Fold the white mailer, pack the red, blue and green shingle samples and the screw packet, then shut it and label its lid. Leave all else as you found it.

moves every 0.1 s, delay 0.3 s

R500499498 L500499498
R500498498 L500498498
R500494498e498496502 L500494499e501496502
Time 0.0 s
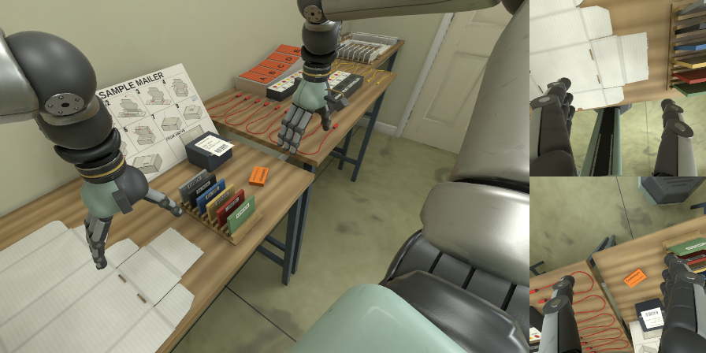C542 R524588388500600500422500437126t500425645i523574647m500574647r477574647e570501329 L435597320500600499577501564126t500576645i523426647m500426647r477426647e403507254 E461542

R500489499e498490502 L500490499e501491502
R500485499e497486502 L500486498e501487502
R500481498e497483501 L500482498e501484501
R500477498e497480501 L500477499e502480501
R500473498e497477500 L500473499e502478500
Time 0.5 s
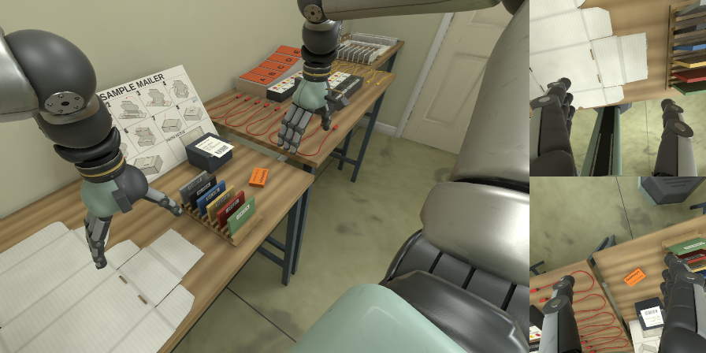C542 R524588388500600500422500437126t500425645i523574647m500574647r477574647e570501329 L435597320500600499577501564126t500576645i523426647m500426647r477426647e403507254 E461542

R500475498e497478500 L500475498e502479501
R500478499e497480501 L500478498e501480501
R500480499e497481502 L500481498e501482502
R499479499e498480502 L500480499e501481502
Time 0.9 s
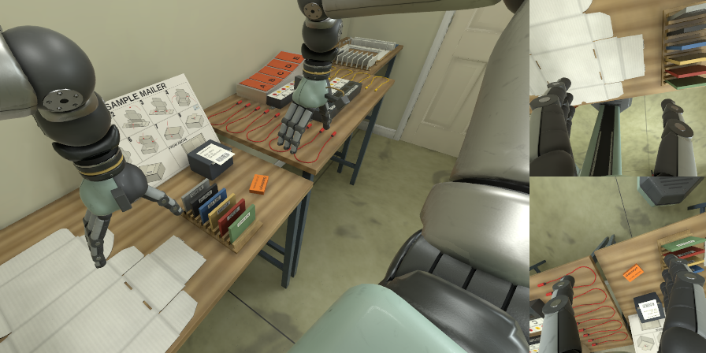C542 R524586387500600500422500437126t500425645i523574647m500574647r477574647e570499329 L435595320500600499577500564126t500576645i523426647m500426647r477426647e403505254 E461542

R500478498e498480502 L500479499e501480502
R500477498e498479501 L500478498e501479501
R500479498e498480502 L500479498e501481501
R500479498e497480502 L499479498e501481501
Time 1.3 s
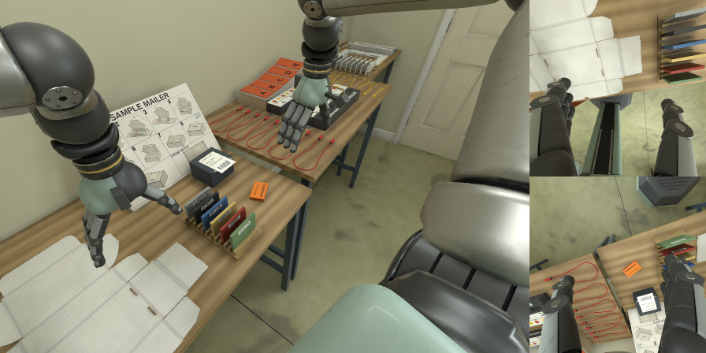C542 R524586388500600500422500437126t500425645i523574647m500574647r477574647e570501329 L435595320500600499577501564126t500576645i523426647m500426647r477426647e403507254 E461542

R500479498e497480502 L499480498e501481502
R500478499e497480501 L500479498e501480502
R500479498e498480502 L500479498e501481502
R500478498e498480502 L500478499e501480502
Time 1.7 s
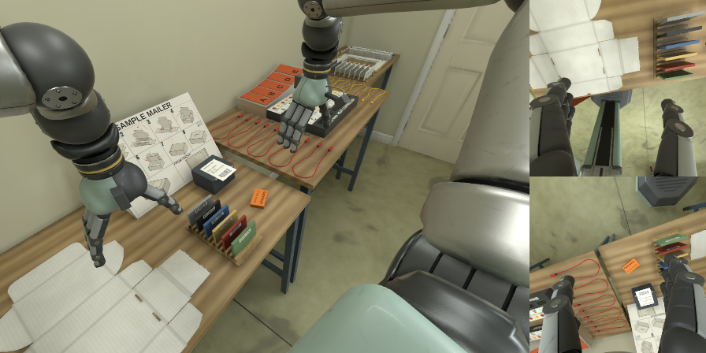C542 R524586387500600500422500437126t500425645i523574647m500574647r477574647e570499329 L435595320500600499577501564126t500576645i523426647m500426647r477426647e403505254 E461542

R500478498e497479502 L500478498e501480502
R500478498e497479501 L500478498e501480502
R500478498e497479501 L500479498e501480502
R500479498e497480502 L500480498e501481502
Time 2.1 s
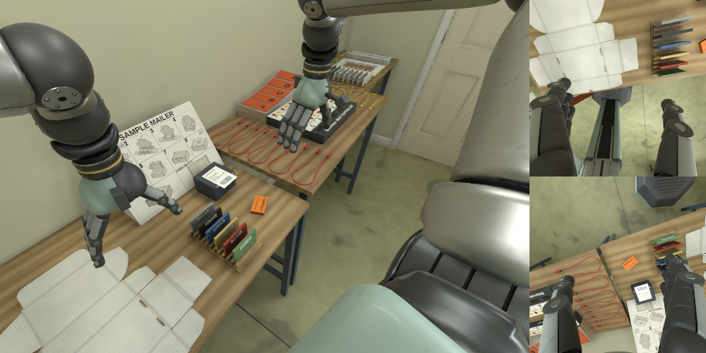C542 R524586387500600500422500437126t500425645i523574647m500574647r477574647e570500329 L435595320500600499577501564126t500576645i523426647m500426647r477426647e403505254 E461542

R499478498e497480502 L500479498e502480502
R500479498e497481502 L500479499e502481502
R500479498e497481502 L500480499e501481502
R500479498e498480502 L500480498e501481502
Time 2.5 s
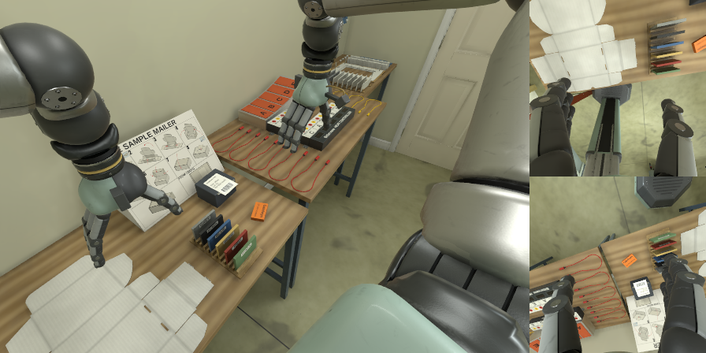C542 R524586387500600500422500437126t500425645i523574647m500574647r477574647e570500329 L435595320500600499577501564126t500576645i523426647m500426647r477426647e403505254 E461542

R500480498e498480502 L500480498e501481502
R500481498e498481503 L500481498e500481502
R500484498e498482504 L500484498e500483503
R500489498e498488503 L499489498e500489503
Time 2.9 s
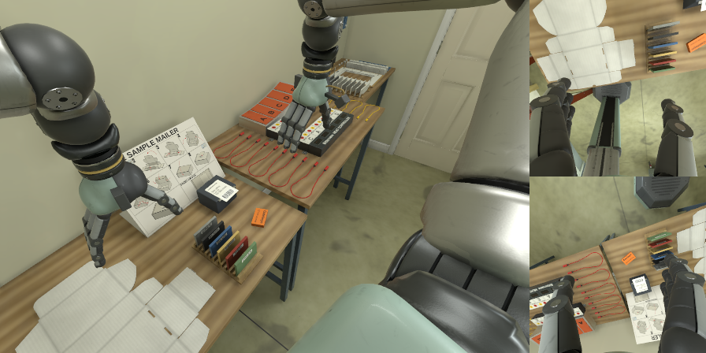C542 R524586387500600500422500437126t500425645i523574647m500574647r477574647e570500329 L435595320500600499577501564126t500576645i523426647m500426647r477426647e403505254 E461542

R500493499 L500494498
L500498498
R500498498
hold
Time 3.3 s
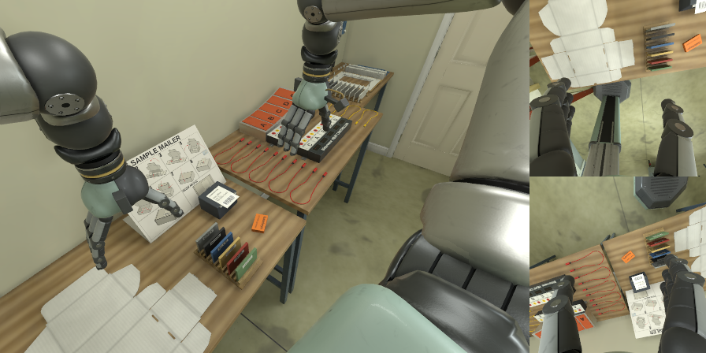C542 R524588387500600500422500437126t500425645i523574647m500574647r477574647e570502329 L435597320500600499577501564126t500576645i523426647m500426647r477426647e403508254 E461542

hold
B500498504
B499490515
B499480531
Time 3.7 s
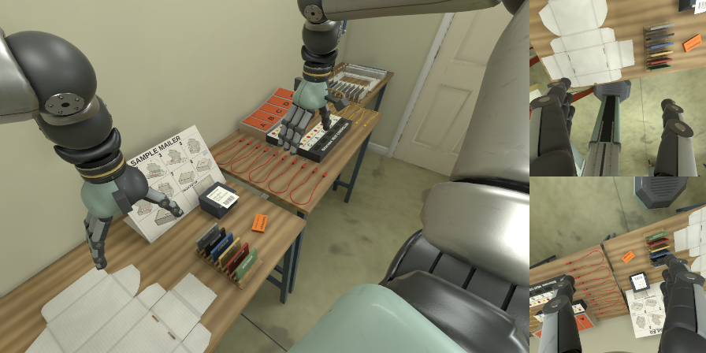C542 R524588387500600500422500437126t500425645i523574647m500574647r477574647e570501329 L435597320500600499577501564126t500576645i523426647m500426647r477426647e403507254 E461542

B499471545
B499463556
B499457565
B500456569
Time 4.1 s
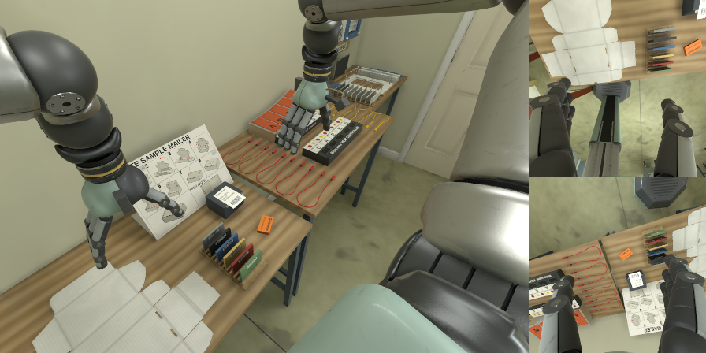C542 R524587388500600500422500437126t500425645i523574647m500574647r477574647e571502330 L435597321500600500577500564126t500576645i523426647m500426647r477426647e404507256 E461542

B500457568
R497498497 B499460563
B499466554
B499473544
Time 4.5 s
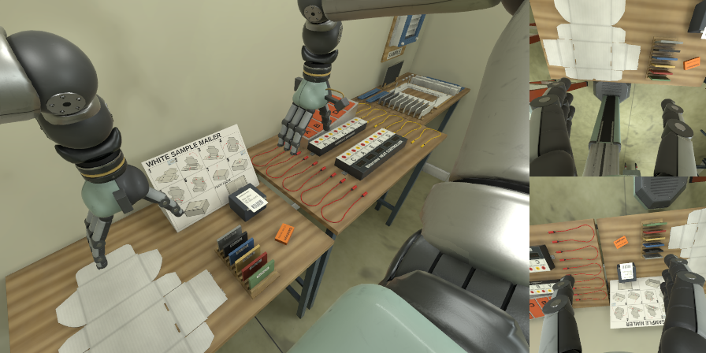C542 R524588388500600500422500437126t500425645i523574647m500574647r477574647e570502326 L435597320500600499577501564126t500576645i523426647m500426647r477426647e401507256 E461542

B499482529
B500492512
hold
hold
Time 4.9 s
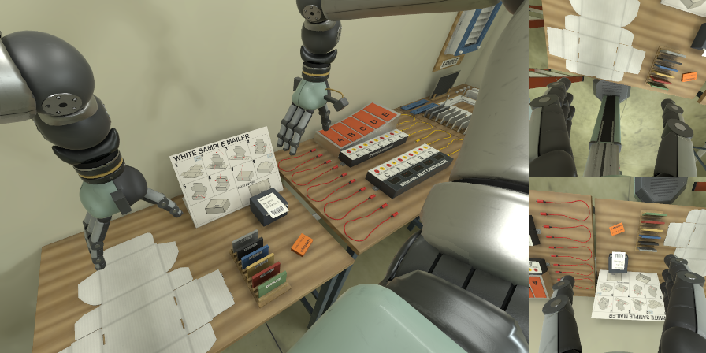C542 R523588387500600500422500437126t500425645i523574647m500574647r477574647e570501327 L435597320500600499577501564126t500576645i523426647m500426647r477426647e402507254 E461542

hold
hold
hold
E501501
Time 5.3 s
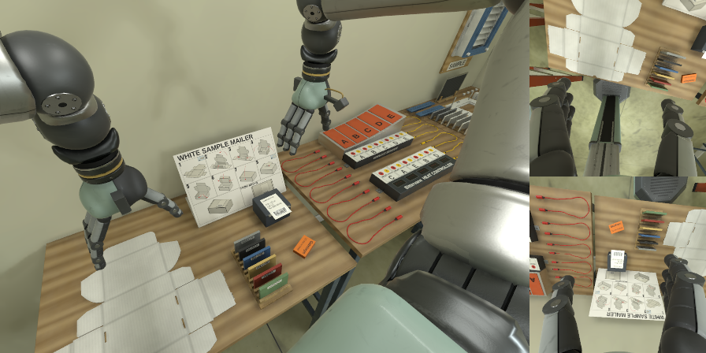C542 R524587387500600500422500437126t500425645i523574647m500574647r477574647e571501329 L435597320500600499577500564126t500576645i523426647m500426647r477426647e403507254 E461542

E516507
E544521
E578536
E604549
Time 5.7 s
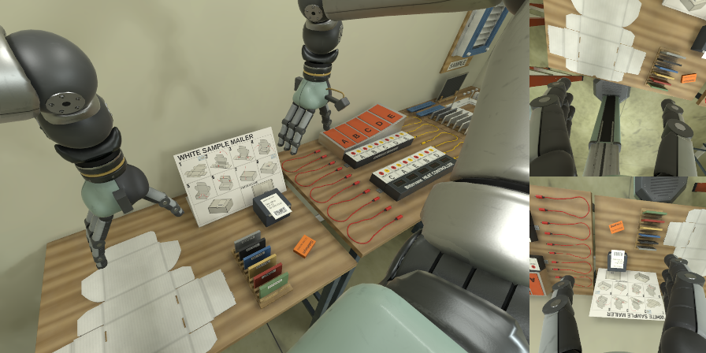C543 R526587387500600500421500438126t500425645i523574647m500574647r477574647e572501328 L436596321500600499578501562126t500576645i523426647m500426647r477426647e403507256 E461542

E616554
E607550
E581538
hold
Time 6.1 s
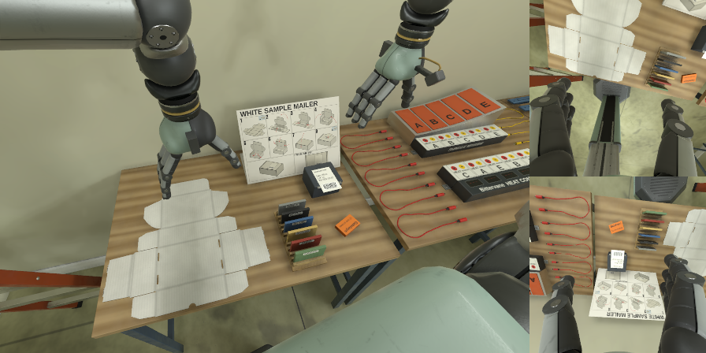C553 R583584365500600500404500472126t500425645i523574647m500574647r477574647e603498294 L475593338500600499596501529126t500576645i523426647m500426647r477426647e420504290 E484552

hold
hold
hold
hold
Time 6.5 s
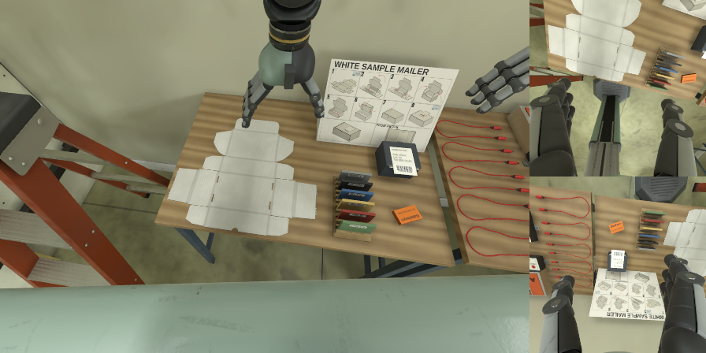C561 R615582338500600500400500499126t500425645i523574647m500574647r477574647e615496264 L504591341499600500600501502126t500576645i523426647m500426647r477426647e438502310 E500560

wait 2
L498500499
L498502503500498498500
L497506511501495496500
L495512521501491493500
L492519531501487490500
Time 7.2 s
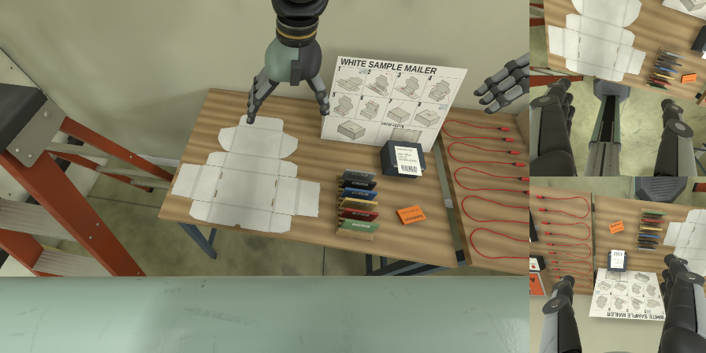C561 R616582338500600500400500500126t500425645i523574647m500574647r477574647e616496263 L505591341500600500600500501126t500576645i523426647m500426647r477426647e438502310 E500560

L486527540502482489500
L478535548502478488500e468542517
L469543551503474488500
L457552552503470489500
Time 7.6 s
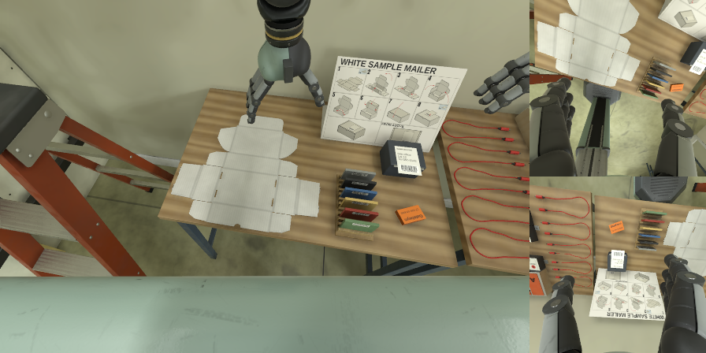C561 R616582338500600500400500500126t500425645i523574647m500574647r477574647e615496263 L503596350509600501599491514126t500576645i523426647m500426647r477426647e432508314 E500560

L445559549503467490500
L432566544503465492500
L423569535503466495500e461554494
L420568524503467498500e464550490
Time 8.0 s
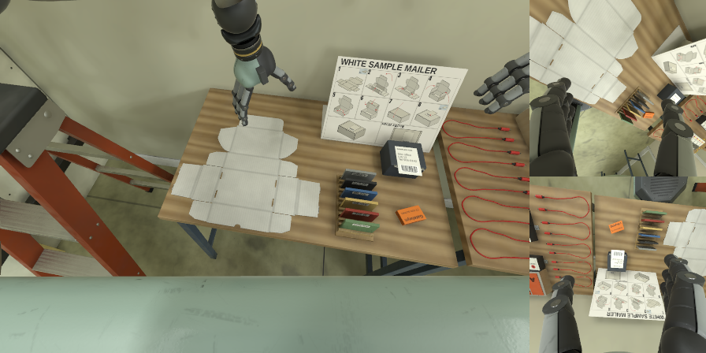C561 R616582338500600500400500500126t500425645i523574647m500574647r477574647e616496263 L491615372523597511584474549126t500576645i523426647m500426647r477426647e417527319 E500560

L419564513502469501500e470544487
L424556504502473502500e475535487
L434546498502479503500e479528486
L450534494502485503500e486521490
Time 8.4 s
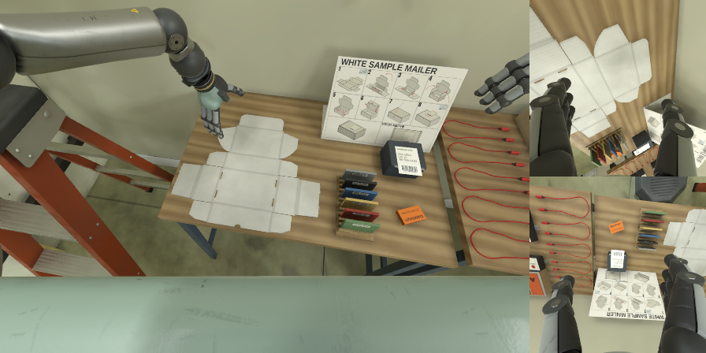C561 R616581337500600500400500500126t500425645i523574647m500574647r477574647e616496262 L460645389521594526547467582126t500576645i523426647m500426647r477426647e400548317 E500560

L468519495502490502500
L486508497501495501500
L497501499
L500499499
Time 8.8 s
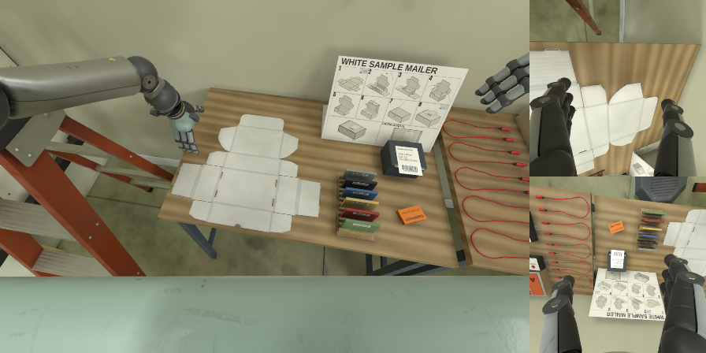C561 R617581337500600500400500500126t500425645i523574647m500574647r477574647e616496263 L430667389507594533518466592126t500576645i523426647m500426647r477426647e389561310 E500560

hold
hold
hold
hold
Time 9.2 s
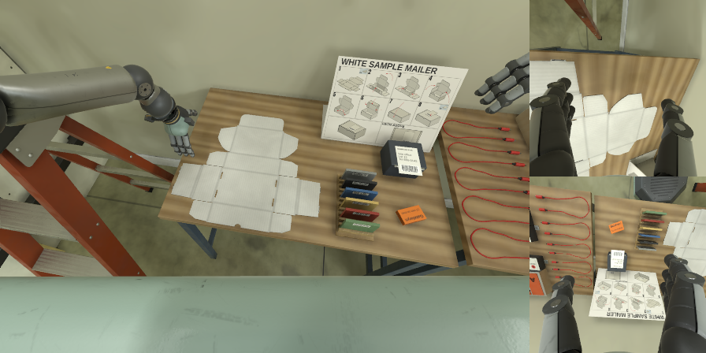C561 R616581338500600500400500500126t500425645i523574647m500574647r477574647e616496263 L428668389506594534516466593126t500576645i523426647m500426647r477426647e388562310 E500560

L499498498
hold
hold
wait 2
R501499498
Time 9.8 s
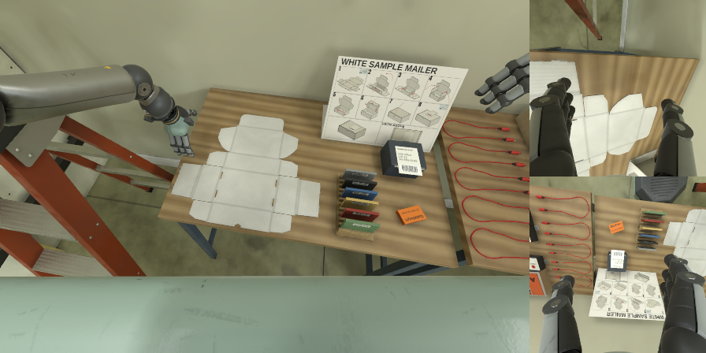C561 R616581338500600500400500500126t500425645i523574647m500574647r477574647e616496263 L428668389506594534516466593126t500576645i523426647m500426647r477426647e388562310 E500560

R505501496
R510503493501501501500
R514505491502501502500
R518508489503501502500
R522512486502502502500
R523516483502502503500
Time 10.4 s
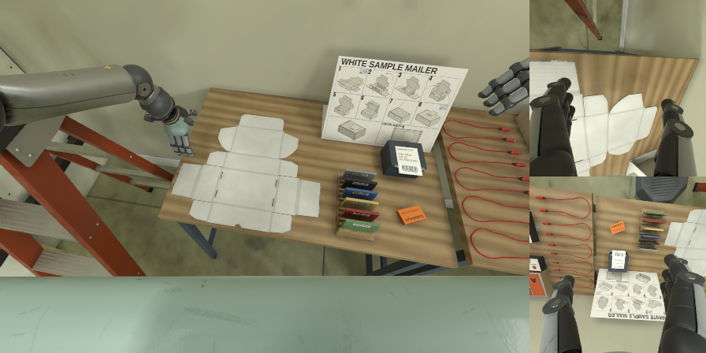C561 R620582336499600501400499501126t500425645i523574647m500574647r477574647e619498260 L428668389506594534516466593126t500576645i523426647m500426647r477426647e388562310 E500560

R523521482503501504500 L499499499
R522527481503500504500
R518533481502500505500
R512538481502499506500
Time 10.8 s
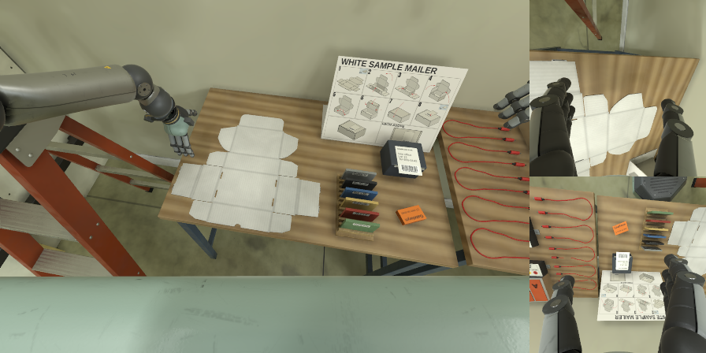C561 R628588331495600504400495503126t500425645i523574647m500574647r477574647e624503254 L428667389506594534516466593126t500576645i523426647m500426647r477426647e388562310 E500560

R506544483502497506500
R498550485502495506500e516542489
R488554488502494507500e515549492
R477557493502491508500e512552498
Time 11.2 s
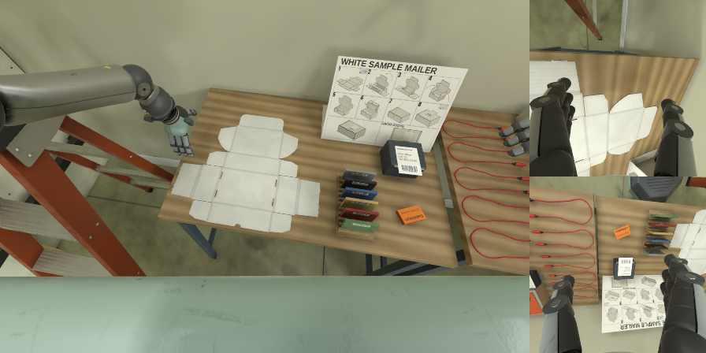C561 R635605323485599508401485501126t500425645i523574647m500574647r477574647e634520244 L427667389506594534516466593126t500576645i523426647m500426647r477426647e388562310 E500560

R467557498502489508500e508552505
R457557503503487508500e504555512
R449555509503485507500e500557518
R445552514504485504500
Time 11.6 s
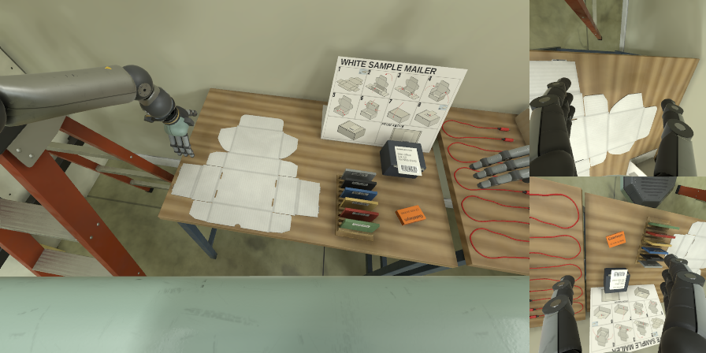C561 R628630320473596509404474488126t500425645i523574647m500574647r477574647e639541243 L427668389506594534516466593126t500576645i523426647m500426647r477426647e388562310 E500560

R442548519504485502500e490549531
R441545520503485499500e485544537
R441537526505485497500e481538542
R439532527506483495500e478530544
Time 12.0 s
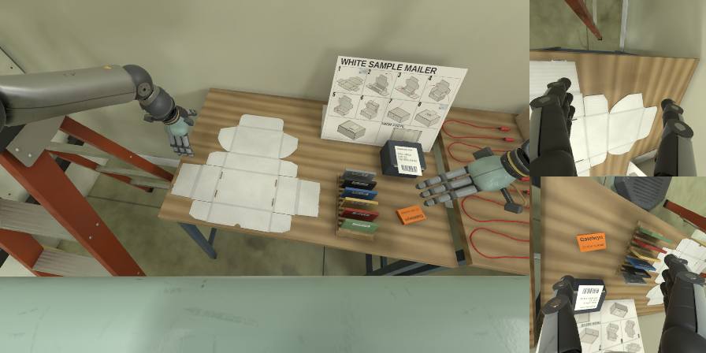C561 R605654325463593506412467466126t500425645i523574647m500574647r477574647e637564253 L427668389506594534516466593126t500576645i523426647m500426647r477426647e388562310 E500560

R440526526506482494500e475523547
R442519527507481492500e472517547
R446513527508481491500e469512547
R450507526509481490500e468504546
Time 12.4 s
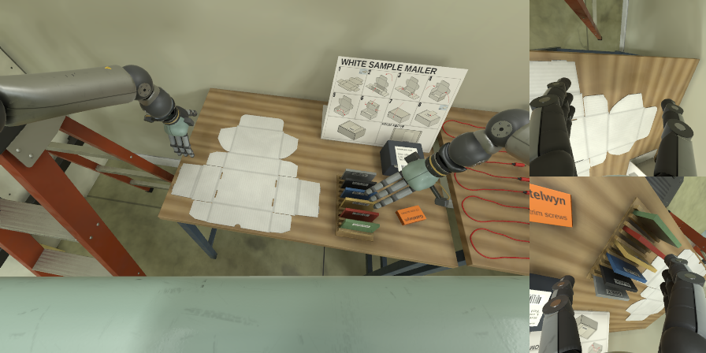C561 R579670337467594503422474443126t500425645i523574647m500574647r477574647e628577271 L427668389506594534516466593126t500576645i523426647m500426647r477426647e388562310 E500560

R453506527509480489500e466499546
R462500526510482488500e469494539
R467496524510483488500e469491536
R473493522510484489500e470489532
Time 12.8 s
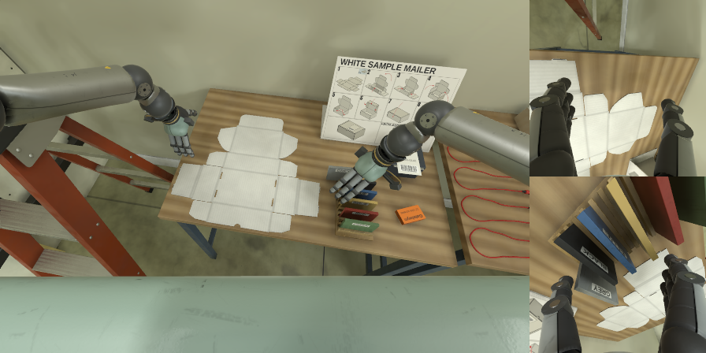C561 R557675349479598507439493421126t500423645i523574647m500574647r477574647e615580291 L427668389506594534516466593126t500576645i523426647m500426647r477426647e388562310 E500560

R479492520509487489500e473488527
R483491519509488490500e475488523
R486491518508489491500e477487520
R490491515507492492500e480488516
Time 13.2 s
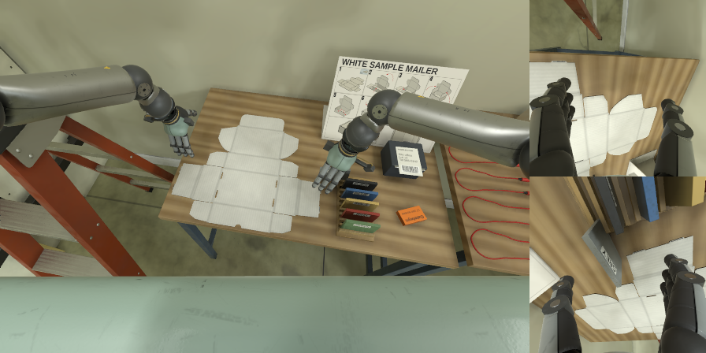C561 R545674358492598517459512409126t500424645i523574647m500574647r477574647e606576301 L428668389506594534516466593126t500576645i523426647m500426647r477426647e388562309 E500560

R492492512506493493500e484491512
R494493509505495495500e487494509
R496495505503497497500e491496506
hold
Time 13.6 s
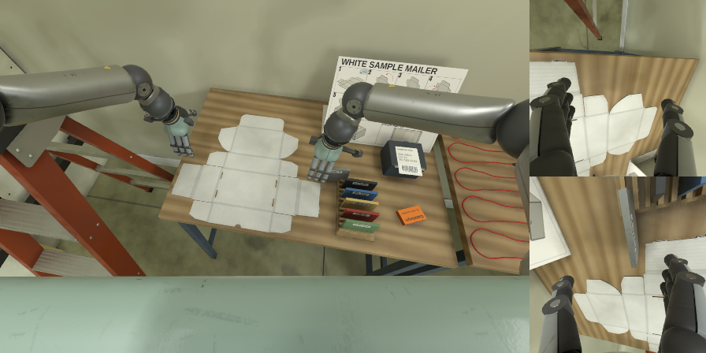C561 R539670367503595530479530407126t500424645i523574647m500574647r477574647e595570311 L428668389506594534516466593126t500576645i523426647m500426647r477426647e388562309 E500560

hold
R501499499501500500500
hold
hold
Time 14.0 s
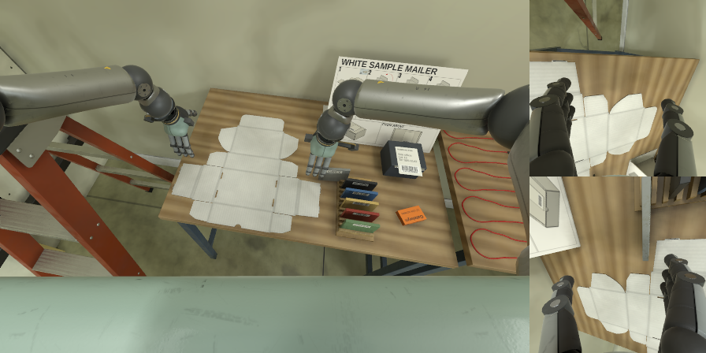C561 R537668370506594533484534407126t500424645i523574647m500574647r477574647e593569312 L428668389506594534516466593126t500576645i523426647m500426647r477426647e388562310 E500560

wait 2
R500499498
R500499497
hold
R500499499
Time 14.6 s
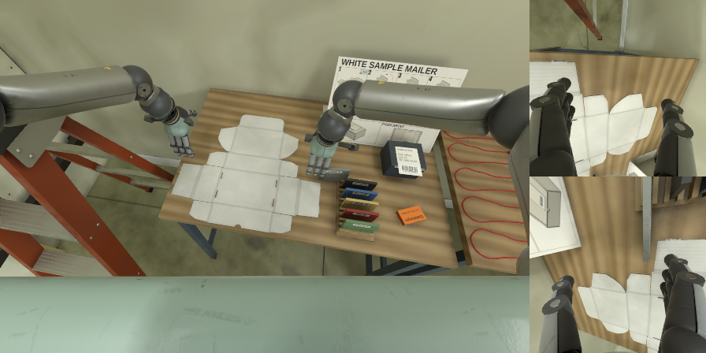C561 R537668370506594534484534408126t500424645i523574647m500574647r477574647e594569312 L428668389506594534516466593126t500576645i523426647m500426647r477426647e388562310 E500560

hold
Rt500504501i500506498m500498500r500506498
Rt500504500i500512494r500512494
Rm500498500
Rm500499500
hold
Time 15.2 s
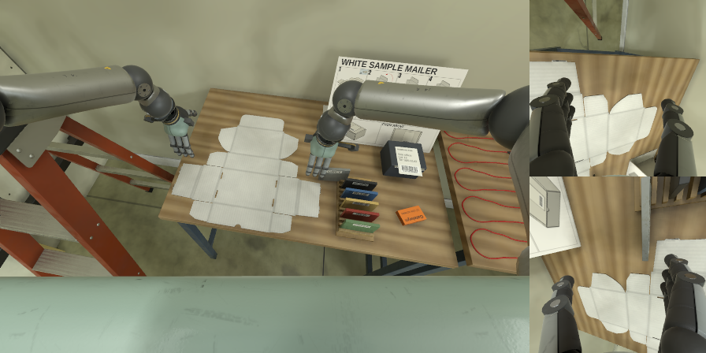C561 R537668370506594534484534408126t500426645i523577646m500572647r477577646e594569312 L428668389506594534516466593126t500576645i523426647m500426647r477426647e388562310 E500560

hold
hold
hold
hold
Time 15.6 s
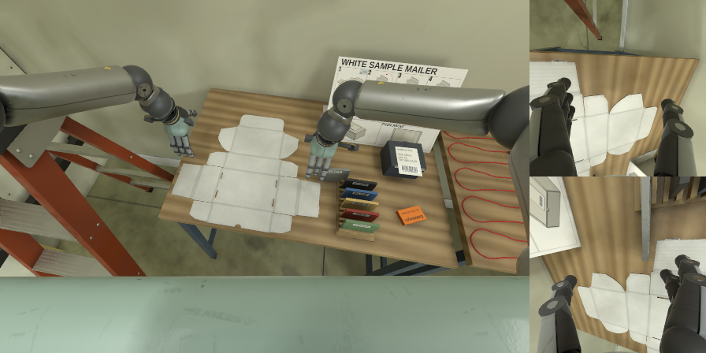C561 R537668370506594534484534408125t500428645i523586641m500571647r477586641e594569312 L428668389506594534516466593126t500576645i523426647m500426647r477426647e388562310 E500560

hold
R502488495493511501500
R504479491487523503500
R505482491488528503500e485488510
R507492492490529501500e481484512
R508497494491530500500e477483513
R509500495492531499500e477484511
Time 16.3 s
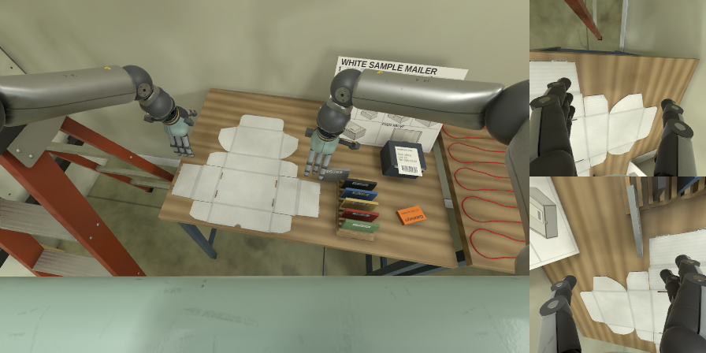C561 R538663367509597521463523410125t500428645i523586641m500571647r477586641e590566315 L428668389506594534516466593126t500576645i523426647m500426647r477426647e388562310 E500560

R510502495493531499500e480490509
R509502494493530499500e481491507
R509502494493529499500e481493507
R510502495493530499500e482495506
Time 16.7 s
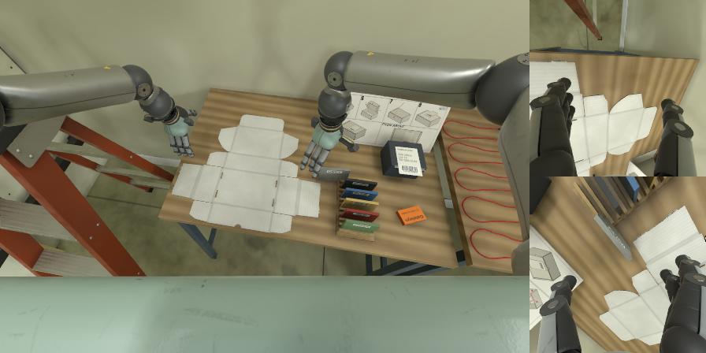C561 R542663365514599504426513434125t500428645i523586641m500571647r477586641e582559319 L428668389506594534516466593126t500576645i523426647m500426647r477426647e388562309 E500560

R511503494493530499500e487502503
R510501495493530499500e488504502
R511503493493530499500e490506502
R510503494494527499500
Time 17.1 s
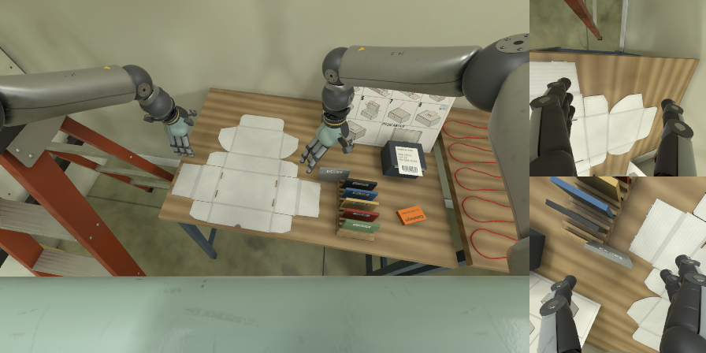C561 R547664363513598487404509472125t500428645i523586641m500571647r477586641e577556321 L428668389506594534516466593126t500576645i523426647m500426647r477426647e388561309 E500560

R507501496496516499500
R503500497
R500499498500501500500
hold
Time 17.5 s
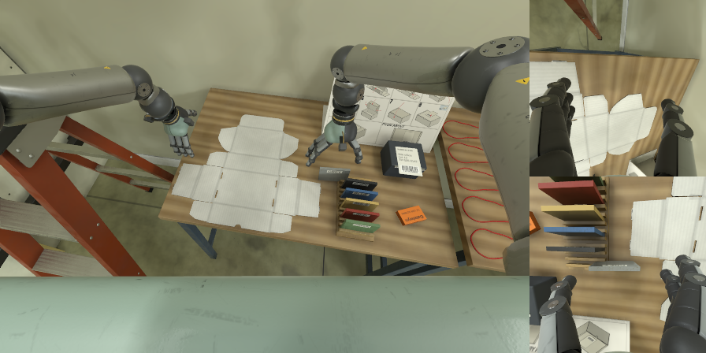C561 R550665361507596474401509509125t500428645i523586641m500571647r477586641e575558321 L428668389506594534516466593126t500576645i523426647m500426647r477426647e388562309 E500560

hold
R502511497
R503522497500499499500
R504527496
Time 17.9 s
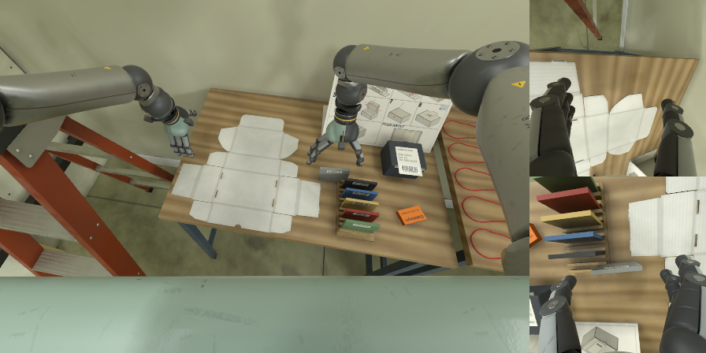C561 R551666360506596473402510515125t500428645i523586641m500571647r477586641e575559321 L428668389506594534516466593126t500576645i523426647m500426647r477426647e388562309 E500560

R503524497
R503515497
hold
hold
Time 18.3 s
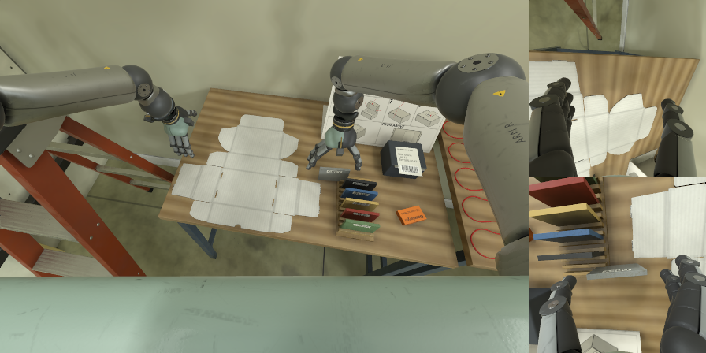C561 R552675360507596472402511514125t500428645i523586641m500571647r477586641e571567321 L428668389506594534516466593126t500576645i523426647m500426647r477426647e388562309 E500560

hold
Rt500499499m500498499
Rt500505501m500490502
Rt500513504m500483504
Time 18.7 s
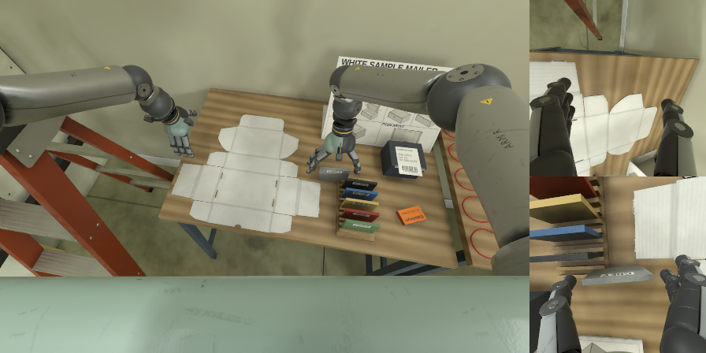C561 R552678360507596473402511514125t500428645i523586641m500571647r477586641e571567321 L428668389506594534516466593126t500576645i523426647m500426647r477426647e388562309 E500560

Rt500514504m500483503
Rt500512503m500483502
Rt500509502m500488501
Rt500508501m500485500
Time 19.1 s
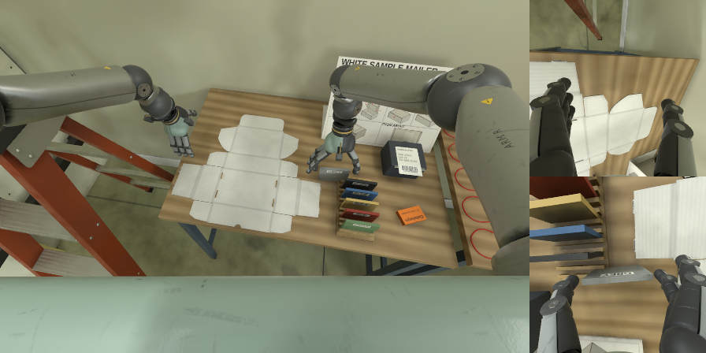C561 R552678360507596473402511514102t500436647i523586641m500556650r477586641e571567321 L428668389506594534516466593126t500576645i523426647m500426647r477426647e388562309 E500560

Rt500509501m500483500
Rt500510501
Rt500515502m500485501
Rt500520502
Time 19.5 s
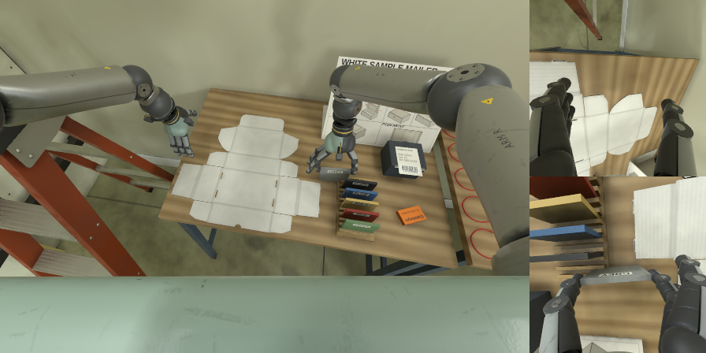C561 R552677360507596473402511514095t500439648i523586641m500552650r477586641e571567321 L428668389506594534516466593126t500576645i523426647m500426647r477426647e388562309 E500560

Rt500526502
hold
R505498498501500504500
R510496497502501509500
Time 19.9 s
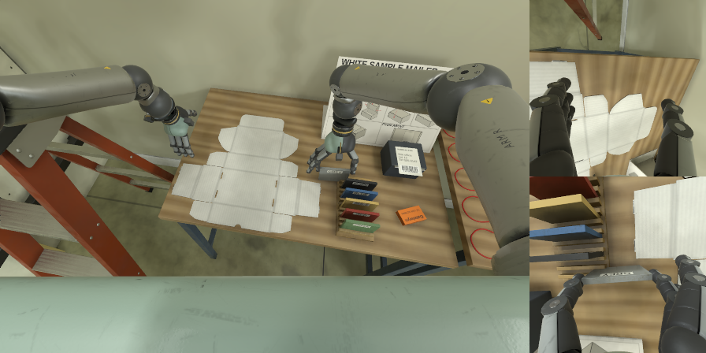C561 R552677360507596473402511514094t500443649i523586641m500556650r477586641e571567321 L428668389506594534516466593126t500576645i523426647m500426647r477426647e388562309 E500560

R518496496501502508500
R523497495501501505500
R525498494
R526498494500501501500
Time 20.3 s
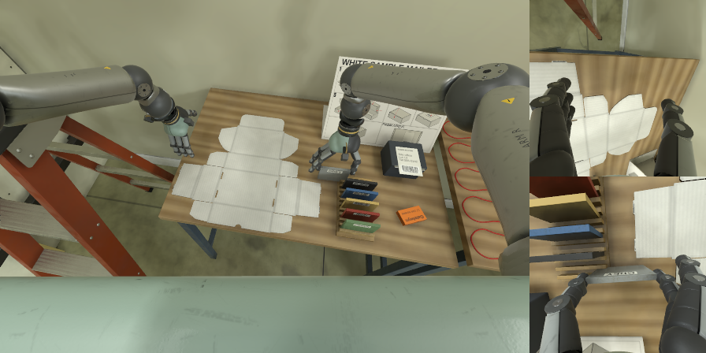C561 R556676359499597474401503515094t500448649i523586641m500560649r477586641e580566319 L428668389506594534516466593126t500576645i523426647m500426647r477426647e388562309 E500560

R526499494
R526499494
R521500495500500501500
R514501497
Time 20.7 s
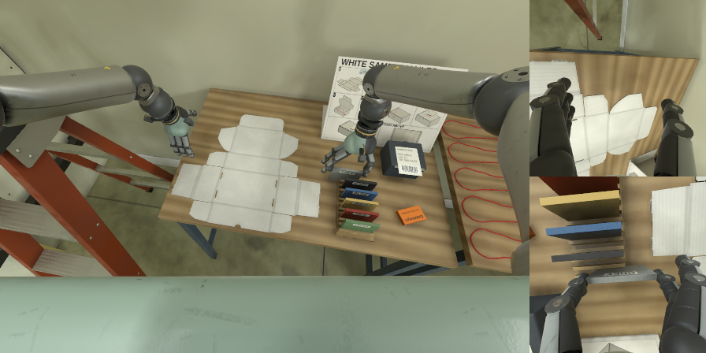C561 R567676357496597474401500516094t500448649i523586641m500560649r477586641e588565315 L428668389506594534516466593126t500576645i523426647m500426647r477426647e388562309 E500560

R507501497
R502500498
hold
hold
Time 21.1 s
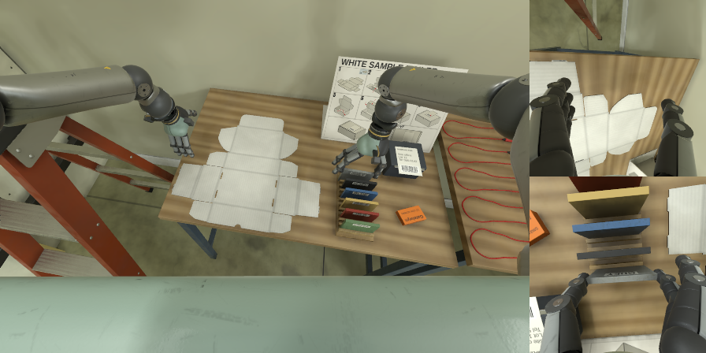C561 R574677357495596474401499516094t500448649i523586641m500560649r477586641e592565314 L428668389506594534516466593126t500576645i523426647m500426647r477426647e388562310 E500560

Rt500502501m500503500
Rt500506503m500501501
Rt500512503m500499501
Rt500512503m500497502
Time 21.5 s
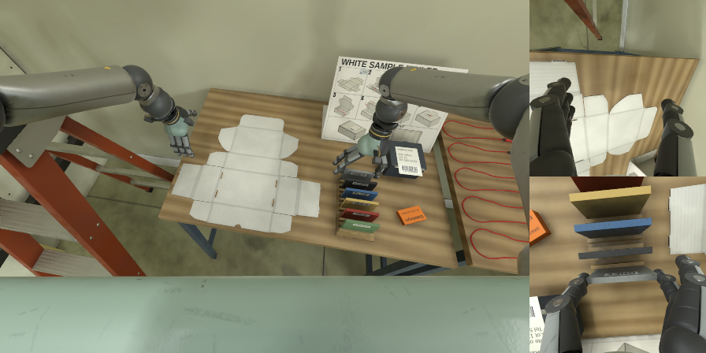C561 R574677356495596474401500516095t500448650i523586641m500561649r477586641e592565314 L428668389506594534516466593126t500576645i523426647m500426647r477426647e388562309 E500560

Rt500510503m500495503
Rt500505502
Rt500497500m500494503
hold
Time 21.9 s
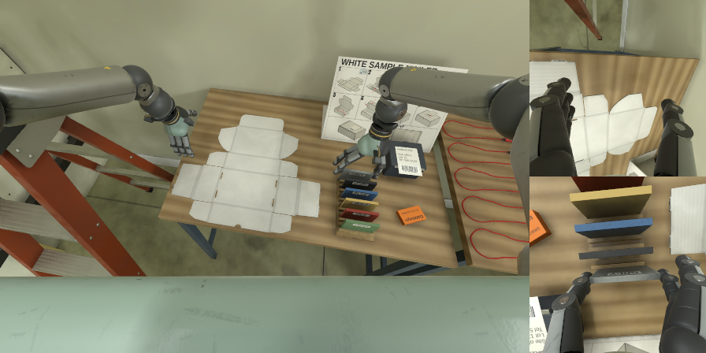C561 R574677356496596474401500516097t500453652i523586641m500567649r477586641e592565314 L428668389506594534516466593126t500576645i523426647m500426647r477426647e388562309 E500560

Rt500485497m500501499
Rt500476493m500504497
Rt500475492m500506496
Rt500488496m500503498
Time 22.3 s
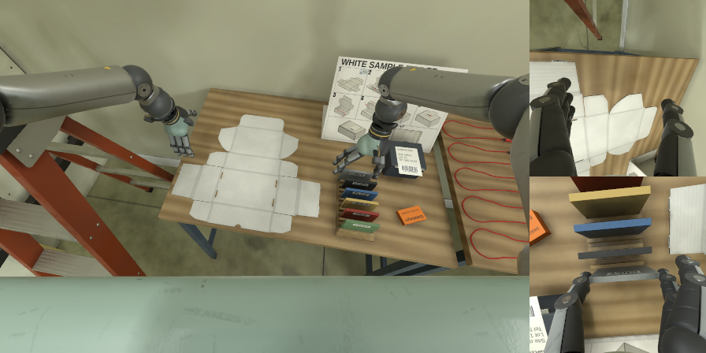C561 R574677357495596474401499516101t500448652i523586641m500566650r477586641e592565314 L428668389506594534516466593126t500576645i523426647m500426647r477426647e388562309 E500560

R500496498t500496498
R499481498t500500499
R498467499501498500500
R491471503505489500500t500499499e505476500
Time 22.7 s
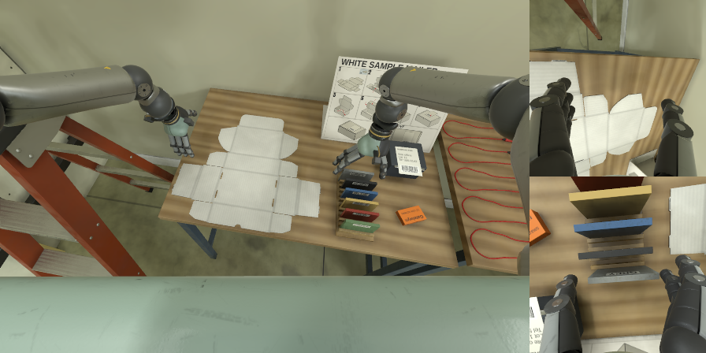C561 R574676356495596474401499516124t500429647i523586641m500571647r477586641e592565314 L428668389506594534516466593126t500576645i523426647m500426647r477426647e388562309 E500560

R482481508510478501500
R477488510512472502500t500499499
R476490511512471502500t500499499
R477493510512471501500
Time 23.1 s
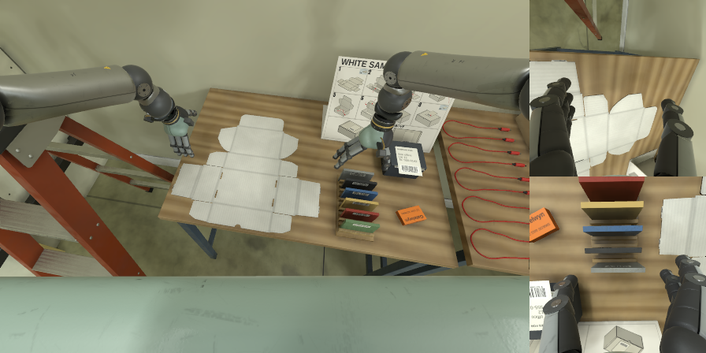C561 R570665359498598481400498499124t500429646i523586641m500571647r477586641e596555313 L427668389506594534516466593126t500576645i523426647m500426647r477426647e388561310 E500560

R480496509512471500500
R482503506511471498500
R484510505510471495500
R483514506509471494500e486508507
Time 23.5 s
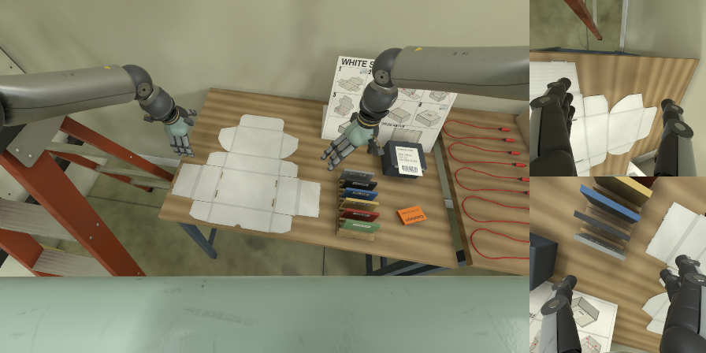C561 R560662364502600499411501455125t500428645i523586641m500571647r477586641e597550313 L428668389506594534516466593126t500576645i523426647m500426647r477426647e388561309 E500560

R479513509509471494500e485510507
R476511510510470494500e487515506
R472509512510470493500e484512507
R468508511509471493500
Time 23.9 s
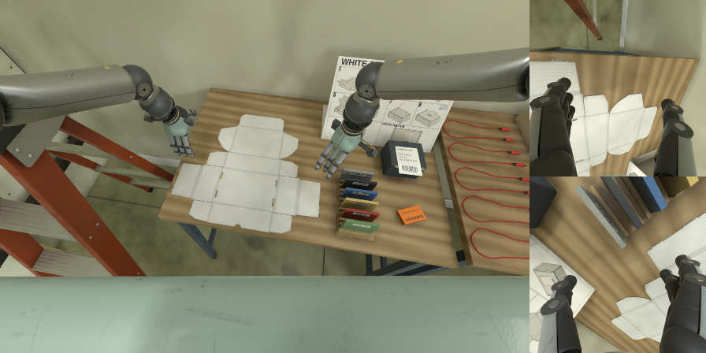C561 R552668367507599515439516422125t500428645i523586641m500571647r477586641e592553315 L428668389506594534516466593126t500576645i523426647m500426647r477426647e388562310 E500560

R467505511509473494500
R478503506506483497500
R492501501502494499500
hold
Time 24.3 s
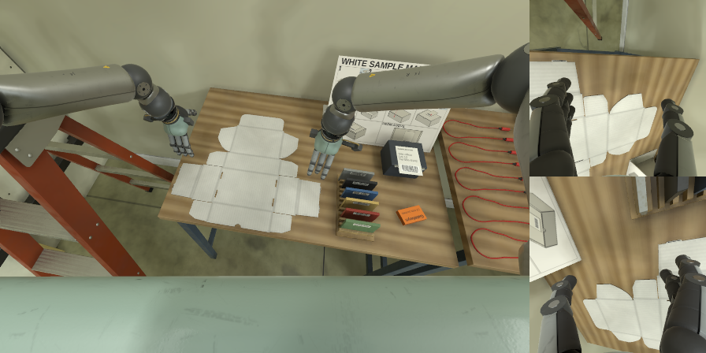C561 R539671373507595531480532407125t500428645i523586641m500571647r477586641e584555319 L428667389506594534516466593126t500576645i523426647m500426647r477426647e388561309 E500560

hold
R502499498
hold
Rt500499499i500510494m500511496r500510494
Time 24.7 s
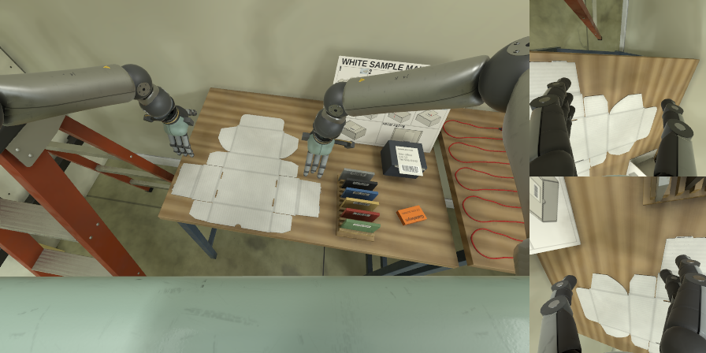C561 R536671374506594533485534407125t500428645i523586641m500571647r477586641e583556319 L428667389506594534516466593126t500576645i523426647m500426647r477426647e388561309 E500560

Rt500512504i500514490m500516493r500514490
Rt500526507i500514490m500516492r500514490
Rt500526507i500510492m500515491r500510492
Rt500526504i500506495m500515490r500506495
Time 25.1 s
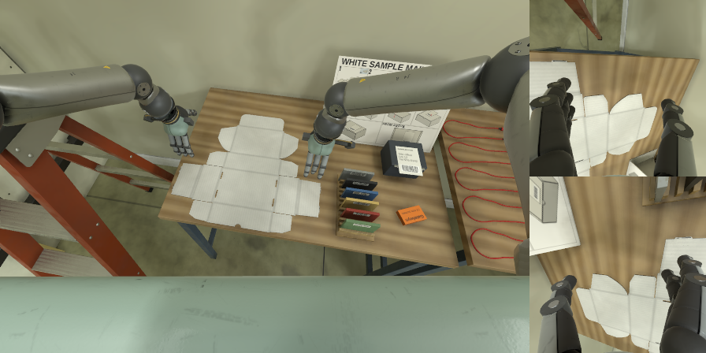C561 R537671374506594533485534407126t500429645i523593636m500579644r477593636e583556319 L428667389506594534516466593126t500576645i523426647m500426647r477426647e388561309 E500560

Rt500529500
Rt500530498m500508494
Rt500530495m500506495
R500499499t500529492
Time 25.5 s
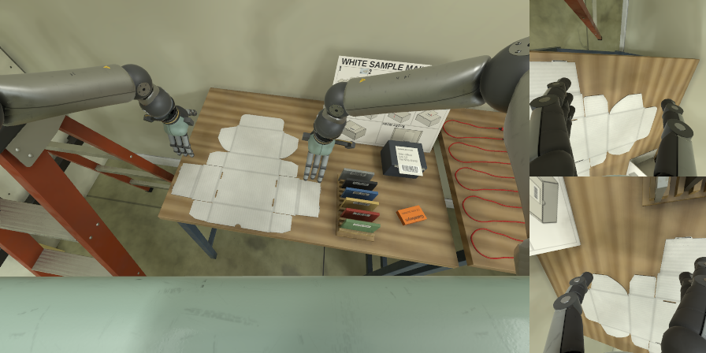C561 R537671374506594533485534407119t500459652i523603629m500597633r477603629e583556319 L428667389506594534516466593126t500576645i523426647m500426647r477426647e388561309 E500560

Rt500528489m500504497
Rt500526487
Rt500525483
Rt500523480
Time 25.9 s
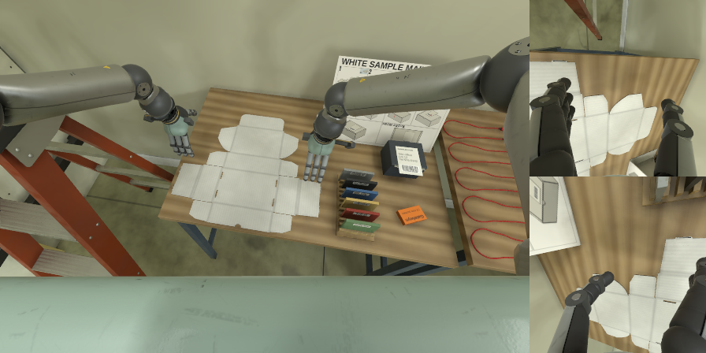C561 R537671374506594533485534407092t500493646i523603628m500603629r477603628e583556319 L428667389506594534516466593126t500576645i523426647m500426647r477426647e388561309 E500560

R502508509t500517481 L502510504
R506525528t500512482e484528502 L504530515
R507534533t500507483e481536500 L505539519
R506532524t500504484e480530500 L505535515
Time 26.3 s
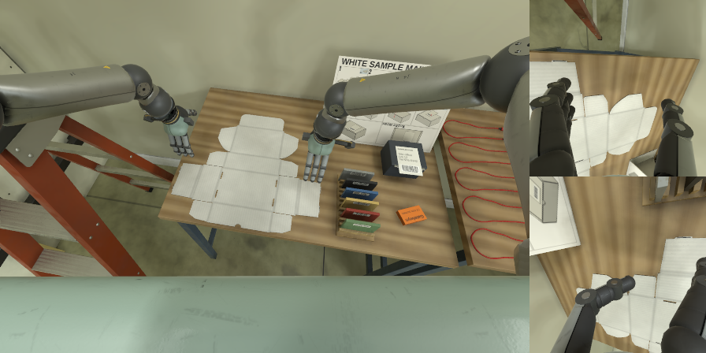C561 R537673376506594533485534407066t500520626i523603628m500604628r477603628e582557320 L428669390506594534516466593126t500576645i523426647m500426647r477426647e389563311 E500560

R503524512 L502526507
R501518503t500501495 L500519501
R500511499t500500496 L499511498
Rt500499496 L500504498
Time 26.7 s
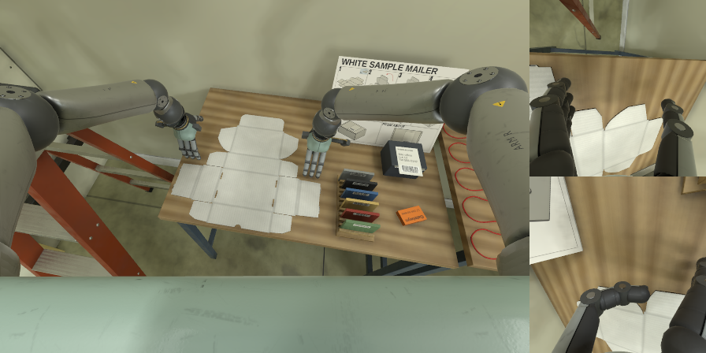C561 R538687386506594532485533407060t500526607i523603628m500604628r477603628e574569319 L429685396506594533516466593126t500576645i523426647m500426647r477426647e401573313 E500560

Rt500499497
Rt500498497m500499501 L500503498500499500500
R500501499t500498497i500499501m500498501r500499501
Rt500499497i500498503m500498502r500498503
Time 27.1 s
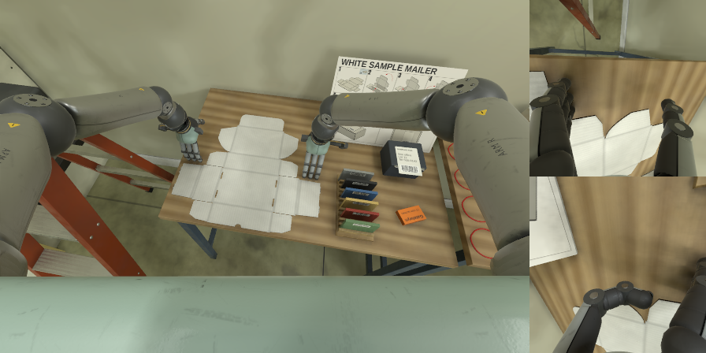C561 R539689387506594533485533407060t500526603i523603628m500604628r477603628e573572320 L429687397506594534516466593126t500576645i523426647m500426647r477426647e404575315 E500560

R500500496t500499496i500496504m500497502r500496504 L500501495
R499499491 L499500490
R498499482i500498502m500498502r500498502 L498499484501501500500
R496501471502502500500i500505495m500501500r500505495 L497499479501502500500i500498499
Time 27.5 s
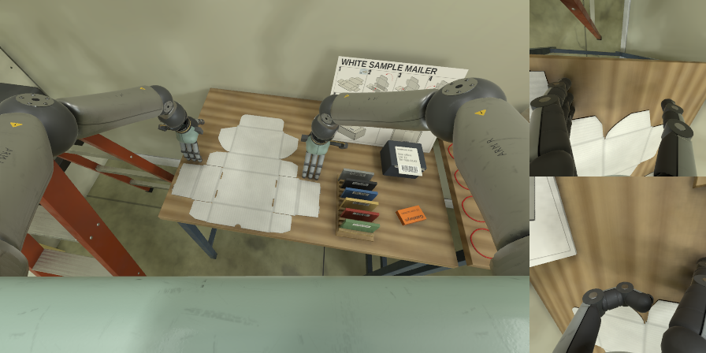C561 R538690387506595532485533407062t500524599i523603629m500604628r477603629e573572320 L429687397505594533515467593126t500576645i523427647m500427647r477426647e404575315 E500560

R495501464502503499500 L497499476501503499500m500499499
R495501462501503499500m500502498 L497499475501503499500
R495501462501503500500i500505495r500505495 L497499475501503500500m500498499
R495501463501504500500m500502498e507502497 L497499476500503500500m500499500
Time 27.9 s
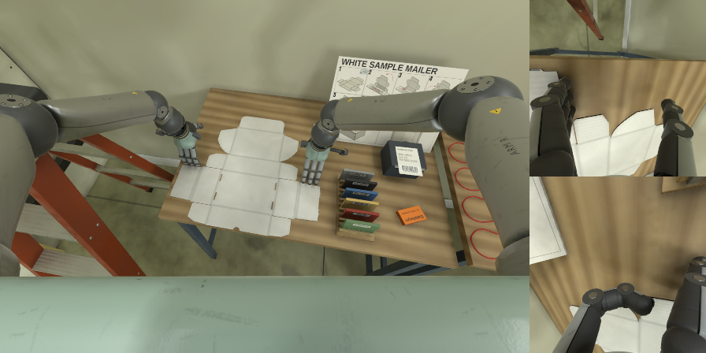C561 R537689378506594532483533407061t500524597i523601631m500603629r477600631e577571318 L428687390506594533517466593126t500576645i523426647m500427647r477427647e398574312 E500560

R495501462501504499500i500505495m500505495r500505495e504502498 L497500476500504500500r500498499
R495501462501503499500i500505495r500505495e504503498 L497499477500504500500i500501500
R496501466501503500500i500505495m500505495r500505495e503504498 L497499477500503500500
R497500473 L497499481r500499500
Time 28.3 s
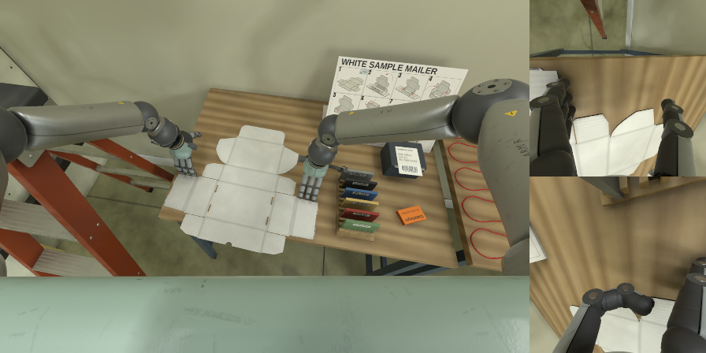C561 R535689361508594532478533408061t500524596i523603629m500603629r477602630e583571317 L427687379508594533522466591126t500576645i523425646m500426646r477427647e387572306 E500560

R498500482 L498499487m500501500
R499500492i500499500m500500499r500504495
Rm500499501
hold
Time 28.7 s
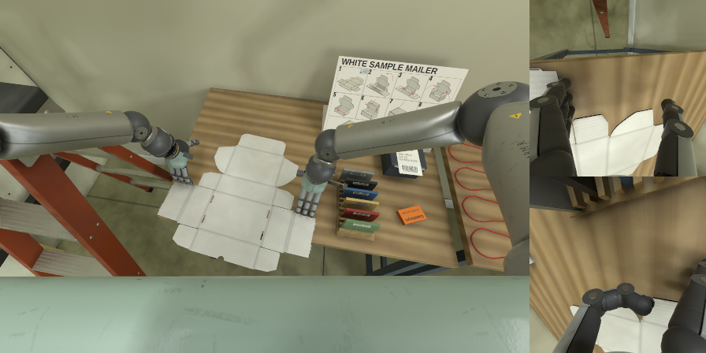C561 R533689350509594533475534409065t500524596i523606626m500607625r477605627e585571316 L426687371509594533525466591126t500576645i523427646m500426646r477426647e381570303 E500560

Ri500505495m500503497r500504495 Lr500501500
Ri500505495
Ri500505495
Ri500501498m500499500 L502499500
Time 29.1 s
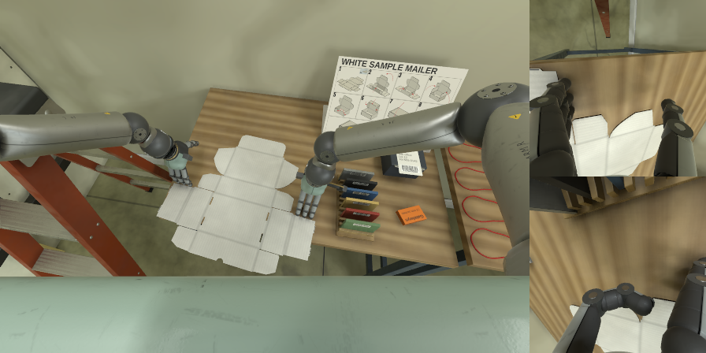C561 R533689349509594532475533409064t500524596i523604628m500605627r477605627e584571316 L426687371509594533525466591126t500576645i523427646m500427646r477425647e381570303 E500560

Ri500498502m500498502
Ri500496504m500497503
hold
Rm500497503
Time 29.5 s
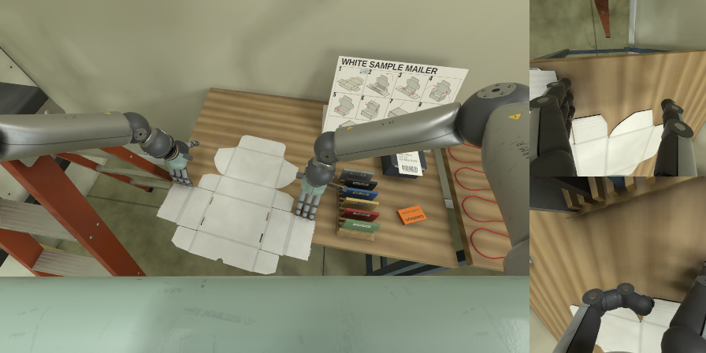C561 R533689349509594532476534409064t500524596i523606625m500606626r477605627e584571316 L426687371509594533525466591126t500576645i523427646m500427646r477426647e382570303 E500560

R500497500500501500500i500497503m500496504 L501497498t500498500i500503500m500502500r500502500
R499482506500506501500i500495504 L506485494500495498500t500495500i500506500m500506500r500505500
R498467512501512504500i500497502m500498501 L513473489500488496500t500492500i500509500m500509500r500508500
R498468517501521508500i500500499m500501499r500502498 L519479479499480493500t500490500i500510500m500510500r500510500
R498477519500528510500i500503498m500503497 L523491470499473490500t500490500i500510500m500510500r500511500e495504494
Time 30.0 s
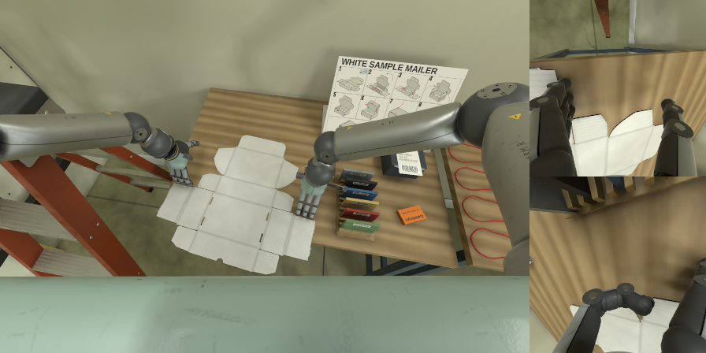C561 R533689349509594532475533409062t500524596i523604628m500604628r477605627e584571316 L426687371509594533525466591126t500575645i523427646m500427646r477427647e381570303 E500560

R500482518500531511500m500505495r500501499 L522497466499469489500t500491500i500505500m500505500r500510500
R502484516501532511500m500504496r500500499 L520498465498468489500t500493500i500505500m500505500r500504500
R505487511501531511500 L518499464498469489500t500497500i500501500m500501500r500499500
R507487507500531511500e510501495 L515499463499469489500t500498501i500506500m500505500r500503500
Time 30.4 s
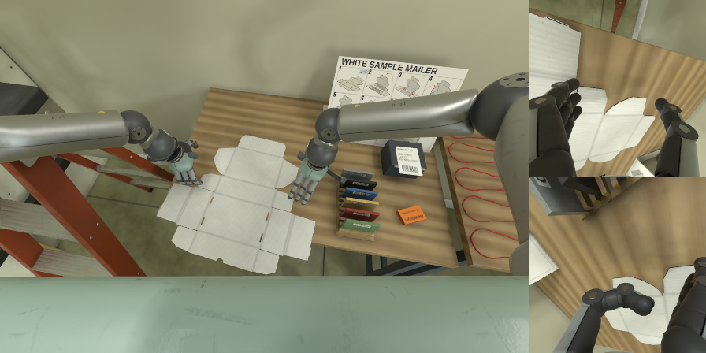C561 R532676358507595530441528424060t500524596i523604628m500602630r477605627e588567316 L435679361509593535488466593106t500563645i523441647m500440647r477440647e376570298 E500560

R508488502500531511500r500503497e512500494 L512500462499469489500t500503499i500502500m500501500r500501500
R507490497501532511500m500503497e514503492 L511501459498469489500t500500499m500502500r500503500
R506493492501531511500i500500499e514505491 L509502457498469489500t500498499i500501500m500501500r500501500
R504495489501531511500 L509502455499469489500t500487501i500506501m500507501r500506501
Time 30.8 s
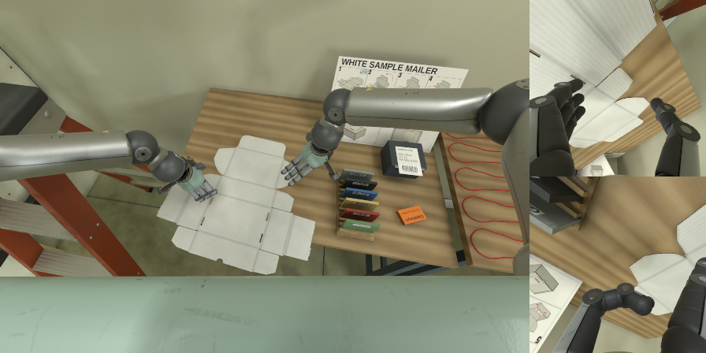C561 R534670362504596527409515461061t500524596i523604628m500602629r477602630e592568313 L442679345507593537442474577098t500560646i523445646m500444647r477443647e374576293 E500560

R503498489501528511500i500502498 L508504455499471490500t500499500i500499500m500501500r500501500
R503502495502524510500i500504496 L506506459499475491500t500499500i500499500m500499500
R508510518505513508500 L503509474499486495500t500503499r500498499e500509493
R514518540508503507500i500503497 L501511489500495498500i500499500e501504499
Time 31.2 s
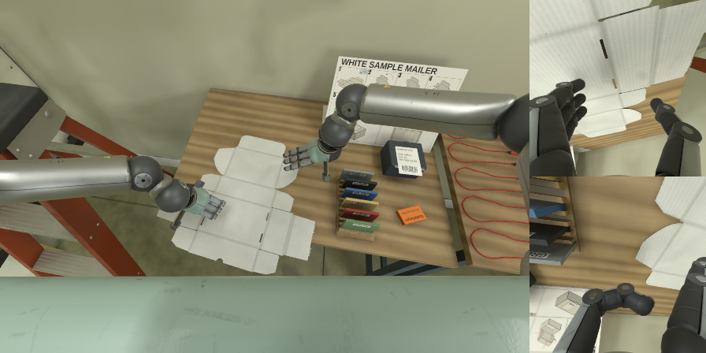C561 R536668359500596527400498507061t500524596i523601631m500603629r477603629e599571309 L446680326505592538410487542090t500555646i523448647m500447647r477447647e372583287 E500560

R518521552509498505500 L500513498e502504500
R518520550509497504500 L499513498
R511510531506498503500
R504502509503499501500 L499501498
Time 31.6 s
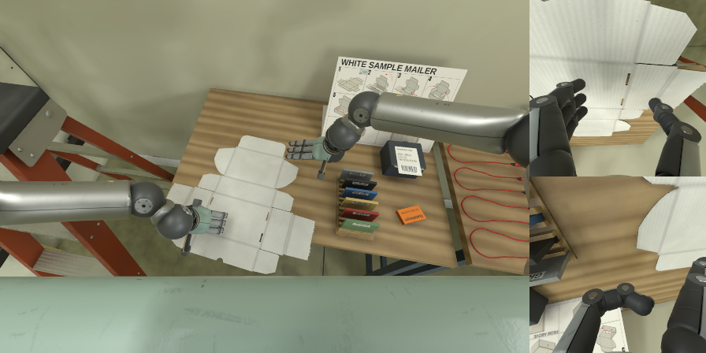C561 R539672368494594533404486523062t500524596i523603629m500603629r477603629e602574306 L447684318504592538403493525094t500557645i523446647m500445647r477446647e372585286 E500560

R500498500502499500500
Rr500502498
hold
hold
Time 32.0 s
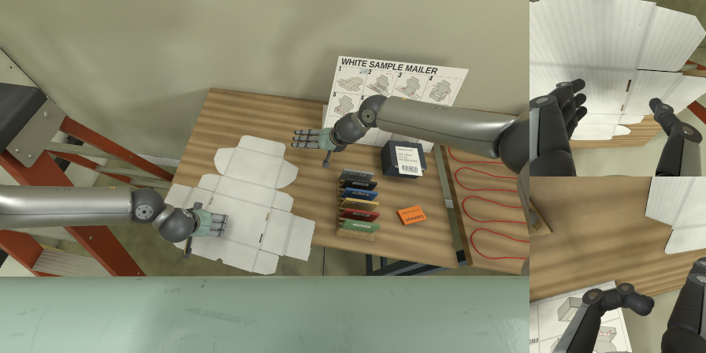C561 R543677381490591540404480520062t500524596i523603629m500603629r477603628e601577305 L446687317504592538403493525094t500557645i523445647m500445647r477445646e371586284 E500560

R500500501 L500500500
hold
hold
hold
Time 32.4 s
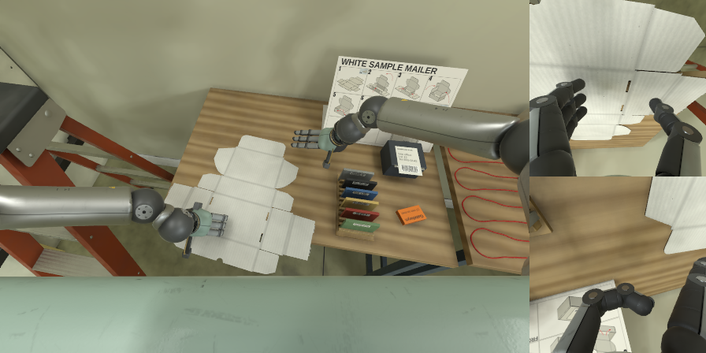C561 R543677381490591541404481519062t500524596i523603629m500603628r477604628e601577305 L446687317504592538403493525094t500557645i523445647m500445647r477445646e371586285 E500560

R500509501501499502500 L499501499
R500518502501498504500e496508499 L499503500
R500522502501498505500e495511498 L500504500
R499521504502498506500e495513497 L500504499
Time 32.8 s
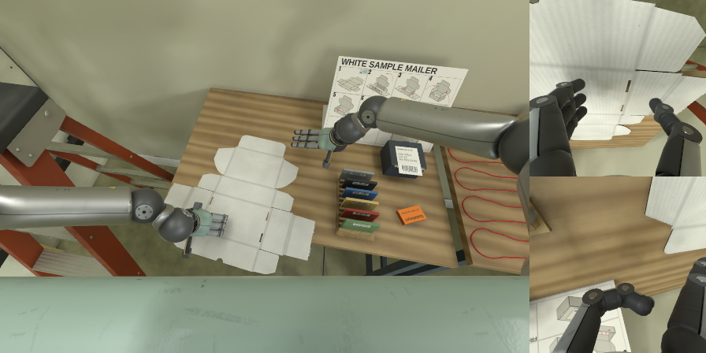C561 R543679382488590541404479518062t500524596i523603629m500603628r477604628e601578305 L446687317504592538403494525094t500557645i523445647m500445647r477445646e371586285 E500560

R499522502502498505500e494514497 L500504499
R500521502502498505500e493514498 L500504499
R500521503502497505500 L500504499
R499519503502498505500 L499505499i500499500
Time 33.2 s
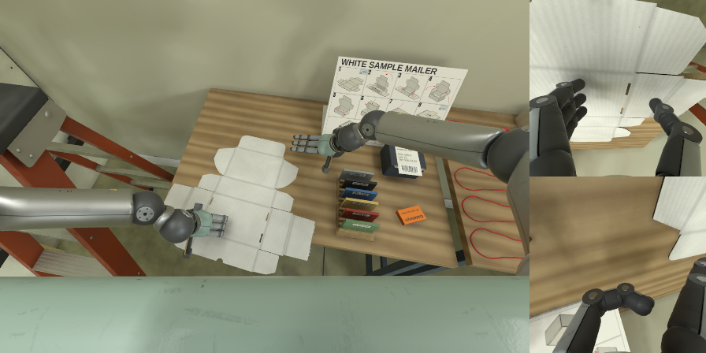C561 R543688383481589542405473515062t500524596i523603629m500603628r477604628e599582304 L446690317504592538403493525094t500557645i523445647m500445647r477445646e372587284 E500560

R499512501502499503500
L499502499500500501500i500499500
Li500499500
Li500499500
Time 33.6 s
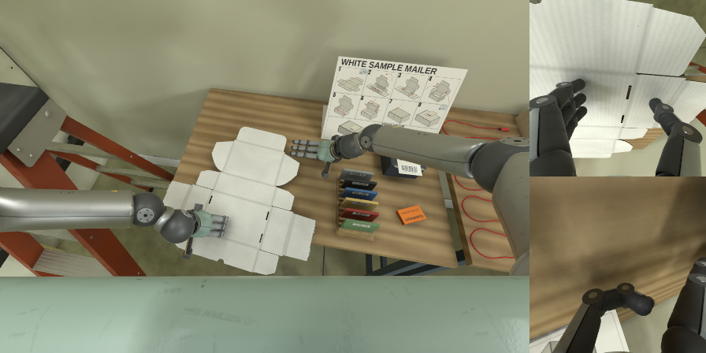C561 R542697385474586543407466512062t500524596i523603628m500604628r477604628e596588303 L446691317504592538403494525094t500557645i523446646m500445647r477445646e372587284 E500560

hold
hold
hold
R500498499
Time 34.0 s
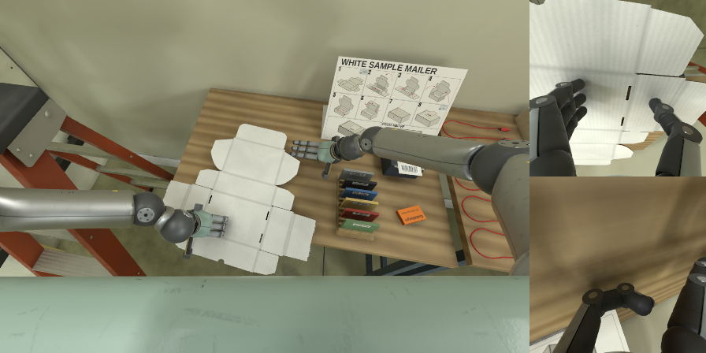C561 R542697385474586544407465512062t500524596i523603628m500604628r477604628e596588303 L446691317504593538403494525094t500557645i523445646m500445647r477445646e372587284 E500560

hold
hold
Li500498501
hold
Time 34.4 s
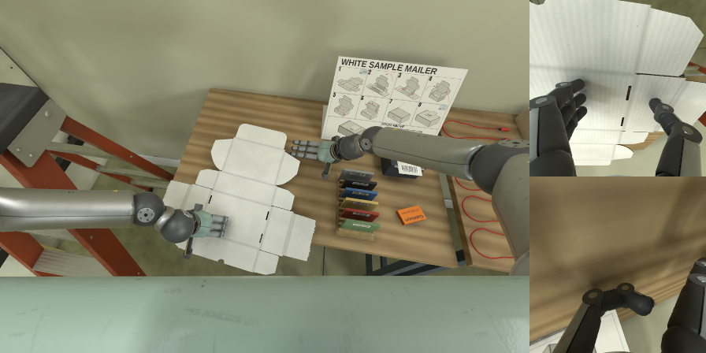C561 R542697385474586544407465512062t500524596i523603628m500604628r477604628e597588303 L446691317504593538403494525094t500557645i523445646m500445647r477445646e372587284 E500560

R492500498501503501500
R478501497502508501500
R468501495504511501500
R465502495505512501500
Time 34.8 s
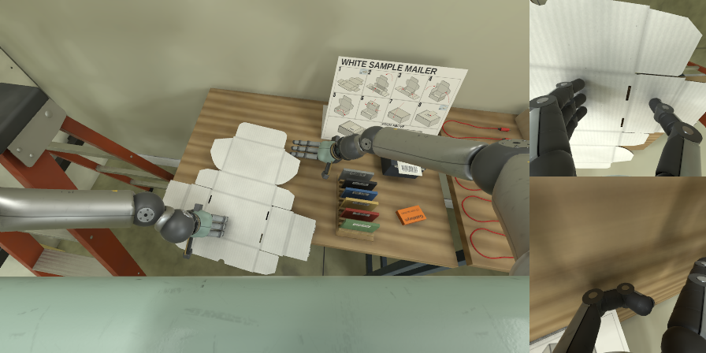C561 R541697385474586545407465513062t500524596i523603628m500604628r477604628e596589303 L446691317504593538403494525094t500557645i523445647m500445647r477445646e372587284 E500560

R474501496504510501500 L503499506496501500500
R486500497i500503497 L506496518489502500500i500499499e518493527
Ri500505495 L508493528484502501500e526489537
Ri500504496 L507493530482501502500i500501499e530495533
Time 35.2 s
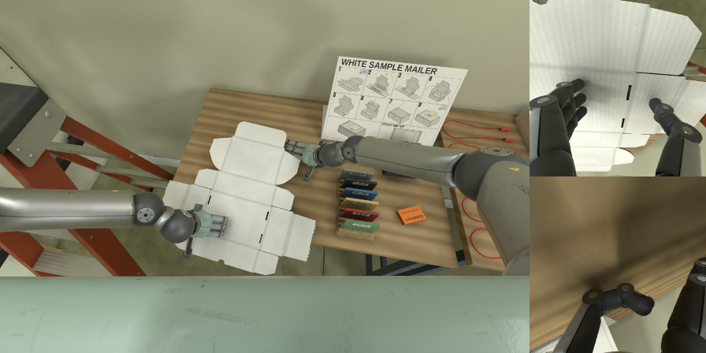C561 R529698384480583552411462525062t500524596i523603628m500604628r477604628e593593303 L446691317504593537403494526094t500557645i523444647m500445647r477445646e372587284 E500560

Ri500500499 L507501526483500503500i500501500
Ri500498502 L506510520486500504500
R500498498i500497503 L504513511490500503500
Ri500497503 L502513503493500502500
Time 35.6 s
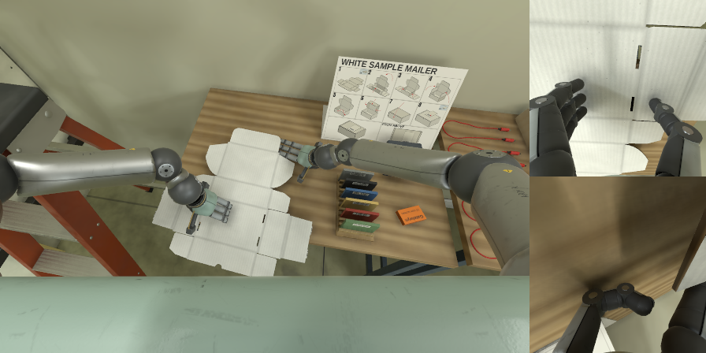C561 R527698383481582553412462527062t500524596i523606625m500604628r477604628e590595302 L449690329503599511404500528094t500557645i523445646m500445647r477445646e384585298 E500560

Ri500497503 L500510500
Ri500498501r500504496 L499509499
Ri500500499r500505495
Ri500503497 Lt500499501
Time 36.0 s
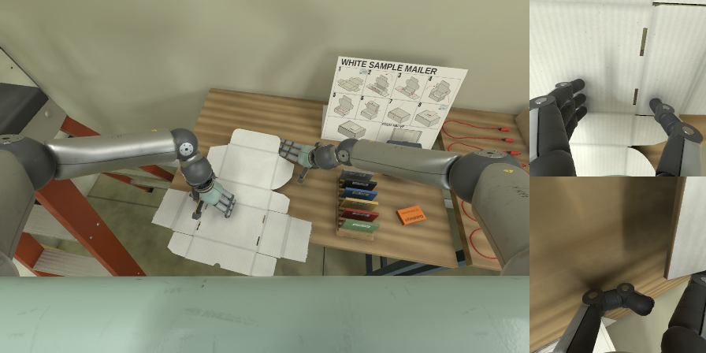C561 R527698384481582554412462527062t500524596i523602630m500604628r477603629e590595303 L450693333501600499404501528095t500558644i523446646m500445646r477445646e392586304 E500560

Rr500503497
Ri500505495 Lt500498501i500499501
R499499501i500504496 Lr500499501
hold
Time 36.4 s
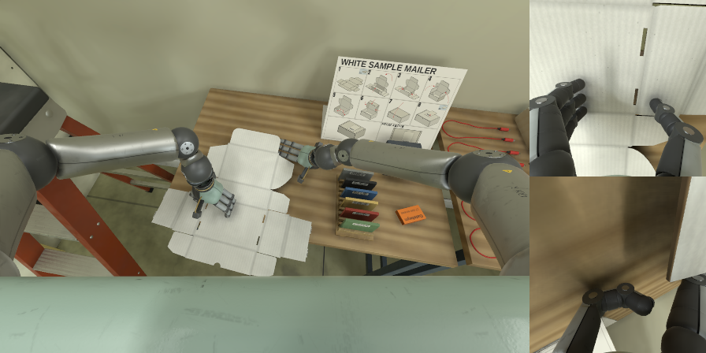C561 R527698384481582554412462527062t500524596i523600631m500604628r477606626e590595303 L450693333501600499404501528095t500558644i523446646m500445646r477445646e392586305 E500560

Ri500504496
R499499500
hold
Lt500498501
R496496499503495501500e503496501
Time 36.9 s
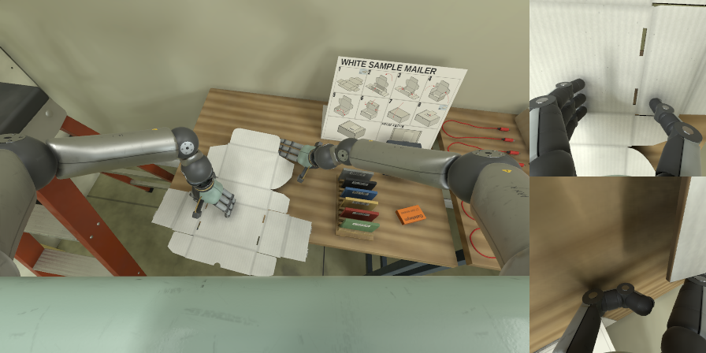C561 R527698384481582554411462527062t500524596i523603629m500604628r477606626e590595303 L450693333501600499404501528094t500557645i523445647m500445647r477445647e392586305 E500560

R490491498508487503500e509495498
R486487498512483504500e511496496
R482486496513481505500i500505495
R477490491511478507500
R475495487510476510500i500505495 Lr500499500
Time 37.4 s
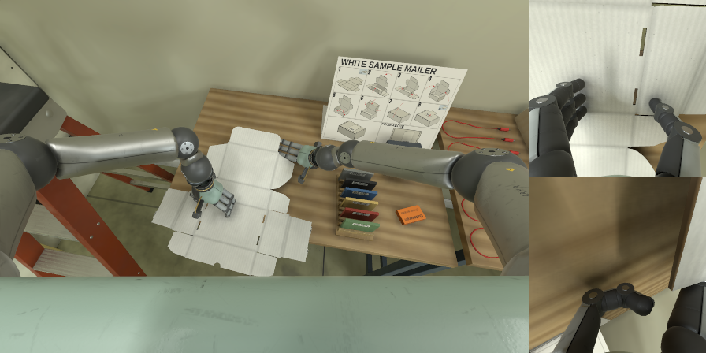C561 R525695384472577557410458514062t500524596i523603629m500604628r477606626e593593302 L450693333500600499404501528094t500557645i523445647m500445647r477445647e392586304 E500560

R478496485508478512500i500504496r500499500 Li500498500
R479498478505482511500r500498502
R482499470502488507500r500497503
R485499462501495504500i500503497 Lt500498500
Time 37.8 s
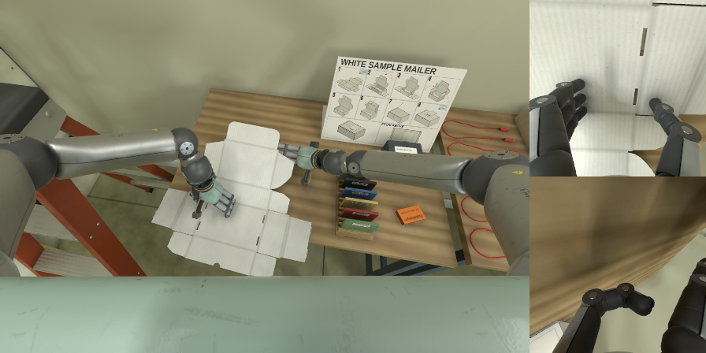C561 R515691381445563554418446479062t500524596i523605627m500604628r477607625e595595300 L450693333500600500404501529094t500557645i523445647m500445647r477445647e392586305 E500560

R488499459i500502497e513501490
R490499461
R491498464i500501498
R491500465
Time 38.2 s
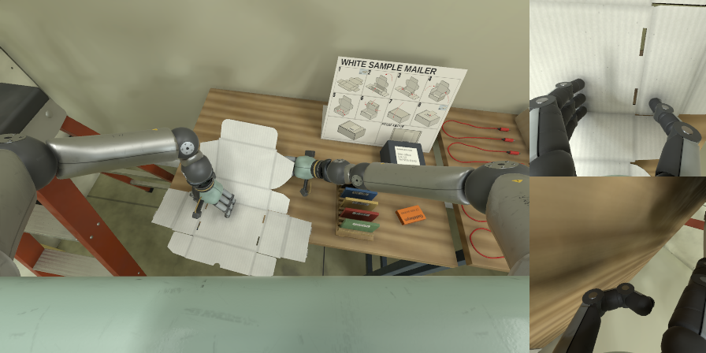C561 R508690369432556547427440466062t500524596i523604628m500604628r477604627e598596297 L450693333500600499404500529094t500557645i523445647m500445647r477445647e392586304 E500560

R496501483i500504497
R503501512i500503498
R509501532i500500501 Lr500501500
R510501537i500501500 Li500499501
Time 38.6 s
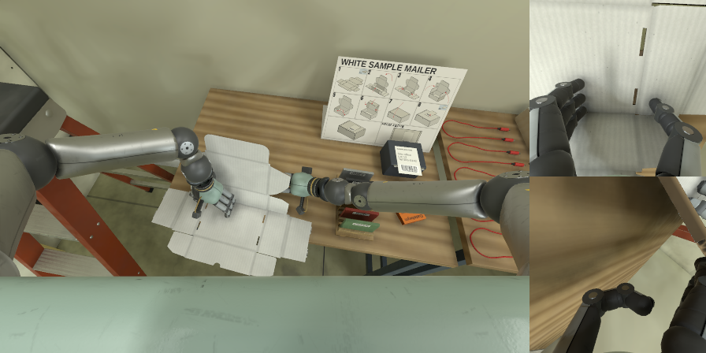C561 R504689354432556548427440467062t500524596i523602629m500604628r477604628e603597293 L450693333500600499404501529095t500557645i523445646m500445647r477445647e392586305 E500560

R513502533499502498500i500502498e490496512
R518505526496507495500i500504496e493494510
R523507517493512493500i500505495 Lt500497501
R527507509491516491500
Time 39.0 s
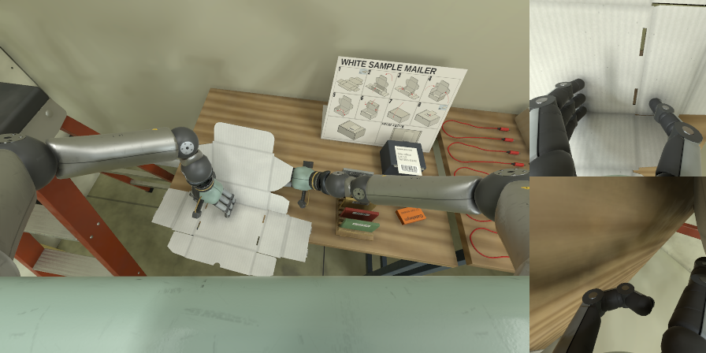C561 R507690365432556548427440467062t500524596i523603629m500604628r477604628e599596296 L450693333500600499404501529095t500557645i523445647m500445646r477445646e392586305 E500560

R535501498490515489500i500505495
R544492488490510488500i500502497
R548486480490507488500i500502497e529471493 Lm500501500
R547484478490507488500i500499500e526472493
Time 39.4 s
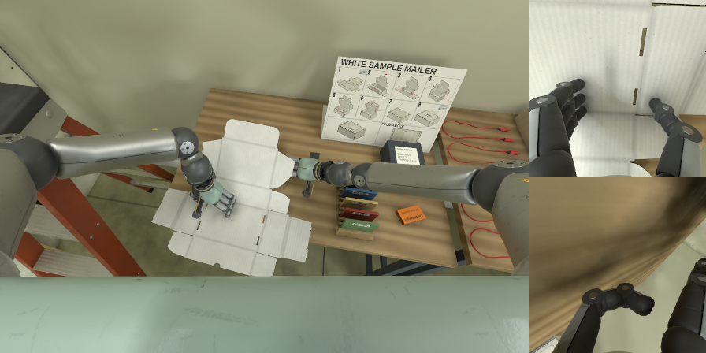C561 R518694372449568552416446488062t500524596i523605627m500604628r477604628e602592297 L450693333500600499404501529095t500557645i523445647m500445647r477445646e392586305 E500560

R536478473491506489500i500498502e524473491
R523469466492505491500e523473489 Lt500497501
R514463461492504492500i500499502e520474489
R511461460492504492500i500500501e517476490
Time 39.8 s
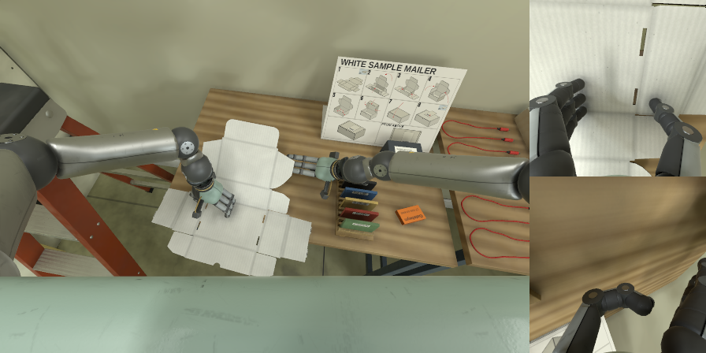C561 R539688364468583546408462505062t500524596i523603628m500604628r477604628e614580293 L450693333500600499404501529095t500557645i523445647m500445646r477445646e392586305 E500560

R508471470495503494500e509482495
R503487487497501497500e503491500 Lm500501501
Ri500502498
hold
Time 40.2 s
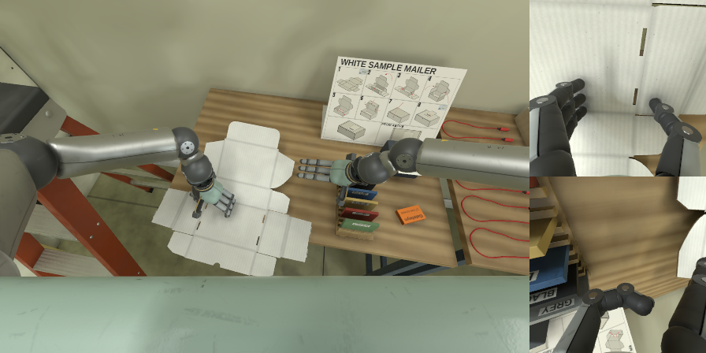C561 R547673347481590540404474514062t500524596i523604628m500604628r477604628e622570288 L450693334500600499404500529094t500557645i523445647m500445646r477445646e392586305 E500560

hold
hold
hold
R498501499 Li500498500
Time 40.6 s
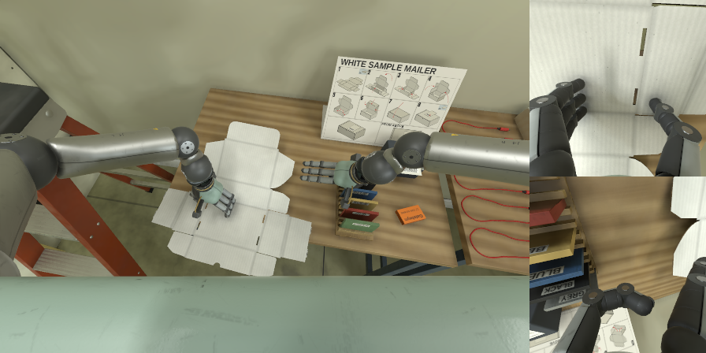C561 R547671346482591538404475514062t500524596i523603628m500604628r477604628e621570288 L450693333500600499404501529094t500557645i523445647m500445647r477445647e392586305 E500560

hold
Lt500496501
Lm500501500
hold
R498500495
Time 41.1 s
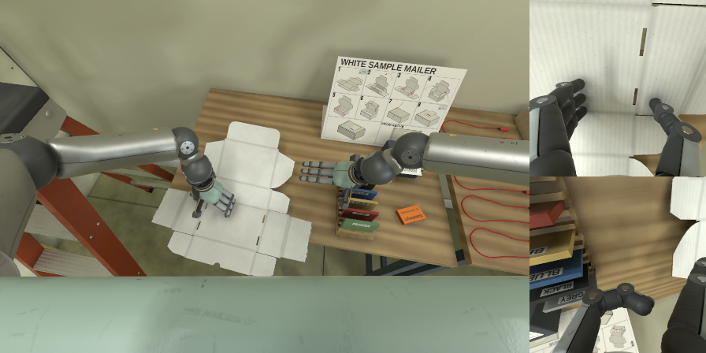C561 R547671346482591538404475514062t500524596i523603628m500604628r477604628e621570289 L450693333500600499404500529094t500557645i523445647m500445647r477445647e392586305 E500560

R493504475502499502500 Lr500499500
R487507455503498505500
R484508445503497506500
R483508445504497506500
R483509446504497506500e509511475 Lt500497500
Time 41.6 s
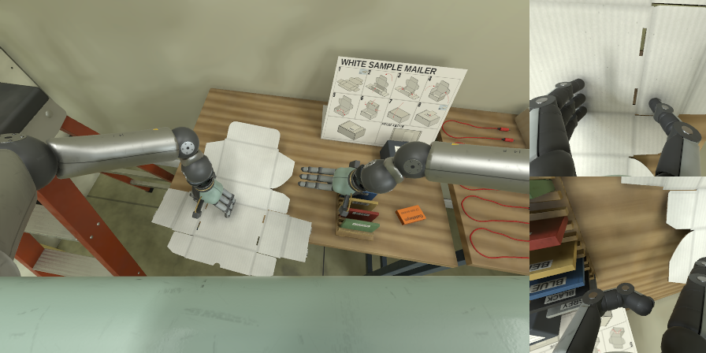C561 R545673338480590539405473513062t500524596i523603628m500604628r477604628e623571286 L450693333500600499404500529094t500557645i523445646m500445646r477445646e392586305 E500560

R484510448503497506500 Li500499500
R486514447503498506500
R488518448503498507500 Lm500502501
R491522449503497507500
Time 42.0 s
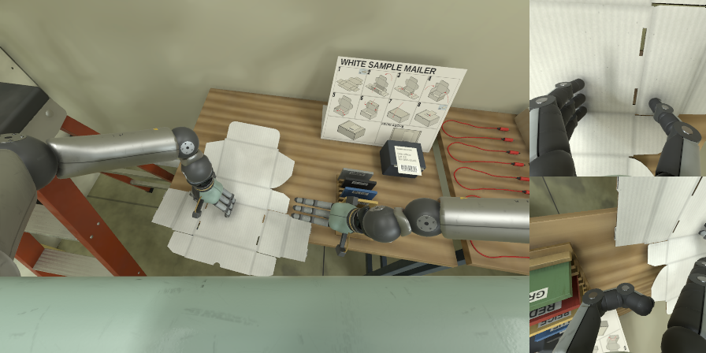C561 R537677311469585542407463507062t500524596i523604628m500604628r477604628e629577272 L450693334500600499404500529095t500557645i523445646m500445646r477445646e392586305 E500560

R492526449503497507500e493526485 Lr500500501
R491526450503497507500e490528486
R491527453503497507500e490529479 Li500499501
R492533463503497508500e487530480
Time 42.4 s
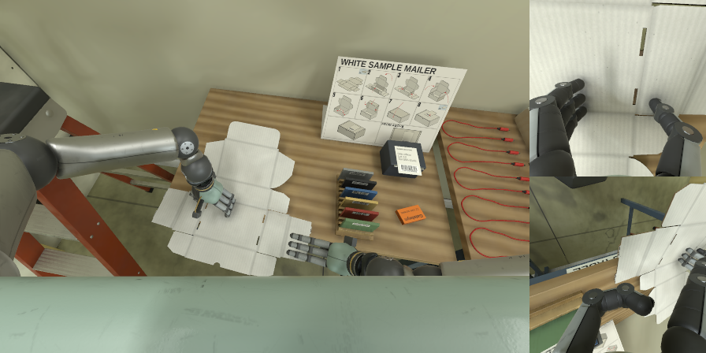C561 R533685291461581543411455504062t500524596i523604628m500604628r477604628e629584265 L450693334500600500404501529095t500557645i523445646m500445646r477445646e392586305 E500560

R493541477504497509500e482531489
R492550493505497511500e475535497 Lt500496501
R491555505506497512500e467539499
R490555510506498512500e461541496 Lm500502500
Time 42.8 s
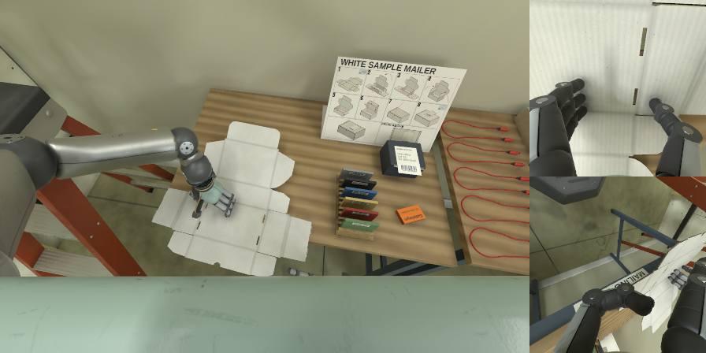C561 R528701273448573545418443497062t500524596i523604628m500604628r477604628e622600257 L450693334501600500404501529094t500557645i523445647m500445647r477445647e392586305 E500560

R486549511506498511500e460539487 Lr500499500
R470531511503498506500e466530489
R455510513501500501500e473519500
R450500514e475514508
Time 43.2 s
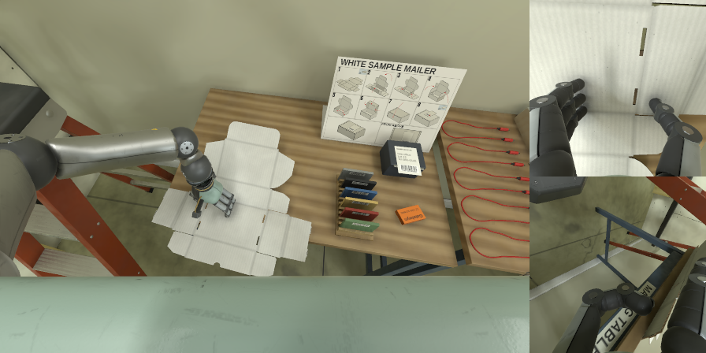C561 R524722275435559548429431489062t500524596i523604628m500604628r477604628e610613255 L450693334501600499404501529094t500557645i523445647m500445647r477445647e392586305 E500560

R451499512 Lt500496501
R453498511
R456496510 Li500501500
R471486503498501499500 Li500501500
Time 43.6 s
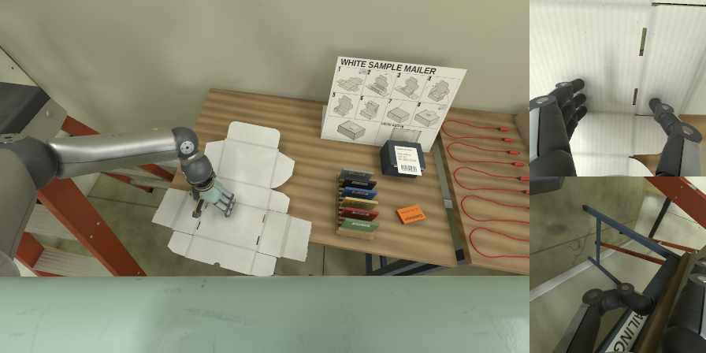C561 R502726281433555549431429487062t500524596i523604628m500604628r477604628e594625255 L450693334500600499404501528094t500557645i523444647m500445647r477445647e392586305 E500560

R488475494495503498500 Lr500500499
R499469490489506496500e521488507
R502468490485508493500r500501499e522486508
R501466497483508491500r500504496e519486512
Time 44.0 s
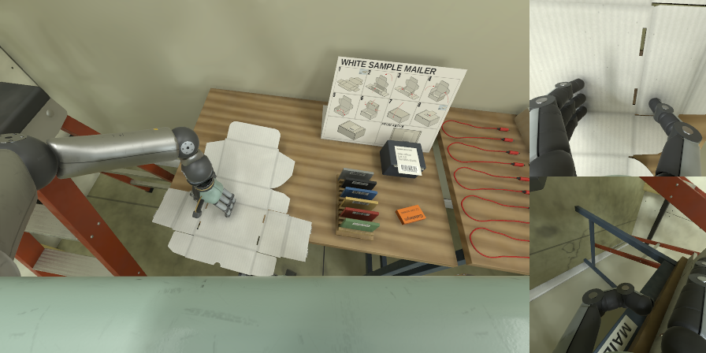C561 R489722283434557549430429490062t500524596i523604628m500604628r477604628e589628256 L450693334500600500404500528094t500556645i523444646m500445647r477445647e392586305 E500560

R500464505483506490500r500504495 Lt500496501r500500501
R499467516485502489500r500504496
R499471524487500488500
R503480528489498489500r500505495
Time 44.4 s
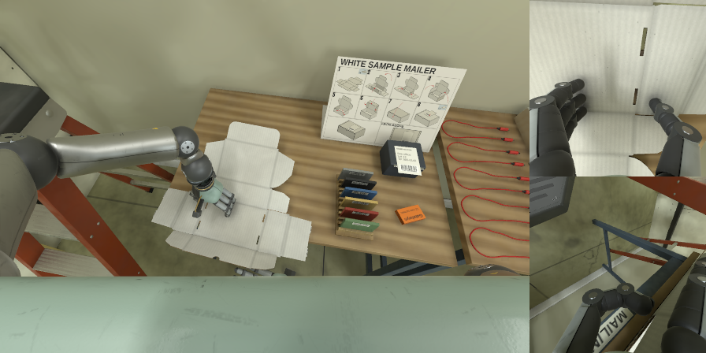C561 R490709279447575540422438512062t500524596i523604628m500604628r477600631e597622260 L450693334500600499404500528094t500557645i523445646m500445646r477445646e392586306 E500560

R506488530491497490500r500507494 Li500501501
R510497532492497490500
R511504533493498491500
R509506524494500494500 Lm500501501
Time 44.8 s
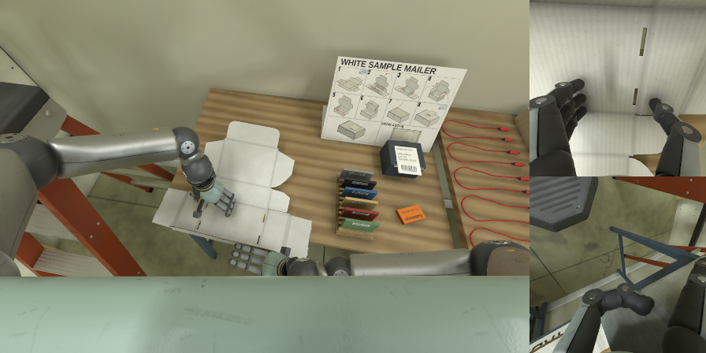C561 R492698289461589525412456519062t500524596i523604628m500604628r477603628e600616272 L450693334500600500404500528094t500557645i523445646m500445646r477445646e392586305 E500560

Rt500498498r500497503 Lm500501501
R497501494501502502500t500496500r500491509
R490498479504504506500t500494502r500487512
R486502470506504509500t500495500r500487511 Li500502501
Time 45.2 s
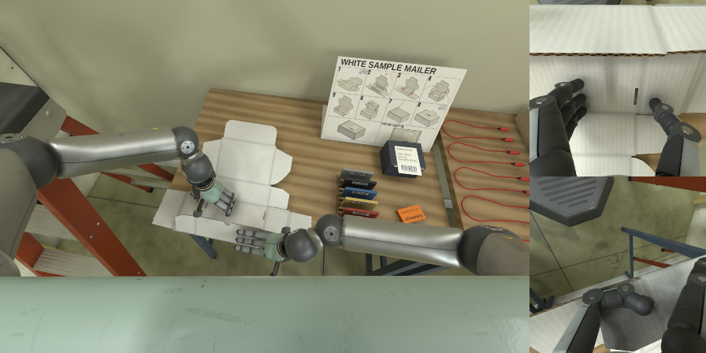C561 R495699298468593518408465518062t500523596i523604628m500604628r477609623e597615276 L450693334501600500404501527094t500557645i523444646m500446647r477445647e392586305 E500560

R487509471507504510500t500501500r500491508e504510471
R490510475507504508500t500503500e500514465
R497491481503502499500t500504500r500503497e499509476 Lm500500501r500501500
R502472487497500490500t500503501r500505495e499504489 Li500503501
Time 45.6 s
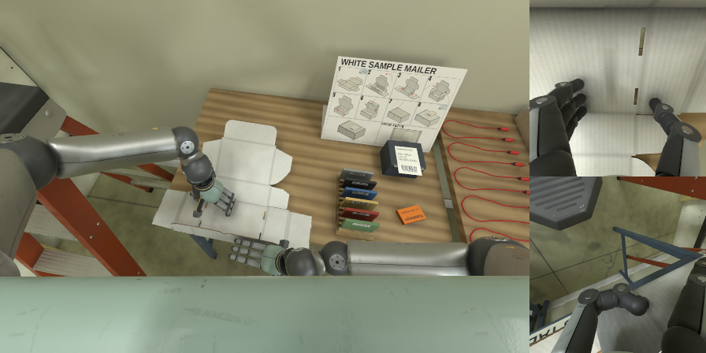C561 R490699287458587527414453519067t500519596i523604628m500604628r477597634e600618267 L450693334500600500404500527094t500557645i523444647m500446647r477445647e392586305 E500560

R504469495495499488500r500506494e496506488
R502476498495499490500r500508492e489514474 Lr500500499
R501479499496499491500t500501500r500507494e479522457 Lr500500499
R501479500496498491500r500503498e465527439 Lr500499500
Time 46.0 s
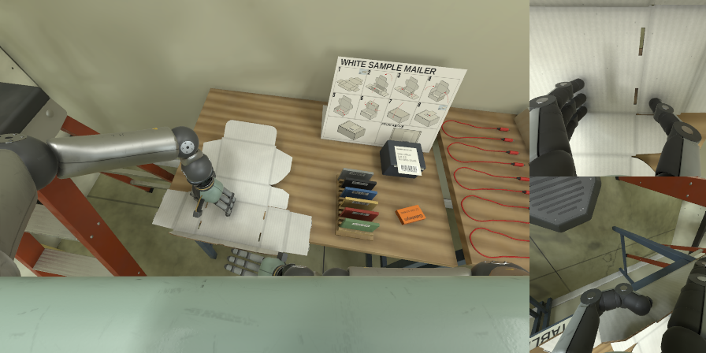C561 R490691282466590526410460520063t500523597i523604628m500604628r477600631e599621259 L450693334501600500404501527094t500557645i523444647m500446647r477445647e392586305 E500560

R502480500496498491500r500499501e449526426 Lt500495500
R504481499496499491500r500497503e443518429 Lm500499500
R504488498497500493500e460509455
Re485503487 Li500504500
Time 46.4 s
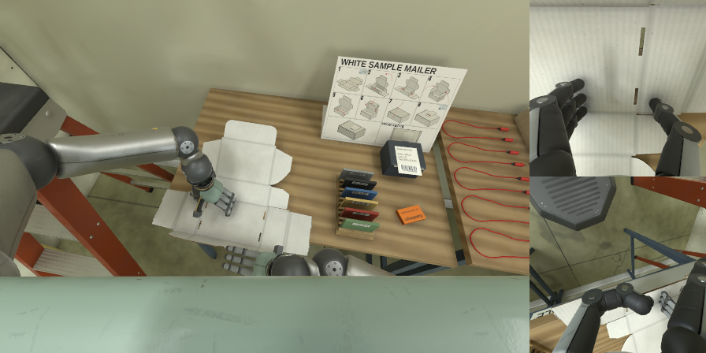C561 R491682282477595521406473520062t500523597i523604628m500604628r477606626e585631235 L450693334501600500404501527094t500557645i523444647m500446647r477445646e392586305 E500560

hold
hold
Lt500496501
R498499500 Li500505501
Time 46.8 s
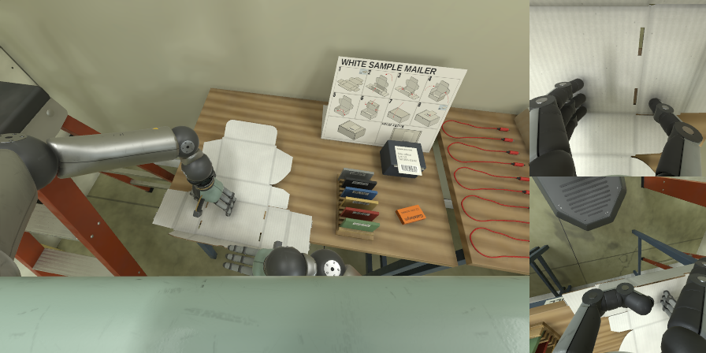C561 R493679282483597518404479521062t500524597i523604628m500604628r477604628e575633223 L450693334501600500404501527094t500556645i523444646m500445646r477445647e393586305 E500560

R496498501501500501500
R492497504502500503500
R488494507502499504500 Li500505501
R484492508503499505500
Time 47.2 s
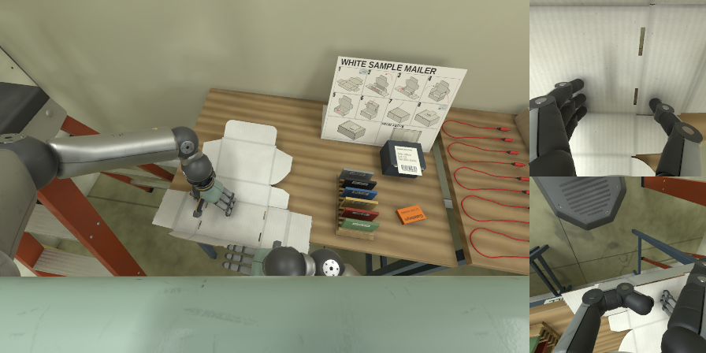C561 R492678282483597519404479521062t500524597i523604628m500604628r477604628e575633224 L450693334501600500404501527094t500557645i523444646m500445646r477445647e392586305 E500560

R480490509503499506500 Li500506501
R477488511504499508500
R474486510504498509500e499502530
R473485510504497509500e497501533
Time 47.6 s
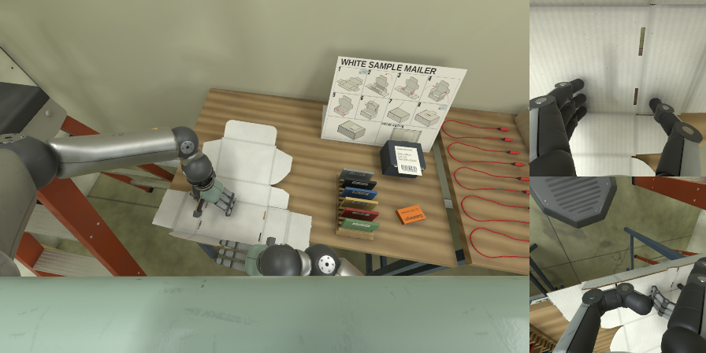C561 R487675285477595522406472519062t500524597i523604628m500604628r477604628e575634229 L450693334501600500404501527094t500557645i523444646m500445646r477445647e392586305 E500560

R471485508503497510500e497500534 Lm500499500
R471485505502496510500e498498536
R472484503502495509500e498495539 Lt500495501
R474485501501495509500e499492541 Li500507501r500501500
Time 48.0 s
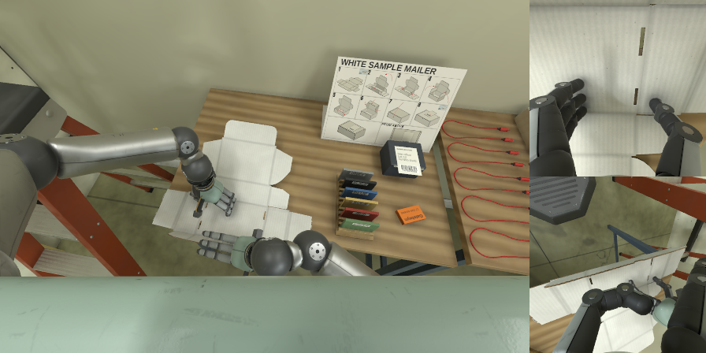C561 R475669290464589527410459513062t500524597i523604628m500604628r477604628e574634241 L450693334501600500404501527094t500557645i523444646m500445646r477445647e392586305 E500560

R477488499500494508500e500490544 Lm500498500
R482491497499493506500e500486544
R486494495498493504500e500482545 Lt500495502m500498501
R492497495496493502500e500479546
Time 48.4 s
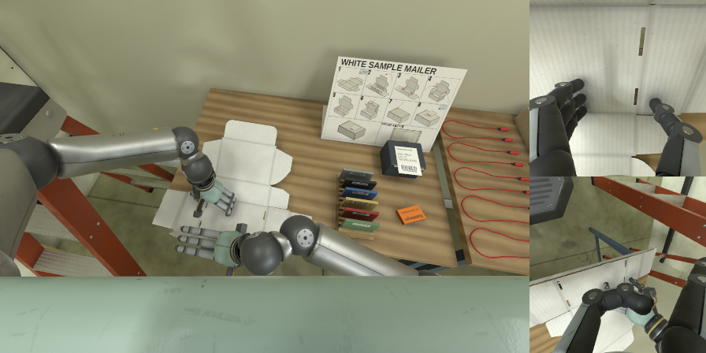C561 R461662291449582525416446505062t500524597i523604628m500604628r477604628e574631263 L450693334501600500404501527094t500557645i523444646m500446646r477445646e392586305 E500560

R498501495495494500500e500477545 Lt500494502
R504504497495495498500e501474544
R510508499495495496500e501471541 Li500507501r500499500
R516510501495496494500e501468539 Lt500495500m500498500
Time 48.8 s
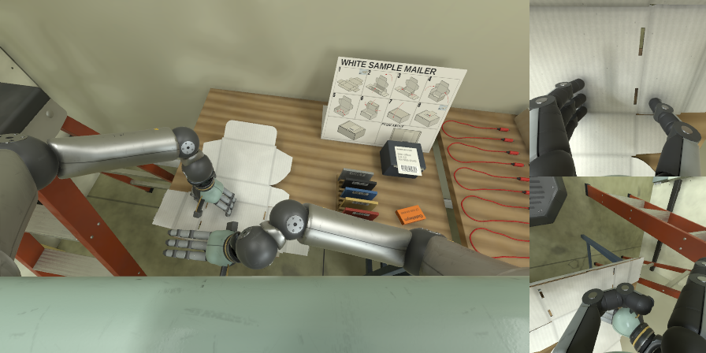C561 R457661289444581518418443499062t500524597i523604628m500604628r477604628e573625278 L450693334500600500404500527094t500557645i523445646m500445647r477445646e392586305 E500560

R522511504495498492500e501466537
R526511508495500490500e500465534
R530511510495501489500e500464530
R532510513496502489500e500465525
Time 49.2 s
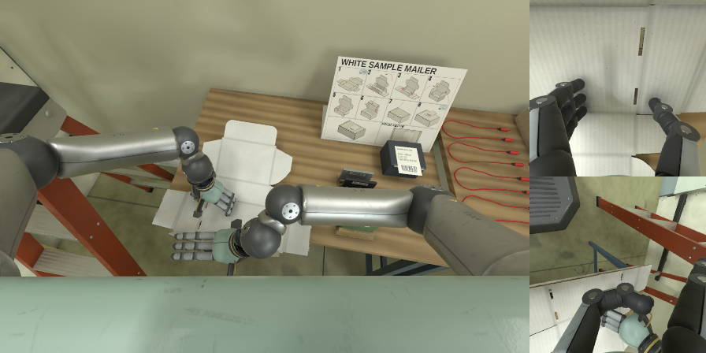C561 R462664288449586509414449497062t500524597i523604628m500604628r477604628e574613295 L450693334500600500404500527094t500556646i523445646m500445647r477445647e392586305 E500560

R534508516497504488500e500465523
R535506517497505488500e499466520 Lm500497500
R534504517497505488500e500469517
R533502517498505489500e500471514
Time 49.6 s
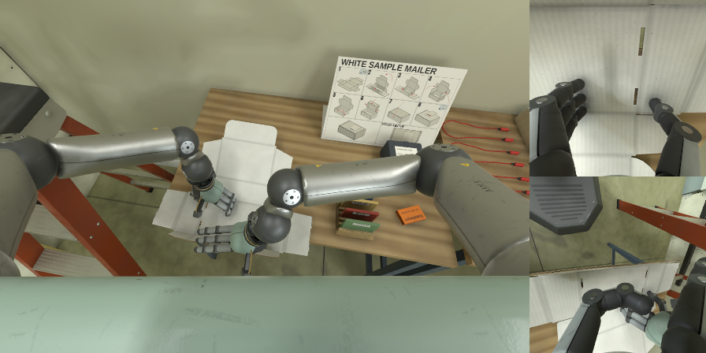C561 R476670293464593504407463502062t500524597i523604628m500604628r477604628e575597308 L450693334500600500404500527094t500557645i523445646m500445647r477445647e392586305 E500560

R529500516499506490500e500474512
R526500514500506491500e499477510
R522499512500505493500e500481507
R518498510500504494500e500485505
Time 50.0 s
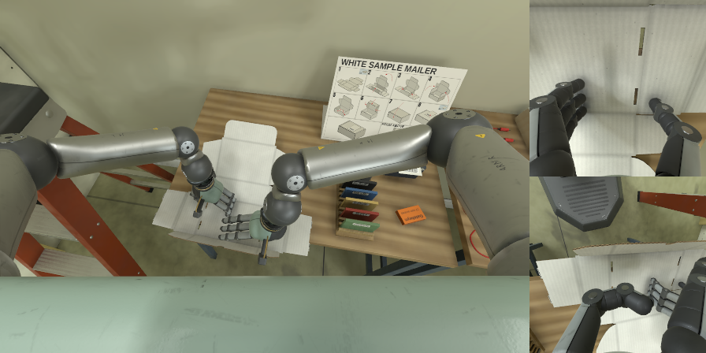C561 R491672301480598504403480511062t500524597i523604628m500604628r477604628e575584316 L450693334500600500404500527094t500557645i523445646m500445647r477445647e392586305 E500560

R514498508500503495500e500488504 Lt500496500
R509499505e500493502
R504500502500501499500
Li500506502
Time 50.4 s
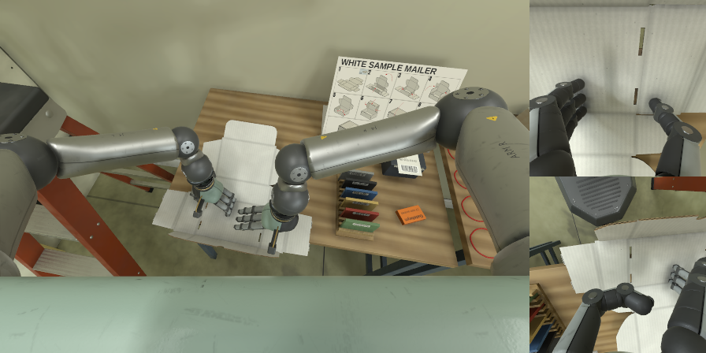C561 R501671306490599505402490518062t500524597i523604628m500604628r477604628e575575319 L450693334500600500404500527094t500557645i523445646m500445647r477445647e392586305 E500560

hold
hold
Lt500495501
Lm500501500
Lm500502500
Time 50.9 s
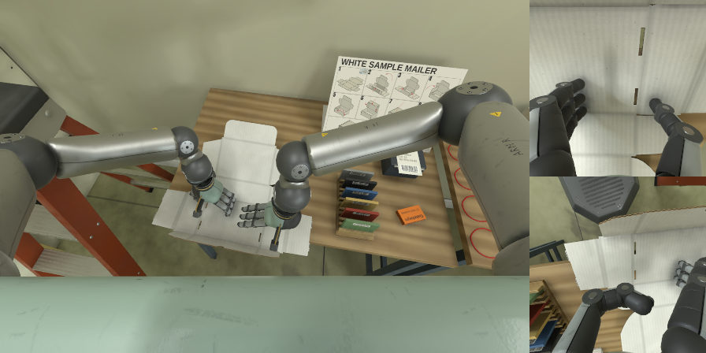C561 R502671307492600505402491519062t500524597i523604628m500604628r477604628e575573319 L450693334501600499404501527097t500557644i523445647m500443647r477445647e392586304 E500560

R501499499
hold
Lt500495502
hold
Li500505501r500501500
R499501500 L493495495501498501500t500494500i500504500m500504500r500504500
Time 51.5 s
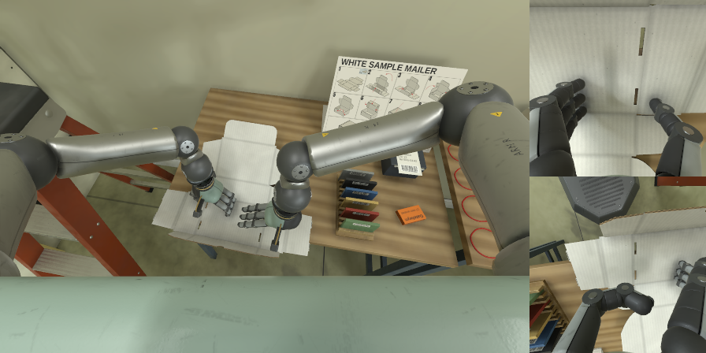C561 R502671307492600505402491519062t500524597i523604628m500604628r477604628e575573319 L450693334501600499404501527095t500557645i523445647m500444647r477445647e392586305 E500560

R497502501 L483472495501494500500t500492500i500507500m500507500r500507500
R495502501 L486463504500502498500t500491499i500508499m500510500r500510500
R494502500 L497476512497519496500t500492500i500509500m500511500r500511500
R496503501 L505488516495530494500t500493500i500510500m500511500r500511500
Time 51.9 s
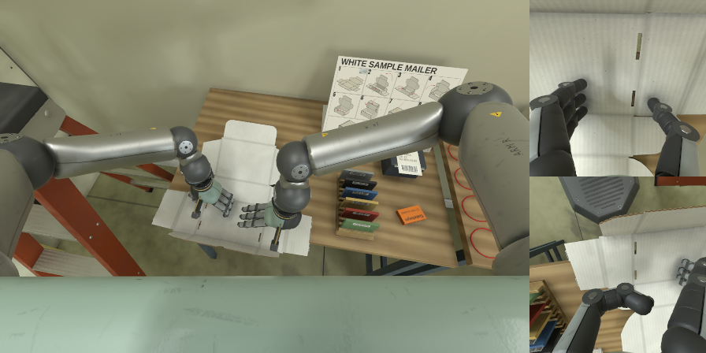C561 R502671307492600505402491519062t500524597i523604628m500604628r477604628e575573319 L448690332500600499403500525090t500553646i523449647m500446647r477447647e391586304 E500560

R497504503 L505491514495533494500t500494500i500505500m500505500r500505500
R497504503 L499490508495533494500t500494500i500504500m500505500r500504500
R496503501 L493488503495533493500t500499500i500503500r500504500e503484508
R495502501 L485488500495534493500t500486498i500511499m500511499r500511499e501484506
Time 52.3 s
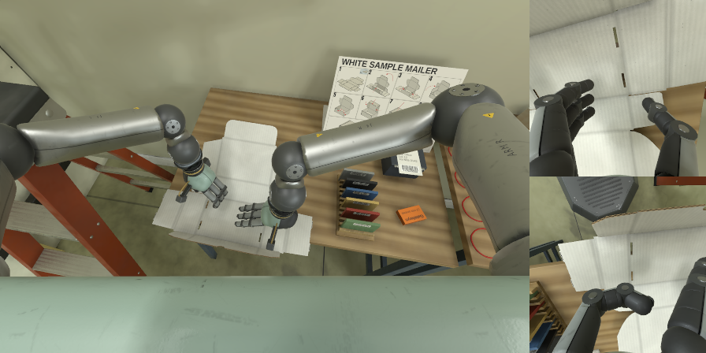C561 R500673308492600505402491520062t500524597i523604628m500604628r477604628e573574319 L447680338507599492418510557068t500545645i523460647m500459647r477460647e389578305 E500560

R496502501 L478489501496533493500t500498500i500501500m500501500r500501500
R496503501 L473494506497533491500t500494499i500502500m500502500r500501500
R496503501 L469501514499532488500t500503500i500496500m500496500r500496500
R496503502 L467506520500532487500r500497500
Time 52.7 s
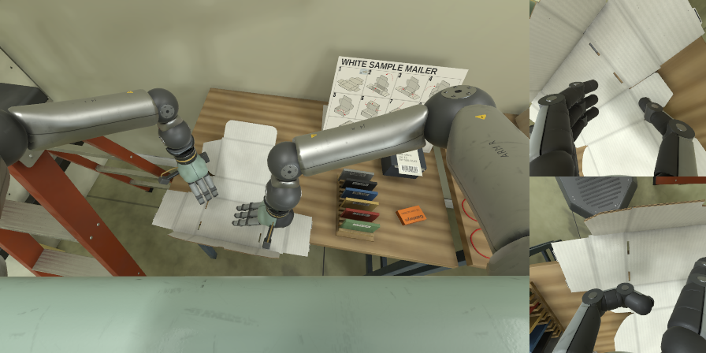C561 R498674309492600505402491519062t500524597i523604628m500604628r477604628e571575319 L441676339510597480457523587053t500537645i523466646m500466646r477466646e388572307 E500560

R496503502 L466508521501532487500m500498500
R497512505500500499500 L473511518501527486500
R498526511499500499500 L482515512501518486500
R498538515498500499500 L491519506502509486500
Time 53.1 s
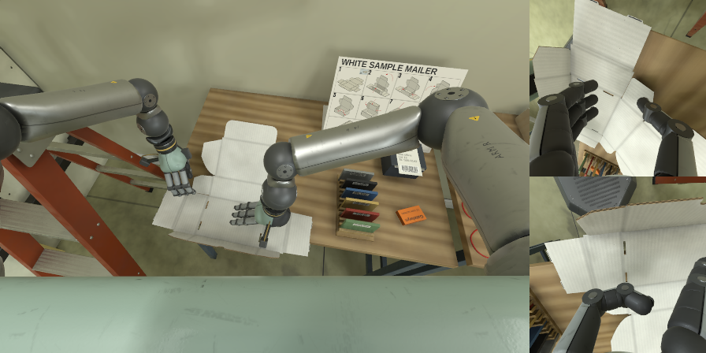C561 R496676310492600505402491519062t500524597i523604628m500604628r477604628e570576319 L429677346517595473501527596058t500538645i523463646m500463646r477463646e388570308 E500560

R498545518498500499500e484520495 L497522502501502486500
R499542513498500499500 L500522499500500487500
R501534506 L501520498500499488500
R502521500 L501513498501499492500
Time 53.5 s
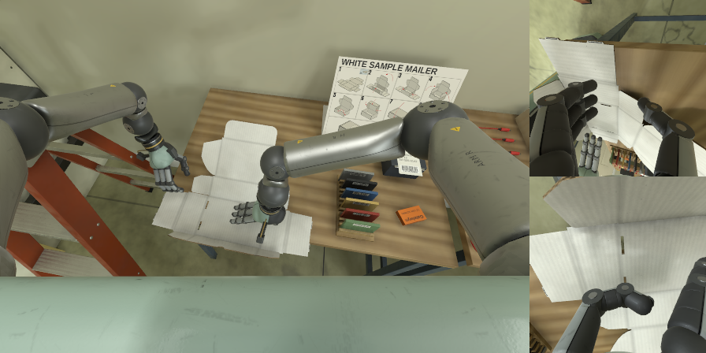C561 R494691316495600502402495520062t500524597i523604628m500604628r477604628e564583317 L422685351533589469528522594059t500539645i523462646m500462646r477462646e397576311 E500560

R503509498i500502498m500503498r500498502
Ri500502497m500502497
Rm500500499
Rm500496504
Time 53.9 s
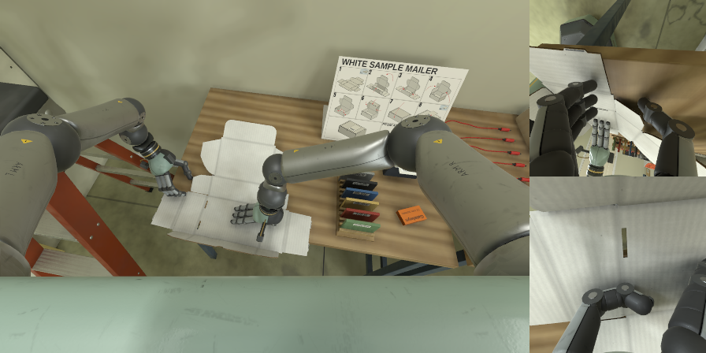C561 R494700318493600501402493520065t500524597i523607625m500607625r477607625e562588316 L422691351544585470529518594059t500539645i523462646m500462646r477462646e403583311 E500560

R502503499i500502497m500495504 L507500497500500498500
R501502499m500492507 L517499495499500495500
R500501499 L523497493499499492500i500501501
Ri500501499m500497504r500497503 L524494493500498490500
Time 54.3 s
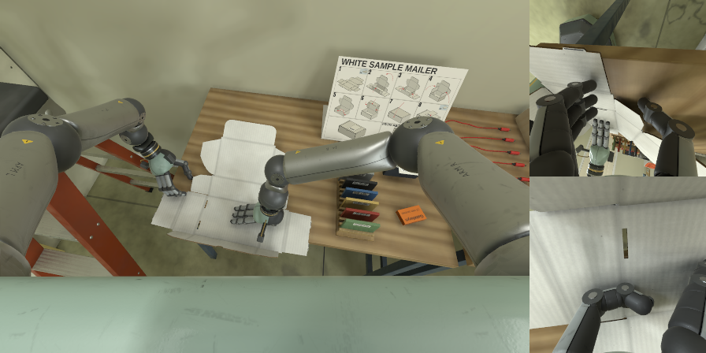C561 R494700318492600502402491520065t500524597i523607625m500607625r477607625e563588315 L423691351545584470530518594059t500539645i523461646m500462646r477462646e403583311 E500560

Ri500503496m500495505r500499501 L522495494499497490500
Rr500499500 L524500495496497490500
Ri500503497m500493507r500500499 L526502495496498492500
Rm500491508r500498501 L528500495498498494500
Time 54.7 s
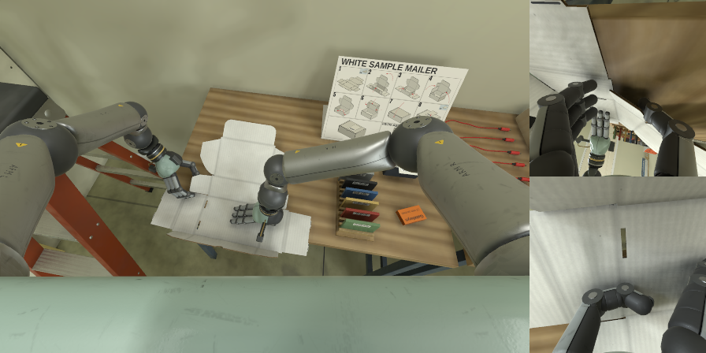C561 R493700318492600502402492520065t500524597i523606625m500606626r477606625e563588315 L433689349556577470529515594060t500540645i523462647m500462646r477462646e401585310 E500560

Rm500489509r500495504 L523500488499497495500
R502503498 L515498482501496496500
L508496477504495497500
L503495476507493497500
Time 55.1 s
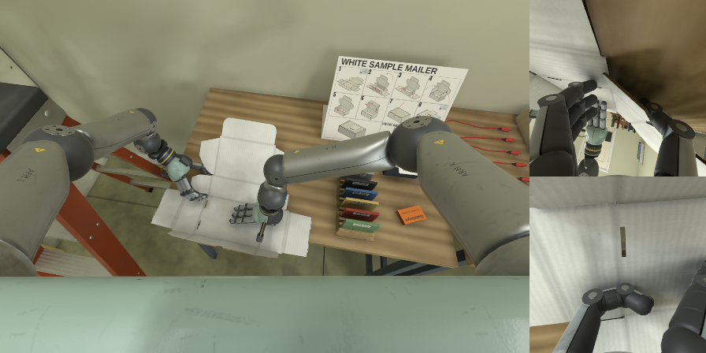C561 R493700318491600502402491519063t500524597i523608623m500605627r477605627e563588315 L442690347564570469528517595060t500540645i523462647m500462646r477462646e405588310 E500560

L500495479510491497500t500499500
L501497482512488497500t500498501
L501499486512488498500t500497501
L500501490509490498500t500496501
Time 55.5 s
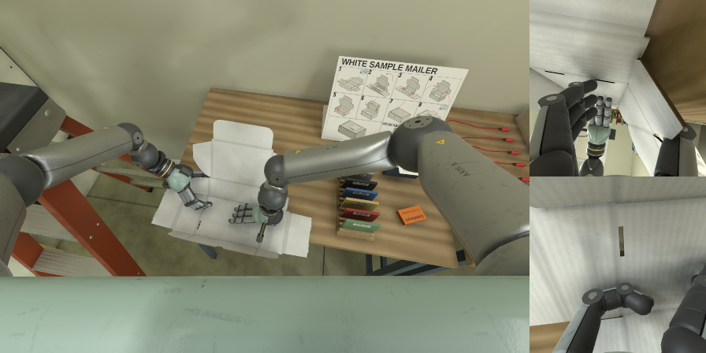C561 R493699318491600502402491519062t500524597i523609622m500603628r477603628e564588316 L446689338570569482518507598062t500542645i523462647m500462646r477462646e381591292 E500560

L499505494505494498500t500495500
L500510496502497499500t500495500i500497500
L500512497t500495500
hold
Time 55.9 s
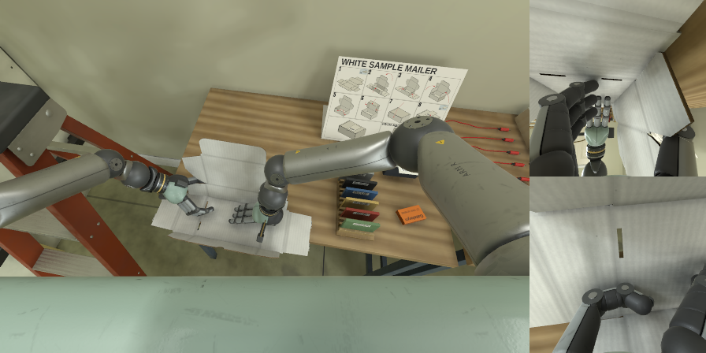C561 R493700319491600502402491519062t500524597i523609622m500603628r477603628e564588316 L446688336573568501505494600062t500542646i523464646m500462646r477462646e371592279 E500560

Lt500495499i500497502
L499511496t500495499i500497503
hold
R506488497499500494500 Li500496503
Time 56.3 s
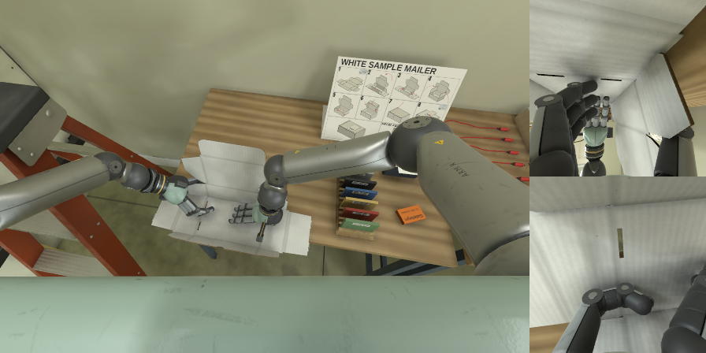C561 R493700319491600502402491519062t500524597i523609622m500603628r477603628e563588316 L446689336574568501504494600061t500541645i523463645m500462646r477462646e371592279 E500560

R511465491498500493500e498480509 Li500496503
R514449488498500492500i500495505m500504497r500501500e502470512 Lt500496500i500496504
R519446488498500492500r500501500e504469511
R529455489499500490500i500495505m500506495r500502499e501462512
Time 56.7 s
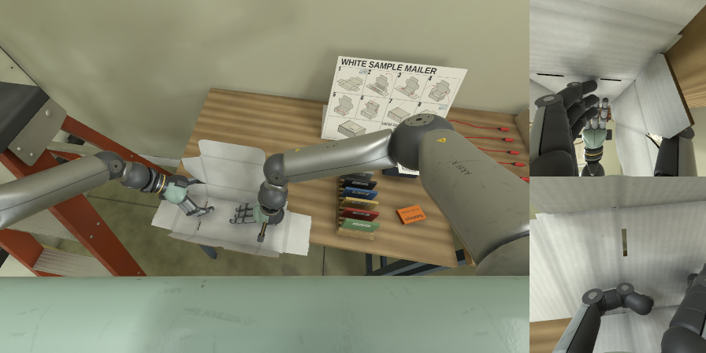C561 R494696318494600502402494519056t500524597i523609622m500598633r477602629e563587317 L446688336573568501504495600060t500539645i523462645m500462646r477462646e371592279 E500560

R544466492499500486500e496453513
R553473494499501484500e493449511
R554476495499501484500e497457507 Li500495503
R548486506499500487500
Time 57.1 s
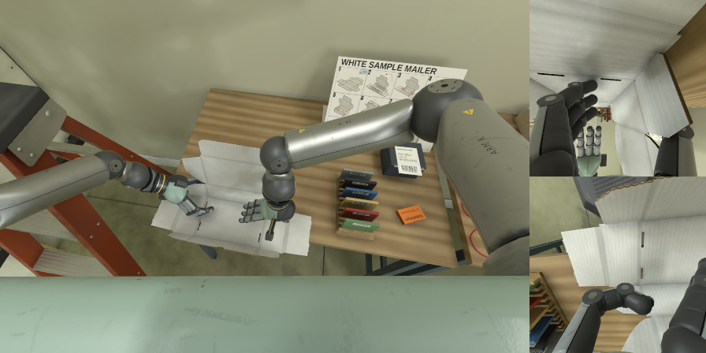C561 R509675313509600501402509518062t500524597i523604628m500603628r477604628e565568323 L445689336573568500504495600059t500539645i523463646m500462646r477462646e371592279 E500560

R541501522498500492500
R534514536497500497500 Lt500497499i500494503
R529521544496500500500
R517525542
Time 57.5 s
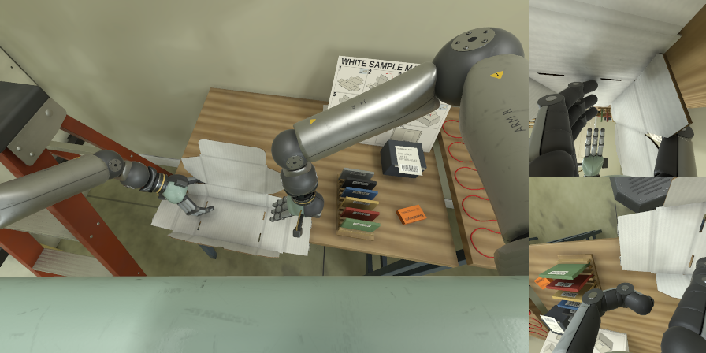C561 R530669317527596499405527519062t500524597i523603628m500604628r477604628e569556324 L446688336573568500504495600059t500539645i523463646m500462646r477462646e371592279 E500560

R501527535499500500500
R490522518501500500500 Li500493503
R488511498503500500500
R487502482506500499500i500501499
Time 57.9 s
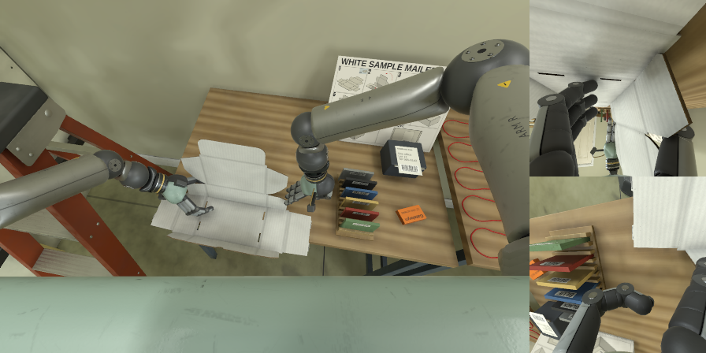C561 R537678332527596495406528518062t500524597i523603628m500604628r477604628e571559323 L445688336573568500504495600059t500539645i523463646m500462646r477462646e370592279 E500560

R484495471509500498500 Lt500497500i500493503
R479494467511500497500e478502502
R476496469511500497500m500501499e467504502
R476501472509500497500m500501498e466508501 Lt500498500i500492503
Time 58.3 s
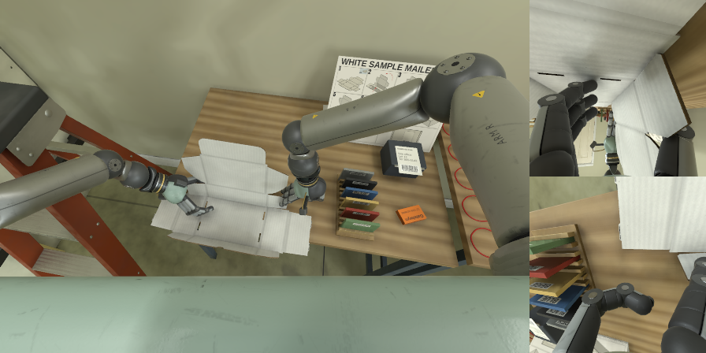C561 R532682330528596500406527519062t500524597i523602629m500603629r477604628e567564323 L445688336573568500504495600059t500539645i523463646m500462646r477462646e371592279 E500560

R478507471506499498500m500503497e466515498
R485507477503499499500i500498502m500508493 Lt500501500i500491503
R492504488m500512491r500502498 Lt500502500
Ri500495505r500505495 L501512496i500490502
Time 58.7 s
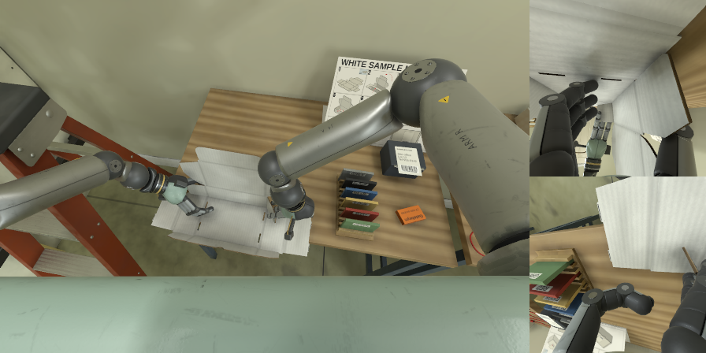C561 R523682319531594514407527525053t500524597i523607624m500594635r477604628e556567324 L445689336574568501504495600058t500538645i523464647m500462646r477462646e371592279 E500560

Ri500492508m500514489r500505495
hold
Li500490502
R491501492500498499500e484497500
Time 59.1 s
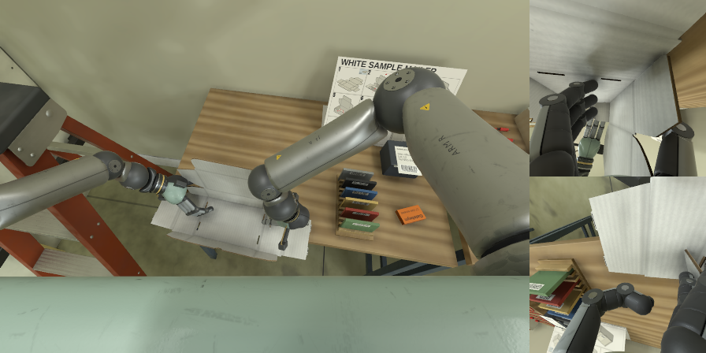C561 R520683315531594516407526526051t500524597i523609623m500593637r477600631e550570323 L445689336573568501503495600059t500539645i523463647m500462646r477462646e371592279 E500560

R481502485502500499500e466497498 Li500490502
R472503486502500499500e462503495
R468504494501498499500i500491508m500507494r500505495e466507493
R468504505i500488511m500507495r500505496
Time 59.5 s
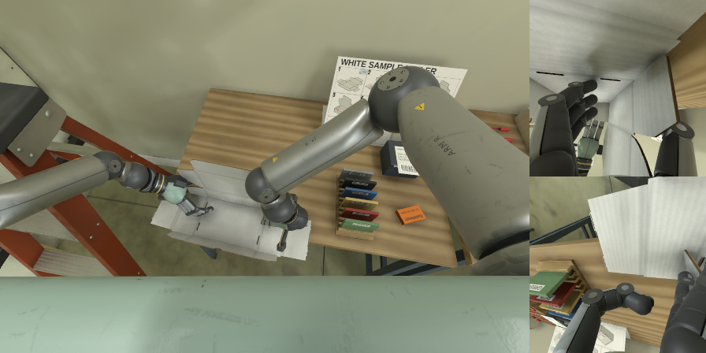C561 R517683313532593518408526529049t500524597i523609623m500591639r477596635e544569323 L444688336573568501503495600059t500539645i523462647m500462646r477462646e370592279 E500560

R475505516i500487512m500506496r500506496
R483505517500497499500i500488510m500506496r500506496
R492503510m500506496r500506496
Ri500499501m500506496r500506496 Li500494502
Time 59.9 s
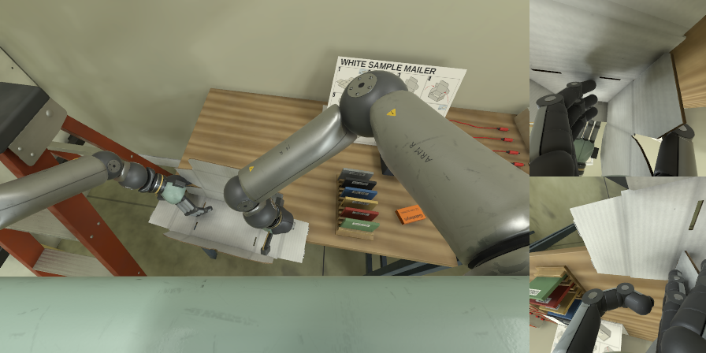C561 R509684314533592519409526531039t500524597i523606625m500581645r477579646e536570322 L444688337574567501503495600059t500539645i523461646m500462646r477462646e371592280 E500560

Ri500506496m500506496r500508495 Li500495502
R501499499i500507495m500506496r500513492 Li500496502
Ri500505496m500506496r500515490 Li500497502
Rm500507495r500514490 Li500497502
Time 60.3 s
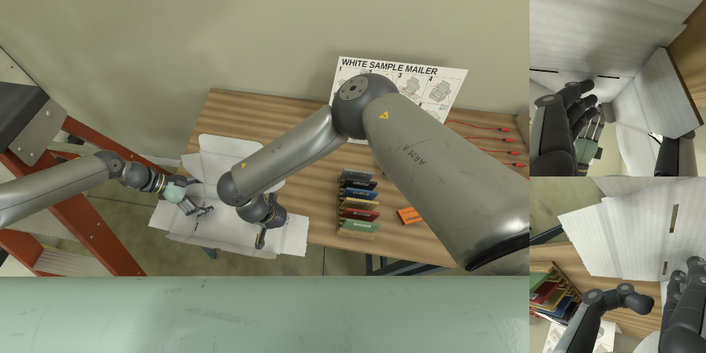C561 R506685316533592520408527529048t500524597i523599632m500589640r477584642e534570321 L445688336574568500503496600060t500540645i523458646m500462646r477462646e371592279 E500560

Rm500506495 Li500498502
Ri500501499m500505495 Lt500498500i500499502
Rm500506494r500505495
Ri500501499m500507494r500505495 Li500500502
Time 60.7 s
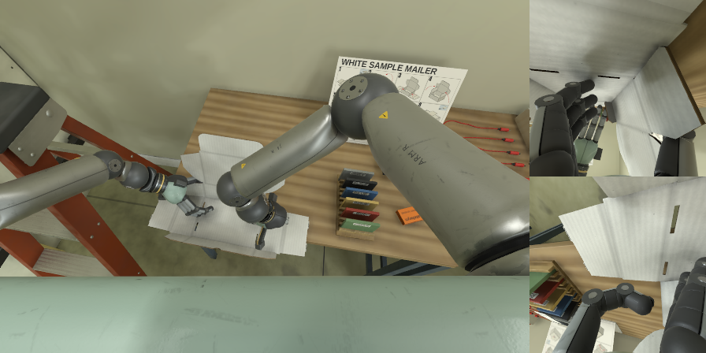C561 R506684316533592520408527528054t500524597i523603629m500596635r477598633e533570321 L445688336574568500503496600061t500541645i523459646m500462646r477462646e371592279 E500560

Rm500502499
Rm500503498r500506495 Li500501502
Lt500497500
Rr500501499 Li500502502
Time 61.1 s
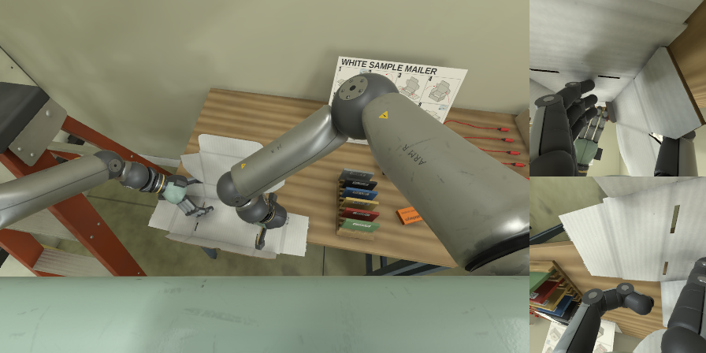C561 R506684317533592520408527528061t500524597i523603628m500603629r477602629e533570321 L445688336574568500503496600061t500541645i523459646m500462646r477462646e371592279 E500560

Rr500498502 Lt500497501i500502503
Rm500501499r500495505 Li500503503
Rr500495505
Rr500494506 Lt500497500i500503502
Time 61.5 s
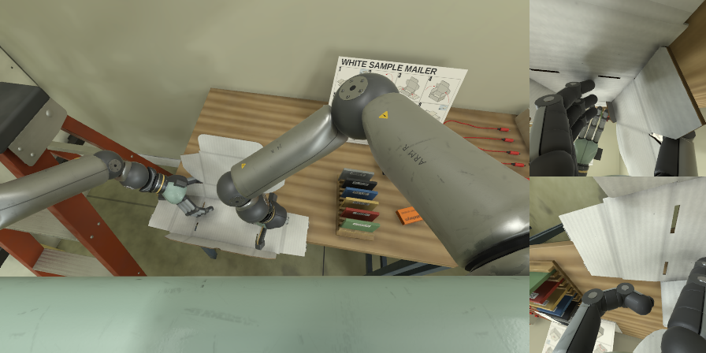C561 R506684317533592520408527528062t500524597i523603628m500603628r477605627e533570321 L445688336574568500503496600061t500540645i523459646m500462646r477462646e371592279 E500560

Rr500495505 Li500504502
Rr500497502
Rr500503497 Lt500497500
Rr500505495 Li500505501
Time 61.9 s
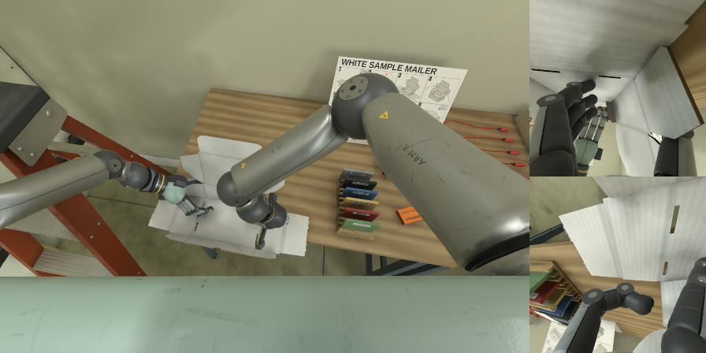C561 R506684317533592520408527528062t500524597i523603628m500604628r477599632e534570321 L445688336573568500503496600060t500540645i523460647m500462646r477462646e371592279 E500560

Rr500505495
Rr500505495
Lt500497499
R502495498499500501500 Li500506501
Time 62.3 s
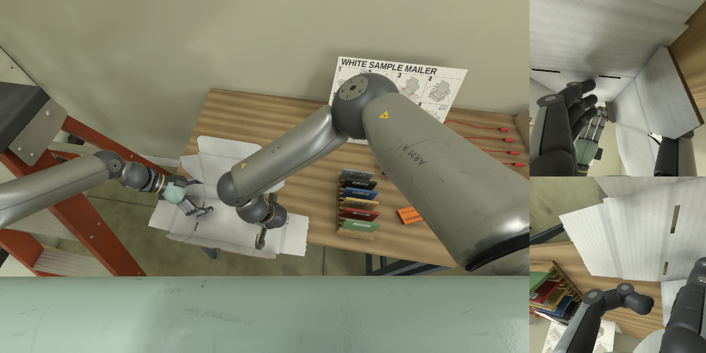C561 R506685317533592520408527528062t500524597i523603628m500604628r477597634e533570321 L445688336573568500503496600060t500540645i523460647m500462646r477462646e371592279 E500560

R509477492498498503500e516478508
R519461484497496504500e520459511 Li500506502
R529463473496497502500e521462509 Li500507502
R535475462494500499500e512468505
R531485456494501498500r500505495e501481501
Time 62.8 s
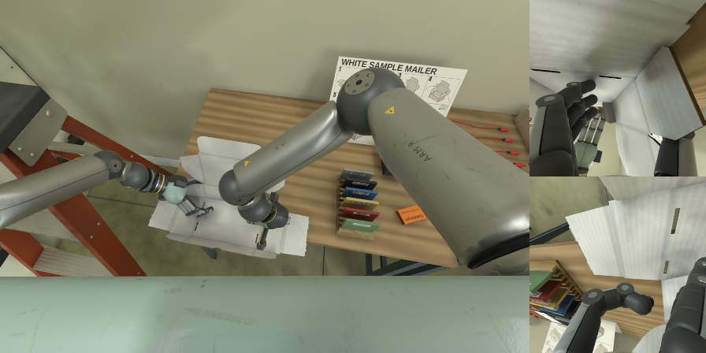C561 R508680315531593519407526527062t500524597i523603628m500604628r477597634e537567322 L446689336574568500503496600059t500539645i523460646m500462646r477462646e372592279 E500560

R522494453495501497500 Lt500498500i500507502
R510504448495501496500
R501514448496501495500
R496522457497501496500m500501499r500505495
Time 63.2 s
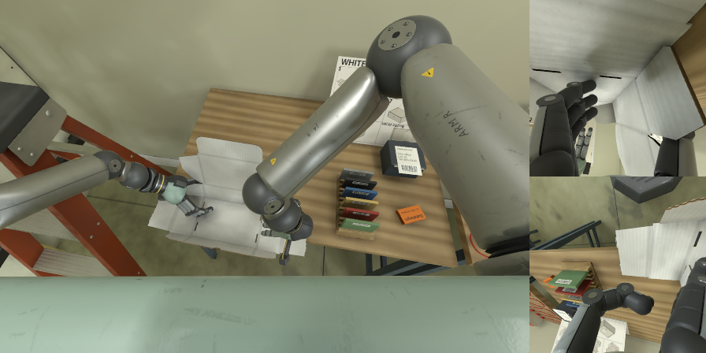C561 R521668297530594513406527523062t500524597i523603628m500604628r477597634e541554325 L445689336573568500504496600059t500539645i523461647m500462646r477462646e371592279 E500560

R495529470498500497500
R494536486 Lt500498500i500508501
R495536500r500505495 Lt500498500
R502516516 Lt500498501
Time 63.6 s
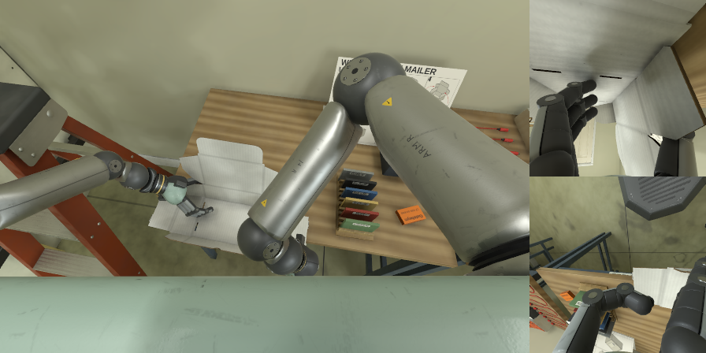C561 R522674279535593507408533522062t500524597i523603628m500604628r477598633e531565322 L445689336573568500504496600059t500539645i523461647m500462646r477462646e371592280 E500560

R506495531m500504495
R501488538500502501500r500506495
R493490542m500505495r500506496 Li500504502
R490497543501502503500m500505495r500505495 Li500502502
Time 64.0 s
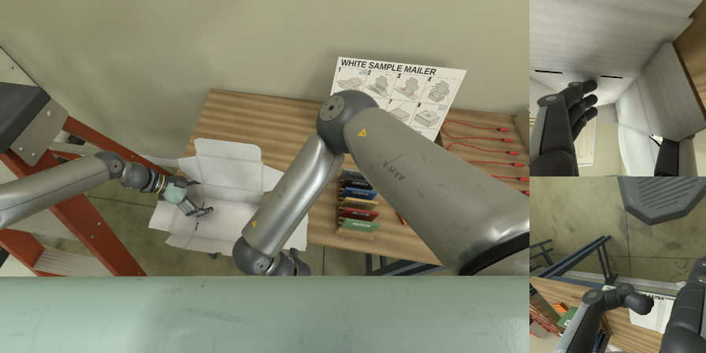C561 R521685279536593507408534520061t500524597i523603628m500602629r477596634e531572321 L445689337573568501503496600061t500540645i523464646m500462646r477462646e372592280 E500560

R491503539500501503500m500505495r500505495 Lt500495500i500500502
R491501534501501503500m500505495r500506495 Li500500503
R485498528501501503500m500505495r500506494 Lt500494500i500499503
R474496523m500505496r500506494
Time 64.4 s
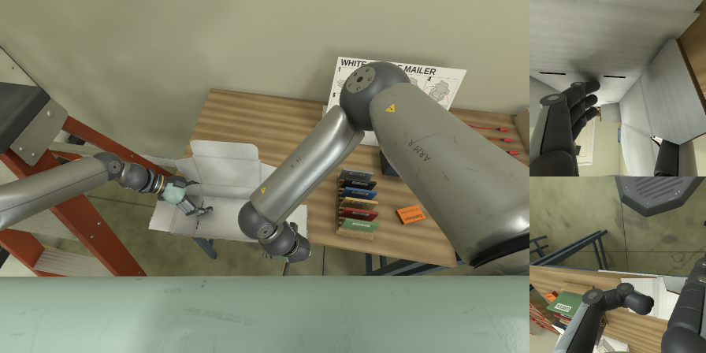C561 R519683295533594508407531521060t500524597i523603628m500601630r477599632e539565323 L445689336574567501503495600062t500542645i523466646m500462646r477462646e371592279 E500560

R466497514501503501500m500505496r500501499 Li500496502
R462503502498503502500i500505495m500506496r500499501 Lt500493499i500495502
R469504496496503503500i500505495m500508495r500495505 Li500494502
R490491503499502505500i500505495m500513492r500491508e509489504 Lt500493499i500493503
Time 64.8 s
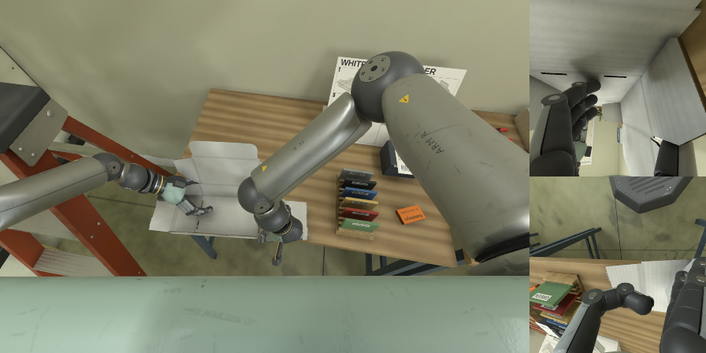C561 R512682304531595507406529518044t500524597i523597635m500585642r477606625e536564323 L444689337574567502502495600062t500542645i523467646m500462646r477462646e371592279 E500560

R511475513502502506500i500505495m500515492r500492508e527474509 Li500491503
R523463509503502507500e541466510 Li500490503
R527462499503501509500t500500501i500505496m500516492r500502499e548464508 Li500488503
R529475487502495510500i500505495m500515491e548477504 Li500487503
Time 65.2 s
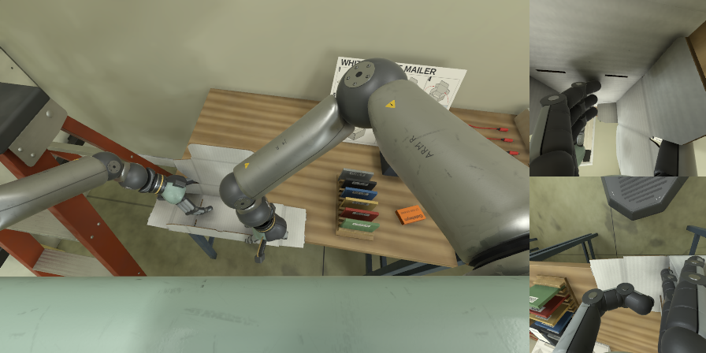C561 R505682303528596503405527517031t500524597i523596635m500573648r477604627e535564323 L445689337574567502502495600060t500540645i523468645m500462646r477462646e371592279 E500560

R530491478501488510500t500501501i500505495m500510492r500504496e549494501 Lt500493499i500486503
R532502473501483510500i500505495m500506496r500504496e559517494 Li500485503
R530506474501483510500m500506495e567528487 Li500484503
R519505483500490506500t500500499e545520489 Li500483502
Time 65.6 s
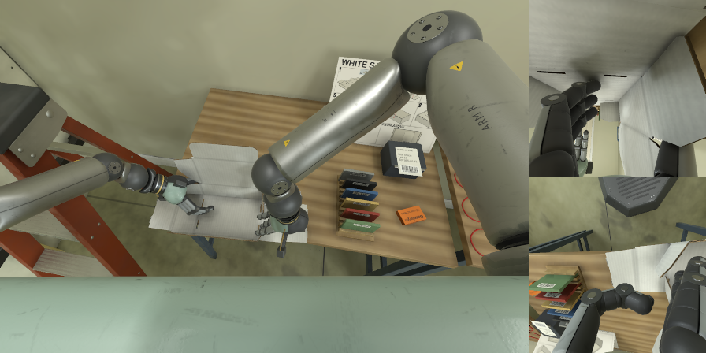C561 R517668301515599507402515512050t500524598i523599632m500592638r477602630e558551325 L445688337575567502502495600060t500540645i523467646m500462646r477462646e371592278 E500560

Rt500499499i500505495m500507494e516507495 Li500482502
Ri500505495m500507494 Li500481502
R498500500t500499499 Li500481502
Ri500505495 Li500480502
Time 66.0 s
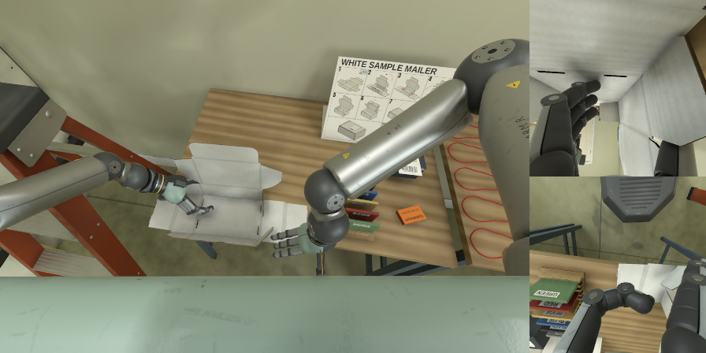C561 R526670293503600509400503493055t500524598i523600632m500597634r477603629e576559322 L445689337574567502502495600060t500539645i523467646m500462646r477462646e370592279 E500560

Ri500505495 Li500479502
R502500499i500505495
Ri500505495 Lt500495500i500478502
Ri500505495 Li500477502
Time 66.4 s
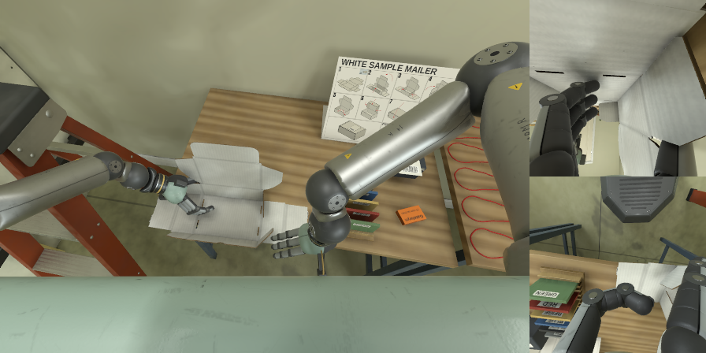C561 R526670293503600509400504493062t500524597i523600631m500603628r477603629e577559321 L446689337574567501503495600059t500539645i523466646m500462646r477462646e371593279 E500560

R500500500i500505495 Li500476502
hold
Lt500496499i500475501
R505501508501505494500
R511503522503513485500 Lt500497499i500474501
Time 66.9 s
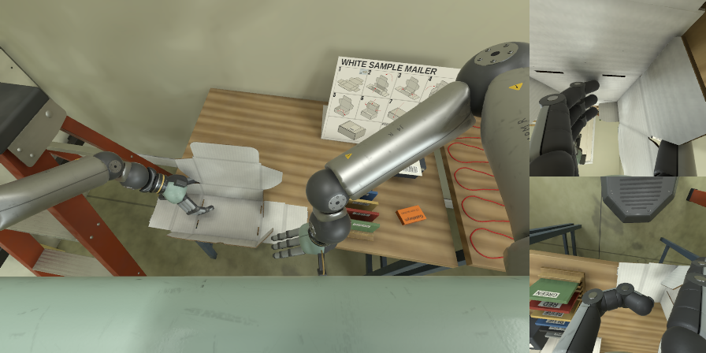C561 R526670293503600509400504493062t500523597i523602629m500604628r477603629e577559321 L445689337574567502503495600058t500538645i523465646m500462646r477462646e371593279 E500560

R510510528504515482500
R505519524503512485500 Li500475501
R499525517501507491500 Lt500499500
R492526513501503497500
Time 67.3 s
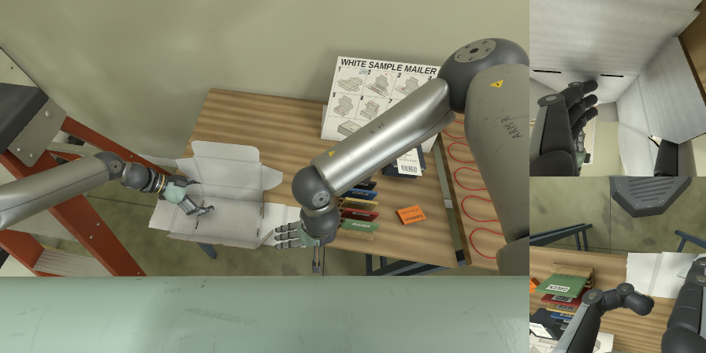C561 R530673301521597511402520508062t500523597i523603629m500604628r477603629e566560324 L445689337574567501503495600058t500538645i523463646m500462646r477462646e371593279 E500560

R484518511
R477508512
R472500512e476500500 Lt500500499
R470496511i500505495m500502498e475497500
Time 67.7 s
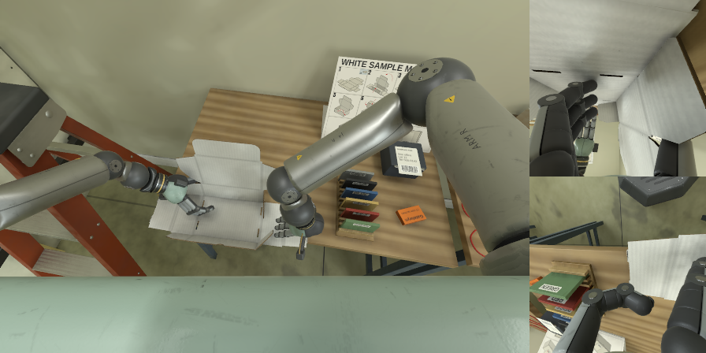C561 R527682307529595510405528515062t500523597i523603629m500604628r477603629e559566323 L446689337574567501503495600058t500538645i523462646m500462646r477462646e371592279 E500560

R470496506m500504496 Li500475500
R470497501499500500500m500502497r500503497
R471501494497500501500i500505495m500500499r500505495 Lt500500501
R474506489495500501500m500498502
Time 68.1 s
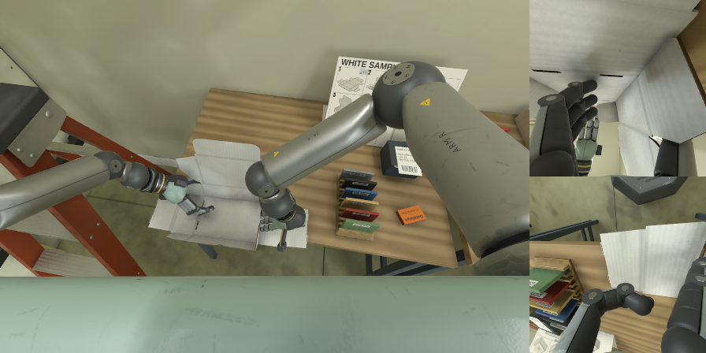C561 R514682313529595510405528515064t500523597i523603629m500605627r477603629e546568323 L446689337574567501503495600059t500539644i523462646m500462646r477462646e371593279 E500560

R483507489495500501500
R493503494r500499500
Ri500501499r500497502 Lt500500499
Rr500497503
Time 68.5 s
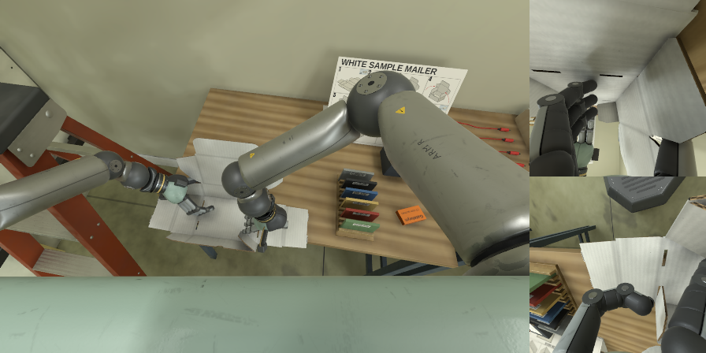C561 R503684309529596505405528513063t500523597i523607625m500605627r477607625e540570322 L446689337574567501503495600059t500539645i523462646m500462646r477462646e372593279 E500560

hold
Lt500501500
R504496501
R515484505501500502500
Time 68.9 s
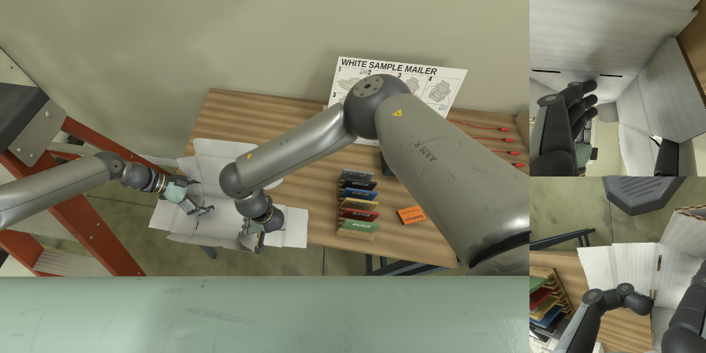C561 R502684309528596504405528513063t500523597i523607624m500604628r477605627e538571321 L446689337574567501503495600059t500539645i523462646m500462646r477462646e371593279 E500560

R525472508502501505500
R530465503502500506500e546467509
R529466494501498507500i500499501
R528479486501493508500i500497502
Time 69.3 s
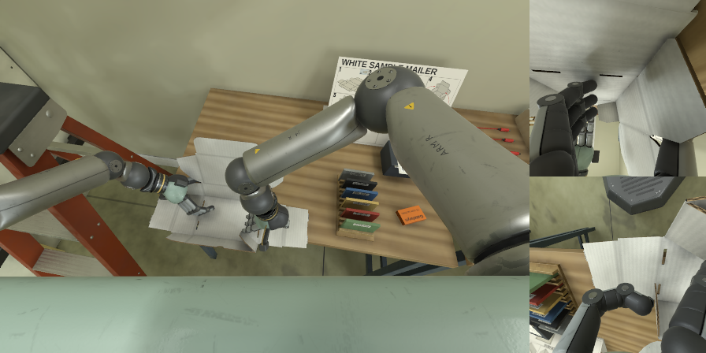C561 R509678311525597505404524514063t500523597i523608624m500604628r477604628e548566323 L446689337575567501503495600060t500540645i523462646m500462646r477462646e372593279 E500560

R529494480500487509500i500497503
R532504476500482509500i500498502
R531507477500482509500e560509483
R518505485500489506500
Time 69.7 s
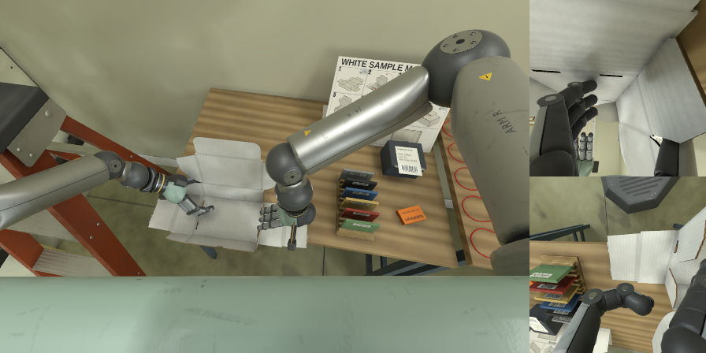C561 R520668306512599508401512504063t500523597i523605627m500604628r477604628e568557324 L446688337574567501503495600060t500540645i523462646m500462646r477462646e371592279 E500560

R506502495i500499501
hold
hold
hold
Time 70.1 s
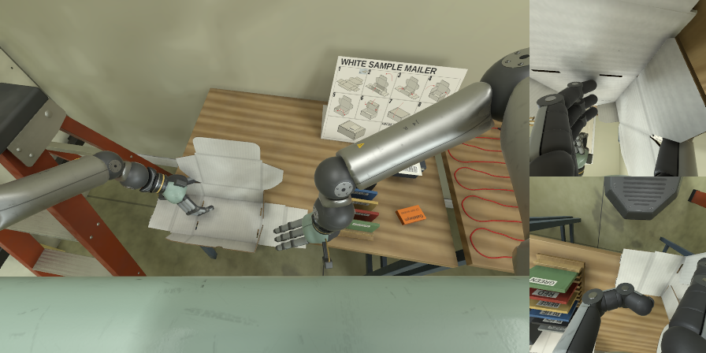C561 R528670300502599510401503486062t500523597i523604628m500604628r477604628e584559319 L445688337574567501503495600060t500540645i523462646m500462646r477462646e370592279 E500560

R502502498499499500500 Lt500499500
R511515492498491501500e521517488
R521529484497486504500e549535469
R529535479497498508500e567538451 Lt500499501i500476501
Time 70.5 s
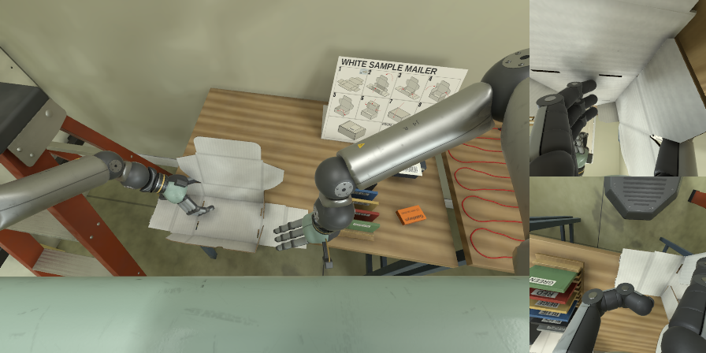C561 R528671300502600509401504486062t500523597i523604628m500604628r477604628e585560319 L446688337574567501503495600060t500540645i523461646m500462646r477462646e371592279 E500560

R533535478499513511500 Lt500500501
R532533478500522514500e569519426 Li500477501
R530532478500526515500e560515419
R526532483501523514500e540512431
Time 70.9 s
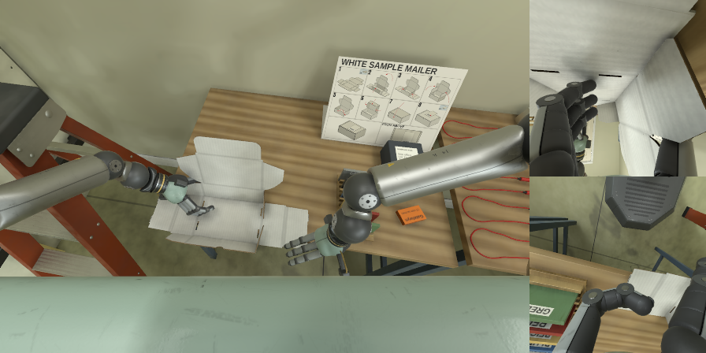C561 R539685292492600505401493484062t500523597i523604628m500604628r477604628e609573300 L445688337574567501503495600060t500539645i523461647m500462646r477462646e371592279 E500560

R519533490502518513500
R510534500503511512500 Lt500499499i500477500
R504535506503506511500
R497530508503502510500
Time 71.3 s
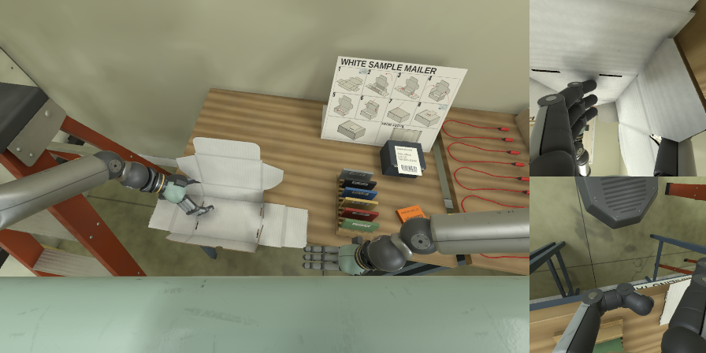C561 R549699285475596510405474517062t500523597i523604628m500604628r477604628e627579273 L445688337574567501503495600060t500540646i523461647m500462646r477462646e371592279 E500560

R491525508502500508500
R483514509501498505500
R476503510501497502500 Li500478500
R482499508 Lt500501499
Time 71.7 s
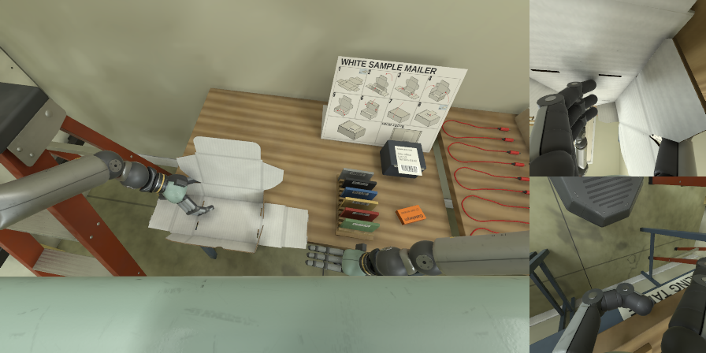C561 R549713288462591515411460521062t500523597i523604628m500604628r477604628e624587271 L445688337574567501503495600059t500539645i523461647m500462646r477462646e371592279 E500560

R493499502500499500500 Li500479500
Lt500501500
hold
hold
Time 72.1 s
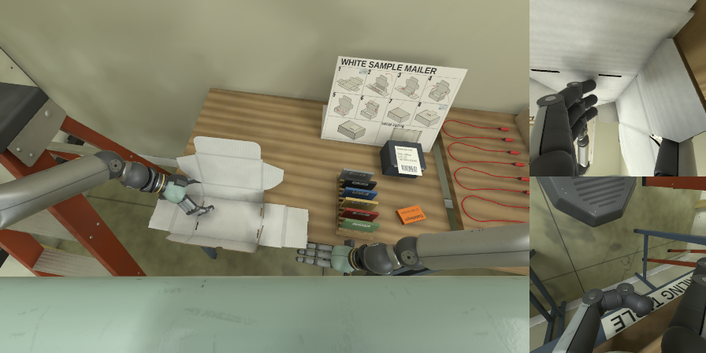C561 R542714291460591514411458517062t500523597i523604628m500604628r477604628e621590275 L445688337574567501503495600060t500539644i523461647m500462646r477462646e371592279 E500560

hold
R499499500 Li500479501
hold
R498499500 Li500480501
Rr500500499
Rr500501498 Lt500499500
Rr500500499
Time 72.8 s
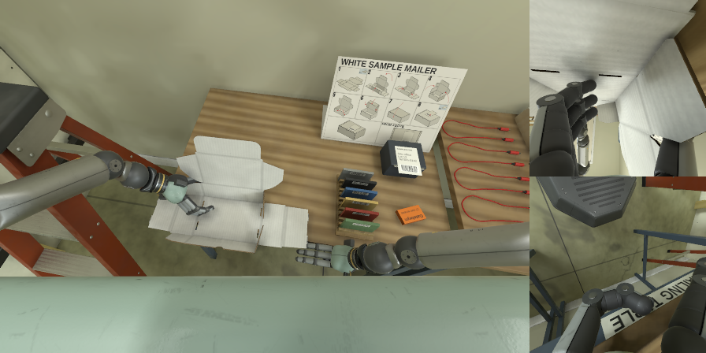C561 R542714291460590514411458517062t500523597i523604628m500604628r477604628e621590275 L445688337574567501503495600060t500540645i523461646m500462646r477462646e371592279 E500560

Rr500502498
hold
R497494499500502500500r500501500 Li500481501
R492483497500505500500r500498502e503494500
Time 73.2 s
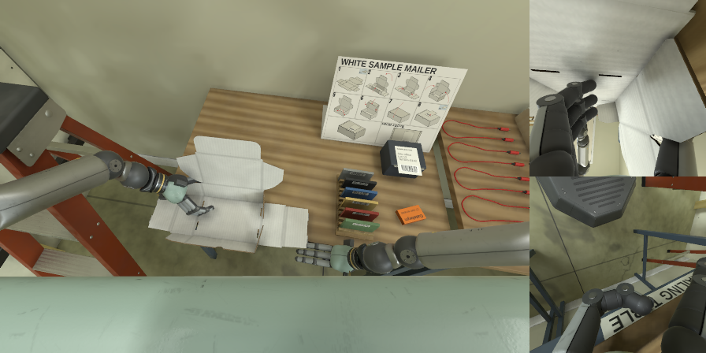C561 R542713291460590514411458517062t500523597i523604628m500604628r477602629e621590275 L445688337574567501503495600060t500540645i523461646m500462646r477462646e371592279 E500560

R488475497500507499500r500496505
R486473498500507499500r500497503
R487473500r500498502
R491475503500498499500r500502499
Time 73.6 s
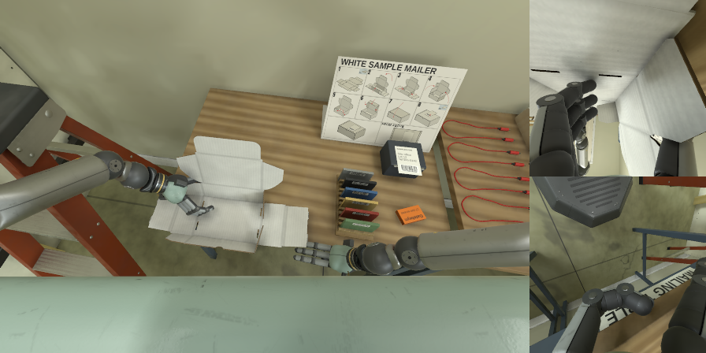C561 R540709291461591516412458522062t500523597i523604628m500604628r477602629e622589275 L445688337574567501503495600060t500540645i523461646m500462646r477462646e371593279 E500560

R491476506499494498500m500503497r500503497 Li500482501
R490476507499493498500 Lt500499500
R488477507499493497500m500503497r500503497 Lt500499500
R487478507499493497500m500502498r500505495e491492520 Lt500499500
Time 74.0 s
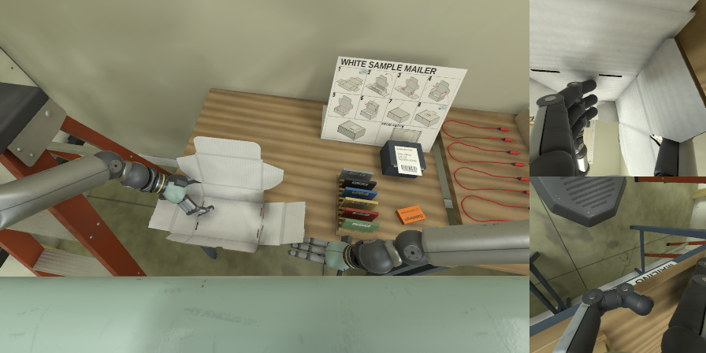C561 R535696292463591516411460522061t500523597i523604628m500602630r477602630e624584276 L445688337574567501503495600060t500540645i523461646m500462646r477462646e371593279 E500560

R485480506499494497500m500501499e490492523 Lt500499500
R485481505499495496500 Lt500499500
R484481504499496495500m500502498 Lt500500501
R482482503499498495500r500505495 Li500483502
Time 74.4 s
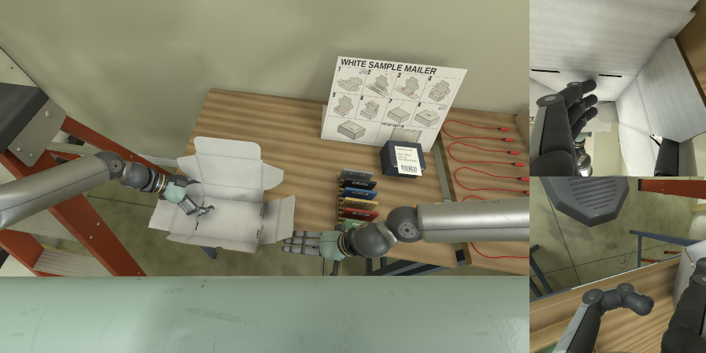C561 R530688295465593512408464515060t500523597i523604628m500602630r477601630e623581280 L445689337574567501503495600060t500540645i523461646m500462646r477462646e371593279 E500560

R482483502499500494500m500502497
R482484501498500493500m500503497
R482485502498500493500m500504496r500505495 Lt500499500
R483487502499501493500m500503498r500505495
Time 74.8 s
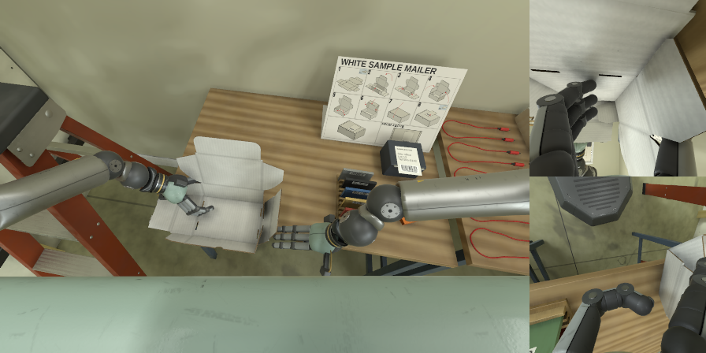C561 R523679296472596509405472511061t500523597i523604628m500602629r477602630e613579294 L445688337574567501503495600060t500540646i523461647m500462646r477462646e371592279 E500560

R484489501499501493500m500500501r500505495
R484492501499500494500m500498503r500502498 Li500483501
R482495502499500495500 Lt500499499
R480500502500500496500m500499501r500501498
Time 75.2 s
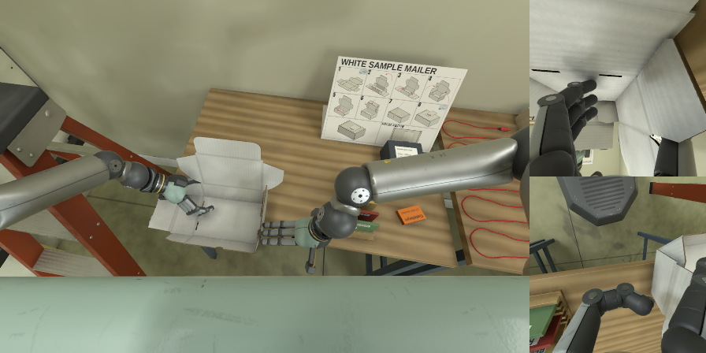C561 R517674297481598508403480512064t500523597i523604628m500605627r477605627e602578304 L445688337574567501503495600060t500540646i523461647m500462646r477462646e371592279 E500560

R480504502500500497500m500502498 Lt500499499
R481506502m500503497r500499500e472502510
R483506501499500498500m500503497r500498501e475502508
R487507501499500497500m500505495r500501499 Li500483501
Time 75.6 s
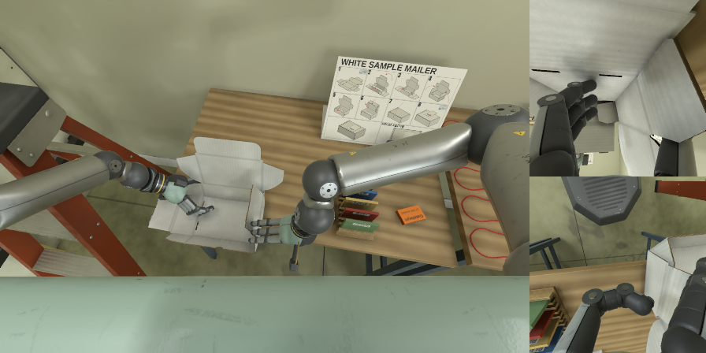C561 R508673298487599508402487512061t500523597i523604628m500602630r477605626e585579314 L446688337574567501503495600060t500539645i523462647m500462646r477462646e371592279 E500560

R490508501m500505495r500501500
R491509501500500498500r500498503
R500503500m500505495r500496505 Li500484501
R519489497500500502500m500505495r500497503
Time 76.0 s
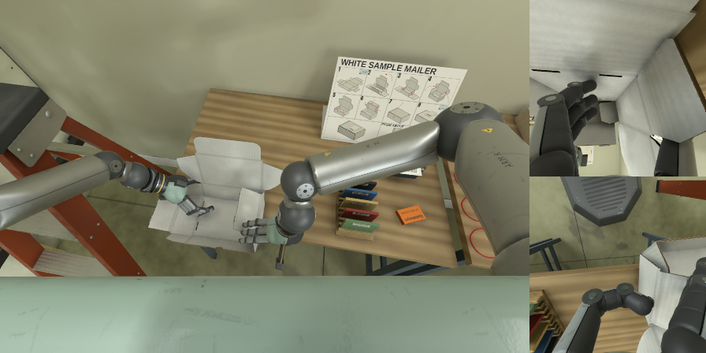C561 R502676299490599506401489512062t500523597i523604628m500603629r477603628e576581316 L446689337574567501503495600060t500540645i523462647m500462646r477462646e371593279 E500560

R538482496501499505500r500498501
R550485496501497506500m500501499r500499500
R552491501500490505500m500498502r500505495
R543495513500478504500m500498502r500505495e557477468
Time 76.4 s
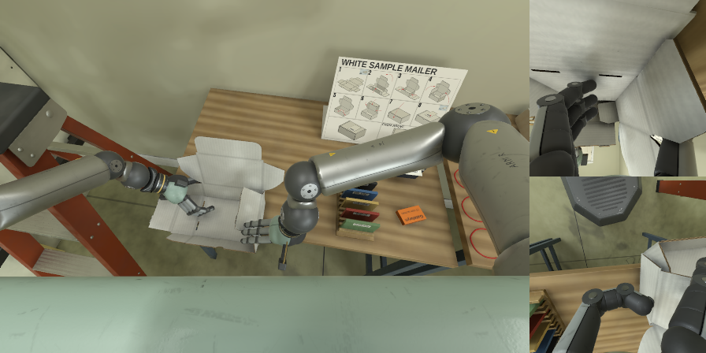C561 R509673298487599507402486511066t500523597i523604628m500608624r477602630e587579313 L446689336574567501503495600060t500540645i523461646m500462646r477462646e372593279 E500560

R532497522501470503500m500497503e536476478 Lt500499500
R521497525502467501500m500497503r500504496
R510496523505467499500m500498502r500505495
R500494519509468498500
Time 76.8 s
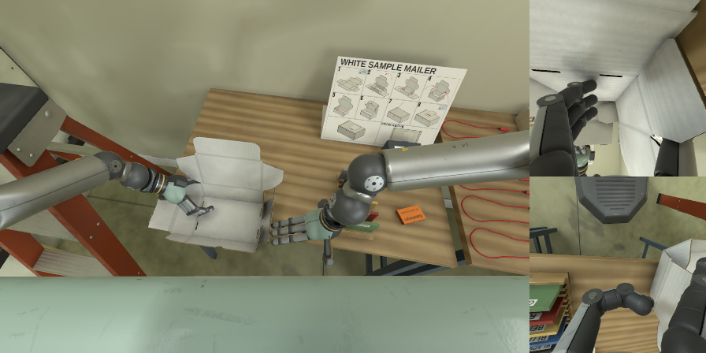C561 R527671303480598503403481483064t500523597i523604628m500606626r477601631e610570301 L445688337574567501503495600060t500540645i523462646m500462646r477462646e371593279 E500560

R492493515511468497500
R488493511512468496500
R487493506512469496500 Lt500500501
R487494501511469497500e487495511
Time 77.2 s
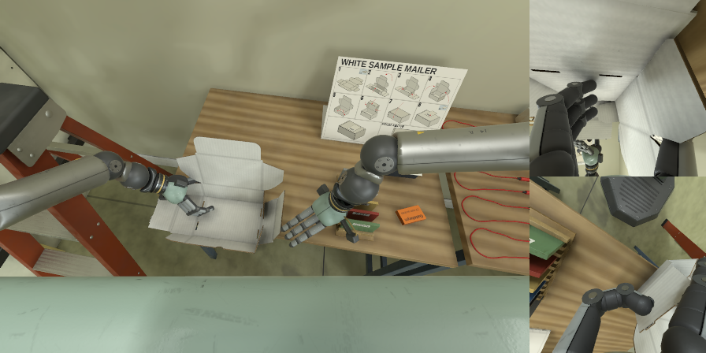C561 R529668312481598505423488437062t500523597i523604628m500604628r477602629e610566302 L445689336574567501503495600060t500540645i523461646m500462646r477462646e371593279 E500560

R488494497511469497500e489494510
R489494494512469497500e491496507 Lt500499500i500485502
R490496489512469497500e494500504
R492497486512469497500e498501502
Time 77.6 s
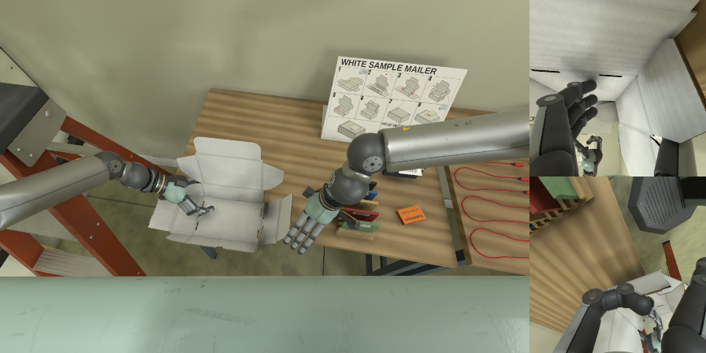C561 R524665313483598513460505408062t500523597i523604628m500604628r477603629e604563307 L446688336574567501503495600060t500540645i523461646m500462646r477462646e371592279 E500560

R495499483512469497500
R498499482512469497500
R502501480511469497500 Lt500499500
R505502479511468497500
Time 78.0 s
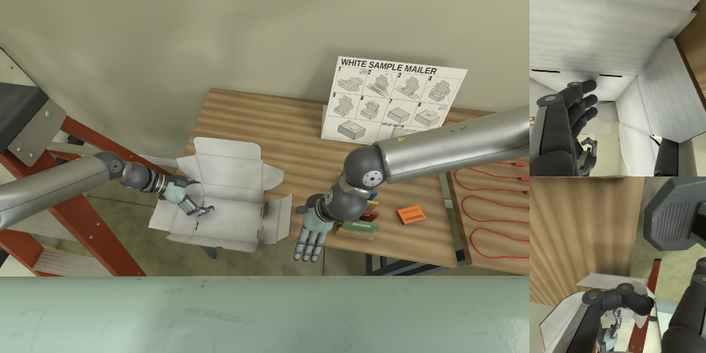C561 R520664308479595522507524403062t500523597i523604628m500604628r477603629e603564308 L446688336574567501503495600060t500540645i523462646m500462646r477462646e371592279 E500560

R507503480512469497500e527507475
R510504482511471498500e531505468 Lt500498499
R511504485510475498500
R507502491506484499500
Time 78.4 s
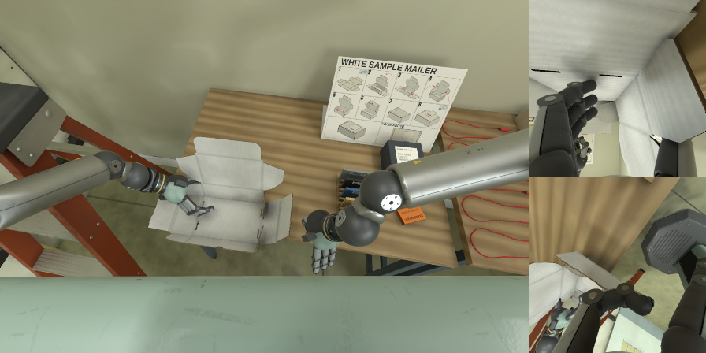C561 R522665300473592527551538422062t500523597i523604628m500604628r477603629e611567300 L445688336574567501503495600060t500540645i523461646m500462646r477462646e371592279 E500560

Li500485502
Lt500499500i500485502
hold
hold
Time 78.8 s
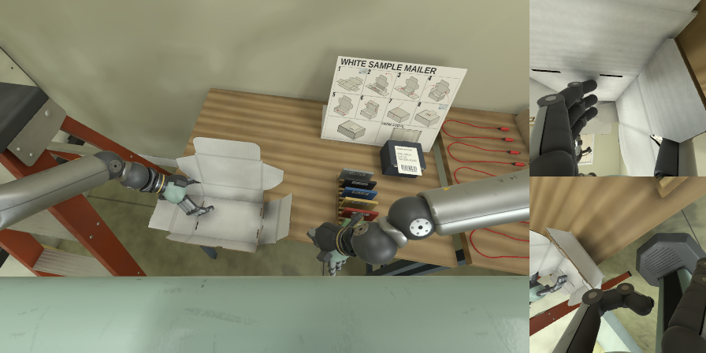C561 R525666296468591528568542440062t500523597i523604628m500604628r477603629e619568291 L445688337574567501503495600060t500539645i523462646m500462646r477462646e370592279 E500560

R500500499
R500500498 Lt500499500
hold
hold
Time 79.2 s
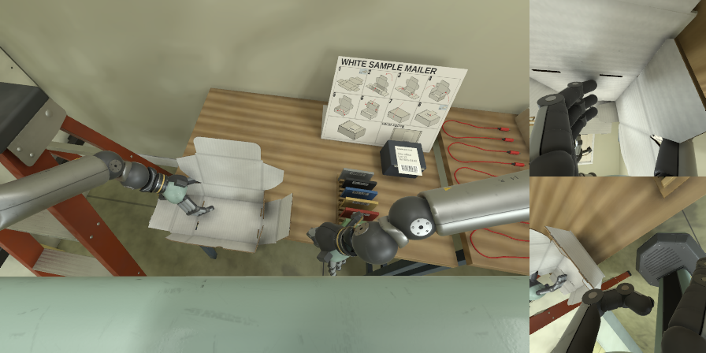C561 R525666296468591528568542440062t500523597i523604628m500604628r477603629e620568291 L445688337574567501503495600060t500540645i523462647m500462646r477462646e371592279 E500560

Rt500499503i500499501m500499501r500502498
Rt500492516i500490508m500491507r500496504
Rt500490523i500486511m500486511r500488510
Rt500489520i500486510m500486510r500490508
Rt500487517i500485509m500485509r500486510
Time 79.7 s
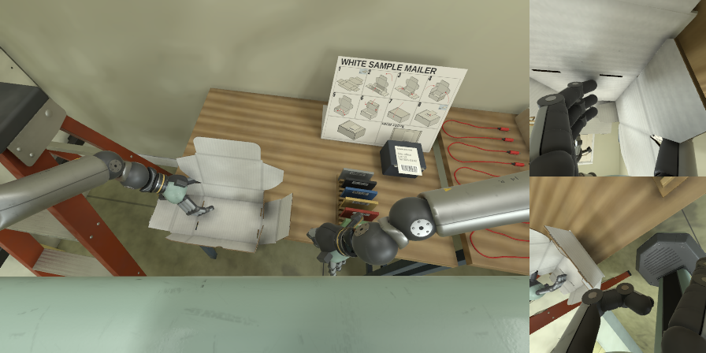C561 R525666296468591528568542440061t500522600i523601630m500601630r477602630e620568291 L445688337574567501503495600060t500540645i523462647m500462646r477462646e371592279 E500560

Rt500481520i500485509m500485509r500485510
Rt500479519i500484508m500484508r500485509
Rt500477517i500484507m500484507r500484508
Rt500474514i500484506m500484506r500484507
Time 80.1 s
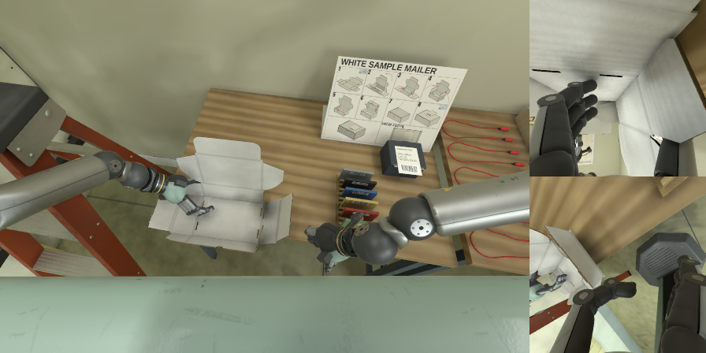C561 R525666296468591528568542440057t500509624i523583643m500583643r477585642e620568291 L445688337574567501503495600060t500540645i523462647m500462646r477462646e371592279 E500560

Rt500472511i500483505m500483505r500483506
Rt500470508i500483504m500483504r500483505
Rt500470503i500483503m500483503r500483504
Rt500472500i500483502m500483502r500483503 Lt500500501
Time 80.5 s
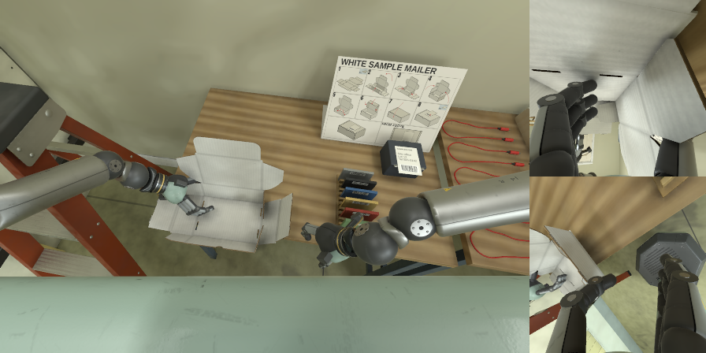C561 R525666296468591528568542440064t500485643i523567650m500567650r477569651e620568291 L445688337574567501503495600060t500540645i523462647m500462646r477462646e371592279 E500560

Rt500474497i500506497m500506497r500506498
Rt500480497i500498499m500497499r500507498
Rt500485497i500483500m500483500r500485501 Lt500499500
Rt500489498i500483501m500483501r500483502
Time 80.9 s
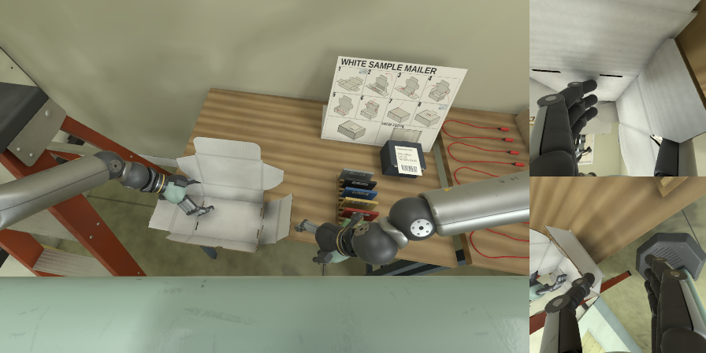C561 R525666296468591528568542440082t500448648i523547653m500547653r477550655e620568291 L445688337574567501503495600060t500540645i523462647m500462646r477462646e371592279 E500560

Rt500492499i500483500m500483500r500483502
Ri500483498m500483498r500483500
Ri500483497m500483497r500485499
Ri500484497m500484497
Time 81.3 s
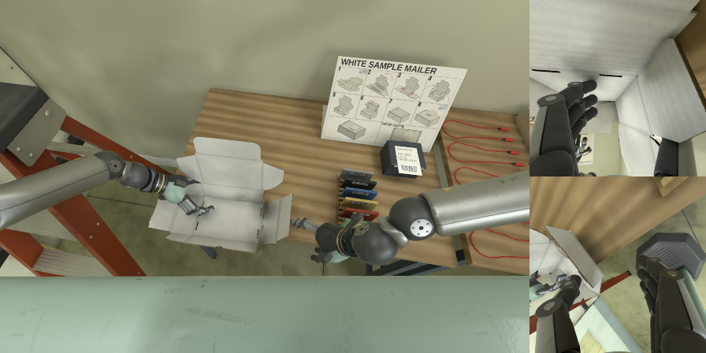C561 R525666296468591528568542440084t500433645i523534653m500534653r477540656e620568291 L445688337574567501503495600060t500540645i523462647m500462646r477462646e371592279 E500560

Ri500486496m500484495r500493498 Lt500499499
Ri500489496m500484495r500494498 Li500485501
Rm500485494r500494498
Rm500485494r500494498 Lt500499500
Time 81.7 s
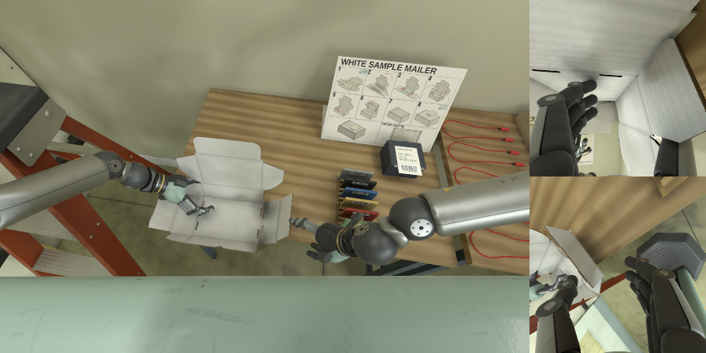C561 R525666296468591528568542440067t500430645i523515650m500514649r477525655e620568291 L445688337574567501503495600060t500540645i523462647m500462646r477462646e371592279 E500560

Rm500486493r500494498
Rm500498497r500504499
Rm500495496r500495498
Rm500490493r500494498
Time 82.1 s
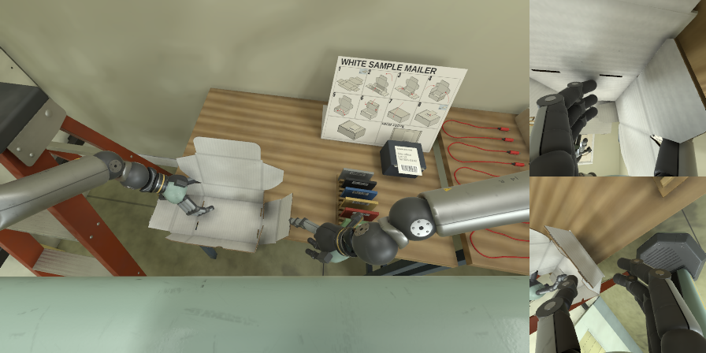C561 R525666296468591528568542440049t500430645i523508647m500496642r477517652e620568291 L445688337574567501503495600060t500540645i523462646m500462646r477462646e371592279 E500560

Rm500489492r500492497 Li500485502
Rm500491493r500495497
Rm500495494r500496497
Rm500497495r500497498
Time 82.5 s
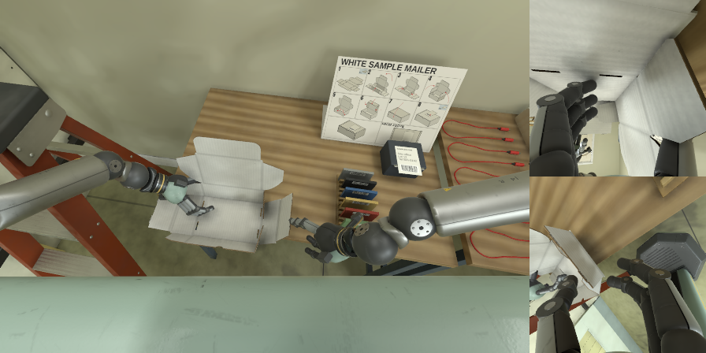C561 R525666296468591528568542440039t500430645i523508647m500487635r477513650e620568291 L445688337574567501503495600060t500540645i523462646m500462646r477462646e371592279 E500560

Rm500498496
Rm500498496
Rm500498495
Rm500498495
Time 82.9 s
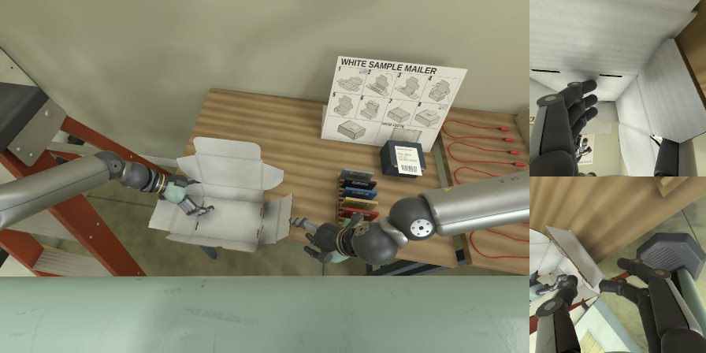C561 R525666296468591528568542440034t500430645i523508647m500482628r477508647e620568291 L445688337574567501503495600060t500540645i523462646m500462646r477462646e371592279 E500560

Rm500498495
Rm500498495
R499503499501500500500m500499495
R499515498503500504500m500499495e511519476
R500527498506500507500m500499495e517529462 Li500486502
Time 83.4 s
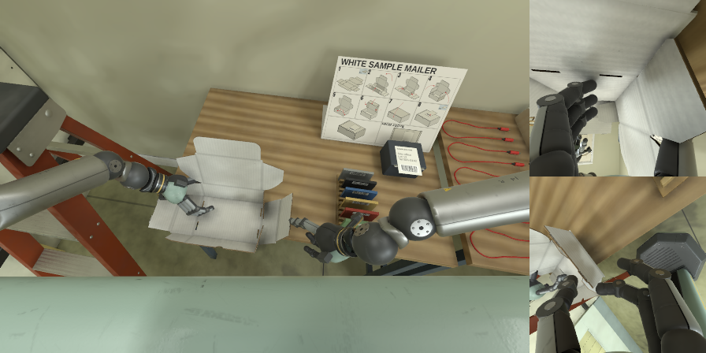C561 R525666296468591528568542440032t500430645i523508647m500479622r477508647e620568291 L445688337574567501503495600060t500540645i523462646m500462646r477462646e371592279 E500560

R503533498508500508500m500499495e511531464 Li500486502
R501535499509500508500t500497499m500499495e503533470
R494532501508500506500t500494498m500500495e496534478
R484520502t500492497m500500495e490528492
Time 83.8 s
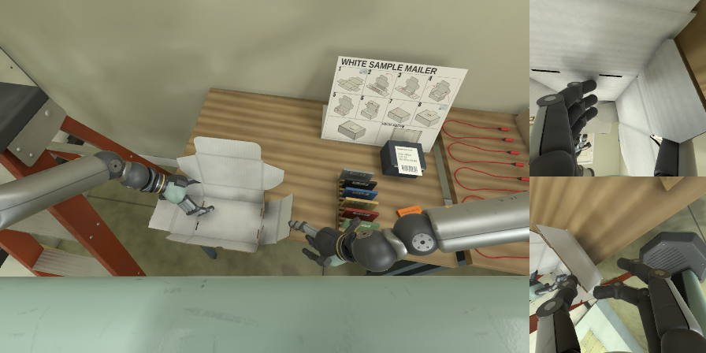C561 R524672295463588531565548441031t500429645i523508647m500478616r477508647e624575283 L446688336574567501503495600060t500540645i523462646m500462646r477462646e371592279 E500560

R475508504t500493498m500500495
R469502506t500496499m500500495
R467498504501500501500t500504502m500500495
R470496499504499504500t500508503m500500495 Li500485502
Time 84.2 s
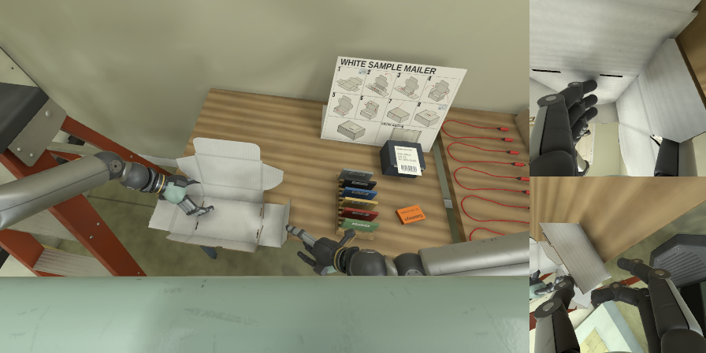C561 R521684296456581539560559446036t500424643i523508647m500477610r477508647e622589274 L445689337574567501503495600060t500540645i523462646m500462646r477462646e371593279 E500560

R474497496506499507500t500508503m500500495
R476500496507499507500t500506501m500501495
R477503497506497506500m500501496
R478505498504496505500m500501497
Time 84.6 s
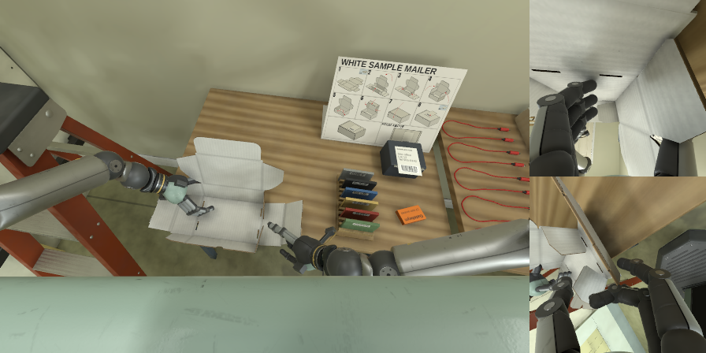C561 R508684297454579541559562448036t500423643i523508647m500477604r477508647e615597278 L446689336574567501503495600060t500540645i523462646m500462646r477462646e371593279 E500560

R479506499503496504500e485511506
R481505500502497503500i500499500m500500499e485509507
R482503502i500498499
R485499503500501499500
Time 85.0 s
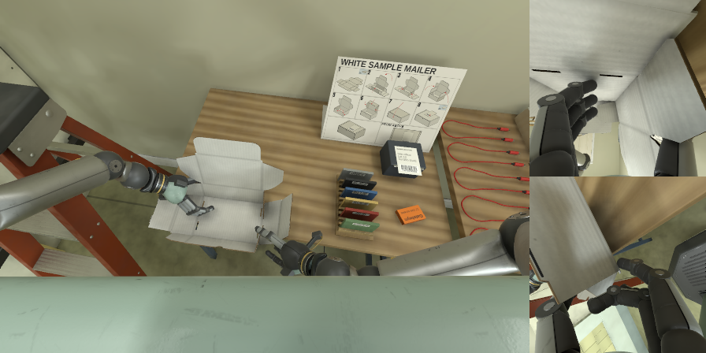C561 R497685296444570545554571456031t500429645i523508647m500478598r477508647e607605279 L445689337574567501503495600060t500540645i523462647m500462646r477462646e371593279 E500560

R488496505499504497500i500497499
R491493507497506497500i500497499
R494491510496508496500
R496490512496507495500r500498499
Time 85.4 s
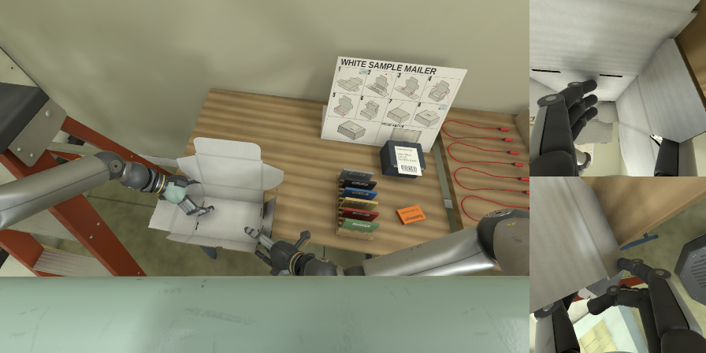C561 R490686297444569545554572457031t500429644i523508646m500478598r477508647e601609281 L445689337574567501503495600060t500540645i523462647m500462646r477462646e371593279 E500560

R497490513496507496500t500496500i500494498r500497498
R499490513496506496500t500495500i500490497r500494497 L498512493
R499492510496504497500t500495499i500487495r500492496 L497511492503499502500
R499494507t500494498i500485494r500491496 L494511490503498502500
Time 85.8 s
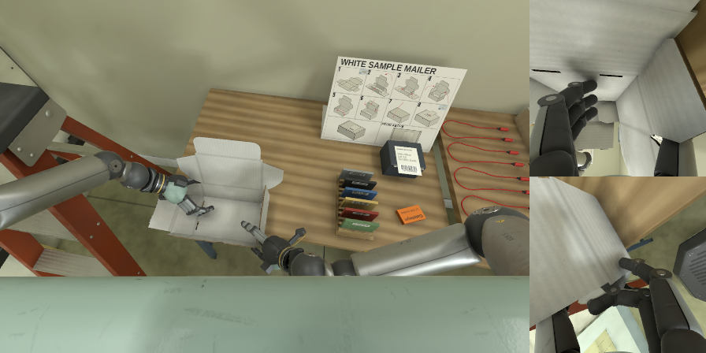C561 R488683300453576546554566447031t500429644i523511648m500478598r477510648e598609284 L445689337574567501503495600060t500540645i523462647m500462646r477462646e371593279 E500560

L491511488503498502500i500484501
R499497501 L489510487503498503500t500498501
Rt500508501i500502500r500504502 L490510488503498503500
Ri500507502r500507504
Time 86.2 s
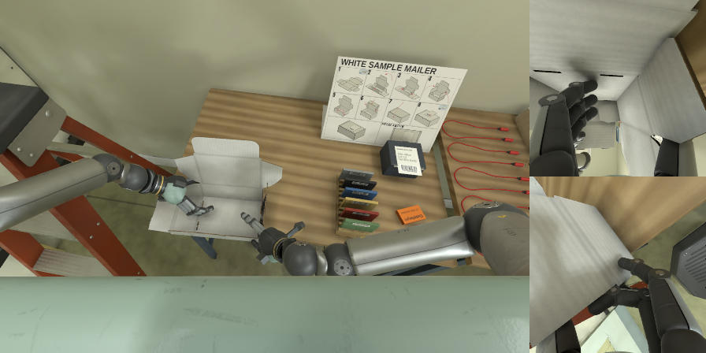C561 R488681303459579545554561442037t500423644i523508647m500478598r477506645e598608284 L444688336575566504499495600060t500540645i523463647m500462646r477462646e369592276 E500560

Rt500509501i500511503r500509505 Li500490501
Rt500508500i500511503r500508504 Li500492501
Rt500503500i500507502r500504502 Lt500497499i500493501
Rt500498500i500499500r500499499 Li500495501
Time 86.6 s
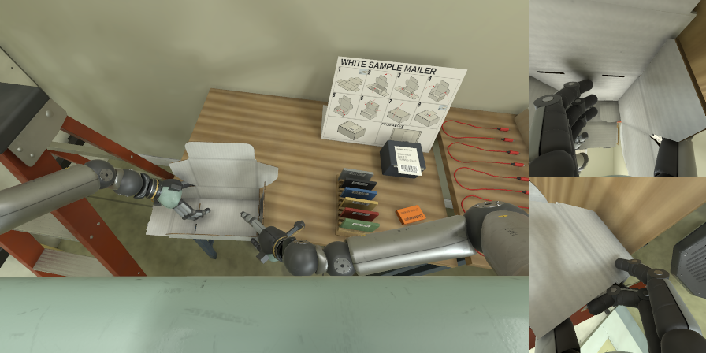C561 R488681304458579545553561442032t500429644i523509647m500478598r477509647e598608285 L442688334574567506496495600061t500541646i523456647m500462646r477462646e367592274 E500560

Lt500496499i500496501
Li500497501
Rt500504503 L497510495i500498501
Rt500497501 Li500499501
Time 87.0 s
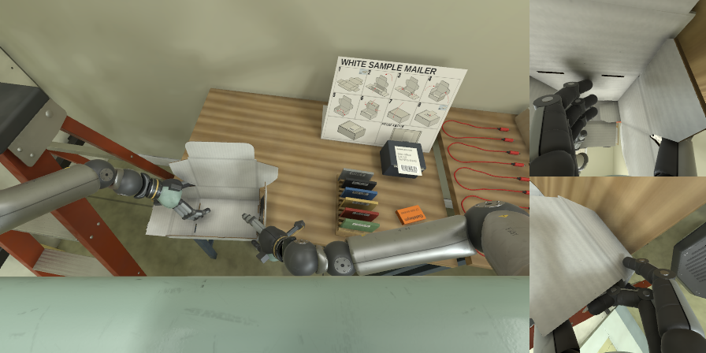C561 R488681304458579545553561442030t500430644i523515649m500478598r477513649e598608284 L442688334574567506496495600061t500541645i523456647m500462646r477462646e367592274 E500560

Rt500490497 Lt500496499i500500501
Rt500484493r500499500 Li500502501
Rt500484493
Rt500487494 Lt500495499i500503501
Rt500490495i499498500 Li500504502
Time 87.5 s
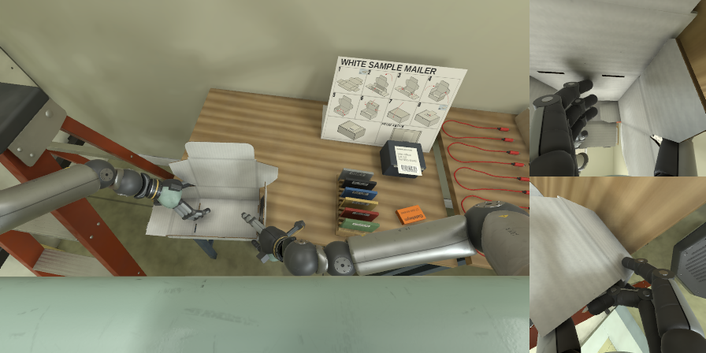C561 R488681304458579545553561442035t500426644i523515649m500478598r477513649e598608284 L442688334574567506496495600061t500541645i523456646m500462646r477462646e367592274 E500560

Rt500490494i499498500 Li500505502
Rt500490493 Li500506502
Li500507501
hold
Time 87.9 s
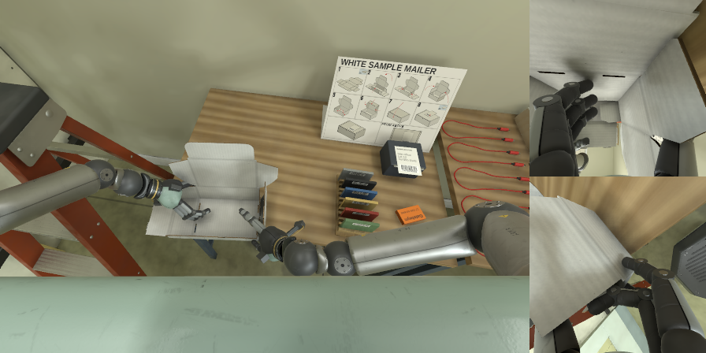C561 R488681304458579545553561442050t500410637i523515649m500478598r477513649e598608285 L442689334574567506496495600061t500541645i523457647m500462646r477462646e367592274 E500560

Lt500494500i500508501
Lt500493500
R501497499500498500500 Li500509501
R504490498500494500500 Li500510501
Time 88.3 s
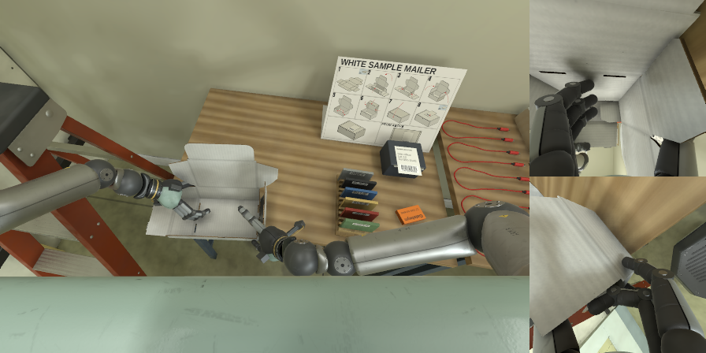C561 R488681304458579545553561442058t500402631i523515649m500478598r477513649e598608285 L442689334574567506497495600061t500541645i523458647m500462646r477462646e367592274 E500560

R510484497500492500500
R519484495 Li500511500
R529490493i500496499 Lt500493499i500512500
R538498492500501500500i500495499r500498499
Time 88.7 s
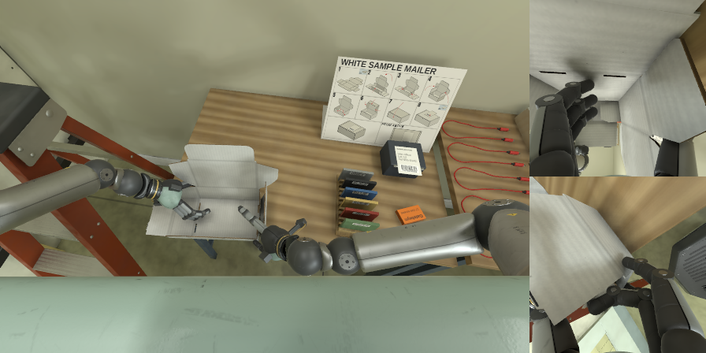C561 R490677303455579542558562446059t500402631i523515649m500478598r477513649e603605285 L442688334574567506497495600061t500541645i523458647m500462646r477462646e367592274 E500560

R546503493500503500500 Lt500492499i500513500
R551507493500505500500
R553513492501506500500 Li500514499
R551520492501507500500e522484474 Li500515499
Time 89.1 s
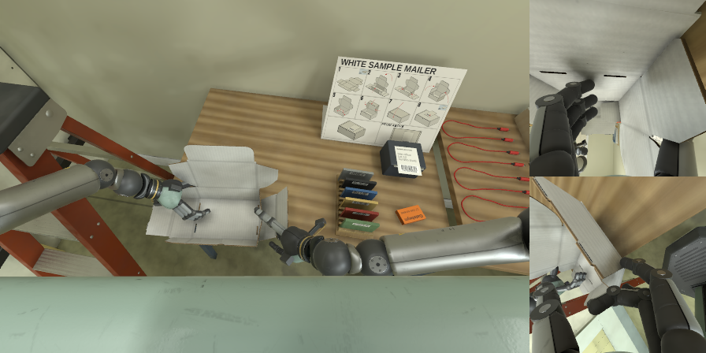C561 R504675300455579542557561446059t500402631i523512648m500478598r477512648e612599280 L442688334574567506497495600061t500541645i523459647m500462646r477462646e367592274 E500560

R542520494500507500500
R521511498 Li500515499
Lt500491499i500516499
hold
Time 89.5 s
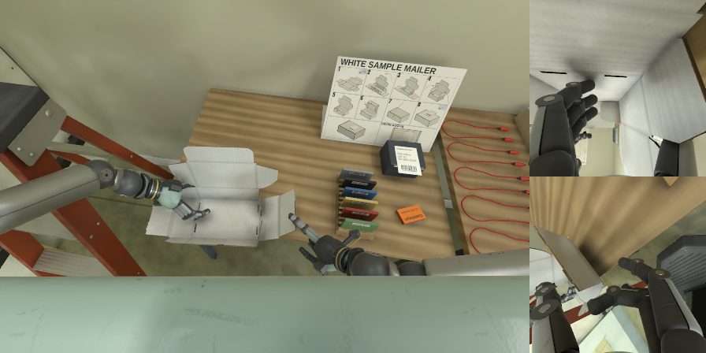C561 R528683298460579547551562440059t500402631i523510648m500478598r477511648e626589266 L442688334574567506496495600061t500541645i523459647m500462646r477462646e367591274 E500560

Li500517499
Lt500491500
Li500518499
R498499500
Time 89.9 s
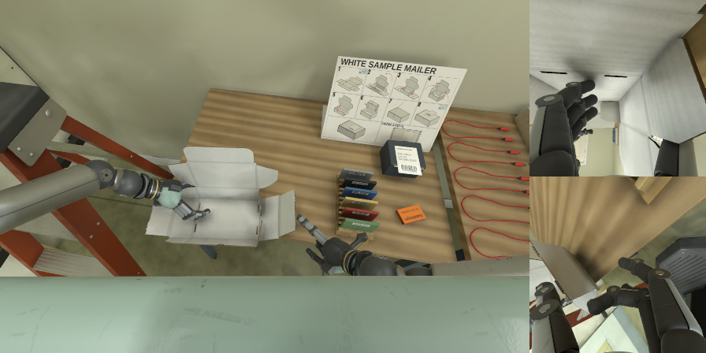C561 R529684298460579547551562440059t500402631i523510648m500478598r477511648e627588265 L442688334574567506496495600061t500540645i523459647m500462646r477462646e367591274 E500560

hold
Lt500491499i500519498
R499500500
Li500520498
Rt500509507
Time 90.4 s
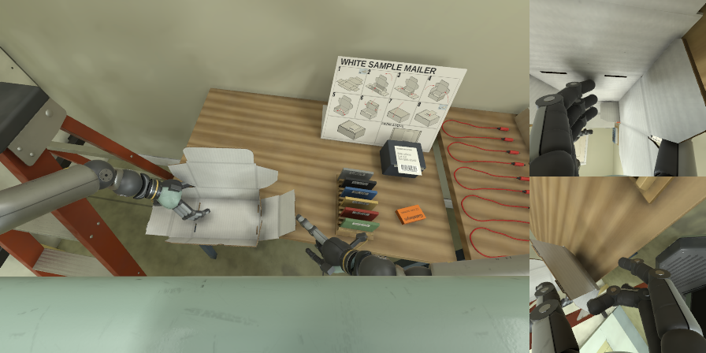C561 R529683298460579547551562440059t500402631i523510648m500478598r477511648e626588265 L442688334574567506496495600060t500540645i523459647m500462646r477462646e367591274 E500560

Rt500504503
Rt500499499 Li500517499
hold
Rt500496497
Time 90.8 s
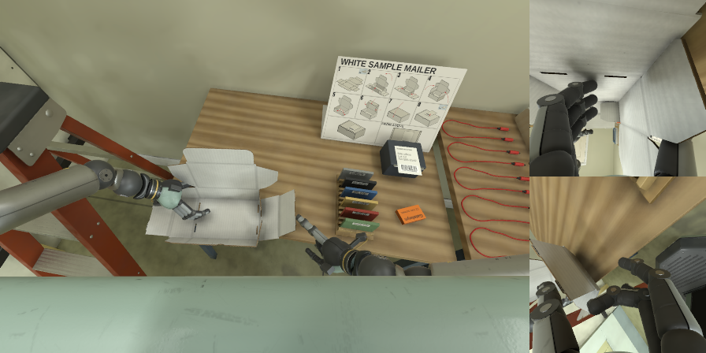C561 R529684298460579547551562440055t500406634i523510648m500478598r477511648e626588265 L442688334574567506497495600060t500540645i523463646m500462646r477462646e367591274 E500560

Rt500497498 Li500516499
Rt500499499
Rt500501500
Rt500501501
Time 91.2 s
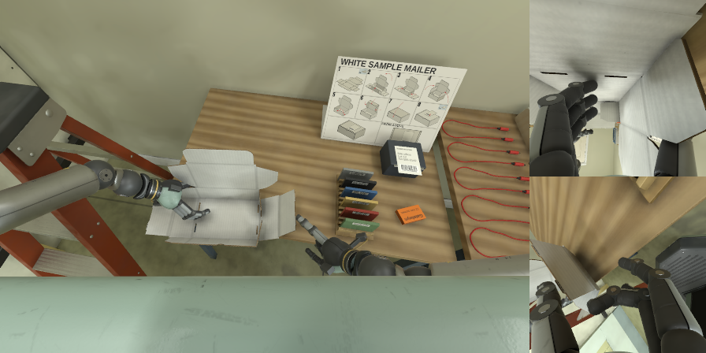C561 R529684298460579547551562440058t500402631i523510648m500478598r477511648e626588265 L442688334574567506497495600060t500540645i523463646m500462646r477462646e367591274 E500560

Rt500499500
Li500515499
Rt500501500
Rt500501500 Lt500491498
R500500500t500499500
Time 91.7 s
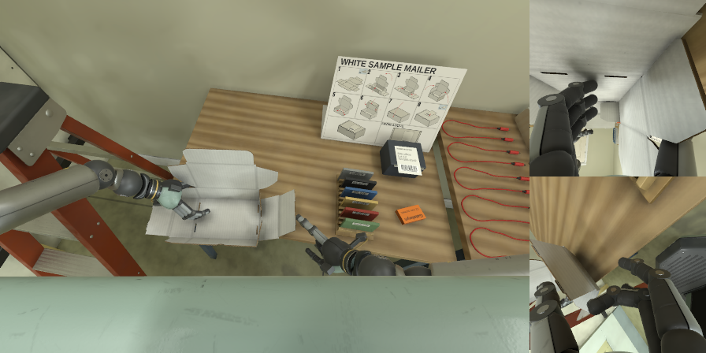C561 R529684298460579547551562440059t500401631i523510648m500478598r477511648e626588265 L442688334574567506497495600060t500540645i523463646m500462646r477462646e367591274 E500560

R507511496498500498500
R514524492496500497500
R505526493497500497500t500501501 Lt500492499i500514500
R489519497t500501501
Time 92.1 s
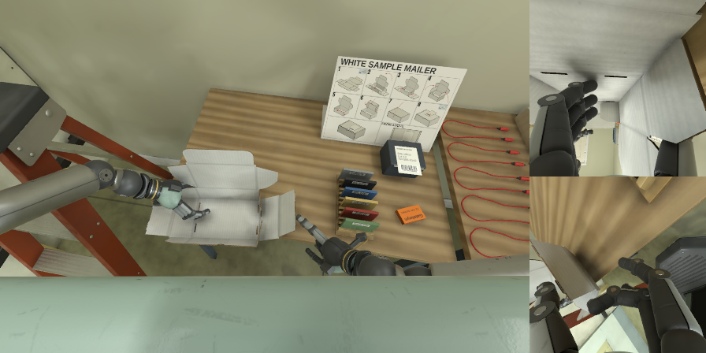C561 R529684298460579547551561439058t500402631i523510648m500478598r477511648e626588265 L442688334574567506497495600059t500539645i523463646m500462646r477462646e367591274 E500560

R479508500
R477499502500501500500
R477492503
R477486505501500501500 Li500513499
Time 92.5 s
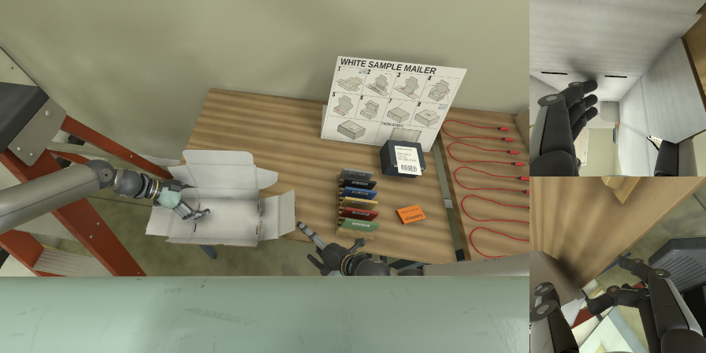C561 R529694296463582544553558437059t500402631i523510648m500478598r477511648e622594267 L442688334574567506497495600059t500539645i523463647m500462646r477462646e367591274 E500560

R475484505502499502500
R473486504502500501500t500499499e486510511
R470489502502500501500
R470492502t500498498
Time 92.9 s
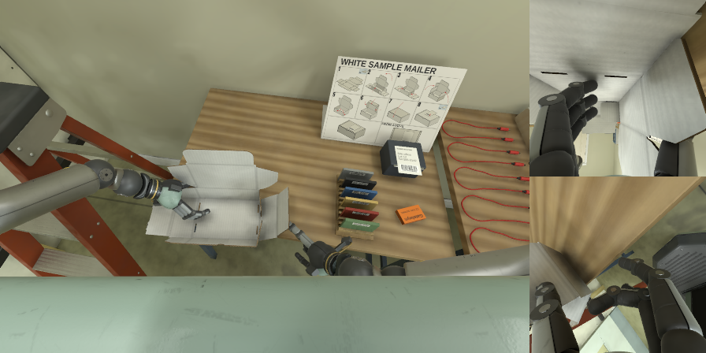C561 R519690297462581545552559438058t500402631i523510648m500478598r477511648e618598270 L442688334574567506497495600059t500539645i523463647m500462646r477462646e367591274 E500560

R472495502501500501500t500498498 Li500512499
R474498502 Lt500493500i500512500
R476500501t500501501
R477501501t500504504
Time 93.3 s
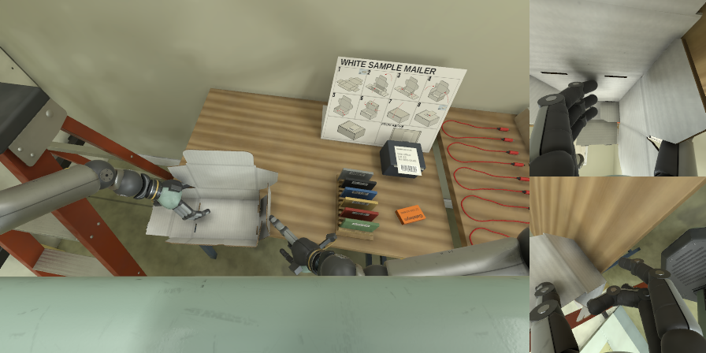C561 R507686298461579547551561439059t500401630i523510648m500478598r477511648e610605274 L442689334574567506497495600059t500539645i523463646m500462646r477462646e367592274 E500560

R479502501t500508507
R481502501t500510508 Li500511500
R482502500
R482502500t500503502
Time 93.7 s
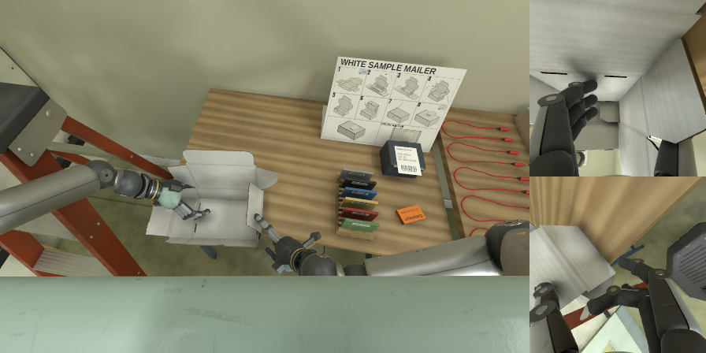C561 R497686299460579547550562439058t500402631i523510648m500478598r477511648e602611277 L442689334574567506497495600059t500539645i523463647m500462646r477462646e367592274 E500560

R486500503500498500500t500494495
R490498506500495500500t500487488
R495497510499493499500t500485486
R498495511498493498500t500488488
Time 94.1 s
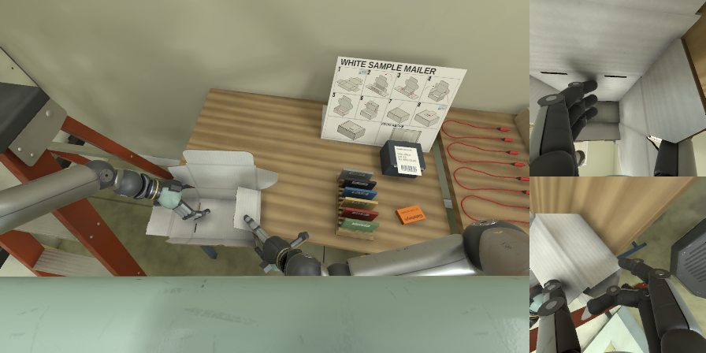C561 R489686299460578547550562439053t500407635i523510648m500478598r477511648e597614279 L442689334574567506497495600059t500539645i523463647m500462646r477462646e367592274 E500560

R499494512498493498500
R500494512498494498500t500502503 Lt500494499i500510500
R501496509498496498500t500513512
R500497505t500513513
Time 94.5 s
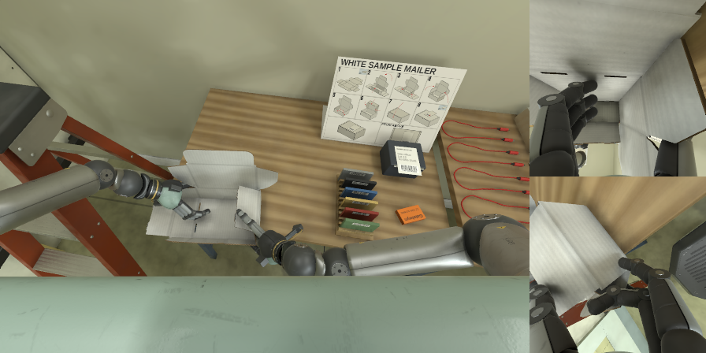C561 R487684303457579543556561444067t500393622i523510648m500478598r477512648e599611281 L442689334574567506497495600059t500539645i523463647m500462646r477462646e367592274 E500560

R500498503500500500500t500514512m500498497
Rt500515511m500497496
Li500509500
Rt500494495m500501501
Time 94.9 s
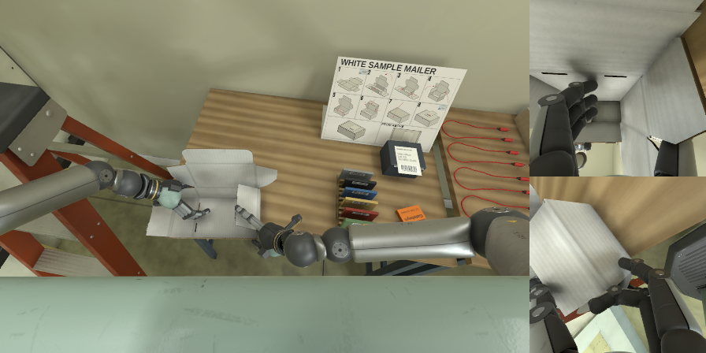C561 R487683306456581539560559446061t500400630i523510648m500479598r477514649e600609282 L442689334574567507496495600060t500540645i523463647m500462646r477462646e367592274 E500560

Rt500488490
Rt500485487m500502503
Rm500502504 Li500508500
Rt500495495m500502504
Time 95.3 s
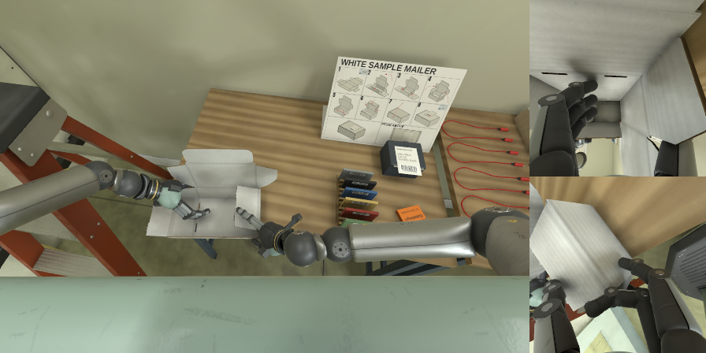C561 R487683306456581540560559446053t500406634i523510648m500477596r477514649e600609282 L442689334574567507496495600060t500540645i523463647m500462646r477462646e367592274 E500560

Rt500502502m500502504
hold
Rt500522517m500499499
Rt500528520m500498498 Li500507500
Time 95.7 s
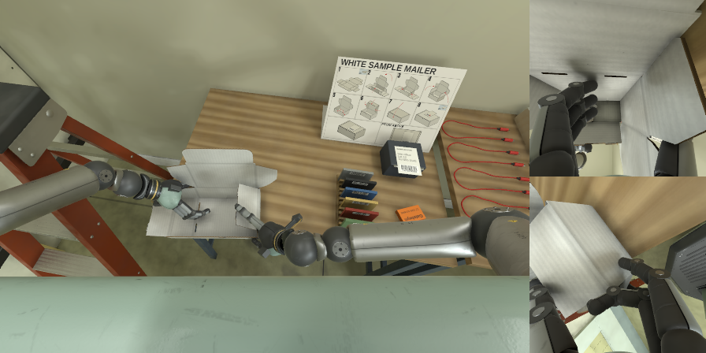C561 R487683306456581540560559446066t500395624i523510648m500479598r477514649e600609282 L442689334574567507496495600060t500540645i523463647m500462646r477462646e367592274 E500560

Rt500529518m500497497
Rt500531515m500498497 Lt500493499
Rt500528510m500499499
Rt500522506m500501501
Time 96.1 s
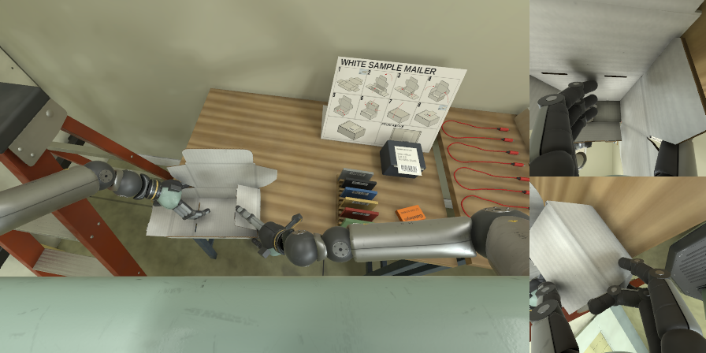C561 R487683306456581540560559446049t500411638i523510648m500478597r477514649e600609282 L442689334574567507496495600060t500540645i523463646m500462646r477462646e367592274 E500560

Rt500511502
hold
Rt500494497m500501502 Li500507500
Rt500486493m500502503
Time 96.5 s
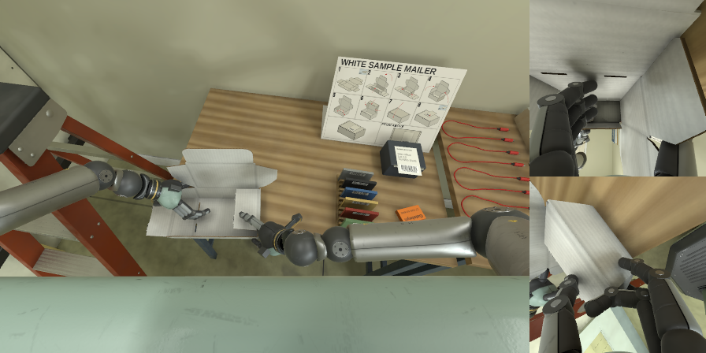C561 R487683306456580540560559446025t500434648i523510648m500477596r477514649e600609282 L442689334574567507496495600060t500540645i523463646m500462646r477462646e367592274 E500560

Rt500481491m500503504 Li500506500
Rt500479489m500504505 Li500506501
Rm500504505 Lt500494500
Rt500495498
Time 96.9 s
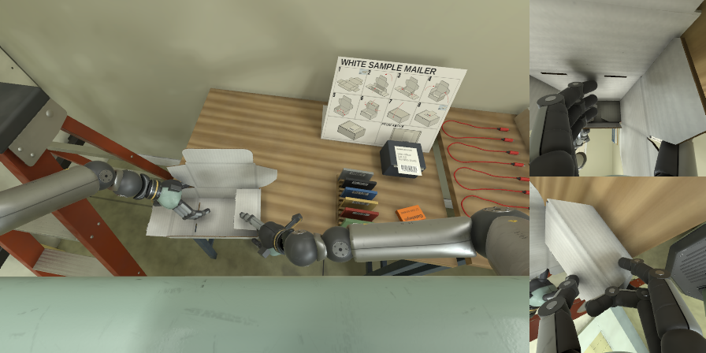C561 R487683306456581540560559446033t500427644i523510648m500478596r477514649e600609282 L442689334574567507496495600060t500539645i523462646m500462646r477462646e367592274 E500560

Rt500510506m500500501
Rt500520510m500497497
R499500500t500528511m500495494
Rt500530509 Lt500496500i500505501m500501500r500501500
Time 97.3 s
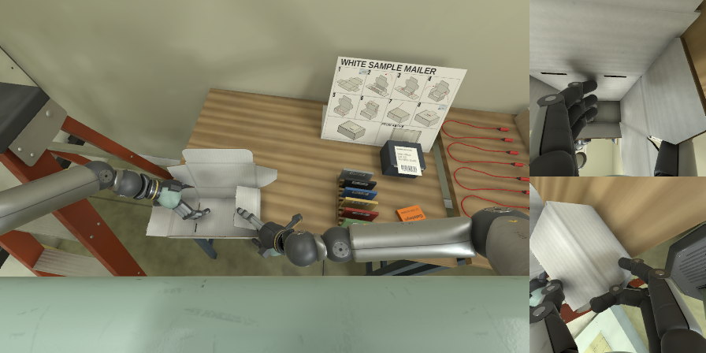C561 R488683306456581540560559446052t500411636i523510648m500481600r477513649e600609282 L442689334574567507496495600060t500540645i523462646m500462646r477462646e367592274 E500560

R499499501t500529507m500495493 Li500503500
R500498502500499500500t500519504 Lt500489499i500505500m500505500r500505500
R501497502501499501500t500504502m500500501 Lt500482497i500509499m500508499r500508499
R502497502501499501500t500490498m500502504 Lt500480496i500511499m500509499r500509499
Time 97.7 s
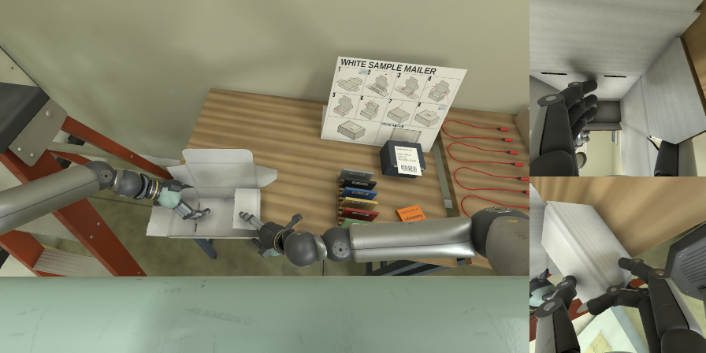C561 R487683306456580540560559446024t500435647i523510648m500477596r477513649e600609282 L442689334574567507496495600060t500540645i523462646m500463646r477462646e367592274 E500560

R502497503501499501500t500477493m500503505 L498509496502502502500
R502497504501499501500t500475491m500502503 L498509495t500487498i500510500m500502500r500502500
Rt500476489 Lt500492499i500509500m500498501r500498501
Rt500479487m500501500 Lt500494500i500507501m500497501r500497501
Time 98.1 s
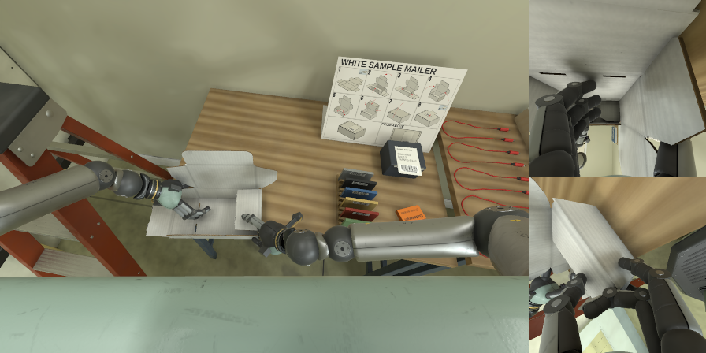C561 R488681307454579540560561448021t500438648i523510648m500476596r477515649e601608282 L442689334574567507496495600048t500536645i523461646m500470646r477470646e367592274 E500560

Rt500488492 Lt500496500m500496501r500496501
Rt500501500 Lt500497499i500505500
R500499501t500519509 Lt500497499m500497500r500497500
Rt500529512 Lt500497500
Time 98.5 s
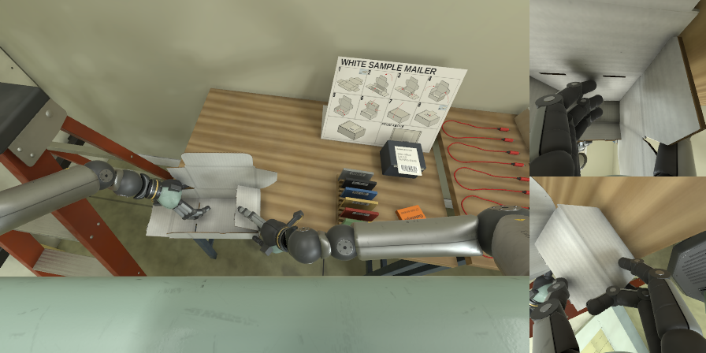C561 R488681307453579540560562448046t500413638i523510648m500478597r477515649e602607282 L442689334574567507496495600049t500536645i523462646m500470646r477470646e367592274 E500560

Rt500530511 Lm500498500
Rt500526508 Lt500494500m500500499
Rt500519506 L498509497t500491499i500506501m500502500r500502500
Rt500507504 Lt500489499
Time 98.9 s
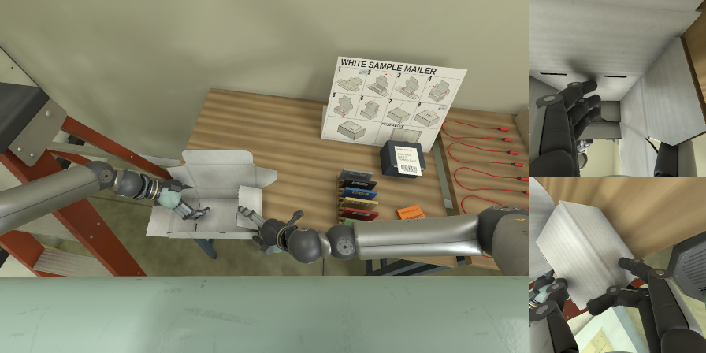C561 R488681308453579540559562448039t500421641i523510648m500478597r477515649e602607282 L442689334574567507496495600054t500539645i523462646m500467647r477467647e367592274 E500560

Rt500497501i500498500 Lm500502500
Lt500491499m500501500
Rt500482493 Lt500494499i500506501m500499500r500499500
Rt500482492 Lt500495499i500505500
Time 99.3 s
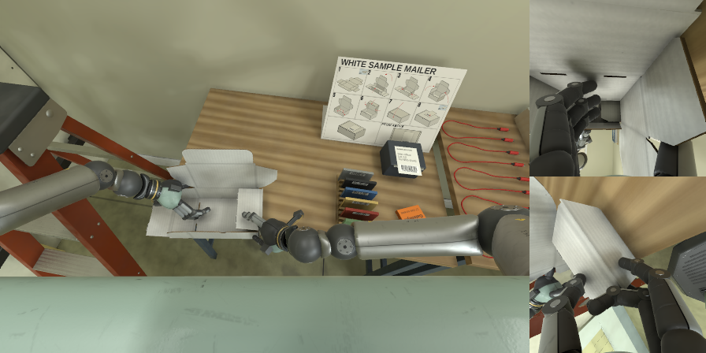C561 R488681308453579540559562448019t500442649i523510648m500478597r477515649e602607282 L442689334574567506496495600053t500538645i523462646m500468646r477467647e367592274 E500560

Rt500483492 Lt500496499m500498500
Rt500483490 Li500504501r500499500
Rt500486492
Rt500493496 Lt500493500i500505501
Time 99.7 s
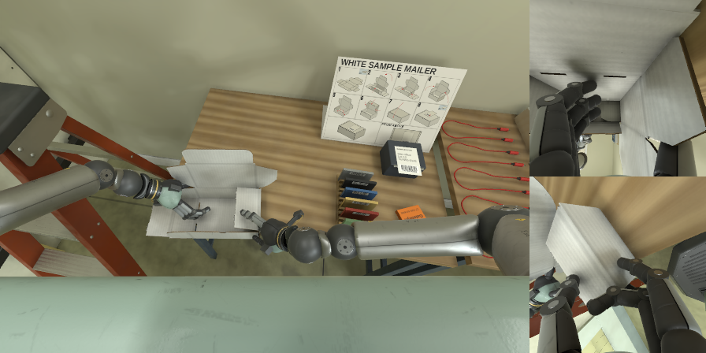C561 R488681308453579540559562448032t500429645i523508648m500478597r477514649e602607282 L442689334574567506496495600053t500538645i523462646m500468646r477467647e367592274 E500560

Rt500505504 Lt500492499i500506501m500501500r500501500
Rt500514509 Lt500491499
Rt500516509
Rt500520509e497492514 Lt500492499
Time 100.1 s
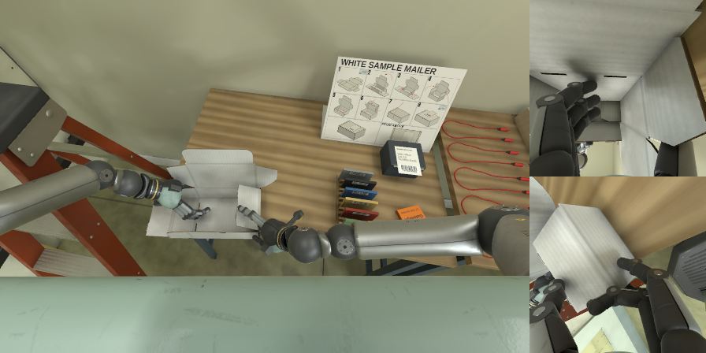C561 R488681308453579540559562448048t500413636i523508648m500478597r477514649e602607282 L442689334574567506496495600055t500539645i523462646m500467646r477467647e367592274 E500560

R499499500t500524508e493483527 Lt500493499
Rt500522506e490480531 Li500505501
Rt500513502i500498499e488479531
Rt500498497i500496499e485478531 Lt500494500r500499500
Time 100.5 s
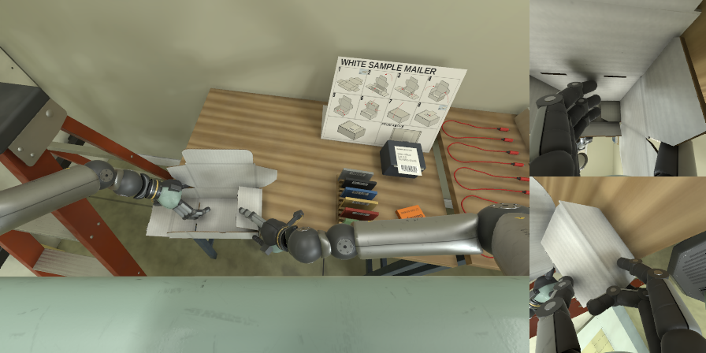C561 R488681308453579540559562449032t500428646i523508648m500478597r477514649e600604288 L442689334574567506496495600054t500539645i523462646m500467646r477467647e367592274 E500560

R499500500e482477531 Lm500499500
Re480476530
R499500500e477475529
R499500500t500489497e475475527
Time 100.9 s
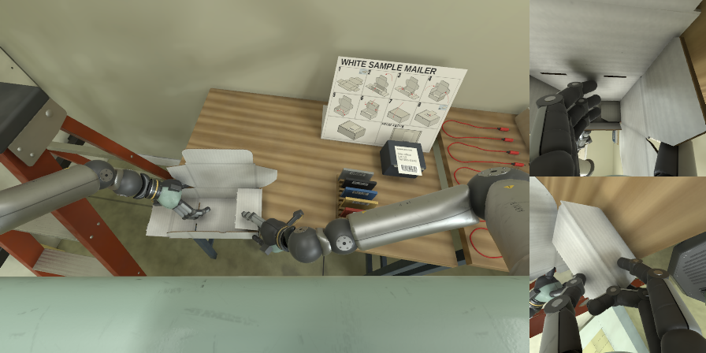C561 R488681308453579540560562449021t500439648i523508648m500478597r477515649e595594301 L442689334574567506496495600054t500539645i523462646m500467646r477467647e367592274 E500560

R499500500t500488497e472475526 Lt500493499m500501500
Rt500488497e469474524 Li500505500
Rt500490497e470476520
Rt500492497
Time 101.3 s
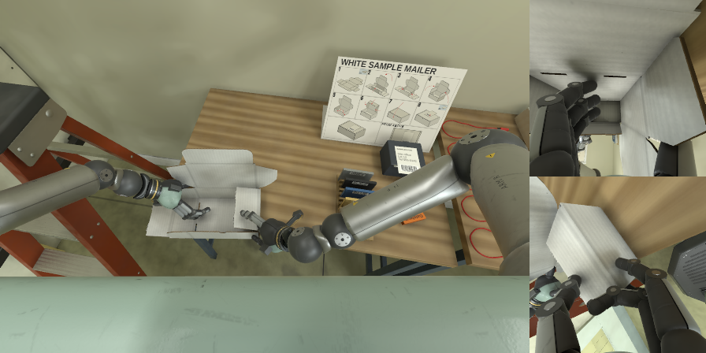C561 R488681308453579540560562449029t500431645i523505648m500478597r477514649e584584313 L442689334574567506496495600054t500539645i523462646m500467646r477467647e367592274 E500560

Rt500495498
Lt500494499m500499500
Rt500513504
Rt500520506 Lt500495499i500505501
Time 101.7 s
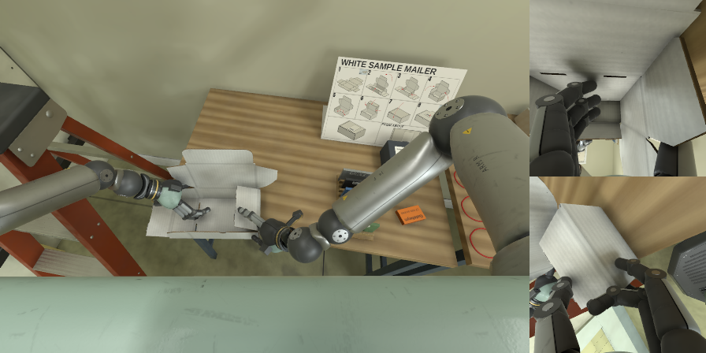C561 R488681308453579540560562449040t500421642i523505648m500478597r477514649e577578318 L442689334574567506496495600053t500538645i523462646m500467646r477467647e368592274 E500560

R499500500498500499500t500523506 Lt500494499
R498500501494500495500t500520504
R497500502491499491500t500510502e490490506 Lt500492499i500506501m500501500r500501500
R496500503490499488500t500497500
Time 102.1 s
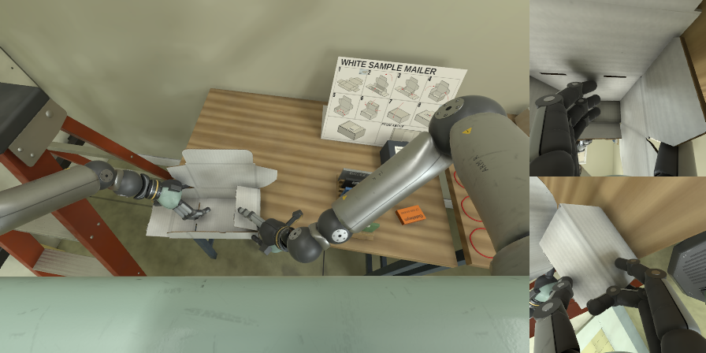C561 R488681308454579540560561449031t500429645i523505648m500478597r477514649e577578318 L442689334574567506496495600054t500539645i523462646m500467646r477467647e367592274 E500560

R494500504488500485500t500490498e468491510
R493500505486500483500t500485496
R493501505486500483500 Lt500493500
R494502504486501483500 Li500505501
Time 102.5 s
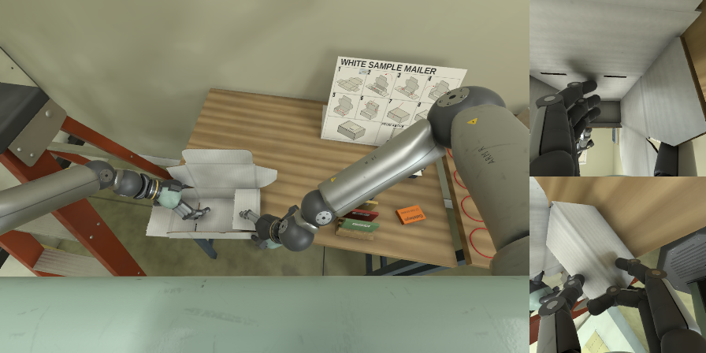C561 R487681308464589529568546443022t500438647i523506648m500478597r477513649e569574321 L442689334574567506496495600054t500539645i523462646m500467646r477467647e367592274 E500560

R495503504485501483500 Lr500499500
R496503503488500487500t500503501 Lt500494499m500499500
R497502502494500493500t500504502
Rt500504503
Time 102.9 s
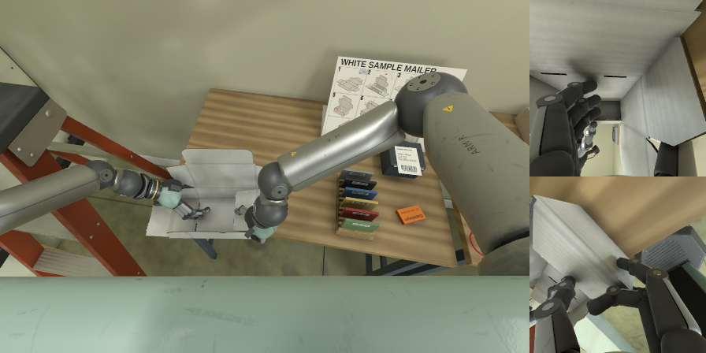C561 R486681310485598513575520437035t500426643i523507648m500478597r477514649e557571323 L442689334574567506496495600054t500539645i523462646m500467646r477467647e367592274 E500560

Ri500496499
Rt500501502 Lt500493499m500501500
Rt500499500 Lt500492499r500501500
Li500506500
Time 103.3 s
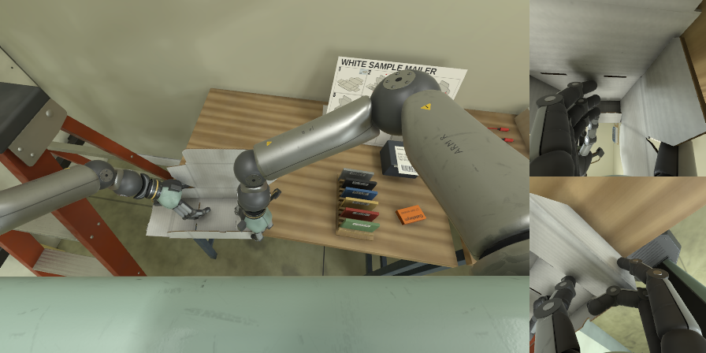C561 R485682310497600502576504435033t500427645i523508648m500478597r477515649e549571323 L442689334574567506496495600054t500539645i523462646m500467646r477467647e368592274 E500560

Rt500506500
Rt500508501 Li500505500
Rt500507501
Rt500503500 Lt500493500i500505501
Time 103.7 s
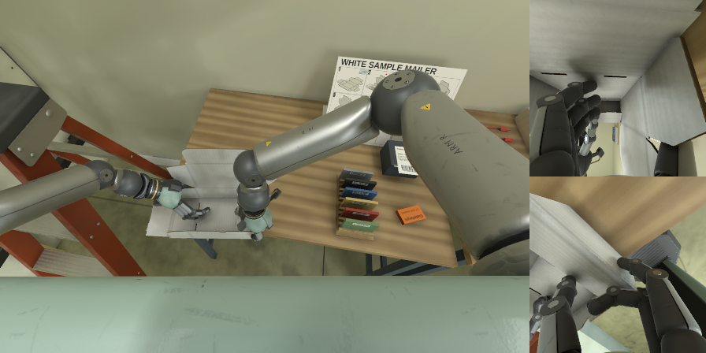C561 R485682310497600502576504435034t500427645i523508648m500478597r477514649e549571323 L442689334574567506496495600054t500539645i523462646m500467646r477467647e367592274 E500560

Rt500501500 Lm500499500r500499500
Rt500499500 Lt500494500
Rr501497499
hold
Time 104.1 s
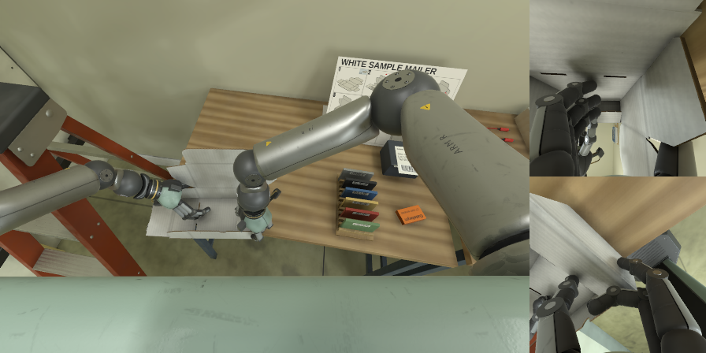C561 R485682310497600502576504435029t500431645i523508649m500478597r477515649e549571323 L442689334574567506496495600053t500539645i523462646m500468646r477467647e367592274 E500560

Lt500494499
hold
Lt500493499
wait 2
Rt500511501
Rt500514502
Rt500512501
Rt500505501
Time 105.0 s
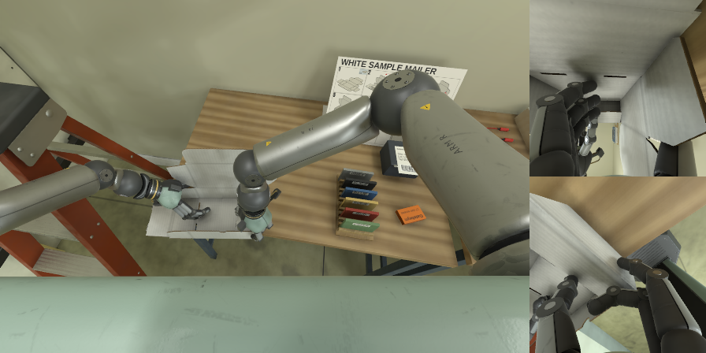C561 R485682310497600502576504435029t500431645i523508649m500478597r477514649e549571323 L442689334574567506496495600054t500539645i523462646m500467646r477467647e367592274 E500560

Rt500499500i499496499r501497499
Rt500497499i499496499r501498499
Rt500497499i498497499r501498499
hold
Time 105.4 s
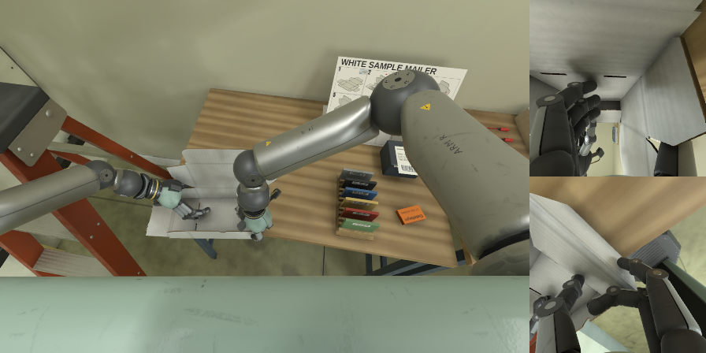C561 R485682310497600502576504435021t500439646i523508649m500478597r477515649e549571323 L442689334574567506496495600054t500539645i523462646m500467646r477467647e367592274 E500560

hold
hold
Rt500525502
Rt500527502
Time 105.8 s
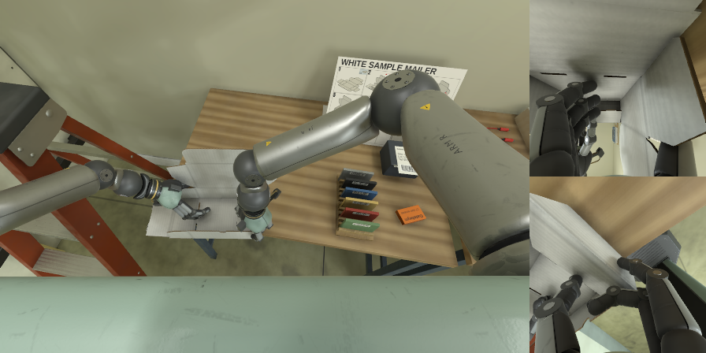C561 R485682310497600502576504435024t500437645i523508649m500478597r477515649e549571323 L442689334574567506496495600054t500539645i523462646m500467646r477467647e367592274 E500560

Rt500523501
Rt500507500i499496499r501497499
Rt500498500i498498499r502499500
Rt500495500i497499500r503501500
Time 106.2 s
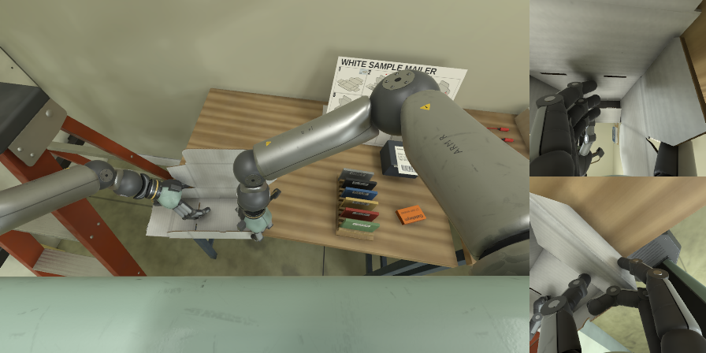C561 R485682310497600503576504435007t500453647i523509649m500478597r477515649e549571323 L442689334574567506496495600054t500539645i523462646m500467646r477467647e367592274 E500560

Rt500494500i496500500r503502500
hold
hold
Rt500499500
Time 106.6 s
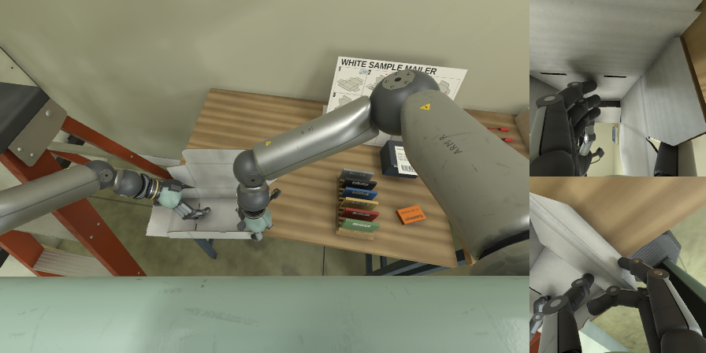C561 R485682310497600503576504435007t500454647i523509649m500478597r477516649e549571323 L442689334574567506496495600054t500539645i523462646m500467646r477467647e367592274 E500560

Rt500501500r499499500
Ri501498499r499497499
Rt500516498i501498499r499496498
Rt500527498i501498499r499496498
Rt500525498i501497499
Rt500514499r500497499
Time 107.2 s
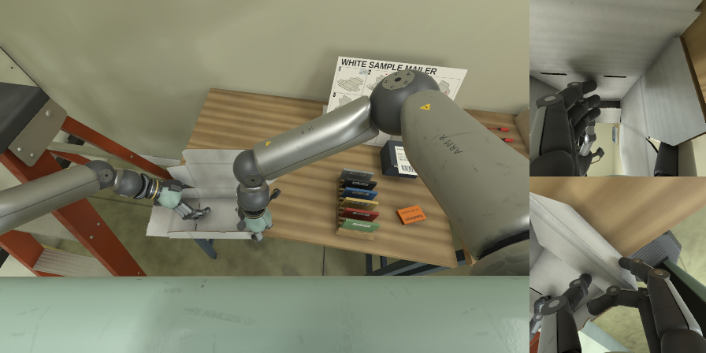C561 R485682310497600503576504435009t500451647i523510649m500478597r477517649e549571323 L442689334574567506496495600054t500539645i523462646m500467646r477467647e368592274 E500560

R500500499t500504500i499498500r501499500
Rt500499501i498499500r502500500
Rt500498501i497500500r502501500
hold
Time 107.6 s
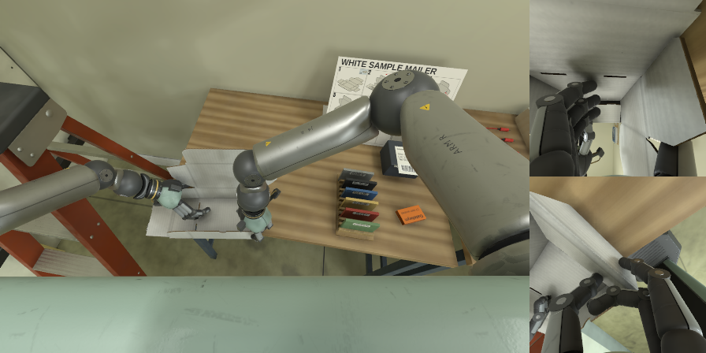C561 R485682310497600503576504435000t500469646i523511649m500478597r477517648e549571323 L442689334574567506496495600054t500539645i523462646m500467646r477467647e368592274 E500560

Rr500499499
hold
hold
R501505500r500498499
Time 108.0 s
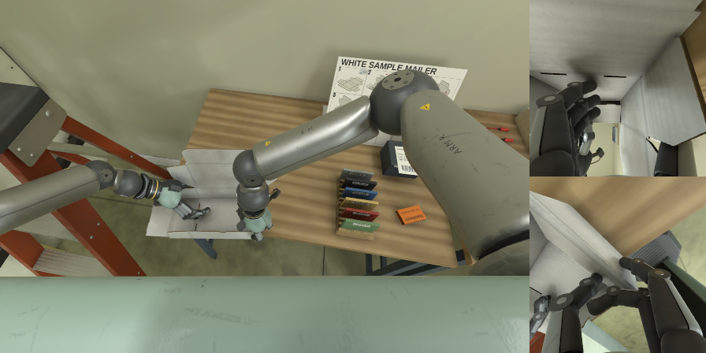C561 R485682310497600503576504436000t500467647i523511649m500478597r477518648e549571323 L442689334574567506496495600054t500539645i523462646m500467646r477467647e367592274 E500560

R501509500499500499500r500497498
R501512500r500497498
R501511500499500499500
R502508501m500500502
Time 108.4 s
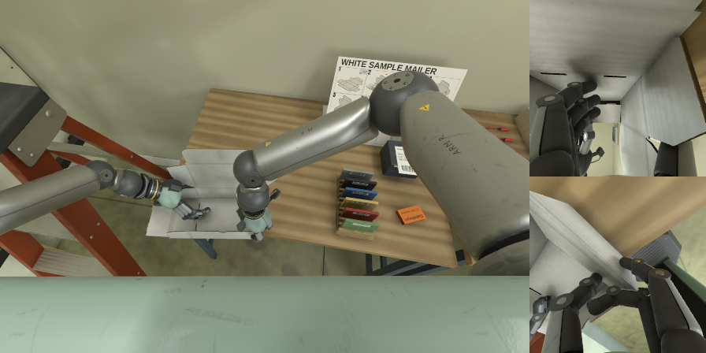C561 R485683310497600502576503436000t500467647i523512649m500478597r477516647e548572323 L442689334574567506496495600054t500539645i523462646m500467646r477467647e368592274 E500560

R501507501m500500504
R501502501i500497499m500500506
R501496501i500496499m500501507
R501496501i500495499m500501507
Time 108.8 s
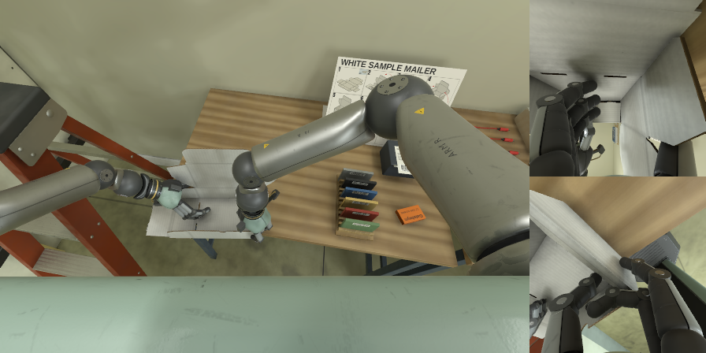C561 R485685311498600501577502436000t500466647i523512649m500478595r477515646e547572323 L442689334574567506496495600054t500539645i523462646m500467646r477467647e368592274 E500560

Rm500501502
hold
hold
Rt500521498m500500496
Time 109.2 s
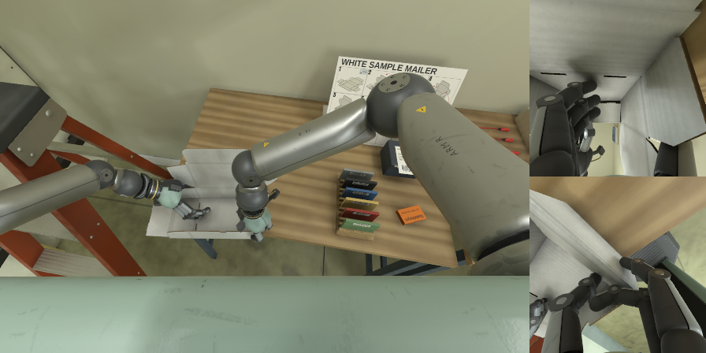C561 R485684310498600501577502436000t500466648i523512650m500478602r477516646e548572323 L442689334574567506496495600054t500539645i523462646m500467646r477467647e368592274 E500560

Rt500521497
hold
Rt500508499i499494498r501497499
Rt500502500i498494498r502497499
Rt500500501i497495498r502498499
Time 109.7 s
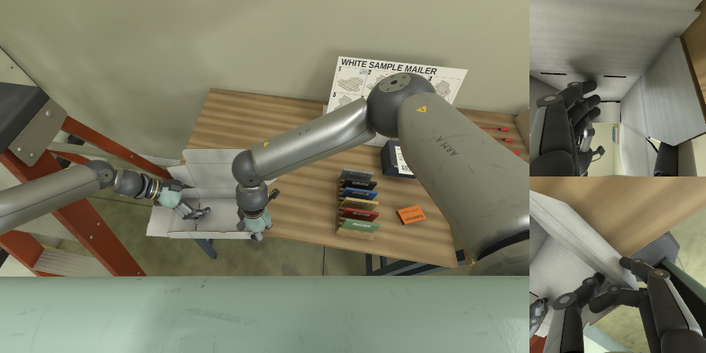C561 R485683310498600501577502436000t500477647i523512650m500479598r477516646e548572323 L442689334574567506496495600054t500539645i523462646m500467646r477467647e368592274 E500560

Rt500499500i496496498r503498499
hold
hold
Rt500525490
Rt500526489
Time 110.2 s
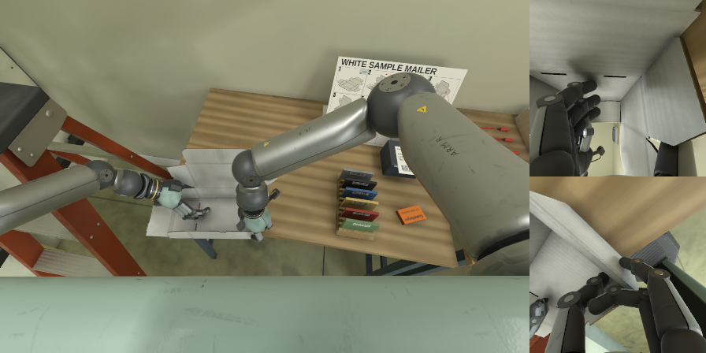C561 R485683310498600501576502436000t500478647i523511649m500479598r477516646e548572323 L442689334574567506496495600054t500539645i523462646m500467646r477467647e368592274 E500560

Rt500523490
Rt500510496i499494498r501496499
Rt500506498i497494498r502496499
Rt500505499i497494498r502497499
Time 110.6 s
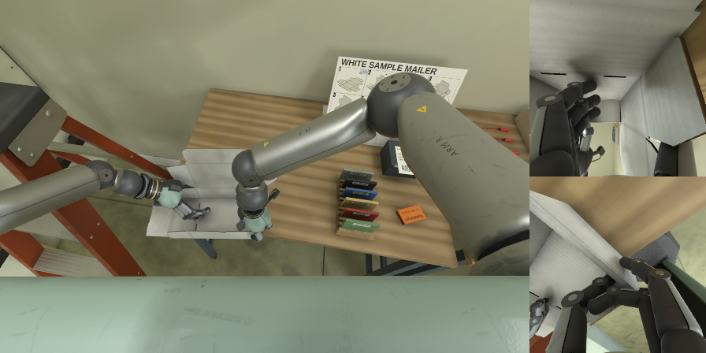C561 R485683310498600501576502436000t500492643i523513649m500479598r477517646e548572323 L442689334574567506496495600054t500539645i523462646m500467646r477467647e368592274 E500560

Rt500504499i496495498r503498499
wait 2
Rt500517490
Rt500519489
hold
Rt500515492i500493498r500496499
Rt500513493
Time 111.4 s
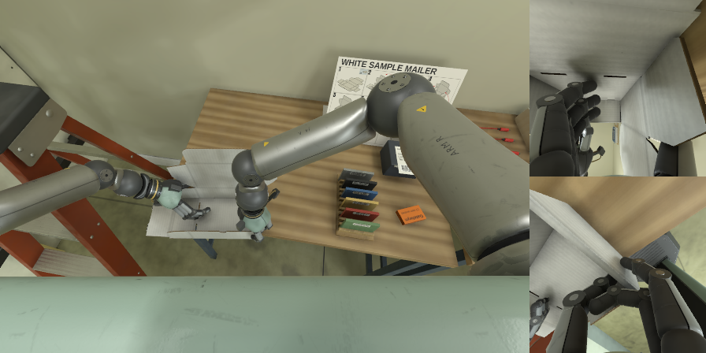C561 R485683311498600501576502436000t500493642i523513649m500479598r477518646e548572323 L442689334574567506496495600054t500539645i523462646m500467646r477467647e368592274 E500560

hold
Ri499492497r501496499
hold
hold
Rt500515491
Rt500516490
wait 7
R504497499
R504495499
hold
hold
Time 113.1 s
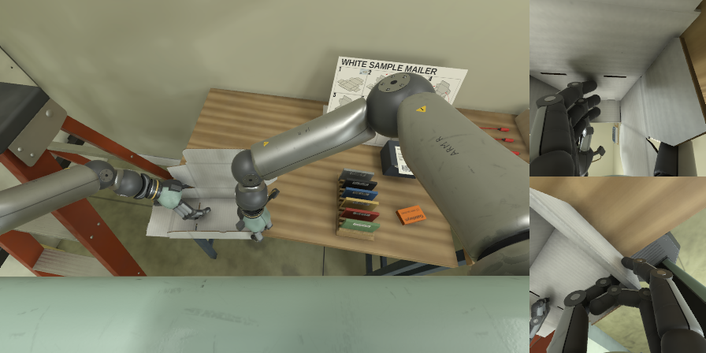C561 R485683310498600501576502436000t500495641i523514650m500480597r477518646e548571323 L442689334574567506496495600054t500539645i523462646m500467646r477467647e368592273 E500560

R504497499
hold
Rt500505498
Rt500515491
hold
Rr500497499
hold
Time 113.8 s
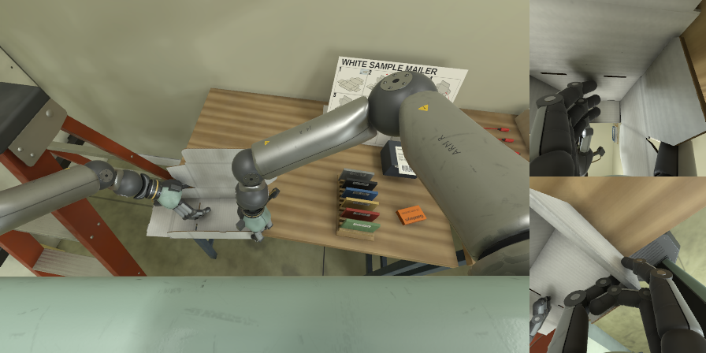C561 R485683310498600501576502436000t500494642i523514649m500480597r477518646e549571323 L443689334575566506496495600054t500539645i523462646m500467646r477467647e368592273 E500560

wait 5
Rt500514491
Rt500516490
hold
hold
Rt500515491
hold
hold
hold
hold
R504498499500500504500
R505498499500500509500
R505499499500500511500
R505499500500500511500
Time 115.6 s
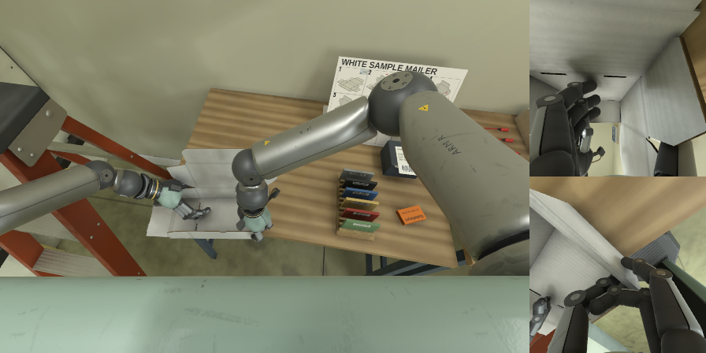C561 R485683310496600501576504436000t500495641i523514649m500480597r477518646e551571323 L443689334575566506496495600054t500539645i523462646m500467646r477467647e368592273 E500560

R505499499500500511500
R505500499500500510500
R504500499500500506500
hold
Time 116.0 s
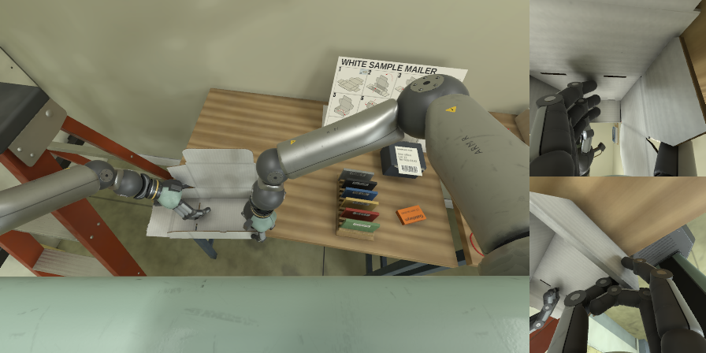C561 R485682311482598501575515435000t500495641i523514649m500480597r477518646e560572322 L442689334574567506496495600054t500539645i523462646m500467646r477467647e368592273 E500560

R503500499500500501500
hold
Rt500506498
Rt500516490
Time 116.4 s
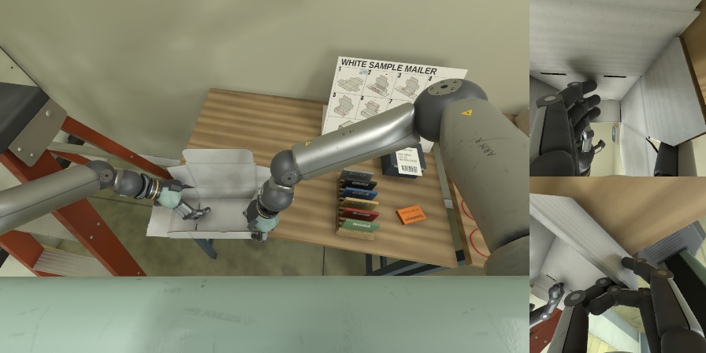C561 R486682311475597502574520435000t500495641i523514649m500480597r477518646e568573321 L442689334574566506496495600054t500539645i523462646m500467646r477467647e368592274 E500560

hold
Rr500498499
Rt500516490
Ri501492498
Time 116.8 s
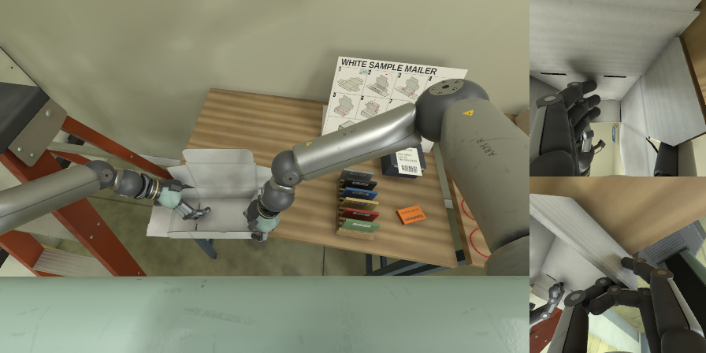C561 R486682311475597502574520435000t500494642i523514649m500480597r477518646e568573321 L442689334574567506496495600054t500539645i523462646m500467646r477467647e368592274 E500560

Ri501492498
hold
hold
hold
Rt500515491
Rt500516490
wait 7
R503501499499500496500
R503501499499500491500
R504501499500500489500
R505501499500500489500
R506501499499500489500
R507501499499500489500
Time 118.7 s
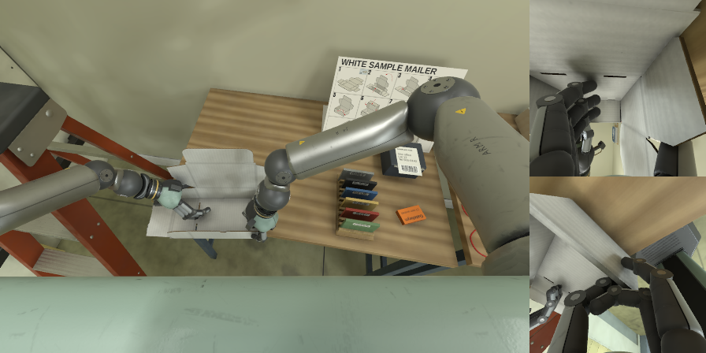C561 R485682311481598501575516435000t500495642i523514649m500480597r477518646e563573322 L442689334574567506496495600054t500539645i523462646m500467646r477467647e368592273 E500560

hold
R508501499500500497500
R508501499500500498500i500494498
hold
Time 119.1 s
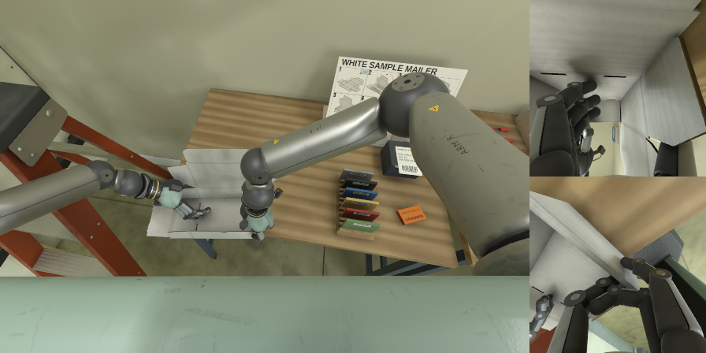C561 R486683311496600501576503435000t500495641i523513649m500480597r477517646e551571323 L443689334575566506496495600054t500539645i523462646m500467646r477467647e368592273 E500560

Ri500493497
Ri500489495
hold
hold
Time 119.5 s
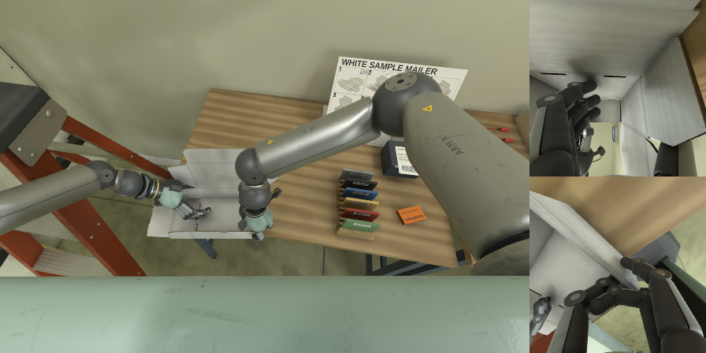C561 R486683311497600501576503435000t500495641i523512649m500480597r477517646e550571323 L443689334575566506496495600054t500539645i523462646m500467646r477467647e368592273 E500560

Ri500490496
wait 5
R508500499500500503500e511497501
R508500499500500507500
R509500499500499509500
R509499499500500509500
R508499499501500509500
R506499498500500510500
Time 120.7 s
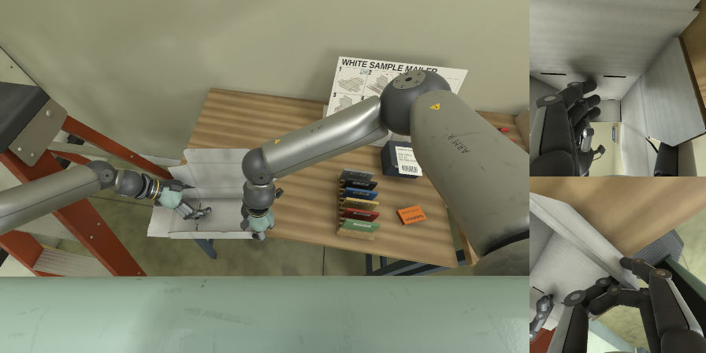C561 R486682311490599501576508435000t500495641i523512649m500480597r477517646e558571323 L443689334575566506496495600054t500538645i523462646m500467646r477467647e368592273 E500560

R506499498500500510500
R506499499500500510500
R506499499500499510500
R506499499500500511500t500518489 Lt500494499
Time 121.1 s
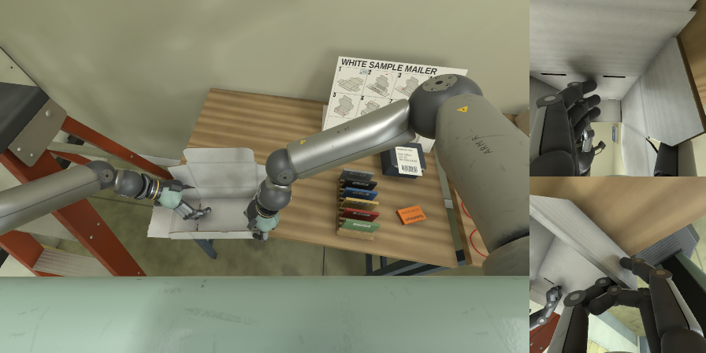C561 R487682311476597501574519435000t500494642i523512648m500480597r477517646e570572321 L443689334575566506496495600054t500538645i523462646m500467646r477467647e368592273 E500560

R505499499500500512500i501491497r500499500
R505498499500500511500t500519488i501491498
R504498499500500507500
hold
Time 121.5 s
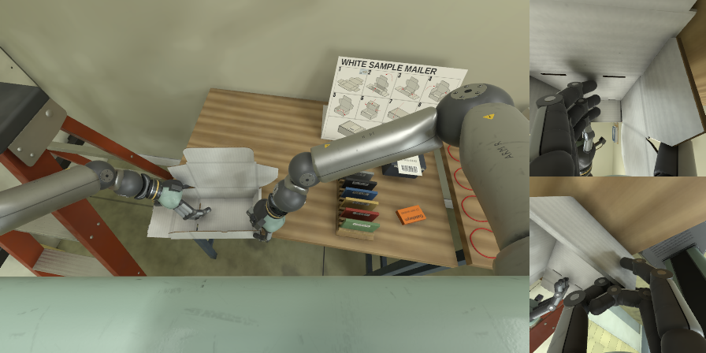C561 R488682311462593501571530436000t500492643i523513648m500479598r477517646e581575317 L443689334575566506496495600054t500538645i523462646m500467646r477467647e368592273 E500560

hold
R502499499499501502500t500508497i500500499
Rt500518489r500497499
Ri500499499r500497498
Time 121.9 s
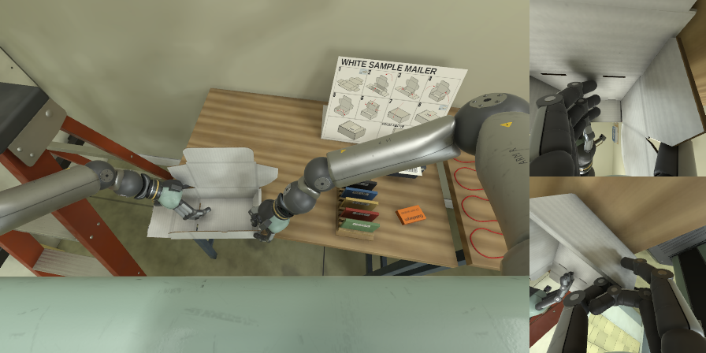C561 R488681311456590502569535436000t500491644i523513648m500479598r477517646e584575316 L443689334575566506496495600054t500538645i523462646m500467646r477467647e368592273 E500560

Rr500496498
Rt500517490i500496499r500497498
hold
hold
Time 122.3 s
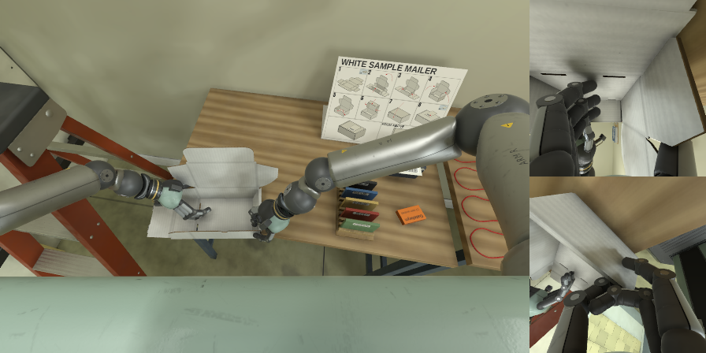C561 R488681311455589501568535436000t500492643i523515648m500479598r477517646e584576315 L443689334575566506496495600054t500538645i523462646m500467646r477467647e368592273 E500560

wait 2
R502500499499500494500
R500501499499500488500
R499501499500499485500
R499502498500499485500i500497499
R499502498499500484500
R499502498499500484500i499498499
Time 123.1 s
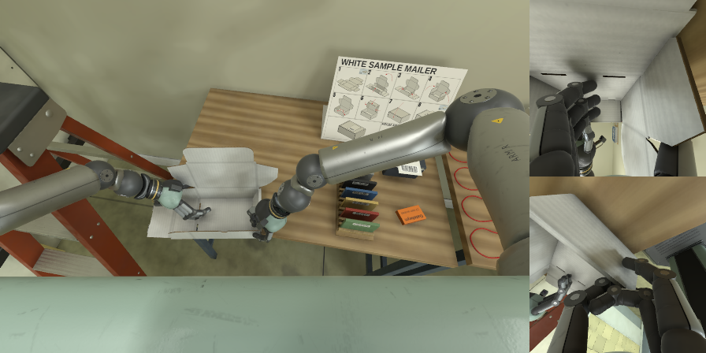C561 R487682311463593501571529436000t500493643i523515648m500479598r477516645e578574318 L442689334575566506496495600054t500538645i523462646m500467646r477467647e367592273 E500560

R499503498500499484500i499498499r501497499
R499503498500499485500t500513492i499498499r501497499
R500502498500500490500i499498498r501497499
hold
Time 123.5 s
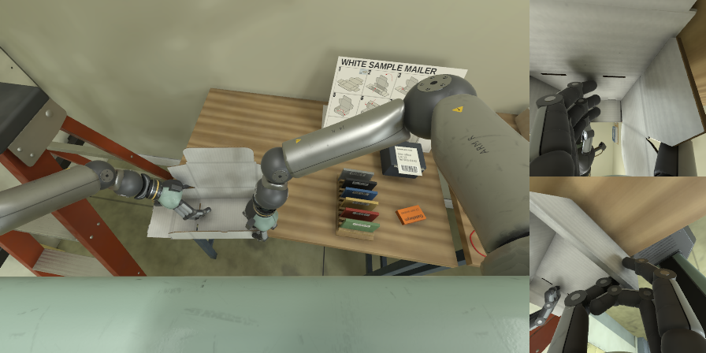C561 R486682311487599501577511437000t500496640i523516648m500480597r477517645e556572323 L443689334575566506496495600054t500538645i523462646m500467646r477467647e368592273 E500560

hold
hold
Rt500485502i500500501r500500501
Rt500482504r500499500
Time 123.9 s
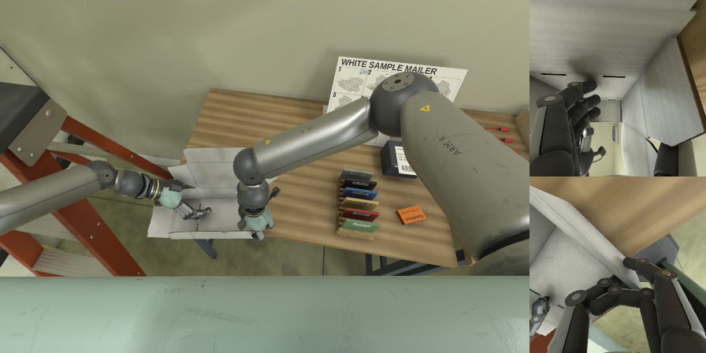C561 R486683311498600501578502437000t500498639i523517647m500480597r477517644e549571323 L443689334575566506496495600054t500538645i523462646m500467646r477467647e368592274 E500560

Rt500476507r500500499
Rt500476506r500500499
Rt500476503i500500499
Rt500475501
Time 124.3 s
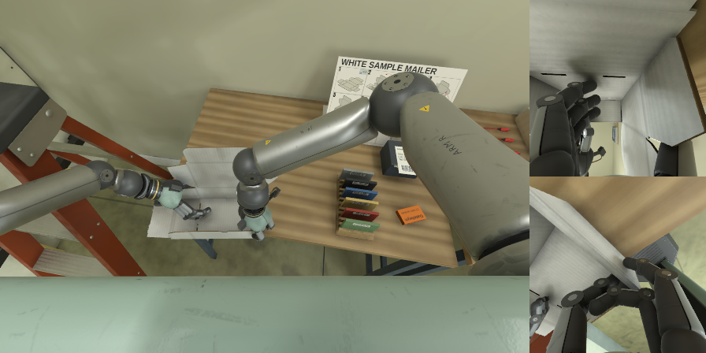C561 R486683311498600501578502437000t500487641i523517648m500479597r477516645e549571323 L443689334575566506496495600054t500538645i523462646m500467646r477467647e368592274 E500560

Rt500475500
Rt500475498
Rt500479496
Rt500485495
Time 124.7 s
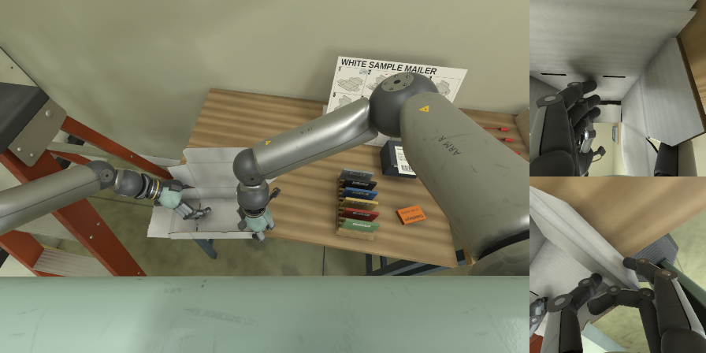C561 R486683311498600501578502437001t500460646i523517647m500479597r477517644e549572323 L442689334575566506496495600054t500538645i523462646m500467646r477467647e368592274 E500560

hold
hold
hold
hold
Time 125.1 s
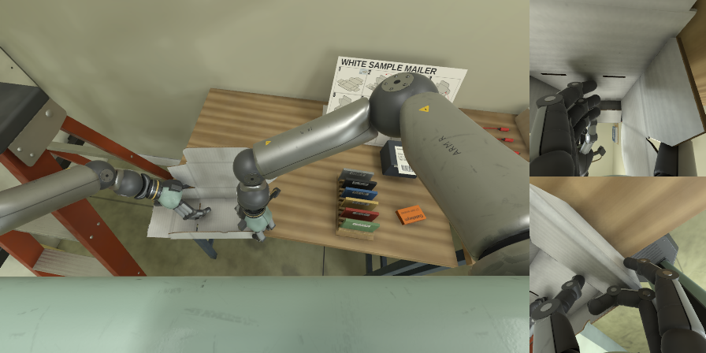C561 R486683311498600501578502437023t500438643i523517647m500479597r477517644e549572323 L442689334575566506496495600054t500538645i523462646m500467646r477467647e368592274 E500560

R501500500
hold
hold
R501500500
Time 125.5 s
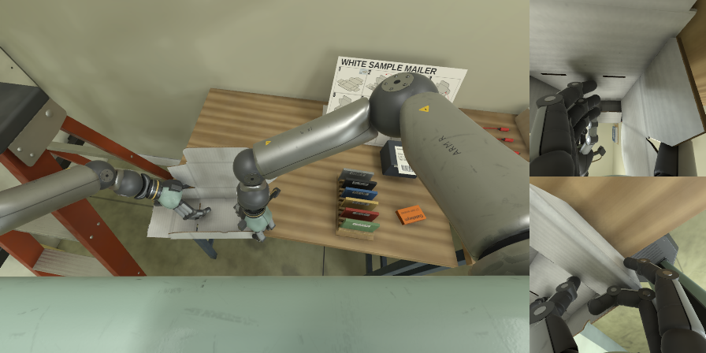C561 R486683311498600501578502437026t500435641i523517647m500479597r477517644e549572323 L442689334575566506496495600054t500538645i523462646m500467646r477467647e368592274 E500560

hold
R502500500
R507499498500497500500t500526503e502496501
R513499496500494500500t500530501e508493502
R515499496500493500500t500531499
R515499497499491500500t500528497
R514499500499486499500t500520499
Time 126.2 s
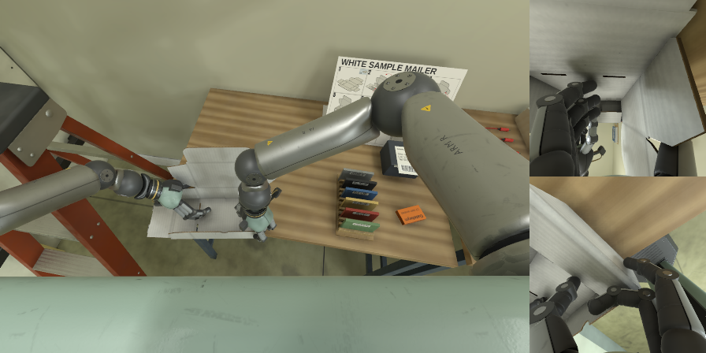C561 R488683310498600501580502440018t500443643i523517647m500479597r477517644e551570323 L443689334575566506496495600054t500538645i523462646m500467646r477467647e368592274 E500560

R512499503500482499500t500509502
R510499505500481499500t500496503
R509498505501481498500t500486501
R508499506504481498500t500476498
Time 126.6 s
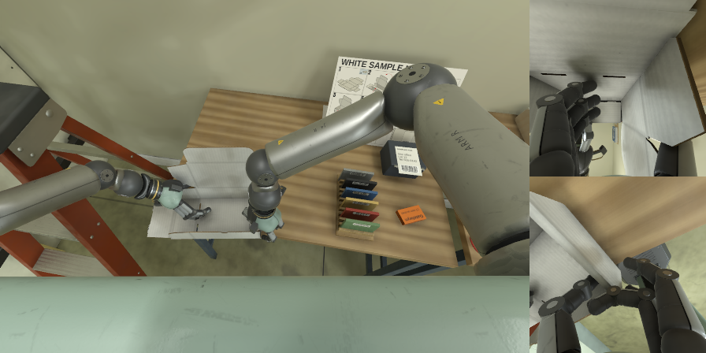C561 R493682310498600501589502455000t500465643i523517647m500479597r477517644e554567324 L443689334575566506496495600054t500538645i523462646m500467646r477467647e368592274 E500560

R505500506507482499500t500475497
R503500506508482499500t500477495
R502500505508483499500t500485495
R501500503505489499500t500500498
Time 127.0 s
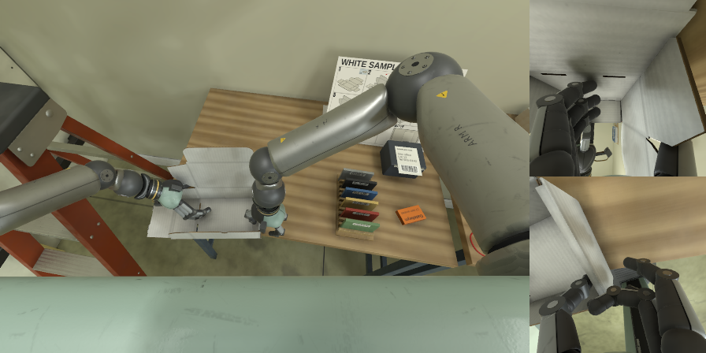C561 R496682313500600505598501482013t500448644i523517647m500479597r477517644e552563324 L442689334575566506496495600054t500538645i523462646m500467646r477467647e368592274 E500560

Rt500517501
Rt500531502
Rt500531500
Rt500528499
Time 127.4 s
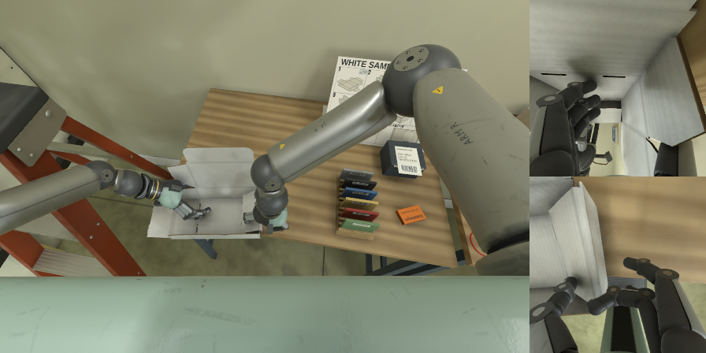C561 R497682315500599514600500502028t500433640i523517647m500479597r477517644e551562325 L442689334575566506496495600054t500538645i523462646m500467646r477467647e368592274 E500560

Rt500522500
Rt500516502
Rt500507504
Rt500500503i500506500m500500506r500503503
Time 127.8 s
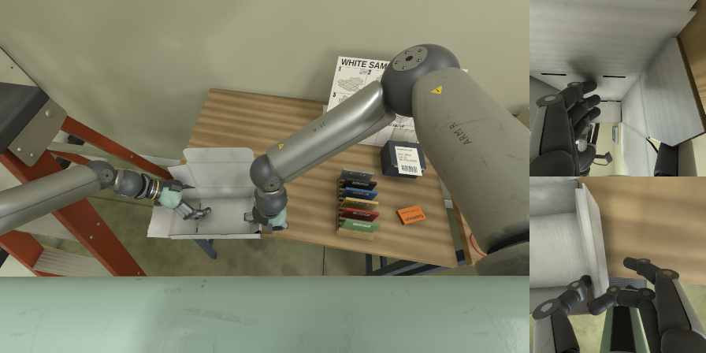C561 R496682315499599514600500502005t500455642i523517647m500479597r477517644e550562325 L443689334575566506496495600054t500538645i523462646m500467646r477467647e368592274 E500560

Rt500490501i500510500m500504509r500515503
Rt500482498i500511500m500506510r500515503
Rt500479496i500511501m500506511r500513502
Rt500483495i500512500m500507510r500513500
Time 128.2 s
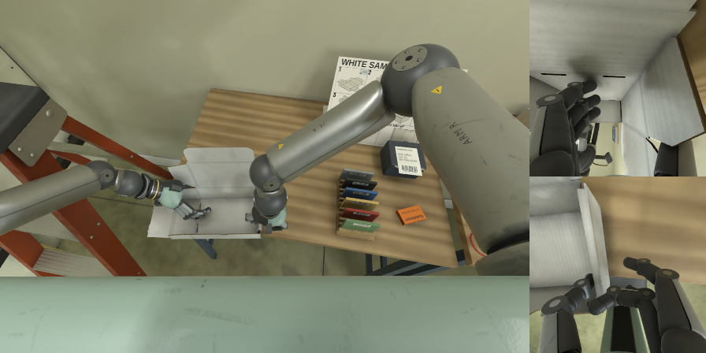C561 R496681315499599514600501502003t500458646i523520647m500478600r477519645e551562325 L443689334575566506496495600054t500538645i523462646m500467646r477467647e368592274 E500560

R500500499t500490494i500512500m500508510r500512499
Rt500502496i500511499m500508510r500510499
Rt500516498i500509499m500509509
Rt500528501m500510509r500503500
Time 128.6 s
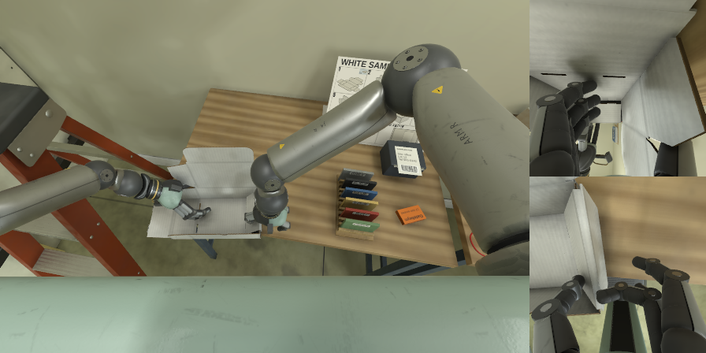C561 R497682315500599514600500502028t500439643i523531648m500485612r477534648e551562325 L442689334575566506496495600054t500538645i523462646m500467646r477467647e367592274 E500560

Rt500524502m500510509
Rt500517503m500511508
Rt500511505m500512508
Rt500511504m500512507
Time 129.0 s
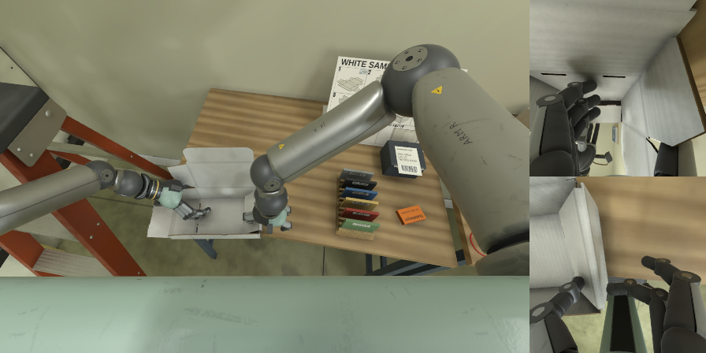C561 R496682315499599514600500502029t500449641i523543647m500497624r477543647e550562325 L443689334575566506496495600054t500538645i523462646m500467646r477467647e368592274 E500560

Rt500508504m500513506
Rt500499503m500513506
Rt500491501m500498503
Rt500485497m500507504
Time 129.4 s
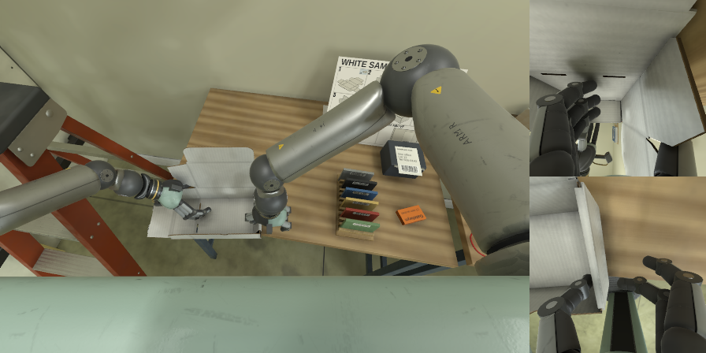C561 R496682315499599514600500502034t500457645i523544647m500509633r477544647e550562325 L443689334575566506496495600054t500538645i523462646m500467646r477467647e368592274 E500560

Rt500489495m500514504
Rt500496494m500514504
Rt500497493m500515503
Rt500504494m500511502
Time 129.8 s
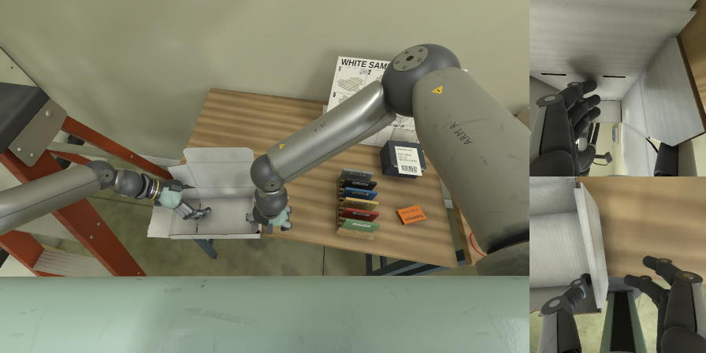C561 R497682315499599514600500502053t500447646i523544647m500518640r477544647e551562325 L442689334575566506496495600054t500539645i523462646m500467646r477467647e368592274 E500560

Rt500510497m500509502
Rt500517502m500507502
Rt500511505m500505502
Rt500511505m500505502
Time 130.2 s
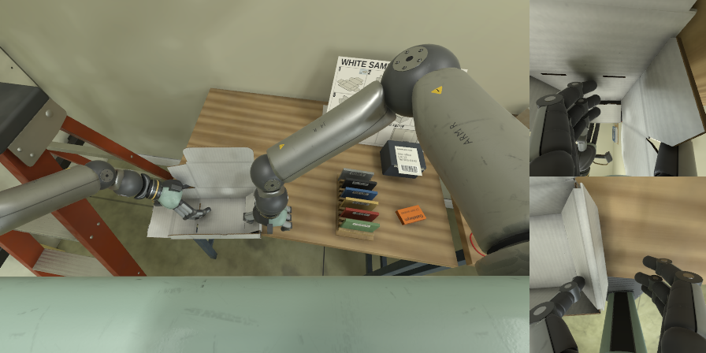C561 R497682315500599514600500502074t500444639i523544647m500536644r477544647e550562325 L443689334575566506496495600054t500539645i523462646m500467646r477467647e368592274 E500560

Rt500511505m500504501
Rt500511505
hold
Rt500502503
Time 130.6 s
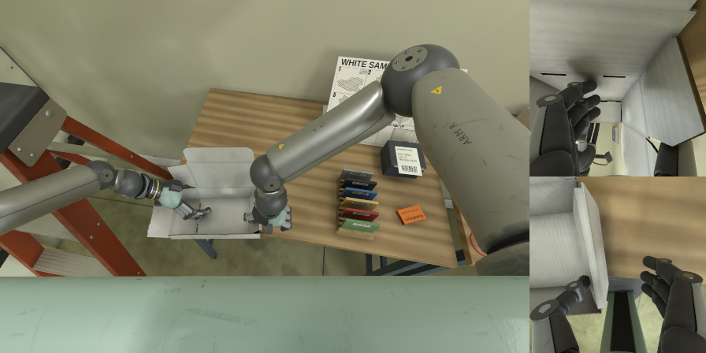C561 R496682315500599514600500502072t500452642i523544647m500542646r477544647e550562325 L443689334575566506496495600054t500539645i523462646m500467646r477467647e368592274 E500560

R502501500t500498499i500499500m500498500r500499500
R501503500500500499500t500496498i500495500m500495500r500495500
R498504500500500498500t500496498
R497504500t500498499i500495500m500495500r500495500
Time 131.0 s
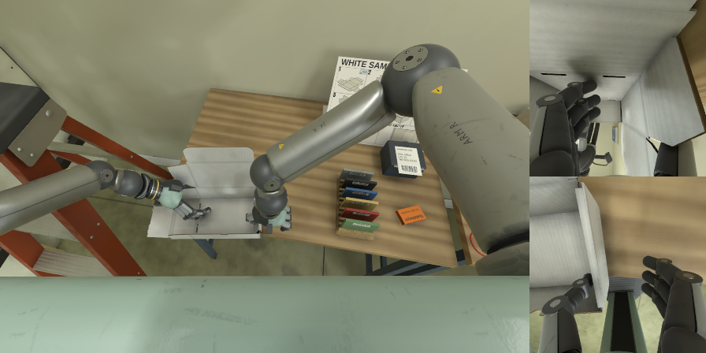C561 R496681315499599514600501502070t500456647i523544647m500544646r477544647e551562325 L443689334575566506496495600054t500539645i523462646m500467646r477467647e368592274 E500560

R496504500500500499500i500495500m500495500r500495500
R496504500500500498500i500495500m500495500r500495500
R496504500i500495500m500495500r500495500
R496504500500500499500i500495500m500495500r500495500
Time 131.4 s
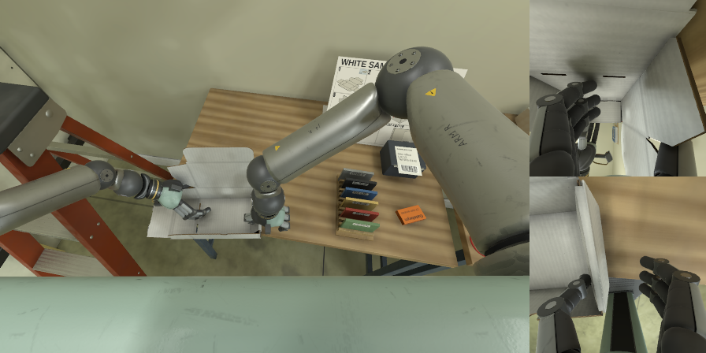C561 R495683315501599514600499502070t500451645i523539647m500539646r477539647e548563324 L443689334575566506496495600054t500539645i523462646m500467646r477467647e368592274 E500560

R497505500500500498500i500495500m500495500r500495500
R497505500i500495500m500495500r500494500
R496504499500500499500i500495500m500495500r500494500
R496503500500501499500i500495500m500495500r500494500
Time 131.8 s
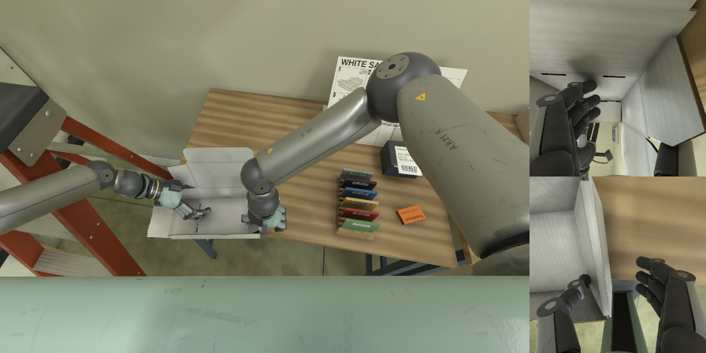C561 R493685315503599514600497502064t500451645i523533647m500533646r477533647e544565324 L442689334575566506496495600054t500539645i523462646m500467646r477467647e368592274 E500560

R496503500500501498500i500495500m500495500r500494500e494507498
R497503500i500495500m500495500r500494500e496511497
R496503499500500499500i500495500m500495500r500494500e498511497
R497503499500500498500i500495500m500495500r500494500e495509497
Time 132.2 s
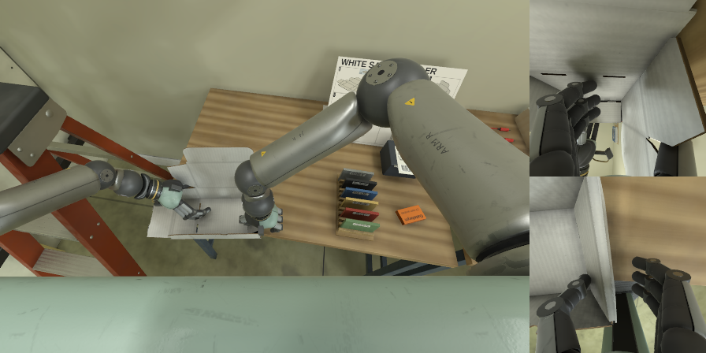C561 R492687315505599513600495501059t500451645i523528647m500527646r477526647e541567323 L442689334575566506496495600054t500539645i523462646m500467646r477467647e368592274 E500560

R496503499i500495500m500495500r500494500e493505498
R496503499501500499500i500495500m500495500r500494500
R497503500501500499500i500495500m500495500r500494500
R497503500500500498500i500495500m500495500r500494500
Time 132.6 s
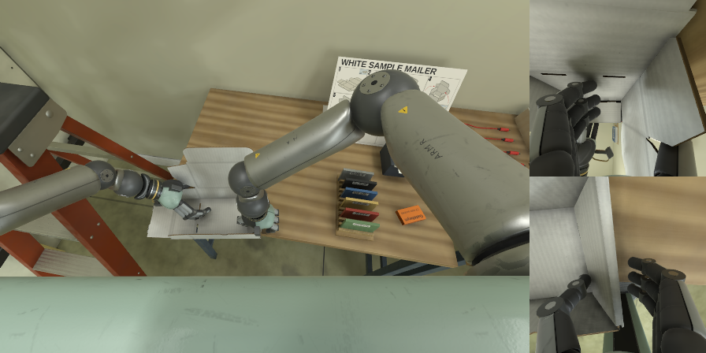C561 R490688315508599513600492501053t500451645i523522647m500522646r477519647e539571322 L442689334575566506496495600054t500539645i523462646m500467646r477467647e367592274 E500560

R497503500i500495500m500495500r500494500
R498502499i500495500m500495500r500499499
Ri500495500m500495500
R499500499t500502500i500499500m500499500r500497499
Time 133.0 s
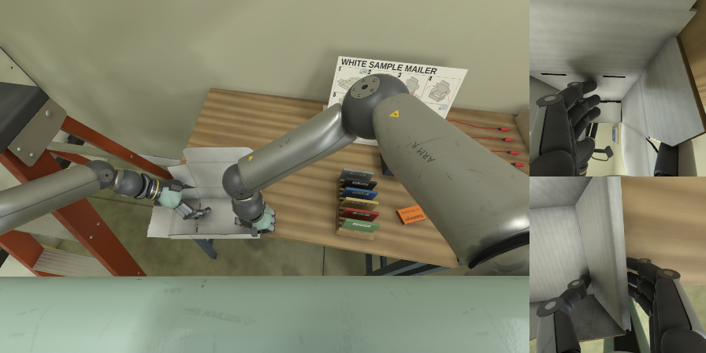C561 R488689315510599514599490501047t500451645i523516647m500516646r477514647e536572321 L442688334575566506496495600054t500539645i523462646m500467646r477467647e368592274 E500560

Rt500512499i500496498m500496498r500491497
Rt500523498i500491496m500491496r500486496
Rt500531495i500486494m500486494r500483493
Rt500523496i500486494m500486494r500483493
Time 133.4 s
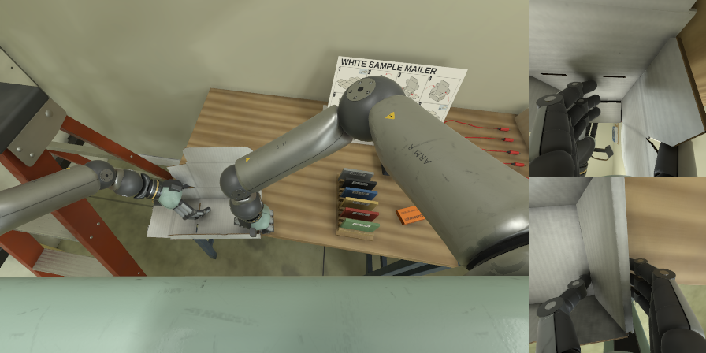C561 R488690315510599514599490501043t500453645i523514647m500514647r477513647e536572321 L442688334575566506496495600054t500539645i523462646m500467646r477467647e367592274 E500560

Rt500521494i500481493m500481493r500478492
Rt500517495i500481494m500482494r500479493
Rm500482494r500479493 Lt500493500m500501500r500501500
Rt500515495m500486495r500483493 Lt500492499i500505501
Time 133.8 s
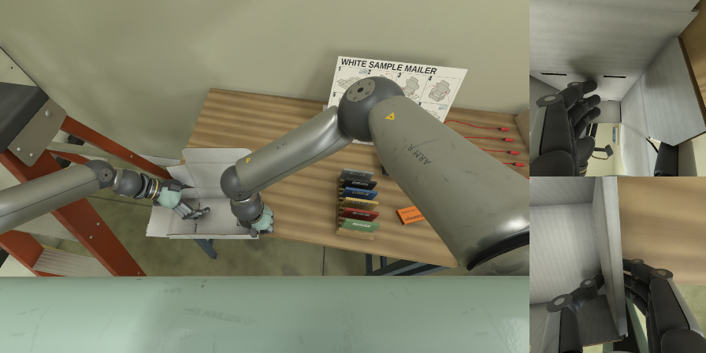C561 R489690315510599514599489501016t500473643i523507644m500507644r477506645e536572321 L442688334574567506496495600054t500539645i523462646m500467646r477467647e367591274 E500560

hold
Rt500515494i500484494m500485494r500486493
hold
R495499501500500505500
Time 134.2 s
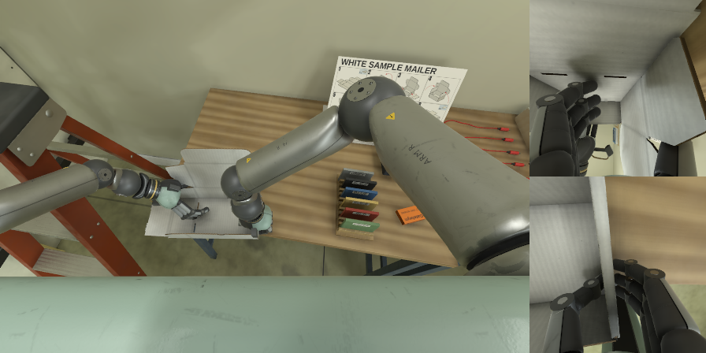C561 R489690315511598513599489501004t500478643i523500645m500499645r477499645e536572321 L441689334574567506497495600054t500539645i523463645m500467646r477467647e367591274 E500560

R495499501500499508500i500485492m500485493 Lt500493499
R496499502500499509500 Li500504501m500499500r500499500
R496498502500499510500i500485492
R496498502500499510500
R497498501500499510500
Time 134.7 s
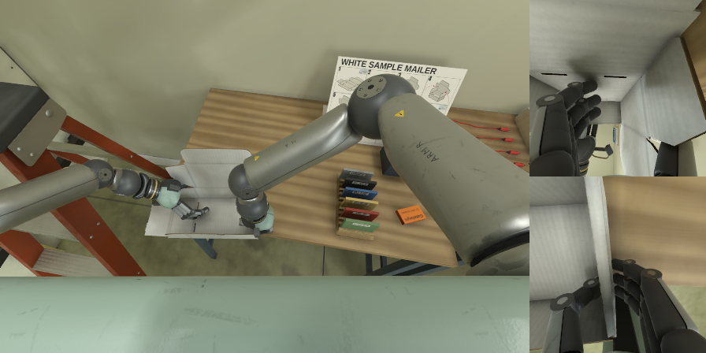C561 R490690315505599513600495502003t500477643i523499646m500498645r477498645e540572322 L441689334574567506497495600054t500539645i523463645m500467646r477467647e367591274 E500560

R497497501501499509500e524502500 Lt500492499i500505501m500501500r500501500
R497497501501499509500
R497497501500499510500e530506497
R498496502500499510500
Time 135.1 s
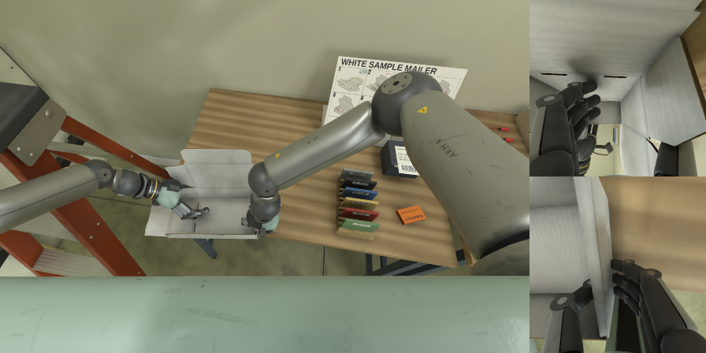C561 R490690315492599513600508503003t500476643i523497645m500497645r477497645e552572323 L441689334574567506497495600054t500539645i523463645m500467646r477467647e367591274 E500560

R498496502500499510500 Lt500493499
R498496502500499509500t500519492i500488493m500488493r500490494
Li500504501m500499500r500499500
Rt500520492i500489494m500489494r500491495
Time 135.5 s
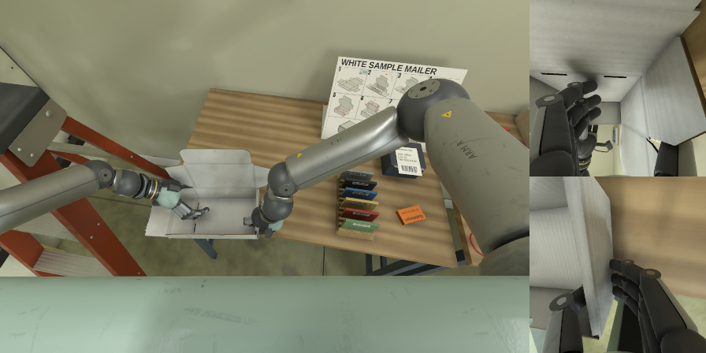C561 R491690315482597513598518504004t500474644i523496645m500496645r477496645e561574322 L441689334574567506496495600054t500539645i523463645m500468646r477467647e367591274 E500560

Lt500494500
Lt500493500
Li500505501
Rr500492496 Lt500492499m500501500r500501500
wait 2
R497497501500500499500
R497498501500501496500 Lt500493499
R498499501500501494500 Li500504501m500499500r500499500
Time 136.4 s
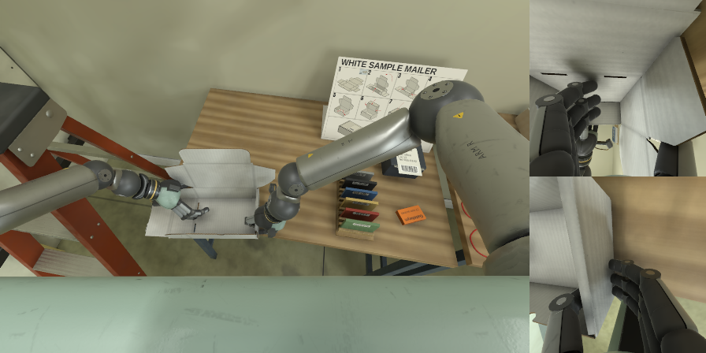C561 R491690315477597513597522505004t500474644i523496644m500496644r477496645e566574321 L441689334574567506496495600054t500539645i523463645m500467646r477467647e367591273 E500560

R498499500501501494500 Lt500494499
R498499500501502494500
R499499500500502493500
R499501500500501493500 Lt500492499i500505501
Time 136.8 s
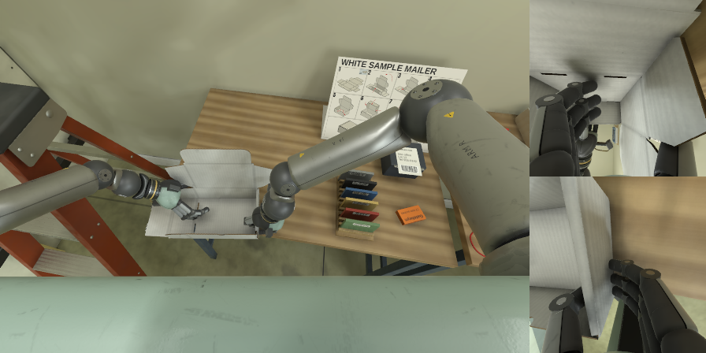C561 R491691315485598513599515504004t500474644i523496644m500496644r477496645e560574322 L441689334574567506496495600054t500539645i523463645m500467646r477467647e368591274 E500560

R500502500500501493500 Lt500491499m500501500r500501500
R500503500500502493500
R501504500500502492500
R501505499500501492500
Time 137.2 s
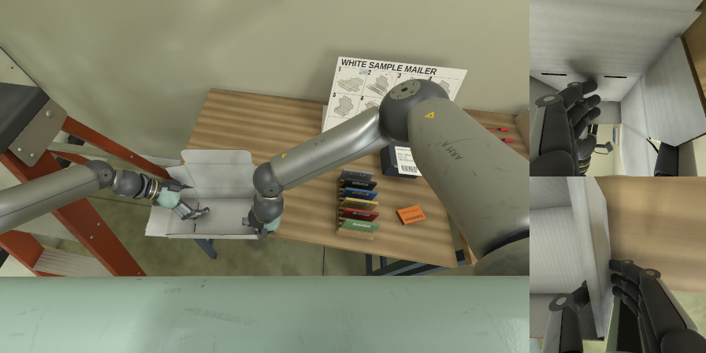C561 R491691315495599514600505502003t500474644i523496644m500496644r477496645e552574322 L441689334574567506497495600055t500539645i523463645m500467646r477467647e368591274 E500560

R502506499500501493500
R502506499500501495500r500493497 Lt500492499
Rt500520493i500491495m500491495r500490495
hold
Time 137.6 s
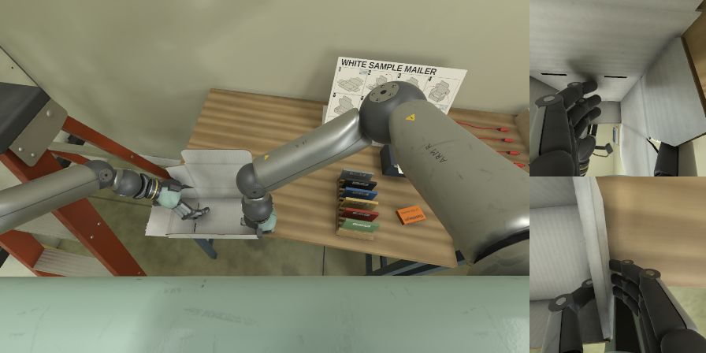C561 R491691315506599514600494500003t500475643i523496644m500496644r477496645e544575322 L441689334574567506497495600054t500539645i523463645m500468646r477468647e368592274 E500560

Lt500493500
hold
Lm500499500r500499500
Lt500493499
R502504500 L501504498
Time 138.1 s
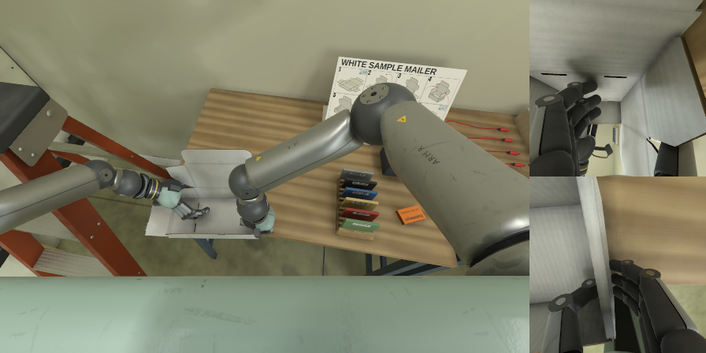C561 R491691315508599514600492499003t500475643i523496644m500496644r477496645e543575321 L441689334574567506496495600054t500539645i523463645m500467646r477467647e368592274 E500560

R502502500 L502501499
R509502497500502499500 L510500500503503501500
R517502493500505499500 L521500499503505501500
R523502490500506499500 L528500498502506501500
R525502490500505500500 L529500498502506501500
R525502490500505500500 L529501498502506501500
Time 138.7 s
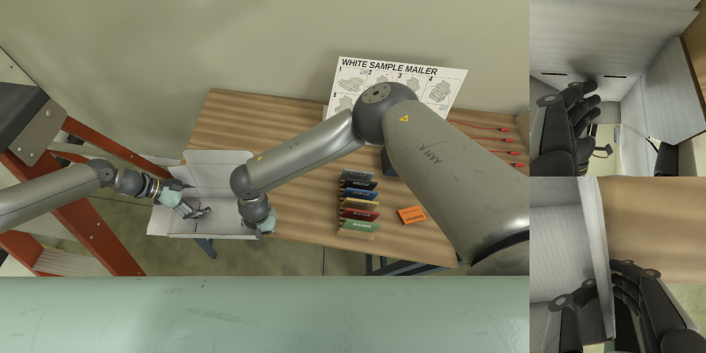C561 R494690313509599513600492496003t500475643i523496644m500496644r477496645e546575321 L446688334574567504499494600054t500539645i523463646m500467646r477467647e370592275 E500560

R524502490500506499500 L529501498501506501500i500503501
R523502490500506499500 L527501498501507501500t500494500
R522502491500505499500 L526501498501506501500t500495500
R515502493 L517501498501504501500i500502500
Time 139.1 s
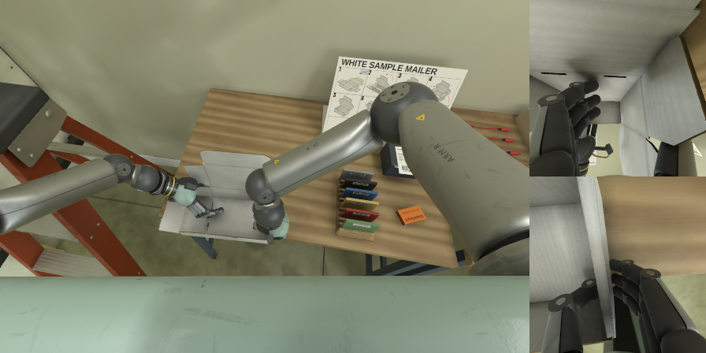C561 R503690309510599513599492488003t500475643i523496644m500496644r477496645e552575321 L456688334574567499507494600054t500539645i523464646m500467646r477467647e374595280 E500560

R507502497500502500500 L507502498t500496500m500499500r500499500
hold
R502502499
L500501498501500501500i500501500m500499500r500499500
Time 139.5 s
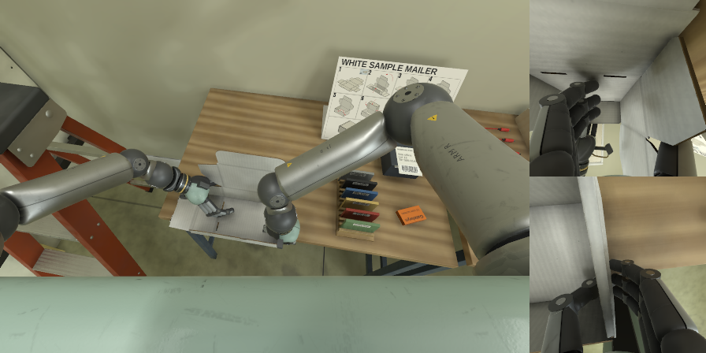C561 R509690307510599512598492483003t500475643i523496644m500496644r477496645e557575321 L463688334574567495513494599054t500539645i523464646m500467646r477467647e377596283 E500560

L495500502501496501500t500499499i500499500m500497500r500497500
L489499506501493501500t500504499i500494500m500492500r500492500
L483499509501493501500t500508500i500491500m500489500r500489500
L481498508500495501500t500509500
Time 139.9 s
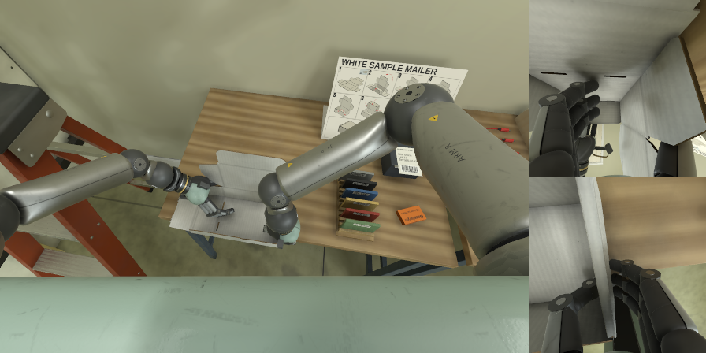C561 R509690307510599512598492483003t500475643i523496644m500496644r477496645e557576321 L462688334574567497510494599055t500538645i523464646m500466646r477466646e377596282 E500560

L477498504499500502500t500506500
L473498502499504505500
L475497504498508514500
L482494506497510522500
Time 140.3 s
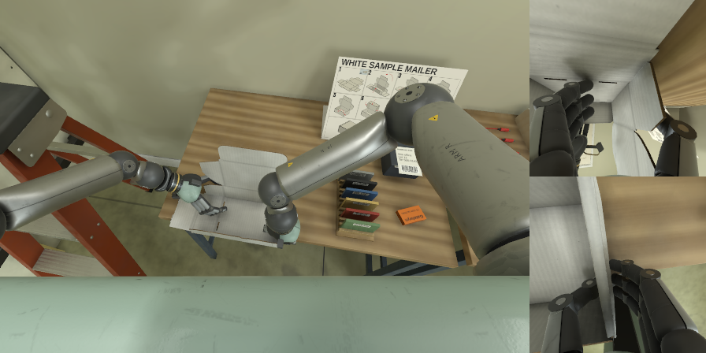C561 R509690307510599512598492483003t500475643i523496644m500496644r477496645e557575321 L454688337573568501504494600073t500546645i523456646m500456646r477455647e374594280 E500560

L490494505498508517500
hold
L500499498500501502500
hold
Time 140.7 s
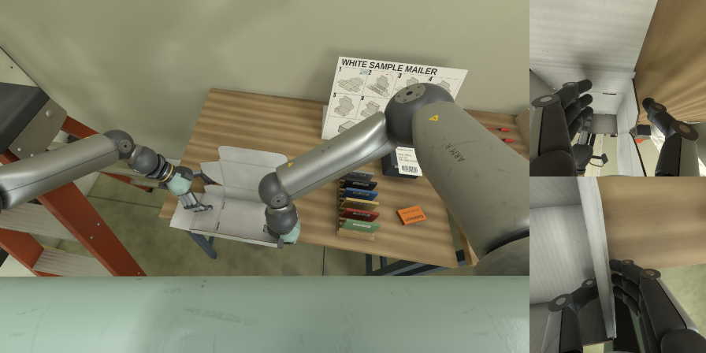C561 R509690307510599512598492483003t500475643i523496644m500496644r477496645e557575321 L444687339555583491516500599074t500547645i523455646m500455646r477455646e375588288 E500560

Rr500489493
hold
hold
L502500499
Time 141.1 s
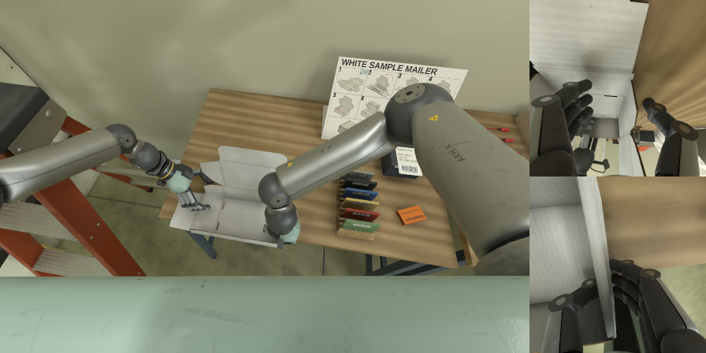C561 R509690307510599512598492483003t500475643i523496644m500496644r477496645e557575321 L444687339554584491517500599074t500547645i523455646m500455646r477455646e376588288 E500560

L502499499
L502499499
hold
hold
Rt500510497i500495497m500495497r500495497
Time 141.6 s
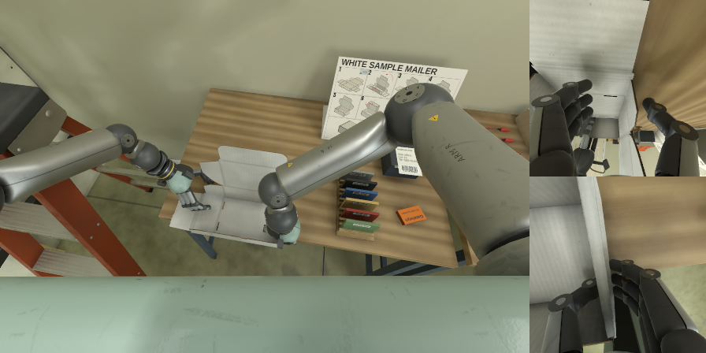C561 R509690307510599512598492483003t500475643i523496644m500496644r477496645e557575321 L444687339554584491517500599074t500547645i523455646m500455646r477455646e376588288 E500560

Rt500501500i500499500m500499500r500499500
Rt500499500i500501500m500501500r500501500
hold
Rt500499500i500501500m500501500r500501500
Ri500502500m500501500r500501500
Rt500496500i500506500m500506500r500506500
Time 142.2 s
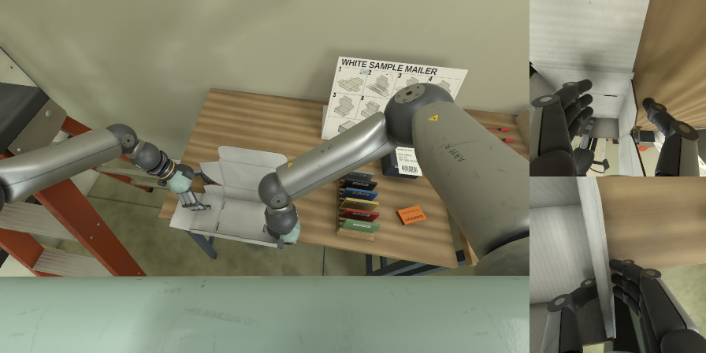C561 R509690307510599512598492483007t500473643i523497645m500497645r477497645e557576321 L444687339554584491517500599074t500547645i523455646m500455646r477455646e376588288 E500560

Rt500489501i500514501m500514501r500514501
Rt500484501i500519501m500515500r500515500
Rt500484501i500523502m500518501r500518501
Rt500486501i500524501m500520501r500520501
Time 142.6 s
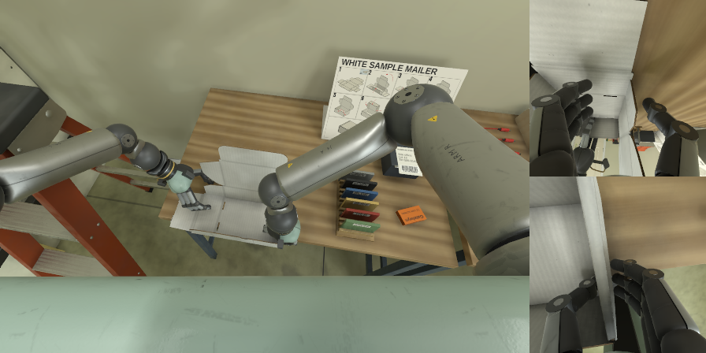C561 R509691307511599512598492483016t500469643i523503645m500503645r477503645e557576321 L444687339554584491517500599074t500547645i523455646m500455646r477455646e376588288 E500560

Rt500488501i500521501m500524502r500524501
Rt500491500i500516500m500520501r500520500
Rt500495500r500513500
Rt500498500
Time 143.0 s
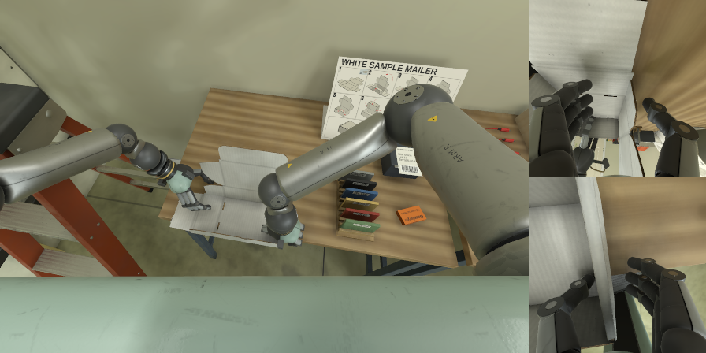C561 R509691307511599512598491482056t500452645i523529647m500526646r477526647e557576321 L444687339554584491517500599074t500547645i523455646m500455646r477455646e376588288 E500560

Rt500501500m500503500
Rt500502500
Rt500503500
Rt500503500
Rt500503500
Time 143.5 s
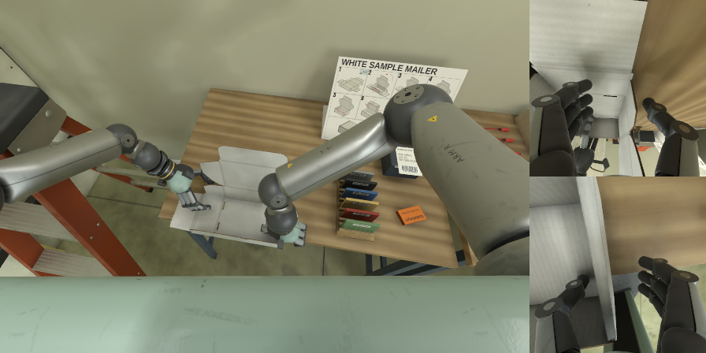C561 R509691307511599512598491483071t500449645i523538646m500539647r477539647e557576321 L444687339554584491517500599074t500547645i523455646m500455646r477455646e376588288 E500560

Rt500503500
Rt500503500
Rt500504500
hold
Rt500504500
hold
Rt500504500
hold
Rt500503500
hold
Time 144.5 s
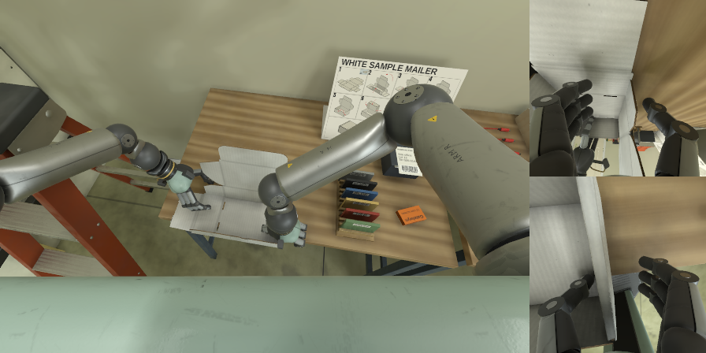C561 R509691307511599512598491482063t500457645i523538646m500539647r477539647e557576321 L444687339554584491517500599074t500547645i523455646m500455646r477455646e376588288 E500560

hold
R501477499t500497500i500504500m500504500r500504500
R501455498500501500500t500493500i500508500m500508500r500508500
R504452498500509502500t500490500i500511500m500510500r500511500
R507462496500520504500t500488500i500512500m500511500r500512500
R510472495500533506500t500488500i500512500m500512500r500512500
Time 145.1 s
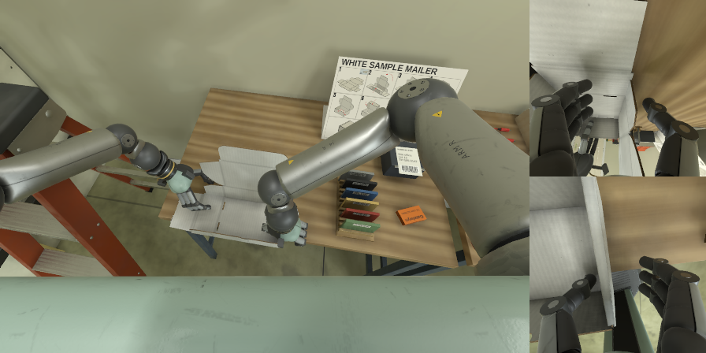C561 R509681306510599512598492482067t500457645i523542647m500542647r477542647e558570322 L444687339554584491517500599074t500547645i523455646m500455646r477455646e376588288 E500560

R512481494500542507500t500487500i500512500m500512500r500511500
R512490495501546507500t500486500i500511500m500512500r500511500e524495496
R511496496501546506500t500489500i500511500m500511500r500511500e517492497
R510499497501547505500t500491501i500510500m500511500r500511500e517498496
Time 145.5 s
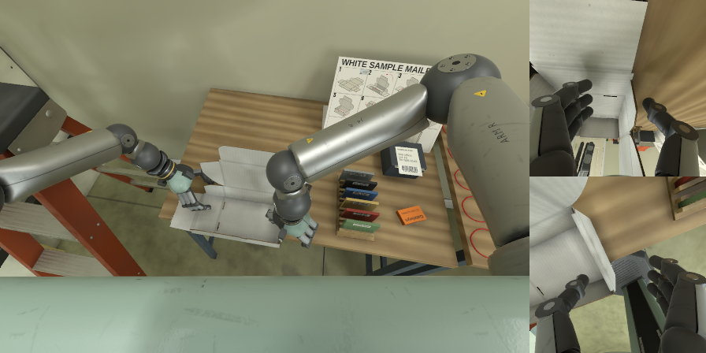C561 R513669305506599508581500441094t500444645i523556647m500556647r477556647e570564322 L445687339554584491517500599074t500547645i523455646m500455646r477455646e376588288 E500560

R510500498501547504500t500493500i500507499m500507499e519505494
R511500498501546504500t500493500i500504500e519506493
R511500498501547504500t500496499
R509501500500547503500
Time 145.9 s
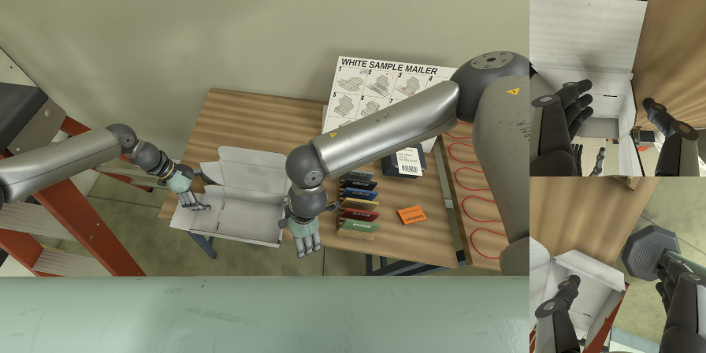C561 R517668304503600507523506403120t500432646i523569647m500569647r477570647e578563320 L444686339554584491517500599074t500547645i523455646m500455646r477455646e376588288 E500560

R508501503500547502500
R508501504499547502500
R508501504499547502500
R507502506499546502500e512503494
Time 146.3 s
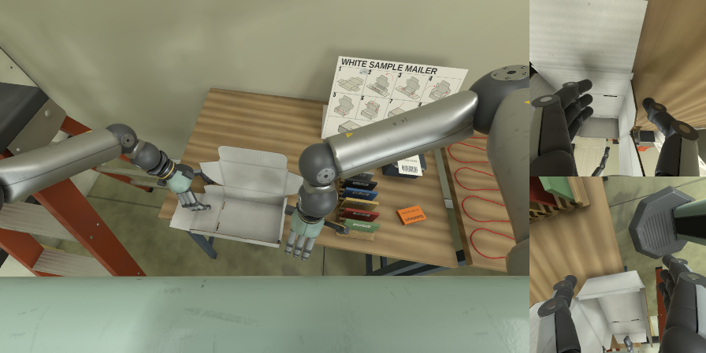C561 R520668304501600506461506408124t500428645i523571647m500570646r477570647e583566318 L444686339554584491517500599074t500547645i523455646m500455646r477455646e375588288 E500560

R506502508499544502500
R505501511499539501500
R504502512499535500500
R502502507499532501500e503498499
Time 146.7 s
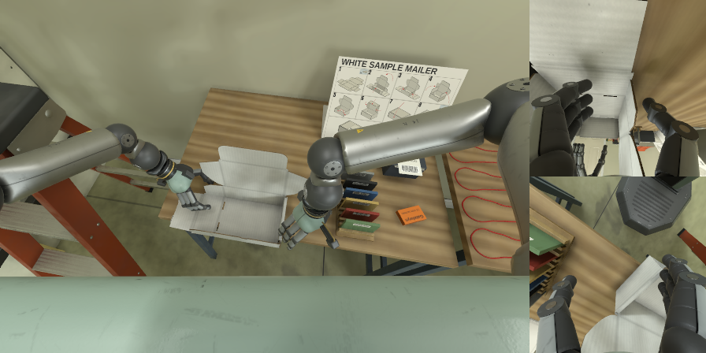C561 R523669307500600503407501462124t500428645i523571647m500570646r477570647e590569314 L444686339554584491517500599074t500547645i523455646m500455646r477455646e375588288 E500560

R502502501498530501500e500494501
R501501498499518500500
R500500498500506500500
hold
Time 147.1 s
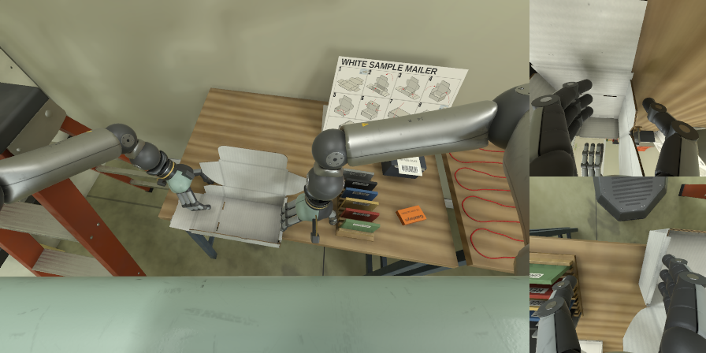C561 R524670311500600500401500511124t500428645i523571647m500570646r477570647e592568313 L444686339554584491517500599074t500547645i523455646m500455646r477455646e375588288 E500560

hold
R500505500
R500510501
R500510500
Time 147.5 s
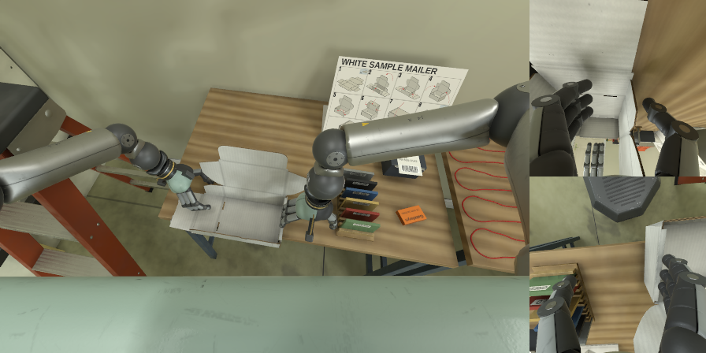C561 R524670310500600500401500517124t500428645i523571647m500570646r477570647e592568314 L444686339554584491517500599074t500547645i523455646m500455646r477455646e375588288 E500560

R501507499
R501506499
R501506499
R501505499
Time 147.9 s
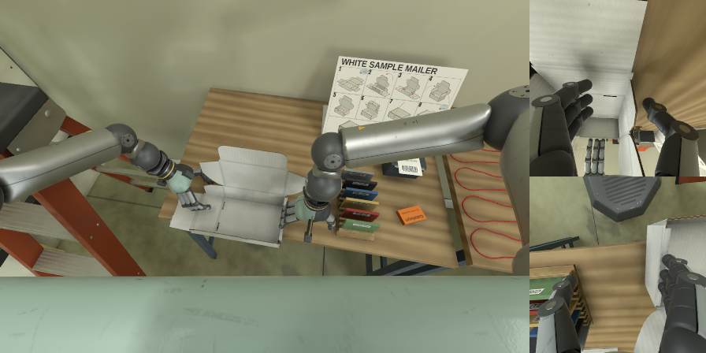C561 R524674311500600500401500516124t500428645i523571647m500570646r477570647e591571313 L444686339554584491517500599074t500547645i523455646m500455646r477455646e375588288 E500560

Ri500499500m500500501r500499500
hold
Ri500498500m500499501
hold
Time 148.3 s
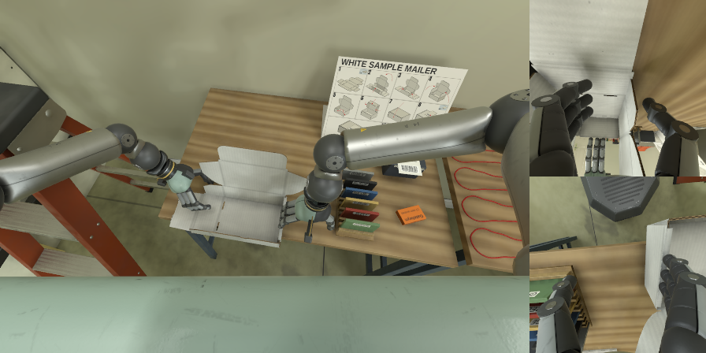C561 R524675312498600501401498516125t500428645i523572646m500571646r477572646e592571313 L444686339554584491517500599074t500547645i523455646m500455646r477455646e375588289 E500560

Ri500498501r500498501
Ri500498501
R501504498m500498501
R501505498i500497501
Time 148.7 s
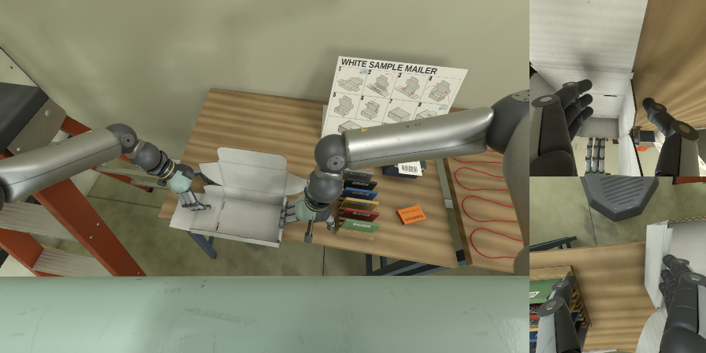C561 R524675311498600501401498516126t500427645i523571646m500571647r477571646e593571313 L444686339554584491517500599074t500547645i523455646m500455646r477455646e375588289 E500560

R502507499
Rr500497501
R502506498
hold
Ri500496502m500497501
Rr500496502
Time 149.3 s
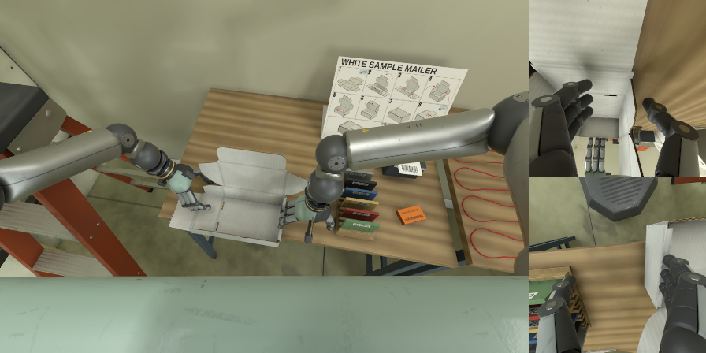C561 R524675312497600501401496516126t500427645i523571646m500572646r477572646e593572312 L444686339554584491517500599074t500547645i523455646m500455646r477455646e376588289 E500560

R503504498
R503495498e490494507
R499486499m500496501
R484486504i500498500m500498500
R470493507i500501499m500501499r500501499
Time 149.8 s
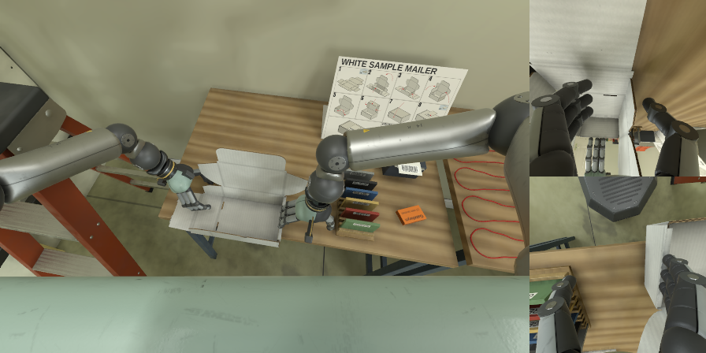C561 R524675311497600501401497517126t500427645i523571647m500571647r477571646e593572312 L444686339554584491517500599074t500547645i523455646m500455646r477455646e376588289 E500560

R464504508501500499500i500502499r500502499
R463513508503500499500i500503499
R464517507503500499500m500501500
R467518506503500499500e461512505
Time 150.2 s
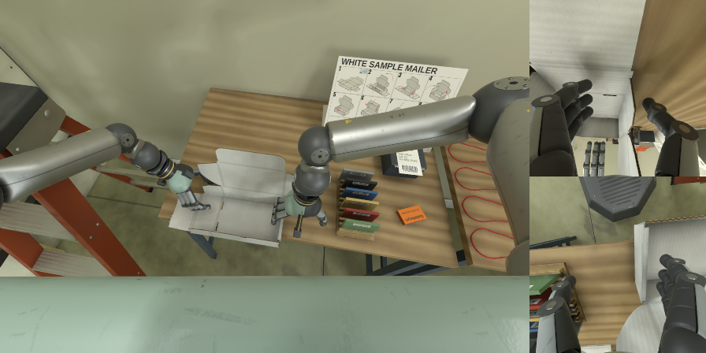C561 R513672314500600501401499516124t500427645i523569647m500569647r477569647e581570318 L444686339554584491517500599074t500547645i523455646m500455646r477455646e375587288 E500560

R479520504503500500500e474511501
R492522502e487512498
R500524499
R501524499
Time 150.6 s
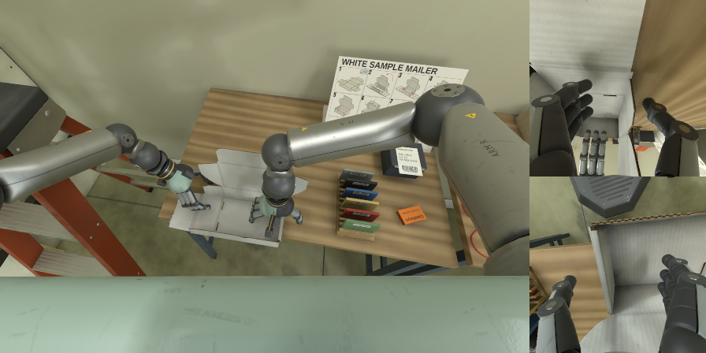C561 R500679317501600504401500516125t500428645i523570647m500570646r477570647e568575320 L444686339554584491517500599074t500547645i523455646m500455646r477455646e376588288 E500560

R501524499
R501523499
R501514499
Ri500499501
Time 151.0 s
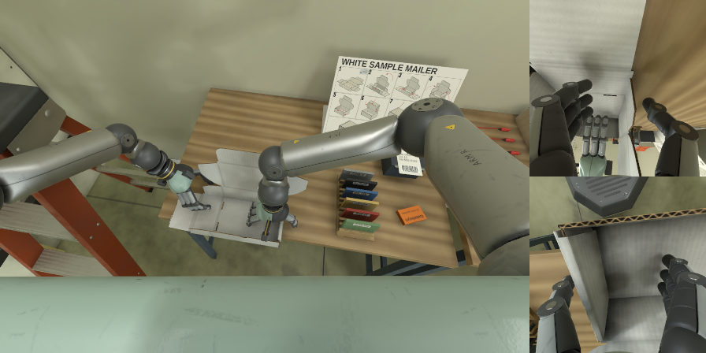C561 R499691317501600505401500517125t500428645i523570647m500570646r477570647e563583318 L444686339554584491517500599074t500547645i523455646m500455646r477455646e375588288 E500560

Ri500498501
hold
Ri500497502 L501499499
Rm500499501 L503499491501499503500
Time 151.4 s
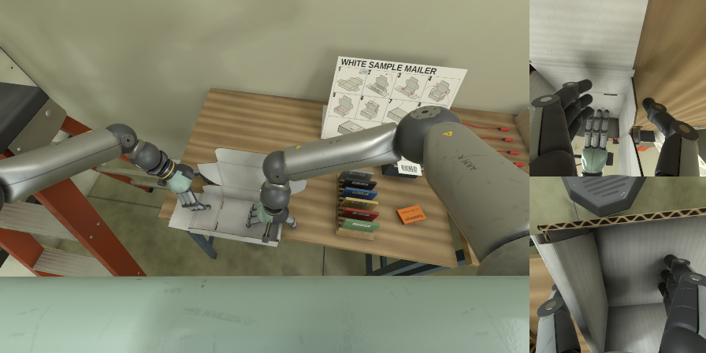C561 R498693318498600505401497516126t500427645i523572646m500571646r477570647e565584318 L444686339554584491517500599074t500547645i523455646m500455646r477455646e375588289 E500560

Rt500501501i500496502 L504499483501499506500
L506499480501500506500
L507499481501500505500
L509499481
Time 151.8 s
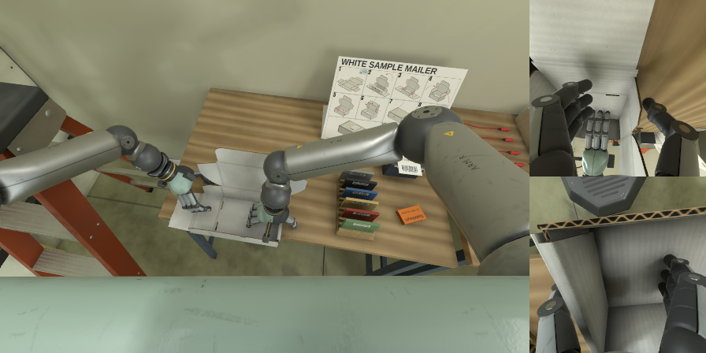C561 R498693318498600505401497516126t500427645i523572646m500571647r477570647e565584318 L445686336550586492516500599074t500547645i523455646m500455646r477455646e374587287 E500560

Rt500502501i500496502r500501500 L512499481
L517499485
Ri500495502 L522498489
Rm500499500 L525498491
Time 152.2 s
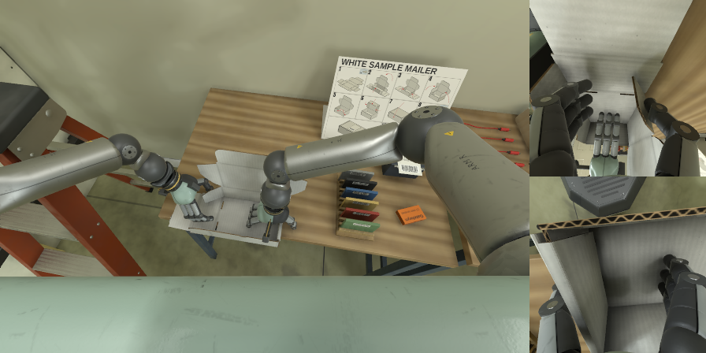C561 R499693318498600505401497516126t500427645i523572646m500571647r477570647e565584318 L448686329546588493516500599076t500548645i523455646m500455646r477455646e372587285 E500560

Rr500499500 L522498493
L500495497t500499500
Rt500503500 L477491501t500499501
Ri500494501 L466487501
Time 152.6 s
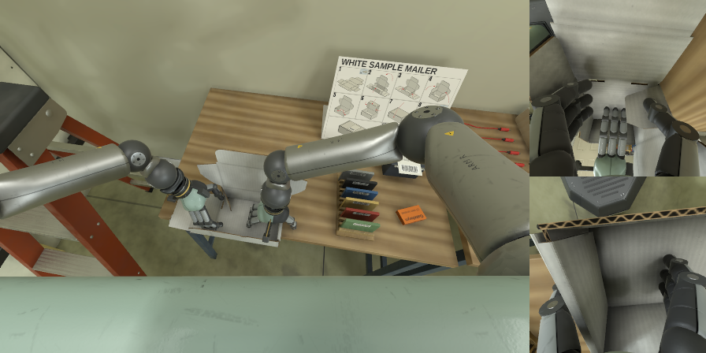C561 R498693318498600505401497516125t500427645i523572647m500570647r477571647e565584318 L457686324546588493516500599074t500547645i523455646m500455646r477455646e374590285 E500560

L467484497t500500501
Rt500503501 L472480492t500501500
Ri500493502 L476477487
Ri500493503 L483482482
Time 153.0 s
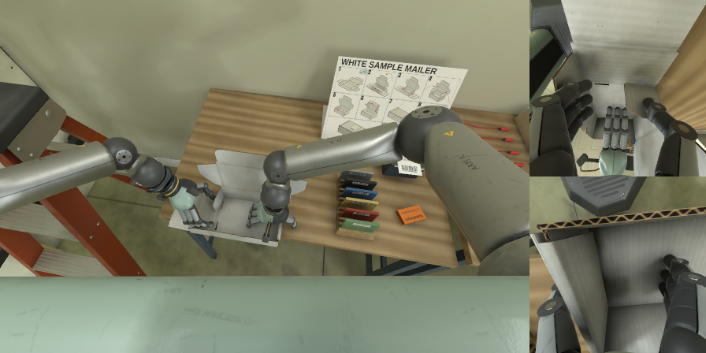C561 R498693318498600505401497516126t500427644i523572646m500571646r477571647e565584318 L447682324546588493516500599074t500546645i523455646m500455646r477455646e369586281 E500560

Rt500504502 L489493479
L495508478
L498517480
Ri500492503 L500513488
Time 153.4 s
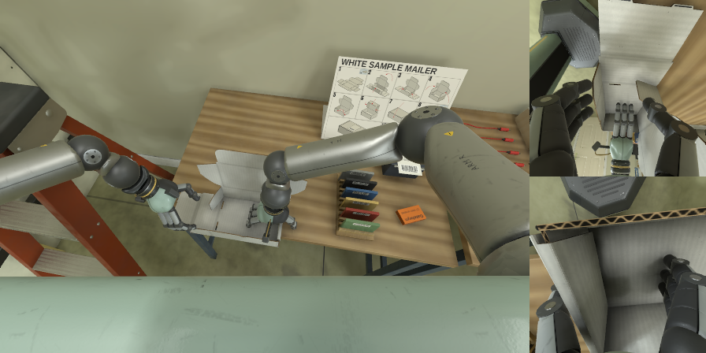C561 R499693318498600505401497516126t500427644i523572646m500571646r477571647e565584318 L437674317546588493516499599075t500547645i523455646m500455646r477455646e360577272 E500560

hold
hold
Rt500504502
Rt500505502i500491503
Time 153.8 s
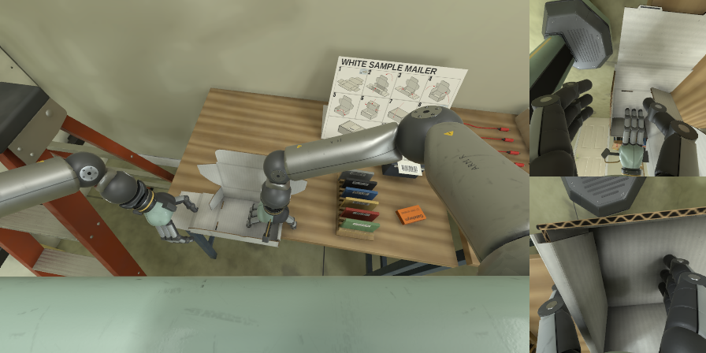C561 R499693318498600505401497516125t500427645i523572646m500571646r477571647e565584318 L436679311546588493516500599075t500547645i523455646m500455646r477455646e359578269 E500560

hold
Rm500499501
Rt500505501 L500500500
hold
Ri500490503
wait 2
Ri500490504 L503512503
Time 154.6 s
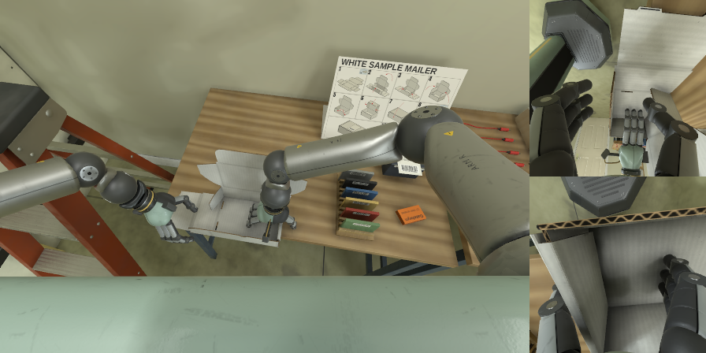C561 R499693318498600505401497516125t500428645i523572646m500571647r477571647e565584318 L436679311546588493516500599075t500547645i523455646m500455646r477455646e359578269 E500560

Rt500505502 L506522507
Ri500489504m500499500 L507518512
L506508517
L505502519
Ri500489503 L506500518
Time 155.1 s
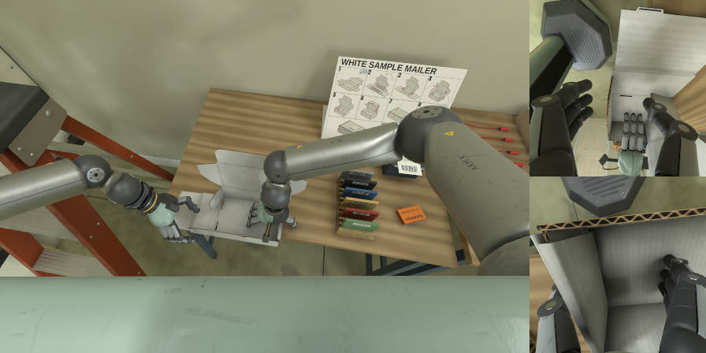C561 R499693318498600505401497516125t500428645i523571647m500570647r477571647e565584318 L438685313546588492516500599075t500547645i523455646m500455646r477455646e362583272 E500560

L509499516
L514499515
Ri500489503 L519499511r500503500
Ri500489503 L522499507
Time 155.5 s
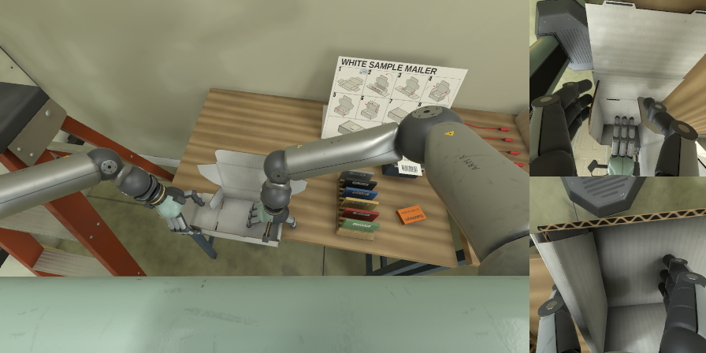C561 R498693318498600505401497516125t500428645i523571647m500570647r477570647e565584318 L440686321546588492516500599075t500547645i523455646m500455646r477452646e366585278 E500560

L524499502r500503500
L524499500500499500500e510504511
Rt500506502 L516499499r500504501
Rm500501500 Lr500502501
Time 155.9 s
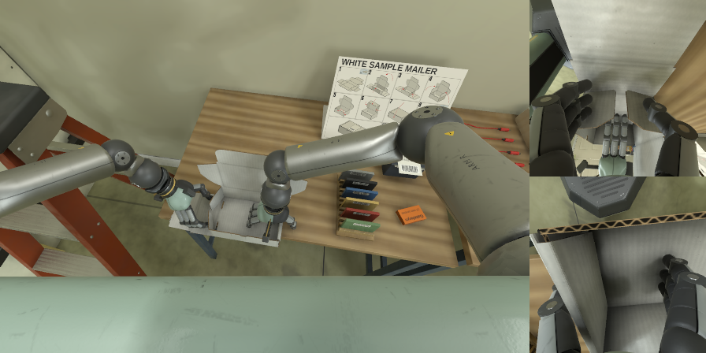C561 R498693318498600505401497516124t500427645i523571646m500570647r477570647e565584318 L447686325546588492517500599075t500547645i523455646m500455646r477453646e371588282 E500560

hold
Ri500488503 L501500499r500499500
L503500499
L511500497t500500499r500498500
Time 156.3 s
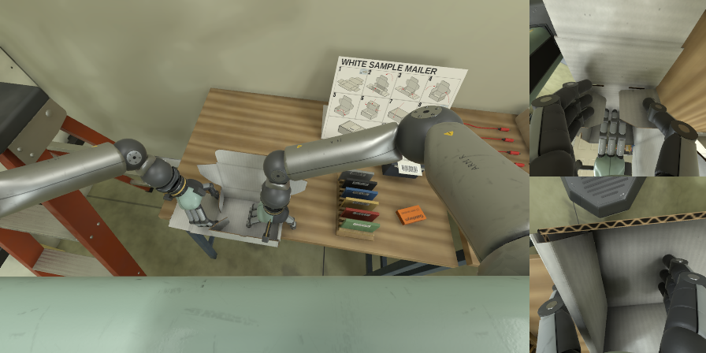C561 R498693318498600505401497516124t500428645i523571646m500570647r477570647e565584318 L452686326546588493516500599074t500547645i523455646m500455646r477457647e372588284 E500560

Ri500488504 L521499495r500498500
L526499494r500497500
L527499494
L526501494r500497500
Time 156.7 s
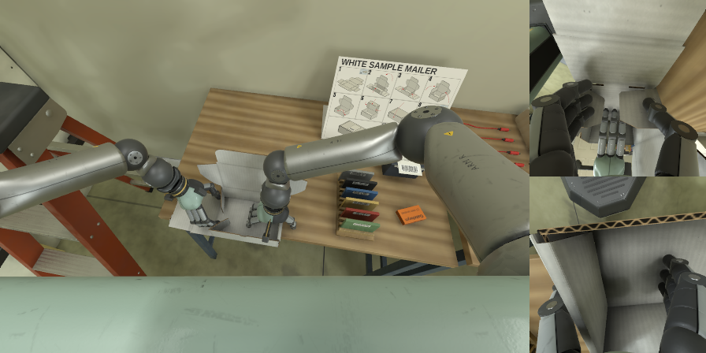C561 R499693318498600505401497516125t500428645i523571646m500570647r477570647e565584318 L455686325546588493516500599074t500547645i523455646m500455646r477457647e374590285 E500560

L523501495t500502500
Ri500487504 L514500498r500497499
L502500500
L482499502t500502501r500500499
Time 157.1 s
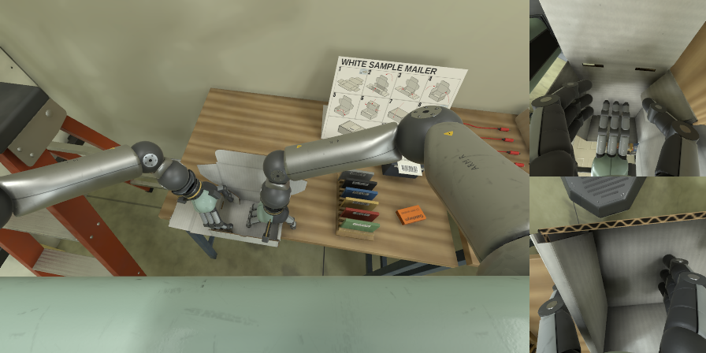C561 R498693318498600505401497516124t500428645i523571646m500571647r477570647e565584318 L465686323546588493516500599074t500546644i523455646m500455646r477455647e378593288 E500560

L464497505r500501500
L455495505
Ri500486504 L456491501
L455480491t500499500r500500501
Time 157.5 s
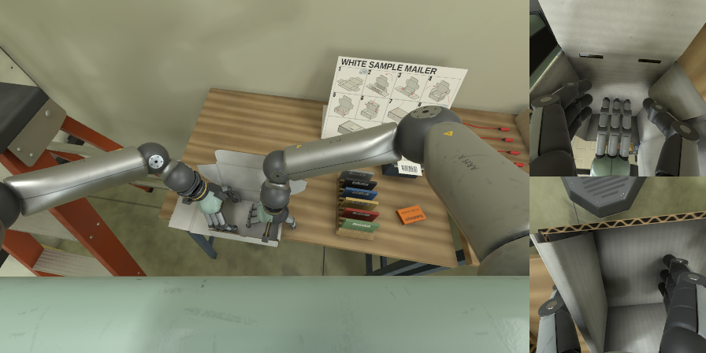C561 R498693318498600505401497516124t500428645i523571646m500571647r477570647e564584318 L462686323546588493516500599075t500548645i523455646m500455646r477454646e375591285 E500560

Rt500505501 L459472483
Rm500500499 L476480486
L494493495
Ri500486504 L501500500
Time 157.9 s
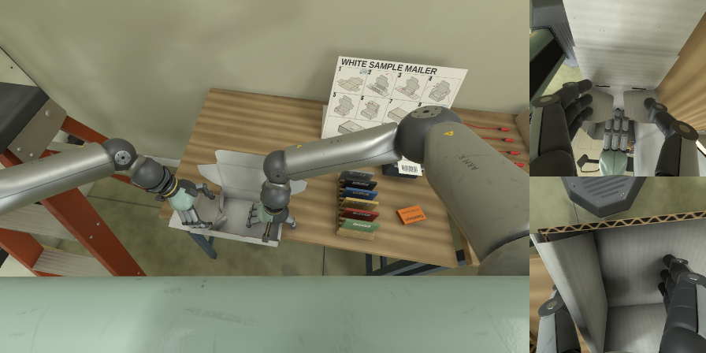C561 R498693318498600505401497516124t500428645i523571646m500571647r477570647e565584318 L443680322546588493516500599076t500548645i523455646m500455646r477454647e363581276 E500560

Rt500504502
Rm500500501
Rt500503502
L500499499
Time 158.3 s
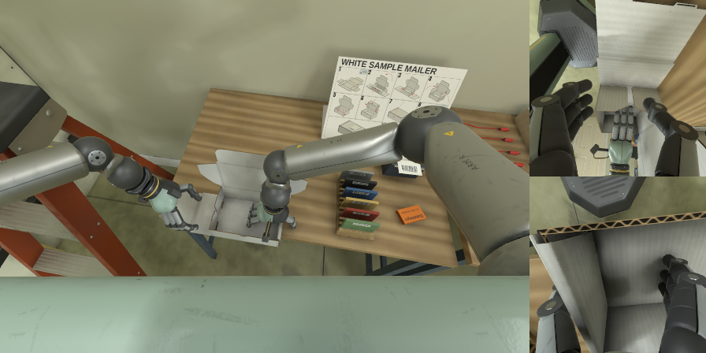C561 R498693318498600505401497516124t500429645i523571647m500570646r477570647e565584318 L439677320546588493516500599075t500548645i523455646m500455646r477455647e362580274 E500560

Rt500503501 L500499499
hold
hold
Lt500480500i500489500m500513500r500487499
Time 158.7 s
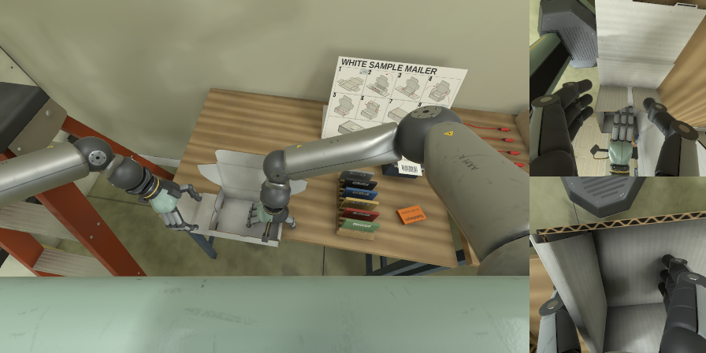C561 R498693318498600505401497516124t500429646i523570647m500570647r477570647e565584318 L439677320546588493516500599075t500548645i523455646m500455646r477455647e362580274 E500560

Rt500503501 Lt500478500m500509502
Lt500480500i500484498m500516499r500484498
Rm500500499 Li500484497m500515498r500484497
Rt500502500 Li500484496m500515497r500484496
Li500484495m500515496r500484495
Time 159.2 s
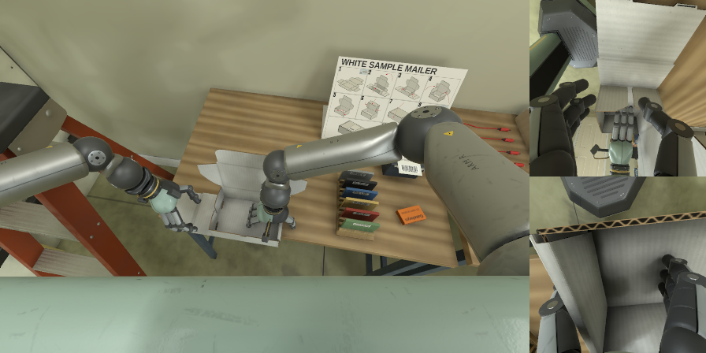C561 R498693318498600505401497516124t500428645i523570647m500570647r477570647e565584318 L439677319546588493516500599052t500533646i523446646m500463647r477444647e362580274 E500560

Li500486495m500515495r500485494
Ri500487504 Li500490497m500514495r500489496
Rt500502501m500500501 Li500493498m500514494r500492497
Li500494498m500513493r500494498
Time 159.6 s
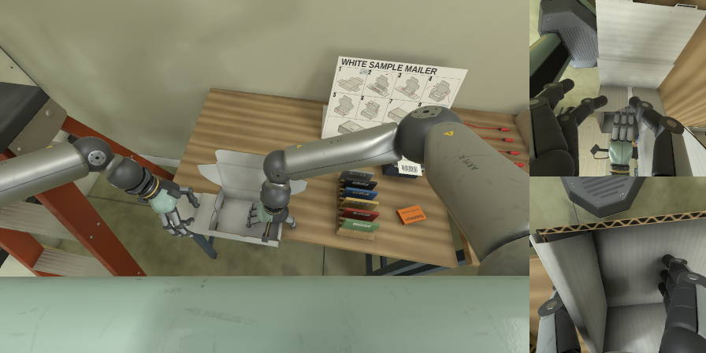C561 R498693318498600505401497516124t500428645i523570647m500570646r477570647e565584318 L439677319546588493516500599026t500525645i523427642m500482643r477426642e362580274 E500560

Ri500488503 Li500494498m500513492r500494498
Li500495498m500512492r500495498
L499501500499497500500i500495498m500512491r500495498
L487506504494483498500i500496499m500511491r500495498
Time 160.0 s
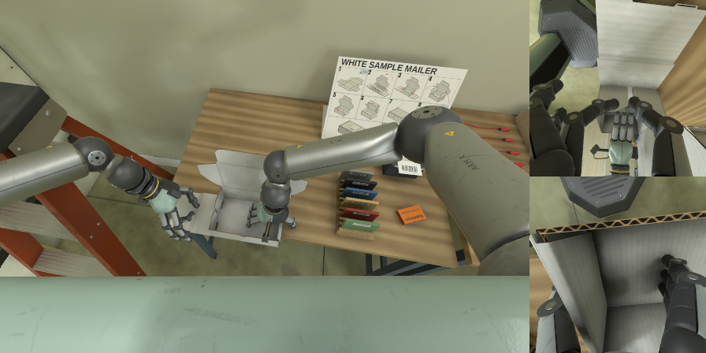C561 R498693318497600505401497516125t500428645i523570647m500571647r477570647e565584318 L439677319546588493516500599009t500525645i523417639m500498636r477415638e362580274 E500560

L474512507490467496500i500496499m500510491r500495498
L467515504488459494500i500496499m500510490r500495498
L467516499487458494500i500495498m500509490r500495497
L469516493487459494500i500495497m500506491r500495496
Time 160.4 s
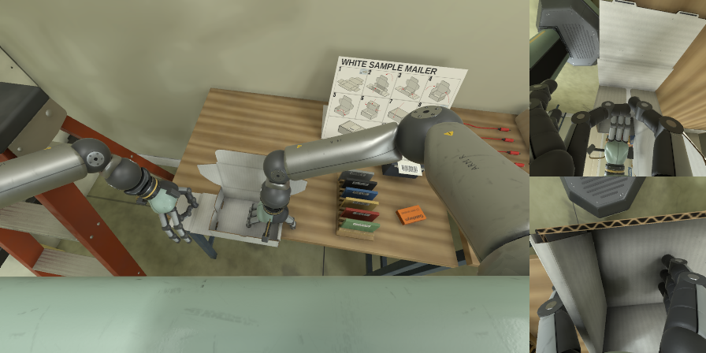C561 R498693318498600505401497516125t500428645i523570647m500570647r477570647e565584318 L436678320548588494505504600000t500525645i523412637m500511627r477409636e361580272 E500560

Rm500500499 L471516487487459494500t500499500i500494497m500504493r500494496
Ri500489503 L474516481487458495500t500498499i500495497m500502494
L479515476488459495500t500497498i500495496m500501494r500497497
Ri500489504 L484514471488459494500t500497498i500494496m500501495r500498498
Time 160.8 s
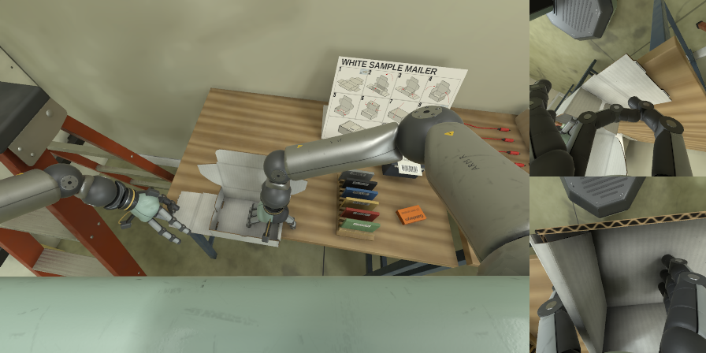C561 R498693318498600505401497516125t500428645i523570647m500570647r477570647e565584318 L421686320554583512442527577000t500525645i523406634m500521615r477402632e355577257 E500560

Rm500500501 L488513468487458494500t500497498m500500495
Ri500490504 L495511466487459495500t500497498m500500495
Rt500502501 L501510464487459495500t500497498m500500495
L507508463487458494500t500497498m500500495
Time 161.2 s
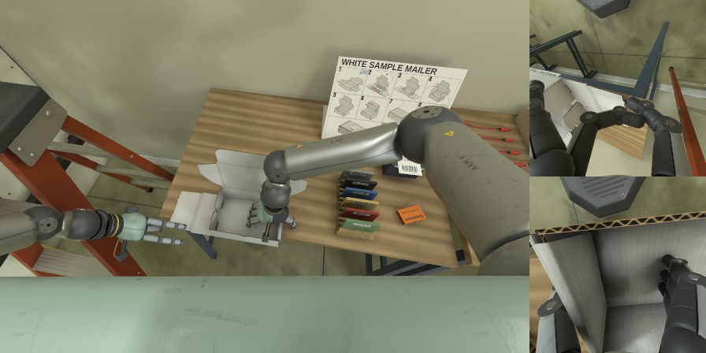C561 R498693318498600505401497516124t500428645i523570647m500570646r477570647e565584318 L411693309548583528412543522000t500522643i523398629m500523608r477398629e352573247 E500560

L512506464487458494500t500498498m500499495e501504494
L519504466487459495500m500499495e503510496
Rt500501501i500490503 L522506472488461495500m500499496e505518496
L517524484492474497500e510531499
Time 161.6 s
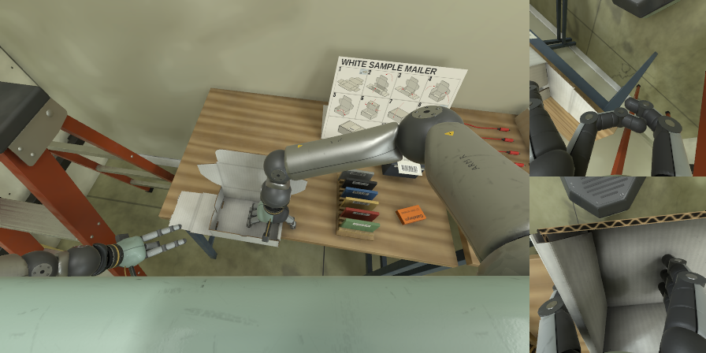C561 R498693318498600505401497516124t500428645i523570647m500571647r477570647e565584318 L411697296536586536419548466000t500519641i523396628m500523603r477396628e352572243 E500560

Ri500490502 L510540499497488499500
Rt500501500 L507537513
Rm500499499 L506524521
Rt500501500 L505506522499500500500
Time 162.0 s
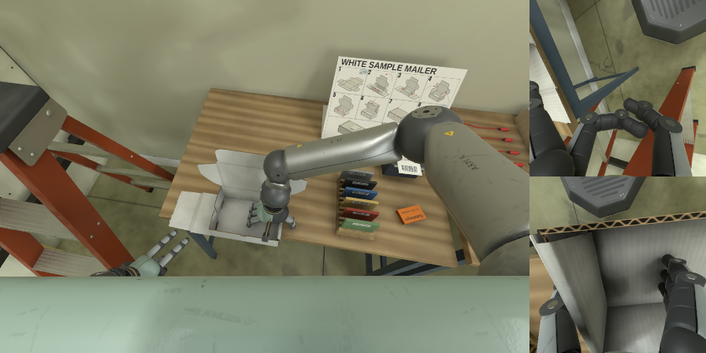C561 R498693318498600505401497516124t500428646i523570647m500571647r477570647e565584318 L419705285521591537455542422000t500517640i523396628m500522597r477396628e356584242 E500560

L504493518
L503483512499501501500
Rm500501500 L503478506499503501500
Ri500491503m500501501 L505475506500504500500i500497497
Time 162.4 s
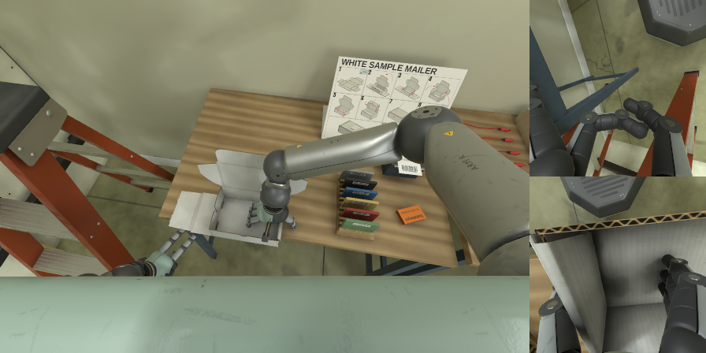C561 R498693318498600505401497516124t500428645i523570646m500570646r477570647e565584318 L421713293520591536457542420000t500517640i523396628m500522597r477397628e359590245 E500560

L507476507500505500500i500493494
L510478507500506500500i500491492
L512480505500507500500i500491491
Rt500501500m500499500 L513484503500507500500
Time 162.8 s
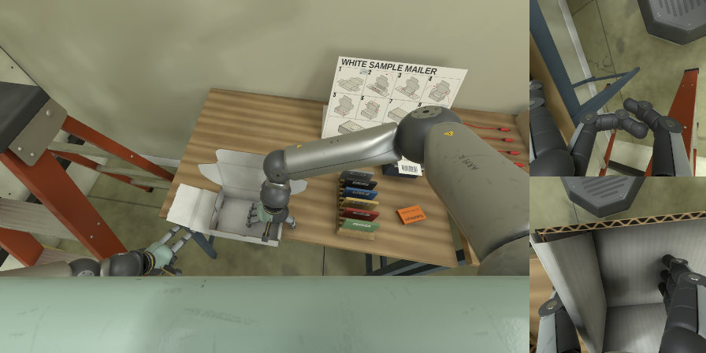C561 R498693318498600505401497517125t500428645i523570646m500571646r477570647e565584318 L422704296521591535452540422000t500517640i523400632m500522597r477397628e356585246 E500560

L513487502499507500500i500497497
Ri500491504 L513489502498507501500i500496495
L509492502498506501500
L489495503501506499500i500496496
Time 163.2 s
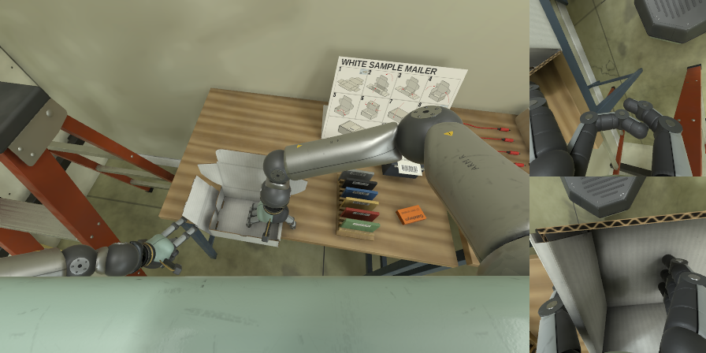C561 R498693318498600505401497517125t500428645i523570646m500571647r477570647e565584318 L427697298524592532445540427000t500517640i523396628m500522597r477397628e355582248 E500560

L467499504503506498500i500495495
Ri500491503 L455500502504506497500
L455500500504506495500i500498498
L456499499505507495500
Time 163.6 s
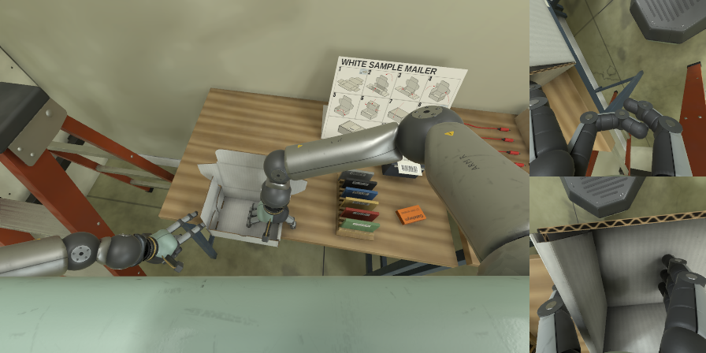C561 R498693318498600505401497517124t500428645i523571647m500571646r477570647e565584318 L425694299527592529438539432000t500517640i523395627m500522597r477397628e353578247 E500560

Ri500491502 L460498497505507496500i500502502
L475498498503504498500i500503503
Rt500500501 L491499499501501499500i500504503
hold
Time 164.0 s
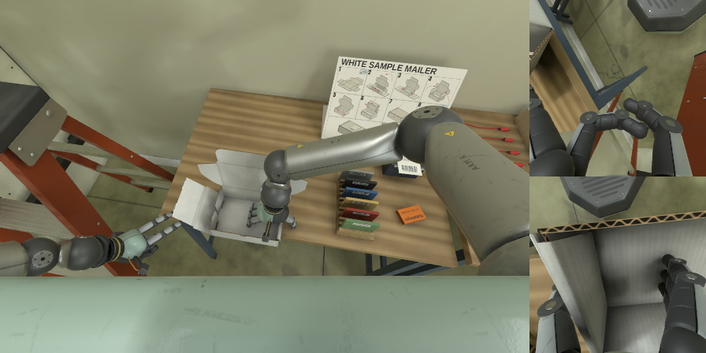C561 R498693318497600505401497517125t500428645i523570647m500571647r477570647e565584318 L408694300535588531436547440000t500517640i523392624m500522597r477397628e351569245 E500560

Li500501501
hold
Rt500501500
L502500500
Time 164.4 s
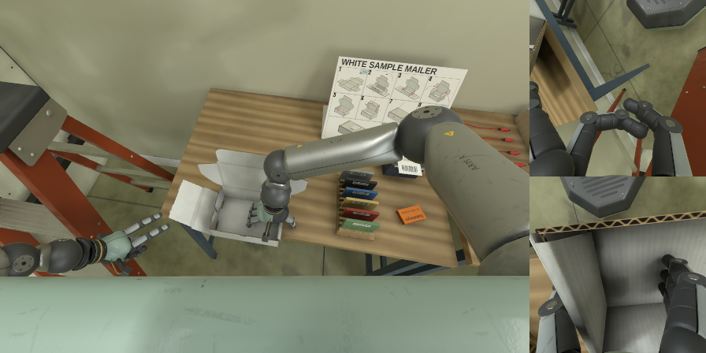C561 R498693318498600505401497517125t500428645i523570647m500570647r477570647e565584318 L402694299538587532435550443000t500518640i523397628m500522597r477397628e350566244 E500560

hold
hold
hold
L501499500t500514501i500510508m500496509r500511509
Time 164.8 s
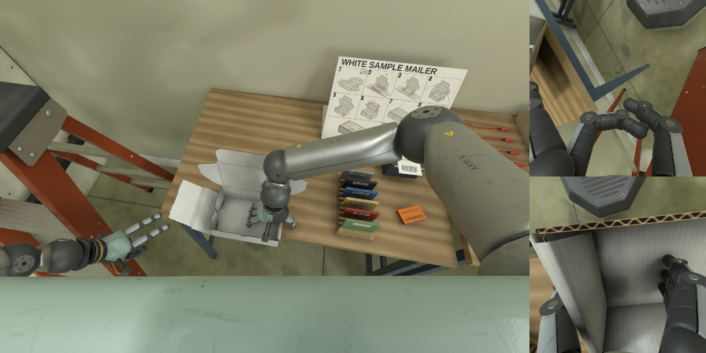C561 R498693318498600505401497517125t500428645i523570646m500570647r477570647e565584318 L402694299538587532435550443000t500518640i523396628m500522597r477397628e350566244 E500560

Ri500492503 Li500514511m500495511r500514511
Li500514510m500494510r500514510
Li500515509m500493510r500515509
Li500515508m500493510r500515508
Lt500501500i500516508m500492510r500516508
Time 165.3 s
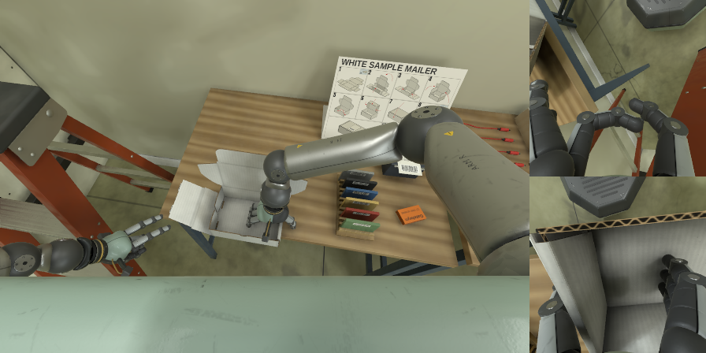C561 R498693318498600505401497517125t500428645i523570646m500570647r477570647e565584318 L402694299538587532435550443000t500527640i523406636m500518606r477407636e350566244 E500560

Li500516507m500491510r500516507
Li500516506m500491509r500516506
Li500513504m500490509
Rt500500499 Li500509502m500489508r500508502
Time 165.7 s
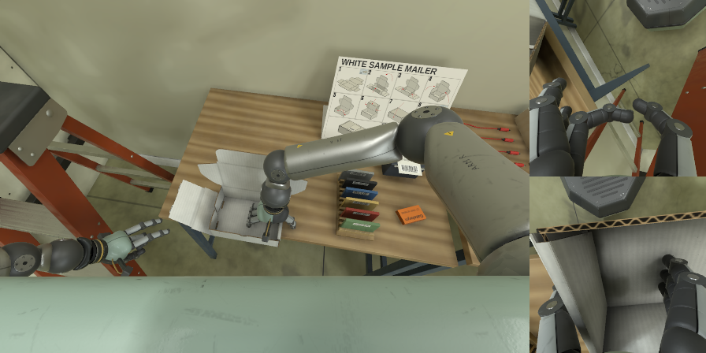C561 R498693318498600505401497517125t500428645i523570647m500570647r477570647e565584318 L402694299538587532435550443005t500531641i523426647m500509618r477426647e350566244 E500560

Rt500500499 Li500507501m500489508r500505501
Rt500499500 Li500506500m500488507r500504500
Rt500500501 Lt500505501i500496497m500506501r500494497
Lt500507503i500505500m500494505r500504500
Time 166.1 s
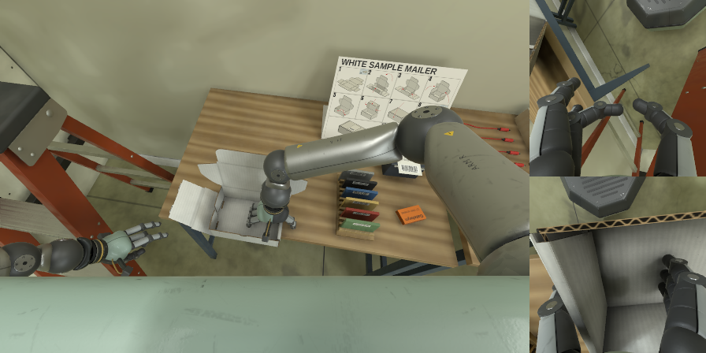C561 R498693318498600505401497517125t500428644i523571647m500571647r477570647e565584318 L402694299538587532435550443018t500531642i523439650m500496629r477439651e350566244 E500560

Li500507500m500487506r500506500
Li500510501m500487506r500509501
Rt500501500 Li500508500m500486505r500507500
Li500506499m500488504r500506500
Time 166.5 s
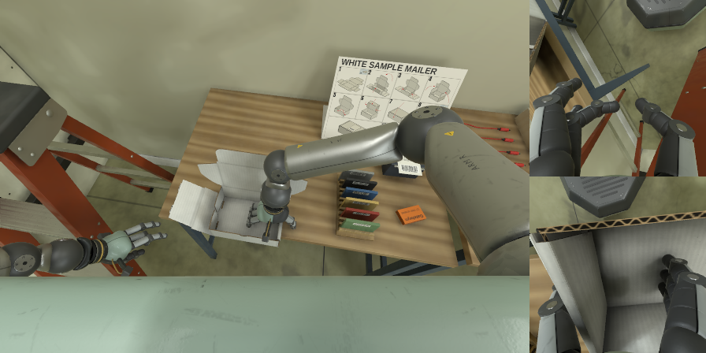C561 R498693318498600505401497517125t500427645i523570647m500570647r477570647e565584318 L402694299538587532435550443031t500538644i523444650m500490635r477441650e350566244 E500560

Rm500500501 Li500505499m500489504r500506500
Li500505499m500492503r500506499
Li500506499m500494503r500505499
Li500505499m500494503r500505499
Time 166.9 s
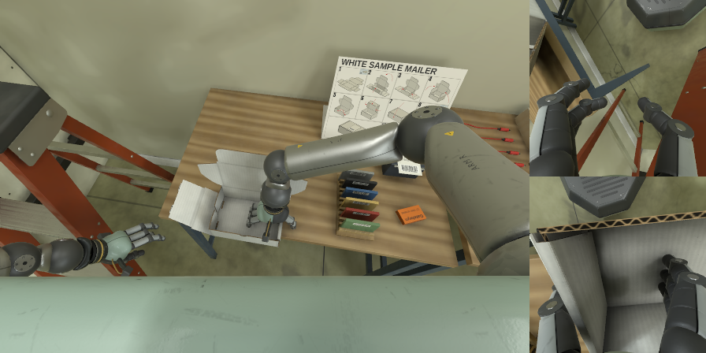C561 R498693318498600505401497517125t500427645i523571647m500571647r477570647e565584318 L402694299538587532435550443046t500539645i523452649m500475641r477449650e350566244 E500560

Li500505499m500495503r500505499
Rm500499500 Li500504498m500494502r500505498
Lr500505499
Rm500499499 L501499501r500504498
Rt500502501 L505495510502502499500r500503499
L510492520504503498500
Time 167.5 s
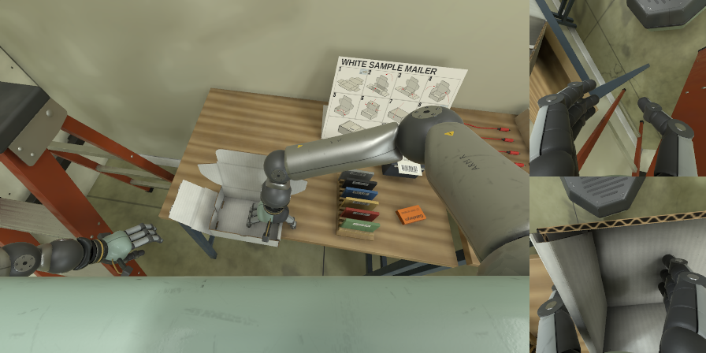C561 R498693318498600505401497516125t500427645i523571647m500571647r477570647e565584318 L402694299538587532435550443058t500539645i523462647m500463646r477459648e350566244 E500560

L512491524505503497500
L512490524505503497500
L511490523504503497500
L511490524504503497500
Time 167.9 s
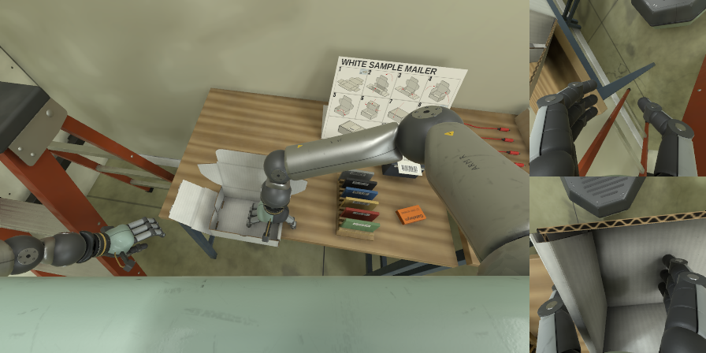C561 R499693318498600505401497517125t500427645i523571647m500570646r477570647e565584318 L405692305541585535434553447059t500539645i523462646m500463646r477462647e351567244 E500560

L511490524505503497500
Ri500491503 L513490523505504497500
L519493515504507496500
L525495507504510494500
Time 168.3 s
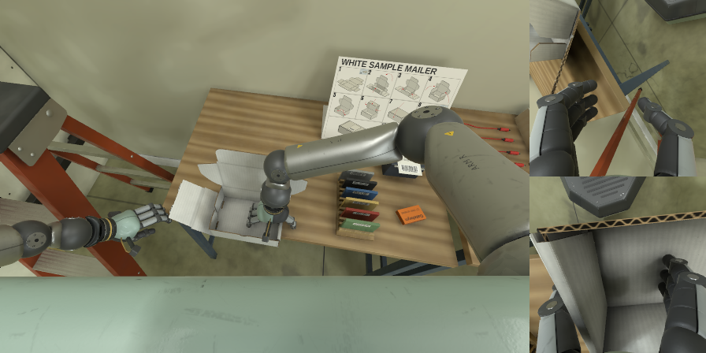C561 R498693318498600505401497516125t500428645i523571647m500570646r477570647e565584318 L410687317547579539435561455059t500539645i523462646m500463646r477462647e352571247 E500560

L528495502504512494500e504509510
L529495500503513495500
L528495499502514496500
L529495498502515496500i500500501
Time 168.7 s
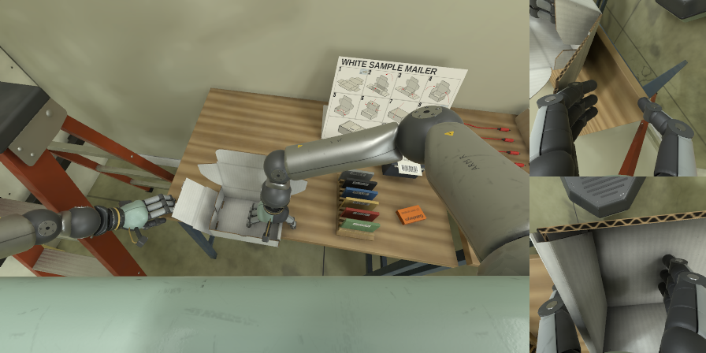C561 R499693318498600505401497516125t500428645i523571647m500570646r477570647e565584318 L420684321558573536434568468059t500539645i523462646m500463646r477462647e353575250 E500560

L529494500502516496500i500501501
L528494501501516496500
L529494504500516496500
L529494504500516497500i500499500
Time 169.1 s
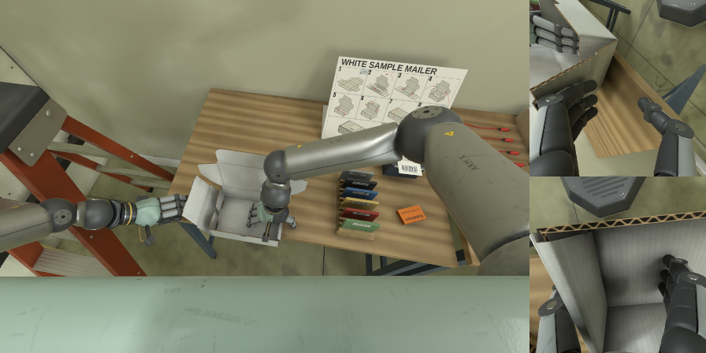C561 R498693318498600505401497516125t500428645i523571647m500570646r477570647e565584318 L431682321568568526434573482059t500539645i523462647m500463646r477462647e355578254 E500560

L528492505500516499500i500497499
L527491505500516500500i500495499
L527492502500514501500i500491499
L528493499500510502500i500484501m500498501
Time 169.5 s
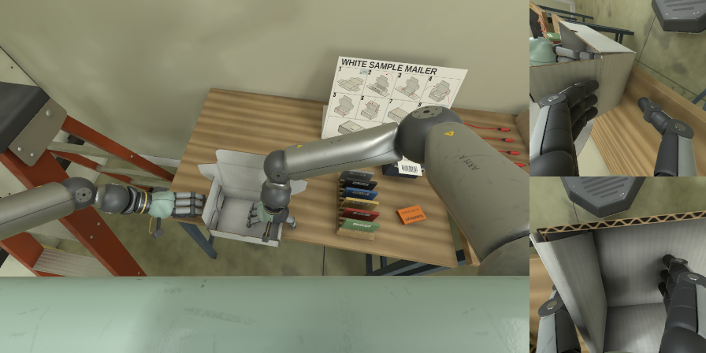C561 R499693318498600505401497516125t500428645i523571647m500570646r477570647e565584318 L444679322576565507435576501059t500539645i523467646m500463646r477462647e361585264 E500560

L528495496500508502500i500485501
L524496495500506503500i500487501
L514498496500503502500i500495502
Li500503502m500501500
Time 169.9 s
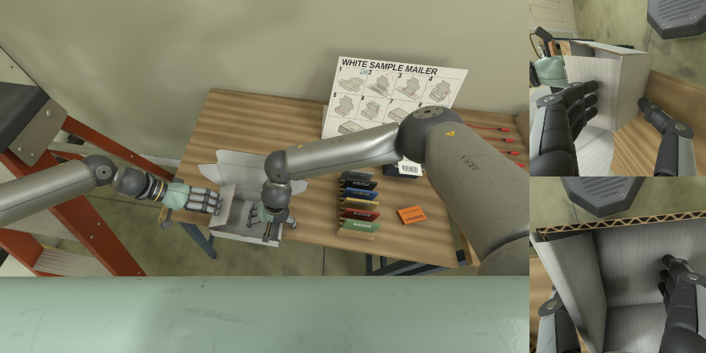C561 R498693318498600505401497516125t500427645i523570647m500570646r477570647e565584318 L454676323575565493436575513060t500539645i523459645m500462647r477462647e366588273 E500560

Lt500498500i500508501
Lt500496499
L502501499500500501500t500500499i500500499m500502500r500502500
L502502499501500504500i500502500m500505500r500505500
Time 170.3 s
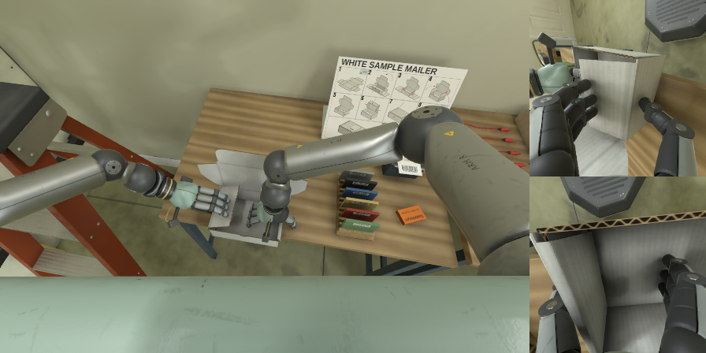C561 R499693318498600505401497516125t500428645i523571647m500570646r477570647e565584318 L457676322574567491435574515061t500541645i523457647m500462647r477462647e367588275 E500560

L502503499501499508500i500505500r500505500
L502504499501499510500t500500501r500505500
L501505500502499510500i500505500m500505500r500505500
L500505501502500509500i500505500m500505500r500505500
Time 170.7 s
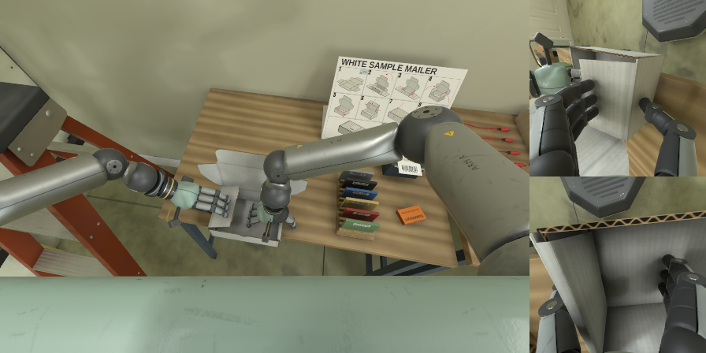C561 R498693318498600505401497516125t500428645i523571647m500570646r477570647e565584318 L458676322570571492430570515060t500541644i523460647m500463647r477465647e367588276 E500560

L500505500502500510500i500505500m500505500r500506500
L501504500502499510500i500505500m500505500r500506500
L501504500502499510500i500505500m500500499r500500499
L501504500502500510500i500506500m500499500
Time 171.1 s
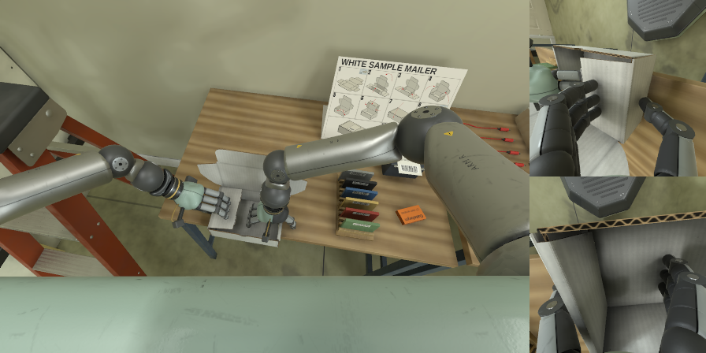C561 R498693318498600505401497516124t500428645i523571647m500570646r477570647e565584318 L457678322560579494422561516057t500541645i523464647m500466647r477469647e368588277 E500560

L501505500501500510500t500495499i500503499m500503499r500503499e507499512
L501505500501499510500t500494499i500503499m500504500r500505500
Ri500490503 L501505500502499511500
L501506500502499511500
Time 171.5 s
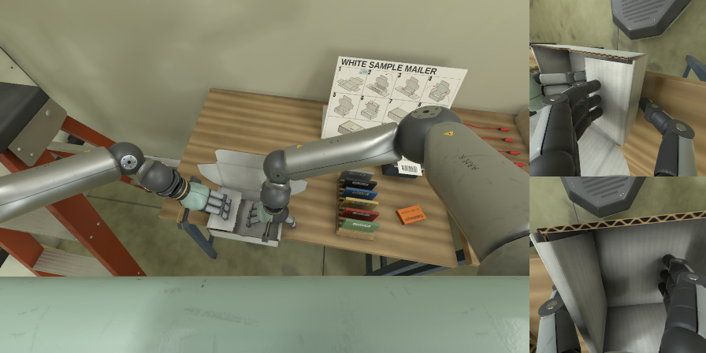C561 R498693318498600505401497516125t500428645i523571647m500570646r477570647e565584318 L457681322547588497413546517055t500540645i523468647m500468647r477471646e370588281 E500560

L500506500502499511500
L500506500502499511500
L500506500502499512500
L501506500502500512500t500496500i500504500m500504500r500505500
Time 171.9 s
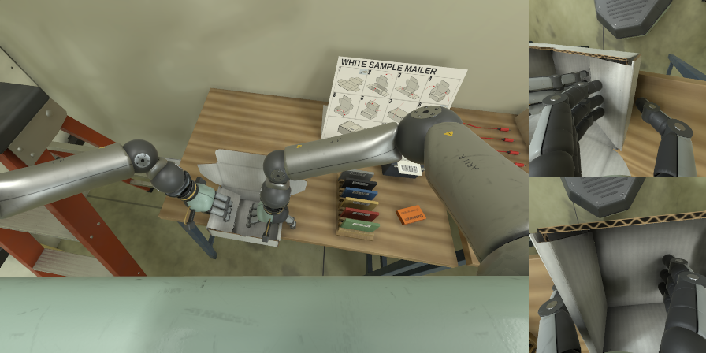C561 R498693318498600505401497516125t500428645i523571647m500570646r477570647e565584318 L457683322532595500407532518047t500536644i523469646m500471646r477473646e374590286 E500560

L501506500501500511500
L500506499501499510500i500504500m500504500
L499506499501499509500t500496500i500503500m500504500r500505500
L500506499501499509500i500503500m500504500
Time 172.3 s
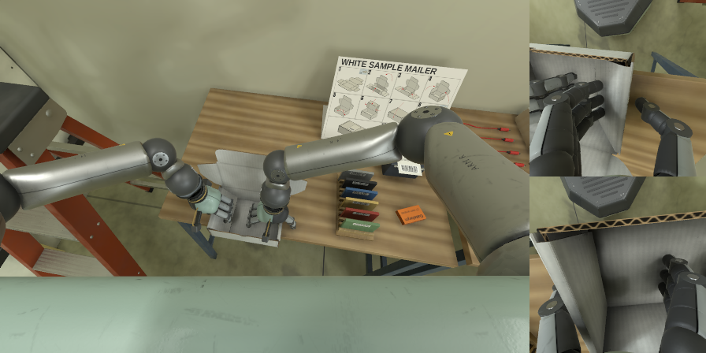C561 R498693318498600505401497516125t500428645i523571647m500570646r477570647e565584318 L456685323516599503403516518042t500534644i523472646m500474646r477476646e381592292 E500560

L500505499501499508500t500496500i500503500r500505500
L500505499501499507500t500496500i500503500m500504500r500505500e516501512
L500505499501499507500t500496499i500503499r500505499e515498513
L500503500t500496499i500504500m500504499r500505499
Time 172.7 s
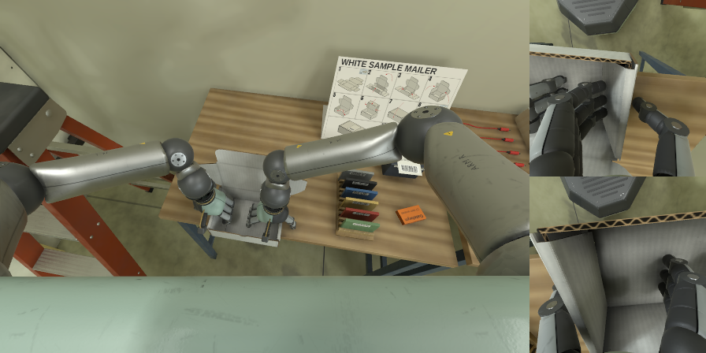C561 R498693318498600505401497516125t500428645i523571647m500570646r477570647e565584318 L456687323504600505401503517035t500530644i523476646m500477646r477479646e387594296 E500560

Lt500495499i500504500m500504499r500505499
Lt500495499i500504500m500504499r500505499
Lt500495499i500504499m500505499r500506499
Lt500495499i500504499m500505499r500507499
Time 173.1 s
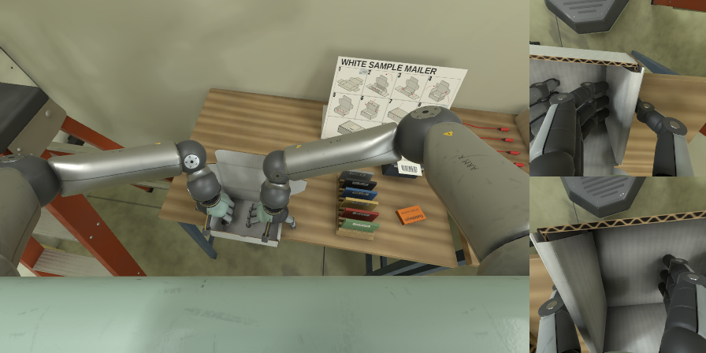C561 R498693318498600505401497516125t500428645i523571647m500570646r477570647e564584318 L456689323498600506401497516028t500526644i523479646m500480646r477482646e391593299 E500560

Lt500495499i500505499m500506499r500508499
Ri500489503 L498500500499500500500t500494499i500505499m500506499
L497500500499500496500t500494498i500505499m500507498r500509498
L496499500498500491500t500493498i500505499
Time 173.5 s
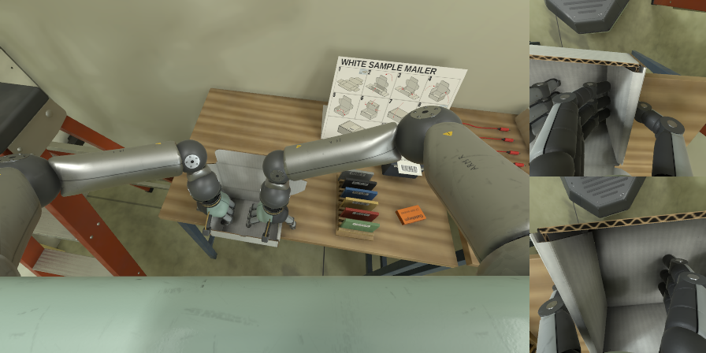C561 R498693318498600505401497516125t500428645i523571646m500570646r477570647e564584318 L456689323498600506401497516022t500522643i523482646m500482646r477483646e391593300 E500560

Rm500500501 L496499500498501489500t500491498i500506499m500508498r500510497
L496498500498501489500m500509498r500511497
L496498500498501489500t500491497i500508498m500510497r500512496
L496498500498500488500t500489496i500509497m500511496r500514495
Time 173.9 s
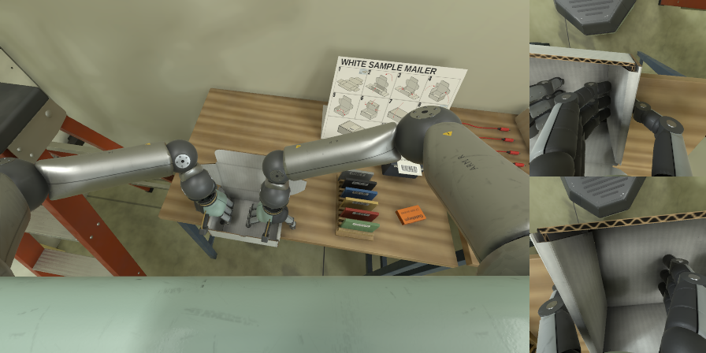C561 R498693318498600505401497516125t500428645i523571646m500571646r477570647e564584318 L456688322508600504402508517020t500520643i523483646m500483646r477484647e385592295 E500560

L496498500498500488500i500510497m500511496r500514495
Ri500488503 L496497501498501489500t500488496m500512496r500514495
L497497501499500493500t500488496r500514495
Lt500487496i500510497m500512496r500514495
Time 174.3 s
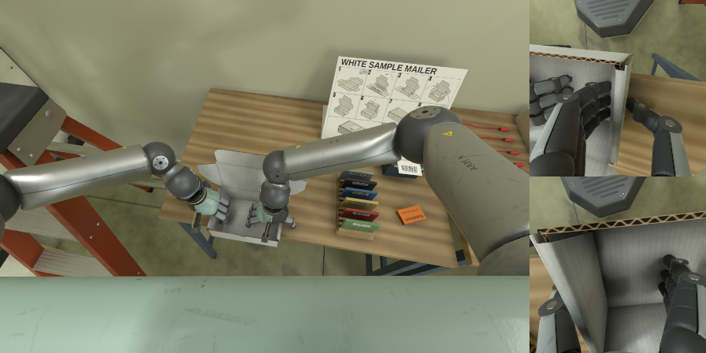C561 R498693318498600505401497516126t500427645i523571646m500571647r477570647e564584318 L455688322525597500405524517017t500519643i523484646m500484647r477485647e377591289 E500560

Ri500487504m500499500 Lt500486495i500510497m500512496r500514495
Lt500485495r500515495
Rt500503501 Lt500484494i500510497m500512496
Lt500483493i500510496r500515494
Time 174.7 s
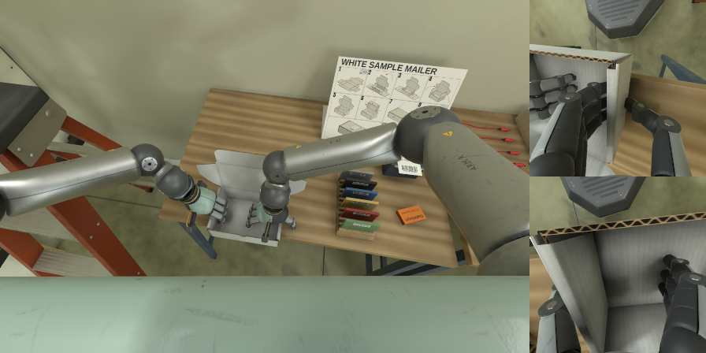C561 R498693318498600505401497516126t500427645i523571646m500571647r477571647e564584318 L455688322530595499406530517012t500517643i523487646m500488646r477488647e375590287 E500560

Lt500482492i500510496m500512495
Ri500486504 Lt500481491r500515493
Rm500498500 Lt500481491i500508497m500510496r500513494
Lt500480490r500514494
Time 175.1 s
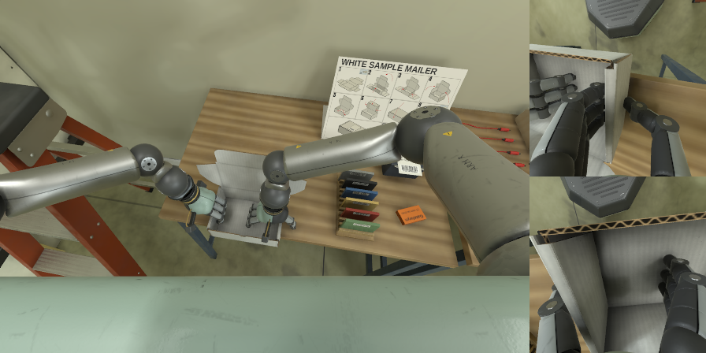C561 R498693318498600505401497516126t500427645i523571646m500571646r477571647e565584318 L454688322530595499406530517005t500515643i523492645m500492645r477493646e375590286 E500560

Rt500504501i500486504 L502497500500500499500t500479490i500508497m500510496
Ri500486505m500499501 L501496500500500497500m500511496
R504507498 L501495499500500496500r500514493
Ri500485505 L501494499500500496500
R503508498t500504502 L500494499500500496500t500478489i500509497m500511495r500515493
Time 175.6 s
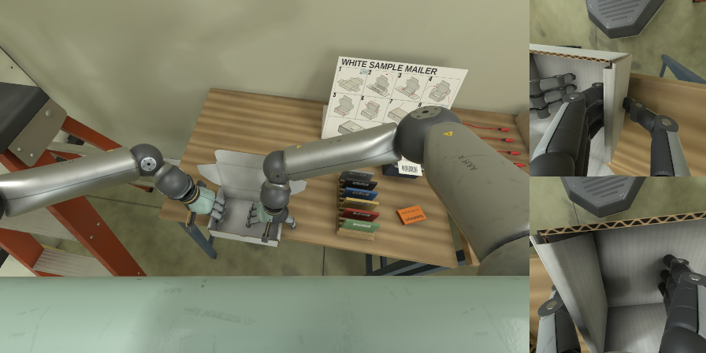C561 R498693318498600505401497517125t500427645i523571646m500570646r477570647e565584317 L455688322531595499406531517004t500515643i523492645m500493645r477493646e375590286 E500560

R503509498 L500494500499500496500
L500493500499500496500
R504510498 L500493500500499496500
Ri500485504 L500493500500499496500
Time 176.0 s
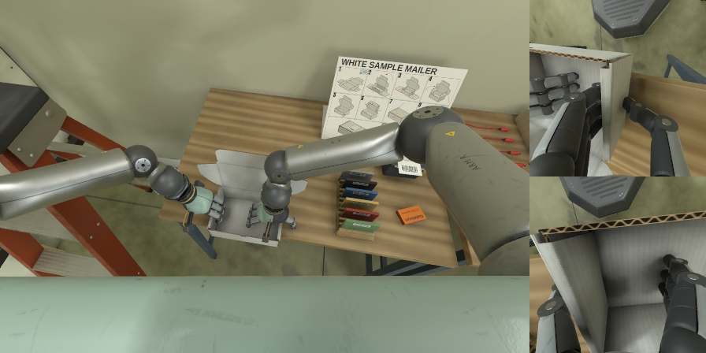C561 R498693318497600505401496516126t500427645i523571647m500571647r477571647e566584317 L454687322537593499409537517004t500515643i523492646m500493646r477493647e373589284 E500560

hold
hold
Ri500484504
Rt500505501
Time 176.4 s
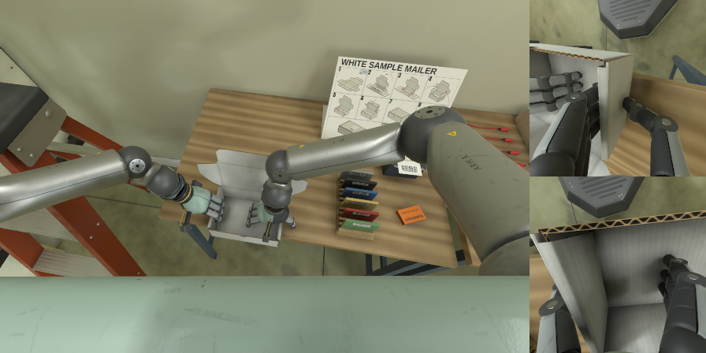C561 R498693318496600505401495516125t500427645i523571647m500571647r477571647e566584317 L454686322542591498410541516005t500515643i523492646m500493646r477493647e371589282 E500560

hold
Li500509495m500512494r500516491
hold
Rt500505502
R503511498 L500496500500500501500
R502510499 L501498500501500505500
R501509500t500506502i500484505 L502500500502499509500
R500508500m500499500 L502501499502499511500
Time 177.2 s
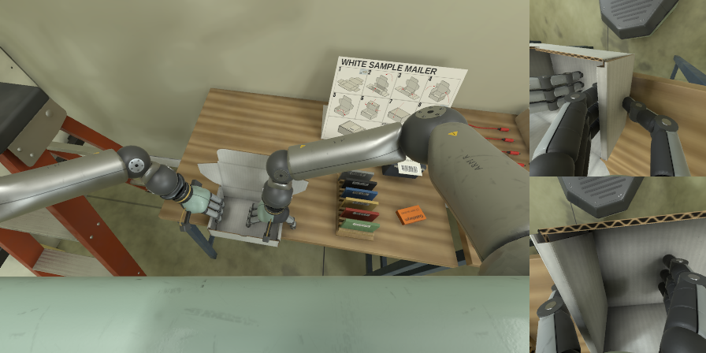C561 R498693318495600505401495516126t500427644i523571646m500571647r477570647e566584317 L454686322541591498410541516005t500515643i523492646m500493646r477493647e372589283 E500560

R499504500501499495500 L502501498502499511500
R500496500 L502501498502499510500
R502487499i500488503m500501500 L502502498501499510500i500507497m500510495
R501480499t500502501i500493502 L501503497501499511500
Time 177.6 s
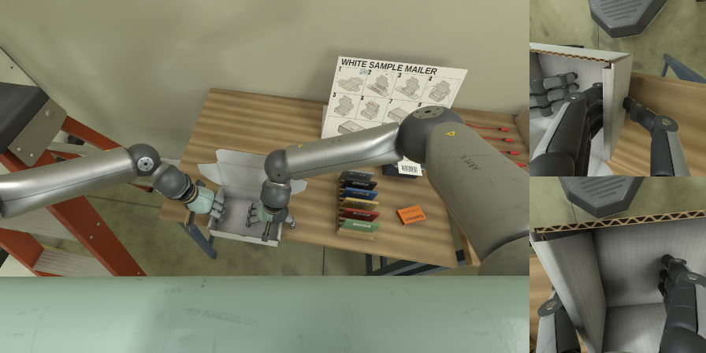C561 R497693318496600504401496516123t500428645i523568648m500569647r477570647e565584318 L455687323529596500406528517004t500515643i523493645m500493646r477494646e376590287 E500560

R500476499t500498500i500508498m500501500 L501504497502499511500
R500476498t500496499i500513496e497485506 L501505497502499510500
R503472499i500512496 L501506498501499509500
R508460499499500499500e509473507
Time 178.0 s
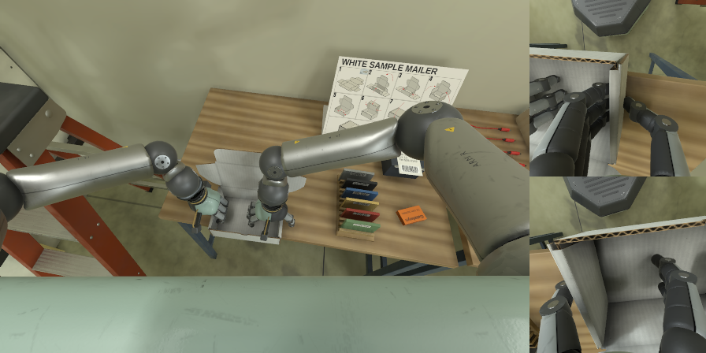C561 R497687318500600505401499515120t500432646i523557651m500570647r477570647e564580319 L455688322514599503402514517004t500515643i523493645m500494645r477495646e382592292 E500560

R516451497498501500500e516458508 L500505498500500502500
R529452493496500501500e528451504
R536463491495500500500e533456499
R523480494
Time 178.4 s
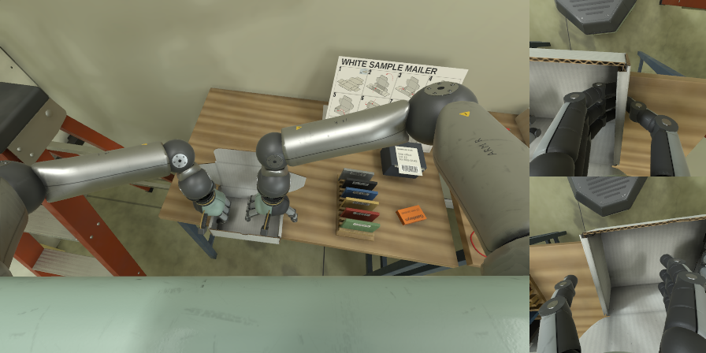C561 R499672318500600505401499515123t500429646i523569647m500570647r477570647e568567322 L455688323505600505401504516004t500515643i523493645m500494645r477495645e386593296 E500560

hold
hold
hold
hold
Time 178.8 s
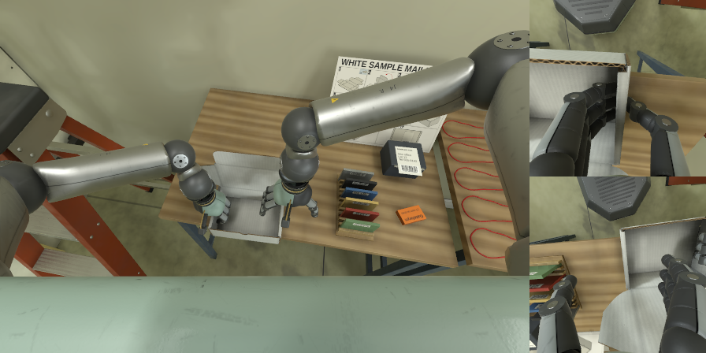C561 R510659315500600501401500516124t500428645i523570647m500570647r477570647e576556322 L455688323504600505401503516004t500515643i523493645m500494645r477495645e386593296 E500560

L500503498
L501502500m500509497r500513494
R501499499 L503501507
L504501516e510496510
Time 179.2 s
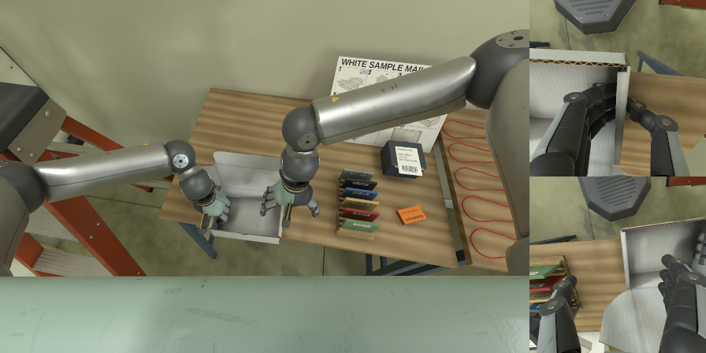C561 R510659315500600500401500516124t500428645i523570647m500570647r477570647e577556322 L455688323505600505401504516004t500515643i523493645m500494645r477495645e387593296 E500560

L504501521500501501500
L504501523500502501500
L505500524500502500500
L505500524
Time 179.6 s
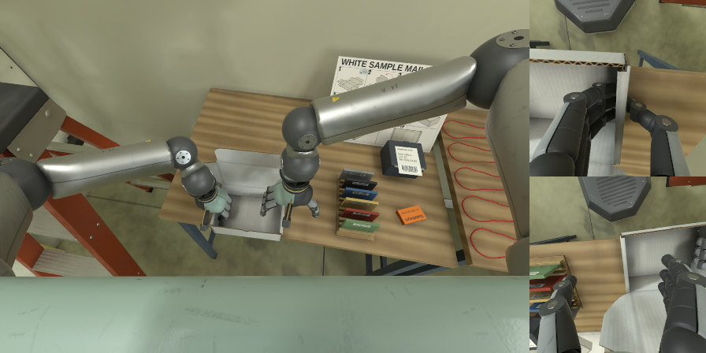C561 R511659315500600500401500516124t500428645i523570647m500570647r477570647e577556322 L457688328504600505401504517004t500515643i523493645m500494645r477495645e390592299 E500560

L505500524500501500500
L504500522
L503500514
hold
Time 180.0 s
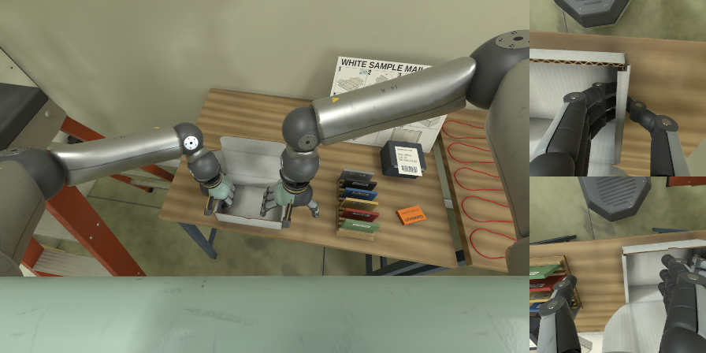C561 R510659315500600500401500516124t500428645i523570647m500570647r477570647e576556321 L459688338505600504402504519004t500515643i523493645m500494645r477495645e395591303 E500560

Lt500477488
hold
L500500498500501501500t500482491i500506498m500507497r500510495
Lt500494497i500502499m500502499r500504498
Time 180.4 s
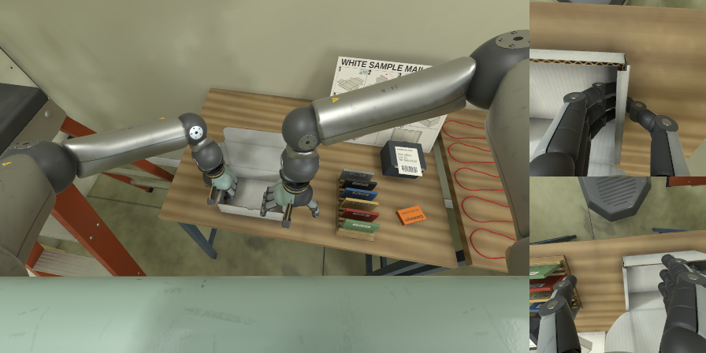C561 R510659315500600500401500516124t500428645i523570647m500570647r477570647e576556321 L460688343505600504402504520004t500515643i523493645m500494645r477495645e397591304 E500560

Lt500501500i500500499m500499500r500499500
Li500499500
Lm500499500r500499500
Lt500501500i500499500m500499500r500499500
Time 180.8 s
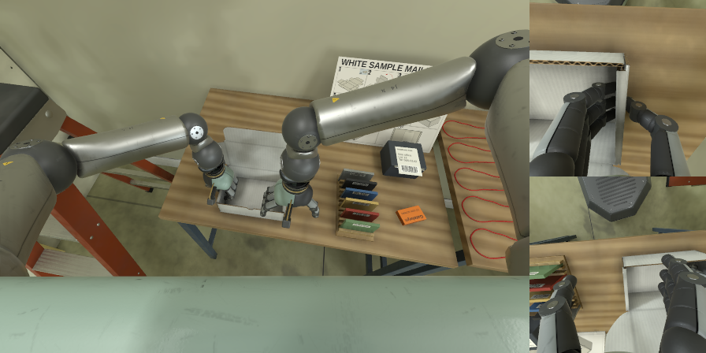C561 R510659315500600500401500516124t500428645i523570647m500570647r477570647e576556321 L460688343504600504402503521005t500516643i523492645m500493645r477495645e398591305 E500560

Lt500503500i500497500m500497500r500497500
Lt500508500i500490500m500490500r500490500
Lt500513501i500486501m500485501r500484501
Lt500514501i500485501m500484501r500482501
Lt500509501i500489501m500488501
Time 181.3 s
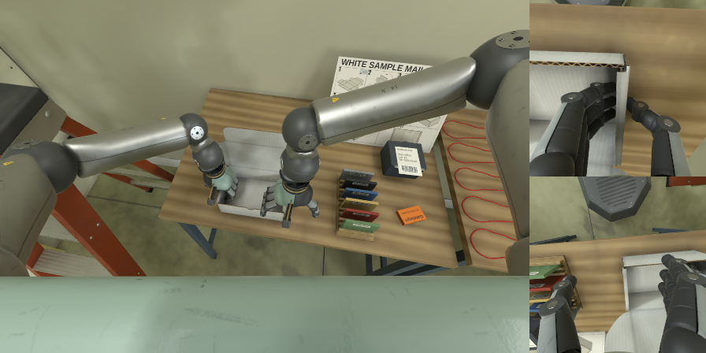C561 R510659315500600500401500516124t500428645i523570647m500570647r477570647e576556321 L459689343504600504402503520013t500520644i523488645m500489646r477490646e398591305 E500560

hold
Lt500501500
Lt500499500
Lt500498500
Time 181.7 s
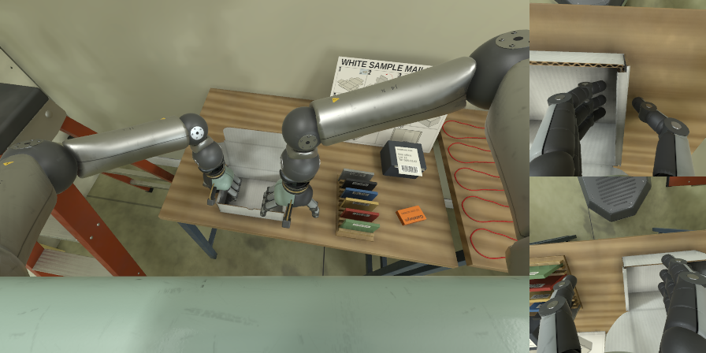C561 R510659315500600500401500516124t500428645i523570647m500570647r477570647e576556321 L460689343504600504402503520041t500532645i523473646m500473647r477473647e398591305 E500560

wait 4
L500499499
L499499499
hold
hold
hold
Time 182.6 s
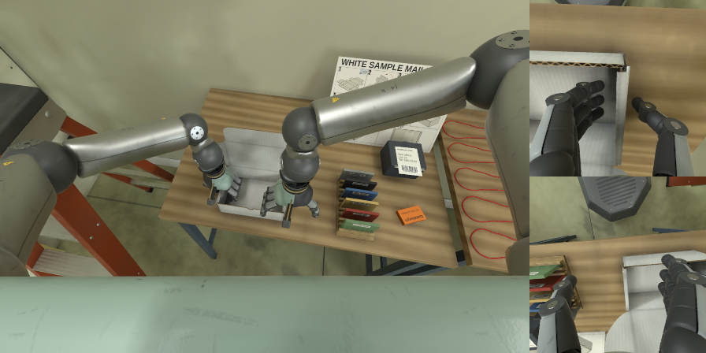C561 R510659315500600500401500516124t500428645i523570647m500570647r477570647e576556321 L459689343504600504402503520040t500530645i523472646m500472647r477472647e398591305 E500560

L501482499t500503500i500496500m500496500r500496500
L500465500500499499500t500507500i500492500m500492500r500493500e492480507
L494461503498498498500t500510500i500490500m500490500r500490500e488469510
L487466504496496497500t500512500i500489500m500489500r500489500e487467508
L485478505496497496500t500510500i500491500m500491500r500491500e488478502
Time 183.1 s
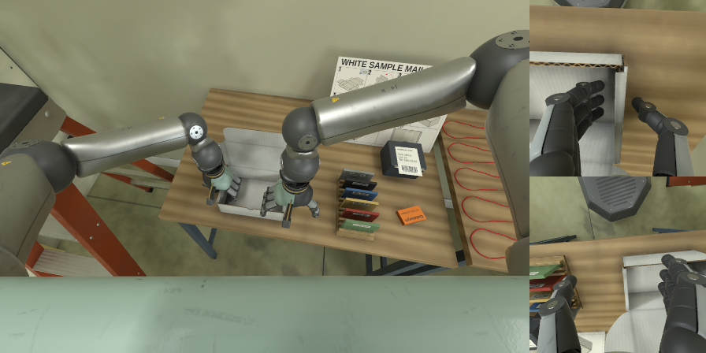C561 R510659315500600500401500516124t500428645i523570647m500570647r477570647e576556321 L460683343504600504402503520043t500531645i523471646m500471647r477470647e396587306 E500560

L486490504497498496500
L487498501498499497500
L489501501499500497500
L489503501r500499500
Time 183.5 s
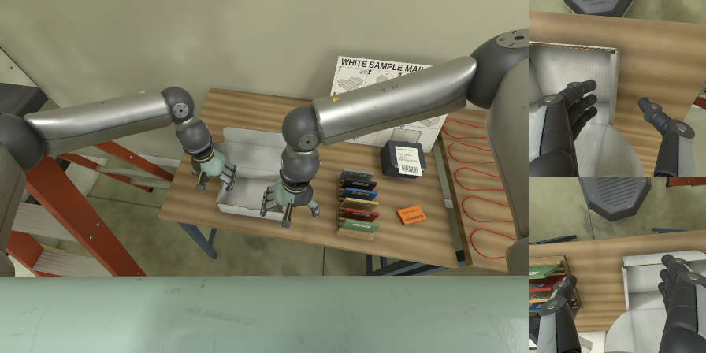C561 R510659315500600500401500516124t500428645i523570647m500570647r477570647e576556321 L454672345509600500402509516066t500542645i523459647m500459647r477459647e389577306 E500560

L490502500500500498500
L494501500
hold
hold
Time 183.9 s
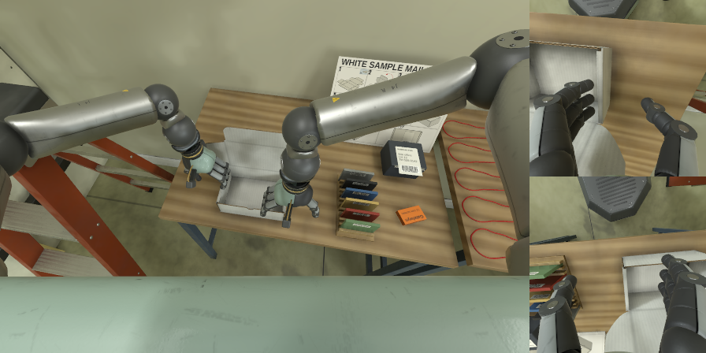C561 R511659315500600500401500516124t500428645i523570647m500570647r477570647e577556321 L449672346513599499402513515070t500544645i523457646m500457647r477458647e385577303 E500560

R501500499
L501500498
L501504498
L501509497500499500500
L501509498
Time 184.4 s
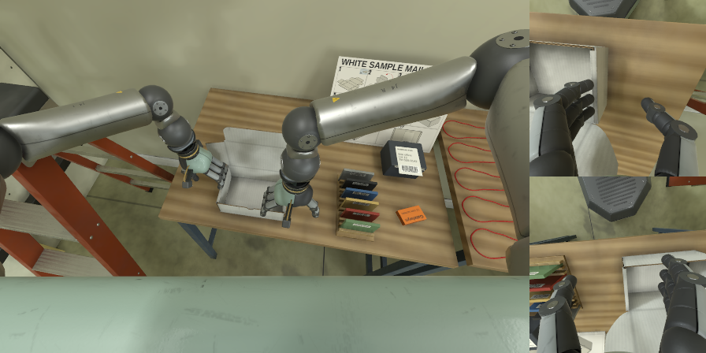C561 R511659315500600500401500516124t500428645i523570647m500570647r477570647e577556321 L448673346514599499402514515070t500545645i523457646m500457647r477457647e385577303 E500560

L500508498
L501506499
L500507499
L500507499
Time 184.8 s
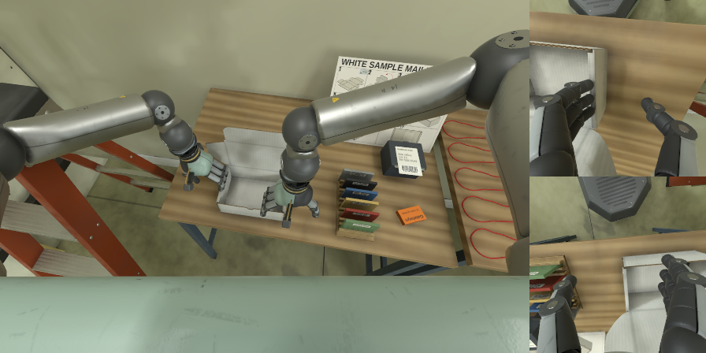C561 R511659315500600500401500516124t500428645i523570647m500570647r477570647e577556321 L448676346514599499402514514070t500545645i523457646m500457647r477457647e386579303 E500560

Li500500501
hold
hold
Lr500501500
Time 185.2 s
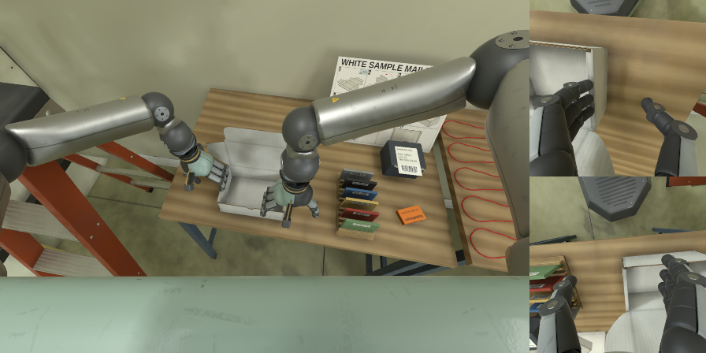C561 R511659315500600500401500516124t500428645i523570647m500570647r477570647e576556322 L449677347516599499402516514070t500545645i523457646m500456646r477456647e385579303 E500560

hold
Ri500505499r500505499
Ri500510497r500509497 Li500501502m500502501r500502500
Ri500510497r500509497
Ri500510496r500509497 Li500502502
Ri500507497r500507497
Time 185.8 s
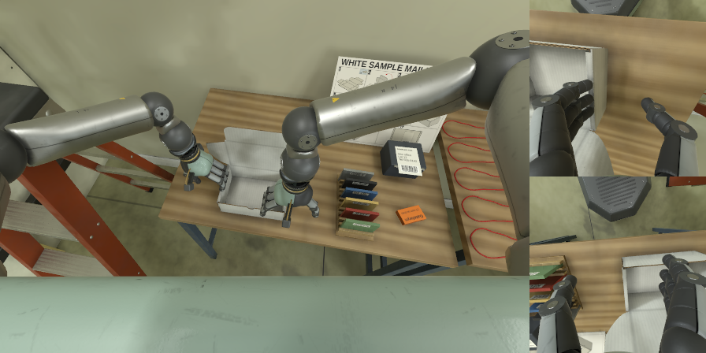C561 R510659315500600500401500516124t500428645i523575646m500570647r477575646e576556322 L449677347516599498402516514071t500545645i523456646m500456646r477456646e385579303 E500560

Rr500505498
Lr500502500
Ri500501499
Lm500502500
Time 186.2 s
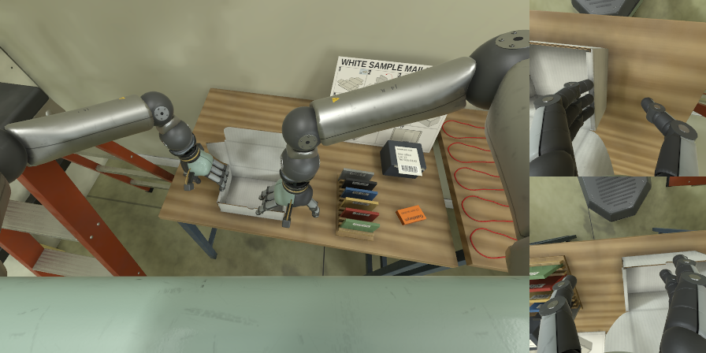C561 R510659315500600500401500516124t500428645i523585642m500570647r477585642e576556322 L449676347516599498402517514070t500545645i523457647m500457647r477457647e385579303 E500560

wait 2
R526501502497500501500 L497489498501501503500t500496500i500504500m500504500r500501500
R552502505495499502500 L494474497502505502500t500493500i500507500m500507500r500501500
R563502505494499502500e560493474 L495473497505516499500t500490500i500509499m500499500r500499500
R563502504494500502500e552491472 L493484493507527498500t500488500i500511500
R560501505494500501500 L490490493508532496500t500488500i500511500e484488490
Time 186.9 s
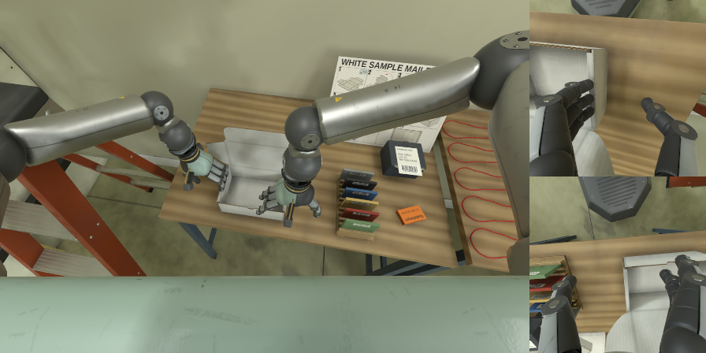C561 R519659316500600497401500516124t500428645i523585641m500570647r477586641e589555317 L448673346515599498403516516067t500543645i523459647m500459647r477457647e384576302 E500560

R557502505494500501500 L488492494508533496500t500488500i500512500
R543504504495500501500 L488492495508532496500i500507500m500501500r500501500
R528505502496500501500 L489493494507532495500t500494499i500503499m500506500r500506500
R522505502496501500500 L489492494507533495500t500499500i500501500m500501500r500501500
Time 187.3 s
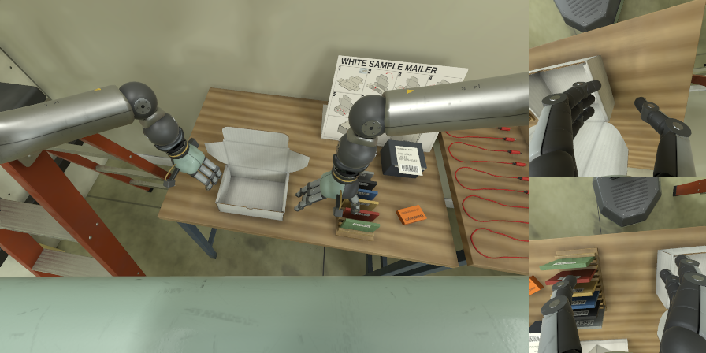C561 R544660319498599488401499515124t500428645i523585641m500570647r477586641e609552304 L443666344520598501418516555056t500531645i523471647m500458647r477457647e375571297 E500560

R520505501496501500500 L489492494508534495500t500497500i500504500m500503500r500504500
R520505501497501500500 L490491494508534495500t500497500m500505500r500505500
R520505501497501500500 L490492494508532496500m500509500r500509500
R521506501496501501500 L490492494508532496500m500511500r500511500
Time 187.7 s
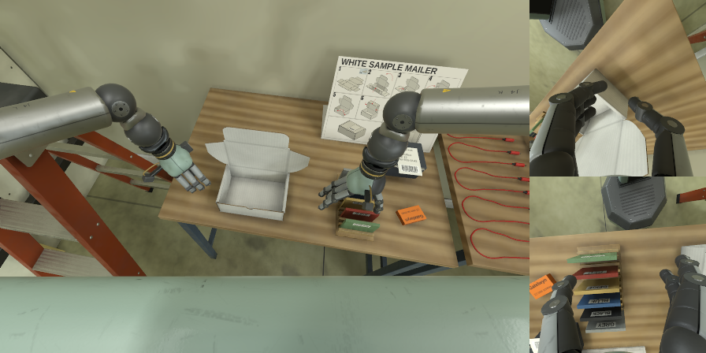C561 R558663320496598481401499516124t500428645i523585641m500570647r477586641e614553299 L439663342527596500455513588047t500525645i523476646m500460647r477460647e370568292 E500560

R520505501496501501500 L490492495507531496500m500512500r500512500e496491497
R512503500 L494495497504520497500m500512500r500512500e499493500
Lt500493498i500504499m500503499r500502499
L500500498t500483494i500509497m500505498r500505498
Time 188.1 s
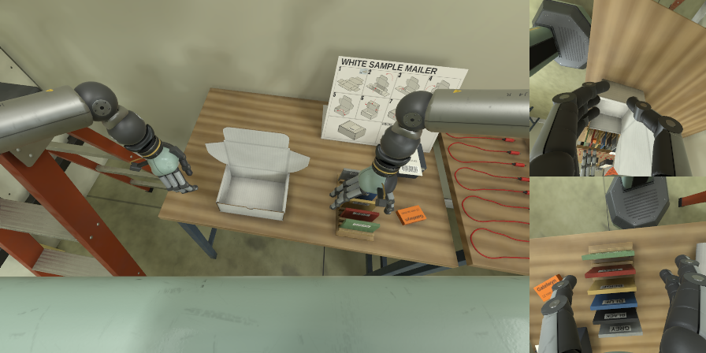C561 R567665321495597475401499517124t500428645i523585641m500570647r477586641e617554297 L435660339533594496503503600035t500522645i523480647m500469647r477469647e366564289 E500560

Lt500501501i500499500m500503500r500502500
R500499499 Lt500505502r500503501
Lr500503501
R500505499 Li500498501
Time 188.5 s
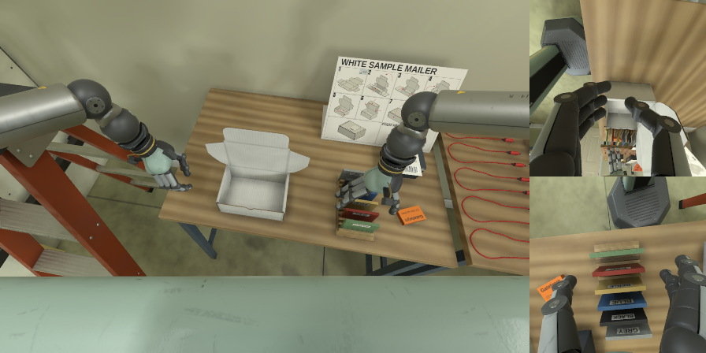C561 R568666321495597474402499517124t500428645i523585641m500570647r477586641e617554297 L434659339535594494515501599019t500514642i523485645m500478646r477477645e366564289 E500560

R500516499500499499500
R500524499
R500526499501499500500
R500519499501499500500
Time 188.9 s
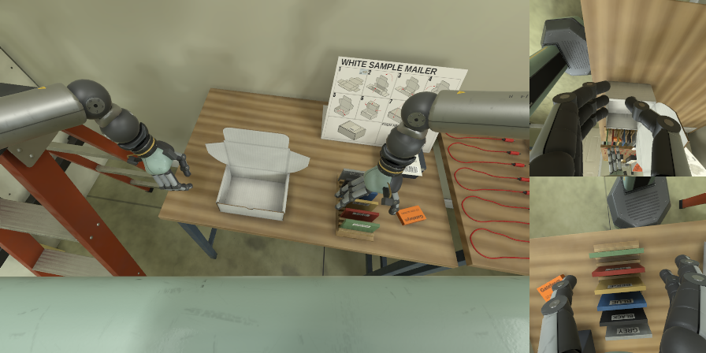C561 R568667321495597474402499517124t500428645i523585641m500570647r477586641e617554297 L434659339535594494514501599023t500520645i523480646m500480647r477479646e366564289 E500560

hold
R500501499
L500499499
hold
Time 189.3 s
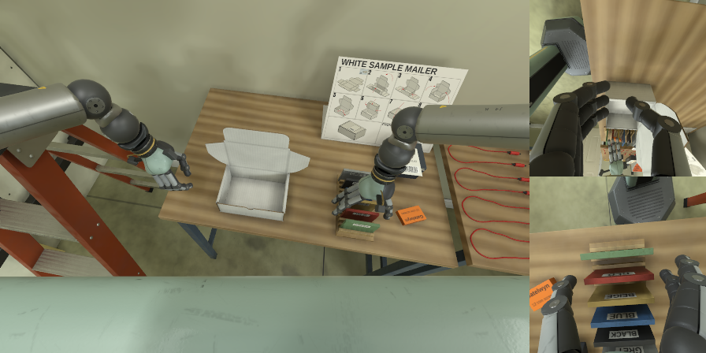C561 R568677321496597474401500516124t500428645i523585641m500570647r477586641e614560299 L434659339535594494514501599024t500521645i523480647m500480647r477480646e366564289 E500560

Rt500498499m500494501
Rt500511504m500483504
Rm500483504
Rm500483503
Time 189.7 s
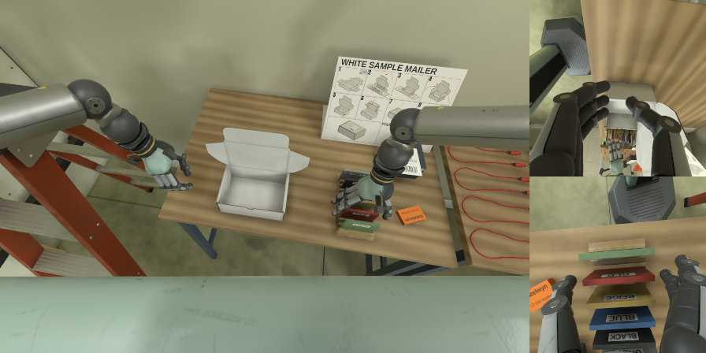C561 R568678321496597475401500516124t500428645i523585641m500570647r477586641e613560300 L434659339535594494514501599024t500521645i523480647m500480647r477480646e366564289 E500560

Rt500506502m500488501
Rt500504501m500491500
Rt500501500m500489500
Rt500499499m500487500
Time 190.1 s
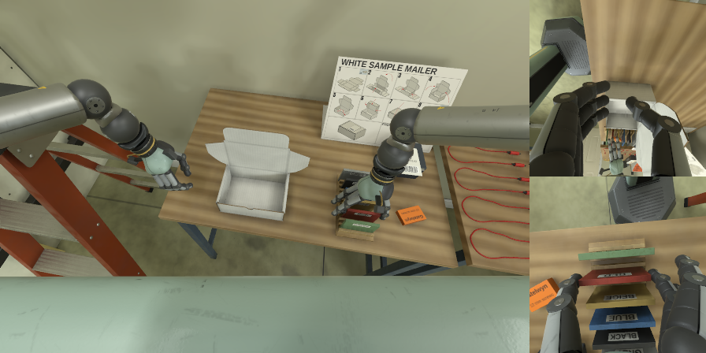C561 R568678321496597475401500516097t500437649i523585641m500551651r477586641e613560300 L434659339535594494514501599024t500521645i523480647m500480647r477480646e366564289 E500560

Rt500499498m500486500
Rt500502499
Rt500508501m500489500
Rt500515503
hold
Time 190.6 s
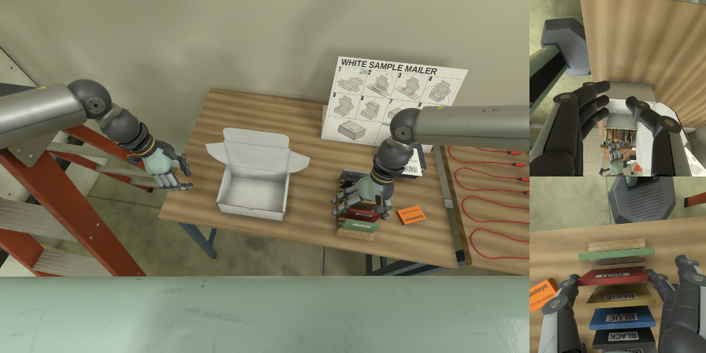C561 R568677321496597475401500516097t500432647i523585641m500548651r477586641e613560300 L434659339535594494514501599024t500521645i523480647m500480647r477480646e366564289 E500560

hold
Rt500510502m500487500
Rm500485500
R499499499
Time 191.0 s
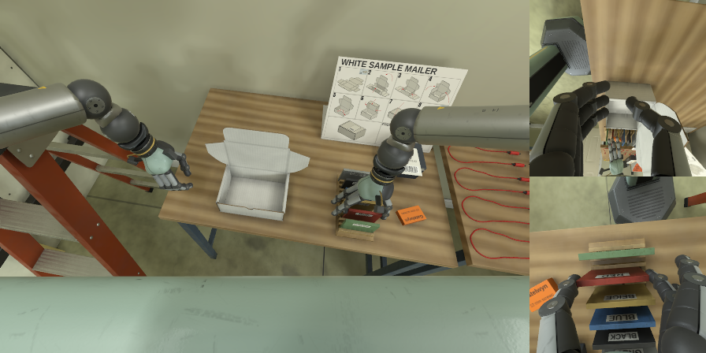C561 R568678321496597475401500516096t500436647i523585641m500550650r477586641e613560300 L434659339535594494514501599024t500521645i523480647m500480647r477480646e366564289 E500560

Rm500484500
hold
hold
R500481499e502487500
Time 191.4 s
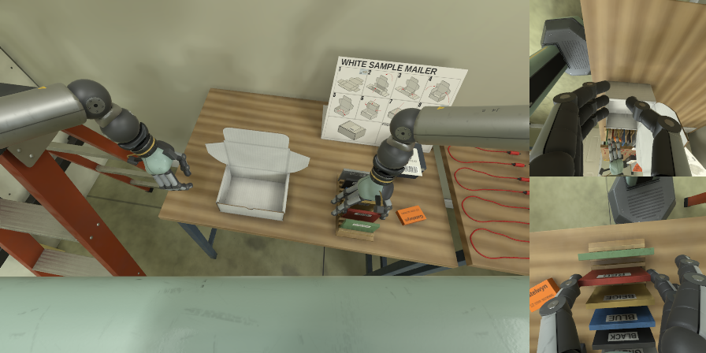C561 R568678321496597475401500516096t500437647i523585641m500550650r477586641e613560300 L434659339535594494514501599024t500521645i523480647m500480647r477480646e366564289 E500560

R498463499
R486460500505500499500
R473465500509500498500
R460470502514499497500
R450476504517499497500e482489518
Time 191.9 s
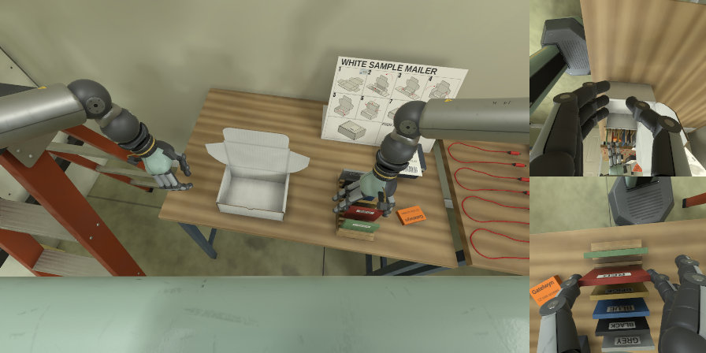C561 R567668321496597476401500516096t500437647i523585641m500550650r477586642e616553298 L434659339535594494514501599024t500521645i523480647m500480647r477480646e366564289 E500560

R445484504515500497500
R443491504512500498500
R443496503510500499500
R444498502509500499500e445503533
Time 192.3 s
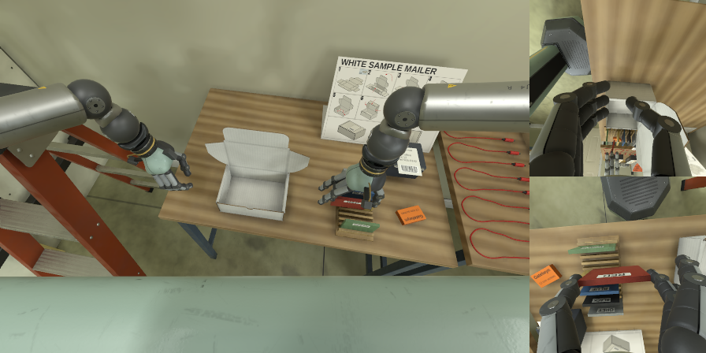C561 R549656323500600498401500515096t500437647i523585641m500550650r477586642e608549305 L434659339535594494514501599024t500521645i523480647m500480647r477480646e366564289 E500560

R443499502509500498500e437503530
R443499504510500498500e433501526
R444505509512500499500e427495520
R449513514514500498500e427501513
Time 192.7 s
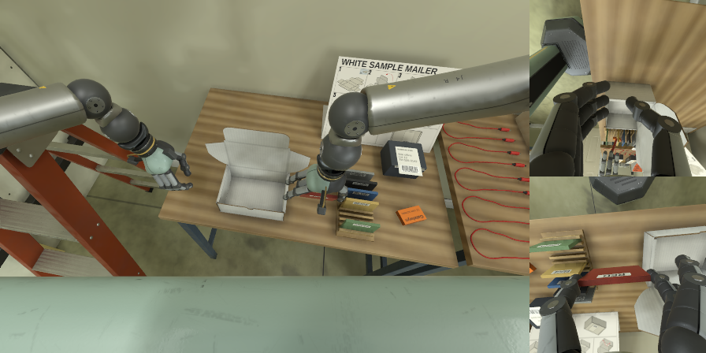C561 R524654325502599513401500515096t500437647i523585641m500550650r477586642e584550319 L434659339535594494514501599024t500521645i523480647m500480647r477480646e366563289 E500560

R451516518515500498500e430512505 Le502500502
R453519520515500498500
R466530522514500498500
R480538521513500498500
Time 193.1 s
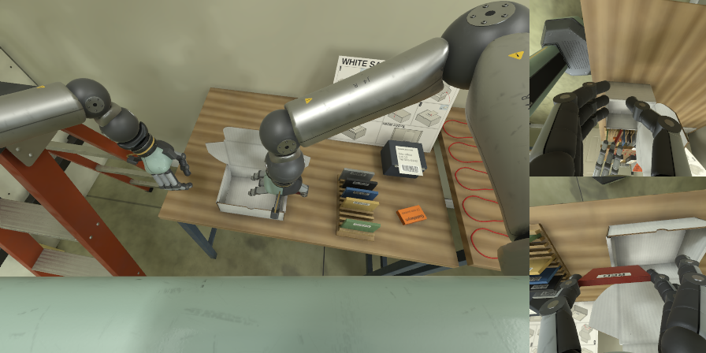C561 R500657330505595531401500515096t500437647i523585641m500550650r477586642e553551325 L434659339535594494514501599024t500521645i523480647m500480647r477480646e367564289 E500560

R492526513508499499500e485527494
R500509504
hold
R503500498
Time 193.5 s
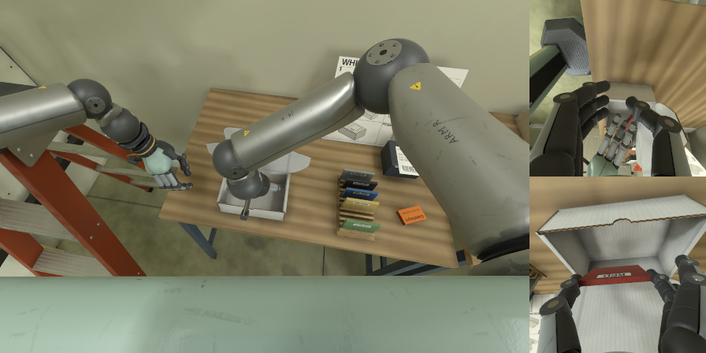C561 R486671340508587549401500516096t500437647i523585641m500550650r477586642e537564322 L434659339535594494514501599024t500521645i523480647m500480647r477480646e367564289 E500560

hold
hold
hold
R502500499
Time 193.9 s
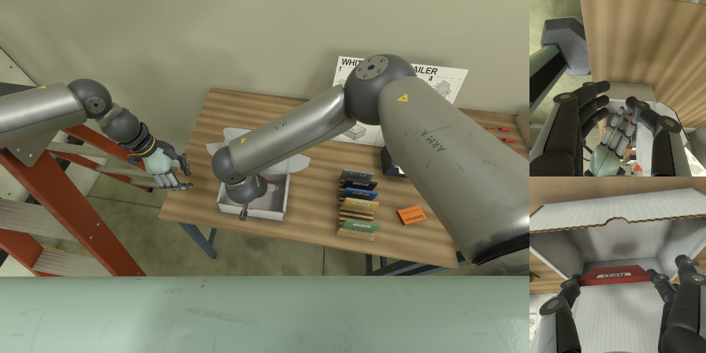C561 R486672340507587549401500515096t500437647i523585641m500550650r477586642e537564322 L434659339535594494514501599024t500521645i523480647m500480647r477480646e367564289 E500560

hold
hold
hold
R502509502
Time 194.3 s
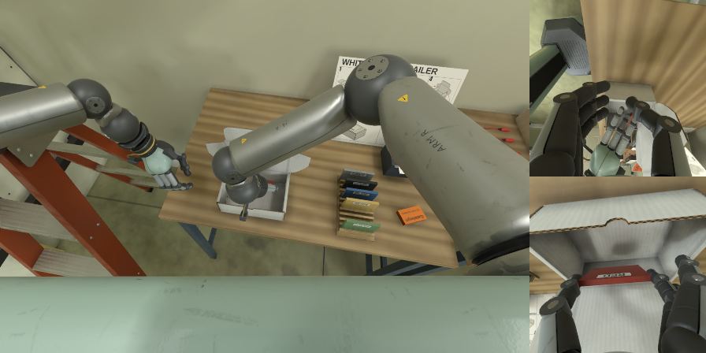C561 R486672340507587549401500515096t500437647i523585641m500550650r477586642e537564322 L434659339535594494514501599024t500521645i523480647m500480647r477480646e367564289 E500560

R502519506
R503523507
R503521506
R502517502497500501500e507516497
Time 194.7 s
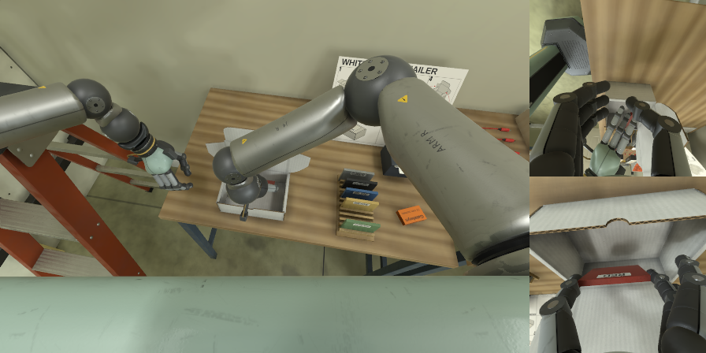C561 R486673341507587549401500515096t500437647i523585641m500550650r477586642e537565322 L434659339535594494514501599024t500521645i523480647m500480647r477480646e367564289 E500560

R500512497493500501500e511514498
R500510495490500502500
R500509494489500503500
R500508495489500502500
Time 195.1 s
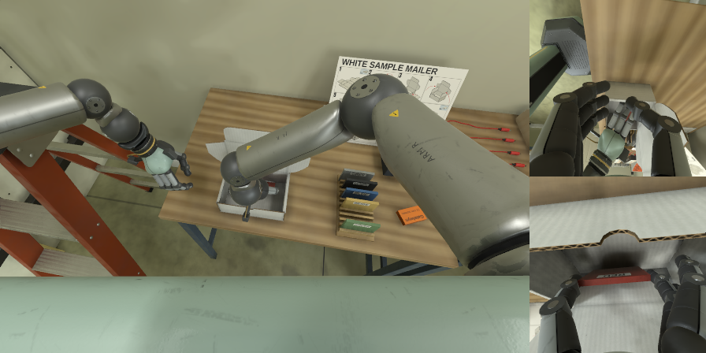C561 R487684343507588546401500515096t500437647i523585641m500550650r477586642e540574320 L434659339535594494514501599024t500521645i523480647m500480647r477480646e367564289 E500560

R500508495489500502500
R500508496490500502500
R500508497492500502500
R501508497493500501500
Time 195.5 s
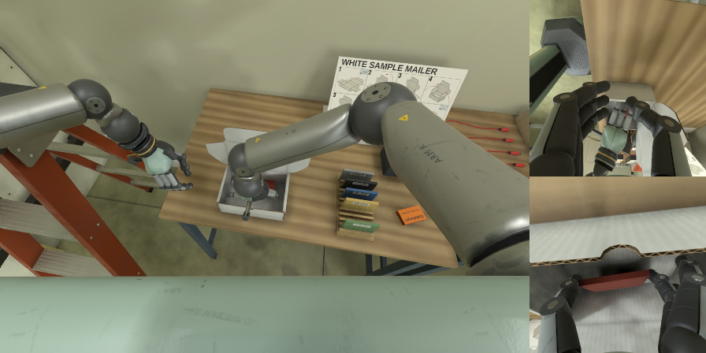C561 R486688341505594534401500515096t500437647i523585641m500550650r477586642e543575320 L434659339535594494514501599024t500521645i523480647m500480647r477480646e367564289 E500560

R501507498493500501500
R501506497
R501506497
hold
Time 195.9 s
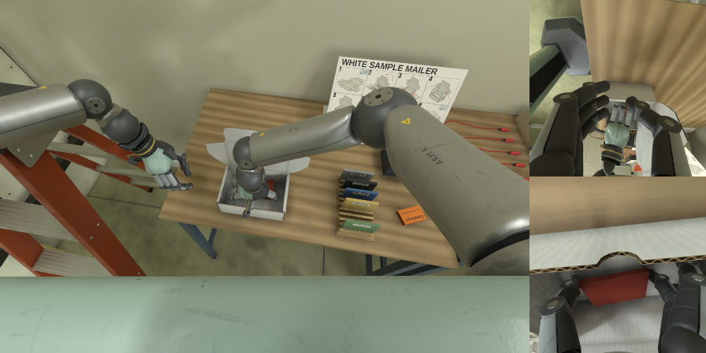C561 R486691340503598520401500516096t500437647i523585641m500550650r477586642e545577320 L434659339535594494514501599024t500521645i523480647m500480647r477480646e367564289 E500560

R501505497499499498500
Rm500485501
Rt500498501m500508500
Rt500503503m500507500
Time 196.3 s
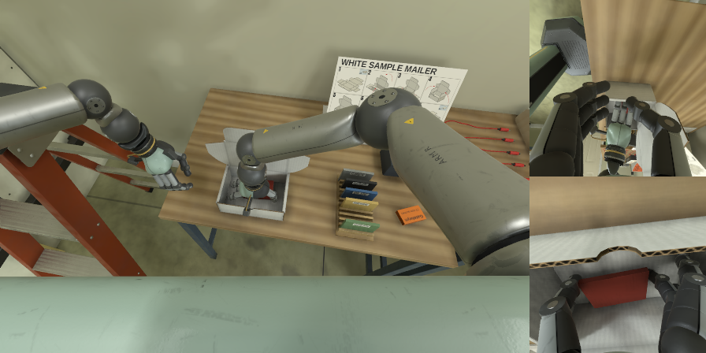C561 R485692341501598518401498516096t500436647i523585641m500550650r477586642e546577320 L434659339535594494514501599024t500521645i523480647m500480647r477480646e367564289 E500560

R501505496t500508504m500508500
Rt500509504m500509500
R500505497t500506503m500508500
Rt500500501m500508499
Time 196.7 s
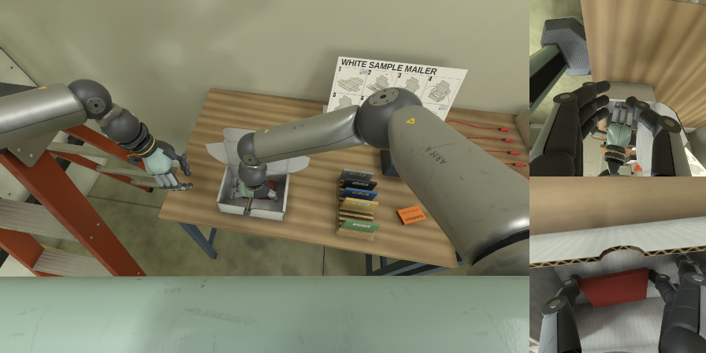C561 R486692341501598518401498516100t500435648i523585641m500553650r477586642e546577321 L434659339535594494514501599024t500521645i523480647m500480647r477480646e367564289 E500560

Rt500493498m500509499
Rt500488495m500509499
Rt500486493
Rt500491495
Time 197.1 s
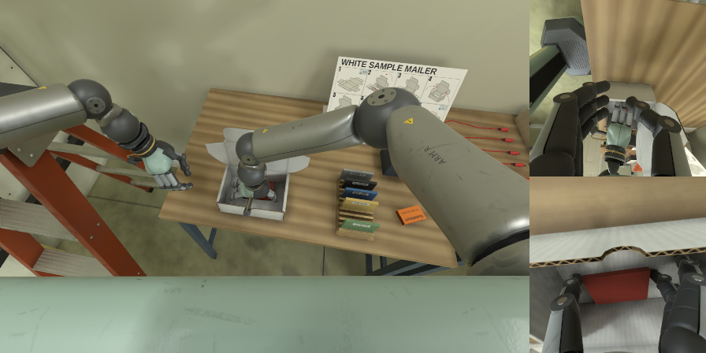C561 R486691341502598518401499515102t500435650i523585641m500554650r477586642e545577321 L434659339535594494514501599024t500521645i523480647m500480647r477480646e367564289 E500560

Rt500497498m500508499
Rt500503501
Rt500505502
R500501497t500505502
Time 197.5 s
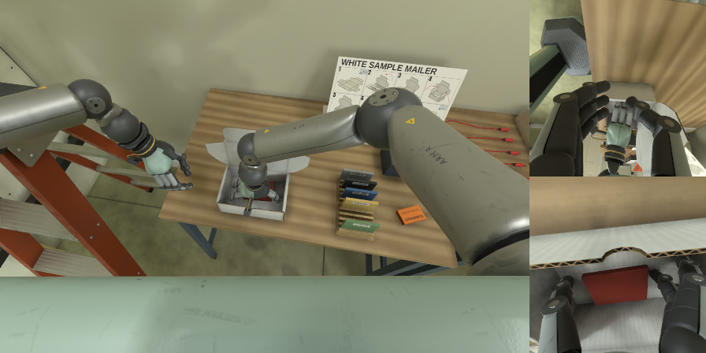C561 R486692340501598518401498515115t500424644i523585641m500556650r477586642e546577321 L434659339535594494514501599024t500521645i523480647m500480647r477480646e366564289 E500560

R500480495498500498500m500507500
R502454494497500498500t500502501m500504500e505470509
R512443492495500499500t500501500m500507499
R523447488492500500500t500499500m500507498
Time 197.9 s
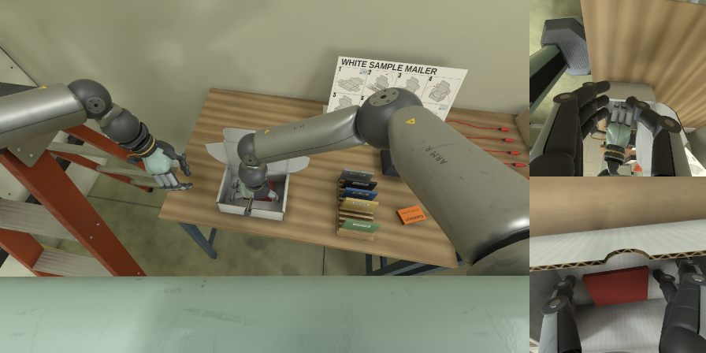C561 R486689339501599516401499515116t500428646i523585641m500563649r477585642e547575321 L434659339535594494514501599024t500521645i523480647m500480647r477480646e367564289 E500560

R534454487490500501500t500499499
R543463486489500502500
R551478488491500502500t500499499m500501499e552483494
R557493489494500501500e550490490
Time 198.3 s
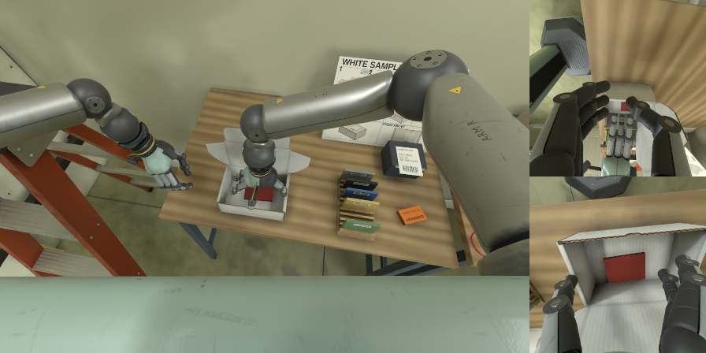C561 R495667335501600506401500515123t500429646i523585641m500570648r477585642e560561324 L434659339535594494514501599024t500521645i523480647m500480647r477480646e367564289 E500560

R560499489496500500500e552495485
R561500489496500500500e552495481
R560499490496501501500e549495478
R559499490496501501500e545495476
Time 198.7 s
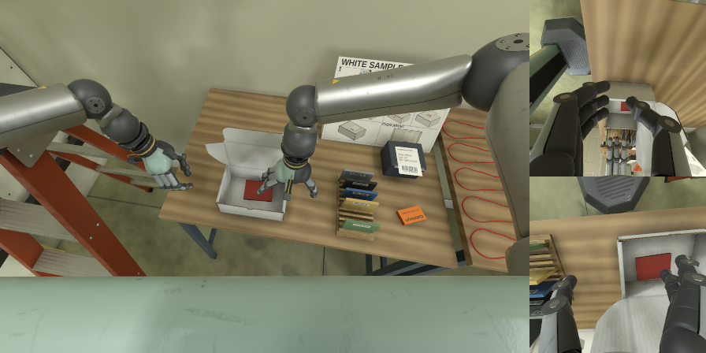C561 R518662330499600496401500515124t500428645i523585641m500571647r477585642e583556319 L434659339535594494514501599024t500521645i523480647m500480647r477480646e367564289 E500560

R560499491496500500500
R558500492496500500500
R554503502495500501500
R549506515493501501500
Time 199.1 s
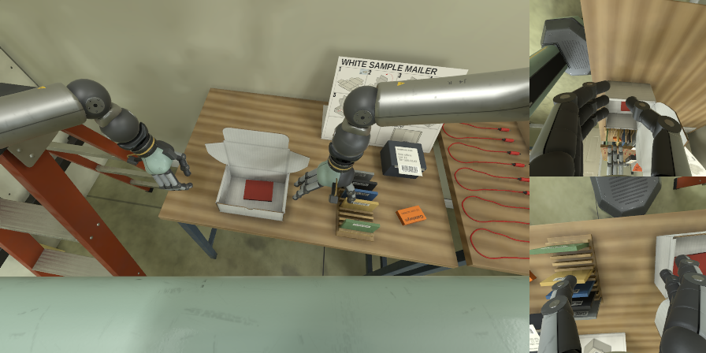C561 R544662326498599490401500515125t500428645i523585641m500571647r477585642e605553308 L434659339535594494514501599024t500521645i523480647m500480647r477480646e366564289 E500560

R543509529491502501500e494501506
R537510537491502502500e482503517
R520506526495501501500
R506502508
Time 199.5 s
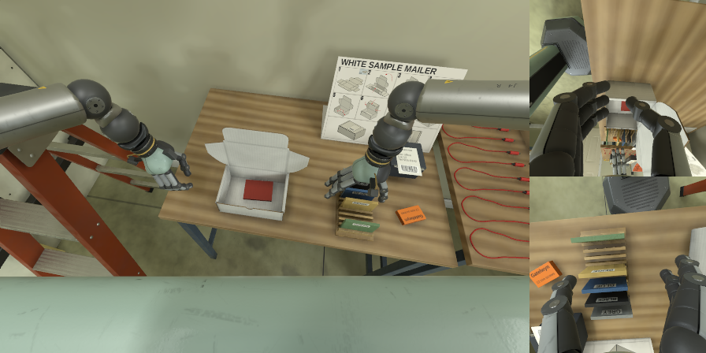C561 R566664333497598479401500517125t500428645i523585641m500571647r477585642e611553302 L434659339534594494514501599024t500521645i523480647m500480647r477480646e366564289 E500560

R501499499 L500499497501500500500
L500498497
hold
R500500499500500500500
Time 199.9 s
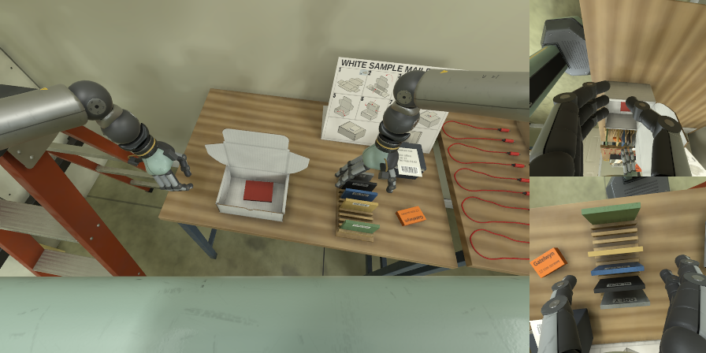C561 R571667339495597474402500518125t500428645i523585641m500571647r477585642e608555304 L434660339535594494514501599024t500521645i523480647m500480647r477480646e366564288 E500560

hold
R500506499
R500516498500499500500
R501524497500498500500
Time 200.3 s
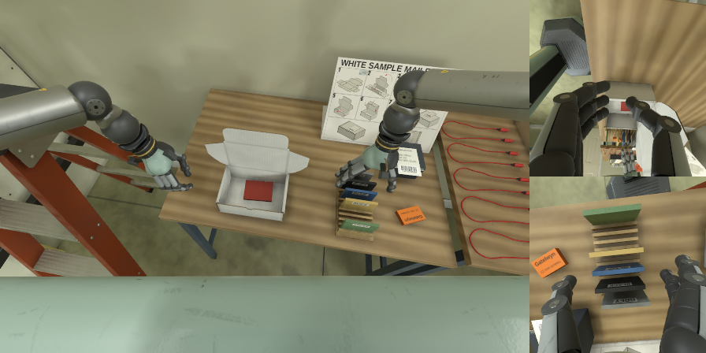C561 R571667339496597475402500518125t500428645i523585641m500571647r477585642e608555305 L434660339534594495514500599024t500521645i523480647m500480647r477480646e366564289 E500560

R501526497500498500500
R501520498500499500500
R500509499
hold
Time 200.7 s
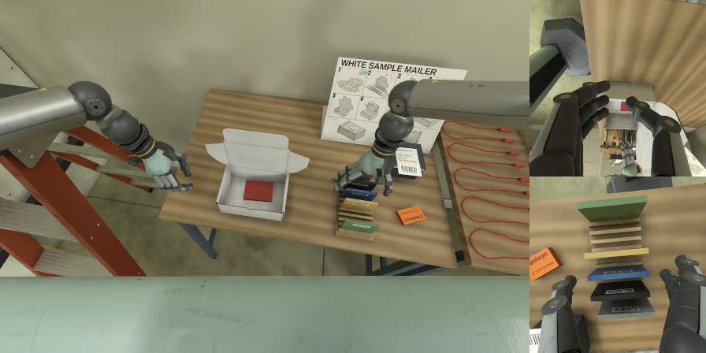C561 R571676338496596474401500516125t500428645i523585641m500571647r477585642e605560307 L434660339534594495514500599024t500521645i523480647m500480647r477480646e366564289 E500560

hold
hold
hold
hold
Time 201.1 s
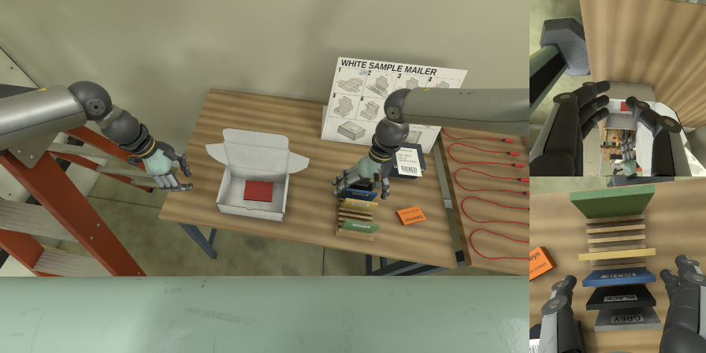C561 R571679338496596474401500515125t500428645i523585641m500571647r477585642e605562307 L434660339535594495514500599024t500521645i523480647m500480647r477480646e366564288 E500560

R500498500
hold
R499499499
hold
hold
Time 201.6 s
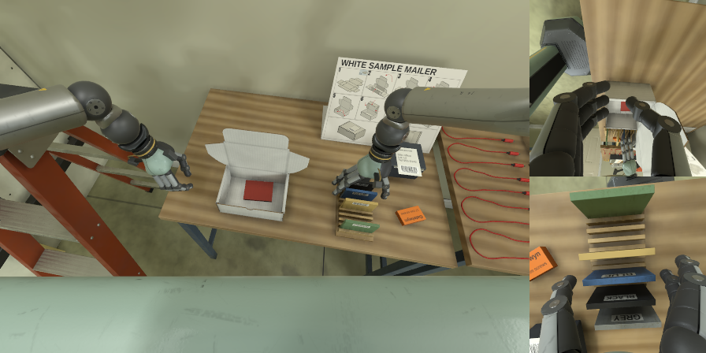C561 R571678339496597474401500515125t500428645i523585641m500571647r477585642e605561307 L434660339535594495514500599024t500521645i523480647m500480647r477480646e366564288 E500560

Rt500498498m500496500
Rt500511504m500483504
Rt500512504m500483504
Rt500512504m500483503
Rm500488501
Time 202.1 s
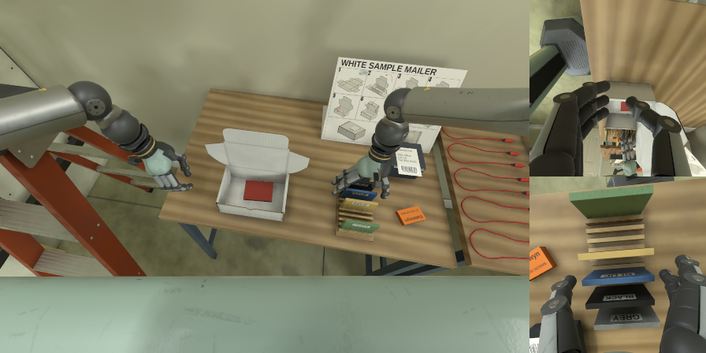C561 R571678339496597474401500515119t500429645i523585641m500565648r477585642e605562307 L434660339535594495514500599024t500521645i523480647m500480647r477480646e366564288 E500560

Rt500505501m500491500
Rt500503500m500488500
Rm500485501
Rt500505500m500485501
Rt500509501
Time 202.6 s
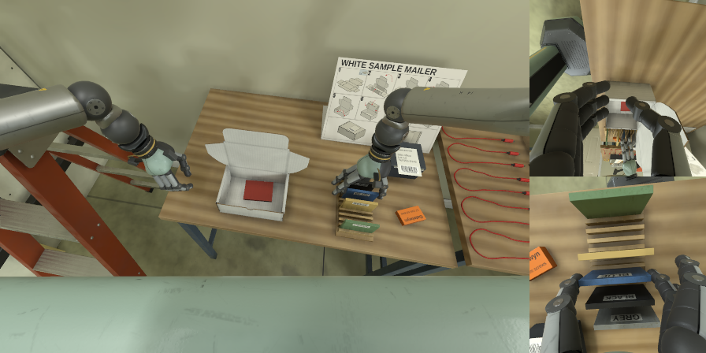C561 R571678339496597474401500515096t500438648i523585641m500552650r477585642e605562307 L434660339535594495514500599024t500521645i523480647m500480647r477480646e366564288 E500560

Rt500515502m500486500
Rt500522503
R500496499
R500481499
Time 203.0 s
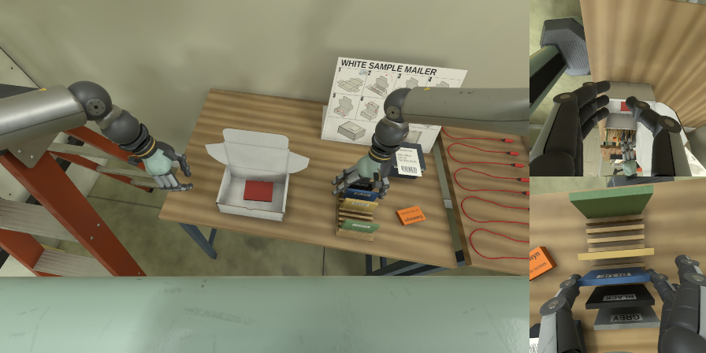C561 R571678339496597474401500515095t500437647i523585641m500550651r477585642e605562307 L434660339535594495514500599024t500521645i523480647m500480647r477480646e366564288 E500560

R499464499t500512501
R493454498503500500500t500514501e512474494
R485454495506500499500t500516501e512473492
R474465485509500498500t500519501
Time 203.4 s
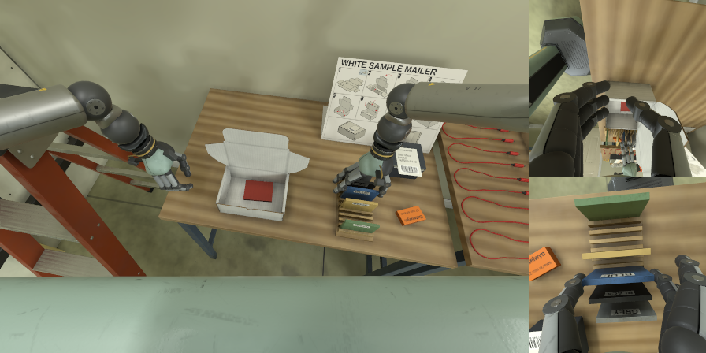C561 R571670338496597474401500515095t500443649i523585641m500556650r477585642e607557305 L434660339535594495514500599024t500521645i523480647m500480647r477480646e366564288 E500560

R464480475511500498500t500518501
R458493467511500498500m500478501
R455498466511500498500
R451501476510500498500e475505522
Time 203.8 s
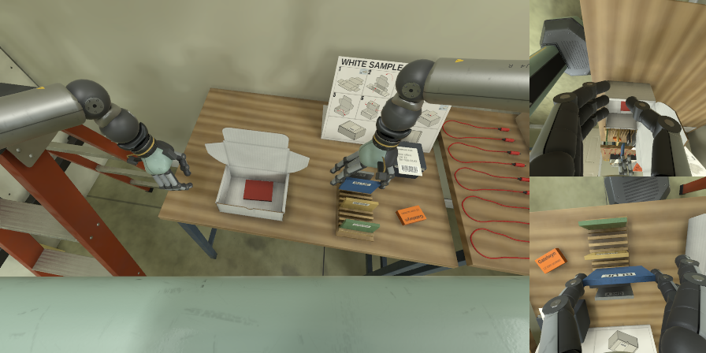C561 R561655333498599488401500515094t500445649i523585641m500557650r477585642e613548301 L434659339535594495514500599024t500521645i523480647m500480647r477480646e366564289 E500560

R447500490509500498500e460503531
R443499499509500499500e451502534
R442499502509500499500
R443498503509500498500
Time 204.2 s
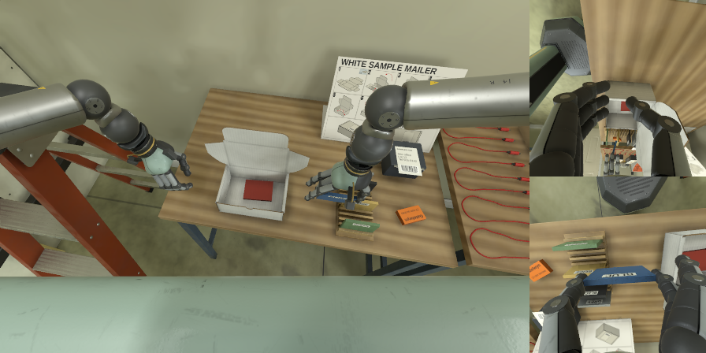C561 R539655324501600504401501515094t500445649i523585641m500557650r477585642e603550309 L434659339534594495514500599024t500521645i523480647m500480647r477480646e366564289 E500560

R443499503510500499500e432497526
R446505508512500499500e427495519 Le502500501
R450512515514500498500e428504512 Le502500501
R450517518515500498500
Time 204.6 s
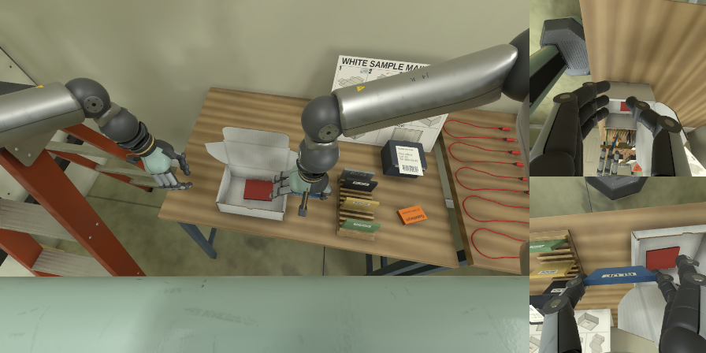C561 R513654325503598518401500515094t500445649i523585641m500557650r477585642e576549322 L434658339535594495514500599024t500521645i523480647m500480647r477480646e366564288 E500560

R453520520515500498500
R465530522514500498500
R479538522513500498500
R493527514508499499500
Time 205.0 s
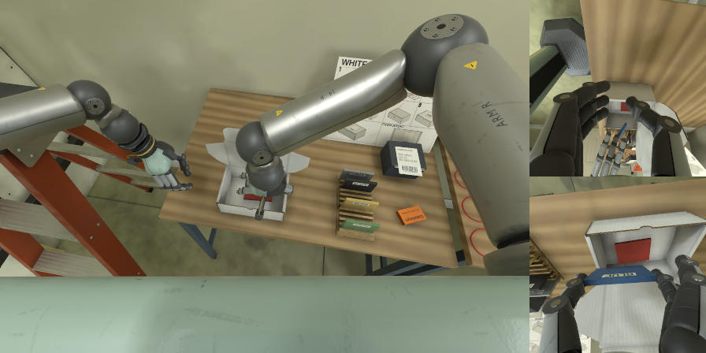C561 R494660332505593536401500515094t500445649i523585641m500557650r477585642e553553325 L434660339535594495514500599024t500521645i523480647m500480647r477480646e367564288 E500560

hold
R503500500501500500500e503505500
hold
hold
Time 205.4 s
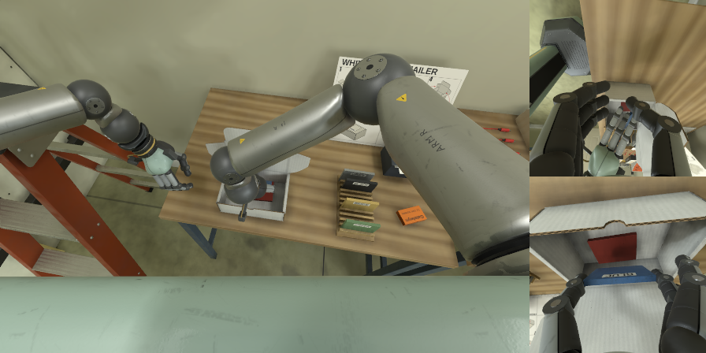C561 R485672340507587549401500515094t500445649i523585641m500557650r477585642e537564322 L434659339535594495514500599024t500521645i523480647m500480647r477480646e367564288 E500560

hold
hold
R503500499
hold
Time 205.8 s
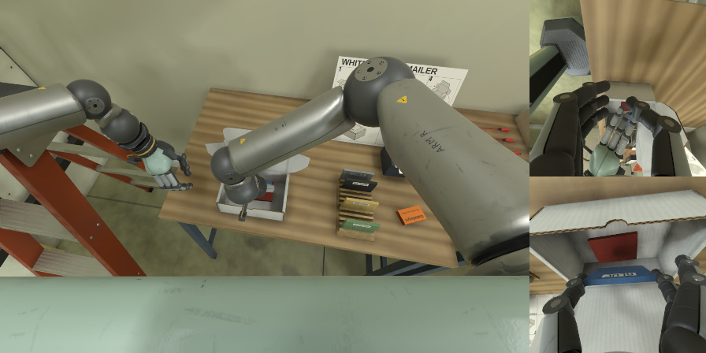C561 R485672340507587549401500515094t500445649i523585641m500557650r477585642e537565322 L434659339535594495514500599024t500521645i523480647m500480647r477480646e367564288 E500560

R502500498
hold
hold
hold
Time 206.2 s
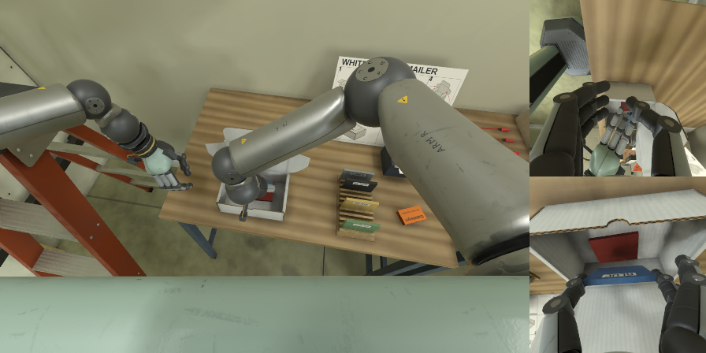C561 R486672340507587549401500515094t500445649i523585641m500557650r477585642e537565322 L434659339535594495514500599024t500521645i523480647m500480647r477480646e367564288 E500560

R502510503
R502520506
R502521504498500500500
R501517501495500501500
R501513497492500502500
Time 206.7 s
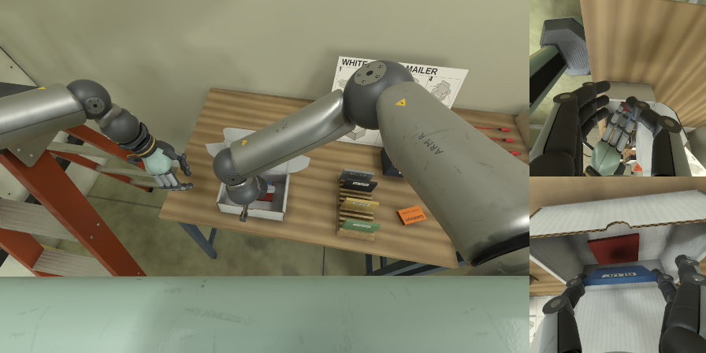C561 R486675341508587549401500515094t500445649i523585641m500557650r477585642e537566322 L434659339535594495514500599024t500521645i523480647m500480647r477480646e367564289 E500560

R500511493489500503500e508501501
R500509493488500503500
R500508495488500502500
R500509496489500502500 L501499499
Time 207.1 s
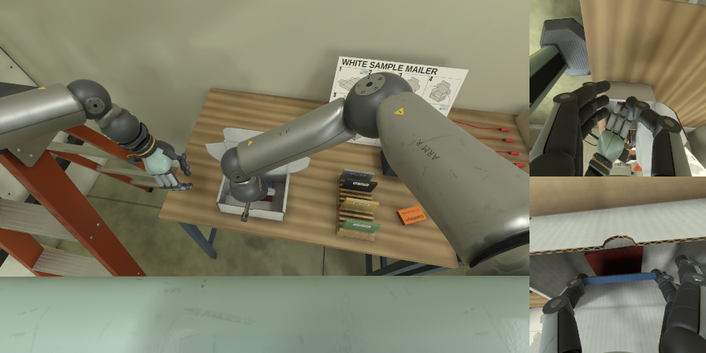C561 R486683341507591541401500515094t500445649i523585641m500557650r477585642e539571321 L434659339535594495514500599024t500521645i523480647m500480647r477480646e367564288 E500560

R500509497491500502500
R501509497492500501500
R501508497492500501500
R501505498
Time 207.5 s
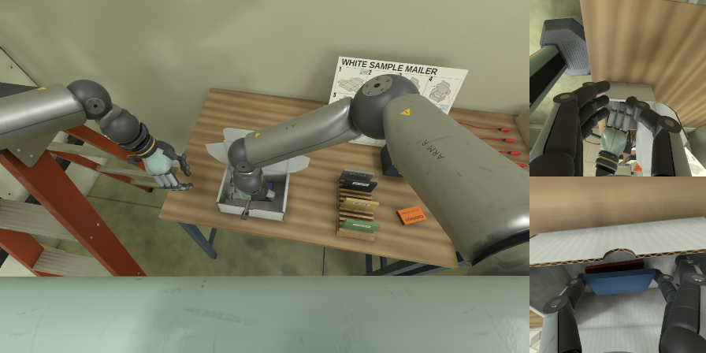C561 R485688339504597524401500515094t500445649i523585641m500557650r477585642e543572321 L434659339535594495514500599024t500521645i523480647m500480647r477480646e367564288 E500560

hold
hold
R501501499500500501500t500502503m500503501
Rt500509503m500501501
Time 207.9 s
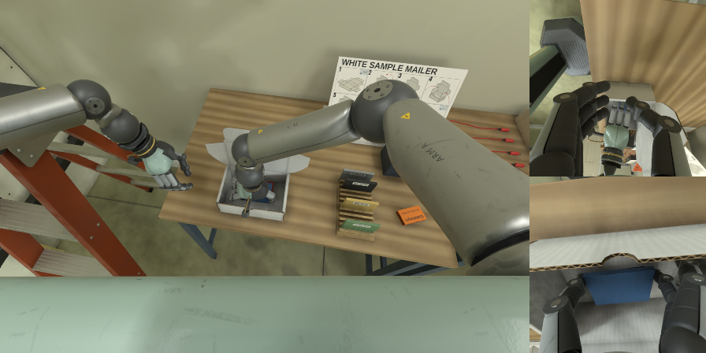C561 R485690338503598517401501515094t500445649i523585641m500557650r477585642e543574321 L434659339535594495514500599024t500521645i523480647m500480647r477480646e367564288 E500560

Rt500512504
Rm500500501
Rt500509503
Rt500503502m500499502
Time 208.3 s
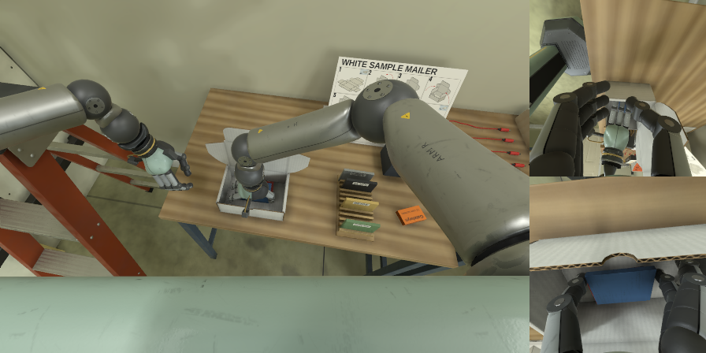C561 R485690338503599517401501515097t500447651i523585641m500562650r477585642e543574321 L434659339535594495514500599024t500521645i523480647m500480647r477480646e367564289 E500560

Rt500495500m500500501
Rt500486496m500503500
Rt500476492m500507498
Rt500475490m500505498
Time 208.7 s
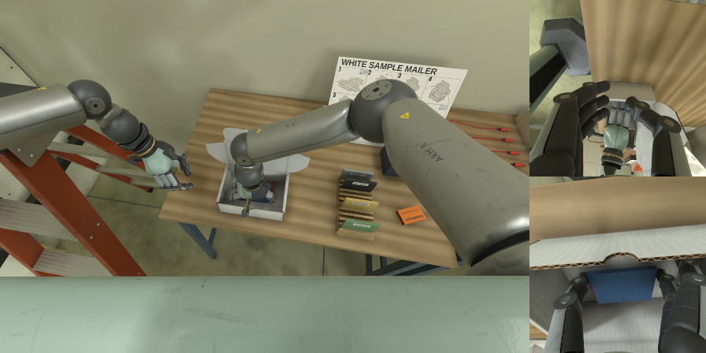C561 R485689338504599517401501515100t500446652i523585641m500564651r477585642e542574321 L434659339535594495514500599024t500521645i523480647m500480647r477480646e367564289 E500560

Rt500476489
Rt500486492
R501495498t500502501m500501499
R501473498499500500500t500509504m500501499
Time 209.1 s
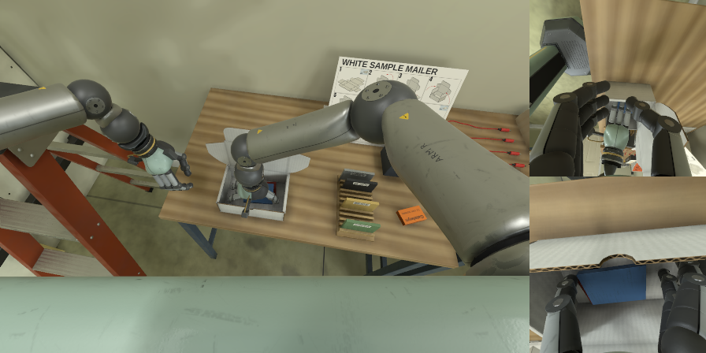C561 R485690338503599517401501515125t500426646i523585641m500569649r477585642e543574321 L434659339535594495514500599024t500521645i523480647m500480647r477480646e367564288 E500560

R505450497496500501500t500510504m500502498e516469509
R517445493493500502500m500501498e529464509
R530452488490500502500e538467506
R541462485489500501500
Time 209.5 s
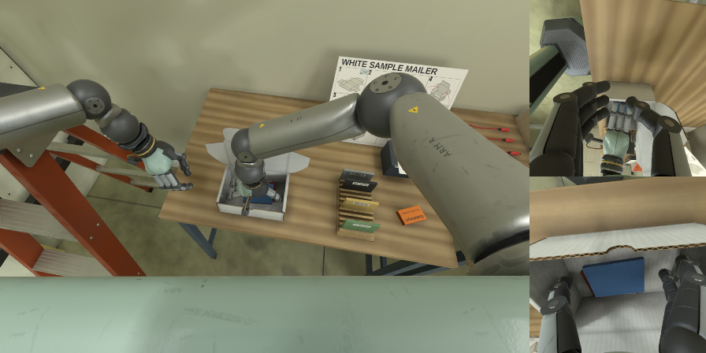C561 R486679337502599514401500515126t500425645i523585641m500570648r477585642e547567323 L434659339535594495514500599024t500521645i523480647m500480647r477480646e367564288 E500560

R547472482490500501500
R553485481493500501500
R557495480495500501500
R559499479495500501500t500499500e554494483
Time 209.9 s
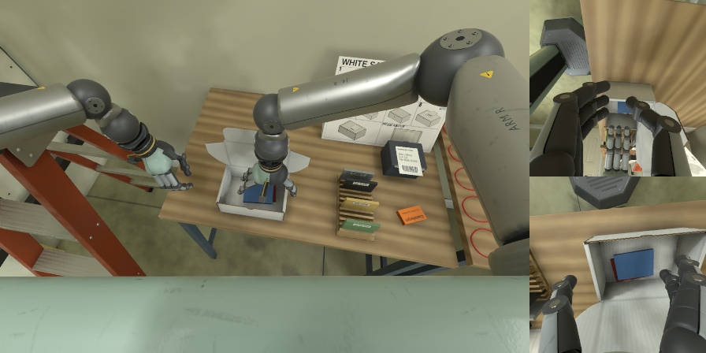C561 R499664333500600502401500515124t500428645i523585641m500570647r477585642e561557324 L434659339535594495514500599024t500521645i523480647m500480647r477480646e367564288 E500560

R558499479495500500500
R558500480496500500500
R559500480496500501500
R559499480496500501500e548494467
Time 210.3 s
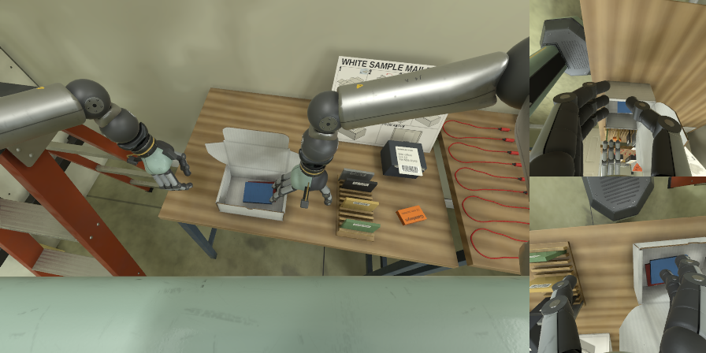C561 R524661324499600494401500515124t500428645i523585641m500570647r477585642e586553318 L434659339535594495514500599024t500521645i523480647m500480647r477480646e366564288 E500560

R559501480495500500500e542495465
R556508484491501501500e532501471
R551514489487503502500e520504480
R532510495491502502500
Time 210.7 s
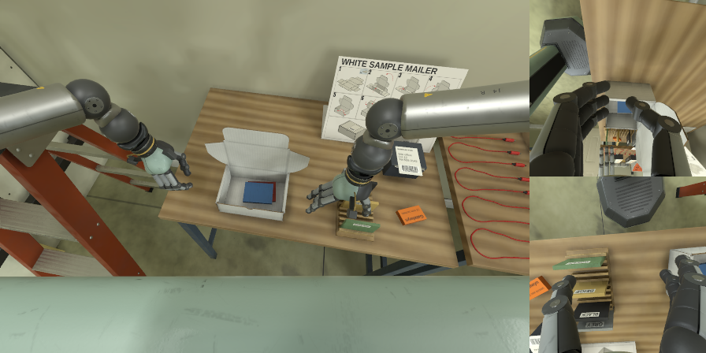C561 R549661316498599488401500515125t500427645i523585641m500570647r477585642e608551305 L434659339535594495514500599024t500521645i523480647m500480647r477480646e366564288 E500560

hold
R500500499499500499500
hold
hold
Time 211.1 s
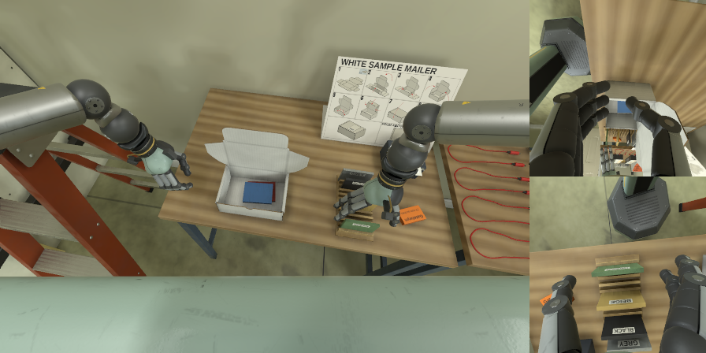C561 R567666312495597475402499517125t500427645i523585641m500570647r477585642e619552294 L434659339534594495514500599024t500521645i523480647m500480647r477480646e366564288 E500560

hold
hold
R501511499
R501522498501499500500
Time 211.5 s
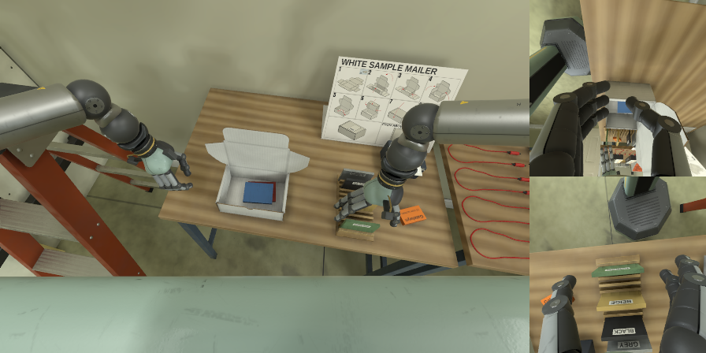C561 R567666312496596474402500517125t500427645i523585641m500570647r477585642e619552295 L434659339535594495514500599024t500521645i523480647m500480647r477480646e366564288 E500560

R501526498501498500500
R501523499e496520502
R500514499
R500504498
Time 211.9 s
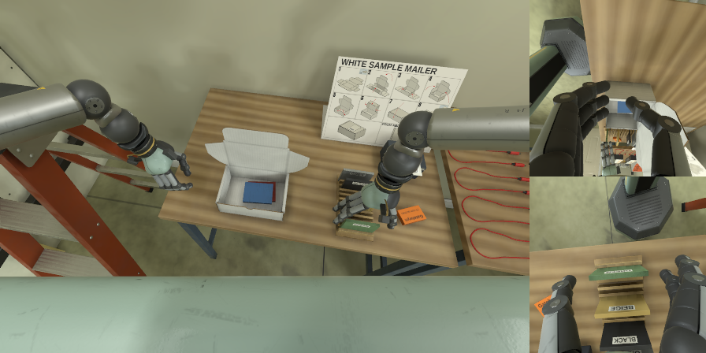C561 R567674312496597474401500516125t500427645i523585641m500570647r477585642e617556297 L434659339534594495514500599024t500521645i523480647m500480647r477480646e366564288 E500560

hold
hold
hold
hold
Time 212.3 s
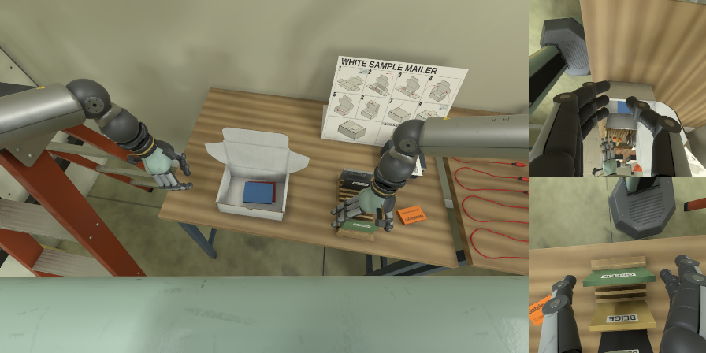C561 R567677312496597474401500516125t500427645i523585641m500570647r477585642e616560297 L434659339534594495514500599024t500521645i523480647m500480647r477480646e366564288 E500560

hold
R499499499
hold
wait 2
Rt500496498m500493501
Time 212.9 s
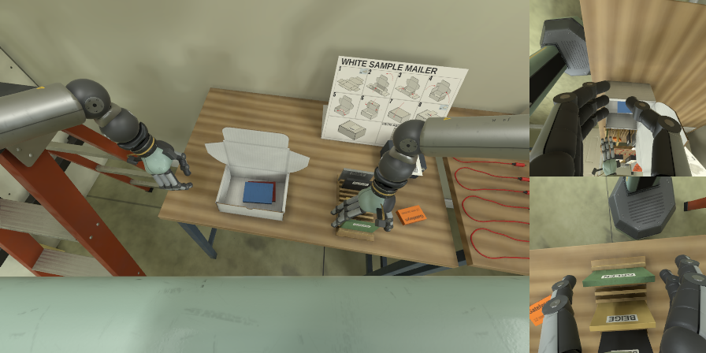C561 R567677312496597475401500516125t500427645i523585641m500570647r477585642e617560297 L434659339535594495514500599024t500521645i523480647m500480647r477480646e366564288 E500560

Rt500508503m500483504
Rt500510504m500483504
Rm500483503
Rt500507502m500487501
Rm500491500
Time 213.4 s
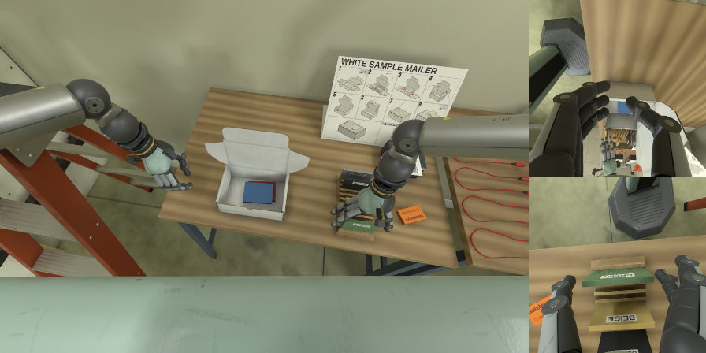C561 R567677312496597475401500516109t500431647i523585641m500557650r477585642e617560297 L434659339535594495514500599024t500521645i523480647m500480647r477480646e366564288 E500560

Rt500501500m500490500
Rm500488500
Rt500502500m500487500
Rt500504500
Rt500508501
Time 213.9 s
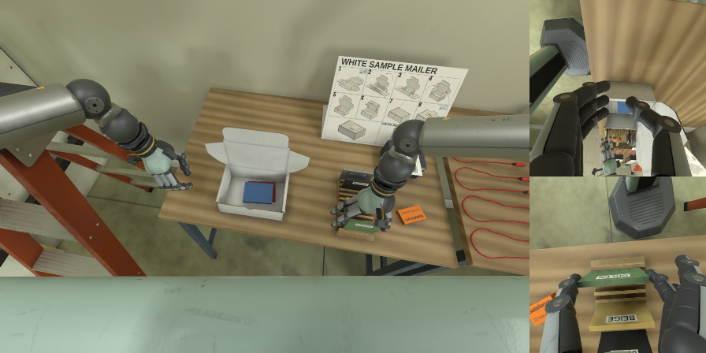C561 R567677312496597475401500516098t500432647i523585641m500548650r477585642e617560297 L434659339535594495514500599024t500521645i523480647m500480647r477480646e366564288 E500560

Rt500513503
R500496500
R500481500
R498465500501500500500
R487461505505500499500
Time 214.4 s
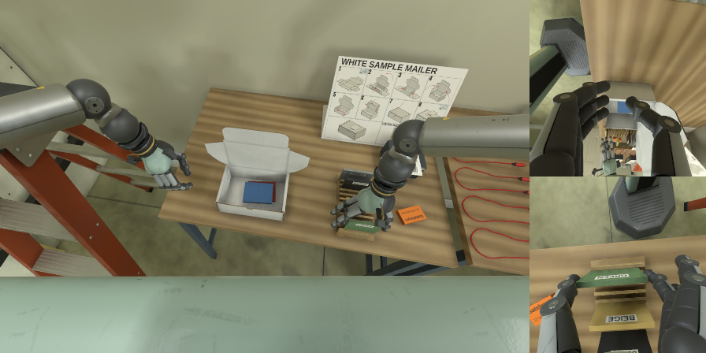C561 R567677312496597475401500516096t500434647i523585641m500548650r477585642e617559297 L434659339535594495514500599024t500521645i523480647m500480647r477480646e366564288 E500560

R475466511509500498500
R463472518513499498500
R455477522515499497500e475489526
R449484518514500497500e465492533
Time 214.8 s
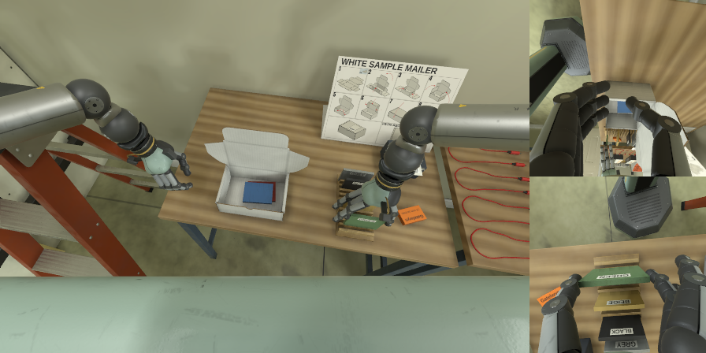C561 R563664314497598480401500516096t500436648i523585641m500550650r477585642e618553296 L434659339534594495514500599024t500521645i523480647m500480647r477480646e366564289 E500560

R444490512513500498500e458497536
R444495506511500498500e451502535
R443497504510500498500e445504534
R442499503510500499500e439505529
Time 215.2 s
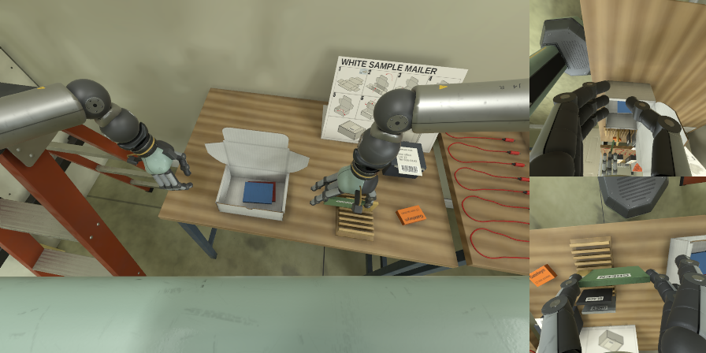C561 R543655323500600501401500515096t500436648i523585641m500550650r477585642e604550308 L434659339535594495514500599024t500521645i523480647m500480647r477480646e366564288 E500560

R442500504510500499500e431497527
R444505508512500498500e425495520 Le502496504
R446511514514500498500e426503513
R449516518515500498500
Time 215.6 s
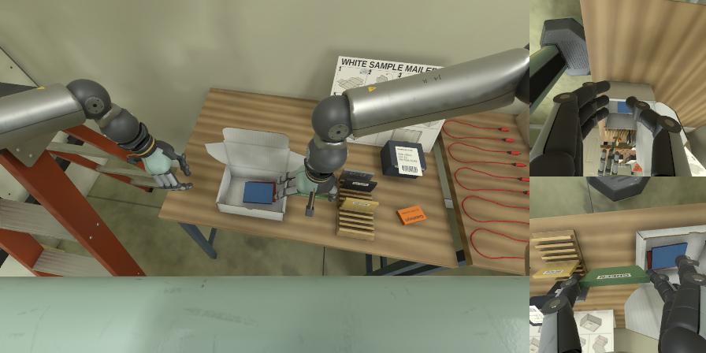C561 R520654325502599515401500515096t500436648i523585641m500550650r477585642e585551319 L434659339535594495514500599024t500521645i523480647m500480647r477480646e366564288 E500560

R454520520515500497500
R465531522515500497500
R479539522513499498500
R492527514508499499500
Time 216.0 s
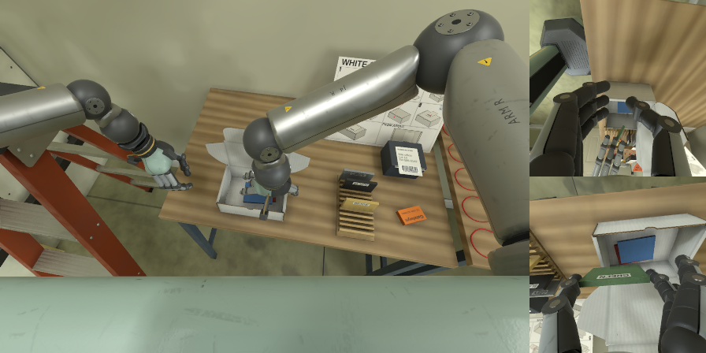C561 R494660332506593536401500515096t500436648i523585641m500550650r477585642e546555324 L434659339535594495514500599024t500521645i523480647m500480647r477480646e367563289 E500560

Re499512498
R503500499
hold
hold
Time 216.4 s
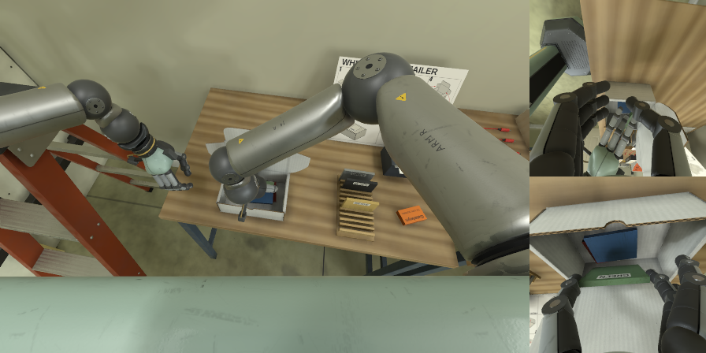C561 R485672340508587550401500515096t500436648i523585641m500550650r477585642e537565322 L435659339535594495514500599024t500521645i523480647m500480647r477480646e367563289 E500560

hold
R502500499
hold
hold
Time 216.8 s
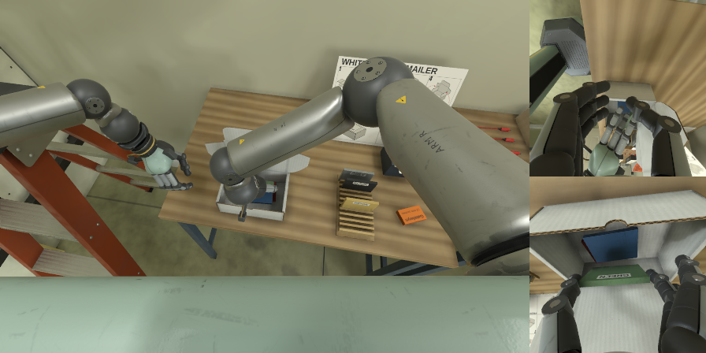C561 R485671340508586550401500515096t500436648i523585641m500550650r477585642e537565322 L434659339535594495514500599024t500521645i523480647m500480647r477480646e367563289 E500560

hold
hold
hold
R502509501
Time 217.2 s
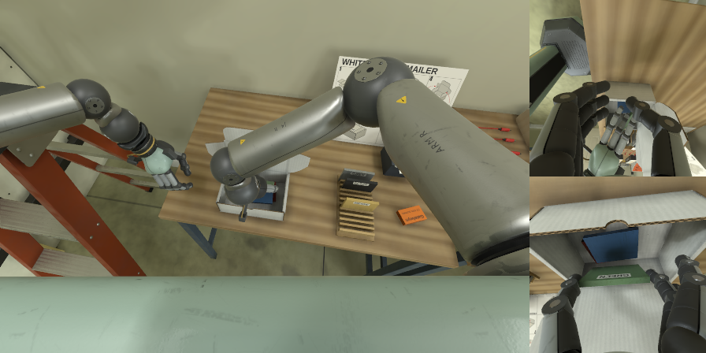C561 R485672340508587550401500515096t500436648i523585641m500550650r477585642e537565322 L434659339535594495514500599024t500521645i523480647m500480647r477480646e367563289 E500560

R502519503
R501518501497500501500
R500513496493500502500
R500509494490500502500
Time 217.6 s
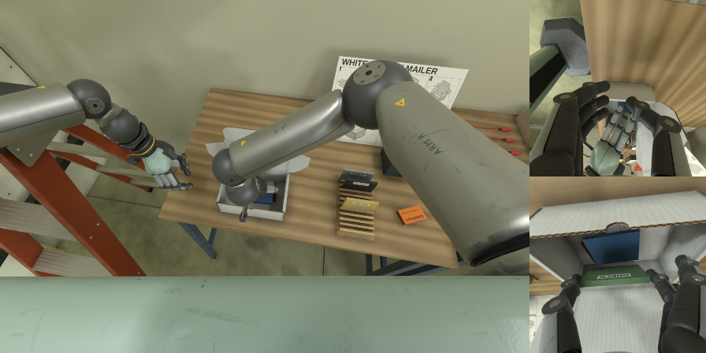C561 R486676341508587549401500515096t500436648i523585641m500550650r477585642e537568321 L434659339535594495514500599024t500521645i523480647m500480647r477480646e367563289 E500560

R500508494489500502500
R500508494489500503500e508500501
R500508495489500503500
R500508497490500502500
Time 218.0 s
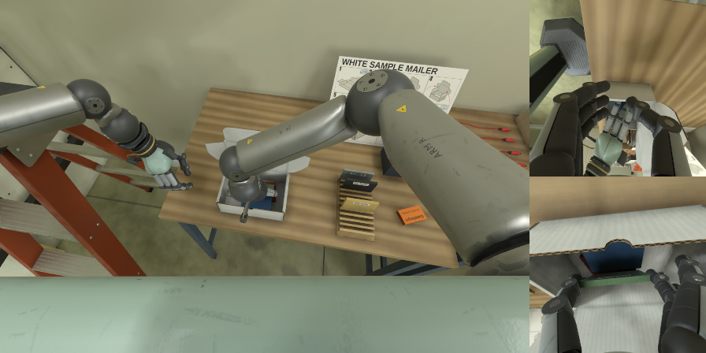C561 R485681339506592539401500515096t500436648i523585641m500550650r477585642e539570321 L434659339535594495514500599024t500521645i523480647m500480647r477480646e367563289 E500560

R501509497491500501500
R501508497493500501500
R501507498494500502500
R501505498496500501500
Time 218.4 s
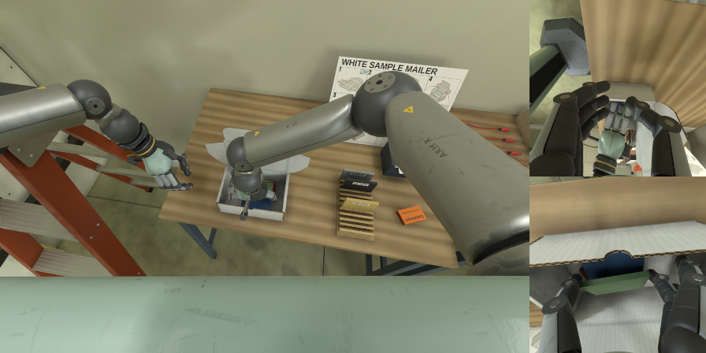C561 R485685337504597525401500515096t500436648i523585641m500550650r477585642e543571322 L434659339535594495514500599024t500521645i523480647m500480647r477480646e367563289 E500560

hold
hold
hold
Rt500496500m500506500
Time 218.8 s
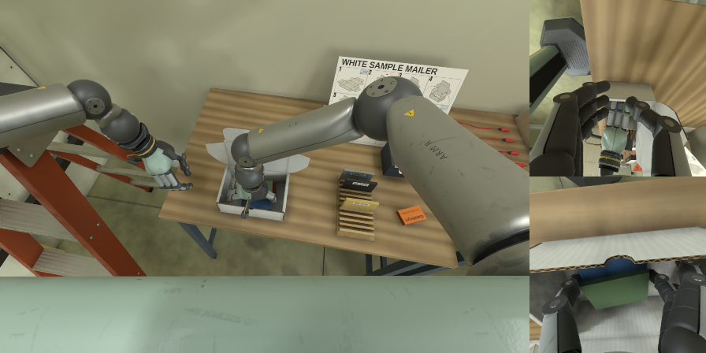C561 R485688337502598517401500515096t500436648i523585641m500550650r477585642e544573321 L434659339535594495514500599024t500521645i523480647m500480647r477480646e367563289 E500560

Rt500499501
Rt500501502m500506500
Rt500498500m500508499
Rt500495498m500511498
Rm500511498
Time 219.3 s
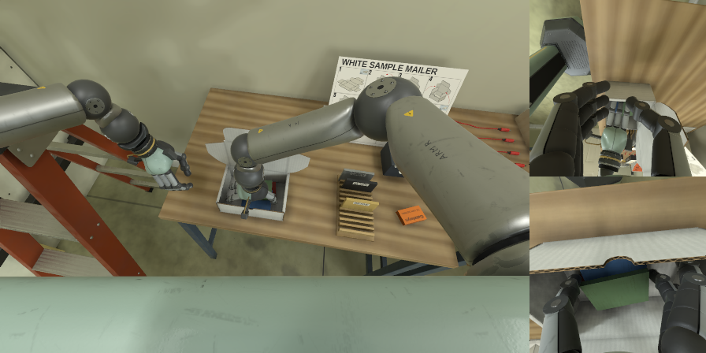C561 R485688337502598518401500515102t500434648i523585641m500554650r477585642e544573321 L434659339535594495514500599024t500521645i523480647m500480647r477480646e367563289 E500560

Rt500495497m500510497
Rm500506498
hold
Rt500498499
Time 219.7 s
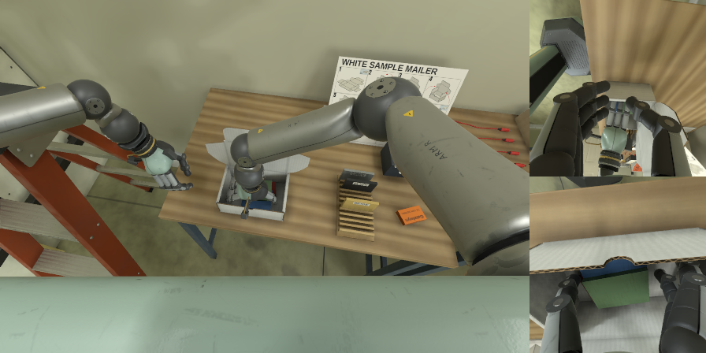C561 R485688337503598517401500515117t500431647i523585641m500566649r477585642e544573321 L434659339535594495514500599024t500521645i523480647m500480647r477480646e367563289 E500560

hold
hold
R503473500498500501500t500501499i500485505m500498499r500485505
R507448500496500501500t500505499i500482505m500494499r500482505
R520444496492500501500t500508500i500481505m500496500r500481504e531463508
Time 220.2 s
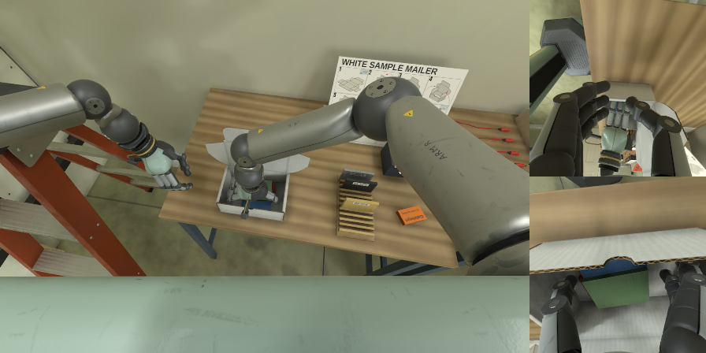C561 R485688337503598517401500515124t500428645i523585641m500570647r477585642e544573321 L434659339535594495514500599024t500521645i523480647m500480647r477480646e367563289 E500560

R535453488489500502500t500507500i500491502m500495500r500487501e542467505
R546466485489500502500t500501500i500494500m500496500r500495500
R553477485490500502500i500495500m500496500r500497500
R556487486492500501500t500499500
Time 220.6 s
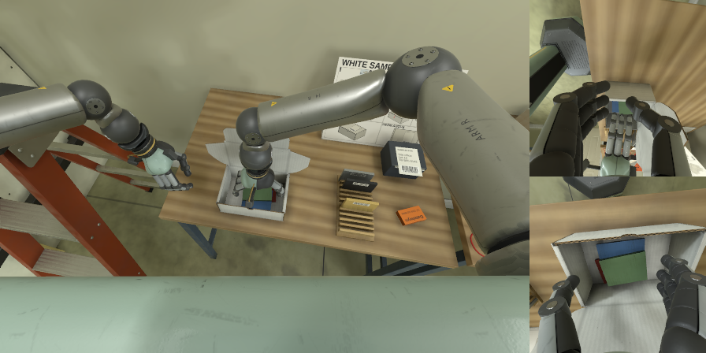C561 R493668335501600507401500515112t500435645i523566647m500565647r477564647e558559324 L434660339535594495514500599024t500521645i523480647m500480647r477480646e367563289 E500560

R560495486493500501500t500501500e552492487
R560498486494500501500t500503500
R560497487495500501500i500497500m500498500r500497500
R560498487495500500500t500501500i500499500m500499500r500499500
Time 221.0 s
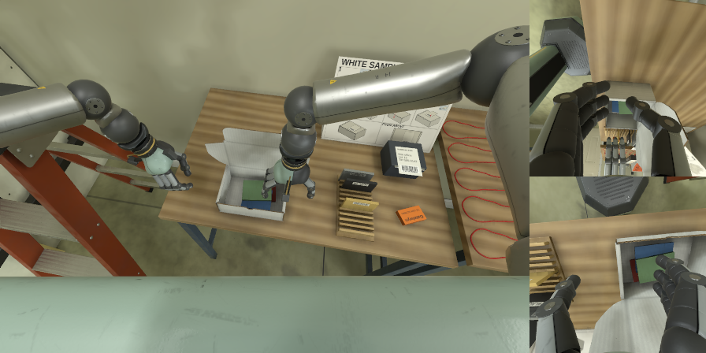C561 R517661329499600495401500515109t500434645i523561647m500561647r477562647e582553320 L434659339535594495514500599024t500521645i523480647m500480647r477480646e366563289 E500560

R561499488495500500500t500501500e543493474
R561499492i500501500m500501500
R561500496500500500500
R561501497501500500500
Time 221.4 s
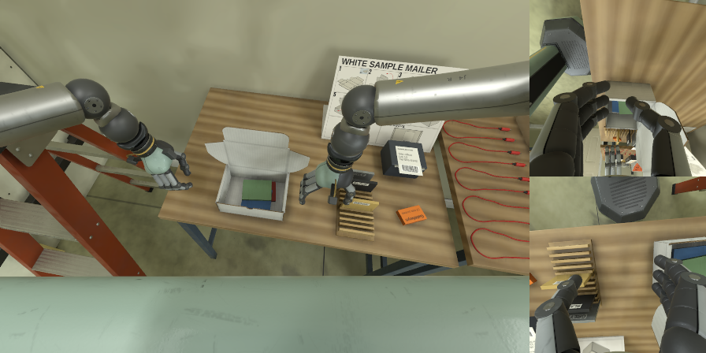C561 R543660324498599487401500515106t500436645i523560647m500560647r477561647e604551309 L434659339535594495514500599024t500521645i523480647m500480647r477480646e366563289 E500560

R560501498
R560501498501500500500e529504463
R560501498502500499500
R560501498
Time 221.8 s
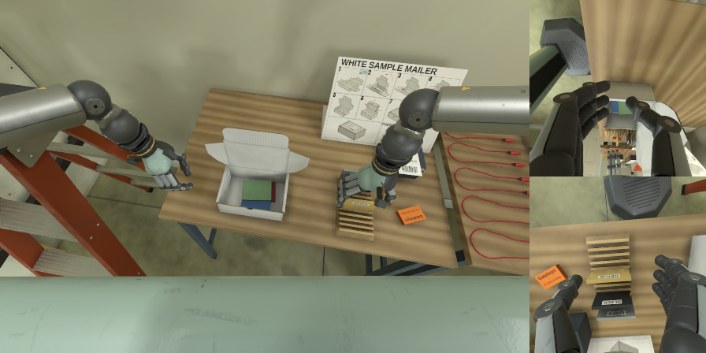C561 R569661323497599488401499515106t500437645i523561647m500561647r477561647e621550293 L434659339535594495514500599024t500521645i523480647m500480647r477480646e366563289 E500560

R559502499501499499500
R554511499502493500500
R547522500504485500500
R540534502505476500500e502514494
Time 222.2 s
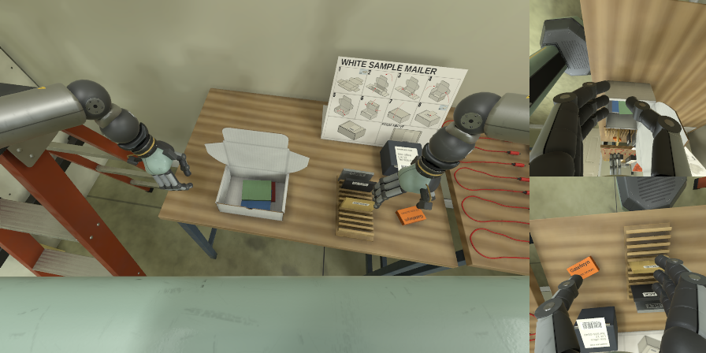C561 R596662323498599489401500514106t500437645i523561647m500561647r477561647e631551277 L434659339535594495514500599024t500521645i523480647m500480647r477480646e366563289 E500560

R531539503505471500500e499519500
R518526501503480499500e498514502
R505508500
hold
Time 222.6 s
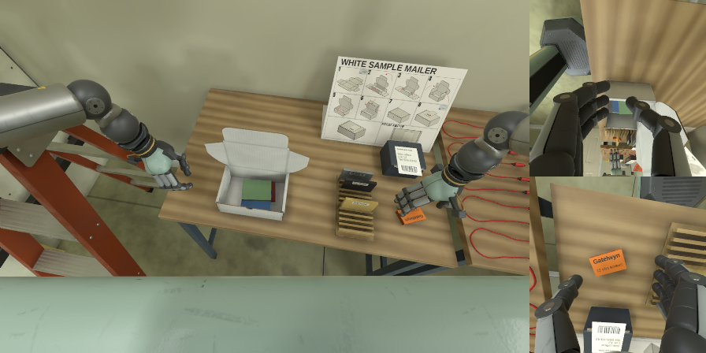C561 R614675324500600494402499482106t500437645i523561647m500561647r477561647e632556273 L434659339534594495514500599024t500521645i523480647m500480647r477480646e366563289 E500560

hold
hold
hold
R499499500
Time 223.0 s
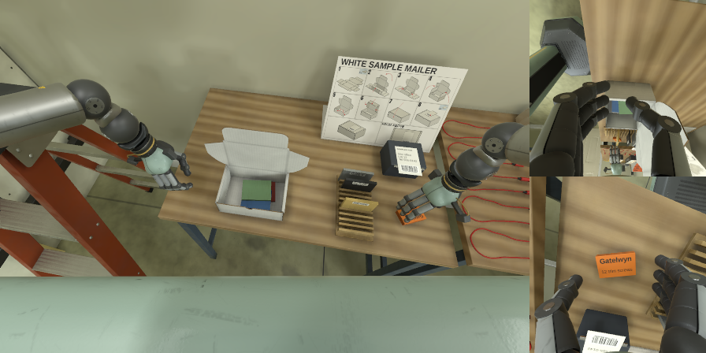C561 R615678324501600495403500476106t500437645i523561647m500561647r477561647e632557273 L434659339534594495514500599024t500521645i523480647m500480647r477480646e366563289 E500560

R498499500
hold
hold
hold
R500513499500499500500t500503500i500497500m500497500r500497500
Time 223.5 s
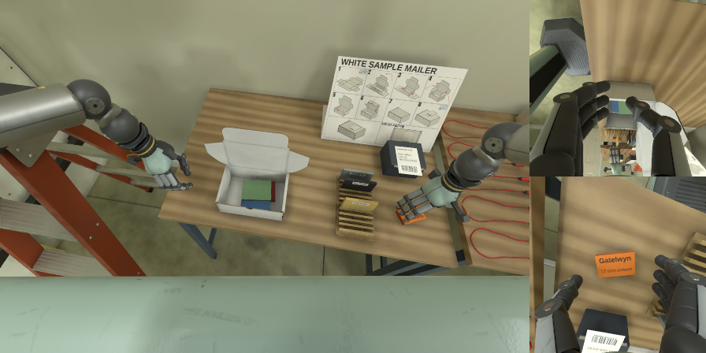C561 R615678325501600495403500476106t500437645i523561647m500561647r477561647e632557273 L434659339534594495514500599024t500521645i523480647m500480647r477480646e366563289 E500560

R501527500500498500500t500502500i500499500m500499500r500499500
R502532500500498500500t500506501i500497501m500497501r500497501
R502529500500498500500t500501499i500498500m500498500r500498500
R502519499t500501500i500499500m500499500r500499500
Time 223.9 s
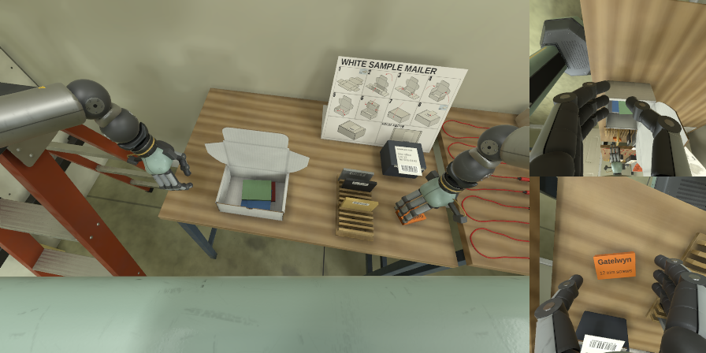C561 R615682325501600495403500475103t500438645i523559647m500560647r477560647e632558274 L434659339534594495514500599024t500521645i523480647m500480647r477480646e366563289 E500560

Rt500503500i500498500m500498500r500498500
Rt500501500i500499500m500499500r500499500
Rt500502500
Rt500499500
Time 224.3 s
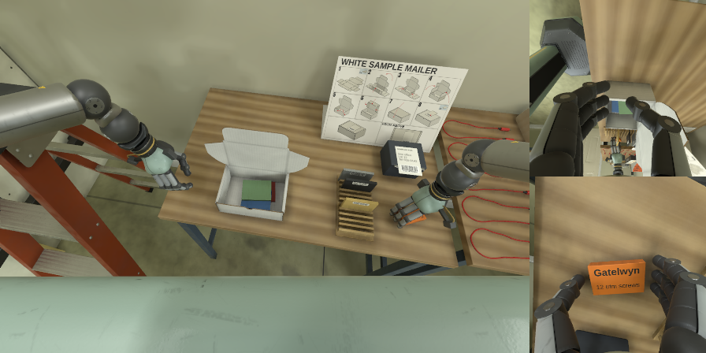C561 R615693325501600494404499473099t500441645i523557647m500558647r477558647e628564279 L434659339534594495514500599024t500521645i523480647m500480647r477480646e366563289 E500560

hold
Rt500502500i500497500m500497500r500497500
Rt500504500i500496500m500496500r500496500
Ri500496500m500496500r500496500
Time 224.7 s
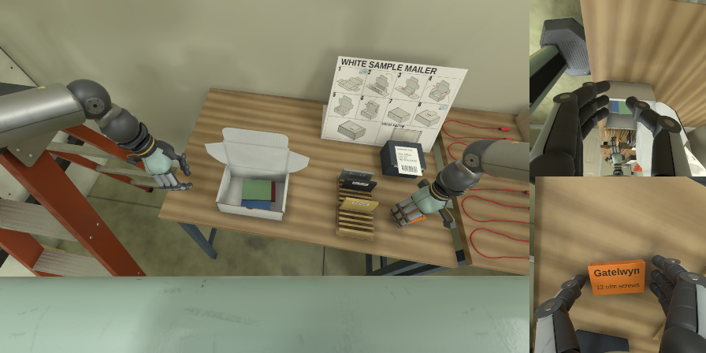C561 R615692325501600495404499473097t500442646i523557647m500557647r477557647e628564279 L434659339534594495514500599024t500521645i523480647m500480647r477480646e366563289 E500560

Ri500496500m500496500r500496500
Rt500502500i500496500m500496500r500496500
Rt500502500i500496500m500496500r500496500
Rt500503500i500495500m500496500r500496500
Rt500504500i500495500m500495500r500495500
Ri500495500m500495500r500495500
Rt500504500i500495500m500495500r500495500
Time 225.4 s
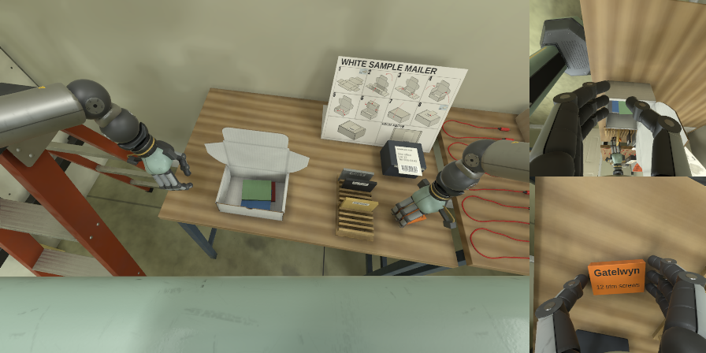C561 R615692325501600495404499473086t500446646i523550647m500550647r477550647e628564279 L434659339534594495514500599024t500521645i523480647m500480647r477480646e366563289 E500560

Rt500504500i500495500m500495500r500495500
Rt500499500i500495500m500495500r500495500
Rt500501500i500500499m500500499r500500499
Rt500506500i500499500m500499500r500499500
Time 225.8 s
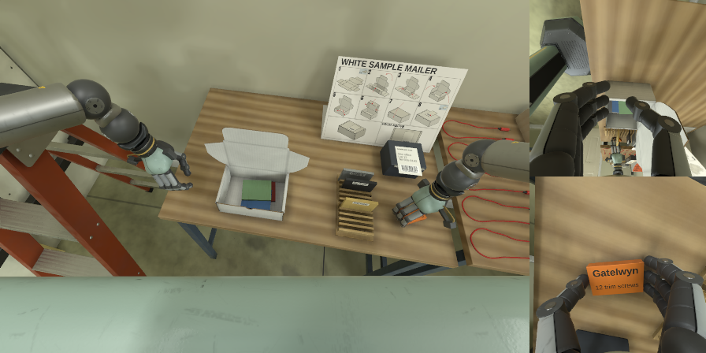C561 R615692325501600495404499473078t500449645i523544647m500544647r477544647e628564279 L434659339534594495514500599024t500521645i523480647m500480647r477480646e366563289 E500560

Rt500511500i500498500m500498500r500498500
Rt500512499i500496500m500496500r500496500
Ri500494500m500495500r500495500
Rt500511500i500492500m500493500r500492500
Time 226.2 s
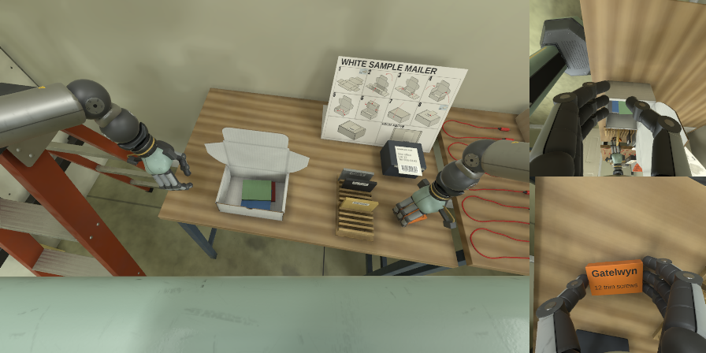C561 R615692325501600495404500473076t500450645i523544647m500544647r477544647e628564279 L434659339534594495514500599024t500521645i523480647m500480647r477480646e366563289 E500560

Rt500510500m500492500
hold
Rt500511500m500494500r500494500
R499486499
R499462500
R498445500
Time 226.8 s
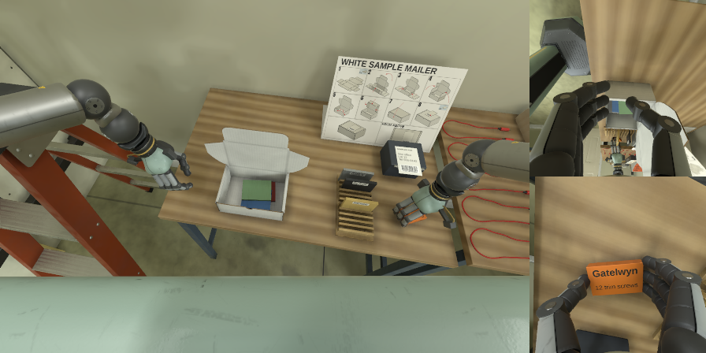C561 R615692325501600495404499473074t500451645i523543647m500543647r477543647e628564279 L434659339534594495514500599024t500521645i523480647m500480647r477480646e366563289 E500560

R496441498500502500500e511477482
R485450496500510500500e507482487
R466461493499522500500e503489494
R453473492499527500500e498496506
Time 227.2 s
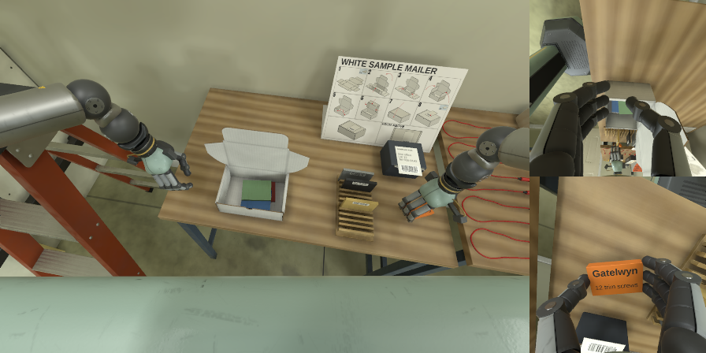C561 R615675325501600495404500473074t500451645i523543647m500543647r477543647e633556271 L434659339534594495514500599024t500521645i523480647m500480647r477480646e366563289 E500560

R448479494499524499500e495497513
R446486497500517500500e490499524
R444494501e485501532
R442498503501502500500e480502538
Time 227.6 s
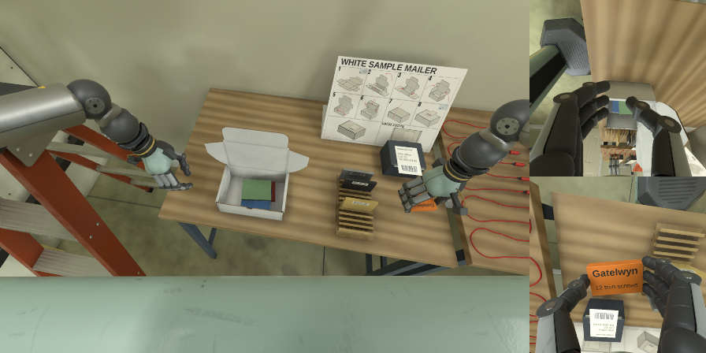C561 R603661323500600495400500500074t500451645i523543647m500543647r477543647e634553269 L434659339534594495514500599024t500521645i523480647m500480647r477480646e366563289 E500560

R442499504e475502542
R442499504501500500500
R442499504
R442499503501500500500
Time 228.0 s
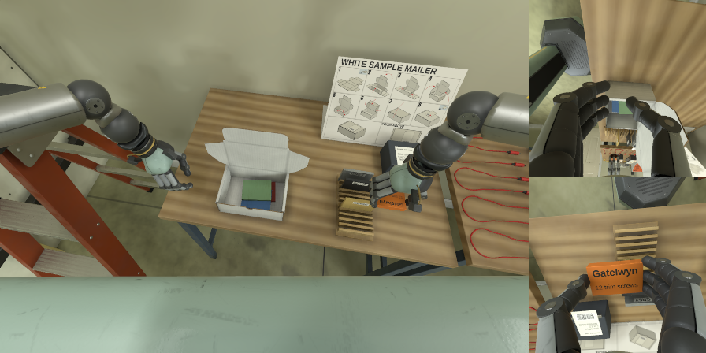C561 R575658323500600497401500515074t500451645i523543647m500543647r477543647e625553286 L434659339534594495514500599024t500521645i523480647m500480647r477480646e366563289 E500560

R441499503502500500500
R441500504502500500500e454506538
R442501506502500500500e451505535
R443503506504500500500e448505531
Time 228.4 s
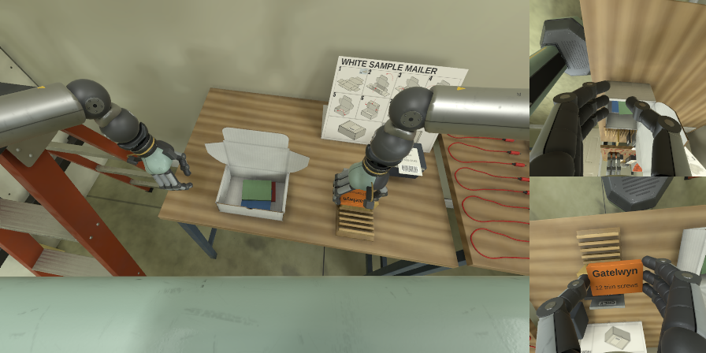C561 R553657325500600498401500515074t500451645i523543647m500543647r477543647e615555299 L434659339534594495514500599024t500521645i523480647m500480647r477480646e366563289 E500560

R444505507505500499500
R443506509506500499500e440501525
R443507509507500500500e437499520
R446509511506500500500e441505513
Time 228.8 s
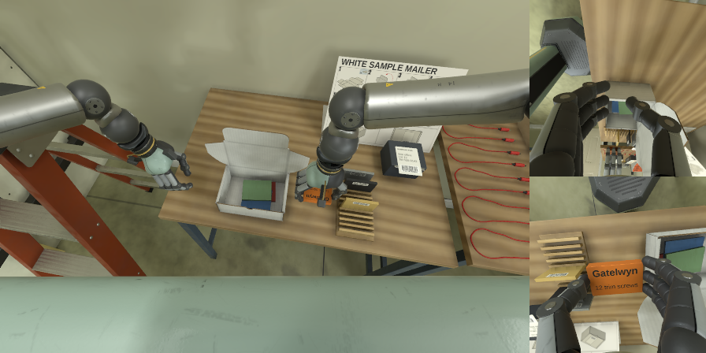C561 R524659328501600503401500515074t500451645i523543647m500543647r477543647e588558317 L434659339534594495514500599024t500521645i523480647m500480647r477480646e366563289 E500560

R449515513504499500500e444511508
R457523516501500500500
R465531521498500501500
R476532519496500502500e470528495
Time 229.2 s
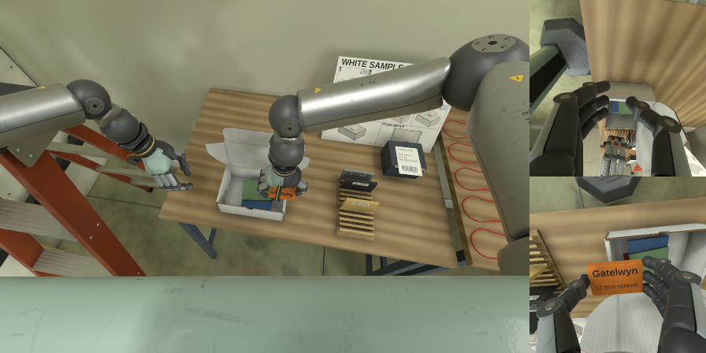C561 R500663333502599511401500515074t500451645i523543647m500543647r477543647e562560324 L434660339535594495514500599024t500521645i523480647m500480647r477480646e367564289 E500560

R492527510495500502500e486525494
R501524504495500502500e493519495
R503522503495499502500
R502517502496500501500
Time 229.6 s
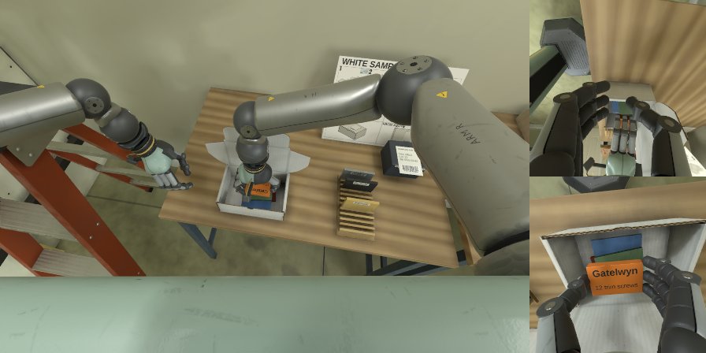C561 R486676340502600507401500515074t500451645i523543647m500543647r477543647e549570322 L434659339535594495514500599024t500521645i523480647m500480647r477480646e367563289 E500560

R501507501
hold
hold
hold
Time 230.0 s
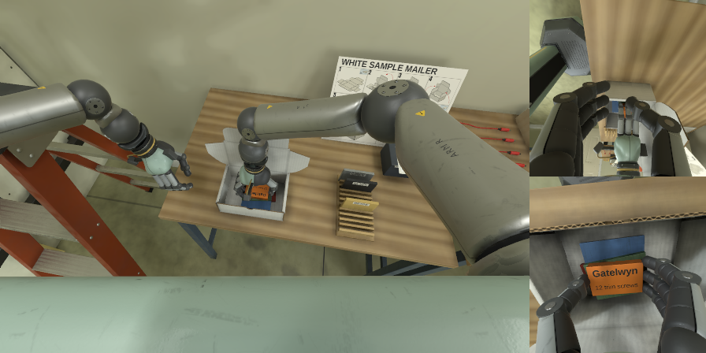C561 R486685342500600500401500515074t500451645i523543647m500543647r477543647e546575321 L434659339535594495514500599024t500521645i523480647m500480647r477480646e366563289 E500560

Rt500506500i500497500m500497500r500497500
Rt500499500i500499500m500499500r500499500
Ri500501500m500501500r500501500
hold
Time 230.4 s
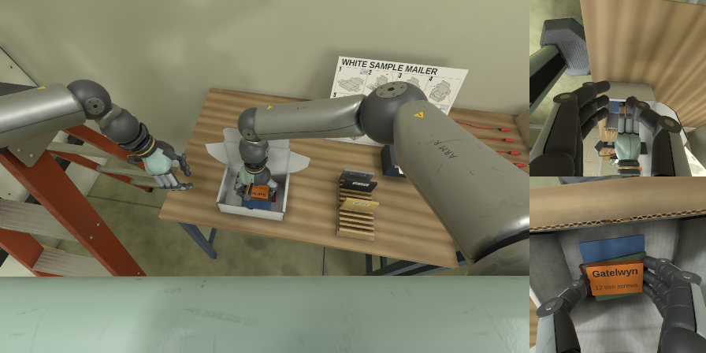C561 R486685342500600500401500515075t500450645i523543647m500543647r477543647e547575321 L434659339535594495514500599024t500521645i523480647m500480647r477480646e367563289 E500560

Rt500500501i500501500m500502500r500502500
Rt500499500i500502500
Rt500496500i500506500m500505500r500505500
Rt500492499i500510500m500510500r500510500
Rt500494500i500509500
Rt500497500
Rt500501500
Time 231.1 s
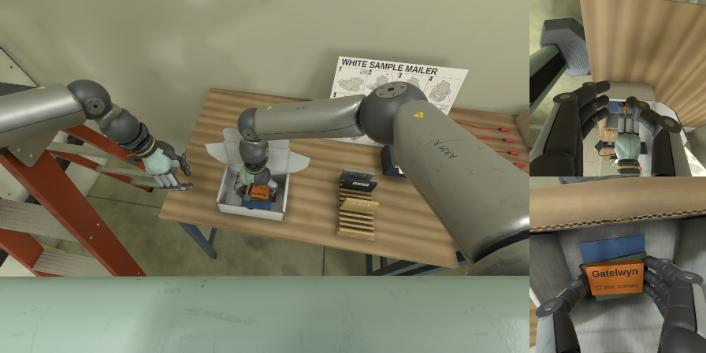C561 R486685342500600500401500515083t500447645i523547647m500547647r477547647e547575321 L434659339535594495514500599024t500521645i523480647m500480647r477480646e367563289 E500560

Rt500501500
hold
hold
hold
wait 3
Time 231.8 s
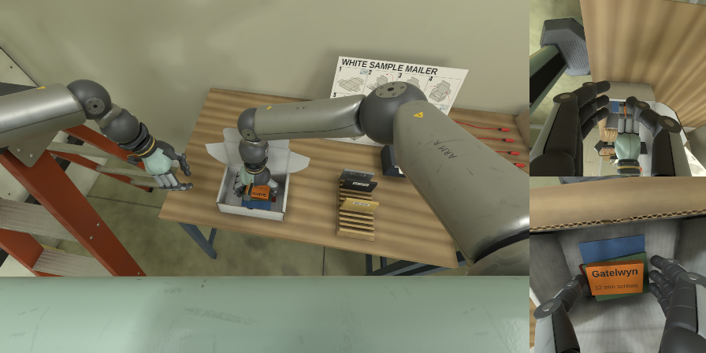C561 R486685342500600500401500515093t500443645i523555647m500554647r477555647e547575321 L434659339535594495514500599024t500521645i523480647m500480647r477480646e367563289 E500560

R503500498
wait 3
R501474492507500499500t500504500i500497500m500497500r500497500 Lt500499500i500501500m500501500
R501451485513498498500t500507500i500494500m500494500r500494500 L503500498t500496498i500503499m500503499r500502499
R502450487515488499500t500511500i500490500m500490500r500491500e513466508 L512501494500500501500t500499500i500502500m500502500r500501500
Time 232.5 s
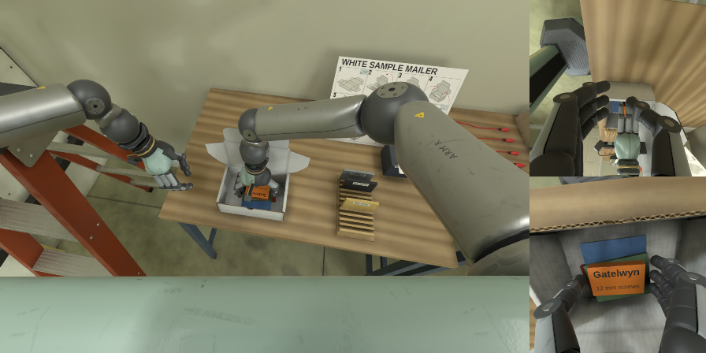C561 R486685342500600500401500515093t500443645i523555647m500554647r477555647e547575321 L434659339535594495514500599024t500521645i523480647m500480647r477480646e367563289 E500560

R503463491513477499500t500510500i500489500m500489500r500489500 L521504491500500502500t500498500i500501500m500501500
R505470494512470500500t500508500i500488500m500488500r500489500 L527506490500500503500t500495498i500503499m500503499r500502499
R506473494512468500500t500506500i500488500m500488500r500489500 L530507489t500500501i500500501m500501500r500500501
R507474493512468500500t500505500i500495500m500495500r500495500 L530507489501500502500i500499500r500501500
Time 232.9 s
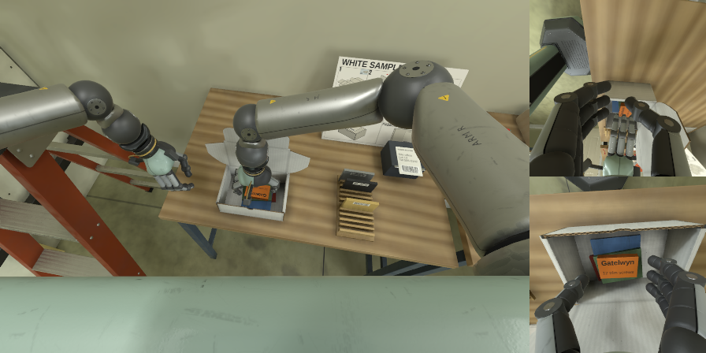C561 R487668338500598518400499503079t500450645i523547647m500547647r477548647e554562324 L437660338534594495514500599020t500519644i523482646m500482646r477481646e368564291 E500560

R509474491512468500500t500506500i500495500m500495500r500495500e526475500 L529507489501500503500i500499500
R511475490512468500500t500504500i500496500m500497500r500495500 L528507488m500499500
R512475490512468500500t500505500m500497500 L529506488500500502500
R515476490511468500500t500505500i500498500 L529506489501500502500
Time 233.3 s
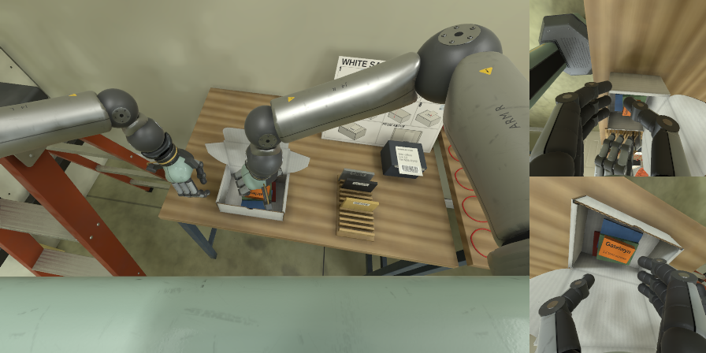C561 R488657336490594532408503462062t500456645i523537647m500536647r477538647e561554324 L448663334531595495514500599018t500518645i523482647m500483646r477481647e372567294 E500560

R518476490512467500500t500505500e552484484 L530507489501500503500
R519477491512468500500t500503500i500498500m500498500r500498500 L530507489
R519478493511470500500t500506499i500496499m500496499r500496499 L528506489500500502500
R512487495507481500500t500501500i500500499m500499500r500500499 L516504493
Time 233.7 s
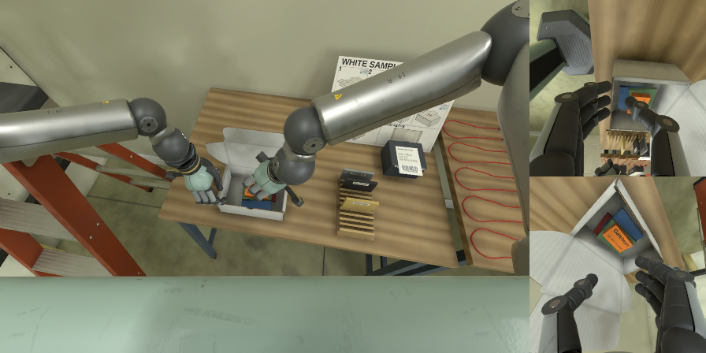C561 R494645332471587539440515421054t500462645i523533647m500534647r477533647e583543320 L461667329527596496515500599020t500520645i523482646m500482646r477482646e382572302 E500560

Ri500501500m500501500r500501500 L505501497
R498499499t500499500
R497500500500500500500
hold
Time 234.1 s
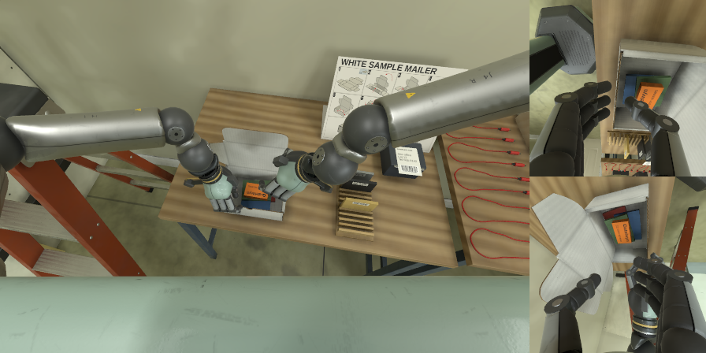C561 R500638329458582538470527408048t500466645i523531646m500532646r477531646e597542312 L470669326524597496515500599020t500520645i523482646m500482646r477482646e386575306 E500560

hold
hold
R501499499
L500506499t500498499i500502500m500502500r500502500
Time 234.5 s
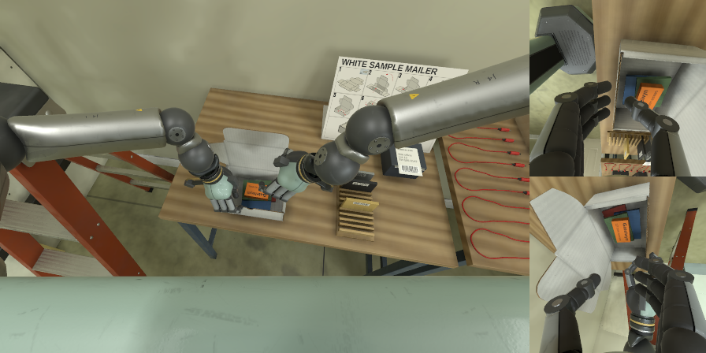C561 R500638329458582538471527408050t500465645i523533647m500533647r477533647e598542312 L470670326525597496515501599020t500520645i523482646m500482646r477482646e387575306 E500560

L499518499t500495499i500501500m500501500r500501500
L499527499t500498499
L499530499t500498499
L500522499t500501500i500501500m500501500r500501500
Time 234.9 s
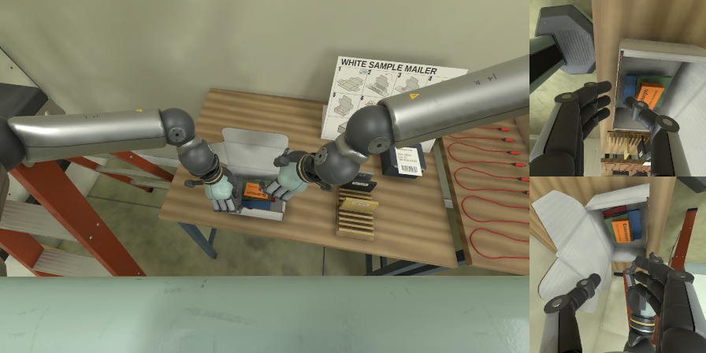C561 R500638330457582538470527408050t500465645i523533647m500533647r477533647e598542312 L470672326525597496515501599019t500519645i523483646m500482646r477483646e388577305 E500560

L500510499
L500501499
hold
hold
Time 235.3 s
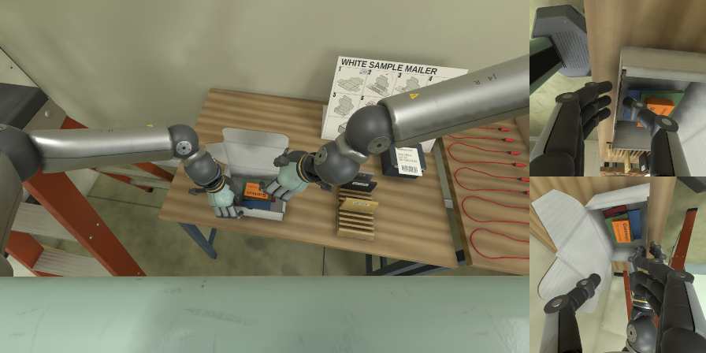C561 R500638330458582538470527408050t500465645i523533647m500533647r477533647e598542312 L470682326525597496515501599016t500517644i523484646m500483646r477483646e389582304 E500560

Lt500498500i500502500m500503500r500502500
Lt500496500i500504500m500504500r500504500
Lm500504500
Lt500496500i500504500m500504500r500504500
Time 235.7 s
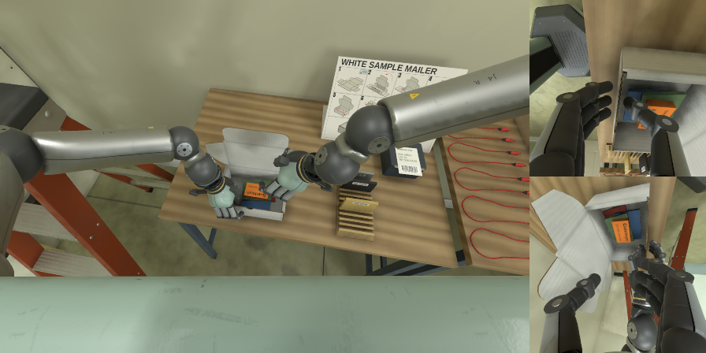C561 R500638330458582538470527408050t500465645i523533647m500533647r477533647e598542312 L470683326525597496515501599016t500517644i523484646m500484646r477484646e389582304 E500560

Lt500496500i500504500m500504500r500504500
Lt500496500i500504500m500504500r500504500
Lt500496500i500504500m500504500r500504500
Lt500496500i500504500m500504500r500504500
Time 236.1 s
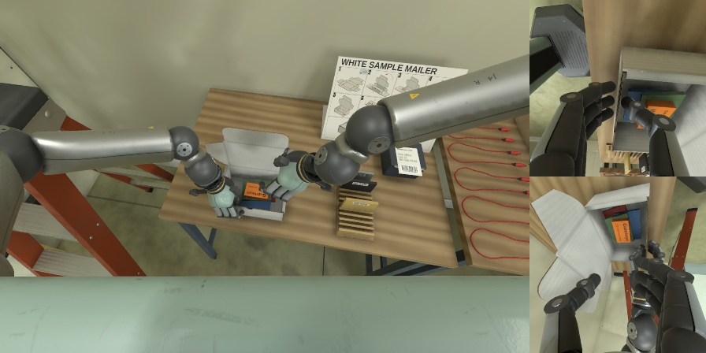C561 R500638330458582538470527408050t500465645i523533647m500533647r477533647e598542312 L470683326525597496515501599006t500513644i523489646m500489646r477489646e389582304 E500560

Lt500496500i500504500m500505500r500504500
Lt500496498i500502499m500502499r500502499
Lt500487493i500506497m500507497r500507497
Lt500478487i500511494m500511494r500511494
Lt500476485i500513493m500513493r500513493
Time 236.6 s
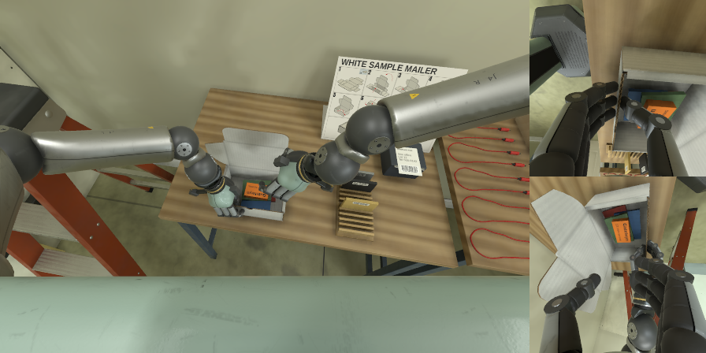C561 R500638330458582538470527408050t500465645i523533647m500533647r477533647e598542312 L470683326525597496515501599000t500509644i523493646m500493646r477492646e389582304 E500560

Li500513494m500513494r500513494
Lt500477486
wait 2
R495490512512495499500 L500500499
R489480526525490499500e501504501 L500502499
R486476531530488499500e505509499 L500503499
R487478533529489499500e510518496 L500504499
R492484538526491499500e515527492 L500505499
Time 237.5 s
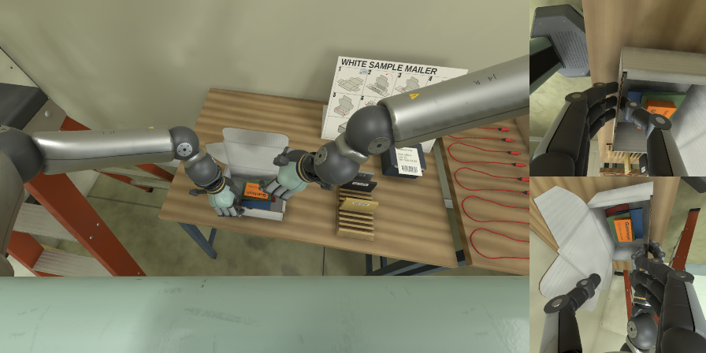C561 R498635334456577545476538411050t500465645i523533647m500533647r477533647e598542312 L470683326525597496515501599000t500508644i523493646m500493646r477493646e389582304 E500560

R497492541520493499500e512526493 L500506499e502503500
R501505537511496500500 Le503501502
R503517531505499500500
R503524521505500500500e497526500
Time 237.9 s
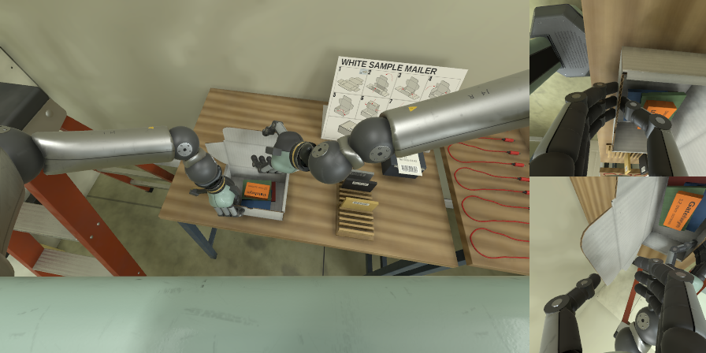C561 R493627350449557565489570430050t500465645i523533647m500533647r477533647e602551310 L470683326525597496515500599000t500508643i523493646m500493646r477493646e390582305 E500560

R502525513508500499500e499537496
R502521507516499498500e499550491
R502519504523499496500i500509502e495561487
R503520501527500495500t500504500i500513503e488569483
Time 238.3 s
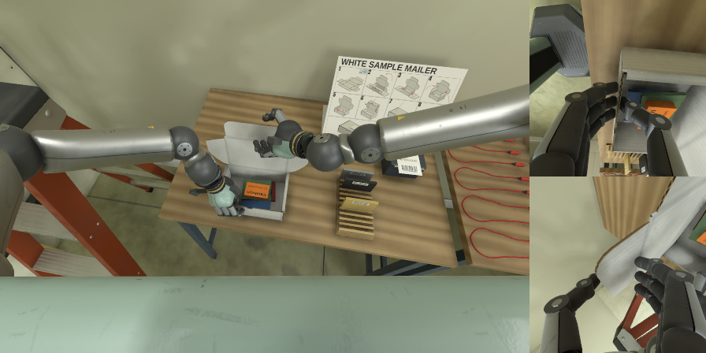C561 R494634362448550569491577437050t500465645i523528645m500533647r477533647e602561310 L470683326525597496515500599000t500508643i523493646m500493646r477493646e390581305 E500560

R503521499529501495500t500504500i500506503m500499500r500499500e478565485
R502520495531501495500t500512498i500496500m500496499r500496499e472560484
R501520492530501495500t500521496i500488498m500492498r500492498e474559475
R501523488531500495500t500531493i500485496m500488497r500488497e474562464
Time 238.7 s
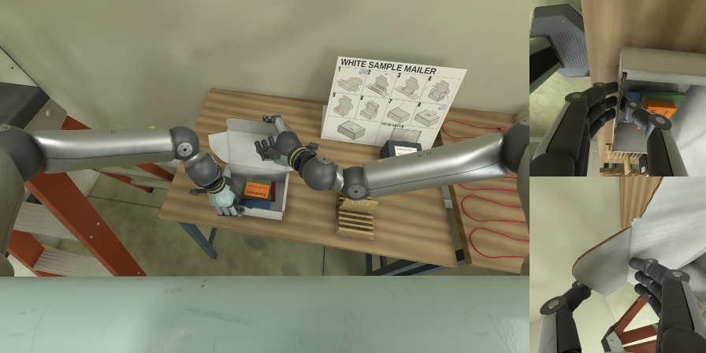C561 R494639365449527582495594466059t500456645i523530646m500533647r477533647e597587304 L470683327525597496515500599000t500508643i523493646m500493646r477493646e390581306 E500560

R501522484529500496500t500526494i500490497m500491498e475556461
R499502480511501499500t500497502i500513502m500507502r500508502e497527472
R497479477491501502500t500489503
R502468473484500503500t500486504r500510502
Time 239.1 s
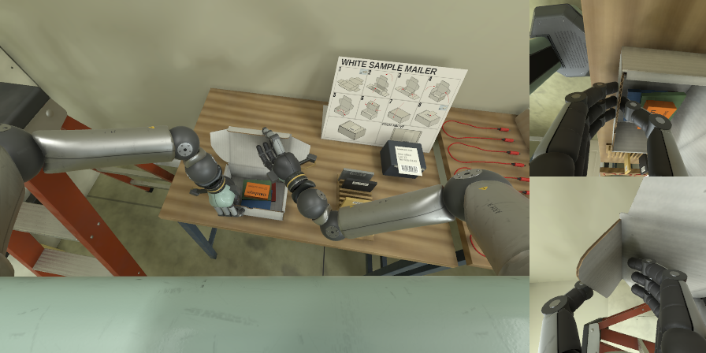C561 R494646363450496587502600505040t500468643i523521645m500526645r477525645e589605295 L470683326525597496515500599000t500508643i523493646m500493646r477493646e390581306 E500560

R515474467487499503500t500490502i500508501
R527482461490500502500t500497500i500503500
R534488459492500502500t500501500i500501500
R530492465494500502500i500499500
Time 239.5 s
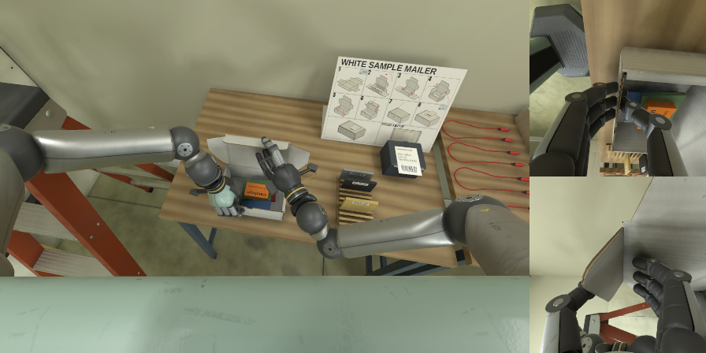C561 R495639351451500587501600501049t500465645i523532647m500532647r477532647e599607286 L470683326525597496515500599000t500508643i523493646m500493646r477493646e390581306 E500560

R516496481t500502500i500499500
hold
hold
hold
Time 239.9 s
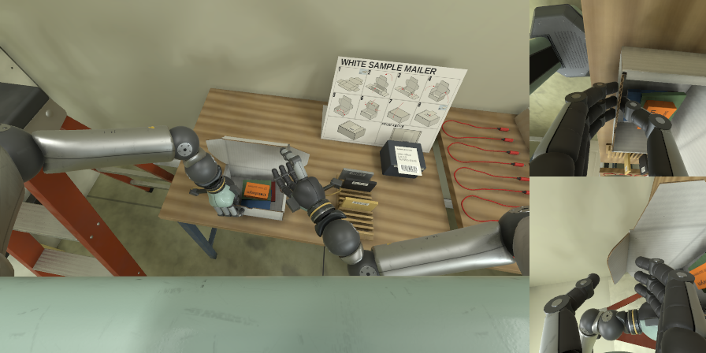C561 R507635336451509587499599489050t500464645i523533647m500532647r477533647e611602278 L470683327525597496515500599000t500508643i523493646m500493646r477493646e389581306 E500560

hold
hold
hold
R499500500
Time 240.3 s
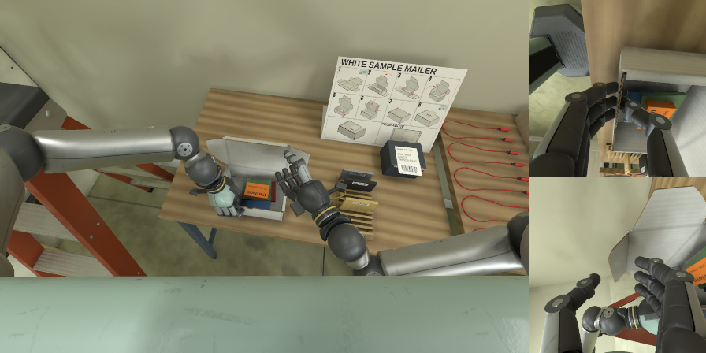C561 R508635335451508587499599490050t500465645i523533647m500532647r477533647e611602278 L470683327525597496515500599000t500508643i523493646m500493646r477493646e390581306 E500560

hold
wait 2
R509510499486499502500t500498500i500502500m500503500r500503500
R517520499471499505500t500495500i500505500m500506500r500505500
R521521499466499507500m500505500
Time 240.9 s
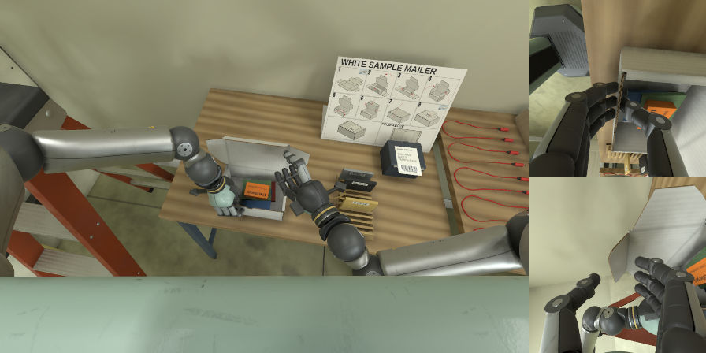C561 R507635335451508587499599490050t500465645i523533647m500532647r477533647e610602278 L470683327525597496515500599000t500508643i523493646m500493646r477493646e390581306 E500560

R521520499466499506500
R521518500466499505500
R519515501468499505500
R520514502468499505500e512460502
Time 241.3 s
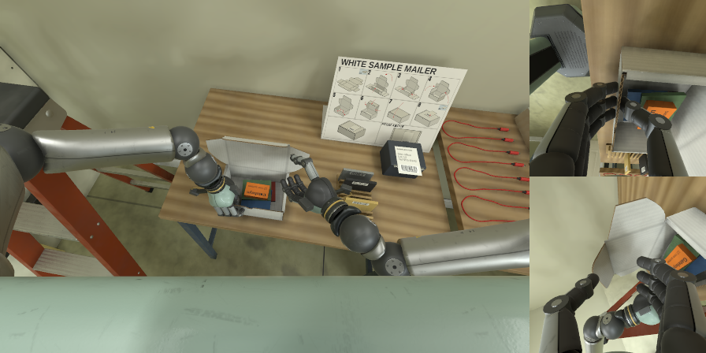C561 R513642335449533579493590458057t500462645i523537647m500537647r477537647e620590277 L470683327525597496515500599000t500508643i523493646m500493646r477493646e390581306 E500560

R523514504466499506500e505466507
R524514506465499506500
R524514508464499505500
R520516513468499505500
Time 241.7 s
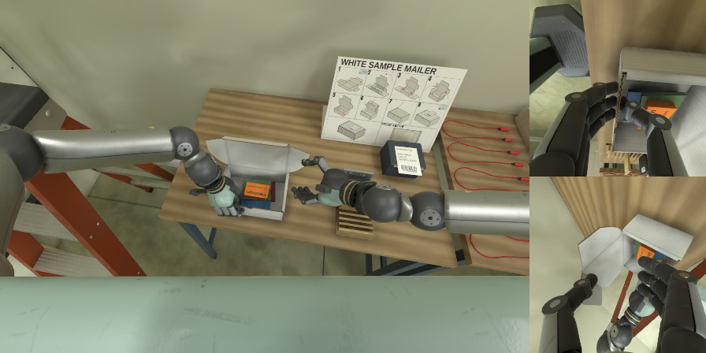C561 R523651335443564552487556418059t500460645i523538647m500538647r477538647e629567276 L470683327525597496515500599000t500508643i523493646m500493646r477493646e390581306 E500560

R514517520474499504500
R505521529484499503500
R496523538
R484518526499500500500
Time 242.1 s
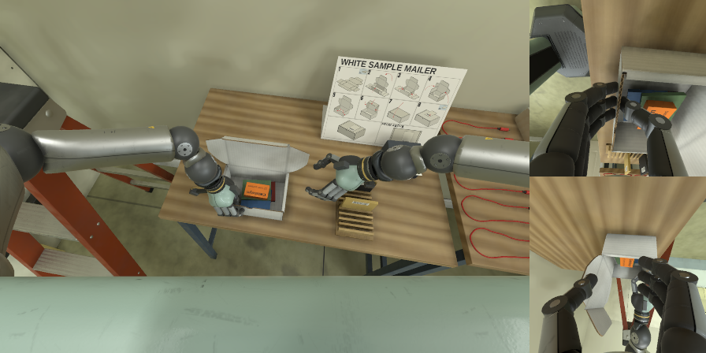C561 R532659339438576518485510402059t500460645i523538647m500538647r477538647e625564285 L470683327525597496515500599000t500508643i523493646m500493646r477493646e389581306 E500560

R472507508500500499500
R473499491e491503509
R481497480e499498502
R487499473e504499496
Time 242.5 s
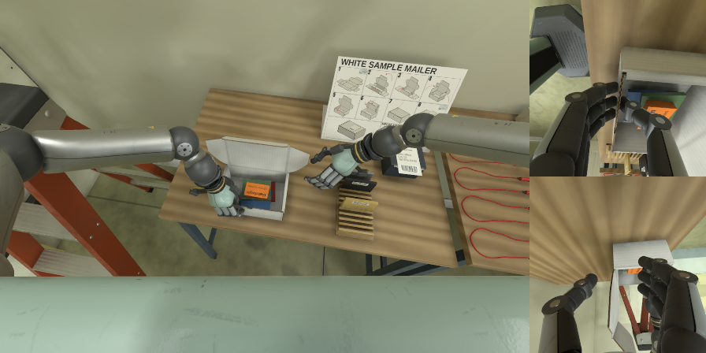C561 R530667351436576509485499401059t500460645i523538647m500538647r477538647e617568294 L470683326525597496515501599000t500508643i523493646m500493646r477493646e389581305 E500560

R488501471e505504493
R483501473t500501499
R475500478
R468499488502501500500t500504499
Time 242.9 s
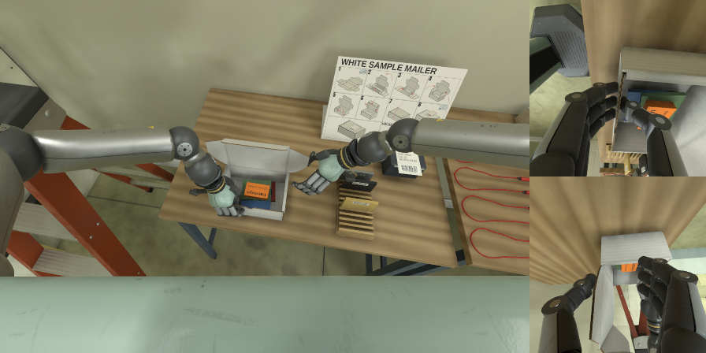C561 R521667343437577510485500401061t500459645i523538647m500538647r477538647e617569294 L470683326525597496515500599000t500508643i523493646m500493646r477493646e389581305 E500560

R464499499504503500500
R466500508508506499500t500504500
R470501515512509498500
R488499509506504499500
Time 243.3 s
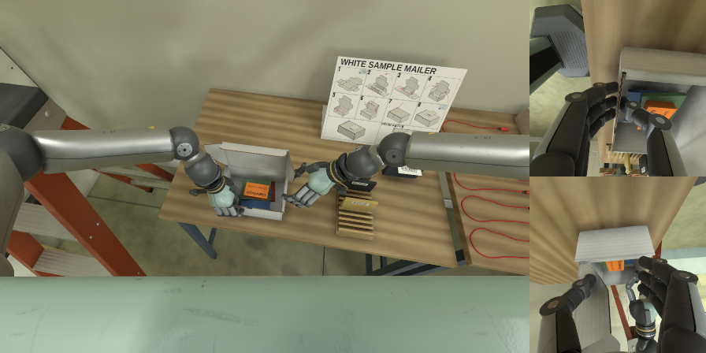C561 R511667336437577513483502402061t500459645i523538647m500538647r477538647e613573296 L470683326525597496515500599000t500508643i523493646m500493646r477493646e389581305 E500560

R509495495495495501500
R525495491491492502500e512483495
R531496493492493502500t500499500
R533494490495495500500t500498500
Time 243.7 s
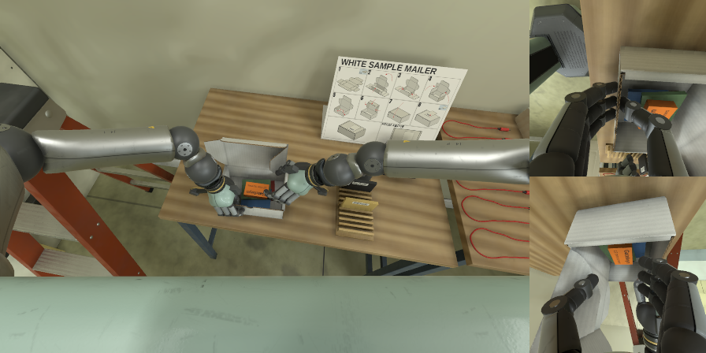C561 R502667340440576525475512404057t500462645i523538647m500538647r477538647e610576299 L470683326525597496514500599000t500508643i523493646m500493646r477493646e390581305 E500560

R535490482497498498500
R536485473498499496500
R537481467499499495500
R526485474499500496500t500499500
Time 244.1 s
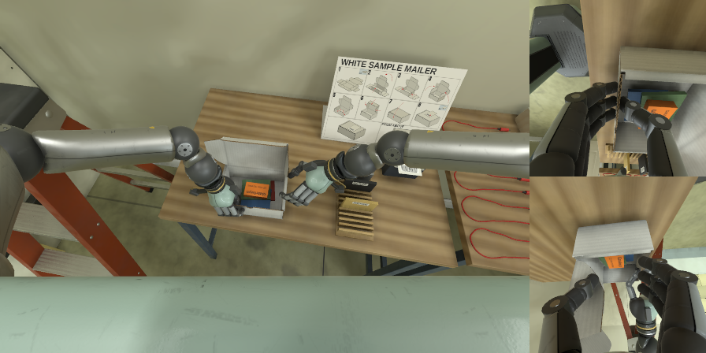C561 R516665334437577510485501401058t500462645i523538647m500538647r477538647e619568291 L470683326525597496514500599000t500508643i523493646m500493646r477493646e390581305 E500560

R510494488
hold
hold
hold
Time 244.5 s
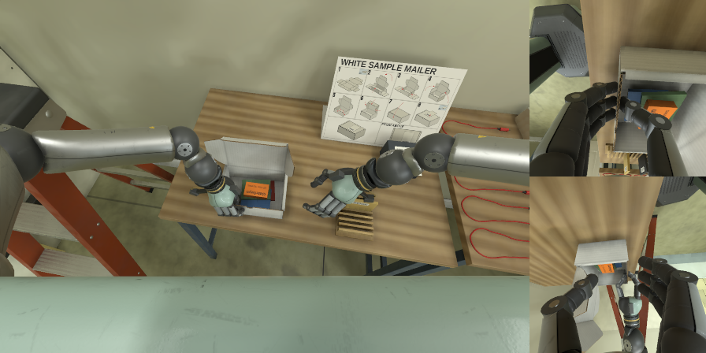C561 R529658324442581509485500401058t500461645i523538647m500538647r477538647e627563281 L470683327525597496514500599000t500508643i523493646m500493646r477493646e389581306 E500560

hold
L499502498500499500500t500485492i500509496m500509496r500508497
L498499499500497500500t500496498i500502499m500502499r500502499
L498499499t500501500i500499500m500499500r500499500
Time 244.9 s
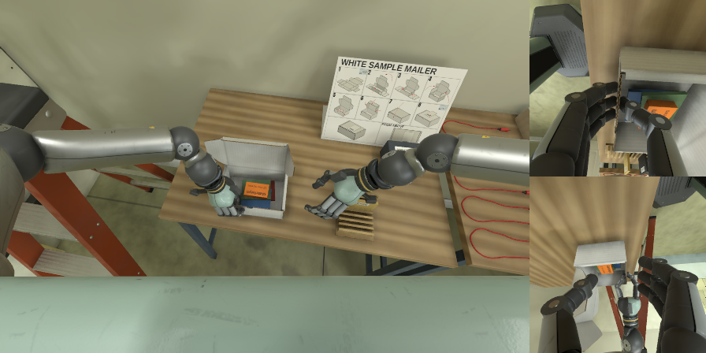C561 R529659324442581509485500401059t500461645i523538647m500538647r477538647e628563281 L470683326525597496514500599000t500508643i523493646m500493646r477493646e390581305 E500560

hold
Li500499500m500499500
Lt500500499i500499500r500499500
Lt500503500i500496500m500496500r500497500
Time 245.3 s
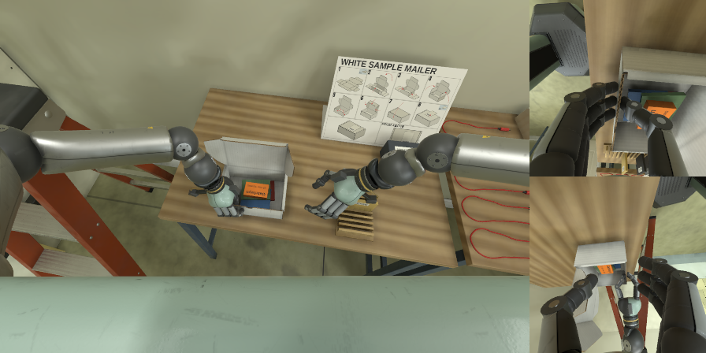C561 R529658324442581508485500401059t500461645i523538647m500538647r477538647e627563281 L469683326525597496512501599000t500510644i523492646m500492646r477492646e389581304 E500560

Lt500509500i500492500m500492500r500491500
Lt500512500i500491500m500491500r500491500
Lt500508501
Lt500504501i500496501
hold
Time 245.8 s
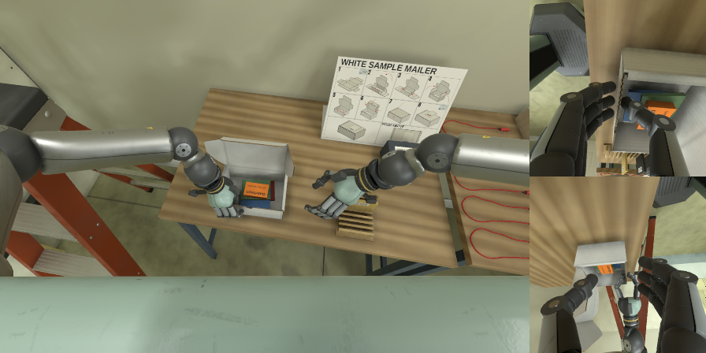C561 R529658324442581509485500401059t500461645i523538647m500538647r477538647e627563281 L469683326525597497512500599014t500517644i523485646m500485646r477485646e389581304 E500560

R498500499t500502500i500498500m500498500r500498500 L500495499m500499500
R489502500500499497500t500505500i500495500m500495500r500495500 L499474499501500501500
R479505500499499493500t500508500i500491500m500491500r500491500 L495454501501501500500
R474506500499499491500t500511500i500489500m500489500r500489500 L478457509500501494500
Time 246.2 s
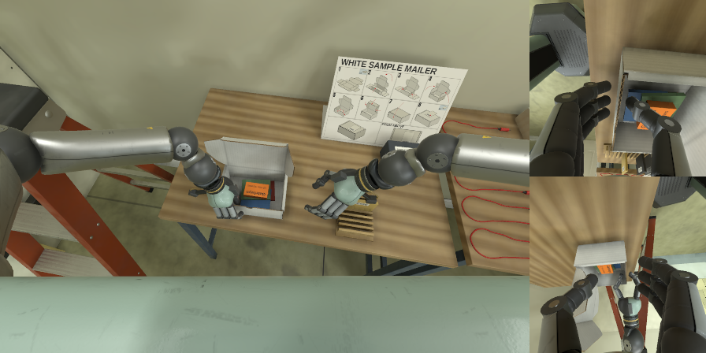C561 R529659324442581509485500401058t500461645i523538647m500537647r477537647e627563281 L469682326525597497512500599022t500521645i523481647m500482646r477482646e389581305 E500560

R474506500499499491500t500512500i500488500m500488500r500488500e472502535 L459472517498500488500
R473505500499499491500t500511500i500488500m500488500r500488500e470500535 L448481521497500485500
R472506500499499491500t500502500i500498500m500498500r500498500e466501535 L445484523498500484500
R472507499498499491500t500511497i500494498m500494498r500494498 L449485523499500484500
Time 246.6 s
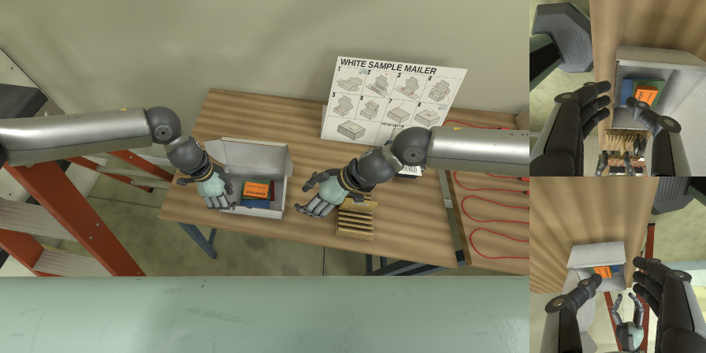C561 R520661324451587507487500401038t500471645i523527647m500527647r477526647e618564293 L461666330532595496512500599022t500521645i523481647m500481646r477482646e376572299 E500560

R470508498498499490500t500502500i500497500m500497500r500498500 L457487519499500486500
R459510497498500488500t500504500r500497500 L475492511499500492500
R451514496498500487500t500503500i500498500m500498500
R466522496499500491500t500514496i500493498m500493498r500493498
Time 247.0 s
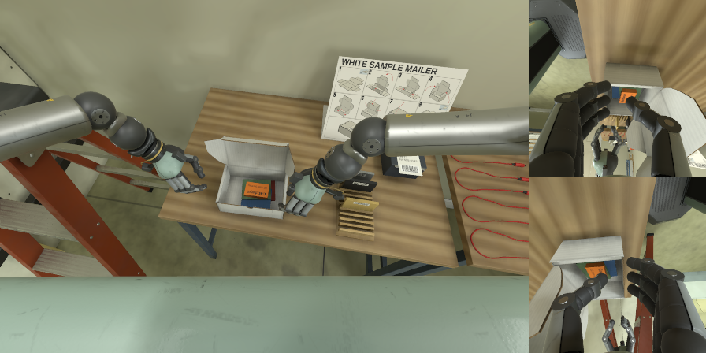C561 R510664324462592504488500401024t500478644i523520646m500520646r477520646e607565305 L442660339551586494512499599022t500521645i523481647m500481646r477482646e367568288 E500560

R489529497t500500501i500499500m500499500r500499500 L501500498
R501532498t500503500i500497500m500498500r500498500e490516499
R504530498t500494502i500503501m500503501r500502501e493517497
R502518499501500500500r500502501e495511498
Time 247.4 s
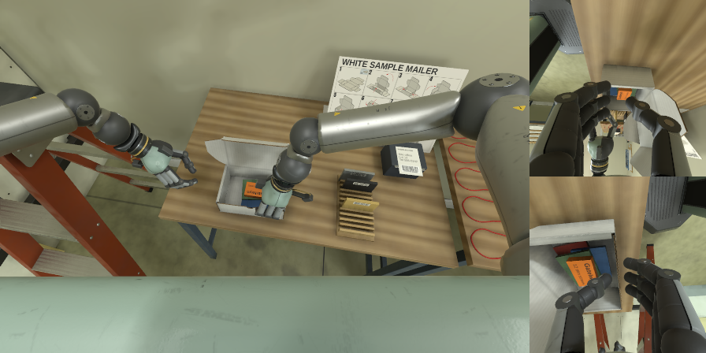C561 R495672323476597502488499401012t500485643i523516646m500516646r477516646e582569318 L438659341555583494512500599022t500521645i523481647m500481646r477482646e366567285 E500560

R501506499
Rt500498501
hold
hold
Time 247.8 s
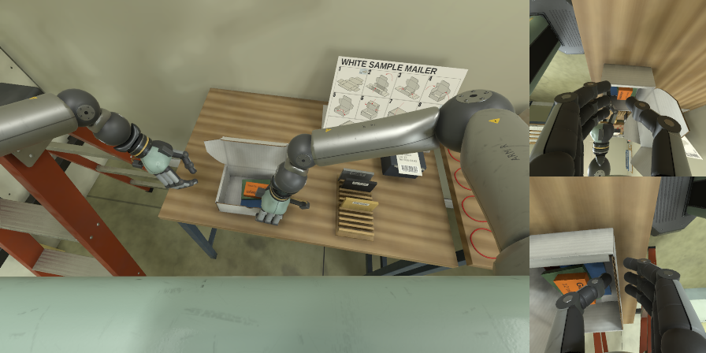C561 R494683323476597503488500401018t500481644i523518646m500517646r477518647e577576317 L438659341555583494512500599022t500521645i523481647m500481646r477482646e364567285 E500560

R501499499
R501499499 L503499499
R501499499
hold
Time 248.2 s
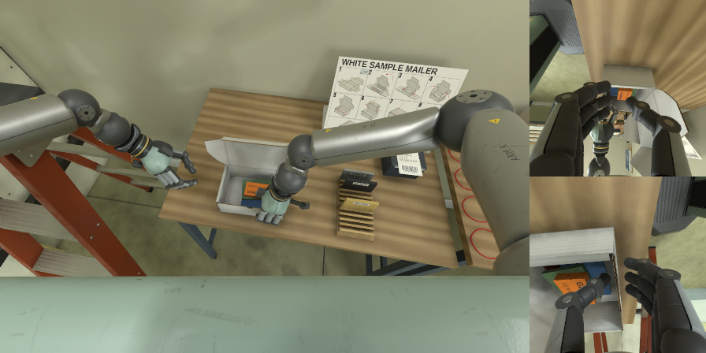C561 R494683323476597503488500401020t500480645i523518646m500518646r477518647e578576317 L438659341555583494512500599022t500521645i523481647m500481646r477482646e365567285 E500560

hold
R501499499t500504500i500497500m500497500r500496500
Rt500505500i500495500m500495500r500495500
Rt500505500r500494500
Rt500505500i500495500m500495500r500494500
Rt500505500i500495500m500495500r500494500
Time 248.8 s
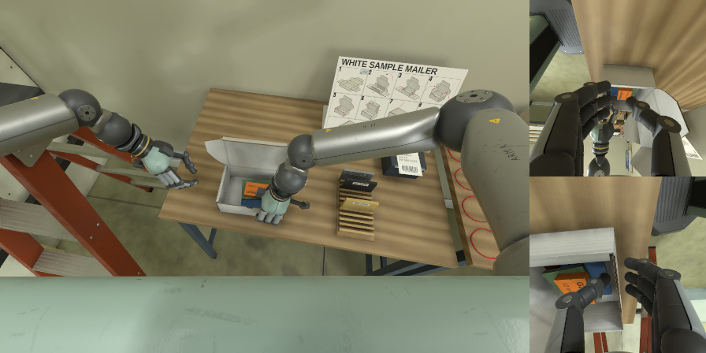C561 R494682323476597503488500401017t500481645i523517646m500517647r477516647e578576317 L438659341555583494512500599022t500521645i523481647m500481646r477482646e365567285 E500560

Rt500505500i500495500m500495500r500494500
Rt500505500i500495500m500495500r500494500
Rt500505500i500495500m500495500
Rt500501500i500498500m500498500r500498499
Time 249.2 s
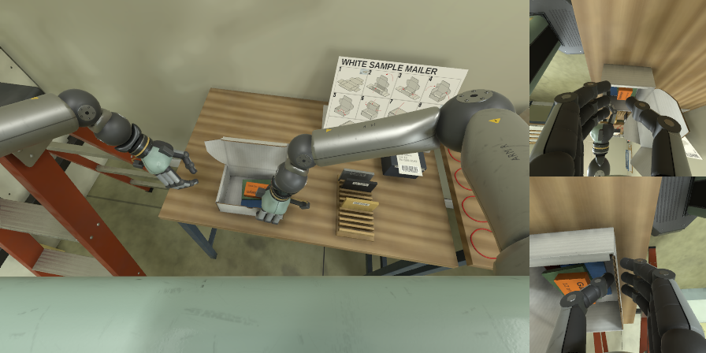C561 R494682323476597503488500401006t500487645i523511647m500511647r477510647e578576317 L438659341555583494512500599022t500521645i523481647m500481646r477482646e365567285 E500560

Rt500510495i500496498m500496498r500494497
Rt500519489i500491495m500491495r500488494
Rt500526484i500488493m500487493r500485492
Ri500488494
R501501499r500485493
R501505499
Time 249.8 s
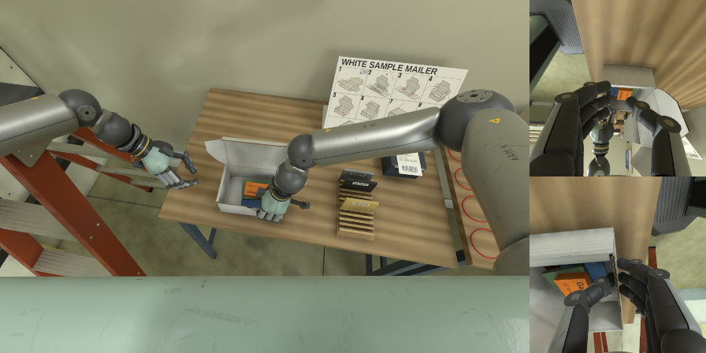C561 R494683323476597503488500401000t500491644i523506646m500507646r477507647e578576317 L438659341555583494512500599022t500521645i523481647m500481646r477482646e365567285 E500560

R501506499t500524486
hold
hold
hold
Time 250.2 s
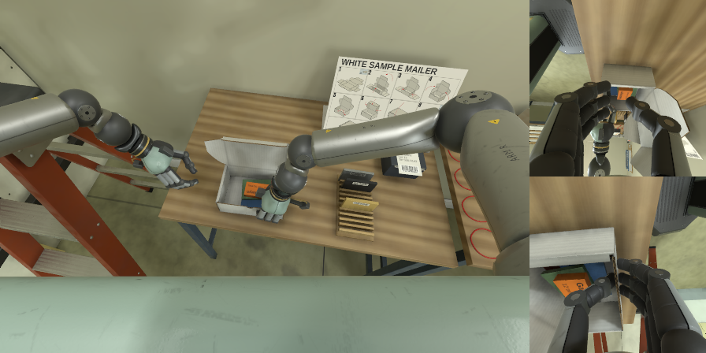C561 R494683323476597503488500401000t500492644i523506645m500506646r477506646e578576318 L438659341555583494512499599022t500521645i523481647m500481646r477482646e365567286 E500560

L501499499e501494504
Le501487506
Le502484508
Le503485509
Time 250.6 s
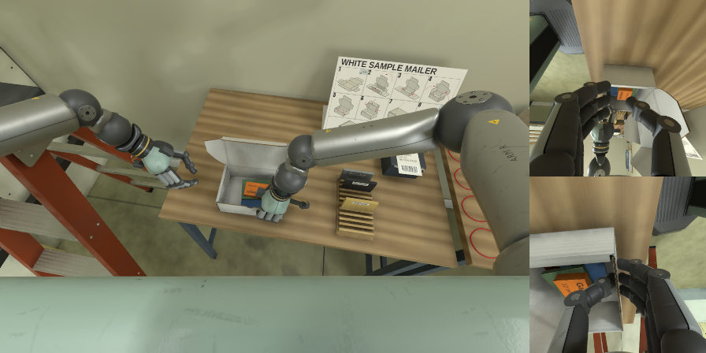C561 R494683323476597503488500401000t500492644i523506645m500506646r477506646e578576317 L438659341555583494512500599022t500521645i523481647m500481646r477482646e365566286 E500560

Le503486507
Le503488508
Le503490507
L501499499
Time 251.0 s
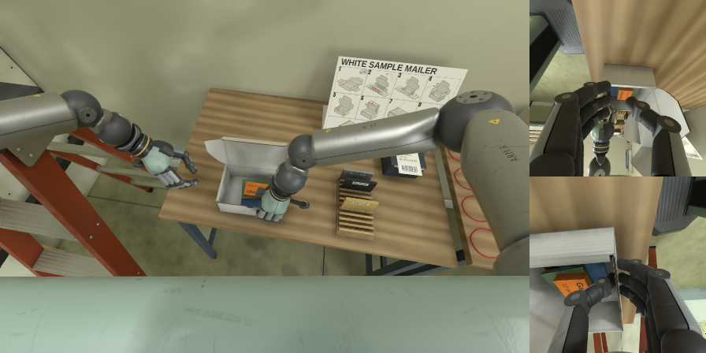C561 R494683323476597503488500401000t500492644i523506645m500506646r477506646e578576318 L438659341555583494512500599022t500521645i523481647m500481646r477482646e365559289 E500560

hold
hold
hold
L498500523499500495500t500503500i500496499m500496500r500496500
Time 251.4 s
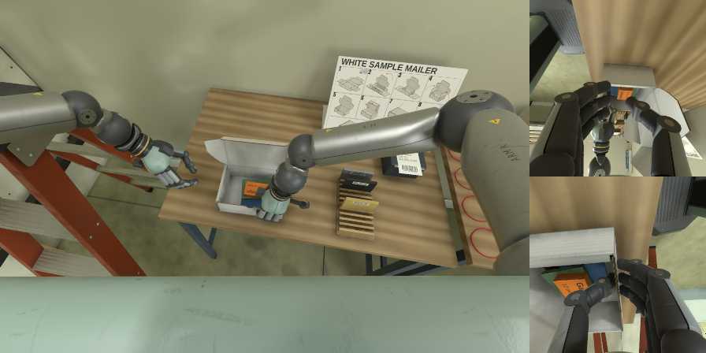C561 R494683323476597503488500401000t500492644i523506645m500506646r477506646e578576318 L438658341555583494512499599022t500521645i523481647m500481646r477482646e366556290 E500560

L497502546499501491500t500507500i500493499m500493500r500493500
L503509551499501493500t500510500i500490500m500490500r500490500
L510516546500500496500t500512500i500489500m500489500r500489500
L517518533t500512500i500488500m500488500r500488500
L522516520t500510500i500490500m500490500r500490500
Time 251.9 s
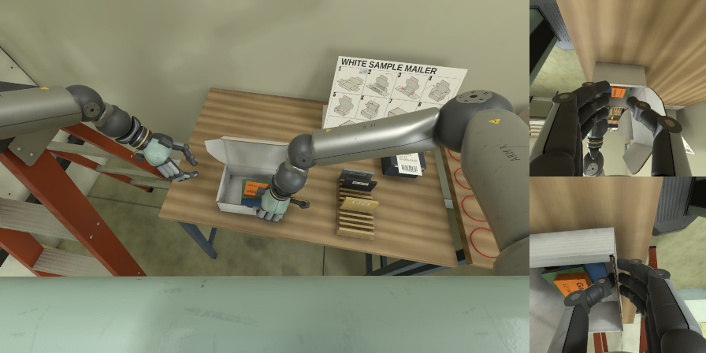C561 R494683324476597503488500401000t500492644i523506645m500506646r477506646e578576318 L438659354562578492513500599030t500524645i523477646m500477646r477477646e374560299 E500560

L526509503t500507500
L527501488500499500500
L516498476
L503498469e481495486
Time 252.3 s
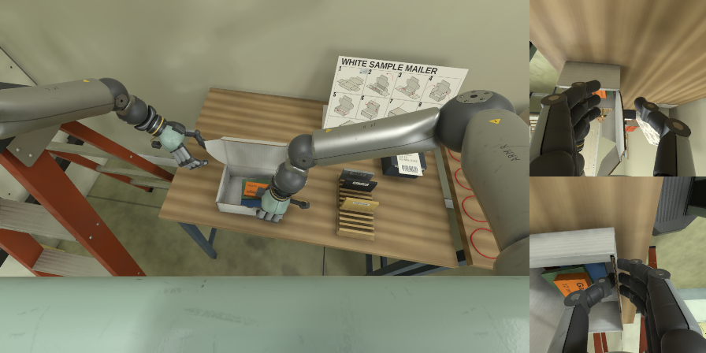C561 R494683323475597503488500401000t500492644i523506645m500506646r477506646e578576317 L445666366564577492513500599055t500537645i523464646m500464646r477465646e385566307 E500560

L499500466
L504501465
L513501468
Rr500484492 L522500474
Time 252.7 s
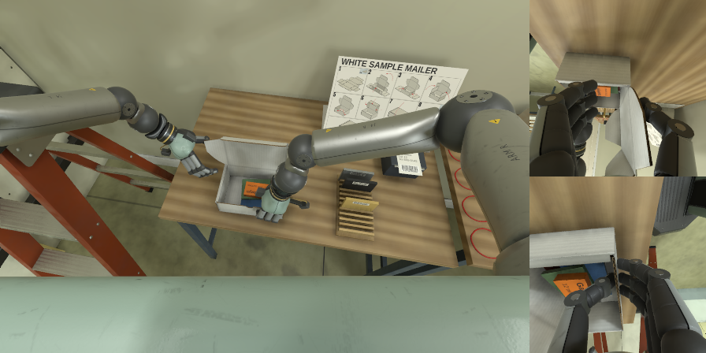C561 R494683323476597503488500401000t500492644i523506645m500506646r477506646e578576317 L451666356563577493512500599060t500540645i523463646m500462646r477463646e378565301 E500560

L530499483503499499500t500497500
L534499492506496499500t500496500
L534500502509493499500
L529500507510492498500t500497500
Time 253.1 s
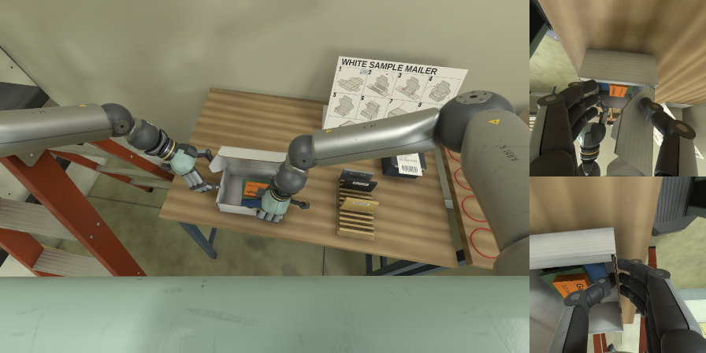C561 R494683323476597503488500401000t500492644i523506645m500506646r477506646e578576318 L456667344563577494511499599062t500542645i523463646m500462646r477463646e374567297 E500560

L506498503502499499500
L482496497493507501500
L471495500491508501500
L469496502493506501500t500501500
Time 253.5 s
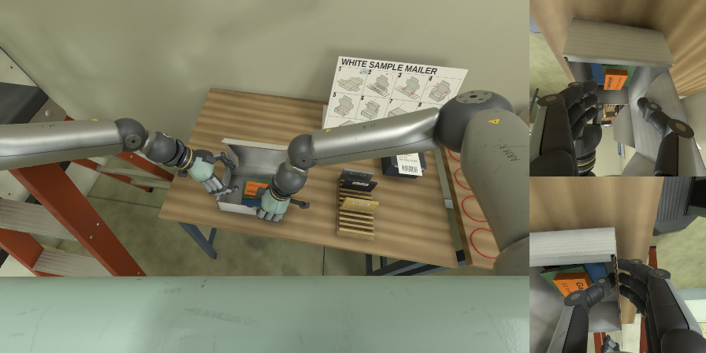C561 R494683324476597503488500401000t500492644i523507646m500506646r477506646e578576318 L468667345565576509502487599058t500538645i523463646m500462646r477463646e374570296 E500560

L464493498496504502500t500502500e494485498
L460488491498502504500
L456483483499500505500t500502500
L458481479500500505500
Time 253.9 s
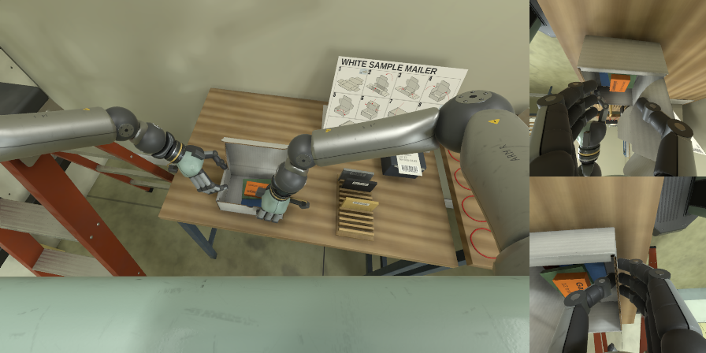C561 R494683323476597503488500401000t500492644i523507646m500506646r477506646e578576317 L456665344564577494511498599058t500538645i523463646m500462646r477463646e372564296 E500560

L473487485
hold
hold
hold
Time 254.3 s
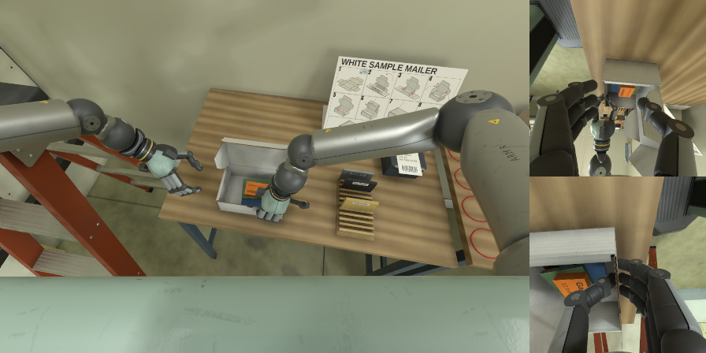C561 R494683324476597503488500401000t500492644i523507646m500506646r477506646e578576318 L438658338559581494512499599059t500539645i523463646m500462646r477463646e363558286 E500560

hold
hold
L499500499
L498500500
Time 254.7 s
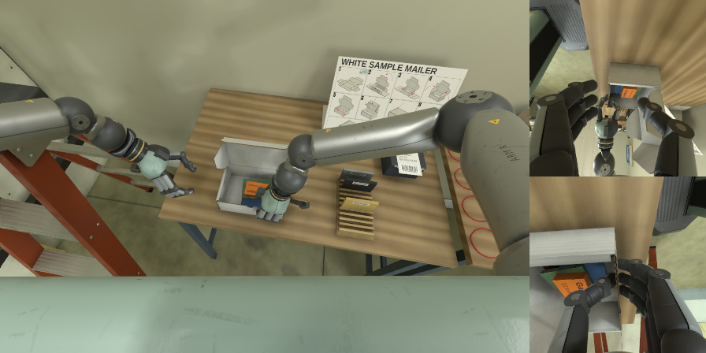C561 R494683323476597503488500401000t500492644i523507646m500506646r477506646e578576317 L437658337558581493512500599059t500539645i523463646m500462646r477463646e363558286 E500560

hold
hold
L501499499
hold
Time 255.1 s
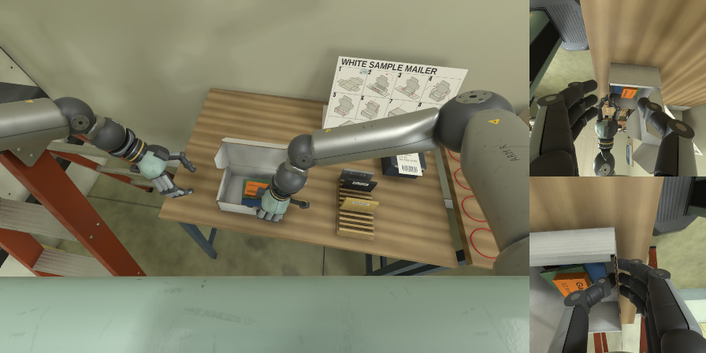C561 R494683323476597503488500401000t500492644i523507646m500506646r477506646e578576318 L436658338559581493512500599059t500539645i523463646m500462646r477463646e363558286 E500560

R501503498500501500500t500512494i500494498m500494498r500492497
R501500499500502500500t500501500i500499500m500499500r500499500
R501499499500502500500t500499500i500501500m500501500r500501500
hold
Rt500500499i500501499m500501499r500500499
Rt500500499r500501499
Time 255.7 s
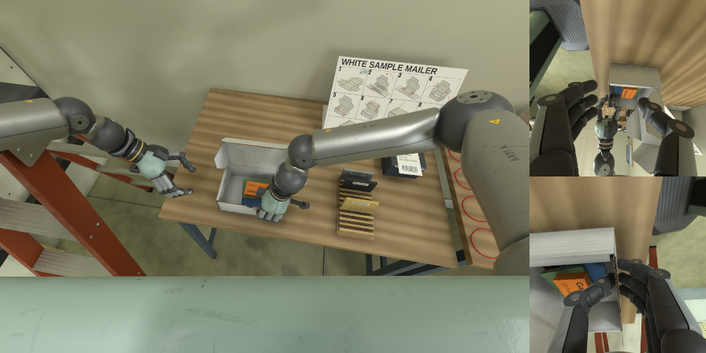C561 R494682323476597503486500401000t500490644i523507646m500507646r477507647e578576317 L437658337559581493512500599059t500539645i523463646m500462646r477463646e363557286 E500560

Rt500496500i500505500m500505500r500505500
Rt500490500i500509501m500509501r500511500
Rt500486500i500511501m500511501r500512500
Rt500491501
Ri500505500m500505500
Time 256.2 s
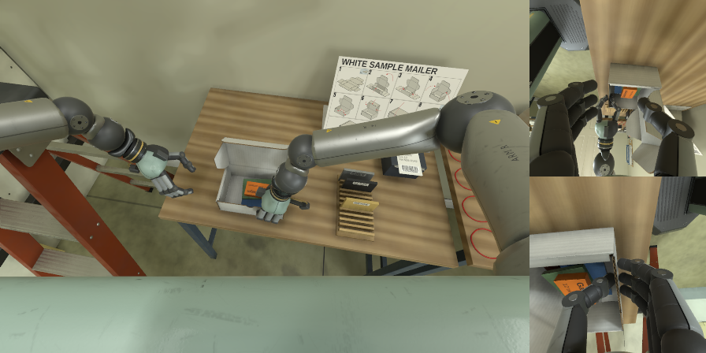C561 R494683323476597504486500401005t500488644i523510645m500511646r477511646e578576317 L437658337558581493512500599059t500539645i523463646m500462646r477463646e363557286 E500560

hold
hold
R500474499 L499495501501506501500t500502500i500497500m500498500r500497500
R503452499500501501500 L497490504501512501500
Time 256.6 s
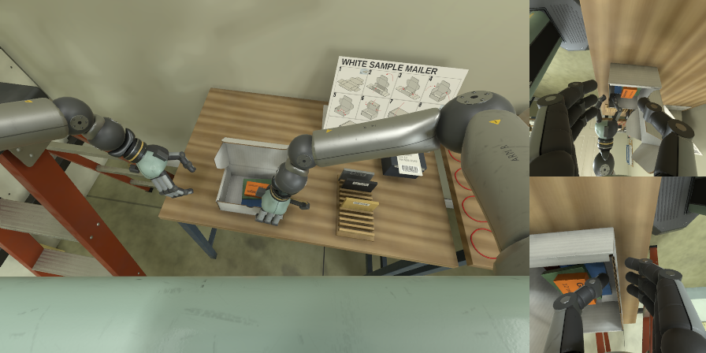C561 R494683323476597504486500401025t500477645i523520646m500520646r477521646e578576317 L437658337559581493512500599059t500539645i523463646m500462646r477463646e363557286 E500560

R520454501500501505500 L497487507500514501500t500502500i500498500
R540471501501500510500 L498488507500514501500
R553478502502500514500e577487459 L499487508500514501500
R556481502502499516500e574487449 L499488507500514501500
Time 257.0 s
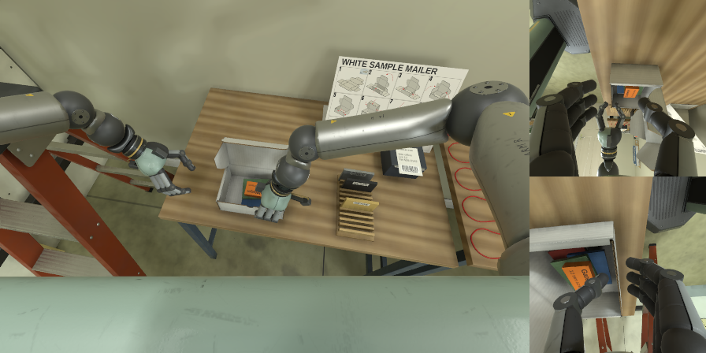C561 R496670323474597504485500401026t500477645i523521646m500521646r477521646e586568316 L436656338557581487523499597062t500540645i523460646m500461646r477460646e367555290 E500560

R549479505502493514500 L498488507500514500500
R539477510501486511500 L496488508500514500500
R529474516500477508500 L495489510500514501500
R524472520499471506500 L495489510500514501500
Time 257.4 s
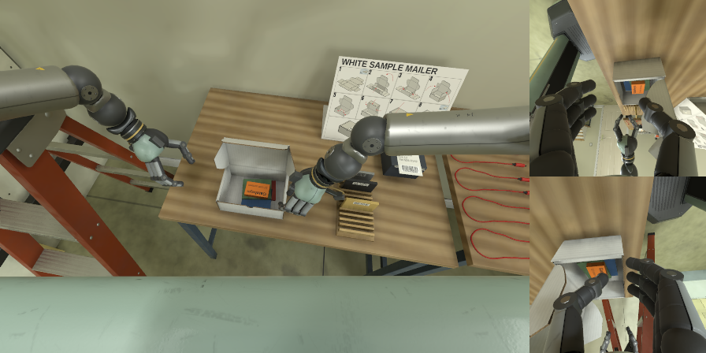C561 R514661324458591505486499401026t500477645i523521646m500521646r477521646e611564301 L434651341553582477541500591063t500541645i523460646m500461646r477460646e371551296 E500560

R523472522499469505500 L496489510500514501500
R523473521499470505500e481478524 L497490508500513501500
R514482512499482503500e484483518 L499493504500508500500e518500513
R504493502500494501500 Le507502506
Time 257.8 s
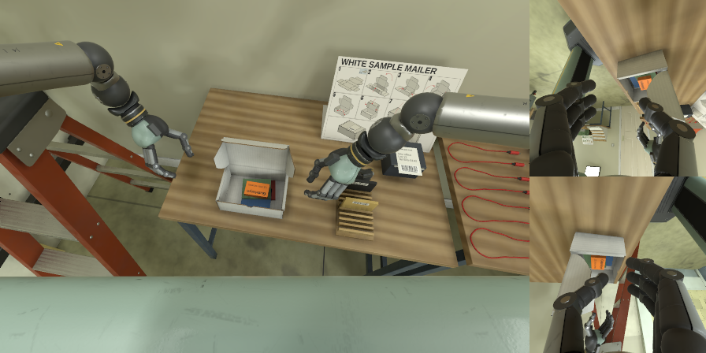C561 R530649332447584487523499403026t500477645i523521646m500521646r477521646e618554295 L432646346545582465561500579063t500541645i523460646m500461646r477460646e384545308 E500560

hold
R499499498 L500498497
hold
R500500500
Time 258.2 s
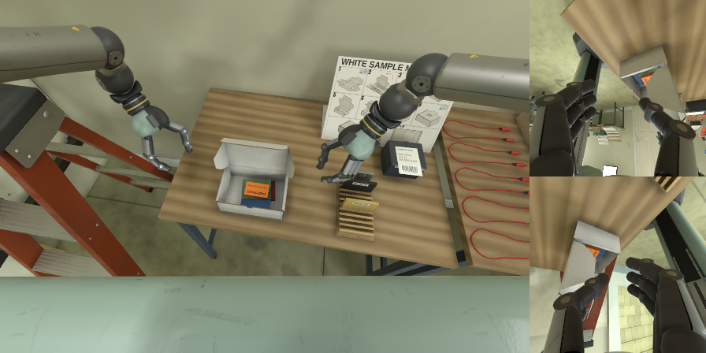C561 R535643336449582474544499410026t500477645i523521646m500521646r477521646e615550298 L431644348542582461569500573063t500541645i523460646m500461646r477460646e387544309 E500560

R500500500
R499500500 L500500499
R499500499
hold
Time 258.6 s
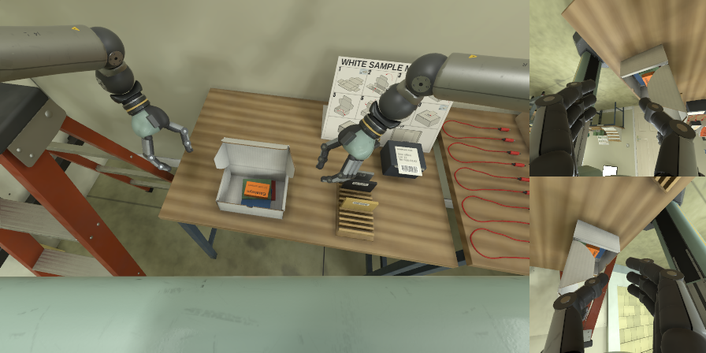C561 R535643336449582474544500410026t500477645i523521646m500521646r477521646e615550299 L431643348542582461569500573063t500541645i523460646m500461646r477460646e388544310 E500560

hold
R498497499492510497500t500497499i500504500m500504500r500503500 L505496498494490505500
R495495499484521495500t500493499i500508500m500507500r500507500 L509493498487479510500
R494494499480525494500t500490500i500510500m500510500r500510500 L511491498483475511500
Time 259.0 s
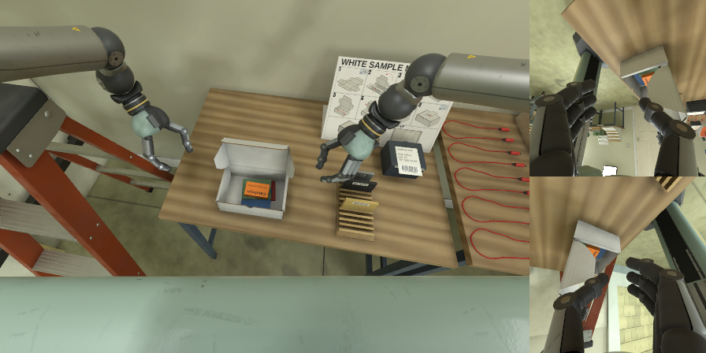C561 R535644336449582474544500410026t500477645i523521646m500521646r477521646e615550299 L431644348542582461569500573063t500541645i523460646m500461646r477460646e388544310 E500560

R494493500480525494500t500488500i500511500m500511500r500511500 L511492499483475511500
R493492501480525494500t500488500i500512500m500512500r500512500 L513492501483474511500
R492493501481525494500t500489500i500510500m500510500r500510500 L513492501483474511500e513503508
R492493503481525494500t500493500 L512492502484475511500e513499507
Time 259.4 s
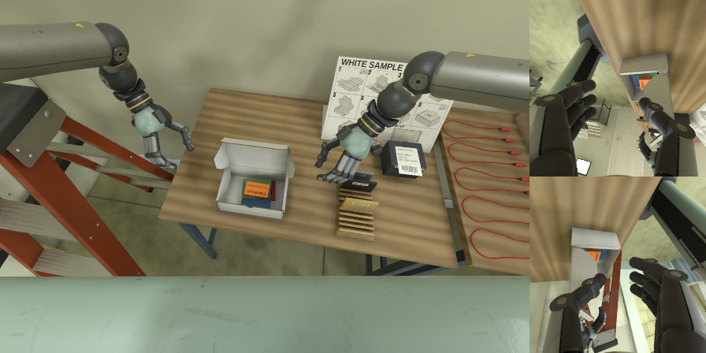C561 R532642336446579471516476404040t500471645i523529646m500528646r477529646e614553300 L435641348543580457543523587063t500541645i523460646m500461646r477460646e390546312 E500560

R492493504481525494500 L512492504484476512500e516499509
R492493505481525494500 L512494505484475511500e515500507
R492493506480525494500 L513494507483474511500e516504509
R491493508481525494500 L512495507483475511500e517503509
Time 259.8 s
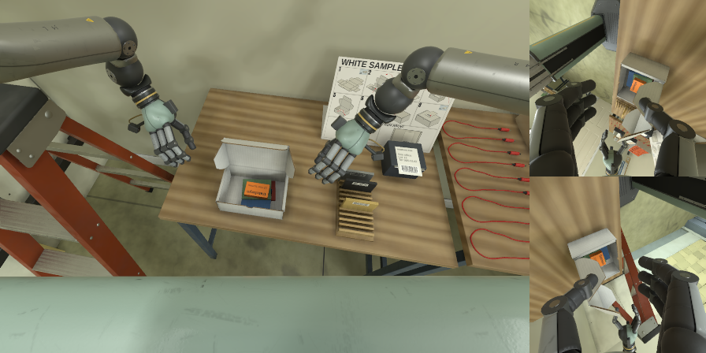C561 R529639338442576470477450417061t500460645i523539646m500539646r477539646e613556300 L440638349546576455502550587063t500541645i523460646m500461646r477460646e394547314 E500560

R491495509480525494500 L512497508483475512500e517503508
R492494511481525494500 L510496510484474512500e514503506
R493496511481525494500 L510497510484475511500e515505506
R494497512481525494500e493506505 L509498510484475511500e516505506
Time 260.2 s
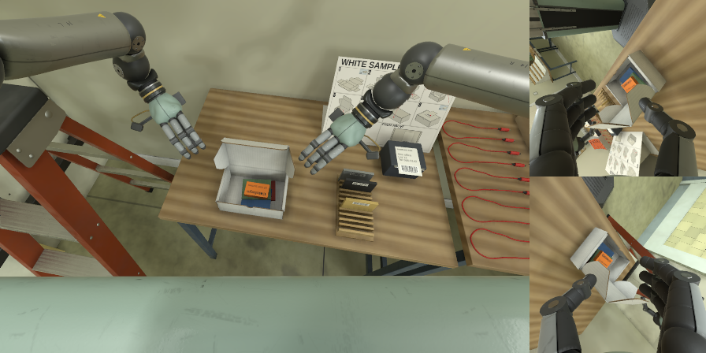C561 R525636341438573472445434450063t500459645i523540646m500540646r477540646e612559301 L446635353551573454462566565063t500541645i523460646m500461646r477460646e400547317 E500560

R496499512480525494500e493506505 L508500510484475511500e515506506
R497499513481525494500 L507500511484474511500e514509506
R498502513481525494500 L506502510484475511500e515510504
R500502513481525494500 L505501511484475511500e514507505
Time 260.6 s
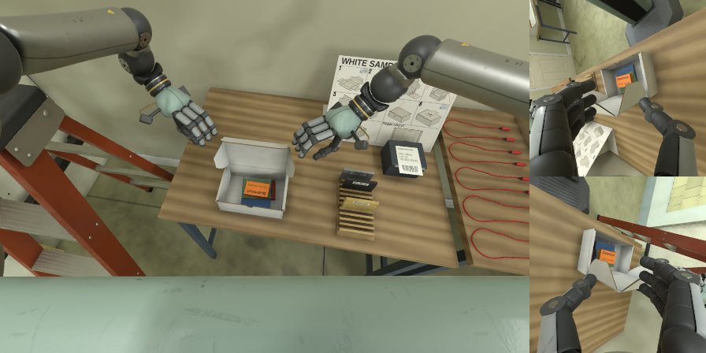C561 R522634347434571475428431495063t500459645i523540646m500540646r477540646e610562302 L450634359555571457432569527063t500541645i523460646m500461646r477460646e404549319 E500560

R501502512481525494500 L504502511483475511500e515505504
R501503511481525494500 L503503511483474512500e513506504
R501504510482524494500 L502504510485476511500e512508503
R498510506486519495500 L504510505489481508500e509513502
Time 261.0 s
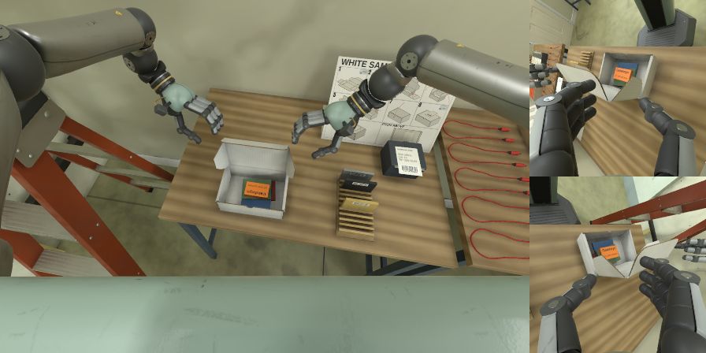C561 R521635353432571479428441536063t500459645i523540646m500540646r477540646e609564303 L452635364558571460420559488063t500541645i523460646m500461646r477460646e407551320 E500560

R493516502491511497500 L506517499493488505500e505514501
R489523499496505499500 L509523494496494503500
R487524497 L511524492
R492516496 L508515493
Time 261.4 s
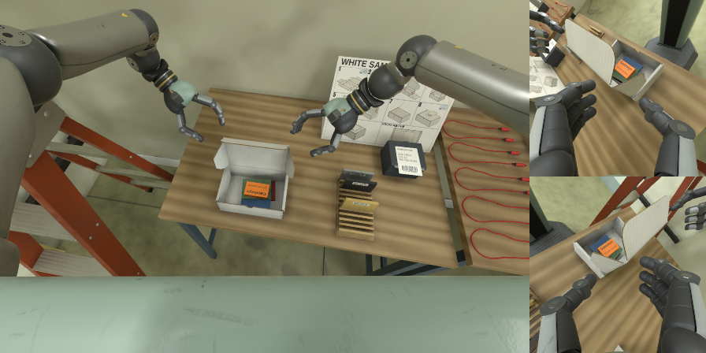C561 R521639357432572485443462573063t500459645i523540646m500540646r477540646e606569303 L454639369560572465424538447063t500541645i523460646m500461646r477460646e410556320 E500560

hold
R500499498
hold
hold
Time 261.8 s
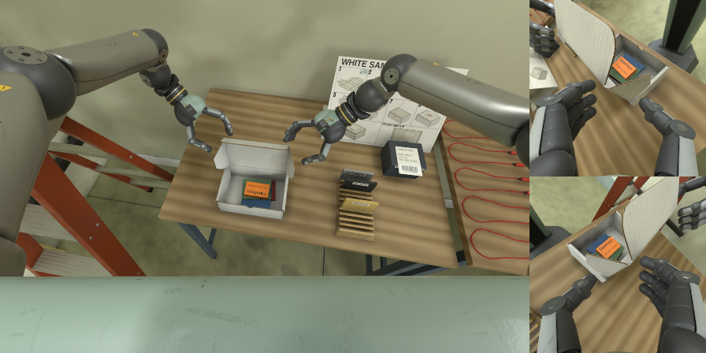C561 R517647357432572485445464576063t500459645i523540646m500540646r477540646e604573304 L458647367560572465425535444063t500541645i523460646m500461646r477460646e411560320 E500560

hold
hold
R499498498 L499499496
hold
hold
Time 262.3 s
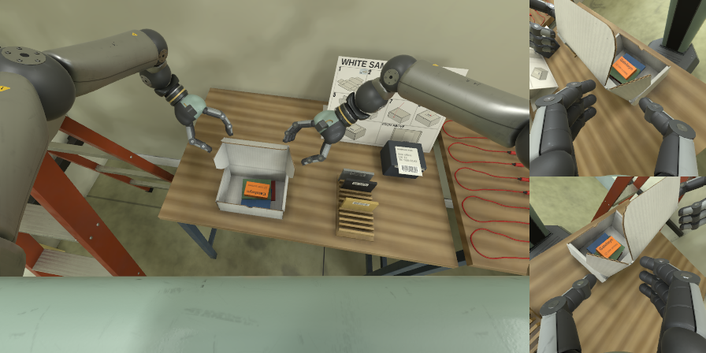C561 R517647357432572485445464575063t500459645i523540646m500540646r477540646e604573304 L458647367560572465425536444063t500541645i523460646m500461646r477460646e411561320 E500560

hold
hold
R490501495502500500500 L509501491502500499500
R481503491503500499500 L517502484504500499500
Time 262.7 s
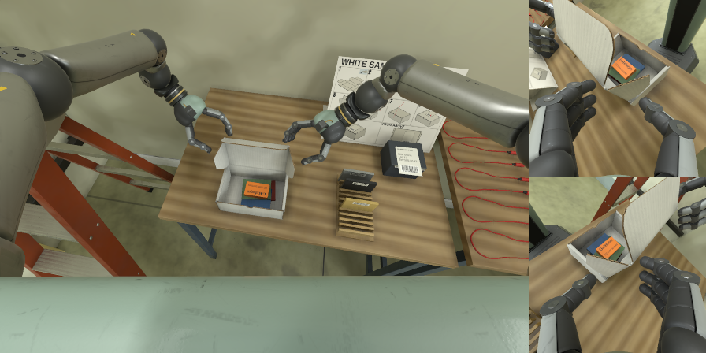C561 R517647357432572485445464575063t500459645i523540646m500540646r477540646e604573304 L458647367560572465425536444063t500541645i523460646m500461646r477460646e410560320 E500560

R476502488505500499500 L518502481505500499500
R477501487508500499500 L516501481507500499500
R482503485511500498500 L512501480512500498500
R487503483515500497500 L508502479516500497500
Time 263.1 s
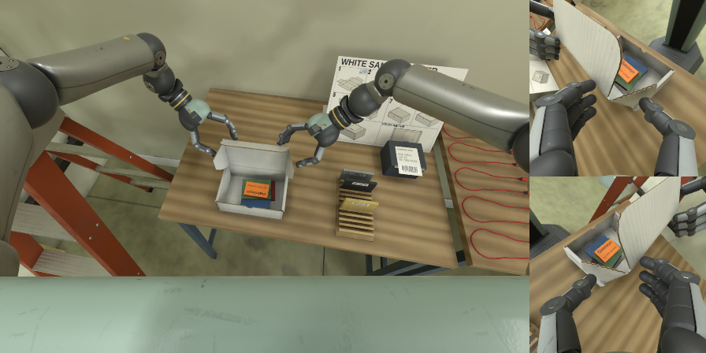C561 R510648354432573488445461574063t500459645i523540646m500540646r477540646e604575303 L463649362561573468425539446063t500541645i523460646m500461646r477460646e401563316 E500560

R492505479518500497500 L503503478518500497500
R494506477520500497500e518505481 L500505476520500496500
R495509478521500497500 L499507477520500496500
R496511478521500497500 L498509478520500496500
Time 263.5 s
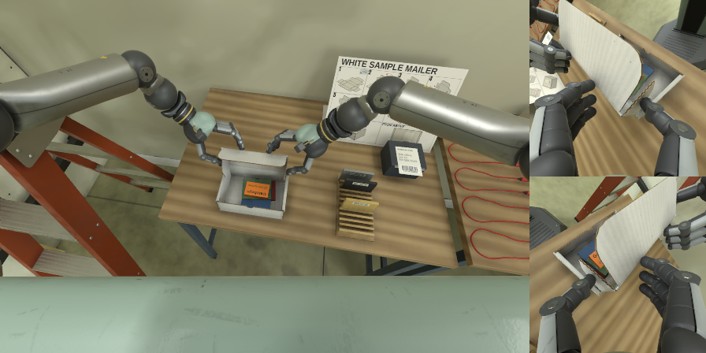C561 R505650347435576504443448564064t500458645i523540646m500540646r477540646e609578297 L467650354563576485427552456064t500542645i523460646m500461646r477460646e383568304 E500560

R497512480521500497500i500499501 L498511480521500496500i500501501
R497515481521500497500 L498512481521499496500
R497516482521500497500 L498514481521499497500t500498500
R497517483521499497500 L497516482520500497500
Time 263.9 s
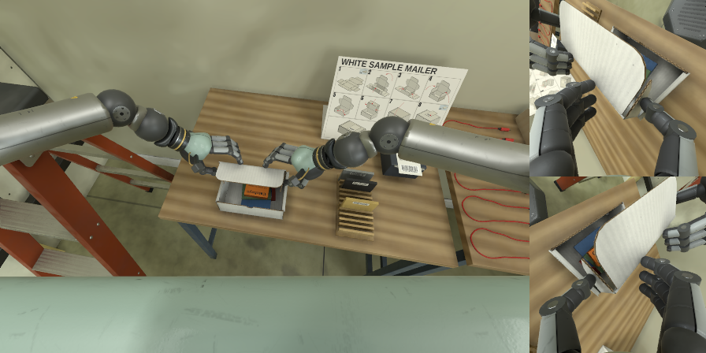C561 R503653340438574525441435548064t500458645i523541646m500540646r477540646e615581291 L466653347566575505429565472064t500542645i523460646m500461646r477460646e372571293 E500560

R498519484522500497500i500498500e500524478 L497517484520500496500
R499518486520500497500 L497516487519500497500
R500512492513500497500 L498510492513500498500
Rt500501501
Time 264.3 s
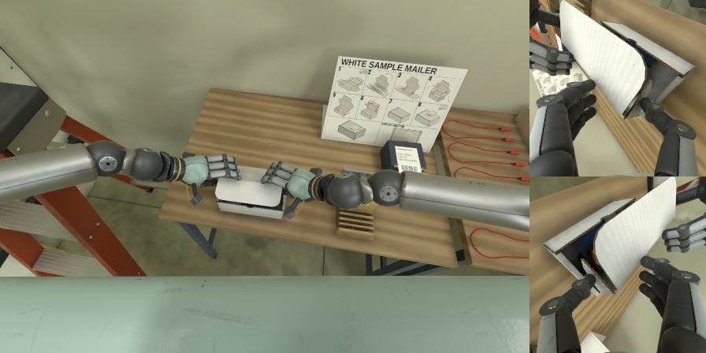C561 R502660333441564549438425523064t500458645i523541647m500540646r477540646e618591279 L465661339570565530433574496064t500542645i523460647m500461646r477460646e362577276 E500560

R501502500i500497500 Li500501499
hold
Lt500498500i500501499
Rt500501500i500496500
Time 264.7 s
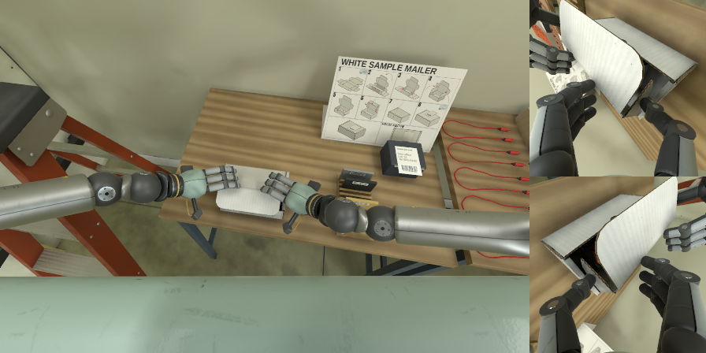C561 R502663331443560556436425515064t500458645i523541647m500540646r477540646e617595276 L464663338571560537434575505064t500542645i523459647m500461646r477460646e361580273 E500560

R500500499
L502498500t500497500
Ri500495499
hold
Rt500501499 L501499499i500499500
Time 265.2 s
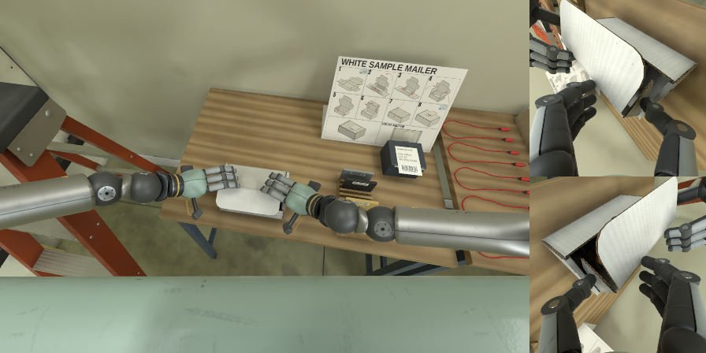C561 R502663331443560556436424515063t500458646i523542647m500540646r477540646e617595276 L464663338571560537434575505064t500542645i523460646m500461646r477460646e361580273 E500560

Ri500494500
hold
R505495501499500500500t500497499i500498500m500504500r500504500 L496499500
R514485504496501501500t500492499i500503500m500508500r500507500 L488498501499500500500e497492500
R519471510494500501500t500488500i500508500m500510500r500510500 L487498501498500501500
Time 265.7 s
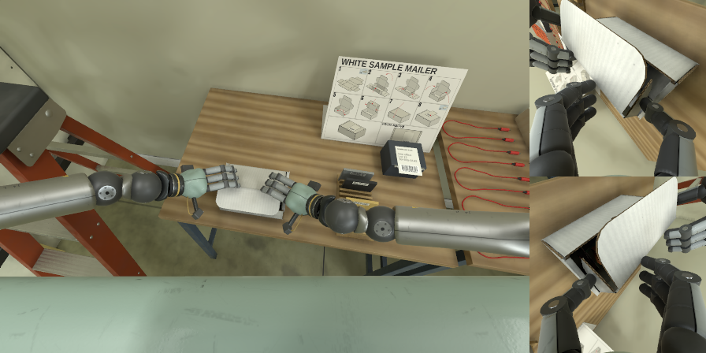C561 R502663331443560556436424515063t500458645i523541646m500540646r477540646e617595276 L465663338571560536435575505064t500542645i523460646m500461646r477460646e361580273 E500560

R519458516493498500500i500510500m500509500r500508500 L493499500t500500501i500502500
R512463509495491496500t500494501i500508500 Lt500501500
R500484492499480489500 Lt500502500i500503501
R492499480502473484500m500501500
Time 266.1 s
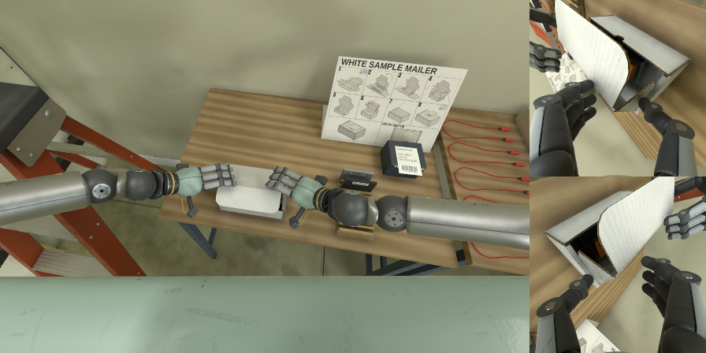C561 R507657333442562554437425519076t500452644i523543647m500546647r477546646e622589276 L461663338571560536434575504062t500540645i523458646m500461646r477460646e360577272 E500560

R491503478504470483500r500501500e487489526 Li500504501
R493503480504469483500e485487529
R496503483503470483500 Li500504500
R496501486503470483500 Li500505500
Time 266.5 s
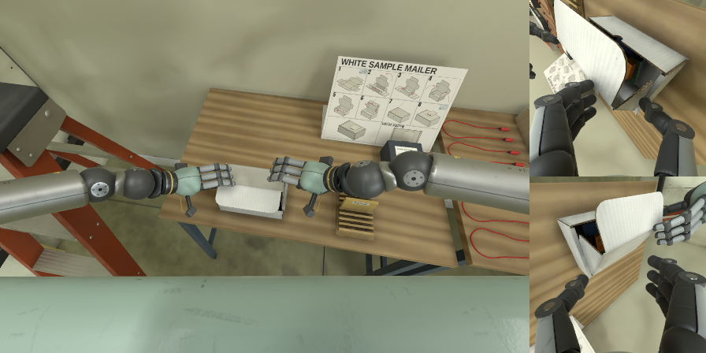C561 R508648332441571537424435503087t500447645i523551647m500551647r477551646e623578281 L460663338571561535434575503063t500541645i523458647m500461646r477460646e360577272 E500560

R496499488503470483500
R495497492503470483500 Li500505499
R494496494503470483500 Li500505499
R492495496503470483500e455479539 Li500505499
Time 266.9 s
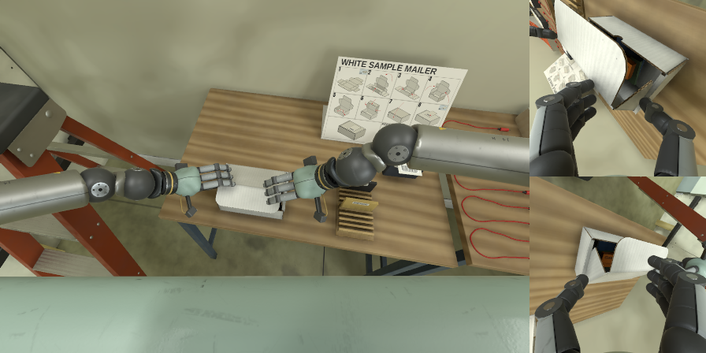C561 R506650323450586514419460457087t500446645i523551647m500551647r477551646e613572298 L461663338571561535434575504063t500542645i523458647m500461646r477460646e360577272 E500560

R489493498503470483500
R486491500503470483500e443470535 Li500506500
R482490500503470483500e434456532
R478494500504473485500e431458525
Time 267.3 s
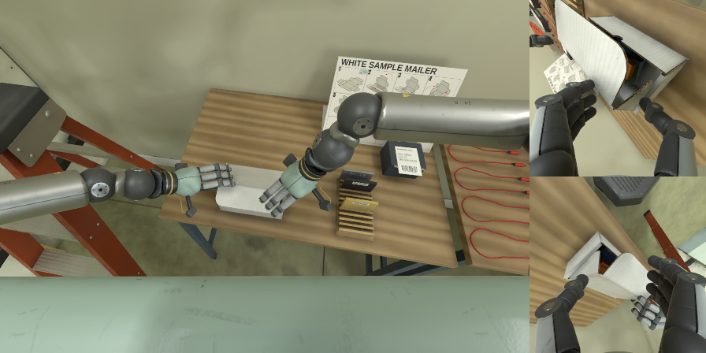C561 R504649321471596501440482422087t500446645i523551647m500551647r477551646e594564313 L461663338571561535434575503063t500542645i523459647m500461646r477460646e360577272 E500560

R474500499503478488500e432469515
R472510498502486492500e441485508
R472521499501494497500e454504503 Le501502501
R479526502 Li500505499
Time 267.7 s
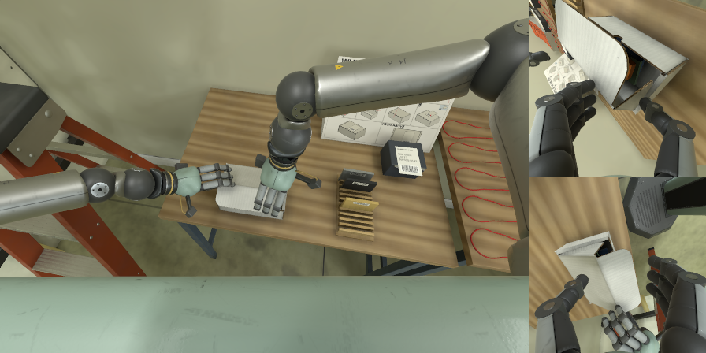C561 R496647321495600499476498403087t500446645i523551647m500551647r477551646e566547324 L461663338571561535434575503063t500542645i523459647m500461646r477460646e360577272 E500560

R492525508
R502521513
R505515515
R504510512e500512500
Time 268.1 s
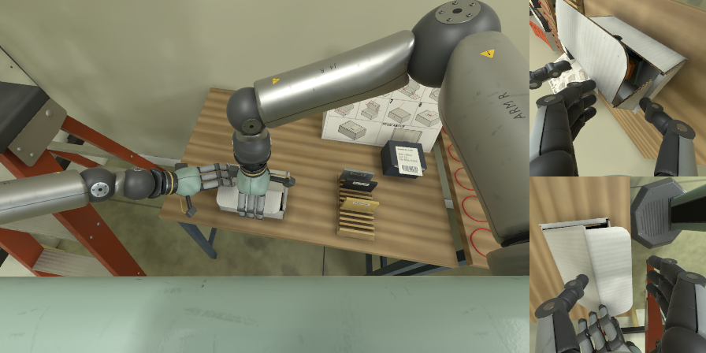C561 R486656322500600500485500401087t500446645i523551647m500551647r477551646e552551325 L461663338571561535434575503063t500542645i523461647m500461646r477460646e361577272 E500560

R502504506t500501500e500509500 Li500503500
Re500504500 Li500502500
Li500501501
hold
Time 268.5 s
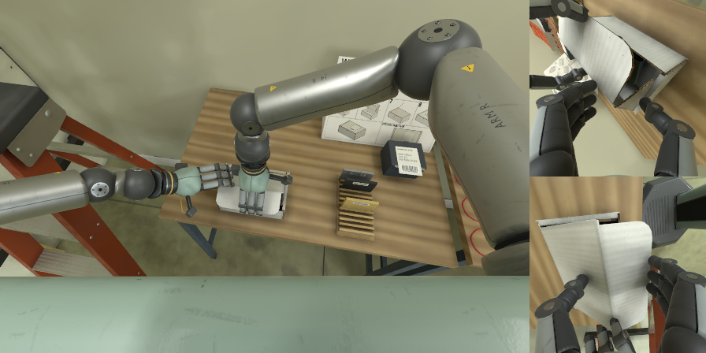C561 R487662328500600499484500401087t500446645i523551647m500552647r477552646e553555325 L461663338571561535434575503063t500542645i523462646m500461646r477460646e360577272 E500560

Li500500501
hold
R502500498 Li500499500
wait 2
Li500499500
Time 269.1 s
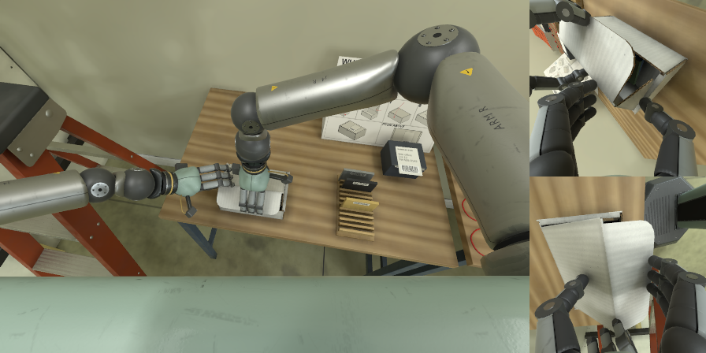C561 R487662328500600500484500401087t500447645i523551647m500552647r477552646e553556325 L461663338571561535434575503063t500542645i523462647m500461646r477460646e360577272 E500560

hold
L500496502499500500500
L493482517490500501500i500499500
L488470533483501503500
L501481542484507507500
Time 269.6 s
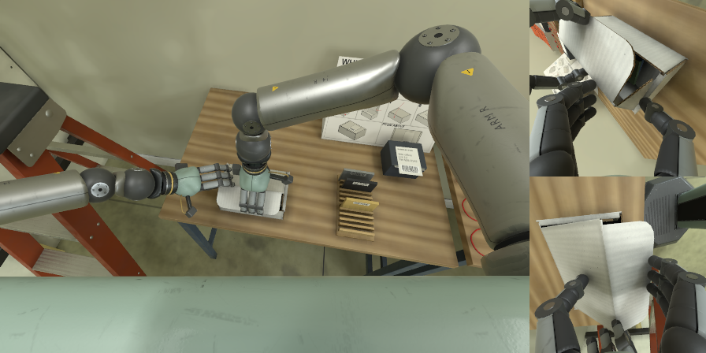C561 R487662328500600500484500401087t500447645i523551647m500552647r477552646e553556325 L461662338571561535434575503063t500542645i523461647m500461646r477460646e360577272 E500560

L518501545489513509500
Rt500501499 L528514546494517510500e558500570
L530519544496518510500e569495567
R501499499 L527518538497516509500e573496557
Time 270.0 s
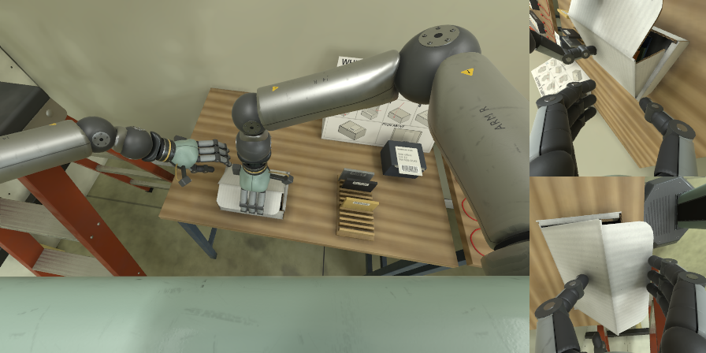C561 R488662328500600500484500401087t500447645i523551647m500552647r477552646e554556325 L460656353569571517429570493063t500542645i523460647m500461646r477460646e365573283 E500560

L522519532498514508500e575496545
L516525523499511507500
L507539509
Rt500500501 L501548496
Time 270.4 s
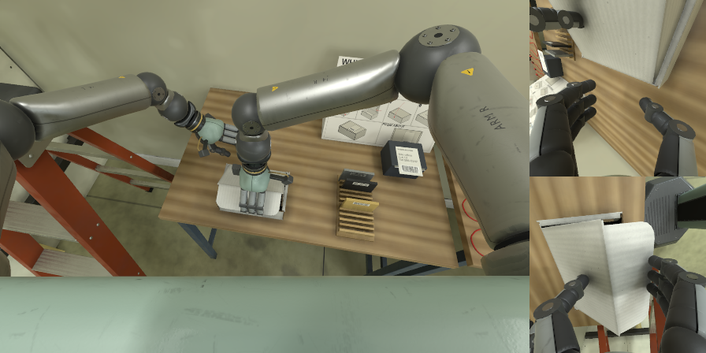C561 R487662328500600500484500401086t500447644i523552647m500552647r477552646e553556324 L472666371560580493421560510063t500542645i523460647m500461646r477460646e400571313 E500560

L497540488
L497525487
L498511492
hold
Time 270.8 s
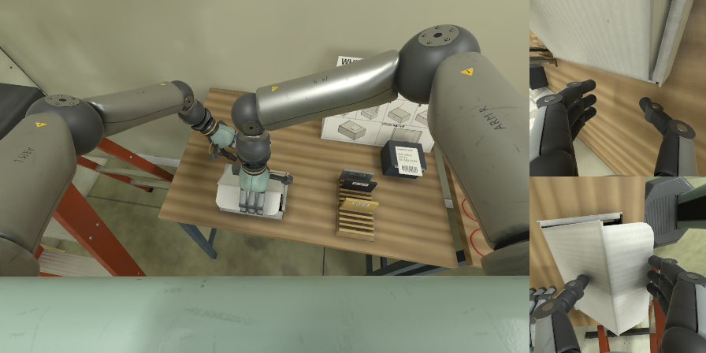C561 R487662328500600500484500401087t500447645i523552647m500552647r477552646e553556324 L473681373557582490419557513063t500542645i523460647m500461646r477460646e413578316 E500560

hold
hold
hold
hold
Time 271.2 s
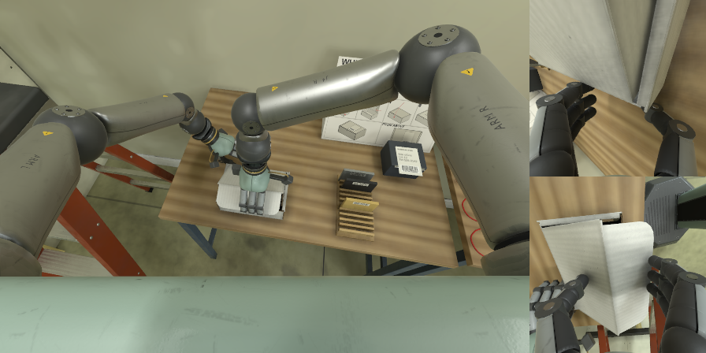C561 R487662328500600500484500401087t500447645i523552647m500552647r477552646e553556324 L473686371557582491419557513063t500542645i523460647m500461646r477460646e413582315 E500560

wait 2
R502503505t500499500
R504506511
R504507514
R504506514m500499500
R504507514t500500499
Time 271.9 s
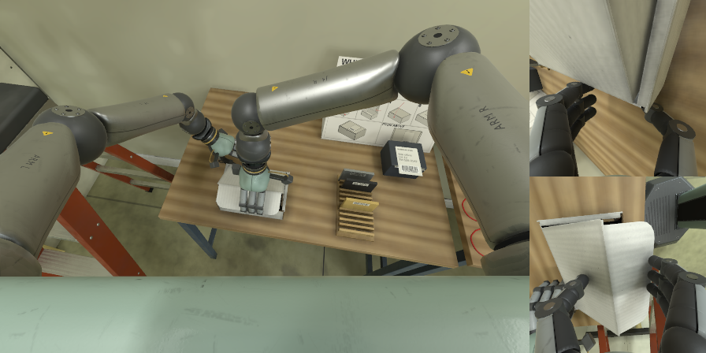C561 R487663330500600500484500401087t500447645i523552647m500552647r477552646e553556324 L473686371556582491419557513063t500542645i523460647m500461646r477460646e413582315 E500560

R504507513
R503507512t500501500m500498500r500497501
R503506511i500498500m500497500
R502504507r500496501
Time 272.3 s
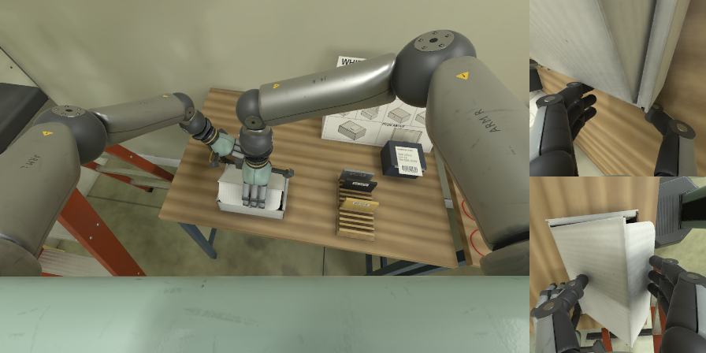C561 R489666336500600499484499401089t500446645i523553646m500553646r477553646e553558324 L473686371556582491419557513063t500542645i523460647m500461646r477460646e413582315 E500560

hold
Li500500499
Ri500498501m500497501r500496500
R501500499
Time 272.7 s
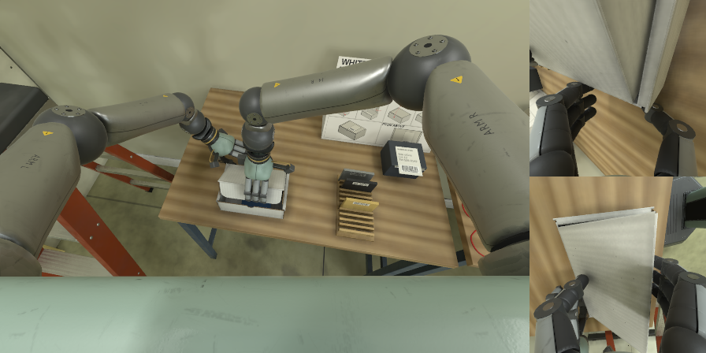C561 R489668340500600499484499401088t500447645i523552646m500553646r477553647e552559324 L473686371556582491419557513063t500542645i523460647m500461646r477460646e413582315 E500560

R502504498501499500500m500497501r500496500
R502509497i500498500r500496500 Li500499500
R502511495500499499500m500497500
R501511494
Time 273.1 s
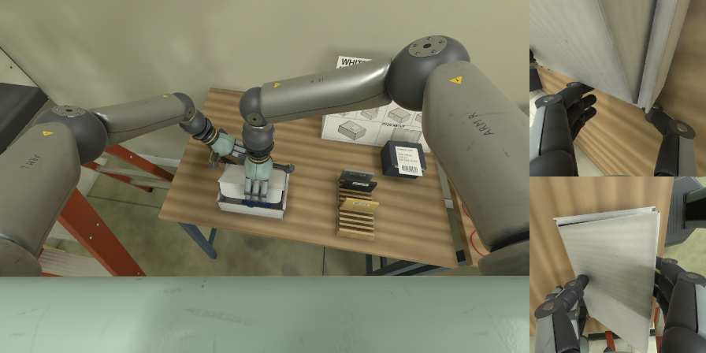C561 R489668340500600499485499401087t500447645i523552647m500552647r477552647e552559324 L473686371556582491419557513063t500542645i523460646m500461646r477460646e413582315 E500560

R501510494 Li500499501
L500499498
R502505498498500501500
hold
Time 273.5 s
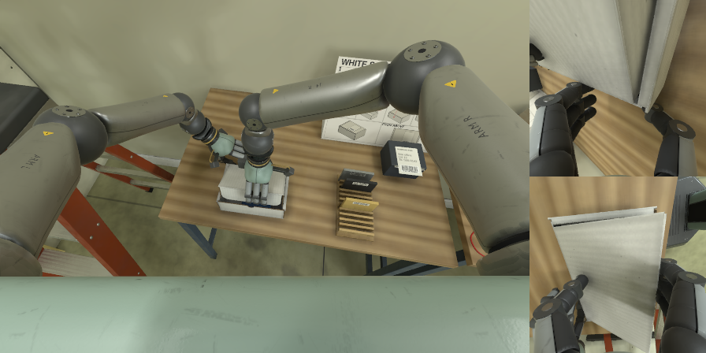C561 R489671339501600501486501401087t500446644i523551647m500551647r477551646e551561324 L473686371556582491419557513063t500542645i523460646m500461646r477460646e413582315 E500560

Rt500502502
R501504497
R499503491499500500500
R496502484501500499500t500503502
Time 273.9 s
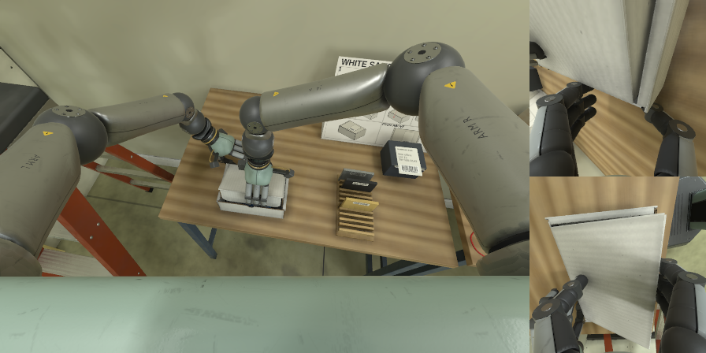C561 R489672339500600503486503401088t500446644i523551647m500551647r477552646e552561324 L473686371556582491419557513063t500542645i523460647m500461646r477460646e413582315 E500560

R494501481501500499500
R494500481t500508501i500499500r500497501
R496502486495500501500t500509501
R498505491490500502500t500510501m500498500
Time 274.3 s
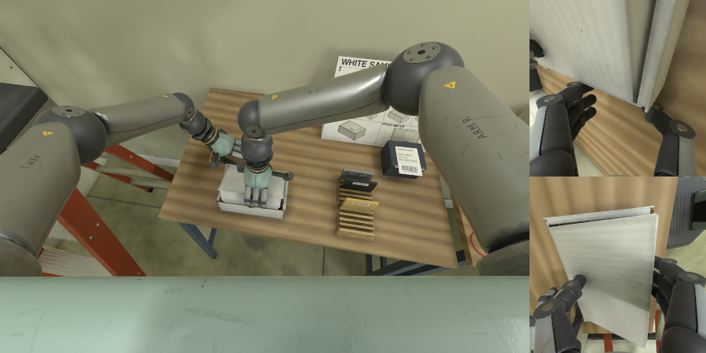C561 R488671335501600506486506401092t500441645i523551647m500551647r477551646e550561324 L473686370556582491419557513063t500542645i523460647m500461646r477460646e413582315 E500560

R500507495489499502500t500511501
R501506495490499502500t500512501i500501500m500499500r500498500
R500498489t500513501
R498489483497500500500
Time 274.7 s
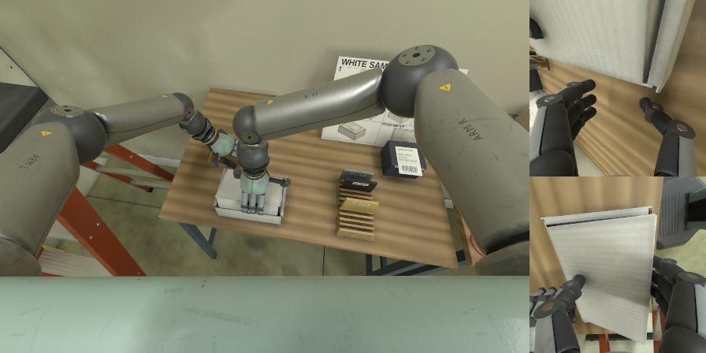C561 R487672332500600499486499401091t500442645i523551647m500551647r477551647e550563324 L473686371556582491419557513063t500542645i523460647m500461646r477460646e413582315 E500560

R497481481500500500500t500514500
R498478482501500500500t500505500m500501500r500500499e500485502 L501498498500500500500
R500485488t500496500r500502500e500491501
R500494495500500500500t500493500e500498500
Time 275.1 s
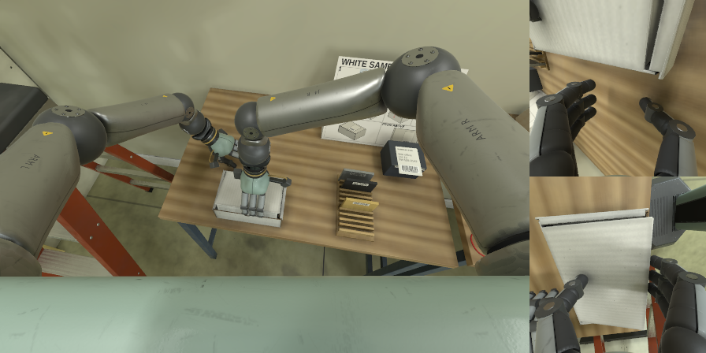C561 R486669327500600495486495401081t500451646i523552647m500550647r477549647e552561324 L473686370556582491419557513063t500542645i523460647m500461646r477460646e413582315 E500560

Rr500502500e499500500
Rt500496499
R500499498
R498499488
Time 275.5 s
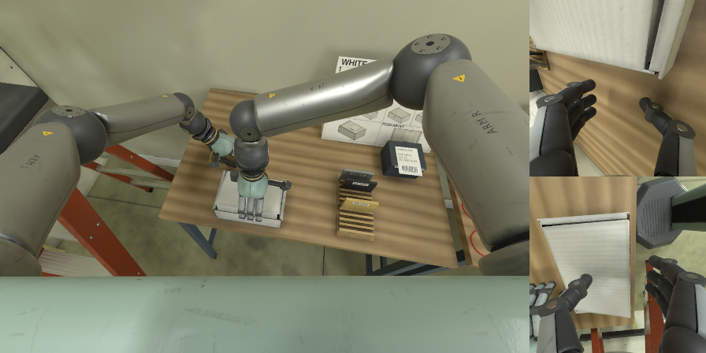C561 R486665324500600497486497401083t500450646i523552647m500551647r477551647e552558324 L473686371557582491419557513063t500542645i523460647m500461646r477460646e413582315 E500560

R496499478
R495499473500501500500
R495500475
R496504481499501500500
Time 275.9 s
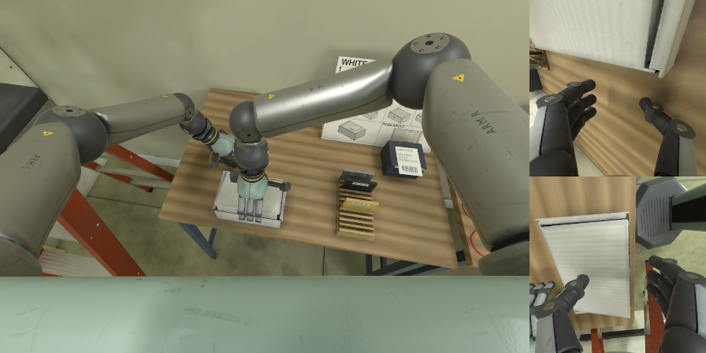C561 R485664321500600496486496401086t500447645i523552647m500551647r477551647e551559324 L473686370557582491419557513063t500542645i523460647m500461646r477460646e413582315 E500560

R498508488498501500500
R500512492498500500500
R500512496498500500500
R501511497
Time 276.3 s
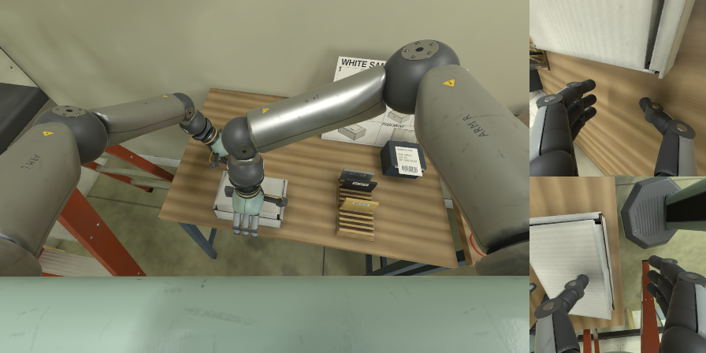C561 R483666312499600495484495401086t500447645i523552647m500551647r477552647e549562324 L473686371557582491419557513063t500542645i523460647m500461646r477460646e413582315 E500560

R501509498499500501500
R501508499
R501508499499500500500
R501508499499500500500
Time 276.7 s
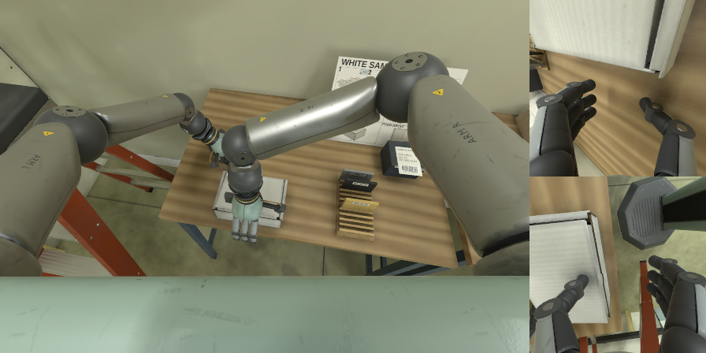C561 R483670310500600493484493401087t500447645i523552647m500551647r477551647e548565323 L473686370557582491419557513063t500542645i523460647m500461646r477460646e413582315 E500560

R501508498
R501505499499500500500t500500501
R501501498
R501493498501500500500
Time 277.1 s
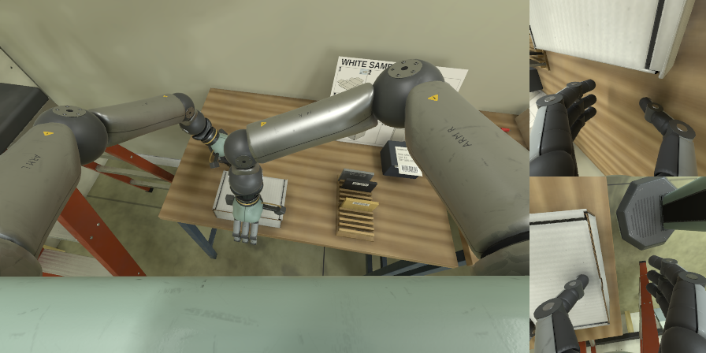C561 R483674310499600492484492402086t500447645i523552647m500551647r477552647e548567323 L473686371557582491419557513063t500542645i523460647m500461646r477460646e413582315 E500560

R501484499503500500500
R500478499505500499500t500501500
R500478497505500499500 L500498498
R500486497
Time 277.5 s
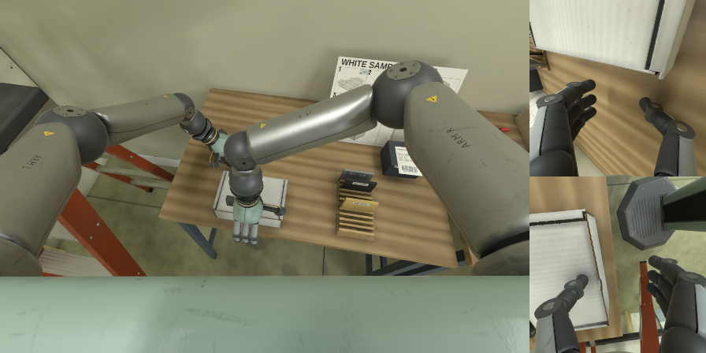C561 R483672310499600494484494401087t500446645i523552647m500551647r477551647e548565323 L473686370557582491419557513063t500542645i523460647m500461646r477460646e414582315 E500560

R501495499501500500500
hold
hold
R524494508504500499500t500501500i500499500m500498500r500499500e517489502 L500493499t500498500i500502500m500501501r500502501
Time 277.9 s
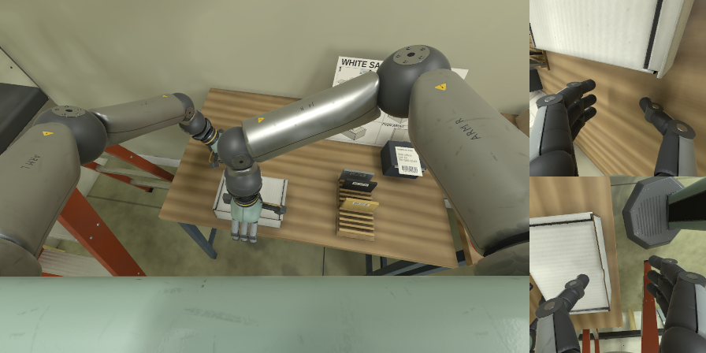C561 R483665310500600500484500401086t500447645i523552647m500551647r477552647e548562324 L473686371557582491419557513063t500542645i523460647m500461646r477460646e413582315 E500560

R547489516508500499500t500504500i500495500m500495500r500495500 L498487500i500501499m500501500r500501500
R558486519510500499500t500508500i500492500m500492500r500492500 L498484501t500493499i500503499m500504500r500504500
R558487519510500498500t500511500i500489500m500490500r500489500 L498483501500499500500t500499500i500501500m500501500r500501500
R554488523511500498500i500489500m500489500r500489500 L494478504502493502500
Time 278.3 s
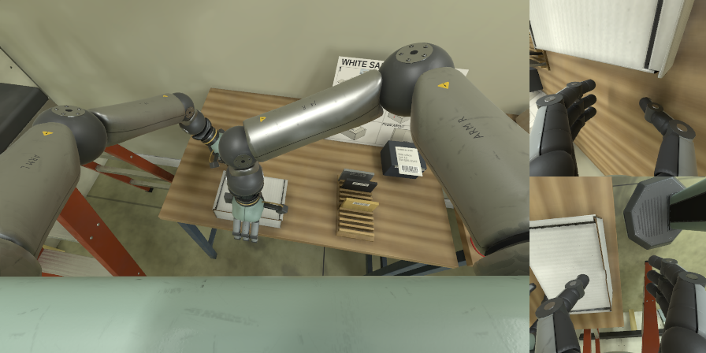C561 R490664313501600504484504401085t500448645i523552647m500550647r477551647e556558324 L473685371557582491419557513063t500541645i523460647m500461647r477460647e412581315 E500560

R551489527511500498500t500507500i500488500m500488500r500488500e543482492 L489470509505485503500
R549489530512500497500t500505500i500488500m500488500r500488500 L486463512507479504500
R548489531513500497500t500506500i500488500m500489500r500488500 L484459513507476504500e461484484
R549489532513500498500t500508500i500495500m500495500r500495500 L484457514508474504500e468484486
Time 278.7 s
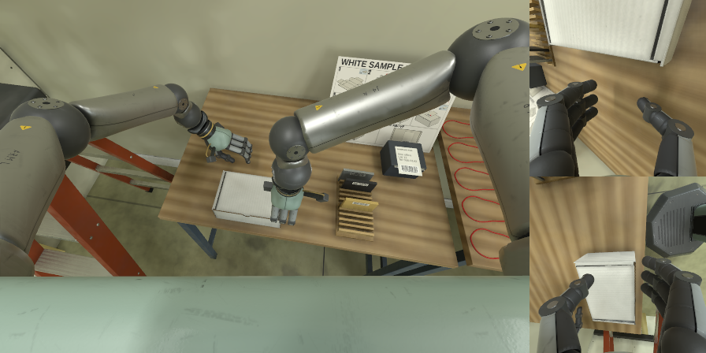C561 R513658323503598520485520403064t500457645i523540647m500539647r477539647e575550321 L470676373555583497417555508059t500539645i523462647m500462647r477462647e400576313 E500560

R545491530512500498500t500511500i500495500m500496500r500495500 L488461513508476504500e478485490
R530494519t500503499 L493475508505485503500e490493495
R510498506503500500500t500511497i500492498m500492498r500492498 Le499500499
R500499500501500500500t500503500i500499500m500499500r500499500 L498500500
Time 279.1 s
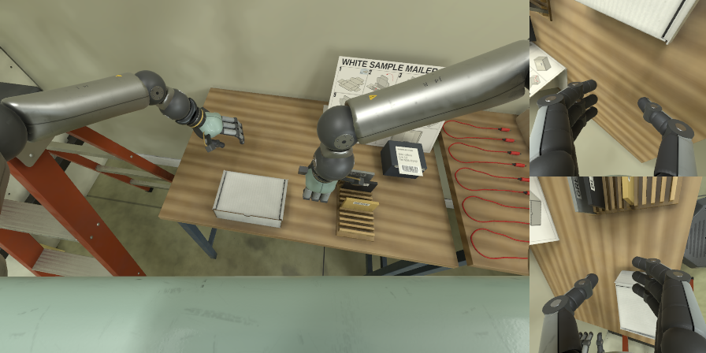C561 R535654338506592538486538409047t500464645i523529647m500528647r477528647e595545314 L463659380546585525415550483059t500539645i523462647m500462647r477462647e386569306 E500560

Rt500503500i500499500m500499500r500499500 L498500500500500500500
Rt500509498i500497499m500497499r500497499 B499501500
Rt500501500i500502500m500501500r500502500 B492502498
B479505493
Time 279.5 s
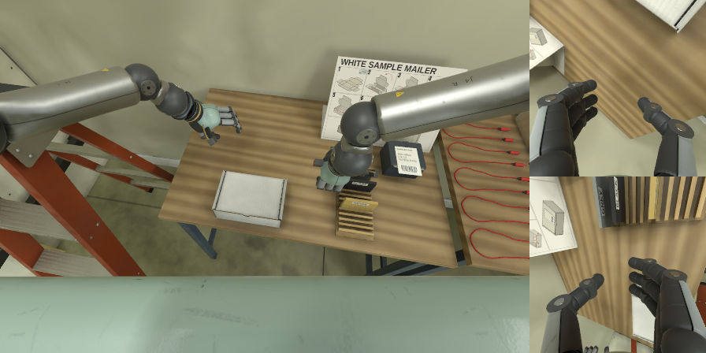C561 R539653342507591542486542410035t500471644i523524646m500524646r477524646e596545313 L461655382541585531416549477059t500539645i523462647m500462647r477462647e384569306 E500560

Ri500503501m500503501 B464508488
B452511485
B445513484
B445514483
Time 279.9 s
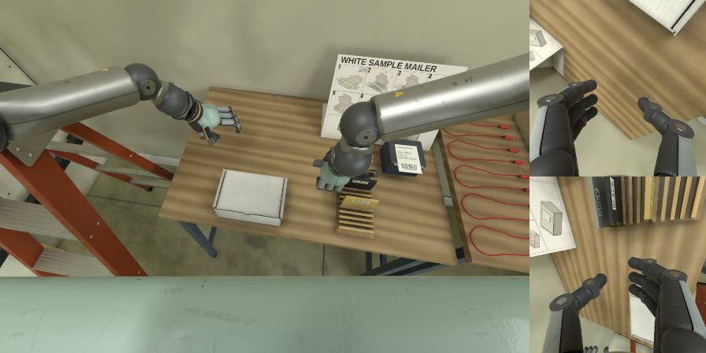C561 R539653340507591541486541410033t500474644i523525646m500525646r477525646e596545307 L461656380541586531416549477059t500539645i523462647m500462647r477462647e383568300 E500560

B448513484
B458510486
B470507490
B485503495
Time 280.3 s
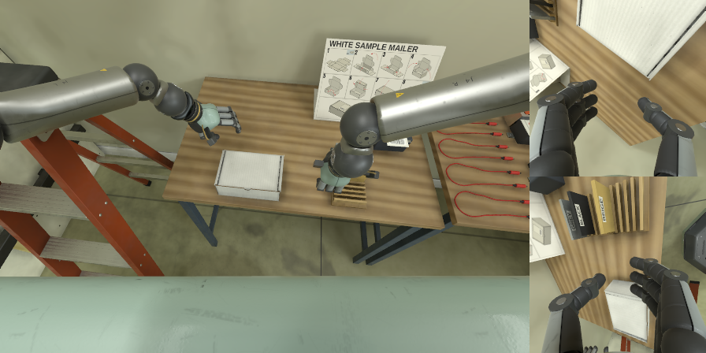C561 R539652342507590542486543411035t500473644i523526647m500526647r477526646e596545311 L461654382541585532416549478059t500539645i523462647m500462647r477462647e384569305 E500560

hold
hold
hold
hold
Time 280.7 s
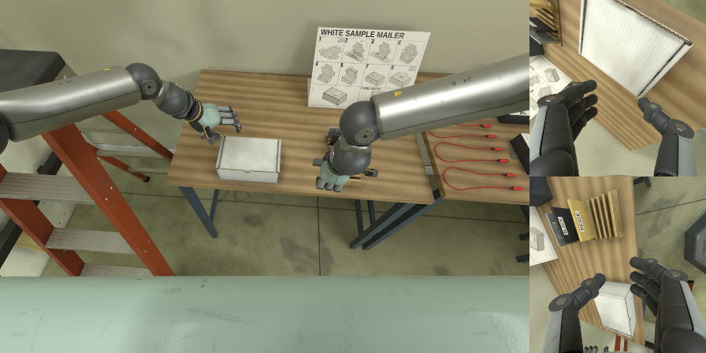C561 R539653343507591542486542411035t500473644i523526647m500526647r477526646e597545315 L462655383541585532416549477059t500539645i523462647m500462647r477462647e385569308 E500560

hold
hold
hold
hold
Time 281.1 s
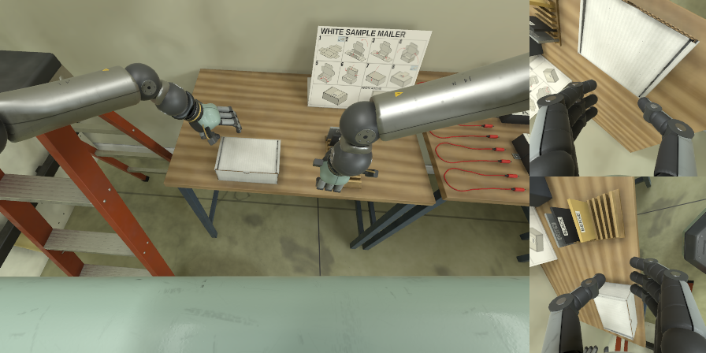C561 R539653341507591541486542410035t500473644i523526647m500526647r477526646e596545312 L461656381541586531416549477059t500539645i523462647m500462647r477462647e384568305 E500560

hold
R504500501 L500499500501502501500
R520500511503498500500e525506484 L495499503505512506500
R539501523507497500500e546513469 L491499507509522511500
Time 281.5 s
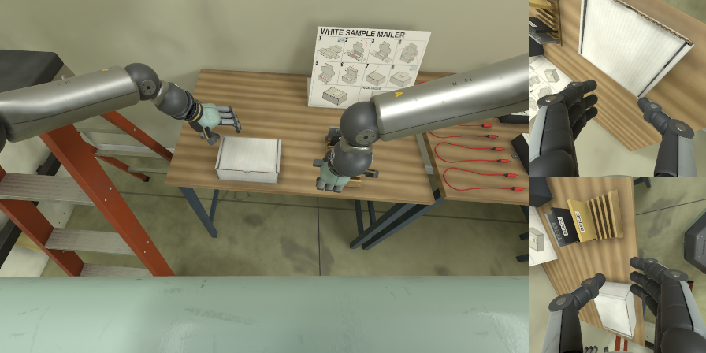C561 R539653342507591542486542410035t500473644i523526647m500526647r477526646e596545313 L462655382541585531416549477059t500539645i523462647m500462647r477462647e385569306 E500560

R550503529508497500500e549512461 L492499510510526513500
R551503530508496500500e545514457 L494499511510527513500
R551503530508496499500e540515458 L493498511510528513500
R548502529508496499500 L493499509510527513500
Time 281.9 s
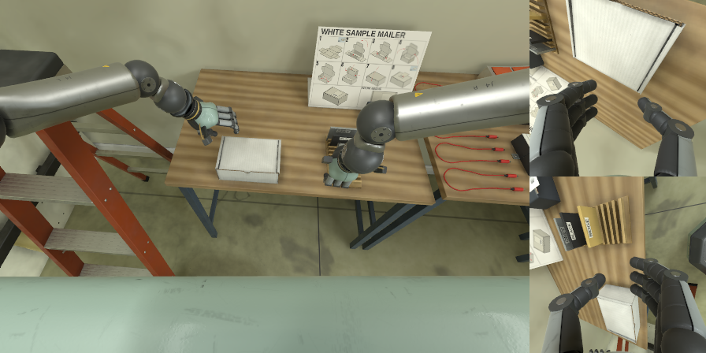C561 R550653349506588547488547413035t500473644i523526647m500526647r477526646e612548302 L459655384539587530409541501059t500539645i523462647m500462647r477462647e387565308 E500560

R547501530509496500500e524511465 L494498509511527513500
R547503529509497500500 L495499508511528513500
R548506529511497499500 L496498508511527513500
R546509529514497499500 L498498507511527513500
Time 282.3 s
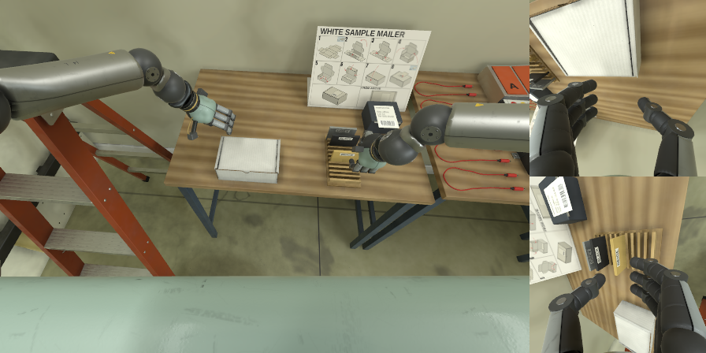C561 R569655361505583555493556417035t500473644i523526647m500526647r477526646e623552289 L456655389534589528411522539059t500539645i523462647m500462647r477462647e390561311 E500560

R546516526517498499500e504521488 L498498506510527513500
R545521525520499499500 L499498505510528513500
R541524524520500499500 L500499503511527513500e513487506
R534525524518500499500e484538513 L500499502511527513500
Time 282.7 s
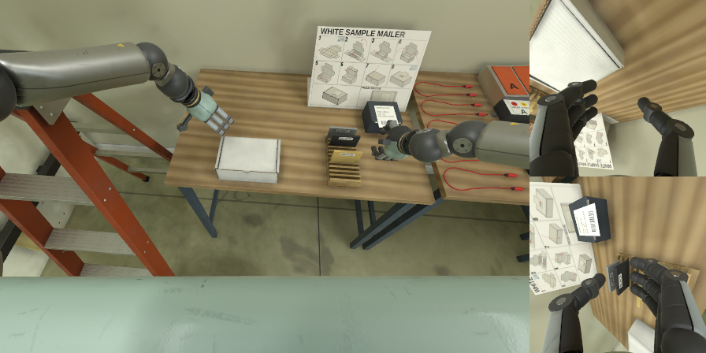C561 R590658375503574568497568426035t500473644i523526647m500526647r477526646e629557278 L454655393529591530433497574059t500539645i523462647m500462647r477462647e395556315 E500560

R519527524511499499500e479539517 L500500502511527513500
R505528520 L500500500510526512500
R496516513 L499499500506516507500
hold
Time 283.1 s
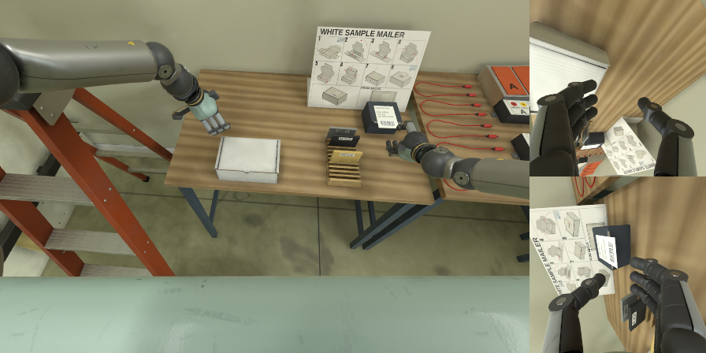C561 R610669388504551586498586449035t500473644i523526647m500526647r477526646e624574281 L454654395523591534478471593059t500539645i523462647m500462647r477462647e400549317 E500560

L499499498
hold
hold
hold
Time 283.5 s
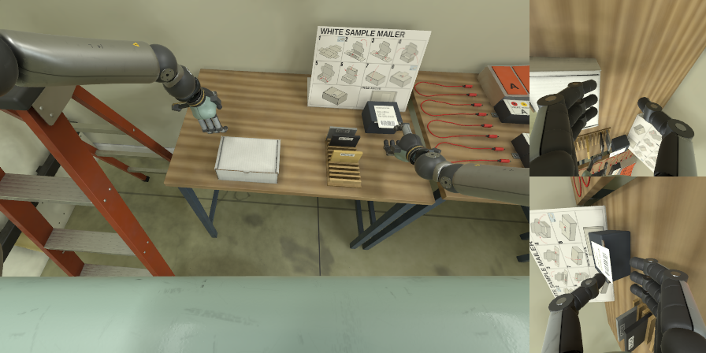C561 R610676393503550587498587450035t500473644i523526647m500526647r477526646e621578283 L454655395522591536499464593059t500539645i523462647m500462647r477462647e401548317 E500560

R498499500
R497499500 L498500499
hold
hold
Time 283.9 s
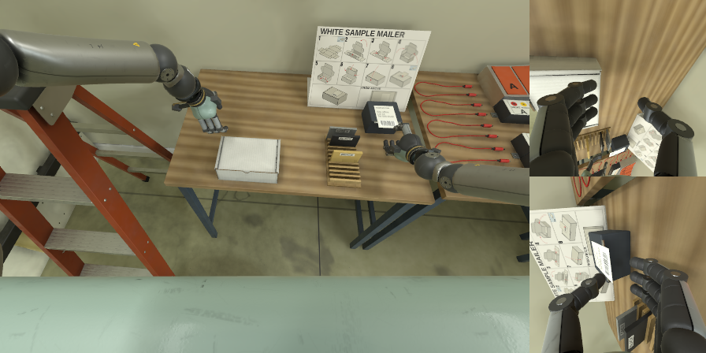C561 R610676393503550587498587450035t500473644i523526647m500526647r477526646e621578284 L454655396522591536499464593059t500539645i523462647m500462647r477462647e401548318 E500560

hold
R499502510500501500500t500501500i500498500m500498500r500499500
R500505520t500504500i500495500m500495500r500495500
R500504521500501500500t500508500i500495500r500492500
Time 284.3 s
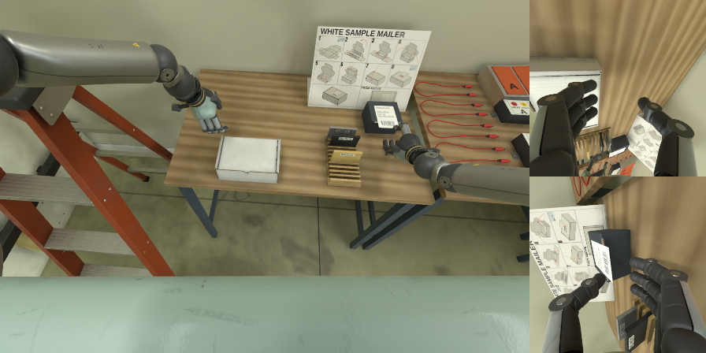C561 R609676393503550587498587450035t500473644i523526647m500526647r477526646e621578284 L454655396522591536499464593059t500539645i523462647m500462647r477462647e401548317 E500560

R501501517t500509500i500495500m500495500r500496500
R500499515t500504500i500495500m500495500r500496500
R500499512t500504500i500495500m500495500r500496500
R500499506i500498500m500498500r500498500
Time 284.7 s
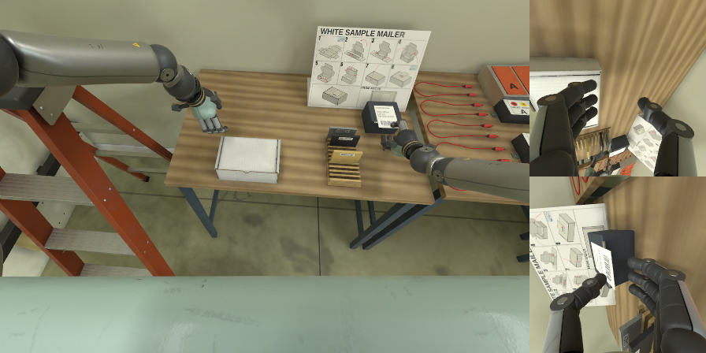C561 R609678401504550587497587450027t500477644i523522647m500522647r477521646e615582289 L454655396522591536499464593059t500539645i523462647m500462647r477462647e401548317 E500560

Rt500510496i500495498m500495498r500495498 L499499499
Rt500501500i500499500m500499500r500499500
R499498499t500504499i500497500m500497500r500498500
Rt500497502i500501501m500501501r500501501
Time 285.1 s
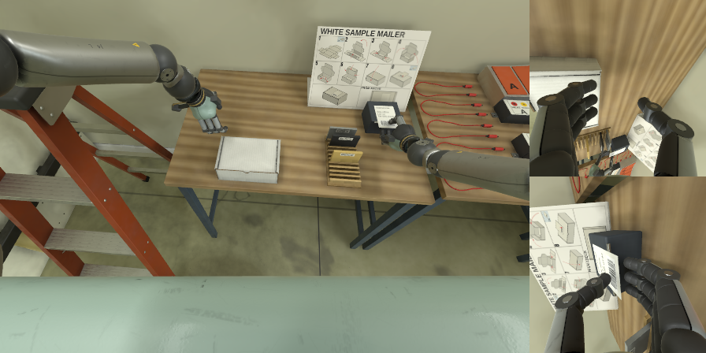C561 R610678405504550587497587450018t500481644i523517647m500517647r477517646e612584291 L454655396522591536499464593059t500539645i523462647m500462647r477462647e401548317 E500560

Rt500500501i500499500m500499500r500500501
Rt500497501i500501500m500501500
Rt500498501
R499497499
hold
R500498498
hold
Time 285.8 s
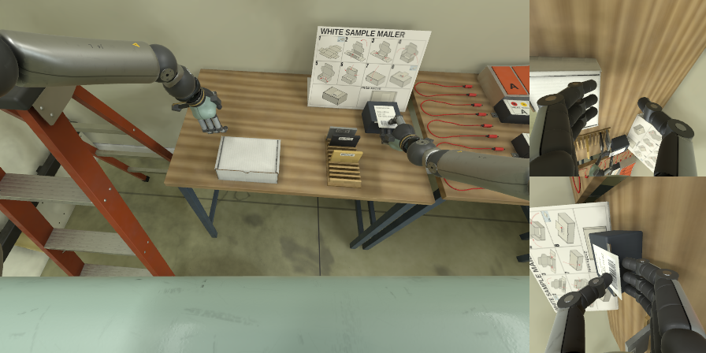C561 R610678406504550587497587450015t500483645i523516646m500516646r477516647e612584291 L454655396522591536499464593059t500539645i523462647m500462647r477462647e401548317 E500560

Rt500504500i500497500m500497500r500496500
Rt500505500i500495500m500496500r500494500
Rt500505500m500496500
Rt500505500i500495500m500495500r500494500
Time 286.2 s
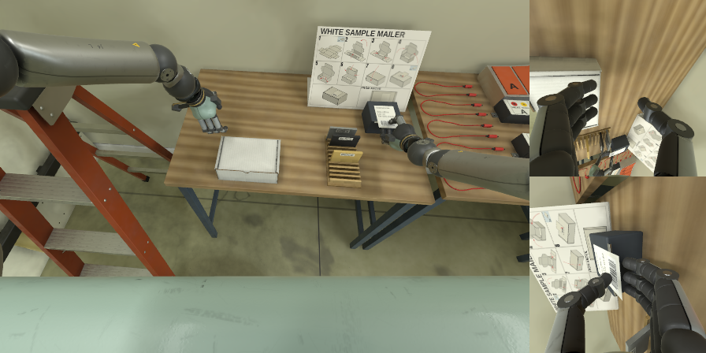C561 R610678405504550587497587450015t500483645i523516646m500516646r477515647e612584291 L454655396522591536499464593059t500539645i523462647m500462647r477462647e401548317 E500560

Rt500505500i500495500m500495500r500494500
Rt500505500i500495500m500495500r500494500
Rt500505500i500495500m500495500
Rt500502500i500496500m500495500
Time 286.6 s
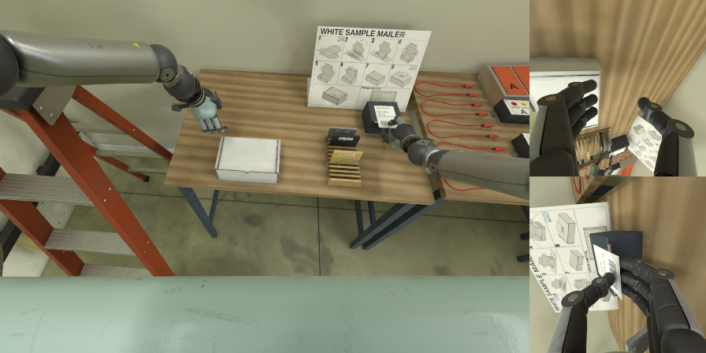C561 R610678405504550587497587450005t500488645i523511647m500511646r477509647e612584291 L454655396522591536499464593059t500539645i523462647m500462647r477462647e401548317 E500560

Rt500504498i500499499m500498499r500498499
Rt500507496i500498499m500497498r500496498
Rt500510494i500497498m500495497r500495497
hold
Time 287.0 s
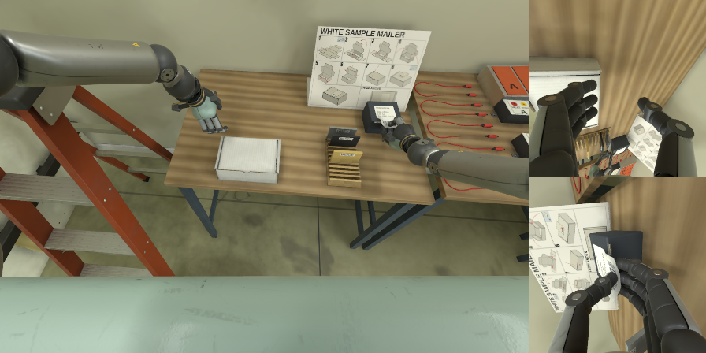C561 R610678405504550587497587450000t500491645i523505646m500508647r477505647e612584291 L454655396522591536499464593059t500539645i523462647m500462647r477462647e401548317 E500560

Rt500509497i500497499m500492497
Rt500507497m500491496
Rr500499500
hold
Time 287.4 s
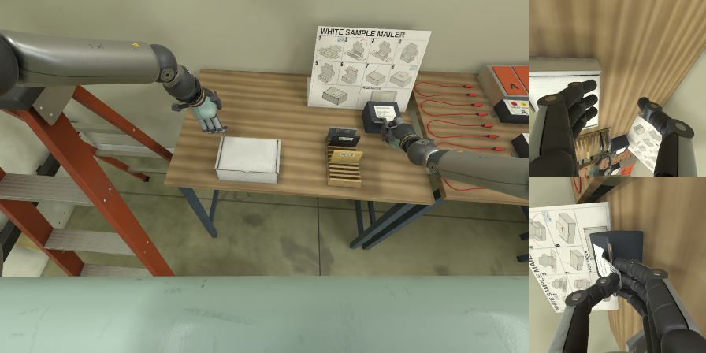C561 R610678405504550587497587450000t500494643i523503645m500509647r477501645e612584291 L454655396522591536499464593059t500539645i523462647m500462647r477462647e401548317 E500560

Rm500490496
R499495500
R499488503
R499482506
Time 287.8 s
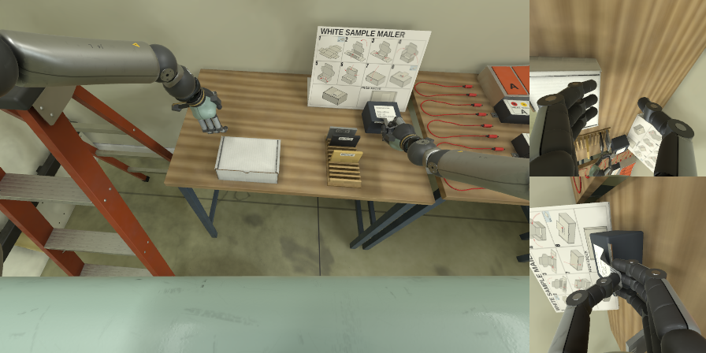C561 R610678405504550587497587450000t500495643i523502645m500509647r477501645e612584291 L454655396522591536499464593059t500539645i523462647m500462647r477462647e401548317 E500560

R500480508t500506498m500490496
R500480511
R500480512m500492497
R500479512r500501501
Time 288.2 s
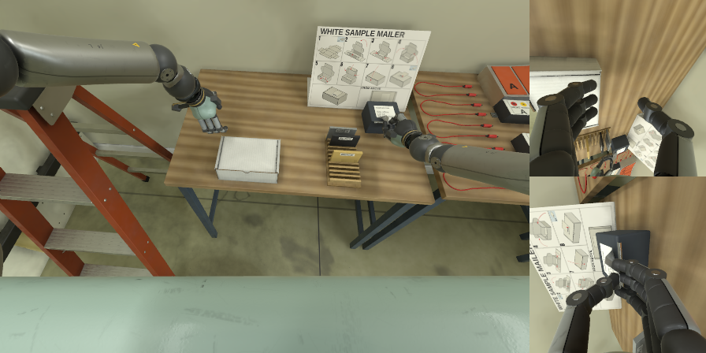C561 R610672408504550586497587450000t500495643i523502645m500508647r477500645e614580292 L454655396522591536499464593059t500539645i523462647m500462647r477462647e401548318 E500560

R500478513t500509496m500493498r500499500
R499478513r500498499
R499477512
R499475509t500506497m500492497
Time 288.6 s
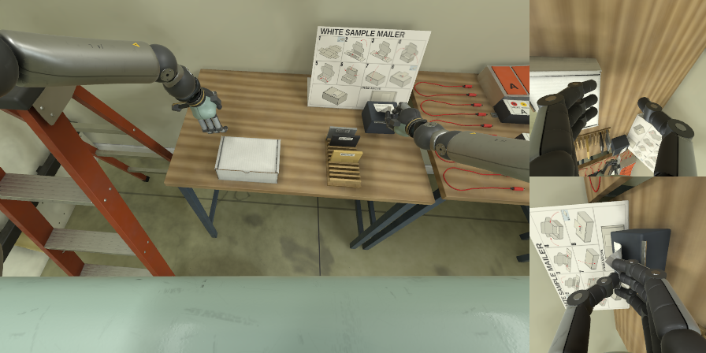C561 R610664413504550587497587450000t500496644i523502645m500509647r477501645e615576293 L454655396522591536499464593059t500539645i523462647m500462647r477462647e401548317 E500560

R499474506i500499500m500490496r500498500
R499475497e507484498
R499474486t500507497
R498480483
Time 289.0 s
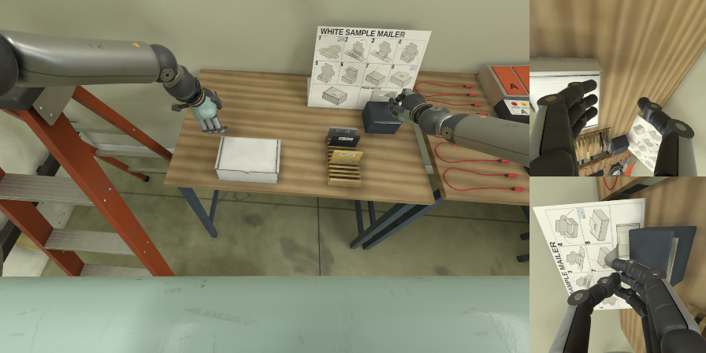C561 R610654418504550587497587450000t500496644i523501645m500509648r477499644e616571293 L454655396522591536499464593059t500539645i523462647m500462647r477462647e401548317 E500560

R498491489
R499497497
hold
Ri500499500m500489496
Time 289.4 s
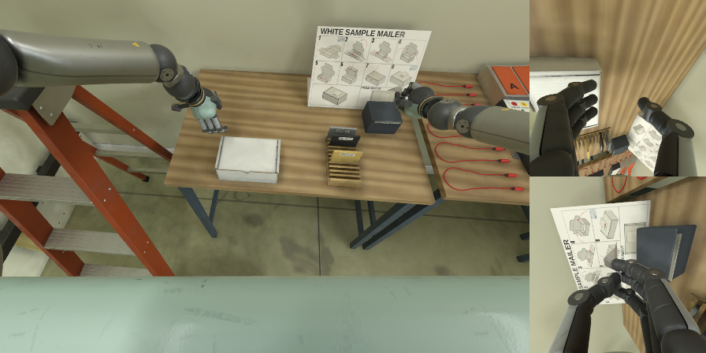C561 R610646413504550587497587450000t500496644i523501645m500509648r477498645e622565288 L454655396522591536499464593059t500539645i523462647m500462647r477462647e400548318 E500560

hold
R496498495
R484496477497501500500
R471494458495501500500
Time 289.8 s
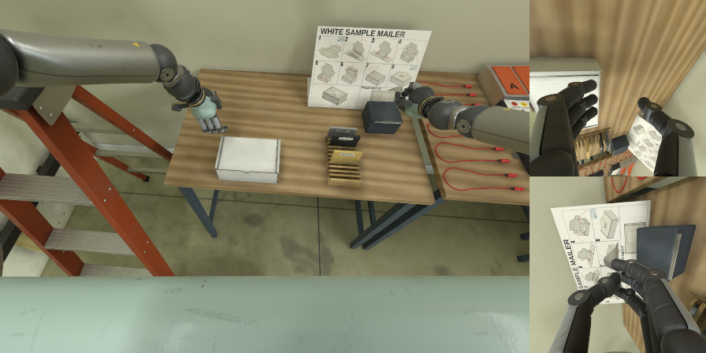C561 R610646413504550587498587450000t500496644i523500645m500509648r477498645e622565288 L454655396522591536499464593059t500539645i523462647m500462647r477462647e401548317 E500560

R466492449494501500500
R464493448494501501500
R464493449494500501500m500488495e510490483
R463494452494500500500
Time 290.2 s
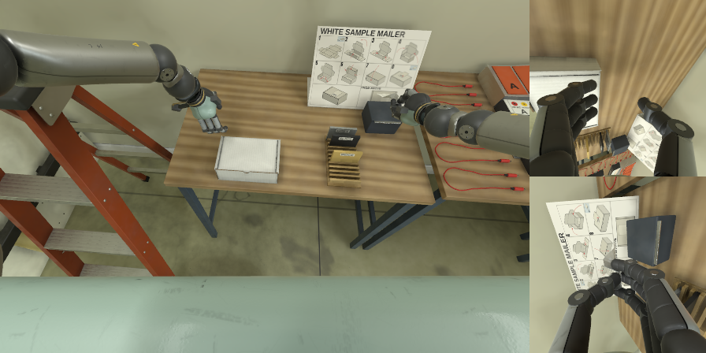C561 R600645398505555583497583445000t500496644i523500645m500509648r477498645e628561280 L454655396522591536499464593059t500539645i523462647m500462647r477462647e400548317 E500560

R457496464494501500500
R450498478494501501500
R443499492495500500500
R438501501495500500500
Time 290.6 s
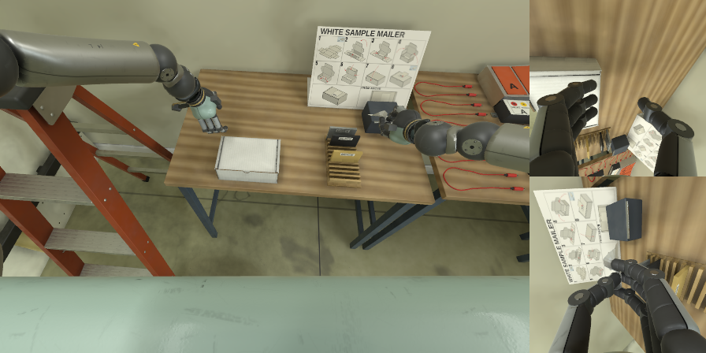C561 R584643378506562578496578438000t500496644i523500645m500509648r477498645e631558274 L454655396522591536499464593059t500539645i523462647m500462647r477462647e401548318 E500560

R436501504495500500500e463505552
R436501504495500500500
R438502501496501500500
R440504497
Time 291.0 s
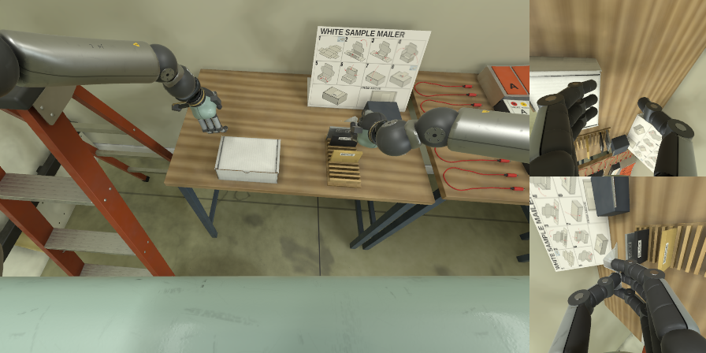C561 R562643377505567574495574433000t500496644i523500645m500509648r477498645e625559286 L454655396522591536499464593059t500539645i523462647m500462647r477462647e401548318 E500560

R440507493
R440509489
R441510487501500499500
R441510488502500499500e442524519
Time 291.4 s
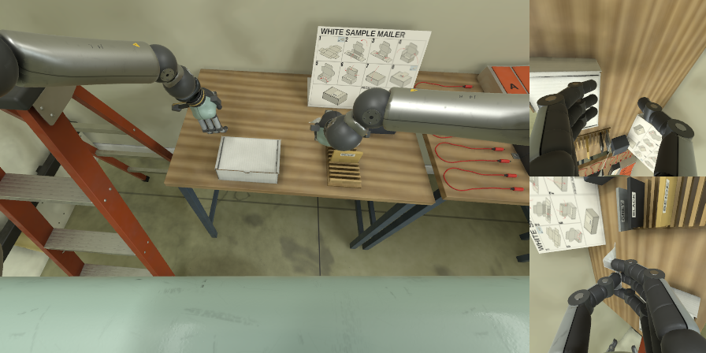C561 R532645376505570571495571430000t500496644i523500645m500509648r477498645e600567308 L454655396522591536499464593059t500539645i523462647m500462647r477462647e401548317 E500560

R440510488e440523514
R441510488501500500500e440522508
R440510487502500500500e438521503
R445509488
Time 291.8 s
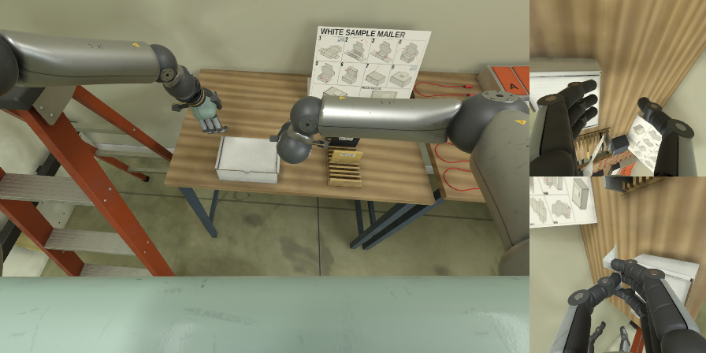C561 R506650371505569573495573432000t500496644i523500645m500509648r477498645e576578317 L454655396522591536498464593059t500539645i523462647m500462647r477462647e401548317 E500560

R466505491t500506497m500487494
R490500496
hold
hold
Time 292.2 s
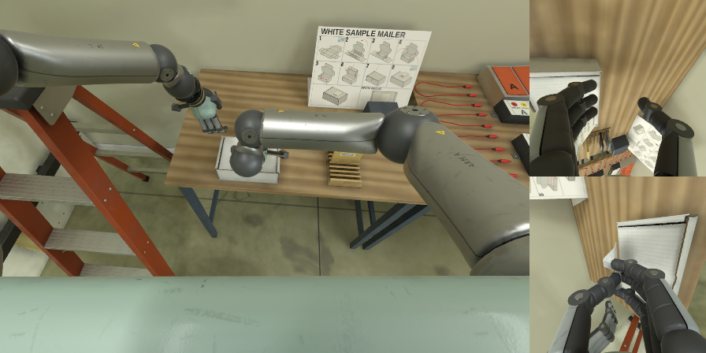C561 R484654367505567574495574433000t500496644i523500645m500509648r477498645e554585317 L455655396522591536498464593059t500539645i523462647m500462647r477462647e402548317 E500560

hold
hold
R501499498
R502500498
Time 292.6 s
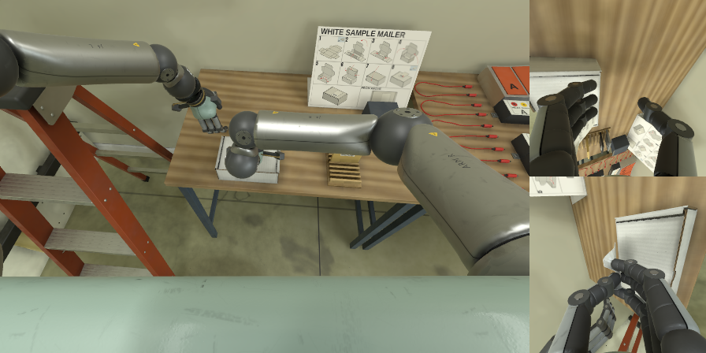C561 R483653367505567574495574433000t500496644i523500645m500509648r477498645e553585317 L454655396522591536499464593059t500539645i523462647m500462647r477462647e401548317 E500560

hold
hold
hold
hold
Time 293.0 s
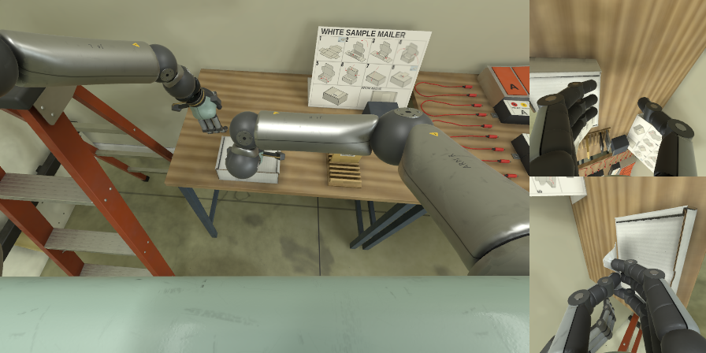C561 R484654367505567574495574433000t500496644i523500645m500509648r477498645e554585317 L454655396522591536498464593059t500539645i523462647m500462647r477462647e401548317 E500560

R501508500 L511501498501500503500
R501518502 L521503498501500505500e521508509
R502519501e500497502 L527504498500500506500e525512509
R501515498e497499500 L526505497500500506500
R500513495e496501499 L526504497501500506500
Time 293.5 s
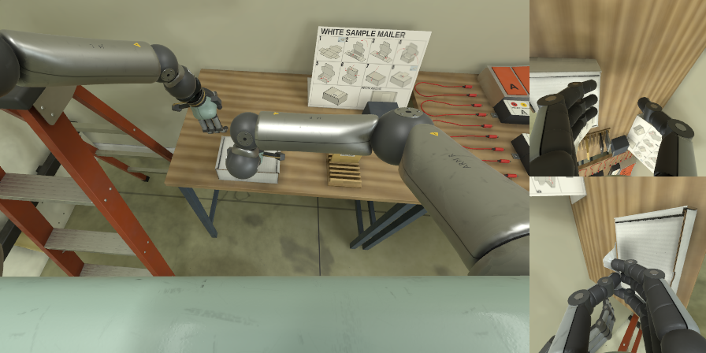C561 R484657367505567574495574433000t500496644i523500645m500509648r477498645e555585317 L458656395520591536500463593059t500539645i523462647m500462647r477462647e406549319 E500560

R500512493e496502498 L525504497501500506500
R500512492e496501499 L525504496501500506500
R500512492 L524504497501500506500
R500513491 L525505497500500506500
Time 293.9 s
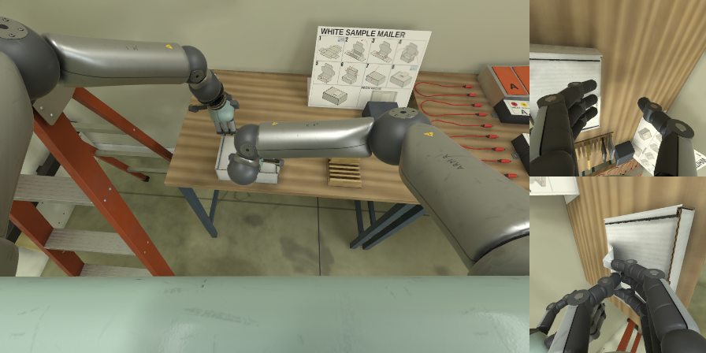C561 R484664367505567574495574433000t500496644i523500645m500509648r477498645e553586317 L468658395512592537503463593059t500539645i523462647m500462647r477462647e417552322 E500560

R501512491 L523504498500500505500
R501507494 L515502498501500503500
hold
R499499499t500505498m500486494 L499499498500500500500
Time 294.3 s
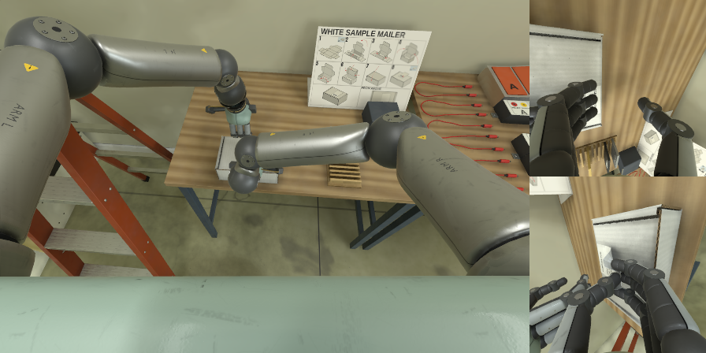C561 R483670364505567574495574433000t500496644i523500645m500509648r477498645e552587316 L478660394504593537506463593059t500539645i523462647m500462647r477462647e430554324 E500560

hold
L501500499
L506506498
L512512496
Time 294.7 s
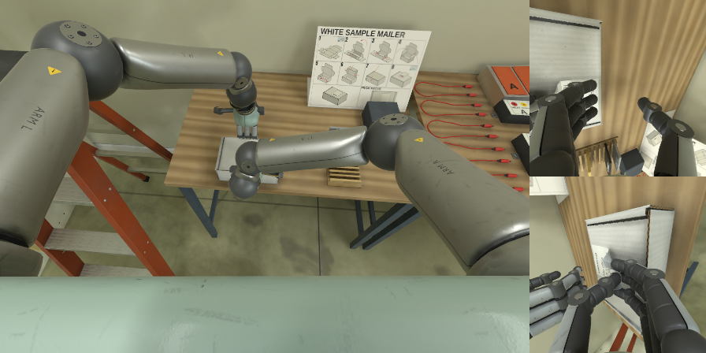C561 R483671363505567574495574433000t500496644i523500645m500509648r477498645e551588316 L480661394502593538507462592059t500539645i523462647m500462647r477462647e431554324 E500560

L513514496
L511514496
L506512498
L502511498
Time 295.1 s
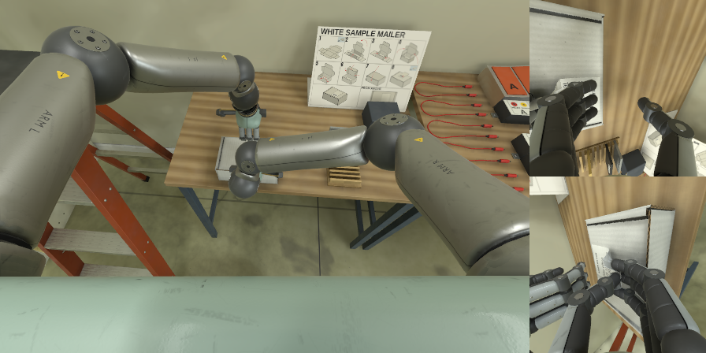C561 R483671363505567574495574433000t500496644i523500645m500509648r477498645e551588316 L484665393503593537507462592059t500539645i523462647m500462647r477462647e435558324 E500560

L500510499
L499509499
L500505498
hold
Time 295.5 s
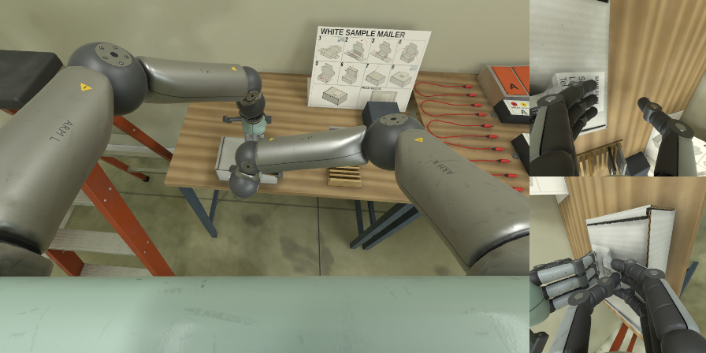C561 R483671363505567574495574433000t500496644i523500645m500509648r477498645e551588316 L486670393503593538507462592059t500539645i523462647m500462647r477462647e438562323 E500560

L500504499m500498500
hold
L500504500i500498501m500497501
L500504506i500497501r500498501
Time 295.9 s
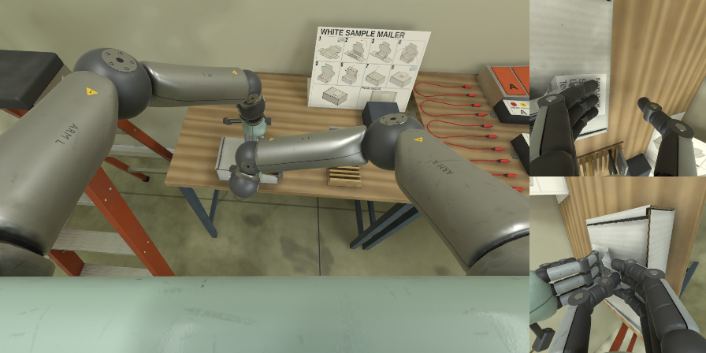C561 R483671364505567574495574433000t500496644i523500645m500508648r477498645e551588317 L486671394502593537507463593058t500539645i523463646m500464646r477463646e439563324 E500560

L501504510m500496501r500497501e509514498
L500505504e502512498
L499505494e495506500
Rr500501501 L498505488
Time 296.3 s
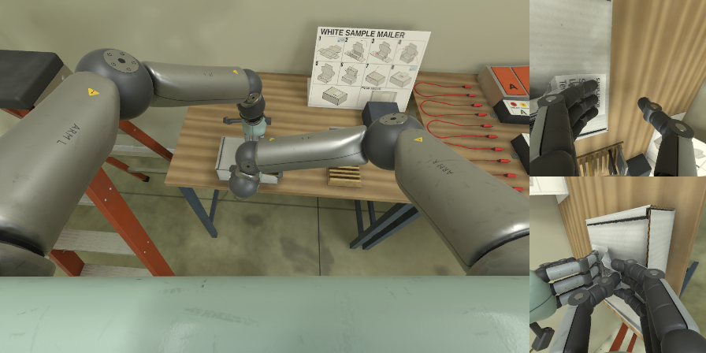C561 R483671364505567574495574433000t500496644i523500645m500508648r477498645e551587317 L486671395502593537507463593060t500539645i523462646m500462647r477462647e441564324 E500560

L498504485m500496500
L498504483i500495501m500494501
L499504485i500494501r500494501
L500504495i500493501m500493501
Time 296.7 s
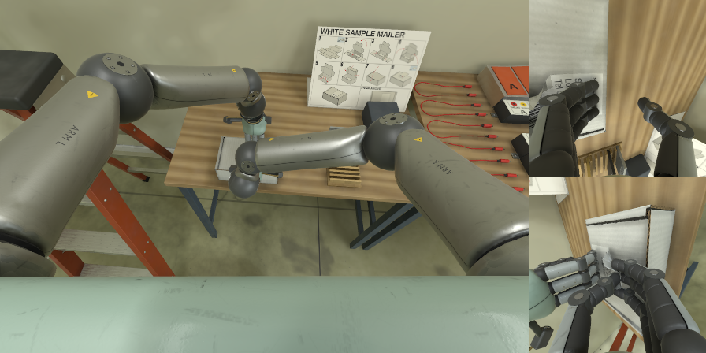C561 R483671363505567574495574433000t500496644i523500645m500508648r477498645e551588316 L486671394503593537507463593057t500539645i523465646m500465647r477465647e438564323 E500560

L500504504m500493500r500493500
L500504504i500493500m500493500
hold
hold
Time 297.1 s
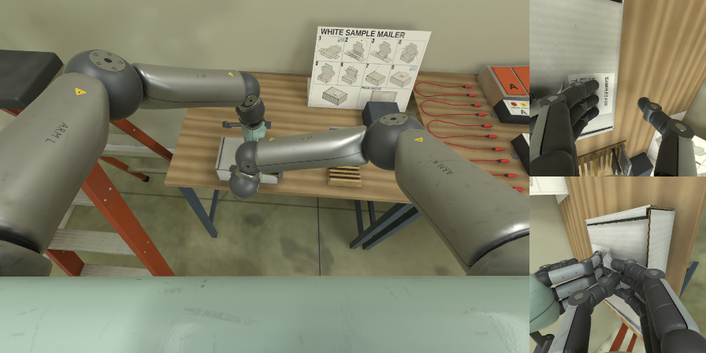C561 R483671363505567574495574433000t500496644i523500645m500508648r477498645e551588316 L486671390503593537507462592058t500540645i523464647m500464647r477464647e435564324 E500560

Lm500498501r500499501
Rt500505498m500490495r500500499 Li500498501
Rt500502500m500496499r500499500 Li500499501m500499501r500500501
Rt500499500m500501500r500501500 Lm500500501
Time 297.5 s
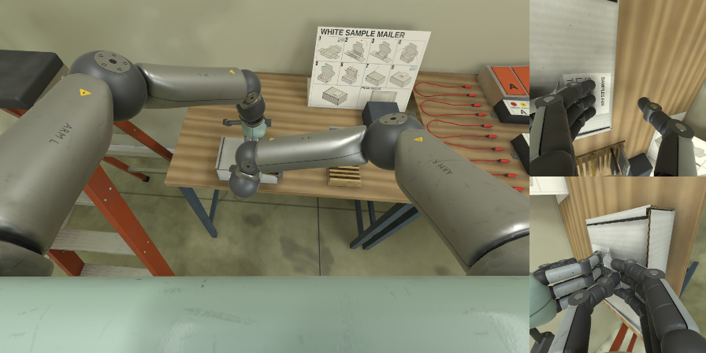C561 R483671364505567574495574433000t500496644i523500645m500508648r477498645e551587317 L486671392503593537507463593063t500540645i523460646m500459646r477459646e436564324 E500560

Ri500501500 Lr500501501
R501499499t500499499i500502500m500501499r500502500 Li500499501
Rt500498499m500501499r500502500 Lr500501500
Rt500496500i500504500m500503499r500504500 Li500499500m500500501
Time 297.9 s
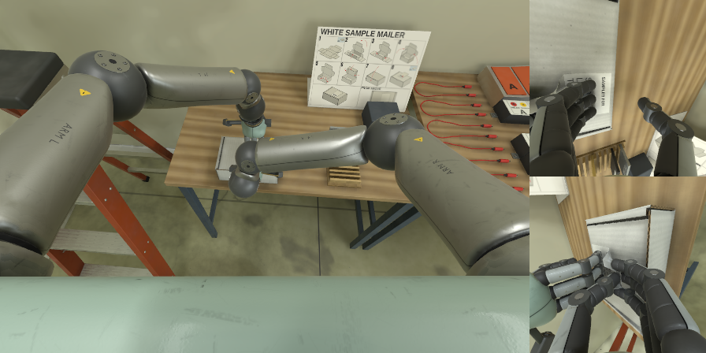C561 R483671364505567574495574433000t500495645i523500645m500510648r477499645e551587317 L486671392503593536507463593062t500539645i523461647m500460647r477460647e436564324 E500560

Rt500493501i500508501m500506499r500511501 Lr500501500
Rt500490501i500512502m500509499r500514501 Li500499500
R500499498t500488501i500514502m500511498r500517501 Li500500501m500501500r500501500
Rt500490500i500512501m500511497r500521500
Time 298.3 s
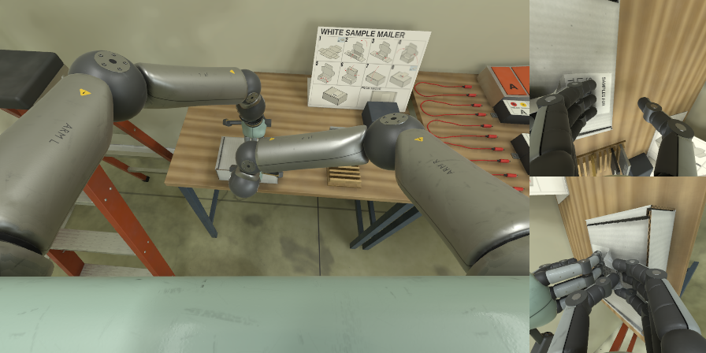C561 R483671364505567574495574433004t500491644i523504645m500514648r477503645e551587317 L486671391502593536507464593061t500539645i523461647m500461647r477461647e436564324 E500560

R500500497500500500500t500493500m500511498r500519500
Rm500511499r500506501 Lr500501500
Rr500497501
Rm500510501r500494501 Li500501501
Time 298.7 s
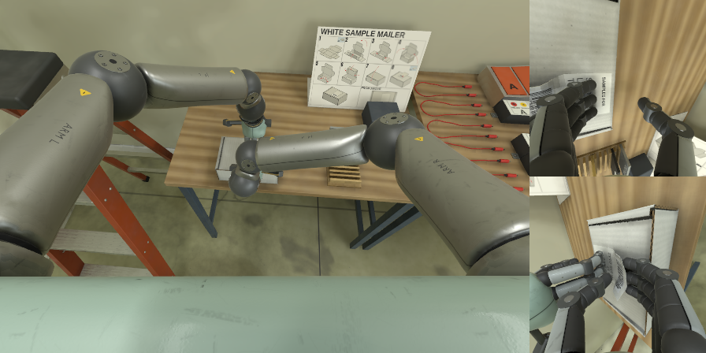C561 R483671364506567574495574433021t500480645i523518646m500519645r477524646e551587316 L486671391502593536507464593061t500539645i523461647m500461646r477462647e437564324 E500560

R500501495 Lm500501501
Rm500511502
R500501495
hold
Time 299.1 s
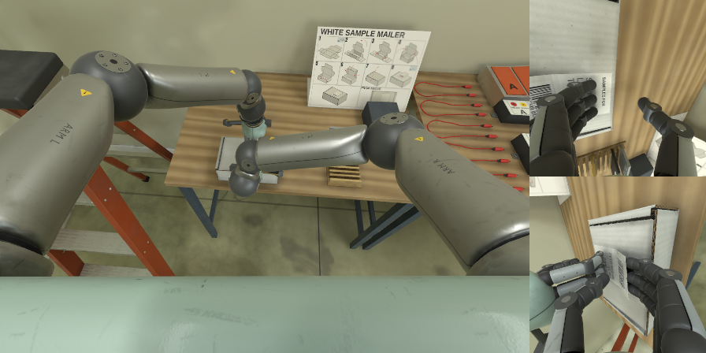C561 R483670364506567574495574433024t500479645i523520646m500521645r477521647e551587317 L486671391502593536507464593060t500539645i523461647m500462646r477462647e437564324 E500560

R500501496m500510502 L499504501
hold
R500500496
Lr500499500
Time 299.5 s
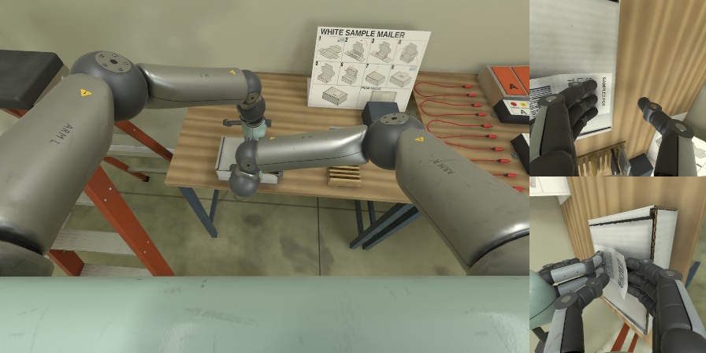C561 R483670364505567574495574433025t500479645i523520647m500522646r477520647e551587317 L486671391502593536507464593059t500539645i523462647m500463647r477462647e437564324 E500560

R501501496499500500500 Lm500499500
R501500494498500500500m500505501 Li500499500
R500499492497500500500m500504501
R500499492m500502501
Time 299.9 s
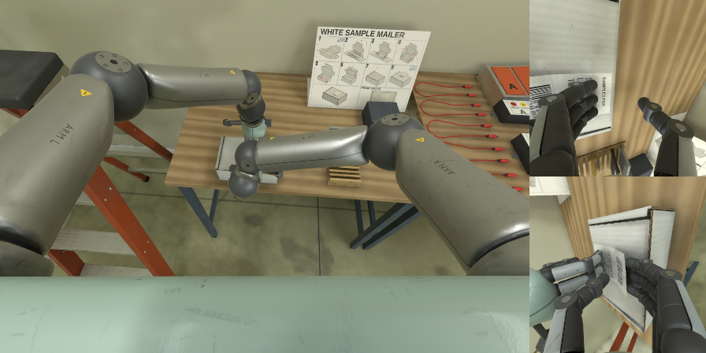C561 R483670363505567574495574433029t500479645i523520647m500526647r477520647e552588317 L486671392502593537507463593059t500539645i523463647m500463647r477463647e437564324 E500560

R500499492498500500500m500500501 Lm500498500
R500498492498500500500
R499498493498501500500m500499500
R499498493498501500500m500495499 Li500499501
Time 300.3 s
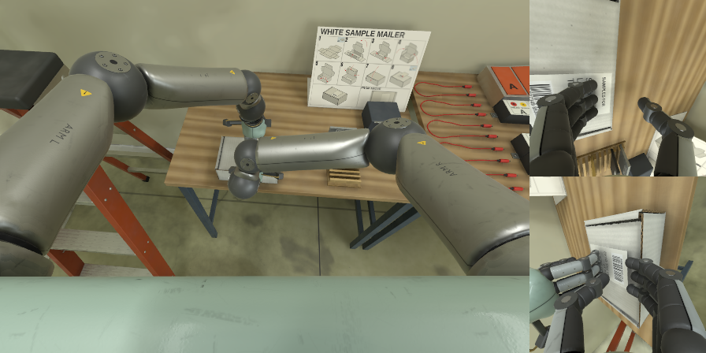C561 R483670360505570571495571430030t500479645i523520647m500527648r477520647e553590315 L486671392502593537507463593059t500539645i523462646m500463646r477462646e436564324 E500560

Rm500494499
Rm500494499 Lr500499501
Lm500498501
hold
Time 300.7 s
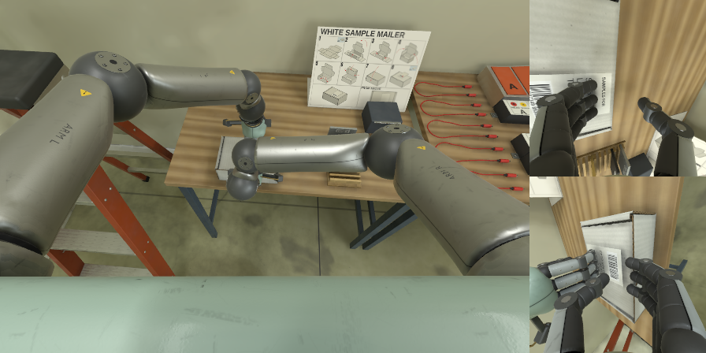C561 R483669357505572569495570428027t500479645i523520647m500524647r477520647e553592314 L486671392503593537507463593059t500539645i523462646m500463646r477462646e436564324 E500560

Li500498501
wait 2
R500500500
Lm500497501
Lm500497500
R500500499
hold
R502496496497500500500 L497505499
R506490492491500501500 L494505497
R514486491488500501500 L492505495
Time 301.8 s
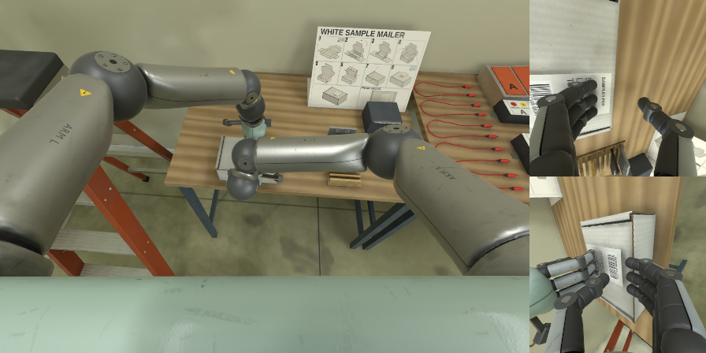C561 R483669357505572569495570428024t500479645i523520647m500520647r477520647e553592314 L486671392503593537507463593060t500539645i523462647m500462647r477462647e436564324 E500560

R523486493489500501500e521490504 L491505494r500498500
R532488497491500501500e528475510 L493504492r500497500
R540490500492500500500e535463513 L495504490i500495501r500496500
R544490501493500500500e538459510 L497504489i500494500
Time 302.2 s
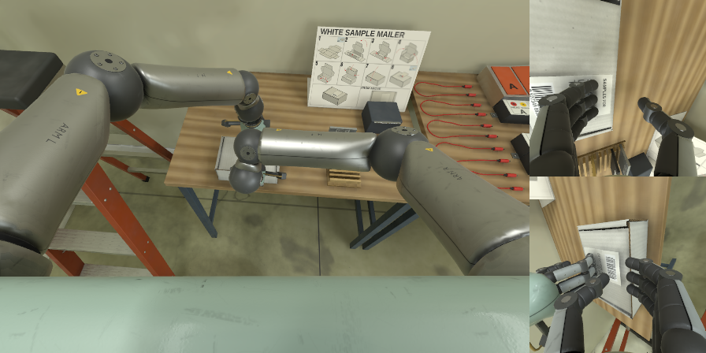C561 R487665354504580560494560420024t500479645i523520647m500520647r477520647e559591314 L484671391503593537507463593059t500539645i523464647m500463646r477464647e433563324 E500560

R545490501493500501500e539456506 L497504488i500493500m500495501r500495500
R544491501492501501500e539461501 L498503487i500492500
R540492501493500501500 L498503486m500493501r500494501
R529494500495500501500 L498504484i500492501r500493501
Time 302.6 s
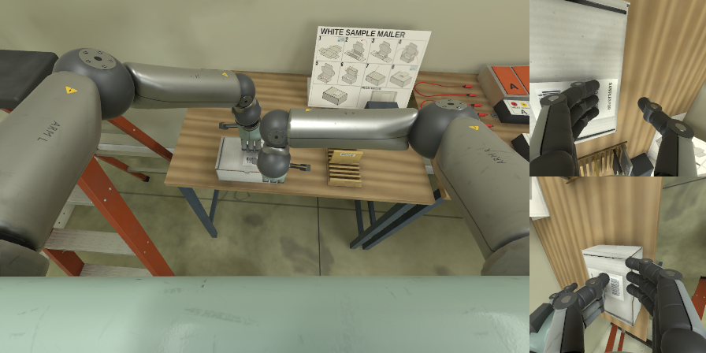C561 R505662354504586550494550414024t500479645i523520647m500520647r477520647e575574318 L483672388503593538507462592058t500540645i523465646m500464646r477464646e431563323 E500560

R513497499 L498503481i500492501m500492501
L497503478
L496503478
L496503478
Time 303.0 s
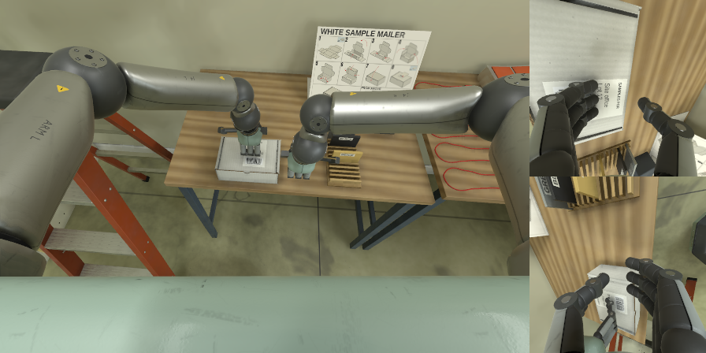C561 R520659355503591542493542410024t500479645i523520647m500520647r477520647e587567316 L482672383502593538507462592059t500540645i523463646m500463647r477463646e427562323 E500560

L498503478
L501503482
L506503489
L509503494
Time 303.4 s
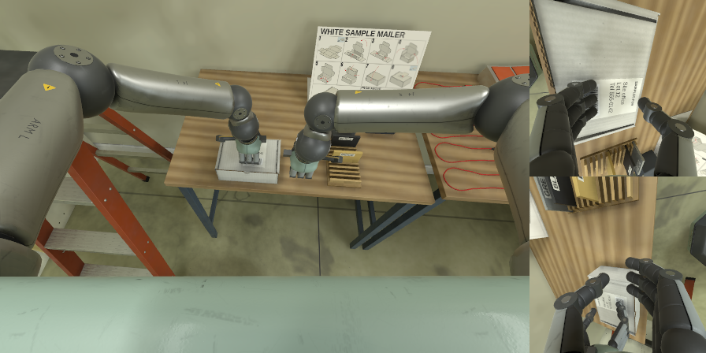C561 R520659355503591542493542410024t500479645i523520647m500520647r477520647e587568316 L482672374503593538507462592060t500540645i523461647m500462647r477461647e423561323 E500560

L511503497m500495500
L510503502i500496500r500497500
L507503509m500496500r500498500
L503503515i500498501
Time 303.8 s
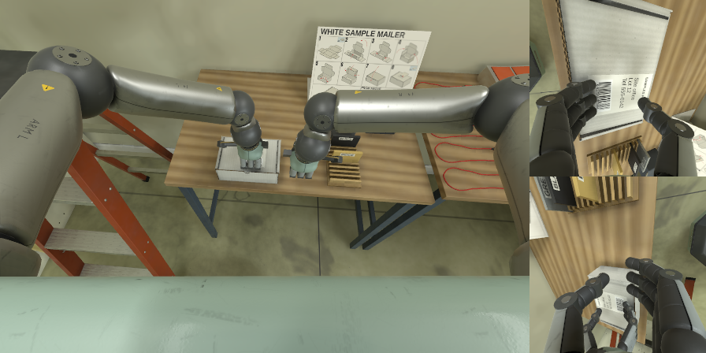C561 R520659355503591542493542410024t500479645i523520647m500520647r477520647e587568316 L484672371502593537507463592061t500540645i523460647m500461647r477460647e426562323 E500560

L501503518i500500501m500500501r500500501
L500503519i500502501r500502500
L500504519i500503501m500503501r500503500
L500504518i500503501r500504500
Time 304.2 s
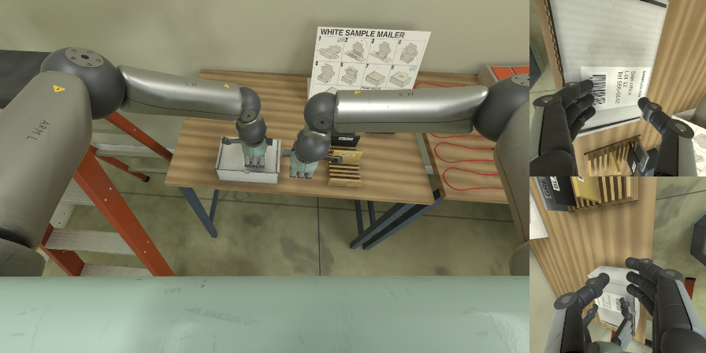C561 R520659355503591542493542410024t500479645i523520647m500520647r477520647e587568316 L487672376502593536507464593065t500539645i523457646m500457646r477459647e429563324 E500560

L500504518i500503501m500504501r500502500
L500504518i500503501
L500504518i500502500m500503500
L500504514i500502500
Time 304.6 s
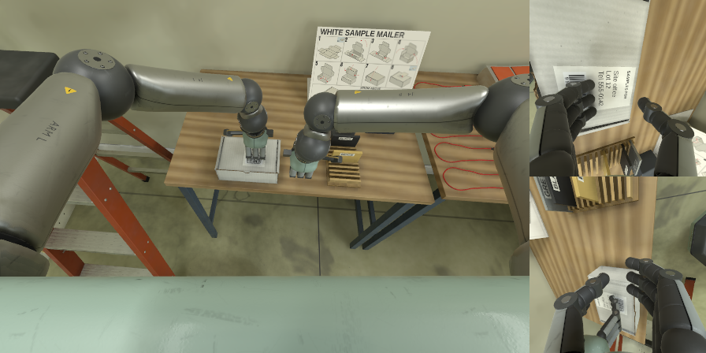C561 R520659355503591542493542410024t500479645i523520647m500520647r477520647e587568316 L487671383502593536507464593063t500539645i523460647m500459647r477461647e433564324 E500560

L499503507
L499503502
hold
hold
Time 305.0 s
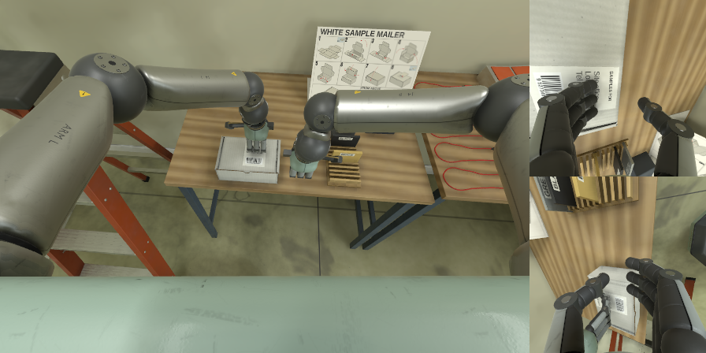C561 R520659355503591542493542410024t500479645i523520647m500520647r477520647e587568316 L488672389502593536507464593059t500539645i523463647m500463647r477462646e436565324 E500560

L493503495
L486504490i500499500e487497501
L483503487501499500500e483496500
L484503484m500497501
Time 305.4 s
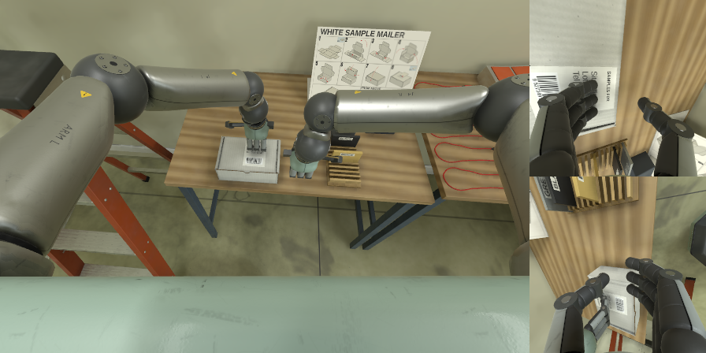C561 R520659355503591542493542410024t500479645i523520647m500520647r477520647e587568316 L487672389503593537507463593058t500539645i523464647m500464646r477463646e435565324 E500560

L488503482i500495501m500496501r500496501
L493503481m500495501r500495501
L497503481i500494501
L498504480i500494501m500494501r500494501
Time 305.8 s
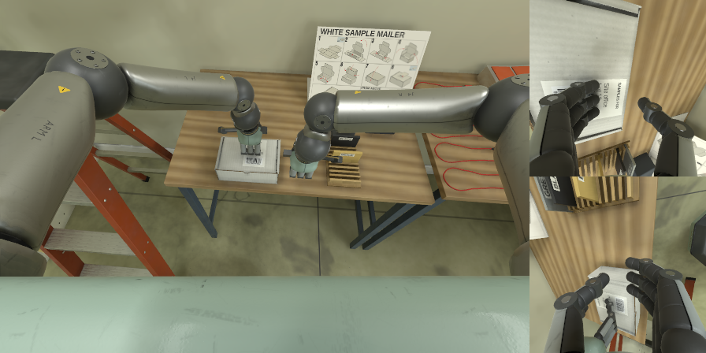C561 R520659355503591542493542410024t500479645i523520647m500520647r477520647e587568316 L482672384502593537506463593056t500540645i523465646m500466646r477465646e429563323 E500560

L498504479i500493501m500493501
L499504480m500493500r500493500
L502504487i500492500m500492500
L507504493r500493500
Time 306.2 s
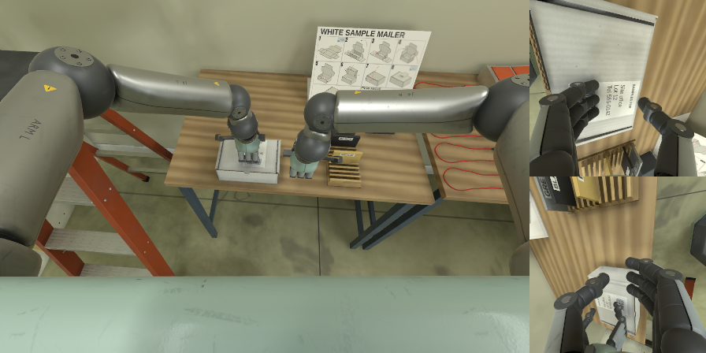C561 R520659355503591542493542410024t500479645i523520647m500520647r477520647e587568316 L481672376502593538506462592057t500540645i523464647m500465647r477464647e423562323 E500560

L510504495m500493500
L511504496i500493501
L512504496m500494501r500494501
L512504497r500495501
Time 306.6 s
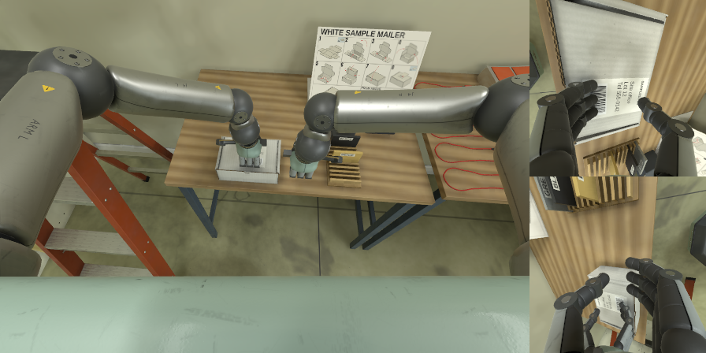C561 R520659355503591542493542410024t500479645i523520647m500520647r477520647e587568316 L483672373502593537506463593060t500540645i523462646m500462646r477462646e425562323 E500560

hold
Lm500496501
L502505497i500496501m500497501
Lr500497501
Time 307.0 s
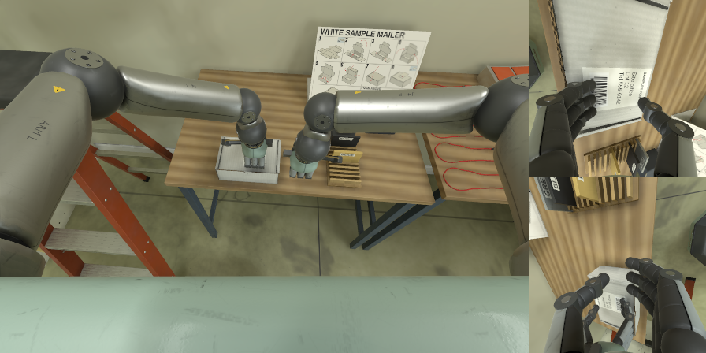C561 R520659355503591542493542410024t500479645i523520647m500520647r477520647e587568316 L487672373502593537507463593062t500540645i523460647m500460646r477460646e428563324 E500560

R501499499t500498500i500502500m500501500r500502500 L502502498t500503500i500494501m500495501r500495501
R504496498499500500500t500495500i500505500m500505500r500505500 L501487500t500506500i500489500m500491500r500490500
R507492496498500500500t500491500i500508500m500508500r500508500 L495470502t500507500i500487500m500488500r500488500e492479502
R509489494498500500500t500489500i500511500m500511500r500511500 L477465503500500498500i500495499m500495499r500496499
R509489493498500500500t500488500i500512500m500512500r500512500 L458473500497500496500i500502500m500501500r500501500
R507488493497499500500t500489500i500511500m500511500r500511500e506486498 L444479498496500494500i500504500r500503500
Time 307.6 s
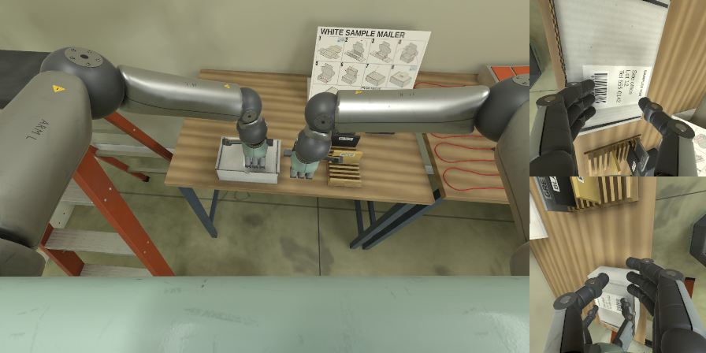C561 R521658354503591541493541409029t500476645i523523647m500523647r477523647e589567315 L487668373502593537507463593070t500543645i523454647m500455647r477455647e426558323 E500560

R506490494e505484499 L439484496496500494500m500503500
R507490495498500500500e506485499 L437485496496500494500i500502500r500502500
R509491494497500500500e505489498 L438485495495501494500
R509490494e506488498 L440484495495501495500
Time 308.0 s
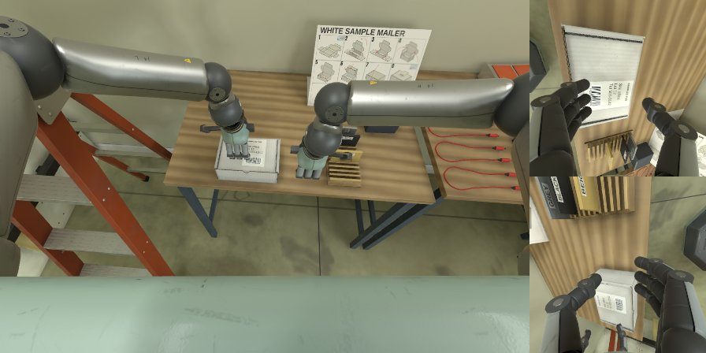C561 R524654352502592538494538408051t500465645i523534647m500534647r477534647e591563314 L471657373507594534505466594076t500546645i523453647m500453647r477453647e408551320 E500560

R509491494498500500500e506488498 L444485494496500495500
R505494497e503491500 L466491496497500497500
R501498498e501497501
L501500500
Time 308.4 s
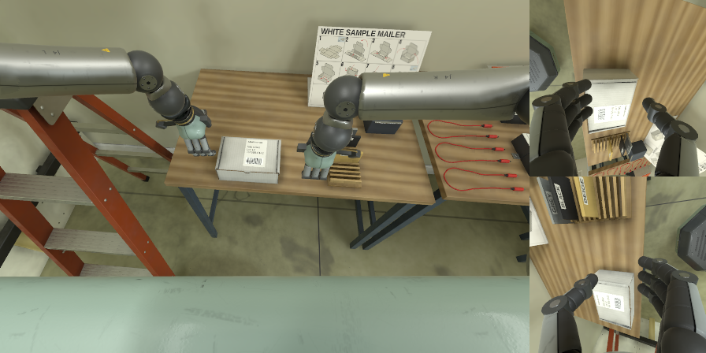C561 R529650350503594535494535407059t500461645i523538647m500538647r477538647e596556313 L442651371516595527502473596075t500547645i523454647m500454647r477454647e380545305 E500560

hold
hold
hold
L501498498
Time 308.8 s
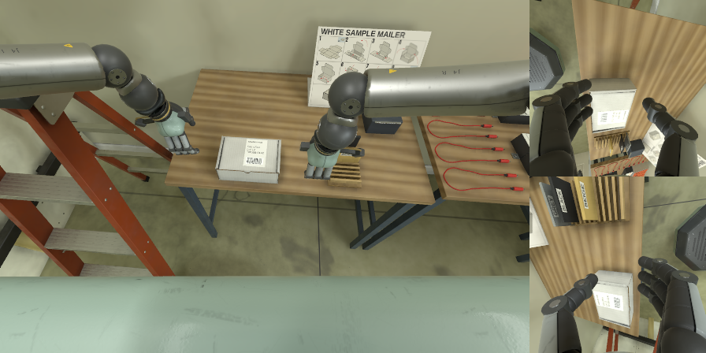C561 R530649349503594534494534406059t500461645i523538647m500538647r477538647e596555313 L436649371518595525502475597075t500547645i523454647m500454647r477455647e379545303 E500560

R500498498 L501498498
R501499498
hold
hold
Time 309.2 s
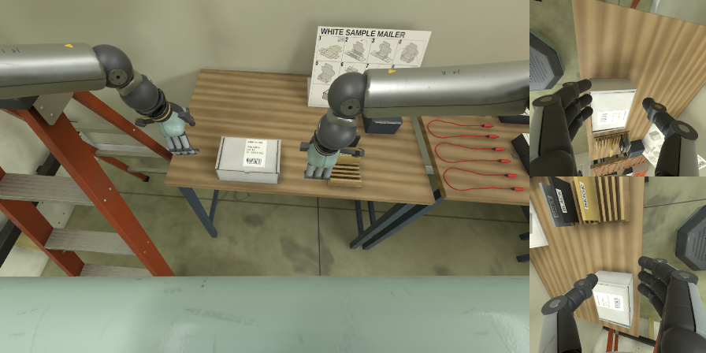C561 R530649349503594534494534406059t500461645i523538647m500538647r477538647e596555313 L436649370518595525502475597075t500547645i523454647m500454647r477455647e379545303 E500560

hold
hold
hold
hold
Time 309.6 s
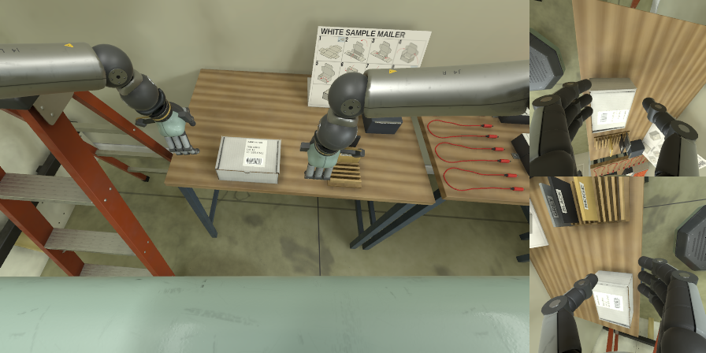C561 R530649349503594534494534406059t500461645i523538647m500538647r477538647e596555313 L436649370518595525502475597075t500547645i523454647m500454647r477455647e379545303 E500560

hold
hold
hold
hold
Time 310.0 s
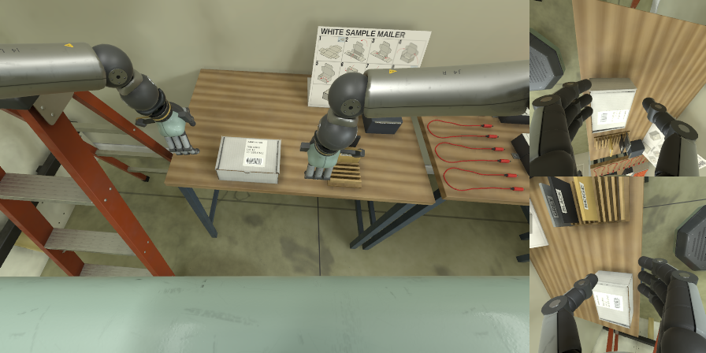C561 R530649349503594534494534406059t500461645i523538647m500538647r477538647e596555313 L436649370518595525502475597075t500547645i523454647m500454647r477455647e379545303 E500560

hold
hold
hold
hold
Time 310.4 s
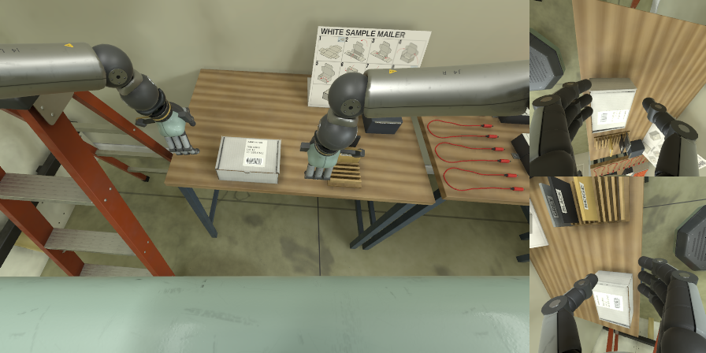C561 R530649349503594534494534406059t500461645i523538647m500538647r477538647e596555313 L436649370518595525502475597075t500547645i523454647m500454647r477455647e379545303 E500560

done
